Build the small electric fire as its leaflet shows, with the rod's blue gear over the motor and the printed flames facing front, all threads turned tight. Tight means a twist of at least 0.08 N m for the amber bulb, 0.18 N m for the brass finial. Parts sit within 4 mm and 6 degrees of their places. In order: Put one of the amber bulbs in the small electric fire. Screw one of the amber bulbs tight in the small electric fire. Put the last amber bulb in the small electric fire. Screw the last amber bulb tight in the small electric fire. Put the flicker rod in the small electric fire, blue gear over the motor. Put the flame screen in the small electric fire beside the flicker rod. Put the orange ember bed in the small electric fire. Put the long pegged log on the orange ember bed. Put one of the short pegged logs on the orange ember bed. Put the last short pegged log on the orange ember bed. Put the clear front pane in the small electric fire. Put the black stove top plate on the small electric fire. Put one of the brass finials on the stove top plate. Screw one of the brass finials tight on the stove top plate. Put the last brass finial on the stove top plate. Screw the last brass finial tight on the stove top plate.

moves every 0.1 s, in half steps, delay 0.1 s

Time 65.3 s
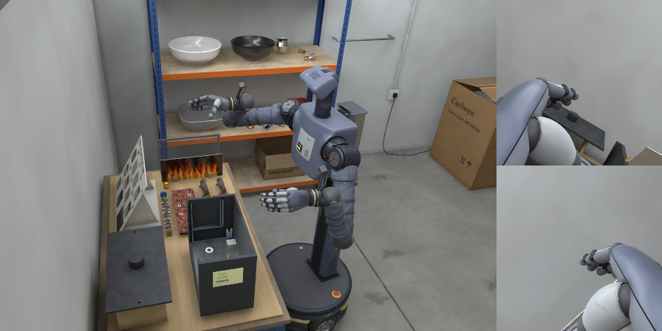C534 R457703663439517422421479557096t515488623i521606624m504606625r487607622l472604602e488754743 L528728548409521536541539582096t515512623i521394624m504394625r487393622l472396602e610801573

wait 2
Ri501500500r500489501l500498501
Ri502500500m501500500r500458494l502476507
Rm502500500r502437467l506446496
Rm502500500r503452448l507440467
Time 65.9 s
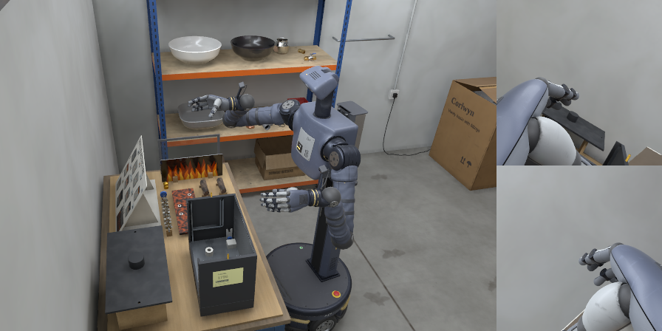C534 R457703663439517422421479557096t515488623i523605624m505606625r488560612l475574609e488754743 L528728548409521536541539582096t515512623i521394624m504394625r487393622l472396602e610801573

Ri501500500l505464455
Rl501491467
Rl500501485
Rr500500498l500501496
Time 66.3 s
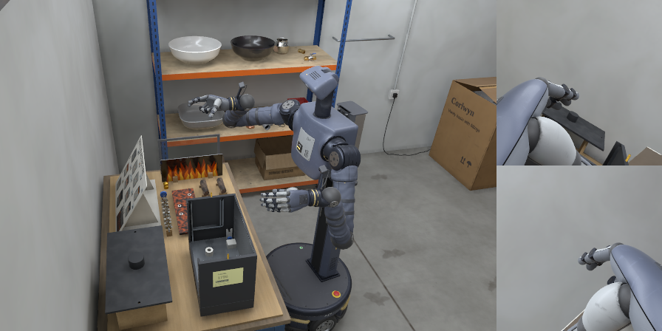C534 R457703663439517422421479557096t515488623i524605624m506606625r490540570l479538562e488754743 L528728548409521536541539582096t515512623i521394624m504394625r487393622l472396602e610801573

R500496500r500500496l500501497 L500496500
R500486500r500500498e500486500 L500486500e500486500
R500472500r500500498e502470501 L500472500e501470503
R502458501e500458500 L502458501e500458500
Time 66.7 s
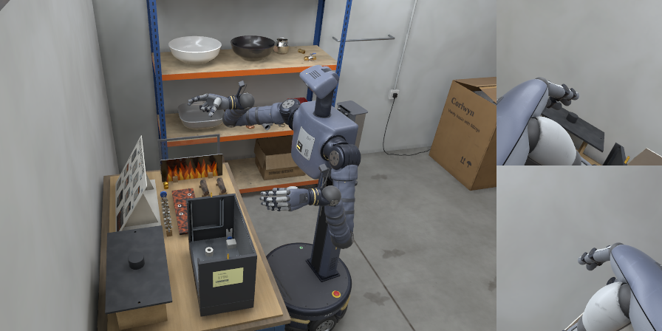C534 R456700663439517422421479557096t515488623i524605624m506606625r490540567l478539560e488751743 L528724548409521536541539582096t515512623i521394624m504394625r487393622l472396602e609798573

R502450501e497454496 L502450501e497454492
R500450500e497454496 L500450500e497454492
R500454500e499456497 L498454499e498456495
R500458500e500458500 L500458500e500458500
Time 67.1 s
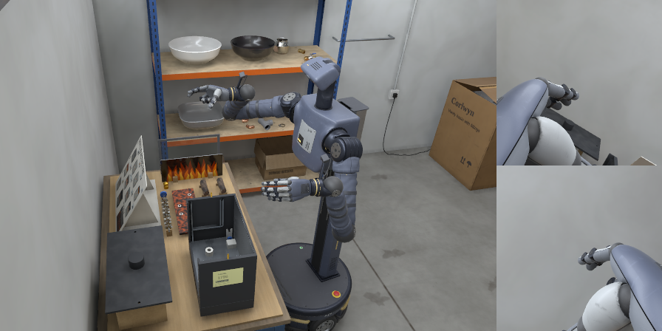C534 R457689663439517422421479557096t515488623i524605624m506606625r490540567l478539559e487741742 L528714548409521536541539582096t515512623i521394624m504394625r487393622l472396602e609787571

R500460500e500460500 L502460501e501460503
R500458500e500460500 L502458501e500460500
R502460501e500460500 L500460500e500460500
R500460500e500460500 L500460500e500460500
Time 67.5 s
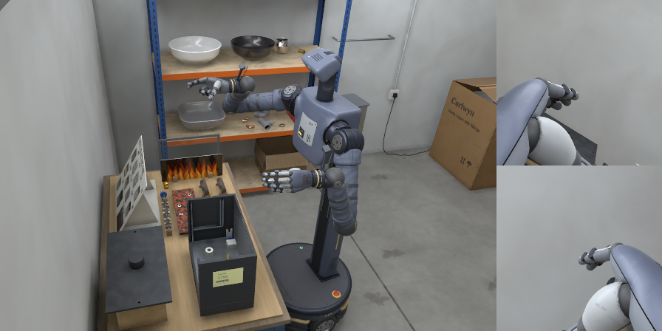C534 R457680663439517422421479557096t515488623i524605624m506606625r490540567l478539559e487732742 L529705548409521536541539582096t515512623i521394624m504394625r487393622l472396602e609778571

R500462500e502462501 L500462500e501462503
R500460500e500460500 L500460500e499460502
R502464501e503462504 L500464500e502462505
R500474500e505470507 L500474500e504470513
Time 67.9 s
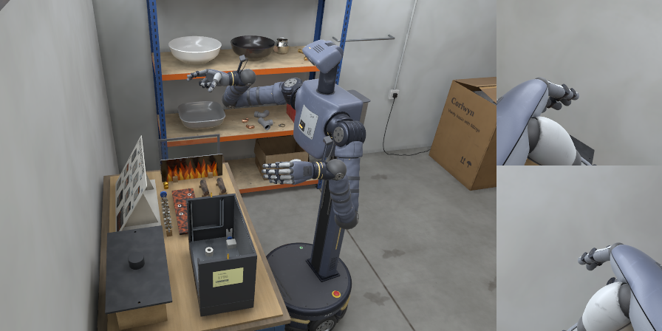C534 R457672663439517422421479557096t515488623i524605624m506606625r490540567l478539559e487723742 L528696548409521536541539582096t515512623i521394624m504394625r487393622l472396602e609770572

Re504484506
hold
hold
hold
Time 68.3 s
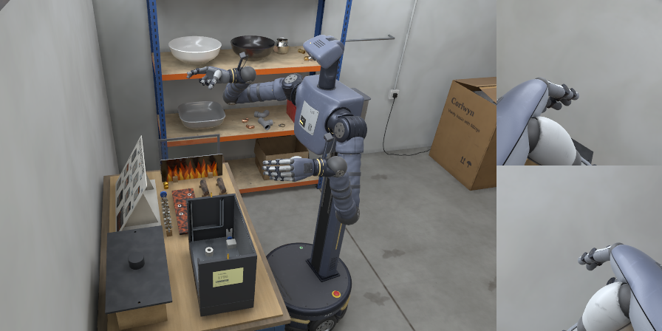C534 R457670663439517422421479557096t515488623i524605624m506606625r490540567l478539559e488721743 L528695548409521536541539582096t515512623i521394624m504394625r487393622l472396602e609768573

L500498500
R502498501
B500500504
B500500510
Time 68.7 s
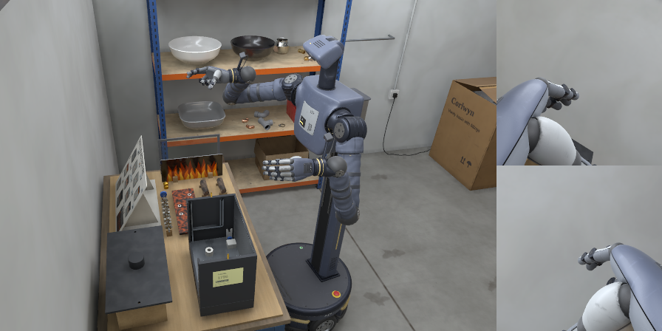C534 R457670663440517422421479557096t515488623i524605624m506606625r490540567l478539559e487721743 L529695548409521535541539582096t515512623i521394624m504394625r487393622l472396602e610768573

B500500519
B500500528
R502498496 L504500497 B500500536
B500500543
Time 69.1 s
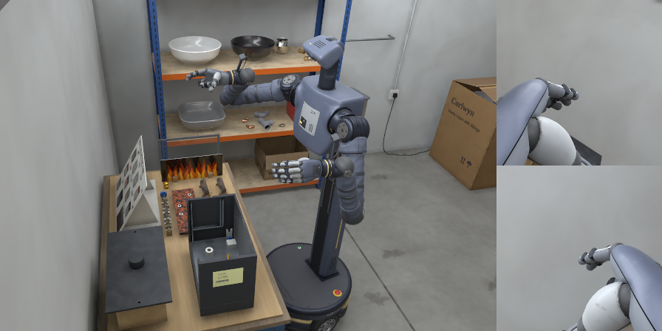C534 R458670651446517418416479551096t515488623i524605624m506606625r490540567l478539559e482721733 L539695542406521528534539585096t515512623i521394624m504394625r487393622l472396602e618768574

B500500549
R501500498 B500500555
B500500561
L503500499 B500500567
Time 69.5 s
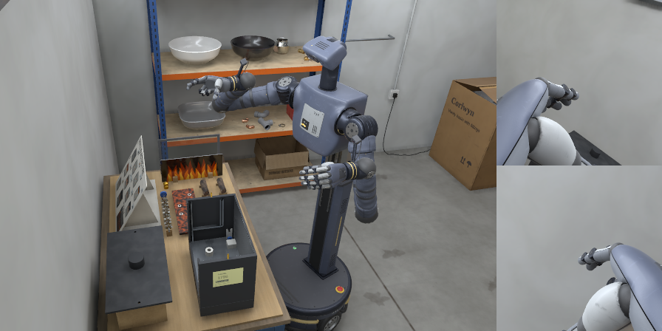C534 R464670628460517410409479536096t515488623i524605624m506606625r490540567l478539559e474721713 L561695534403521512520539590096t515512623i521394624m504394625r487393622l472396602e634768578

B500500572
B500500575
B500500578
B500500580
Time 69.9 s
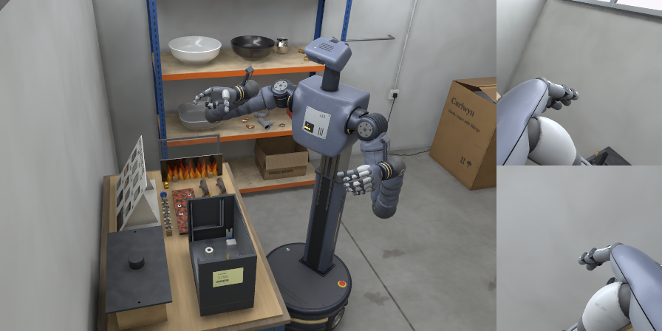C534 R478670598482517403403479515096t515488623i524605624m506606625r490540567l478539559e468721683 L594695528403521490499539592096t515512623i521394624m504394625r487393622l472396602e655768588

B500500582
B500500582
B500500582
B500500581
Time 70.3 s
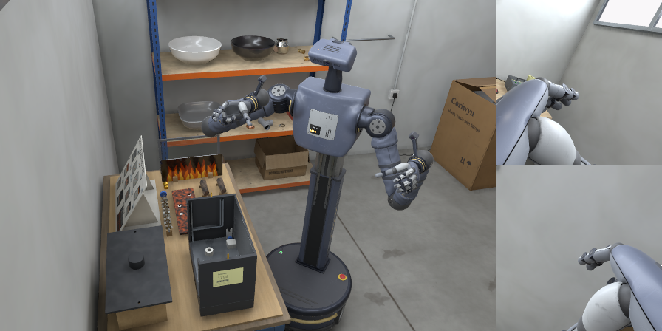C534 R500670569506517402403479490096t515488623i524605624m506606625r490540567l478539559e470721650 L630695531408521466476539589096t515512623i521394624m504394625r487393622l472396602e674768604

B500500580
B500500577
B500500573
B500500569
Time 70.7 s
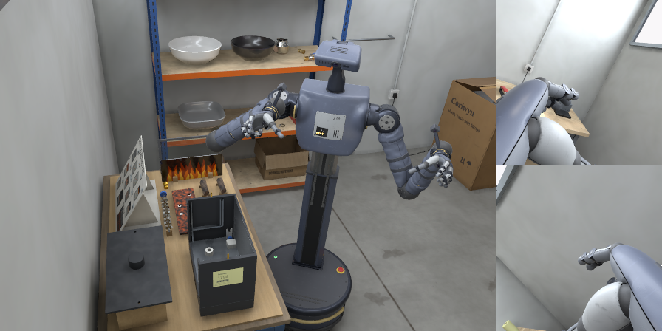C534 R527670549529517406408479468096t515488623i524605624m506606625r490540567l478539559e479721620 L663695542419521446456539581096t515512623i521394624m504394625r487393622l472396602e688768623

B500500564
B500500558
B500500552
B500500546
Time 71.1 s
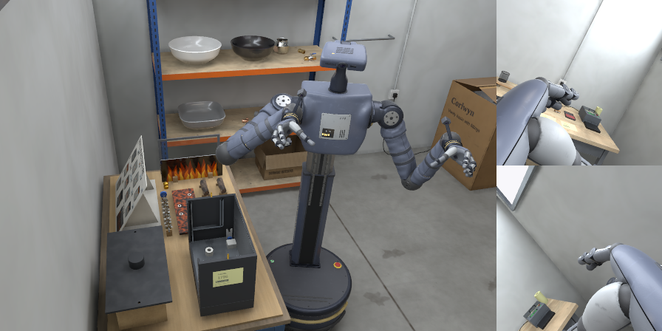C534 R551670537545517413415479452096t515488623i524605624m506606625r490540567l478539559e491721599 L686695555430521432442539572096t515512623i521394624m504394625r487393622l472396602e696768639

R497500501 B500500539
L498498499 B500500531
B500500522
R497500501 L496500498 B500500514
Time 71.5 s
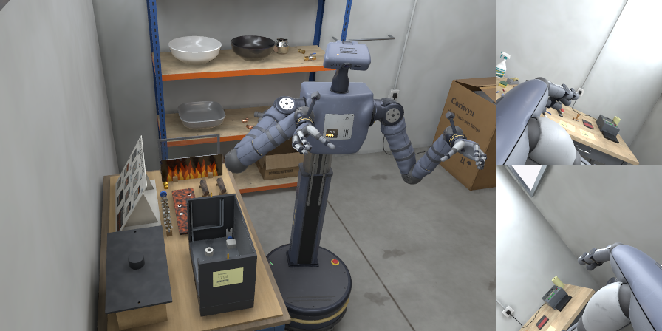C534 R565670533554517417420479444096t515488623i524605624m506606625r490540567l478539559e499721588 L697695564437521425436539566096t515512623i521394624m504394625r487393622l472396602e699768649

R496500500 B500500507
B504500502
B514500499
B526500499
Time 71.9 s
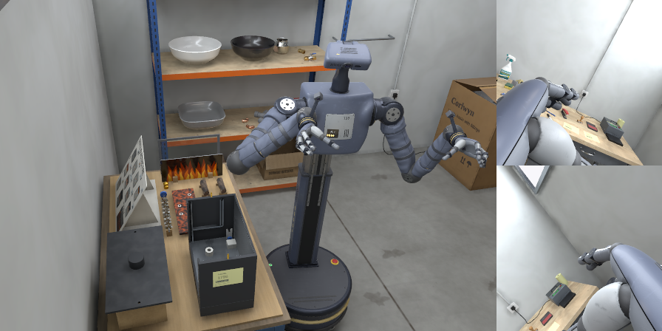C534 R566670532555517418421479443096t515488623i524605624m506606625r490540567l478539559e500721585 L698694564438521424435540565096t515512623i521394624m504394625r487393622l472396602e700768647

B536500500
B546500500
B554500500
B560500500
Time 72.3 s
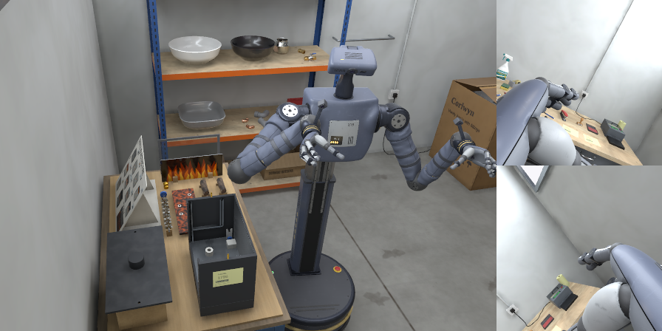C534 R568670511555517418421479443096t515488623i524605624m506606625r490540567l478539559e502721566 L700695544438521425435539565096t515512623i521394624m504394625r487393622l472396602e701768628

B563500500
B565500500
B565500500
R500500500 B563500500
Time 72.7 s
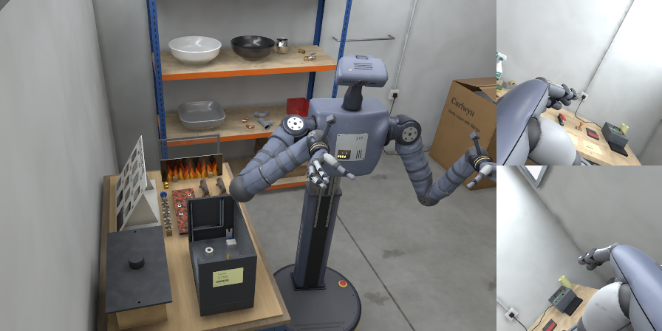C534 R571670483555517418421479443096t515488623i524605624m506606625r490540567l478539559e505721538 L703695515438521425435539565096t515512623i521394624m504394625r487393622l472396602e704768600

B558500500
B552500500
B544500500
B534500500
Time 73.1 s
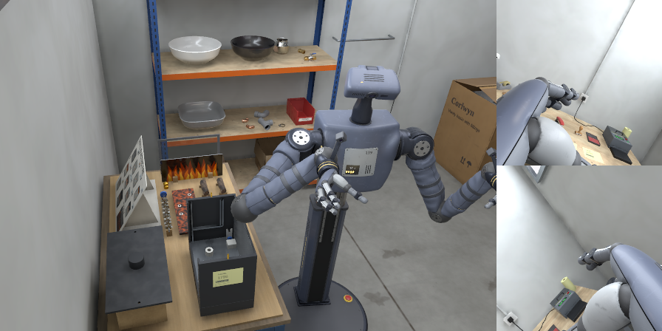C534 R573671459555517418421480442096t515488623i524605624m506606625r490540567l478539559e507721515 L705695491438521425435539565096t515512623i521394624m504394625r487393622l472396602e707768577

B523500500
B512500500
B503500498
B499500492
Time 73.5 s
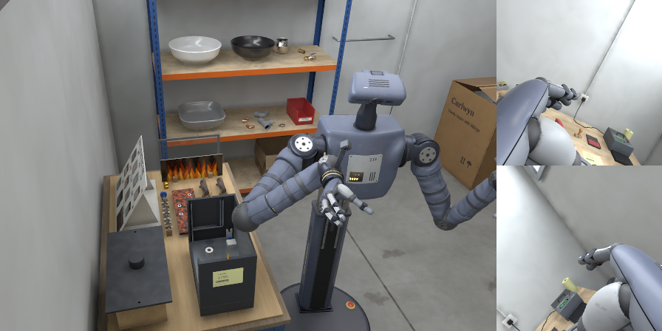C534 R574671453555517418421479443096t515488623i524605624m506606625r490540567l478539559e507721508 L706695485438521425435539565096t515512623i521394624m504394625r487393622l472396602e707768570

B499500484
B500500475
L496502494 B500500466
R497502496 B500500459
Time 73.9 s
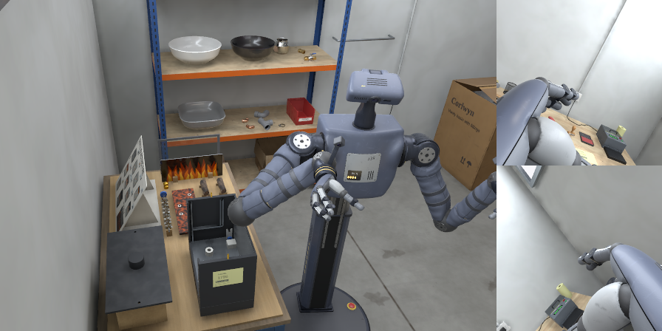C534 R564670457549517414417479448096t515488623i524605624m506606625r490540567l478539559e502721516 L698695479433521429440539569096t515512623i521394624m504394625r487393622l472396602e705768564

L496498500 B500500452
R497498505 B500500446
B500500440
R497500501 L498500499 B500500435
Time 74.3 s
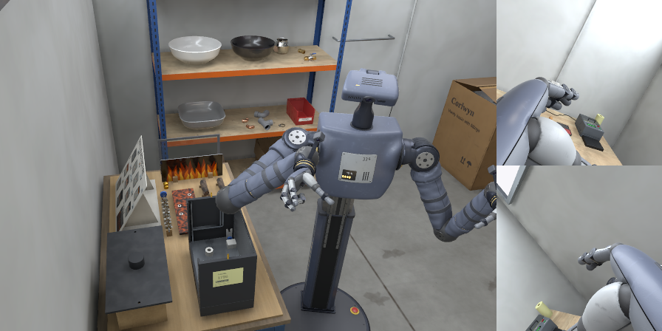C534 R542670466535517408410479462096t515488623i524605624m506606625r490540567l478539559e490721534 L678695467422521441451539578096t515512623i521394624m504394625r487393622l472396602e699768549

B500500429
B500500425
B500500423
B500500421
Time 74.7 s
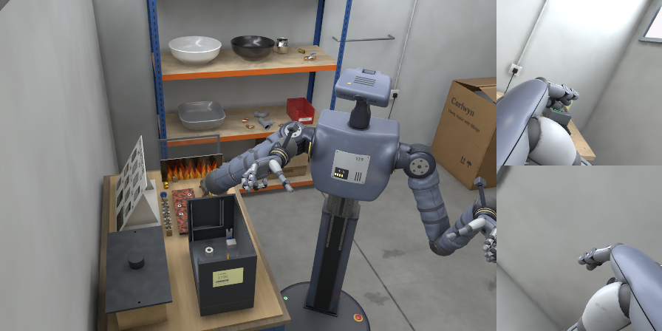C534 R515670484513517402404479483096t515488623i524605624m506606625r490540567l478539559e480721563 L647695454411521460470539587096t515512623i521394624m504394625r487393622l472396602e686768530

B500500418
L500500500 B500500417
B500500418
R499500502 B500500419
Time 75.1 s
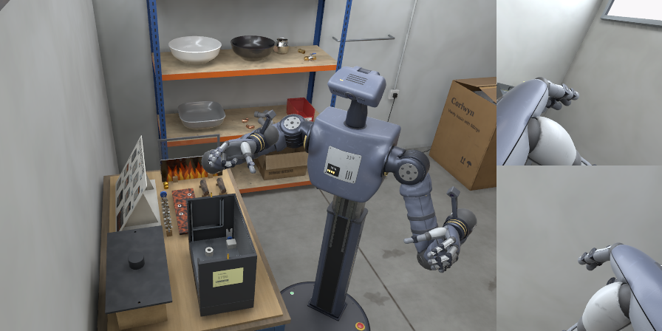C534 R490670511489517402402479508096t515488623i524605624m506606625r490540567l478539559e476721596 L611695449404521483493539592096t515512623i521394624m504394625r487393622l472396602e668768513

B500500420
B500500423
B500500427
B500500431
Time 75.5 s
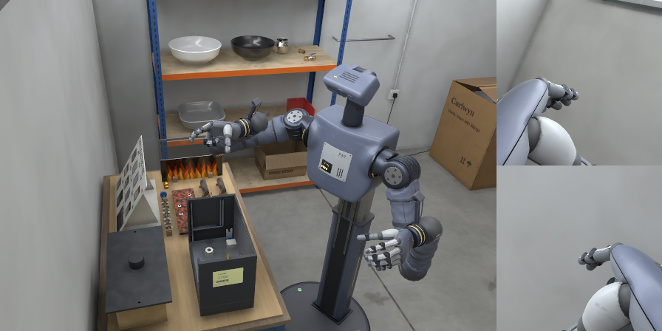C534 R474670541466517407407479530096t515488623i524605624m506606625r490540567l478539559e480721627 L577695453402521506514539591096t515512623i521394624m504394625r487393622l472396602e647768501

B500500436
R501500498 B500500442
L503500499 B500500449
B500500455
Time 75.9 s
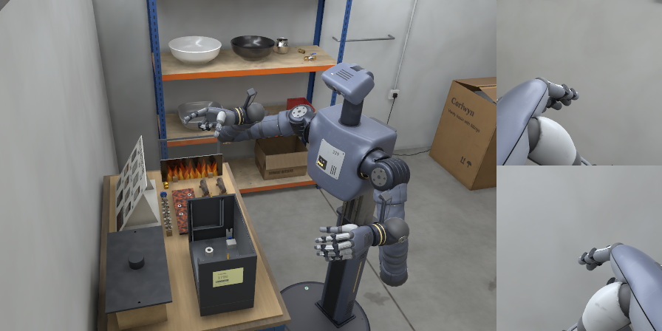C534 R467670566450517415414479547096t515488623i524605624m506606625r490540567l478539559e488721650 L552695461405521524530539587096t515512623i521394624m504394625r487393622l472396602e630768496

L503500499 B500500462
R501498498 B500500470
L503500499 B500500478
R502500496 B500500486
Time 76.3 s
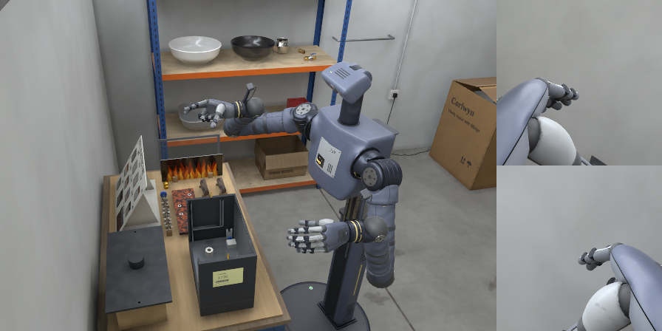C534 R465670580442517420419479555096t515488623i524605624m506606625r490540567l478539559e494721661 L540695467408521533539539583096t515512623i521394624m504394625r487393622l472396602e620768494

L504500497 B500500494
hold
L501500498
hold
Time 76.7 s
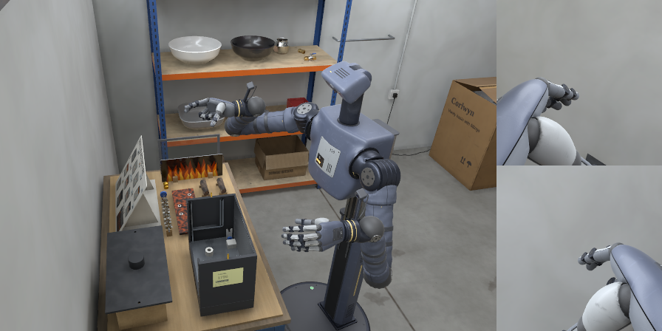C534 R465670581441517421420479556096t515488623i524605624m506606625r490540567l478539559e494721662 L539695467408521534539539583096t515512623i521394624m504394625r487393622l472396602e619768494

hold
hold
Re499476520
Re500450540
Re503440544
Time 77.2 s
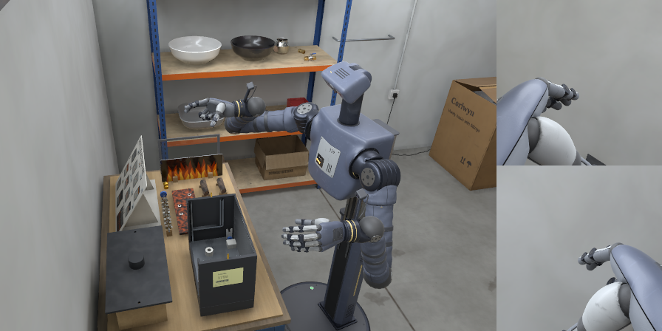C534 R465670581441517421420479556096t515488623i524605624m506606625r490540567l478539559e494716666 L539695467408521534539539583096t515512623i521394624m504394625r487393622l472396602e619768494

Re505440538
Re507440535
Re508444533
Re510444530
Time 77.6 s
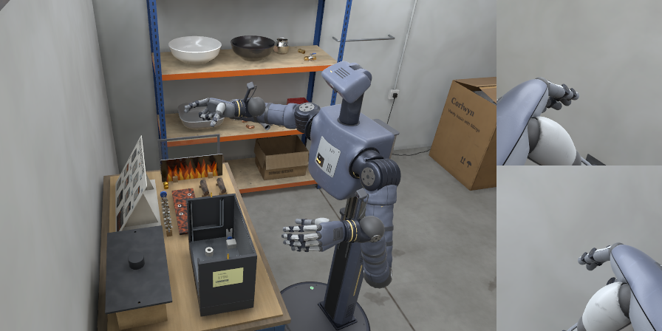C534 R465670581441517421420479556096t515488623i524605624m506606625r490540567l478539559e495704674 L539695467408521534539539583096t515512623i521394624m504394625r487393622l472396602e619768494

Re510450525
hold
hold
hold
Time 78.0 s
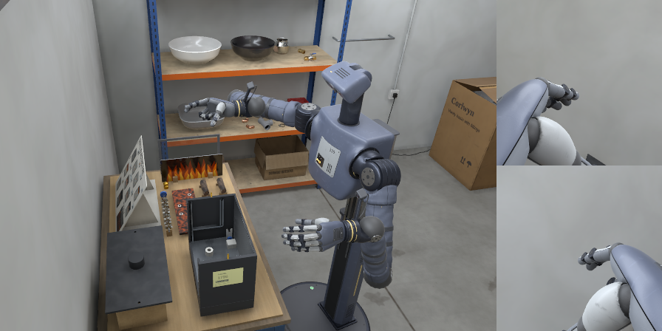C534 R465670581441517421420479556096t515488623i524605624m506606625r490540567l478539559e497697677 L539695467408521534539539583096t515512623i521394624m504394625r487393622l472396602e619768494

hold
R499526502512486486500 L503526490501520494500
R500556504521472470500t500504501i500493501m500496500 L508554479500540487500
R505586512532462462500t500512501i500485501m500488500e547500571 L513578470498552486500e532484480
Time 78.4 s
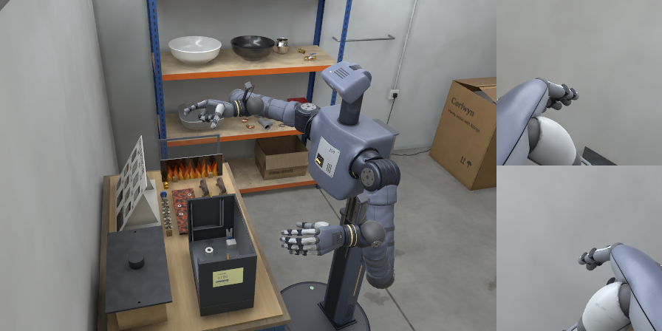C534 R465677581452529417412484546096t515489623i524603625m506605625r490540567l478539559e500698683 L540701466415525547553537576096t515512623i521394624m504394625r487393622l472396602e624767492

R509608513538458461500t500511501i500486500m500488500e552500571 L514592467496560485500e515482474
R511618514537458467500t500512500i500489500m500488500e549506558 L513598469495562484500e503474463
R513622513534462472500t500512500i500488500m500488500e540508545 L511600470493562483500
R518624513530468479500t500513500i500495500m500488500 L510600471490564484500
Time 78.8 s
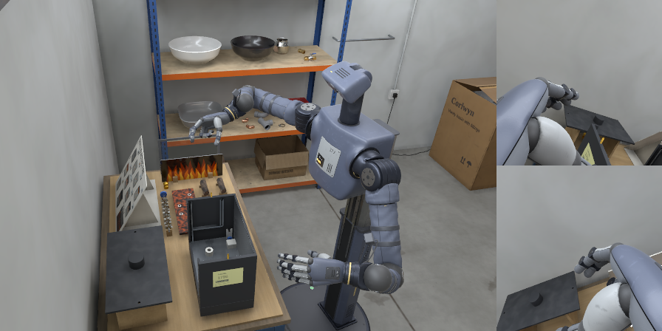C534 R469703584488559420401500515067t515505624i524585625m506589625r490540567l478539559e510699695 L544722460448536578585530543096t515512623i521394624m504394625r487393622l472396602e625761485

R522622513529470483500t500505500i500495500m500495500 L511592474488562487500
R524622514530470486500t500504500m500495500 L509574482489552490500
R525622513531468487500i500498500m500498500r500500499 L505552489490540493500e487456455
R528622512532466489500t501515498i499493499m500492498r500500498l501500498 L503528495494522495500e501470471
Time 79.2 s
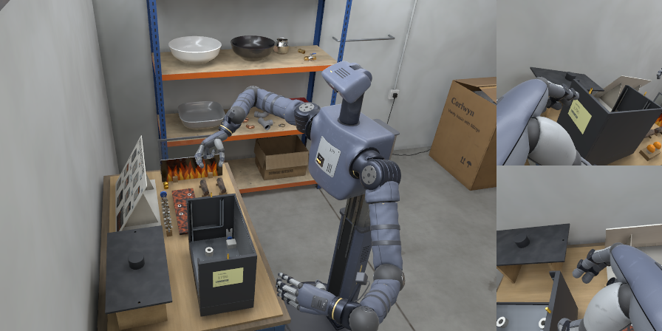C534 R475731588513576436401511493053t515512624i524580625m506581625r490540566l478539559e514702699 L547739457485544588597526504096t515512623i521394624m504394625r487393622l472396602e620751474

R529622510531466491500t500503500i500498500m500498500r500500499l501500500
R532622512533466492500t500498500i500501500m500501500
R533620514534464495500t499494501l500500501e483520480
R533620514533464496500m500501500r500500501e480520477 L500500500
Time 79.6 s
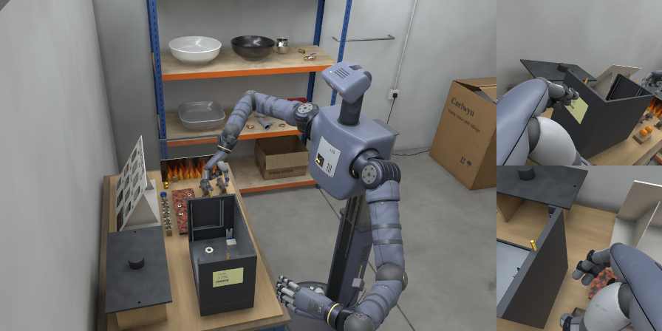C534 R483758591531587462407521471049t515515624i523579625m506579625r490540566l479539559e511707696 L548740457488545588597525501096t515512623i521394624m504394625r487393622l472396602e621750473

R532620516532464498500
R532618516532464498500
R530610515530464502500
R527588513523470503500
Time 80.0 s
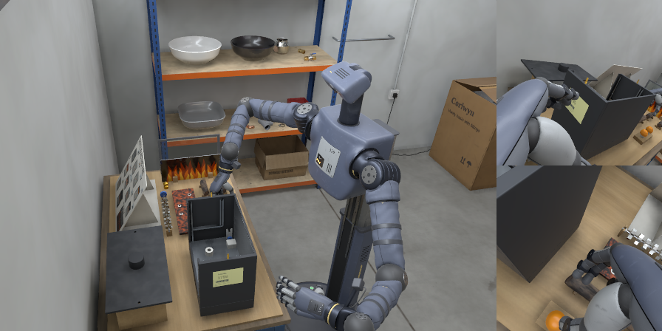C534 R490784596539592493418531453050t515514625i523579625m506579625r490540566l479539559e507714689 L547740456488546588597524501096t515512623i521394624m504394625r487393622l472396602e621750473

R520562510517480502500
R511532505510490503500
R504510502
R502500501500500500500
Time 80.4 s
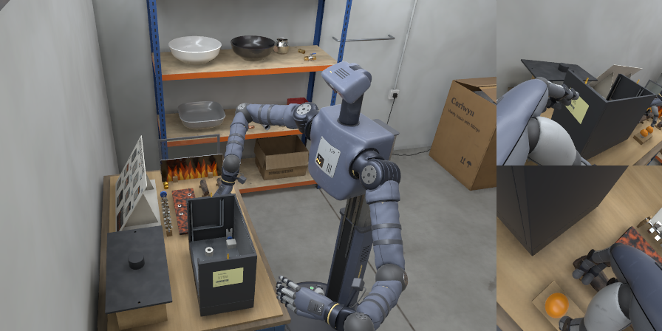C534 R492792598537593504422534447050t515514625i523579625m506579625r490540566l479539559e505718686 L547740456488546588597524501096t515512623i521394624m504394625r487393622l472396602e621750473

hold
hold
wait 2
R506516501
R514532503
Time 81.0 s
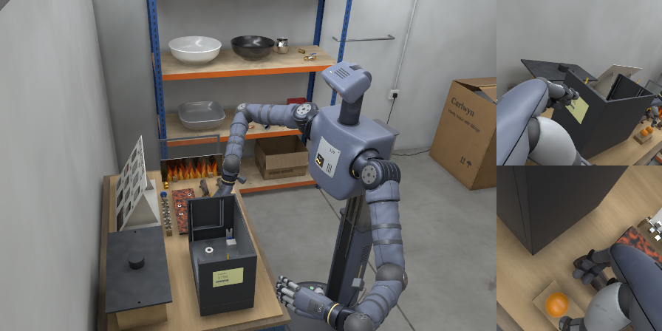C534 R493794598538593504422534448050t515514625i523579625m506579625r490540566l479539559e506718686 L547740456488545588597524501096t515512623i521394624m504394625r487393622l472396602e621750473

R517538502
R516536504
R514534503
R513530500
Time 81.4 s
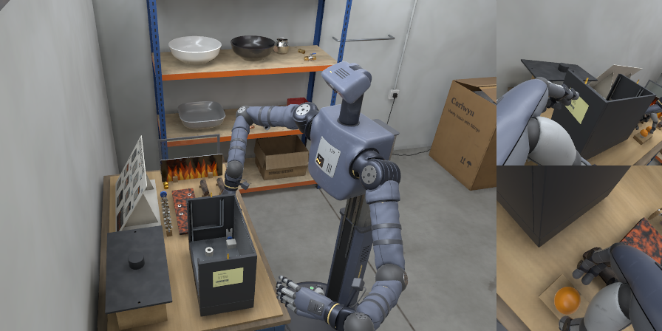C534 R496802598538593504422534448050t515514625i523579625m506579625r490540566l479539559e507722686 L547740456488545588597524501096t515512623i521394624m504394625r487393622l472396602e621750473

R507518499
hold
hold
Rt500505500i500496500m500496500
Rt500513500i500488500m500489500
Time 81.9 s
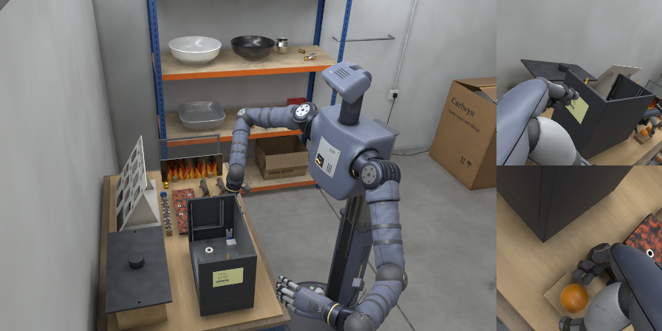C534 R497804598538593504422534448048t515515625i523578625m506578625r490540566l479539559e507723685 L547740456488545588597524501096t515512623i521394624m504394625r487393622l472396602e621750473

Ri500488500m500489500
Rt500501499i500499500m500499500
Rt501505498i500500499m500500499r500501499l500500499
Rt501513497i499496499m500497499r500500497l500500497
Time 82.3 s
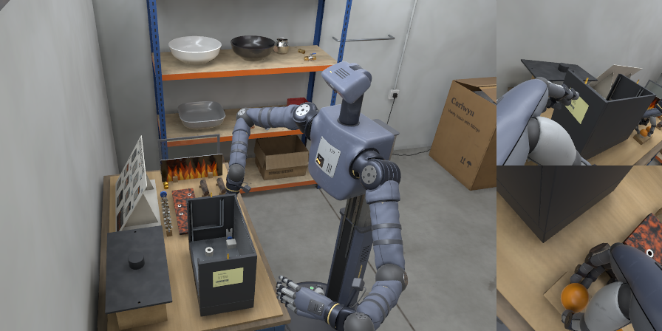C534 R497804598538593504422534448034t515523624i524571625m506572625r490540566l479539559e507723685 L547740456488545588597524501096t515512623i521394624m504394625r487393622l472396602e621750473

R500496500t501516496i499492498m500493498
R500482500r500500497l501501497
R500468500t501515496i499491498m500492497r500500497e497482505
R500464500m500492498r500500497l501501498e496478504
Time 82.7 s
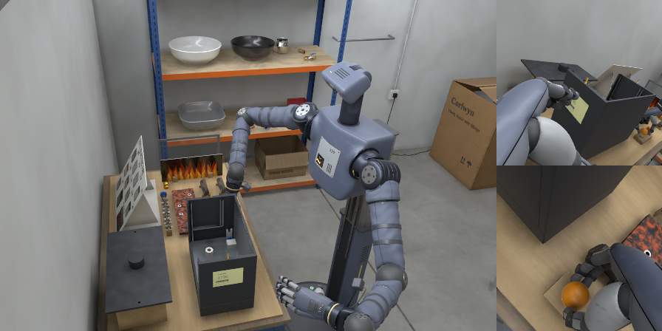C534 R497800598538593504422534448030t515526624i524571625m506571625r490540562l479540555e506721686 L547740456488545588597524501096t515512623i521394624m504394625r487393622l472396602e621750473

R502468501r500500497l500500498
R502480501t501515497r500500497l500500498
hold
Rr500501498l500501498
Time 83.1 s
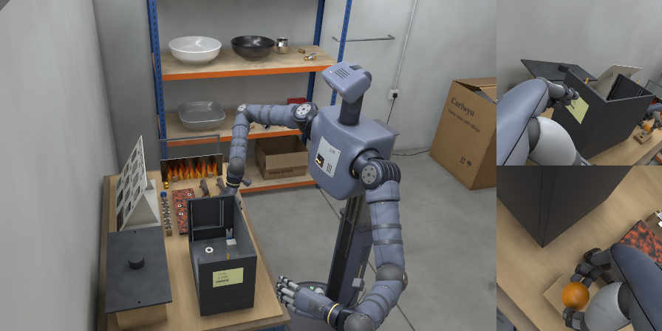C534 R497796598538593504422534448030t515525624i523570625m506570625r491540559l479540553e506719687 L547740456488545588597524501096t515512623i521394624m504394625r487393622l472396602e621750473

hold
R498494499
R495464497t501515496r499501499l500501499
R490428493
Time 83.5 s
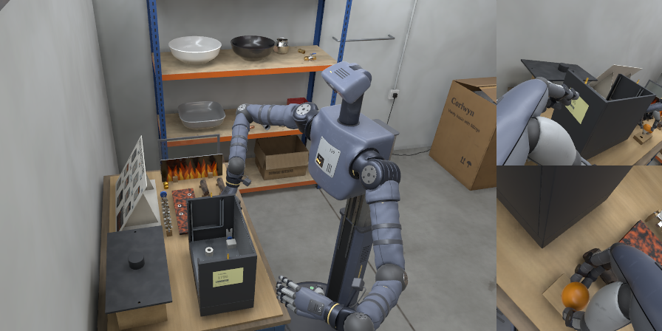C534 R497793598538593504422534448030t515525624i523570625m506570625r490541557l479542551e506717687 L547740456488545588597524501096t515512623i521394624m504394625r487393622l472396602e621750473

R487396489500498500500
R485378486r500501499
R484370479501496498500
R484370474501492498500e476456477
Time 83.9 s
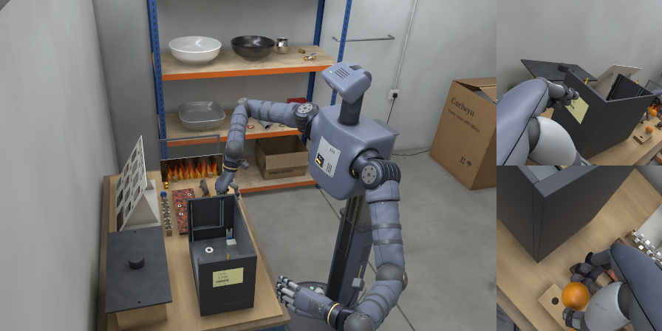C534 R494767595538593505423534446030t515525624i523570625m506570625r490542556l478542551e504710687 L547740457488545588597524501096t515512623i521394624m504394625r487393622l472396602e621750473

R483370467500490500500e470454465
R485374459500488500500e466458452
R486382444501484498500e459460435
R485394428500478500500
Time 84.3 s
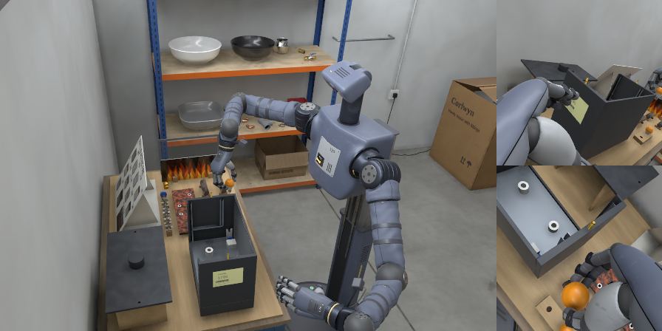C534 R490740586537592508428534439030t515525624i523570625m506570625r490542556l478542551e496700677 L547740457488546588597524501096t515512623i521394624m504394625r487393622l472396602e621749473

R485428405500476500500
R484466389500476500500
R483512382500480500500
R483546382500484500500
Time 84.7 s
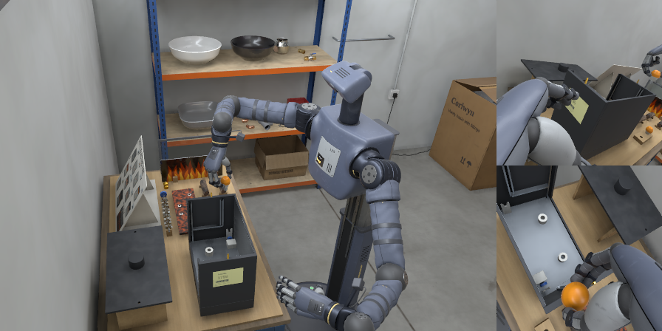C534 R487731563535592515440535428030t515525624i523570625m506570625r490542556l478542551e488697653 L547740456488545588597524501096t515512623i521394624m504394625r487393622l472396602e621750473

R485572387500486500500e490526394
R486584394497486501500e499534403
R487592400497486501500e506538407
R491596402499484502500
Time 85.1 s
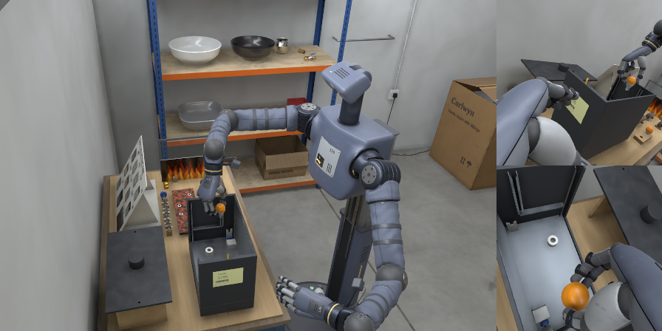C534 R484748540534592519449535422030t515525624i523570625m506570625r490542556l478542551e487703630 L547740456488546588597524501096t515512623i521394624m504394625r487393622l472396602e621750473

R492598404499480502500
R496600406499478502500
R497600411499476502500
R498594419496476503500
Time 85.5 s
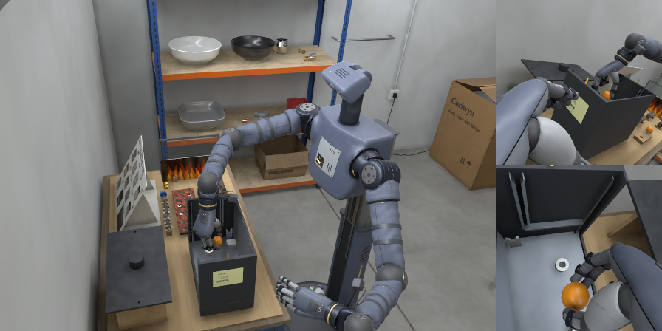C534 R483769519531592525463536414030t515525624i523570625m506570625r490542556l478542551e495713606 L547740456488546588597524501096t515512623i521394624m504394625r487393622l472396602e621750473

R498578436496480503500
R498560454498484504500
R498534477
R498512495499498502500
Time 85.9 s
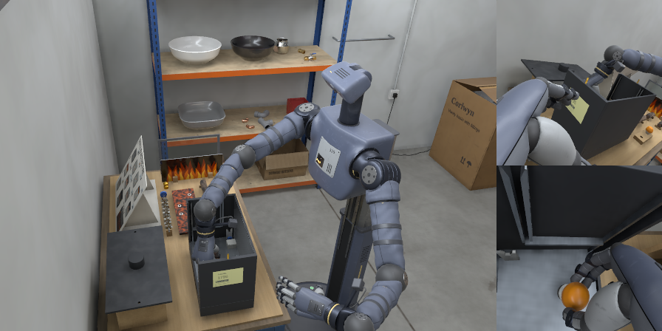C534 R483781508527592528473535410030t515525624i523570625m506570625r490542556l478542551e506718590 L548740456488545588597524501096t515512623i521394624m504394625r487393622l472396602e621750473

hold
hold
hold
hold
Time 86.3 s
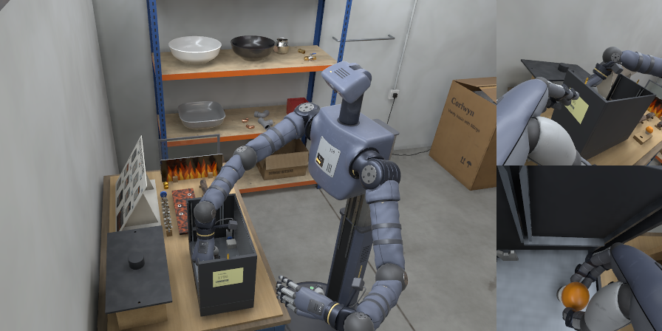C534 R482781509526592528473535410030t515525624i523570625m506570625r490542556l478542551e506718590 L547740457488546588597524501096t515512623i521394624m504394625r487393622l472396602e621750473

R500512500
R499522502
R499526502
R499524502
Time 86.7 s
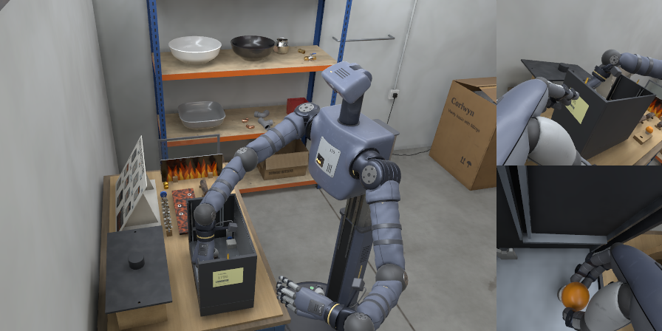C534 R482785509526592528473534410030t515525624i524570625m506570625r490542556l478542551e507720589 L547740456488545588597524501096t515512623i521394624m504394625r487393622l472396602e621750473

R499516502
hold
hold
Rt500516496i499493499r500501500
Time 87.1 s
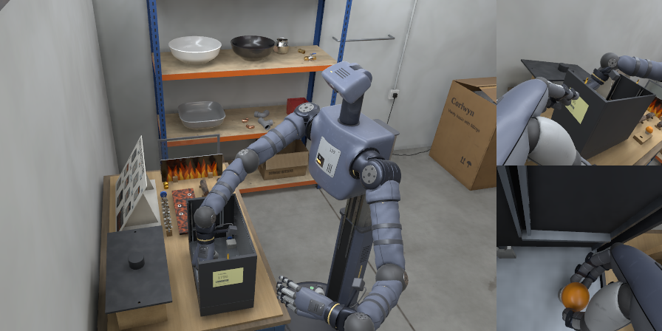C534 R482787509526593527473534410030t515525624i524570625m506569625r490542556l478542551e508720588 L548740456488545588597524501096t515512623i521394624m504394625r487393622l472396602e621750473

R499504502500506500500
R498504504500534500500
R497504505500566500500e468502542
R497504505500584500500
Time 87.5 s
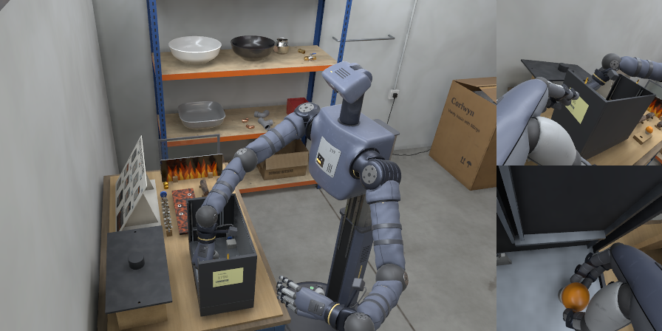C534 R482787509532593520452534419030t514525624i524569625m506570625r490543556l478542551e504721594 L548740456488545588597524501096t515512623i521394624m504394625r487393622l472396602e621750473

R499504506501592498500
R499504506501596498500
R501504507500600500500
R504504506502604501500
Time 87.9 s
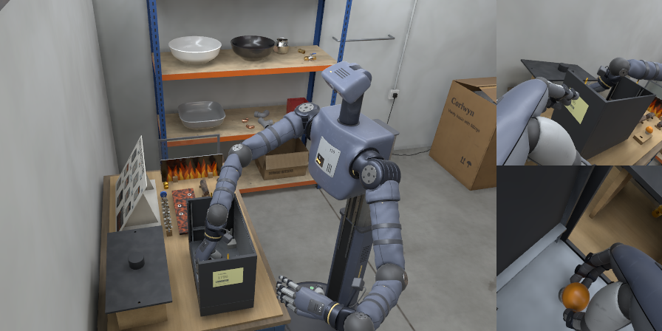C534 R482787509537593494411534470030t514525624i524569625m506570625r490543556l478542551e501721599 L548740457488545588597524501096t515512623i521394624m504394625r487393622l472396602e621750473

R504504506501610498500
R504504504501614498500
R505504503500618500500t503516496e536504451
R507504504502614501500
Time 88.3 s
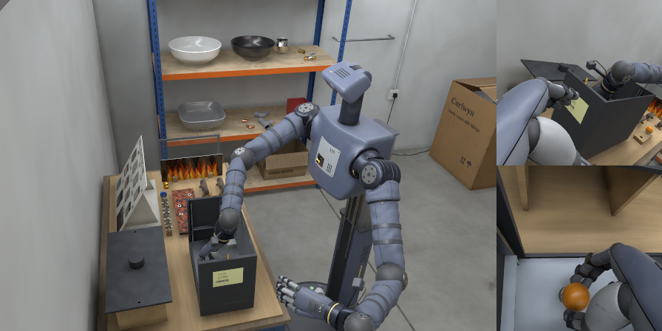C534 R482787509521592468418535546030t513525624i524569625m506570625r490543556l478542551e506722592 L547740457488546588597524501096t515512623i521394624m504394625r487393622l472396602e621750473

R506504501503602499500
R505504498501580498500t502511498i500496499m500496499
R503504499500546500500t500503500i500499500m500499500
R501504498500510500500t500499500i500501500m500501500
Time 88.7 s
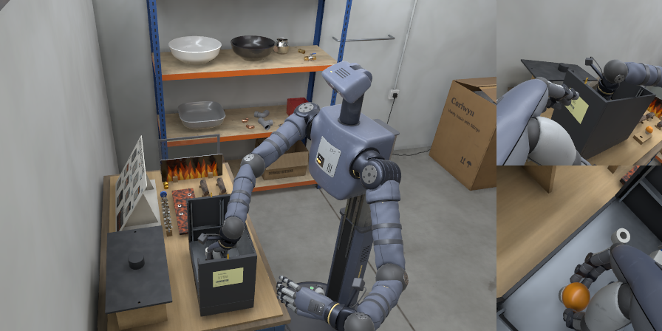C534 R483787509500593462456534583031t514524624i524570625m506570625r490543556l478542551e514722582 L548740456488546588597524501096t515512623i521394624m504394625r487393622l472396602e621750473

R498504499500474500500t500498500i500502500m500502500
R496502500500442500500t500497500i500503500m500503500e465500538
R494498499500412500500t500494500i500505500m500505500r500500501l500500501
R494496499500392500500i500504500m500503500r500499502l500498503
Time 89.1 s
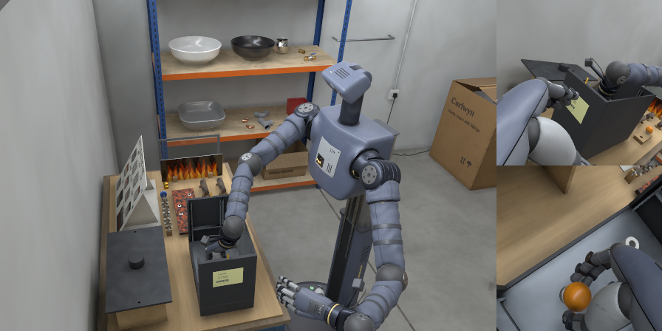C534 R482788509515593465427534560039t514520624i524574625m506574625r490543556l478542551e508722589 L547740456488545588597524501096t515512623i521394624m504394625r487393622l472396602e621750473

R494496499498384499500t501497500m500502500r500498506l501497504e458492553
R495498497500384500500r500499504l500499503
R496498494500386500500l500500502
R497498492500390500500r500500502l500500502e488488510
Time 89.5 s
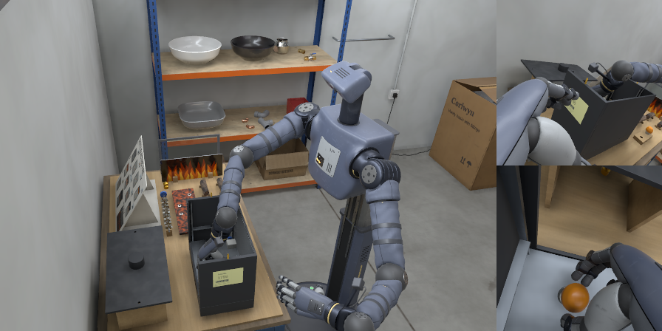C534 R482787509536592489408534484044t514517624i524576625m506576625r490541561l478540555e502721598 L547740457488546588597524501096t515512623i521394624m504394625r487393622l472396602e621750473

R497498492500398500500
R499498493500404500500t501501500r500499504l501499504e508492484
R503500495500416500500t501510500i500491500m500491500
R502498496499430502500t500503500i500499500m500499500
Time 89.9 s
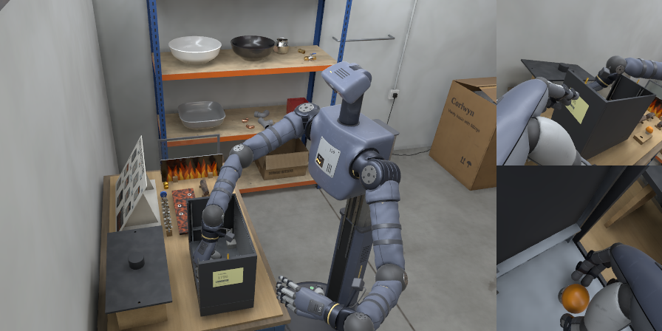C534 R482787508535592516441535427039t515520624i524574625m506574625r490540565l479539559e503719594 L547740456488545588597524501096t515512623i521394624m504394625r487393622l472396602e621750473

R503500499498456499500t500508498i499496499m500497499r500500499l500500499
R500502500t501513497i499496499m500496499r500500497l500500497
Rt501516496i499493499m500493498l501500497
R497500501499498502500m500495499r500500497l501501497
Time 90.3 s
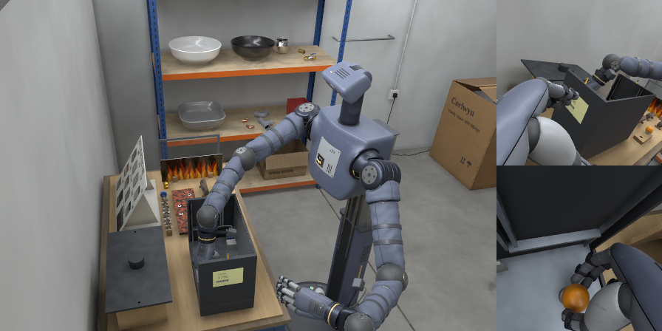C534 R482787508532592522456534417031t516524624i523569625m506570624r490540563l479539557e505720592 L548740457488546588597524501096t515512623i521394624m504394625r487393622l472396602e621750473

R497500501499508502500t500516497i500494499m500494499r500500497
R496500500502528501500l500500498
R496500503502554501500m500494498r500500497l500500498
R495500506500578500500t501517496l500500498
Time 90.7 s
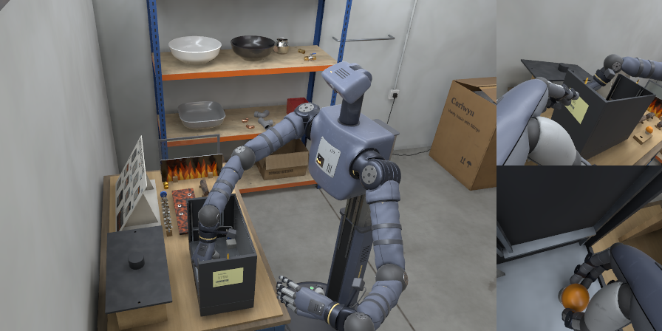C534 R482787508535592515440535428030t515524624i524568625m506570625r491540560l479540554e503720595 L548740456488545588597524501096t515512623i521394624m504394625r487393622l472396602e621750473

R496500507500590500500i499495499r500501497l500501498
R496502507500596500500
R498502508500602500500e500494496
R501502507502608501500t502516496r499501499l500501499e511494483
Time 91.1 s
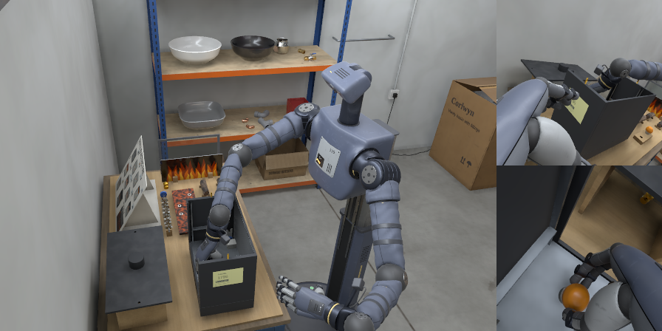C534 R482787509537592488408535484030t515525624i524569625m506570625r491541557l479541552e501720598 L548740457488545588597524501096t515512623i521394624m504394625r487393622l472396602e621750473

R501502507502612501500
R504502506500616500500
R504502504500614500500r500502499e539504448
R504502504502592501500
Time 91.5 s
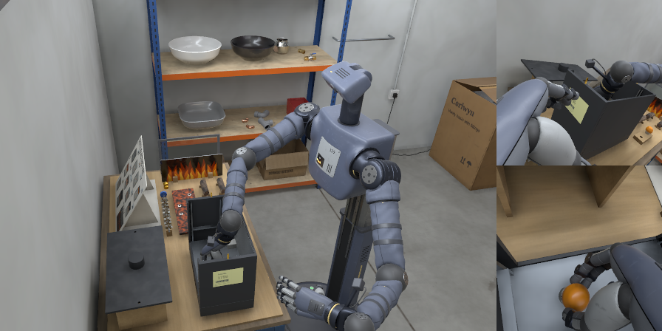C534 R482787509515592464427535559030t515525624i524569625m506570625r490542556l478541551e507721589 L548740457488545588597524501096t515512623i521394624m504394625r487393622l472396602e621750473

R503500504503562499500t502513497i499495499
R501502503501536498500t501506499i500498500m500498500r500499500
Rt500499500i500501500m500501500
R499502502500484500500t500498500i500502500m500502500
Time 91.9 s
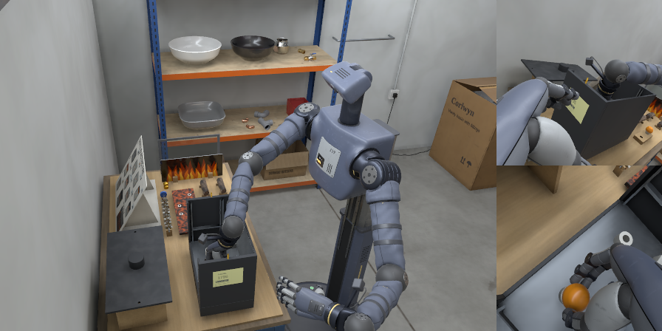C534 R482787509504592462449535579032t515523624i524569625m506571625r490542556l478541551e511721584 L548740456488545588597524501096t515512623i521394624m504394625r487393622l472396602e621750473

R496502498500452500500t500497500i500503500m500503500
R495500497500420500500t500497500i500504500m500504500
R493498496500398500500t500496500i500504500r500500503l500500502e460490549
R495498497500388500500i500503500m500502500r500499504l500499503e462488548
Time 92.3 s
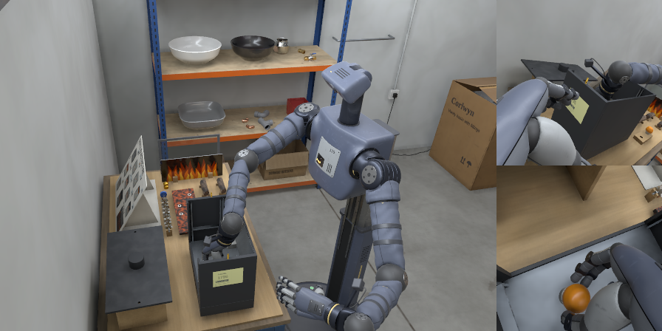C534 R482787509523592470416534541040t515520624i524574625m506575625r490542557l478541552e505720592 L547740456488545588597524501096t515512623i521394624m504394625r487393622l472396602e621750473

R496498496500384500500i500502500r500497505
R499500493500388500500r500499506l501498505
R500500491500394500500e493492510
R499500493500400500500r500501503l500500503e499490497
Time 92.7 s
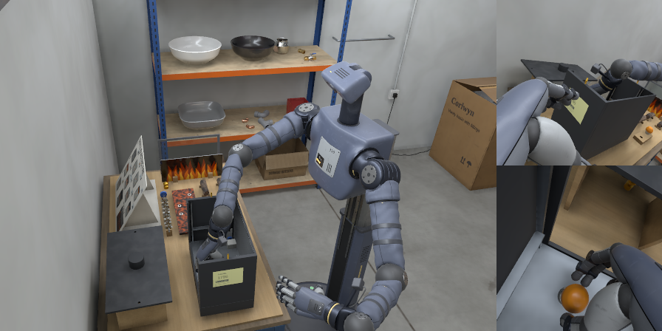C534 R482787509538592497413535465043t515518624i524576625m506576625r490540564l479539557e501719597 L547740457488545588597524501096t515512623i521394624m504394625r487393622l472396602e621750473

R501498494498404499500r500500502l500500502
R503500495498408499500t500504500i500496500m500496500
R502500496499422502500t500511500i500489500m500489500
R504500497499438502500t500505500i500498500m500499500
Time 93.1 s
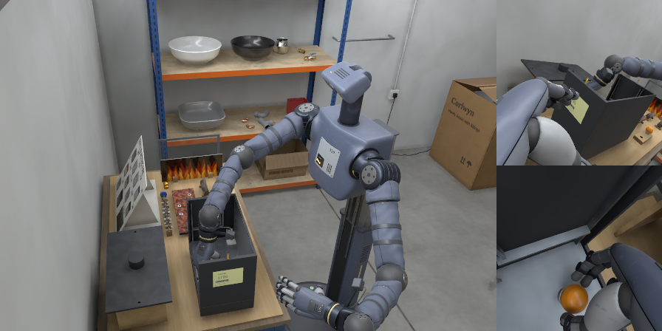C534 R482787508532592521453535419034t516521625i524571625m506571625r490540566l479539559e505720592 L547740456488545588597524501096t515512623i521394624m504394625r487393622l472396602e621750473

R503500499499466502500t500510498i499498499m500498499r500500497l500500498
R500502500t500515496i499497499m500496498l501500497
Rt501516496i499495499r500500497
R497500501500502500500t501517496i499493499m499493498r500500497l501501497
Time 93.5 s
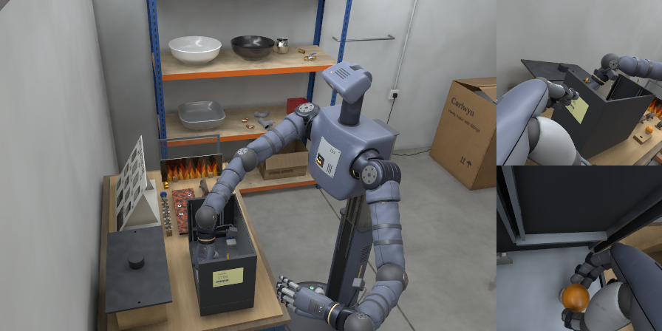C534 R482787509529593525466534412030t516524624i523569625m507570624r490540563l479539557e506720590 L548740457488546588597524501096t515512623i521394624m504394625r487393622l472396602e621750473

R496500500500526500500r500500497
R495500502502554501500r500500497l500500498e479494530
R495500506502576501500r500500497l500500498
R495502506500590500500l500500498
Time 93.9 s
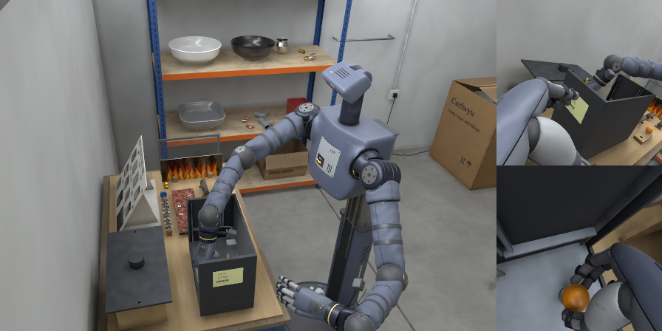C534 R482787508535592514438535430030t516524624i523569625m506569625r490540559l479540554e503719595 L548740456488545588597525501096t515512623i521394624m504394625r487393622l472396602e621750473

R496502507500596500500
R498500508500598500500r500501498l500501498
R498502508500602500500
R501502507500610500500t500513497i500496499m500495499
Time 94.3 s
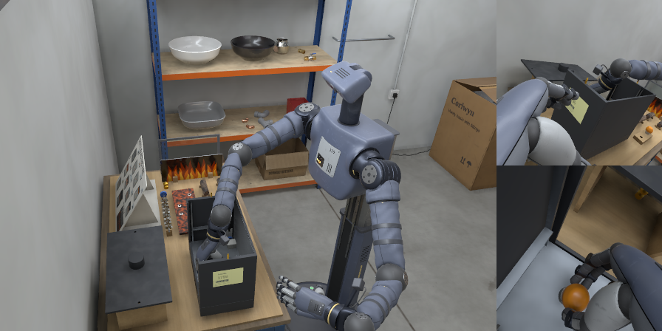C534 R482787509536592486407534490030t516524624i523568625m506569624r491541557l479541551e501719597 L548740456488545588597524501096t515512623i521394624m504394625r487393622l472396602e621750473

R503500508500614500500r499501499l500501499
R504502506501616498500t500515497i500495499e533502452
R504502504501612498500t501517496i499494499m500493498r499502499l500501500
R505500503502592501500
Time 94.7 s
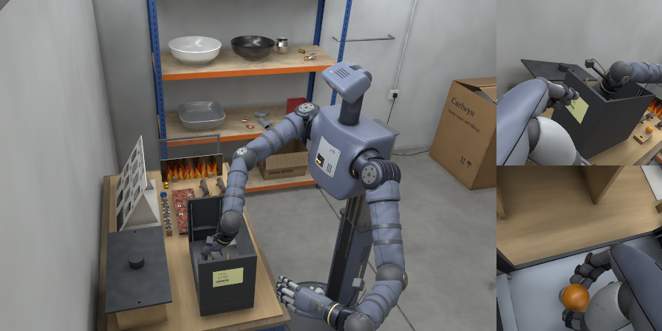C534 R482787509513592464431535563030t514524624i524568625m506570625r490542556l478542551e508720588 L548740456488545588597524501096t515512623i521394624m504394625r487393622l472396602e621750473

R505502503502566501500
R504502502500536500500
hold
hold
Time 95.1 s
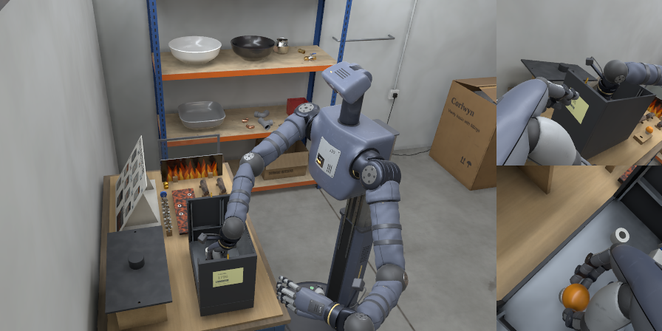C534 R482787509501592462454534582030t515524624i523569625m506570625r490543556l478542551e512721583 L548740456488545588597524501096t515512623i521394624m504394625r487393622l472396602e621750473

hold
R500502500501502498500t501511498i500496499m500495499
R500504500501500498500t500503500i500499500m500499500
R497502501500476500500t500499500i500501500m500501500
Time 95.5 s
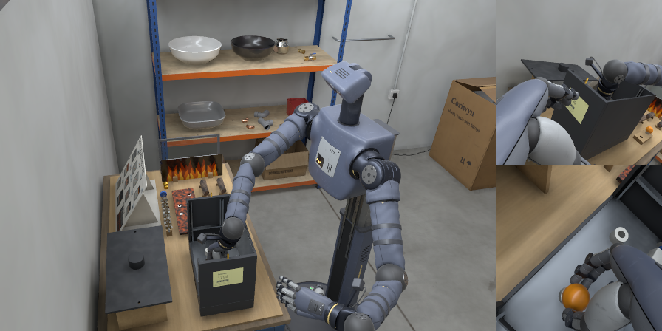C534 R482787509501593462455534582031t515524625i524569625m506570625r490543556l478542551e513721583 L548740456488545588597524501096t515512623i521394624m504394625r487393622l472396602e621750473

R496502500498448499500t500498500i500503500m500502500
R495500497498418499500t500497500i500504500m500504500e459494547
R493500496500394500500t500495500i500505500m500505500r500500501l500500501
R493498496500384500500i500504500r500498504l501498503
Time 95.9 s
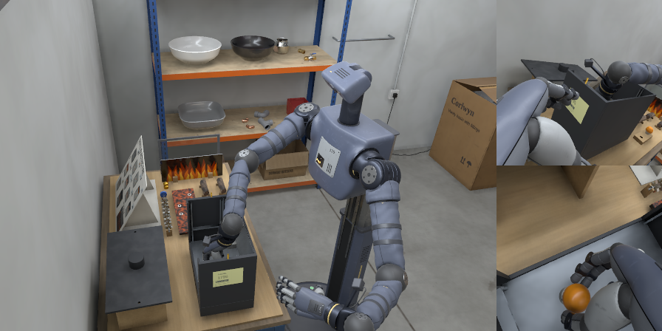C534 R482788509522593469417534544039t515520625i524573625m506574625r490543556l478542551e505720591 L547740456488545588597524501096t515512623i521394624m504394625r487393622l472396602e621750473

R496498494500384500500r500499503l501497504e471492539
R497498492500388500500r500498506l500499503
R497500492500394500500l500499502
R498500495498400499500r500500504l500500502
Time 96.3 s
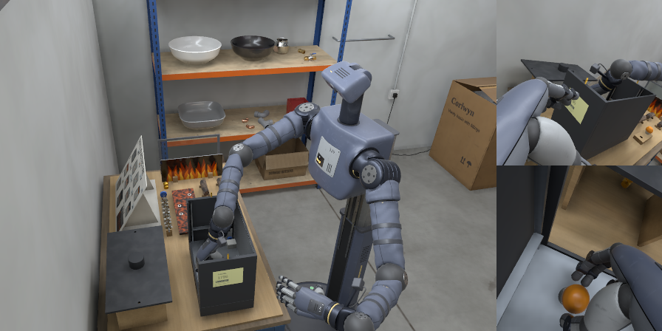C534 R482787509538592496412535468044t515517625i524576625m506576625r490540562l478540555e501720597 L547740456488545588597524501096t515512623i521394624m504394625r487393622l472396602e621750473

R501500494498404499500r500500502
R503500495499412502500t500508500i500494500m500493500r500500503l501500504
R504500497499426502500t500503500i500497500m500497500l501499503
R504500497500448500500t500507499i500497500m500497500r500500501l501500501
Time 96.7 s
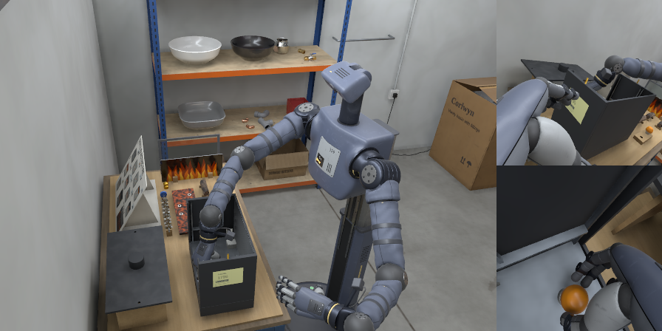C534 R482787508533592519449534421036t515521625i524572625m506572625r490540566l479539559e504721593 L547740456488545588597524501096t515512623i521394624m504394625r487393622l472396602e621750473

Rt500512497i499496499m500496498r500500497l500500498
R499502502t501517496i499493499m500493498l501500497
R497500501499498502500m500495498r500500497l501500497
R496500500499506502500t501517496i500494499m500493499r500500497e493494505
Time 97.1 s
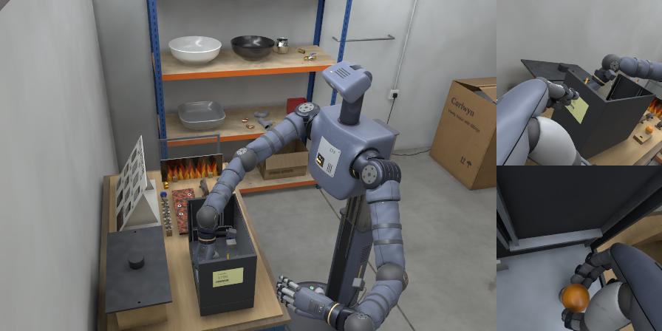C534 R482787508531592522458534416030t516524624i523569625m506570624r490540563l479539556e506721591 L548740457488546588597524501096t515512623i521394624m504394625r487393622l472396602e621750473

R496500500500530500500t500517496i500493498m500493498r500500497l500501498e485492517
R496500503500556500500r500500497l500500498
R495500506500578500500i499495499r500501497l500501498
R496500507500590500500t502518496r500501497l500501498
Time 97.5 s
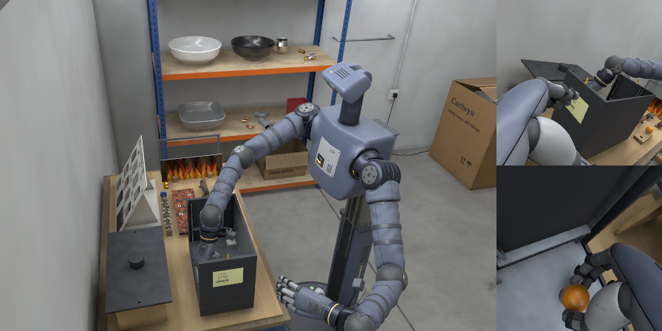C534 R482787508537592510430535437030t515524624i524568625m506569625r490540559l479540553e502720596 L547740456488545588597524501096t515512623i521394624m504394625r487393622l472396602e621750473

R496500507502598501500l500501498e498510513
R498500508502604501500
R501502507500608500500t501517496i499494499r500501499l500501499
R503502508500612500500e518502469
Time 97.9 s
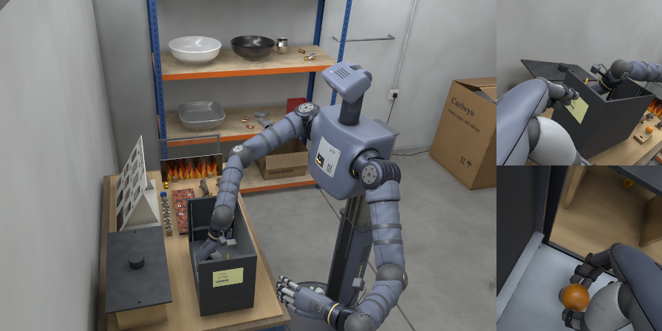C534 R482787509534592481406535503030t515524624i523568625m506570625r490541557l478541551e502722597 L548740456488545588597524501096t515512623i521394624m504394625r487393622l472396602e621750473

R504502506502616501500
R504502504502616501500t502516496r500501499e540498442
R507500504502602501500
R505500503502578501500t503516496
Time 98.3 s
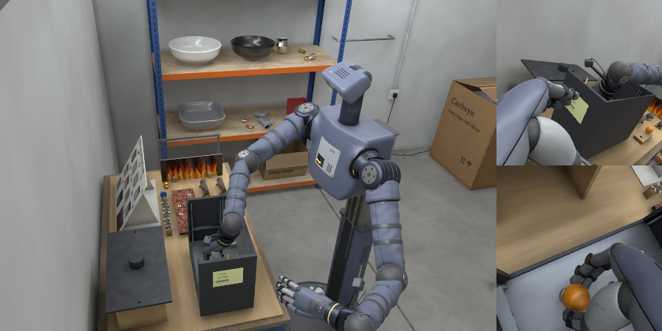C534 R482787509508592463439534571030t514524624i523568625m506570625r490542556l478542551e510722586 L548740456488545588597524501096t515512623i521394624m504394625r487393622l472396602e621750473

R504502502501550498500t501507498i500497499m500496499
R502502501500524500500t500499500i500499500m500499500
R500502500500492500500t500498500i500502500m500502500
R498500499500462500500t500498500i500503500m500503500
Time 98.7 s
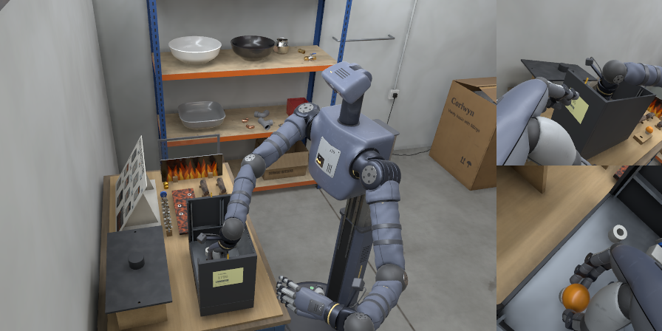C534 R482788509501593462454534582033t515522624i524569625m506571625r490542556l478542551e513722583 L548740456488545588597524501096t515512623i521394624m504394625r487393622l472396602e621750473

R494500499500432500500t500497500i500504500m500504500e462496539
R492500498500404500500t500495500i500505500m500504500r500498502l500499502
R493500496501388498500t500496500r500499504l501498503
R496500496501384498500l501498506e467494544
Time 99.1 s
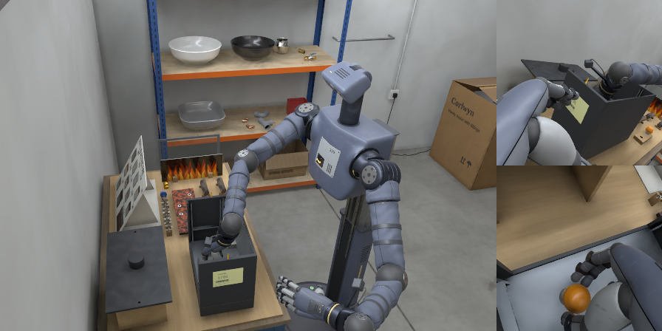C534 R482788509524593471414534537042t515518624i524575625m506576625r490541558l478541553e505722592 L547740456488545588597524501096t515512623i521394624m504394625r487393622l472396602e621750473

R496498494498386499500i500501500r500499506
R496498494498388499500l500500503
R499500493500392500500r500499504l500500502e494490508
R501500494499400502500l500500502
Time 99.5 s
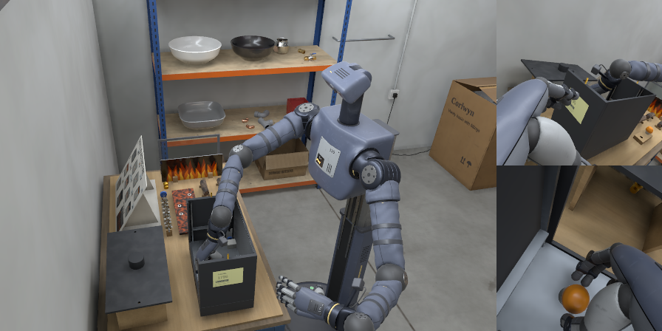C534 R482788509539592499415535460044t515517624i524576625m506576625r490540564l479540558e501720597 L547740456488545588597524501096t515512623i521394624m504394625r487393622l472396602e621750473

R501498494499408502500t500504500i500496500m500497500r500500502
R502500496500424500500t500512500i500489500m500489500
R502500496500444500500t501505500i500498500m500499500r500501500
R502502501499470502500t501509498i499498499m500498499r500500498l500500498
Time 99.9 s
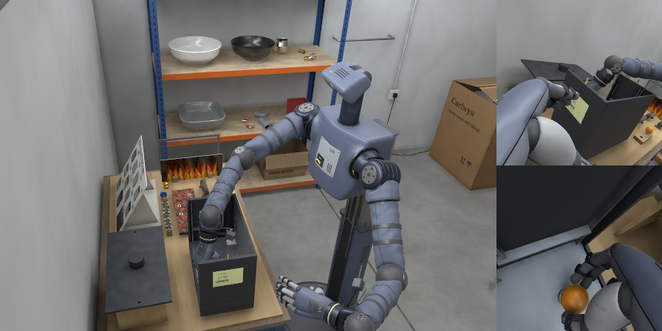C534 R482788508533592520450535421033t515522625i524569625m506570625r490540566l479540559e505721592 L548740456488545588597524501096t515512623i521394624m504394625r487393622l472396602e621750473

R499502502499492502500t501515496i499497498m500497498r500500497
R497502501500500500500t501515496i499495499r500500497l501500497
Rt500516496i500494499m500494499r500500497
R496500500500516500500r500500497l501501498
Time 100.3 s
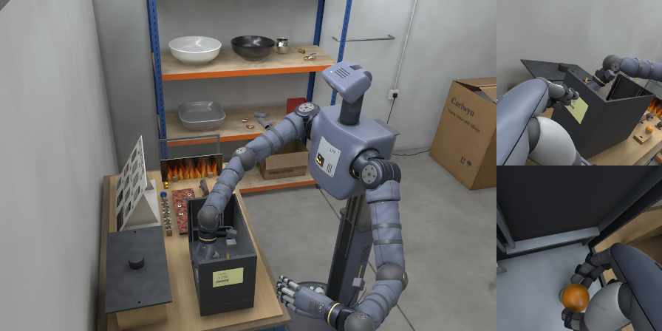C534 R482788508532592521453534419030t516524624i523569625m506570624r491540562l479540556e505721592 L548740457488546588597524501096t515512623i521394624m504394625r487393622l472396602e621750473

R495500502500538500500r500500497l500500498
R496500504500564500500r500500497l500500498
R495500506500584500500t501516496r500500497l500500498
R496502507502596501500l500501498
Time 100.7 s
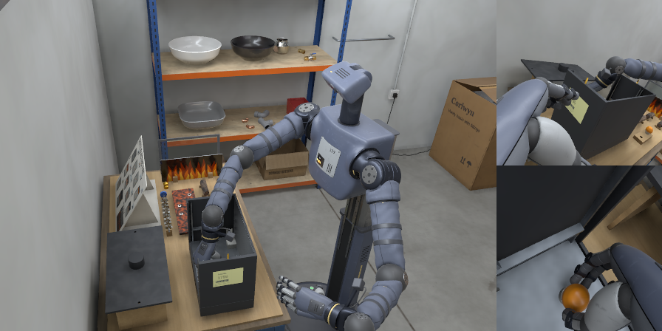C534 R482788509538592505423535446030t515524624i524569625m506570625r491540559l479540554e502721597 L548740457488545588597524501096t515512623i521394624m504394625r487393622l472396602e621750473

R498502508502602501500
R501500507500608500500r499501499l500501498
R501502507500612500500
R504502506500614500500e527500460
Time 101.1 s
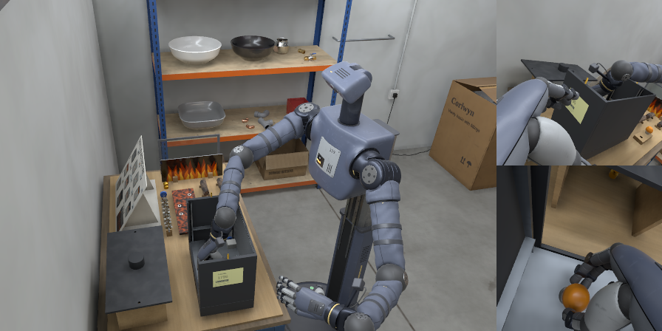C534 R482788509530592476408535517030t515524624i524568625m506570625r490541557l478541551e503722595 L548740456488545588597524501096t515512623i521394624m504394625r487393622l472396602e621750473

R506500505502616501500t502516496m500494498r500502499
R505500503502606501500
R505502503500578500500
R504502502500546500500e521494472
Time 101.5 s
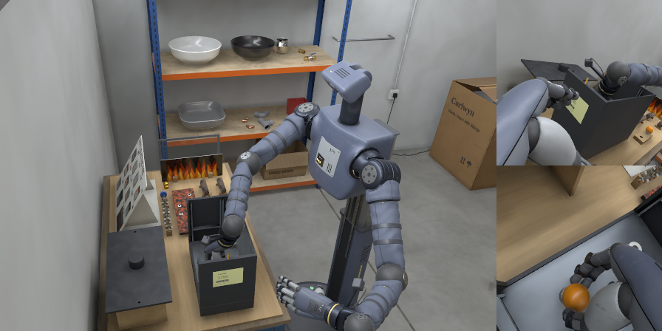C534 R482788509506592462444534575030t515525624i524569625m506570625r490542556l478541551e511723585 L548740456488545588597524501096t515512623i521394624m504394625r487393622l472396602e621750473

R501500503501520498500
hold
hold
hold
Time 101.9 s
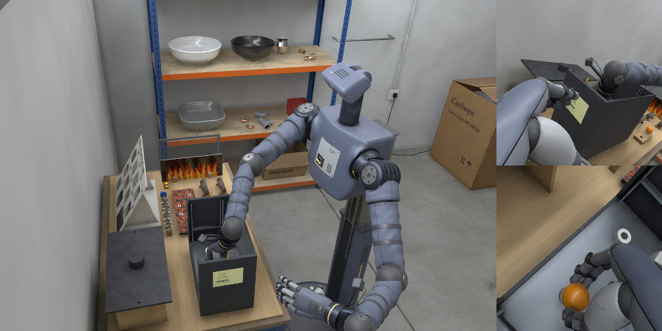C534 R482788509503593462451534580030t516525624i524569625m507570625r490542556l478541551e512722583 L547740456488545588597524501096t515512623i521394624m504394625r487393622l472396602e621750473

R500502500500502500500t501509498i499496499m500496499
R500502500500500500500t500502500i500499500m500499500
R497502501500480500500t500499500i500501500m500501500
R496500500498452499500t500498500i500503500m500503500
R495500497498420499500t500497500i500504500m500504500
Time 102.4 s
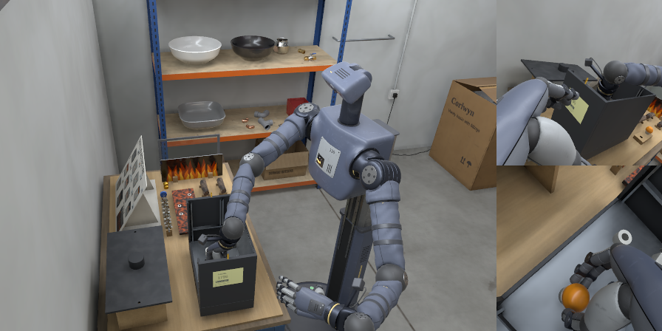C534 R482788509507593463443534575033t516523624i524570625m507571625r490542556l478541551e510722586 L548740456488545588597524501096t515512623i521394624m504394625r487393622l472396602e621750473

R493500496500396500500t500497500m500504500e460494549
R493500496500386500500t500497500i500502500m500502500r500499501l500499501e463490547
R496498494500386500500i500502500m500501500r500497503l501498503e473494540
R497498492500390500500t499498500r500499506l500499505
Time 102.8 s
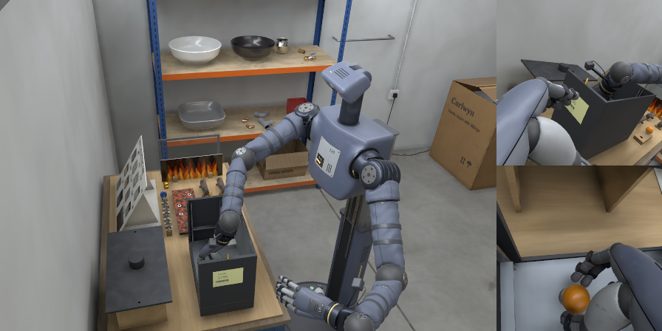C534 R482788509531592478407535514040t516519624i524574625m507575625r490542557l478541552e503721596 L547740457488546588597524501096t515512623i521394624m504394625r487393622l472396602e621750473

R499498493500396500500i500502500m500501500r500500505l500499504e490492511
R498500495498402499500r500499503
R500500496497404501500r500499503l500500502
R503502495499410502500t500506500i500495500m500495500r500500504l501500504e513496478
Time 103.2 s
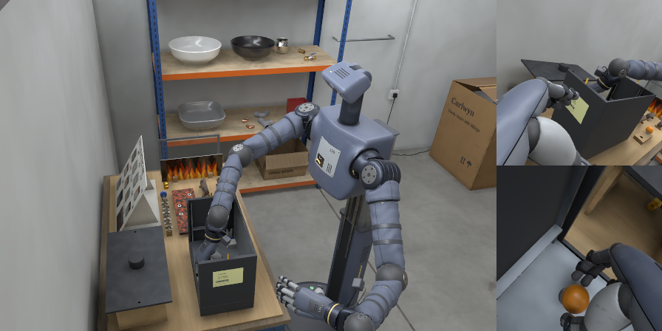C534 R482788508538592506424535446043t515518624i524576625m507576625r490540563l478539556e502721596 L547740456488545588597524501096t515512623i521394624m504394625r487393622l472396602e621750473

R502500496499428502500t500505501i500494501l501500503
R502498496500450500500t500505500i499498500m500498500r500501501l501500501
R503502499500476500500t501511498i499498499m500498499r500500497l500500498
Rt501516496i499495499m499495499
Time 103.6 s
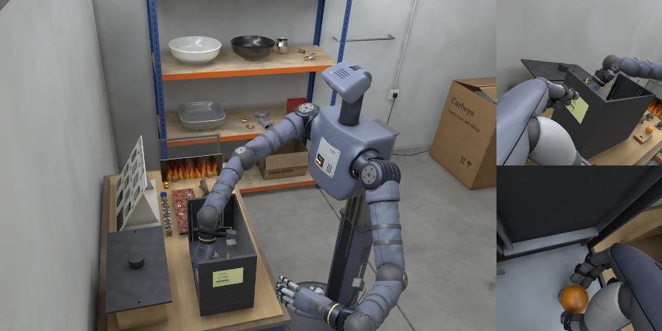C534 R482788508531592522457535417035t515521625i523571625m507572625r490540566l479539559e505720591 L548740456488545588597524501096t515512623i521394624m504394625r487393622l472396602e621750473

R497500501m499495498r500500497l501500497
R496500500500506500500t501517496i500494499m500493499r500500497
R496500500500528500500t500517496i500494499m500493498r500500497l501501498
R495500502502552501500r500500497l500500498
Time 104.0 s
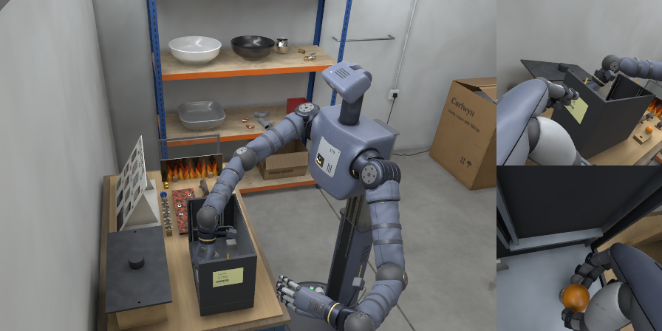C534 R482788508532592521454534418030t516524624i523568625m506569624r490540562l479539556e504720593 L548740457488546588597524501096t515512623i521394624m504394625r487393622l472396602e621750473

R496500504502574501500r500500497l500500498
R496500507500590500500l500500498e488512528
R496500507500598500500t502517496i499495499r500501498l500501498
R498502508500604500500
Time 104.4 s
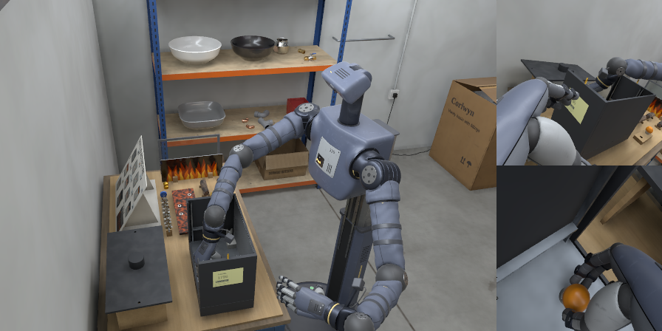C534 R482788509539592500417535456030t515524624i524568625m506570624r491540559l479540553e502722598 L547740456488546588597524501096t515512623i521394624m504394625r487393622l472396602e621750473

R501502507502608501500
R503502508502612501500r499501499l500501499
R504502506500616500500e529502461
R506500505500616500500
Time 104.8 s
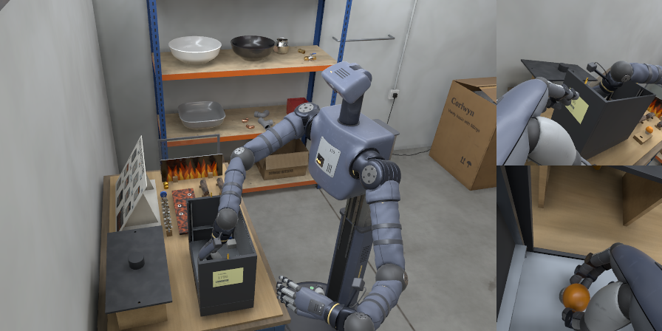C534 R482788509526592472412535531030t516524624i524568625m506570624r490541557l479541552e505723593 L548740456488545588597524501096t515512623i521394624m504394625r487393622l472396602e621750473

R507500504502602501500r500501499
R505502503502580501500
R504502502500552500500t501508498i500497499m500496499
R502502501500526500500t500499500i500499500m500499500r500499500
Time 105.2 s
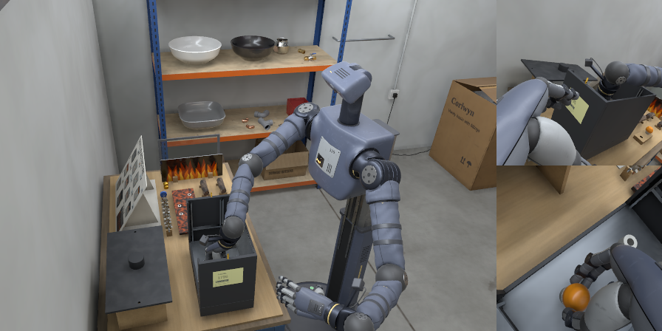C534 R482788509502593462451534581030t516525624i524569625m506570624r490542556l478541551e514723583 L548740456488545588597524501096t515512623i521394624m504394625r487393622l472396602e621750473

R500502500501498498500t500498500i500501500m500501500
R498500499499472497500t500498500i500503500m500503500
R496500498498442499500t500497500i500504500m500504500e463498538
R492500498500410500500t500495500i500505500m500505500r500499502l500499501
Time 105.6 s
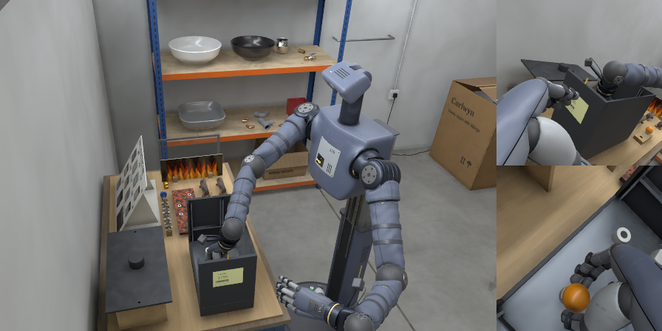C534 R482788509506592462445535576035t516522624i524571625m506572625r490541556l478541551e511723586 L547740456488545588597524501096t515512623i521394624m504394625r487393622l472396602e621750473

R492498498500390500500m500502500r500499503l501497503
R493498496500384500500t499498500m500501500r500501505l500498505e463494551
R496498496500384500500r500500506e471492539
R499500493500386500500l501499503
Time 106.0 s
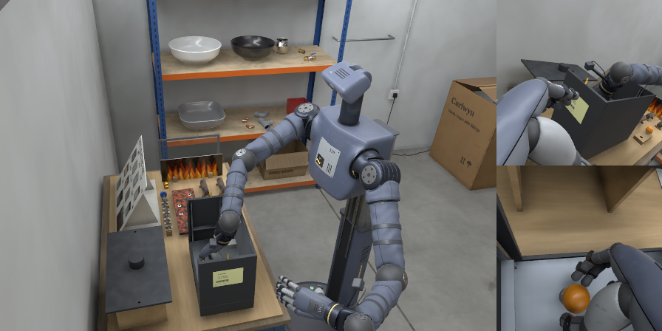C534 R482788509531593479407534513043t515518624i524575625m506576625r490541561l478539555e503722596 L547740457488546588597524501096t515512623i521394624m504394625r487393622l472396602e621750473

R500500491498392499500r500499503l501500502e490490511
R499500493498400499500r500500502e499490497
R500500496499408502500t500504500i500497500m500498500r500500502l500501502
R502500496499426502500t500511500i500489500m500489500e510496480
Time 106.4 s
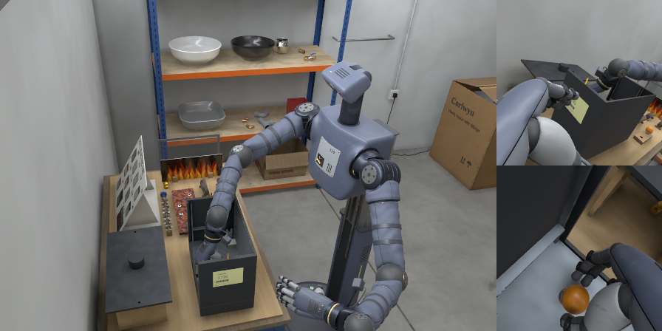C534 R482788508538592507426535443043t515518624i524575625m506576625r490540565l479539558e503721596 L547740456488545588597524501096t515512623i521394624m504394625r487393622l472396602e621750473

R501500498500448500500t500504500i500499500m500499500
R501500498500474500500t501509498i499498499m500498499r500500498l500500499
Rt501515496i499497498m500497498r500500497l500500497
Rt501516496i499494499m500495499r500500497l501500497
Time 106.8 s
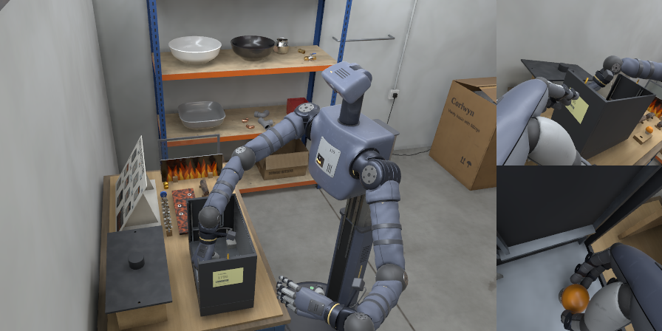C534 R482788508534592519448535422033t516523624i523570625m506571624r490540565l479539558e504720593 L548740456488545588597524501096t515512623i521394624m504394625r487393622l472396602e621750473

Rt501517496i500494499m500494499r500500497l501501497
R496498500499510502500r500500497
R496498500500528500500i499494499r500500497l500500498
R496500503500556500500r500500497l500500498
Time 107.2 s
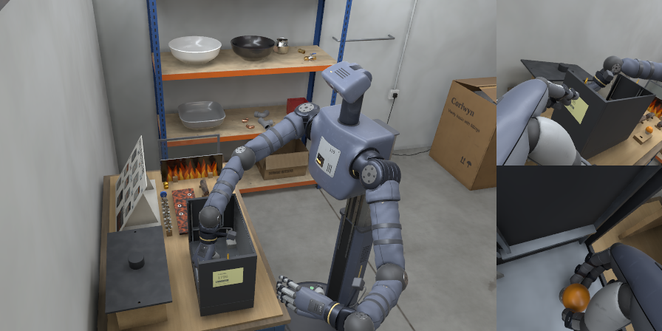C534 R482788508534593516443534425030t516524624i524569624m506569624r490540561l479540555e503720594 L548740456488545588597524501096t515512623i521394624m504394625r487393622l472396602e621750473

R495500506500580500500l500500498
R496500507500594500500r500501497l500501498e494508517
R498500508502602501500
R499500506502608501500
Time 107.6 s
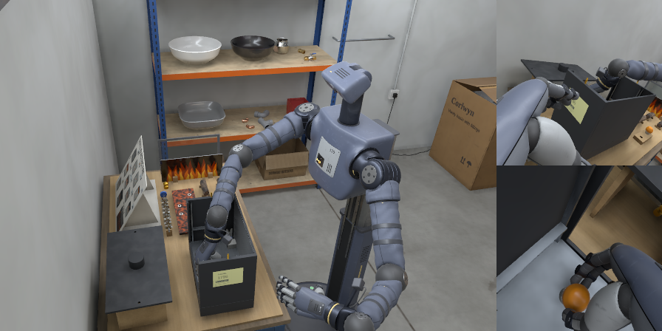C534 R482788509538592494411535470030t515524624i523569625m506570625r491541558l479541552e502722598 L548740456488545588597524501096t515512623i521394624m504394625r487393622l472396602e621750473

R501500507500610500500m500494498r499501499l500501499
R503500508500614500500e526500462
R505500507502616501500
R507500504502608501500t502516496r500502499e544494444
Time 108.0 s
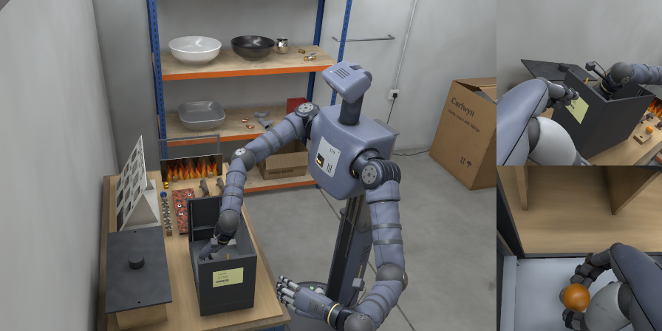C534 R482788509521592468419535547030t515524624i523569625m507570625r490541557l478542551e507722590 L547740456488546588597524501096t515512623i521394624m504394625r487393622l472396602e621750473

R505500503500576500500
R504500502500542500500
R502500501500518500500
hold
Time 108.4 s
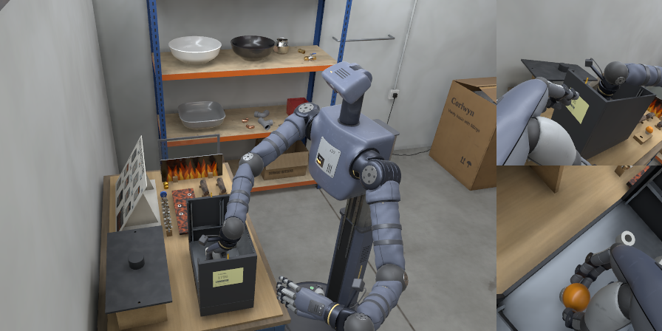C534 R482788509503593462450534580030t515525624i523569625m507570625r490543556l478542551e513722583 L547740456488545588597524501096t515512623i521394624m504394625r487393622l472396602e621750473

hold
R499502502501502498500t502514497
Rt501506499i500497499m500497499
R499500502500484500500t500499500i500501500m500501500
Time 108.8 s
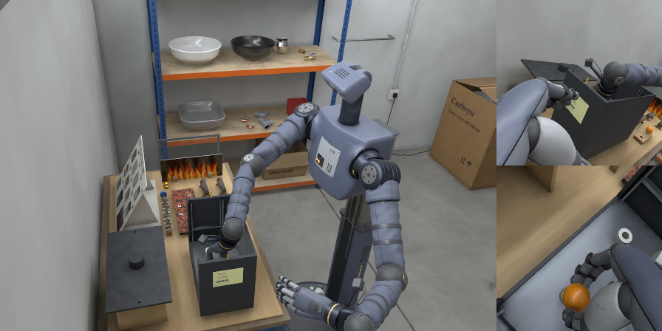C534 R482788509502593462452534581030t515524624i523569625m507570624r490543556l478542551e513722583 L547740456488545588597524501096t515512623i521394624m504394625r487393622l472396602e621750473

R497500501498458499500t500499500i500502500m500502500
R495500497498426499500t499497500i500503500m500503500
R493500496500398500500t499497500i500504500m500504500e458494548
R493498496500386500500t499497500i500503500e460488549
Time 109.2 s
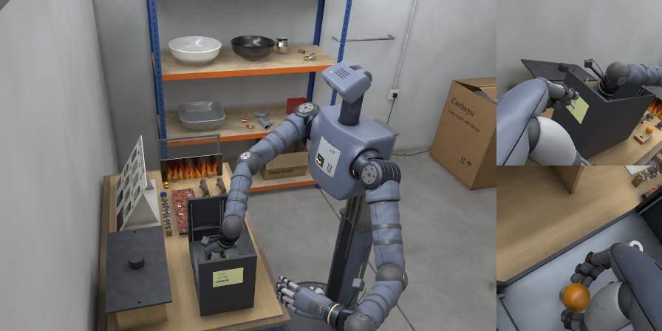C534 R482789509518592466424535555036t515521624i524572625m507573625r490543556l478542551e506722591 L547740456488545588597524501096t515512623i521394624m504394625r487393622l472396602e621750473

R494498495500386500500t500497500i500502500r500498504l500499503e470490538
R496500494500388500500l500498504
R499500493498392499500i500501500r500497504l501497504e488496514
R499500493498398499500t500499500m500501500r500499505l501498503
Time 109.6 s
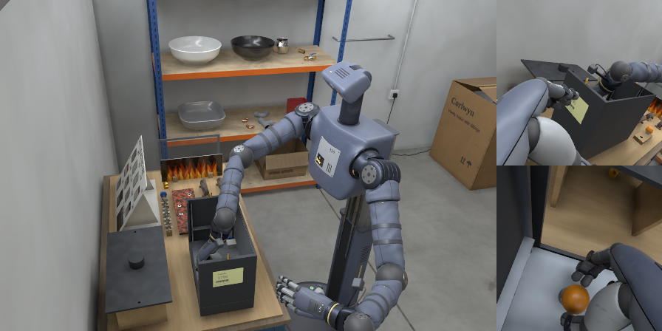C534 R482789509537592491409535479042t515518624i524575625m507575625r490541559l478540554e502720597 L547740457488546588597524501096t515512623i521394624m504394625r487393622l472396602e621750473

R499498493499404502500l501499503
R503500495499414502500t500507500i500494500m500494500r500500505l500500504
R502500496499434502500t500502500i500498501m500497501r500500503
R503500499500458500500t500506499i500498500m500498500r500500501l500501501
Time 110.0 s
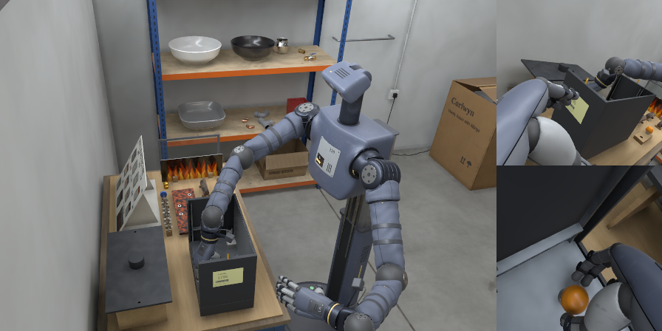C534 R482788508535592516442534426037t515520624i524572625m507573625r490540565l479538559e504721593 L547740456488545588597524501096t515512623i521394624m504394625r487393622l472396602e621750473

R500502500500484500500t500512498i500497499m500498499r500500497l501501498
Rt501517497i499494499m499495498
R497500501500500500500r500500497l501500497
R497500501500502500500t501517496i499494499m500494499r500500497
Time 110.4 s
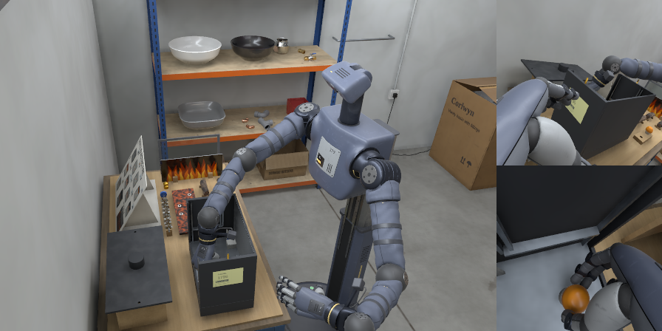C534 R482788508533592520451534420031t516524624i523569625m506570624r490540563l479539557e505721592 L548740457488546588597524501096t515512623i521394624m504394625r487393622l472396602e621750473

R496502500500516500500t500517496i500493499m500493499r500500497l500500498e491494509
R496502500500538500500r500500497l500500498
R496502504502566501500r500500497l500501498
R496502507502586501500l500501498
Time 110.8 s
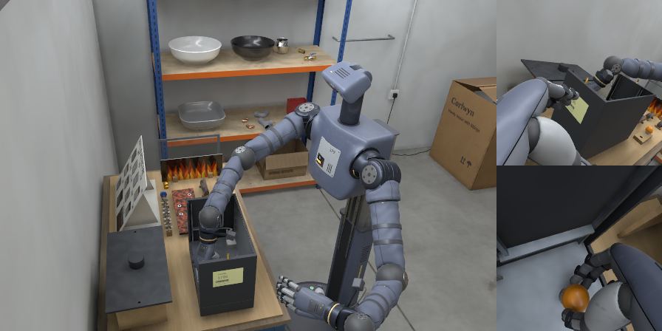C534 R482788508536592513437535430030t515524624i524568625m506569625r490540560l479539554e503720595 L548740457488545588597524501096t515512623i521394624m504394625r487393622l472396602e621750473

R496502507500598500500t502517496r500501498l500501498e494510517
R498502508500604500500
R501502507502608501500
R504502506502612501500r499501499l500501499
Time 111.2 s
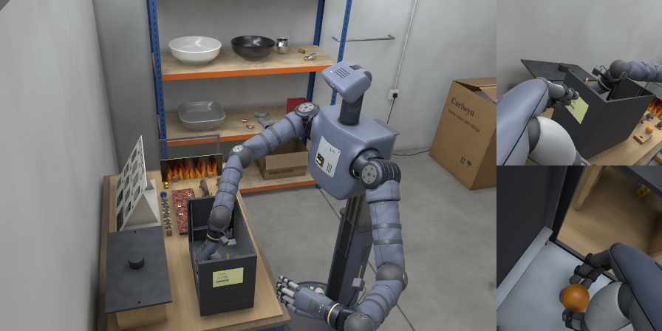C534 R482788509536592486407535491029t514524624i524568625m506569625r491541557l479541552e503722596 L548740457488546588597524501096t515512623i521394624m504394625r487393622l472396602e621750473

R504502506502594501500
R502502505502562501500t507517496i498494498m500492497r500501499l500501499
R501502503500532500500e508496484
R499502502500512500500t511516496r500502499
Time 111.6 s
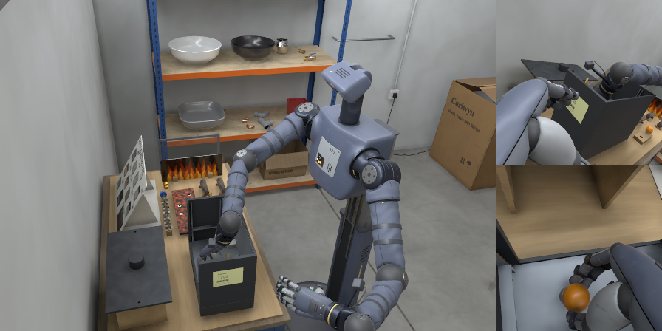C534 R482788509522592469417534544029t509525624i524568625m507570625r490542556l478542551e506723592 L548740456488545588597524501096t515512623i521394624m504394625r487393622l472396602e621750473

hold
Rt513517496
Rt512516497
Rt506508499i499497499m500497499
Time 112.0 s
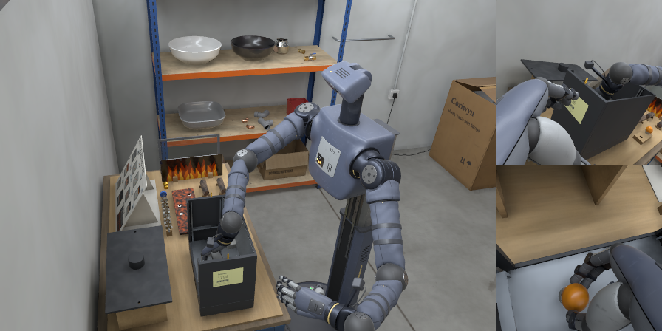C534 R482788509521592468418534546029t510525624i524568625m507570625r490543556l478542551e506723592 L548740457488545588597524501096t515512623i521394624m504394625r487393622l472396602e621750473

R498504499t499500500i500499500m500501500
Rt497499499i500502500m500502500
Rt498498499i500503500m500503500
Rt499497500i500504500m500504500
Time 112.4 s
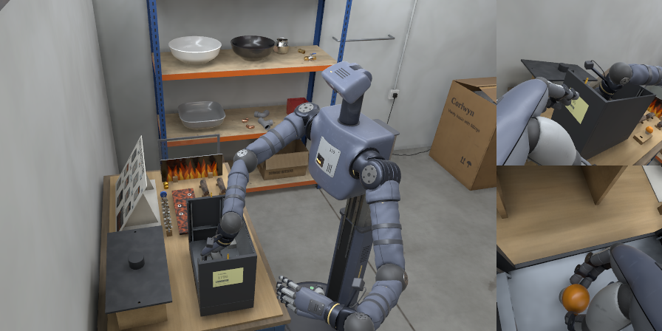C534 R482789509521592468418534547034t510522624i524570625m507572625r490543556l478542551e506723591 L547740456488545588597524501096t515512623i521394624m504394625r487393622l472396602e621750473

Rt501495500i500505500m500504500r500498502l500499502
R500500500t503496500r500499504l500499503
Rt504498500r500497504l501498506
Rt503500501i500501501r500499505l500499504
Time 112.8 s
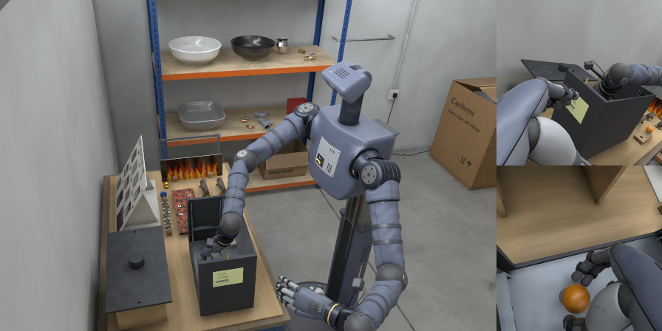C534 R482789509521593468418534547043t513517624i524575625m507576625r490541559l478540554e506723591 L547740456488545588597524501096t515512623i521394624m504394625r487393622l472396602e621750473

R500484500t502500501r500500504l500500503
R500462500i500501500r500500504l500500502
R500446509500490500500r500500502
R503442521500474500500i500501500m500501501r500500502
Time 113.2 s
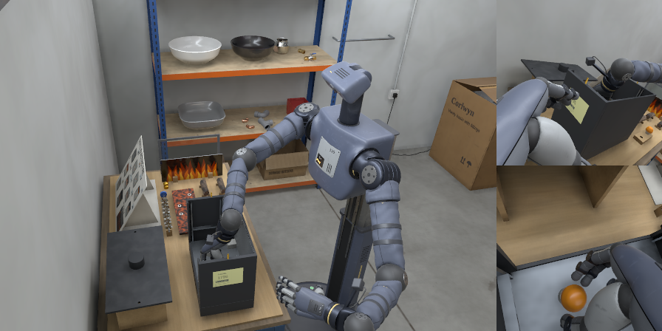C534 R482782510522593469417534544044t514517625i524576625m507576625r490540564l478540558e504720593 L547740456488545588597524501096t515512623i521394624m504394625r487393622l472396602e621750473

R502434541500450500500t501497499i500503500m500504500r500500502l501500501
R504422560501426498500t501497500e442460594
R505412570501412498500e445452605
R507412571500406500500t500499500l500499501e458456602
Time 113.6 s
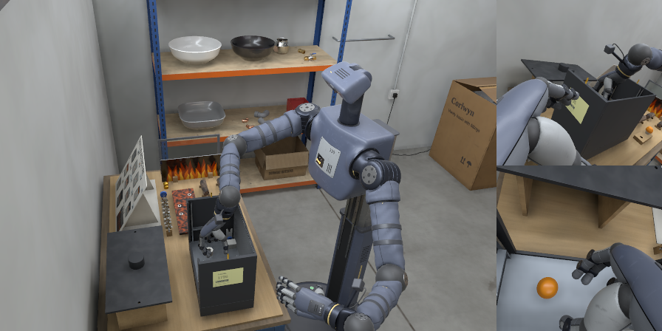C534 R483766522534593483406534499050t515514624i524579625m507580625r490540566l479540559e493712611 L547740456488545588597524501096t515512623i521394624m504394625r487393622l472396602e621750473

R509416572498404499500e469460594
R513420572501406498500
R517424573501406498500
R521426578501406498500
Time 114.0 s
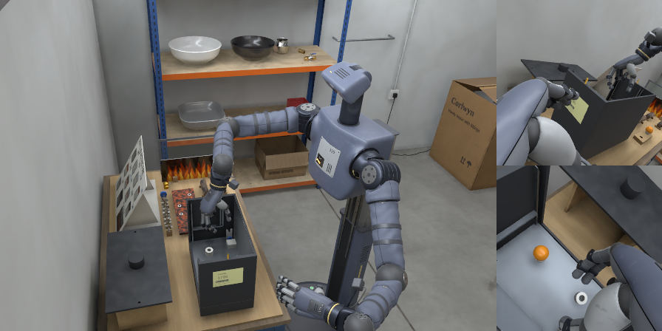C534 R486748538536593509429534438050t515514624i524579625m507580625r490540566l479539560e488704630 L547740456488545588597524501096t515512623i521394624m504394625r487393622l472396602e621750473

R528434583501406498500
R536442589501406498500
R541456597501406498500
R547474602501406498500e504496563
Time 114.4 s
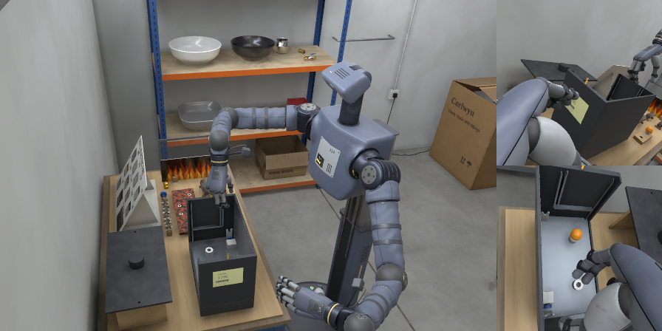C534 R493735559521593531487534407050t515514624i524579625m507580625r490540566l479539560e487702644 L547740456488545588597524501096t515512623i521394624m504394625r487393622l472396602e621750473

R549498607501406498500
R548518614501406498500
R538544611503408499500
R527568603503408499500
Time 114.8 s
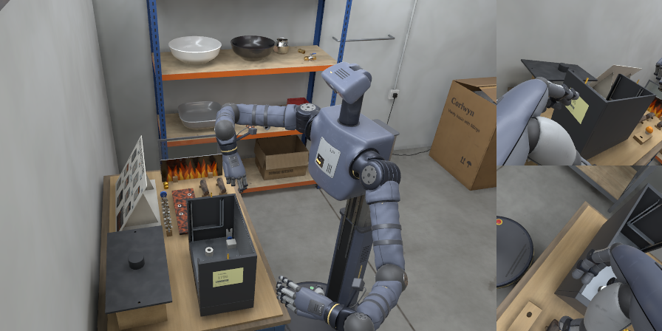C534 R502739583495593537550534420050t515514624i524579625m507580625r490540566l479539560e490705659 L547740456488545588597524501096t515512623i521394624m504394625r487393622l472396602e621750473

R517590591504410497500
R507606580504412497500e521538542
R497616572501414498500
R493618568500416500500
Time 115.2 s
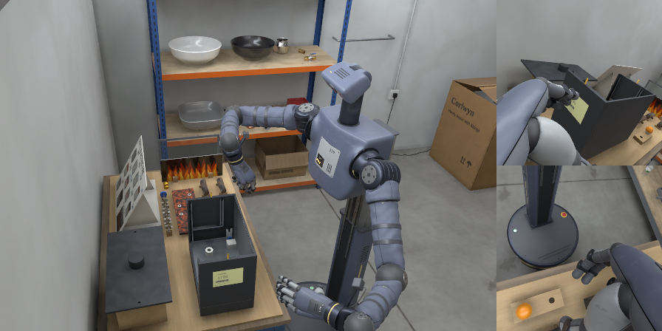C534 R503760600474593527589534469050t515514624i524579625m507580625r490540566l479539560e495714669 L547740456488545588597524501096t515512623i521394624m504394625r487393622l472396602e621750473

R491618563500418500500
R487616558500420500500
R486604551500430500500
R488586541500442500500
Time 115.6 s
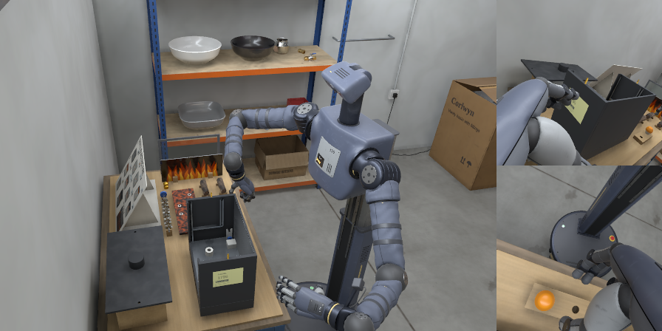C534 R500785613463592509591534523050t515514624i524579625m507580625r490540566l479539560e500721675 L547740457488545588597524501096t515512623i521394624m504394625r487393622l472396602e621750473

R492554525500462500500
R497522510500484500500
R500502500500496500500
hold
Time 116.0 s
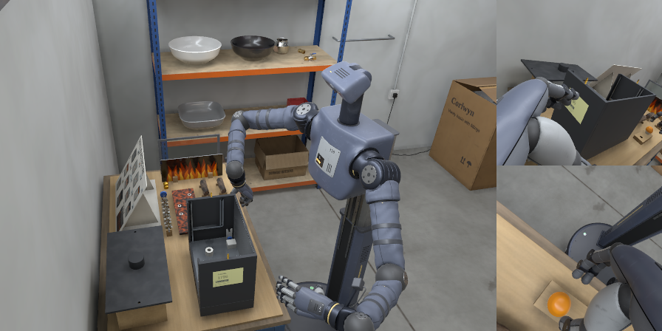C534 R499793616462593502586534538050t515514624i524579625m507580625r490540566l479539560e501723677 L547740457488546588597524501096t515512623i521394624m504394625r487393622l472396602e621750473

hold
R500500500
R497504501
R493520501
R489534499
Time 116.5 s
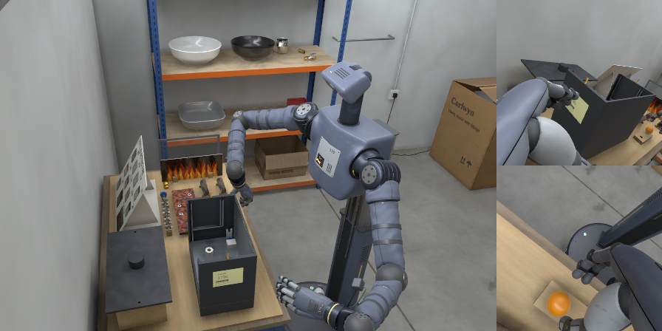C534 R498793616462592502586534538050t515514624i524579625m507580625r490540566l479539560e501723677 L547740457488545588597524501096t515512623i521394624m504394625r487393622l472396602e621750473

R487538500e498508490
R487534500
R487530500
R490528502
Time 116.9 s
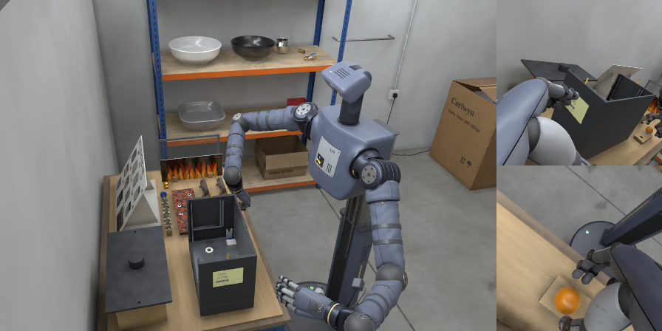C534 R496801616462593502586534538050t515514624i524579625m507580625r490540566l479539560e501725675 L547740456488546588597524501096t515512623i521394624m504394625r487393622l472396602e621750473

R495516502
hold
hold
Rt500505500i500495500m500496500
Rt500512500i500488500m500489500
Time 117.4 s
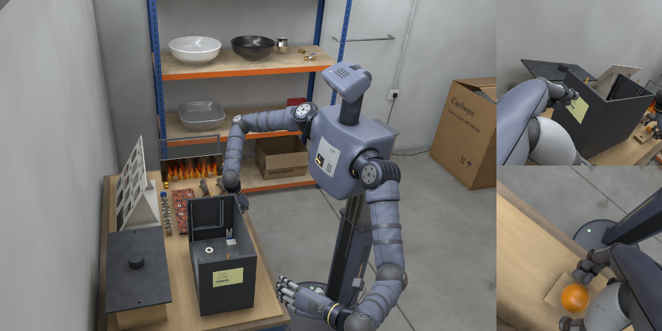C534 R494804616462593502586534538050t515514624i524579625m507580625r490540566l479539560e501726674 L547740456488545588597524501096t515512623i521394624m504394625r487393622l472396602e621750473

Rt500512500i500488500m500489500
Rt500510500i500495500m500490500
Rt500499500m499500500
Rt501506498i499496499m499499499r500500499l500500499
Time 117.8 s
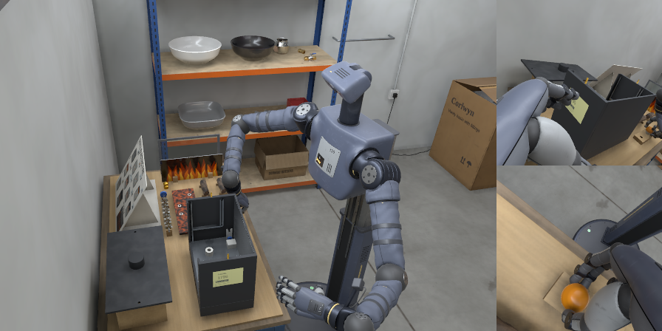C534 R494804616462593502586534538032t515523625i524569626m507569626r490540566l479539560e501726674 L547740456488545588597524501096t515512623i521394624m504394625r487393622l472396602e621750473

Rt501513497i499493499m499496498r500500497l501500497
Rt501517496i499491498m500493498
R500496500m500493498r500500497l501501497
R500482500t501517496i499490498m500492498r500500497
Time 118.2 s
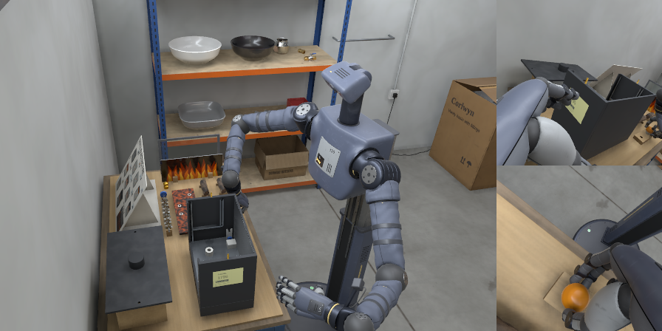C534 R494804616462593502586534538030t515524624i524569626m506569625r490540563l479539557e501726674 L547740456488545588597524501096t515512623i521394624m504394625r487393622l472396602e621750473

R500468500r500500497l500500498
R500464500t502517496r500500497l500500498
R500468500r500500497l500500498
R500480500
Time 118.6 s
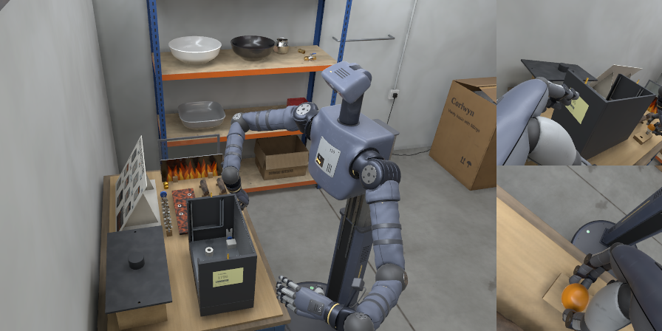C534 R494798616462592502586534538030t515524624i524568626m506569625r490540560l479540554e501723676 L547740456488545588597524501096t515512623i521394624m504394625r487393622l472396602e621750473

R500494500r500501498l500501498
hold
hold
R499468488i498490497r499501499l500501499
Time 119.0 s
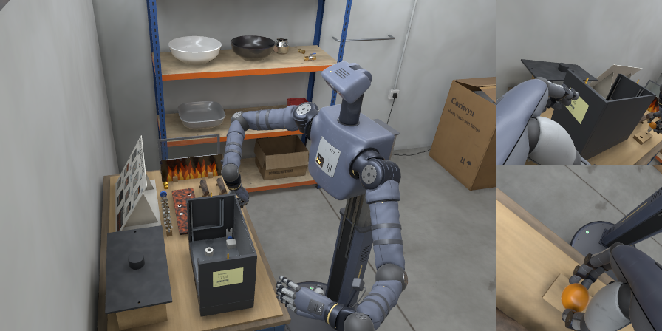C534 R494796616462593502586534538030t515524624i524568626m506569625r491541558l479541552e501723676 L547740456488545588597524501096t515512623i521394624m504394625r487393622l472396602e621750473

R496434476
R496406462
R496390453500496500500r500501499
R496384449500492500500e467450454
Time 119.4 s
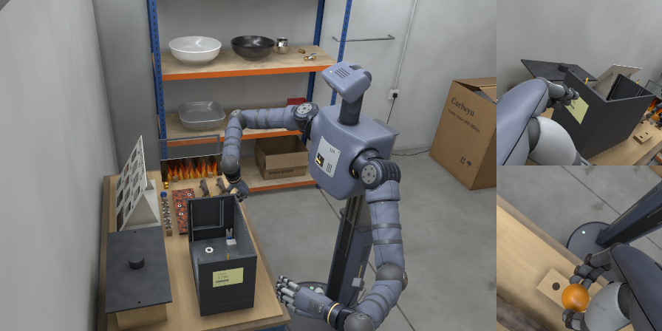C534 R494777608462592501585535539030t515524624i524568626m506569625r490542557l478542551e497718671 L547740457488545588597524501096t515512623i521394624m504394625r487393622l472396602e621750473

R496384446500490500500e462418447
R496384442500488500500e463394439
R497388438502486501500e472384435 Le500500500
R497392434502480501500e483388431
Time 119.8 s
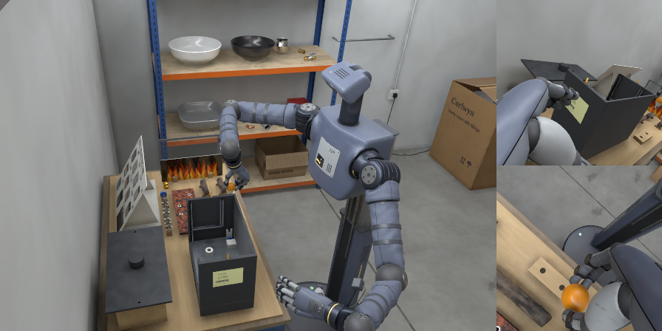C534 R493752596462592498581535547030t515524624i524568625m506569625r490542556l478542551e489697658 L547740457488545588597524501096t515512623i521394624m504394625r487393622l472396602e621750473

R496396428500476500500e495392426
R493408420500470500500e504396420
R486428412500466500500e512410414
R474464404500462500500e512444405
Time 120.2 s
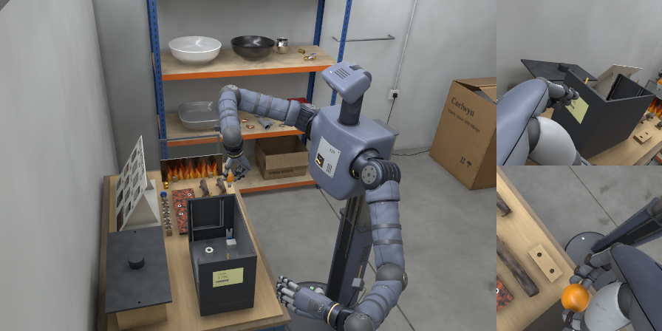C534 R491732578463592490569534564030t515524624i524568625m506568625r490542556l478542551e490675641 L547740457488546588597524501096t515512623i521394624m504394625r487393622l472396602e621750473

R463500399500460500500e508486403
R456538404500462500500e504522408
R453566414498466499500e503540419
R453586425497468501500e504550430
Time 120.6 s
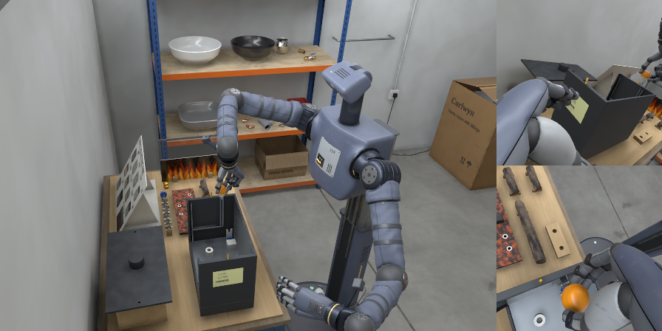C534 R483738557468593481549534580030t515524624i524568625m506568625r490542556l478542551e491677620 L547740456488545588597524501096t515512623i521394624m504394625r487393622l472396602e621750473

R455600437499470502500e506556434
R462610450499474502500e504576446
R471616463499478502500e504580460
R482618482497484501500e503572477
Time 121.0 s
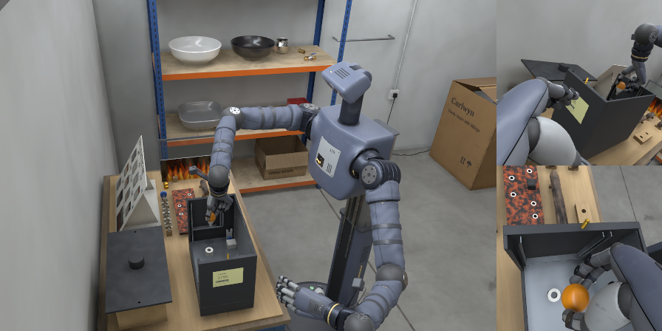C534 R475761545472593475532534588030t515524624i524568625m506568625r490542556l478542551e493691608 L547740456488546588597524501096t515512623i521394624m504394625r487393622l472396602e621750473

R491612500497488501500e502560492
R500592513
R505564516500498500500
R504532511
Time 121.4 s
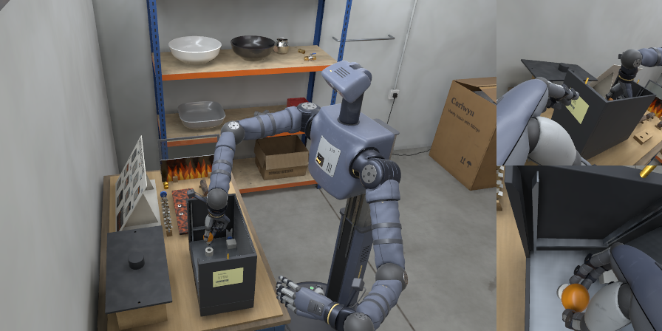C534 R474780545474593473527534590030t515524624i524568625m506568625r490542556l478542551e493702607 L547740457488546588597524501096t515512623i521394624m504394625r487393622l472396602e621749473

hold
hold
R502500501
R502502501
R501512503
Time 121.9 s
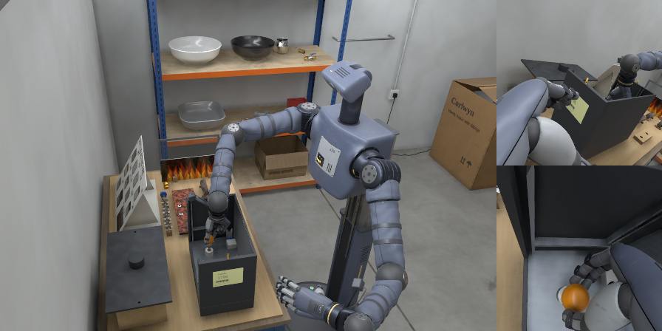C534 R474781546474593473527534590030t515524624i524568625m506568625r490542556l478542551e493703607 L547740456488545588597524501096t515512623i521394624m504394625r487393622l472396602e621749473

R499522502
R500526500
R500524500
R502516501
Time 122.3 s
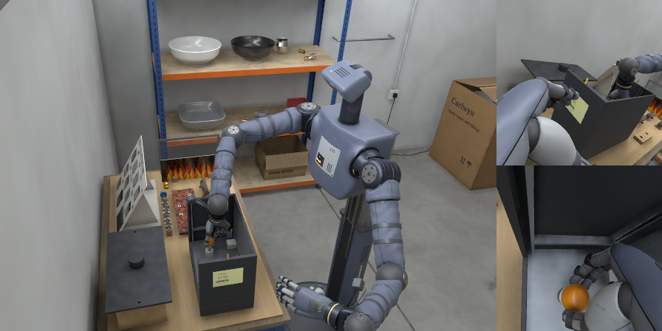C534 R474786546474593473527534590030t515524624i524568625m506568625r490542556l478542551e494706606 L547740456488545588597524501096t515512623i521394624m504394625r487393622l472396602e621749473

hold
R500504500500498500500
R500504500
R500504500500502500500
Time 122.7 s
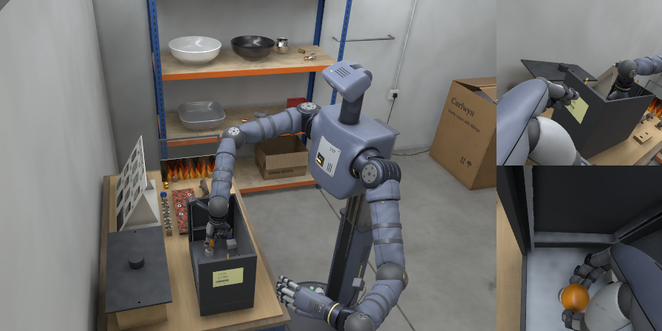C534 R474787546474592472527535590029t515523624i524568625m506568625r490542556l478542551e494706606 L548740457488546588597524501096t515512623i521394624m504394625r487393622l472396602e621749473

R500504500500514500500
R503504499500532500500
R504504497500566500500e509516478
R504504493501600498500
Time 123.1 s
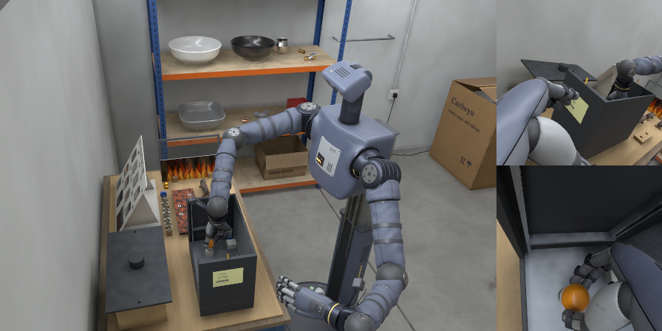C534 R474787546469592477542535584030t515523624i524567625m506568625r490542556l478542551e495708604 L548740457488545588597524501096t515512623i521394624m504394625r487393622l472396602e621750473

R502504492501614498500e517522475
R502504492500618500500e513518484
R500504491500618500500e508518497
R497504492498618499500e498516508
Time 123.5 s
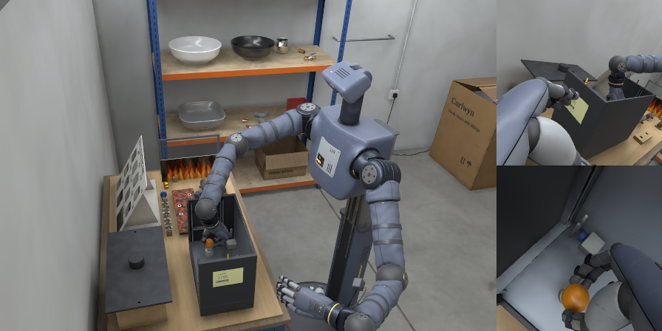C534 R475787545462592508590535524029t515523624i524567625m506568625r490542556l478542551e497712601 L548740456488545588597525501096t515512623i521394624m504394625r487393622l472396602e621750473

R495504493498618499500
R494504495500618500500
R493504496500618500500e479500550
R492504498498618499500e474492561
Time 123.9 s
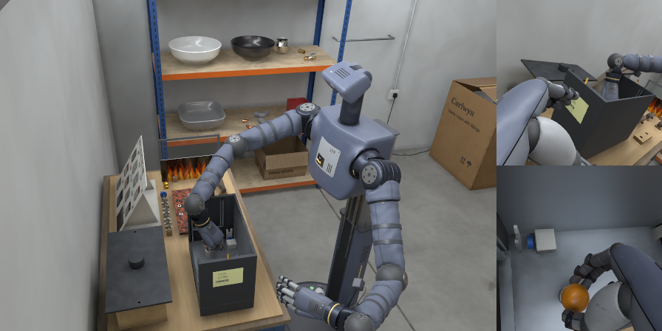C534 R474787545482592534577535446029t515523624i524567625m506568625r490542556l478542551e494713608 L548740456488545588597524501096t515512623i521394624m504394625r487393622l472396602e621750473

R491504500498618499500e474490570
R490504502498618499500e477488569
R492504503500612500500e482480563
R493504505500606500500
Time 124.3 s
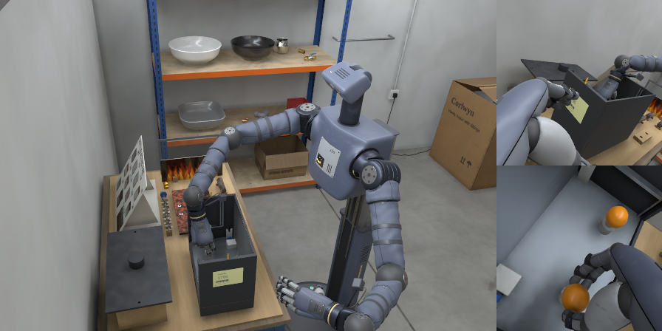C534 R474787545514592536508535407029t515523624i524567625m506568625r490542556l478542551e490710621 L548740457488545588597525501096t515512623i521394624m504394625r487393622l472396602e621750473

R496504504498584499500
R498504504498554499500t500516496i499492498m500494498
R498504504500530500500t500507499i499496499m500497499e496486507
R499506502t501500500i500501500m500501500
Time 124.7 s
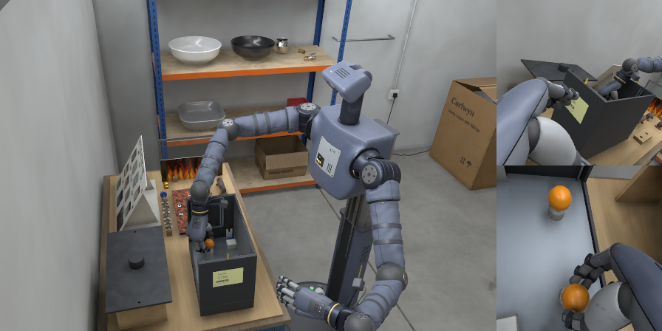C534 R474787545531592523460535415030t514523624i524567625m506568625r490542556l478542551e488706626 L548740457488545588597524501096t515512623i521394624m504394625r487393622l472396602e621750473

R502504501500478500500t501498500i500502500m500502500
R504502500500438500500t500498500i500503500m500503500
R504500496500410500500t500497500i500504500m500504500
R507498495500396500500t500495500i500506500m500505500r500498502l500499502
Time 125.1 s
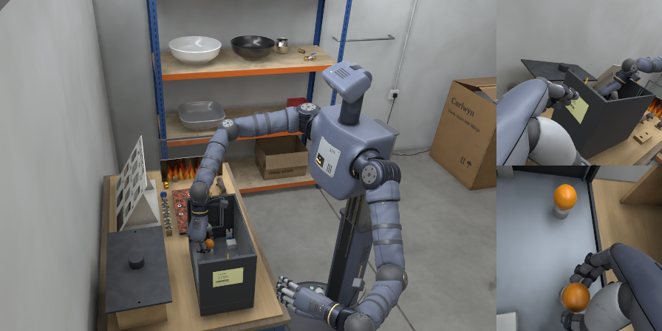C534 R474788545523592531484535408035t515520624i524570625m506571625r490542556l478542551e489710622 L547740457488545588597524501096t515512623i521394624m504394625r487393622l472396602e621750473

R510498498500388500500t500497500m500504500r500498506l500499503
R509498500500384500500t500499500l501497504
R508498502500382500500m500501500l501499505
R507498504500382500500r500500502
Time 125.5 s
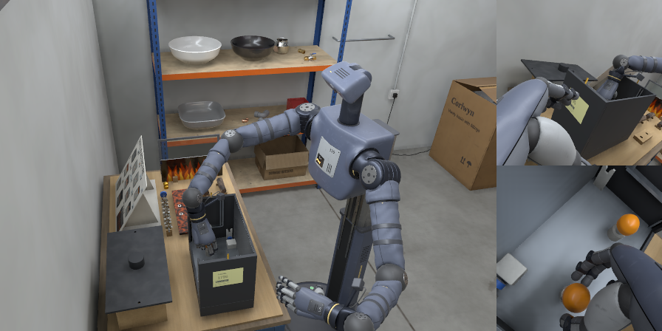C534 R474788545492592538559535427044t515517624i524576625m506575625r490540562l479539555e494715609 L547740456488545588597524501096t515512623i521394624m504394625r487393622l472396602e621750473

R506500505500384500500r500500502l500500503e521494450
R506498505500384500500r500500502e515488465
R504498506500384500500r500500502e509488478
R503498508500384500500t500501500i500499500r500500502l500500501
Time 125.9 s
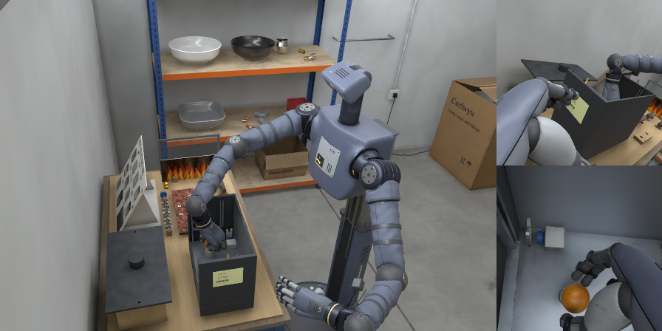C534 R475787545466592518594535499044t515517624i524576625m506576625r490540564l478539559e497713601 L547740456488545588597524501096t515512623i521394624m504394625r487393622l472396602e621750473

R500498509500392500500t500510500i500491500m500491500
R498500508500404500500t500503500i500499500m500499500e491482513
R499500506501436498500t500509498i499496499m500496499r500500499l501500499
R501502503t499499500i500494500m500495500r500500501l501500500
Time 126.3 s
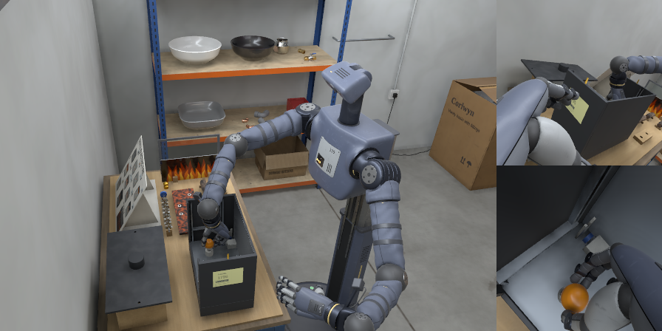C534 R474787546463592490569535564035t516522625i524572625m506572625r490540566l478539560e496710603 L547740457488545588597524501096t515512623i521394624m504394625r487393622l472396602e621750473

R500502500500496500500i500496500m500496500r500500501
R503500499500498500500t499500500i500501500m500501500
R501498498500518500500t500509498i499499499m500500499r500500499l500500499
R500498496500552500500t501516497i499495499m500495499r500500497l500500497
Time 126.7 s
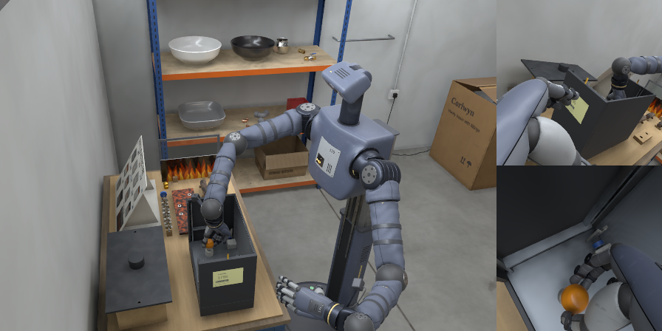C534 R475787546464592488566534567034t515521625i524569625m506570625r490540566l479539559e496710603 L547740456488545588597524501096t515512623i521394624m504394625r487393622l472396602e621750473

R501500494500584500500t502518496i499492498m500493498
R501500494500604500500t502516496m500492497r500500497l501500497e506512492
R499500493500614500500t502516496i499491498m500491497r500500497
R497500492500616500500r500500497l501501498
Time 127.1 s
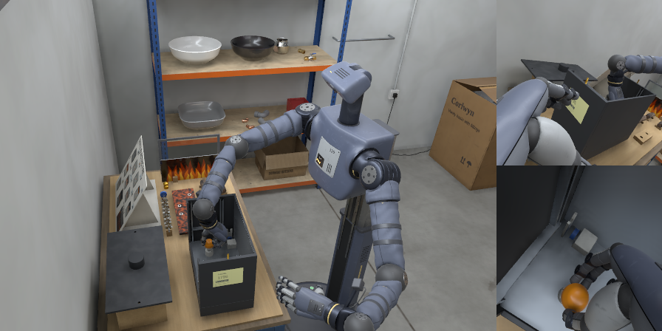C534 R474787545464592513593534513030t515524624i524569625m506569625r490540562l479539556e497713601 L547740456488545588597524501096t515512623i521394624m504394625r487393622l472396602e621750473

R496500496499616502500r500500497l500500498e485508530
R493500496499616502500t502517496m499492498r500500497l500500498
R492500498497616501500e473500558
R491500500499616502500r500501498l500501498e474492565
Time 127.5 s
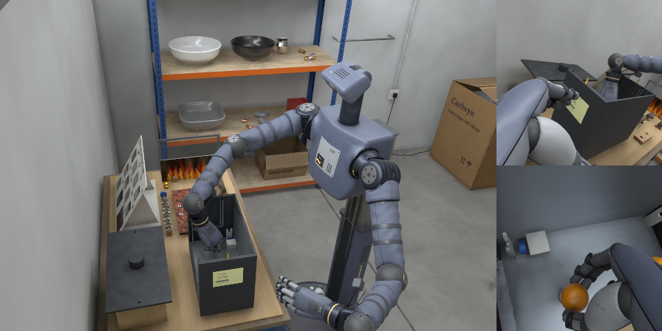C534 R474787545487592536569535436030t515524624i524568625m506568625r490540559l479539553e494715610 L547740456488545588597524501096t515512623i521394624m504394625r487393622l472396602e621750473

R490500502500614500500e477486569
R492502503500612500500e480486566
R494500504500604500500r499501499l500501499
R493500505500592500500
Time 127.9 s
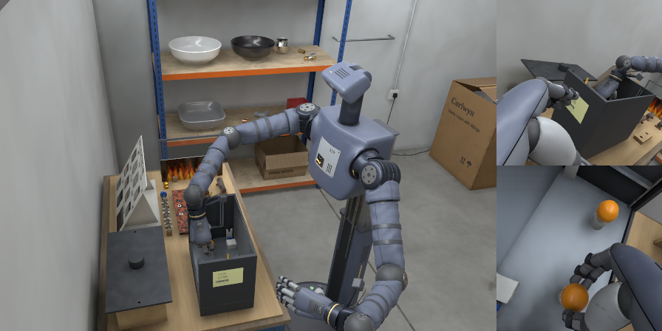C534 R474787545518592534498535406030t515524624i524568625m506568625r490541557l479540552e489712623 L547740456488545588597524501096t515512623i521394624m504394625r487393622l472396602e621750473

R496500504500566500500e493478532
R499500502500530500500r500501499l500501500
R500500500500508500500
hold
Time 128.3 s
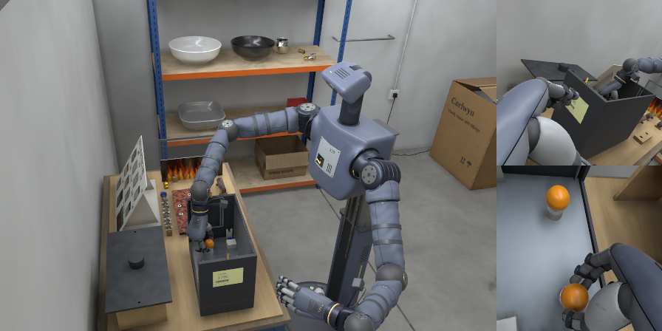C534 R473787545530592524462535414030t515524624i524568625m506568625r490542556l478542551e488709627 L547740456488545588597524501096t515512623i521394624m504394625r487393622l472396602e621750473

hold
R500502500500502500500t501509498i499496499m500496498
R500502500500498500500t500499500i500499500m500499500
R503502499500464500500t500499500i500502500m500502500
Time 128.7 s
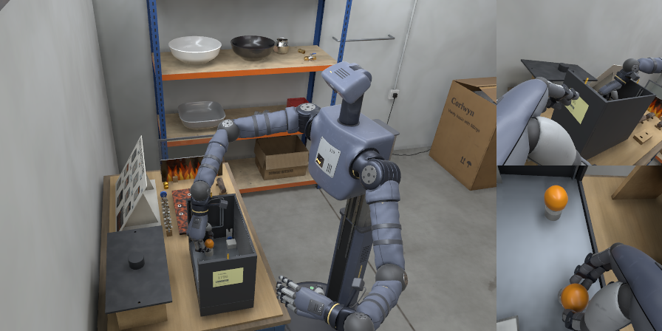C534 R473787545530592524462534414031t515523624i524569625m506569625r490542556l478542551e488709627 L547740456488545588597524501096t515512623i521394624m504394625r487393622l472396602e621750473

R505500498500426500500t500498500i500503500m500503500
R506500496500404500500t500497500i500504500m500504500
R508500497500394500500t500495500i500505500m500505500r500499502l500499501e516512441
R510500498500388500500t500497500m500504500r500497503l501498505
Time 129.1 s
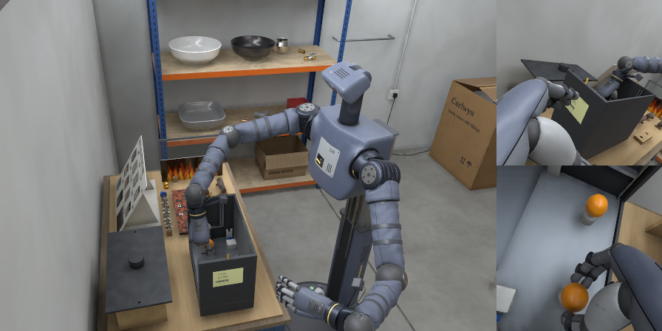C534 R474788545509592537523535409039t515519624i524574625m506573625r490542557l478542551e491714618 L547740457488546588597524501096t515512623i521394624m504394625r487393622l472396602e621750473

R509498500499384502500r500499506l500499503
R510500503500382500500r500500504l501498503
R506500505500382500500r500500503l501498503e522496442
R506500505500384500500r500500502e518490455
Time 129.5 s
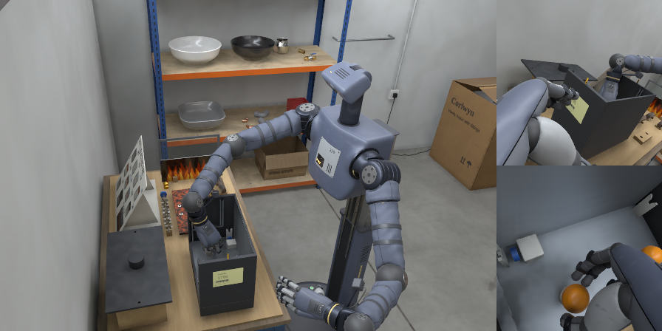C534 R475788545477593530585534459043t515518624i524576625m506576625r490540562l479539556e496715605 L547740456488545588597524501096t515512623i521394624m504394625r487393622l472396602e621750473

R504498506500384500500r500500502e513490473
R503498508500384500500r500500502l500500502
R502500510500384500500t500503500i500497500m501497500r500500502l500501502e497484501
R500500509500396500500t500511500i500489500m501489500r500500502e492482507
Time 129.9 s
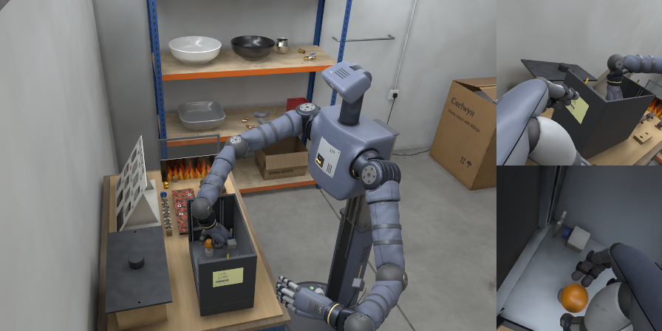C534 R475787546462592502585535539042t515518624i524575625m506575625r490540565l479539559e497712602 L547740456488545588597524501096t515512623i521394624m504394625r487393622l472396602e621750473

R499500506500412500500t500504500i500498500m500499500r500500501e491482513
R498502504500448500500t501509498i499497499m500497499r500500498l500500498
Rt501515496i499495498m499496498r500500497
Rt501516496m500494498r500500497l501500497
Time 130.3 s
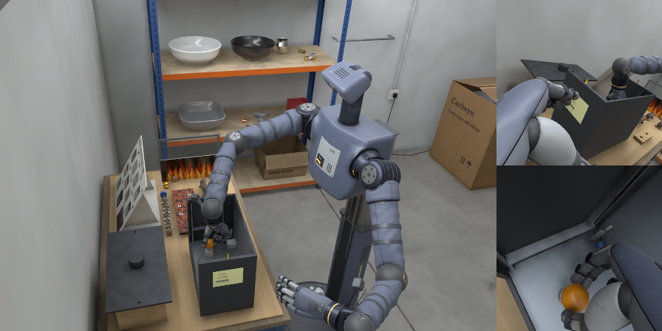C534 R474787546464592486562535570031t516524624i523570625m506570625r490540564l479539558e496710603 L547740456488545588597524501096t515512623i521394624m504394625r487393622l472396602e621750473

R502500501t500516496i500493499m500493498r500500497
R504498500500510500500r500500497l501501498
R503500499500526500500r500500497l501501498
R502500496500564500500t501516496r500500497l500500498
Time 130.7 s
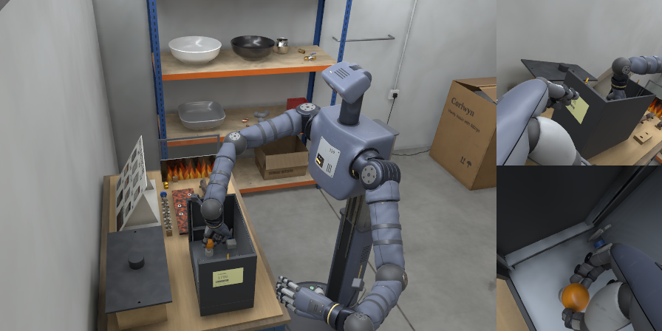C534 R474788546463592489568535565030t515524624i524569625m506569625r490540561l479540555e496710603 L547740456488545588597524501096t515512623i521394624m504394625r487393622l472396602e621750473

R504500493500598500500l500500498
R502500492500614500500r500501497l500500498e506514492
R500500491500616500500e501508503
R497500492498616499500e493508519
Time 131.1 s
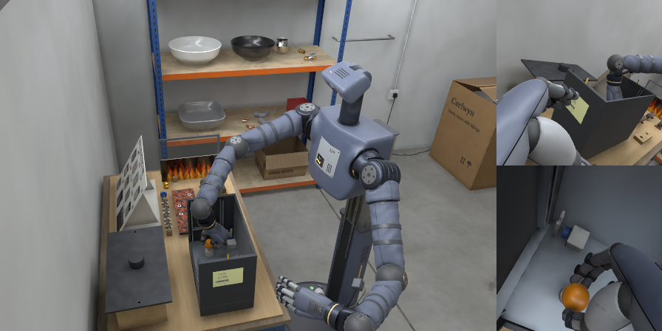C534 R474788545466592519594535497030t516524624i524569625m507569625r490541557l479540552e497714601 L547740456488545588597524501096t515512623i521394624m504394625r487393622l472396602e621750473

R495500493498616499500r499501499l500501499
R494500495500616500500
R493500496499616502500e474498561
R492500498499616502500r500502499l500501499e473488572
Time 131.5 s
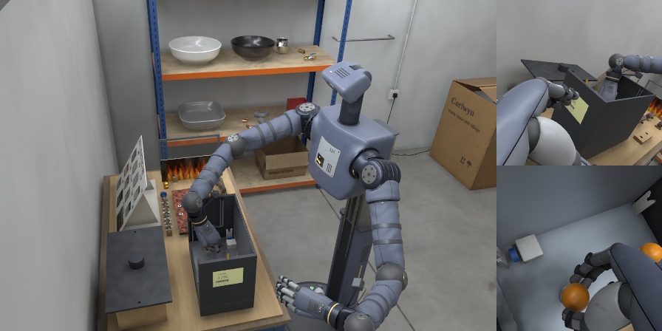C534 R474788545493592538557535426030t516524624i524569625m507569625r490541557l478541552e494715611 L547740457488546588597524501096t515512623i521394624m504394625r487393622l472396602e621750473

R491500500500616500500e478484572
R490500502498612499500e480484566
R492500503500606500500e486480555
R494500504500584500500
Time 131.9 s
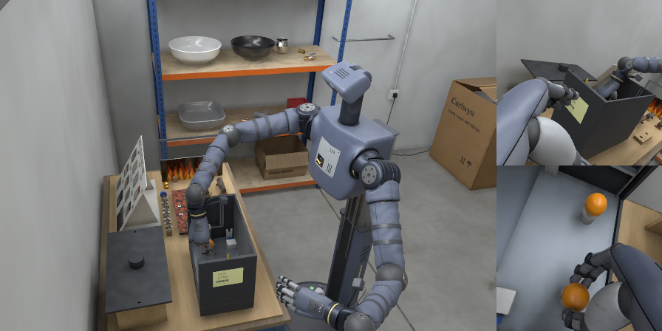C534 R474788545523592531484535408030t516524624i524569625m507570625r490543556l478542551e489711624 L548740457488545588597524501096t515512623i521394624m504394625r487393622l472396602e621750473

R495500502500556500500t502515496
R497500501500532500500t501507498i499497499m500497499
R498502499500516500500t499500500i500501500m500501500
R501502498500484500500t500499500i500502500m500502500
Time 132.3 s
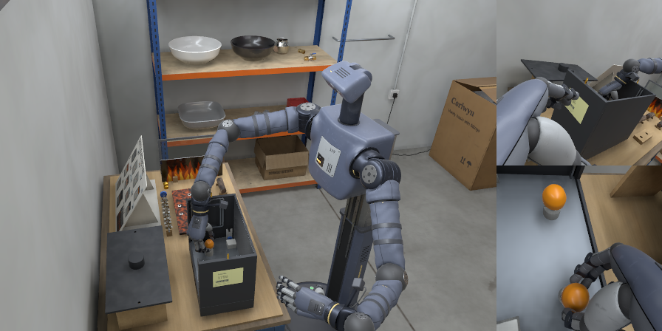C534 R473788545531592523458535416032t516523624i524569625m507570625r490543556l478542551e488709628 L548740456488545588597524501096t515512623i521394624m504394625r487393622l472396602e621750473

R502500496500444500500t500498500i500503500m500503500e505510476
R504500496500414500500t500497500i500504500m500504500
R507500495500400500500t500497500i500504500
R510500498500394500500m500502500r500499501l500500501
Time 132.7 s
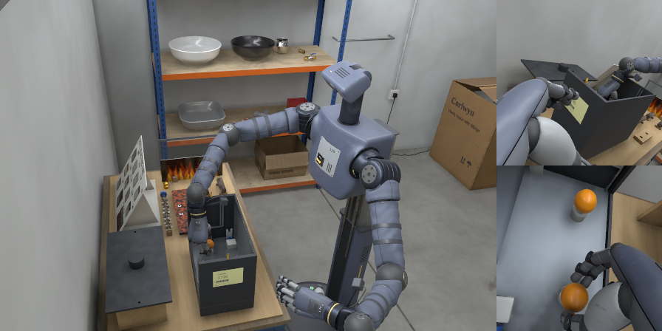C534 R474788545514592536509535407039t516520624i524574625m507574625r490543556l478542551e490713620 L547740456488546588597524501096t515512623i521394624m504394625r487393622l472396602e621750473

R509500500500388500500t499498500i500502500m500502500r500498504l500498504e521512432
R508498502500384500500l500499503e523502431
R510498503500382500500r500499506l501498505e523498436
R509500504500382500500l501500503e521496448
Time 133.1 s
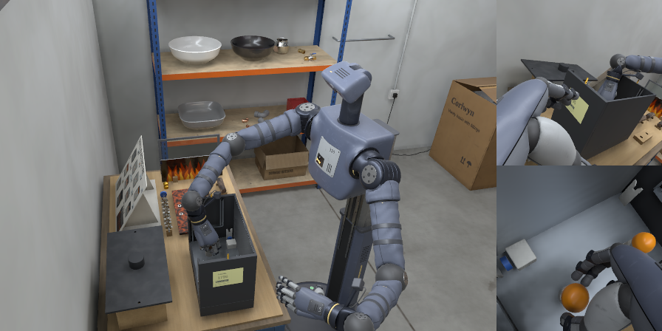C534 R474788545483592534577534446043t515518624i524576625m507576625r490541561l478540555e495714606 L547740456488545588597524501096t515512623i521394624m504394625r487393622l472396602e621750473

R505500507500384500500r500499504l500500503e517496462
R503498508500384500500r500499503l500500502e511492474
R502500510500384500500r500500502
R501500507500390500500t500507500i500493500m500493500r500500502l501499502
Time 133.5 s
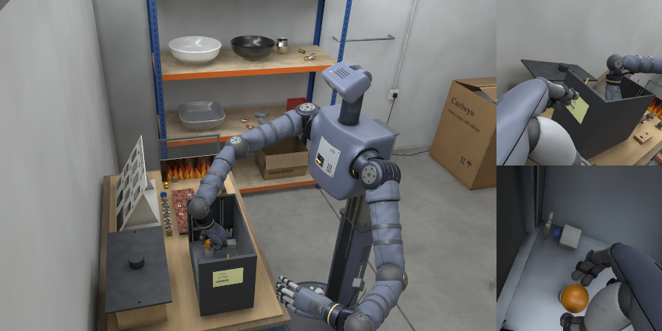C534 R475788545463592508591535524043t515518624i524576625m507576625r490540565l478540558e497713601 L547740456488545588597524501096t515512623i521394624m504394625r487393622l472396602e621750473

R501500507500404500500t500501500i499500500m499500500r500500501e492484512
R499500506500432500500t500506500i499497500m500498500r500500499l501500500
R498502504t500499500i500496500m500496500r500501500l500500501
Rt500498500i500496500m500496500r500500501l500500501
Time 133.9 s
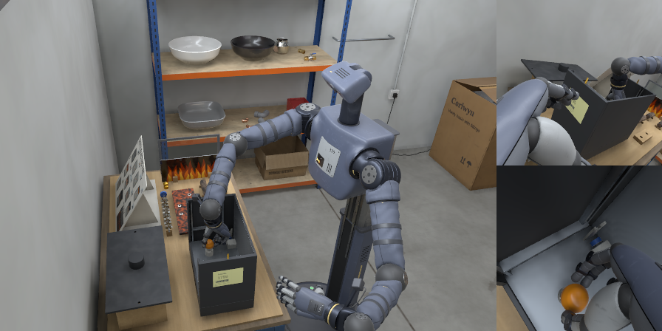C534 R474788546463592489567535565035t515522624i523571625m506572625r490540566l479539559e496711603 L547740456488545588597524501096t515512623i521394624m504394625r487393622l472396602e621750473

R502500501500498500500i500496500m500496500r500500501
R501498498500512500500i500496500m500496500
R500498496500546500500i500495500m500496500l500500499
R501500494500578500500t500504500i500498500m500499500r500500499e509510487
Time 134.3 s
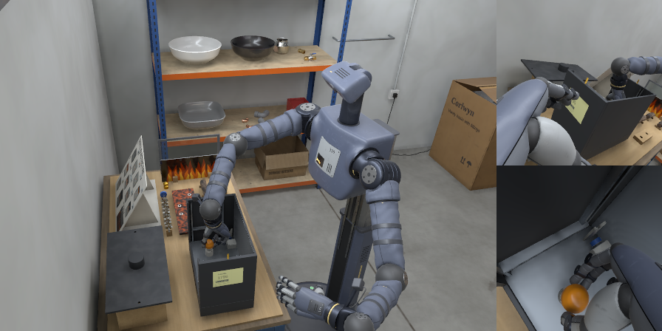C534 R475788546462592494576535555034t515519624i524568626m506569626r490540567l479539560e497712602 L547740457488546588597524501096t515512623i521394624m504394625r487393622l472396602e621750473

R500500491500600500500t501511498i499496498m500496498r500500497l500500498
R496500489500612500500t501517497i499493498m500493497l501500497
R496500491498616499500i499492498m499492497r500500497e494510513
R495500493497616501500t500515497i499490498m499491497r500500497l501501497e484504528
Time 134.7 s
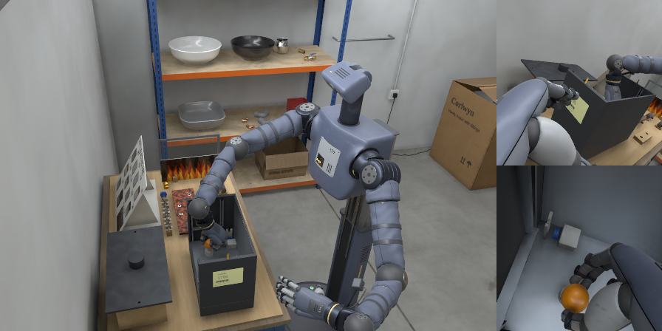C534 R474788545470592524592534483030t516523624i524568625m506568625r490540563l479539557e497714602 L547740456488545588597524501096t515512623i521394624m504394625r487393622l472396602e621750473

R494500495499614502500r500500497e480502544
R490500497500616500500r500500497l500500498e477500555
R489500499500616500500t500516496r500500497l500500498e475496564
R488500501500614500500e477492569
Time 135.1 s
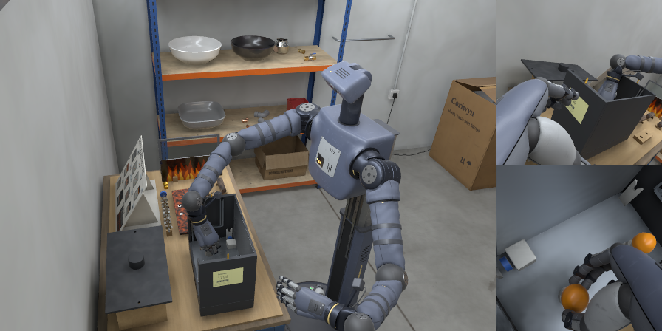C534 R474788545498592539546535418030t515523624i524567625m506568625r490540560l479540554e493714613 L548740456488545588597524501096t515512623i521394624m504394625r487393622l472396602e621750473

R489500504500610500500r500501497l500501498e480488566
R491500504499604502500e483478561
R493500505499594502500e486474547
R495500506500574500500r499501499l500501499e491478531
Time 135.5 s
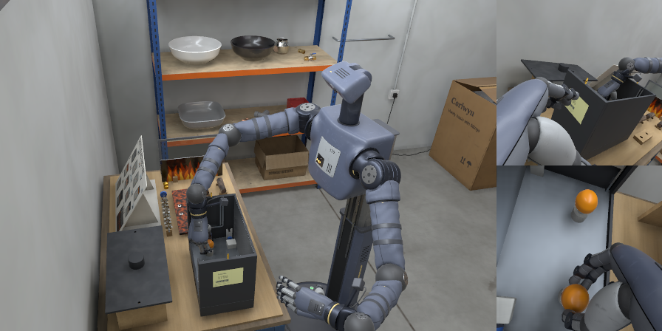C534 R474788545525592528476534409030t515523624i524567625m506568625r491541557l479541552e489710625 L548740456488545588597524501096t515512623i521394624m504394625r487393622l472396602e621750473

R496500504500540500500
R498500504500512500500
Rr500502499 L499500502
hold
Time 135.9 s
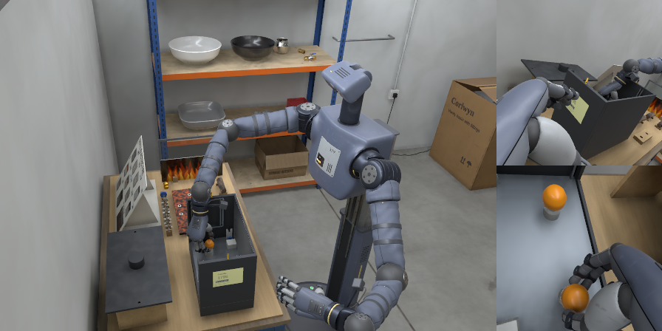C534 R473788545530592523460534415030t515523624i524567625m506568625r490543556l478541551e488709627 L547740456488545588597524501096t515512623i521394624m504394625r487393622l472396602e621750473

R499500502500500500500t500510498i499494498m500494498r500501500
R499502502500502500500t500502500i500499500m500499500r500499500
R499502502500494500500t500499500i500501500m500501500
R502500501502462501500t500498500i500503500m500503500r500499500 L500500500
R504500497502428501500t500497500i500503500m500503500 L500500500
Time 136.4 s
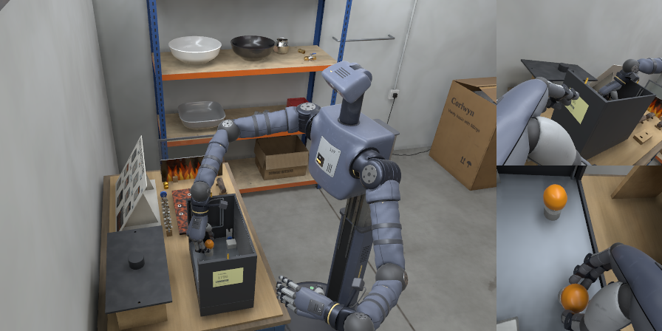C534 R473788545527592527469534411034t515521624i525570626m506570625r490542556l478541551e489710626 L547740457488545588597524501096t515512623i521394624m504394625r487393622l472396602e621750473

R507500495500406500500t500495500i500506500m500505500r500499501l500500501
R509500496500396500500t500497500i499506500m500505500r500500503l500500503e515518443
R510500498500390500500r500499504l500499503e519510436
R510498498500386500500i499501500r500499507l501498505e523506431
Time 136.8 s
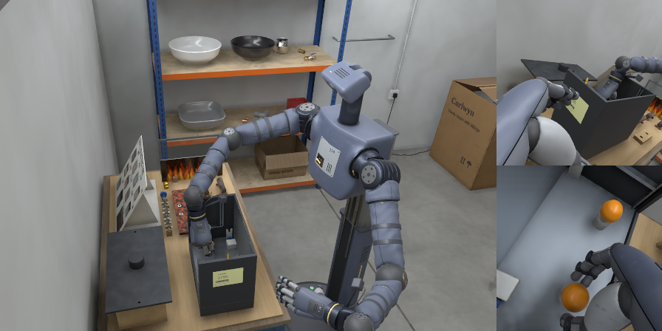C534 R474788545502592538538535415044t515517624i524576626m506576625r490541559l478541554e492714615 L547740457488545588597524501096t515512623i521394624m504394625r487393622l472396602e621750473

R511498501500384500500e524504434
R509500504500382500500r500500504l500500503e523498445
R506500505500382500500r500500502l500500502
R505498507500384500500
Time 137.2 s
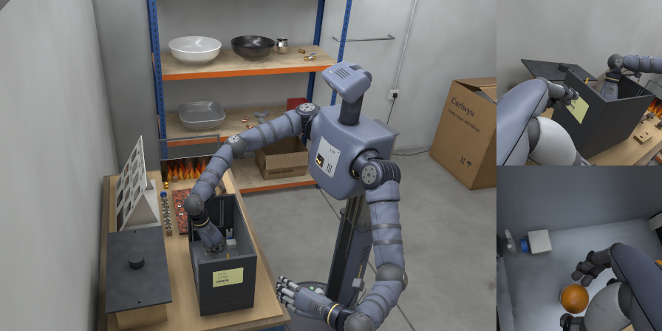C534 R475788545472592526590535475044t515517624i523576626m506576625r490540565l478540558e497714603 L547740456488545588597524501096t515512623i521394624m504394625r487393622l472396602e621750473

R503500508500384500500r500500501
R502500510500386500500t500504500i500495500m500496500l501500501e497484492
R501500507500400500500t500512500i500489500m500489500e494480504
R499500506500422500500t500505499i500497499m500498499
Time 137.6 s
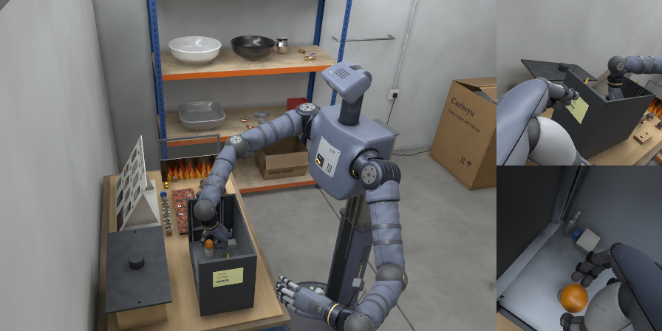C534 R475788545462592496579535550034t515522624i524571626m506571625r490540566l479539559e497711602 L547740456488545588597524501096t515512623i521394624m504394625r487393622l472396602e621750473

R500500504501458498500t500499500i500497500m500498500
R499502502t500504499i500495499m500497499
R500502500500498500500t500512498i500492499m500493499r500500498l500500498
R501500498500504500500t501516497i499491498m500493498r500500497
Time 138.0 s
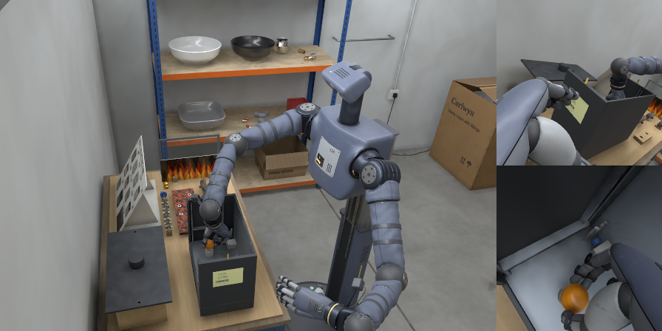C534 R475788546463592489568534564031t516522624i524568626m506568625r490540566l479539559e496711602 L547740456488545588597524501096t515512623i521394624m504394625r487393622l472396602e621750473

R501498498500532500500t500513498i499493499m500495499r500500497l500500497
R500500496500564500500i499493498r500500497
R501500494500592500500m500495498r500500497l501500498e507510490
R500500491500608500500t502512497m500494498r500500497l501501498
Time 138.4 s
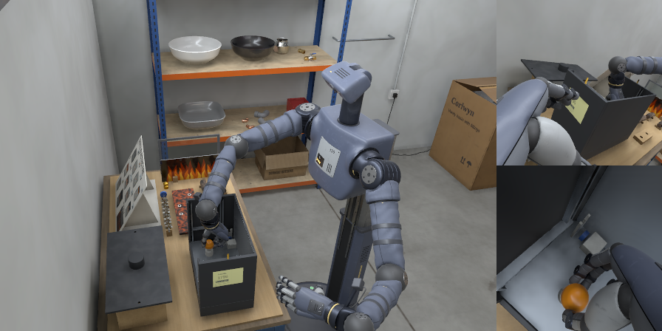C534 R475788545462592506589534530030t514523624i524568625m506568625r490540562l479540556e497713601 L547740456488545588597524501096t515512623i521394624m504394625r487393622l472396602e621750473

R497500492500614500500t502514497i499492498r500500497l500501498
R495500493500616500500t502516496m499493498l500500498e491506522
R494500495500616500500t502518496i498491498r500501497l500500498e483500538
R493500496499616502500l500501498e476498557
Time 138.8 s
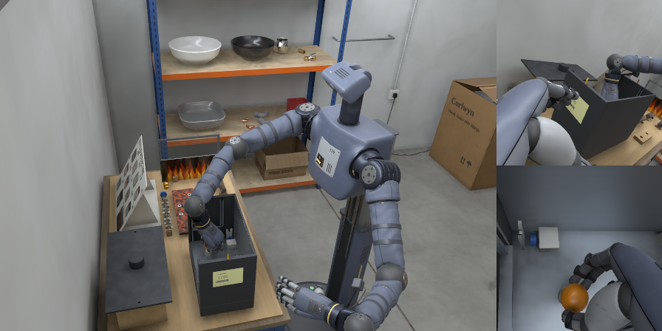C534 R474788545480592533580535451030t515523624i524568625m506568625r490540558l479540553e496715605 L547740456488545588597524501096t515512623i521394624m504394625r487393622l472396602e621750473

R492500498499616502500t502517496e474498565
R491500500500616500500r499501499l500501499e477494569
R492500503498612499500e478490567
R492500503500608500500
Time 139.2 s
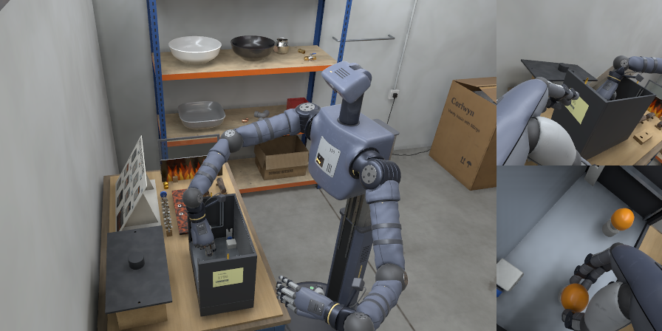C534 R474788545512592536515535407030t515523624i524568626m506568625r490542557l478542552e491713619 L547740456488545588597524501096t515512623i521394624m504394625r487393622l472396602e621750473

R494500504500598500500r500502499l500500499
R496500504500584500500t502514497i499492498m500494498r500501499e489474539
R498500504500556500500t501506499i500497499m500497499
R500502500500524500500t500499500i500501500m500501500r500499501l500500501
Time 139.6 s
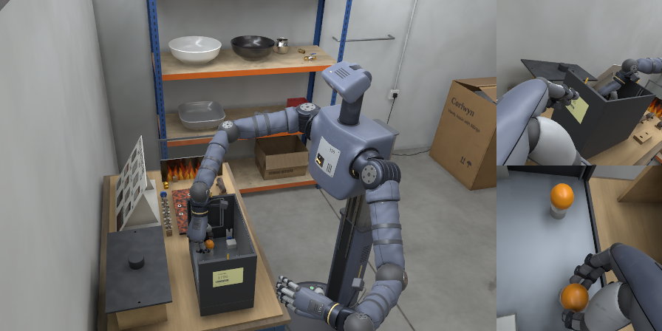C534 R473788545530592523460535415030t515523624i524568626m506568625r490543556l478542551e488709627 L547740457488545588597524501096t515512623i521394624m504394625r487393622l472396602e621750473

R501500498500484500500t500498500i500502500m500502500r500499501
R504500497500448500500t500498500i500503500m500503500
R506500496500420500500t500497500i500504500m500504500
R506500496500404500500t500495500i500506500m500506500r500499502l501498502e513520451
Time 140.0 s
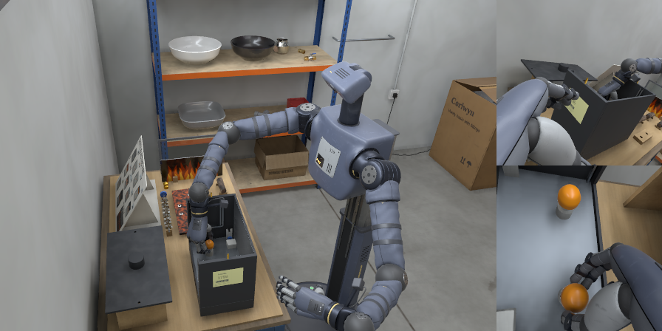C534 R474788545521592532489535407037t515520624i524572626m506571625r490542557l478542552e489712623 L547740457488546588597524501096t515512623i521394624m504394625r487393622l472396602e621750473

R508500497500394500500t500497500r500499506l500499502
R510500498500386500500t500499500l501497503
R511500501500384500500m501501500r500500503l501499505e522504433
R507498504500384500500r500500502e523498436
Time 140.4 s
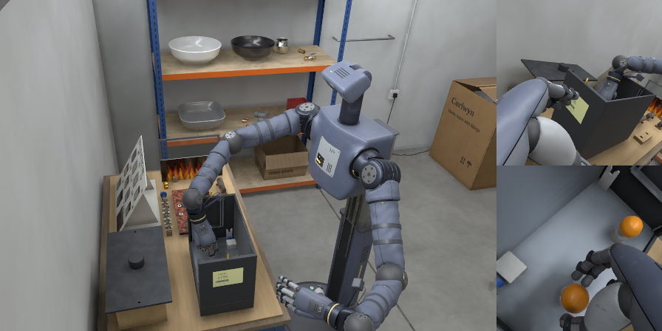C534 R474789545491592537561534429044t515517624i524576626m506576625r490541562l479539556e494715610 L547740456488545588597524501096t515512623i521394624m504394625r487393622l472396602e621750473

R506498505500382500500r500500502e522496446
R506500505500382500500r500500502l500500502e519496458
R505500507500384500500r500500502e512492472
R503498508500384500500t500501500i500499500m500499500e504488488
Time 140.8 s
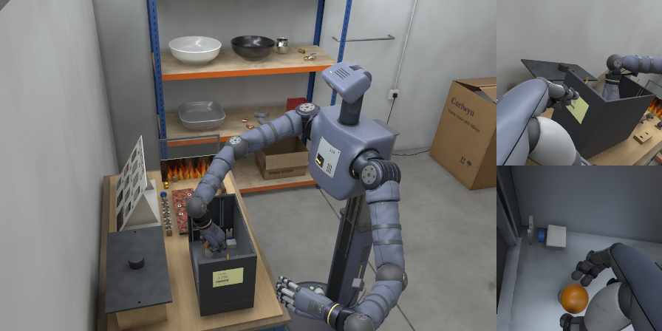C534 R475788545466593516594534502044t515517624i524577626m507576625r490541565l479539559e497714601 L547740456488545588597524501096t515512623i521394624m504394625r487393622l472396602e621750473

R500500509500398500500t500509500i500490500m500491500
R498500508500418500500t500503500i500498500m500499500
R500500504500450500500t500509499i499496499m500496499r500500499l500500499
R502502501t500499500i500494500m500495500r500500501l501500500
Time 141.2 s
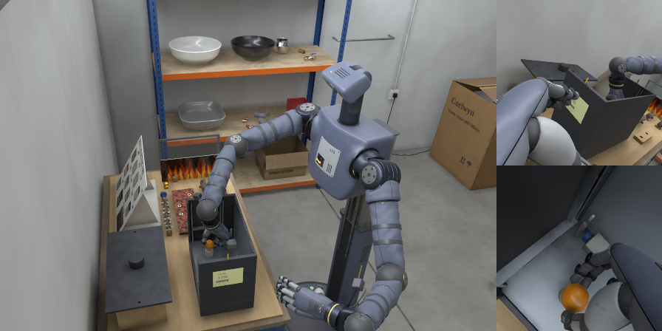C534 R475788546462592494576535555035t515522624i524572625m507572625r490541565l478539559e497712602 L547740457488545588597524501096t515512623i521394624m504394625r487393622l472396602e621750473

Ri500495500m500495500
R502500501500498500500t500501500i500501500m499500500l500500501
R499498497500512500500t500510498i499499499m500499499r500500499l500500499
R499498497500538500500t501517497i499495499m500495498r500500497l500500497
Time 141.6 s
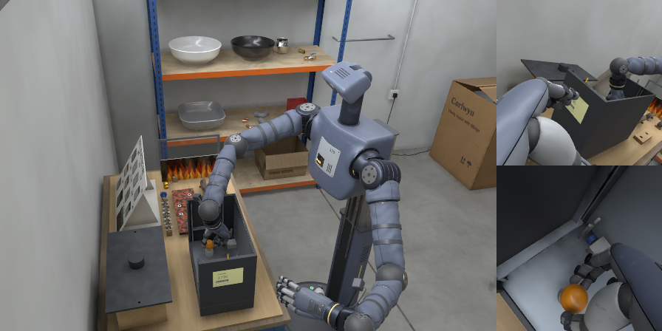C534 R475788545462592494577535554032t515522624i524570625m506569625r490540566l479539559e497712602 L547740457488545588597524501096t515512623i521394624m504394625r487393622l472396602e621750473

R501500494500568500500t501518496i499492498m500492497e506506487
R501500494500596500500t502516496i499491498r500500497l501501497
R499500493500610500500t502517496i499490497m499491497r500500497
R496500494500616500500r500500497l501501498e493508519
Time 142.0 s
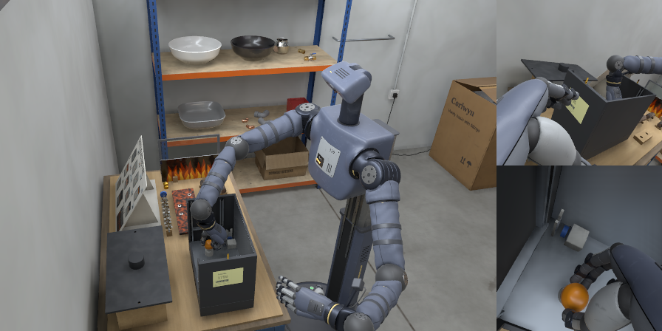C534 R474788545467592519594535496030t515524624i524568625m506568625r490540562l479540556e498715601 L547740456488545588597524501096t515512623i521394624m504394625r487393622l472396602e621750473

R495500493500616500500i499491498r500500497l500500498
R494500495500616500500l500500498
R492500498497616501500m500493498r500501497l500500498e472494564
R491500500497616501500
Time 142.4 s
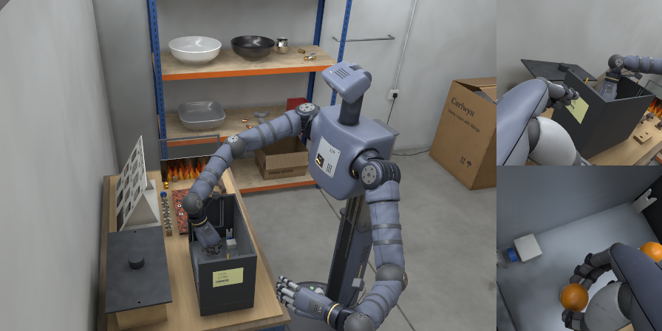C534 R474789545493592538557535426030t514523624i524568625m506568625r490541559l479540553e494715610 L547740457488545588597524501096t515512623i521394624m504394625r487393622l472396602e621750473

R493500501500600500500
R494500499500578500500t505518496m500492497r499501498l500501499
R496500500500548500500
R500500500498520499500t510517496r500501499l500501499
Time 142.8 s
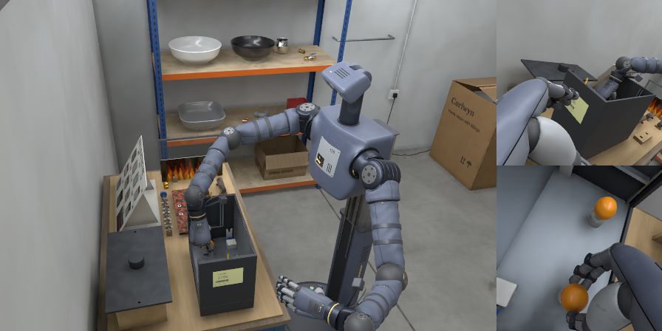C534 R474788545515592535507535406028t509524624i525568625m506568625r490542556l478541552e490713620 L547740457488545588597524501096t515512623i521394624m504394625r487393622l472396602e621750473

hold
Rt512517496r500501499
hold
Rt506508499i499496499m500496499
R503502499t499500500i500501500m500501500r500499500
Rt500498500i500502500m500502500
R502502501t500498500i500503500m500503500
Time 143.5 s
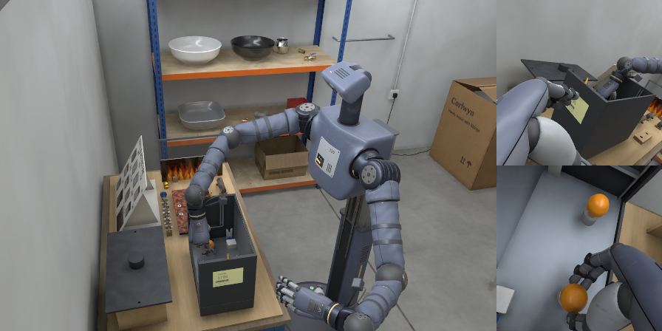C534 R474788545516593534505534406032t508522624i525569625m506569625r490542556l478541551e490713621 L547740457488545588597524501096t515512623i521394624m504394625r487393622l472396602e621750473

Rt501497500i500504500m500504500
Rt503495500i500506500m500505500r500499502l500499502
Rt505496500m500504500r500499506l500499503
R500500500i499503500m500503500r500499505l501497504
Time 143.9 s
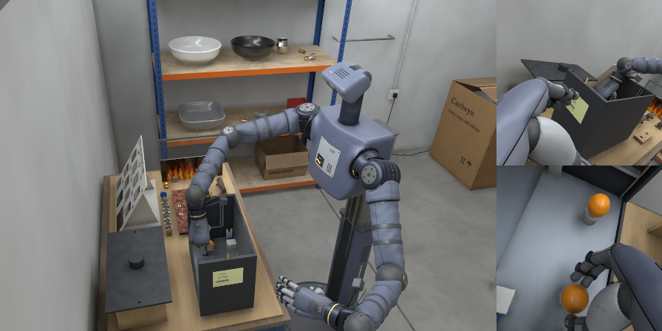C534 R474789545516593534505534406042t511518624i525575625m506575625r490541559l478540553e490714621 L547740456488545588597524501096t515512623i521394624m504394625r487393622l472396602e621750473

Rt503500500l501499505
R500484500r500500502
R500462500r500500502l500500503e494474504
R496442500499504502500t501500500r500500502e491460513
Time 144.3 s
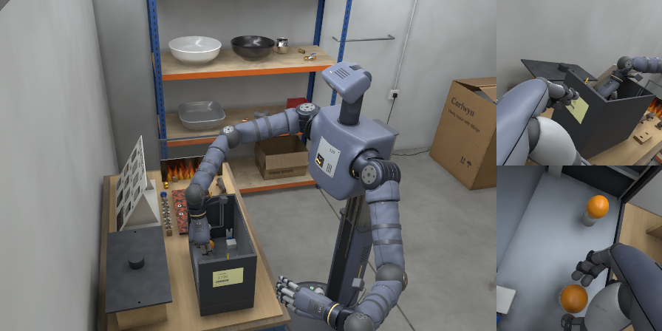C534 R474785544516593534505534406044t514518624i524576625m506576625r490540563l479539558e490711622 L547740456488545588597524501096t515512623i521394624m504394625r487393622l472396602e621750473

R491432500497510501500i500499500r500500503l500500502
R479412501493520501500t501503500i500498500m500499500
R468390497489530504500t501508499i500496499m500496499r500500499l500501499
R458378504487536507500t500503500i500499500m500498500r500500501l501500500e490434542
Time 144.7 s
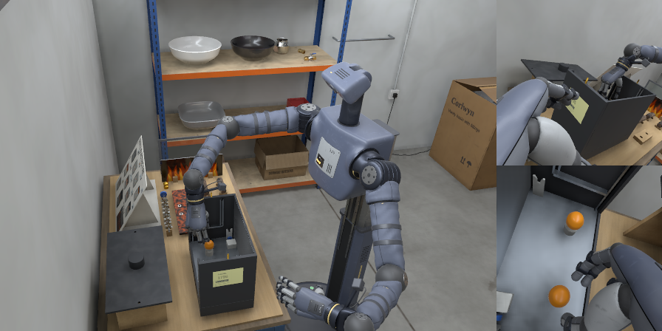C534 R469766544519594527490529405038t515521624i524574625m506575625r490540565l478539559e488701627 L547740456488545588597524501096t515512623i521394624m504394625r487393622l472396602e621750473

R453376514487536507500t500498500i500501500m500501500e496434545
R445388535487536507500t500496501m500502501l500500501e499440555
R435410559489534508500
R429442583489532508500
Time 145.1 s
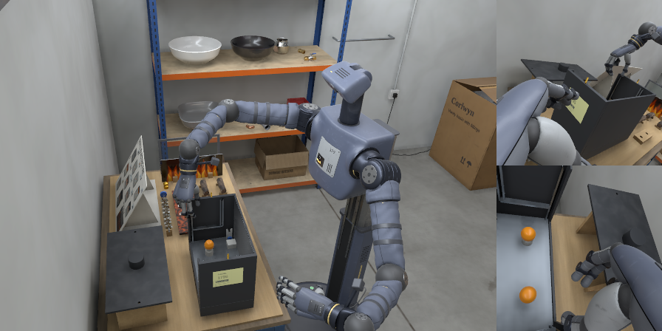C534 R457742550518598513463519409041t515519624i524575625m506576625r490540566l479539560e487689640 L548740456488545588597524501096t515512623i521394624m504394625r487393622l472396602e621750473

R429482601489530508500
R435522608491532509500e513510594
R443552606493534510500e517518587
R450572600492534512500e521524582
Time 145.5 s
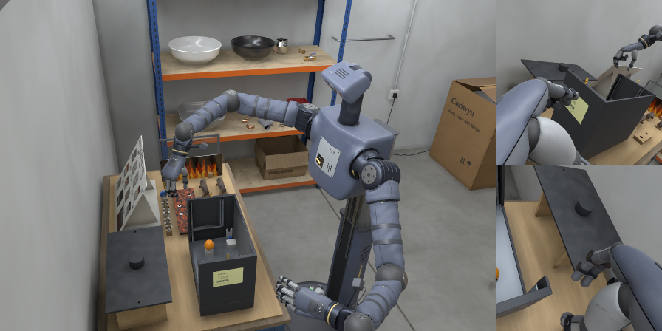C534 R443745572513599502441509420041t515519624i524575625m506576626r490540566l479539560e490690660 L547740457488546588597524501096t515512623i521394624m504394625r487393622l472396602e621750473

R455584594494534513500
R459590591496536513500
R460592589496538513500
R462594589496538513500
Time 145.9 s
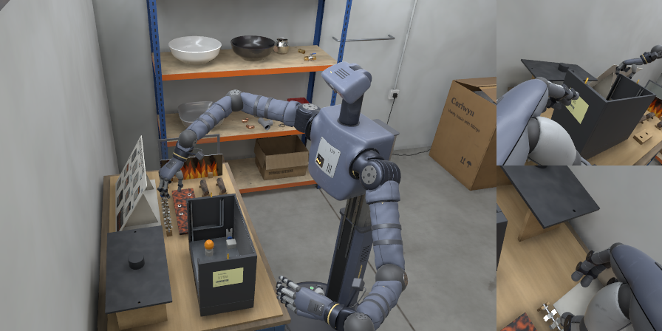C534 R433764592503600495421499439041t515519624i524575625m506576626r490540566l479539560e495697674 L547740456488545588597524501096t515512623i521394624m504394625r487393622l472396602e621750473

R463596587495538515500
R465596583496538516500
R464596581499538515500
R468588573500534513500
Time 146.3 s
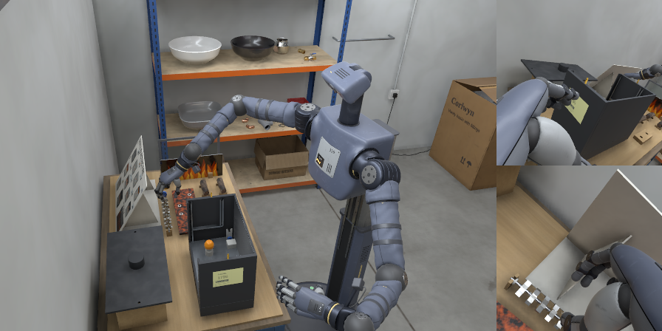C534 R424785611491599494408489464041t515519624i524575625m506576626r490540566l479539560e499708680 L547740457488546588597524501096t515512623i521394624m504394625r487393622l472396602e621750473

R472576564500530513500
R481550542502520510500e504530496
R492520516
hold
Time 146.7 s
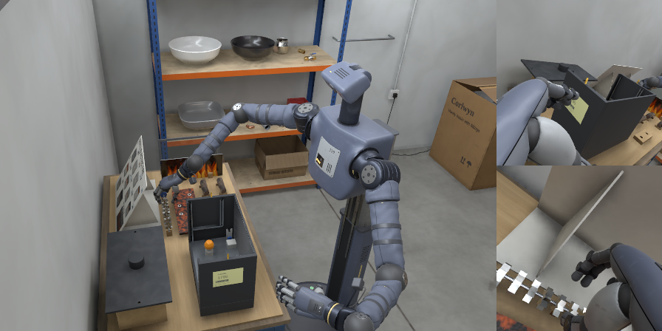C534 R420796620484599496404483477041t515519624i524575625m506576626r490540566l479539560e500714680 L547740457488546588597524501096t515512623i521394624m504394625r487393622l472396602e621750473

hold
R500502500
R497518501
R496534500500502500500
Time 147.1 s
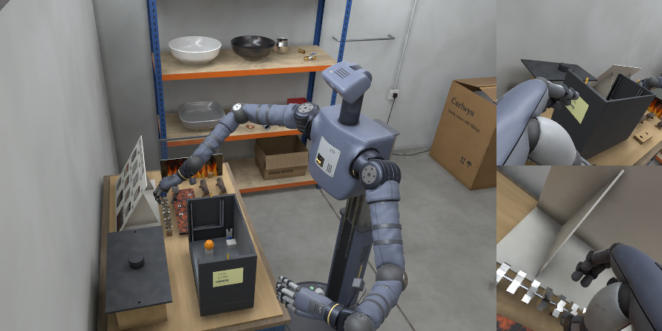C534 R420798620483599496404483477041t515519624i524575625m506576626r490540566l479539560e500715679 L548740457488545588597524501096t515512623i521394624m504394625r487393622l472396602e621750473

R495538497
R494538499
R494536499
R496530500
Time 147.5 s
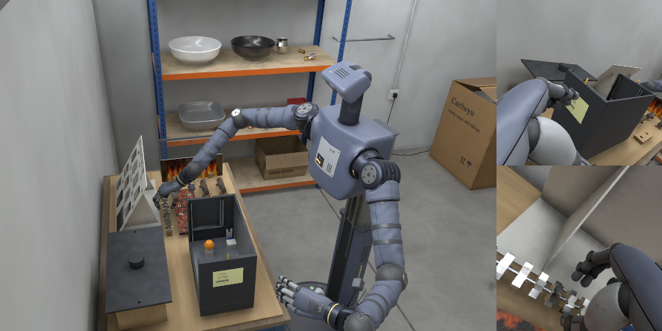C534 R418806620484599496404483478041t515519624i524575625m506576626r490540566l479539560e499720675 L547740456488545588597524501096t515512623i521394624m504394625r487393622l472396602e621750473

R498518499
hold
hold
Rt500505500i500497500m500495500
Rt500506500i500496500
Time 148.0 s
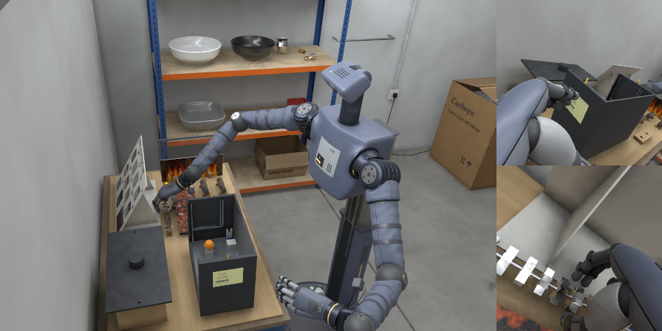C534 R418808620483599496404483478041t515519624i524575625m506575626r490540566l479539560e499722674 L547740457488545588597524501096t515512623i521394624m504394625r487393622l472396602e621750473

Ri500496500m500494500
Rt500499500i500496500m500494500
Rt500499500i500496501m500494500
Ri500496501m500494500
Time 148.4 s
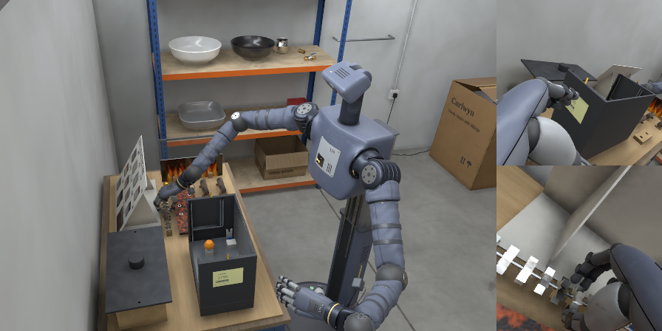C534 R418808620483599496404483478032t515522625i524569625m506567626r490540566l479539560e499722674 L547740457488545588597524501096t515512623i521394624m504394625r487393622l472396602e621750473

Ri500495500m500494500
Ri500493500m500500499
Ri500493499m500501499
Rt500505499i500498499m500497499
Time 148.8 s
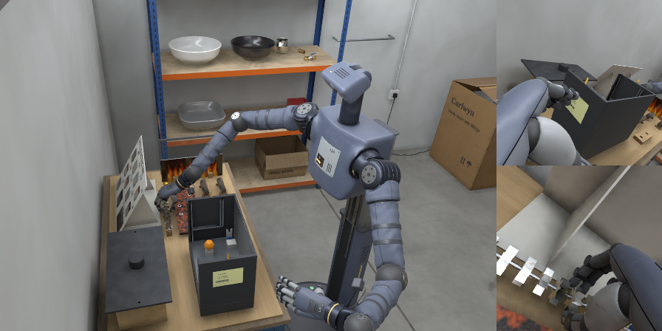C534 R418808620483599496404483478028t515520625i524564626m506564625r490540566l479539560e499722674 L547740457488545588597524501096t515512623i521394624m504394625r487393622l472396602e621750473

Rt501511498i499496498m500493499r500500498l500500498
Rm500494499r500500497l501500497
R500496500t501511498i499495498r500500497
R500484500t501513497i499494498m500495498r500500497l501501497
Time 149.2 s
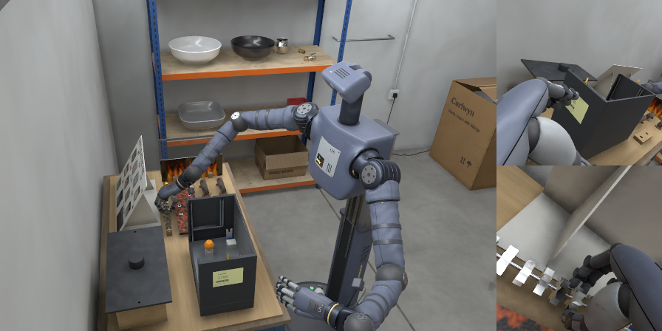C534 R418808620483599496404483478025t515523624i524564626m506561625r490540564l479539558e499722674 L547740457488545588597524501096t515512623i521394624m504394625r487393622l472396602e621750473

R500468500i499492498r500500497
R500462500m500497499r500500497l500500498
R500466500t501512497i498490497r500500497l500500498e497476510
R501482498t502514497i497488496m500497499l500500498
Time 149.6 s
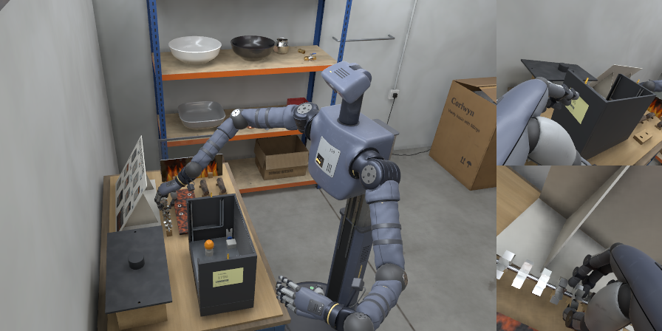C534 R418802620483599496404483478022t515525624i525565626m506558624r490540560l479540555e499718676 L547740457488545588597524501096t515512623i521394624m504394625r487393622l472396602e621750473

R500494500t502515497i497487496r500501497l500501498
Rt502516496m500497498l500501498
hold
Rm500497499r499501499l500501499
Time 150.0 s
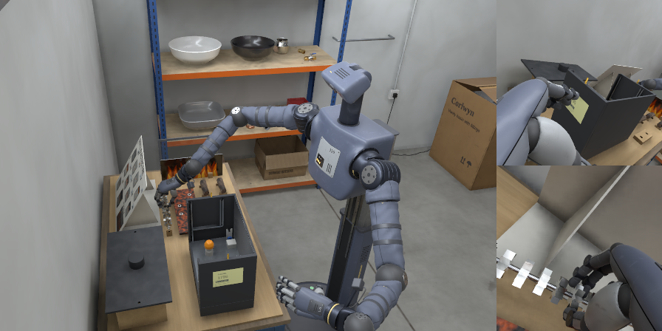C534 R418801620483599496404483478021t515525624i524565626m506557624r491541557l479541552e499717676 L547740457488545588597524501096t515512623i521394624m504394625r487393622l472396602e621750473

hold
hold
R501498503t503516496i498486496m500498499r500502499
hold
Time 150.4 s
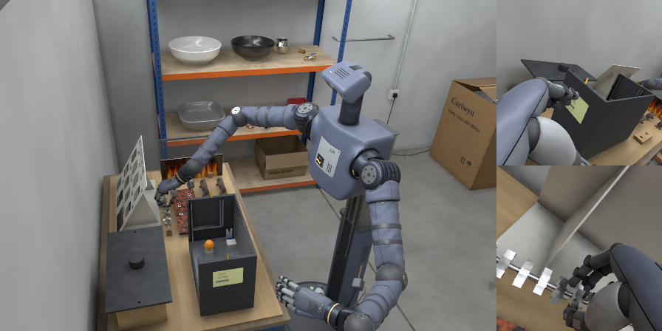C534 R418801620483599496404483478021t515525624i524565626m506557624r490542556l478542551e499717676 L547740457488545588597524501096t515512623i521394624m504394625r487393622l472396602e621750473

hold
hold
R509462500t500514496i498493498m500492497
R517422502
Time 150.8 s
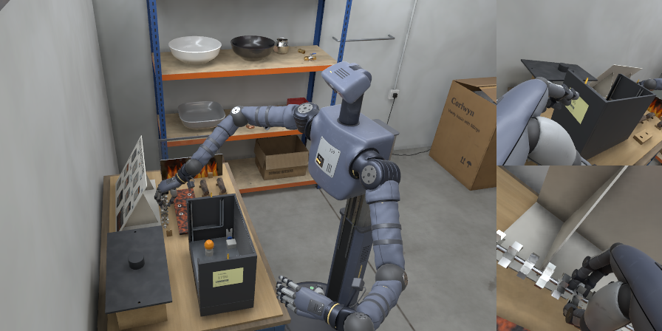C534 R419800620484599496404483478015t516529623i525560625m505558624r490543556l478542551e500715678 L547740457488545588597524501096t515512623i521394624m504394625r487393622l472396602e621750473

R524390501
R530376497499500497500e517438542
R536370491500500496500
R538370486501500494500
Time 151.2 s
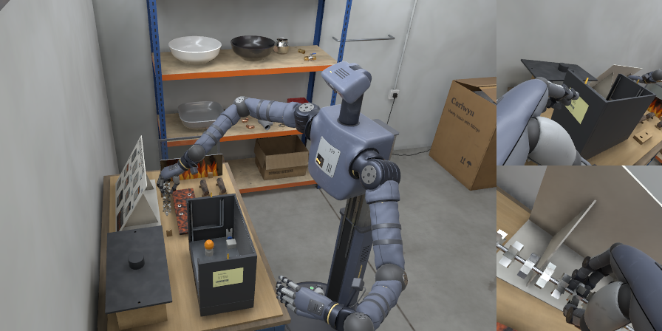C534 R424776620484599496404483478015t516529623i524560625m505558624r490543556l478542551e504703688 L547740457488545588597524501096t515512623i521394624m504394625r487393622l472396602e621750473

R543374477502500492500
R548378470502500492500
R554384460502500487500
R560392447503500486500e486456479
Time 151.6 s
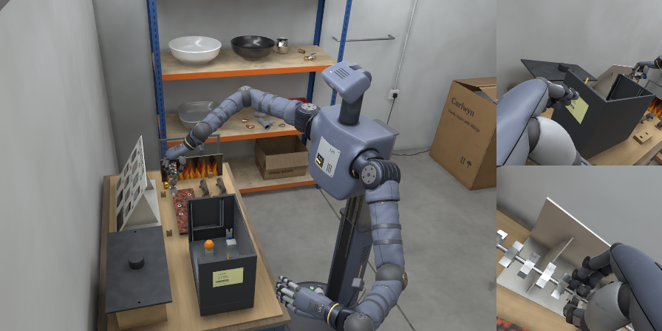C534 R434749615489599497403489479015t516529623i524560625m505558624r490543556l478542551e505696690 L547740457488545588597524501096t515512623i521394624m504394625r487393622l472396602e621750473

R566406430504500482500
R570420419504502479500
R573436407504502475500
R574446401504502473500
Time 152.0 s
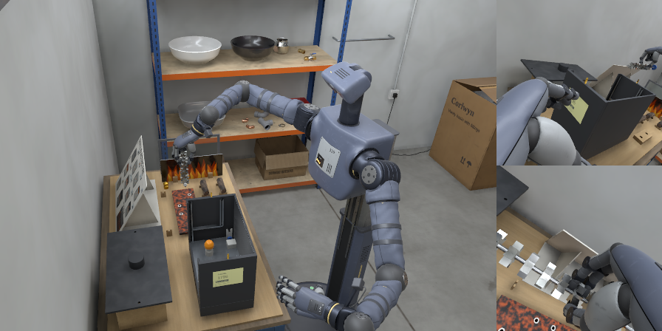C534 R449730600502600499402502479015t516529623i524560625m505558624r490543556l478542551e499687679 L547740457488545588597524501096t515512623i521394624m504394625r487393622l472396602e621750473

R573452398505502471500t499514497e461456404
R572456397505502467500e467456396
R570458396504502464500e472464390
R569460394505504462500e479474382
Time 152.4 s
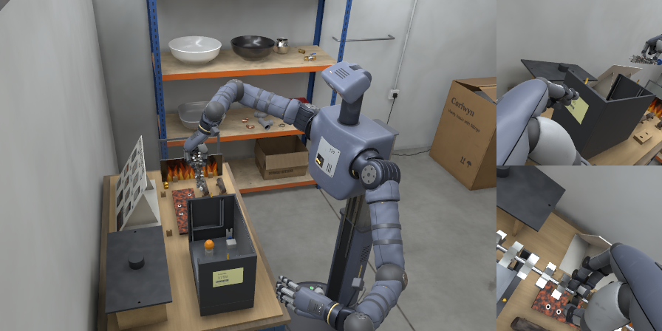C534 R466720578525597503405525481015t516529624i524560625m505558624r490543556l478542551e491679657 L547740457488546588597524501096t515512623i521394624m504394625r487393622l472396602e621750473

R565462392506504461500e487478377
R563470391506504456500e497484376
R561486392504504455500e504498377
R558508397504504455500e509516384
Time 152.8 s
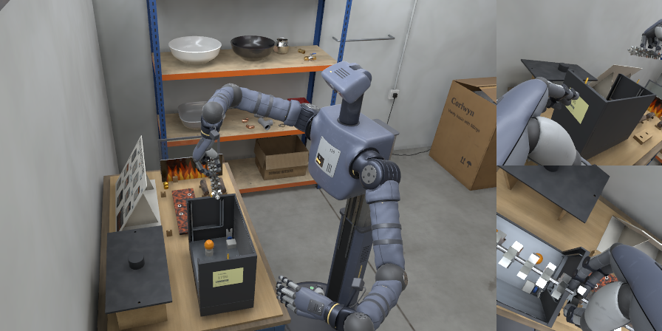C534 R481712554554584506417554486015t516529624i524560625m505558625r490543556l478542551e490675630 L547740456488546588597524501096t515512623i521394624m504394625r487393622l472396602e621750473

R553548412504504460500
R544588430504504466500
R532614453503504477500
R523620471501502485500
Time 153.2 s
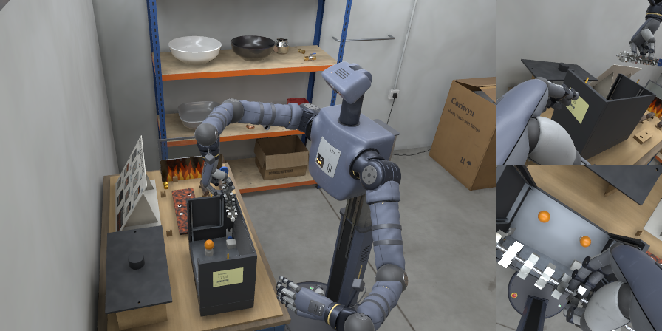C534 R493725536576565507436576491015t516529624i524560625m505558625r490543556l478542551e491688613 L548740456488545588597524501096t515512623i521394624m504394625r487393622l472396602e621750473

R516606486499502488500e498558486
R511588492499502493500
R506570496
R505558498501500498500
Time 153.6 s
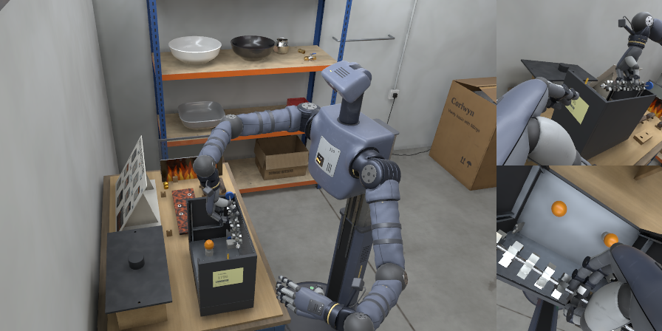C534 R497747533580559507442581492015t516529624i524560625m505558625r490543556l478542551e491699611 L547740456488546588597524501096t515512623i521394624m504394625r487393622l472396602e621749473

R505554498
R504556500
R504554502498500499500
R502554501
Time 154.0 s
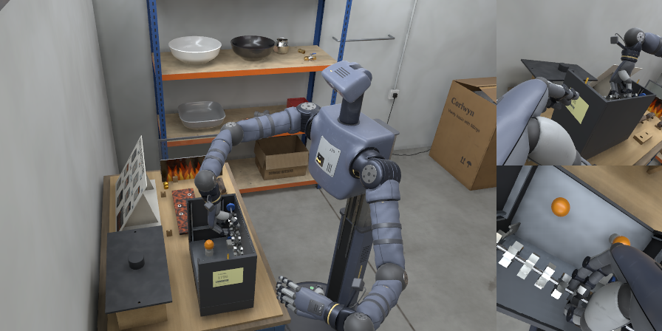C534 R498759532581558507442581492015t516529624i524560625m505558625r490543556l478542551e492706610 L547740456488545588597524501096t515512623i521394624m504394625r487393622l472396602e621749473

R502554501500502500500e503522495
R504554502501502498500
R502552501
R501552503
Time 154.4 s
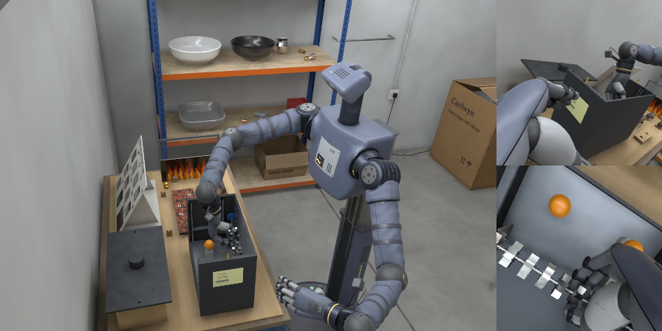C534 R498771533582557507444582492015t516529624i524560625m505558625r490543556l478542551e493712609 L547740456488545588597524501096t515512623i521394624m504394625r487393622l472396602e621750473

R501550503
R503546504
R501526503
hold
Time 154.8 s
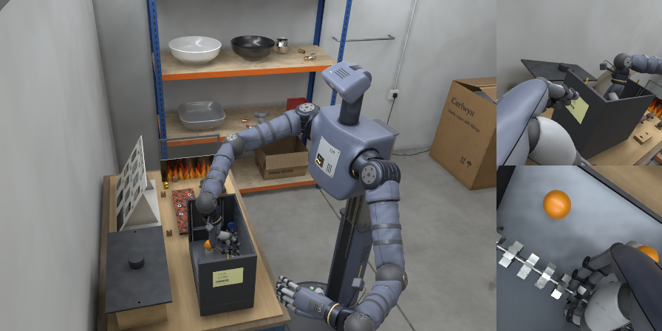C534 R499782533582557507444582492015t516529624i524560625m505558625r490543556l478542551e495717609 L547740456488546588597524501096t515512623i521394624m504394625r487393622l472396602e621750473

R500498500
hold
R502502501500498500500
R506510501497492501500t499514495i498494498m500491496
R511520501494486499500
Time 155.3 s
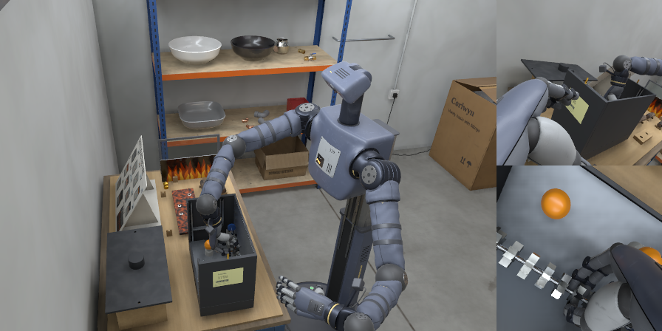C534 R499782533582557507443582491015t516529624i524560625m505558625r490543556l478542551e495717609 L547740456488545588597524501096t515512623i521394624m504394625r487393622l472396602e621750473

R509524500495486497500
R505524498496492498500
R503522499
R502520501
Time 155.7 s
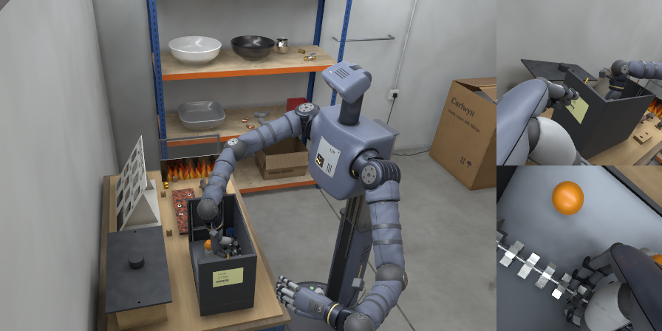C534 R500787533582557512445582484014t515530623i524560625m505558625r490543556l478542551e496721607 L547740456488545588597524501096t515512623i521394624m504394625r487393622l472396602e621750473

R502512501
R502504501
hold
hold
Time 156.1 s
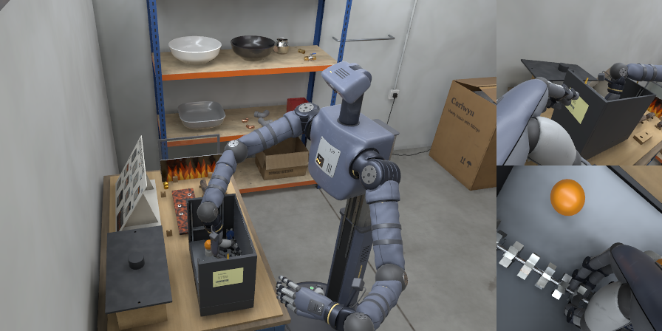C534 R500789533582557512445582484014t515529623i524560625m505557624r490543556l478542551e497721607 L547740456488545588597524501096t515512623i521394624m504394625r487393622l472396602e621750473

Rt499510497i499495499m500493497
R500502500t500504499i500499500m500498499
R498502499t500499500i500501500m500501500
Rt500498500i500503500m500503500
Rt500497500i500504500m500504500
Rt500496500i500505500m500505500
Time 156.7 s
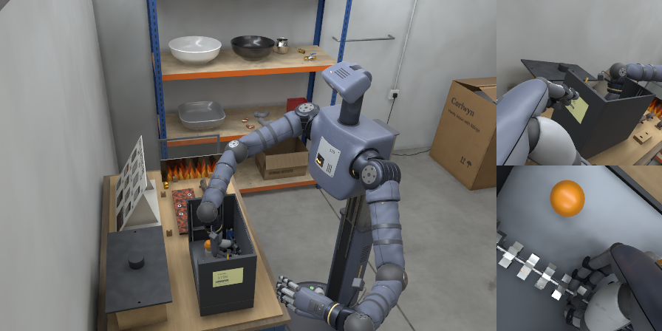C534 R500789533582557512445582484017t515528623i525561625m504558624r490543556l478542551e497721607 L548740457488545588597524501096t515512623i521394624m504394625r487393622l472396602e621750473

R499502502t500491501i500511500m501515501r500498503l501498502
Rt500489501i500512500m501517502r500499503l500499503
Rt499489501i499510500m502515501r500498506l500498505
R503498499500498500500t498489501i499503500m501503500r500499504l500499504
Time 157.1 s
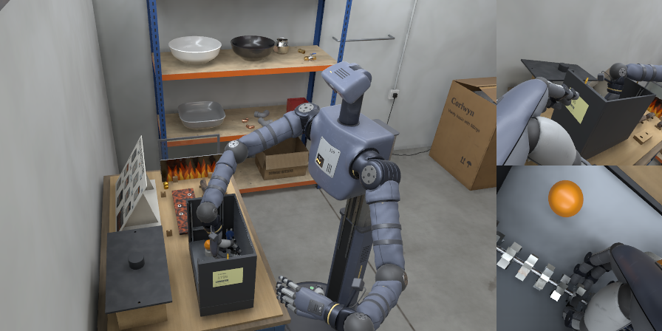C534 R499790533582557512445582484035t516523623i525573625m505574625r490542559l478540554e497721607 L547740456488545588597524501096t515512623i521394624m504394625r487393622l472396602e621750473

R498494499t498490501i499498500m501497500l500500502
R483482498t498490501r500500502l500500502
R466466496m500497500r500500502
R452446503501496503500t500501500r500500502e496462487
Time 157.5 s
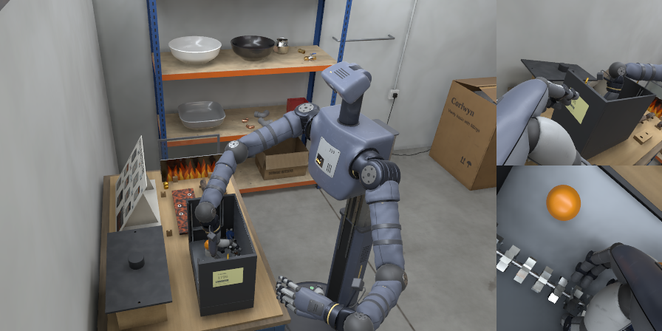C534 R497787533581557513445582484044t514514624i524573625m506573625r490541563l478540557e497720605 L547740456488545588597524501096t515512623i521394624m504394625r487393622l472396602e621750473

R447428512500492504500t501508500i500496500m500495500r500499503l501500502e488450496
R447406521499486506500t501513500e484444505
R449392530500482509500t500513500i500496500m500495500e482440513
R450386538499480511500t500505500i500496500m500496500e481432520
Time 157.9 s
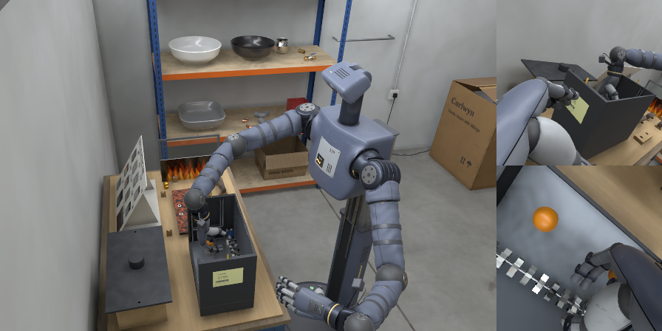C534 R485770536578560519444580479031t515523625i524569625m506568625r490540566l479539560e494708606 L547740456488545588597524501096t515512623i521394624m504394625r487393622l472396602e621750473

R452388543499478511500t500504500e484432523
R453394553499474511500t500503499i499500500e487438536
R456402565497468514500t500501500i500501500e483444552
R458416584496462518500t500503499i500499500m500499499e480448575
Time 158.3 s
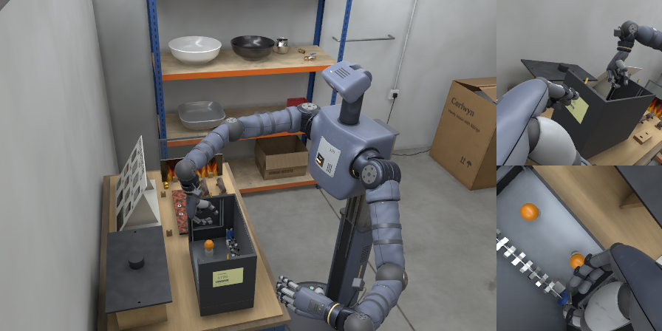C534 R474746547568567531441574468022t515529624i523567625m506565625r490540566l479539560e490694614 L547740456488545588597524501096t515512623i521394624m504394625r487393622l472396602e621749473

R462436599496460518500t501509498i500495499m500496498r500501498l500500498e483458592
R464466612495464515500t501515496i499493499m500493498r500500497e487478607
R466494617496472512500t499497501i500501501m500502501r500500499l500500499e493492613
R466522617496480507500i501503501m500504502r500500502l500500501
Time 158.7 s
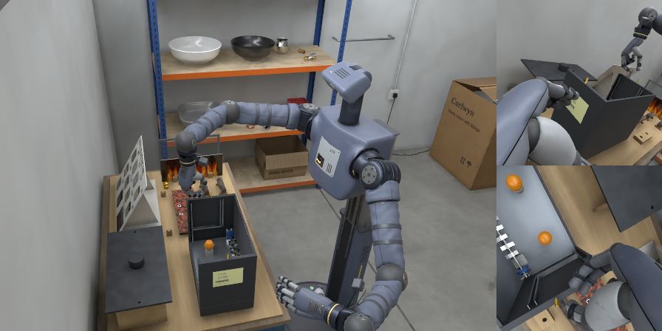C534 R465736569548576544444565449006t516539622i523561624m506560623r490540564l479539558e487688637 L548740456488545588597524501096t515512623i521394624m504394625r487393622l472396602e621750473

R466542613497488505500r500500502
R468558609498490504500
R470566606497488505500
R470572601496482507500e520526581
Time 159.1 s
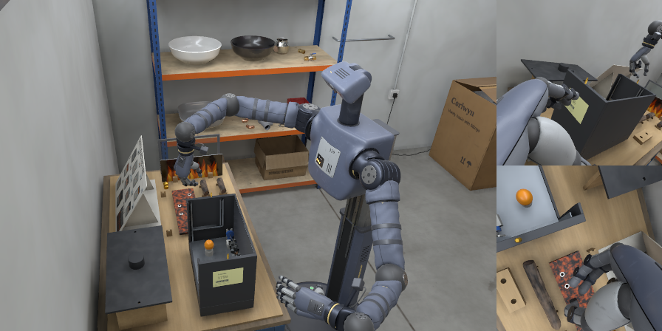C534 R457746594540579547447562442020t514529624i524565625m506564625r490540566l478539559e489694658 L547740457488545588597524501096t515512623i521394624m504394625r487393622l472396602e621750473

R471572599496478509500e525520580
R471574599495476511500
R469574598492476512500
R470574597492474512500
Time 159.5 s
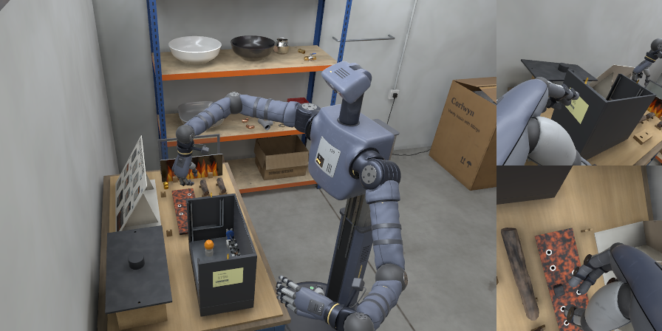C534 R450762616526583550453556431021t514529624i524565625m506565625r490540566l478539559e495700675 L547740456488545588597524501096t515512623i521394624m504394625r487393622l472396602e621750473

R472570591492474512500
R478560576493476510500
R484542555494482508500
R491520527
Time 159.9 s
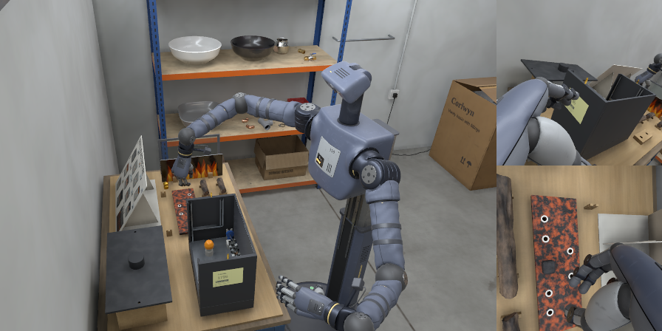C534 R444776634510587548463548421021t514529624i524565625m506565625r490540566l478539559e502704685 L547740457488546588597524501096t515512623i521394624m504394625r487393622l472396602e621750473

R496504507499498502500
hold
R501500498
hold
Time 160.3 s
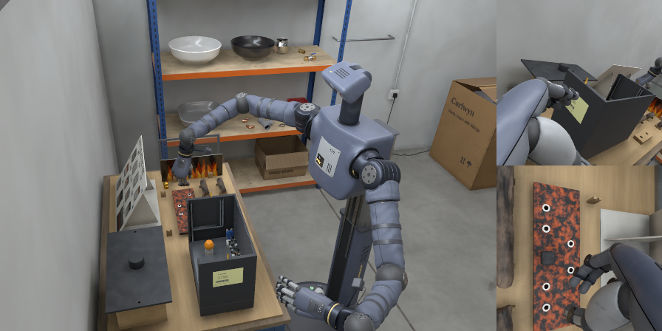C534 R443778636508588547464547419021t514529624i524565625m506565625r490540566l478539559e502705685 L547740456488545588597524501096t515512623i521394624m504394625r487393622l472396602e621750473

hold
B500500492
B500500477
R501500503 B500500459
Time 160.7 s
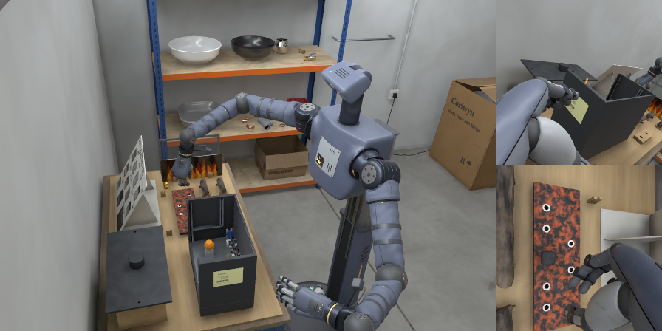C534 R444778638509588547463547420021t514529624i524565625m506565625r490540566l478539559e505705688 L545740457489545588597524499096t515512623i521394624m504394625r487393622l472396602e617750473

R499500506 L496498504 B500500449
B500500449
B500500460
B500500478
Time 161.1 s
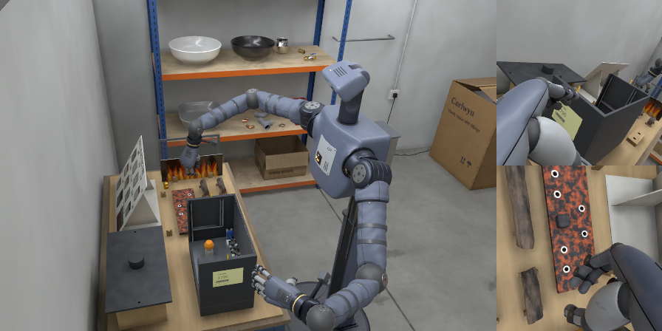C534 R452778663516588545452547426021t514529624i524565625m506565625r490540566l478539559e519705703 L526740469502546589596524485096t515512623i521394624m504394625r487393622l472396602e599750473

L505502494
R502498492
hold
hold
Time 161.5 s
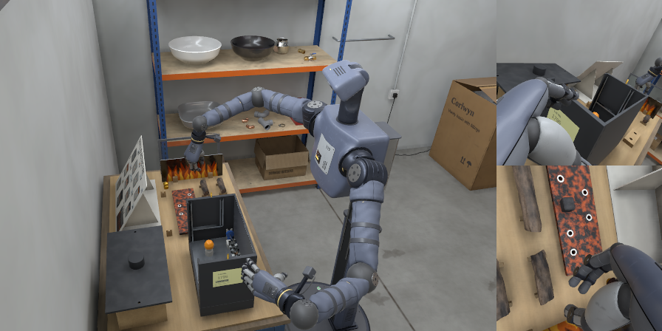C534 R454778665516588545450547427021t514529624i524565625m506565625r490540566l478539559e520705703 L523740470504545589595524483096t515512623i521394624m504394625r487393622l472396602e598750473

hold
hold
L501500498
hold
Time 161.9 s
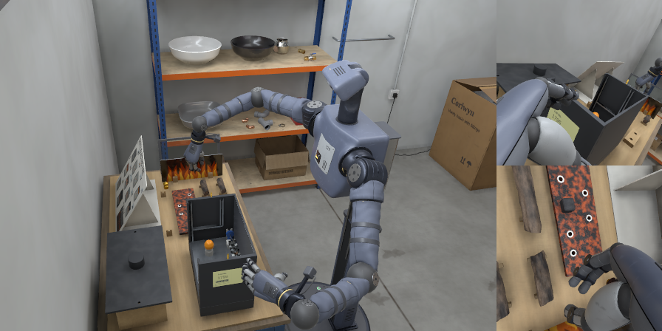C534 R454778666517588545450547427021t514529624i524565625m506565625r490540566l478539559e520705703 L523740470504546589596524483096t515512623i521394624m504394625r487393622l472396602e598750473

hold
R498500504500498500500 L503500504501498498500
R486496520497490505500 L517502515505490489500
R470492537493478510500 L537506530511482479500
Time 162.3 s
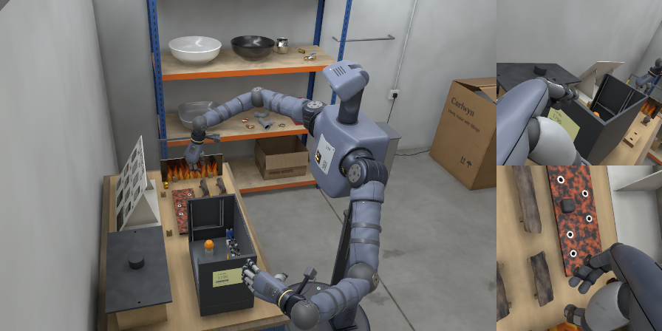C534 R453778666515588545451546426021t514529624i524565625m506565625r490540566l478539559e521705704 L524740470503545589596523485096t515512623i521394624m504394625r487393622l472396602e601751474

R457488559486462515500 L556508544520472470500
R450488573480448521500 L569508555527464464500
R460488576475442523500 L572508556529460465500
R475490572472438524500 L571510555531460469500
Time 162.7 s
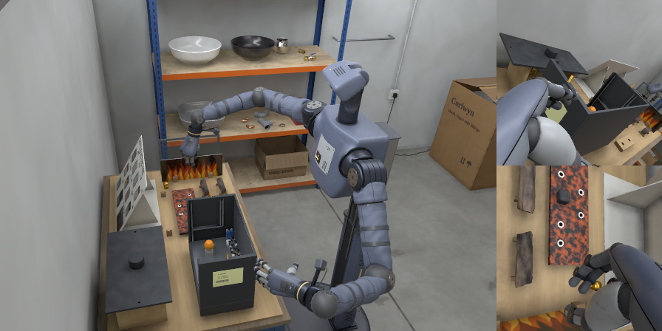C534 R442776679491593535472531409021t514529624i524565625m506565625r490540566l479539559e524706707 L536742480491531595600500510096t515512623i521394624m504394625r487393622l472396602e624760485

R498494566470434521500 L569512555535460470500
R517496560469436518500 L565510553534460472500
R527500549471448513500 L555508546529466479500
R527504536480464508500 L541506534523474485500
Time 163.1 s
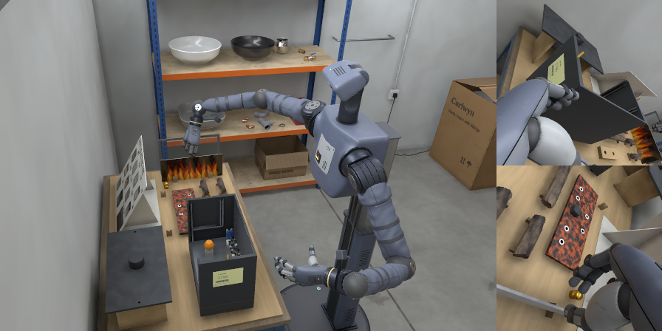C534 R442774692469595503513508401021t514529624i524565625m506565625r490540566l479539559e526710708 L549743492465512593589474537096t515512623i521394624m504394625r487393622l472396602e646764507

R516504517489480504500 L521504517513486493500
L504502504505496498500
L499502497
hold
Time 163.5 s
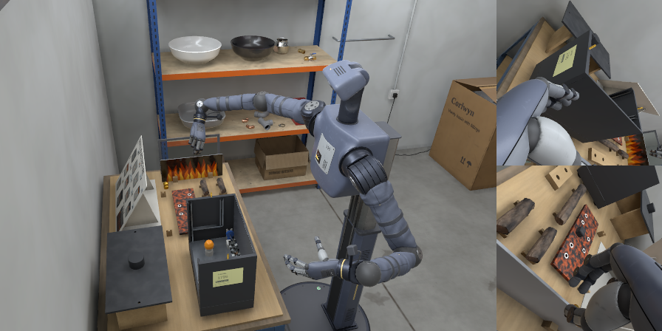C534 R445775695467594492526501403021t514529624i524565625m506565625r490540566l479539559e526712707 L553743495457506590584467543096t515512623i521394624m504394625r487393622l472396602e649764513

hold
hold
L501500503
L501500503
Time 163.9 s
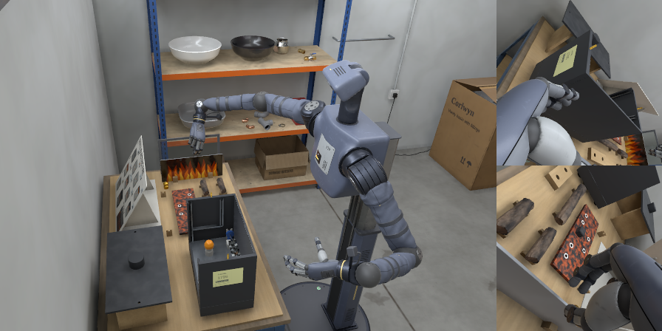C534 R445775695467594492526501403021t514529624i524565625m506565625r490540566l479539559e526712707 L553743495457506590584467542096t515512623i521394624m504394625r487393622l472396602e649764513

hold
hold
hold
R496516500
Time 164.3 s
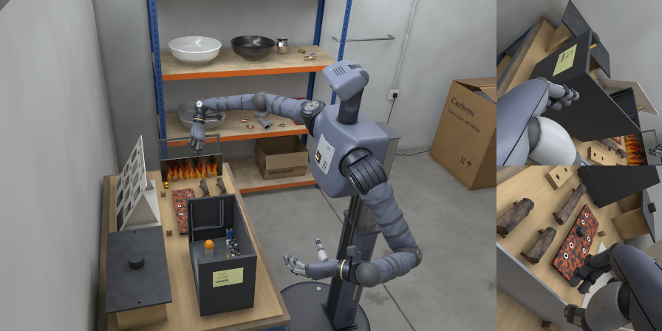C534 R445775694467594492526501403021t514529624i524565625m506565625r490540566l479539559e526712707 L553743496457506590584467542096t515512623i521394624m504394625r487393622l472396602e650764513

R488534496
R485540495498500499500
R487536496
R488534496
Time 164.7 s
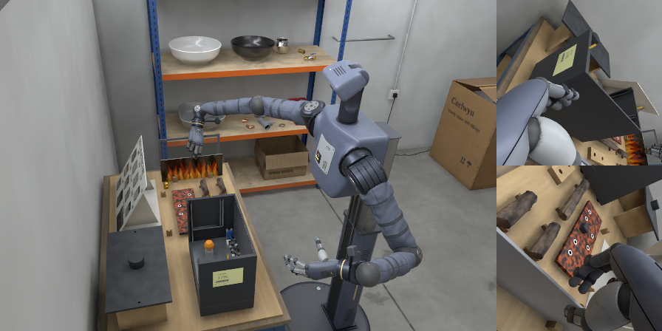C534 R443782694467594491525500403021t514529624i524565625m506565625r490540566l479539559e521716701 L553743496457506590584466542096t515512623i521394624m504394625r487393622l472396602e650764513

R492528498
R496516498
R498506499
hold
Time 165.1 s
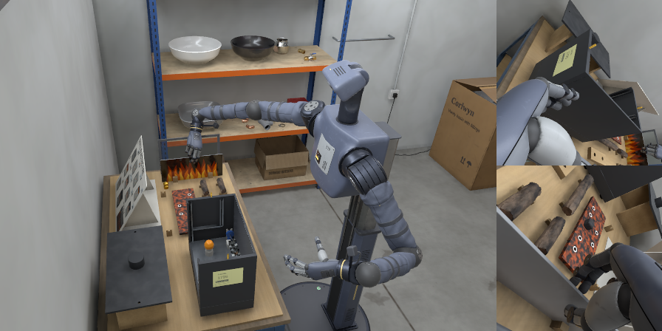C534 R441786693467594491525500403021t514529624i524565625m506565625r490540566l479539559e518718697 L553743496457506590584467542096t515512623i521394624m504394625r487393622l472396602e650764513

Rt501505500i500496500m500496500
Ri500495500m500495500
Rt500505500i500495500m500495500
Rt500504500i500495500m500495500
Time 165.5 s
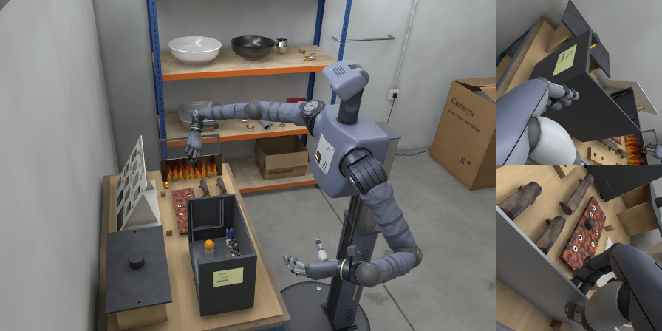C534 R441786693467594492525500403011t515534624i524560625m506560625r490540566l479539559e518718697 L553743496457506590584467542096t515512623i521394624m504394625r487393622l472396602e650764513

Rt500504500i500495500m500495500
Rt500504500i500495500m500495500
Rt500504500i500495500m500495500
Rt500505500i500495500m500495500
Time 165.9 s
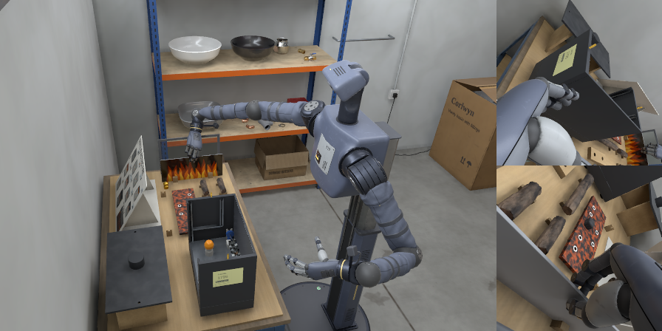C534 R441786693467594492525500403002t515538625i524555626m506554626r490540566l479539559e518718697 L553743496457506590584467542096t515512623i521394624m504394625r487393622l472396602e650764513

Rt500504498i499498499m500498498
Rt501509496i498497498m499497497r500500498l500500498
R500498500t501513495i498496498m499495497r500500497
R500478500r500500497l501501497
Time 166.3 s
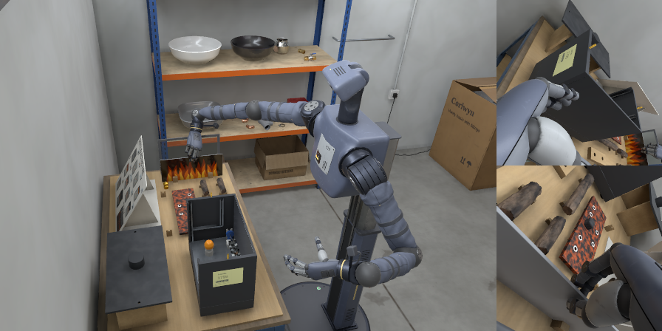C534 R441786693467594492526500403000t515539624i523554625m506554625r490540564l478540558e518718697 L553743496457506590584467542096t515512623i521394624m504394625r487393622l472396602e650764513

R500456500i499495498r500500497
R502448501m500494497r500500497l501501498
R502452501r500500497l500500498
R500470500
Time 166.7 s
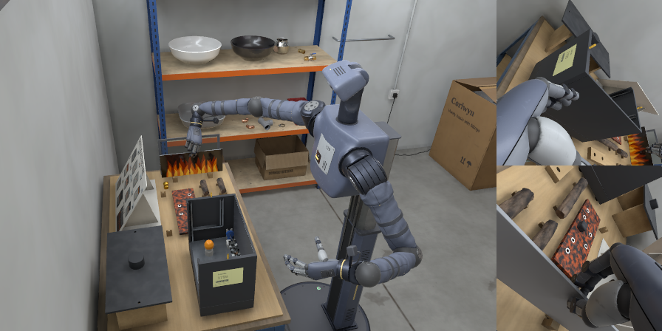C534 R441777694467594492526500403000t515539624i523554625m506554625r490540561l479541555e520714701 L553743496457506590584467542096t515512623i521394624m504394625r487393622l472396602e650764513

Rr500500497l500500498
hold
Rr500501498l500501498
R501498498
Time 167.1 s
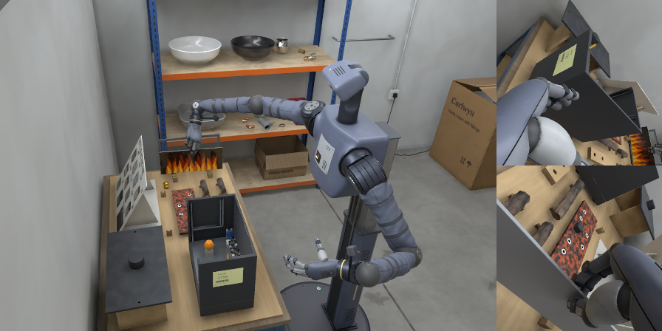C534 R441776694467594492525500403000t515539624i524554625m507554625r491540558l479541552e521714702 L553743496457506590584467542096t515512623i521394624m504394625r487393622l472396602e650764513

hold
R501496498r499501499l500501499
R500492496
R501484489500504500500
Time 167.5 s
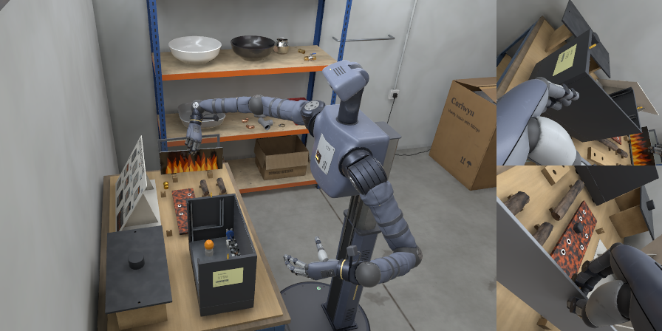C534 R441775693467594492525500403000t515539624i524554625m507554625r490541557l478542551e521713702 L553743496457506590584467542096t515512623i521394624m504394625r487393622l472396602e650764513

R503472481500506500500r500502499
R504458469499510502500
R503444454499514502500
R505430440500518500500
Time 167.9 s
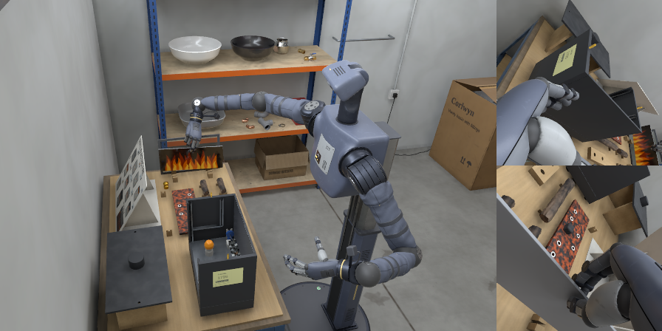C534 R441767687466594494518500402000t515539624i524554625m507554625r490543556l478542551e527710708 L553743496457506590584467542096t515512623i521394624m504394625r487393622l472396602e650764513

R505420427500520500500e529462528
R508414417497524501500
R513412411497526501500
R518416406497528501500
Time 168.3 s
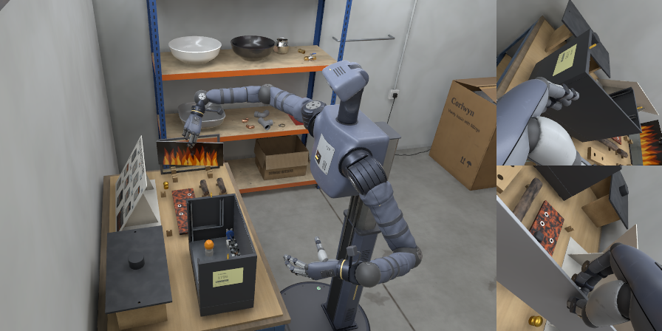C534 R443749669465594500501500400000t515539624i524554625m507554625r490543556l478542551e532703713 L553743496457506590584467542096t515512623i521394624m504394625r487393622l472396602e650764513

R521420403499528502500
R524422403499528502500
R528426400498528499500
R534432396498530499500
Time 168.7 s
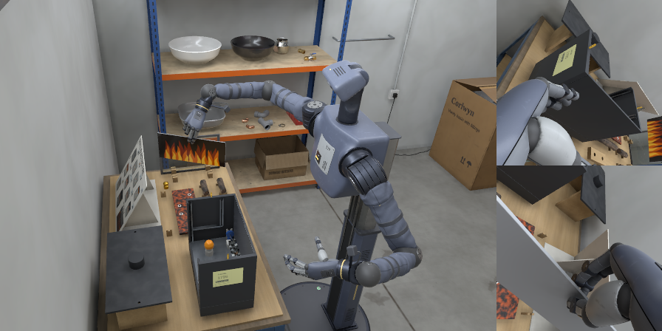C534 R448732649465593507479500402000t515539624i524554625m507554625r490543556l478542551e531699713 L553743496457506590584467542096t515512623i521394624m504394625r487393622l472396602e650764513

R537436395497530501500
R539438394497530501500e459478466
R542440394498530499500e448472456
R544442394500530500500e439470443
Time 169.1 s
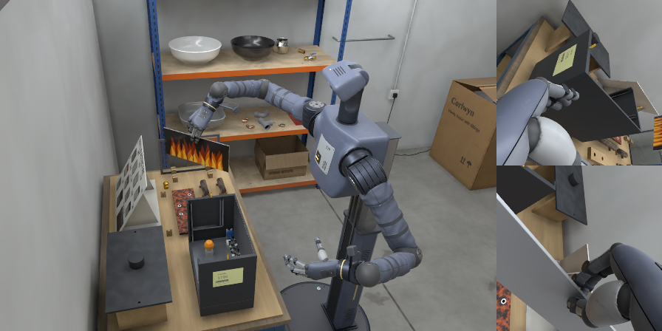C534 R457719626467593514458499409000t515539624i524554625m507554625r490543556l478542551e523695706 L553743496457506590584467542096t515512623i521394624m504394625r487393622l472396602e650764513

R545446393500530500500e435464429
R546448391499530502500e433460415
R547452392499530502500e436454403
R547456392500530500500e442446388
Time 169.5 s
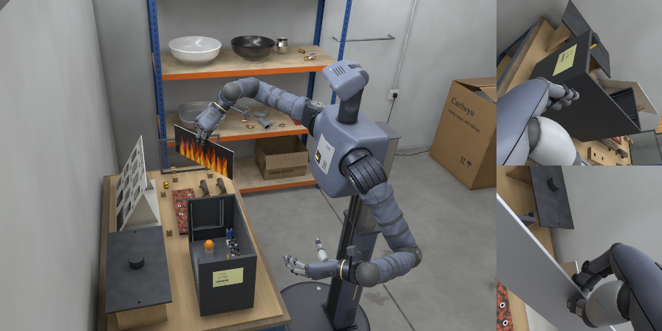C534 R467708603470593521439498421000t515539624i524554625m507554625r490543556l478542551e508686688 L553743496457506590584466542096t515512623i521394624m504394625r487393622l472396602e650764513

R546458389500530500500e450444377
R546464386499530502500e462446367
R546472385499530502500e474450360
R545480384500530500500e487454355
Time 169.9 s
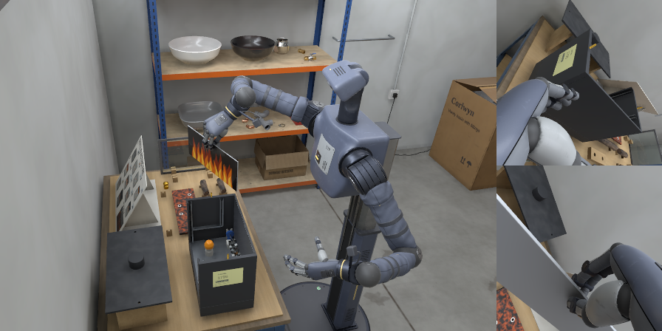C534 R477700579474593527423497436000t515539624i524554625m507554625r490543556l478542551e500674659 L553743496457506590584467542096t515512623i521394624m504394625r487393622l472396602e650764513

R545492384500530500500e510440360
R542504385499528502500e530430368
R538514389499526502500e536452370
R536524397499524502500e538474376
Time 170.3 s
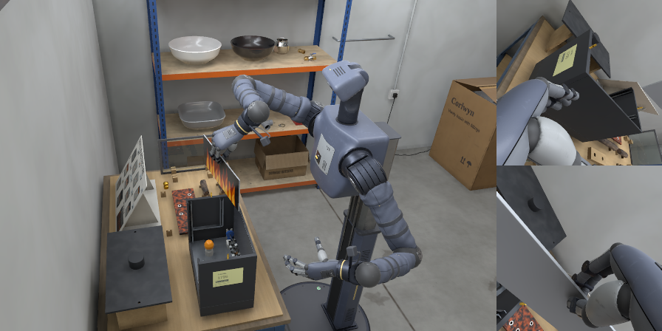C534 R486701554481593533411497455000t515539624i524554625m507554625r490543556l478542551e504662629 L553743495457506590584467542096t515512623i521394624m504394625r487393622l472396602e650764513

R529532405500520500500e542486385
R523534418500518500500e538504401
R519536431499514502500e532520418
R514534449499510502500t500510496e522528437
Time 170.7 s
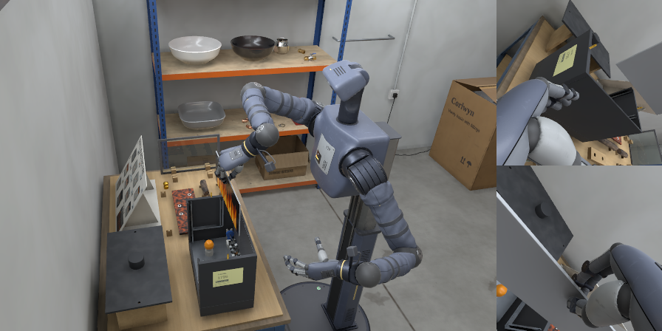C534 R492708535485592536405497468000t515539624i524554625m507554625r490543556l478542551e513663607 L553744495457506590584466542096t515512623i521394624m504394625r487393622l472396602e650764513

R511528465499508502500e513530455
R508522479
R505518489500502500500
R500512496
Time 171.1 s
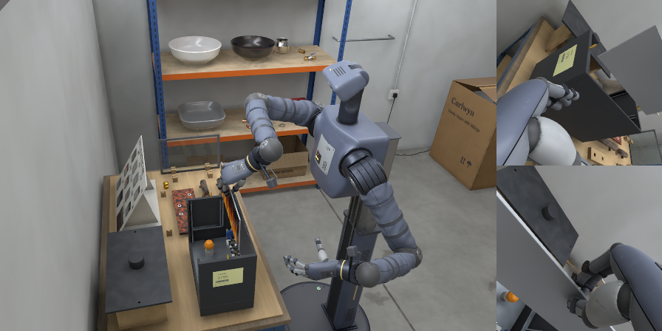C534 R493714529486592536404497472000t515539624i524554625m507554625r490543556l478542551e515668600 L553743495457506590584467542096t515512623i521394624m504394625r487393622l472396602e650764513

R501508498
hold
hold
hold
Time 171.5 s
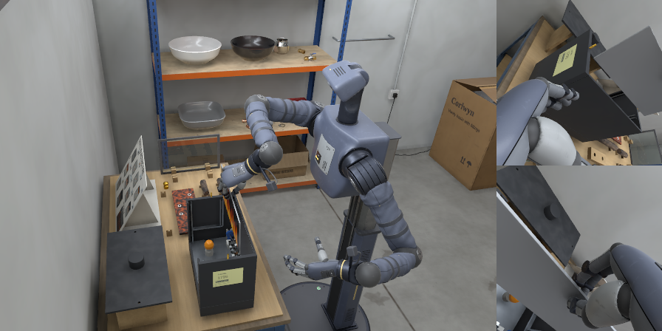C534 R494715529486592536404497472000t515539624i524554625m507554625r490543556l478542551e515669599 L553743495457506590584467542096t515512623i521394624m504394625r487393622l472396602e650764513

R499500502
R498502504
R498504504
R497504501
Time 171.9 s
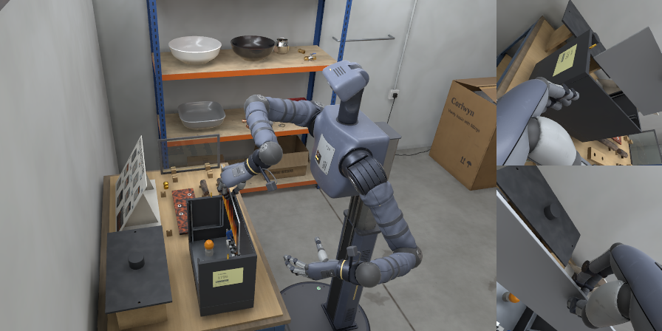C534 R493716529486592536404497472000t515539624i524554625m507554625r490543556l478542551e515669600 L553743495457506590584467542096t515512623i521394624m504394625r487393622l472396602e650764513

R497504501
R499504502
R499506502
R500510500
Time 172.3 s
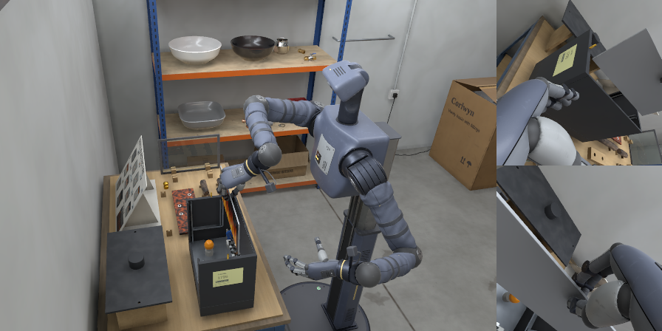C534 R493717529486592536404497472000t515539624i524554625m507554625r490543556l478542551e514670600 L553743495457506590584467542096t515512623i521394624m504394625r487393622l472396602e650764513

R502512501
R502512501
hold
hold
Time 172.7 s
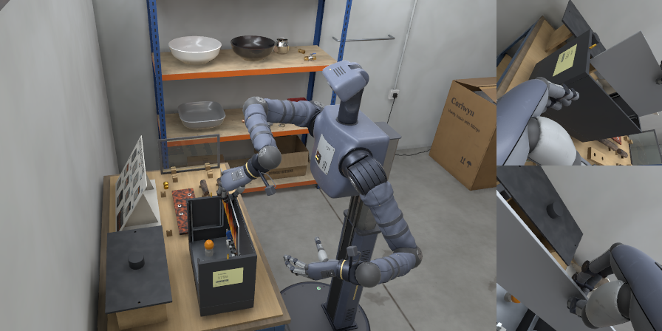C534 R493720529486592536404497472000t515539624i524554625m507554625r490543556l478542551e514671600 L553743495457506590584467542096t515512623i521394624m504394625r487393622l472396602e650764513

hold
Rt500510497i499496499m499493497
R501500498
hold
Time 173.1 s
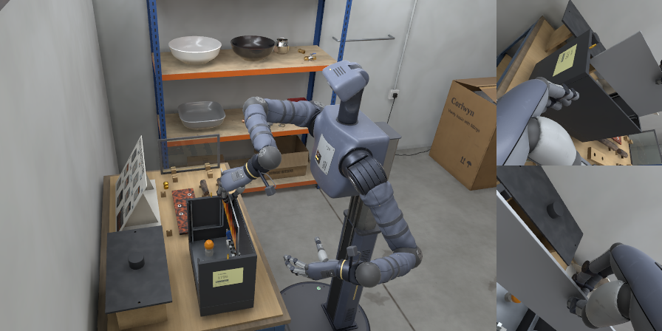C534 R493720529486592536404497472000t515539624i523554626m506553625r490543556l478542551e514671599 L553743495457506590584467542096t515512623i521394624m504394625r487393622l472396602e650764513

R503500499
R503498499
R503498499500498500500
R502500501
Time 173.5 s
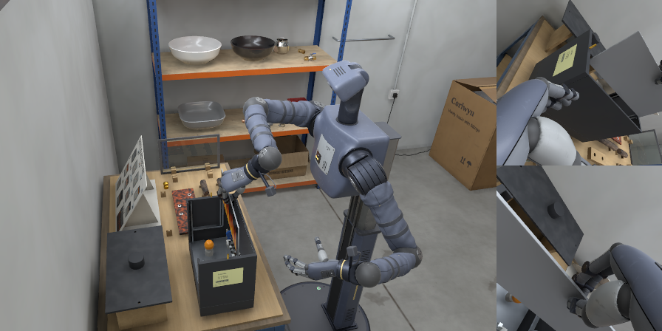C534 R493720529486592536404497471000t515539624i523554626m506553625r490543556l478542551e514671599 L553743495457506590584467542096t515512623i521394624m504394625r487393622l472396602e650764513

R500504504498500499500
R499506506496500498500
R497506505496500500500
R497508505496500500500
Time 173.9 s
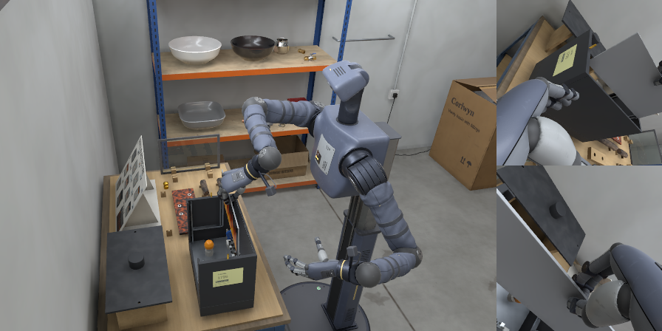C534 R493721530486593534404497471000t515539624i523554626m506553625r490543556l478542551e513672601 L553743495457506590584467542096t515512623i521394624m504394625r487393622l472396602e650764513

R500508504
R500506504
R499504506
hold
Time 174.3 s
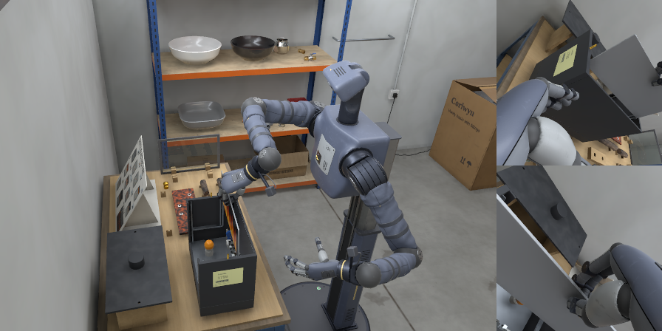C534 R493723530486593533404496471000t515539624i523554626m506553625r490543556l478542551e512672602 L554743495457506590584467542096t515512623i521394624m504394625r487393622l472396602e650764513

hold
R502516501497500501500
R504534500
R504548502497498501500e485540504
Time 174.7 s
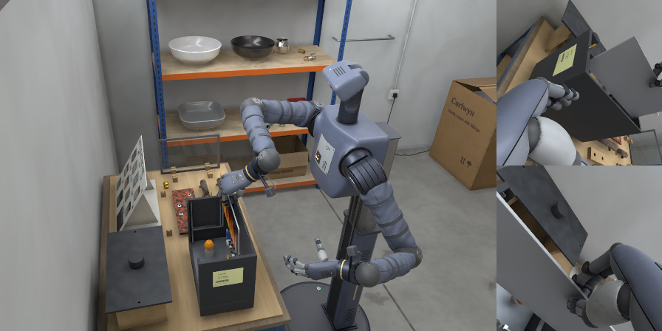C534 R493727530486594532404496471000t515539624i523554626m506553625r490543556l478542551e511674602 L553743495457506590584467542096t515512623i521394624m504394625r487393622l472396602e650764513

R501556503e484552501
R499564502499500502500e487560498
R500566500e492562494
R503562499e494558499
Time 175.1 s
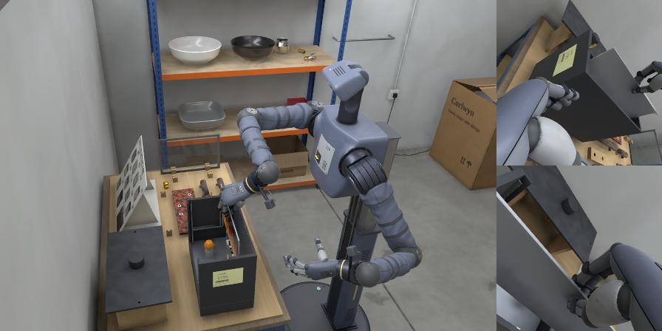C534 R493740531485594531405495471000t515539624i523554626m506553625r490543556l478542551e508687602 L553743496457506590584466542096t515512623i521394624m504394625r487393622l472396602e650764513

R502554501e495552502
R502542501e497538501
R500530500e499522502
R500524500e498520499
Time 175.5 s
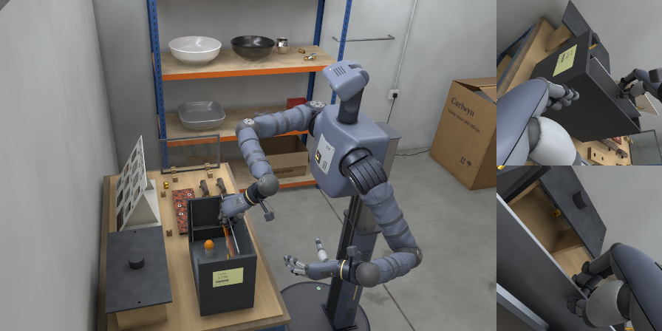C534 R493750530485594531405495471000t515539624i523554626m506553625r490543556l478542551e507696602 L553743495457506590584467542096t515512623i521394624m504394625r487393622l472396602e650763513

R500520500e500524500 Le501502498
R502512501
hold
hold
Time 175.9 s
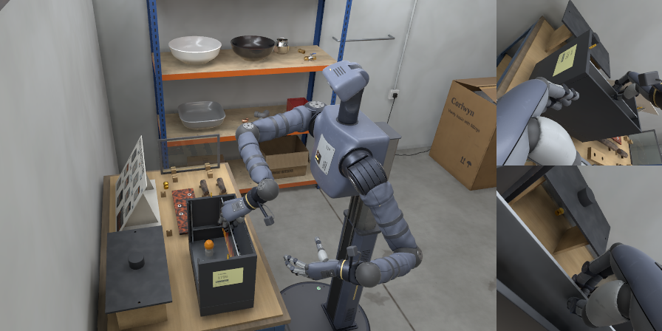C534 R493753530485594531405494471000t515539624i523554626m506553625r490543556l478542551e507699602 L553743495457506590584467542096t515512623i521394624m504394625r487393622l472396602e650764513

R499502502t499508497m500496497
Rt500503499i500499499m500498499
R500502500t500499500i500501500m500501500
Rt500498500i500502500m500502500
R500502500t500497500i500504500m500503500
Rt500496500i500505500m500504500
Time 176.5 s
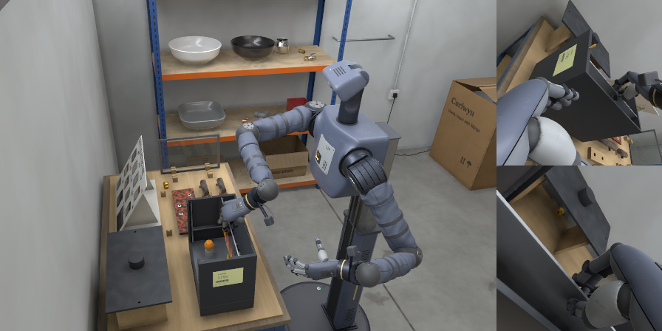C534 R493753530485594531405494471004t514536624i523556625m506555625r490543556l478542551e507699602 L553743495457506590584467542096t515512623i521394624m504394625r487393622l472396602e650764513

Rt500496500i500506500m500506500r500498504l501498503
Rr500499504l501497504
Rt501498500i500502500r500498506l500499503
R503484495t501499500r500500504l500499502
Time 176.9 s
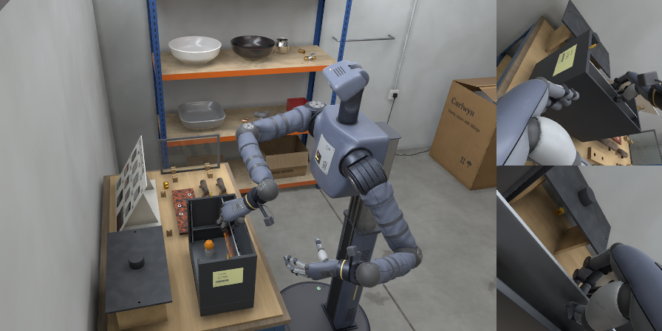C534 R493753531485594531405494471014t514532624i523562625m506561625r490541560l479540555e507699602 L553743495457506590584467542096t515512623i521394624m504394625r487393622l472396602e650764513

R506462487r500500504l500500502
R500444491498504499500r500500502
R490436502497510501500t500498500i500502500m500502500r500500502l500500502
R466434528496520500500t500489500i500510500m500511500
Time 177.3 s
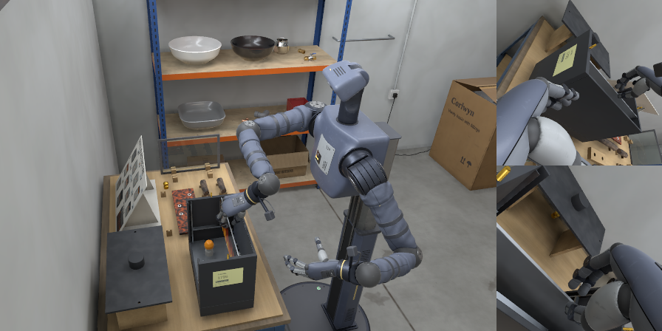C534 R493743529486594531404494474016t515532624i523563625m506562625r490541564l478540557e508694600 L554743495457506590584467542096t515512623i521394624m504394625r487393622l472396602e650764513

R438438556491530500500r500500502l500500502e478458545
R420450581490532502500i500507500r500499501e470450564
R417464595493528501500e468464578
R420482603493526501500e470468586
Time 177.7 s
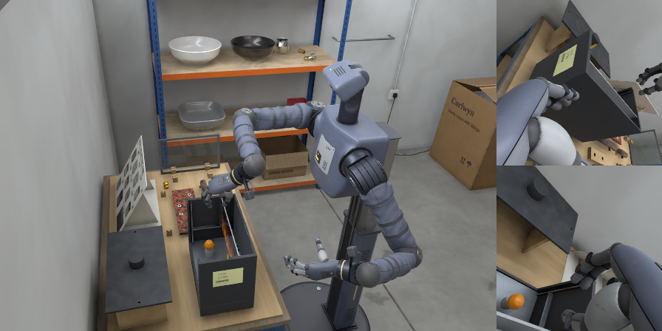C534 R478732544492596527400493496036t515522624i523572625m506572625r490540566l478540559e502686613 L553743495457506590584467542096t515512623i521394624m504394625r487393622l472396602e650763513

R421498604492526503500l501499501e475476586
R428516605492530503500e478500585
R435536604492534503500e481520578
R445556602491538504500
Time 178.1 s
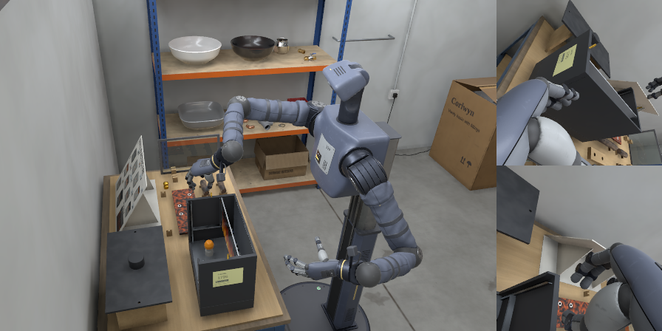C534 R462735567496597522402491519036t515521624i523572625m506572625r490540566l479539560e497685632 L554743495457506590584467542096t515512623i521394624m504394625r487393622l472396602e650764513

R458570598492542507500
R470582592491544509500
R477588591491546509500e496550552
R484592590491548509500e500552545
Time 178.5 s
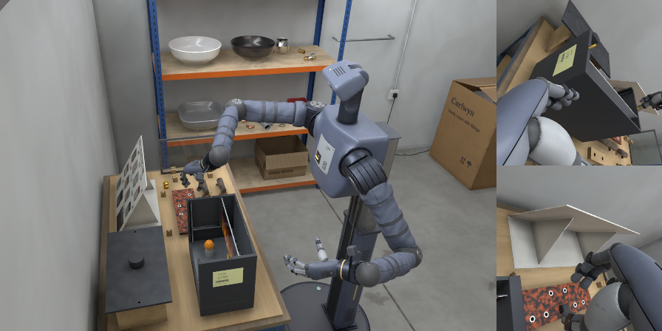C534 R454752588496599516415489551036t515521624i523572625m506572625r490540566l479539560e495696645 L553743495457506590584467542096t515512623i521394624m504394625r487393622l472396602e650764513

R487594588492550512500e504556542 Le496504504
R489598589494550513500e506558537
R490596587494550513500
R491594585496550513500
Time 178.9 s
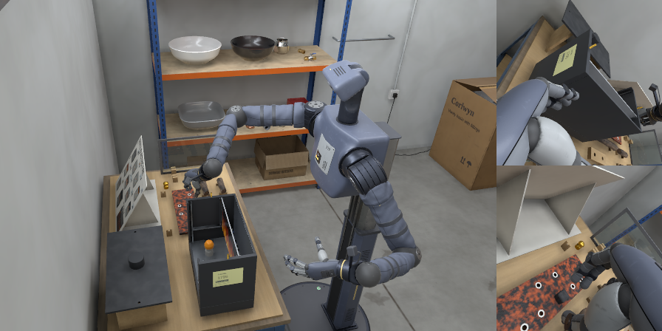C534 R452773607493599512441486579036t515521624i523572625m506572625r490540566l479539560e497708654 L553743496457506590584467542096t515512623i521394624m504394625r487393622l472396602e649764513

R493596581497548514500
R495586573498544513500
R496572561499536511500e511538505
R496544538501522507500
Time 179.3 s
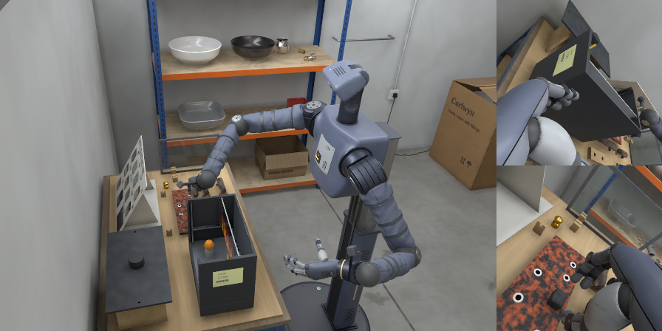C534 R450792623488598514471483594036t515521624i523572625m506572625r490540566l479539560e500720657 L553743496457506590584467542096t515512623i521394624m504394625r487393622l472396602e649764513

R500516513501508503500
R500500500499502502500
hold
R500500500
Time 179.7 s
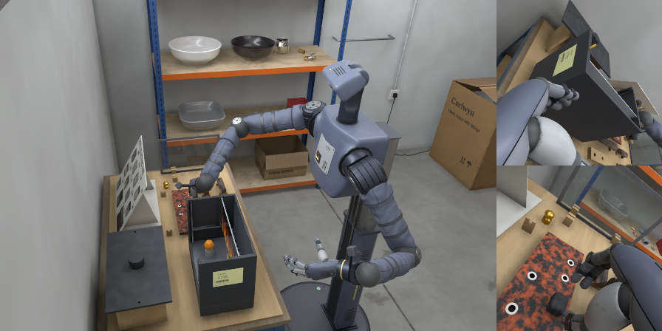C534 R450794625487598514475483595036t515521624i523572625m506572625r490540566l479539560e500721657 L553743495457506590584467542096t515512623i521394624m504394625r487393622l472396602e649764513

R499512502
R496528503
R496538504
R496538504
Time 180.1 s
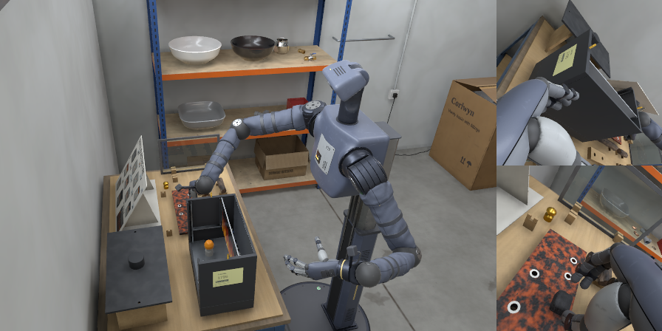C534 R449799626487598514475483595036t515521624i523572625m506572625r490540566l479539560e501723656 L553743496457506590584467542096t515512623i521394624m504394625r487393622l472396602e649764513

R496534504
R496530504500500500500 L500500500
R498522504
hold
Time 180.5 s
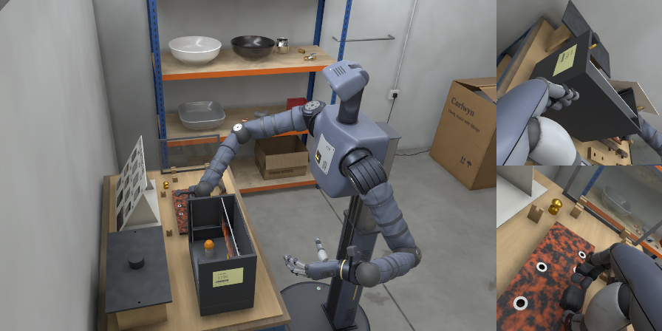C534 R448806627487598514475483595036t515521624i523572625m506572625r490540566l479539560e502727654 L553743495457506590584467542096t515512623i521394624m504394625r487393622l472396602e649764513

hold
Rt500501500i500498500m500498500
Rt500509500i500490500m500490500
Rt500511500i500488500m500488500
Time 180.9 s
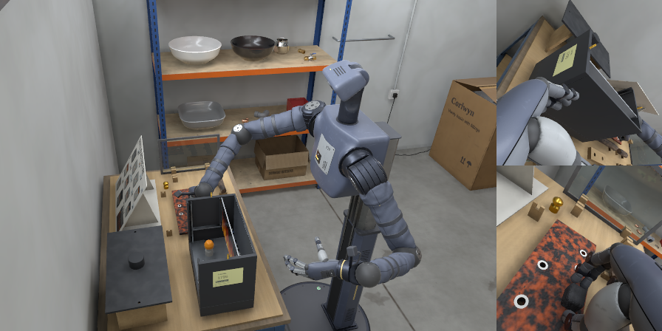C534 R448806626487598514475483595030t515524624i524569626m506569625r490540566l479539560e502727654 L553743495457506590584467542096t515512623i521394624m504394625r487393622l472396602e649764513

Rt500511500i500488500m500488500
R500500500t500503499i500498499m500499499
Rt501512497i499496498m500497497r500500498l500501498
Rt502519494i498493497m499494496r500500497l501500497
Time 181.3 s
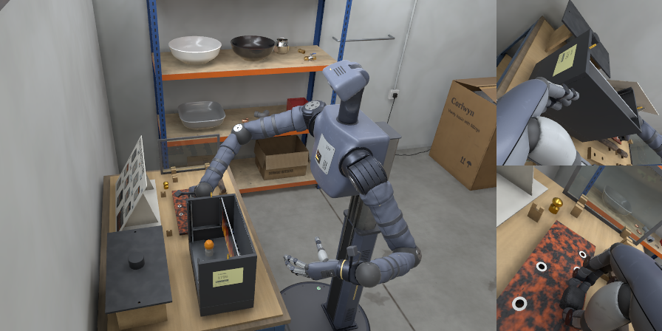C534 R448806626487598514475483595025t515526625i524565626m507565626r490540565l479539559e502727654 L553743495457506590584467542096t515512623i521394624m504394625r487393622l472396602e649764513

R500490500t502519494i498491497m499492496r500500497l501500497
R500474500t502520494i499489497m499489496r500500497l501500497
R499464502r500500497e491474509
R499462502m500490497r500500497l500500498e493476510
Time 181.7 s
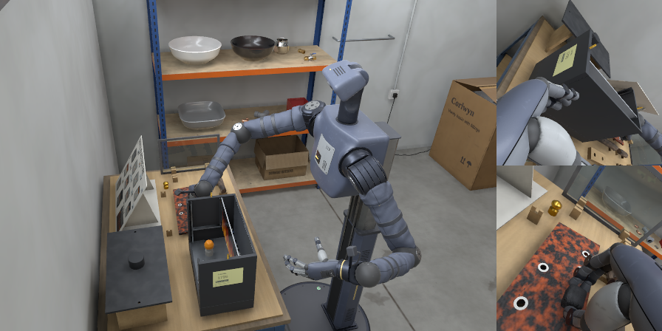C534 R448802626487598514475483595023t515527624i524565626m506564625r490540561l479539555e501724655 L553743496457506590584467542096t515512623i521394624m504394625r487393622l472396602e649764513

R500472500m500491497r500500497l500500498e495484506
Re498496504
Rr500501498l500501498
hold
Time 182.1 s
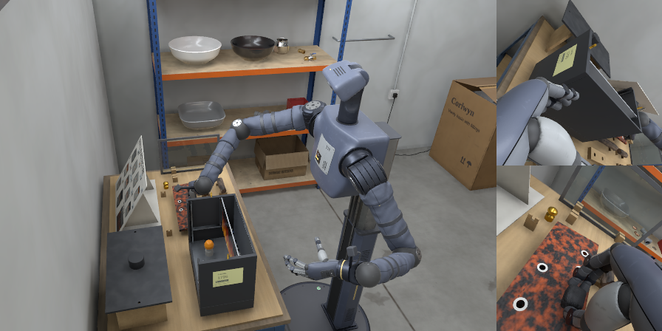C534 R448799626487598514475483595023t515527624i524565626m506565625r491540558l479540553e500723656 L553743495457506590584466542096t515512623i521394624m504394625r487393622l472396602e649764513

hold
Rr499501499l500501499
hold
hold
R501498498r500501499l500501499
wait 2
R508460493501478498500
R514420485502456496500
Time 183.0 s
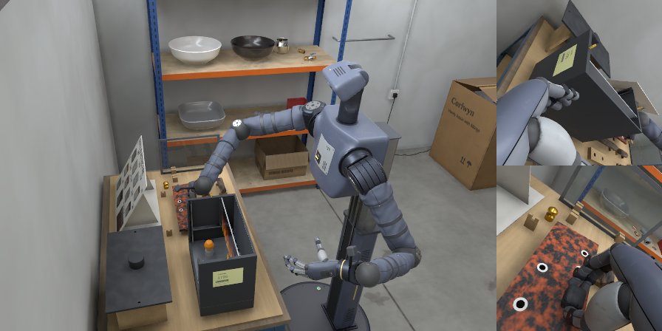C534 R449798626487598514473483595023t515527624i524565626m506564625r490542556l478542551e500721658 L553743495457506590584466542096t515512623i521394624m504394625r487393622l472396602e649764513

R519392480503442495500e497426564
R523386476504434493500e501420561
R524382470504432493500e506418559
R524386465505432494500
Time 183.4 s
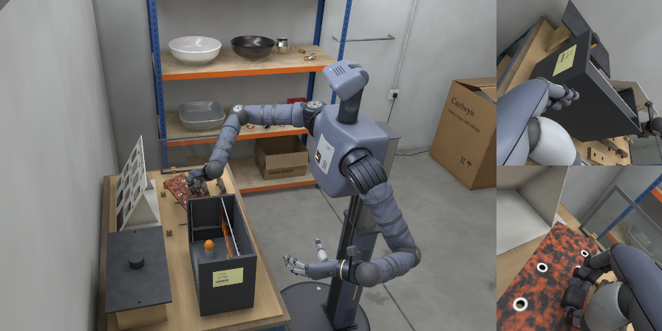C534 R453775621486598510434483573023t515527624i524565626m506564625r490542556l478542551e500704672 L553743496457506590584467542096t515512623i521394624m504394625r487393622l472396602e649765513

R523388458505430494500
R521390453504430496500
R523396449506432496500e516440530
R522400442508432497500e513442515
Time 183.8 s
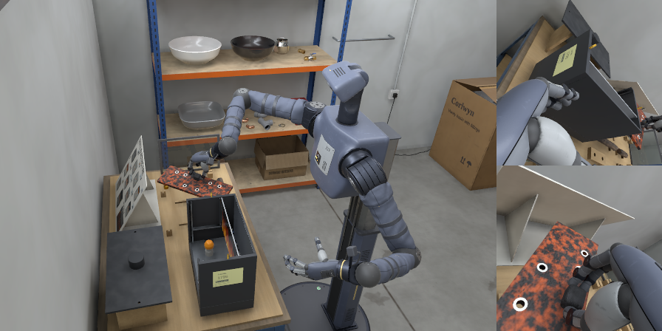C534 R458751612485599507406484529023t515527624i524565626m506564625r490542556l478542551e504691680 L553743495457506590584467542096t515512623i521394624m504394625r487393622l472396602e649764513

R522408428507430499500e509450504
R522416419507430499500e504460496
R521426408506432501500e497464479
R522438397506434501500
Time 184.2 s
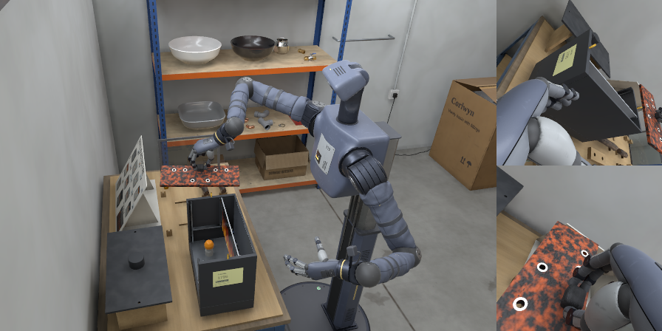C534 R463731595483598505404484477023t515527624i524565626m506564625r490542556l478542551e504681679 L553743496457506590584467542096t515512623i521394624m504394625r487393622l472396602e649764513

R522450393506434501500
R521458390505432503500
R520470394504430504500e485490450
R520480398504430506500e486494448
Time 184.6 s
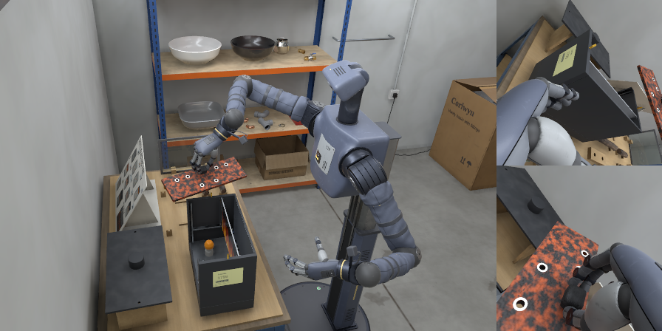C534 R467721572480598501428486432023t515527624i524565626m506564625r490542556l478542551e501678668 L553743495457506590584467542096t515512623i521394624m504394625r487393622l472396602e649764513

R520490403504432506500
R520502407504432506500
R519514409501430507500
R516524410501430507500
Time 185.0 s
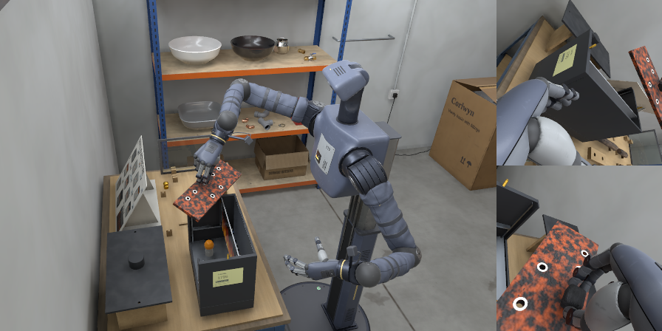C534 R472720550476597492473486405023t515527624i524565626m506564625r490542556l478542551e498681655 L553743495457506590584467542096t515512623i521394624m504394625r487393622l472396602e649764513

R513532411501434507500i498489496r500501500
R513536412499438506500
R511536429500454504500
R506532452498474504500
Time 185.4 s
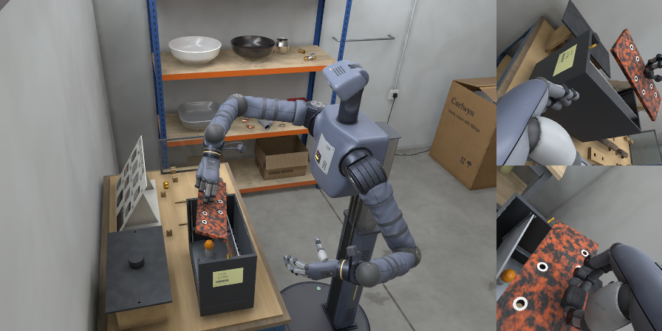C534 R475727530478596482520486403023t515526624i524564625m506564625r490543556l478542551e496692637 L553743495457506590584466542096t515512623i521394624m504394625r487393622l472396602e649764513

R502518479499488502500
Re502500496
R501498503
hold
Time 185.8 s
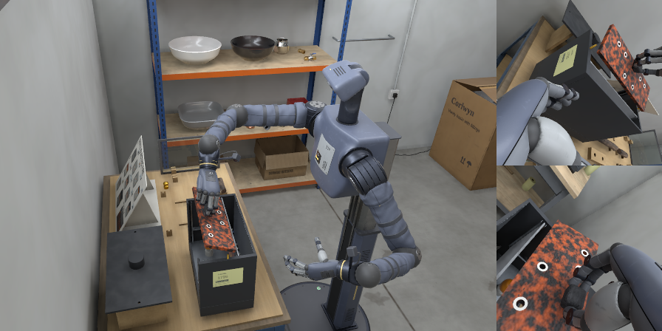C534 R475730526479596480528486405023t515526624i524564625m506564625r490543556l478542551e496694634 L553744495457506590584466542096t515512623i521394624m504394625r487393622l472396602e649764513

R500502500
R502518501500500504500
R501538503501500507500
R503554504
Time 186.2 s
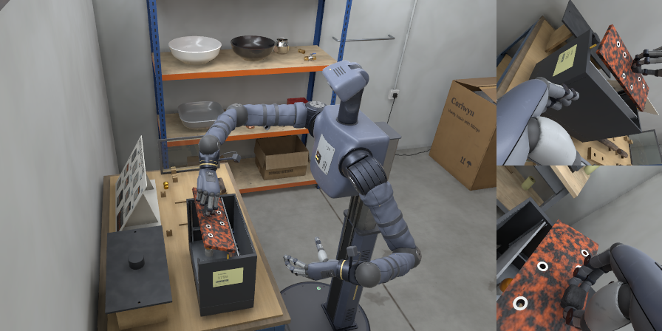C534 R475733526477595480529487405023t515526624i524564625m506564625r490543556l478542551e496696634 L553743495457506590584467542096t515512623i521394624m504394625r487393622l472396602e649764513

R501560503
R499564502e501528503
R500564500501500498500
R496560498503500490500
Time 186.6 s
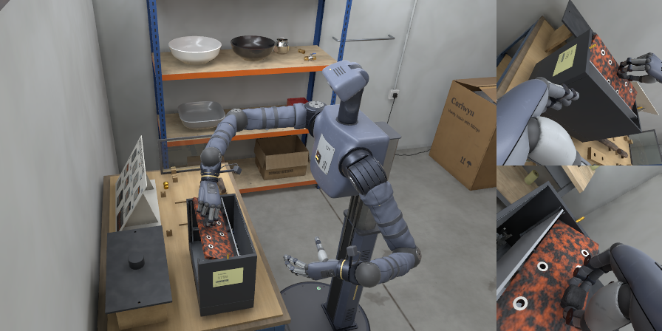C534 R475747526476595480529488405023t515526624i524564625m506564625r490543556l478542551e496703634 L553743495457506590584467542096t515512623i521394624m504394625r487393622l472396602e649764513

R492558498505500480500
R487550498506500470500
R486548497509500464500
R484546496510500462500
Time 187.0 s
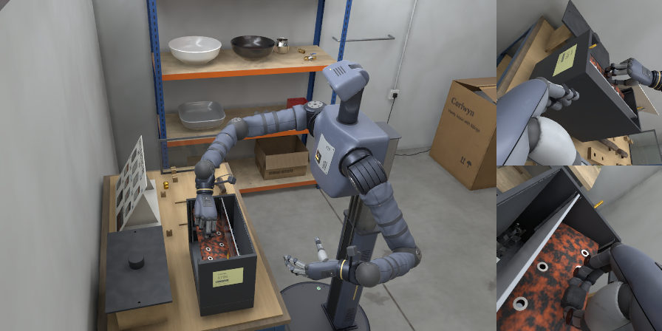C534 R473759526493599484526487404023t515526624i524564625m506564625r490543556l478542551e499712626 L553743495457506590584467542096t515512623i521394624m504394625r487393622l472396602e649764513

R487544496509500464500
R490538497506502474500
R496530500504502487500
R497526501
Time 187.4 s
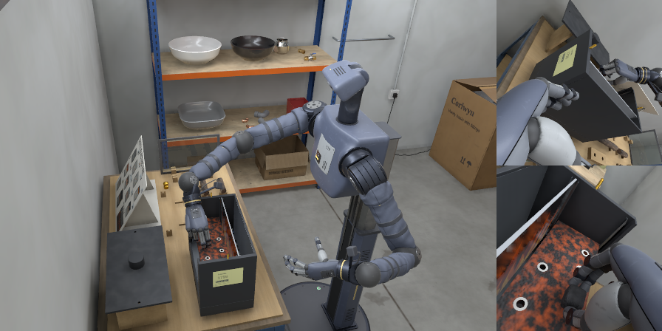C534 R472769525516598490523487404023t515526624i524564625m506564625r490543556l478542551e504716613 L553744495457506590584466542096t515512623i521394624m504394625r487393622l472396602e649764513

R499524502501500498500
R499524502
R500522500
R500514500
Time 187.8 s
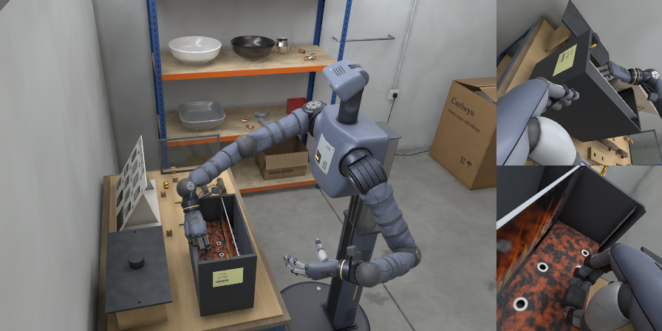C534 R472774525517598491523487404023t515526624i524564625m506564625r490543556l478542551e506719610 L553743496457506590584467542096t515512623i521394624m504394625r487393622l472396602e649764513

hold
hold
R499504502t501511498i499495499m500496499
Rt500499500i500499500m500499500
Rt500499500i500501500m500501500
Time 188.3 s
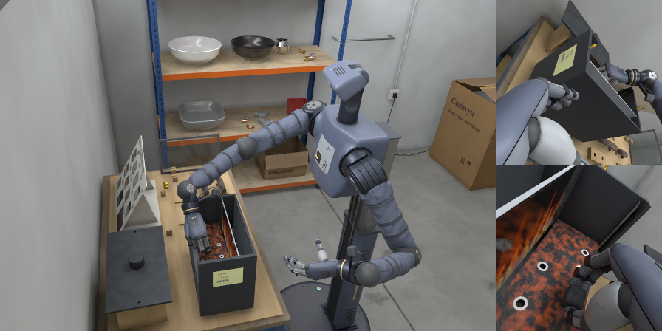C534 R472775525517598490523487404024t515526625i524565626m506565625r490543556l478542551e506719610 L553743496457506590584467542096t515512623i521394624m504394625r487393622l472396602e649764513

Rt500498500i500503500m500503500
Rt500497500i500504500m500504500
Rt500496500i500505500m500505500r500499502l500499501
Rm500504500r500498504l501497503
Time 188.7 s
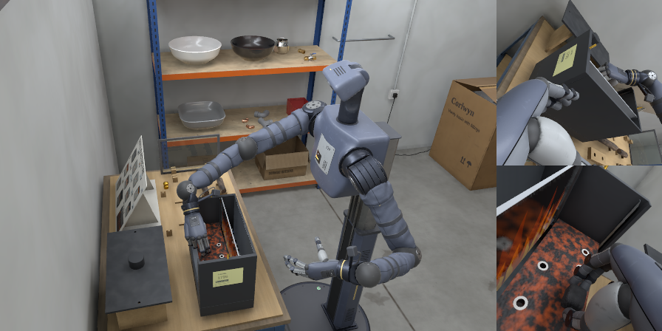C534 R472775525517598491523487404030t515524624i524568626m506568625r490543556l478542551e506719610 L553743495457506590584467542096t515512623i521394624m504394625r487393622l472396602e649764513

Rt500496500r500499503l500499504
Rr500499506l500499503
Rr500499505l500499505
Rr500499505
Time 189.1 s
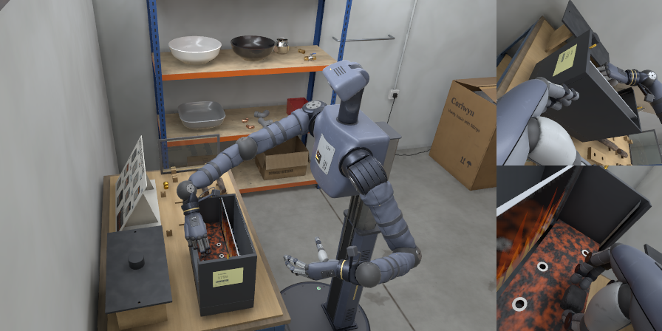C534 R472775525517598491523487404035t515522624i524571626m506571625r490541562l478540555e506719610 L553743495457506590584467542096t515512623i521394624m504394625r487393622l472396602e649764513

R497490501r500500502l501500504
R494466504r500500501
R488440514500504500500t500494500i500507500m500507500r500500501e475468537
R485420530505516503500t500495500
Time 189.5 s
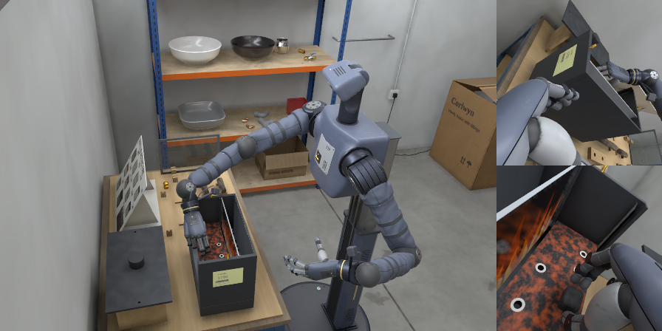C534 R471771526517598491523487403037t515520624i524572626m506572626r490540566l479539560e504716613 L553743495457506590584467542096t515512623i521394624m504394625r487393622l472396602e649764513

R483408552512528504500
R484400572516540504500t500499500
R483400588521548504500
R483410597521548502500e487408603 Le498500499
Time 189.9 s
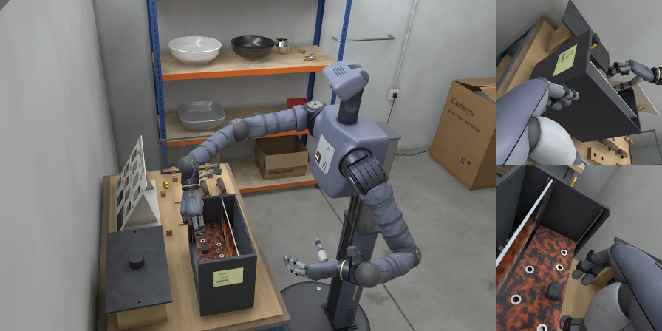C534 R466751539512599497499497400048t515515624i524578626m506578626r490540566l479539560e496701636 L553743495457506590584467542096t515512623i521394624m504394625r487393622l472396602e649764513

R484428608520546501500e497418595
R483450619519542498500e509436598
R483476628520540496500
R488508628521542495500
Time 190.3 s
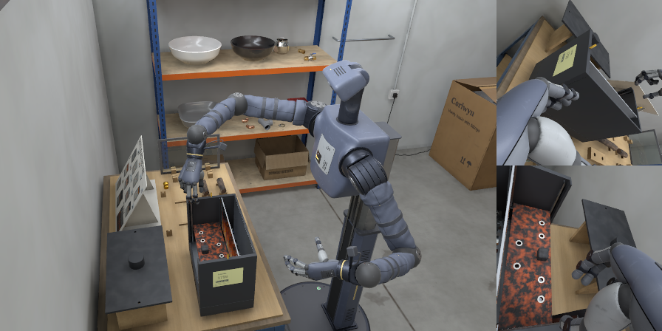C534 R463737564512599508466511407048t515515624i524578626m506578626r490540566l479539560e497686658 L553744495457506590584467542096t515512623i521394624m504394625r487393622l472396602e649764513

R494540620519542494500
R498574606518542491500e517508564
R500596594519542489500e514512547
R499608582519542489500
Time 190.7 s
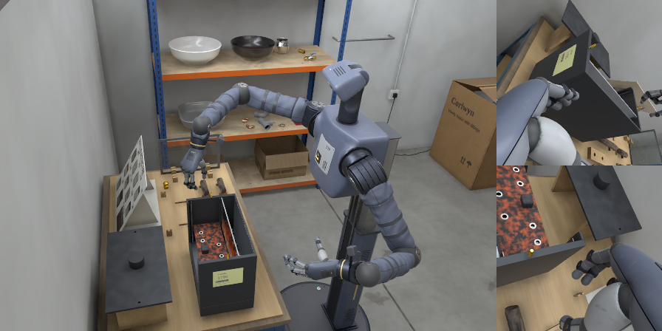C534 R462748590521596516439526425048t515515624i524578626m506578626r490540566l479539560e501687673 L553743496457506590584467542096t515512623i521394624m504394625r487393622l472396602e649764513

R500612576517542488500
R499616573515542487500
R499618573515540487500
R499616573513540487500e502542505
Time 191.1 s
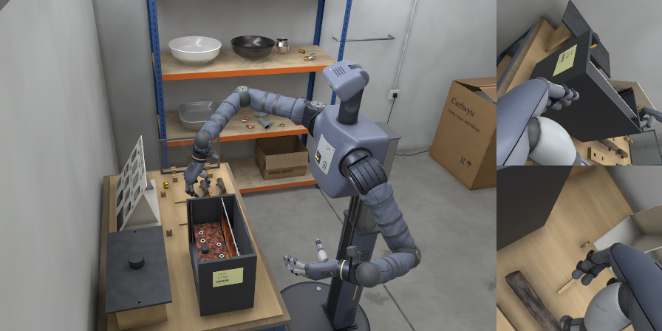C534 R462773606536592518422540451048t515515624i524578626m506578626r490540566l479539560e502696677 L553743495457506590584467542096t515512623i521394624m504394625r487393622l472396602e649764513

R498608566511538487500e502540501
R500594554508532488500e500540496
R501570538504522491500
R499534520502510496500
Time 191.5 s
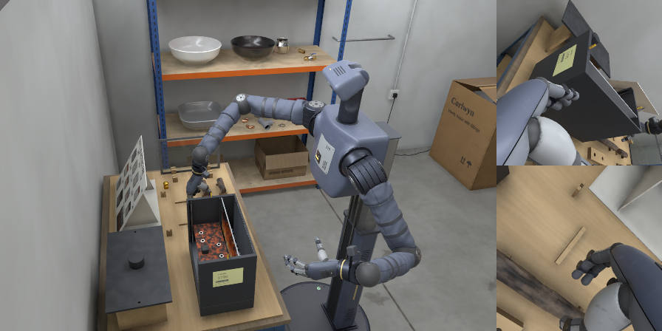C534 R463795620549586514417551476048t515515624i524578626m506578626r490540566l479539560e502705677 L553743496457506590584467542096t515512623i521394624m504394625r487393622l472396602e649764513

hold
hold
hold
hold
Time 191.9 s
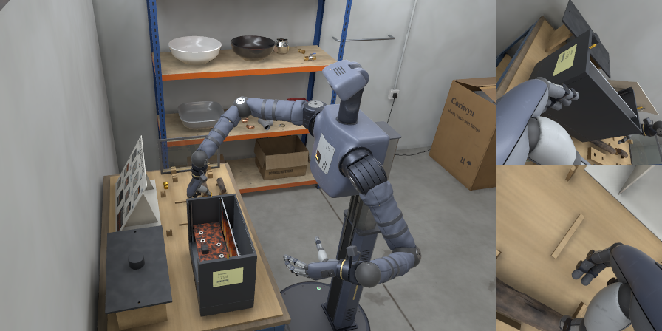C534 R462797621550586513417552478048t515515624i524578626m506578626r490540566l479539560e502705677 L553743495457506590584467542096t515512623i521394624m504394625r487393622l472396602e649764513

hold
R504500497
R526500484
R547498470
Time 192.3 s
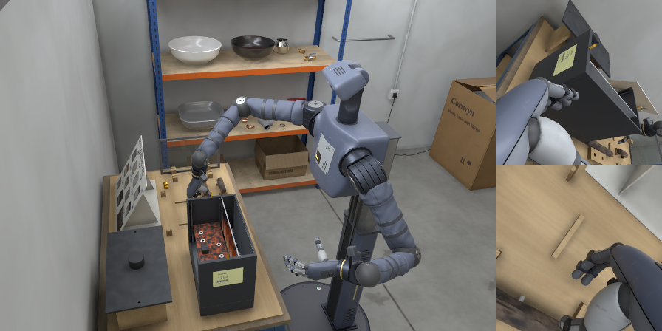C534 R463797620550586513417551478048t515515624i524578626m506578626r490540566l479539560e502705677 L553743496457506590584467542096t515512623i521394624m504394625r487393622l472396602e649764513

R553498466
R547500470
R527500482
R510500494
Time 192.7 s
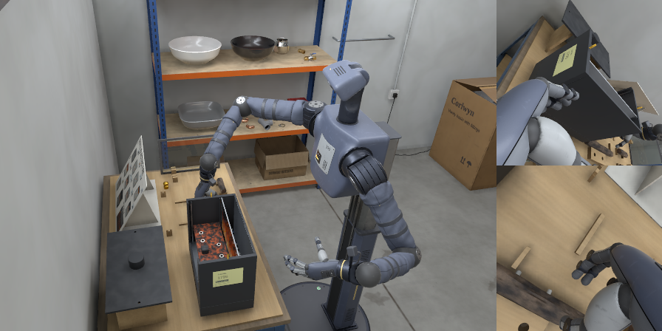C534 R474797614550586513417551478048t515515624i524578626m506578626r490540566l479539560e502705677 L553743495457506590584467542096t515512623i521394624m504394625r487393622l472396602e649764513

hold
hold
R512518517497500510500
R522534531493500519500
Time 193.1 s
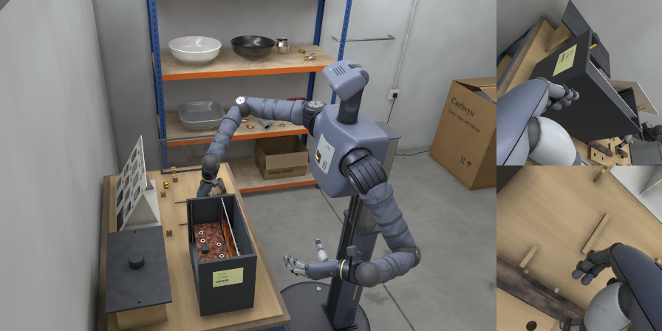C534 R474797614549586513416550478048t515515624i524578626m506578626r490540566l479539560e503705679 L553743495457506590584467542096t515512623i521394624m504394625r487393622l472396602e649764513

R527540531491500518500
R523538525493500514500e517512529
R520538514
R515532505498500504500
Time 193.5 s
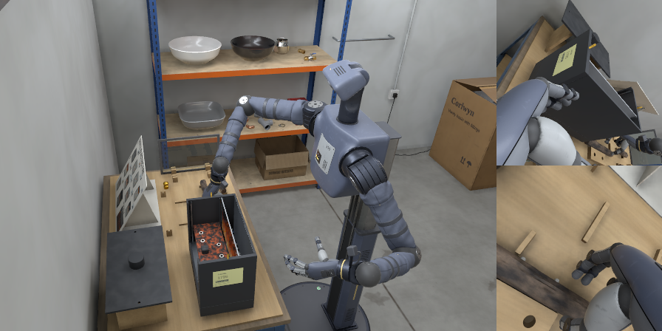C534 R479806620538592508411539476048t515515624i524578626m506578626r490540566l479539560e507708685 L554743496457506590584467542096t515512623i521394624m504394625r487393622l472396602e649764513

R509520500
hold
hold
Rt500505500i500495500m500495500
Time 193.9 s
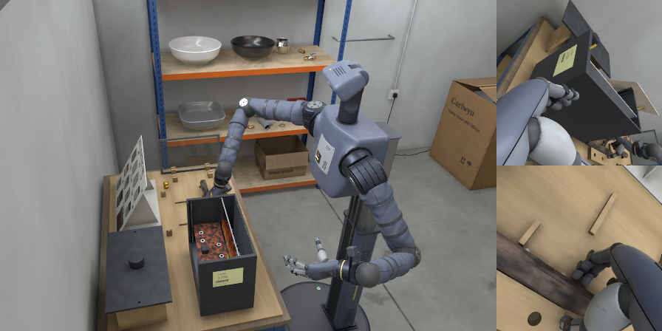C534 R481810620537592508411538476048t515515624i524578626m506578626r490540566l479539560e507710685 L553743495457506590584467542096t515512623i521394624m504394625r487393622l472396602e649764513

R500500500t500513500i500487500m500488500
Ri500488500m500488500
Rt500502499i500498499m500498499
Rt501506498i499498498m500499498r500500498l500500498
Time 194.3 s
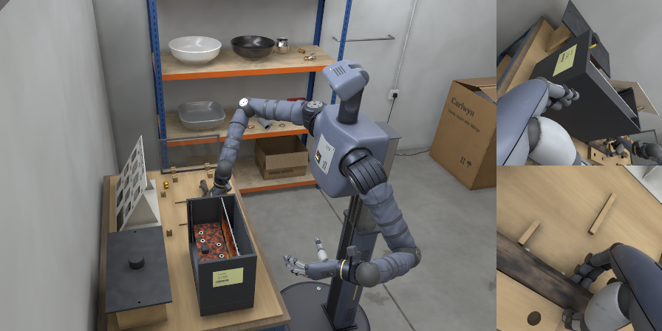C534 R480810620537593508411538476031t515523625i524569626m506569626r490540566l479539560e507710685 L553743495457506590584467542096t515512623i521394624m504394625r487393622l472396602e649764513

Rt501511497i499495498m500496498r500500497
R501500503t501512498i499494499r500500497l501500497
R496500513m500495499r500500497
R491500527i499493499m499494498r500500497l501500497
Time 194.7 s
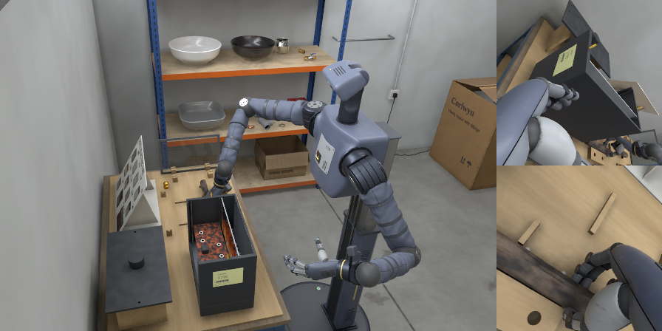C534 R481810621537592508411538475030t515525624i524570625m507570625r490540563l479539557e508710686 L553743495457506590584467542096t515512623i521394624m504394625r487393622l472396602e649764513

R489500535r500500497
R489500535r500500497l500500498
R489500535m500495499r500500497l500500498
R489500530t501509498i500495499m500496499
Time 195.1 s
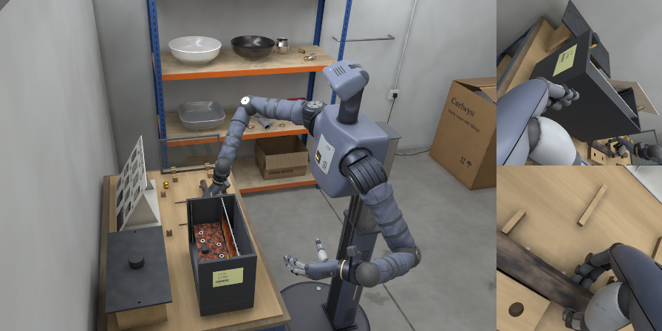C534 R478810628537592508411538476030t515524624i524569625m506569625r491540559l479539554e510709690 L553743496457506590584467542096t515512623i521394624m504394625r487393622l472396602e649764513

R494498517t500503500i500498500m500499500r500500501l500500501
R499498506t500499500i500501500m500501500
Rt500498500i500502500m500502500
Rt500497500i500503500m500503500
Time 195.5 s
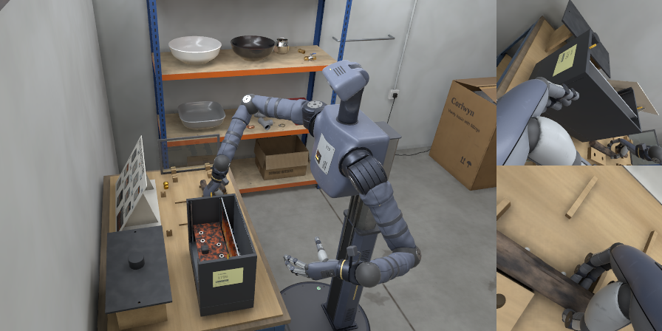C534 R477810631537592508411538476033t515522624i524570625m506570625r491540560l479539555e511708692 L553743496457506590584467542096t515512623i521394624m504394625r487393622l472396602e649764513

Rt500496500i500504500m500504500
Rt500494500i500506500m500506500r500500502l500500502
Ri500505500m500505500r500501504l500500503
hold
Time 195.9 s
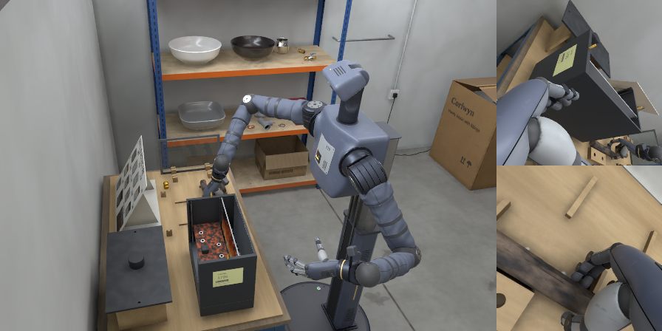C534 R477810631537592508411538476044t515517624i524576626m506576625r491540561l479539556e511708692 L553743495457506590584467542096t515512623i521394624m504394625r487393622l472396602e649764513

Rr499500503l500500502
Rl500500502
Rr500500502
Rr500500501
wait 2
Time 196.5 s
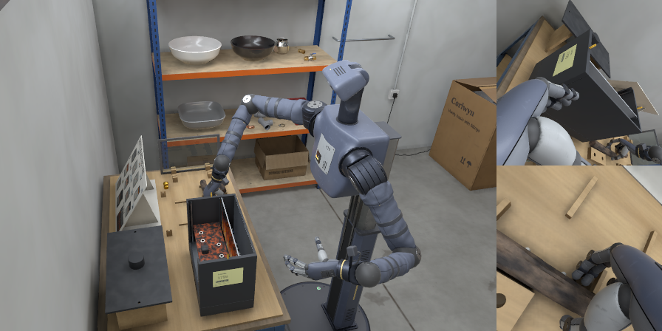C534 R477810631537592508411538476047t515516624i524578625m506578625r490540566l478539559e511708692 L553743495457506590584467542096t515512623i521394624m504394625r487393622l472396602e649764513

R508494497496502522500
R517486493489502544500
R524482492485500553500
R522480491486500555500
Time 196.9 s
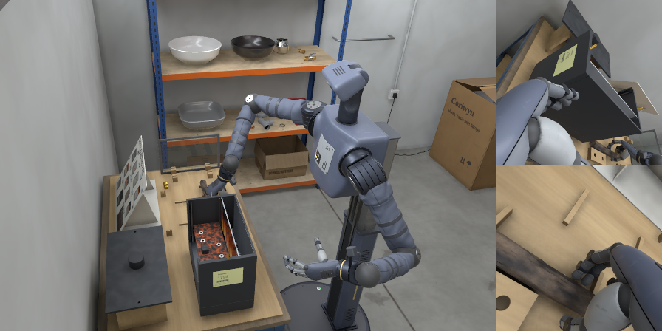C534 R479807629512599501404512475047t515516624i524578625m506578625r490540566l478539559e518712699 L553743495457506590584467542096t515512623i521394624m504394625r487393622l472396602e649764513

R518484491485502557500
R514492489485502557500
R510506489487502547500
R500526491491500527500
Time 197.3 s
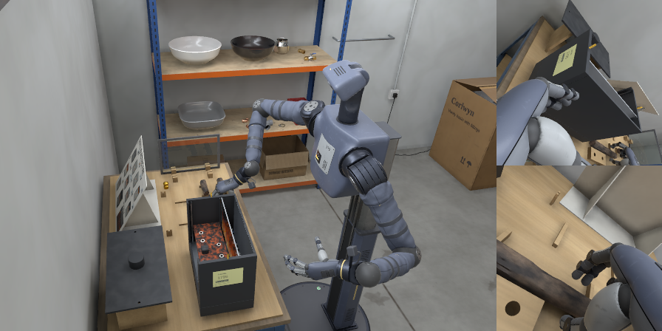C534 R481805627473596491407472477047t515516624i524578625m506578625r490540566l478539559e526722704 L553743495457506590584467542096t515512623i521394624m504394625r487393622l472396602e649764513

R492532494497500510500t500508500i500492500m500493500
R493520496t500512500i500488500m500488500
Rt500512500i500489500m500489500
Rt501504499i499498499m500499499
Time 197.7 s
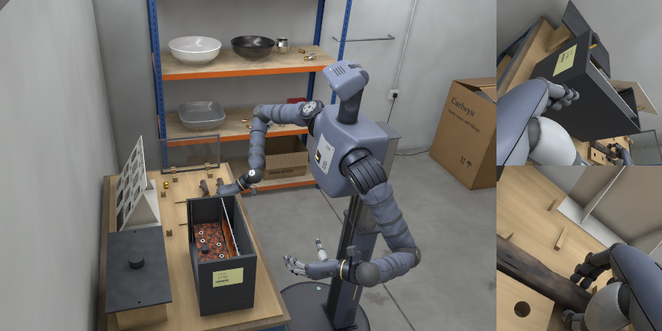C534 R480810626469594490408467477033t515522625i524570626m506570626r490540566l478539559e526726702 L553743495457506590584467542096t515512623i521394624m504394625r487393622l472396602e649764513

Rt501512497i499496498m500498498r500501498l501500498
Rt502519495i499493498m500494497r500500497
R499492502i499492498r500500497l501500497
R499474502t502518496i499489498m500490498r500500497
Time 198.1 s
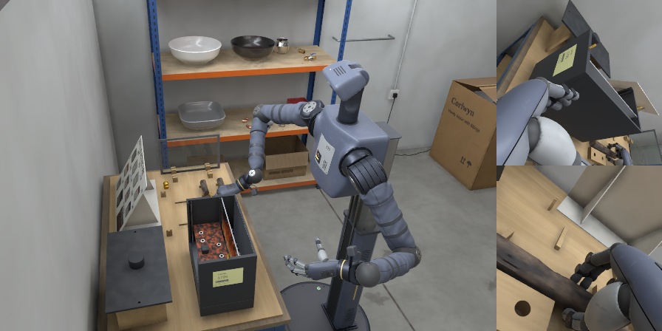C534 R480809626469595490408468477032t515524624i524571625m506571625r490540563l479540557e526725702 L553743495457506590584467542096t515512623i521394624m504394625r487393622l472396602e649764513

R500460500m500490497r500500497l500500498
R500458500r500500497l500500498
R501468498
R500484500t502520495i499491498m499492498r500501497l500501498
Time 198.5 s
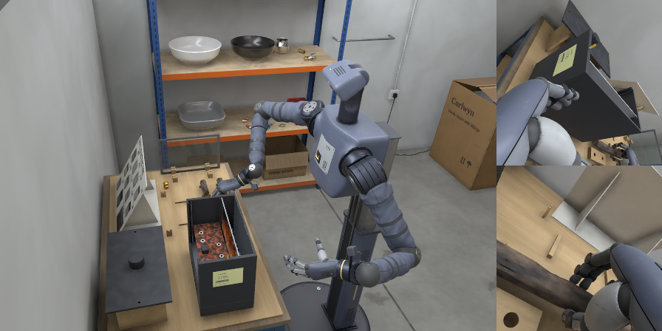C534 R480802626469595490408467477032t515523625i524569625m507570625r490540560l479540554e527722705 L553743496457506590584467542096t515512623i521394624m504394625r487393622l472396602e649764513

hold
Rr500501498l500501498
hold
R494480499r500501499l500501498
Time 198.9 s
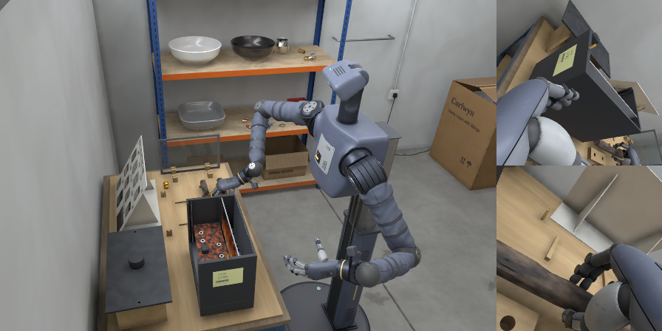C534 R480801626469595490408467477032t515523624i524569626m506570625r490541557l478541552e527721705 L553743496457506590584467542096t515512623i521394624m504394625r487393622l472396602e649764513

R478444496
R464408491e495454511
R455384487r499501499e492442512
R451374482499500497500
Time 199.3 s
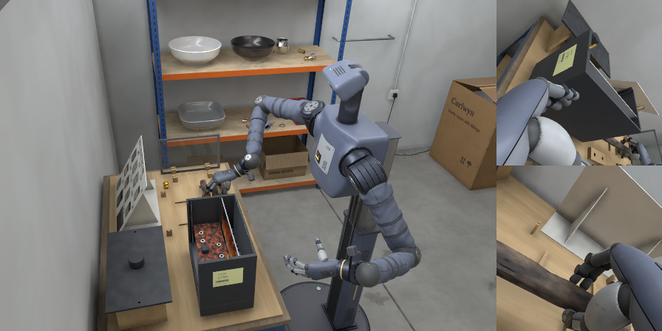C534 R473783624469594490408467477032t515523624i524569626m506570625r490542556l478542551e526713707 L553743496457506590584467542096t515512623i521394624m504394625r487393622l472396602e649764513

R451372478500500496500
R454372470501500494500
R457374461502500492500e465446476
R460378451501500489500
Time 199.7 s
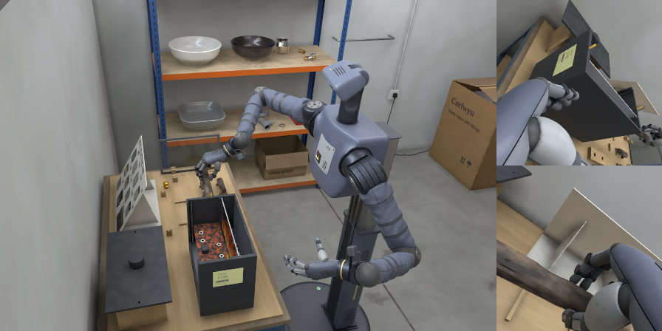C534 R463756618473596491407472477032t515523624i524569626m506570625r490543556l478542551e522702705 L553743496457506590584467542096t515512623i521394624m504394625r487393622l472396602e649764513

R466384438503500486500
R476396423503500481500
R485410405504500479500e435442407
R496430388504500475500
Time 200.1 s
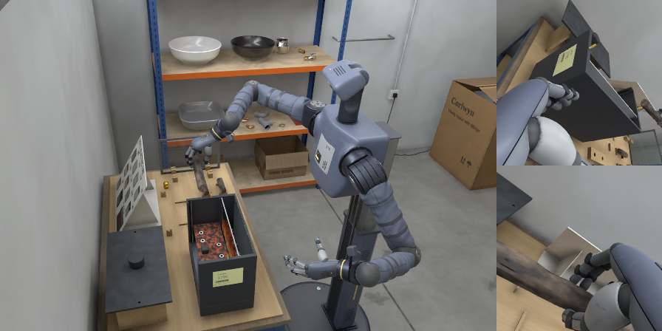C534 R457733602486599493404485476032t515523624i524569626m506570625r490543556l478542551e509690690 L553743496457506590584467542096t515512623i521394624m504394625r487393622l472396602e649764513

R507452374506500470500
R518474366505500467500
R521490363505500467500e462478353
R523506364505502467500e475486349
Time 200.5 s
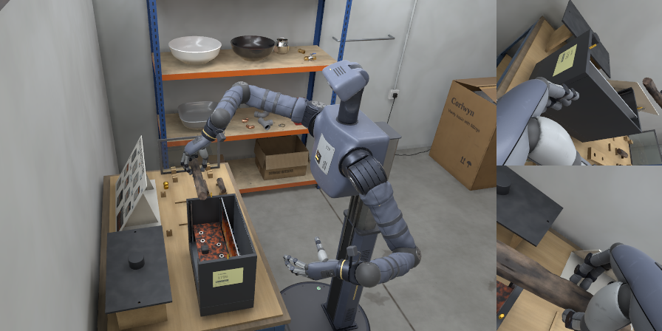C534 R461726573510599498403509476032t515523624i524569626m506570625r490543556l478542551e498683660 L553743495457506590584467542096t515512623i521394624m504394625r487393622l472396602e649764513

R524522367506502465500e488504349
R523542373504502464500e499524350
R521562383504502466500e512538360
R522582402504502469500e521550374
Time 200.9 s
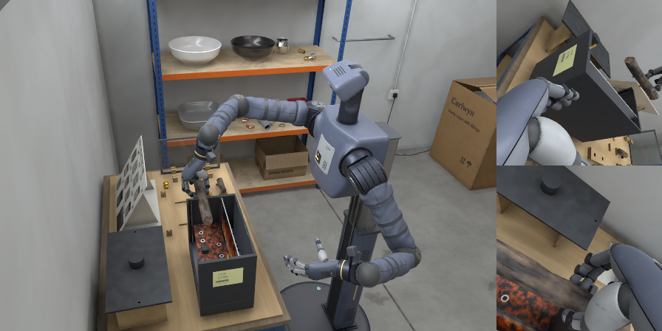C534 R467735546537593502409536478032t515523624i524570626m506570625r490543556l478542551e498687627 L553743495457506590584467542096t515512623i521394624m504394625r487393622l472396602e649764513

R527600424505502471500e527560393
R536610451503502477500e521564430
R546612480502500483500e510564476
R545598504501500489500e499556511
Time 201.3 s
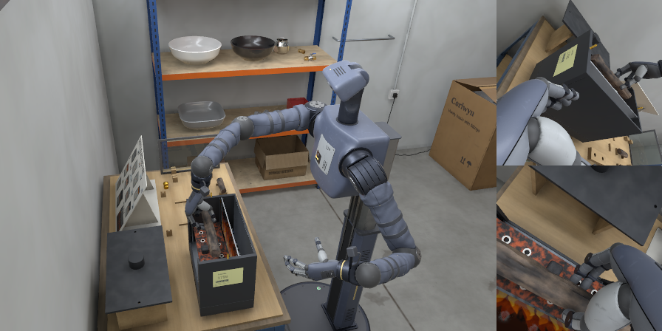C534 R476758534554584505418554481032t515523625i524570626m506570625r490543556l478542551e502701611 L553744495457506590584466542096t515512623i521394624m504394625r487393622l472396602e649764513

R538574517e492538530
R526544520e490522529
R513518511
hold
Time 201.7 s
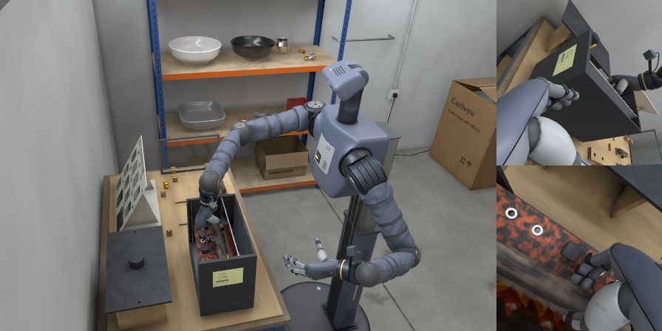C534 R482769537555583505419555481032t515523624i524570626m506570625r490543556l478542551e501707616 L553743496457506590584467542096t515512623i521394624m504394625r487393622l472396602e649764513

hold
hold
R497506501501502498500
R496514503
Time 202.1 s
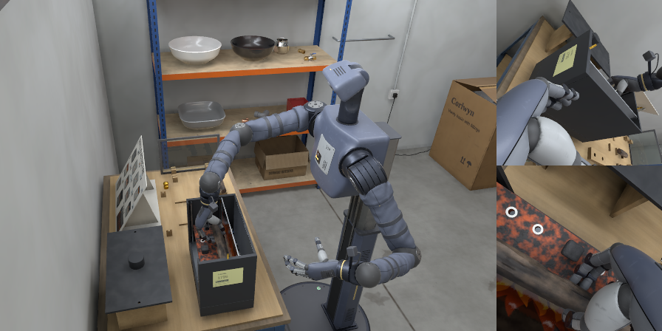C534 R482769537555583505419555481032t515523624i524570626m506570625r490543556l478542551e501707616 L553743495457506590584467542096t515512623i521394624m504394625r487393622l472396602e649764513

R497514501
R499510502
R502506501
R502504501
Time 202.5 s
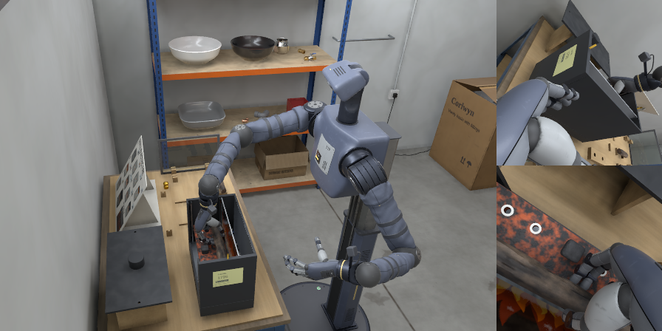C534 R482772537556583505419556482032t515523625i524570626m506570625r490543556l478542551e501708616 L553743495457506590584467542096t515512623i521394624m504394625r487393622l472396602e649764513

R504504502
R504504502
R504504502
R504506502
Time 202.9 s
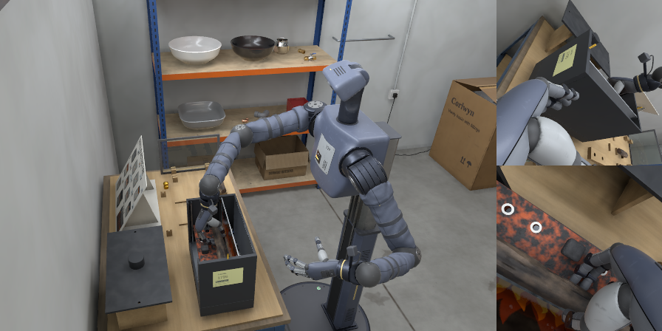C534 R482772537556583505419555482031t515523625i524569626m506570625r490543556l478542551e501708616 L553743495457506590584467542096t515512623i521394624m504394625r487393622l472396602e649764513

R502508501
hold
R500510500
R500512500
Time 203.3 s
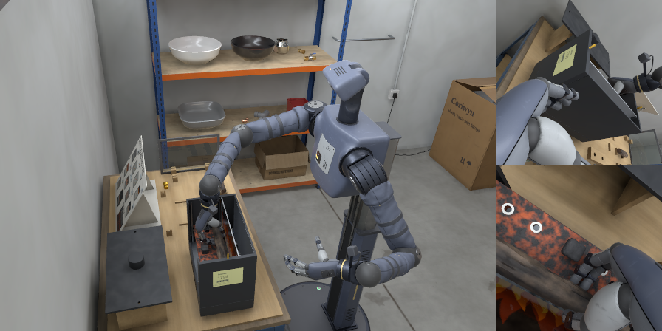C534 R482772537555583505419555481031t515522625i524569625m506569625r490543556l478542551e501709616 L554743496457506590584467542096t515512623i521394624m504394625r487393622l472396602e649764513

Ri499492498m500495499
hold
hold
R499500502
R497490501
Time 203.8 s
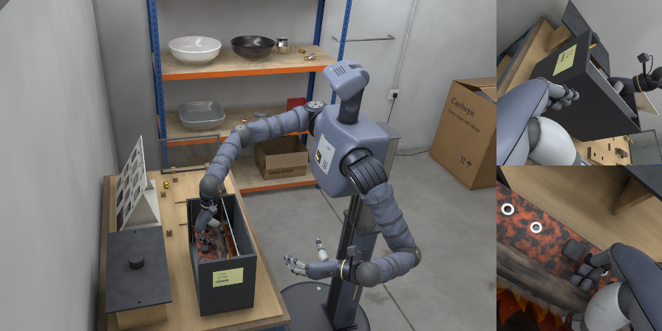C534 R482772537556583505419555481032t515521625i524568625m506568625r490543556l478542551e501709616 L554743496457506590584467542096t515512623i521394624m504394625r487393622l472396602e649764513

R497482501
R498478499
R500484500t501519495m500492498
hold
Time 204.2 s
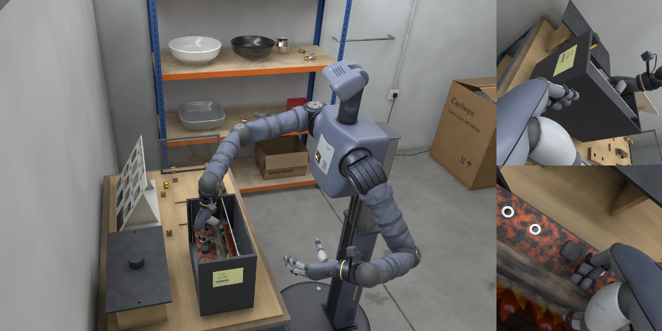C534 R481769537556583505419556482032t515523625i524570625m506570625r490543556l478542551e501707616 L553743495457506590584467542096t515512623i521394624m504394625r487393622l472396602e649764513

hold
hold
hold
R499506502
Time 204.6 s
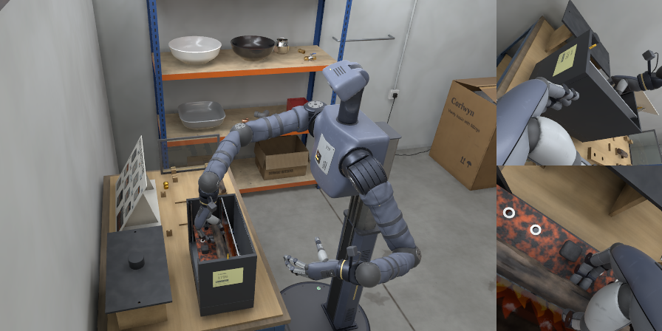C534 R481769537556583505419556482032t515523625i524570625m507570625r490543556l478542551e501707616 L553743495457506590584467542096t515512623i521394624m504394625r487393622l472396602e649764513

R497514501
R500514500
R500510500
R502506501
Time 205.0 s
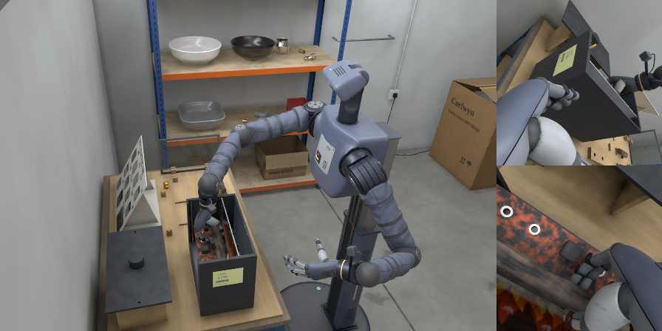C534 R481771537556583505419556482032t515523625i524570625m507570625r490543556l478542551e502709615 L553743495457506590584467542096t515512623i521394624m504394625r487393622l472396602e649764513

R504504502
R505504503
R505504503
R505506503
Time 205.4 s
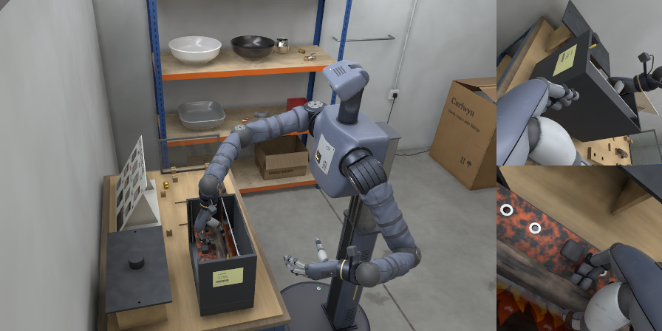C534 R482772537556583505419555482032t515523625i524570625m507570625r490543556l478542551e501709616 L553743495457506590584467542096t515512623i521394624m504394625r487393622l472396602e649764513

R505506503
R504508502
R498506499
R496502498
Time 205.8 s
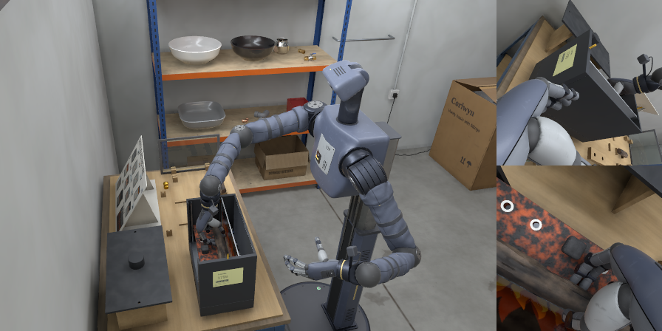C534 R482773537556583505419556482032t515523625i524570625m507570625r490543556l478542551e501710616 L553743495457506590584466542096t515512623i521394624m504394625r487393622l472396602e649764513

R498502499
hold
hold
R500500500
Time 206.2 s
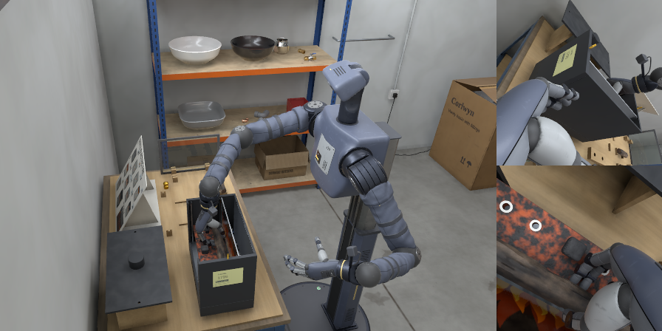C534 R482774537556583505419556482032t515523625i524570625m507570625r490543556l478542551e502710616 L553743495457506590584467542096t515512623i521394624m504394625r487393622l472396602e649764513

hold
Rt500510498i499495499m500496499
Rt500499500i500499500m500499500
R500498500t500499500i500501500m500502500
Rt500498500i500503500m500503500
Rt500497500i500504500m500504500
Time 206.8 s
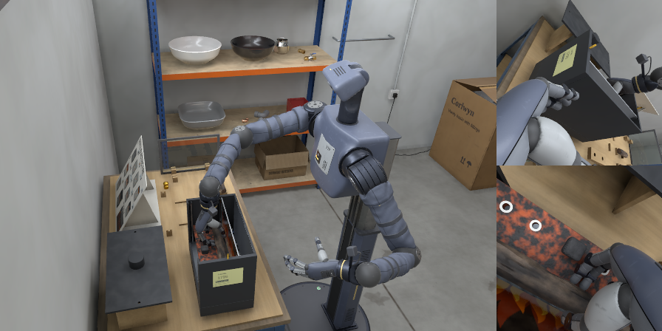C534 R482773537556583505419556482035t515521625i524571626m507571625r490543556l478542551e502710616 L553743495457506590584467542096t515512623i521394624m504394625r487393622l472396602e649764513

Rm500504500
Ri500502500
Ri500502500m500503500
hold
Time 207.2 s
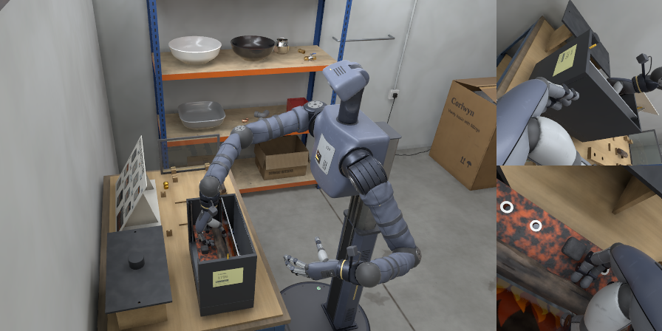C534 R482773537556583505419556482041t515518625i524574625m507574625r490543556l478542551e502710616 L553743495457506590584467542096t515512623i521394624m504394625r487393622l472396602e649764513

Rm500503501
hold
Ri500502500m500503501
hold
Rm500503501
hold
R491490504i501501500m500504501
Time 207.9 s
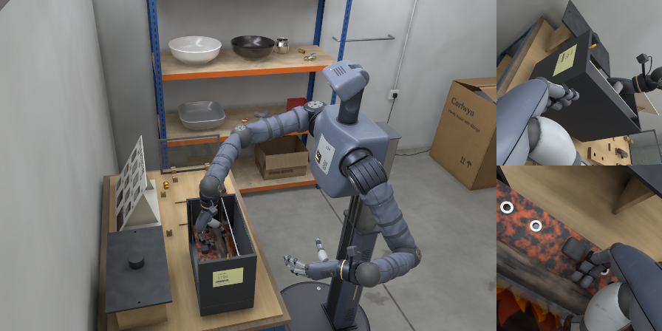C534 R482773537556583505419556482042t515518625i524575625m506574625r490543556l478542551e501710616 L553743495457506590584467542096t515512623i521394624m504394625r487393622l472396602e649764513

R475472510
R463446515498486499500t500498500i500502500m500503500r500500503l500498504
R460420522496460503500m500500499r500499504l500499503e492456507
R462404532493434505500r500498507l501498506e488448514
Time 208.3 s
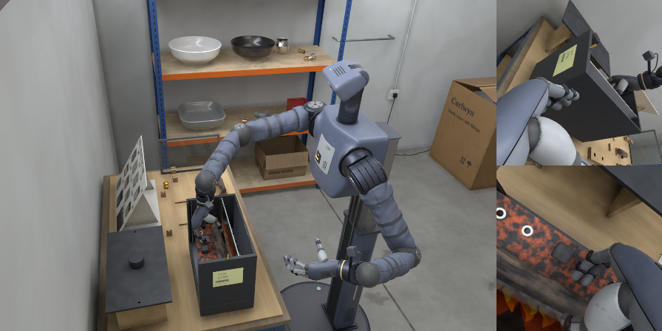C534 R476765540555583509421555475046t515517625i524577625m507578626r490542558l478540553e500704617 L553743495457506590584467542096t515512623i521394624m504394625r487393622l472396602e649764513

R466398541491416504500l501500503e490452524
R469404558491416504500r500501503l500500503e487460538
R470408579492426503500r500500502l500500502e487460558
R474424601493440501500r500500502l501499503 Le503500499
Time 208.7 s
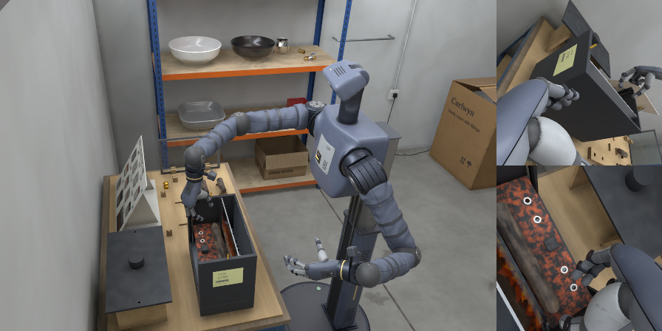C534 R468743551539586532447550431046t515516625i524577625m506577625r490541564l478540557e498694626 L553743495457506590584467542096t515512623i521394624m504394625r487393622l472396602e649765513

R482450621494448499500l501500501
R493482631495448497500r500499501l501500501
R506516635493440496500
R513536630493434496500
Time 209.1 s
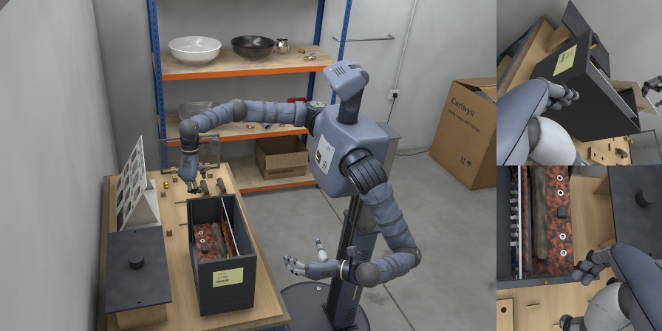C534 R465735578524588541480546413046t515516625i524577625m506577625r490540566l479539559e496695650 L553743496457506590584467542096t515512623i521394624m504394625r487393622l472396602e649764513

R521554624494430495500
R525566620495428493500
R527572616495428493500e525534584
R529576613496428491500
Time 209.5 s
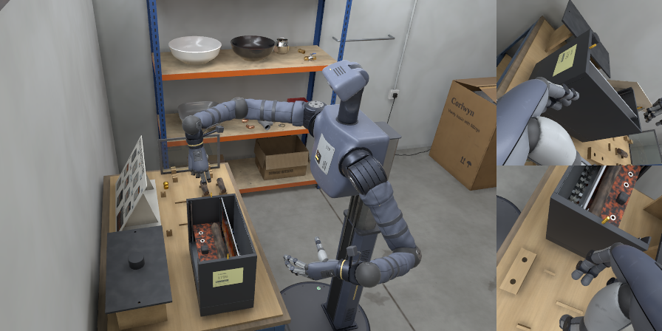C534 R468747605504590544529541413046t515516625i524577625m506577625r490540566l479539560e500703671 L553743495457506590584467542096t515512623i521394624m504394625r487393622l472396602e649764513

R530580611497428492500
R528584610498428490500
R526582609498428490500
R527582607500428491500
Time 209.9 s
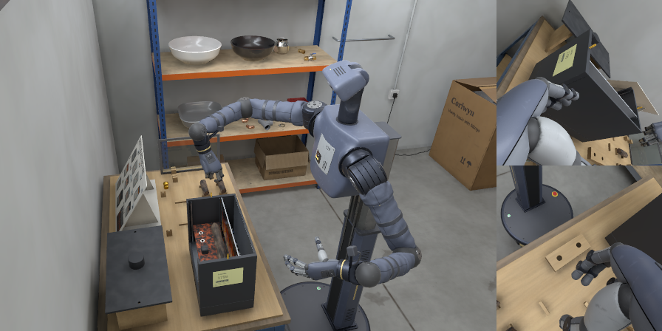C534 R474765629487591539572536440046t515516625i524577625m506577625r490540566l479539560e508710686 L553743496457506590584467542096t515512623i521394624m504394625r487393622l472396602e649764513

R530584606502430492500e538514553
R530586606503430490500e537510547
R528586606503428490500e539508547
R525580597504434493500
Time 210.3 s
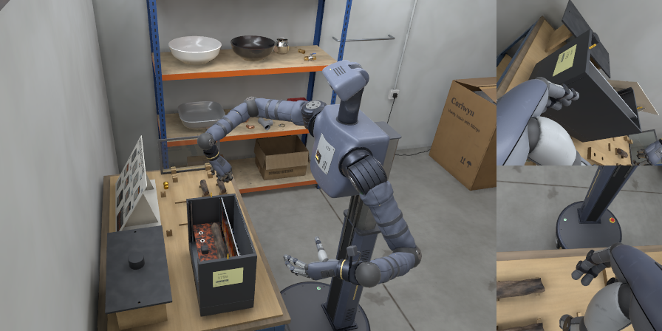C534 R480784653475592530594530486046t515516625i524577625m506577625r490540566l479539560e516713697 L553743496457506590584467542096t515512623i521394624m504394625r487393622l472396602e649764513

R521568584504442496500
R516546557503460495500
R508520524502482496500
hold
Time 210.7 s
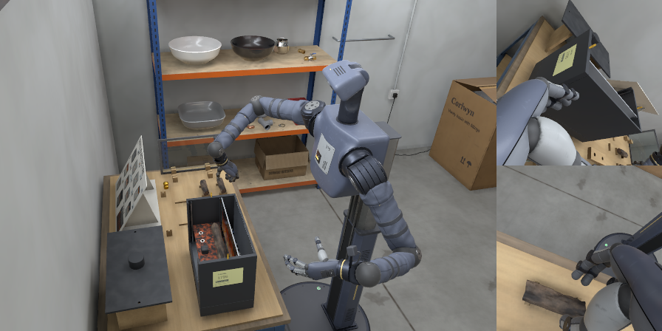C534 R484796668469593521594526522046t515516625i524577625m506577625r490540566l479539560e521714702 L553743496457506590584467542096t515512623i521394624m504394625r487393622l472396602e649764513

hold
hold
hold
R495516506500498500500
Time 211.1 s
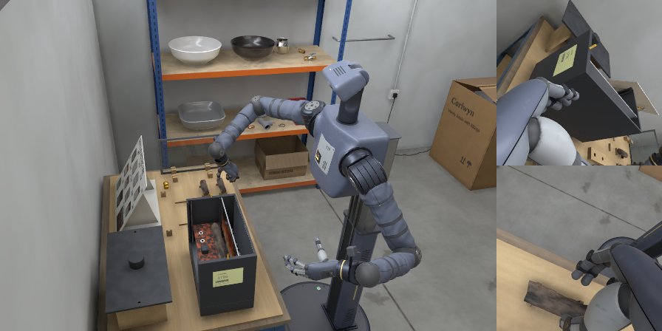C534 R483796668469593521594526523046t515516625i524577625m506577625r490540566l479539560e521715702 L553743495457506590584467542096t515512623i521394624m504394625r487393622l472396602e649764513

R488532510500496500500
R487538509
R487536509499498502500
R489534508
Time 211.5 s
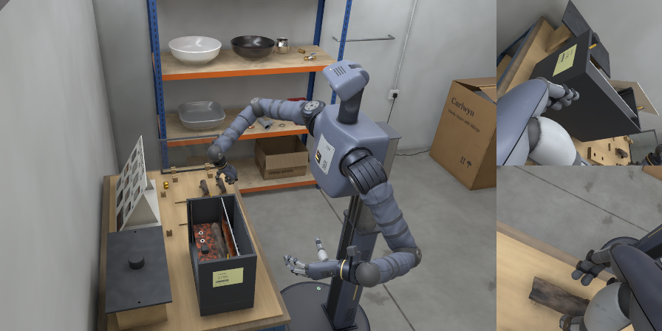C534 R481803670469593521593526524046t515516625i524577625m506577625r490540566l479539560e520718700 L553743495457506590584467542096t515512623i521394624m504394625r487393622l472396602e649764513

R490528506
R496516504
hold
hold
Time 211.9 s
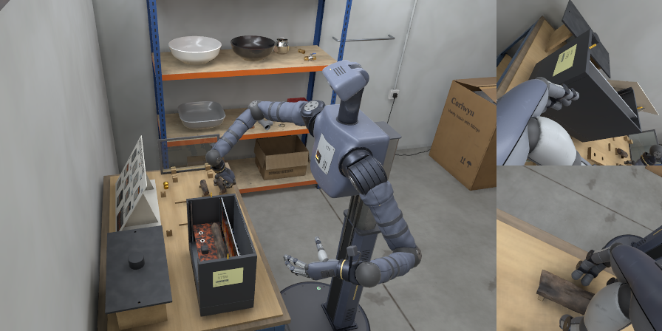C534 R479808671468593520593526525046t515516625i524577625m506577625r490540566l479539560e520719699 L553743496457506590584467542096t515512623i521394624m504394625r487393622l472396602e649764513

Rt500505500i500496500m500496500
Rt500513500i500488500m500488500
Rt500513500i500488500m500488500
Rt500503499i499498500m500499500
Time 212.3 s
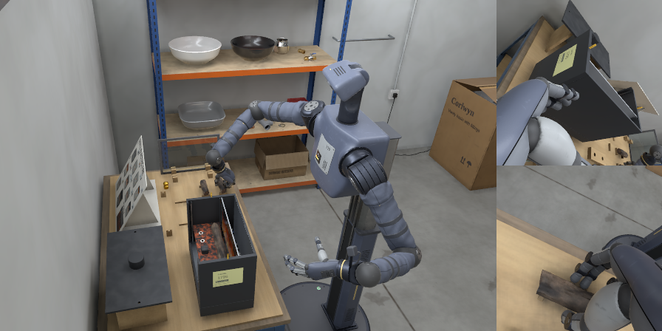C534 R480808671468593520593527525030t515524625i524568626m507569626r490540566l479539560e520719699 L553743495457506590584467542096t515512623i521394624m504394625r487393622l472396602e649764513

Rt501508498i499498499m500498499r500500499l500500499
Rt501516495i499495498m499495497r500500497l500500497
R500498500t501518495i499492498m499491497
R500482500r500500497l501500497
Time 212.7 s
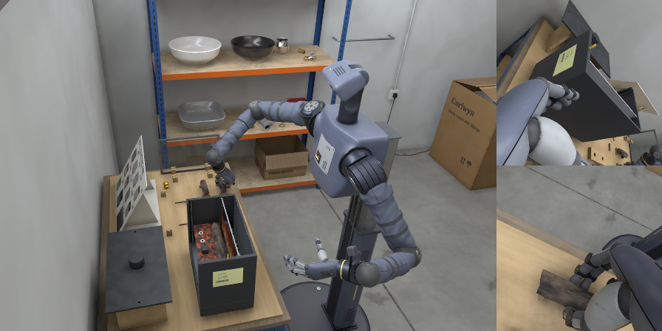C534 R479808671468593520593527525028t515526624i524569625m506570625r490540563l479539557e520719699 L553743495457506590584467542096t515512623i521394624m504394625r487393622l472396602e649764513

R500464500t501517496i499490498m500490497r500500497
R500460500l501501498
R500464500r500500497l500500498
R501478498
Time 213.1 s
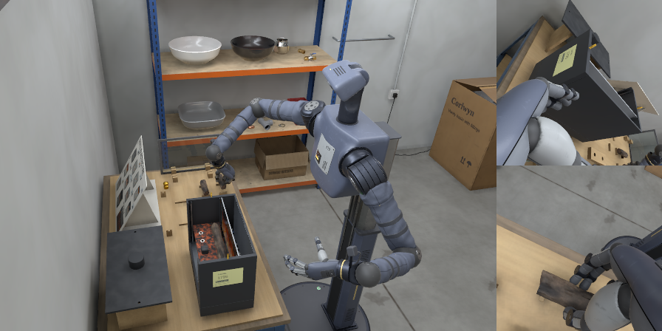C534 R479800671468593520593527525028t515526624i524568625m506569625r490540560l479540554e521716701 L553743496457506590584467542096t515512623i521394624m504394625r487393622l472396602e649764513

R500492500t502518495r500501497l500500498
hold
hold
R491480469500514500500r500501499l500501499
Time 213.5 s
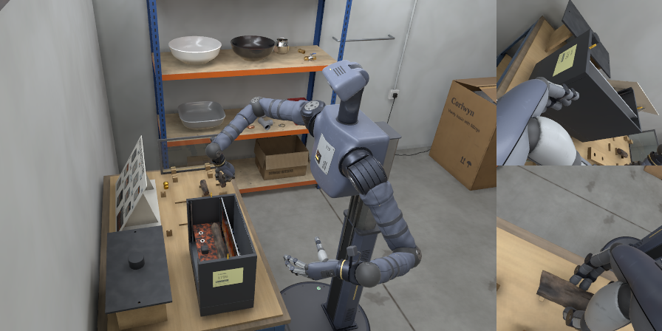C534 R479799671468593520593527525028t515526624i524568625m506569625r490541558l479540552e521716701 L553743496457506590584467542096t515512623i521394624m504394625r487393622l472396602e649764513

R481458435500528500500
R474440409501540498500e454496448
R470432395501546498500r500501499l500501499e450490439
R467426392500550500500
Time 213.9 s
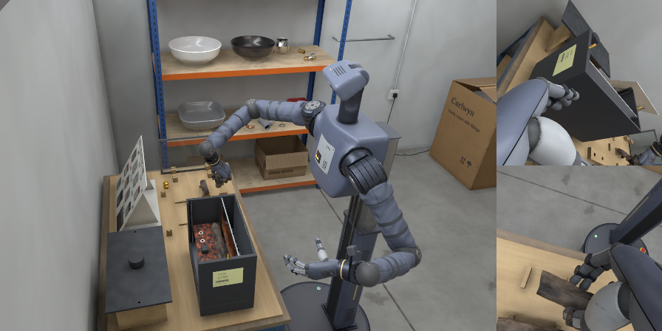C534 R474787653475593528597526498028t515526624i524568625m506569625r490541557l478541551e512715691 L553743495457506590584467542096t515512623i521394624m504394625r487393622l472396602e649764513

R469426393500552500500
R470426394500554500500r499501499
R470424394500556500500
R470424395502558501500
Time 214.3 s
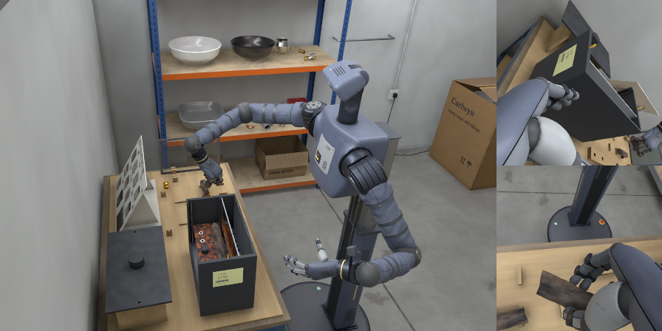C534 R468771630489593536588526460028t515526624i524568625m506569625r490543556l478542551e503713675 L553743496457506590584467542096t515512623i521394624m504394625r487393622l472396602e649764513

R470424395502558501500e470470427
R470424395500560500500e477468430
R470422398500564500500e480466432
R472422399500566500500e484464434
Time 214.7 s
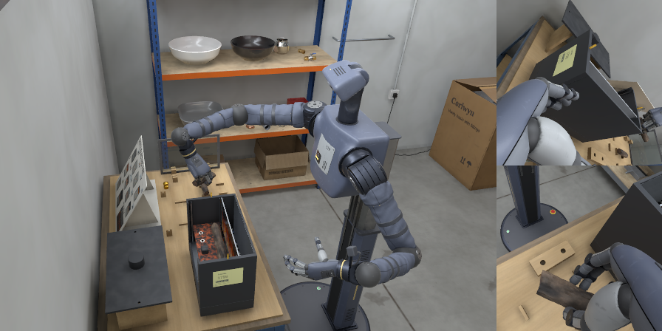C534 R462754607507592538561526425028t515526624i524568625m506569625r490543556l478542551e497706659 L553743495457506590584467542096t515512623i521394624m504394625r487393622l472396602e649764513

R472422399500568500500
R475428394500570500500
R479436389500572500500
R486448386499574502500
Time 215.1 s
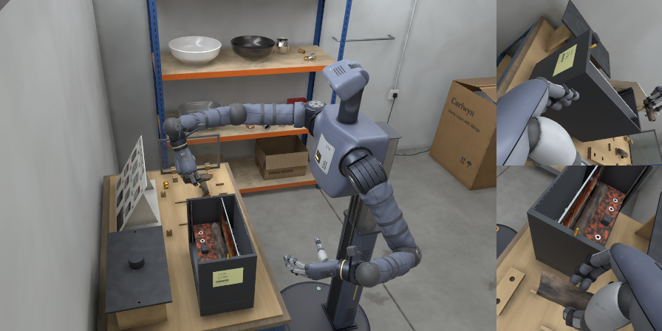C534 R458738583526592529515526405028t515526624i524568625m506569625r490543556l478542551e495699645 L553743495457506590584467542096t515512623i521394624m504394625r487393622l472396602e649764513

R494462383502574501500e501474453 Le500502500
R504484379500570500500e504482457
R512502377499566502500e505492458
R522524379499560502500
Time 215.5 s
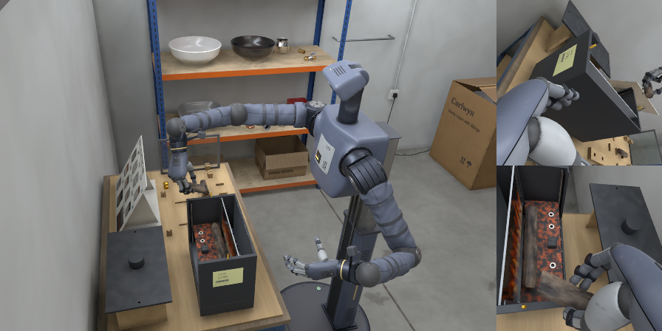C534 R459733556537592512465526410028t515526624i524568625m506569625r490543556l478542551e496695634 L553743496457506590584467542096t515512623i521394624m504394625r487393622l472396602e649764513

R529542385499554502500
R533558389500552500500
R535566394500554500500
R539576399499554502500e518520442
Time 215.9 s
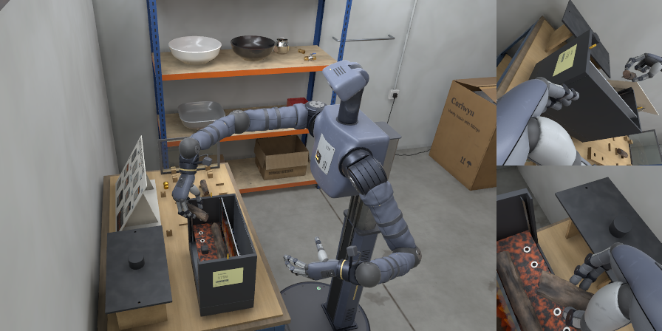C534 R465744531540592497432527432028t515526624i524568625m506569625r490543556l478542551e499698621 L553743495457506590584467542096t515512623i521394624m504394625r487393622l472396602e649764513

R539582403499556502500e524518434
R538586414499556502500
R535584426499552502500
R528572445500542500500e536544437
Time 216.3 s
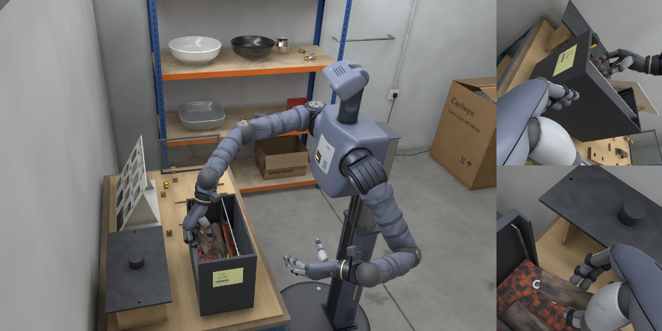C534 R473762511535592481410526464028t515526624i524568625m506569625r490543556l478542551e505704606 L553743495457506590584467542096t515512623i521394624m504394625r487393622l472396602e649764513

R519552462500530500500
R511528483499516502500
R504508496499506502500
hold
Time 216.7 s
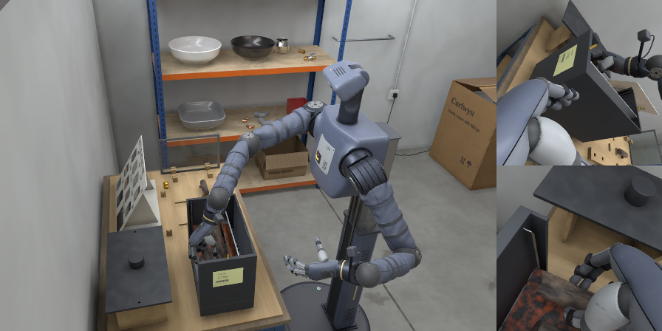C534 R476769506531592476406526478028t515526624i524568625m506569625r490543556l478542551e509708600 L553743495457506590584467542096t515512623i521394624m504394625r487393622l472396602e649764513

hold
R502508501
R504516502
R504514502
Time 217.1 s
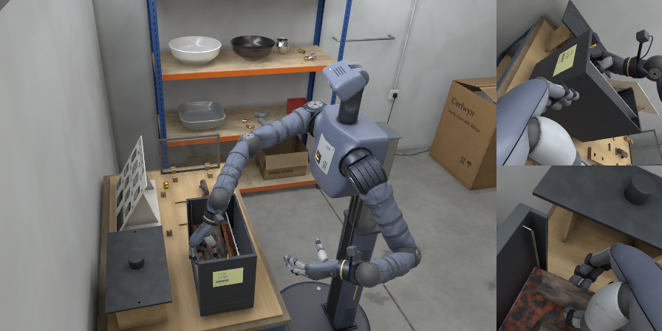C534 R476771506531592476406526478028t515526624i524568625m506569625r490543556l478542551e509709600 L553743495457506590584467542096t515512623i521394624m504394625r487393622l472396602e649764513

R501510503
R499506502
R497504501
R498502499
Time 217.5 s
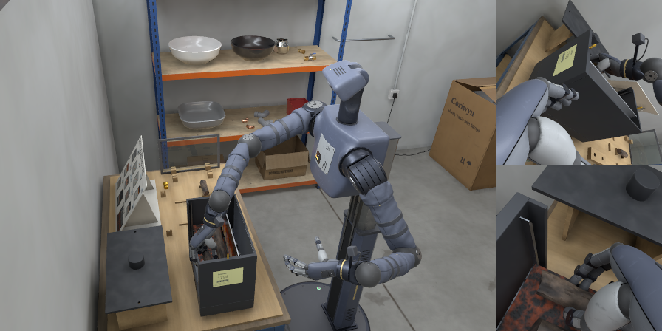C534 R476772506531592476406526478028t515526624i524568625m506569625r490543556l478542551e510710600 L553743495457506590584467542096t515512623i521394624m504394625r487393622l472396602e649764513

R498502499
R496502498
hold
R499502502
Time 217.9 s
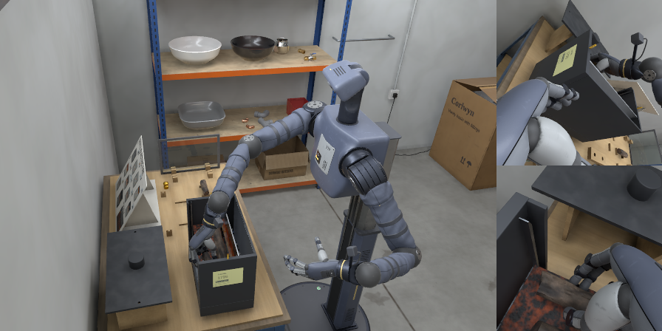C534 R476773506531592476406526477028t515526624i524568625m506569625r490543556l478542551e510711599 L553743495457506590584467542096t515512623i521394624m504394625r487393622l472396602e649764513

R499504502
R499506502
R502506501
hold
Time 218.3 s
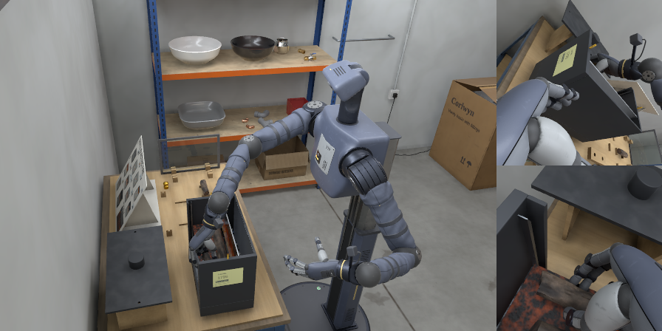C534 R476774506531592476406526478028t515526624i524568625m506569625r490543556l478542551e510711599 L553743495457506590584467542096t515512623i521394624m504394625r487393622l472396602e649764513

hold
hold
R500498500t500509498i500496499m500496499
Rt500501500i500499500m500499500
R500496500t500499500i500502500m500501500
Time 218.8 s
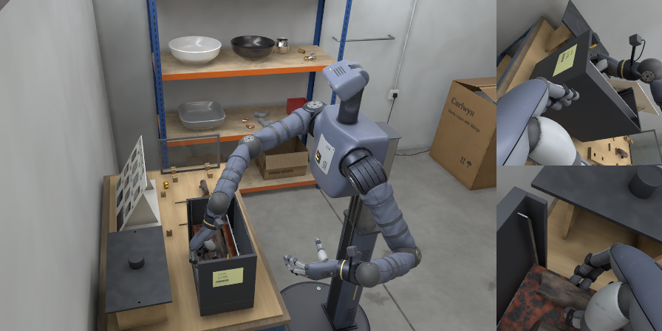C534 R476774506531592476406526478029t515525625i524569625m507570625r490543556l478542551e510711599 L553743495457506590584467542096t515512623i521394624m504394625r487393622l472396602e649764513

Rt500498500i500503500m500503500
Rt500497500i500504500m500504500
Rt500496500r500500501
Rm500501500r500500503l501498504
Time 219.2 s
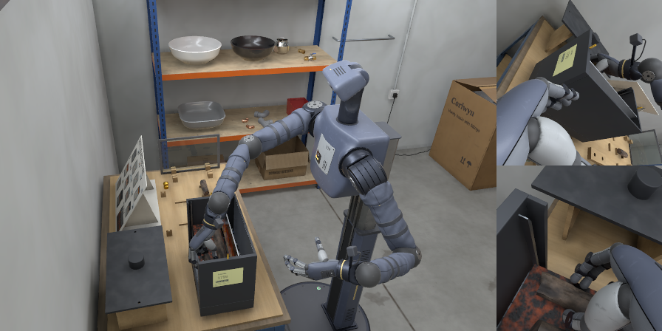C534 R476774506531592476406526478037t514521625i524573626m507573625r490543556l478542551e510711599 L553743495457506590584467542096t515512623i521394624m504394625r487393622l472396602e649764513

Rr500499504l500499503
R499496502r500498507l501498505
R492476507l500500503
R485452517t501497500i500504500m500503500r500501503l500500503
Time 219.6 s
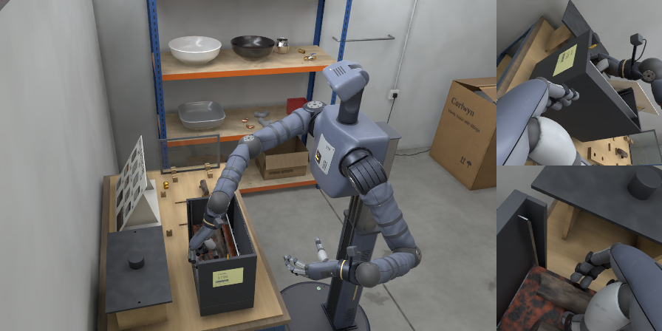C534 R475772506531592476406526478038t514520625i524573626m507574625r490540563l478539556e509710600 L553743495457506590584467542096t515512623i521394624m504394625r487393622l472396602e649764513

R479432537m500504500r500500502l500500502
R476422557503498499500r500500502
R474412579l501500501e458446580
R477412596504498500500t500499500r500499501l501500501e460444594
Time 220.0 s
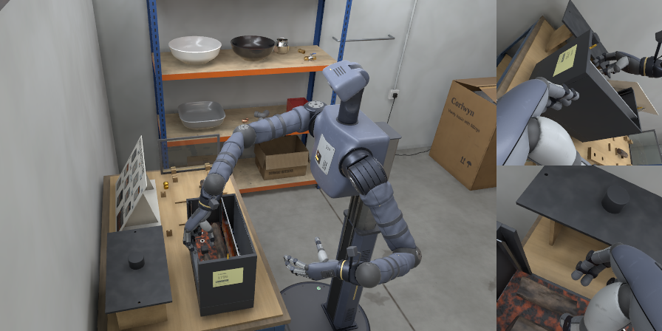C534 R470755518531592477406526477045t515517625i524577626m507577626r490541565l478539558e502701613 L553743495457506590584467542096t515512623i521394624m504394625r487393622l472396602e649764513

R479418608506498501500e467452602
R481428614508498502500e476458602
R480442620513496502500l500500501e485460597
R482456625517494502500e492466592
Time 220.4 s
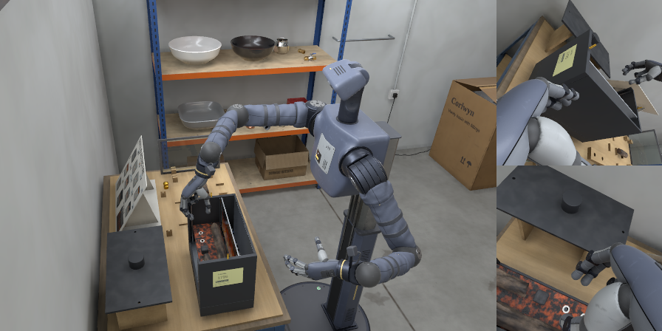C534 R466739543530594483406526477046t515517625i524577626m507577626r490540566l479539559e496691635 L553744496457506590584467542096t515512623i521394624m504394625r487393622l472396602e649764513

R483474628519494503500e499474596
R487490630519494503500e504486596
R488512631519494503500e510494597
R488528631516496504500
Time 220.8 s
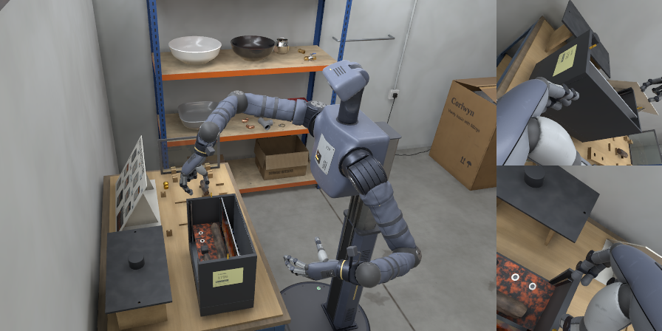C534 R462737571527596497406526477046t515517625i524577626m507578626r490540566l478539560e497687656 L553743495457506590584467542096t515512623i521394624m504394625r487393622l472396602e649764513

R491546625514496503500
R491558621514496503500
R493568617513496502500e527522580
R493572613511498501500
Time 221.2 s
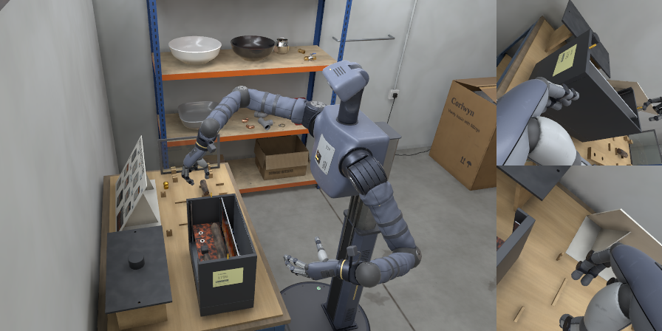C534 R460749599525597507406526477046t515517625i524577626m507578626r490540566l478539560e502692676 L553743495457506590584467542096t515512623i521394624m504394625r487393622l472396602e649764513

R492576610508498502500
R492580610508498502500
R492580610506498501500
R492580610505498503500e542520559
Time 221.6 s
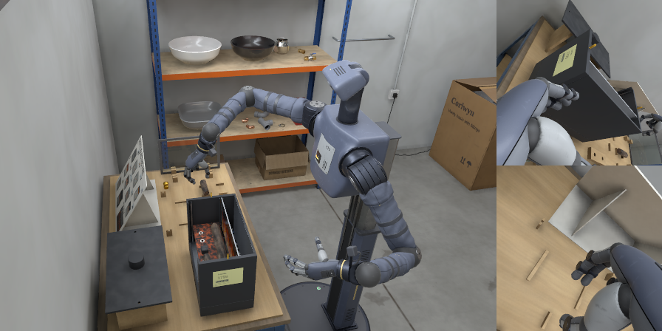C534 R458766623524596513406526477046t515517625i524577626m507578626r490540566l478539560e510699692 L553743495457506590584467542096t515512623i521394624m504394625r487393622l472396602e649764513

R492580610505498503500
R491580607506498501500
R492582606506498501500
R493580604505500503500
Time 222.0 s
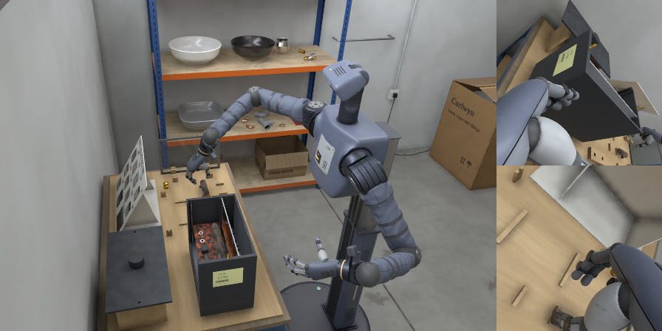C534 R457784647523596518406527477046t515517625i524577626m507578626r490540566l478539560e519704702 L553743495457506590584467542096t515512623i521394624m504394625r487393622l472396602e649764513

R492570592504500502500
R495556573504498502500
R497532541
hold
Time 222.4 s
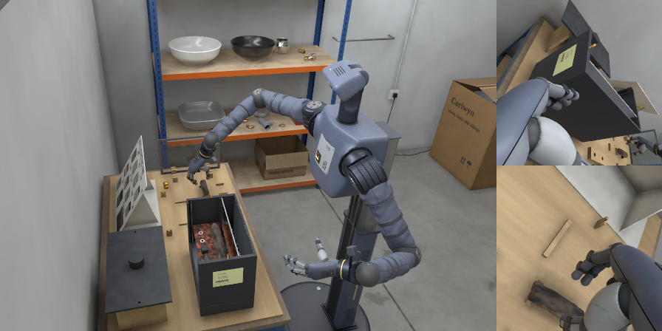C534 R455796663522596520406526477046t515517625i524577626m507578626r490540566l478539560e523707705 L553743496457506590584467542096t515512623i521394624m504394625r487393622l472396602e649764513

hold
hold
hold
hold
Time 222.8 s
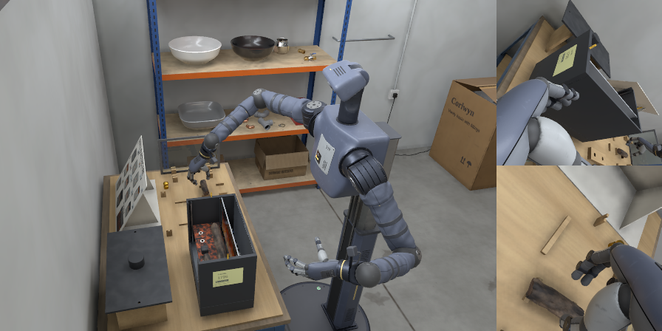C534 R455796663521596520406526477046t515517625i524577626m507578626r490540566l478539560e523707705 L553743495457506590584467542096t515512623i521394624m504394625r487393622l472396602e649764513

R503518504e496502496
R507534508500498500500e496504496
R509540509
R507536508
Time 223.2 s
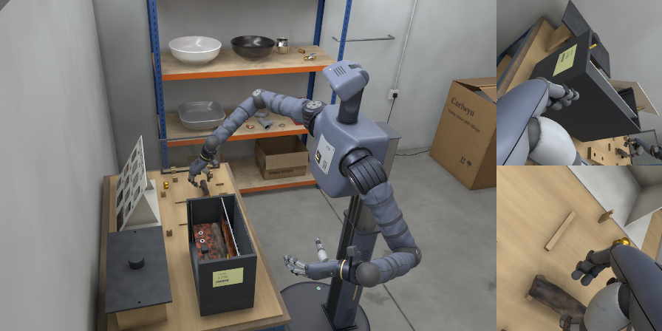C534 R456802664521596520407526476046t515517625i524577626m507578626r490540566l478539560e522708705 L553744495457506590584466542096t515512623i521394624m504394625r487393622l472396602e649764513

R507534508
R507530508
R504518504
hold
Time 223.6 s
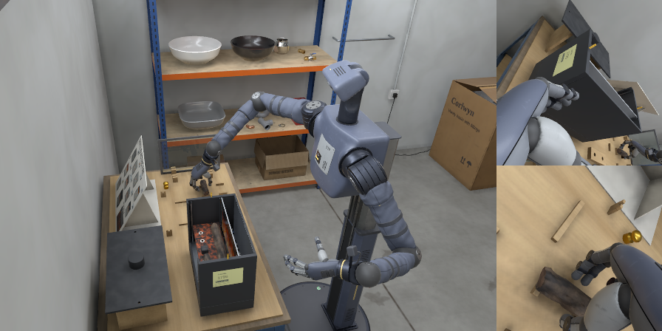C534 R458808666521596520407526476046t515517625i524577626m507578626r490540566l478539560e522711704 L553743496457506590584467542096t515512623i521394624m504394625r487393622l472396602e649764513

hold
Rt500505500i500495500m500495500
Rt500512500i500487500m500488500
Rt500512500m500487500
Rt500505499i499497499m500497499
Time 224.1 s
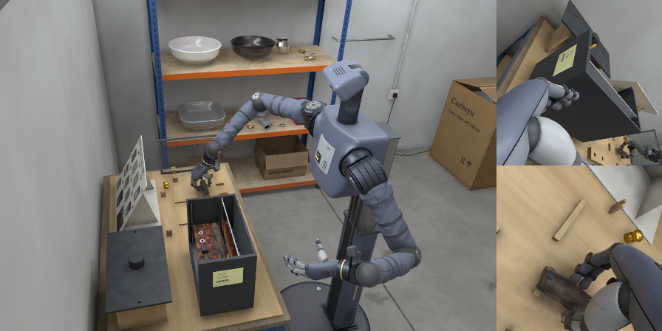C534 R458808666521596520407526476030t515523625i524568626m507568626r490540566l478539560e522711704 L553743495457506590584467542096t515512623i521394624m504394625r487393622l472396602e649764513

Rt501511497i499497498m499498498r500501498l500500498
Rt502518495i499494498m499495497r500500497l501500497
R500498500i499492498m500493497r500500497
R500482500t501517495i499489497m500491497r500500497l501501497
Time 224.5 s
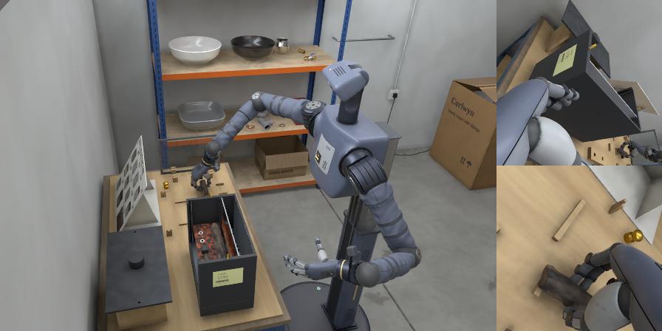C534 R458808666521596520407526476028t515526624i524569625m506569625r490540563l479539557e522711704 L553743496457506590584467542096t515512623i521394624m504394625r487393622l472396602e649764513

R500464500r500500497
R500458500r500500497l500500498
R501464498i498490498r500500497l500500498
R500478500
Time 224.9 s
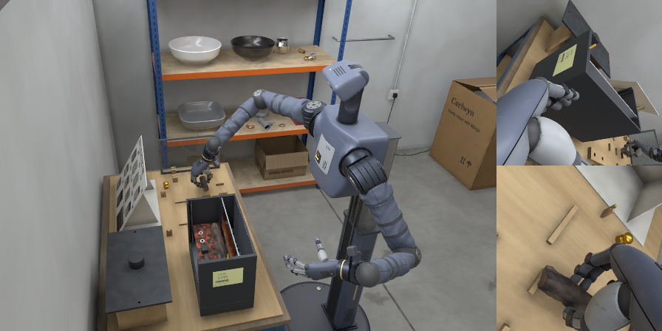C534 R458800665521596520406526476028t515526624i524569625m506569625r490540560l479540554e524708706 L553743496457506590584467542096t515512623i521394624m504394625r487393622l472396602e649764513

Rr500501497l500501498
hold
R500500500
R500494496r500501499l500501498
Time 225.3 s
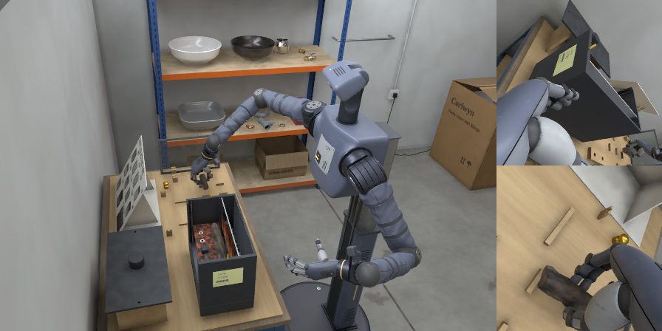C534 R458799666521596520407526476028t515526624i523569625m506569625r490541557l478541552e524707707 L553743496457506590584467542096t515512623i521394624m504394625r487393622l472396602e649764513

R500472469
R500446437
R500424415r499502499e476476481
R499416403
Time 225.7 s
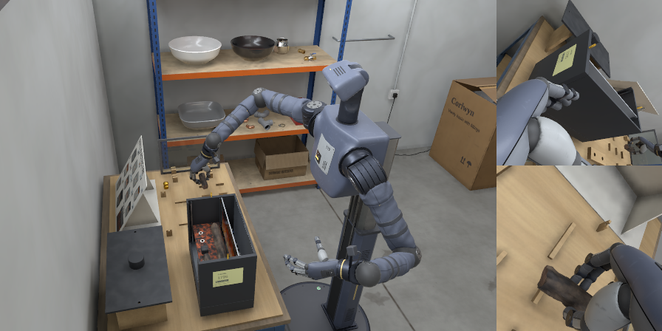C534 R458789654521596520406526476028t515526624i523569625m506568625r490542556l478542551e522705704 L553743496457506590584467542096t515512623i521394624m504394625r487393622l472396602e649764513

R500412397
R500414397
R500414397
R502416398e453468441
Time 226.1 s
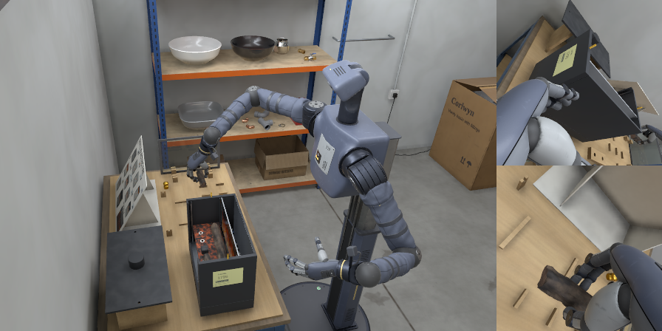C534 R458770632521596520406526476028t515526624i523569625m506568625r489543556l478542550e513700695 L553743496457506590584467542096t515512623i521394624m504394625r487393622l472396602e649764513

R503418396e455462433
R502418394
R504420393
R505422391
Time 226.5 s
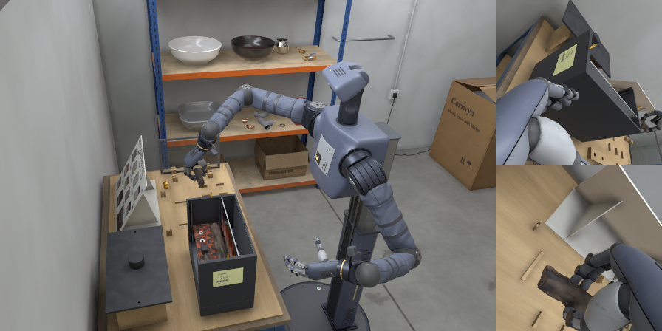C534 R458752609521596520406526476028t515526624i523569625m506568625r489543556l478542550e503692679 L553743495457506590584466542096t515512623i521394624m504394625r487393622l472396602e649765513

R509428388
R510432386e474460400
R514440382e480464396
R516450378e487474388
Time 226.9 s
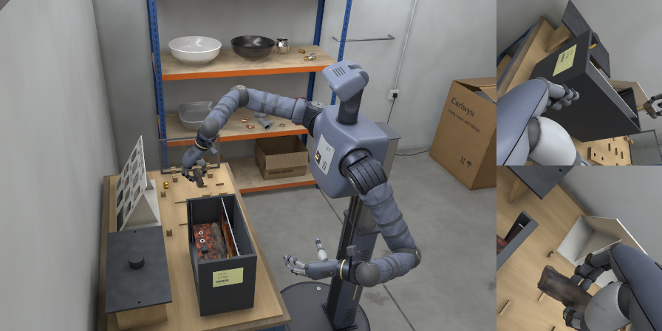C534 R460737584521596520406526476028t515526624i523569625m506568625r489543556l478542550e497685657 L553743496457506590584467542096t515512623i521394624m504394625r487393622l472396602e649764513

R520468376498502499500e494484383
R521486374e503490378
R523516377e510504382
R521546386
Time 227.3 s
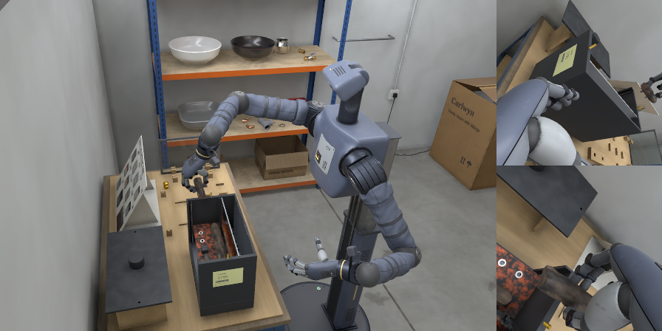C534 R465734556522595520406527477028t515526624i523569625m506568625r489543556l478542550e498683631 L553744495457506590584467542096t515512623i521394624m504394625r487393622l472396602e649764513

R518580411
R511606438
R503616477
R496612504e499552497
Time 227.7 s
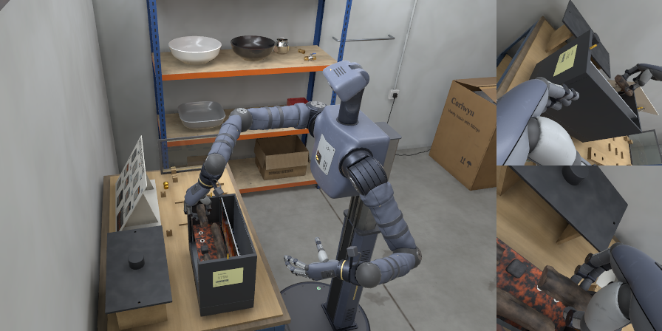C534 R468755541522595520406527477028t515526624i523569625m506568625r489543556l478542550e500695617 L553744495457506590584466542096t515512623i521394624m504394625r487393622l472396602e649764513

R493588523
R493556528
R497528519
hold
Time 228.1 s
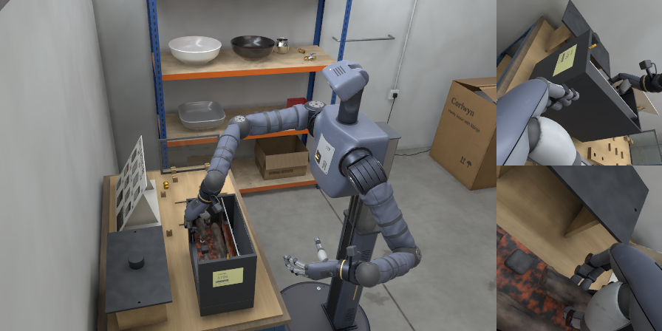C534 R467769546522596519406526476028t515526624i523569625m506568625r489543556l478542550e499701620 L553743496457506590584467542096t515512623i521394624m504394625r487393622l472396602e649764513

R500500500502502501500
hold
R500498500500500500500
hold
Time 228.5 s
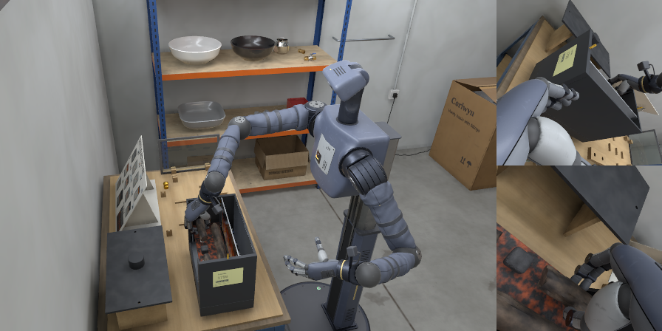C534 R467769546522596520406526477028t515526624i523569625m506568625r489543556l478542550e499701619 L553743495457506590584467542096t515512623i521394624m504394625r487393622l472396602e649764513

R502506501
R502514501498500499500
R502514501
R500510500
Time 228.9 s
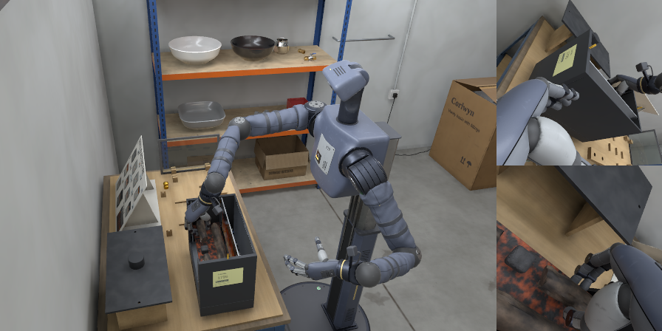C534 R467771546522596519406526477028t515526624i523569625m506568625r489543556l478542550e499702620 L553743495457506590584467542096t515512623i521394624m504394625r487393622l472396602e649764513

R500508500
R498504499t500517496
R497502501
R497502501
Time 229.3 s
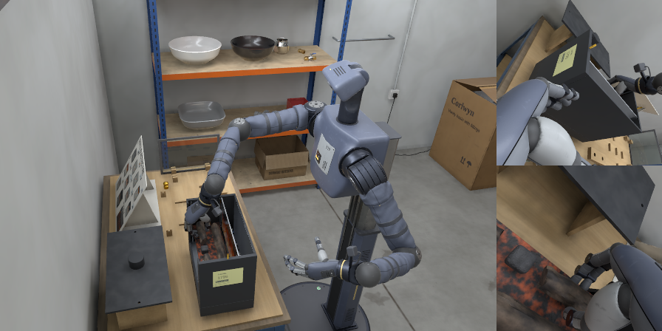C534 R467772546522596519406526477028t514525624i523568625m506568625r489543556l478542550e499703619 L553743495457506590584467542096t515512623i521394624m504394625r487393622l472396602e649764513

R497502501
R497502501
R500504500
Rt502518495i500491498
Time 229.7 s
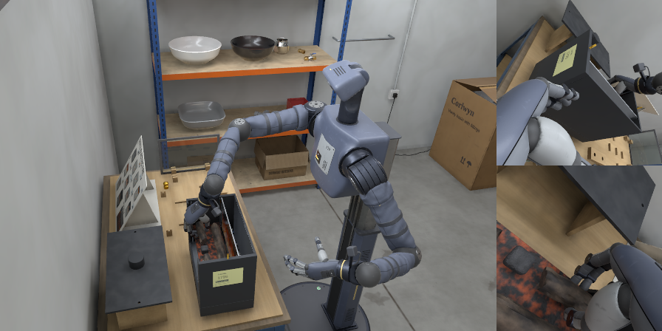C534 R466773546522596519406526477028t514525624i523568625m506568625r489543556l478542550e500704619 L553743495457506590584467542096t515512623i521394624m504394625r487393622l472396602e649764513

R500506500
R502506501
hold
hold
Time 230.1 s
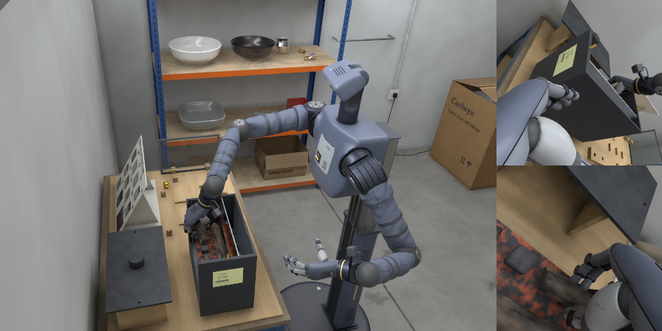C534 R466774546522596519406526477028t514525624i524568625m506568625r489543556l478542550e500704619 L553743495457506590584467542096t515512623i521394624m504394625r487393622l472396602e649764513

hold
Rt501509498i499495499m500496499
R500498500t500499500i500499500m500499500
Rt500498500i500501500m500501500
R503496499t500498500i500503500m500503500
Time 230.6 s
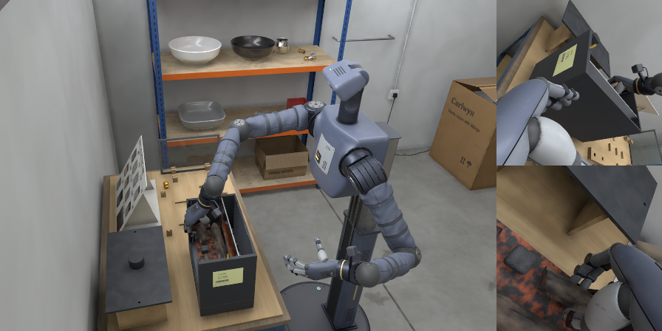C534 R466774546522596519406526477031t514523624i524569626m507569625r489543556l478542550e500704619 L553743495457506590584467542096t515512623i521394624m504394625r487393622l472396602e649764513

Rt500497500i500504500m500504500
R500498500
Ri500502500
Rr500498504l500498504
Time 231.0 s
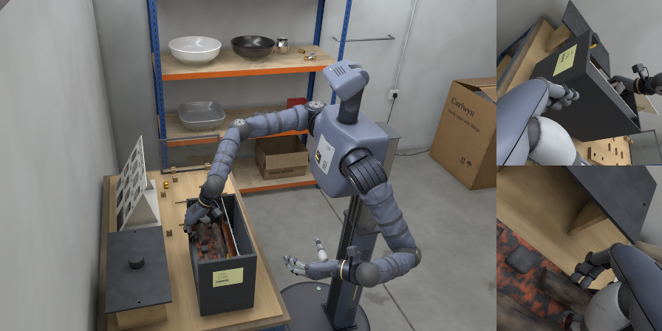C534 R466773546522596519406526477037t514521624i524573626m507573625r489543556l478542550e500704619 L553743495457506590584467542096t515512623i521394624m504394625r487393622l472396602e649764513

R500496500r500499504l500499503
R496476496i499500500r500498506l501498505
R491450491t501500500r500500504l501499502
R493428487500504500500r500501503l500500502
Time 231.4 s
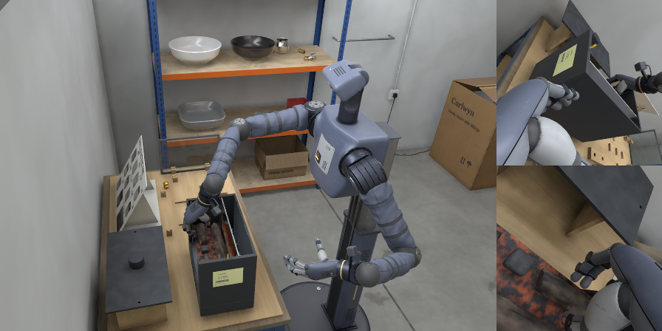C534 R465768545522596519406526477038t514520624i524574626m507573625r490541562l478540555e500702619 L553743495457506590584467542096t515512623i521394624m504394625r487393622l472396602e649764513

R500414491500508500500t501505500i500495500m500496500r500499504l501499504e501450494 Le502500501
R506400505496516503500t500505500i500494500m500495500l501499504e496440507
R512394526496524503500t500505500i500494500m500495500e495440533
R505404565496532504500t500501500i500498500m500499500e487446561
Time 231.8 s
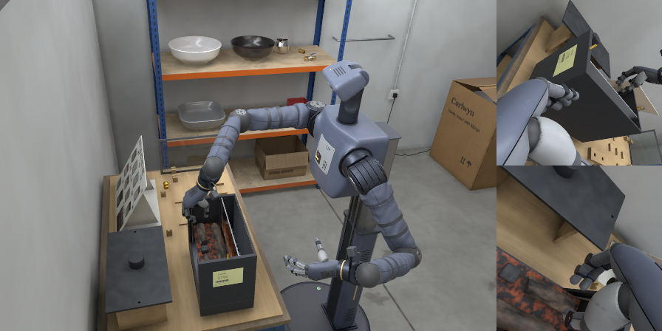C534 R467747546523596515404525488028t515525624i524568626m507568625r490540566l479539559e499690621 L553744495457506590584467542096t515512623i521394624m504394625r487393622l472396602e649764513

R495418600496538504500t500505499i500496499m500497499r500500499l500501500e486454591
R487446625496540504500t500502500i500499500m500498500r501500500e487470610
R482472634496540504500t500505499i500496499m500497499e494482615
R480492638497538505500t500500501i500501500m500499500r500500501e502490617
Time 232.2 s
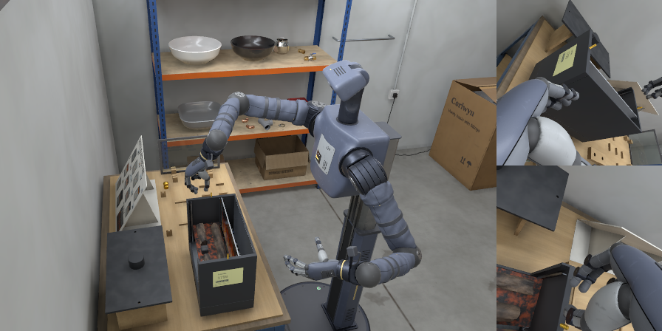C534 R464735570521598504403520515022t515529624i524565625m506566625r491540566l479539559e497682643 L553743496457506590584467542096t515512623i521394624m504394625r487393622l472396602e649764513

R480502638497536505500t500499500i500501500
R480510638497534505500
R479514637499532506500
R479520637499532506500e529514599
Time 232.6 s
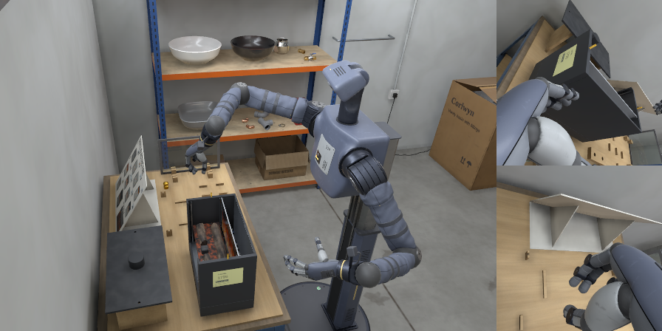C534 R460736599516599497409516539023t515528624i524566625m506565625r490540566l479540559e500684668 L553743495457506590584467542096t515512623i521394624m504394625r487393622l472396602e649764513

R479522635500532504500e537508597
R479522632500532504500
R479520632499530506500
R477522631501530507500
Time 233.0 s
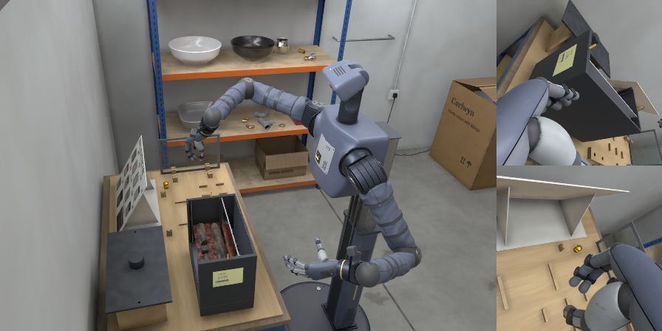C534 R455741629511599492421513559023t515528624i524566625m506565625r490540566l479540559e509687688 L553743495457506590584467542096t515512623i521394624m504394625r487393622l472396602e649764513

R477522631501532507500e546514565
R477522631502532505500e547510559
R475522631502530505500e544514551
R473522630501530507500e539512542
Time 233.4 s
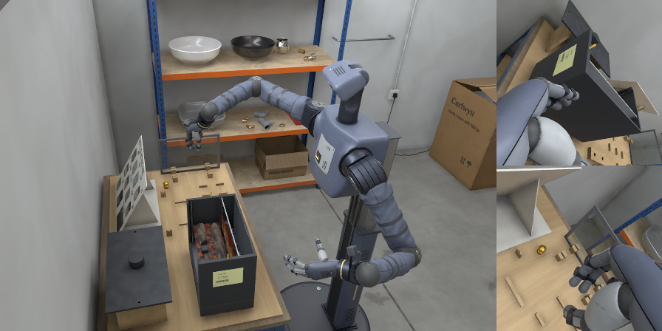C534 R449745657504600491436509576023t515528624i524566625m506565625r490540566l479540559e519691702 L553743496457506590584467542096t515512623i521394624m504394625r487393622l472396602e649764513

R473524630503530508500
R474522632504530506500
R475522631504530506500
R472522627504530506500
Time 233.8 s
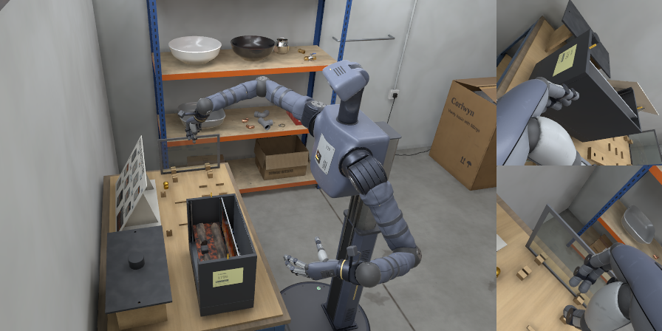C534 R443751686497600492455506589023t515528624i524566625m506565625r490540566l479540559e525694708 L553743496457506590584467542096t515512623i521394624m504394625r487393622l472396602e649764513

R473522625504530506500
R477520609504526506500e500506500
R481516587502520505500e495502497
R487508547501510503500e496500496
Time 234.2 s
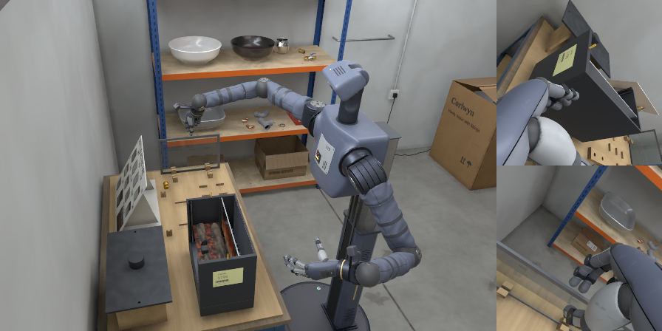C534 R437755710492600495473503596023t515528624i524566625m506565625r490540566l479540559e526695709 L553743496457506590584467542096t515512623i521394624m504394625r487393622l472396602e649764513

R497502514502504501500
hold
hold
hold
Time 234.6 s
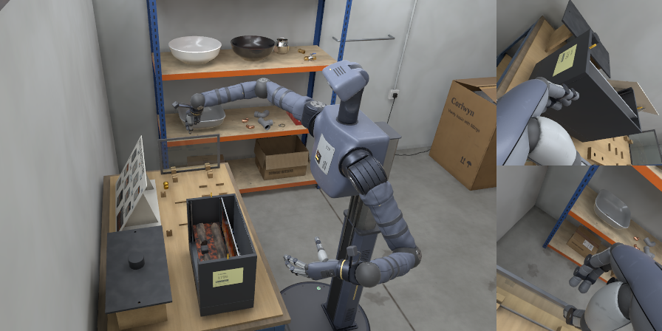C534 R437755712492600496475502597023t515528624i524566625m506565625r490540566l479540559e526695709 L553743495457506590584467542096t515512623i521394624m504394625r487393622l472396602e649764513

hold
R496518498
R497536496
R497542496498500499500
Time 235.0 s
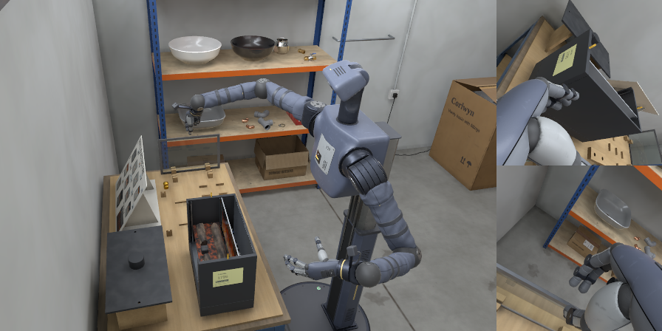C534 R437759712492600496475502597023t515528624i524566625m506565625r490540566l479540559e525697708 L553743496457506590584467542096t515512623i521394624m504394625r487393622l472396602e649764513

R496538498
R496536498
R498532499
R500518500
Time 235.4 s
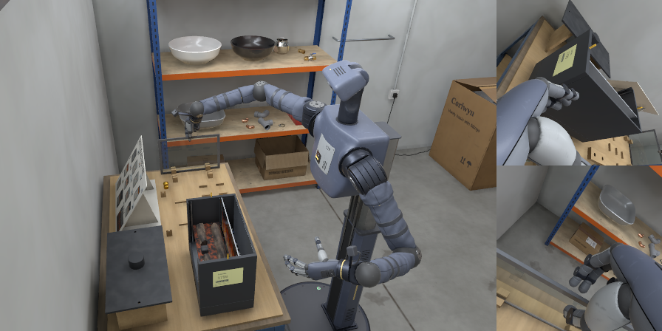C534 R436767712492600495475503597023t515528624i524566625m506565625r490540566l479540559e523699707 L553743496457506590584467542096t515512623i521394624m504394625r487393622l472396602e649764513

hold
R501500498
Rt500503500i500496500m500497500
Rt500504500m500496500
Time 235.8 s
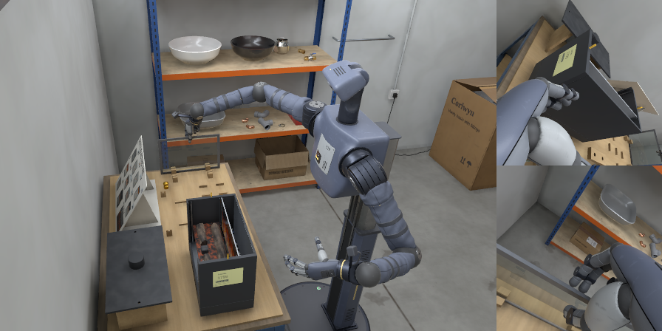C534 R436768712492600495475503597021t515528624i524565625m506565625r490540566l479540559e523699706 L553743495457506590584467542096t515512623i521394624m504394625r487393622l472396602e649764513

Rt500504500i500495500m500496500
Rt500503500i500495500m500496500
Rt500503500i500495500m500496500
Rt500503500i500495500m500496500
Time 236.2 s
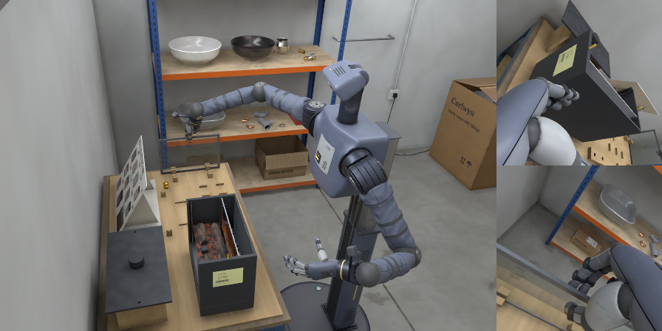C534 R436768712492600495475503597011t515533624i524558625m506559625r490540566l479540559e523699706 L553743496457506590584467542096t515512623i521394624m504394625r487393622l472396602e649764513

Rt500503500i500495500m500496500
Rt500503500i500495500m500496500
Rt499504500i500495500m500495500
Rt499500500i500499499m500495500
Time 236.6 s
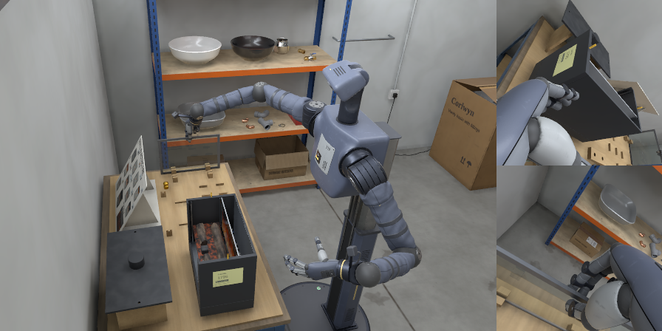C534 R436768712492600495475503597003t515536624i524553626m507554625r490540566l479540559e523699706 L553743495457506590584467542096t515512623i521394624m504394625r487393622l472396602e649764513

Rt500502499i499498499m500500499
Rt501508497i499496498m499499498r500500498l500500499
Rt501513496i499494498m499497498r500500497l500500497
Rr500500497l501500497
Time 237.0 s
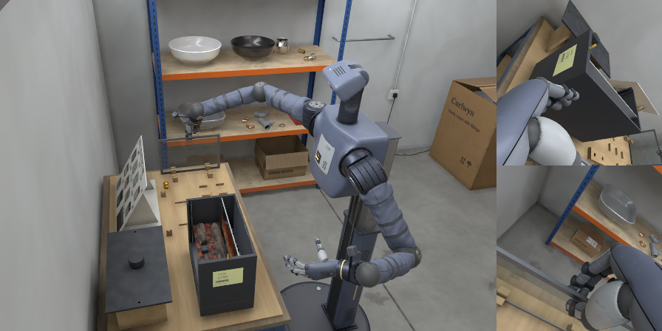C534 R436768712492600495475503597001t515537624i524553625m506553624r490540565l478540558e523699706 L553743496457506590584467542096t515512623i521394624m504394625r487393622l472396602e649764513

R500496500i498494498m500496498r500500497
R500478500i498493498r500500497l501501498
R500458500r500500497l500500498
R500448500r500500497l500500498
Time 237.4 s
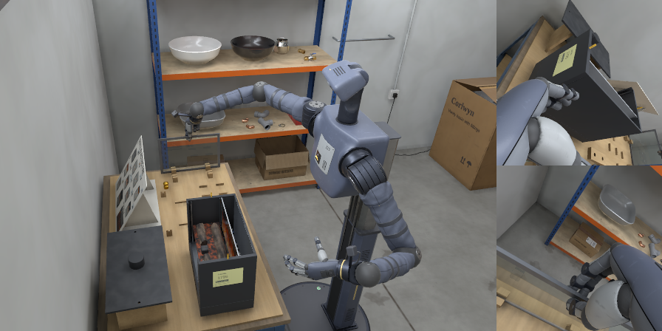C534 R436764712492600495475503597001t515537624i524552626m506553624r490540561l479540555e524698707 L553743496457506590584466542096t515512623i521394624m504394625r487393622l472396602e649764513

R503450499
R501468498r500501497l500501498
hold
R500498500
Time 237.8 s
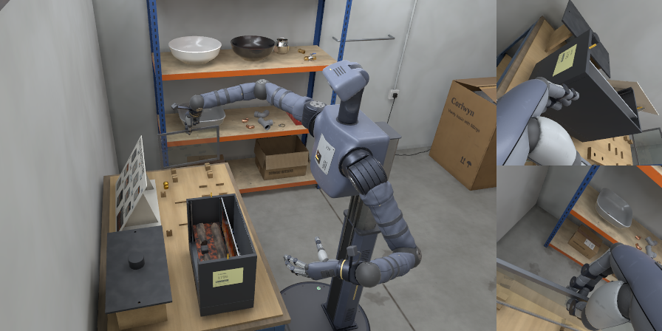C534 R436757712492600495475503597001t515537624i524551626m506554625r490541558l478541553e525697708 L553743496457506590584467542096t515512623i521394624m504394625r487393622l472396602e649764513

Ri498495498r500501499l500501498
hold
R502494496500498500500
R503488490t503511496r499501499
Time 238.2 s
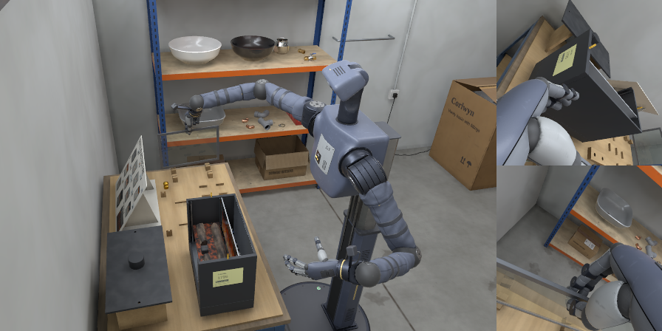C534 R436757711492600495474503597001t515537624i523552626m506554625r490541557l478542551e525697708 L553743496457506590584467542096t515512623i521394624m504394625r487393622l472396602e649764513

R503480481500496500500e500490500
R503470468500492500500e502486501
R506458452500488500500e507482504
R509446437500484500500
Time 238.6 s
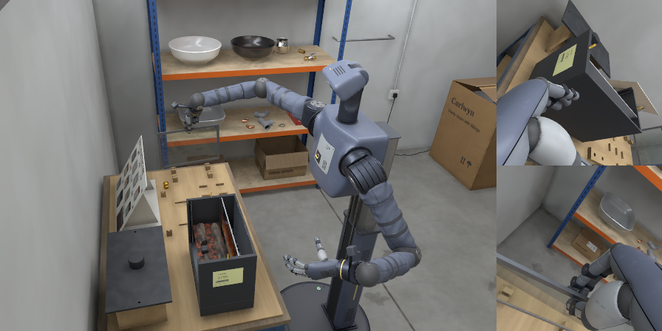C534 R437751705493600495469503595001t515537624i523552626m506554625r490542556l478542551e525694708 L553743496457506590584466542096t515512623i521394624m504394625r487393622l472396602e649764513

R510436422500480500500
R511430411502478501500
R513428403502474501500
R513428399501472498500
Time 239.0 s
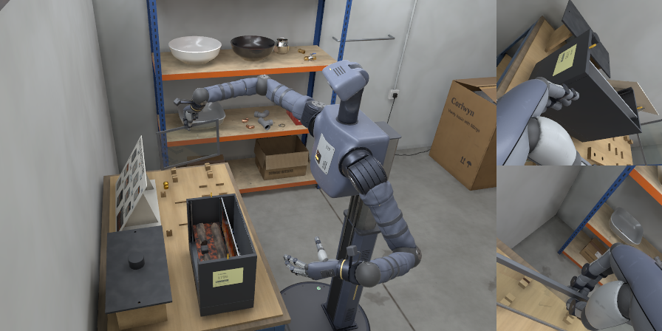C534 R439737686493600495453501588001t515537624i523552626m506554625r490542556l478542551e525690707 L553743496457506590584467542096t515512623i521394624m504394625r487393622l472396602e649764513

R513428397501474498500e481472479
R513428397500474500500e480468477
R516428396500472500500e475468470
R514430395500472500500e474468467
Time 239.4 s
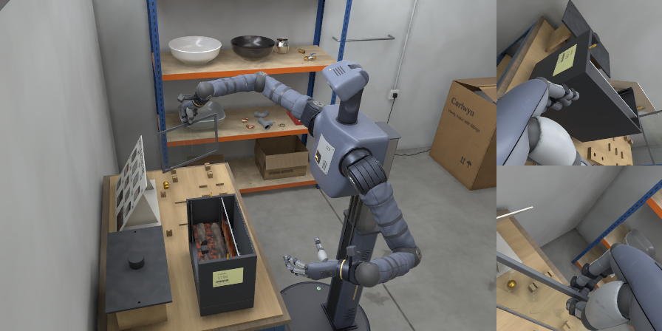C534 R442722664494600494436501577001t515537624i523552626m506554625r490542556l478542551e520684702 L553743496457506590584467542096t515512623i521394624m504394625r487393622l472396602e649764513

R514432395500472500500e470470461
R515436394500472500500e472466457
R518438393500474500500
R517438390500474500500
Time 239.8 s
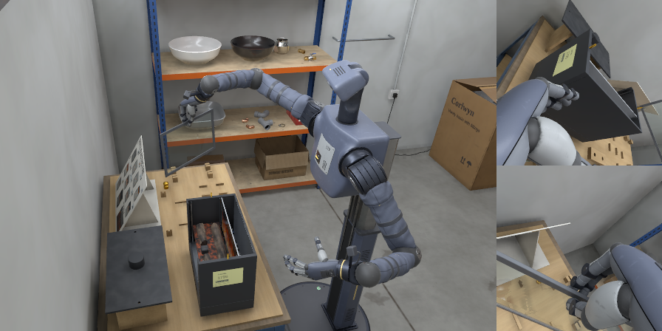C534 R445708640495600494422500562001t515537624i523552626m506554625r490542556l478542551e514677693 L553743496457506590584466542096t515512623i521394624m504394625r487393622l472396602e649764513

R517442390500472500500
R518444388502472501500e475464438
R518446388502474501500e478462433
R519450386500472500500e481464430
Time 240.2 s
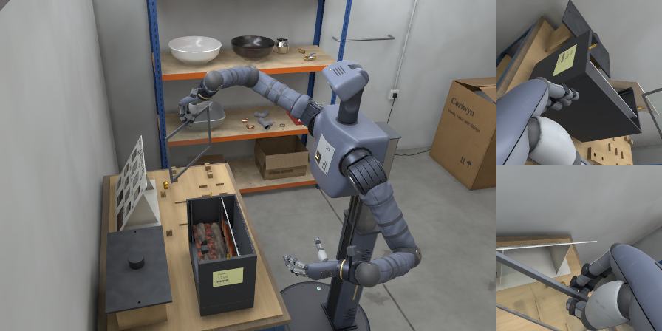C534 R449696616496600494410499544001t515537624i523552626m506554625r490542556l478542551e508669678 L553743496457506590584467542096t515512623i521394624m504394625r487393622l472396602e649764513

R519454386500472500500e483468427
R520458385499474502500e486472421
R521462383499474502500e489474419
R521466381500474500500t501510497i499493497r500501500e492476413
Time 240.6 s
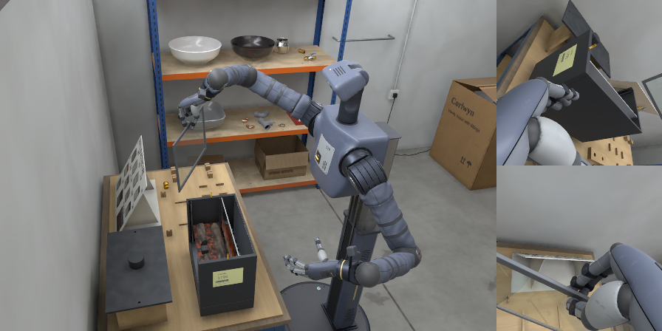C534 R453687591497600494403499525001t515537624i523552626m506554625r490542556l478542551e505663661 L553743496457506590584466542096t515512623i521394624m504394625r487393622l472396602e649764513

R521470381499474502500e496480411
R521478381499476502500e501484409
R521486381499478502500e504490406
R520492380499478502500e508494403
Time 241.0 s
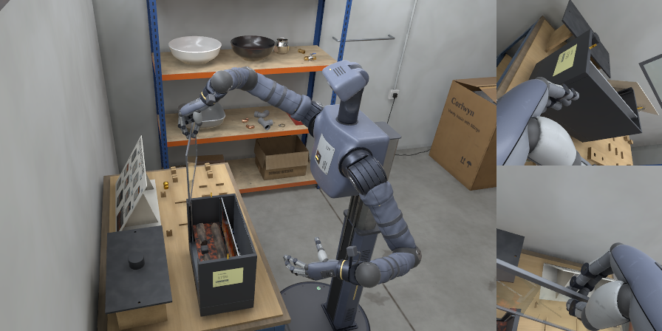C534 R458682564498600493400498507001t515537624i524551625m506554625r490543556l478542551e505659640 L553743495457506590584467542096t515512623i521394624m504394625r487393622l472396602e649764513

R518504384499480502500e511502403
R516514387499484502500e516508405
R514522395499488502500e519512409
R513528406499490502500e521516419
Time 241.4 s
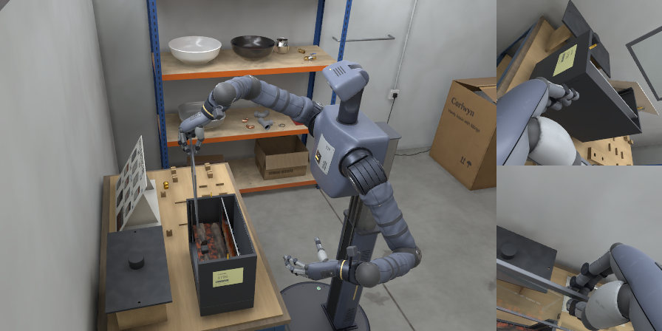C534 R461685539498600493400498494001t515537624i524551625m506554625r490543556l478542551e508661619 L553743495457506590584467542096t515512623i521394624m504394625r487393622l472396602e649764513

R512532423499492502500e519520431
R510532440500494500500e519520445
R505526458500496500500
R504524470t503511496i498495498
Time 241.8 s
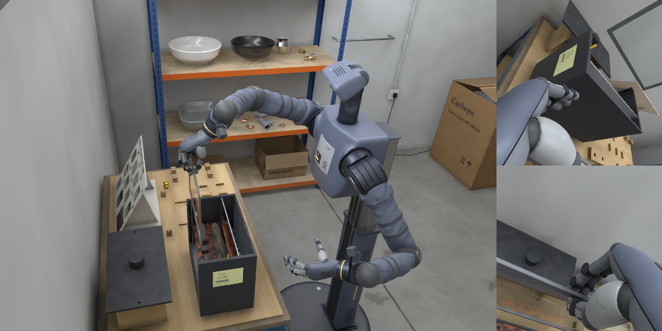C534 R464692525499600494401498489001t515537624i524551625m506554625r490543556l478542551e512665606 L553744495457506590584466542096t515512623i521394624m504394625r487393622l472396602e649764513

R502520483499498502500
R502514492
R500508500
R502504501
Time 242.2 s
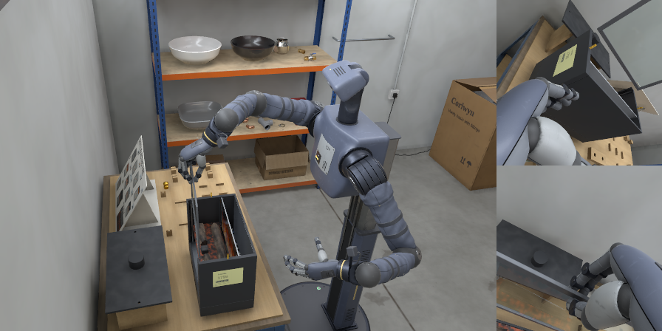C534 R464696522498600494401497488001t515537624i523552625m506554625r490543556l478542551e512667604 L553743495457506590584467542096t515512623i521394624m504394625r487393622l472396602e649764513

hold
hold
hold
R499500502500498500500
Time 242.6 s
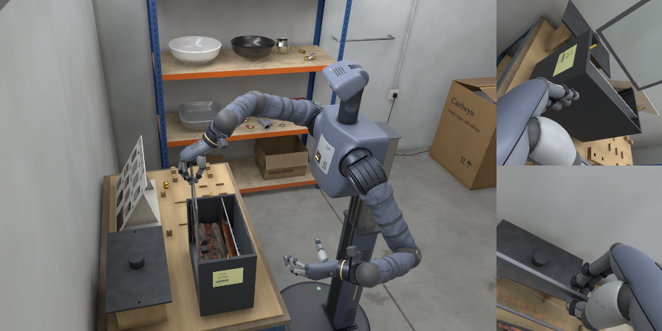C534 R464697522498600494401497488001t515537624i523552625m506554625r490543556l478542551e512667604 L553743495457506590584467542096t515512623i521394624m504394625r487393622l472396602e649764513

R499502502
R499502502502496501500
R497502501
R497502501503496499500
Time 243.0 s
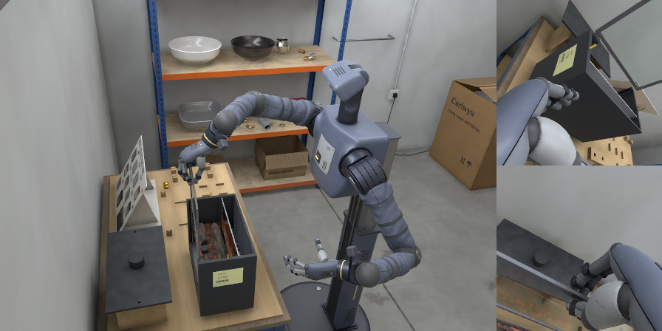C534 R463698522498600494401497486001t515537624i523552625m506554625r490543556l478542551e512668605 L553743495457506590584467542096t515512623i521394624m504394625r487393622l472396602e649764513

R500502500
R500502500502498501500
R500504500
R502508501
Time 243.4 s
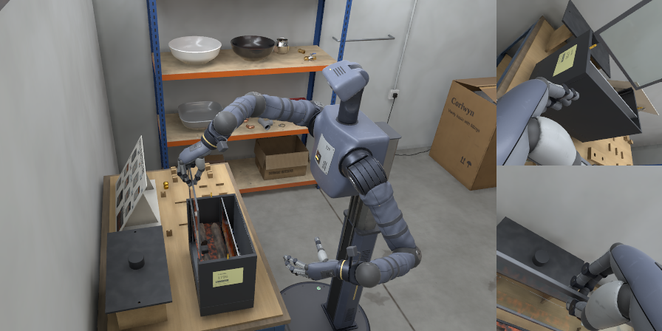C534 R463699522498600496401497484001t515537624i523552625m506554625r490543556l478542551e512668604 L553743495457506590584467542096t515512623i521394624m504394625r487393622l472396602e649764513

R502512501
R502510501
R502506501
hold
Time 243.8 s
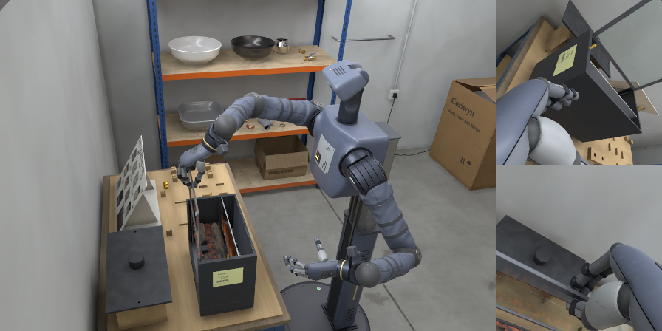C534 R463701522498600496401497484001t515537624i523552625m506554625r490543556l478542551e511670605 L553743495457506590584466542096t515512623i521394624m504394625r487393622l472396602e649764513

R499498502
hold
hold
R503498499
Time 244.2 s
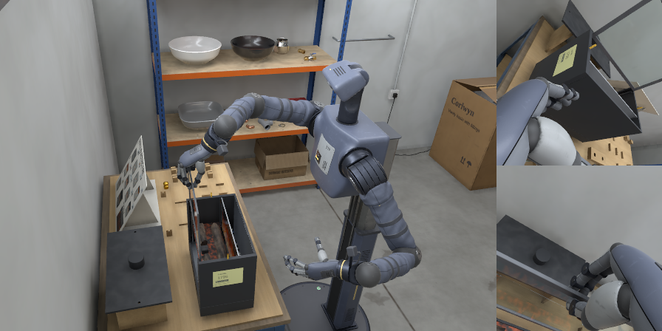C534 R463701522498600496401497484001t515537624i523552625m506554625r490543556l478542551e511670605 L553743495457506590584467542096t515512623i521394624m504394625r487393622l472396602e649764513

hold
R503498499
R503498499500498500500
R503498499502498501500
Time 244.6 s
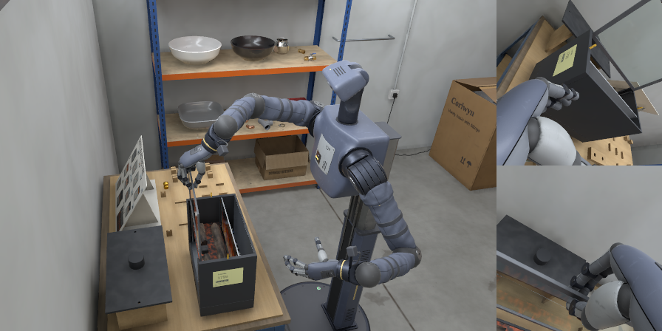C534 R463701522498600496401497484001t515537624i523552625m506554625r490543556l478542551e511670605 L553743495457506590584467542096t515512623i521394624m504394625r487393622l472396602e649764513

hold
R501500503498500499500
R501502507
R500504509496500498500
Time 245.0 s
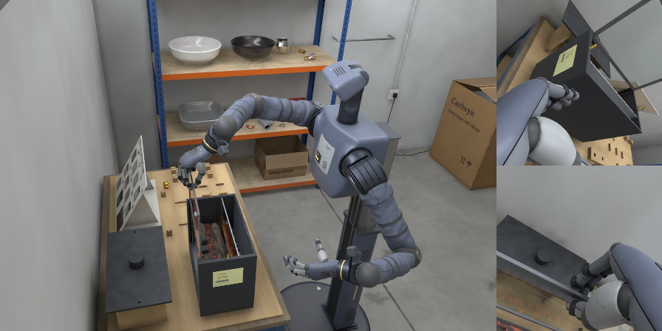C534 R463702522498600496401497483001t515537624i523552625m506554625r490543556l478542551e510670605 L553743495457506590584467542096t515512623i521394624m504394625r487393622l472396602e649764513

R498506508
R498508508496500500500
R499508506t501510497m500496499
R500504504
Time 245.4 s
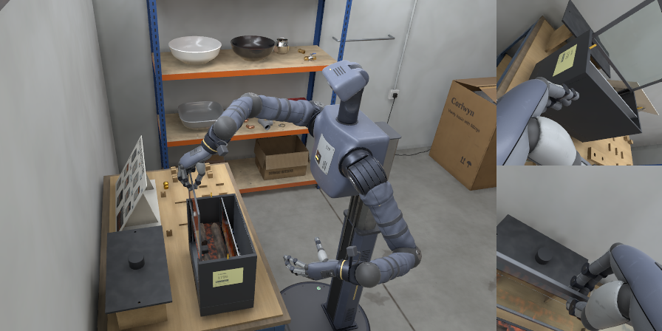C534 R463704523498600493401497484001t515537624i523552625m506554625r490543556l478542551e508671609 L553743495457506590584467542096t515512623i521394624m504394625r487393622l472396602e649764513

hold
hold
hold
R504514502
R506534501501500503500
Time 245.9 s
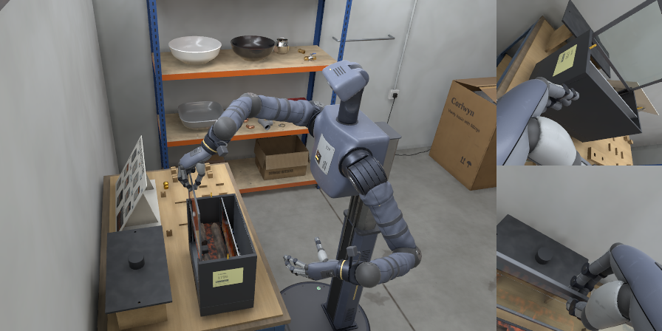C534 R463704523498600493401497484001t515537624i523552625m507553625r490543556l478542551e508672609 L553743495457506590584467542096t515512623i521394624m504394625r487393622l472396602e649764513

R504552502e490516506
R502560501e489520508
R502568501e487530507
R502570501e488534505
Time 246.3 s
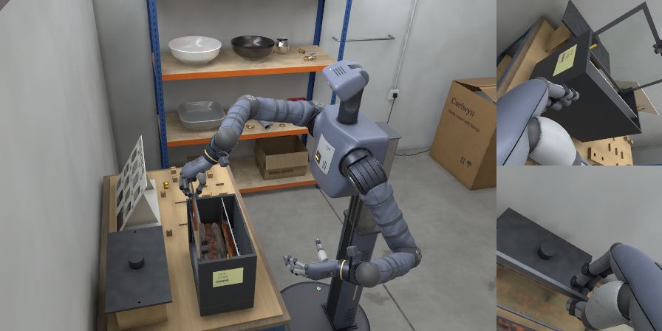C534 R464717524497600493401496484001t515537624i523552625m507553625r490543556l478542551e505677611 L553743495457506590584467542096t515512623i521394624m504394625r487393622l472396602e649764513

R499570502e489540504
R500570500e489552504
R502570501e490552502
R502568501
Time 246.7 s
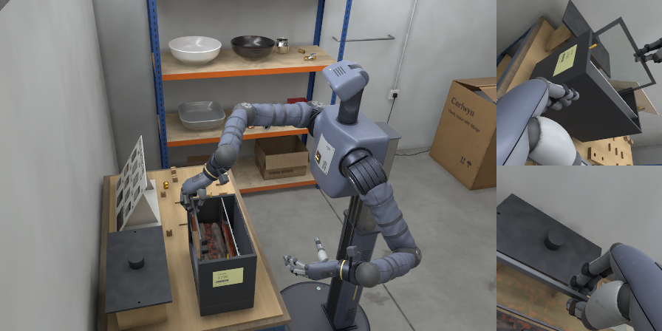C534 R463733524497600493401496484001t515537624i523552625m507553625r490543556l478542551e503687612 L553743495457506590584466542096t515512623i521394624m504394625r487393622l472396602e649764513

R502566501e496550500
R502562501e496554498
R500546500
R500532500499500502500m499495497
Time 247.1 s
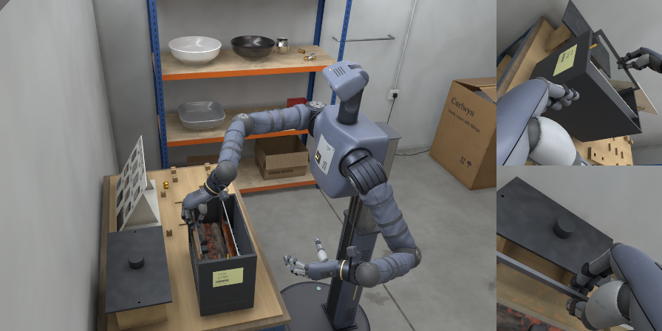C534 R463747524497600493401496484001t515537624i523552625m507553625r490543556l478542551e502697612 L553743495457506590584467542096t515512623i521394624m504394625r487393622l472396602e649764513

R502526501
R502520501
R502512501
hold
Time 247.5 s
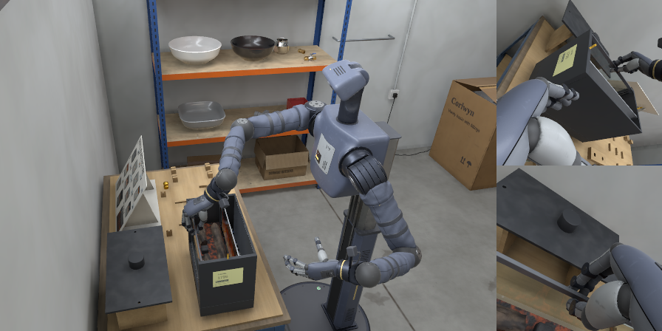C534 R463753524496600493401495484001t515537624i523552625m506553625r490543556l478542551e502700611 L553743495457506590584467542096t515512623i521394624m504394625r487393622l472396602e649764513

hold
R502502501t501505498i499497499m500498499
R500504500t500499500i500499500m500499500
Rt500498500i500502500m500501500
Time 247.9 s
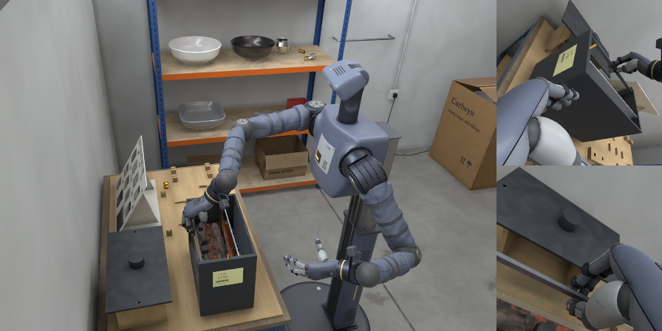C534 R463753524496600493401495484002t515536624i523552626m506554625r490543556l478542551e502700611 L553743495457506590584467542096t515512623i521394624m504394625r487393622l472396602e649764513

Rt500498500i500503500m500503500
Rt500497500i500504500m500504500
Rt500495500i500508500m500507500r500499502l500499501
Rt500498500i500507500r500498504l501497503
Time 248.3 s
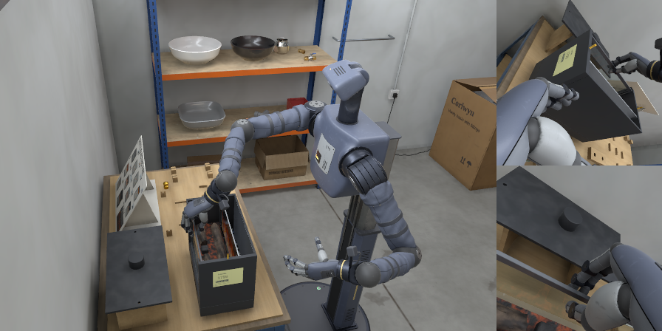C534 R463753523497600493401495484011t515532624i523557626m506558625r490542557l478542551e502700611 L553743495457506590584467542096t515512623i521394624m504394625r487393622l472396602e649764513

Rr500499503l500499504
Rr500499506l500499503
R501482503l500501504
R503458504r500499505l501499504
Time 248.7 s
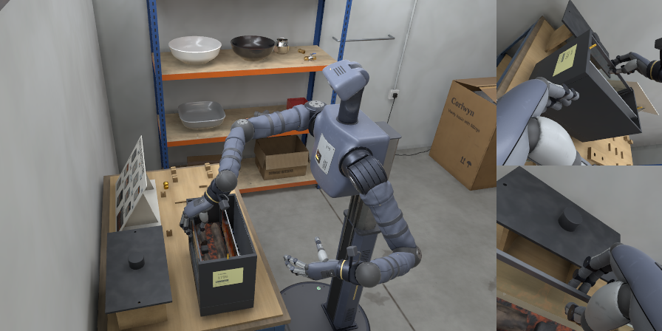C534 R464752524496600493401495484015t515532624i523562626m506562625r490540563l478540556e502700612 L553743495457506590584467542096t515512623i521394624m504394625r487393622l472396602e649764513

R497440514498506499500r500500502l501499504
R487434530494514499500t500498501i500501500m500502501r500500502e490466524
R472442560487524498500t500490501i500510500m500510501e481470555
R456460592481534497500t500482500i500518500m500518500e474484579
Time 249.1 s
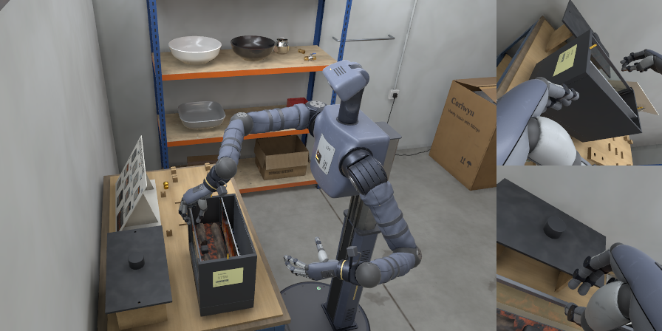C534 R461739530496599488400495494022t515528625i523565626m506565626r490540566l479539560e500693618 L554744495457506590584467542096t515512623i521394624m504394625r487393622l472396602e649764513

R444478617479538496500t500480500i500521500m500520500e475498604
R441490627480538499500e480508606
R443500628481540502500e488512604
R444512626481540502500e496518603
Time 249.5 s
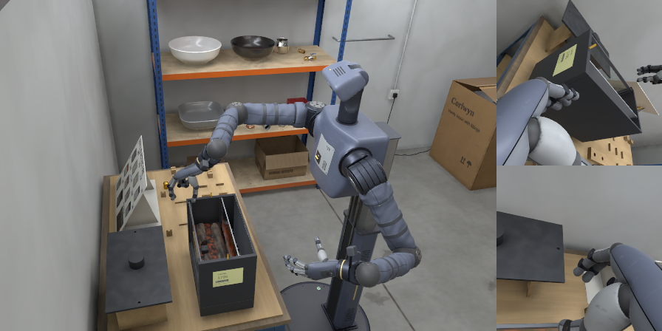C534 R448736556491596475403497524061t515509625i523585626m506585626r490540566l479539560e495694641 L553743496457506590584467542096t515512623i521394624m504394625r487393622l472396602e649764513

R445524624482538504500e504524600
R445528624481540506500e510526592
R446534621481540506500e514532583
R446534616482540509500e516528571
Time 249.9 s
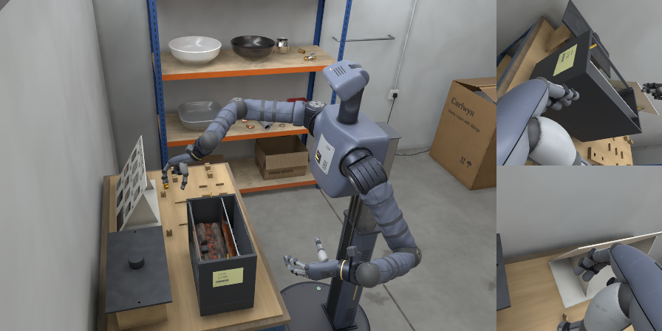C534 R435742583478591466415499552062t515508625i523586626m506585626r490540566l479539560e497700662 L553743496457506590584467542096t515512623i521394624m504394625r487393622l472396602e649764513

R454534598485536508500e514524552
R464528576489528508500e513518538
R477516547495518506500
R491506518
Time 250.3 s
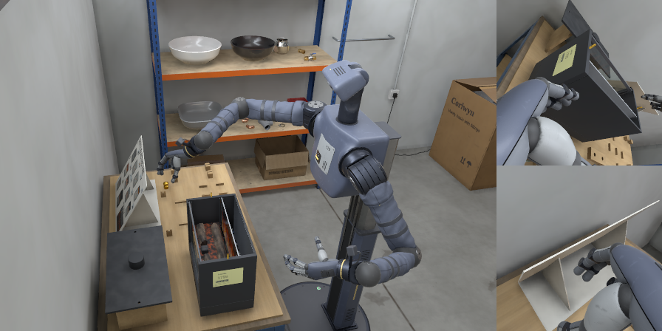C534 R427747600465587464428500569062t515508625i523586626m506585626r490540566l479539560e500704671 L553743496457506590584467542096t515512623i521394624m504394625r487393622l472396602e649764513

hold
hold
hold
R500500500
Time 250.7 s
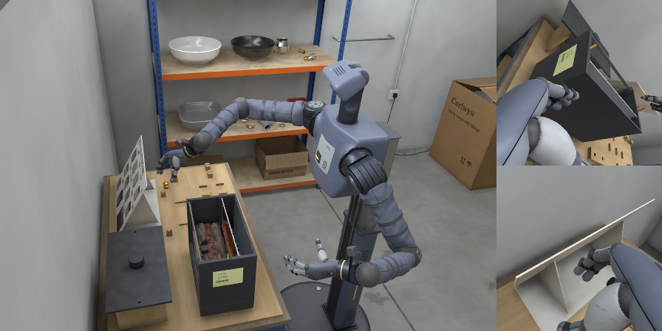C534 R427747600465587464428500569062t515508625i523586626m506585626r490540566l479539560e500704671 L553743495457506590584467542096t515512623i521394624m504394625r487393622l472396602e649764513

B500500504
B500500515
B500500530
R503500495 L502500496 B500500545
B500500556
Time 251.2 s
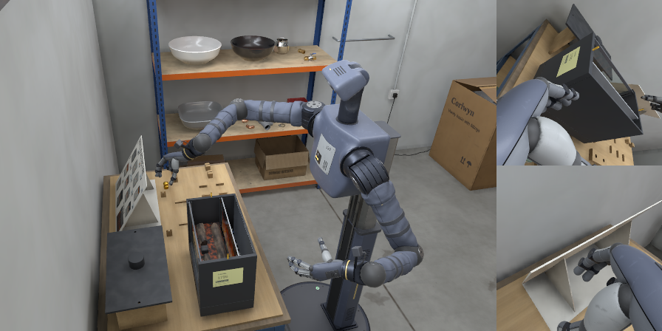C534 R426748590467586462424500565062t515508625i523586626m506585626r490540566l479539560e494704662 L559743493452506588582467547096t515512623i521394624m504394625r487393622l472396602e655764517

R501498494 L504500497 B500500565
B500500570
L502500501 B500500572
B500500570
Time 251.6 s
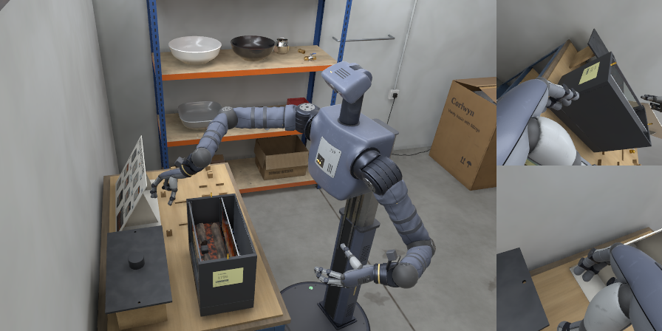C534 R431747552476587456412500548062t515508625i523586626m506585626r490540566l479539560e483704636 L581743484436506576571467562096t515512623i521394624m504394625r487393622l472396602e671764528

B500500566
B500500559
B500500548
B500500535
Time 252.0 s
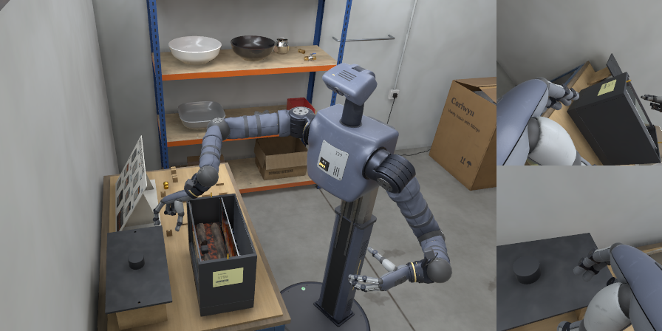C534 R443747519484587453405500531062t515508625i523586626m506585626r490540566l479539560e477704613 L603743481422506562557467575096t515512623i521394624m504394625r487393622l472396602e682764540

R498500504 B500500521
R497500505 L496498503
R497500505 L495500502
hold
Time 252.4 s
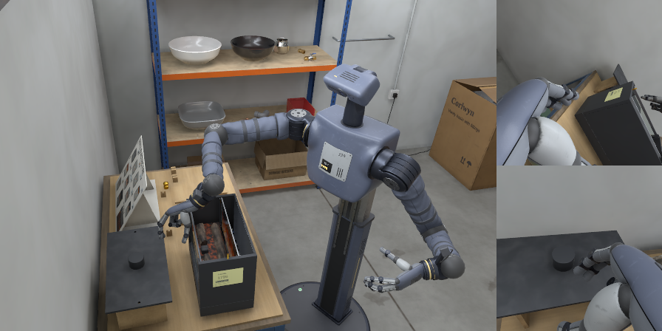C534 R447747510487587452403500526062t515508625i523586626m506585626r490540566l479539560e477704608 L609743481419506558553467578096t515512623i521394624m504394625r487393622l472396602e684764543

hold
R500500500
hold
hold
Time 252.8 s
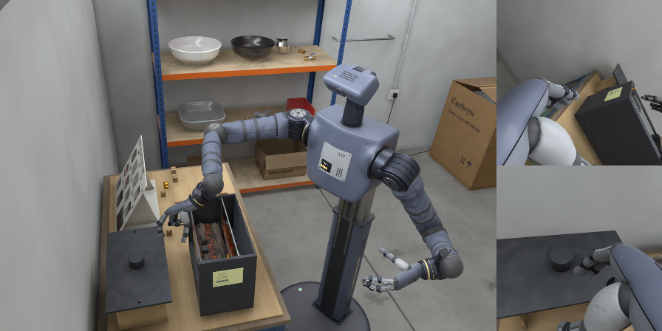C534 R447747511487587452403500526062t515508625i523586626m506585626r490540566l479539560e477704608 L608744481419506558553467578096t515512623i521394624m504394625r487393622l472396602e683764543

hold
R479506501
R456512498
R428522496
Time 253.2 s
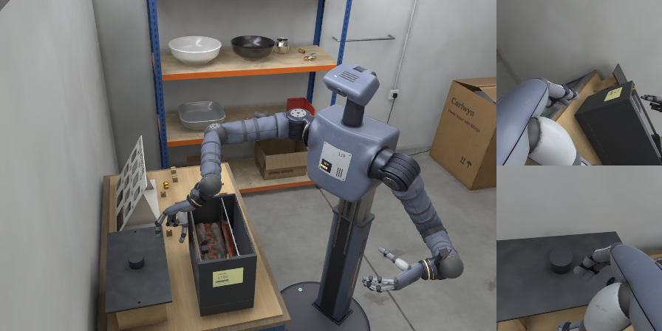C534 R442749511487587452403500526062t515508625i523586626m506585626r490540566l479539560e477705608 L608743481419506558553467578096t515512623i521394624m504394625r487393622l472396602e683764543

R411528494
R410530493
R419528493
R440522495500502500500e508504470
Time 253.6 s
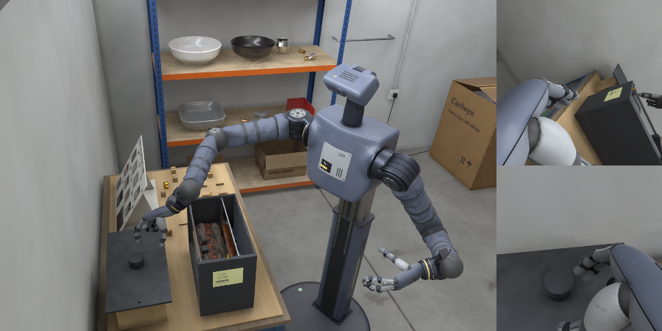C534 R423755509487587452403500526062t515508625i523586626m506585626r490540566l479539560e478708603 L608743481419506558553467578096t515512623i521394624m504394625r487393622l472396602e683764543

R460514496
R479506496
hold
hold
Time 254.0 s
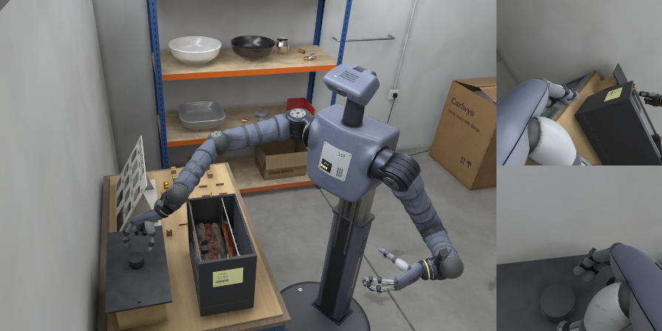C534 R418757509487587452404500526062t515508625i523586626m506585626r490540566l479539560e479708600 L608744481419506558553467578096t515512623i521394624m504394625r487393622l472396602e683764543

hold
R499514493
R497530483
R496536478
R495534479
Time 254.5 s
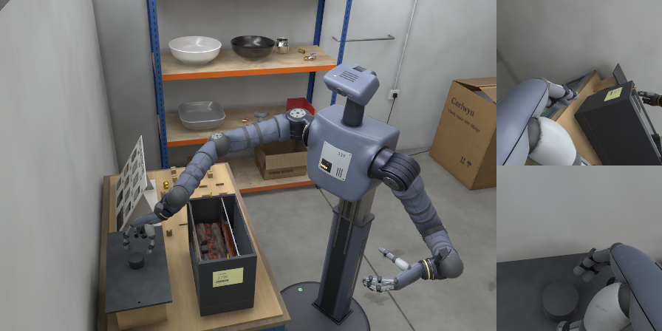C534 R417761506487587452404500526062t515508625i523586626m506585626r490540566l479539560e481711595 L608743481419506558553467578096t515512623i521394624m504394625r487393622l472396602e683764543

R496532485
R497526487
R497516492
hold
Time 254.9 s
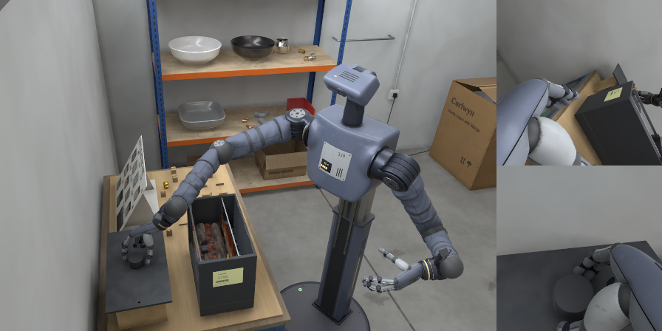C534 R416767503487587452404500526062t515508625i523586626m506585625r490540566l479539560e484714591 L608743481419506558553467578096t515512623i521394624m504394625r487393622l472396602e683764543

Rm500501500
R500504500t500504500i500497500m500496500
Rt500511500i500489500m500488500
Rt500511500i500489500
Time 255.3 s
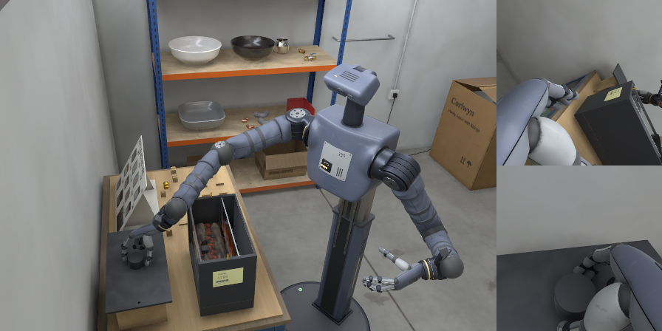C534 R416767503486587452404500526058t515511625i523584626m507584625r490540566l479539560e484714590 L608744481419506558553467578096t515512623i521394624m504394625r487393622l472396602e683764543

Rt500510500i500489500m499489500
Rt501511498i500496499m499496498r500500498l500501499
Rt502526494i499490498m499490497r500500497l501500497
R500502500t504538488i498484496m499485494r500500497l501500497
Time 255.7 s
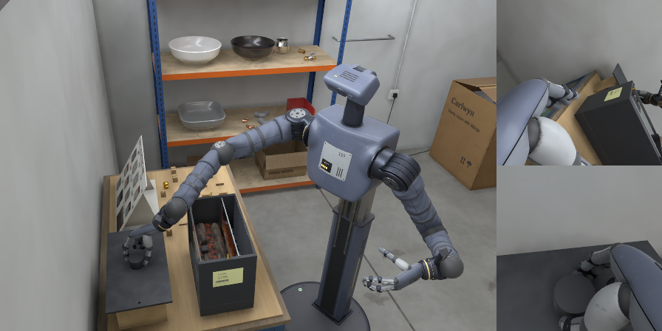C534 R417767503487587452404500526045t514516625i524576625m507576625r490540565l479539558e484714590 L609744481419506558553467578096t515512623i521394624m504394625r487393622l472396602e683764543

R500488500r500500497l501500497
R499472502t504539487i498479495m499480494r500500497
R497460501r500500497l500500498
R500458500r500500497l500500498
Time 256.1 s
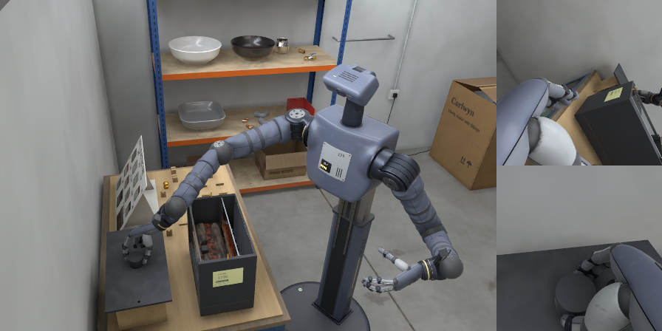C534 R416764503487587452404500527044t514518624i524576625m506577625r490540561l479539555e483712591 L608744481419506558553466578096t515512623i521394624m504394625r487393622l472396602e683764543

R506468501
Rr500501497l500501498
R501492503
hold
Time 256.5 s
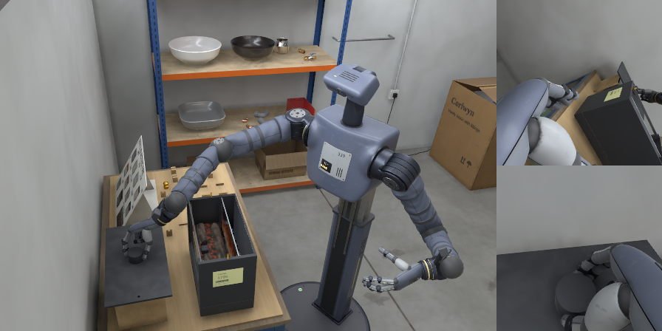C534 R416761503487587452404500526044t513518624i524576625m506576625r490541558l479540553e482711592 L608744481419506558553466578096t515512623i521394624m504394625r487393622l472396602e683764543

Rt506538487r500501499l500501499
hold
hold
R503490504r499501499l500501499
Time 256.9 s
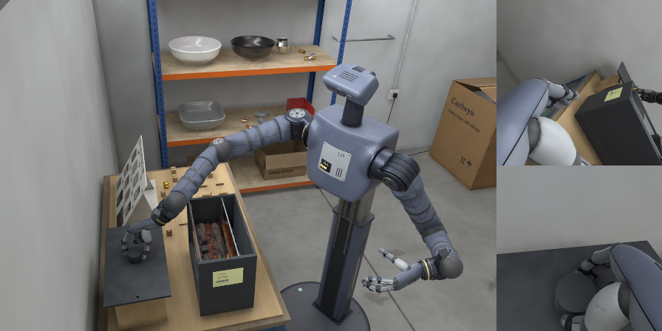C534 R416761503487587452404500526044t514518624i524576625m506576625r490542557l478541552e482711592 L608744481419506558553466578096t515512623i521394624m504394625r487393622l472396602e683764543

Re496492503
hold
R504494502
hold
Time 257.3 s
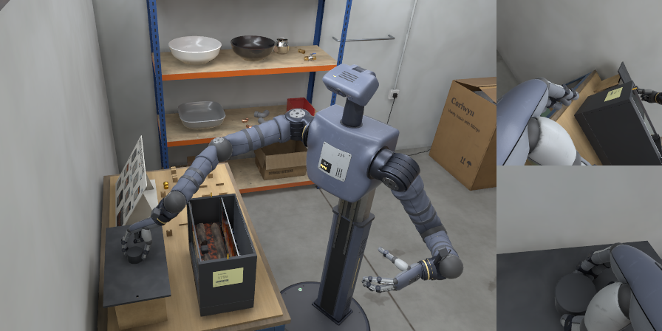C534 R416761503487587452404500526044t514518624i524576625m506576625r490542556l478542551e482710592 L608744481419506558553466578096t515512623i521394624m504394625r487393622l472396602e683764543

R511480505
R525456513
R542428519
R558410527e478458549
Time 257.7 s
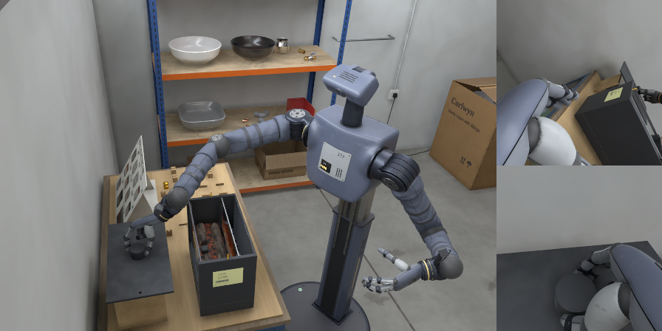C534 R421753505487587452404500527044t514518624i524576625m506576625r490542556l478542551e480707598 L608744481419506558553466578096t515512623i521394624m504394625r487393622l472396602e683764543

R570404530e481454555
R578406532e486458551
R586420534e488462546
R593434538500500500500
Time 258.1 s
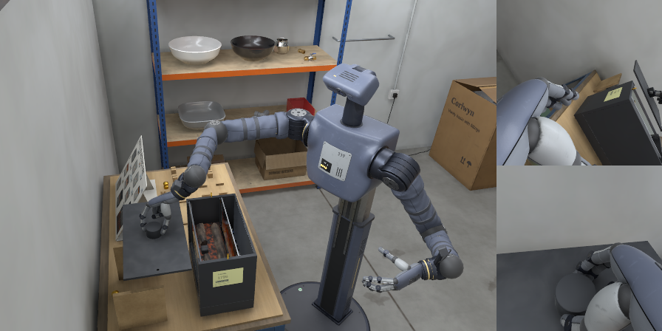C534 R437735512486586452404500527044t514518624i524576625m506576625r490542556l478542551e476698609 L608744481419506558553466578096t515512623i521394624m504394625r487393622l472396602e683764543

R602452542
R608462543501502498500
R613480543503502499500e498490517
R614494541e498494513
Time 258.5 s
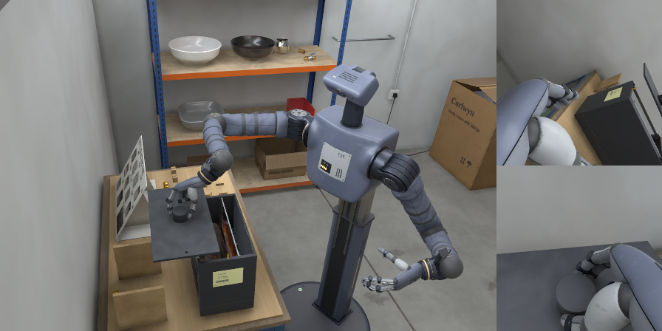C534 R459728521485587452404499528044t514518624i524576625m506576625r490542556l478542551e475695615 L608743481419506558553467578096t515512623i521394624m504394625r487393622l472396602e683764543

R610506539e500502500
R602518538e499510493
R582524528e502510487
R558528518e501510485
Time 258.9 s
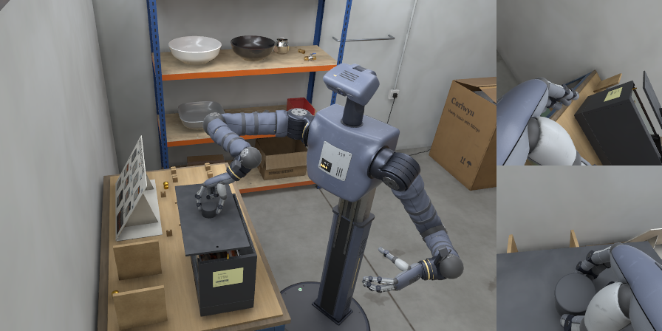C534 R480731528485587453404499528044t514517624i524576625m506576625r490542556l478542551e475697615 L608744481419506558553466578096t515512623i521394624m504394625r487393622l472396602e683764543

R535518511
R515506505
hold
hold
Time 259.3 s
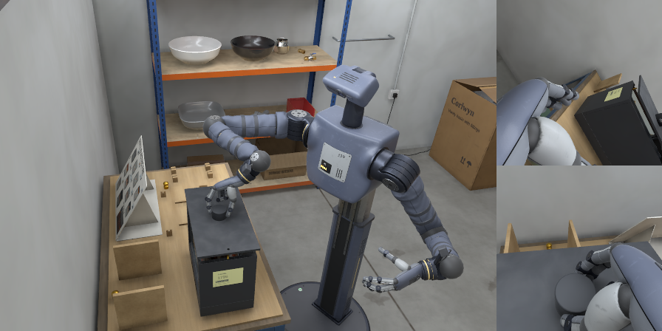C534 R485734529486587453404499528044t514518624i524576625m506576625r490542556l478542551e476698613 L608744481419506558553466578096t515512623i521394624m504394625r487393622l472396602e684764543

hold
R502496501
R502498501
R502498501
hold
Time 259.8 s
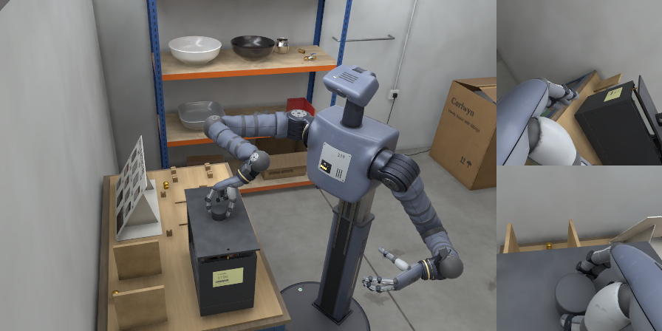C534 R485735529486587453404499528044t514517624i524576625m506576625r490542556l478542551e476698613 L608744481419506558553466578096t515512623i521394624m504394625r487393622l472396602e684764543

R502496501
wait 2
R502500501
R502506501502500501500
R501510503
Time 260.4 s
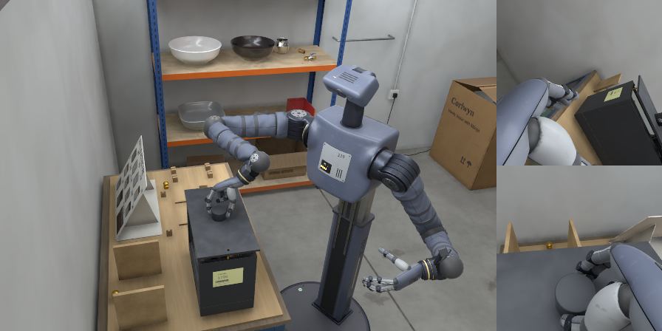C534 R485736529486587453404499528044t514518624i524576625m506576625r490542556l478542551e476699613 L608744481419506558553466578096t515512623i521394624m504394625r487393622l472396602e684764543

R501510503
R501510503
R502512501
R502516501
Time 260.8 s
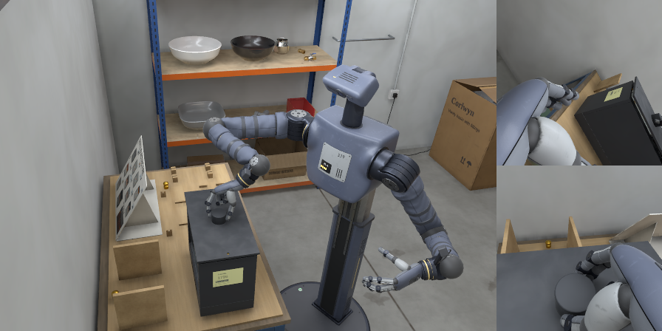C534 R484739529486588454404499528044t514518624i524576625m506576625r490542556l478542551e476701613 L608744481419506558553466578096t515512623i521394624m504394625r487393622l472396602e684764543

R504516502
R503508504
hold
hold
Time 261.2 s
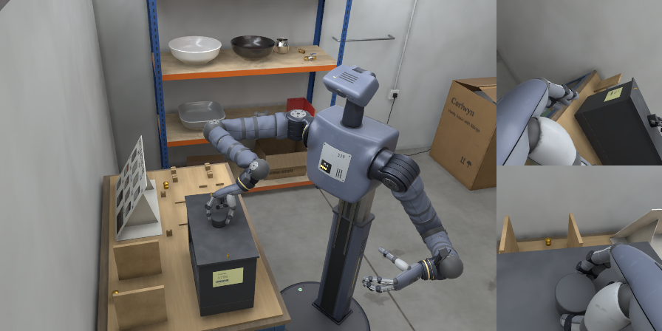C534 R485742529486587454404499528044t515518624i524576625m506576625r490542556l478542551e476702613 L608744481419506558553466578096t515512623i521394624m504394625r487393622l472396602e684764543

hold
R500502500t501520496i498489498m501490498
Rt499500500i500499500m500499500
Rt500499500i500502500m500501500
R502502501501500498500t500498500i500503500m499503500
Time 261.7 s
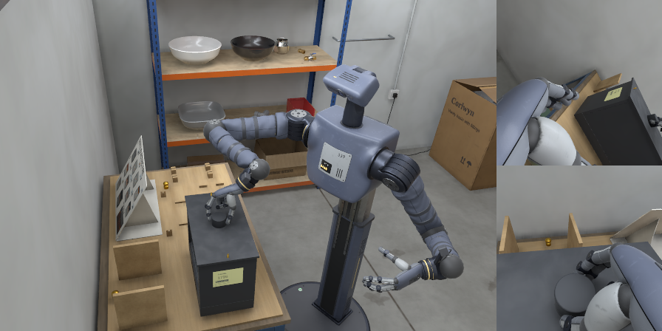C534 R485742529485587453404499528047t514515625i524578626m506577625r490542556l478542551e476702613 L608743481419506558553467578096t515512623i521394624m504394625r487393622l472396602e684764543

Rt500498500i500504500m500504500
R500502500t500492499i500507500m500508500r500499502l500499501
Rt500495500i500504500m500508500r501497503l501497503
Rt500498500i500501500m500508500r500499506l500499504
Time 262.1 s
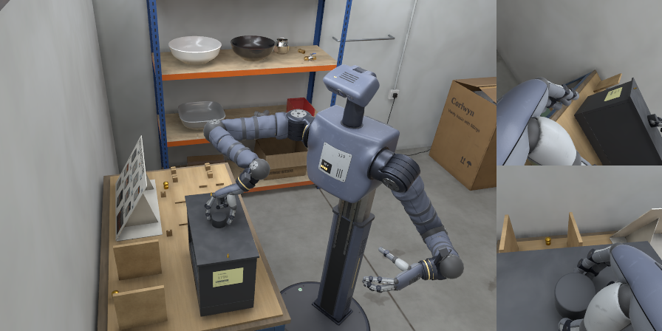C534 R485742529486588454404499528060t514509624i524584626m506584625r490541558l478540552e476703613 L609744481419506558553467578096t515512623i521394624m504394625r487393622l472396602e684764543

R499498502r500500504l501499503
R504482511t501501500i500499500r500500503l500501504
R504460522t501501500i500499500m500500501r500500502e499478515
R497446532502504496500m500495500r500500502e497466523 Le499494502
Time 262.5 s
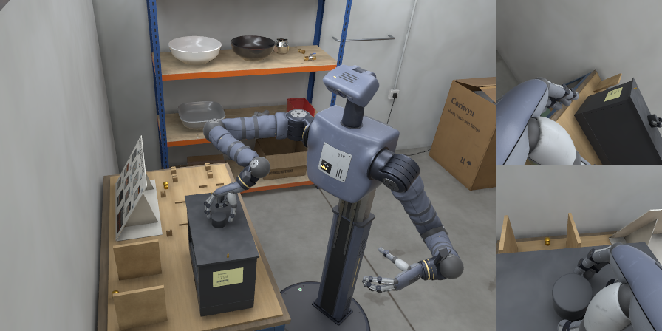C534 R485738531486588454404499528061t515510624i524583626m506588625r490540563l478540557e475700615 L608743481419506558553466578096t515512623i521394624m504394625r487393622l472396602e683763543

R487446540506506492500t500504500i500496500m500496500r500500503l501499503
R462460548512508486500t500510500i500495500m500489500
R437474555513510482500t500504500i500495500m500489500
R415494567513512482500t500504500i500495500m500495500
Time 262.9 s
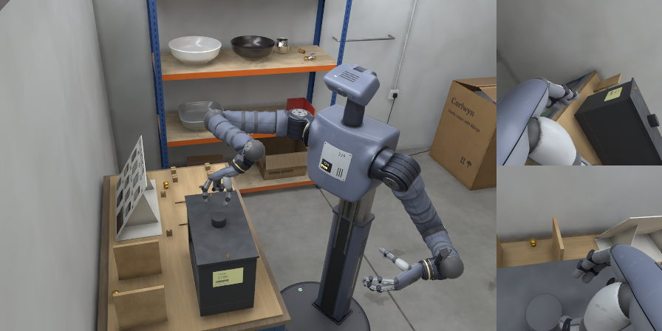C534 R478730542492592461406506534046t515517624i524578626m506577625r490540566l479539560e475695625 L609744481419506558553467578096t515512623i521394624m504394625r487393622l472396602e683764543

R402504576513510484500t500503500i500495500m500496500e509494585
R397510581510510485500t500508499i500496499m500496499l500500499
R398512583510508485500t500502500i500498500m500498500
R405520587509508487500t500508499i500495499m500496499r500500499
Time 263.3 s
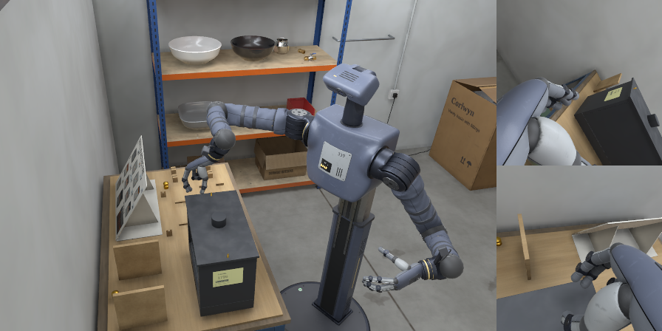C534 R456732560501595469410514541036t515522624i524573625m506573625r490540566l479539559e478695643 L608743481419506558553467578096t515512623i521394624m504394625r487393622l472396602e683764543

R412528590509508487500t500498500i500501500m500501500r500500501
R420534597507506486500r500500501l500500501
R428540600506506487500
R435544604505506489500
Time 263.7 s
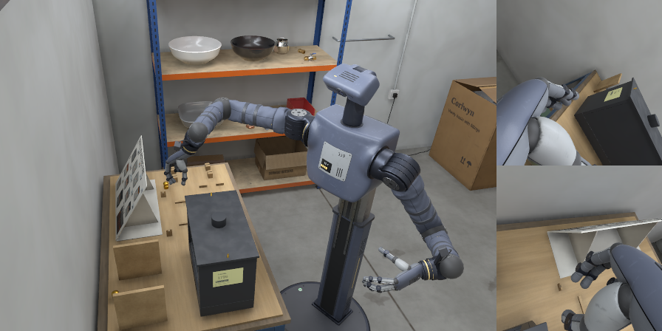C534 R439739580510596474414522547038t515521624i524574625m506573625r490540566l478539560e482698657 L608744481419506558553467578096t515512623i521394624m504394625r487393622l472396602e683764543

R443548606505506489500e524500550
R449552606508506488500e524498546
R453554608507504490500
R457558608505504489500
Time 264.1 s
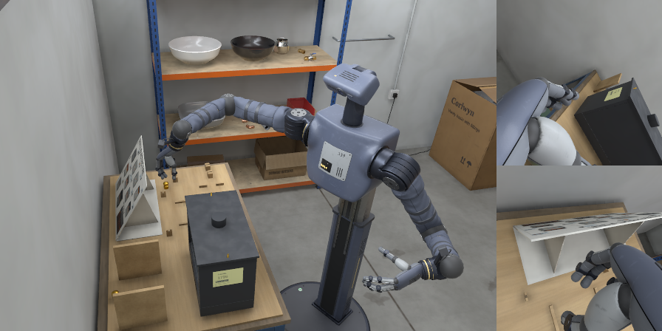C534 R427750604518596478418527551039t515520624i524574625m506574625r490540567l478539560e488698667 L608744481419506558553467578096t515512623i521394624m504394625r487393622l472396602e683764543

R462562608504504491500
R464564607504504493500
R467566606504504493500
R469568603504502493500
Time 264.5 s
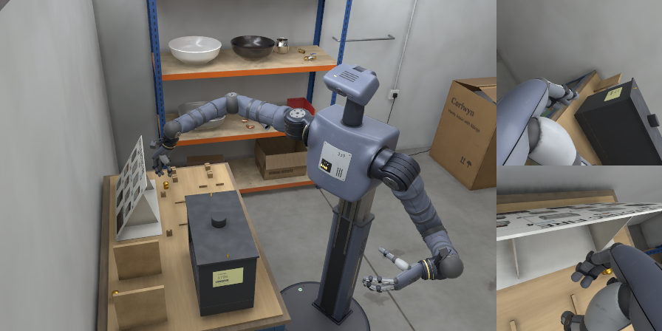C534 R419764628524595480422531554039t515520624i524574625m506574625r490540567l478539560e492699673 L608743481419506558553467578096t515512623i521394624m504394625r487393622l472396602e683764543

R471572604503502495500
R475574604502502496500
R479576601502502496500
R482574594
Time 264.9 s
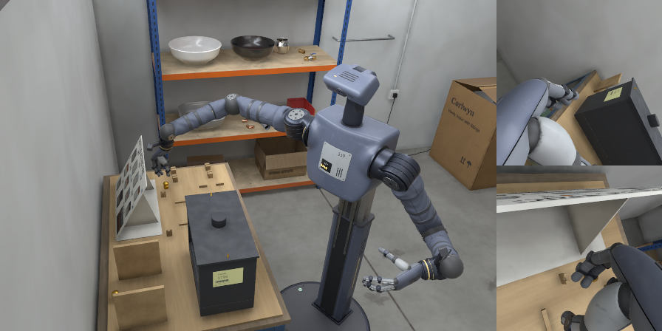C534 R414781650528594481424534555039t515520624i524574625m506574625r490540567l478539560e492702673 L608743481419506558553467578096t515512623i521394624m504394625r487393622l472396602e683764543

R485568584
R487556570502500501500
R490546555
R493540546
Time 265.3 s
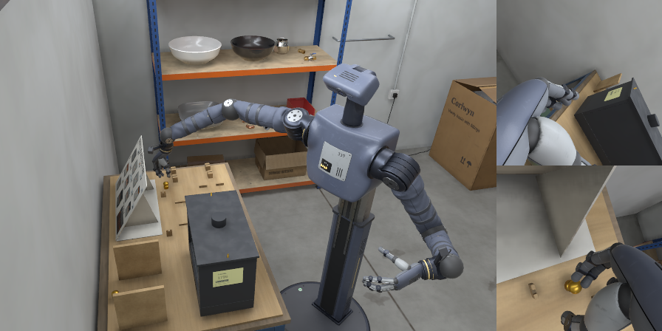C534 R411794666529594481424534555039t515520624i524574625m506574625r490540567l478539560e490707669 L608743481419506558553467578096t515512623i521394624m504394625r487393622l472396602e683764543

R494534539
R497520523
R499506506
hold
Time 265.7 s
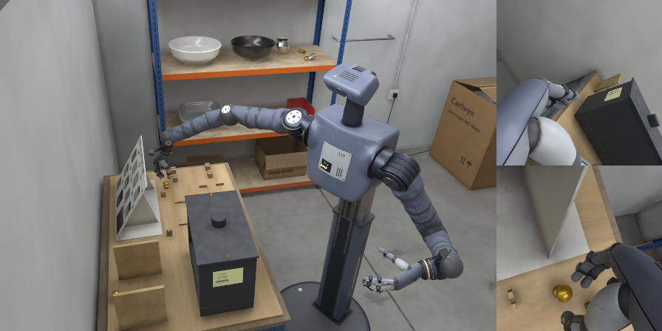C534 R410798672528594481424534555039t515520624i524574625m506574625r490540567l478539560e488711666 L608743481419506558553467578096t515512623i521394624m504394625r487393622l472396602e683764543

hold
hold
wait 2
R498500499
hold
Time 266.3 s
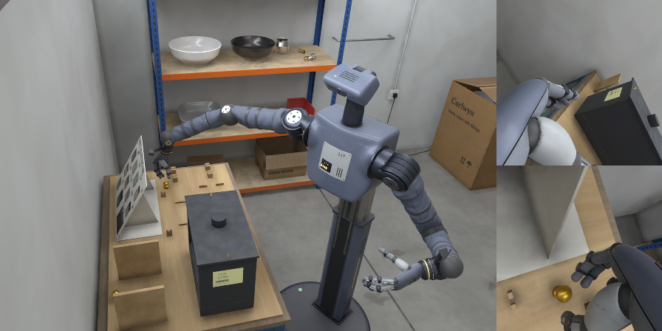C534 R410798672528594482424534555039t515520624i524574625m506574625r490540567l478539560e488711666 L608743481419506558553467578096t515512623i521394624m504394625r487393622l472396602e683764543

hold
hold
R502522501
R503542499e487524473
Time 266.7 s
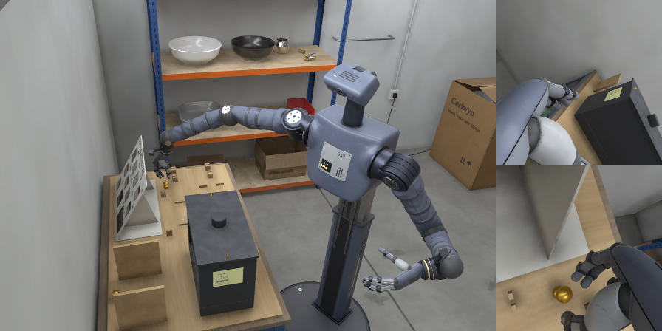C534 R410800672528594481424534555039t515520624i524574625m506574625r490540567l478539560e488712665 L608743481419506558553467578096t515512623i521394624m504394625r487393622l472396602e683764543

R501548498499500497500e489534463
R498540499e492536467
R502526501e498524481
hold
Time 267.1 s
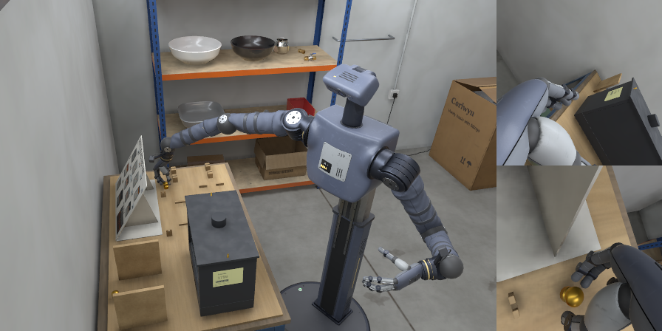C534 R410809671529594481424535555039t515520624i524574625m506574625r490540567l478539560e486718659 L608744481419506558553466578096t515512623i521394624m504394625r487393622l472396602e684764543

hold
Rt500503500i500497500m500497500
Rt500511500i500489500m500489500
Rt500511500i500489500m500489500
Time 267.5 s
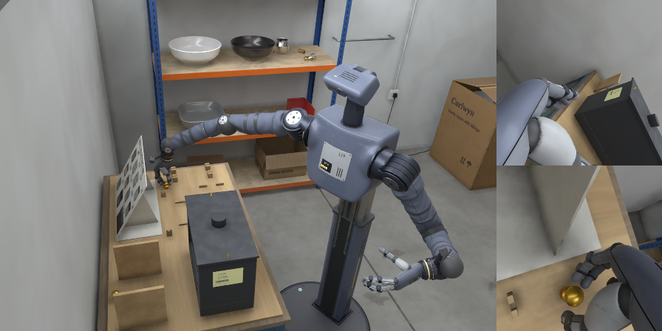C534 R410808672529594481424535555030t515524624i524570625m506569625r490540567l478539560e486718659 L608743481419506558553467578096t515512623i521394624m504394625r487393622l472396602e684764543

Rt500502500i500498500m500499500
Rt500504499i500499499m500500499r500500499l501500499
Rt501511497i499497499m500496498r500500497l501500497
Rt501518495i499491498m500491497
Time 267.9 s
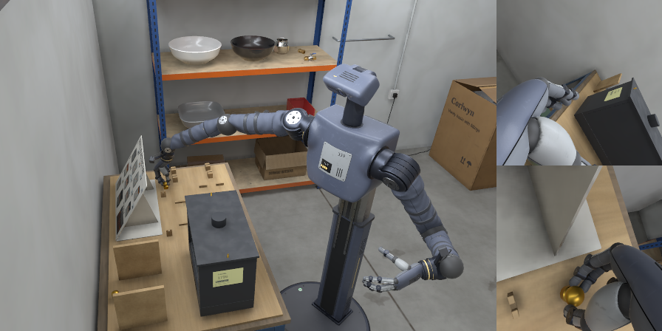C534 R410808672529594481424535555019t515530624i524565625m506565624r490540565l479539559e486718659 L608743481419506558553467578096t515512623i521394624m504394625r487393622l472396602e684764543

Rt501510498i499494499m500495499r500500497l500500497
R500496500m500495499r500500497
R500482500r500500497l501500498
R500466500t501510497r500500497l501501498
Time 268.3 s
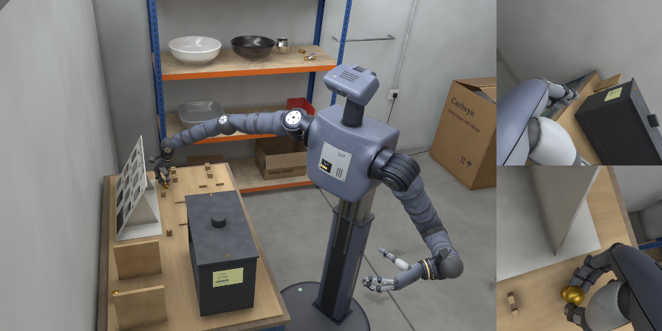C534 R410807671529594481424535555018t515531624i523564625m506564625r490540561l479540556e486717660 L608744481419506558553467578096t515512623i521394624m504394625r487393622l472396602e683764543

R501458503r500500497l500501498
R500460500i499494498l500500498
R500476500t501512496i499493498m500494498r500501498l500500498
Rt501514495m500493497r500501498l500501498
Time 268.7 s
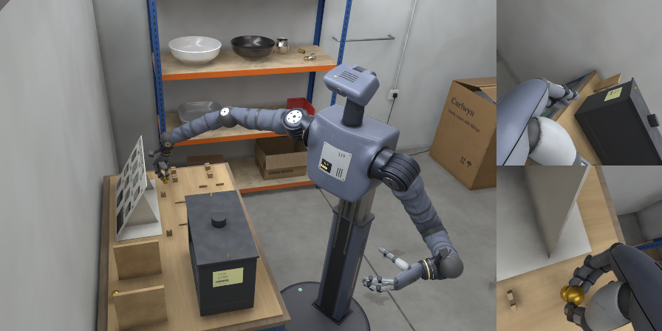C534 R410800672529594481424535555018t515531624i523564625m506564625r490540558l479540553e488711664 L608743481419506558553467578096t515512623i521394624m504394625r487393622l472396602e684764543

Rt501515495i499492498
Rt501516495i499491497m499492497r500501499l500501499
R500498496500496500500
R502494479500470500500
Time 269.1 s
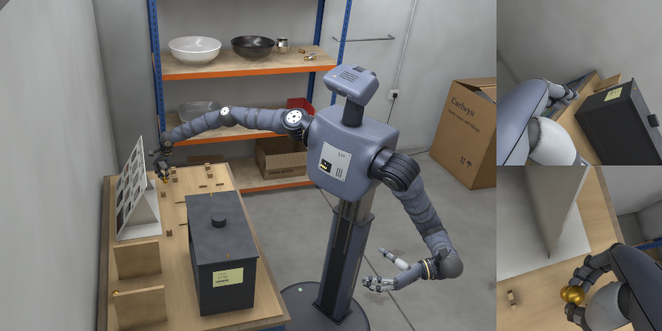C534 R410800671530594481424535554017t515531624i524563625m506563624r490541557l478542551e488711664 L608743481419506558553467578096t515512623i521394624m504394625r487393622l472396602e684764543

R502490456500442500500r499501499
R504486442500424500500
R506482434499414502500
R512476432499410502500
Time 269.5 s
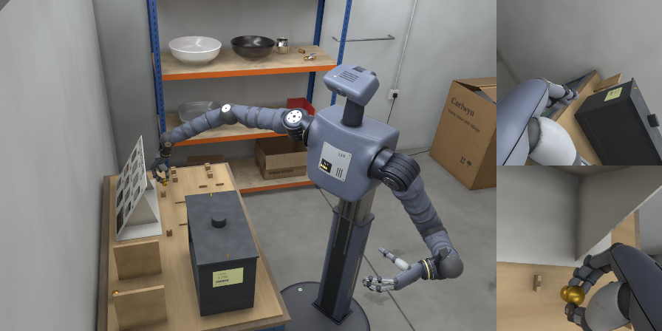C534 R411797661535594499406534508017t515531624i524563625m506563624r490542556l478542551e489709667 L608743481419506558553467578096t515512623i521394624m504394625r487393622l472396602e684764543

R514474431500410500500
R517470430500410500500
R523468427500410500500e499482502
R526464426500410500500e498482499
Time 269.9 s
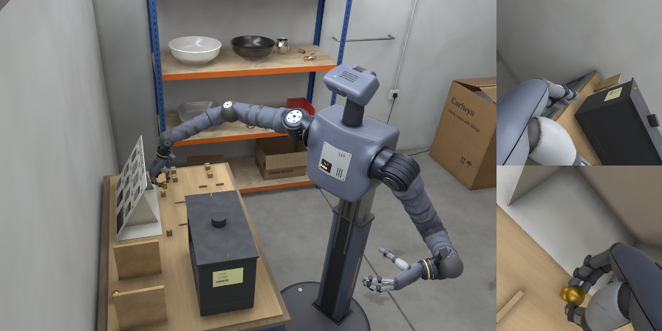C534 R414791646527594521422534447017t515531624i524563625m506563624r490542556l478542551e489706669 L608743481419506558553467578096t515512623i521394624m504394625r487393622l472396602e683764543

R529460425500410500500
R531456424500410500500
R533452425500410500500
R538448423500410500500
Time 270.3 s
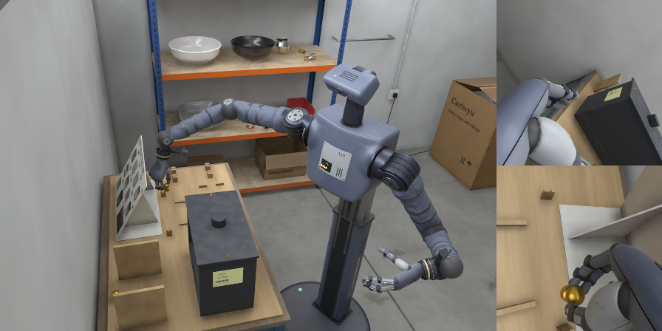C534 R420781630507594534473534410017t515531624i524563625m506563624r490542556l478542551e489704668 L608743481419506558553467578096t515512623i521394624m504394625r487393622l472396602e683764543

R541446422498412499500
R541442422498412499500
R543440423500410500500
R546440422501410498500
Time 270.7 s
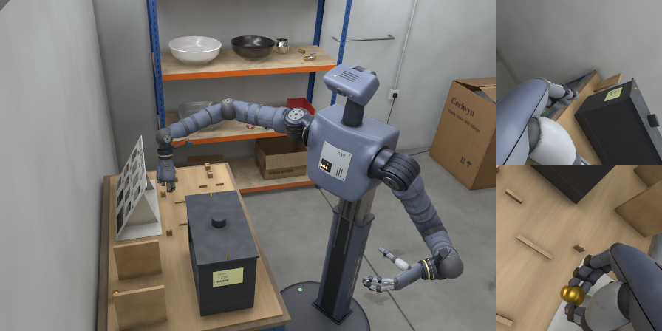C534 R429769613484594530535534413017t515531624i524563625m506563624r490542556l478542551e486703664 L608743481419506558553467578096t515512623i521394624m504394625r487393622l472396602e683764543

R547438423501410498500e479492462
R548438426500410500500e480488463
R551438429500412500500e481490462
R555436431500412500500e479490456
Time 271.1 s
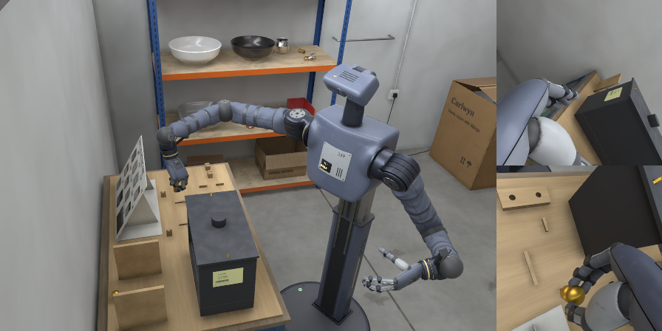C534 R439756596468594513582534455017t515531624i524563625m506563624r490542556l478542551e482701657 L608744481419506558553467578096t515512623i521394624m504394625r487393622l472396602e683764543

R556434432500412500500e479488452
R562434435501410498500e480484450
R568432440501410498500
R576434446500412500500
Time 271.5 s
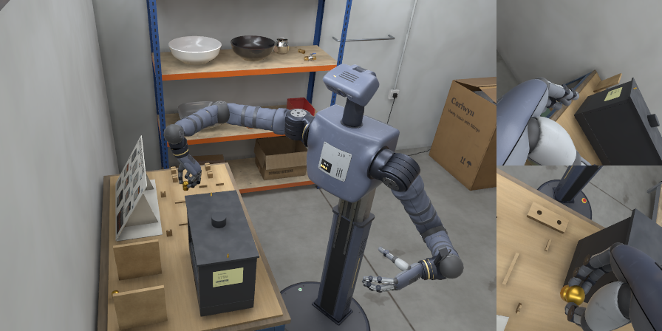C534 R452741581467594490592534517017t515531624i524563625m506563624r490542556l478542551e478698647 L608744481419506558553466578096t515512623i521394624m504394625r487393622l472396602e684764543

R580440451500412500500e491468460
R578458456501412498500e494448468
R571480462501416498500e496450471
R554502473501430498500e497478479
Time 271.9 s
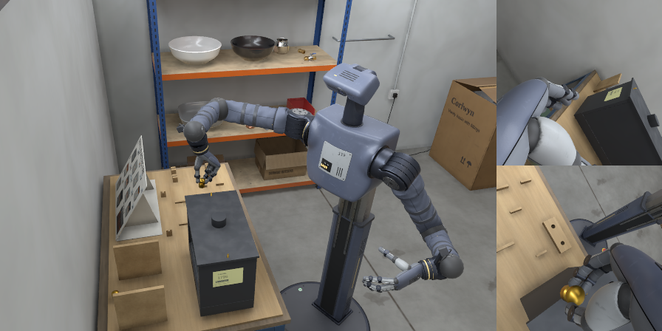C534 R469732571480594472562535570017t515531624i524563625m506563624r490542556l478542551e477689639 L608744481419506558553467578096t515512623i521394624m504394625r487393622l472396602e683764543

R536516482501446498500e497496483
R518514491499470497500e498502490
hold
R501500503
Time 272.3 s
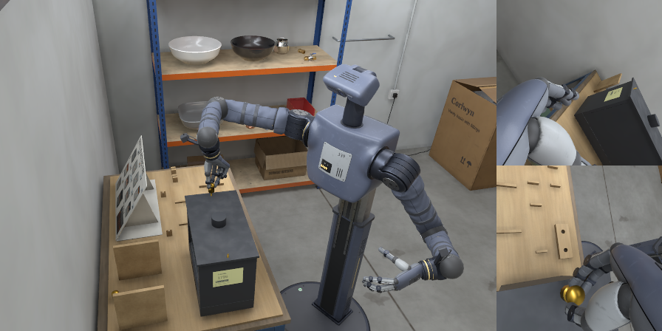C534 R475734568488594468543534584017t515531624i524563625m506563624r490542556l478542551e477689637 L608743481419506558553467578096t515512623i521394624m504394625r487393622l472396602e684764543

hold
R500500500
R500508500
R499516502
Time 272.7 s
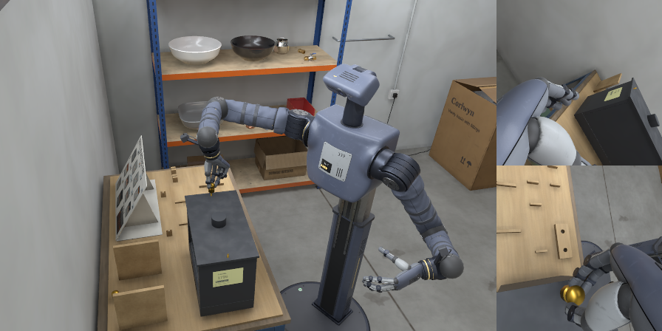C534 R475735568488594468543534584017t515531624i524563625m506563624r490542556l478542551e477690637 L608744481419506558553467578096t515512623i521394624m504394625r487393622l472396602e684764543

R500520504
R501518503t503516495m500492497r500501500
R500510500
hold
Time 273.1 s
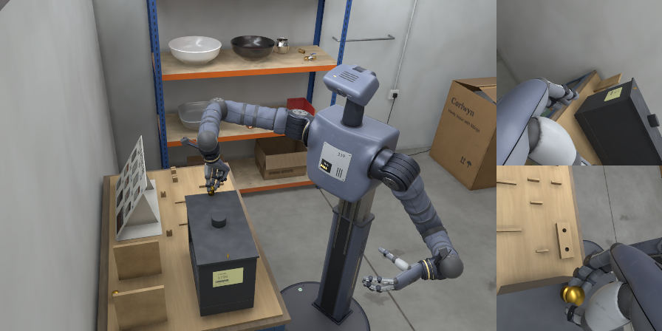C534 R475738568488594467543534583017t515531624i524563625m506563624r490543556l478542551e477691638 L608743481419506558553467578096t515512623i521394624m504394625r487393622l472396602e684764543

hold
R500502500
R500502500500506500500
R503502499500532500500
R503502499500562500500
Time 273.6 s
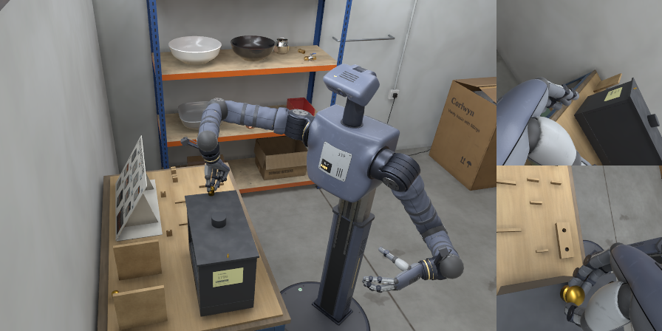C534 R475738568487594468547534581017t515531624i524563625m506563624r490543556l478542551e477691638 L608744481419506558553467578096t515512623i521394624m504394625r487393622l472396602e684764543

R504502497500590500500
R504502497500608500500e504498522
R502502496498616499500
R503502495498618499500
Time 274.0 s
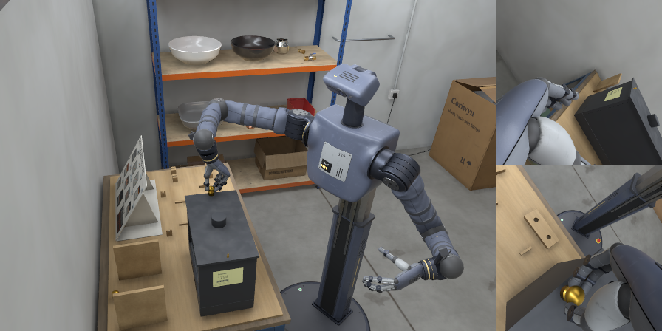C534 R475738568469594484588535533017t515531624i524563625m506563624r490543556l478542551e477691642 L608743481419506558553467578096t515512623i521394624m504394625r487393622l472396602e683764543

R500502496500618500500e508502533
R500502496500618500500
R498502495498620499500
R497502496498620499500e512496535
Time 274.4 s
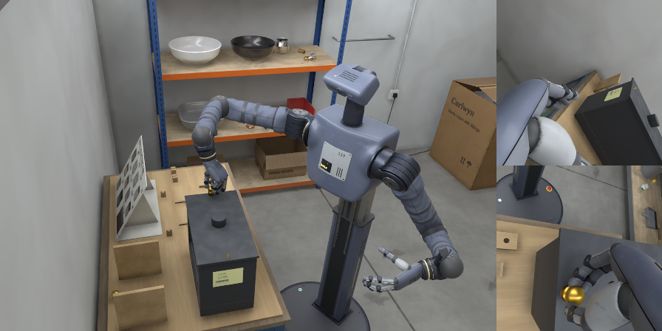C534 R475738568467594514581535453017t515531624i524563624m506562624r490543556l478542551e479692648 L608744481419506558553467578096t515512623i521394624m504394625r487393622l472396602e683764543

R497502496498618499500
R496502498500618500500
R496502498500618500500
R496502500500618500500e504492509
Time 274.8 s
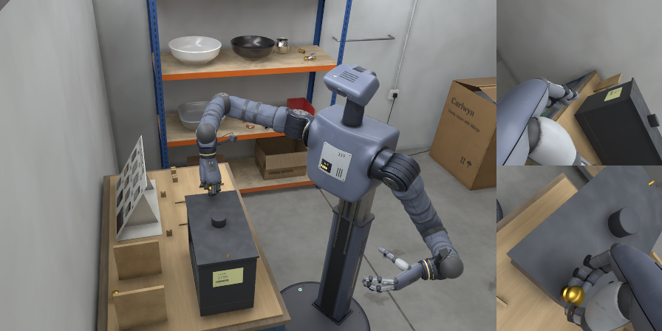C534 R475738568490594534515535408017t515531624i524563624m506562624r490543556l478542551e481691653 L608744481419506558553467578096t515512623i521394624m504394625r487393622l472396602e684764543

R497502501500618500500
R496502503500618500500
R496502503500618500500e496492489
R498502504500620500500
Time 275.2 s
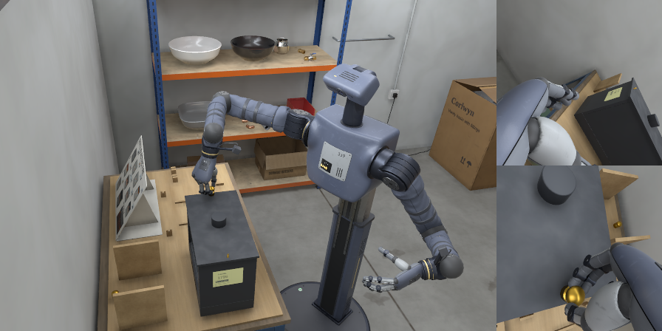C534 R475738568520594529439535429017t515531624i524563624m506563624r490543556l478542551e481689652 L608744481419506558553467578096t515512623i521394624m504394625r487393622l472396602e683764543

R500502504502620501500
R500502504502618501500e491488469
R500502504500618500500
R502502505500618500500
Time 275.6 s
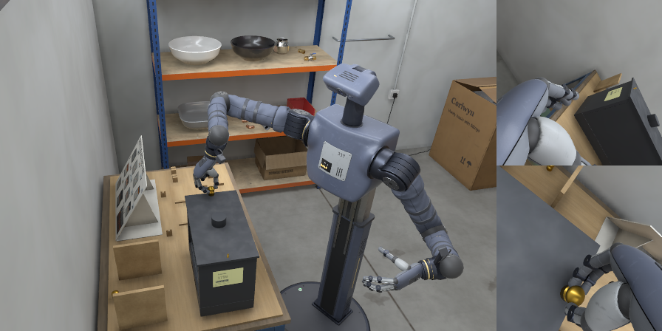C534 R475738569535594504406535502017t515531624i524563624m506563624r490543556l478542551e479687647 L608744481419506558553467578096t515512623i521394624m504394625r487393622l472396602e683764543

R503502504502618501500e491494469
R503502504503616499500
R504502502501600498500e496492478
R504502502500578500500e499482484
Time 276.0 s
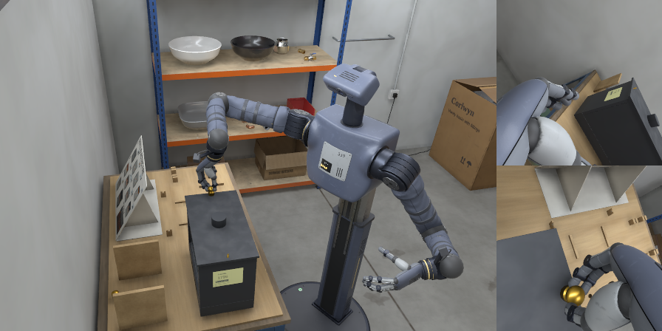C534 R475738569526594476440535573017t515531624i524563624m506563624r490543556l478542551e478686641 L608744481419506558553467578096t515512623i521394624m504394625r487393622l472396602e683764543

R502502501502546501500
hold
hold
hold
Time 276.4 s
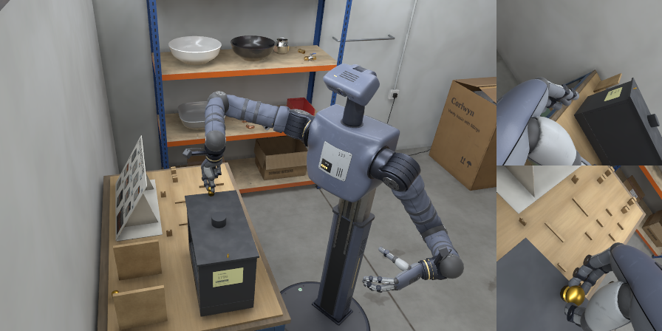C534 R475738569517594471463534586017t515531624i524563625m506563624r490543556l478542551e478684639 L609744481419506558553467578096t515512623i521394624m504394625r487393622l472396602e683764543

R500504500498502499500t502513496i499494498m500495498
Rt501504499i499498500m500498500
R501504498500486500500t500499500i500501500m500501500
R499502497500464500500t500498500i500502500m500503500
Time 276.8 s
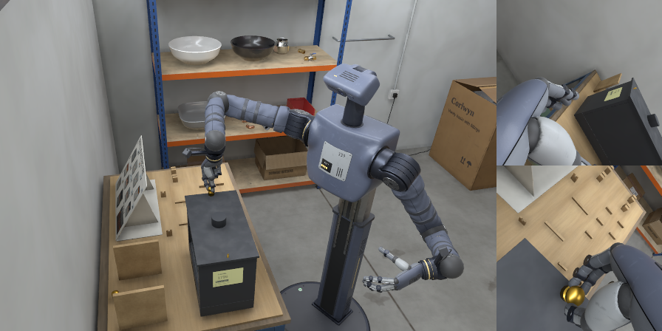C534 R475738569518594471460534585019t515529624i524564625m506563624r490543556l478542551e478684640 L609743481419506558553467578096t515512623i521394624m504394625r487393622l472396602e683764543

R497502496500428500500t500497500i500503500m500504500e504498511
R496502494500398500500t500496500i500504500m500505501
R496502494500386500500t500495500i500507500m500508501r500499502l500499501
R496502494499384502500m501509502r500498506l501498505e508504533
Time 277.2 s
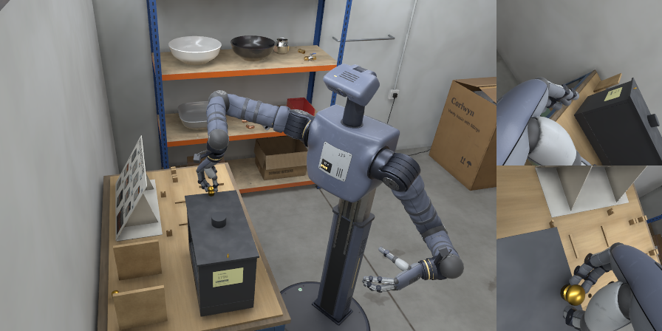C534 R475739568533594489416535542027t515525624i524569625m505566623r490542557l478541551e478685644 L609743481419506558553467578096t515512623i521394624m504394625r487393622l472396602e684764543

R498502495499382502500t500497500i500502500m501508502r500500505l500499504
R501500494500382500500i500500501m501501501r500500502l500499502
R503500495498384499500r500500502l500500502
R504500497498384499500m500498500e510506530
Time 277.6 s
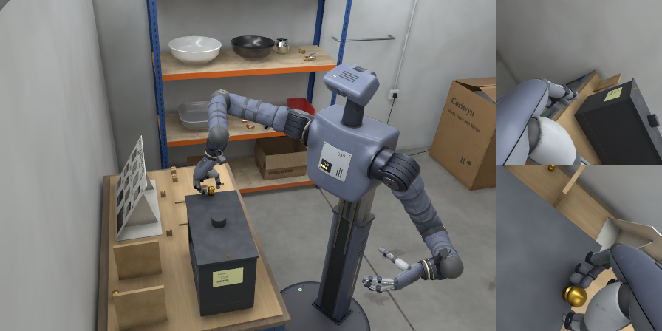C534 R475739568530594518415535462035t515522624i524571626m507572625r490541562l478540556e480687650 L608743481419506558553467578096t515512623i521394624m504394625r487393622l472396602e684764543

R505500498500384500500r500500502
R505500498500382500500r500500502l500500502
R505502498498382499500r500500502
R504502500498384499500
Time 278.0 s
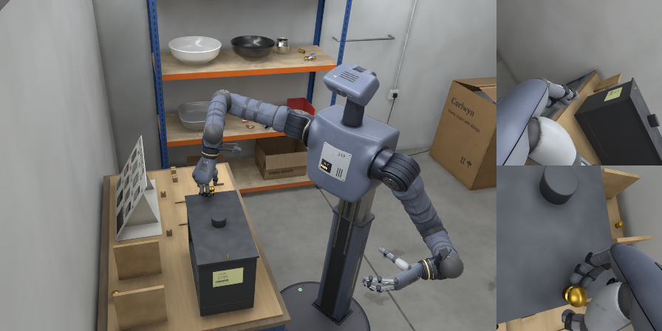C534 R475739568506594534475535410034t515522624i524571626m507572625r490541564l478540558e481689653 L608743481419506558553467578096t515512623i521394624m504394625r487393622l472396602e684764543

R506500501498384499500r500499501l501500501e496498489
R505500503500382500500r500499501
R505500503500382500500l501499501
R504502504500382500500
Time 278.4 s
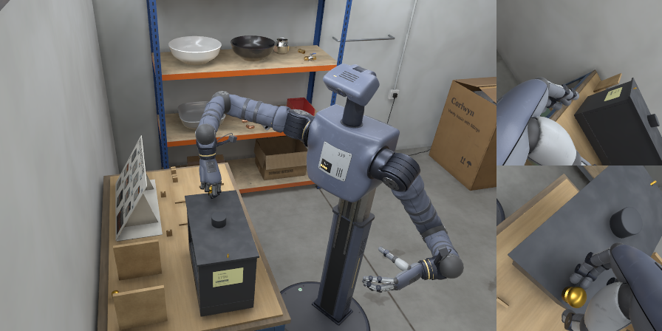C534 R475739568478594527554535423034t515522624i524571626m507572625r490540566l479539559e480689650 L608743481419506558553467578096t515512623i521394624m504394625r487393622l472396602e683764543

R502502505500384500500
R502502505501384498500e490496466
R502500505501382498500
R499500506500382500500
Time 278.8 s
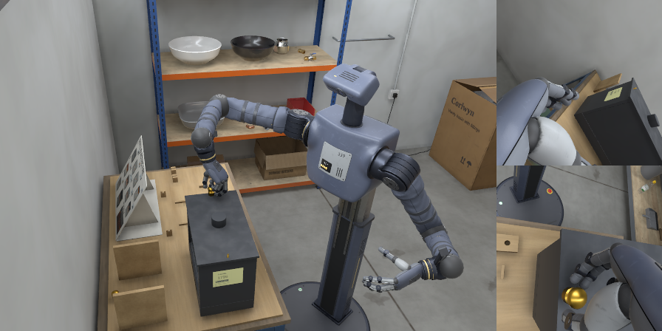C534 R475739569466594500594534493034t515522624i524571626m507572625r490540566l479539560e478690643 L608743481419506558553467578096t515512623i521394624m504394625r487393622l472396602e683764543

R499502506502384501500e494498472
R497500505502384501500
R496500504500382500500
R494500504500388500500t500503501i500495500m500496500e498498490
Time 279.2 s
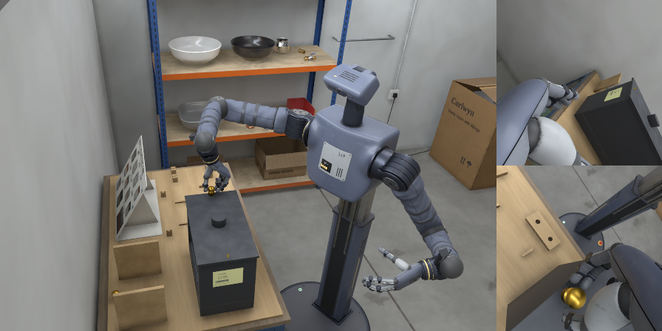C534 R475740569478594474565534568034t515522624i524571626m507572625r490540566l479539560e477690639 L608744481419506558553467578096t515512623i521394624m504394625r487393622l472396602e683764543

R496500503502418501500t500511501i500494500m500489500
R497500501502452501500t500510500i500494500m500495500
R498502499t500501500i500494500m500494500
R500504500500498500500t500505498i500498499m500497499
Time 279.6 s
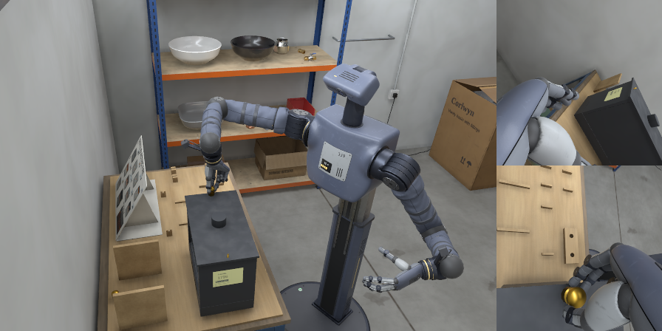C534 R475740569490594468531534589023t516527625i524565626m507565626r490540566l479539560e477690638 L608744481419506558553467578096t515512623i521394624m504394625r487393622l472396602e683764543

R502502501500500500500t500513496i499495498m499494497r500500498l500501498
R500500500500500500500t501521494i499493497m499492496r500500497l501500497
R501500498500516500500t501522493i499493498m499491496r500500497l501500497
R503498499500540500500t501521494r500500497l501500497
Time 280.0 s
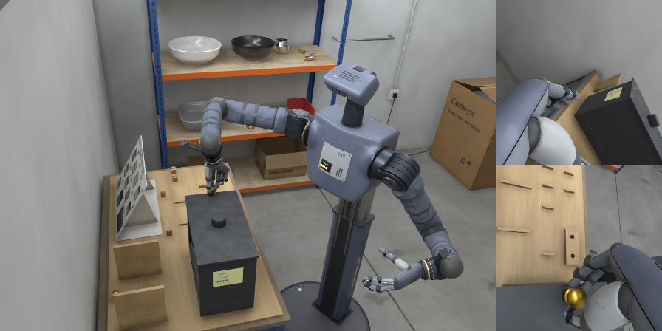C534 R475740569489594468535533587020t515528624i524562625m506564625r490540563l479539557e477690638 L608744481419506558553467578096t515512623i521394624m504394625r487393622l472396602e683764543

R505500498497572501500t501520494r500500497e502496505
R508500497497600501500m500490496r500500497l500500498
R507500495498614499500t502518495i499495499m500491497r500500497l500500498
R505500494500618500500t502516495i499497499m500492497l500500498
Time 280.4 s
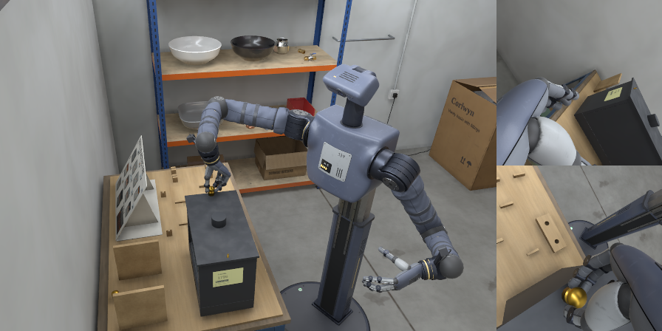C534 R475740569471594482582534546020t515528625i524562625m506564625r490540560l479539554e477690639 L608743481419506558553467578096t515512623i521394624m504394625r487393622l472396602e684764543

R504500493500618500500t502518495i499495499m500491497r500501498l500501498e505498525
R501500494499616502500t502520494i499494498m500490496r500501498e508494533
R501500494499616502500l500501499
R498500495499616502500t501517495i499495498m500491496r499501499l500501499
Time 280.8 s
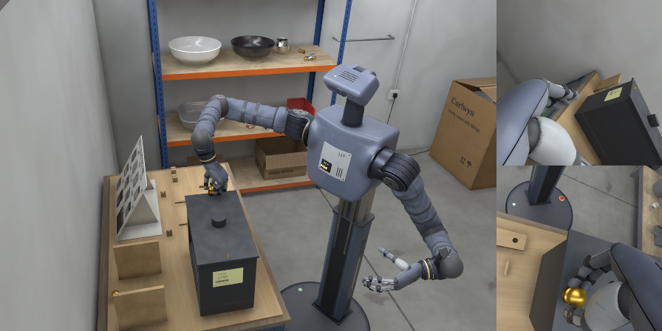C534 R475740568468594512587534466020t515528625i524562625m506564625r490541557l479540552e478690645 L608744481419506558553467578096t515512623i521394624m504394625r487393622l472396602e683764543

R498500495500618500500t502519494m499490496
R496500496500618500500t503520494i499495499m499489496r500501499l500501499e511494532
R496500496499616502500r500502499
R495500497499616502500
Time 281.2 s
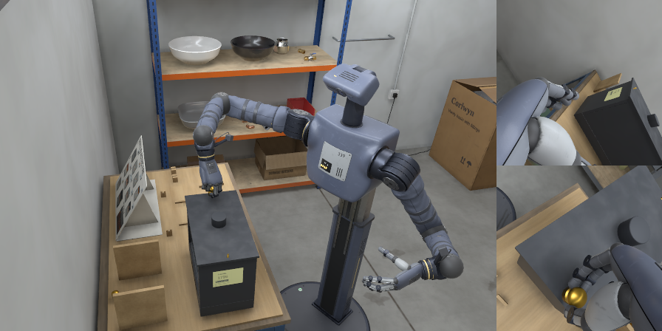C534 R475740568488594532529534411020t515528625i524562625m506565625r490542556l478542551e480689651 L608743481419506558553467578096t515512623i521394624m504394625r487393622l472396602e683764543

R494502499500616500500
R493502501502618501500e504490509
R495502502502618501500
R494502504502618501500
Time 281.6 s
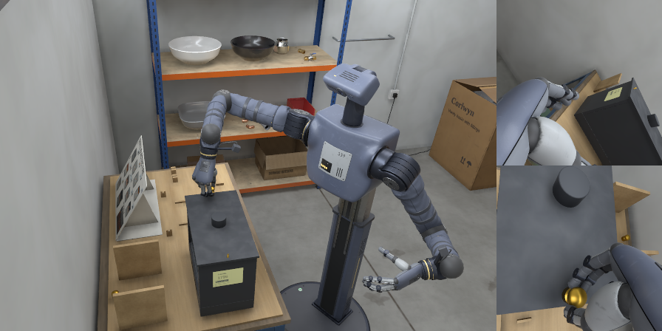C534 R475740568517594529450534420020t514528625i524562625m506565626r490543556l478542551e481688654 L608744481419506558553467578096t515512623i521394624m504394625r487393622l472396602e683764543

R496502504501618498500
R497502505501616498500e494488481
R497502505503616499500
R499502506503618499500
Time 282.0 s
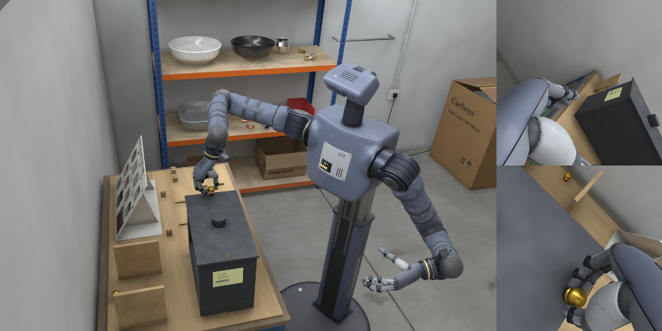C534 R474740568533594505407534487020t515528625i524562625m506565626r490543556l478542551e480686650 L608744481419506558553467578096t515512623i521394624m504394625r487393622l472396602e683764543

R501502507501618498500e490490466
R503502508501618498500
R504502506501618498500
R506502505501612498500e494492472
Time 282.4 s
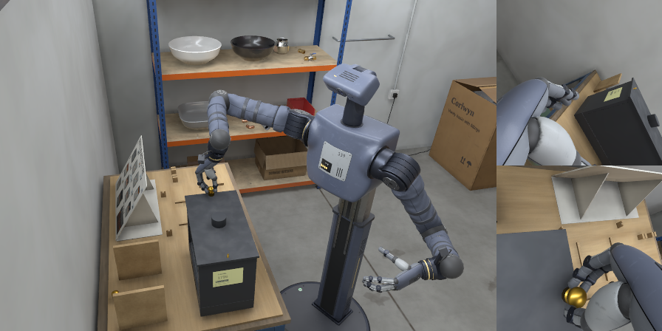C534 R474740569525594478431534564020t515528625i524562625m506565625r490543556l478542551e478685643 L608744481419506558553467578096t515512623i521394624m504394625r487393622l472396602e683764543

R504502504501586498500
R504502502499556497500
R502500501499528497500
hold
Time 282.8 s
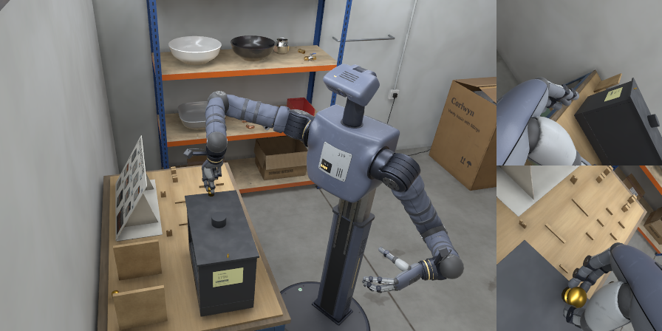C534 R474740569513594469467533588020t515528625i524562625m506564626r490543556l478542551e478684640 L608744481419506558553467578096t515512623i521394624m504394625r487393622l472396602e683764543

hold
R502502501498502499500t502515496i499496499m500492497
R502504501498498499500t501505499i500499500m500497499
R498502499498464499500t500499500i500501500m500501500
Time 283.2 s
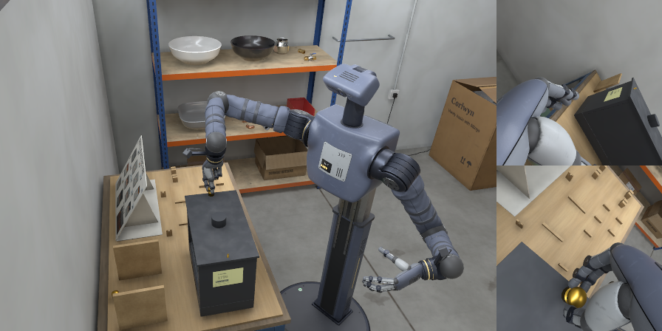C534 R475740569513594469468534588021t516528625i524563625m506564625r490543556l478542551e478684640 L608743481419506558553467578096t515512623i521394624m504394625r487393622l472396602e683764543

R496500498498426499500t500498500i500502500m500503500
R496500496500400500500t499497500i500503500m500504500
R496500494500388500500t499496500i500504500m500505500e507500530
R498500495500384500500t499496500i500506500m500505500r500498504l500498504
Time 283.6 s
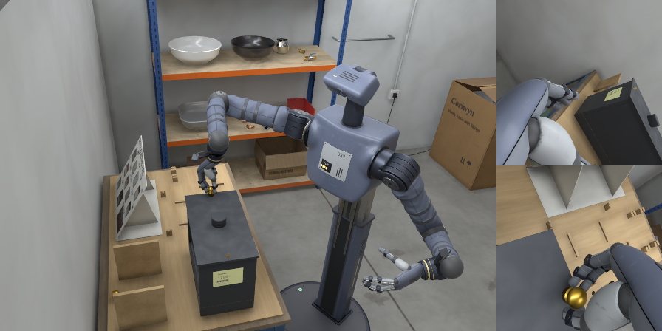C534 R474740569531594484419534548028t516524625i524567625m506568625r490543556l478542551e479685644 L608744481419506558553467578096t515512623i521394624m504394625r487393622l472396602e684764543

R499498493497384501500r500499503l500499503
R501500494498384499500r500498506l501498505
R501500494500382500500r500500504l501500503e509506527
R503500495499382502500r500500504l500500503
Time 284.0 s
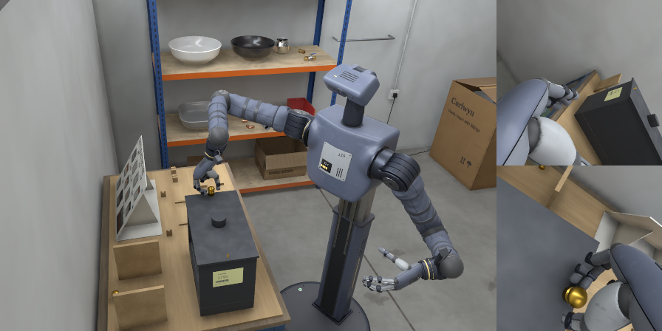C534 R475740568532594513412535468035t515522625i524571625m506572625r490541562l479540556e480687651 L608743481419506558553467578096t515512623i521394624m504394625r487393622l472396602e684764543

R504498496499384502500t500501500r500500502l500500502
R506500496500384500500r500500502
R506500496500382500500r500500502l500500501e501502503
R507500499500382500500l501500501
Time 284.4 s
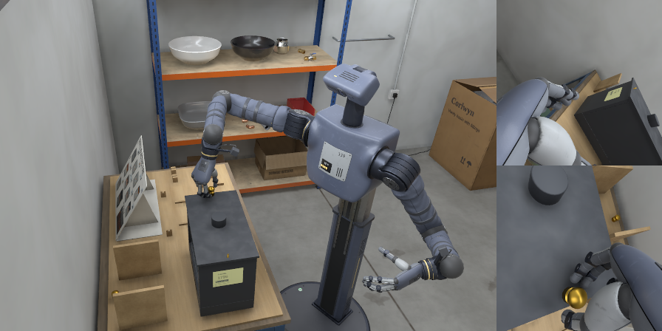C534 R475740568510594533468535412034t515522625i524571625m506572625r490541565l478540558e481689653 L608743481419506558553467578096t515512623i521394624m504394625r487393622l472396602e683764543

R506500501500384500500r500499501
R505500503500384500500
R505500503498382499500l500499501e493498479
R506500505498382499500
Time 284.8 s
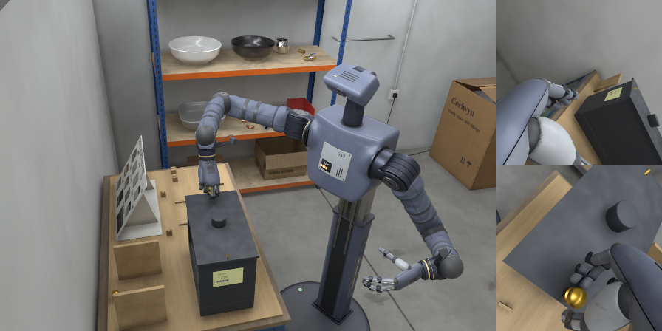C534 R475740568482594529548534419034t515522625i524571625m506572625r490540566l479539559e480689650 L608744481419506558553467578096t515512623i521394624m504394625r487393622l472396602e683764543

R504500506500382500500
R504500506500382500500
R502500505500384500500e491498469
R499500506500384500500
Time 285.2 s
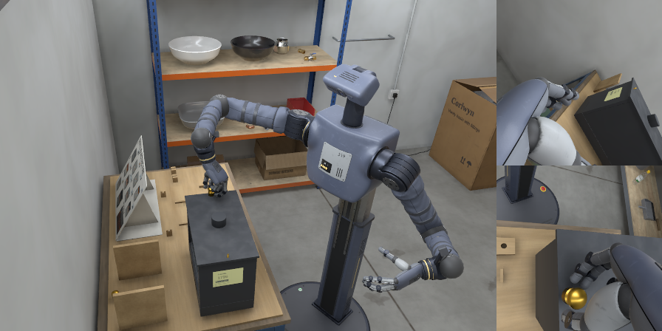C534 R475740568466594504593534485034t515522625i524571625m506572625r490540566l479539560e478690644 L608743481419506558553467578096t515512623i521394624m504394625r487393622l472396602e683764543

R498500508500384500500
R496502507500384500500e496498478
R496500504500384500500t500506500i500496500m500496500e496494480
R496500503502396501500t500507500i500489500m500489500
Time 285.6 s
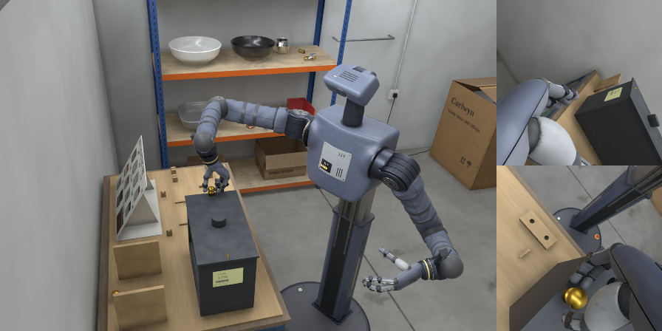C534 R475740569476594476571534562032t515524625i524570625m506571625r490540566l479539560e477689639 L608744481419506558553467578096t515512623i521394624m504394625r487393622l472396602e684764543

R496500503500414500500t500506500i500492500
R497502501500452500500t500501500i499494500m500494500
Rt499506498i499498499m500499499
R500500500500498500500t500514496i499495498m500496497r500500498l500501498
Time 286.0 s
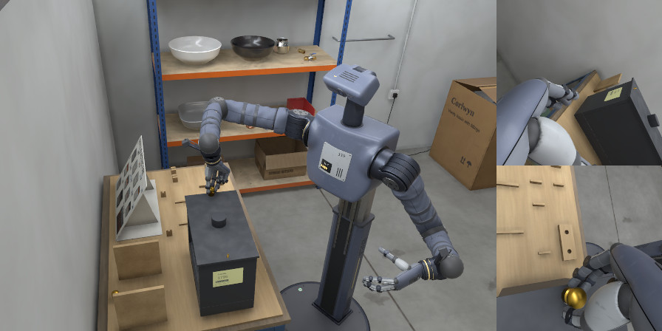C534 R475740569487594469541534585022t516526625i524563626m506563626r490540566l479539560e477690638 L608743481419506558553467578096t515512623i521394624m504394625r487393622l472396602e684764543

R499500497500502500500t500521493i499493497m500493496r500500497l501500497
R501498498500528500500t500521493i499492497m500492496r500500497l501501497
R504498500499560502500t500519494m500490496r500500497l501501497e501496503
R505500498499590502500i498492498r500500497
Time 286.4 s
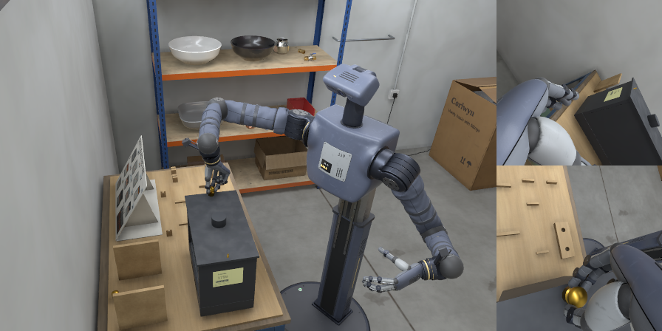C534 R475740569480594473558534574020t515529624i524563625m506565625r490540562l479540556e477690638 L608743481419506558553467578096t515512623i521394624m504394625r487393622l472396602e683764543

R506498496500608500500t502519494r500500497l500500498
R505498494498616499500r500500497l500500498e504498518
R504500493499616502500e506498528
R504498493499616502500r500501497l500501498e507500530
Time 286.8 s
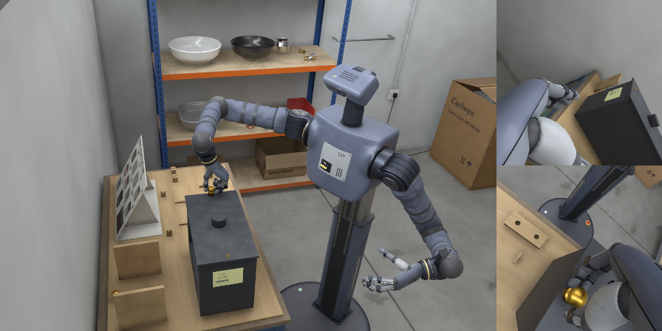C534 R475740569466594497594534506020t515529624i524563625m506565625r490540559l479540553e477690642 L608744481419506558553467578096t515512623i521394624m504394625r487393622l472396602e683764543

R501500494499618502500e509496531
R499500493499618502500
R496498494499616502500t503519494r499501499l500501499
R496498496500616500500
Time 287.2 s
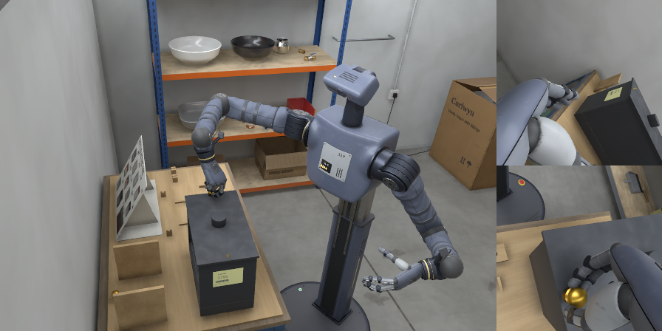C534 R475740568476594524564534431020t515528624i524563625m506565625r490541557l478541552e479690648 L608743481419506558553467578096t515512623i521394624m504394625r487393622l472396602e684764543

R496500496500616500500
R495500497500618500500r500502499e509492522
R494500499502618501500
R494500499502616501500
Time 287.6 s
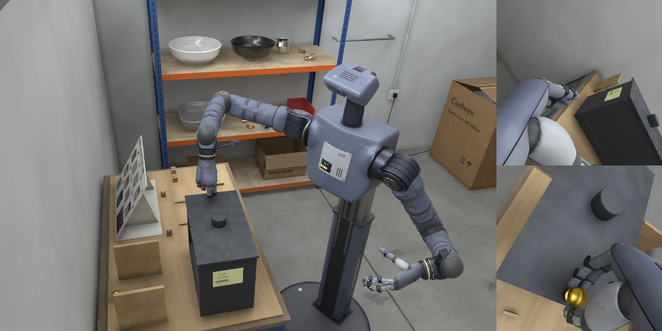C534 R475740568503594534488534407020t515528624i524563625m506565625r490543556l478542551e481689653 L608743481419506558553467578096t515512623i521394624m504394625r487393622l472396602e683764543

R495500502502616501500
R494500504500618500500e499490493
R496500504500618500500
R496500504501618498500
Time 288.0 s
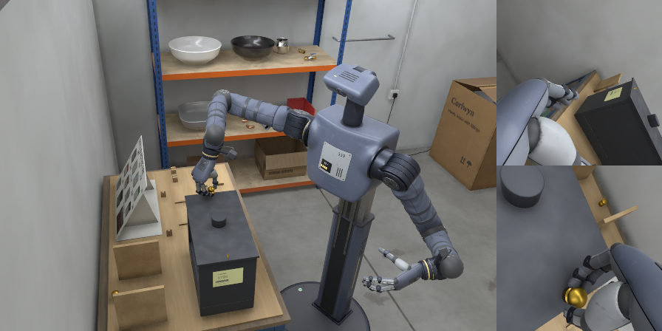C534 R475740568528594519420534450020t515528624i524563625m506565625r490543556l478542551e481688653 L608744481419506558553467578096t515512623i521394624m504394625r487393622l472396602e683764543

R497500505501618498500e491486469
R499500506503618499500
R501500507503616499500
R501500507501616498500e491492464
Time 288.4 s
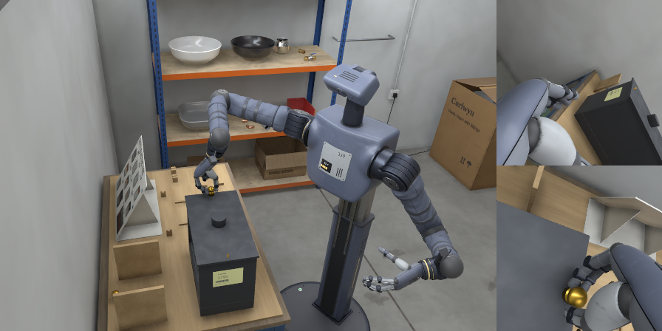C534 R474740568533594491411534529020t515528624i524563625m506565625r490543556l478542551e479686646 L608744481419506558553467578096t515512623i521394624m504394625r487393622l472396602e683764543

R504500506500614500500
R504500504500600500500
R503500504499578497500
R501500503499544497500
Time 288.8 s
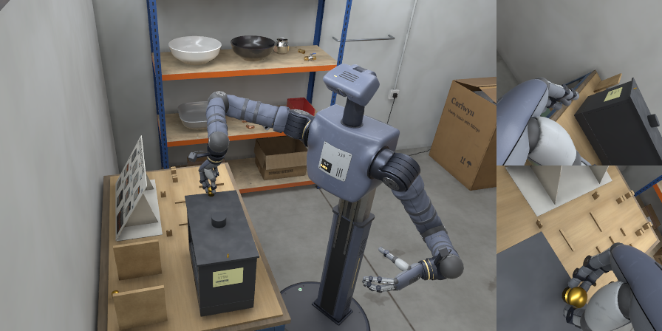C534 R474740569518594471453534582020t515528624i524563625m506565625r490543556l478542551e478685641 L608744481419506558553467578096t515512623i521394624m504394625r487393622l472396602e683764543

R502498501500516500500
Re501492498
hold
hold
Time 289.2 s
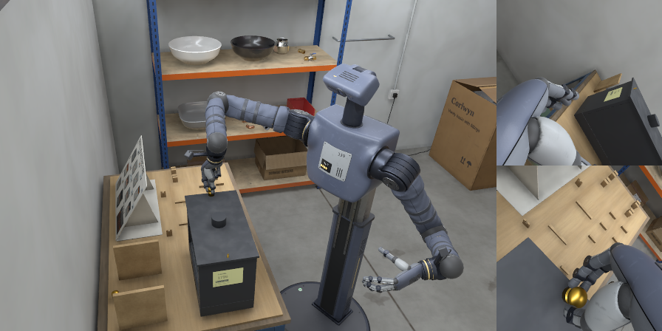C534 R474740569516594471459533585020t515528624i524563625m506565625r490543556l478542551e478684640 L608744481419506558553467578096t515512623i521394624m504394625r487393622l472396602e683764543

hold
R499500502498500499500
Rt501510498i499496499m500495498
R500500500498504499500t500501500i500501500m500501500
R500500500498496499500t500499500i500502500m500502500
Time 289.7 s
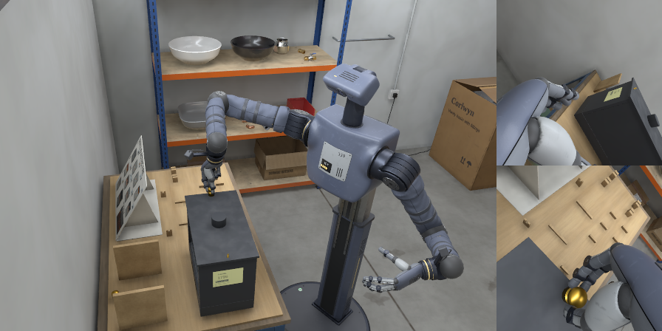C534 R474740569516594470460534585021t515528625i524563625m506565625r490543556l478542551e478684640 L608744481419506558553467578096t515512623i521394624m504394625r487393622l472396602e683764543

R500500500500480500500t500498500i500503500m500503500
R498500499500450500500t500497500i500503500m500504500
R497500496500414500500t500495500i500506500m500505500r500499502l500499501
R496498496500392500500t500496500r500496503l500500503e507502530
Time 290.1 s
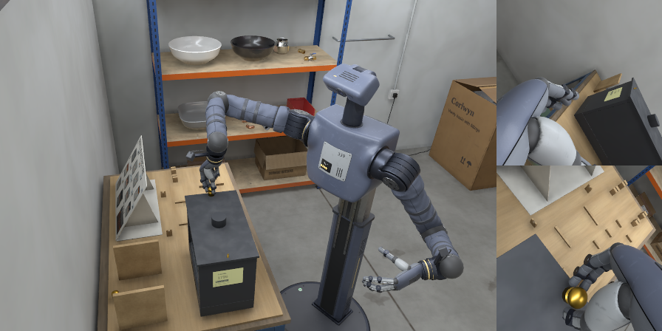C534 R474740568523594475439534571028t515525625i524567625m506569625r490543556l478542551e478685643 L608744481419506558553467578096t515512623i521394624m504394625r487393622l472396602e683764543

R496498494500384500500t500498500r500499505l500499504
R499500493500382500500r500499503
R501502494500384500500r500501505l501498505e510506534
R503500495500384500500l501498503
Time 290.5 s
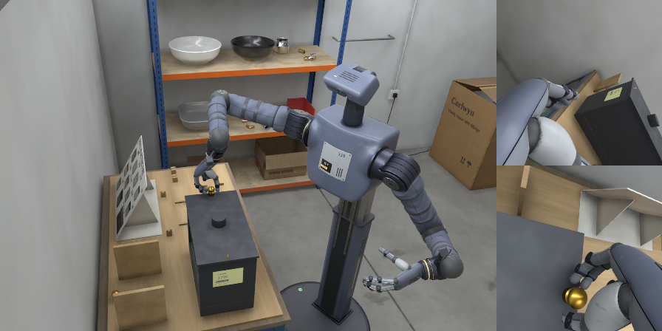C534 R474740568534594502406534499034t515522625i524571625m506571625r490541561l478540555e480686649 L608743481419506558553467578096t515512623i521394624m504394625r487393622l472396602e683764543

R504498496500382500500r500501503l501499503
R504500496500382500500r500500502
R504500496500384500500
R505500498498384499500r500499501e503502508
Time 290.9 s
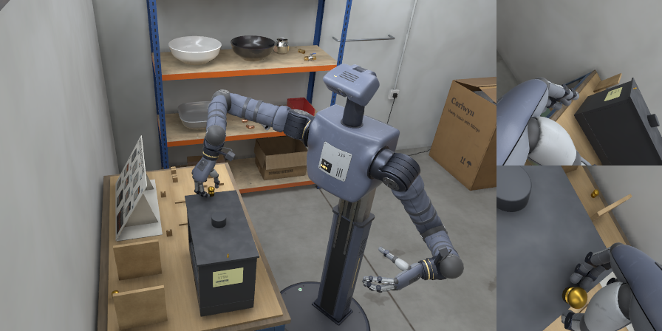C534 R475740568521594528441535427035t515522625i524571625m506572625r490541565l479539559e481689653 L608743481419506558553467578096t515512623i521394624m504394625r487393622l472396602e683764543

R507500499498384499500r500499501
R507500499499382502500
R508500502500382500500
R505500503500384500500e492502480
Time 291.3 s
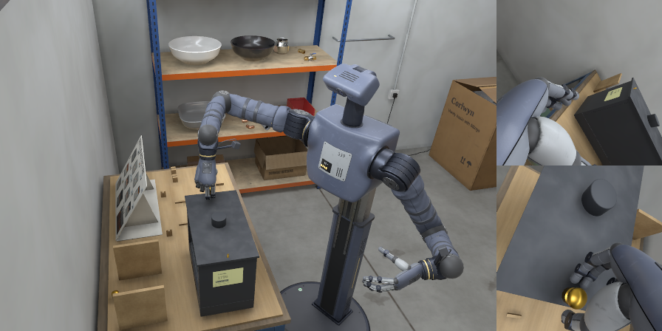C534 R475740568492594533518534408035t515522625i524571625m506572625r490540566l479539559e480690651 L608743481419506558553467578096t515512623i521394624m504394625r487393622l472396602e683764543

R504500504500384500500
R504500506500382500500
R504500506500382500500e491498469
R501500507500382500500
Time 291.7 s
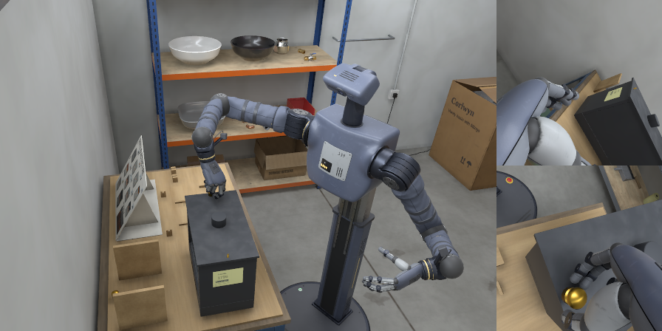C534 R475740568469594515583534455035t515522625i524571625m506572625r490540566l479539559e478690645 L608744481419506558553467578096t515512623i521394624m504394625r487393622l472396602e683764543

R499500506500382500500
R499500506500384500500e494498472
R496500507500384500500
R495500506500384500500
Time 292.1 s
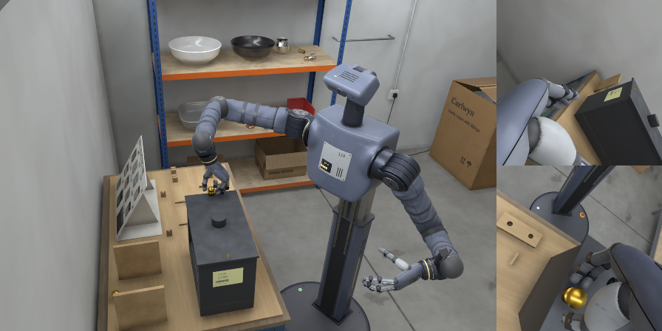C534 R475740569469594485587534535035t515522625i524571625m506572625r490540566l479539559e477690640 L608744481419506558553467578096t515512623i521394624m504394625r487393622l472396602e683764543

R496500504500384500500e497496483
R496500503500402500500t500510500i500492500m500492500
R497500501502438501500t500504499i500499500m500499500
R498500499502470501500t501510498i499496499m500496499r500500498l500500499
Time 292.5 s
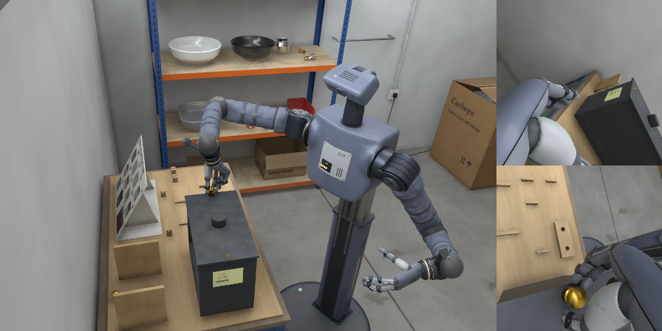C534 R475740569488594468538534586026t515526625i524567625m506568625r490540566l479539559e477690638 L608743481419506558553467578096t515512623i521394624m504394625r487393622l472396602e683764543

R500502500500492500500t501515496i499494499m500495498r500500497l500500497
Rt501518495i499492498m500492497r500500497l501500497
R501500503500500500500r500500497
R501498503500508500500t501518495i499493498m499493498r500500497l501501498
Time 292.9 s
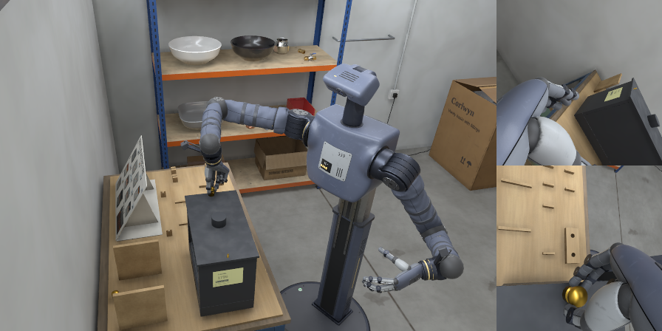C534 R475740569490594467531534589021t516529624i524565625m506565624r490540563l479539556e477690638 L608744481419506558553466578096t515512623i521394624m504394625r487393622l472396602e683764543

R502498501500526500500r500500497l501501498
R504500500500556500500r500500497l500500498
R507500499499590502500i499493498m500494498r500501497l500500498e502498510
R507500499500610500500
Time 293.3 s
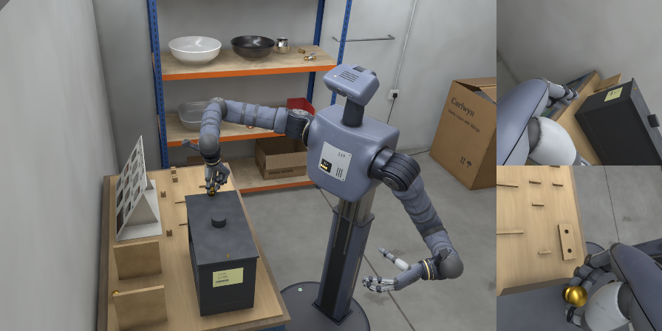C534 R475740568481594472556534576020t515529624i524565625m505565624r490540559l479540554e477690638 L608744481419506558553466578096t515512623i521394624m504394625r487393622l472396602e683764543

R506500496498616499500
R504500496498618499500t503518494r499501498l500501499e505500525
R504500496500618500500
R503500495500618500500
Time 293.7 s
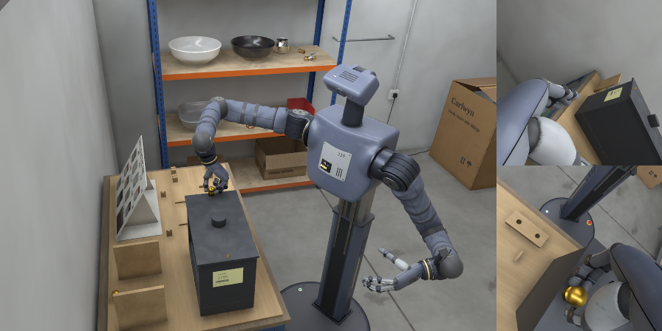C534 R475740568466594497594534507020t515529624i524565625m506565624r490541557l479540552e477690642 L608743481419506558553467578096t515512623i521394624m504394625r487393622l472396602e683764543

R501500494499618502500r500501499l500501499e510496534
R501500494499618502500
R498500495497618501500
R498500495497618501500
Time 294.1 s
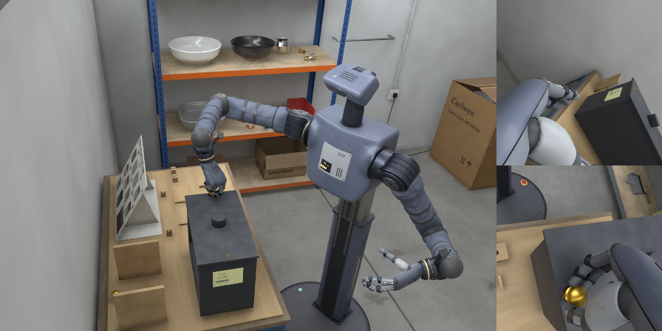C534 R475740568475594524565535432020t515529624i524565625m506565624r490542556l478542551e480690649 L608743481419506558553467578096t515512623i521394624m504394625r487393622l472396602e683764543

R496500494500618500500e509494522
R496500496500618500500
R495500497499618502500
R495500497499618502500
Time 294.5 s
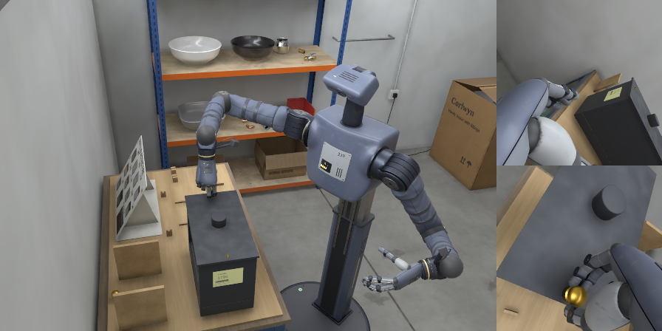C534 R475740568503594534489534407020t515529624i524565625m506565624r490542556l478542551e481689654 L608743481419506558553467578096t515512623i521394624m504394625r487393622l472396602e684764543

R494500499500618500500e500486496
R495500502500618500500
R495500502502618501500
R495500502502618501500
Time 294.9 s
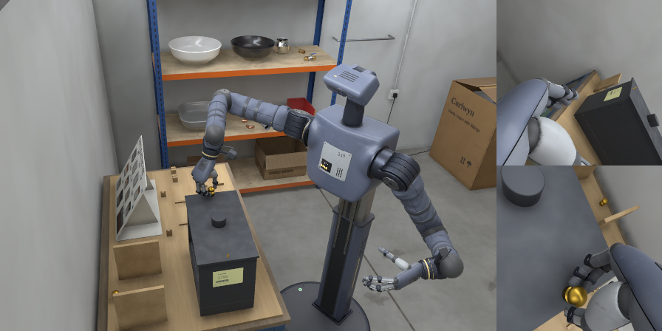C534 R475740568528594519421534449020t515529624i524565625m506565624r490542556l478542551e481687652 L608743481419506558553467578096t515512623i521394624m504394625r487393622l472396602e683764543

R496500503502618501500e490486470
R497500505500618500500
R497500505500618500500
R500500504501618498500e491492464
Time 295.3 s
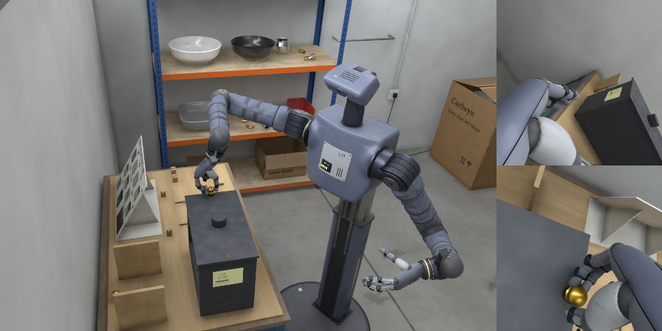C534 R475740568533594490411534529020t515529624i524565625m506565624r490542556l478542551e479686646 L609743481419506558553467578096t515512623i521394624m504394625r487393622l472396602e683764543

R502500505501618498500
R502500505501600498500
R501500503501570498500
R499500502500542500500
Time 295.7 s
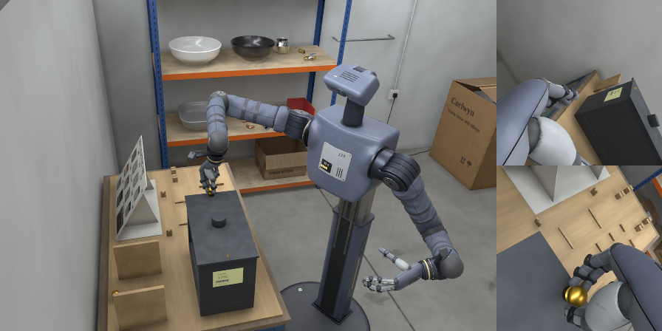C534 R475740568517594470457534583020t515530624i524565625m506565624r490542556l478542551e478685640 L608744481419506558553467578096t515512623i521394624m504394625r487393622l472396602e683764543

R499500502500518500500
hold
hold
R499502502500502500500t502509498i499496499m500497499
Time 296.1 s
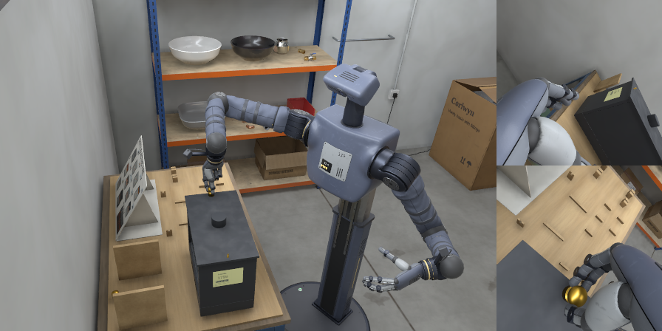C534 R475740568513594469468534588020t515530624i524565625m506565624r490542556l478542551e477685640 L608744481419506558553467578096t515512623i521394624m504394625r487393622l472396602e683764543

R499502502500500500500t501500500i500499500m500499500
R497502501500474500500t500499500i500502500m500502500e502496510
R494500499498440499500t500498500i500503500m500503500
R496498496498412499500t500497500i500504500m500505500
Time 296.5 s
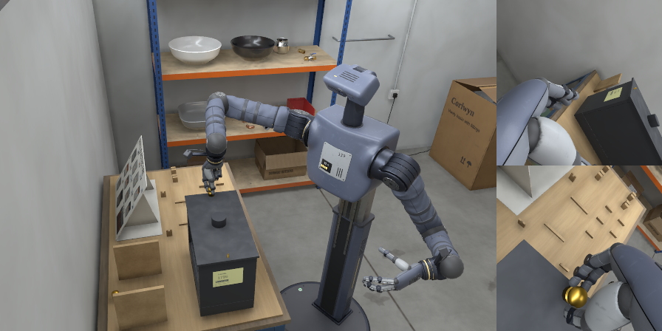C534 R474741569517594471456534583024t515527624i524566625m506566624r490542556l478542551e478685641 L608744481419506558553467578096t515512623i521394624m504394625r487393622l472396602e683764543

R496500494500392500500e506500523
R498500495500384500500t500497500m500502500
R499498493500384500500i500501501r500498503l500500503
R501500494500384500500t500498500i500502501m500501501r500498506l500499503
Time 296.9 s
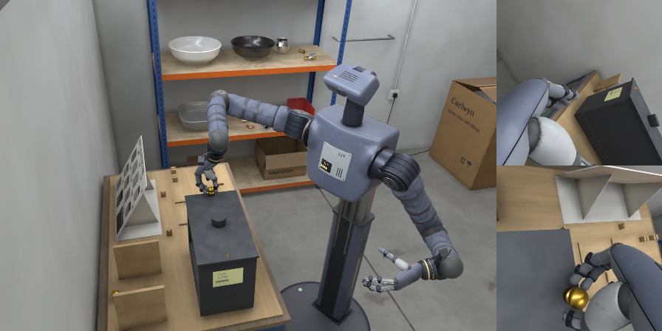C534 R474740568534594492410535527031t515524624i524569625m506570624r490542556l478542551e479686647 L608743481419506558553467578096t515512623i521394624m504394625r487393622l472396602e683764543

R504500493500382500500m501501501r500499505l501498506e509506531
R504500493499382502500i500501500r500500503l500499503e509504527
R504500496499384502500r500500502l500500503e508506524
R506500496500384500500r500500502l500500502
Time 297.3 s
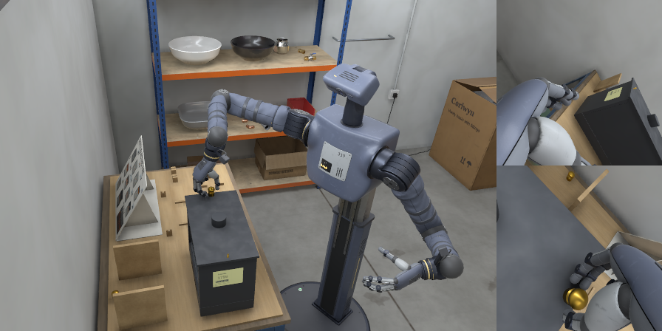C534 R475741568527594521422534447033t515523624i524571626m506571625r490540562l478540557e481687652 L608743481419506558553467578096t515512623i521394624m504394625r487393622l472396602e683764543

R506498496500384500500r500500502
R507500499500382500500r500500502
R506502501500382500500r500500502l501500501e497500492
R506500501498382499500
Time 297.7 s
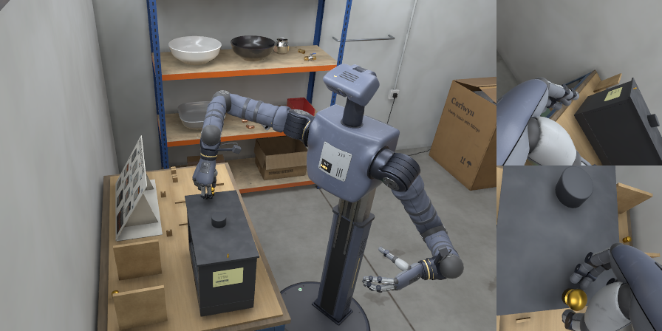C534 R475741568502594535491535407034t515523624i524571626m507571625r490540565l478540558e481689652 L608743481419506558553467578096t515512623i521394624m504394625r487393622l472396602e684764543

R507498504500384500500l500499501
R506500505500384500500l500499501
R504502506500382500500
R502500505500382500500e490498466
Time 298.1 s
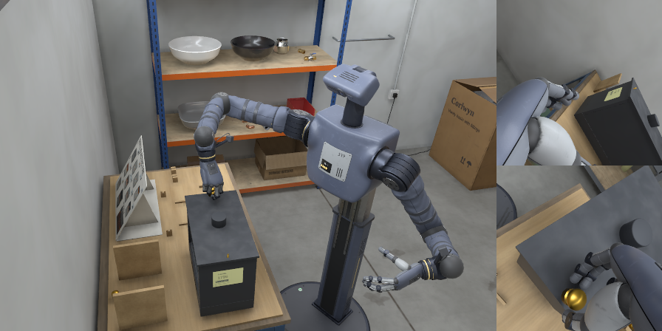C534 R475740568475594523566534433034t515523624i524571626m507571625r490540566l478539560e479690647 L608743481419506558553467578096t515512623i521394624m504394625r487393622l472396602e684764543

R501500507500382500500
R501500507500384500500
R499500506500384500500e493498470
R497500505500384500500
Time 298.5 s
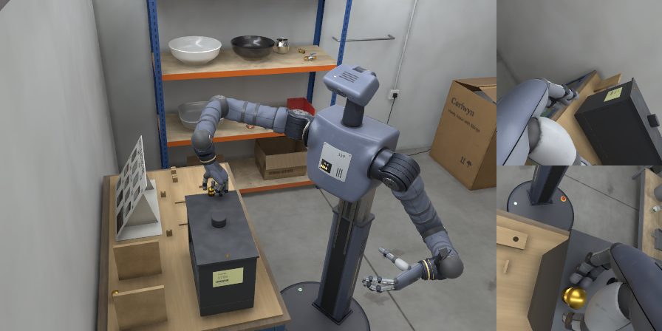C534 R475741568466594495594534509034t515523624i524571626m507571625r490540566l478539560e477690641 L608743481419506558553467578096t515512623i521394624m504394625r487393622l472396602e684764543

R496500504500386500500t500504500i500494500m500496500
R497500505502404501500t500511500m500490500e497496483
R496500503502428501500t500507500i500494500m500495500
R499500502500462500500t500499500i500494500m500494500
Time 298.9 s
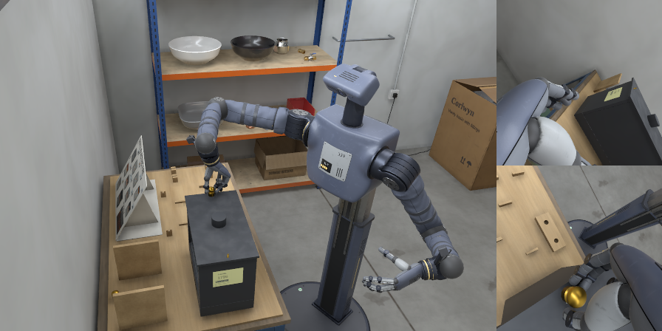C534 R475740569479594473561534572023t515527625i524566626m507565626r490540566l478539560e477690638 L608744481419506558553466578096t515512623i521394624m504394625r487393622l472396602e683764543

R500502500t500507498i499496499m500496498l500500499
Rt502521494i498491497m499491496r500500498l501500498
R498500499500502500500t503533487i497486494m499487493r500500497l501500497
R501498498500522500500t504534486i498484494m499485493r500500497
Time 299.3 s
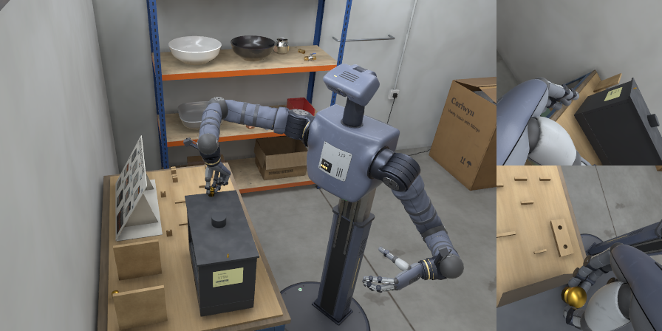C534 R475741569482594471553534577020t515528624i524564625m506564625r490540565l479539559e477690638 L608743481419506558553467578096t515512623i521394624m504394625r487393622l472396602e683764543

R504498497500550500500t504534486m499483493r500500497l501500497
R504498496499582502500r500500497e502498510
R504498496499604502500r500500497l501500498
R505498494497614501500t504532487m500484493r500500497l500500498
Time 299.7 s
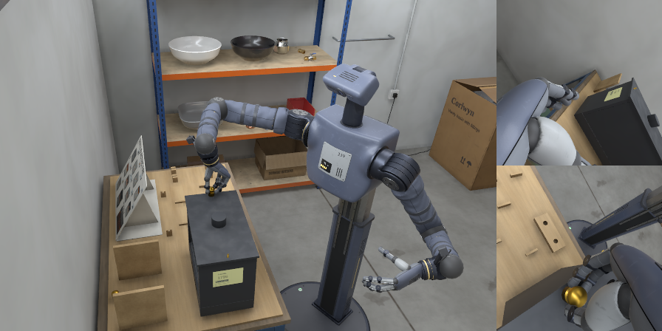C534 R475741568471594483582534546019t514529624i525563625m505564625r490540561l479539555e477690639 L608743481419506558553467578096t515512623i521394624m504394625r487393622l472396602e683764543

R504498493497616501500t504531487i497486495m501485493l500500498e507498530
R502498492499616502500t504529488r500501498l500501498e508494529
R501498494501618503500t504529489i497487496m500486494r500501498e509496531
R500498496499618502500t504528489l500501499
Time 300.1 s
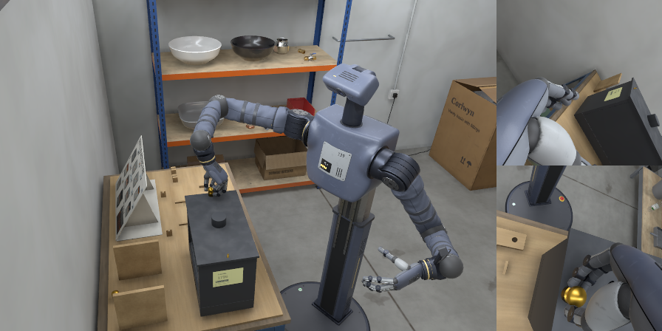C534 R475741568468594511588534467019t514529624i525563625m507564625r490540558l479540553e478690645 L608744481419506558553466578096t515512623i521394624m504394625r487393622l472396602e684764543

R498498495499616502500i497488496m499487494r499501499l500501499
R498498495500616500500t504527490
R497498496502616501500t504526490r500501499l500501499e509492522
R497498496502616501500t504526491i498488496m500488495r500502499
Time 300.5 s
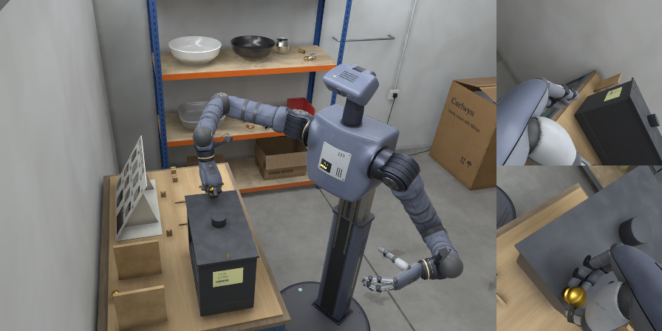C534 R475741568489594531530533411019t514529624i524563625m506563625r490541557l478541552e480690652 L608743481419506558553467578096t515512623i521394624m504394625r487393622l472396602e683764543

R496498498501618503500
R496498498502618501500
R497498501502616501500e499488493
R497498501502616501500
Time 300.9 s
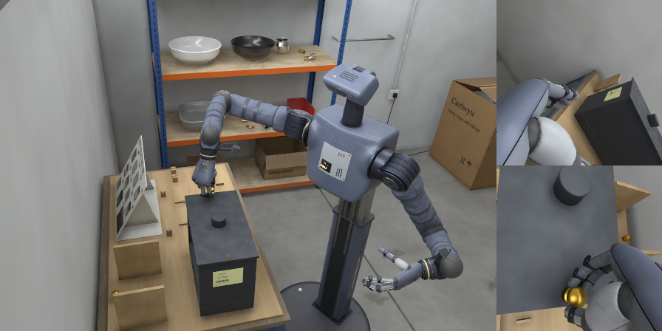C534 R474741568517594529451534420020t513528624i524563625m506563625r490543556l478542551e481688654 L608743481419506558553467578096t515512623i521394624m504394625r487393622l472396602e683764543

R499498502502618501500
R499498502503618499500e491486473
R499498502503616499500
R501498503503616499500
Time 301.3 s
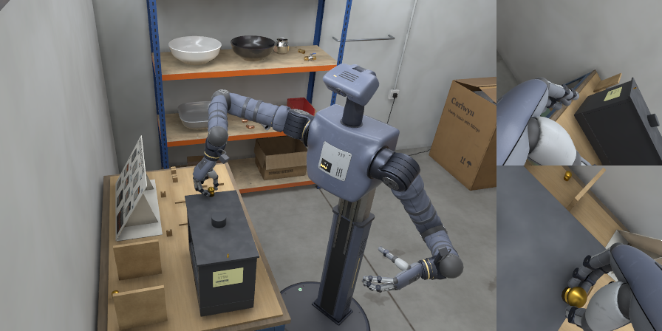C534 R474741568534594505407534487020t512529624i524562625m506564625r490543556l478542551e480686649 L608743481419506558553467578096t515512623i521394624m504394625r487393622l472396602e683764543

R503498504503614499500t508526491i498490497e490488466
R503498504503594499500
R503500504503566499500t513526491i498492497m499485494
R504500502502536496500t514525491i498494498
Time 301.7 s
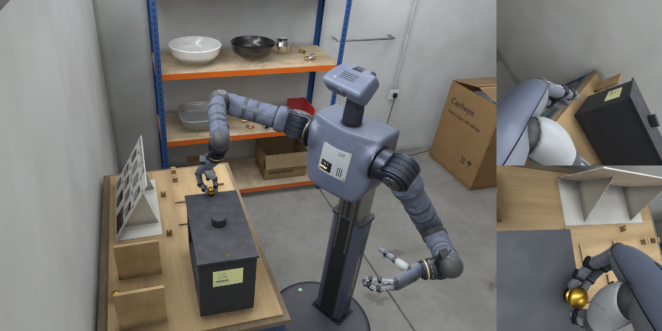C534 R474740568528594481423533554018t508530624i524560624m507565626r490543556l478542551e478685644 L608743481419506558553467578096t515512623i521394624m504394625r487393622l472396602e683764543

hold
Rt513525491
R501502498501500498500t510526490i498491497
R499502497
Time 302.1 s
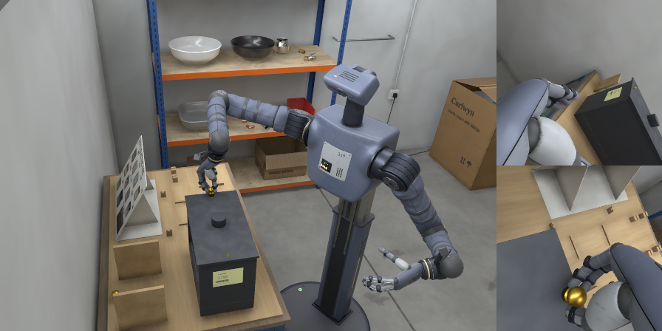C534 R475740569526594479429534562019t515529624i524561625m506564626r490543556l478542551e478685643 L608743481419506558553467578096t515512623i521394624m504394625r487393622l472396602e683764543

Rt505521493i499493498m500489495
Rt502507499i500498500m500496499
Rt500499500i500501500m500501500
Rt500498500i500502500m500502500
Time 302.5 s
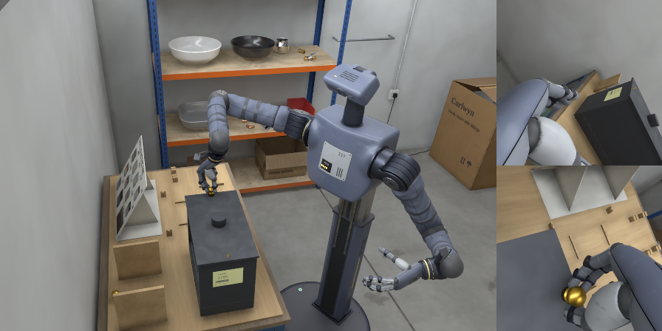C534 R474740569526594479429534562020t515528625i524562625m506564626r490543556l478542551e478685643 L608743481419506558553467578096t515512623i521394624m504394625r487393622l472396602e683764543

Rt500497500i500504500m500504500
Rt500496500i500504500m500505500
Rt500494500i500508501m500507500r500498504l500500503
Rt500496500m500504500r500499503l500499503
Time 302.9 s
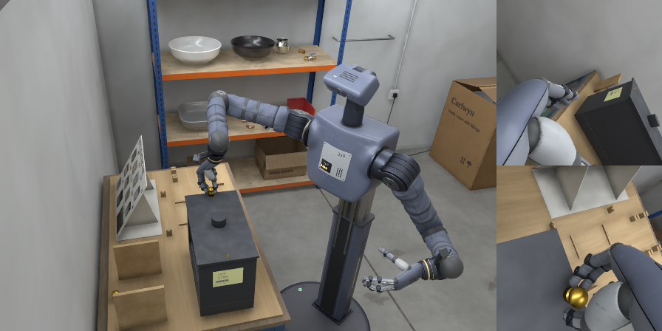C534 R474741568527594479429534562031t514523625i524568625m506571626r490542557l478541552e478685643 L608744481419506558553467578096t515512623i521394624m504394625r487393622l472396602e683764543

Ri500503501m500501500r500498507l501498506
Rt501500500r500499505l500499503
R500500500500494500500r500500504l500500503
R500500500501466503500r500500502l500500502
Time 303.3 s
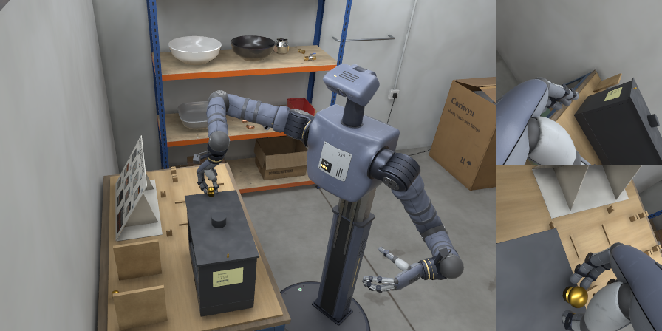C534 R474741568527594479428534560035t515522625i524571626m506572626r490541564l478540557e478685643 L608743481419506558553467578096t515512623i521394624m504394625r487393622l472396602e683764543

R499502497504434506500r500500502
R500502496504408509500e506500523
R500502496502394510500l501500501
R502502496499400511500
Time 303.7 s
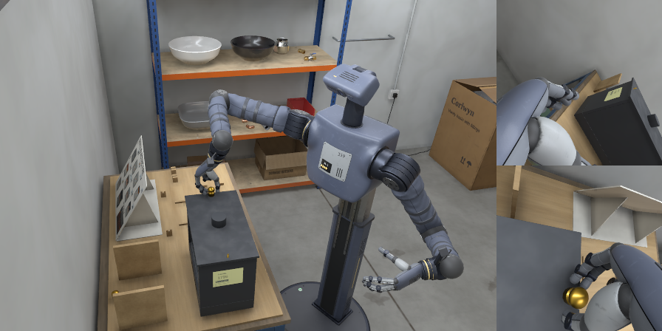C534 R474741568528596500404528506035t515522625i524571626m506572626r490541565l478540559e480686648 L608744481419506558553467578096t515512623i521394624m504394625r487393622l472396602e684764543

R501502498500418509500t500505500i500494500m500495500l500499501
R500502500499452506500t500511500i500493500m500489500
Rt500506499i500493499m500494499
R501500498500498500500t500501499i500494499m500494499
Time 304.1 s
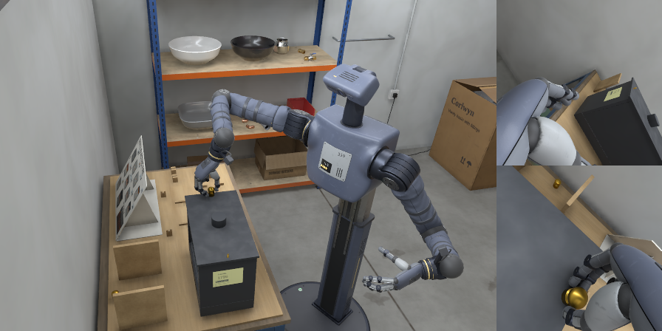C534 R474741568522597509408524468021t515527625i524564626m506564626r490541566l478539560e481688653 L608743481419506558553467578096t515512623i521394624m504394625r487393622l472396602e684764543

Rt500509497i499495498m500497498l501500499
Rt502523493i498490497m500491496r500500497l501501498
Rt504534486i497485494m500486493l501501497
Rt504535485i498484494m499485493r500500497
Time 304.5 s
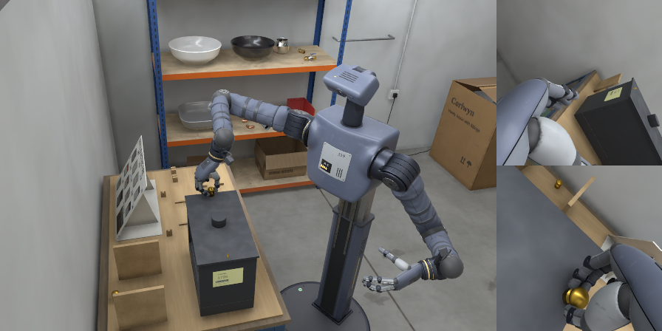C534 R474742568522597509408524468017t515530624i523562625m506562625r490541563l479540557e481688653 L608743481419506558553467578096t515512623i521394624m504394625r487393622l472396602e684764543

R498498499500502500500r500500497l500500498
R497498501501518498500r500500497l500500498
R497498501501534498500r500500497l500501498e495490484
R497500501501540498500t504532486m501485493r500500497l501501498
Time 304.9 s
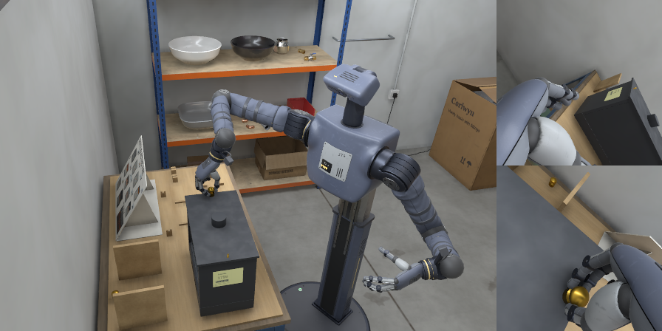C534 R475742568523597506405523480016t515530624i525561625m505562625r490541560l479540555e481687651 L609743481419506558553467578096t515512623i521394624m504394625r487393622l472396602e684764543

R496500503501542498500t504530488i496486495m501486494l500501498
R496498503499544497500t505529488r500501498l500501498
R497498501501544498500t505528489i497488495m499487494l500501498
R498500504501544498500t507526490i498488496r500501498
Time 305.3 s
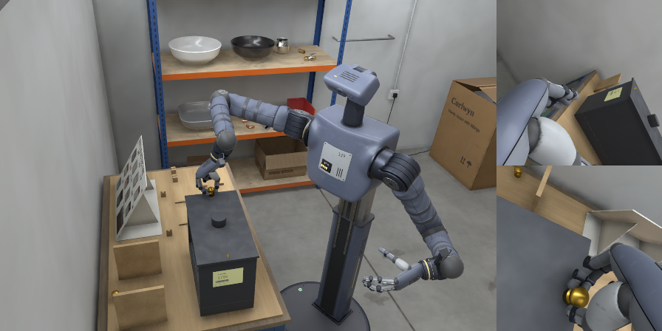C534 R475742568523597499403523510017t510530623i524561625m506563625r490541557l478541552e479686647 L609744481419506558553467578096t515512623i521394624m504394625r487393622l472396602e683764543

R498500504501540498500t510525491i498489496m500487494r499501499e496488482
R498498504501526498500t512524492i497490497r499501499l500500499
Rt513523492r500501499
R497498501
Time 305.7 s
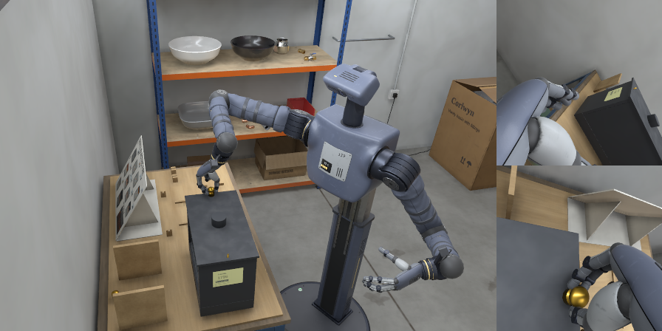C534 R474742568522597494407523528017t509531623i524561625m507563625r490542556l478542551e479685644 L608743481419506558553467578096t515512623i521394624m504394625r487393622l472396602e683764543

Rt514523493m498487495
Rt511517495i498492497m499490496
Rt504506499i499497499m500497499
Rt500499500i500501500m501501500
Rt500498500i500502500m501503500
Rt500498500i500503500m500504500
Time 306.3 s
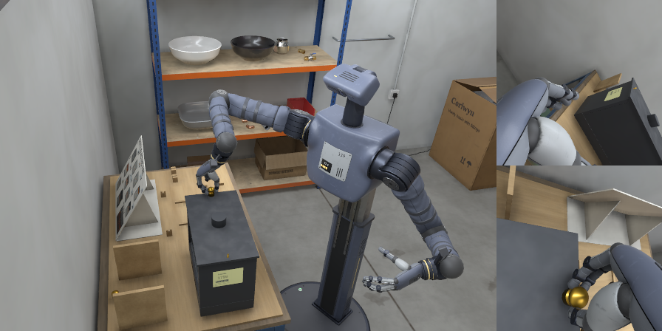C534 R474742569523597494407523528020t509528624i524562625m507564625r490543556l478542551e479685645 L608743481419506558553467578096t515512623i521394624m504394625r487393622l472396602e683764543

Rt501497499i500504500m500505500
Rt504494500i500508500m500505500r500499504l501498502
Rt506495500m499504500l501498505
Rt504498501r500498507l500499504
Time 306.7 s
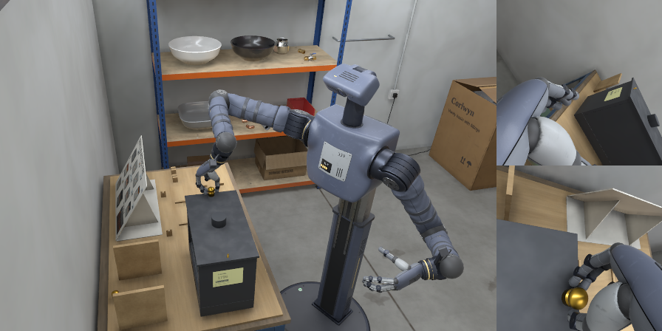C534 R474741569523597494407524528032t511523623i524569625m507570625r490542558l479540552e479685644 L608744481419506558553467578096t515512623i521394624m504394625r487393622l472396602e683764543

Rt502500501r500499504l500499503
R500500500500494500500r499500503l500500503
R501500498501466498500r500500502
R502500496501434498500t501500500r500500502l500500503
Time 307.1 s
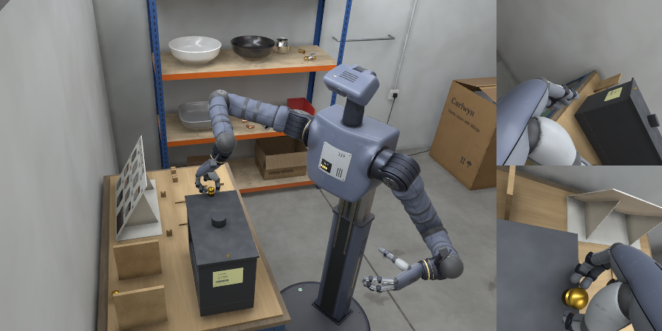C534 R474741568523597496406524524034t514522624i524571625m506571625r490541563l478539557e479685646 L608744481419506558553467578096t515512623i521394624m504394625r487393622l472396602e683764543

R499500497498420499500r500500502
R501500498497422501500t501505500i500496500m500497500r500500502
R501500498499452502500t500511500i500489500m500489500
R500500500500484500500t501509498i499496499m500496499r500500499l501500500
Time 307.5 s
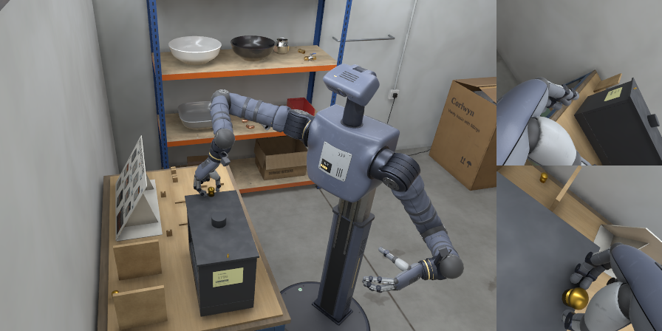C534 R474741568522597508407524471029t515525624i524569625m506569625r490541566l478539559e481688653 L608743481419506558553467578096t515512623i521394624m504394625r487393622l472396602e683764543

R500500500500498500500t500499500i500498500m500499500r500499500
Rt500504499i500498500m500499500
R498500499t501518495i499490498m500491498r500500499l500500499
Rt503531488i498485495m499485494r500500497l500500497
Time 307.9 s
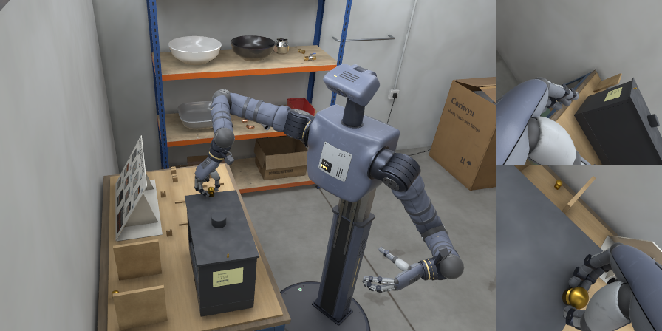C534 R474742568522597509408524468021t515528624i524563625m506564625r490540566l479539559e481688653 L608744481419506558553467578096t515512623i521394624m504394625r487393622l472396602e683764543

Rt504535485i497483494m499485493
R498498499500502500500r500500497l501501497
R497498501501518498500m500484493r500500497
R497498501501534498500r500500497l501501498e495488484
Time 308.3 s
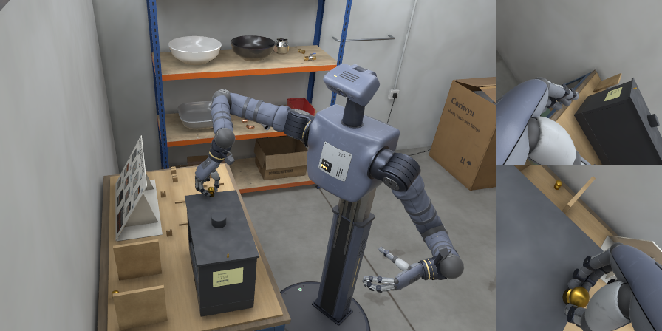C534 R475742568522597508407523470017t514530624i523561625m505563625r490540562l479540556e481688652 L609743481419506558553467578096t515512623i521394624m504394625r487393622l472396602e683764543

R496498503501542498500m500484493r500500497l500500498
R496500503501542498500t507532487i498486495m499485493l500500498
R498500504501542498500t508529488i498488495m499486493r500501497l500500498
R498498504501544498500t509527490i498490496m499487494l500501498
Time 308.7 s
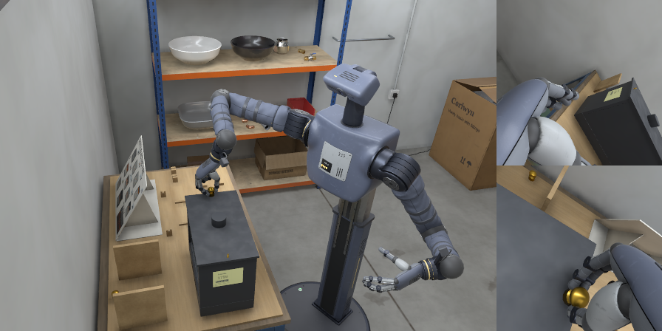C534 R475742568523597501403523498017t510530624i524560625m507563625r490540559l479540553e480686648 L609744481419506558553467578096t515512623i521394624m504394625r487393622l472396602e683764543

R497498505502544496500t510525491
R497498505502540496500t512524492r499501499
R499498502501526498500t513524492l500501499
Rt514524492r500502499
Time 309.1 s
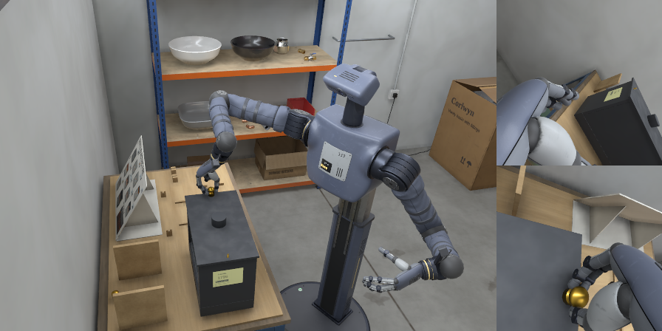C534 R474742569523597495406524526016t508531623i524561625m507563625r490541557l479541551e479686645 L608744481419506558553467578096t515512623i521394624m504394625r487393622l472396602e683764543

hold
Rt515525491
Rt512519494i498492497m498490496
Rt504507499i499497499m499497499
Rt500499500i500501500m500501500
Rt500498500i500502500m501502500
Rt501497500i500503500m501504500
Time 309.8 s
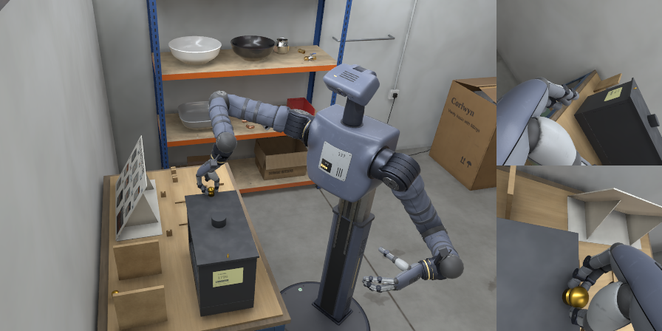C534 R474742569523597494407524528020t508529624i524563625m507564625r490543556l478542551e479686645 L608744481419506558553467578096t515512623i521394624m504394625r487393622l472396602e683764543

Rt501497500i500504500m501505500
Rt504494500i500507500m500505500r500498504l500498504
R500500500t505495500r500499504l500499503
Rt505497501m499502501r499500505l500498505
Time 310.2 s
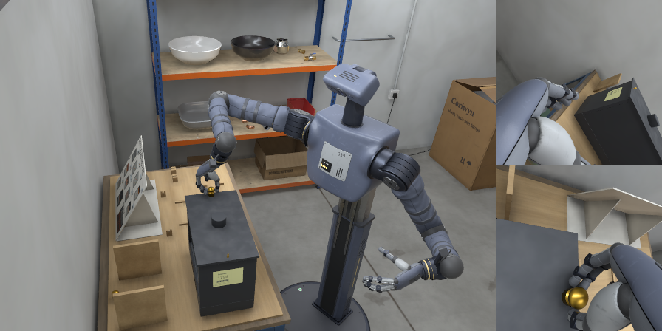C534 R474741569524597494407524528031t510524624i524569625m507570625r490541558l478541553e479686644 L608744481419506558553467578096t515512623i521394624m504394625r487393622l472396602e683764543

Rr500499505l500499503
R500500500500494500500r500499505l500500503
R501500498500466500500r500499503l501500502e505496516
R502500496500434500500r500500502
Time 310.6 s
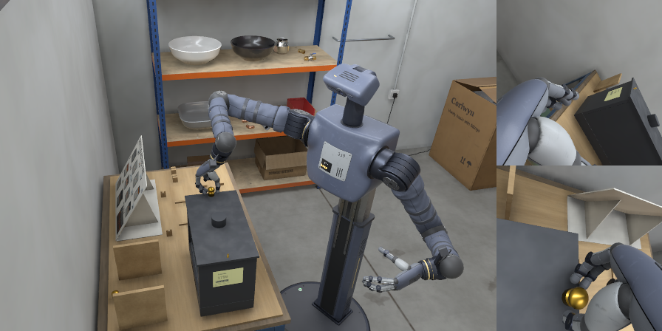C534 R474742568524597496406524523034t514522624i524571625m507571626r490540564l478540557e479685646 L608744481419506558553467578096t515512623i521394624m504394625r487393622l472396602e683764543

R499500497500420500500t501500500l500500501
R501500498500422500500t501505500i500497501m500495500l500499502
R500500500500452500500t501511500i500490501m500494500
Rt500505500i500493500m500494500
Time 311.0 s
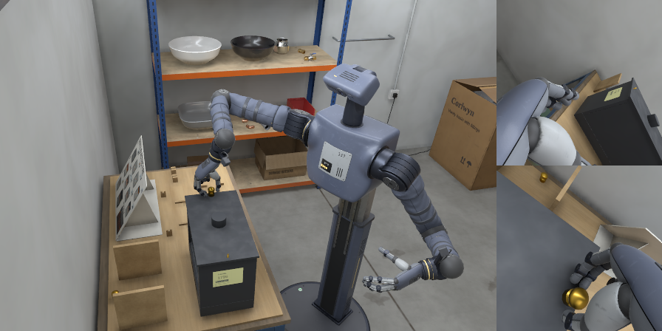C534 R474742568523597509407524471029t515524625i524569626m507568626r490540566l478539559e481688653 L608743481419506558553467578096t515512623i521394624m504394625r487393622l472396602e683764543

R501500498500498500500t500500499i499493500m500494500
Rt500507498i499495499m500497499
Rt502522493i498489496m499492496r500500498l501501498
Rt504534487i498484493m499487493r500500497
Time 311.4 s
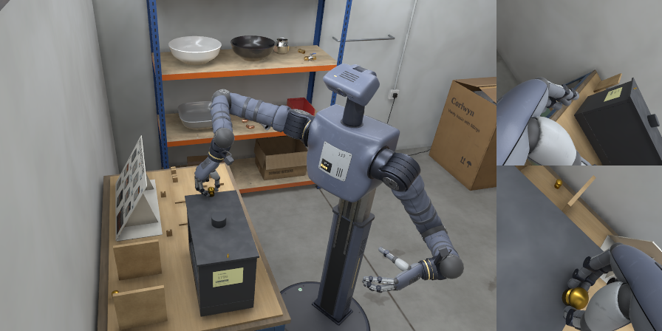C534 R474742568522597510408524468020t515528624i524562626m507563625r490540566l478539560e481688653 L608744481419506558553467578096t515512623i521394624m504394625r487393622l472396602e683764543

Rt505536485i497483493m499485493r500500497l501500497
R498498499500504500500m499484493r500500497l500500497
R497498501500518500500m499484492r500500497
R496498503501532498500t505533486m500485493r500500497l500500498
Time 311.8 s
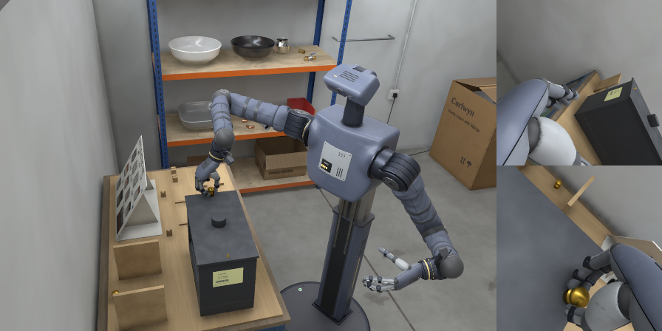C534 R475742568522597509407523471017t514530624i524561625m505563625r490540562l479539556e481688652 L609743481419506558553467578096t515512623i521394624m504394625r487393622l472396602e683764543

R496498503501540498500t506531487i498485494r500500497l501501498e495488484
R496498504501544498500t507529488i498486495m500486493l501501498
R496498504501544498500t509527490i497488496m499487494r500501497l500501498
R497498505501544498500t509525491i497489496
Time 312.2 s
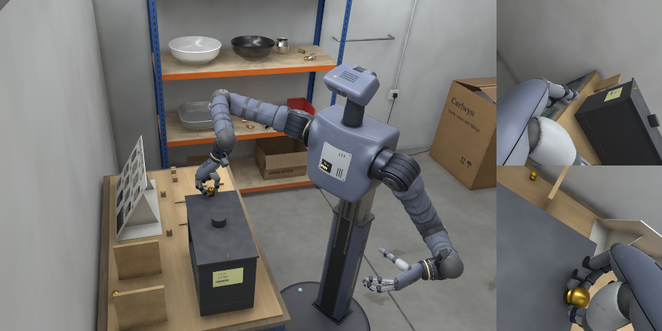C534 R475742568523597502403523498016t510530624i525560625m506564625r490540559l479540553e480686648 L609744481419506558553467578096t515512623i521394624m504394625r487393622l472396602e683764543

R497498505501544498500t510524492i497489496m500488495l500501498
R498498504501542498500t512522492m500489495r499501499l500501499
R499498502501526498500t512522493i497489496m500490496
R497498501501510498500t513521493r499502499
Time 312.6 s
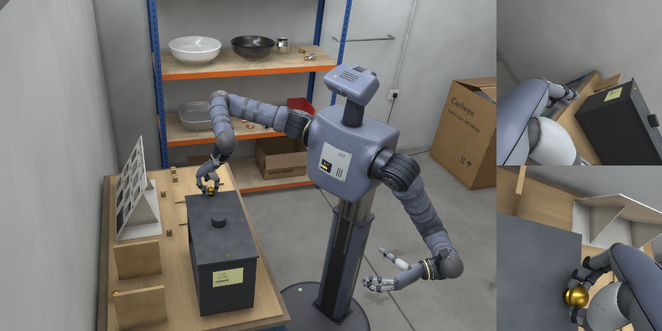C534 R474742569523597494406524526016t509531623i525561625m506563625r490542556l478542551e479686645 L608743481419506558553467578096t515512623i521394624m504394625r487393622l472396602e683764543

Rt514522493
Rt515522493
Rt512517495i498492497m499492497
R498500499t504506499i499497499m500497499
Rt500499500i500501500m500501500
Rt500498500i500502500m500503500
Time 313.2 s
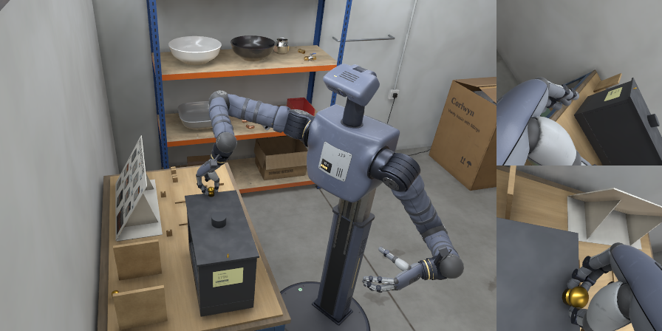C534 R474742569523597494407524528018t508529624i525562625m507563625r490543556l478542551e479686645 L608743481419506558553467578096t515512623i521394624m504394625r487393622l472396602e683764543

R500498500t500497500i500503500m500504500
R500500500t501497500i500504500m500505500
Rt504494500i500508500m500505500r500500503l501498502
Rt505495500i499507500r500499504l501497503
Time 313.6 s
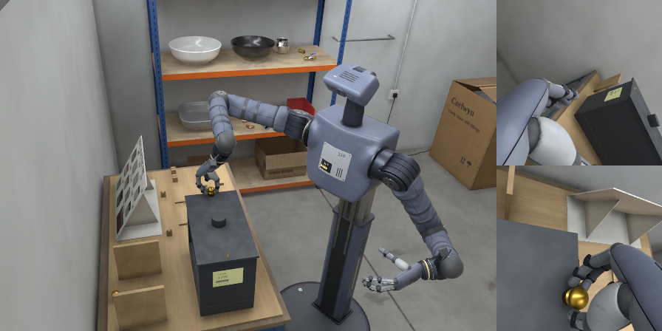C534 R474742569523597494407524528029t509524624i525567625m506569625r490543557l478541552e479686645 L608744481419506558553467578096t515512623i521394624m504394625r487393622l472396602e683764543

Rt505497501m500502501r501496505l500498505
Rt503500501r500498505
Rr500500504
R500496500r500501503l501500502
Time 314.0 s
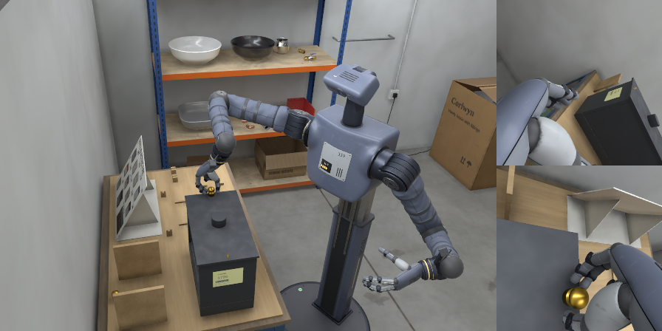C534 R474742569524597494407524528034t514522625i524571625m507571626r490540563l478539557e479686644 L608744481419506558553467578096t515512623i521394624m504394625r487393622l472396602e683764543

R500476500r500500502
R498454499t501498500i500502500m500502500r500500502l501500502e504478497
R487446500
R471452499502500505500m500502500r500500501l500500501
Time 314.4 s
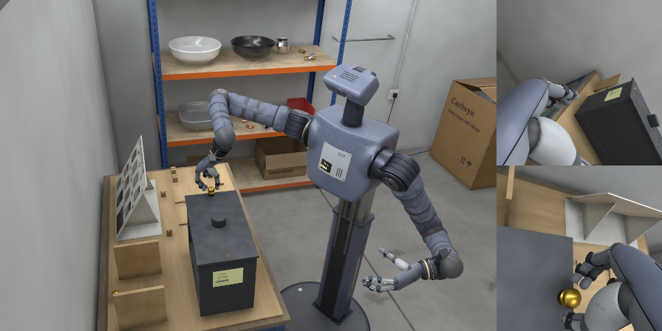C534 R473734568523597494407524528037t515521625i524573625m507573626r490541566l479539559e479682645 L608744481419506558553467578096t515512623i521394624m504394625r487393622l472396602e683764543

R443474489509500518500l500500501
R420496480516500530500
R428512479513500531500
R448518483510500525500
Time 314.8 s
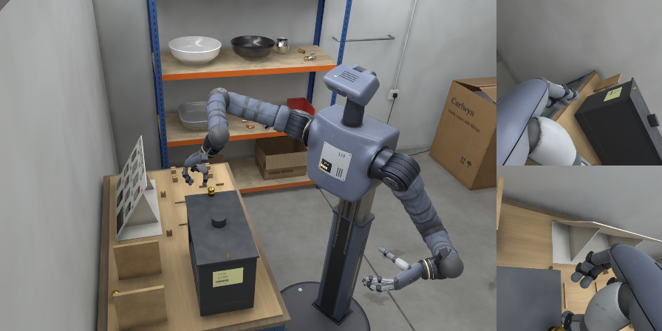C534 R458731566506600503405505529038t515520625i524573625m507574626r490540566l479539560e478681638 L608744481419506558553467578096t515512623i521394624m504394625r487393622l472396602e683764543

R475512492506500514500
R494504499
hold
hold
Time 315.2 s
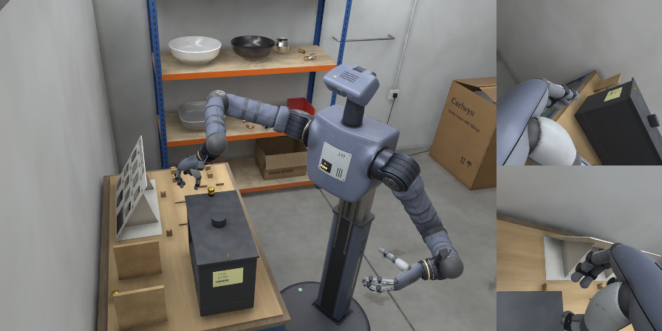C534 R455733565500600505404498529038t515520625i524573625m507574626r490540566l479539560e477681635 L608743481419506558553467578096t515512623i521394624m504394625r487393622l472396602e683764543

R500500500 B501500500
B509500500
B522500500
B529500501
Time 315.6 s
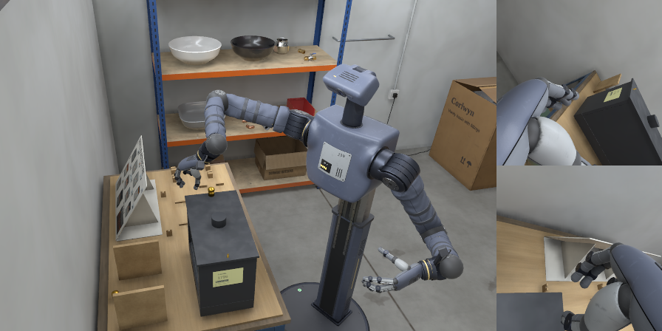C534 R453732563500600505404498529038t515520625i524573625m507574626r490540566l479539560e474681633 L606743479419506558553467578096t515512623i521394624m504394625r487393622l472396602e680764540

B526500501
hold
B503500506
B499500517
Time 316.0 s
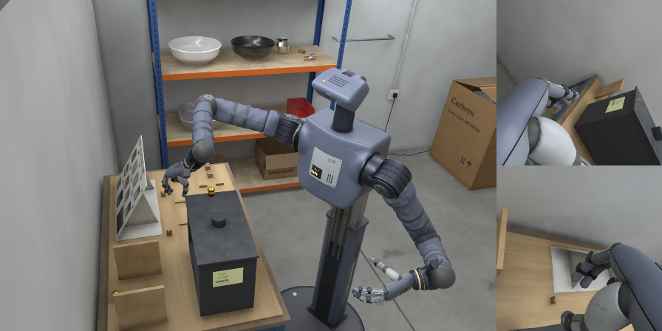C534 R445734554501600506404499529038t515520625i524573625m507574626r490540566l479539560e469681627 L599744471419506558553466578096t515512623i521394624m504394625r487393622l472396602e676764535

B499500530
R502498496 B499500542
R492506485 L494504490 B500500552
B501500560
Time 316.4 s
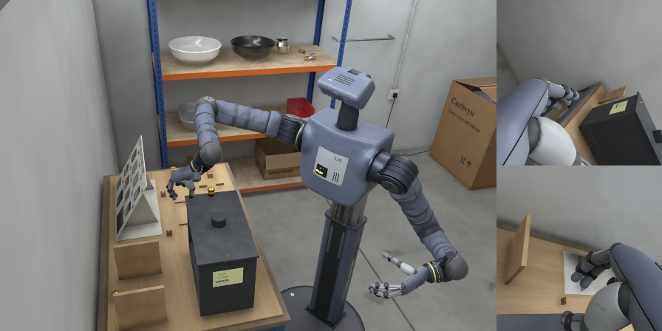C534 R452733538499600505402499517038t515520625i524573625m507574626r490540566l479539560e465681611 L615743474412506548543467584096t515512623i521394624m504394625r487393622l472396602e682764545

B500500567
B500500572
L507498504 B500500576
R501500498 B500500576
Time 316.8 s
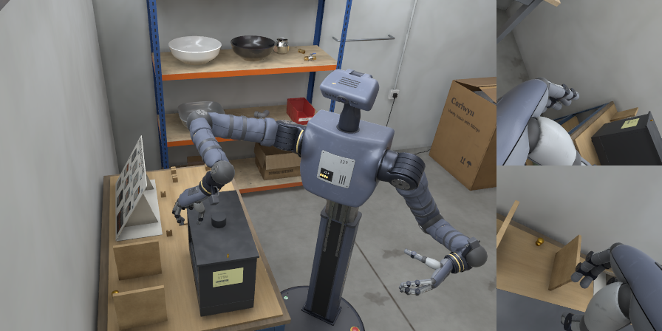C534 R466733507498600505400498496038t515520625i524573625m507574626r490540566l479539560e463681581 L639743480404506528524467591096t515512623i521394624m504394625r487393622l472396602e689764563

L497502496 B500500575
B500500572
B500500568
B500500561
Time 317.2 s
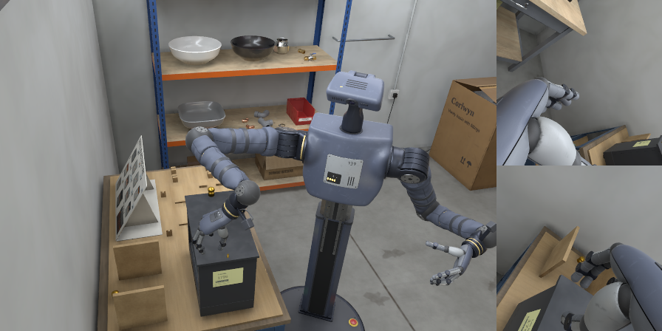C534 R487733478497600505403499474038t515520625i524573625m507574626r490540566l479539560e468681551 L661744490400506506504466594096t515512623i521394624m504394625r487393622l472396602e692764583

B500500552
R497500501 B500500541
B500500530
R496500503 L496498500 B500500519
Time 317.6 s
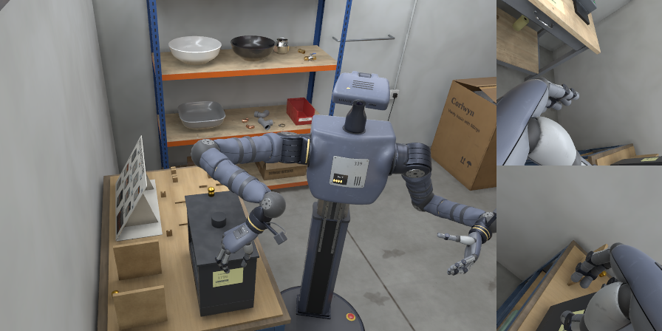C534 R502733465497600504408498461038t515520625i524573625m507574626r490540566l479539560e474681533 L674744499400506493491466594096t515512623i521394624m504394625r487393622l472396602e691764595

hold
R498500504 L498500499
hold
hold
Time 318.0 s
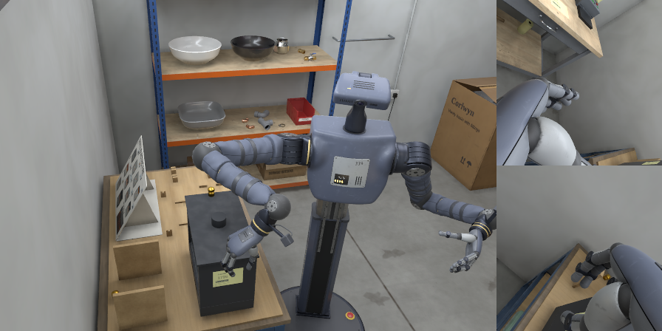C534 R504733464497600504408498460038t515520625i524573625m507574626r490540566l479539560e474681532 L675744500401506491490467594096t515512623i521394624m504394625r487393622l472396602e691764596

hold
hold
hold
R467506504
R430514505
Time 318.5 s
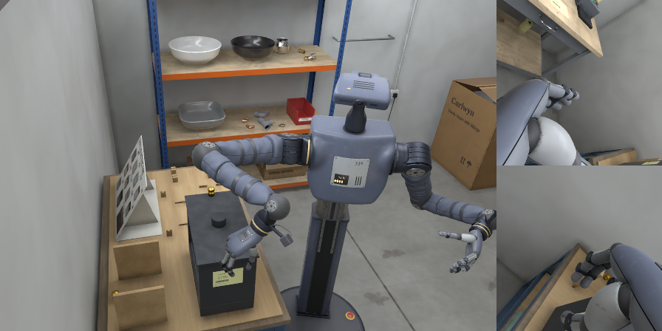C534 R503733464497600504408498460038t515520625i524573625m507574626r490540566l479539560e473682534 L675744500401506492490467594096t515512623i521394624m504394625r487393622l472396602e691764596

R400522508
R380526512
R372530514e470518568
R375530513
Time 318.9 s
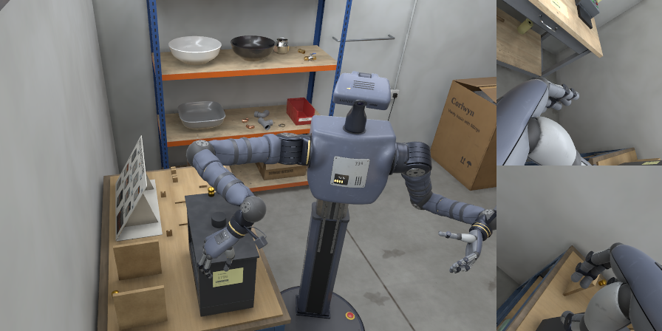C534 R480738466497600504408499460038t515520625i524573625m507574626r490540566l479539560e466687547 L674744500401506492490467594096t515512623i521394624m504394625r487393622l472396602e691764596

R377528514
R377532517
R377536521
R377540523
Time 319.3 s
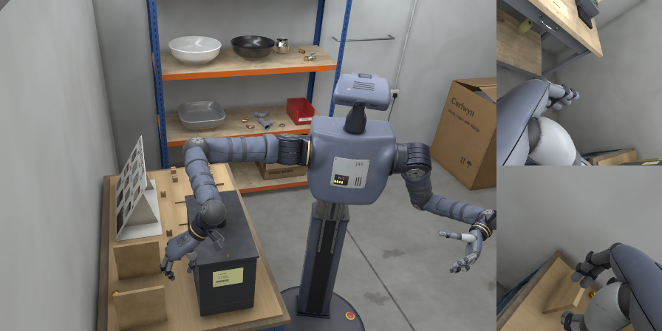C534 R453745469497600504408499460038t515520625i524573625m507574626r490540566l479539560e463692558 L675744500401506492490467594096t515512623i521394624m504394625r487393622l472396602e692764596

R380546530e494512530
R386550535e496508527
R395558539
R400566544
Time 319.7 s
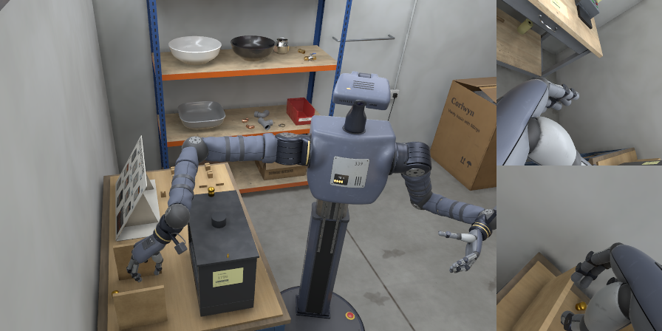C534 R427756476497600504408499460038t515520625i524573625m507574626r490540566l479539560e462695564 L674744500401506492490467594096t515512623i521394624m504394625r487393622l472396602e691764596

R409576548
R420584554
R430590555
R437596555499498502500
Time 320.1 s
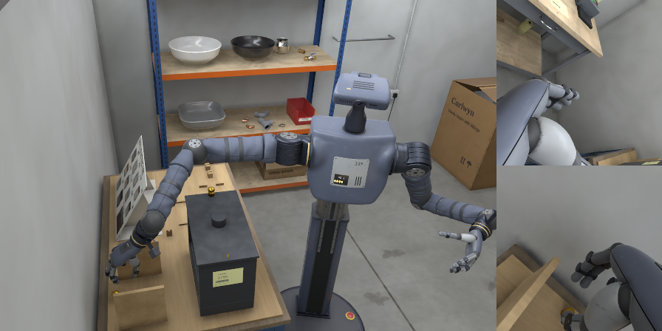C534 R407773487497600504408499460038t515520625i524573625m507574626r490540566l479539560e461699566 L674744500401506492490467594096t515512623i521394624m504394625r487393622l472396602e691764596

R443598552
R451592549
R462576539
R474554530e505524471
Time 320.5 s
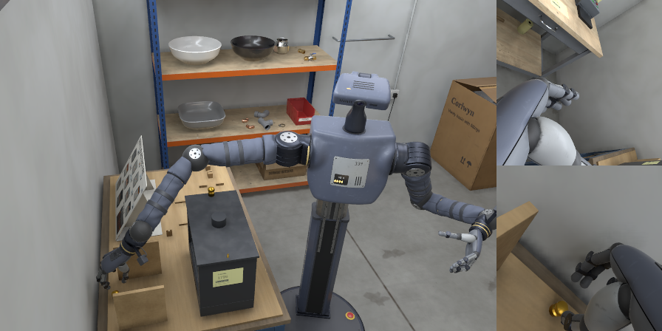C534 R395793499496600504409499459038t515520625i524573625m507574626r490540566l479539560e462705560 L674744500401506492490467594096t515512623i521394624m504394625r487393622l472396602e691764596

R487528516
hold
hold
hold
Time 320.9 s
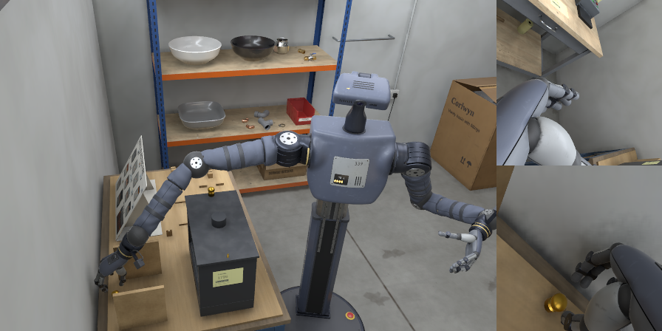C534 R393798501496600504409498459038t515520625i524573625m507574626r490540566l479539560e463706558 L674744500401506492490467594096t515512623i521394624m504394625r487393622l472396602e691764596

R500522500
R500544500
R503550499
R501540498
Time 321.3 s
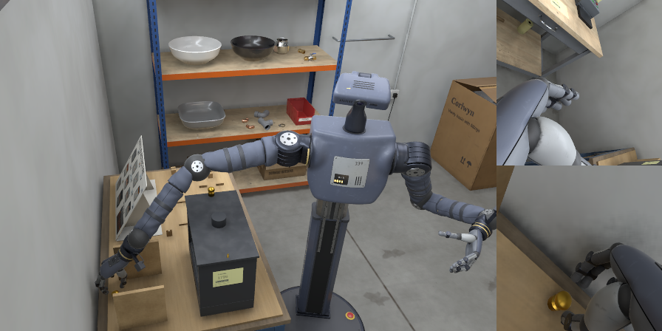C534 R393804502496600504409498459038t515520625i524573625m507574626r490540566l479539560e465711554 L674744500401506492490467594096t515512623i521394624m504394625r487393622l472396602e691764596

R500522500
hold
R502500501
Rt500505500i500496500m500495500
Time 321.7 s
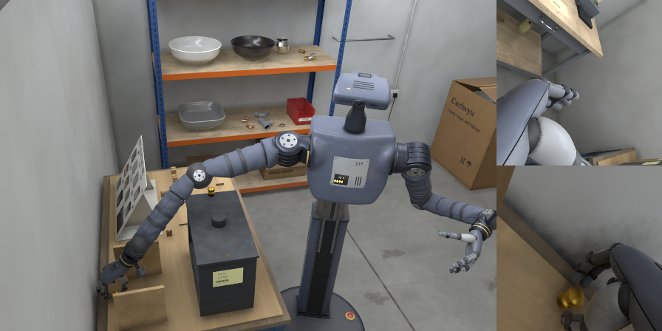C534 R393808501496600504409498459038t515520625i524573625m507574626r490540566l479539560e466714553 L674744500401506492490467594096t515512623i521394624m504394625r487393622l472396602e691764596

Rt500513500i500488500m500487500
Ri500488500
Rt500505499i500498500m500497499
Rt501511496i499498498m499497497r500500498l500501498
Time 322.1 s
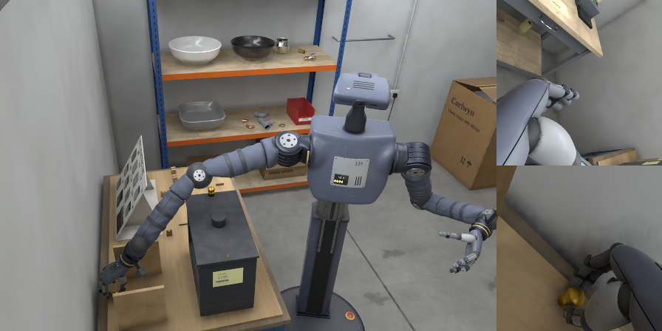C534 R393809501496600504409498459021t515528625i524564626m507564626r490540566l479539560e466714553 L674744500401506492490467594096t515512623i521394624m504394625r487393622l472396602e691764596

Rt502518494i499495498m499493496r500500497l501500497
R500496500i499493497m499491496r500500497l501500497
R500482500t501516495i499491497m500490496r500500497l501500497
R500464500i499491498r500500497
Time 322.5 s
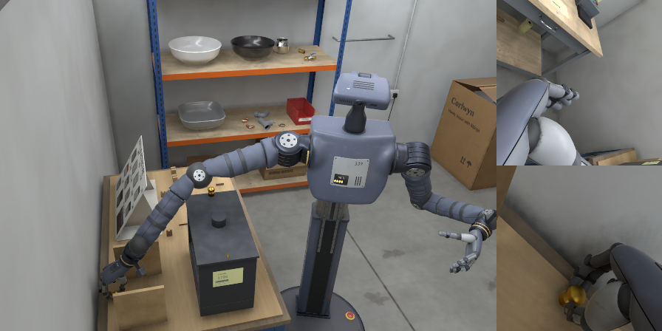C534 R393808501496600504409498459018t516531624i524565625m506565625r490540563l479539557e465713554 L674744500401506492490467594096t515512623i521394624m504394625r487393622l472396602e691764596

R499456502i499493498m500491497r500500497l500500498
R499462502t500516495r500500497l500500498
R500478500
R501492498i499493498r500501497l500501498
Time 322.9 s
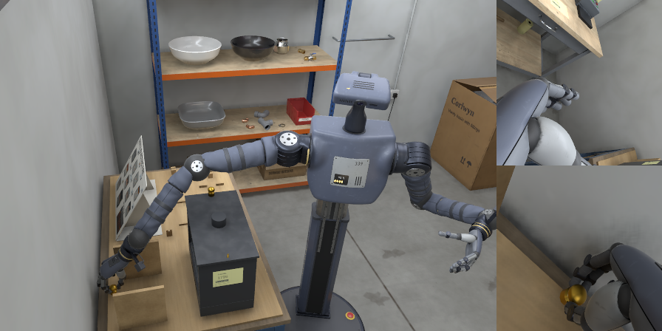C534 R393800502496600504409498459017t515532624i524563624m506564625r490540559l479539554e463707558 L674744500401506492490467594096t515512623i521394624m504394625r487393622l472396602e691764596

hold
hold
R512472486501502498500m500491497r499501499l500501499
R525440468500504496500
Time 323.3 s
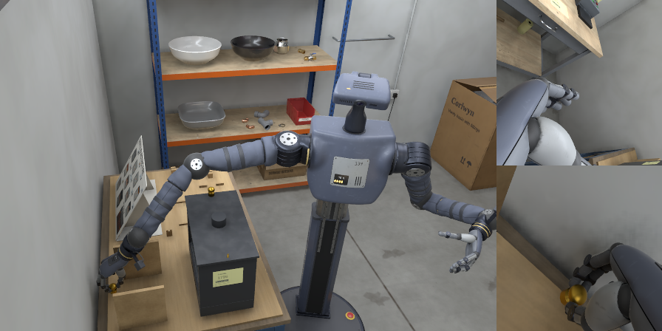C534 R393800501496600505409499460016t515532624i524563624m506564625r490541557l479540552e463706558 L674744500401506492490467594096t515512623i521394624m504394625r487393622l472396602e691764596

R537414453498506495500
R547402447501506494500r500502499
R556398445501506494500
R562398448499506493500
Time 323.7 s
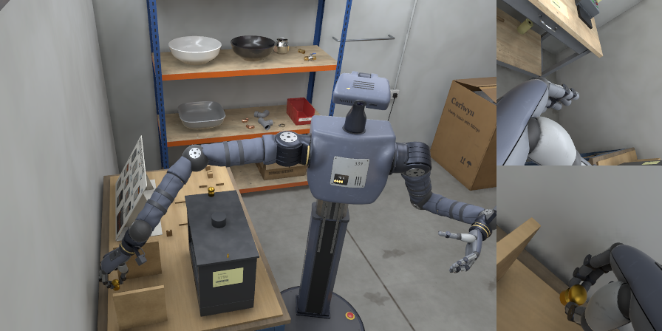C534 R402780491501600504407502463016t515532624i524563624m506564625r490543556l478541551e462699563 L674744500401506492490467594096t515512623i521394624m504394625r487393622l472396602e691764596

R568402453500508491500
R575406457500508491500
R584410462500506491500
R592414468500506491500
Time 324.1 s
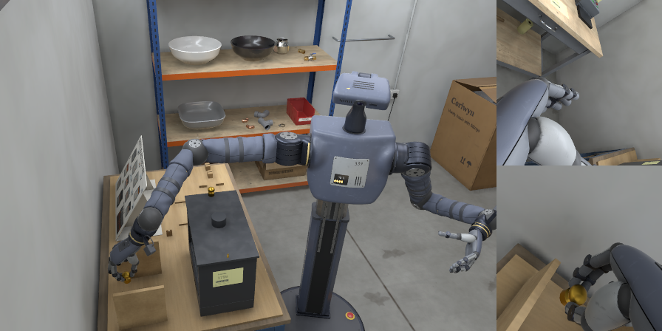C534 R418759481506600503405507469016t515532624i524563624m506564625r490543556l478541551e462696564 L674744500401506492490467594096t515512623i521394624m504394625r487393622l472396602e691764596

R599420476500508491500
R605426483499508493500
R612434491501506494500e503482495
R616442500501504494500e503480490
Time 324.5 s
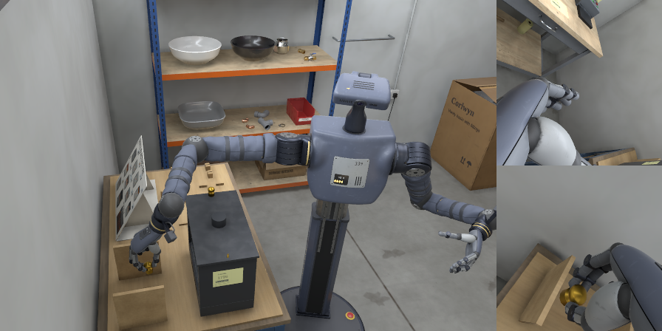C534 R440742476511599502404511474016t515532624i524563624m506564625r490543556l478541551e462692563 L674744500401506492490467594096t515512623i521394624m504394625r487393622l472396602e691764596

R622452512501502494500e502484496
R623462521501502494500
R624472529
R624482533
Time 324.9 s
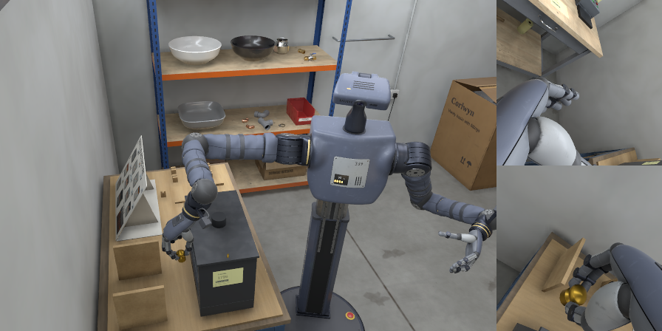C534 R466732480514599501404514476016t515532623i524563624m506564625r490543556l478541551e462690563 L674744500401506492490467594096t515512623i521394624m504394625r487393622l472396602e691764596

R618496537502500496500
R607508536502502496500
R581520527
R549526518
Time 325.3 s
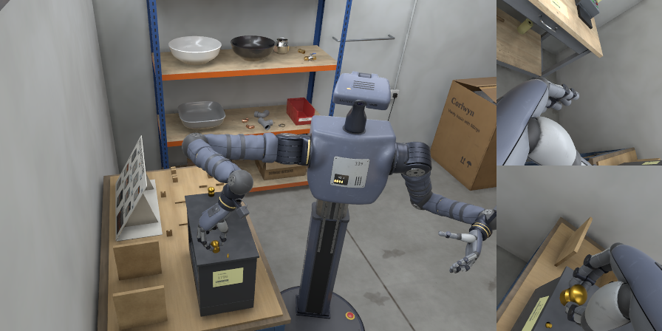C534 R489731487514599501404514477016t515532623i524563624m506564625r490543556l478541551e463689559 L675744500401506492490467594096t515512623i521394624m504394625r487393622l472396602e691764596

R524520510
hold
hold
hold
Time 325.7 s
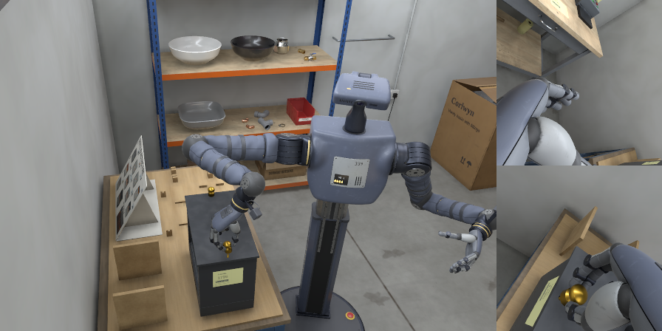C534 R494734489515599501404515477013t515534623i524562624m506563625r490543556l478541551e463689558 L674744500401506492490467594096t515512623i521394624m504394625r487393622l472396602e691764596

R505508498504498515500
R510516498505498530500e514484453
R511518496505500530500
R506516496504500524500
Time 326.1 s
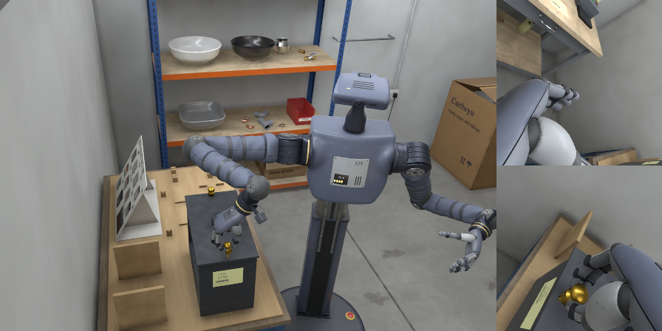C534 R494736489502600504403502477013t515535623i524562624m506563625r490543556l478541551e465687551 L674744500401506492490467594096t515512623i521394624m504394625r487393622l472396602e691764596

R503520499502500514500i499494498m500491496l500501500
R501518503
R498518504
Ri499494499m499492498
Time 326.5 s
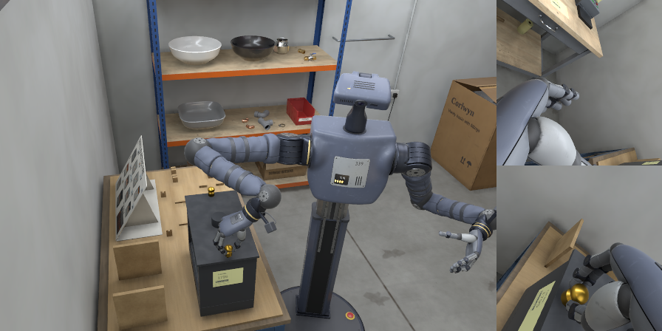C534 R495738489492600504403493477012t515535623i524561624m507563624r490544556l478542551e466687548 L675743500401506492490467594096t515512623i521394624m504394625r487393622l472396602e691764596

hold
hold
R496500503
R498488504
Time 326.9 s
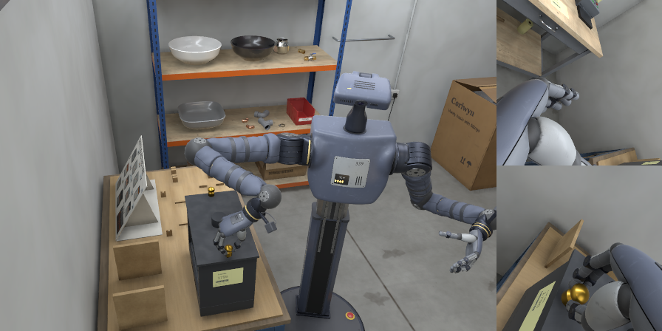C534 R495738488492600504403493477012t515535623i524561624m506563624r490544556l478542551e466687548 L675744500401506492490467594096t515512623i521394624m504394625r487393622l472396602e691764596

R498486499t502513496m500491496
hold
hold
hold
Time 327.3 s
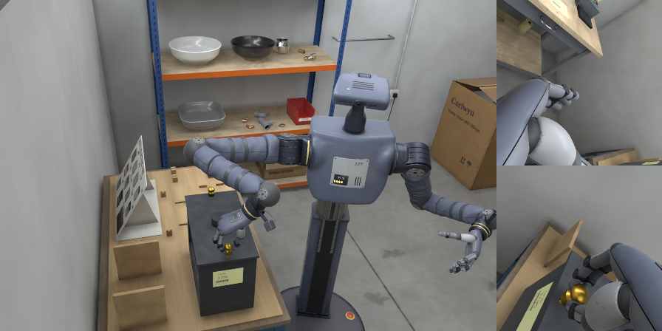C534 R495736489493600505403494477012t515535623i524561624m506562624r490544556l478542551e466687549 L674744500401506492490467594096t515512623i521394624m504394625r487393622l472396602e691764596

R499508502
R496516503499500502500
R497518501
R500516500
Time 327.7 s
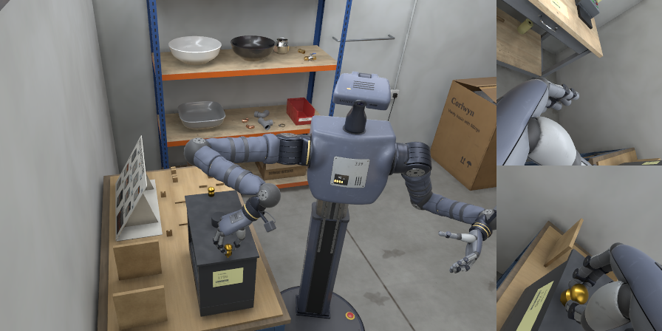C534 R494739489492600505403494477012t515535623i524561624m506562624r490544556l478542551e466688549 L674743500401506492490467594096t515512623i521394624m504394625r487393622l472396602e691764596

hold
R500502500
hold
hold
R500504500502502501500t500507498i499497499m500496498
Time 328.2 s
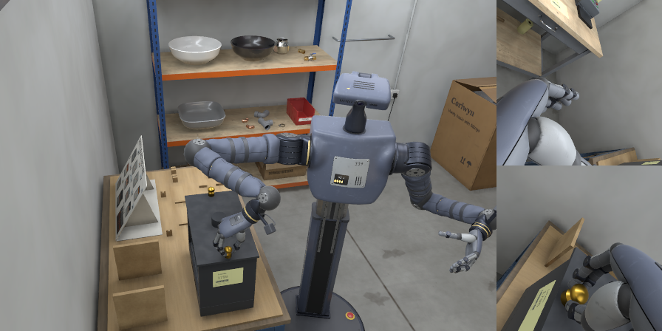C534 R495740489492600505403493477012t515534623i524561624m506562624r490544556l478542551e466688548 L675744500401506492490467594096t515512623i521394624m504394625r487393622l472396602e691764596

Rt500499500i500499500m500499500
Rt500498500i500501500m500501500
R499502502501492498500t500497500i500503500m500503500
R499502502501462494500t500497500i500504500m500504500
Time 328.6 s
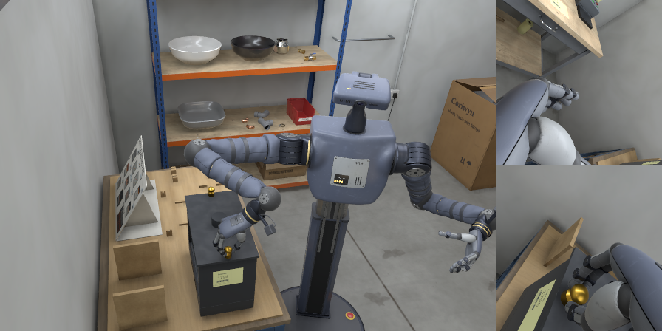C534 R495740489492600505403494475016t515532623i524563624m506564625r490544556l478542551e466688549 L675744500401506492490467594096t515512623i521394624m504394625r487393622l472396602e691764596

R497502501502430492500t500491500i500509500m500508500r500499502l500499501
R496500503504412493500t500490501i500511501m500508501r500498506l501498505
R498498504504404491500t500492501i500507501r500499504l500499503
R500498500506400492500r500497504l501499505
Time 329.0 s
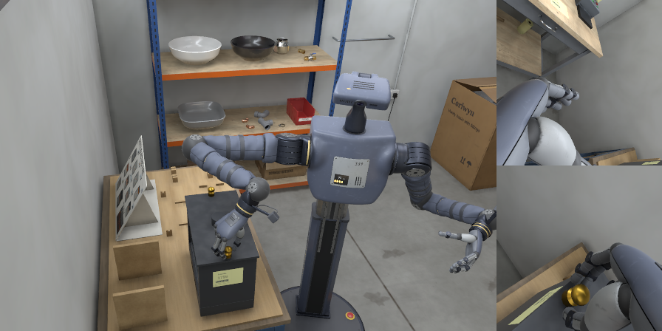C534 R494741489495600505435501424036t515522624i524574625m506573625r490542560l478540555e461693568 L674743500401506492490467594096t515512623i521394624m504394625r487393622l472396602e691764596

R499496497508400493500r500498504l501499504
R499498497507402495500t500499500r500499505
R499498497507404495500
R500498500510402498500l500500501
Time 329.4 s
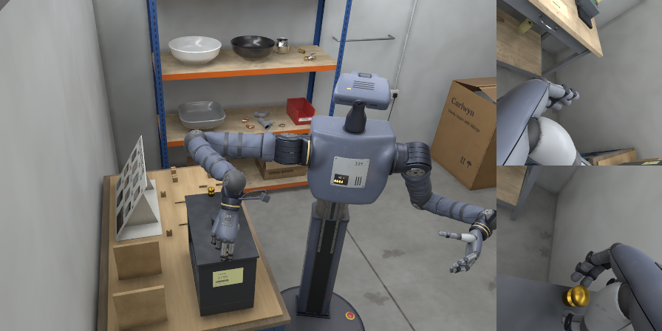C534 R494740489494599509503509400038t515521624i524574626m506573625r490540565l479539559e461697581 L675744500401506492490467594096t515512623i521394624m504394625r487393622l472396602e691764596

R501498498509400500500
R501498498508400502500
R501498498509400504500
R502500501508400506500e503480445
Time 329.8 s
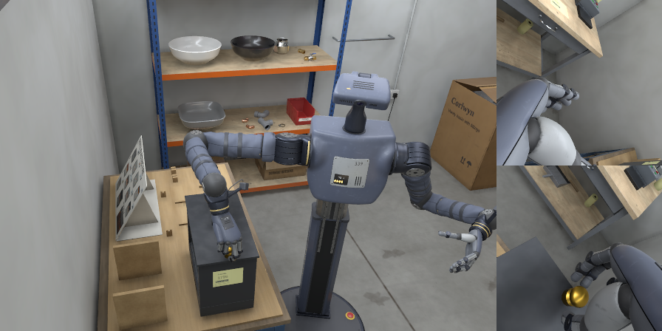C534 R494740489486599508569516430038t515521624i524574626m506573625r490540566l478539559e461696575 L674743500401506492490467594096t515512623i521394624m504394625r487393622l472396602e691764596

R502500501505400507500
R502500501504400509500e507478441
R503500504504400511500
R501496503501400512500
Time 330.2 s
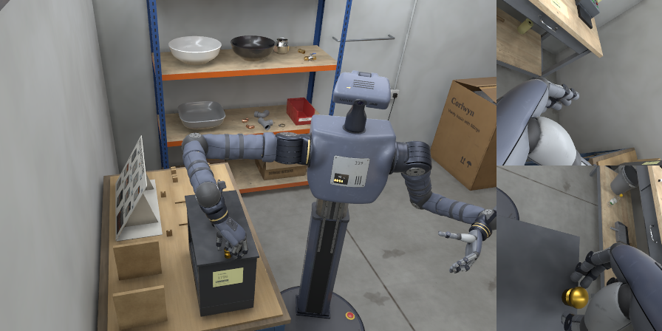C534 R494740489477597497597523496038t515521624i524574626m506573625r490540566l478539559e462691563 L674744500401506492490467594096t515512623i521394624m504394625r487393622l472396602e691764596

R500500504499400511500e511484452
R498500504497402510500
R498498504496402509500t500503500i500496500m500496500
R497500505494410508500t500511500i500488500m500488500
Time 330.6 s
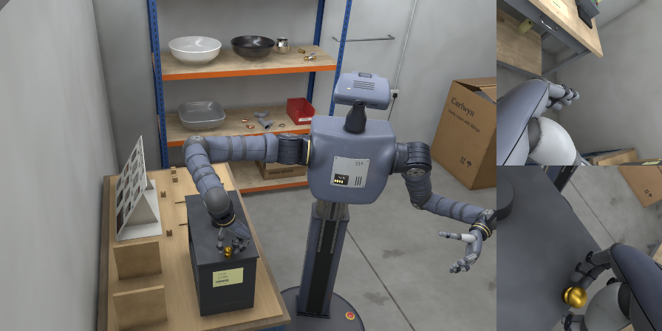C534 R494739489479595478572531562036t515521624i524573626m506572626r490540566l478539559e464689554 L675744500401506492490467594096t515512623i521394624m504394625r487393622l472396602e691764596

R496500503495424506500t500511500i500488500m500488500e504494488
R499500502498456504500t500501500i500498499m500499499
R500502500499486502500t500505498i499499499m500499498r500500499l501500499
R500502500t500513496i499496498m500495497r500500497l501500497
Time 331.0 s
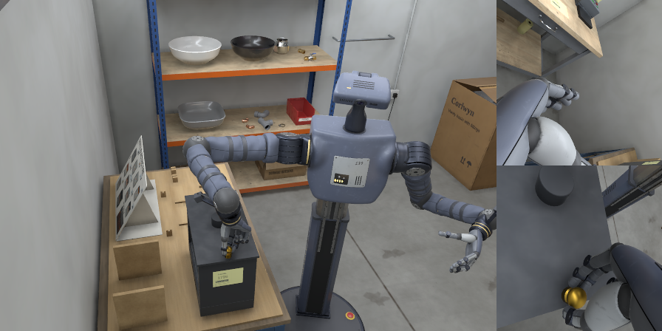C534 R494740489486594469545534583023t516527624i524565625m506565625r490540566l479539559e464688553 L675744500401506492490467594096t515512623i521394624m504394625r487393622l472396602e691764596

Rt501514496i499494498
R502498501500518500500t501510498i499496499m500496499r500500497l500500497
R503498499500542500500t501511497i499495499m500494498r500500497
R504500497500574500500r500500497l500500498
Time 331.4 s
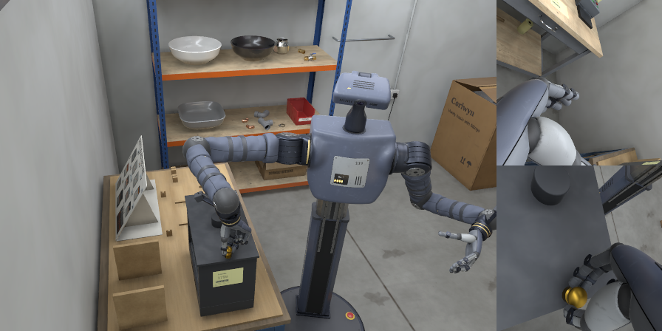C534 R494739489481594471556534575021t515528624i523564625m506565625r490540562l479540555e464689554 L674744500401506492490467594096t515512623i521394624m504394625r487393622l472396602e691764596

R504500496500602500500r500500497l501501498e495498524
R503500495500614500500
R501498494499618502500r500501497l500501498
R501500494499618502500t501512497i499494499m500493498l500500498
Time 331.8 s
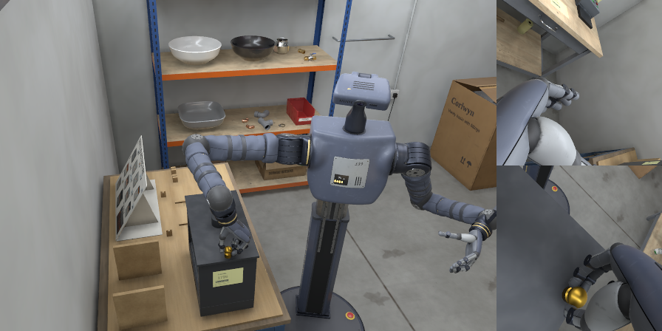C534 R494739489466594495593535511021t515528624i524564625m506565625r490540559l479541553e463689559 L675744500401506492490467594096t515512623i521394624m504394625r487393622l472396602e691764596

R499500493498616499500i499495499l500501498
R496500494498616499500t501511497m500494498r500501499l500501499
R495500493500616500500
R494500495502618501500t501512497i499494498m499493497r499501499e497500523
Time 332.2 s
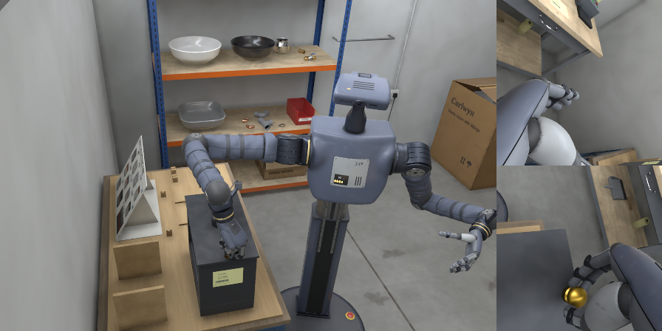C534 R494739489474594523568534435021t515528624i524564625m507565625r490541557l478542551e462692565 L675744500401506492490467594096t515512623i521394624m504394625r487393622l472396602e691764596

R493500496499618502500t501514496i499493498m499492497r499501499e498500517
R492500498499616502500t501511497i499494498m500494498r500502499e499502511
R491500500500616500500e501498503
R493500501500618500500r500501500e501494494
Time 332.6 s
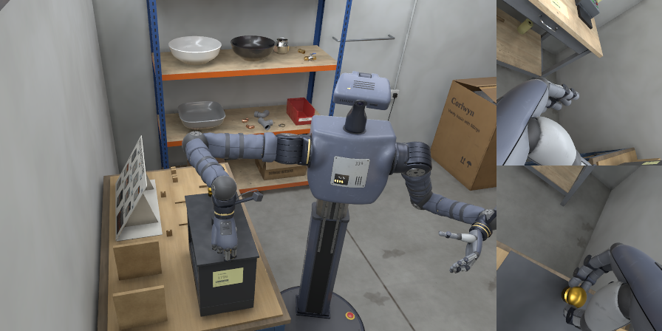C534 R494739488501594534494534406021t516528624i524564625m506564625r490543556l478542551e461692568 L675744500401506492490467594096t515512623i521394624m504394625r487393622l472396602e691764596

R492502503502618501500
R494500504503618499500i499495499
R496500504501618498500
R496500507500616500500e506486470
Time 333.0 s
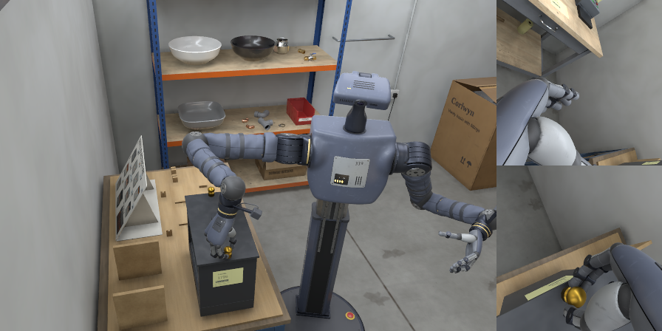C534 R494740489527594521423535446021t515528624i524564625m507564625r490543556l478542551e462690564 L675744500401506492490467594096t515512623i521394624m504394625r487393622l472396602e691764596

R496500507502614501500e506480470
R499500506502594501500
R500500504500566500500m499495498
R499500502501536498500
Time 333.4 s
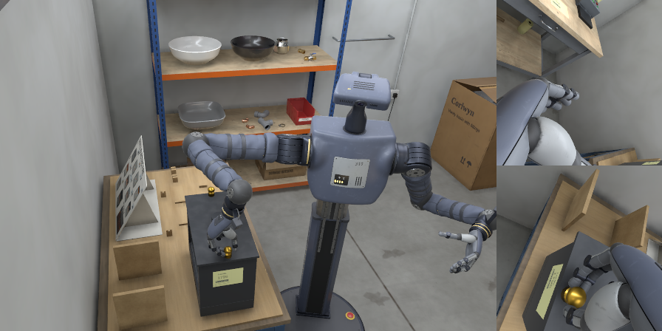C534 R494740489534594499406534507021t515528624i524564625m506564625r490543556l478542551e463688559 L675744500401506492490466594096t515512623i521394624m504394625r487393622l472396602e691764596

R499500502
Rt501513497
Rt501515496i499494498m500494498
Rt501513497i499495498m500495498
R499502502500502500500t500505499i500498499m500498499
Rt500499500i500501500m500501500
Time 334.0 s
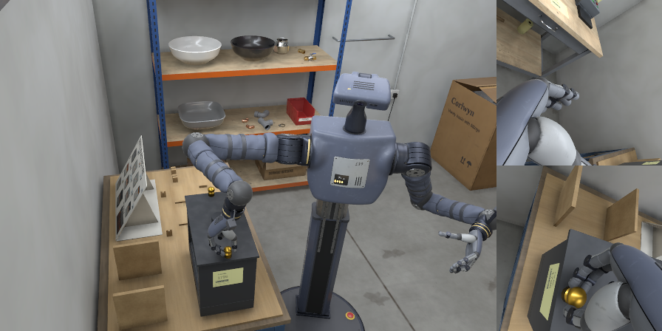C534 R493740489534594498407534513021t515528624i524563625m506564625r490543556l478542551e463687558 L675744500401506492490467594096t515512623i521394624m504394625r487393622l472396602e691764596

R500502500500476500500t500498500i500502501m500502500
R499500497500442500500t500497499i500504500m500504500
R500498496499412497500t500496500i500504500m500505500
R503498495499394497500
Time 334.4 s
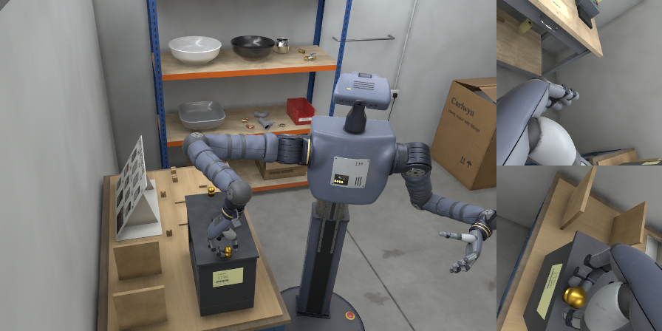C534 R493740489534594507407534486027t515524624i524567625m506567624r490543556l478542551e462689561 L675744500401506492490467594096t515512623i521394624m504394625r487393622l472396602e691764596

R504500496500386500500t500499500i500503500m500503500r500499502l500499501
R504500496499384502500i500503500r500500504l500499503e496508525
R505500494499382502500r500499504l500499503
R506500496500382500500m500501501r500497505l501499506
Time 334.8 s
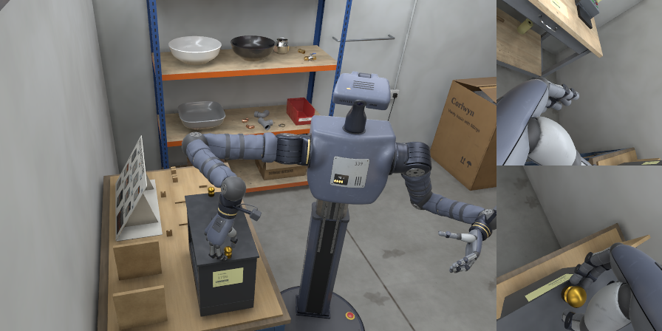C534 R494740488517594531450535421033t515523624i524571625m506570624r490543559l478541553e461691566 L674743500401506492490467594096t515512623i521394624m504394625r487393622l472396602e691764596

R506500501500384500500t500499501r500497504
R506500501498384499500r500498503l501499504
R505500503498384499500r500500502e502496496
R507500504500382500500r500500502
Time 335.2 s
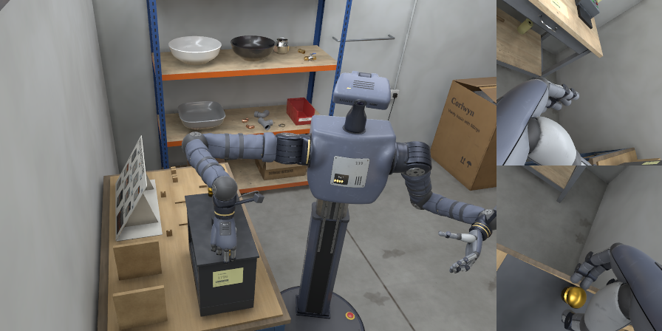C534 R494740488487594532529535411034t515522625i524571625m506571625r490539564l479539559e461692567 L674744500401506492490467594096t515512623i521394624m504394625r487393622l472396602e691764596

R506498505500382500500
R504500504500384500500r500501501
R502500505500384500500e506490470
R501500507500382500500
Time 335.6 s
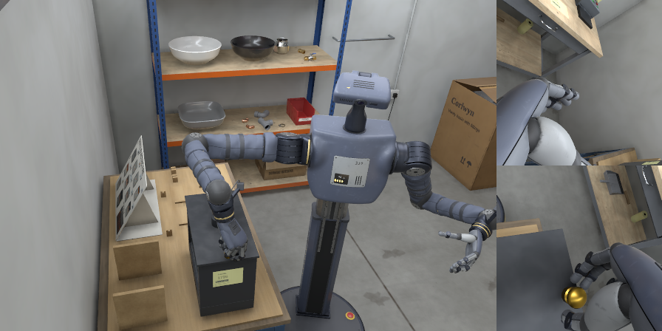C534 R494740489467594511587535465034t515522625i524571625m506571625r490540566l479539559e462690562 L675744500401506492490467594096t515512623i521394624m504394625r487393622l472396602e691764596

R498500508500382500500
R498502508500386500500t500505500i500498501m500496500e507488472
R498500504500402500500t500507500i500489501m500489500
R496498503500424500500i500489500m500495500
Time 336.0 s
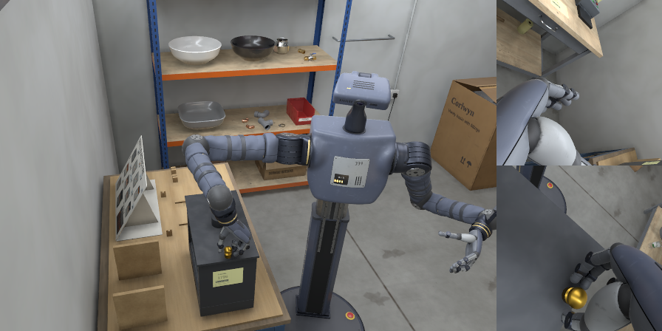C534 R494740489470594482583535543030t515524625i524570626m506569626r490540566l479539559e463688556 L674744500401506492490467594096t515512623i521394624m504394625r487393622l472396602e691764596

R499500502502458501500t500506499m500494499
R500502500t500508498i499497499m500498499
R498502499500498500500t500515496i498495498m500495498r500500497l500500498
R498500499t501520494i498491497m500492497
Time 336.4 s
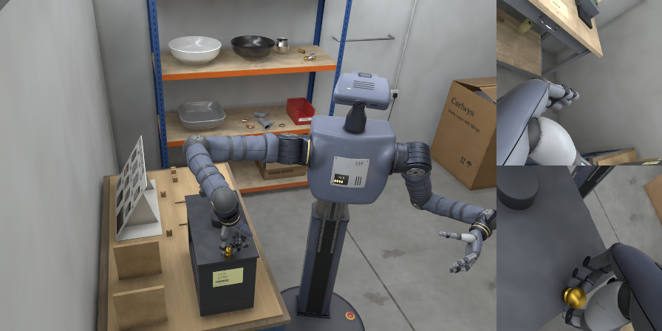C534 R494740489476594475569534564021t516527625i524564626m506563625r490540566l479539559e464688555 L674743500401506492490467594096t515512623i521394624m504394625r487393622l472396602e691764596

R501500498500518500500r500500497l501500497
R501500498500544500500i499491497m500492496r500500497
R502500496500576500500r500500497l501500498
R503500495499602502500r500500497l500500498
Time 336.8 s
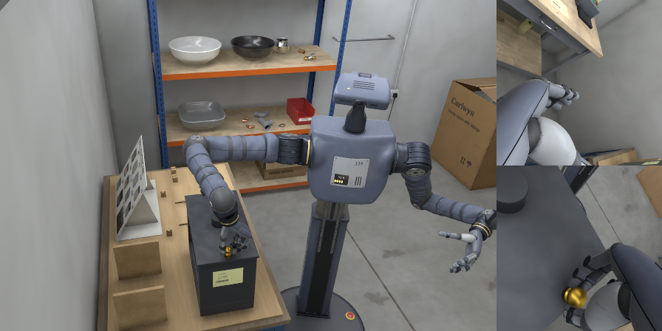C534 R494740489471594481581534547020t515528624i524563626m506564625r490540561l479539556e463689556 L674744500401506492490467594096t515512623i521394624m504394625r487393622l472396602e691764596

R502500492499614502500
R499500493498616499500r500501497l500500498e494502535
R499500493500616500500
R496500494500616500500l500501498
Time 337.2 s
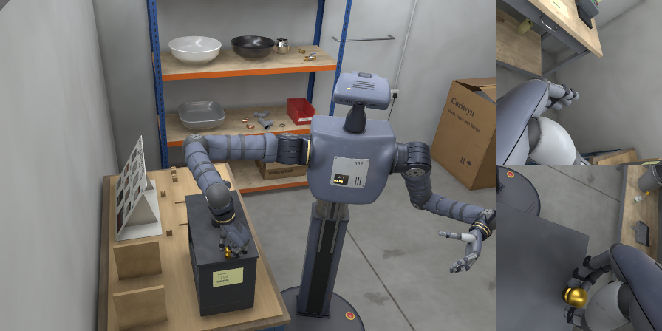C534 R494740489467594509589534470020t514529624i524563625m506565625r491541558l479539553e462690563 L675743500401506492490467594096t515512623i521394624m504394625r487393622l472396602e691764596

R496500496499618502500r499501499
R494500495499618502500
R493500496500616500500
R492500498500616500500t503518494r500501499l500501499
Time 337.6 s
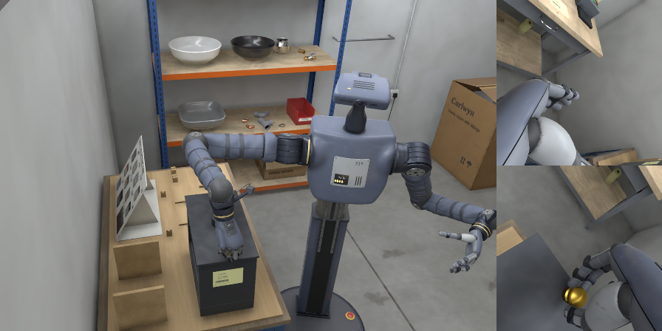C534 R494740489486594531534534412020t515528624i524563625m506564625r490541557l479540552e461692567 L675744500401506492490467594096t515512623i521394624m504394625r487393622l472396602e691764596

R491500500500618500500e503492499
R493500501502618501500
R494500504502618501500
R494500504500618500500
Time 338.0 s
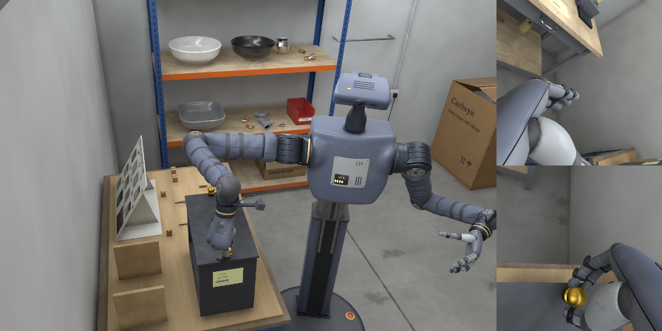C534 R494740489515594531454534418020t515529624i524563625m506564625r490542556l478541551e462691566 L675744500401506492490467594096t515512623i521394624m504394625r487393622l472396602e691764596

R496500504501616498500
R496500507501616498500
R498500508503618499500e508480466
R499500506502614501500
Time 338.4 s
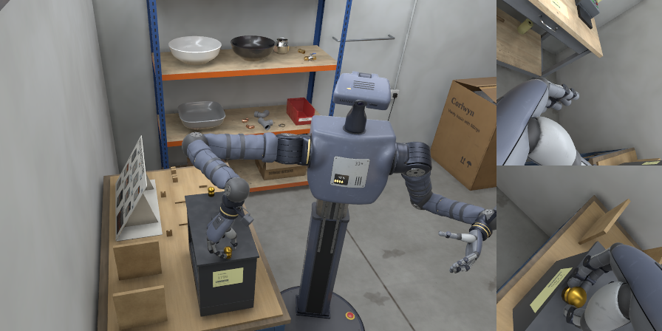C534 R494740489534594507408535483020t515528624i524563625m506564625r490542556l478541551e463688560 L674744500401506492490467594096t515512623i521394624m504394625r487393622l472396602e691764596

R499500506500592500500
R500500504501566498500
R501500503501536498500
R499500502
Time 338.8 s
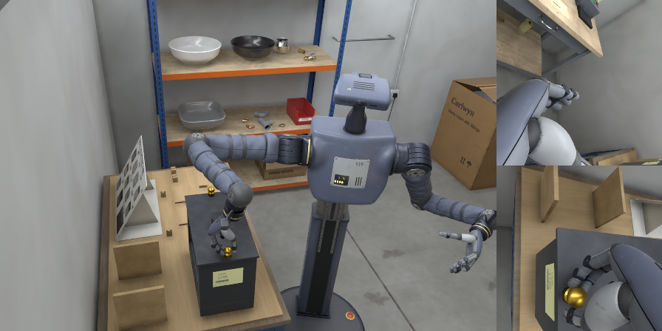C534 R494740489532594487415534540020t515528624i524563625m506564625r490542556l478541551e464687556 L675744500401506492490467594096t515512623i521394624m504394625r487393622l472396602e691764596

R499500502500502500500
hold
hold
R499500502499502497500t502515496i498494498m500494498
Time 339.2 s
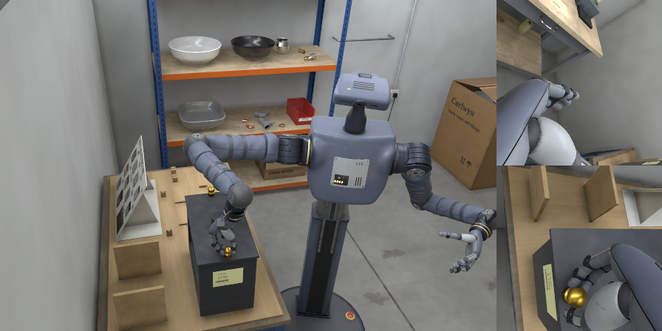C534 R494740489531594487416534542020t515528624i524563625m506564625r490542556l478541551e464687555 L675744500401506492490467594096t515512623i521394624m504394625r487393622l472396602e691764596

R499502502499500497500t501506498i499498499m500498499
R498500499500472500500t500499500i500501500m500501500
R499500497500436500500t500498500i500502500m500502500
R500498496500408500500t499498500i500503500m500504500
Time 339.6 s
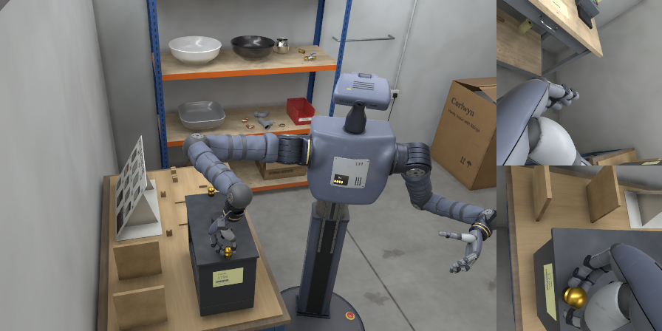C534 R493740489533594492411534529023t516526624i524564625m506564624r490542556l478541551e463688557 L675744500401506492490467594096t515512623i521394624m504394625r487393622l472396602e691764596

R501498494498392499500t499497500i500504500m500505500e493504532
R501500494498386499500t500496500i500506500m500505501r500498503l501498502
R503500495500382500500t500497500r500498506l500498505
R504500496500382500500r500500505l500498505
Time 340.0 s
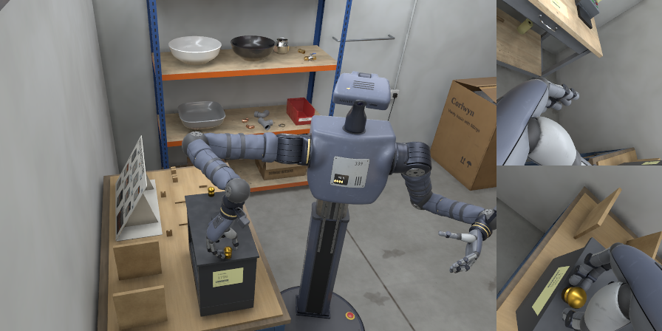C534 R493740489530594518417535456032t515523624i524570625m506570625r490541558l479540553e462690564 L674744500401506492490467594096t515512623i521394624m504394625r487393622l472396602e691764596

R506500496500384500500m500501500r500500503l500500502
R506500496500384500500r500500502l501500502
R507500499500382500500r500500502
R506500501498382499500r500500502
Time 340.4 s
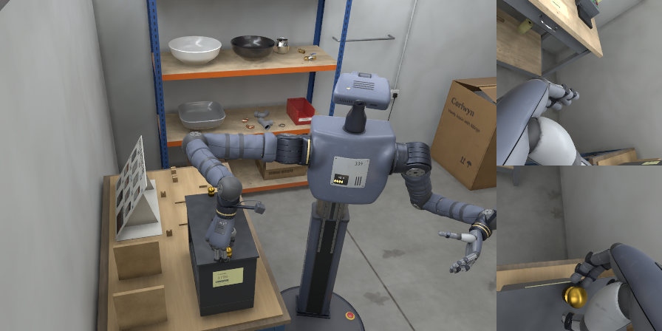C534 R494740488505594535482535408035t515522624i524572625m506571625r490541563l479539557e461692567 L674744500401506492490467594096t515512623i521394624m504394625r487393622l472396602e691764596

R505500503498384499500r500500502l500500502e502494501
R505500503500384500500r500500502
R505498503499384502500
R504500504500382500500
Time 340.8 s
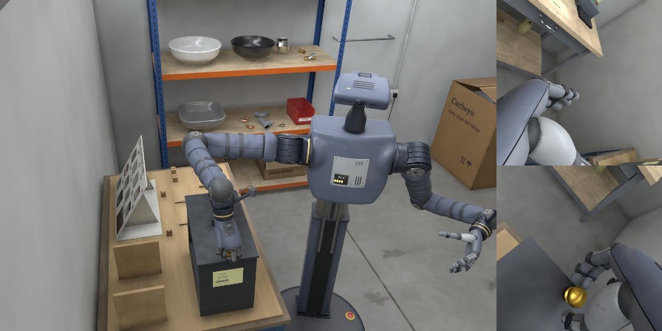C534 R494740489477594526559535427035t515522624i524572625m506571625r490541565l479539559e462691565 L674743500401506492490467594096t515512623i521394624m504394625r487393622l472396602e691764596

R504500506500382500500
R501500507500382500500
R498500508500384500500e506490470
R499500506500384500500e507484472
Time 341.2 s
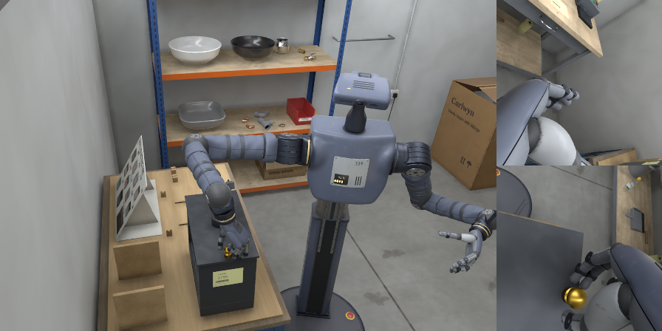C534 R494740489465594498594535499035t515522624i524572625m506571625r490541566l479539559e463690559 L674744500401506492490467594096t515512623i521394624m504394625r487393622l472396602e691764596

R497500505500386500500t500504500i500496500m500496500
R497500505500402500500t500511500i500489500m500489500
R498500504501424498500t500505499i499498499m500498499
R497502501500458500500t500499500i499497500m500498500
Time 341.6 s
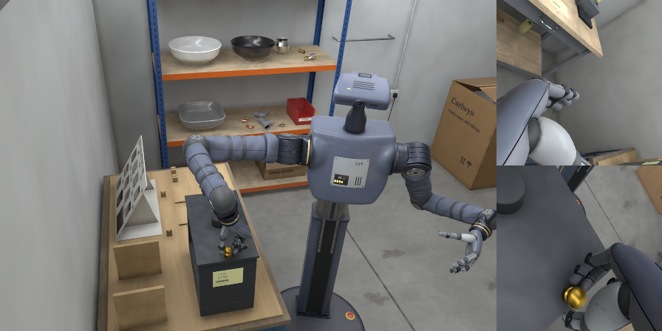C534 R494740489477594474567535565023t515527625i524565626m506565625r490541566l479539559e464688554 L675744500401506492490467594096t515512623i521394624m504394625r487393622l472396602e691764596

R500502500500488500500t499503499i500498500m500498500
Rt500511498i500493499m500494499r500500499l500500499
Rt501518496i499491498m500491497r500500497l501500497
R501498498502520501500t501520494i498491497m500491496
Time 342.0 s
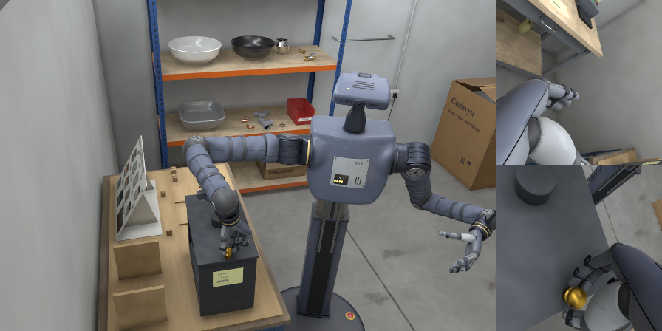C534 R494740489480594472559534573022t516527624i524563625m506564625r490541565l478539559e464688554 L674744500401506492490467594096t515512623i521394624m504394625r487393622l472396602e691764596

R502498496500546500500m499490496r500500497l501501497
R504500496499578502500t502517495i499493498m499491497r500500497
R503500495499604502500t502514496i499494498m499491497l500500498e494500526
R502500492500616500500m500492497r500500497l500500498
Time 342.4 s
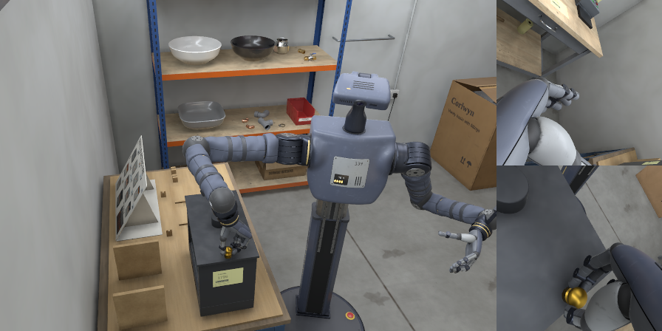C534 R494740489470594484584534541021t515528624i524563625m506564625r490541561l479540555e463689557 L674743500401506492490467594096t515512623i521394624m504394625r487393622l472396602e691764596

R502500492497616501500l500500498
R499500493497616501500t502514497i499494499r500501497l500501498
R496500494500618500500l500501498
R496500494500618500500
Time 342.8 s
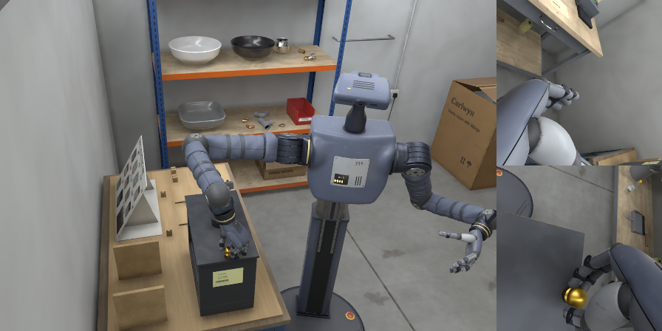C534 R494740489468594512586534461021t515528624i524563625m506565625r490541558l479540552e462691563 L674744500401506492490467594096t515512623i521394624m504394625r487393622l472396602e691764596

R494500495499616502500t502514496i499493498r499501499l500501499
R493500496500616500500i499494498e500498518
R492500498500618500500r499501499
R493500501500618500500r500501499
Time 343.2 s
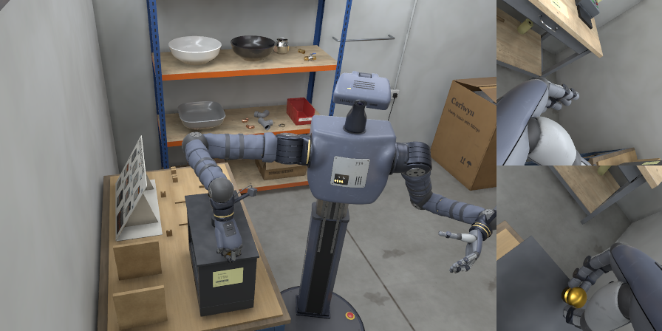C534 R494740488489594533525534409021t516528625i524563625m506565626r490542556l478541551e461691568 L675744500401506492490467594096t515512623i521394624m504394625r487393622l472396602e691764596

R493500501500616500500
R494500504502616501500t501513496
R494500504502618501500
R496500504501618498500t501514496i499493498e505486471
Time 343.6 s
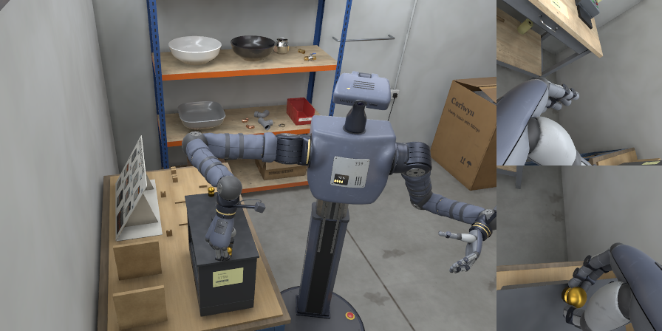C534 R494740488518594529446534423021t516528624i524564625m506565626r490543556l478541551e462691565 L675744500401506492490467594096t515512623i521394624m504394625r487393622l472396602e691764596

R496500507501618498500t501514496i499494498
R498500508502616501500
R500500509502612501500e508484466
R501500507500590500500e507482477
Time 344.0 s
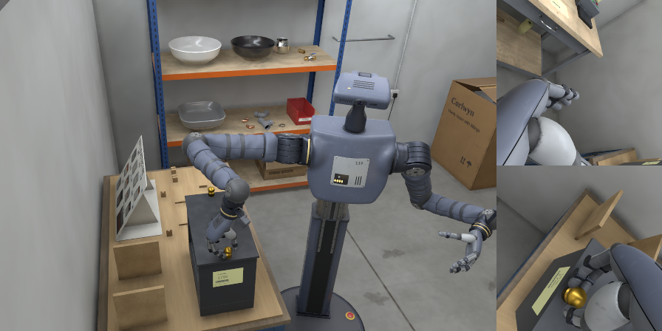C534 R493740489534594505406534492021t515528624i524563625m506564625r490543556l478541551e463688559 L674744500401506492490466594096t515512623i521394624m504394625r487393622l472396602e691764596

R502500505501564498500
R501500503501534498500
hold
hold
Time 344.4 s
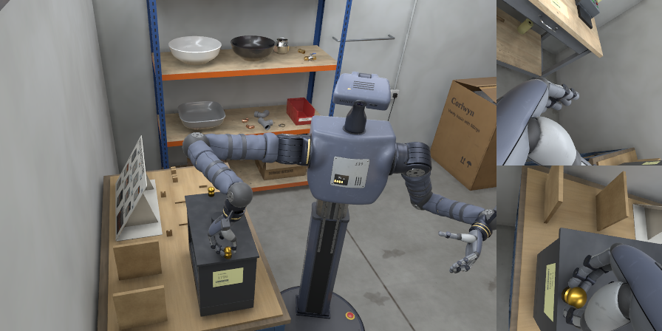C534 R493740489533594491411534530021t515528624i524563625m506564625r490543556l478541551e464687557 L674744500401506492490467594096t515512623i521394624m504394625r487393622l472396602e691764596

R502500501500502500500t501511498i499496499m500494498
R502502501500500500500t500504499i500499499m500498499
R500500500499476497500t500499500i500501500m500501500
R499500497499448497500t500498500i500502500m500502500
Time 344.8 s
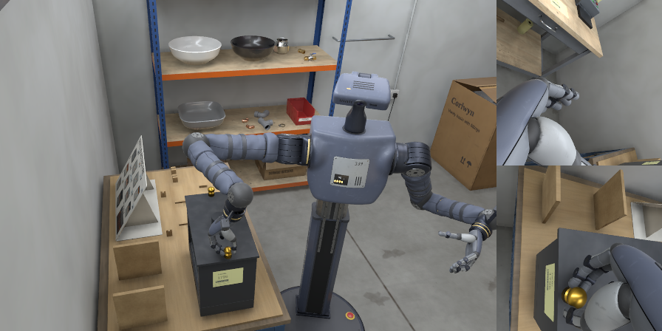C534 R494740489533594492410534528022t516527625i524564625m506565625r490543556l478541551e463687557 L674744500401506492490467594096t515512623i521394624m504394625r487393622l472396602e691764596

R500500496500418500500t500497500i500503500m500504500
R501498494500394500500t500496500i500504500m500505500
R503498495500386500500i500505500m500505500r500500503l500500503
R503500495500384500500t499498500r500499504l500499503
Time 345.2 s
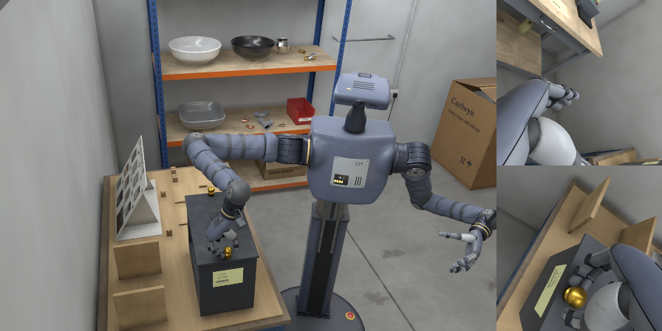C534 R494740489532594514412535467031t516523625i524568625m506569625r490543556l478541551e462690562 L674744500401506492490467594096t515512623i521394624m504394625r487393622l472396602e691764596

R504500496498382499500r500498507l501498506e496506530
R504500497498382499500r500499504
R505500498500384500500r500501503l500500503
R507500499500384500500r500500502l500500502
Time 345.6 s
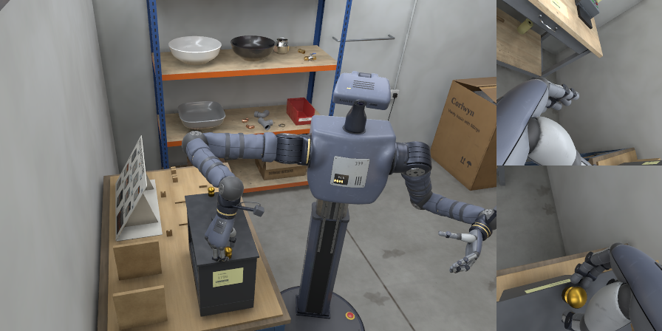C534 R494740489510594534470535411034t515522625i524571625m507572625r490541563l479539557e461691567 L674744500401506492490467594096t515512623i521394624m504394625r487393622l472396602e691764596

R506500501498384499500
R505500503498384499500
R504500504500382500500r500499501l501500501
R504500504499382502500e504492479
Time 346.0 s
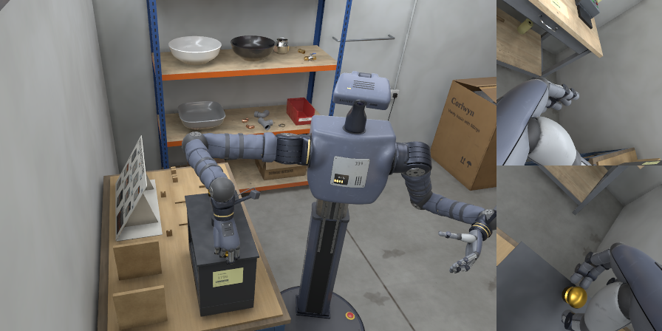C534 R494740489481594529549535420034t515522625i524571625m507572625r490541565l478539559e461692566 L674744500401506492490467594096t515512623i521394624m504394625r487393622l472396602e691764596

R504500504500382500500r500499501
R504498506500384500500r500500501
R502500505500384500500e506488470
R499500506500382500500
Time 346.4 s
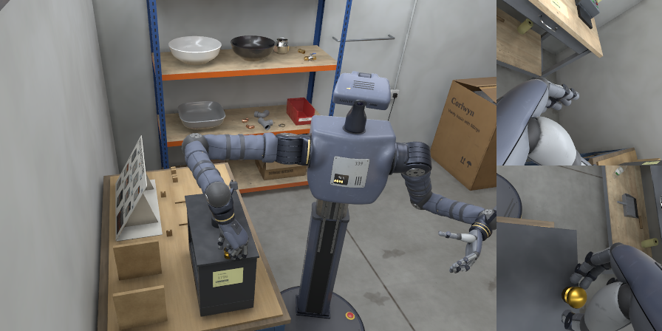C534 R494740489465594503593535486034t515522625i524571625m507572625r490540566l479539560e462690560 L675744500401506492490467594096t515512623i521394624m504394625r487393622l472396602e691764596

R497500505500382500500
R497502505500388500500t500505500i500497500m500496500
R497500505500408500500t500511500i500490500m500489500e506494479
R498500504500434500500t500506499i499499500m500498499
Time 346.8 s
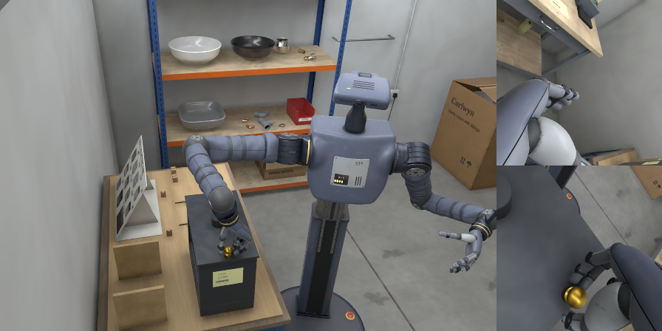C534 R494740489475594476572535560029t515525625i524569625m507569625r490540566l479539560e464689555 L674744500401506492490467594096t515512623i521394624m504394625r487393622l472396602e691764596

R499500502500468500500t501511497i499497499m500497498r500500497l500500498
R500502500t501516494i499495498m499495497
R502500501t501517495r500500497l500500497
R504498502502504501500t501517495i499493498m500493498r500500497
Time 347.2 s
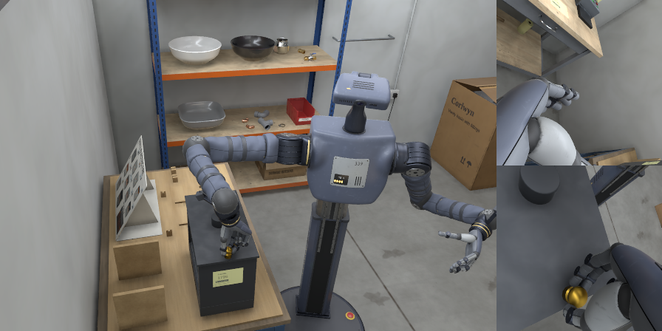C534 R494740489481594471557535574021t516529624i523565625m506565624r490540563l479540558e464688554 L674744500401506492490467594096t515512623i521394624m504394625r487393622l472396602e691764596

R504498500500532500500r500500497l501501498
R505498498500566500500r500500497l501501498
R505498498500594500500i499494499r500500497l500501498e495502520
R504498496500612500500l500500498
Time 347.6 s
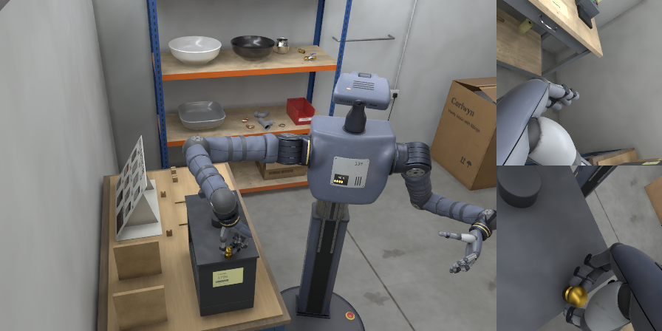C534 R494740489472594480578534553021t516529624i523565624m506565624r490540560l479540555e463689556 L674743500401506492490467594096t515512623i521394624m504394625r487393622l472396602e691764596

R504500496497618501500r500501497l500500498
R503500495497618501500
R501500494500618500500l500501498
R499500493500618500500e496502530
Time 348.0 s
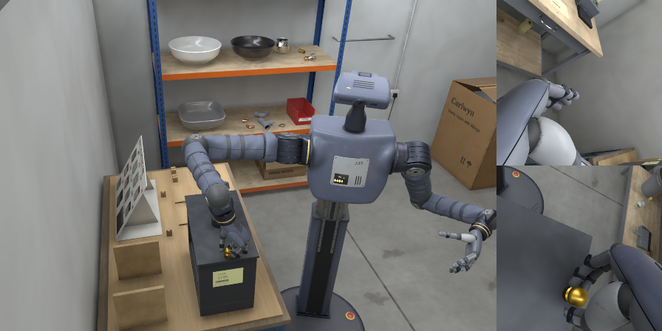C534 R494740489466594508590535474021t515529624i523565625m506565624r491541557l479541552e462691562 L674744500401506492490467594096t515512623i521394624m504394625r487393622l472396602e691764596

R496500494499618502500r499501499
R496498496499616502500
R496500496500616500500
R493500496500618500500
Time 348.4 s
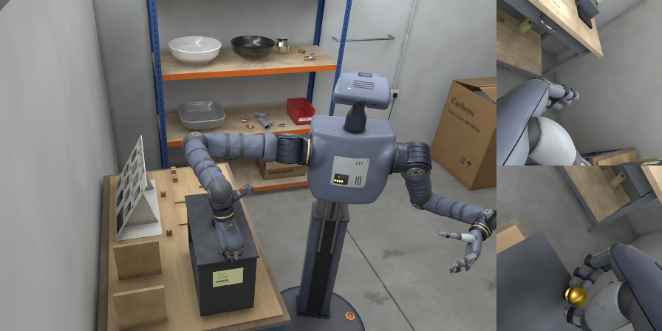C534 R494740489484594531538535414021t515529624i523565625m506566624r490542556l478542551e461692567 L675744500401506492490467594096t515512623i521394624m504394625r487393622l472396602e691764596

R494500499500618500500
R494500499500618500500e504488493
R493500501502618501500
R494500504502618501500
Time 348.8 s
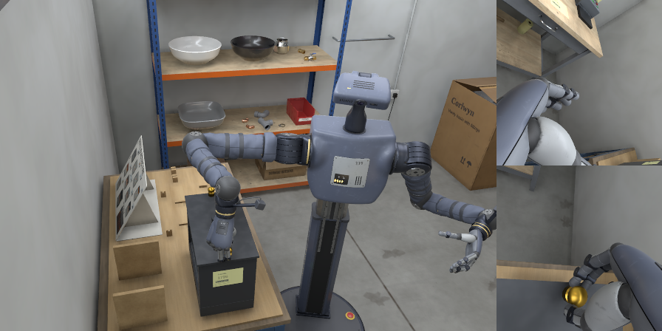C534 R494740489514594531458534416021t515529624i524565625m506565624r490542556l478542551e461690566 L675744500401506492490467594096t515512623i521394624m504394625r487393622l472396602e691764596

R494500504502616501500
R496500504500616500500
R496500507500618500500
R496500507501616498500e508486466
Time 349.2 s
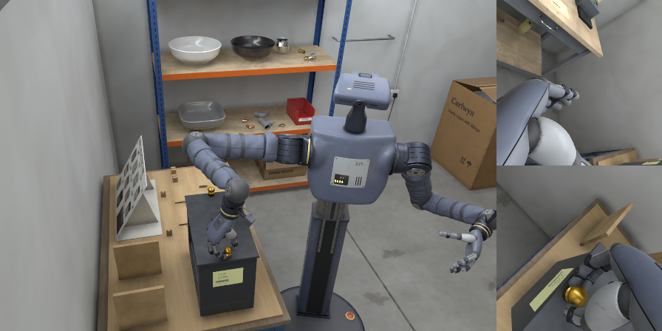C534 R494740489533594509408534479021t515529624i524565625m507565624r490542556l478542551e463689560 L675744500401506492490467594096t515512623i521394624m504394625r487393622l472396602e691764596

R499500506501602498500e508486470
R499500506501582498500
R500500504501548498500
R499500502501518498500
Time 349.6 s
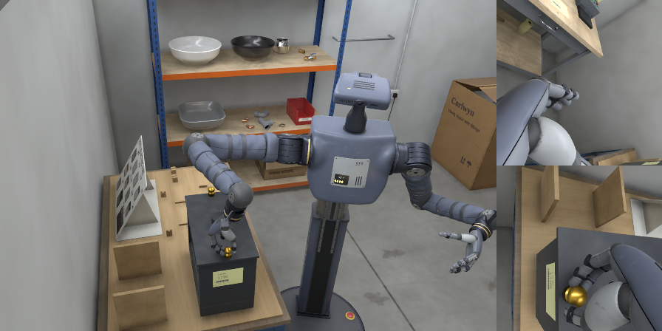C534 R494740489531594486416534542021t516529624i524565625m506565624r490542556l478542551e464687556 L675744500401506492490466594096t515512623i521394624m504394625r487393622l472396602e691764596

hold
R499500502500500500500
hold
Rt502512496i499495498m500495498r500501500
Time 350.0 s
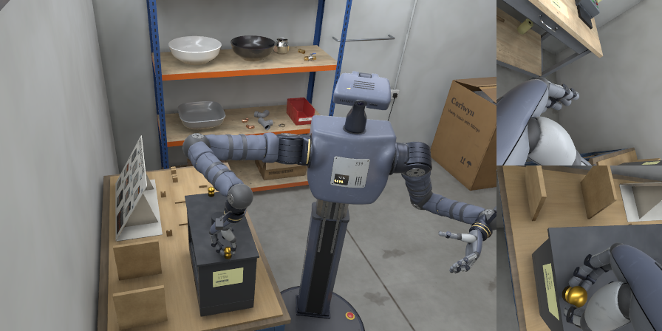C534 R494740489530594485418534545021t516529624i524565625m506565624r490542556l478542551e464687555 L675744500401506492490467594096t515512623i521394624m504394625r487393622l472396602e691764596

R498500504501502498500t501504499i500498499m500498499
R498502504499500497500t500499500i500501500m500501500r500499500
R497500501498484499500t500499500i500503500m500503500r500499500
R498498499500462500500t500498500i500504501m500504501
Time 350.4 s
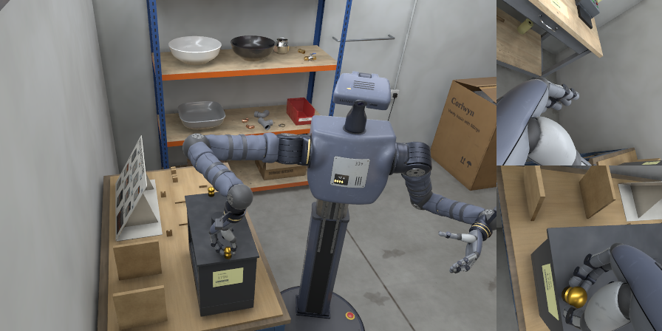C534 R494741489531594485417534544024t516527624i524565625m507565624r490542556l478542551e464687556 L675744500401506492490466594096t515512623i521394624m504394625r487393622l472396602e691764596

R499498497500428500500t500497499i500504500m500504500
R501500494500398500500t499498500
R502500492500386500500t499498500m500501500r500500502l500499501e493504532
R501500494500384500500i500501501m500501501r500499504l500499503
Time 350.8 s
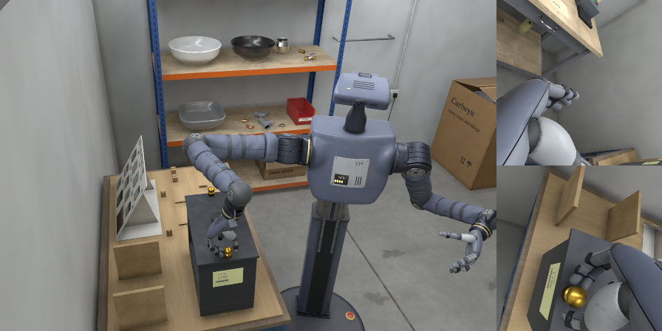C534 R494740489534594506407534490031t516524624i524570625m507570624r490541556l478541551e463688560 L674744500401506492490467594096t515512623i521394624m504394625r487393622l472396602e691764596

R503498495500384500500t500499500i500501501m500501501r500501505l500499503
R504500496500384500500i500501500r500499505l501499506
R506500496498382499500m500501500r500499504
R508500497500382500500r500499503l501499504
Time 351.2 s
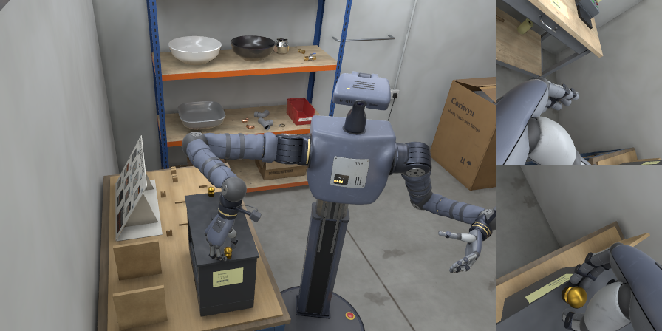C534 R494740488517594530448535422033t515523624i524571625m507571625r490541562l479540557e461691566 L674744500401506492490467594096t515512623i521394624m504394625r487393622l472396602e691764596

R507500499500384500500r500500502
R506500501500384500500r500500502e500498504
R505500503498384499500
R507500504498382499500
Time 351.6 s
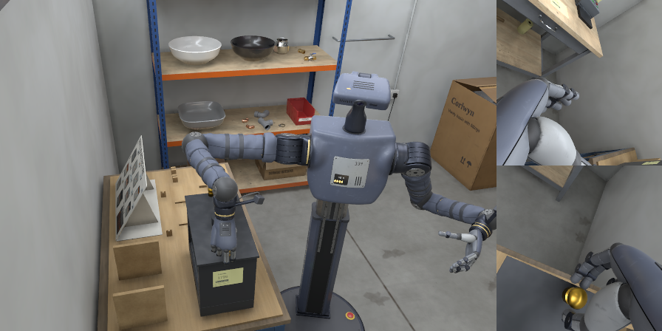C534 R494740488488594533527535410034t515523624i524571625m507572625r490540565l479539559e461691567 L674743500401506492490467594096t515512623i521394624m504394625r487393622l472396602e691764596

R506500505500382500500
R504500506500382500500e504492473
R502500505500384500500
R500500504500384500500
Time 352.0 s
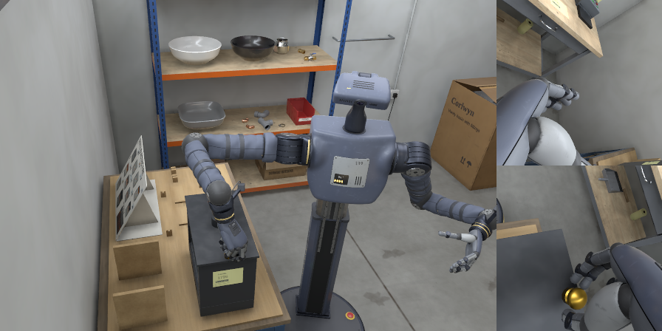C534 R494740489467594512587535464034t515523624i524571625m507572625r490540566l479539559e462690562 L674743500401506492490467594096t515512623i521394624m504394625r487393622l472396602e691764596

R499500506500382500500e507490468
R498500508500382500500
R496500507500384500500
R496500504500390500500t500503500i500497500m500496500e506490479
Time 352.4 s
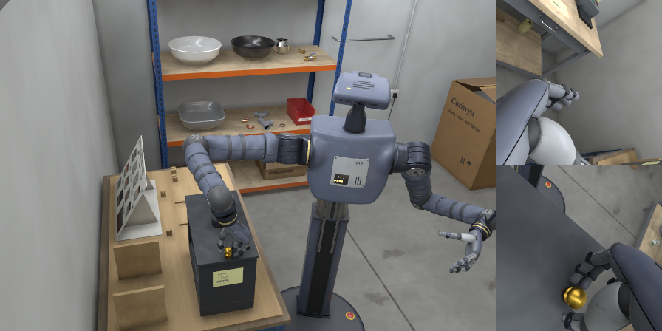C534 R494740489470594482583535544034t515523624i524571625m507572625r490540566l479539559e463689556 L674744500401506492490467594096t515512623i521394624m504394625r487393622l472396602e691764596

R497500501500416500500t500510500i500489500m500489500
R499500502500450500500t500504500i500499500m500498500
R499502502500478500500t500510498i499497499m499497498r500501498l500500498
R500502500500496500500t501516495i499495498m499496497r500500497
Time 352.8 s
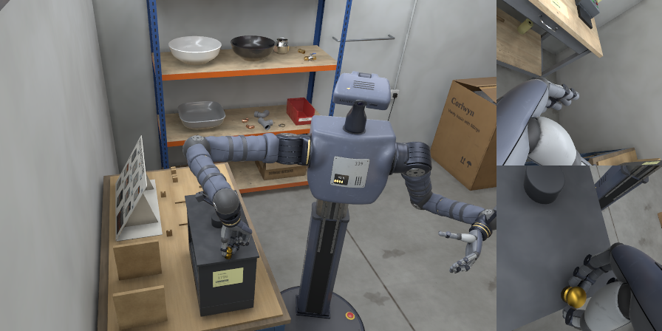C534 R494740489484594469549535580025t516526625i524566625m507566625r490540566l479539559e464688554 L674744500401506492490467594096t515512623i521394624m504394625r487393622l472396602e691764596

Rt501517495m500494498r500500497l501500497
R504498502502504501500t501517495i499493498m500494498r500500497
R504498502500532500500r500500497l501501497
R504498500500566500500m500494498r500500497
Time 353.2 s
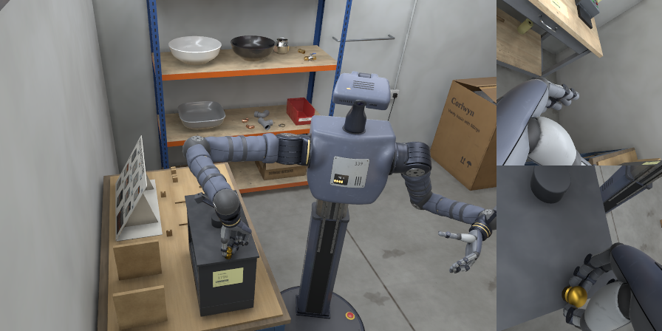C534 R494740489483594471551534579021t516529624i523565624m506564624r490540562l479539556e464688554 L674744500401506492490467594096t515512623i521394624m504394625r487393622l472396602e691764596

R505498498500594500500r500500497l500500498
R506500496500610500500r500501497l500500498
R504500496499618502500e493500532
R503500495499620502500
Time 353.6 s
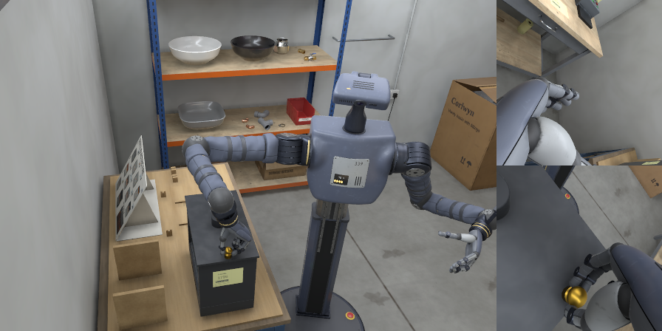C534 R494740489467594489590534526021t515528624i523564624m506564624r490541558l479540553e463689558 L674744500401506492490467594096t515512623i521394624m504394625r487393622l472396602e691764596

R501500494498620499500t503517495r499501498l500501499
R501500494498618499500
R498500495499618502500
R497500496499620502500r500502499l500501499
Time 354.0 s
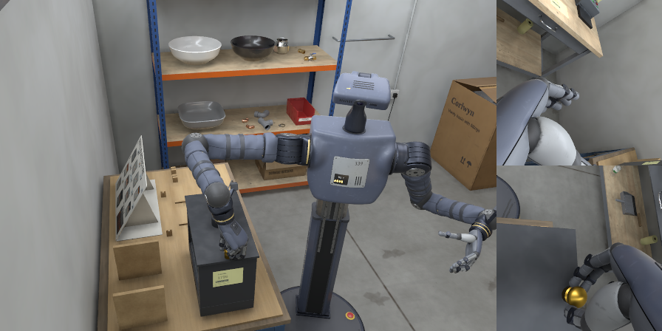C534 R494740489471594518577535447021t515529624i523564624m506564624r490542556l479541552e462691564 L674743500401506492490467594096t515512623i521394624m504394625r487393622l472396602e691764596

R497500496500620500500
R496500498500618500500
R496500500500618500500e501494507
R496500500499618502500
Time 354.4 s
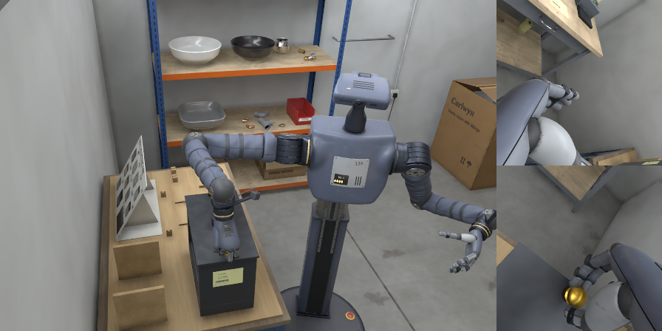C534 R494740489496594535508535407021t514529624i523564624m506565624r490543556l478542551e461692568 L674743500401506492490467594096t515512623i521394624m504394625r487393622l472396602e691764596

R495500502499618502500
R496500503500618500500
R496500503503618499500
R497500505502616501500t504516495e506484465
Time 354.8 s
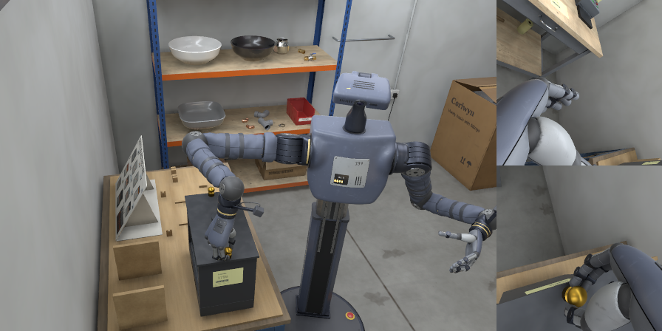C534 R494740489524594525433534435021t515529624i523565624m506565624r490543556l478542551e462690564 L674744500401506492490467594096t515512623i521394624m504394625r487393622l472396602e691764596

R497500505502618501500
R499500506500616500500
R500500504500602500500e508486470
R500500504501582498500
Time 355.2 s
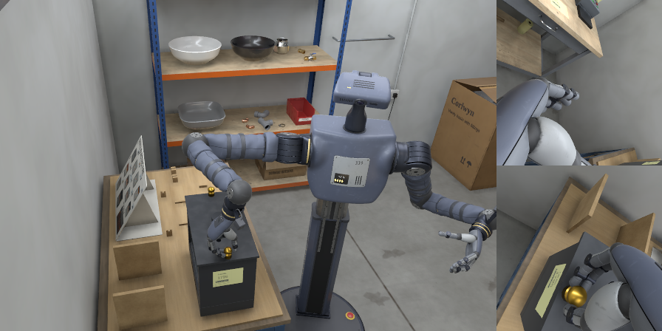C534 R494741489534594498406534508021t516529624i523565624m506565624r490543556l478542551e463687558 L675744500401506492490466594096t515512623i521394624m504394625r487393622l472396602e691764596

R501500503501548498500
hold
hold
R500500500500500500500
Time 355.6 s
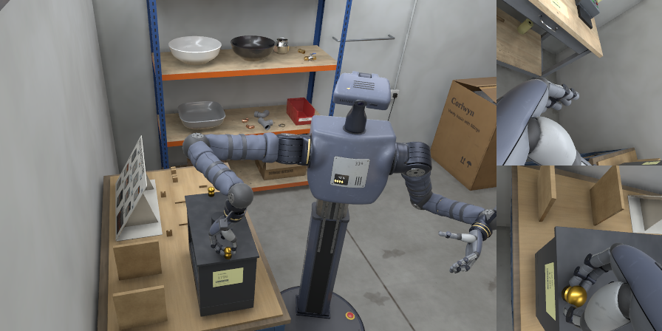C534 R494741489532594489413534536021t516529624i523565624m506565624r490543556l478542551e464687556 L675744500401506492490467594096t515512623i521394624m504394625r487393622l472396602e691764596

hold
hold
R500502500501502498500t502512497i499495499m500495498
R500502500499500497500t501504499i500498499m500498499
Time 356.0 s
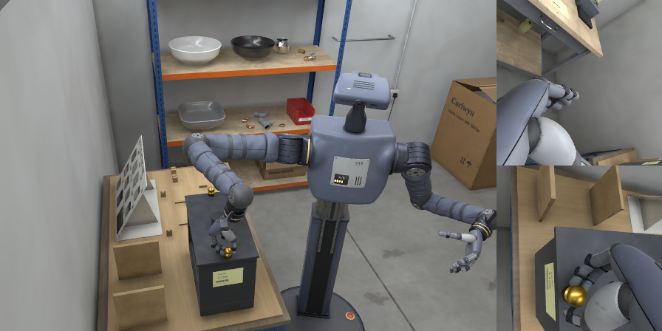C534 R494741489532594489413534536021t516529624i523565625m506565624r490543556l478542551e464687556 L675744500401506492490467594096t515512623i521394624m504394625r487393622l472396602e691764596

R498500499498472499500t500499500i500501500m500501500
R499500497500438500500t500498500i500502500m500502500
R501500494500410500500t499497500i500503500m500504500
R501500494500392500500t499497500i500503500m500504500
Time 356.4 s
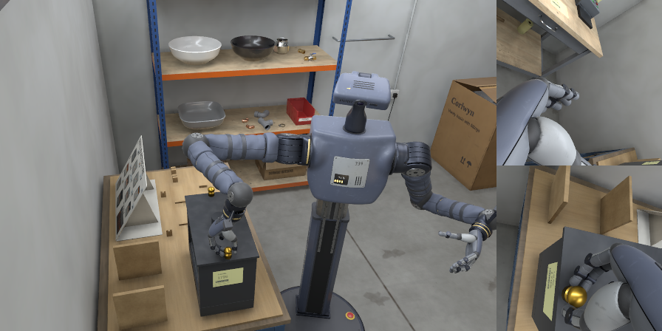C534 R494741489534594499406534508025t517527624i524567625m506566624r490543556l478542551e463688559 L674744500401506492490467594096t515512623i521394624m504394625r487393622l472396602e691764596

R503498495500386500500e494508530
R504498496500384500500t499497500m500502501r500498504l500499503
R504500496500382500500
R505502498500382500500i500501501m500501501r500498507l501498506
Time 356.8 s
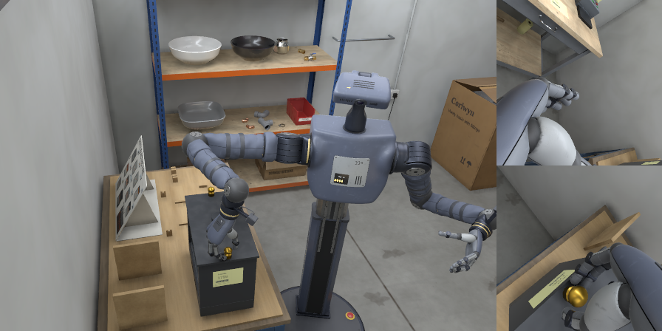C534 R494740489523594526433535434031t516523624i524570625m506570625r490542558l478541553e462690565 L674744500401506492490467594096t515512623i521394624m504394625r487393622l472396602e691763596

R505500498498384499500m500501500
R505500498498384499500m500501500r500500503l500500503
R506500501500384500500i500501500r500500502l500500502
R505500503500382500500r500500502e503496495
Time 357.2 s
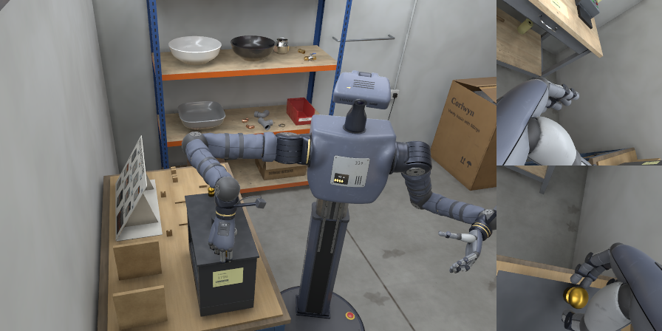C534 R494741488495594534508535407033t515523624i524571626m506571625r490541564l478540558e461692567 L674744500401506492490467594096t515512623i521394624m504394625r487393622l472396602e691763596

R505500503500382500500
R504498504498384499500r500500501l501500501
R504500506500384500500e504490479
R501500507500382500500
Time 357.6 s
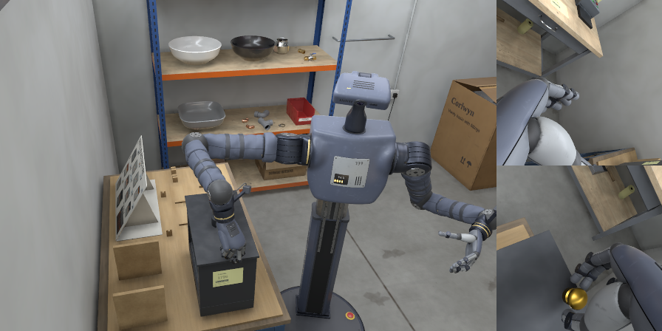C534 R495741489471594518577534446034t515523624i524572625m506571625r490541565l479539559e462691563 L674744500401506492490467594096t515512623i521394624m504394625r487393622l472396602e691764596

R502498505500382500500
R501500507500384500500
R499500506500384500500e507488472
R497502505500382500500
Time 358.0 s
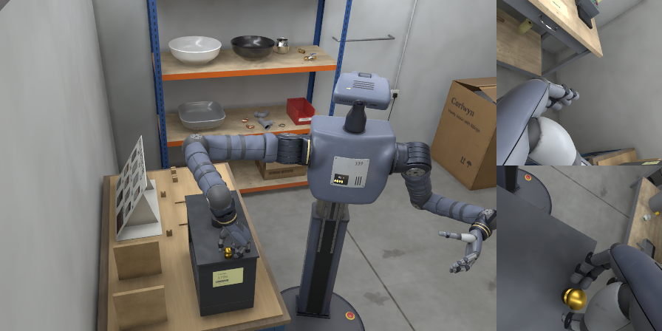C534 R495740489467594489590535525034t515522624i524572625m506571625r490541566l479539559e463689557 L674744500401506492490467594096t515512623i521394624m504394625r487393622l472396602e691764596

R494500504500382500500
R494500504500386500500t500503500i500496500m500497500
R495500502500404500500t500511500i500489500m500489500
R497500501500426500500t500507499i500496499m500497499l500500499e504494488
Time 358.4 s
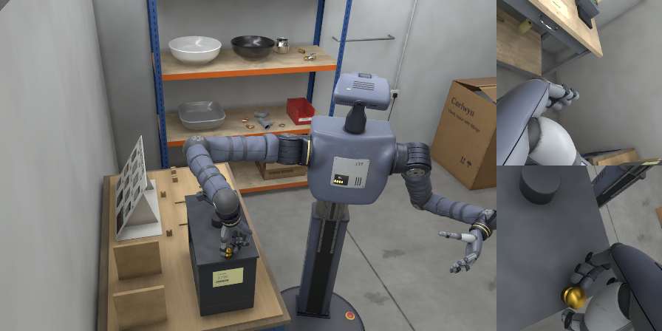C534 R494740489487594468540535585030t515524624i524569626m506569625r490541566l479539559e464688553 L675744500401506492490467594096t515512623i521394624m504394625r487393622l472396602e691764596

R499502502502460501500t501518495i499493497m499493497r500500497l500500498
Rt502529489i498488495m499490495l500500497
Rt502530488i498487496m500489496r500500497
R503500504t502531487i498486496m500488495r500500497l501501498
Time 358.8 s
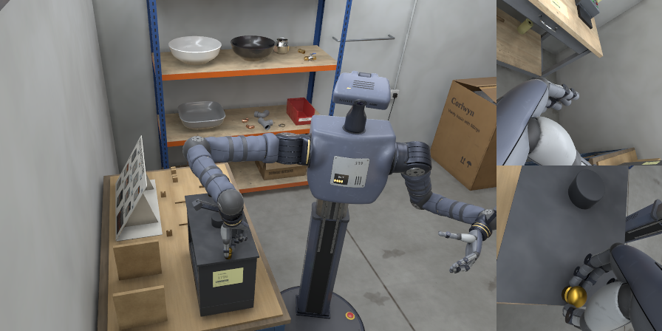C534 R494741489496594466517534592020t517529624i523564624m506564623r490541563l479539557e465688552 L674744500401506492490466594096t515512623i521394624m504394625r487393622l472396602e691764596

R503500504500512500500r500500497l501501498
R504500502500530500500t501531487r500500497l501501498
R506500501498566499500r500500497l500500498
R509500500497600501500
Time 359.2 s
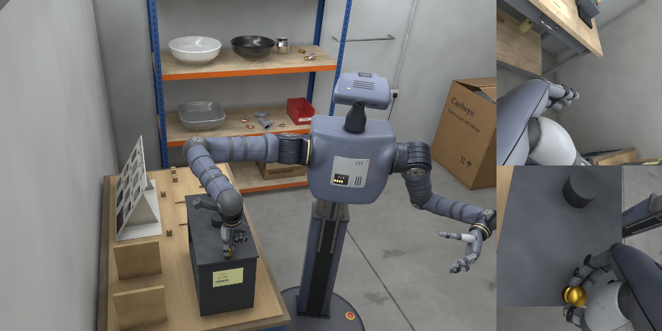C534 R494740489490594468531534589019t515529624i524563624m506564624r490541560l479540554e464688552 L674744500401506492490466594096t515512623i521394624m504394625r487393622l472396602e691764596

R508500497498616499500i498488496m499487494r500501498l500500498e494504521
R508502497498620499500
R507502495498620499500t505531487i498491497r499501498l500501498
R505502494497620501500
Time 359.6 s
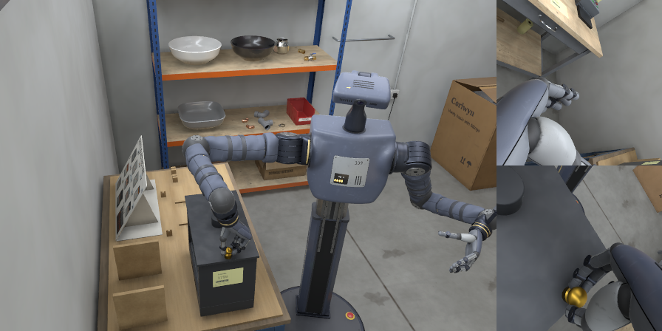C534 R494740489469594486587534536018t513529624i523561624m505564624r490541557l479540552e463689557 L674743500401506492490467594096t515512623i521394624m504394625r487393622l472396602e691763596

R504502493497620501500e495504533
R502502492500620500500t506532487r500502499e495502533
R499502493500620500500e495504533
R498502495499620502500
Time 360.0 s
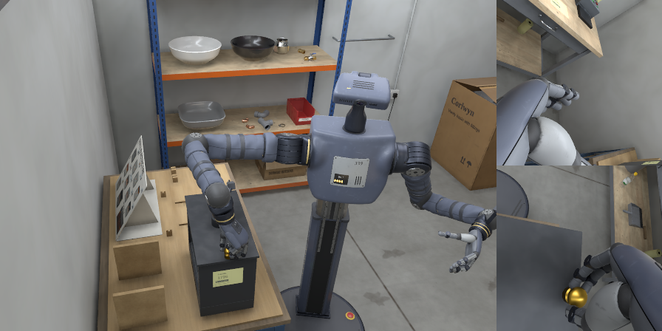C534 R494740489469594516583535456018t513529624i523561624m505564624r490543556l478541551e462690564 L674744500401506492490467594096t515512623i521394624m504394625r487393622l472396602e691764596

R496502494499620502500
R496502496499620502500
R495502497499620502500
R494502499500618500500
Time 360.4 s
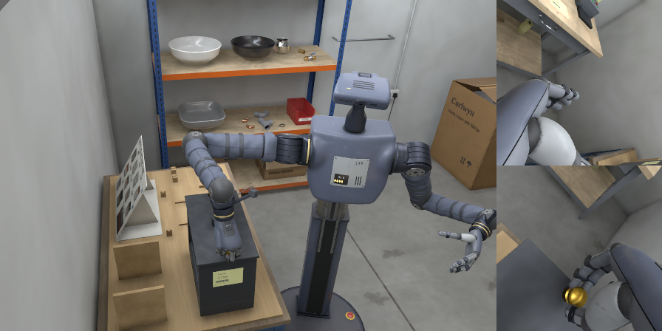C534 R494740489492594534518535408018t513530624i523562624m505564624r490543556l478541551e461692568 L675743500401506492490467594096t515512623i521394624m504394625r487393622l472396602e691764596

R495502502500618500500
R495502502502618501500e503490481
R496502504502618501500t506530487m501485494l500501500
R496502504503618499500
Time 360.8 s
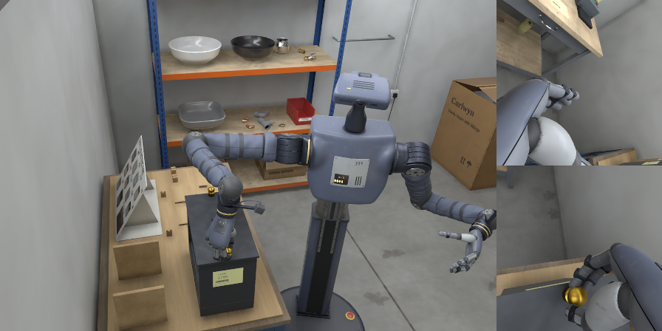C534 R494740489521594527440534427018t514530624i523562624m505565624r490543556l478541551e462691565 L675743500401506492490467594096t515512623i521394624m504394625r487393622l472396602e691764596

R496502507503618499500e508480466
R498502508503612499500
R501502507504582497500t511531487i498492498m499484493
R501504507504546497500
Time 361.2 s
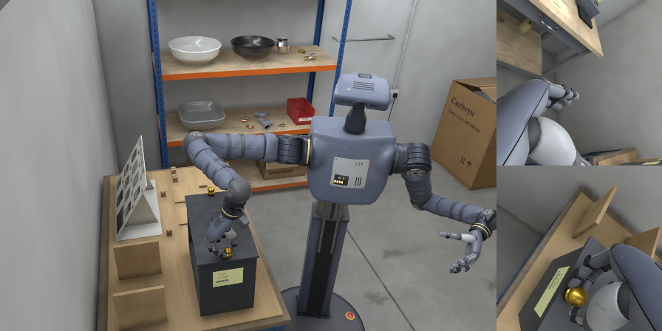C534 R494740488533594502406533495018t509531623i524561624m507566624r490543556l478542551e463688559 L675744500401506491490466594096t515512623i521394624m504394625r487393622l472396602e692764596

R502504505504520497500t514530487m498483492
hold
Rt515531487
hold
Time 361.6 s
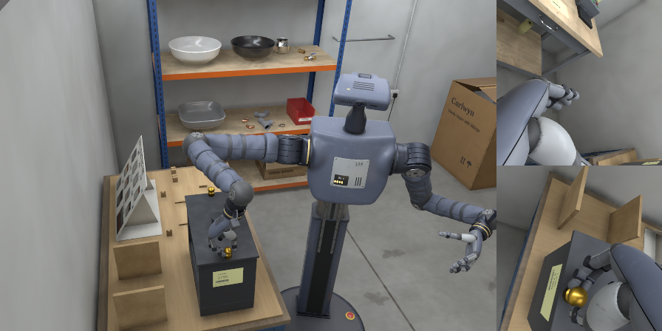C534 R494740488533594498406533507017t509531623i524560624m506565624r490543556l478542551e463687558 L675744500401506492490467594096t515512623i521394624m504394625r487393622l472396602e692764596

Rt512524491i498494498m499487494
Rt504508498i499498499m500496498
Rt500499500i500501500m500501500
Rt500498500i500502500m500503500
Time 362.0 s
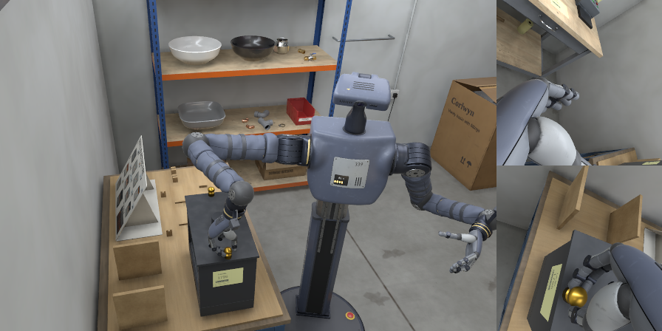C534 R494740488533594498406533508019t509529624i524561624m506565624r490543556l478542551e463687558 L675744500401506492490466594096t515512623i521394624m504394625r487393622l472396602e692764596

R500502504502502496500t500497500i500504501m500504501
Rt500496500i500505501m500505501
R501502503t503493500i500510501m500504500r500498504l501498503
Rt504495500i500511501m500501500l501497504
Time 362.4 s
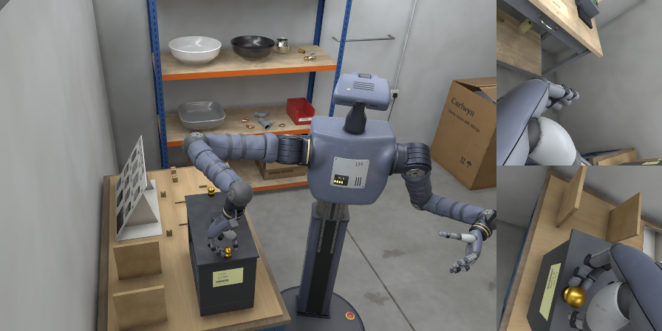C534 R494740489534594499406534509030t510524624i524567624m506571624r490543557l478542552e463687558 L674744500401506492490467594096t515512623i521394624m504394625r487393622l472396602e692764596

Rt504498501m501500501r500498507l500499503
Rt503500501i500501501r500500504l500499502
R501500498500494500500m500501500r500500504l500500502
R501500498501466503500i500498500
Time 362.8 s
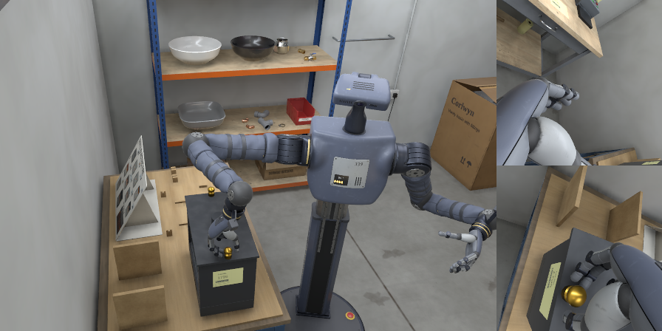C534 R494741489534594499406534507035t514522625i524573626m506571625r490541563l478539556e463687558 L674744500401506492490467594096t515512623i521394624m504394625r487393622l472396602e692764596

R501502498499432506500t501500500r500500502l501500502
R502504496496406509500r500500502
R504504497496394509500l500500502
R504502497496402509500r500499501l500500502
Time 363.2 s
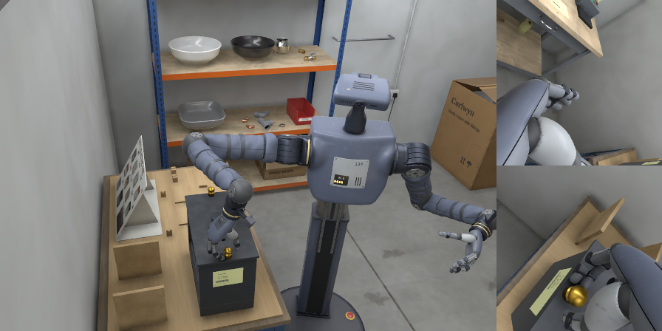C534 R494741489523596517419529449035t515522625i524572625m506572625r490541566l479539558e462690564 L674744500401506492490467594096t515512623i521394624m504394625r487393622l472396602e692764596

R504500497494418508500t500505500i500496500m500497501e496508536
R503502499496452504500t500511500i500489500m500489501
Rt501509498i499496499m500497499r500500499
R499502502500498500500t500502500i500498500m500497500r499500500
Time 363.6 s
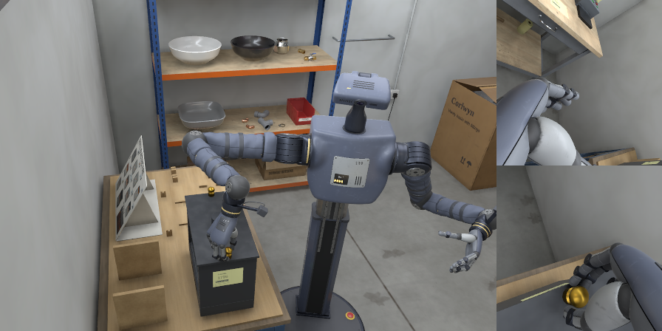C534 R494742489512597521444524421020t515530624i524565625m506565626r490540566l479539559e461692569 L674744500401506492490467594096t515512623i521394624m504394625r487393622l472396602e691764596

Rt500506498i499496499m500495498
Rt502520494i499489497m500488496r500500498l500500498
Rt503532487i498483495m499484493r501500497
Rt504534485i498483494m499483493l501500497
R500498500500502500500m499483492r500500497
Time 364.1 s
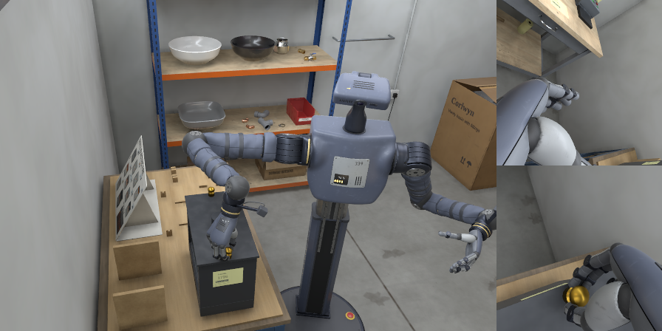C534 R494742489512597521444524421016t515532624i524562625m506564625r490540564l478539557e461692569 L674744500401506492490467594096t515512623i521394624m504394625r487393622l472396602e691764596

R498498499501518498500i497484494r500500497l501501498
R498498499501534498500t504532485r500500497l501501498
R497498501503540499500t504531487i497485495m500483493r500500497l500500498
R497498501503542499500t505529487i497486495m500484493l500500498
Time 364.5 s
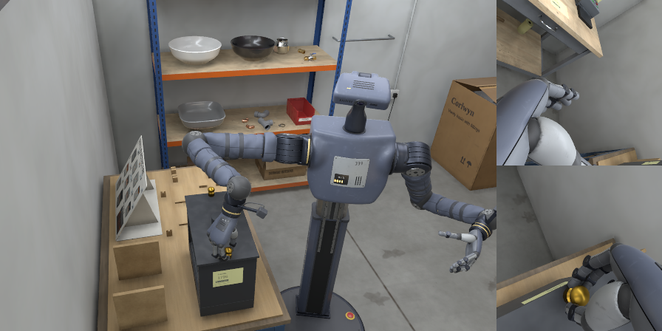C534 R494742489515597518432523431016t514532624i525562625m505564625r490540560l479540554e461691566 L675744500401506492490467594096t515512623i521394624m504394625r487393622l472396602e691764596

R497498501503542499500t505528488i497487495m500485493r500501497l500500498
R497498501501542498500t506526490i497489496m500486494l500501498
R496498503501542498500t507524490
R498498504501540498500t507524491i498490496r499501499l500501499
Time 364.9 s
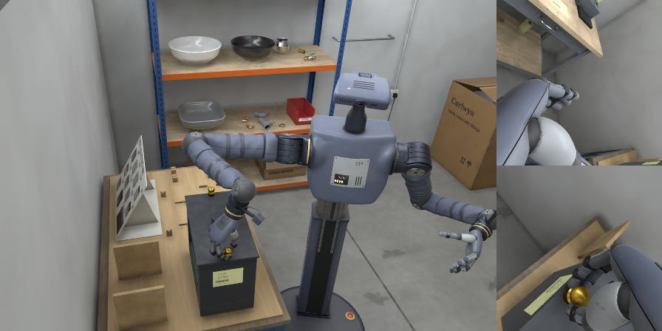C534 R494742489520597512414523455017t512532624i524562625m507565625r490541557l479541552e462690562 L675744500401506492490467594096t515512623i521394624m504394625r487393622l472396602e691764596

R499498502503526499500t508523492m499487495
Rt509525491m499486495r500501499
R499498502m499486494r500502499
Rt510526490i497490496m499485494
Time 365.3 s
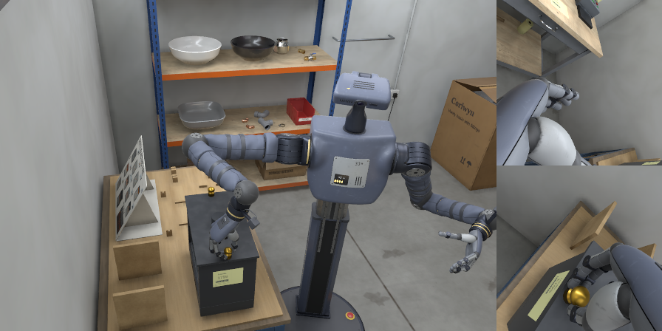C534 R494742489521597509408523468017t512531624i524561625m507565625r490543556l478542551e463689560 L675744500401506492490467594096t515512623i521394624m504394625r487393622l472396602e691764596

Rt508520494i498492498m499489496r500501500
Rt503507499i499497500m499496499r500499500
Rt500499500i500501500m500501500
Rt500498500i500502500m500502500
Rt500497500i500503500m500504500
Rt500497500i500503500m500504500
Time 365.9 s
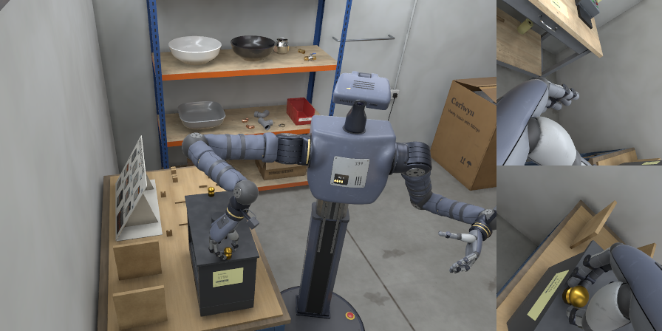C534 R494742489522597510408524469023t511528624i525565625m507567625r490542556l478542551e463689560 L674744500401506492490467594096t515512623i521394624m504394625r487393622l472396602e691764596

Rt502493500i500507500m500505500r500500503l500500503
Rt503495500i499505500m500503500r500499503l500499503
Rt503497500r500498507l501498506
Ri499501500r500499505
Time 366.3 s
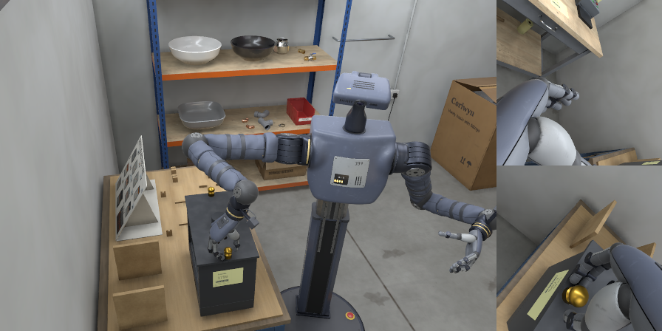C534 R494741489522597510408524469033t514522624i524571625m507571625r490541560l478540555e463689560 L674744500401506492490467594096t515512623i521394624m504394625r487393622l472396602e691764596

R500500500500494500500r500500504l500500503
R501500498500466500500r500500502l500500502
R501500498501434498500r500500502
R503500499501420498500r500500502
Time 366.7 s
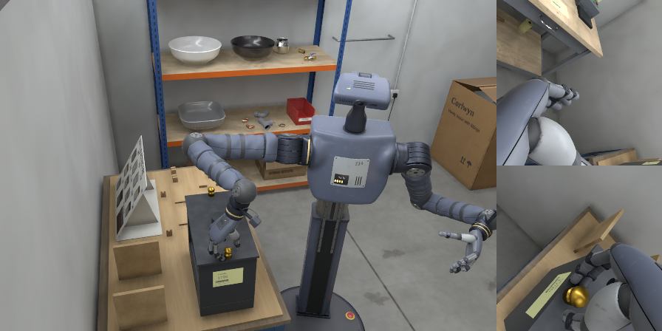C534 R494742489519597516419525447034t514522624i523571625m507571625r490540565l479539559e462690564 L675744500401506492490467594096t515512623i521394624m504394625r487393622l472396602e691764596

R502500501498424499500t501504500i500496500m500496500
R500500500497452501500t501511500i500489500m500489500l500500501
R500500500499482502500t501508499i500496499m500496499r500500499l501500500
Rt500501500i500499500m500498500r499500500
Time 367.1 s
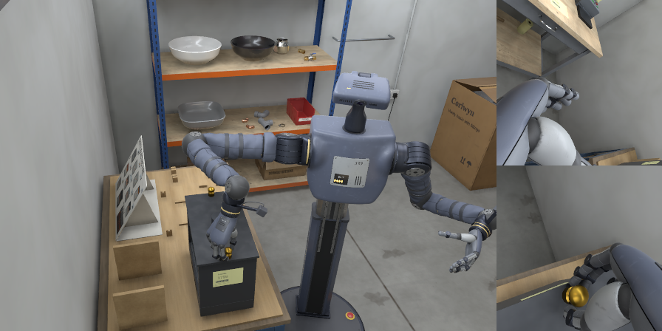C534 R494742489512597521444524421021t515529624i524565626m507565625r490540566l479539559e461693569 L674743500401506492490467594096t515512623i521394624m504394625r487393622l472396602e691764596

Rt500506498i499494498m499495498
Rt502520494i499487497m499488496r500500498l500500498
Rt504532487i498482494m499483493r500500497
Rt504533485i497482493m499483492l500500497
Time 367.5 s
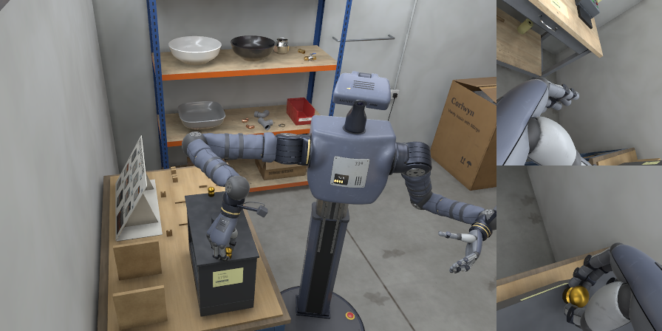C534 R494742489512597521444524421017t515531624i524563625m506563625r490540564l479540558e461693569 L674744500401506492490467594096t515512623i521394624m504394625r487393622l472396602e691764596

R500498500501502498500i497483494r500500497
R500498500501518498500r500500497l501501498
R497498501501534498500t504531486m501482492l501501498e504488484
R498498499501540498500r500501497l500501498
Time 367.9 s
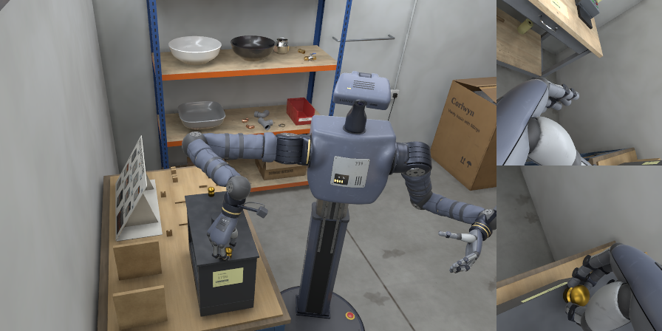C534 R494742489514597518434523428016t514532623i525562625m505563625r490540561l479540555e461692567 L675743500401506492490467594096t515512623i521394624m504394625r487393622l472396602e691764596

R498498499503542499500t505530487i496484494m500483492l500500498
R500498500503542499500t506528489i496485495m498484493r500501497l500500498
R500498500503542499500t507526490i496487495m498485493l500501498
R499498502502542496500t510524491i497488496r500501498l500501498
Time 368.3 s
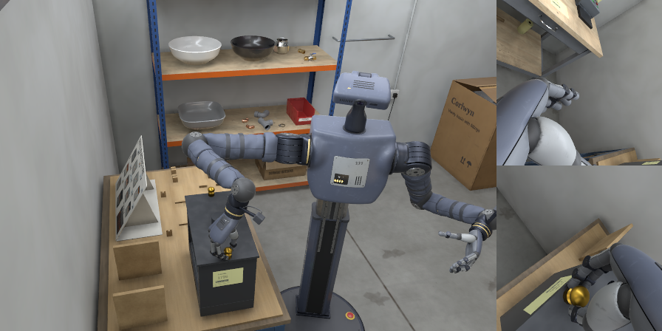C534 R494742489519597513415523452016t509532623i524561625m506564625r490541557l478541552e462690563 L675744500401506492490466594096t515512623i521394624m504394625r487393622l472396602e691764596

R498498504502540496500t512522492i497489496m500486494r500501499
R498498504503526499500t513522493i498490497r500501499
Rt514522492r500501499
hold
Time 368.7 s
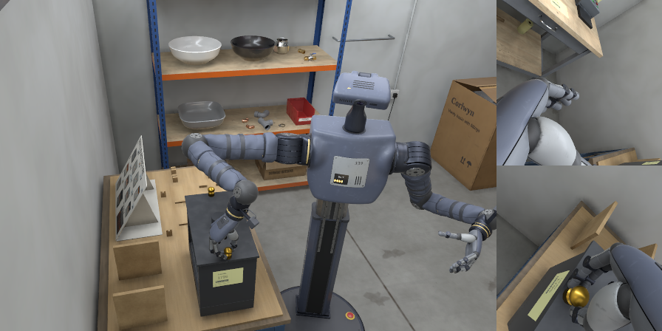C534 R494742489522597509408524468016t509532623i525562625m507564625r490542556l478542551e462689560 L674744500401506492490467594096t515512623i521394624m504394625r487393622l472396602e691764596

Rt515521493
hold
Rt515522492i497489496
hold
R503496499
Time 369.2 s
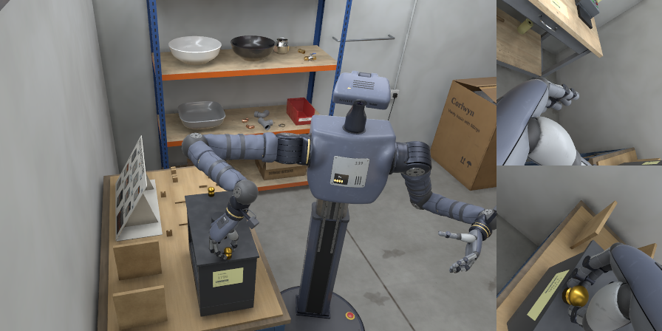C534 R494742489522597509408524468016t510531623i525562625m507564625r490543556l478542551e462689561 L674744500401506492490467594096t515512623i521394624m504394625r487393622l472396602e691764596

Rt516523492i497488496m498486494
hold
hold
Rt512518494i497490496m500490495
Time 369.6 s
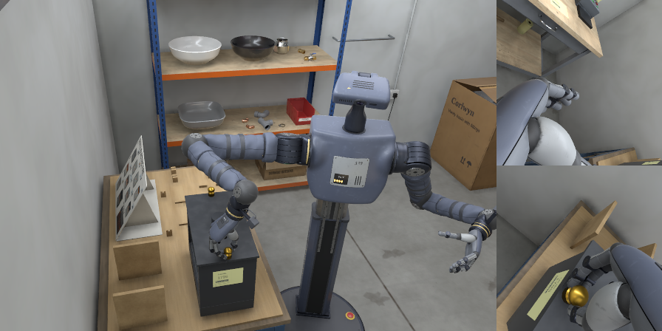C534 R494742489522597509408524468016t511531623i525562625m506563625r490543556l478542551e462689560 L674743500401506492490467594096t515512623i521394624m504394625r487393622l472396602e691764596

Rt504506499i499497499m500496499
Rt500499500i500501500m500501500
Rt500498500i500502500m500502500
Rt500497500i500503500m500504500
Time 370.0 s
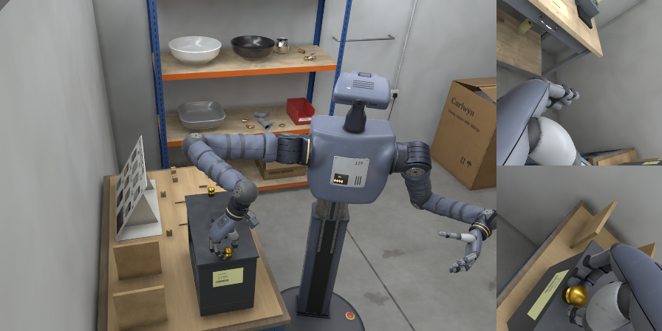C534 R494741489522597510408524469021t511529624i525565626m506565625r490543556l478542551e462689560 L674743500401506492490467594096t515512623i521394624m504394625r487393622l472396602e691764596

Rt500496500i500503500m500504500
Rt502493500i499507500m501507500r500500503l500499504
Rt503495501i499505500m501504500r500499503l500499503
Rr500498507l501498506
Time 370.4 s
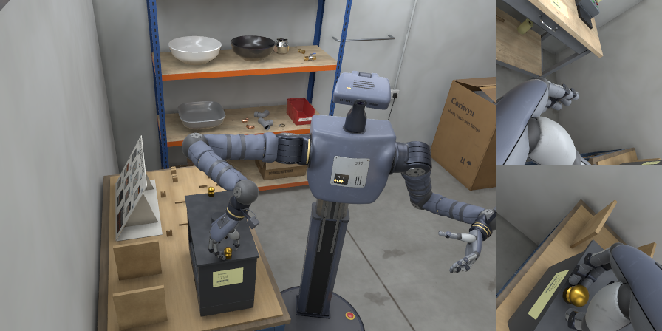C534 R494741489522597510408524469033t513523624i524571626m506572625r490542558l478541554e463689560 L675744500401506492490467594096t515512623i521394624m504394625r487393622l472396602e691764596

Rt502499501r500499504l500499503
R500500500500494500500r500500504l500500503
R500500500500466500500t501500500r500500502l500500502
R501500498500434500500r500500502l501499502
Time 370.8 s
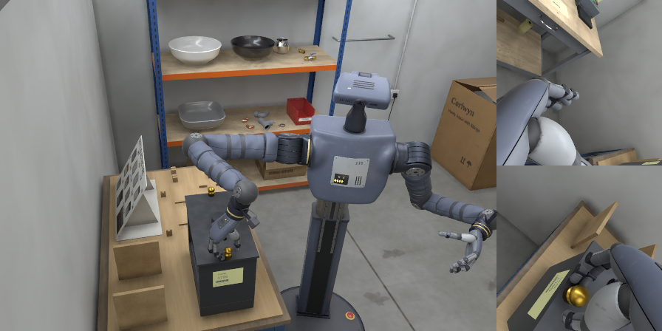C534 R494741489521597512412524459034t514522625i524571626m507572625r490541564l478540558e462690562 L675744500401506492490466594096t515512623i521394624m504394625r487393622l472396602e691764596

R503500499500418500500r500500502l501500501
R503498499500422500500t500506500i500495500m500495500r500499502l501500501
R500500500500452500500i500489500m500489500
R500500500t500506500i500494500m500495500
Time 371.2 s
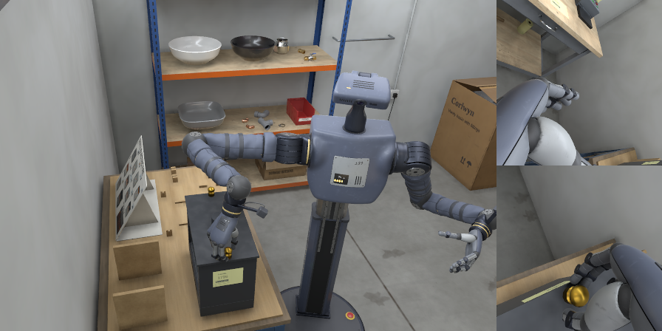C534 R494741489512597521443524421025t515527625i524566626m507567626r490540566l479539559e461692568 L674743500401506492490467594096t515512623i521394624m504394625r487393622l472396602e691764596

Rt500505500i500497500m500497500
Rt500505499i499500499m500500499
Rt502513496i498491497m499492497r500500499l500500499
Rt503524491i498484495m499485494r500500497l500500497
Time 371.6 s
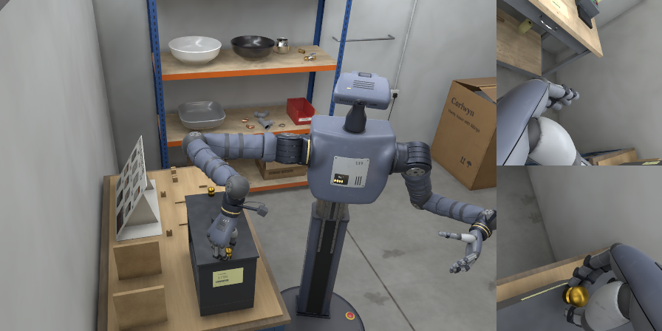C534 R494741489512597521444524421019t515531624i524565625m506566625r490540566l479539559e461692568 L674744500401506492490467594096t515512623i521394624m504394625r487393622l472396602e691764596

Rt504532486i497479493m499481492
R500498500500502500500t504532485m499481491r500500497l501500497
R502498501500516500500t503526489i497486495m499485493r500500497
R499498502501534498500t503522492i498488496m499486495r500500497l501501498e503488486
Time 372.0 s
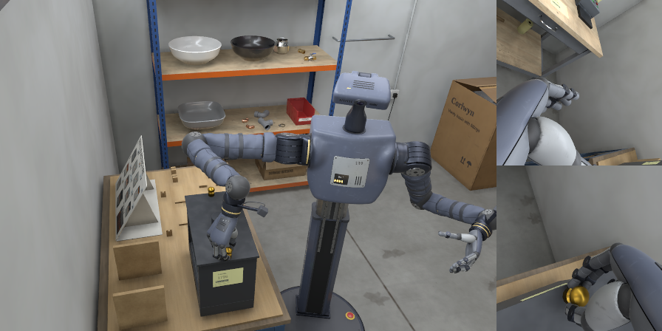C534 R494741489513597520440523424017t513531624i524562625m506565625r491540562l479539556e461692568 L674744500401506492490467594096t515512623i521394624m504394625r487393622l472396602e691764596

R499498502501542498500t505524491i497487495m500485494r500500497l500500498
R498498504503542499500t507526490i497487495m500484493r500500497l500500498
R498498504503542499500t508525490l500500498
R498498504503542499500t509523492i497488496m499485494r499501498l500501498
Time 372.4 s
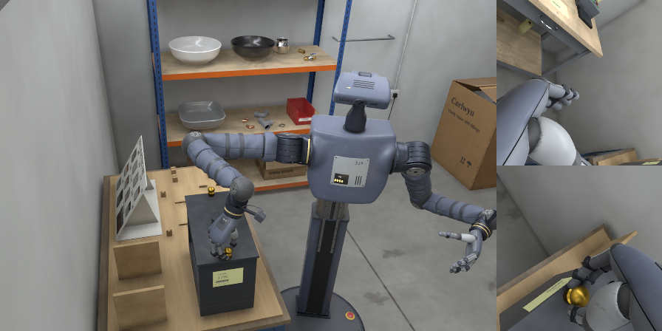C534 R494741488519597515420524445017t510531623i524561625m507565625r491540558l479540553e462690564 L674744500401506492490466594096t515512623i521394624m504394625r487393622l472396602e691763596

R498498504503542499500
R499498506501540498500t512522492i498489496l500501499e504488482
R500498504501526498500t513521493m499486494r500501499l500501499
Rt513520493i497489496m499487494
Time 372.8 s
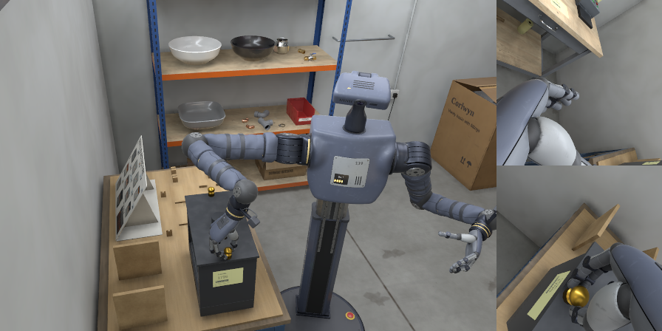C534 R494742489522597509408524468016t509532623i525561625m507564625r490541557l478541551e462689561 L674744500401506492490467594096t515512623i521394624m504394625r487393622l472396602e691764596

hold
Rt514520493m498487495r500502499
Rt511516495i498491497m499490496r500501500
R502498501t504505499i500497499m500497499
Rt500499500i500501500m501501500r500499500
Rt500498500i500502500m501502500r500499500
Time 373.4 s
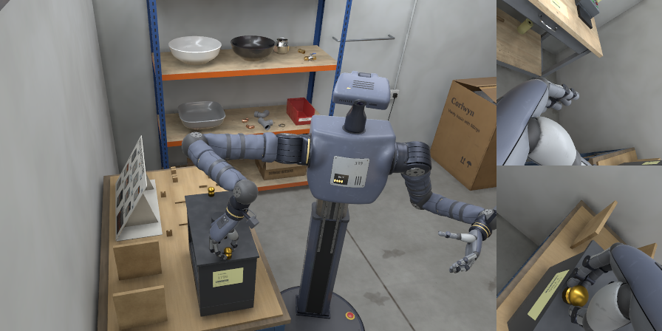C534 R494742489522597509408524468018t509531623i525563626m507565625r490542556l478541551e462688561 L674743500401506492490467594096t515512623i521394624m504394625r487393622l472396602e691764596

Rt500497500i500503500m500503500
Rt500496500i500503500m500504500
Rt503493501i499507500m499507500r500499504l500500503
Rt504495501m499504500r500499503l500499503
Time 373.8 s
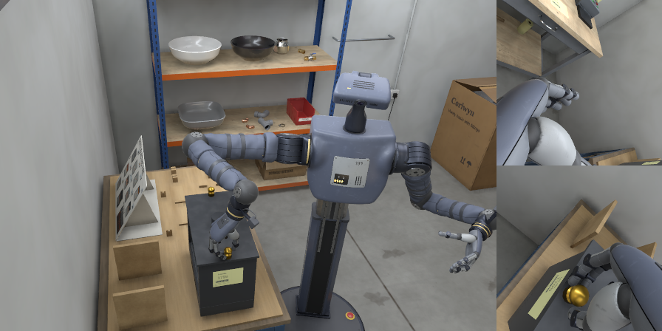C534 R494741489523597510408524469029t510526624i525568626m507570625r490541557l478541552e463688560 L675744500401506492490467594096t515512623i521394624m504394625r487393622l472396602e691764596

R500502500t504497501i499503500m499501500r500499507l501498506
Rt503499500
Rt502499500l500500503
Rr500500502l500500502
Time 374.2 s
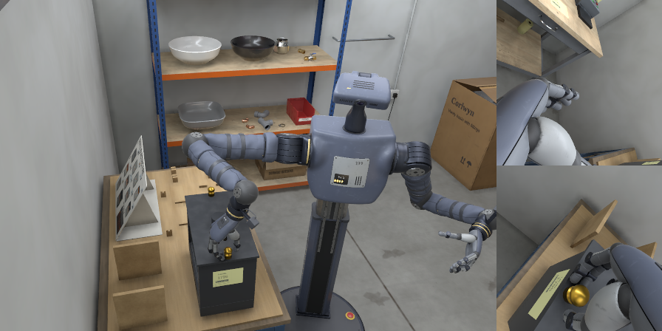C534 R494742489523597510408524469034t514522624i524571626m506572625r490540564l479540558e463688560 L674744500401506492490467594096t515512623i521394624m504394625r487393622l472396602e691764596

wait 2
R499502502r500501501l500500501
hold
R500500500
hold
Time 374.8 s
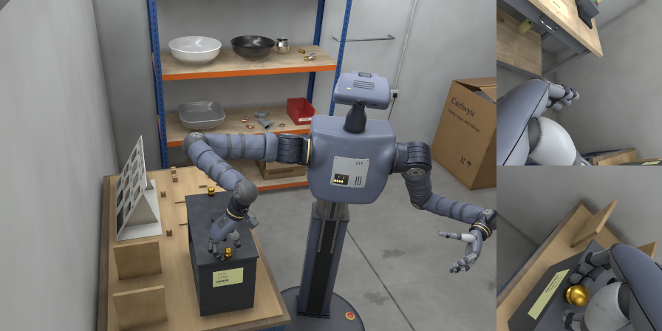C534 R494742489523597510408524469034t514522624i524571626m506572625r490541566l479539560e462688560 L674744500401506492490467594096t515512623i521394624m504394625r487393622l472396602e691764596

hold
R500500500500466500500
R501498498500430500500
R501498498500418500500
R501498498500422500500t501504500i500495500m500495500
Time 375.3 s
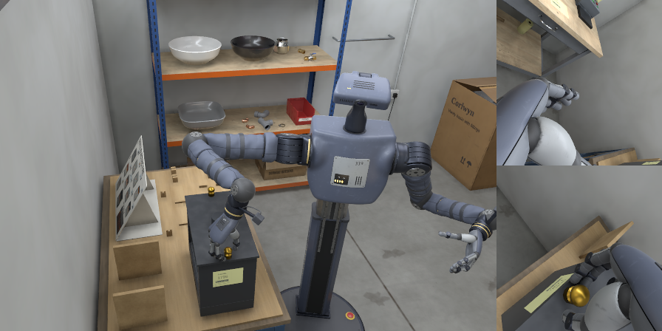C534 R494742489517597518428525435034t514522624i524571626m506571625r490541566l479539560e461691566 L674744500401506492490467594096t515512623i521394624m504394625r487393622l472396602e691764596

R500498500500452500500t501511500i500494500m500489500
R500498500500484500500i500494500m500495500
R501500498t500504500i500494500m500494500
Rt500504498i499495498m500495498
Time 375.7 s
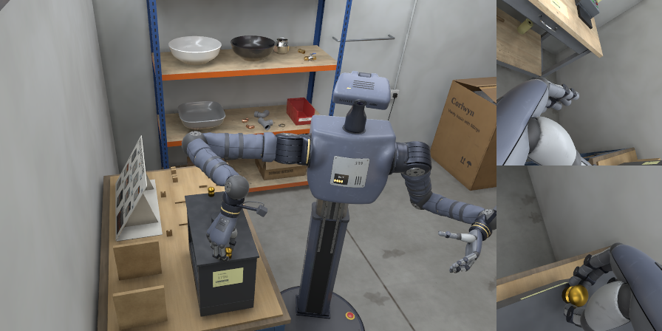C534 R494741489512597522444525421020t515529625i524565626m506564626r490541566l479539560e461692569 L674744500401506492490467594096t515512623i521394624m504394625r487393622l472396602e691764596

Rt502518493i498490496m500489495r500500497l500500498
R502500501500502500500t504531487i498486494m499484492
R502498501500516500500t504533486i498485495m499483492r500500497l501500497
R502498501500534500500t504533486i497485495m499482492r500500497
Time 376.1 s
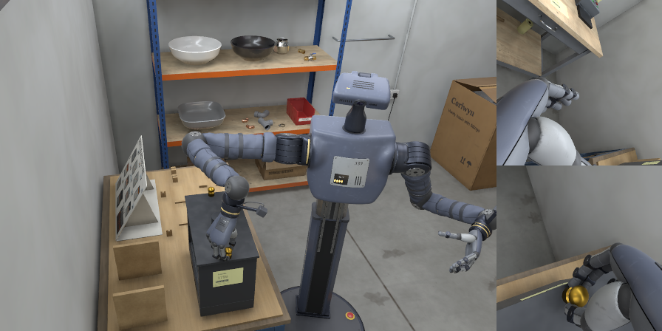C534 R494742489513597521440524424016t515532623i525563625m506563625r491541563l479539557e461692568 L674743500401506492490467594096t515512623i521394624m504394625r487393622l472396602e691764596

R500498500500542500500l501501498
R499498502501542498500m500482491r499500497l500500498
R496498503501542498500t509531486l500500498e505484480
R498498504503542499500t511529488i498487496m499483492r500500497l500500498
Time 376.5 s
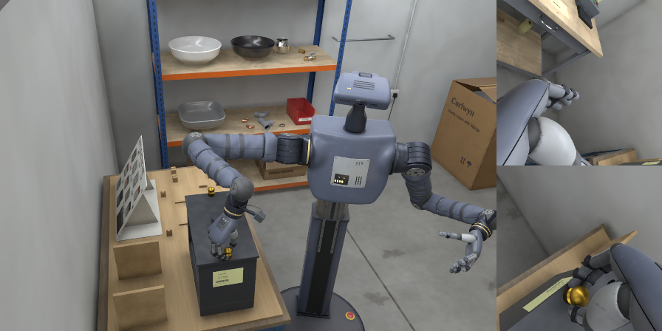C534 R494742489519597514419523446016t510532623i524562625m507564626r490540560l479540555e462690565 L674744500401506492490466594096t515512623i521394624m504394625r487393622l472396602e691764596

R499498502503542499500t511528489i498488496r500501497l500501498
R500498500503540499500t512525490m498484493l500501498
R500498500501524498500t512524491i497488496m500486494l500501498
Rt514523491i497489496r500501499
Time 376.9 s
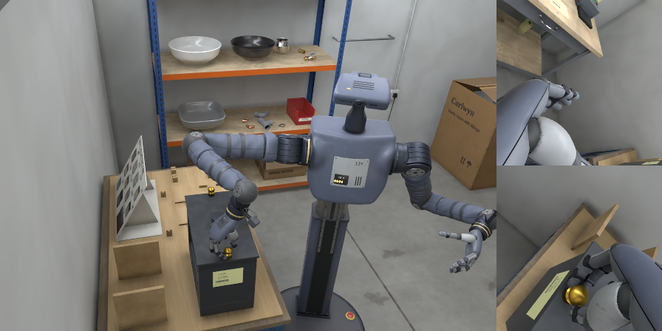C534 R494742489522597509408523468015t508532623i525562625m505563625r490541557l478541552e462689561 L674744500401506492490467594096t515512623i521394624m504394625r487393622l472396602e691764596

R500498500503502499500l500501499
R501498498t515522492r500501499
Rm499488494r500501499
Rt511516495i497491497m500492497
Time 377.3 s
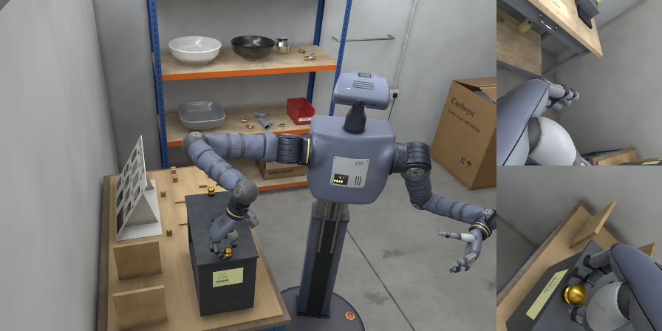C534 R494742489522597510408524468015t511532623i525564625m505560624r490543556l478542551e462688561 L674743500401506492490467594096t515512623i521394624m504394625r487393622l472396602e691764596

Rt503506499i499497499m500498499
R502500496t499499500i500501500m500502501r500499501
R502498496t500498500i500502500m500503500
Rt501497500i500503500m500504500
Rt501496500i500504500m500504500
R500502500t503492500i500505500m501508500r500498503l500499501
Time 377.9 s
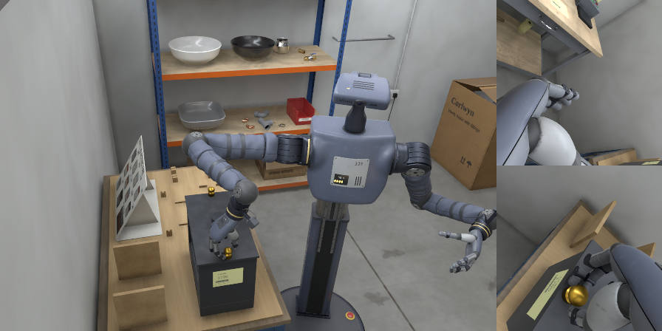C534 R494742489522597510408524469022t510529623i525567625m505565625r490542557l478542551e463688560 L674744500401506492490467594096t515512623i521394624m504394625r487393622l472396602e691764596

Rt504494501i499504500r500499506l501497503
Rm501504500l500498504
Rr500499503l501499506
Rt501500500r500500502
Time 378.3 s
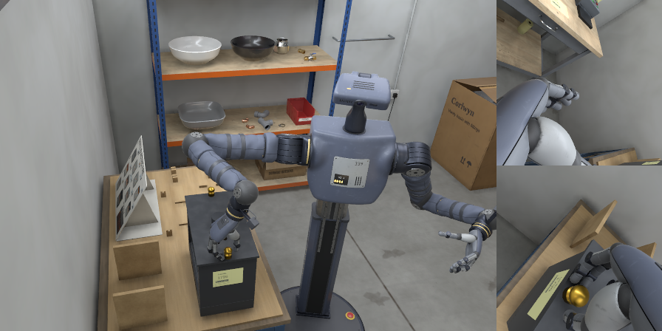C534 R494742489522597510408524469034t514522624i524571625m506572625r490540562l478539555e463688560 L674744500401506492490467594096t515512623i521394624m504394625r487393622l472396602e691764596

R500496500t501500500r500500502l501500504
R500478500r500500502l500500502
R498456499r500500502
R495444493496498504500
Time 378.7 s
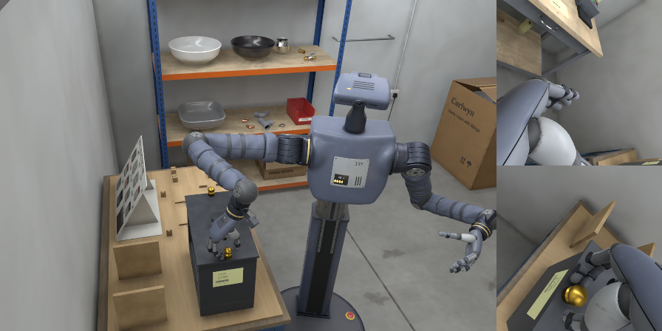C534 R494739489522597510408524469034t515522624i524572625m506572625r490540565l479539559e463687560 L674744500401506492490467594096t515512623i521394624m504394625r487393622l472396602e691764596

R486438484489494513500t500495500i500505500m500505500
R467432468479488525500t500487500i500513500m500513500
R450426453467484535500t500487500i500513500m500513500
R445432450464482536500i500508500m500508500
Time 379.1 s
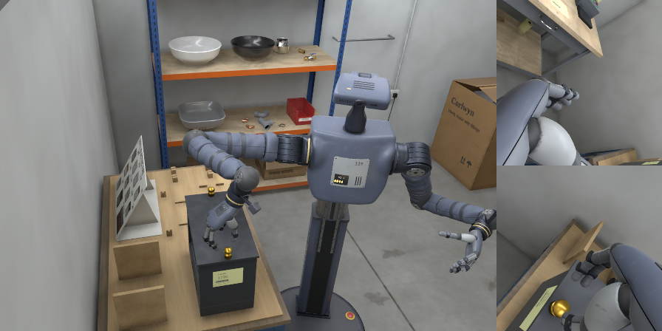C534 R488724483509600499408507461052t515514624i524581625m507581625r490540566l479539560e463686561 L675744500401506492490467594096t515512623i521394624m504394625r487393622l472396602e691764596

R446440455463482533500
R456456467471484526500
R471472477480488517500
R487488487489494508500
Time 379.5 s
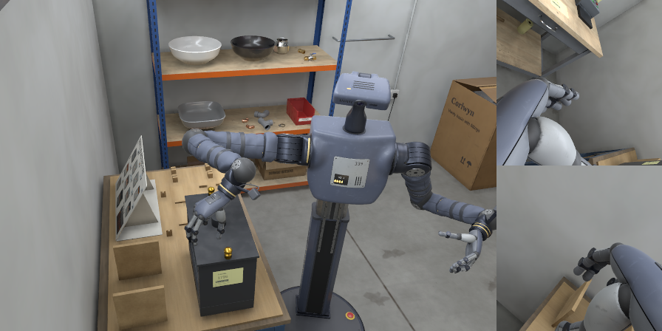C534 R477713474489596476415478451062t515508624i524585625m507586625r490540566l479539560e462688566 L674744500401506492490467594096t515512623i521394624m504394625r487393622l472396602e691764596

R496498496
R500500500499500502500
hold
hold
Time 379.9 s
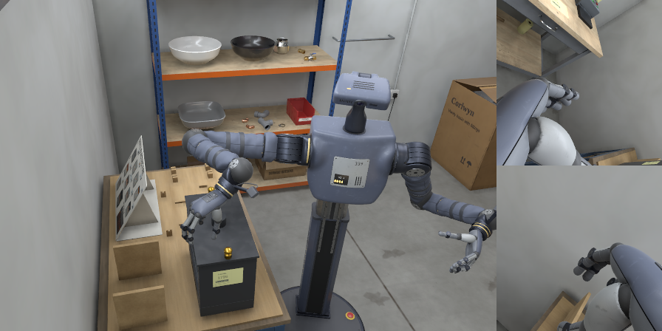C534 R476712472487595472417474451062t515508624i524585625m507586625r490540566l479539560e462688566 L675744500401506492490467594096t515512623i521394624m504394625r487393622l472396602e691764596

hold
hold
hold
hold
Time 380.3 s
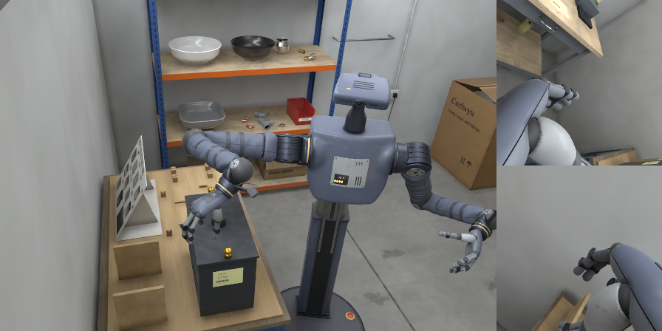C534 R476712472487595472417474451062t515508624i524585625m507586625r490540566l479539560e462688566 L674744500401506492490467594096t515512623i521394624m504394625r487393622l472396602e691764596

hold
hold
hold
hold
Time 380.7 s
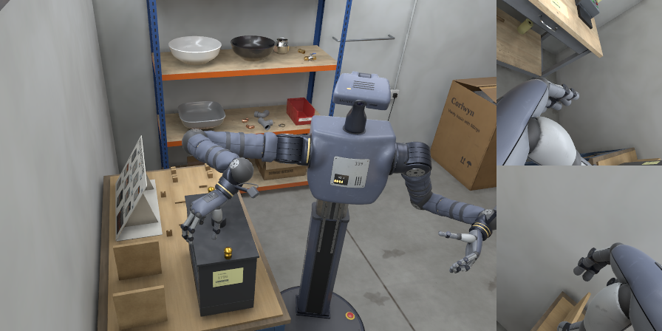C534 R476712472487595472417474451062t515508624i524585625m507586625r490540566l479539560e462688566 L674744500401506492490467594096t515512623i521394624m504394625r487393622l472396602e691764596

done
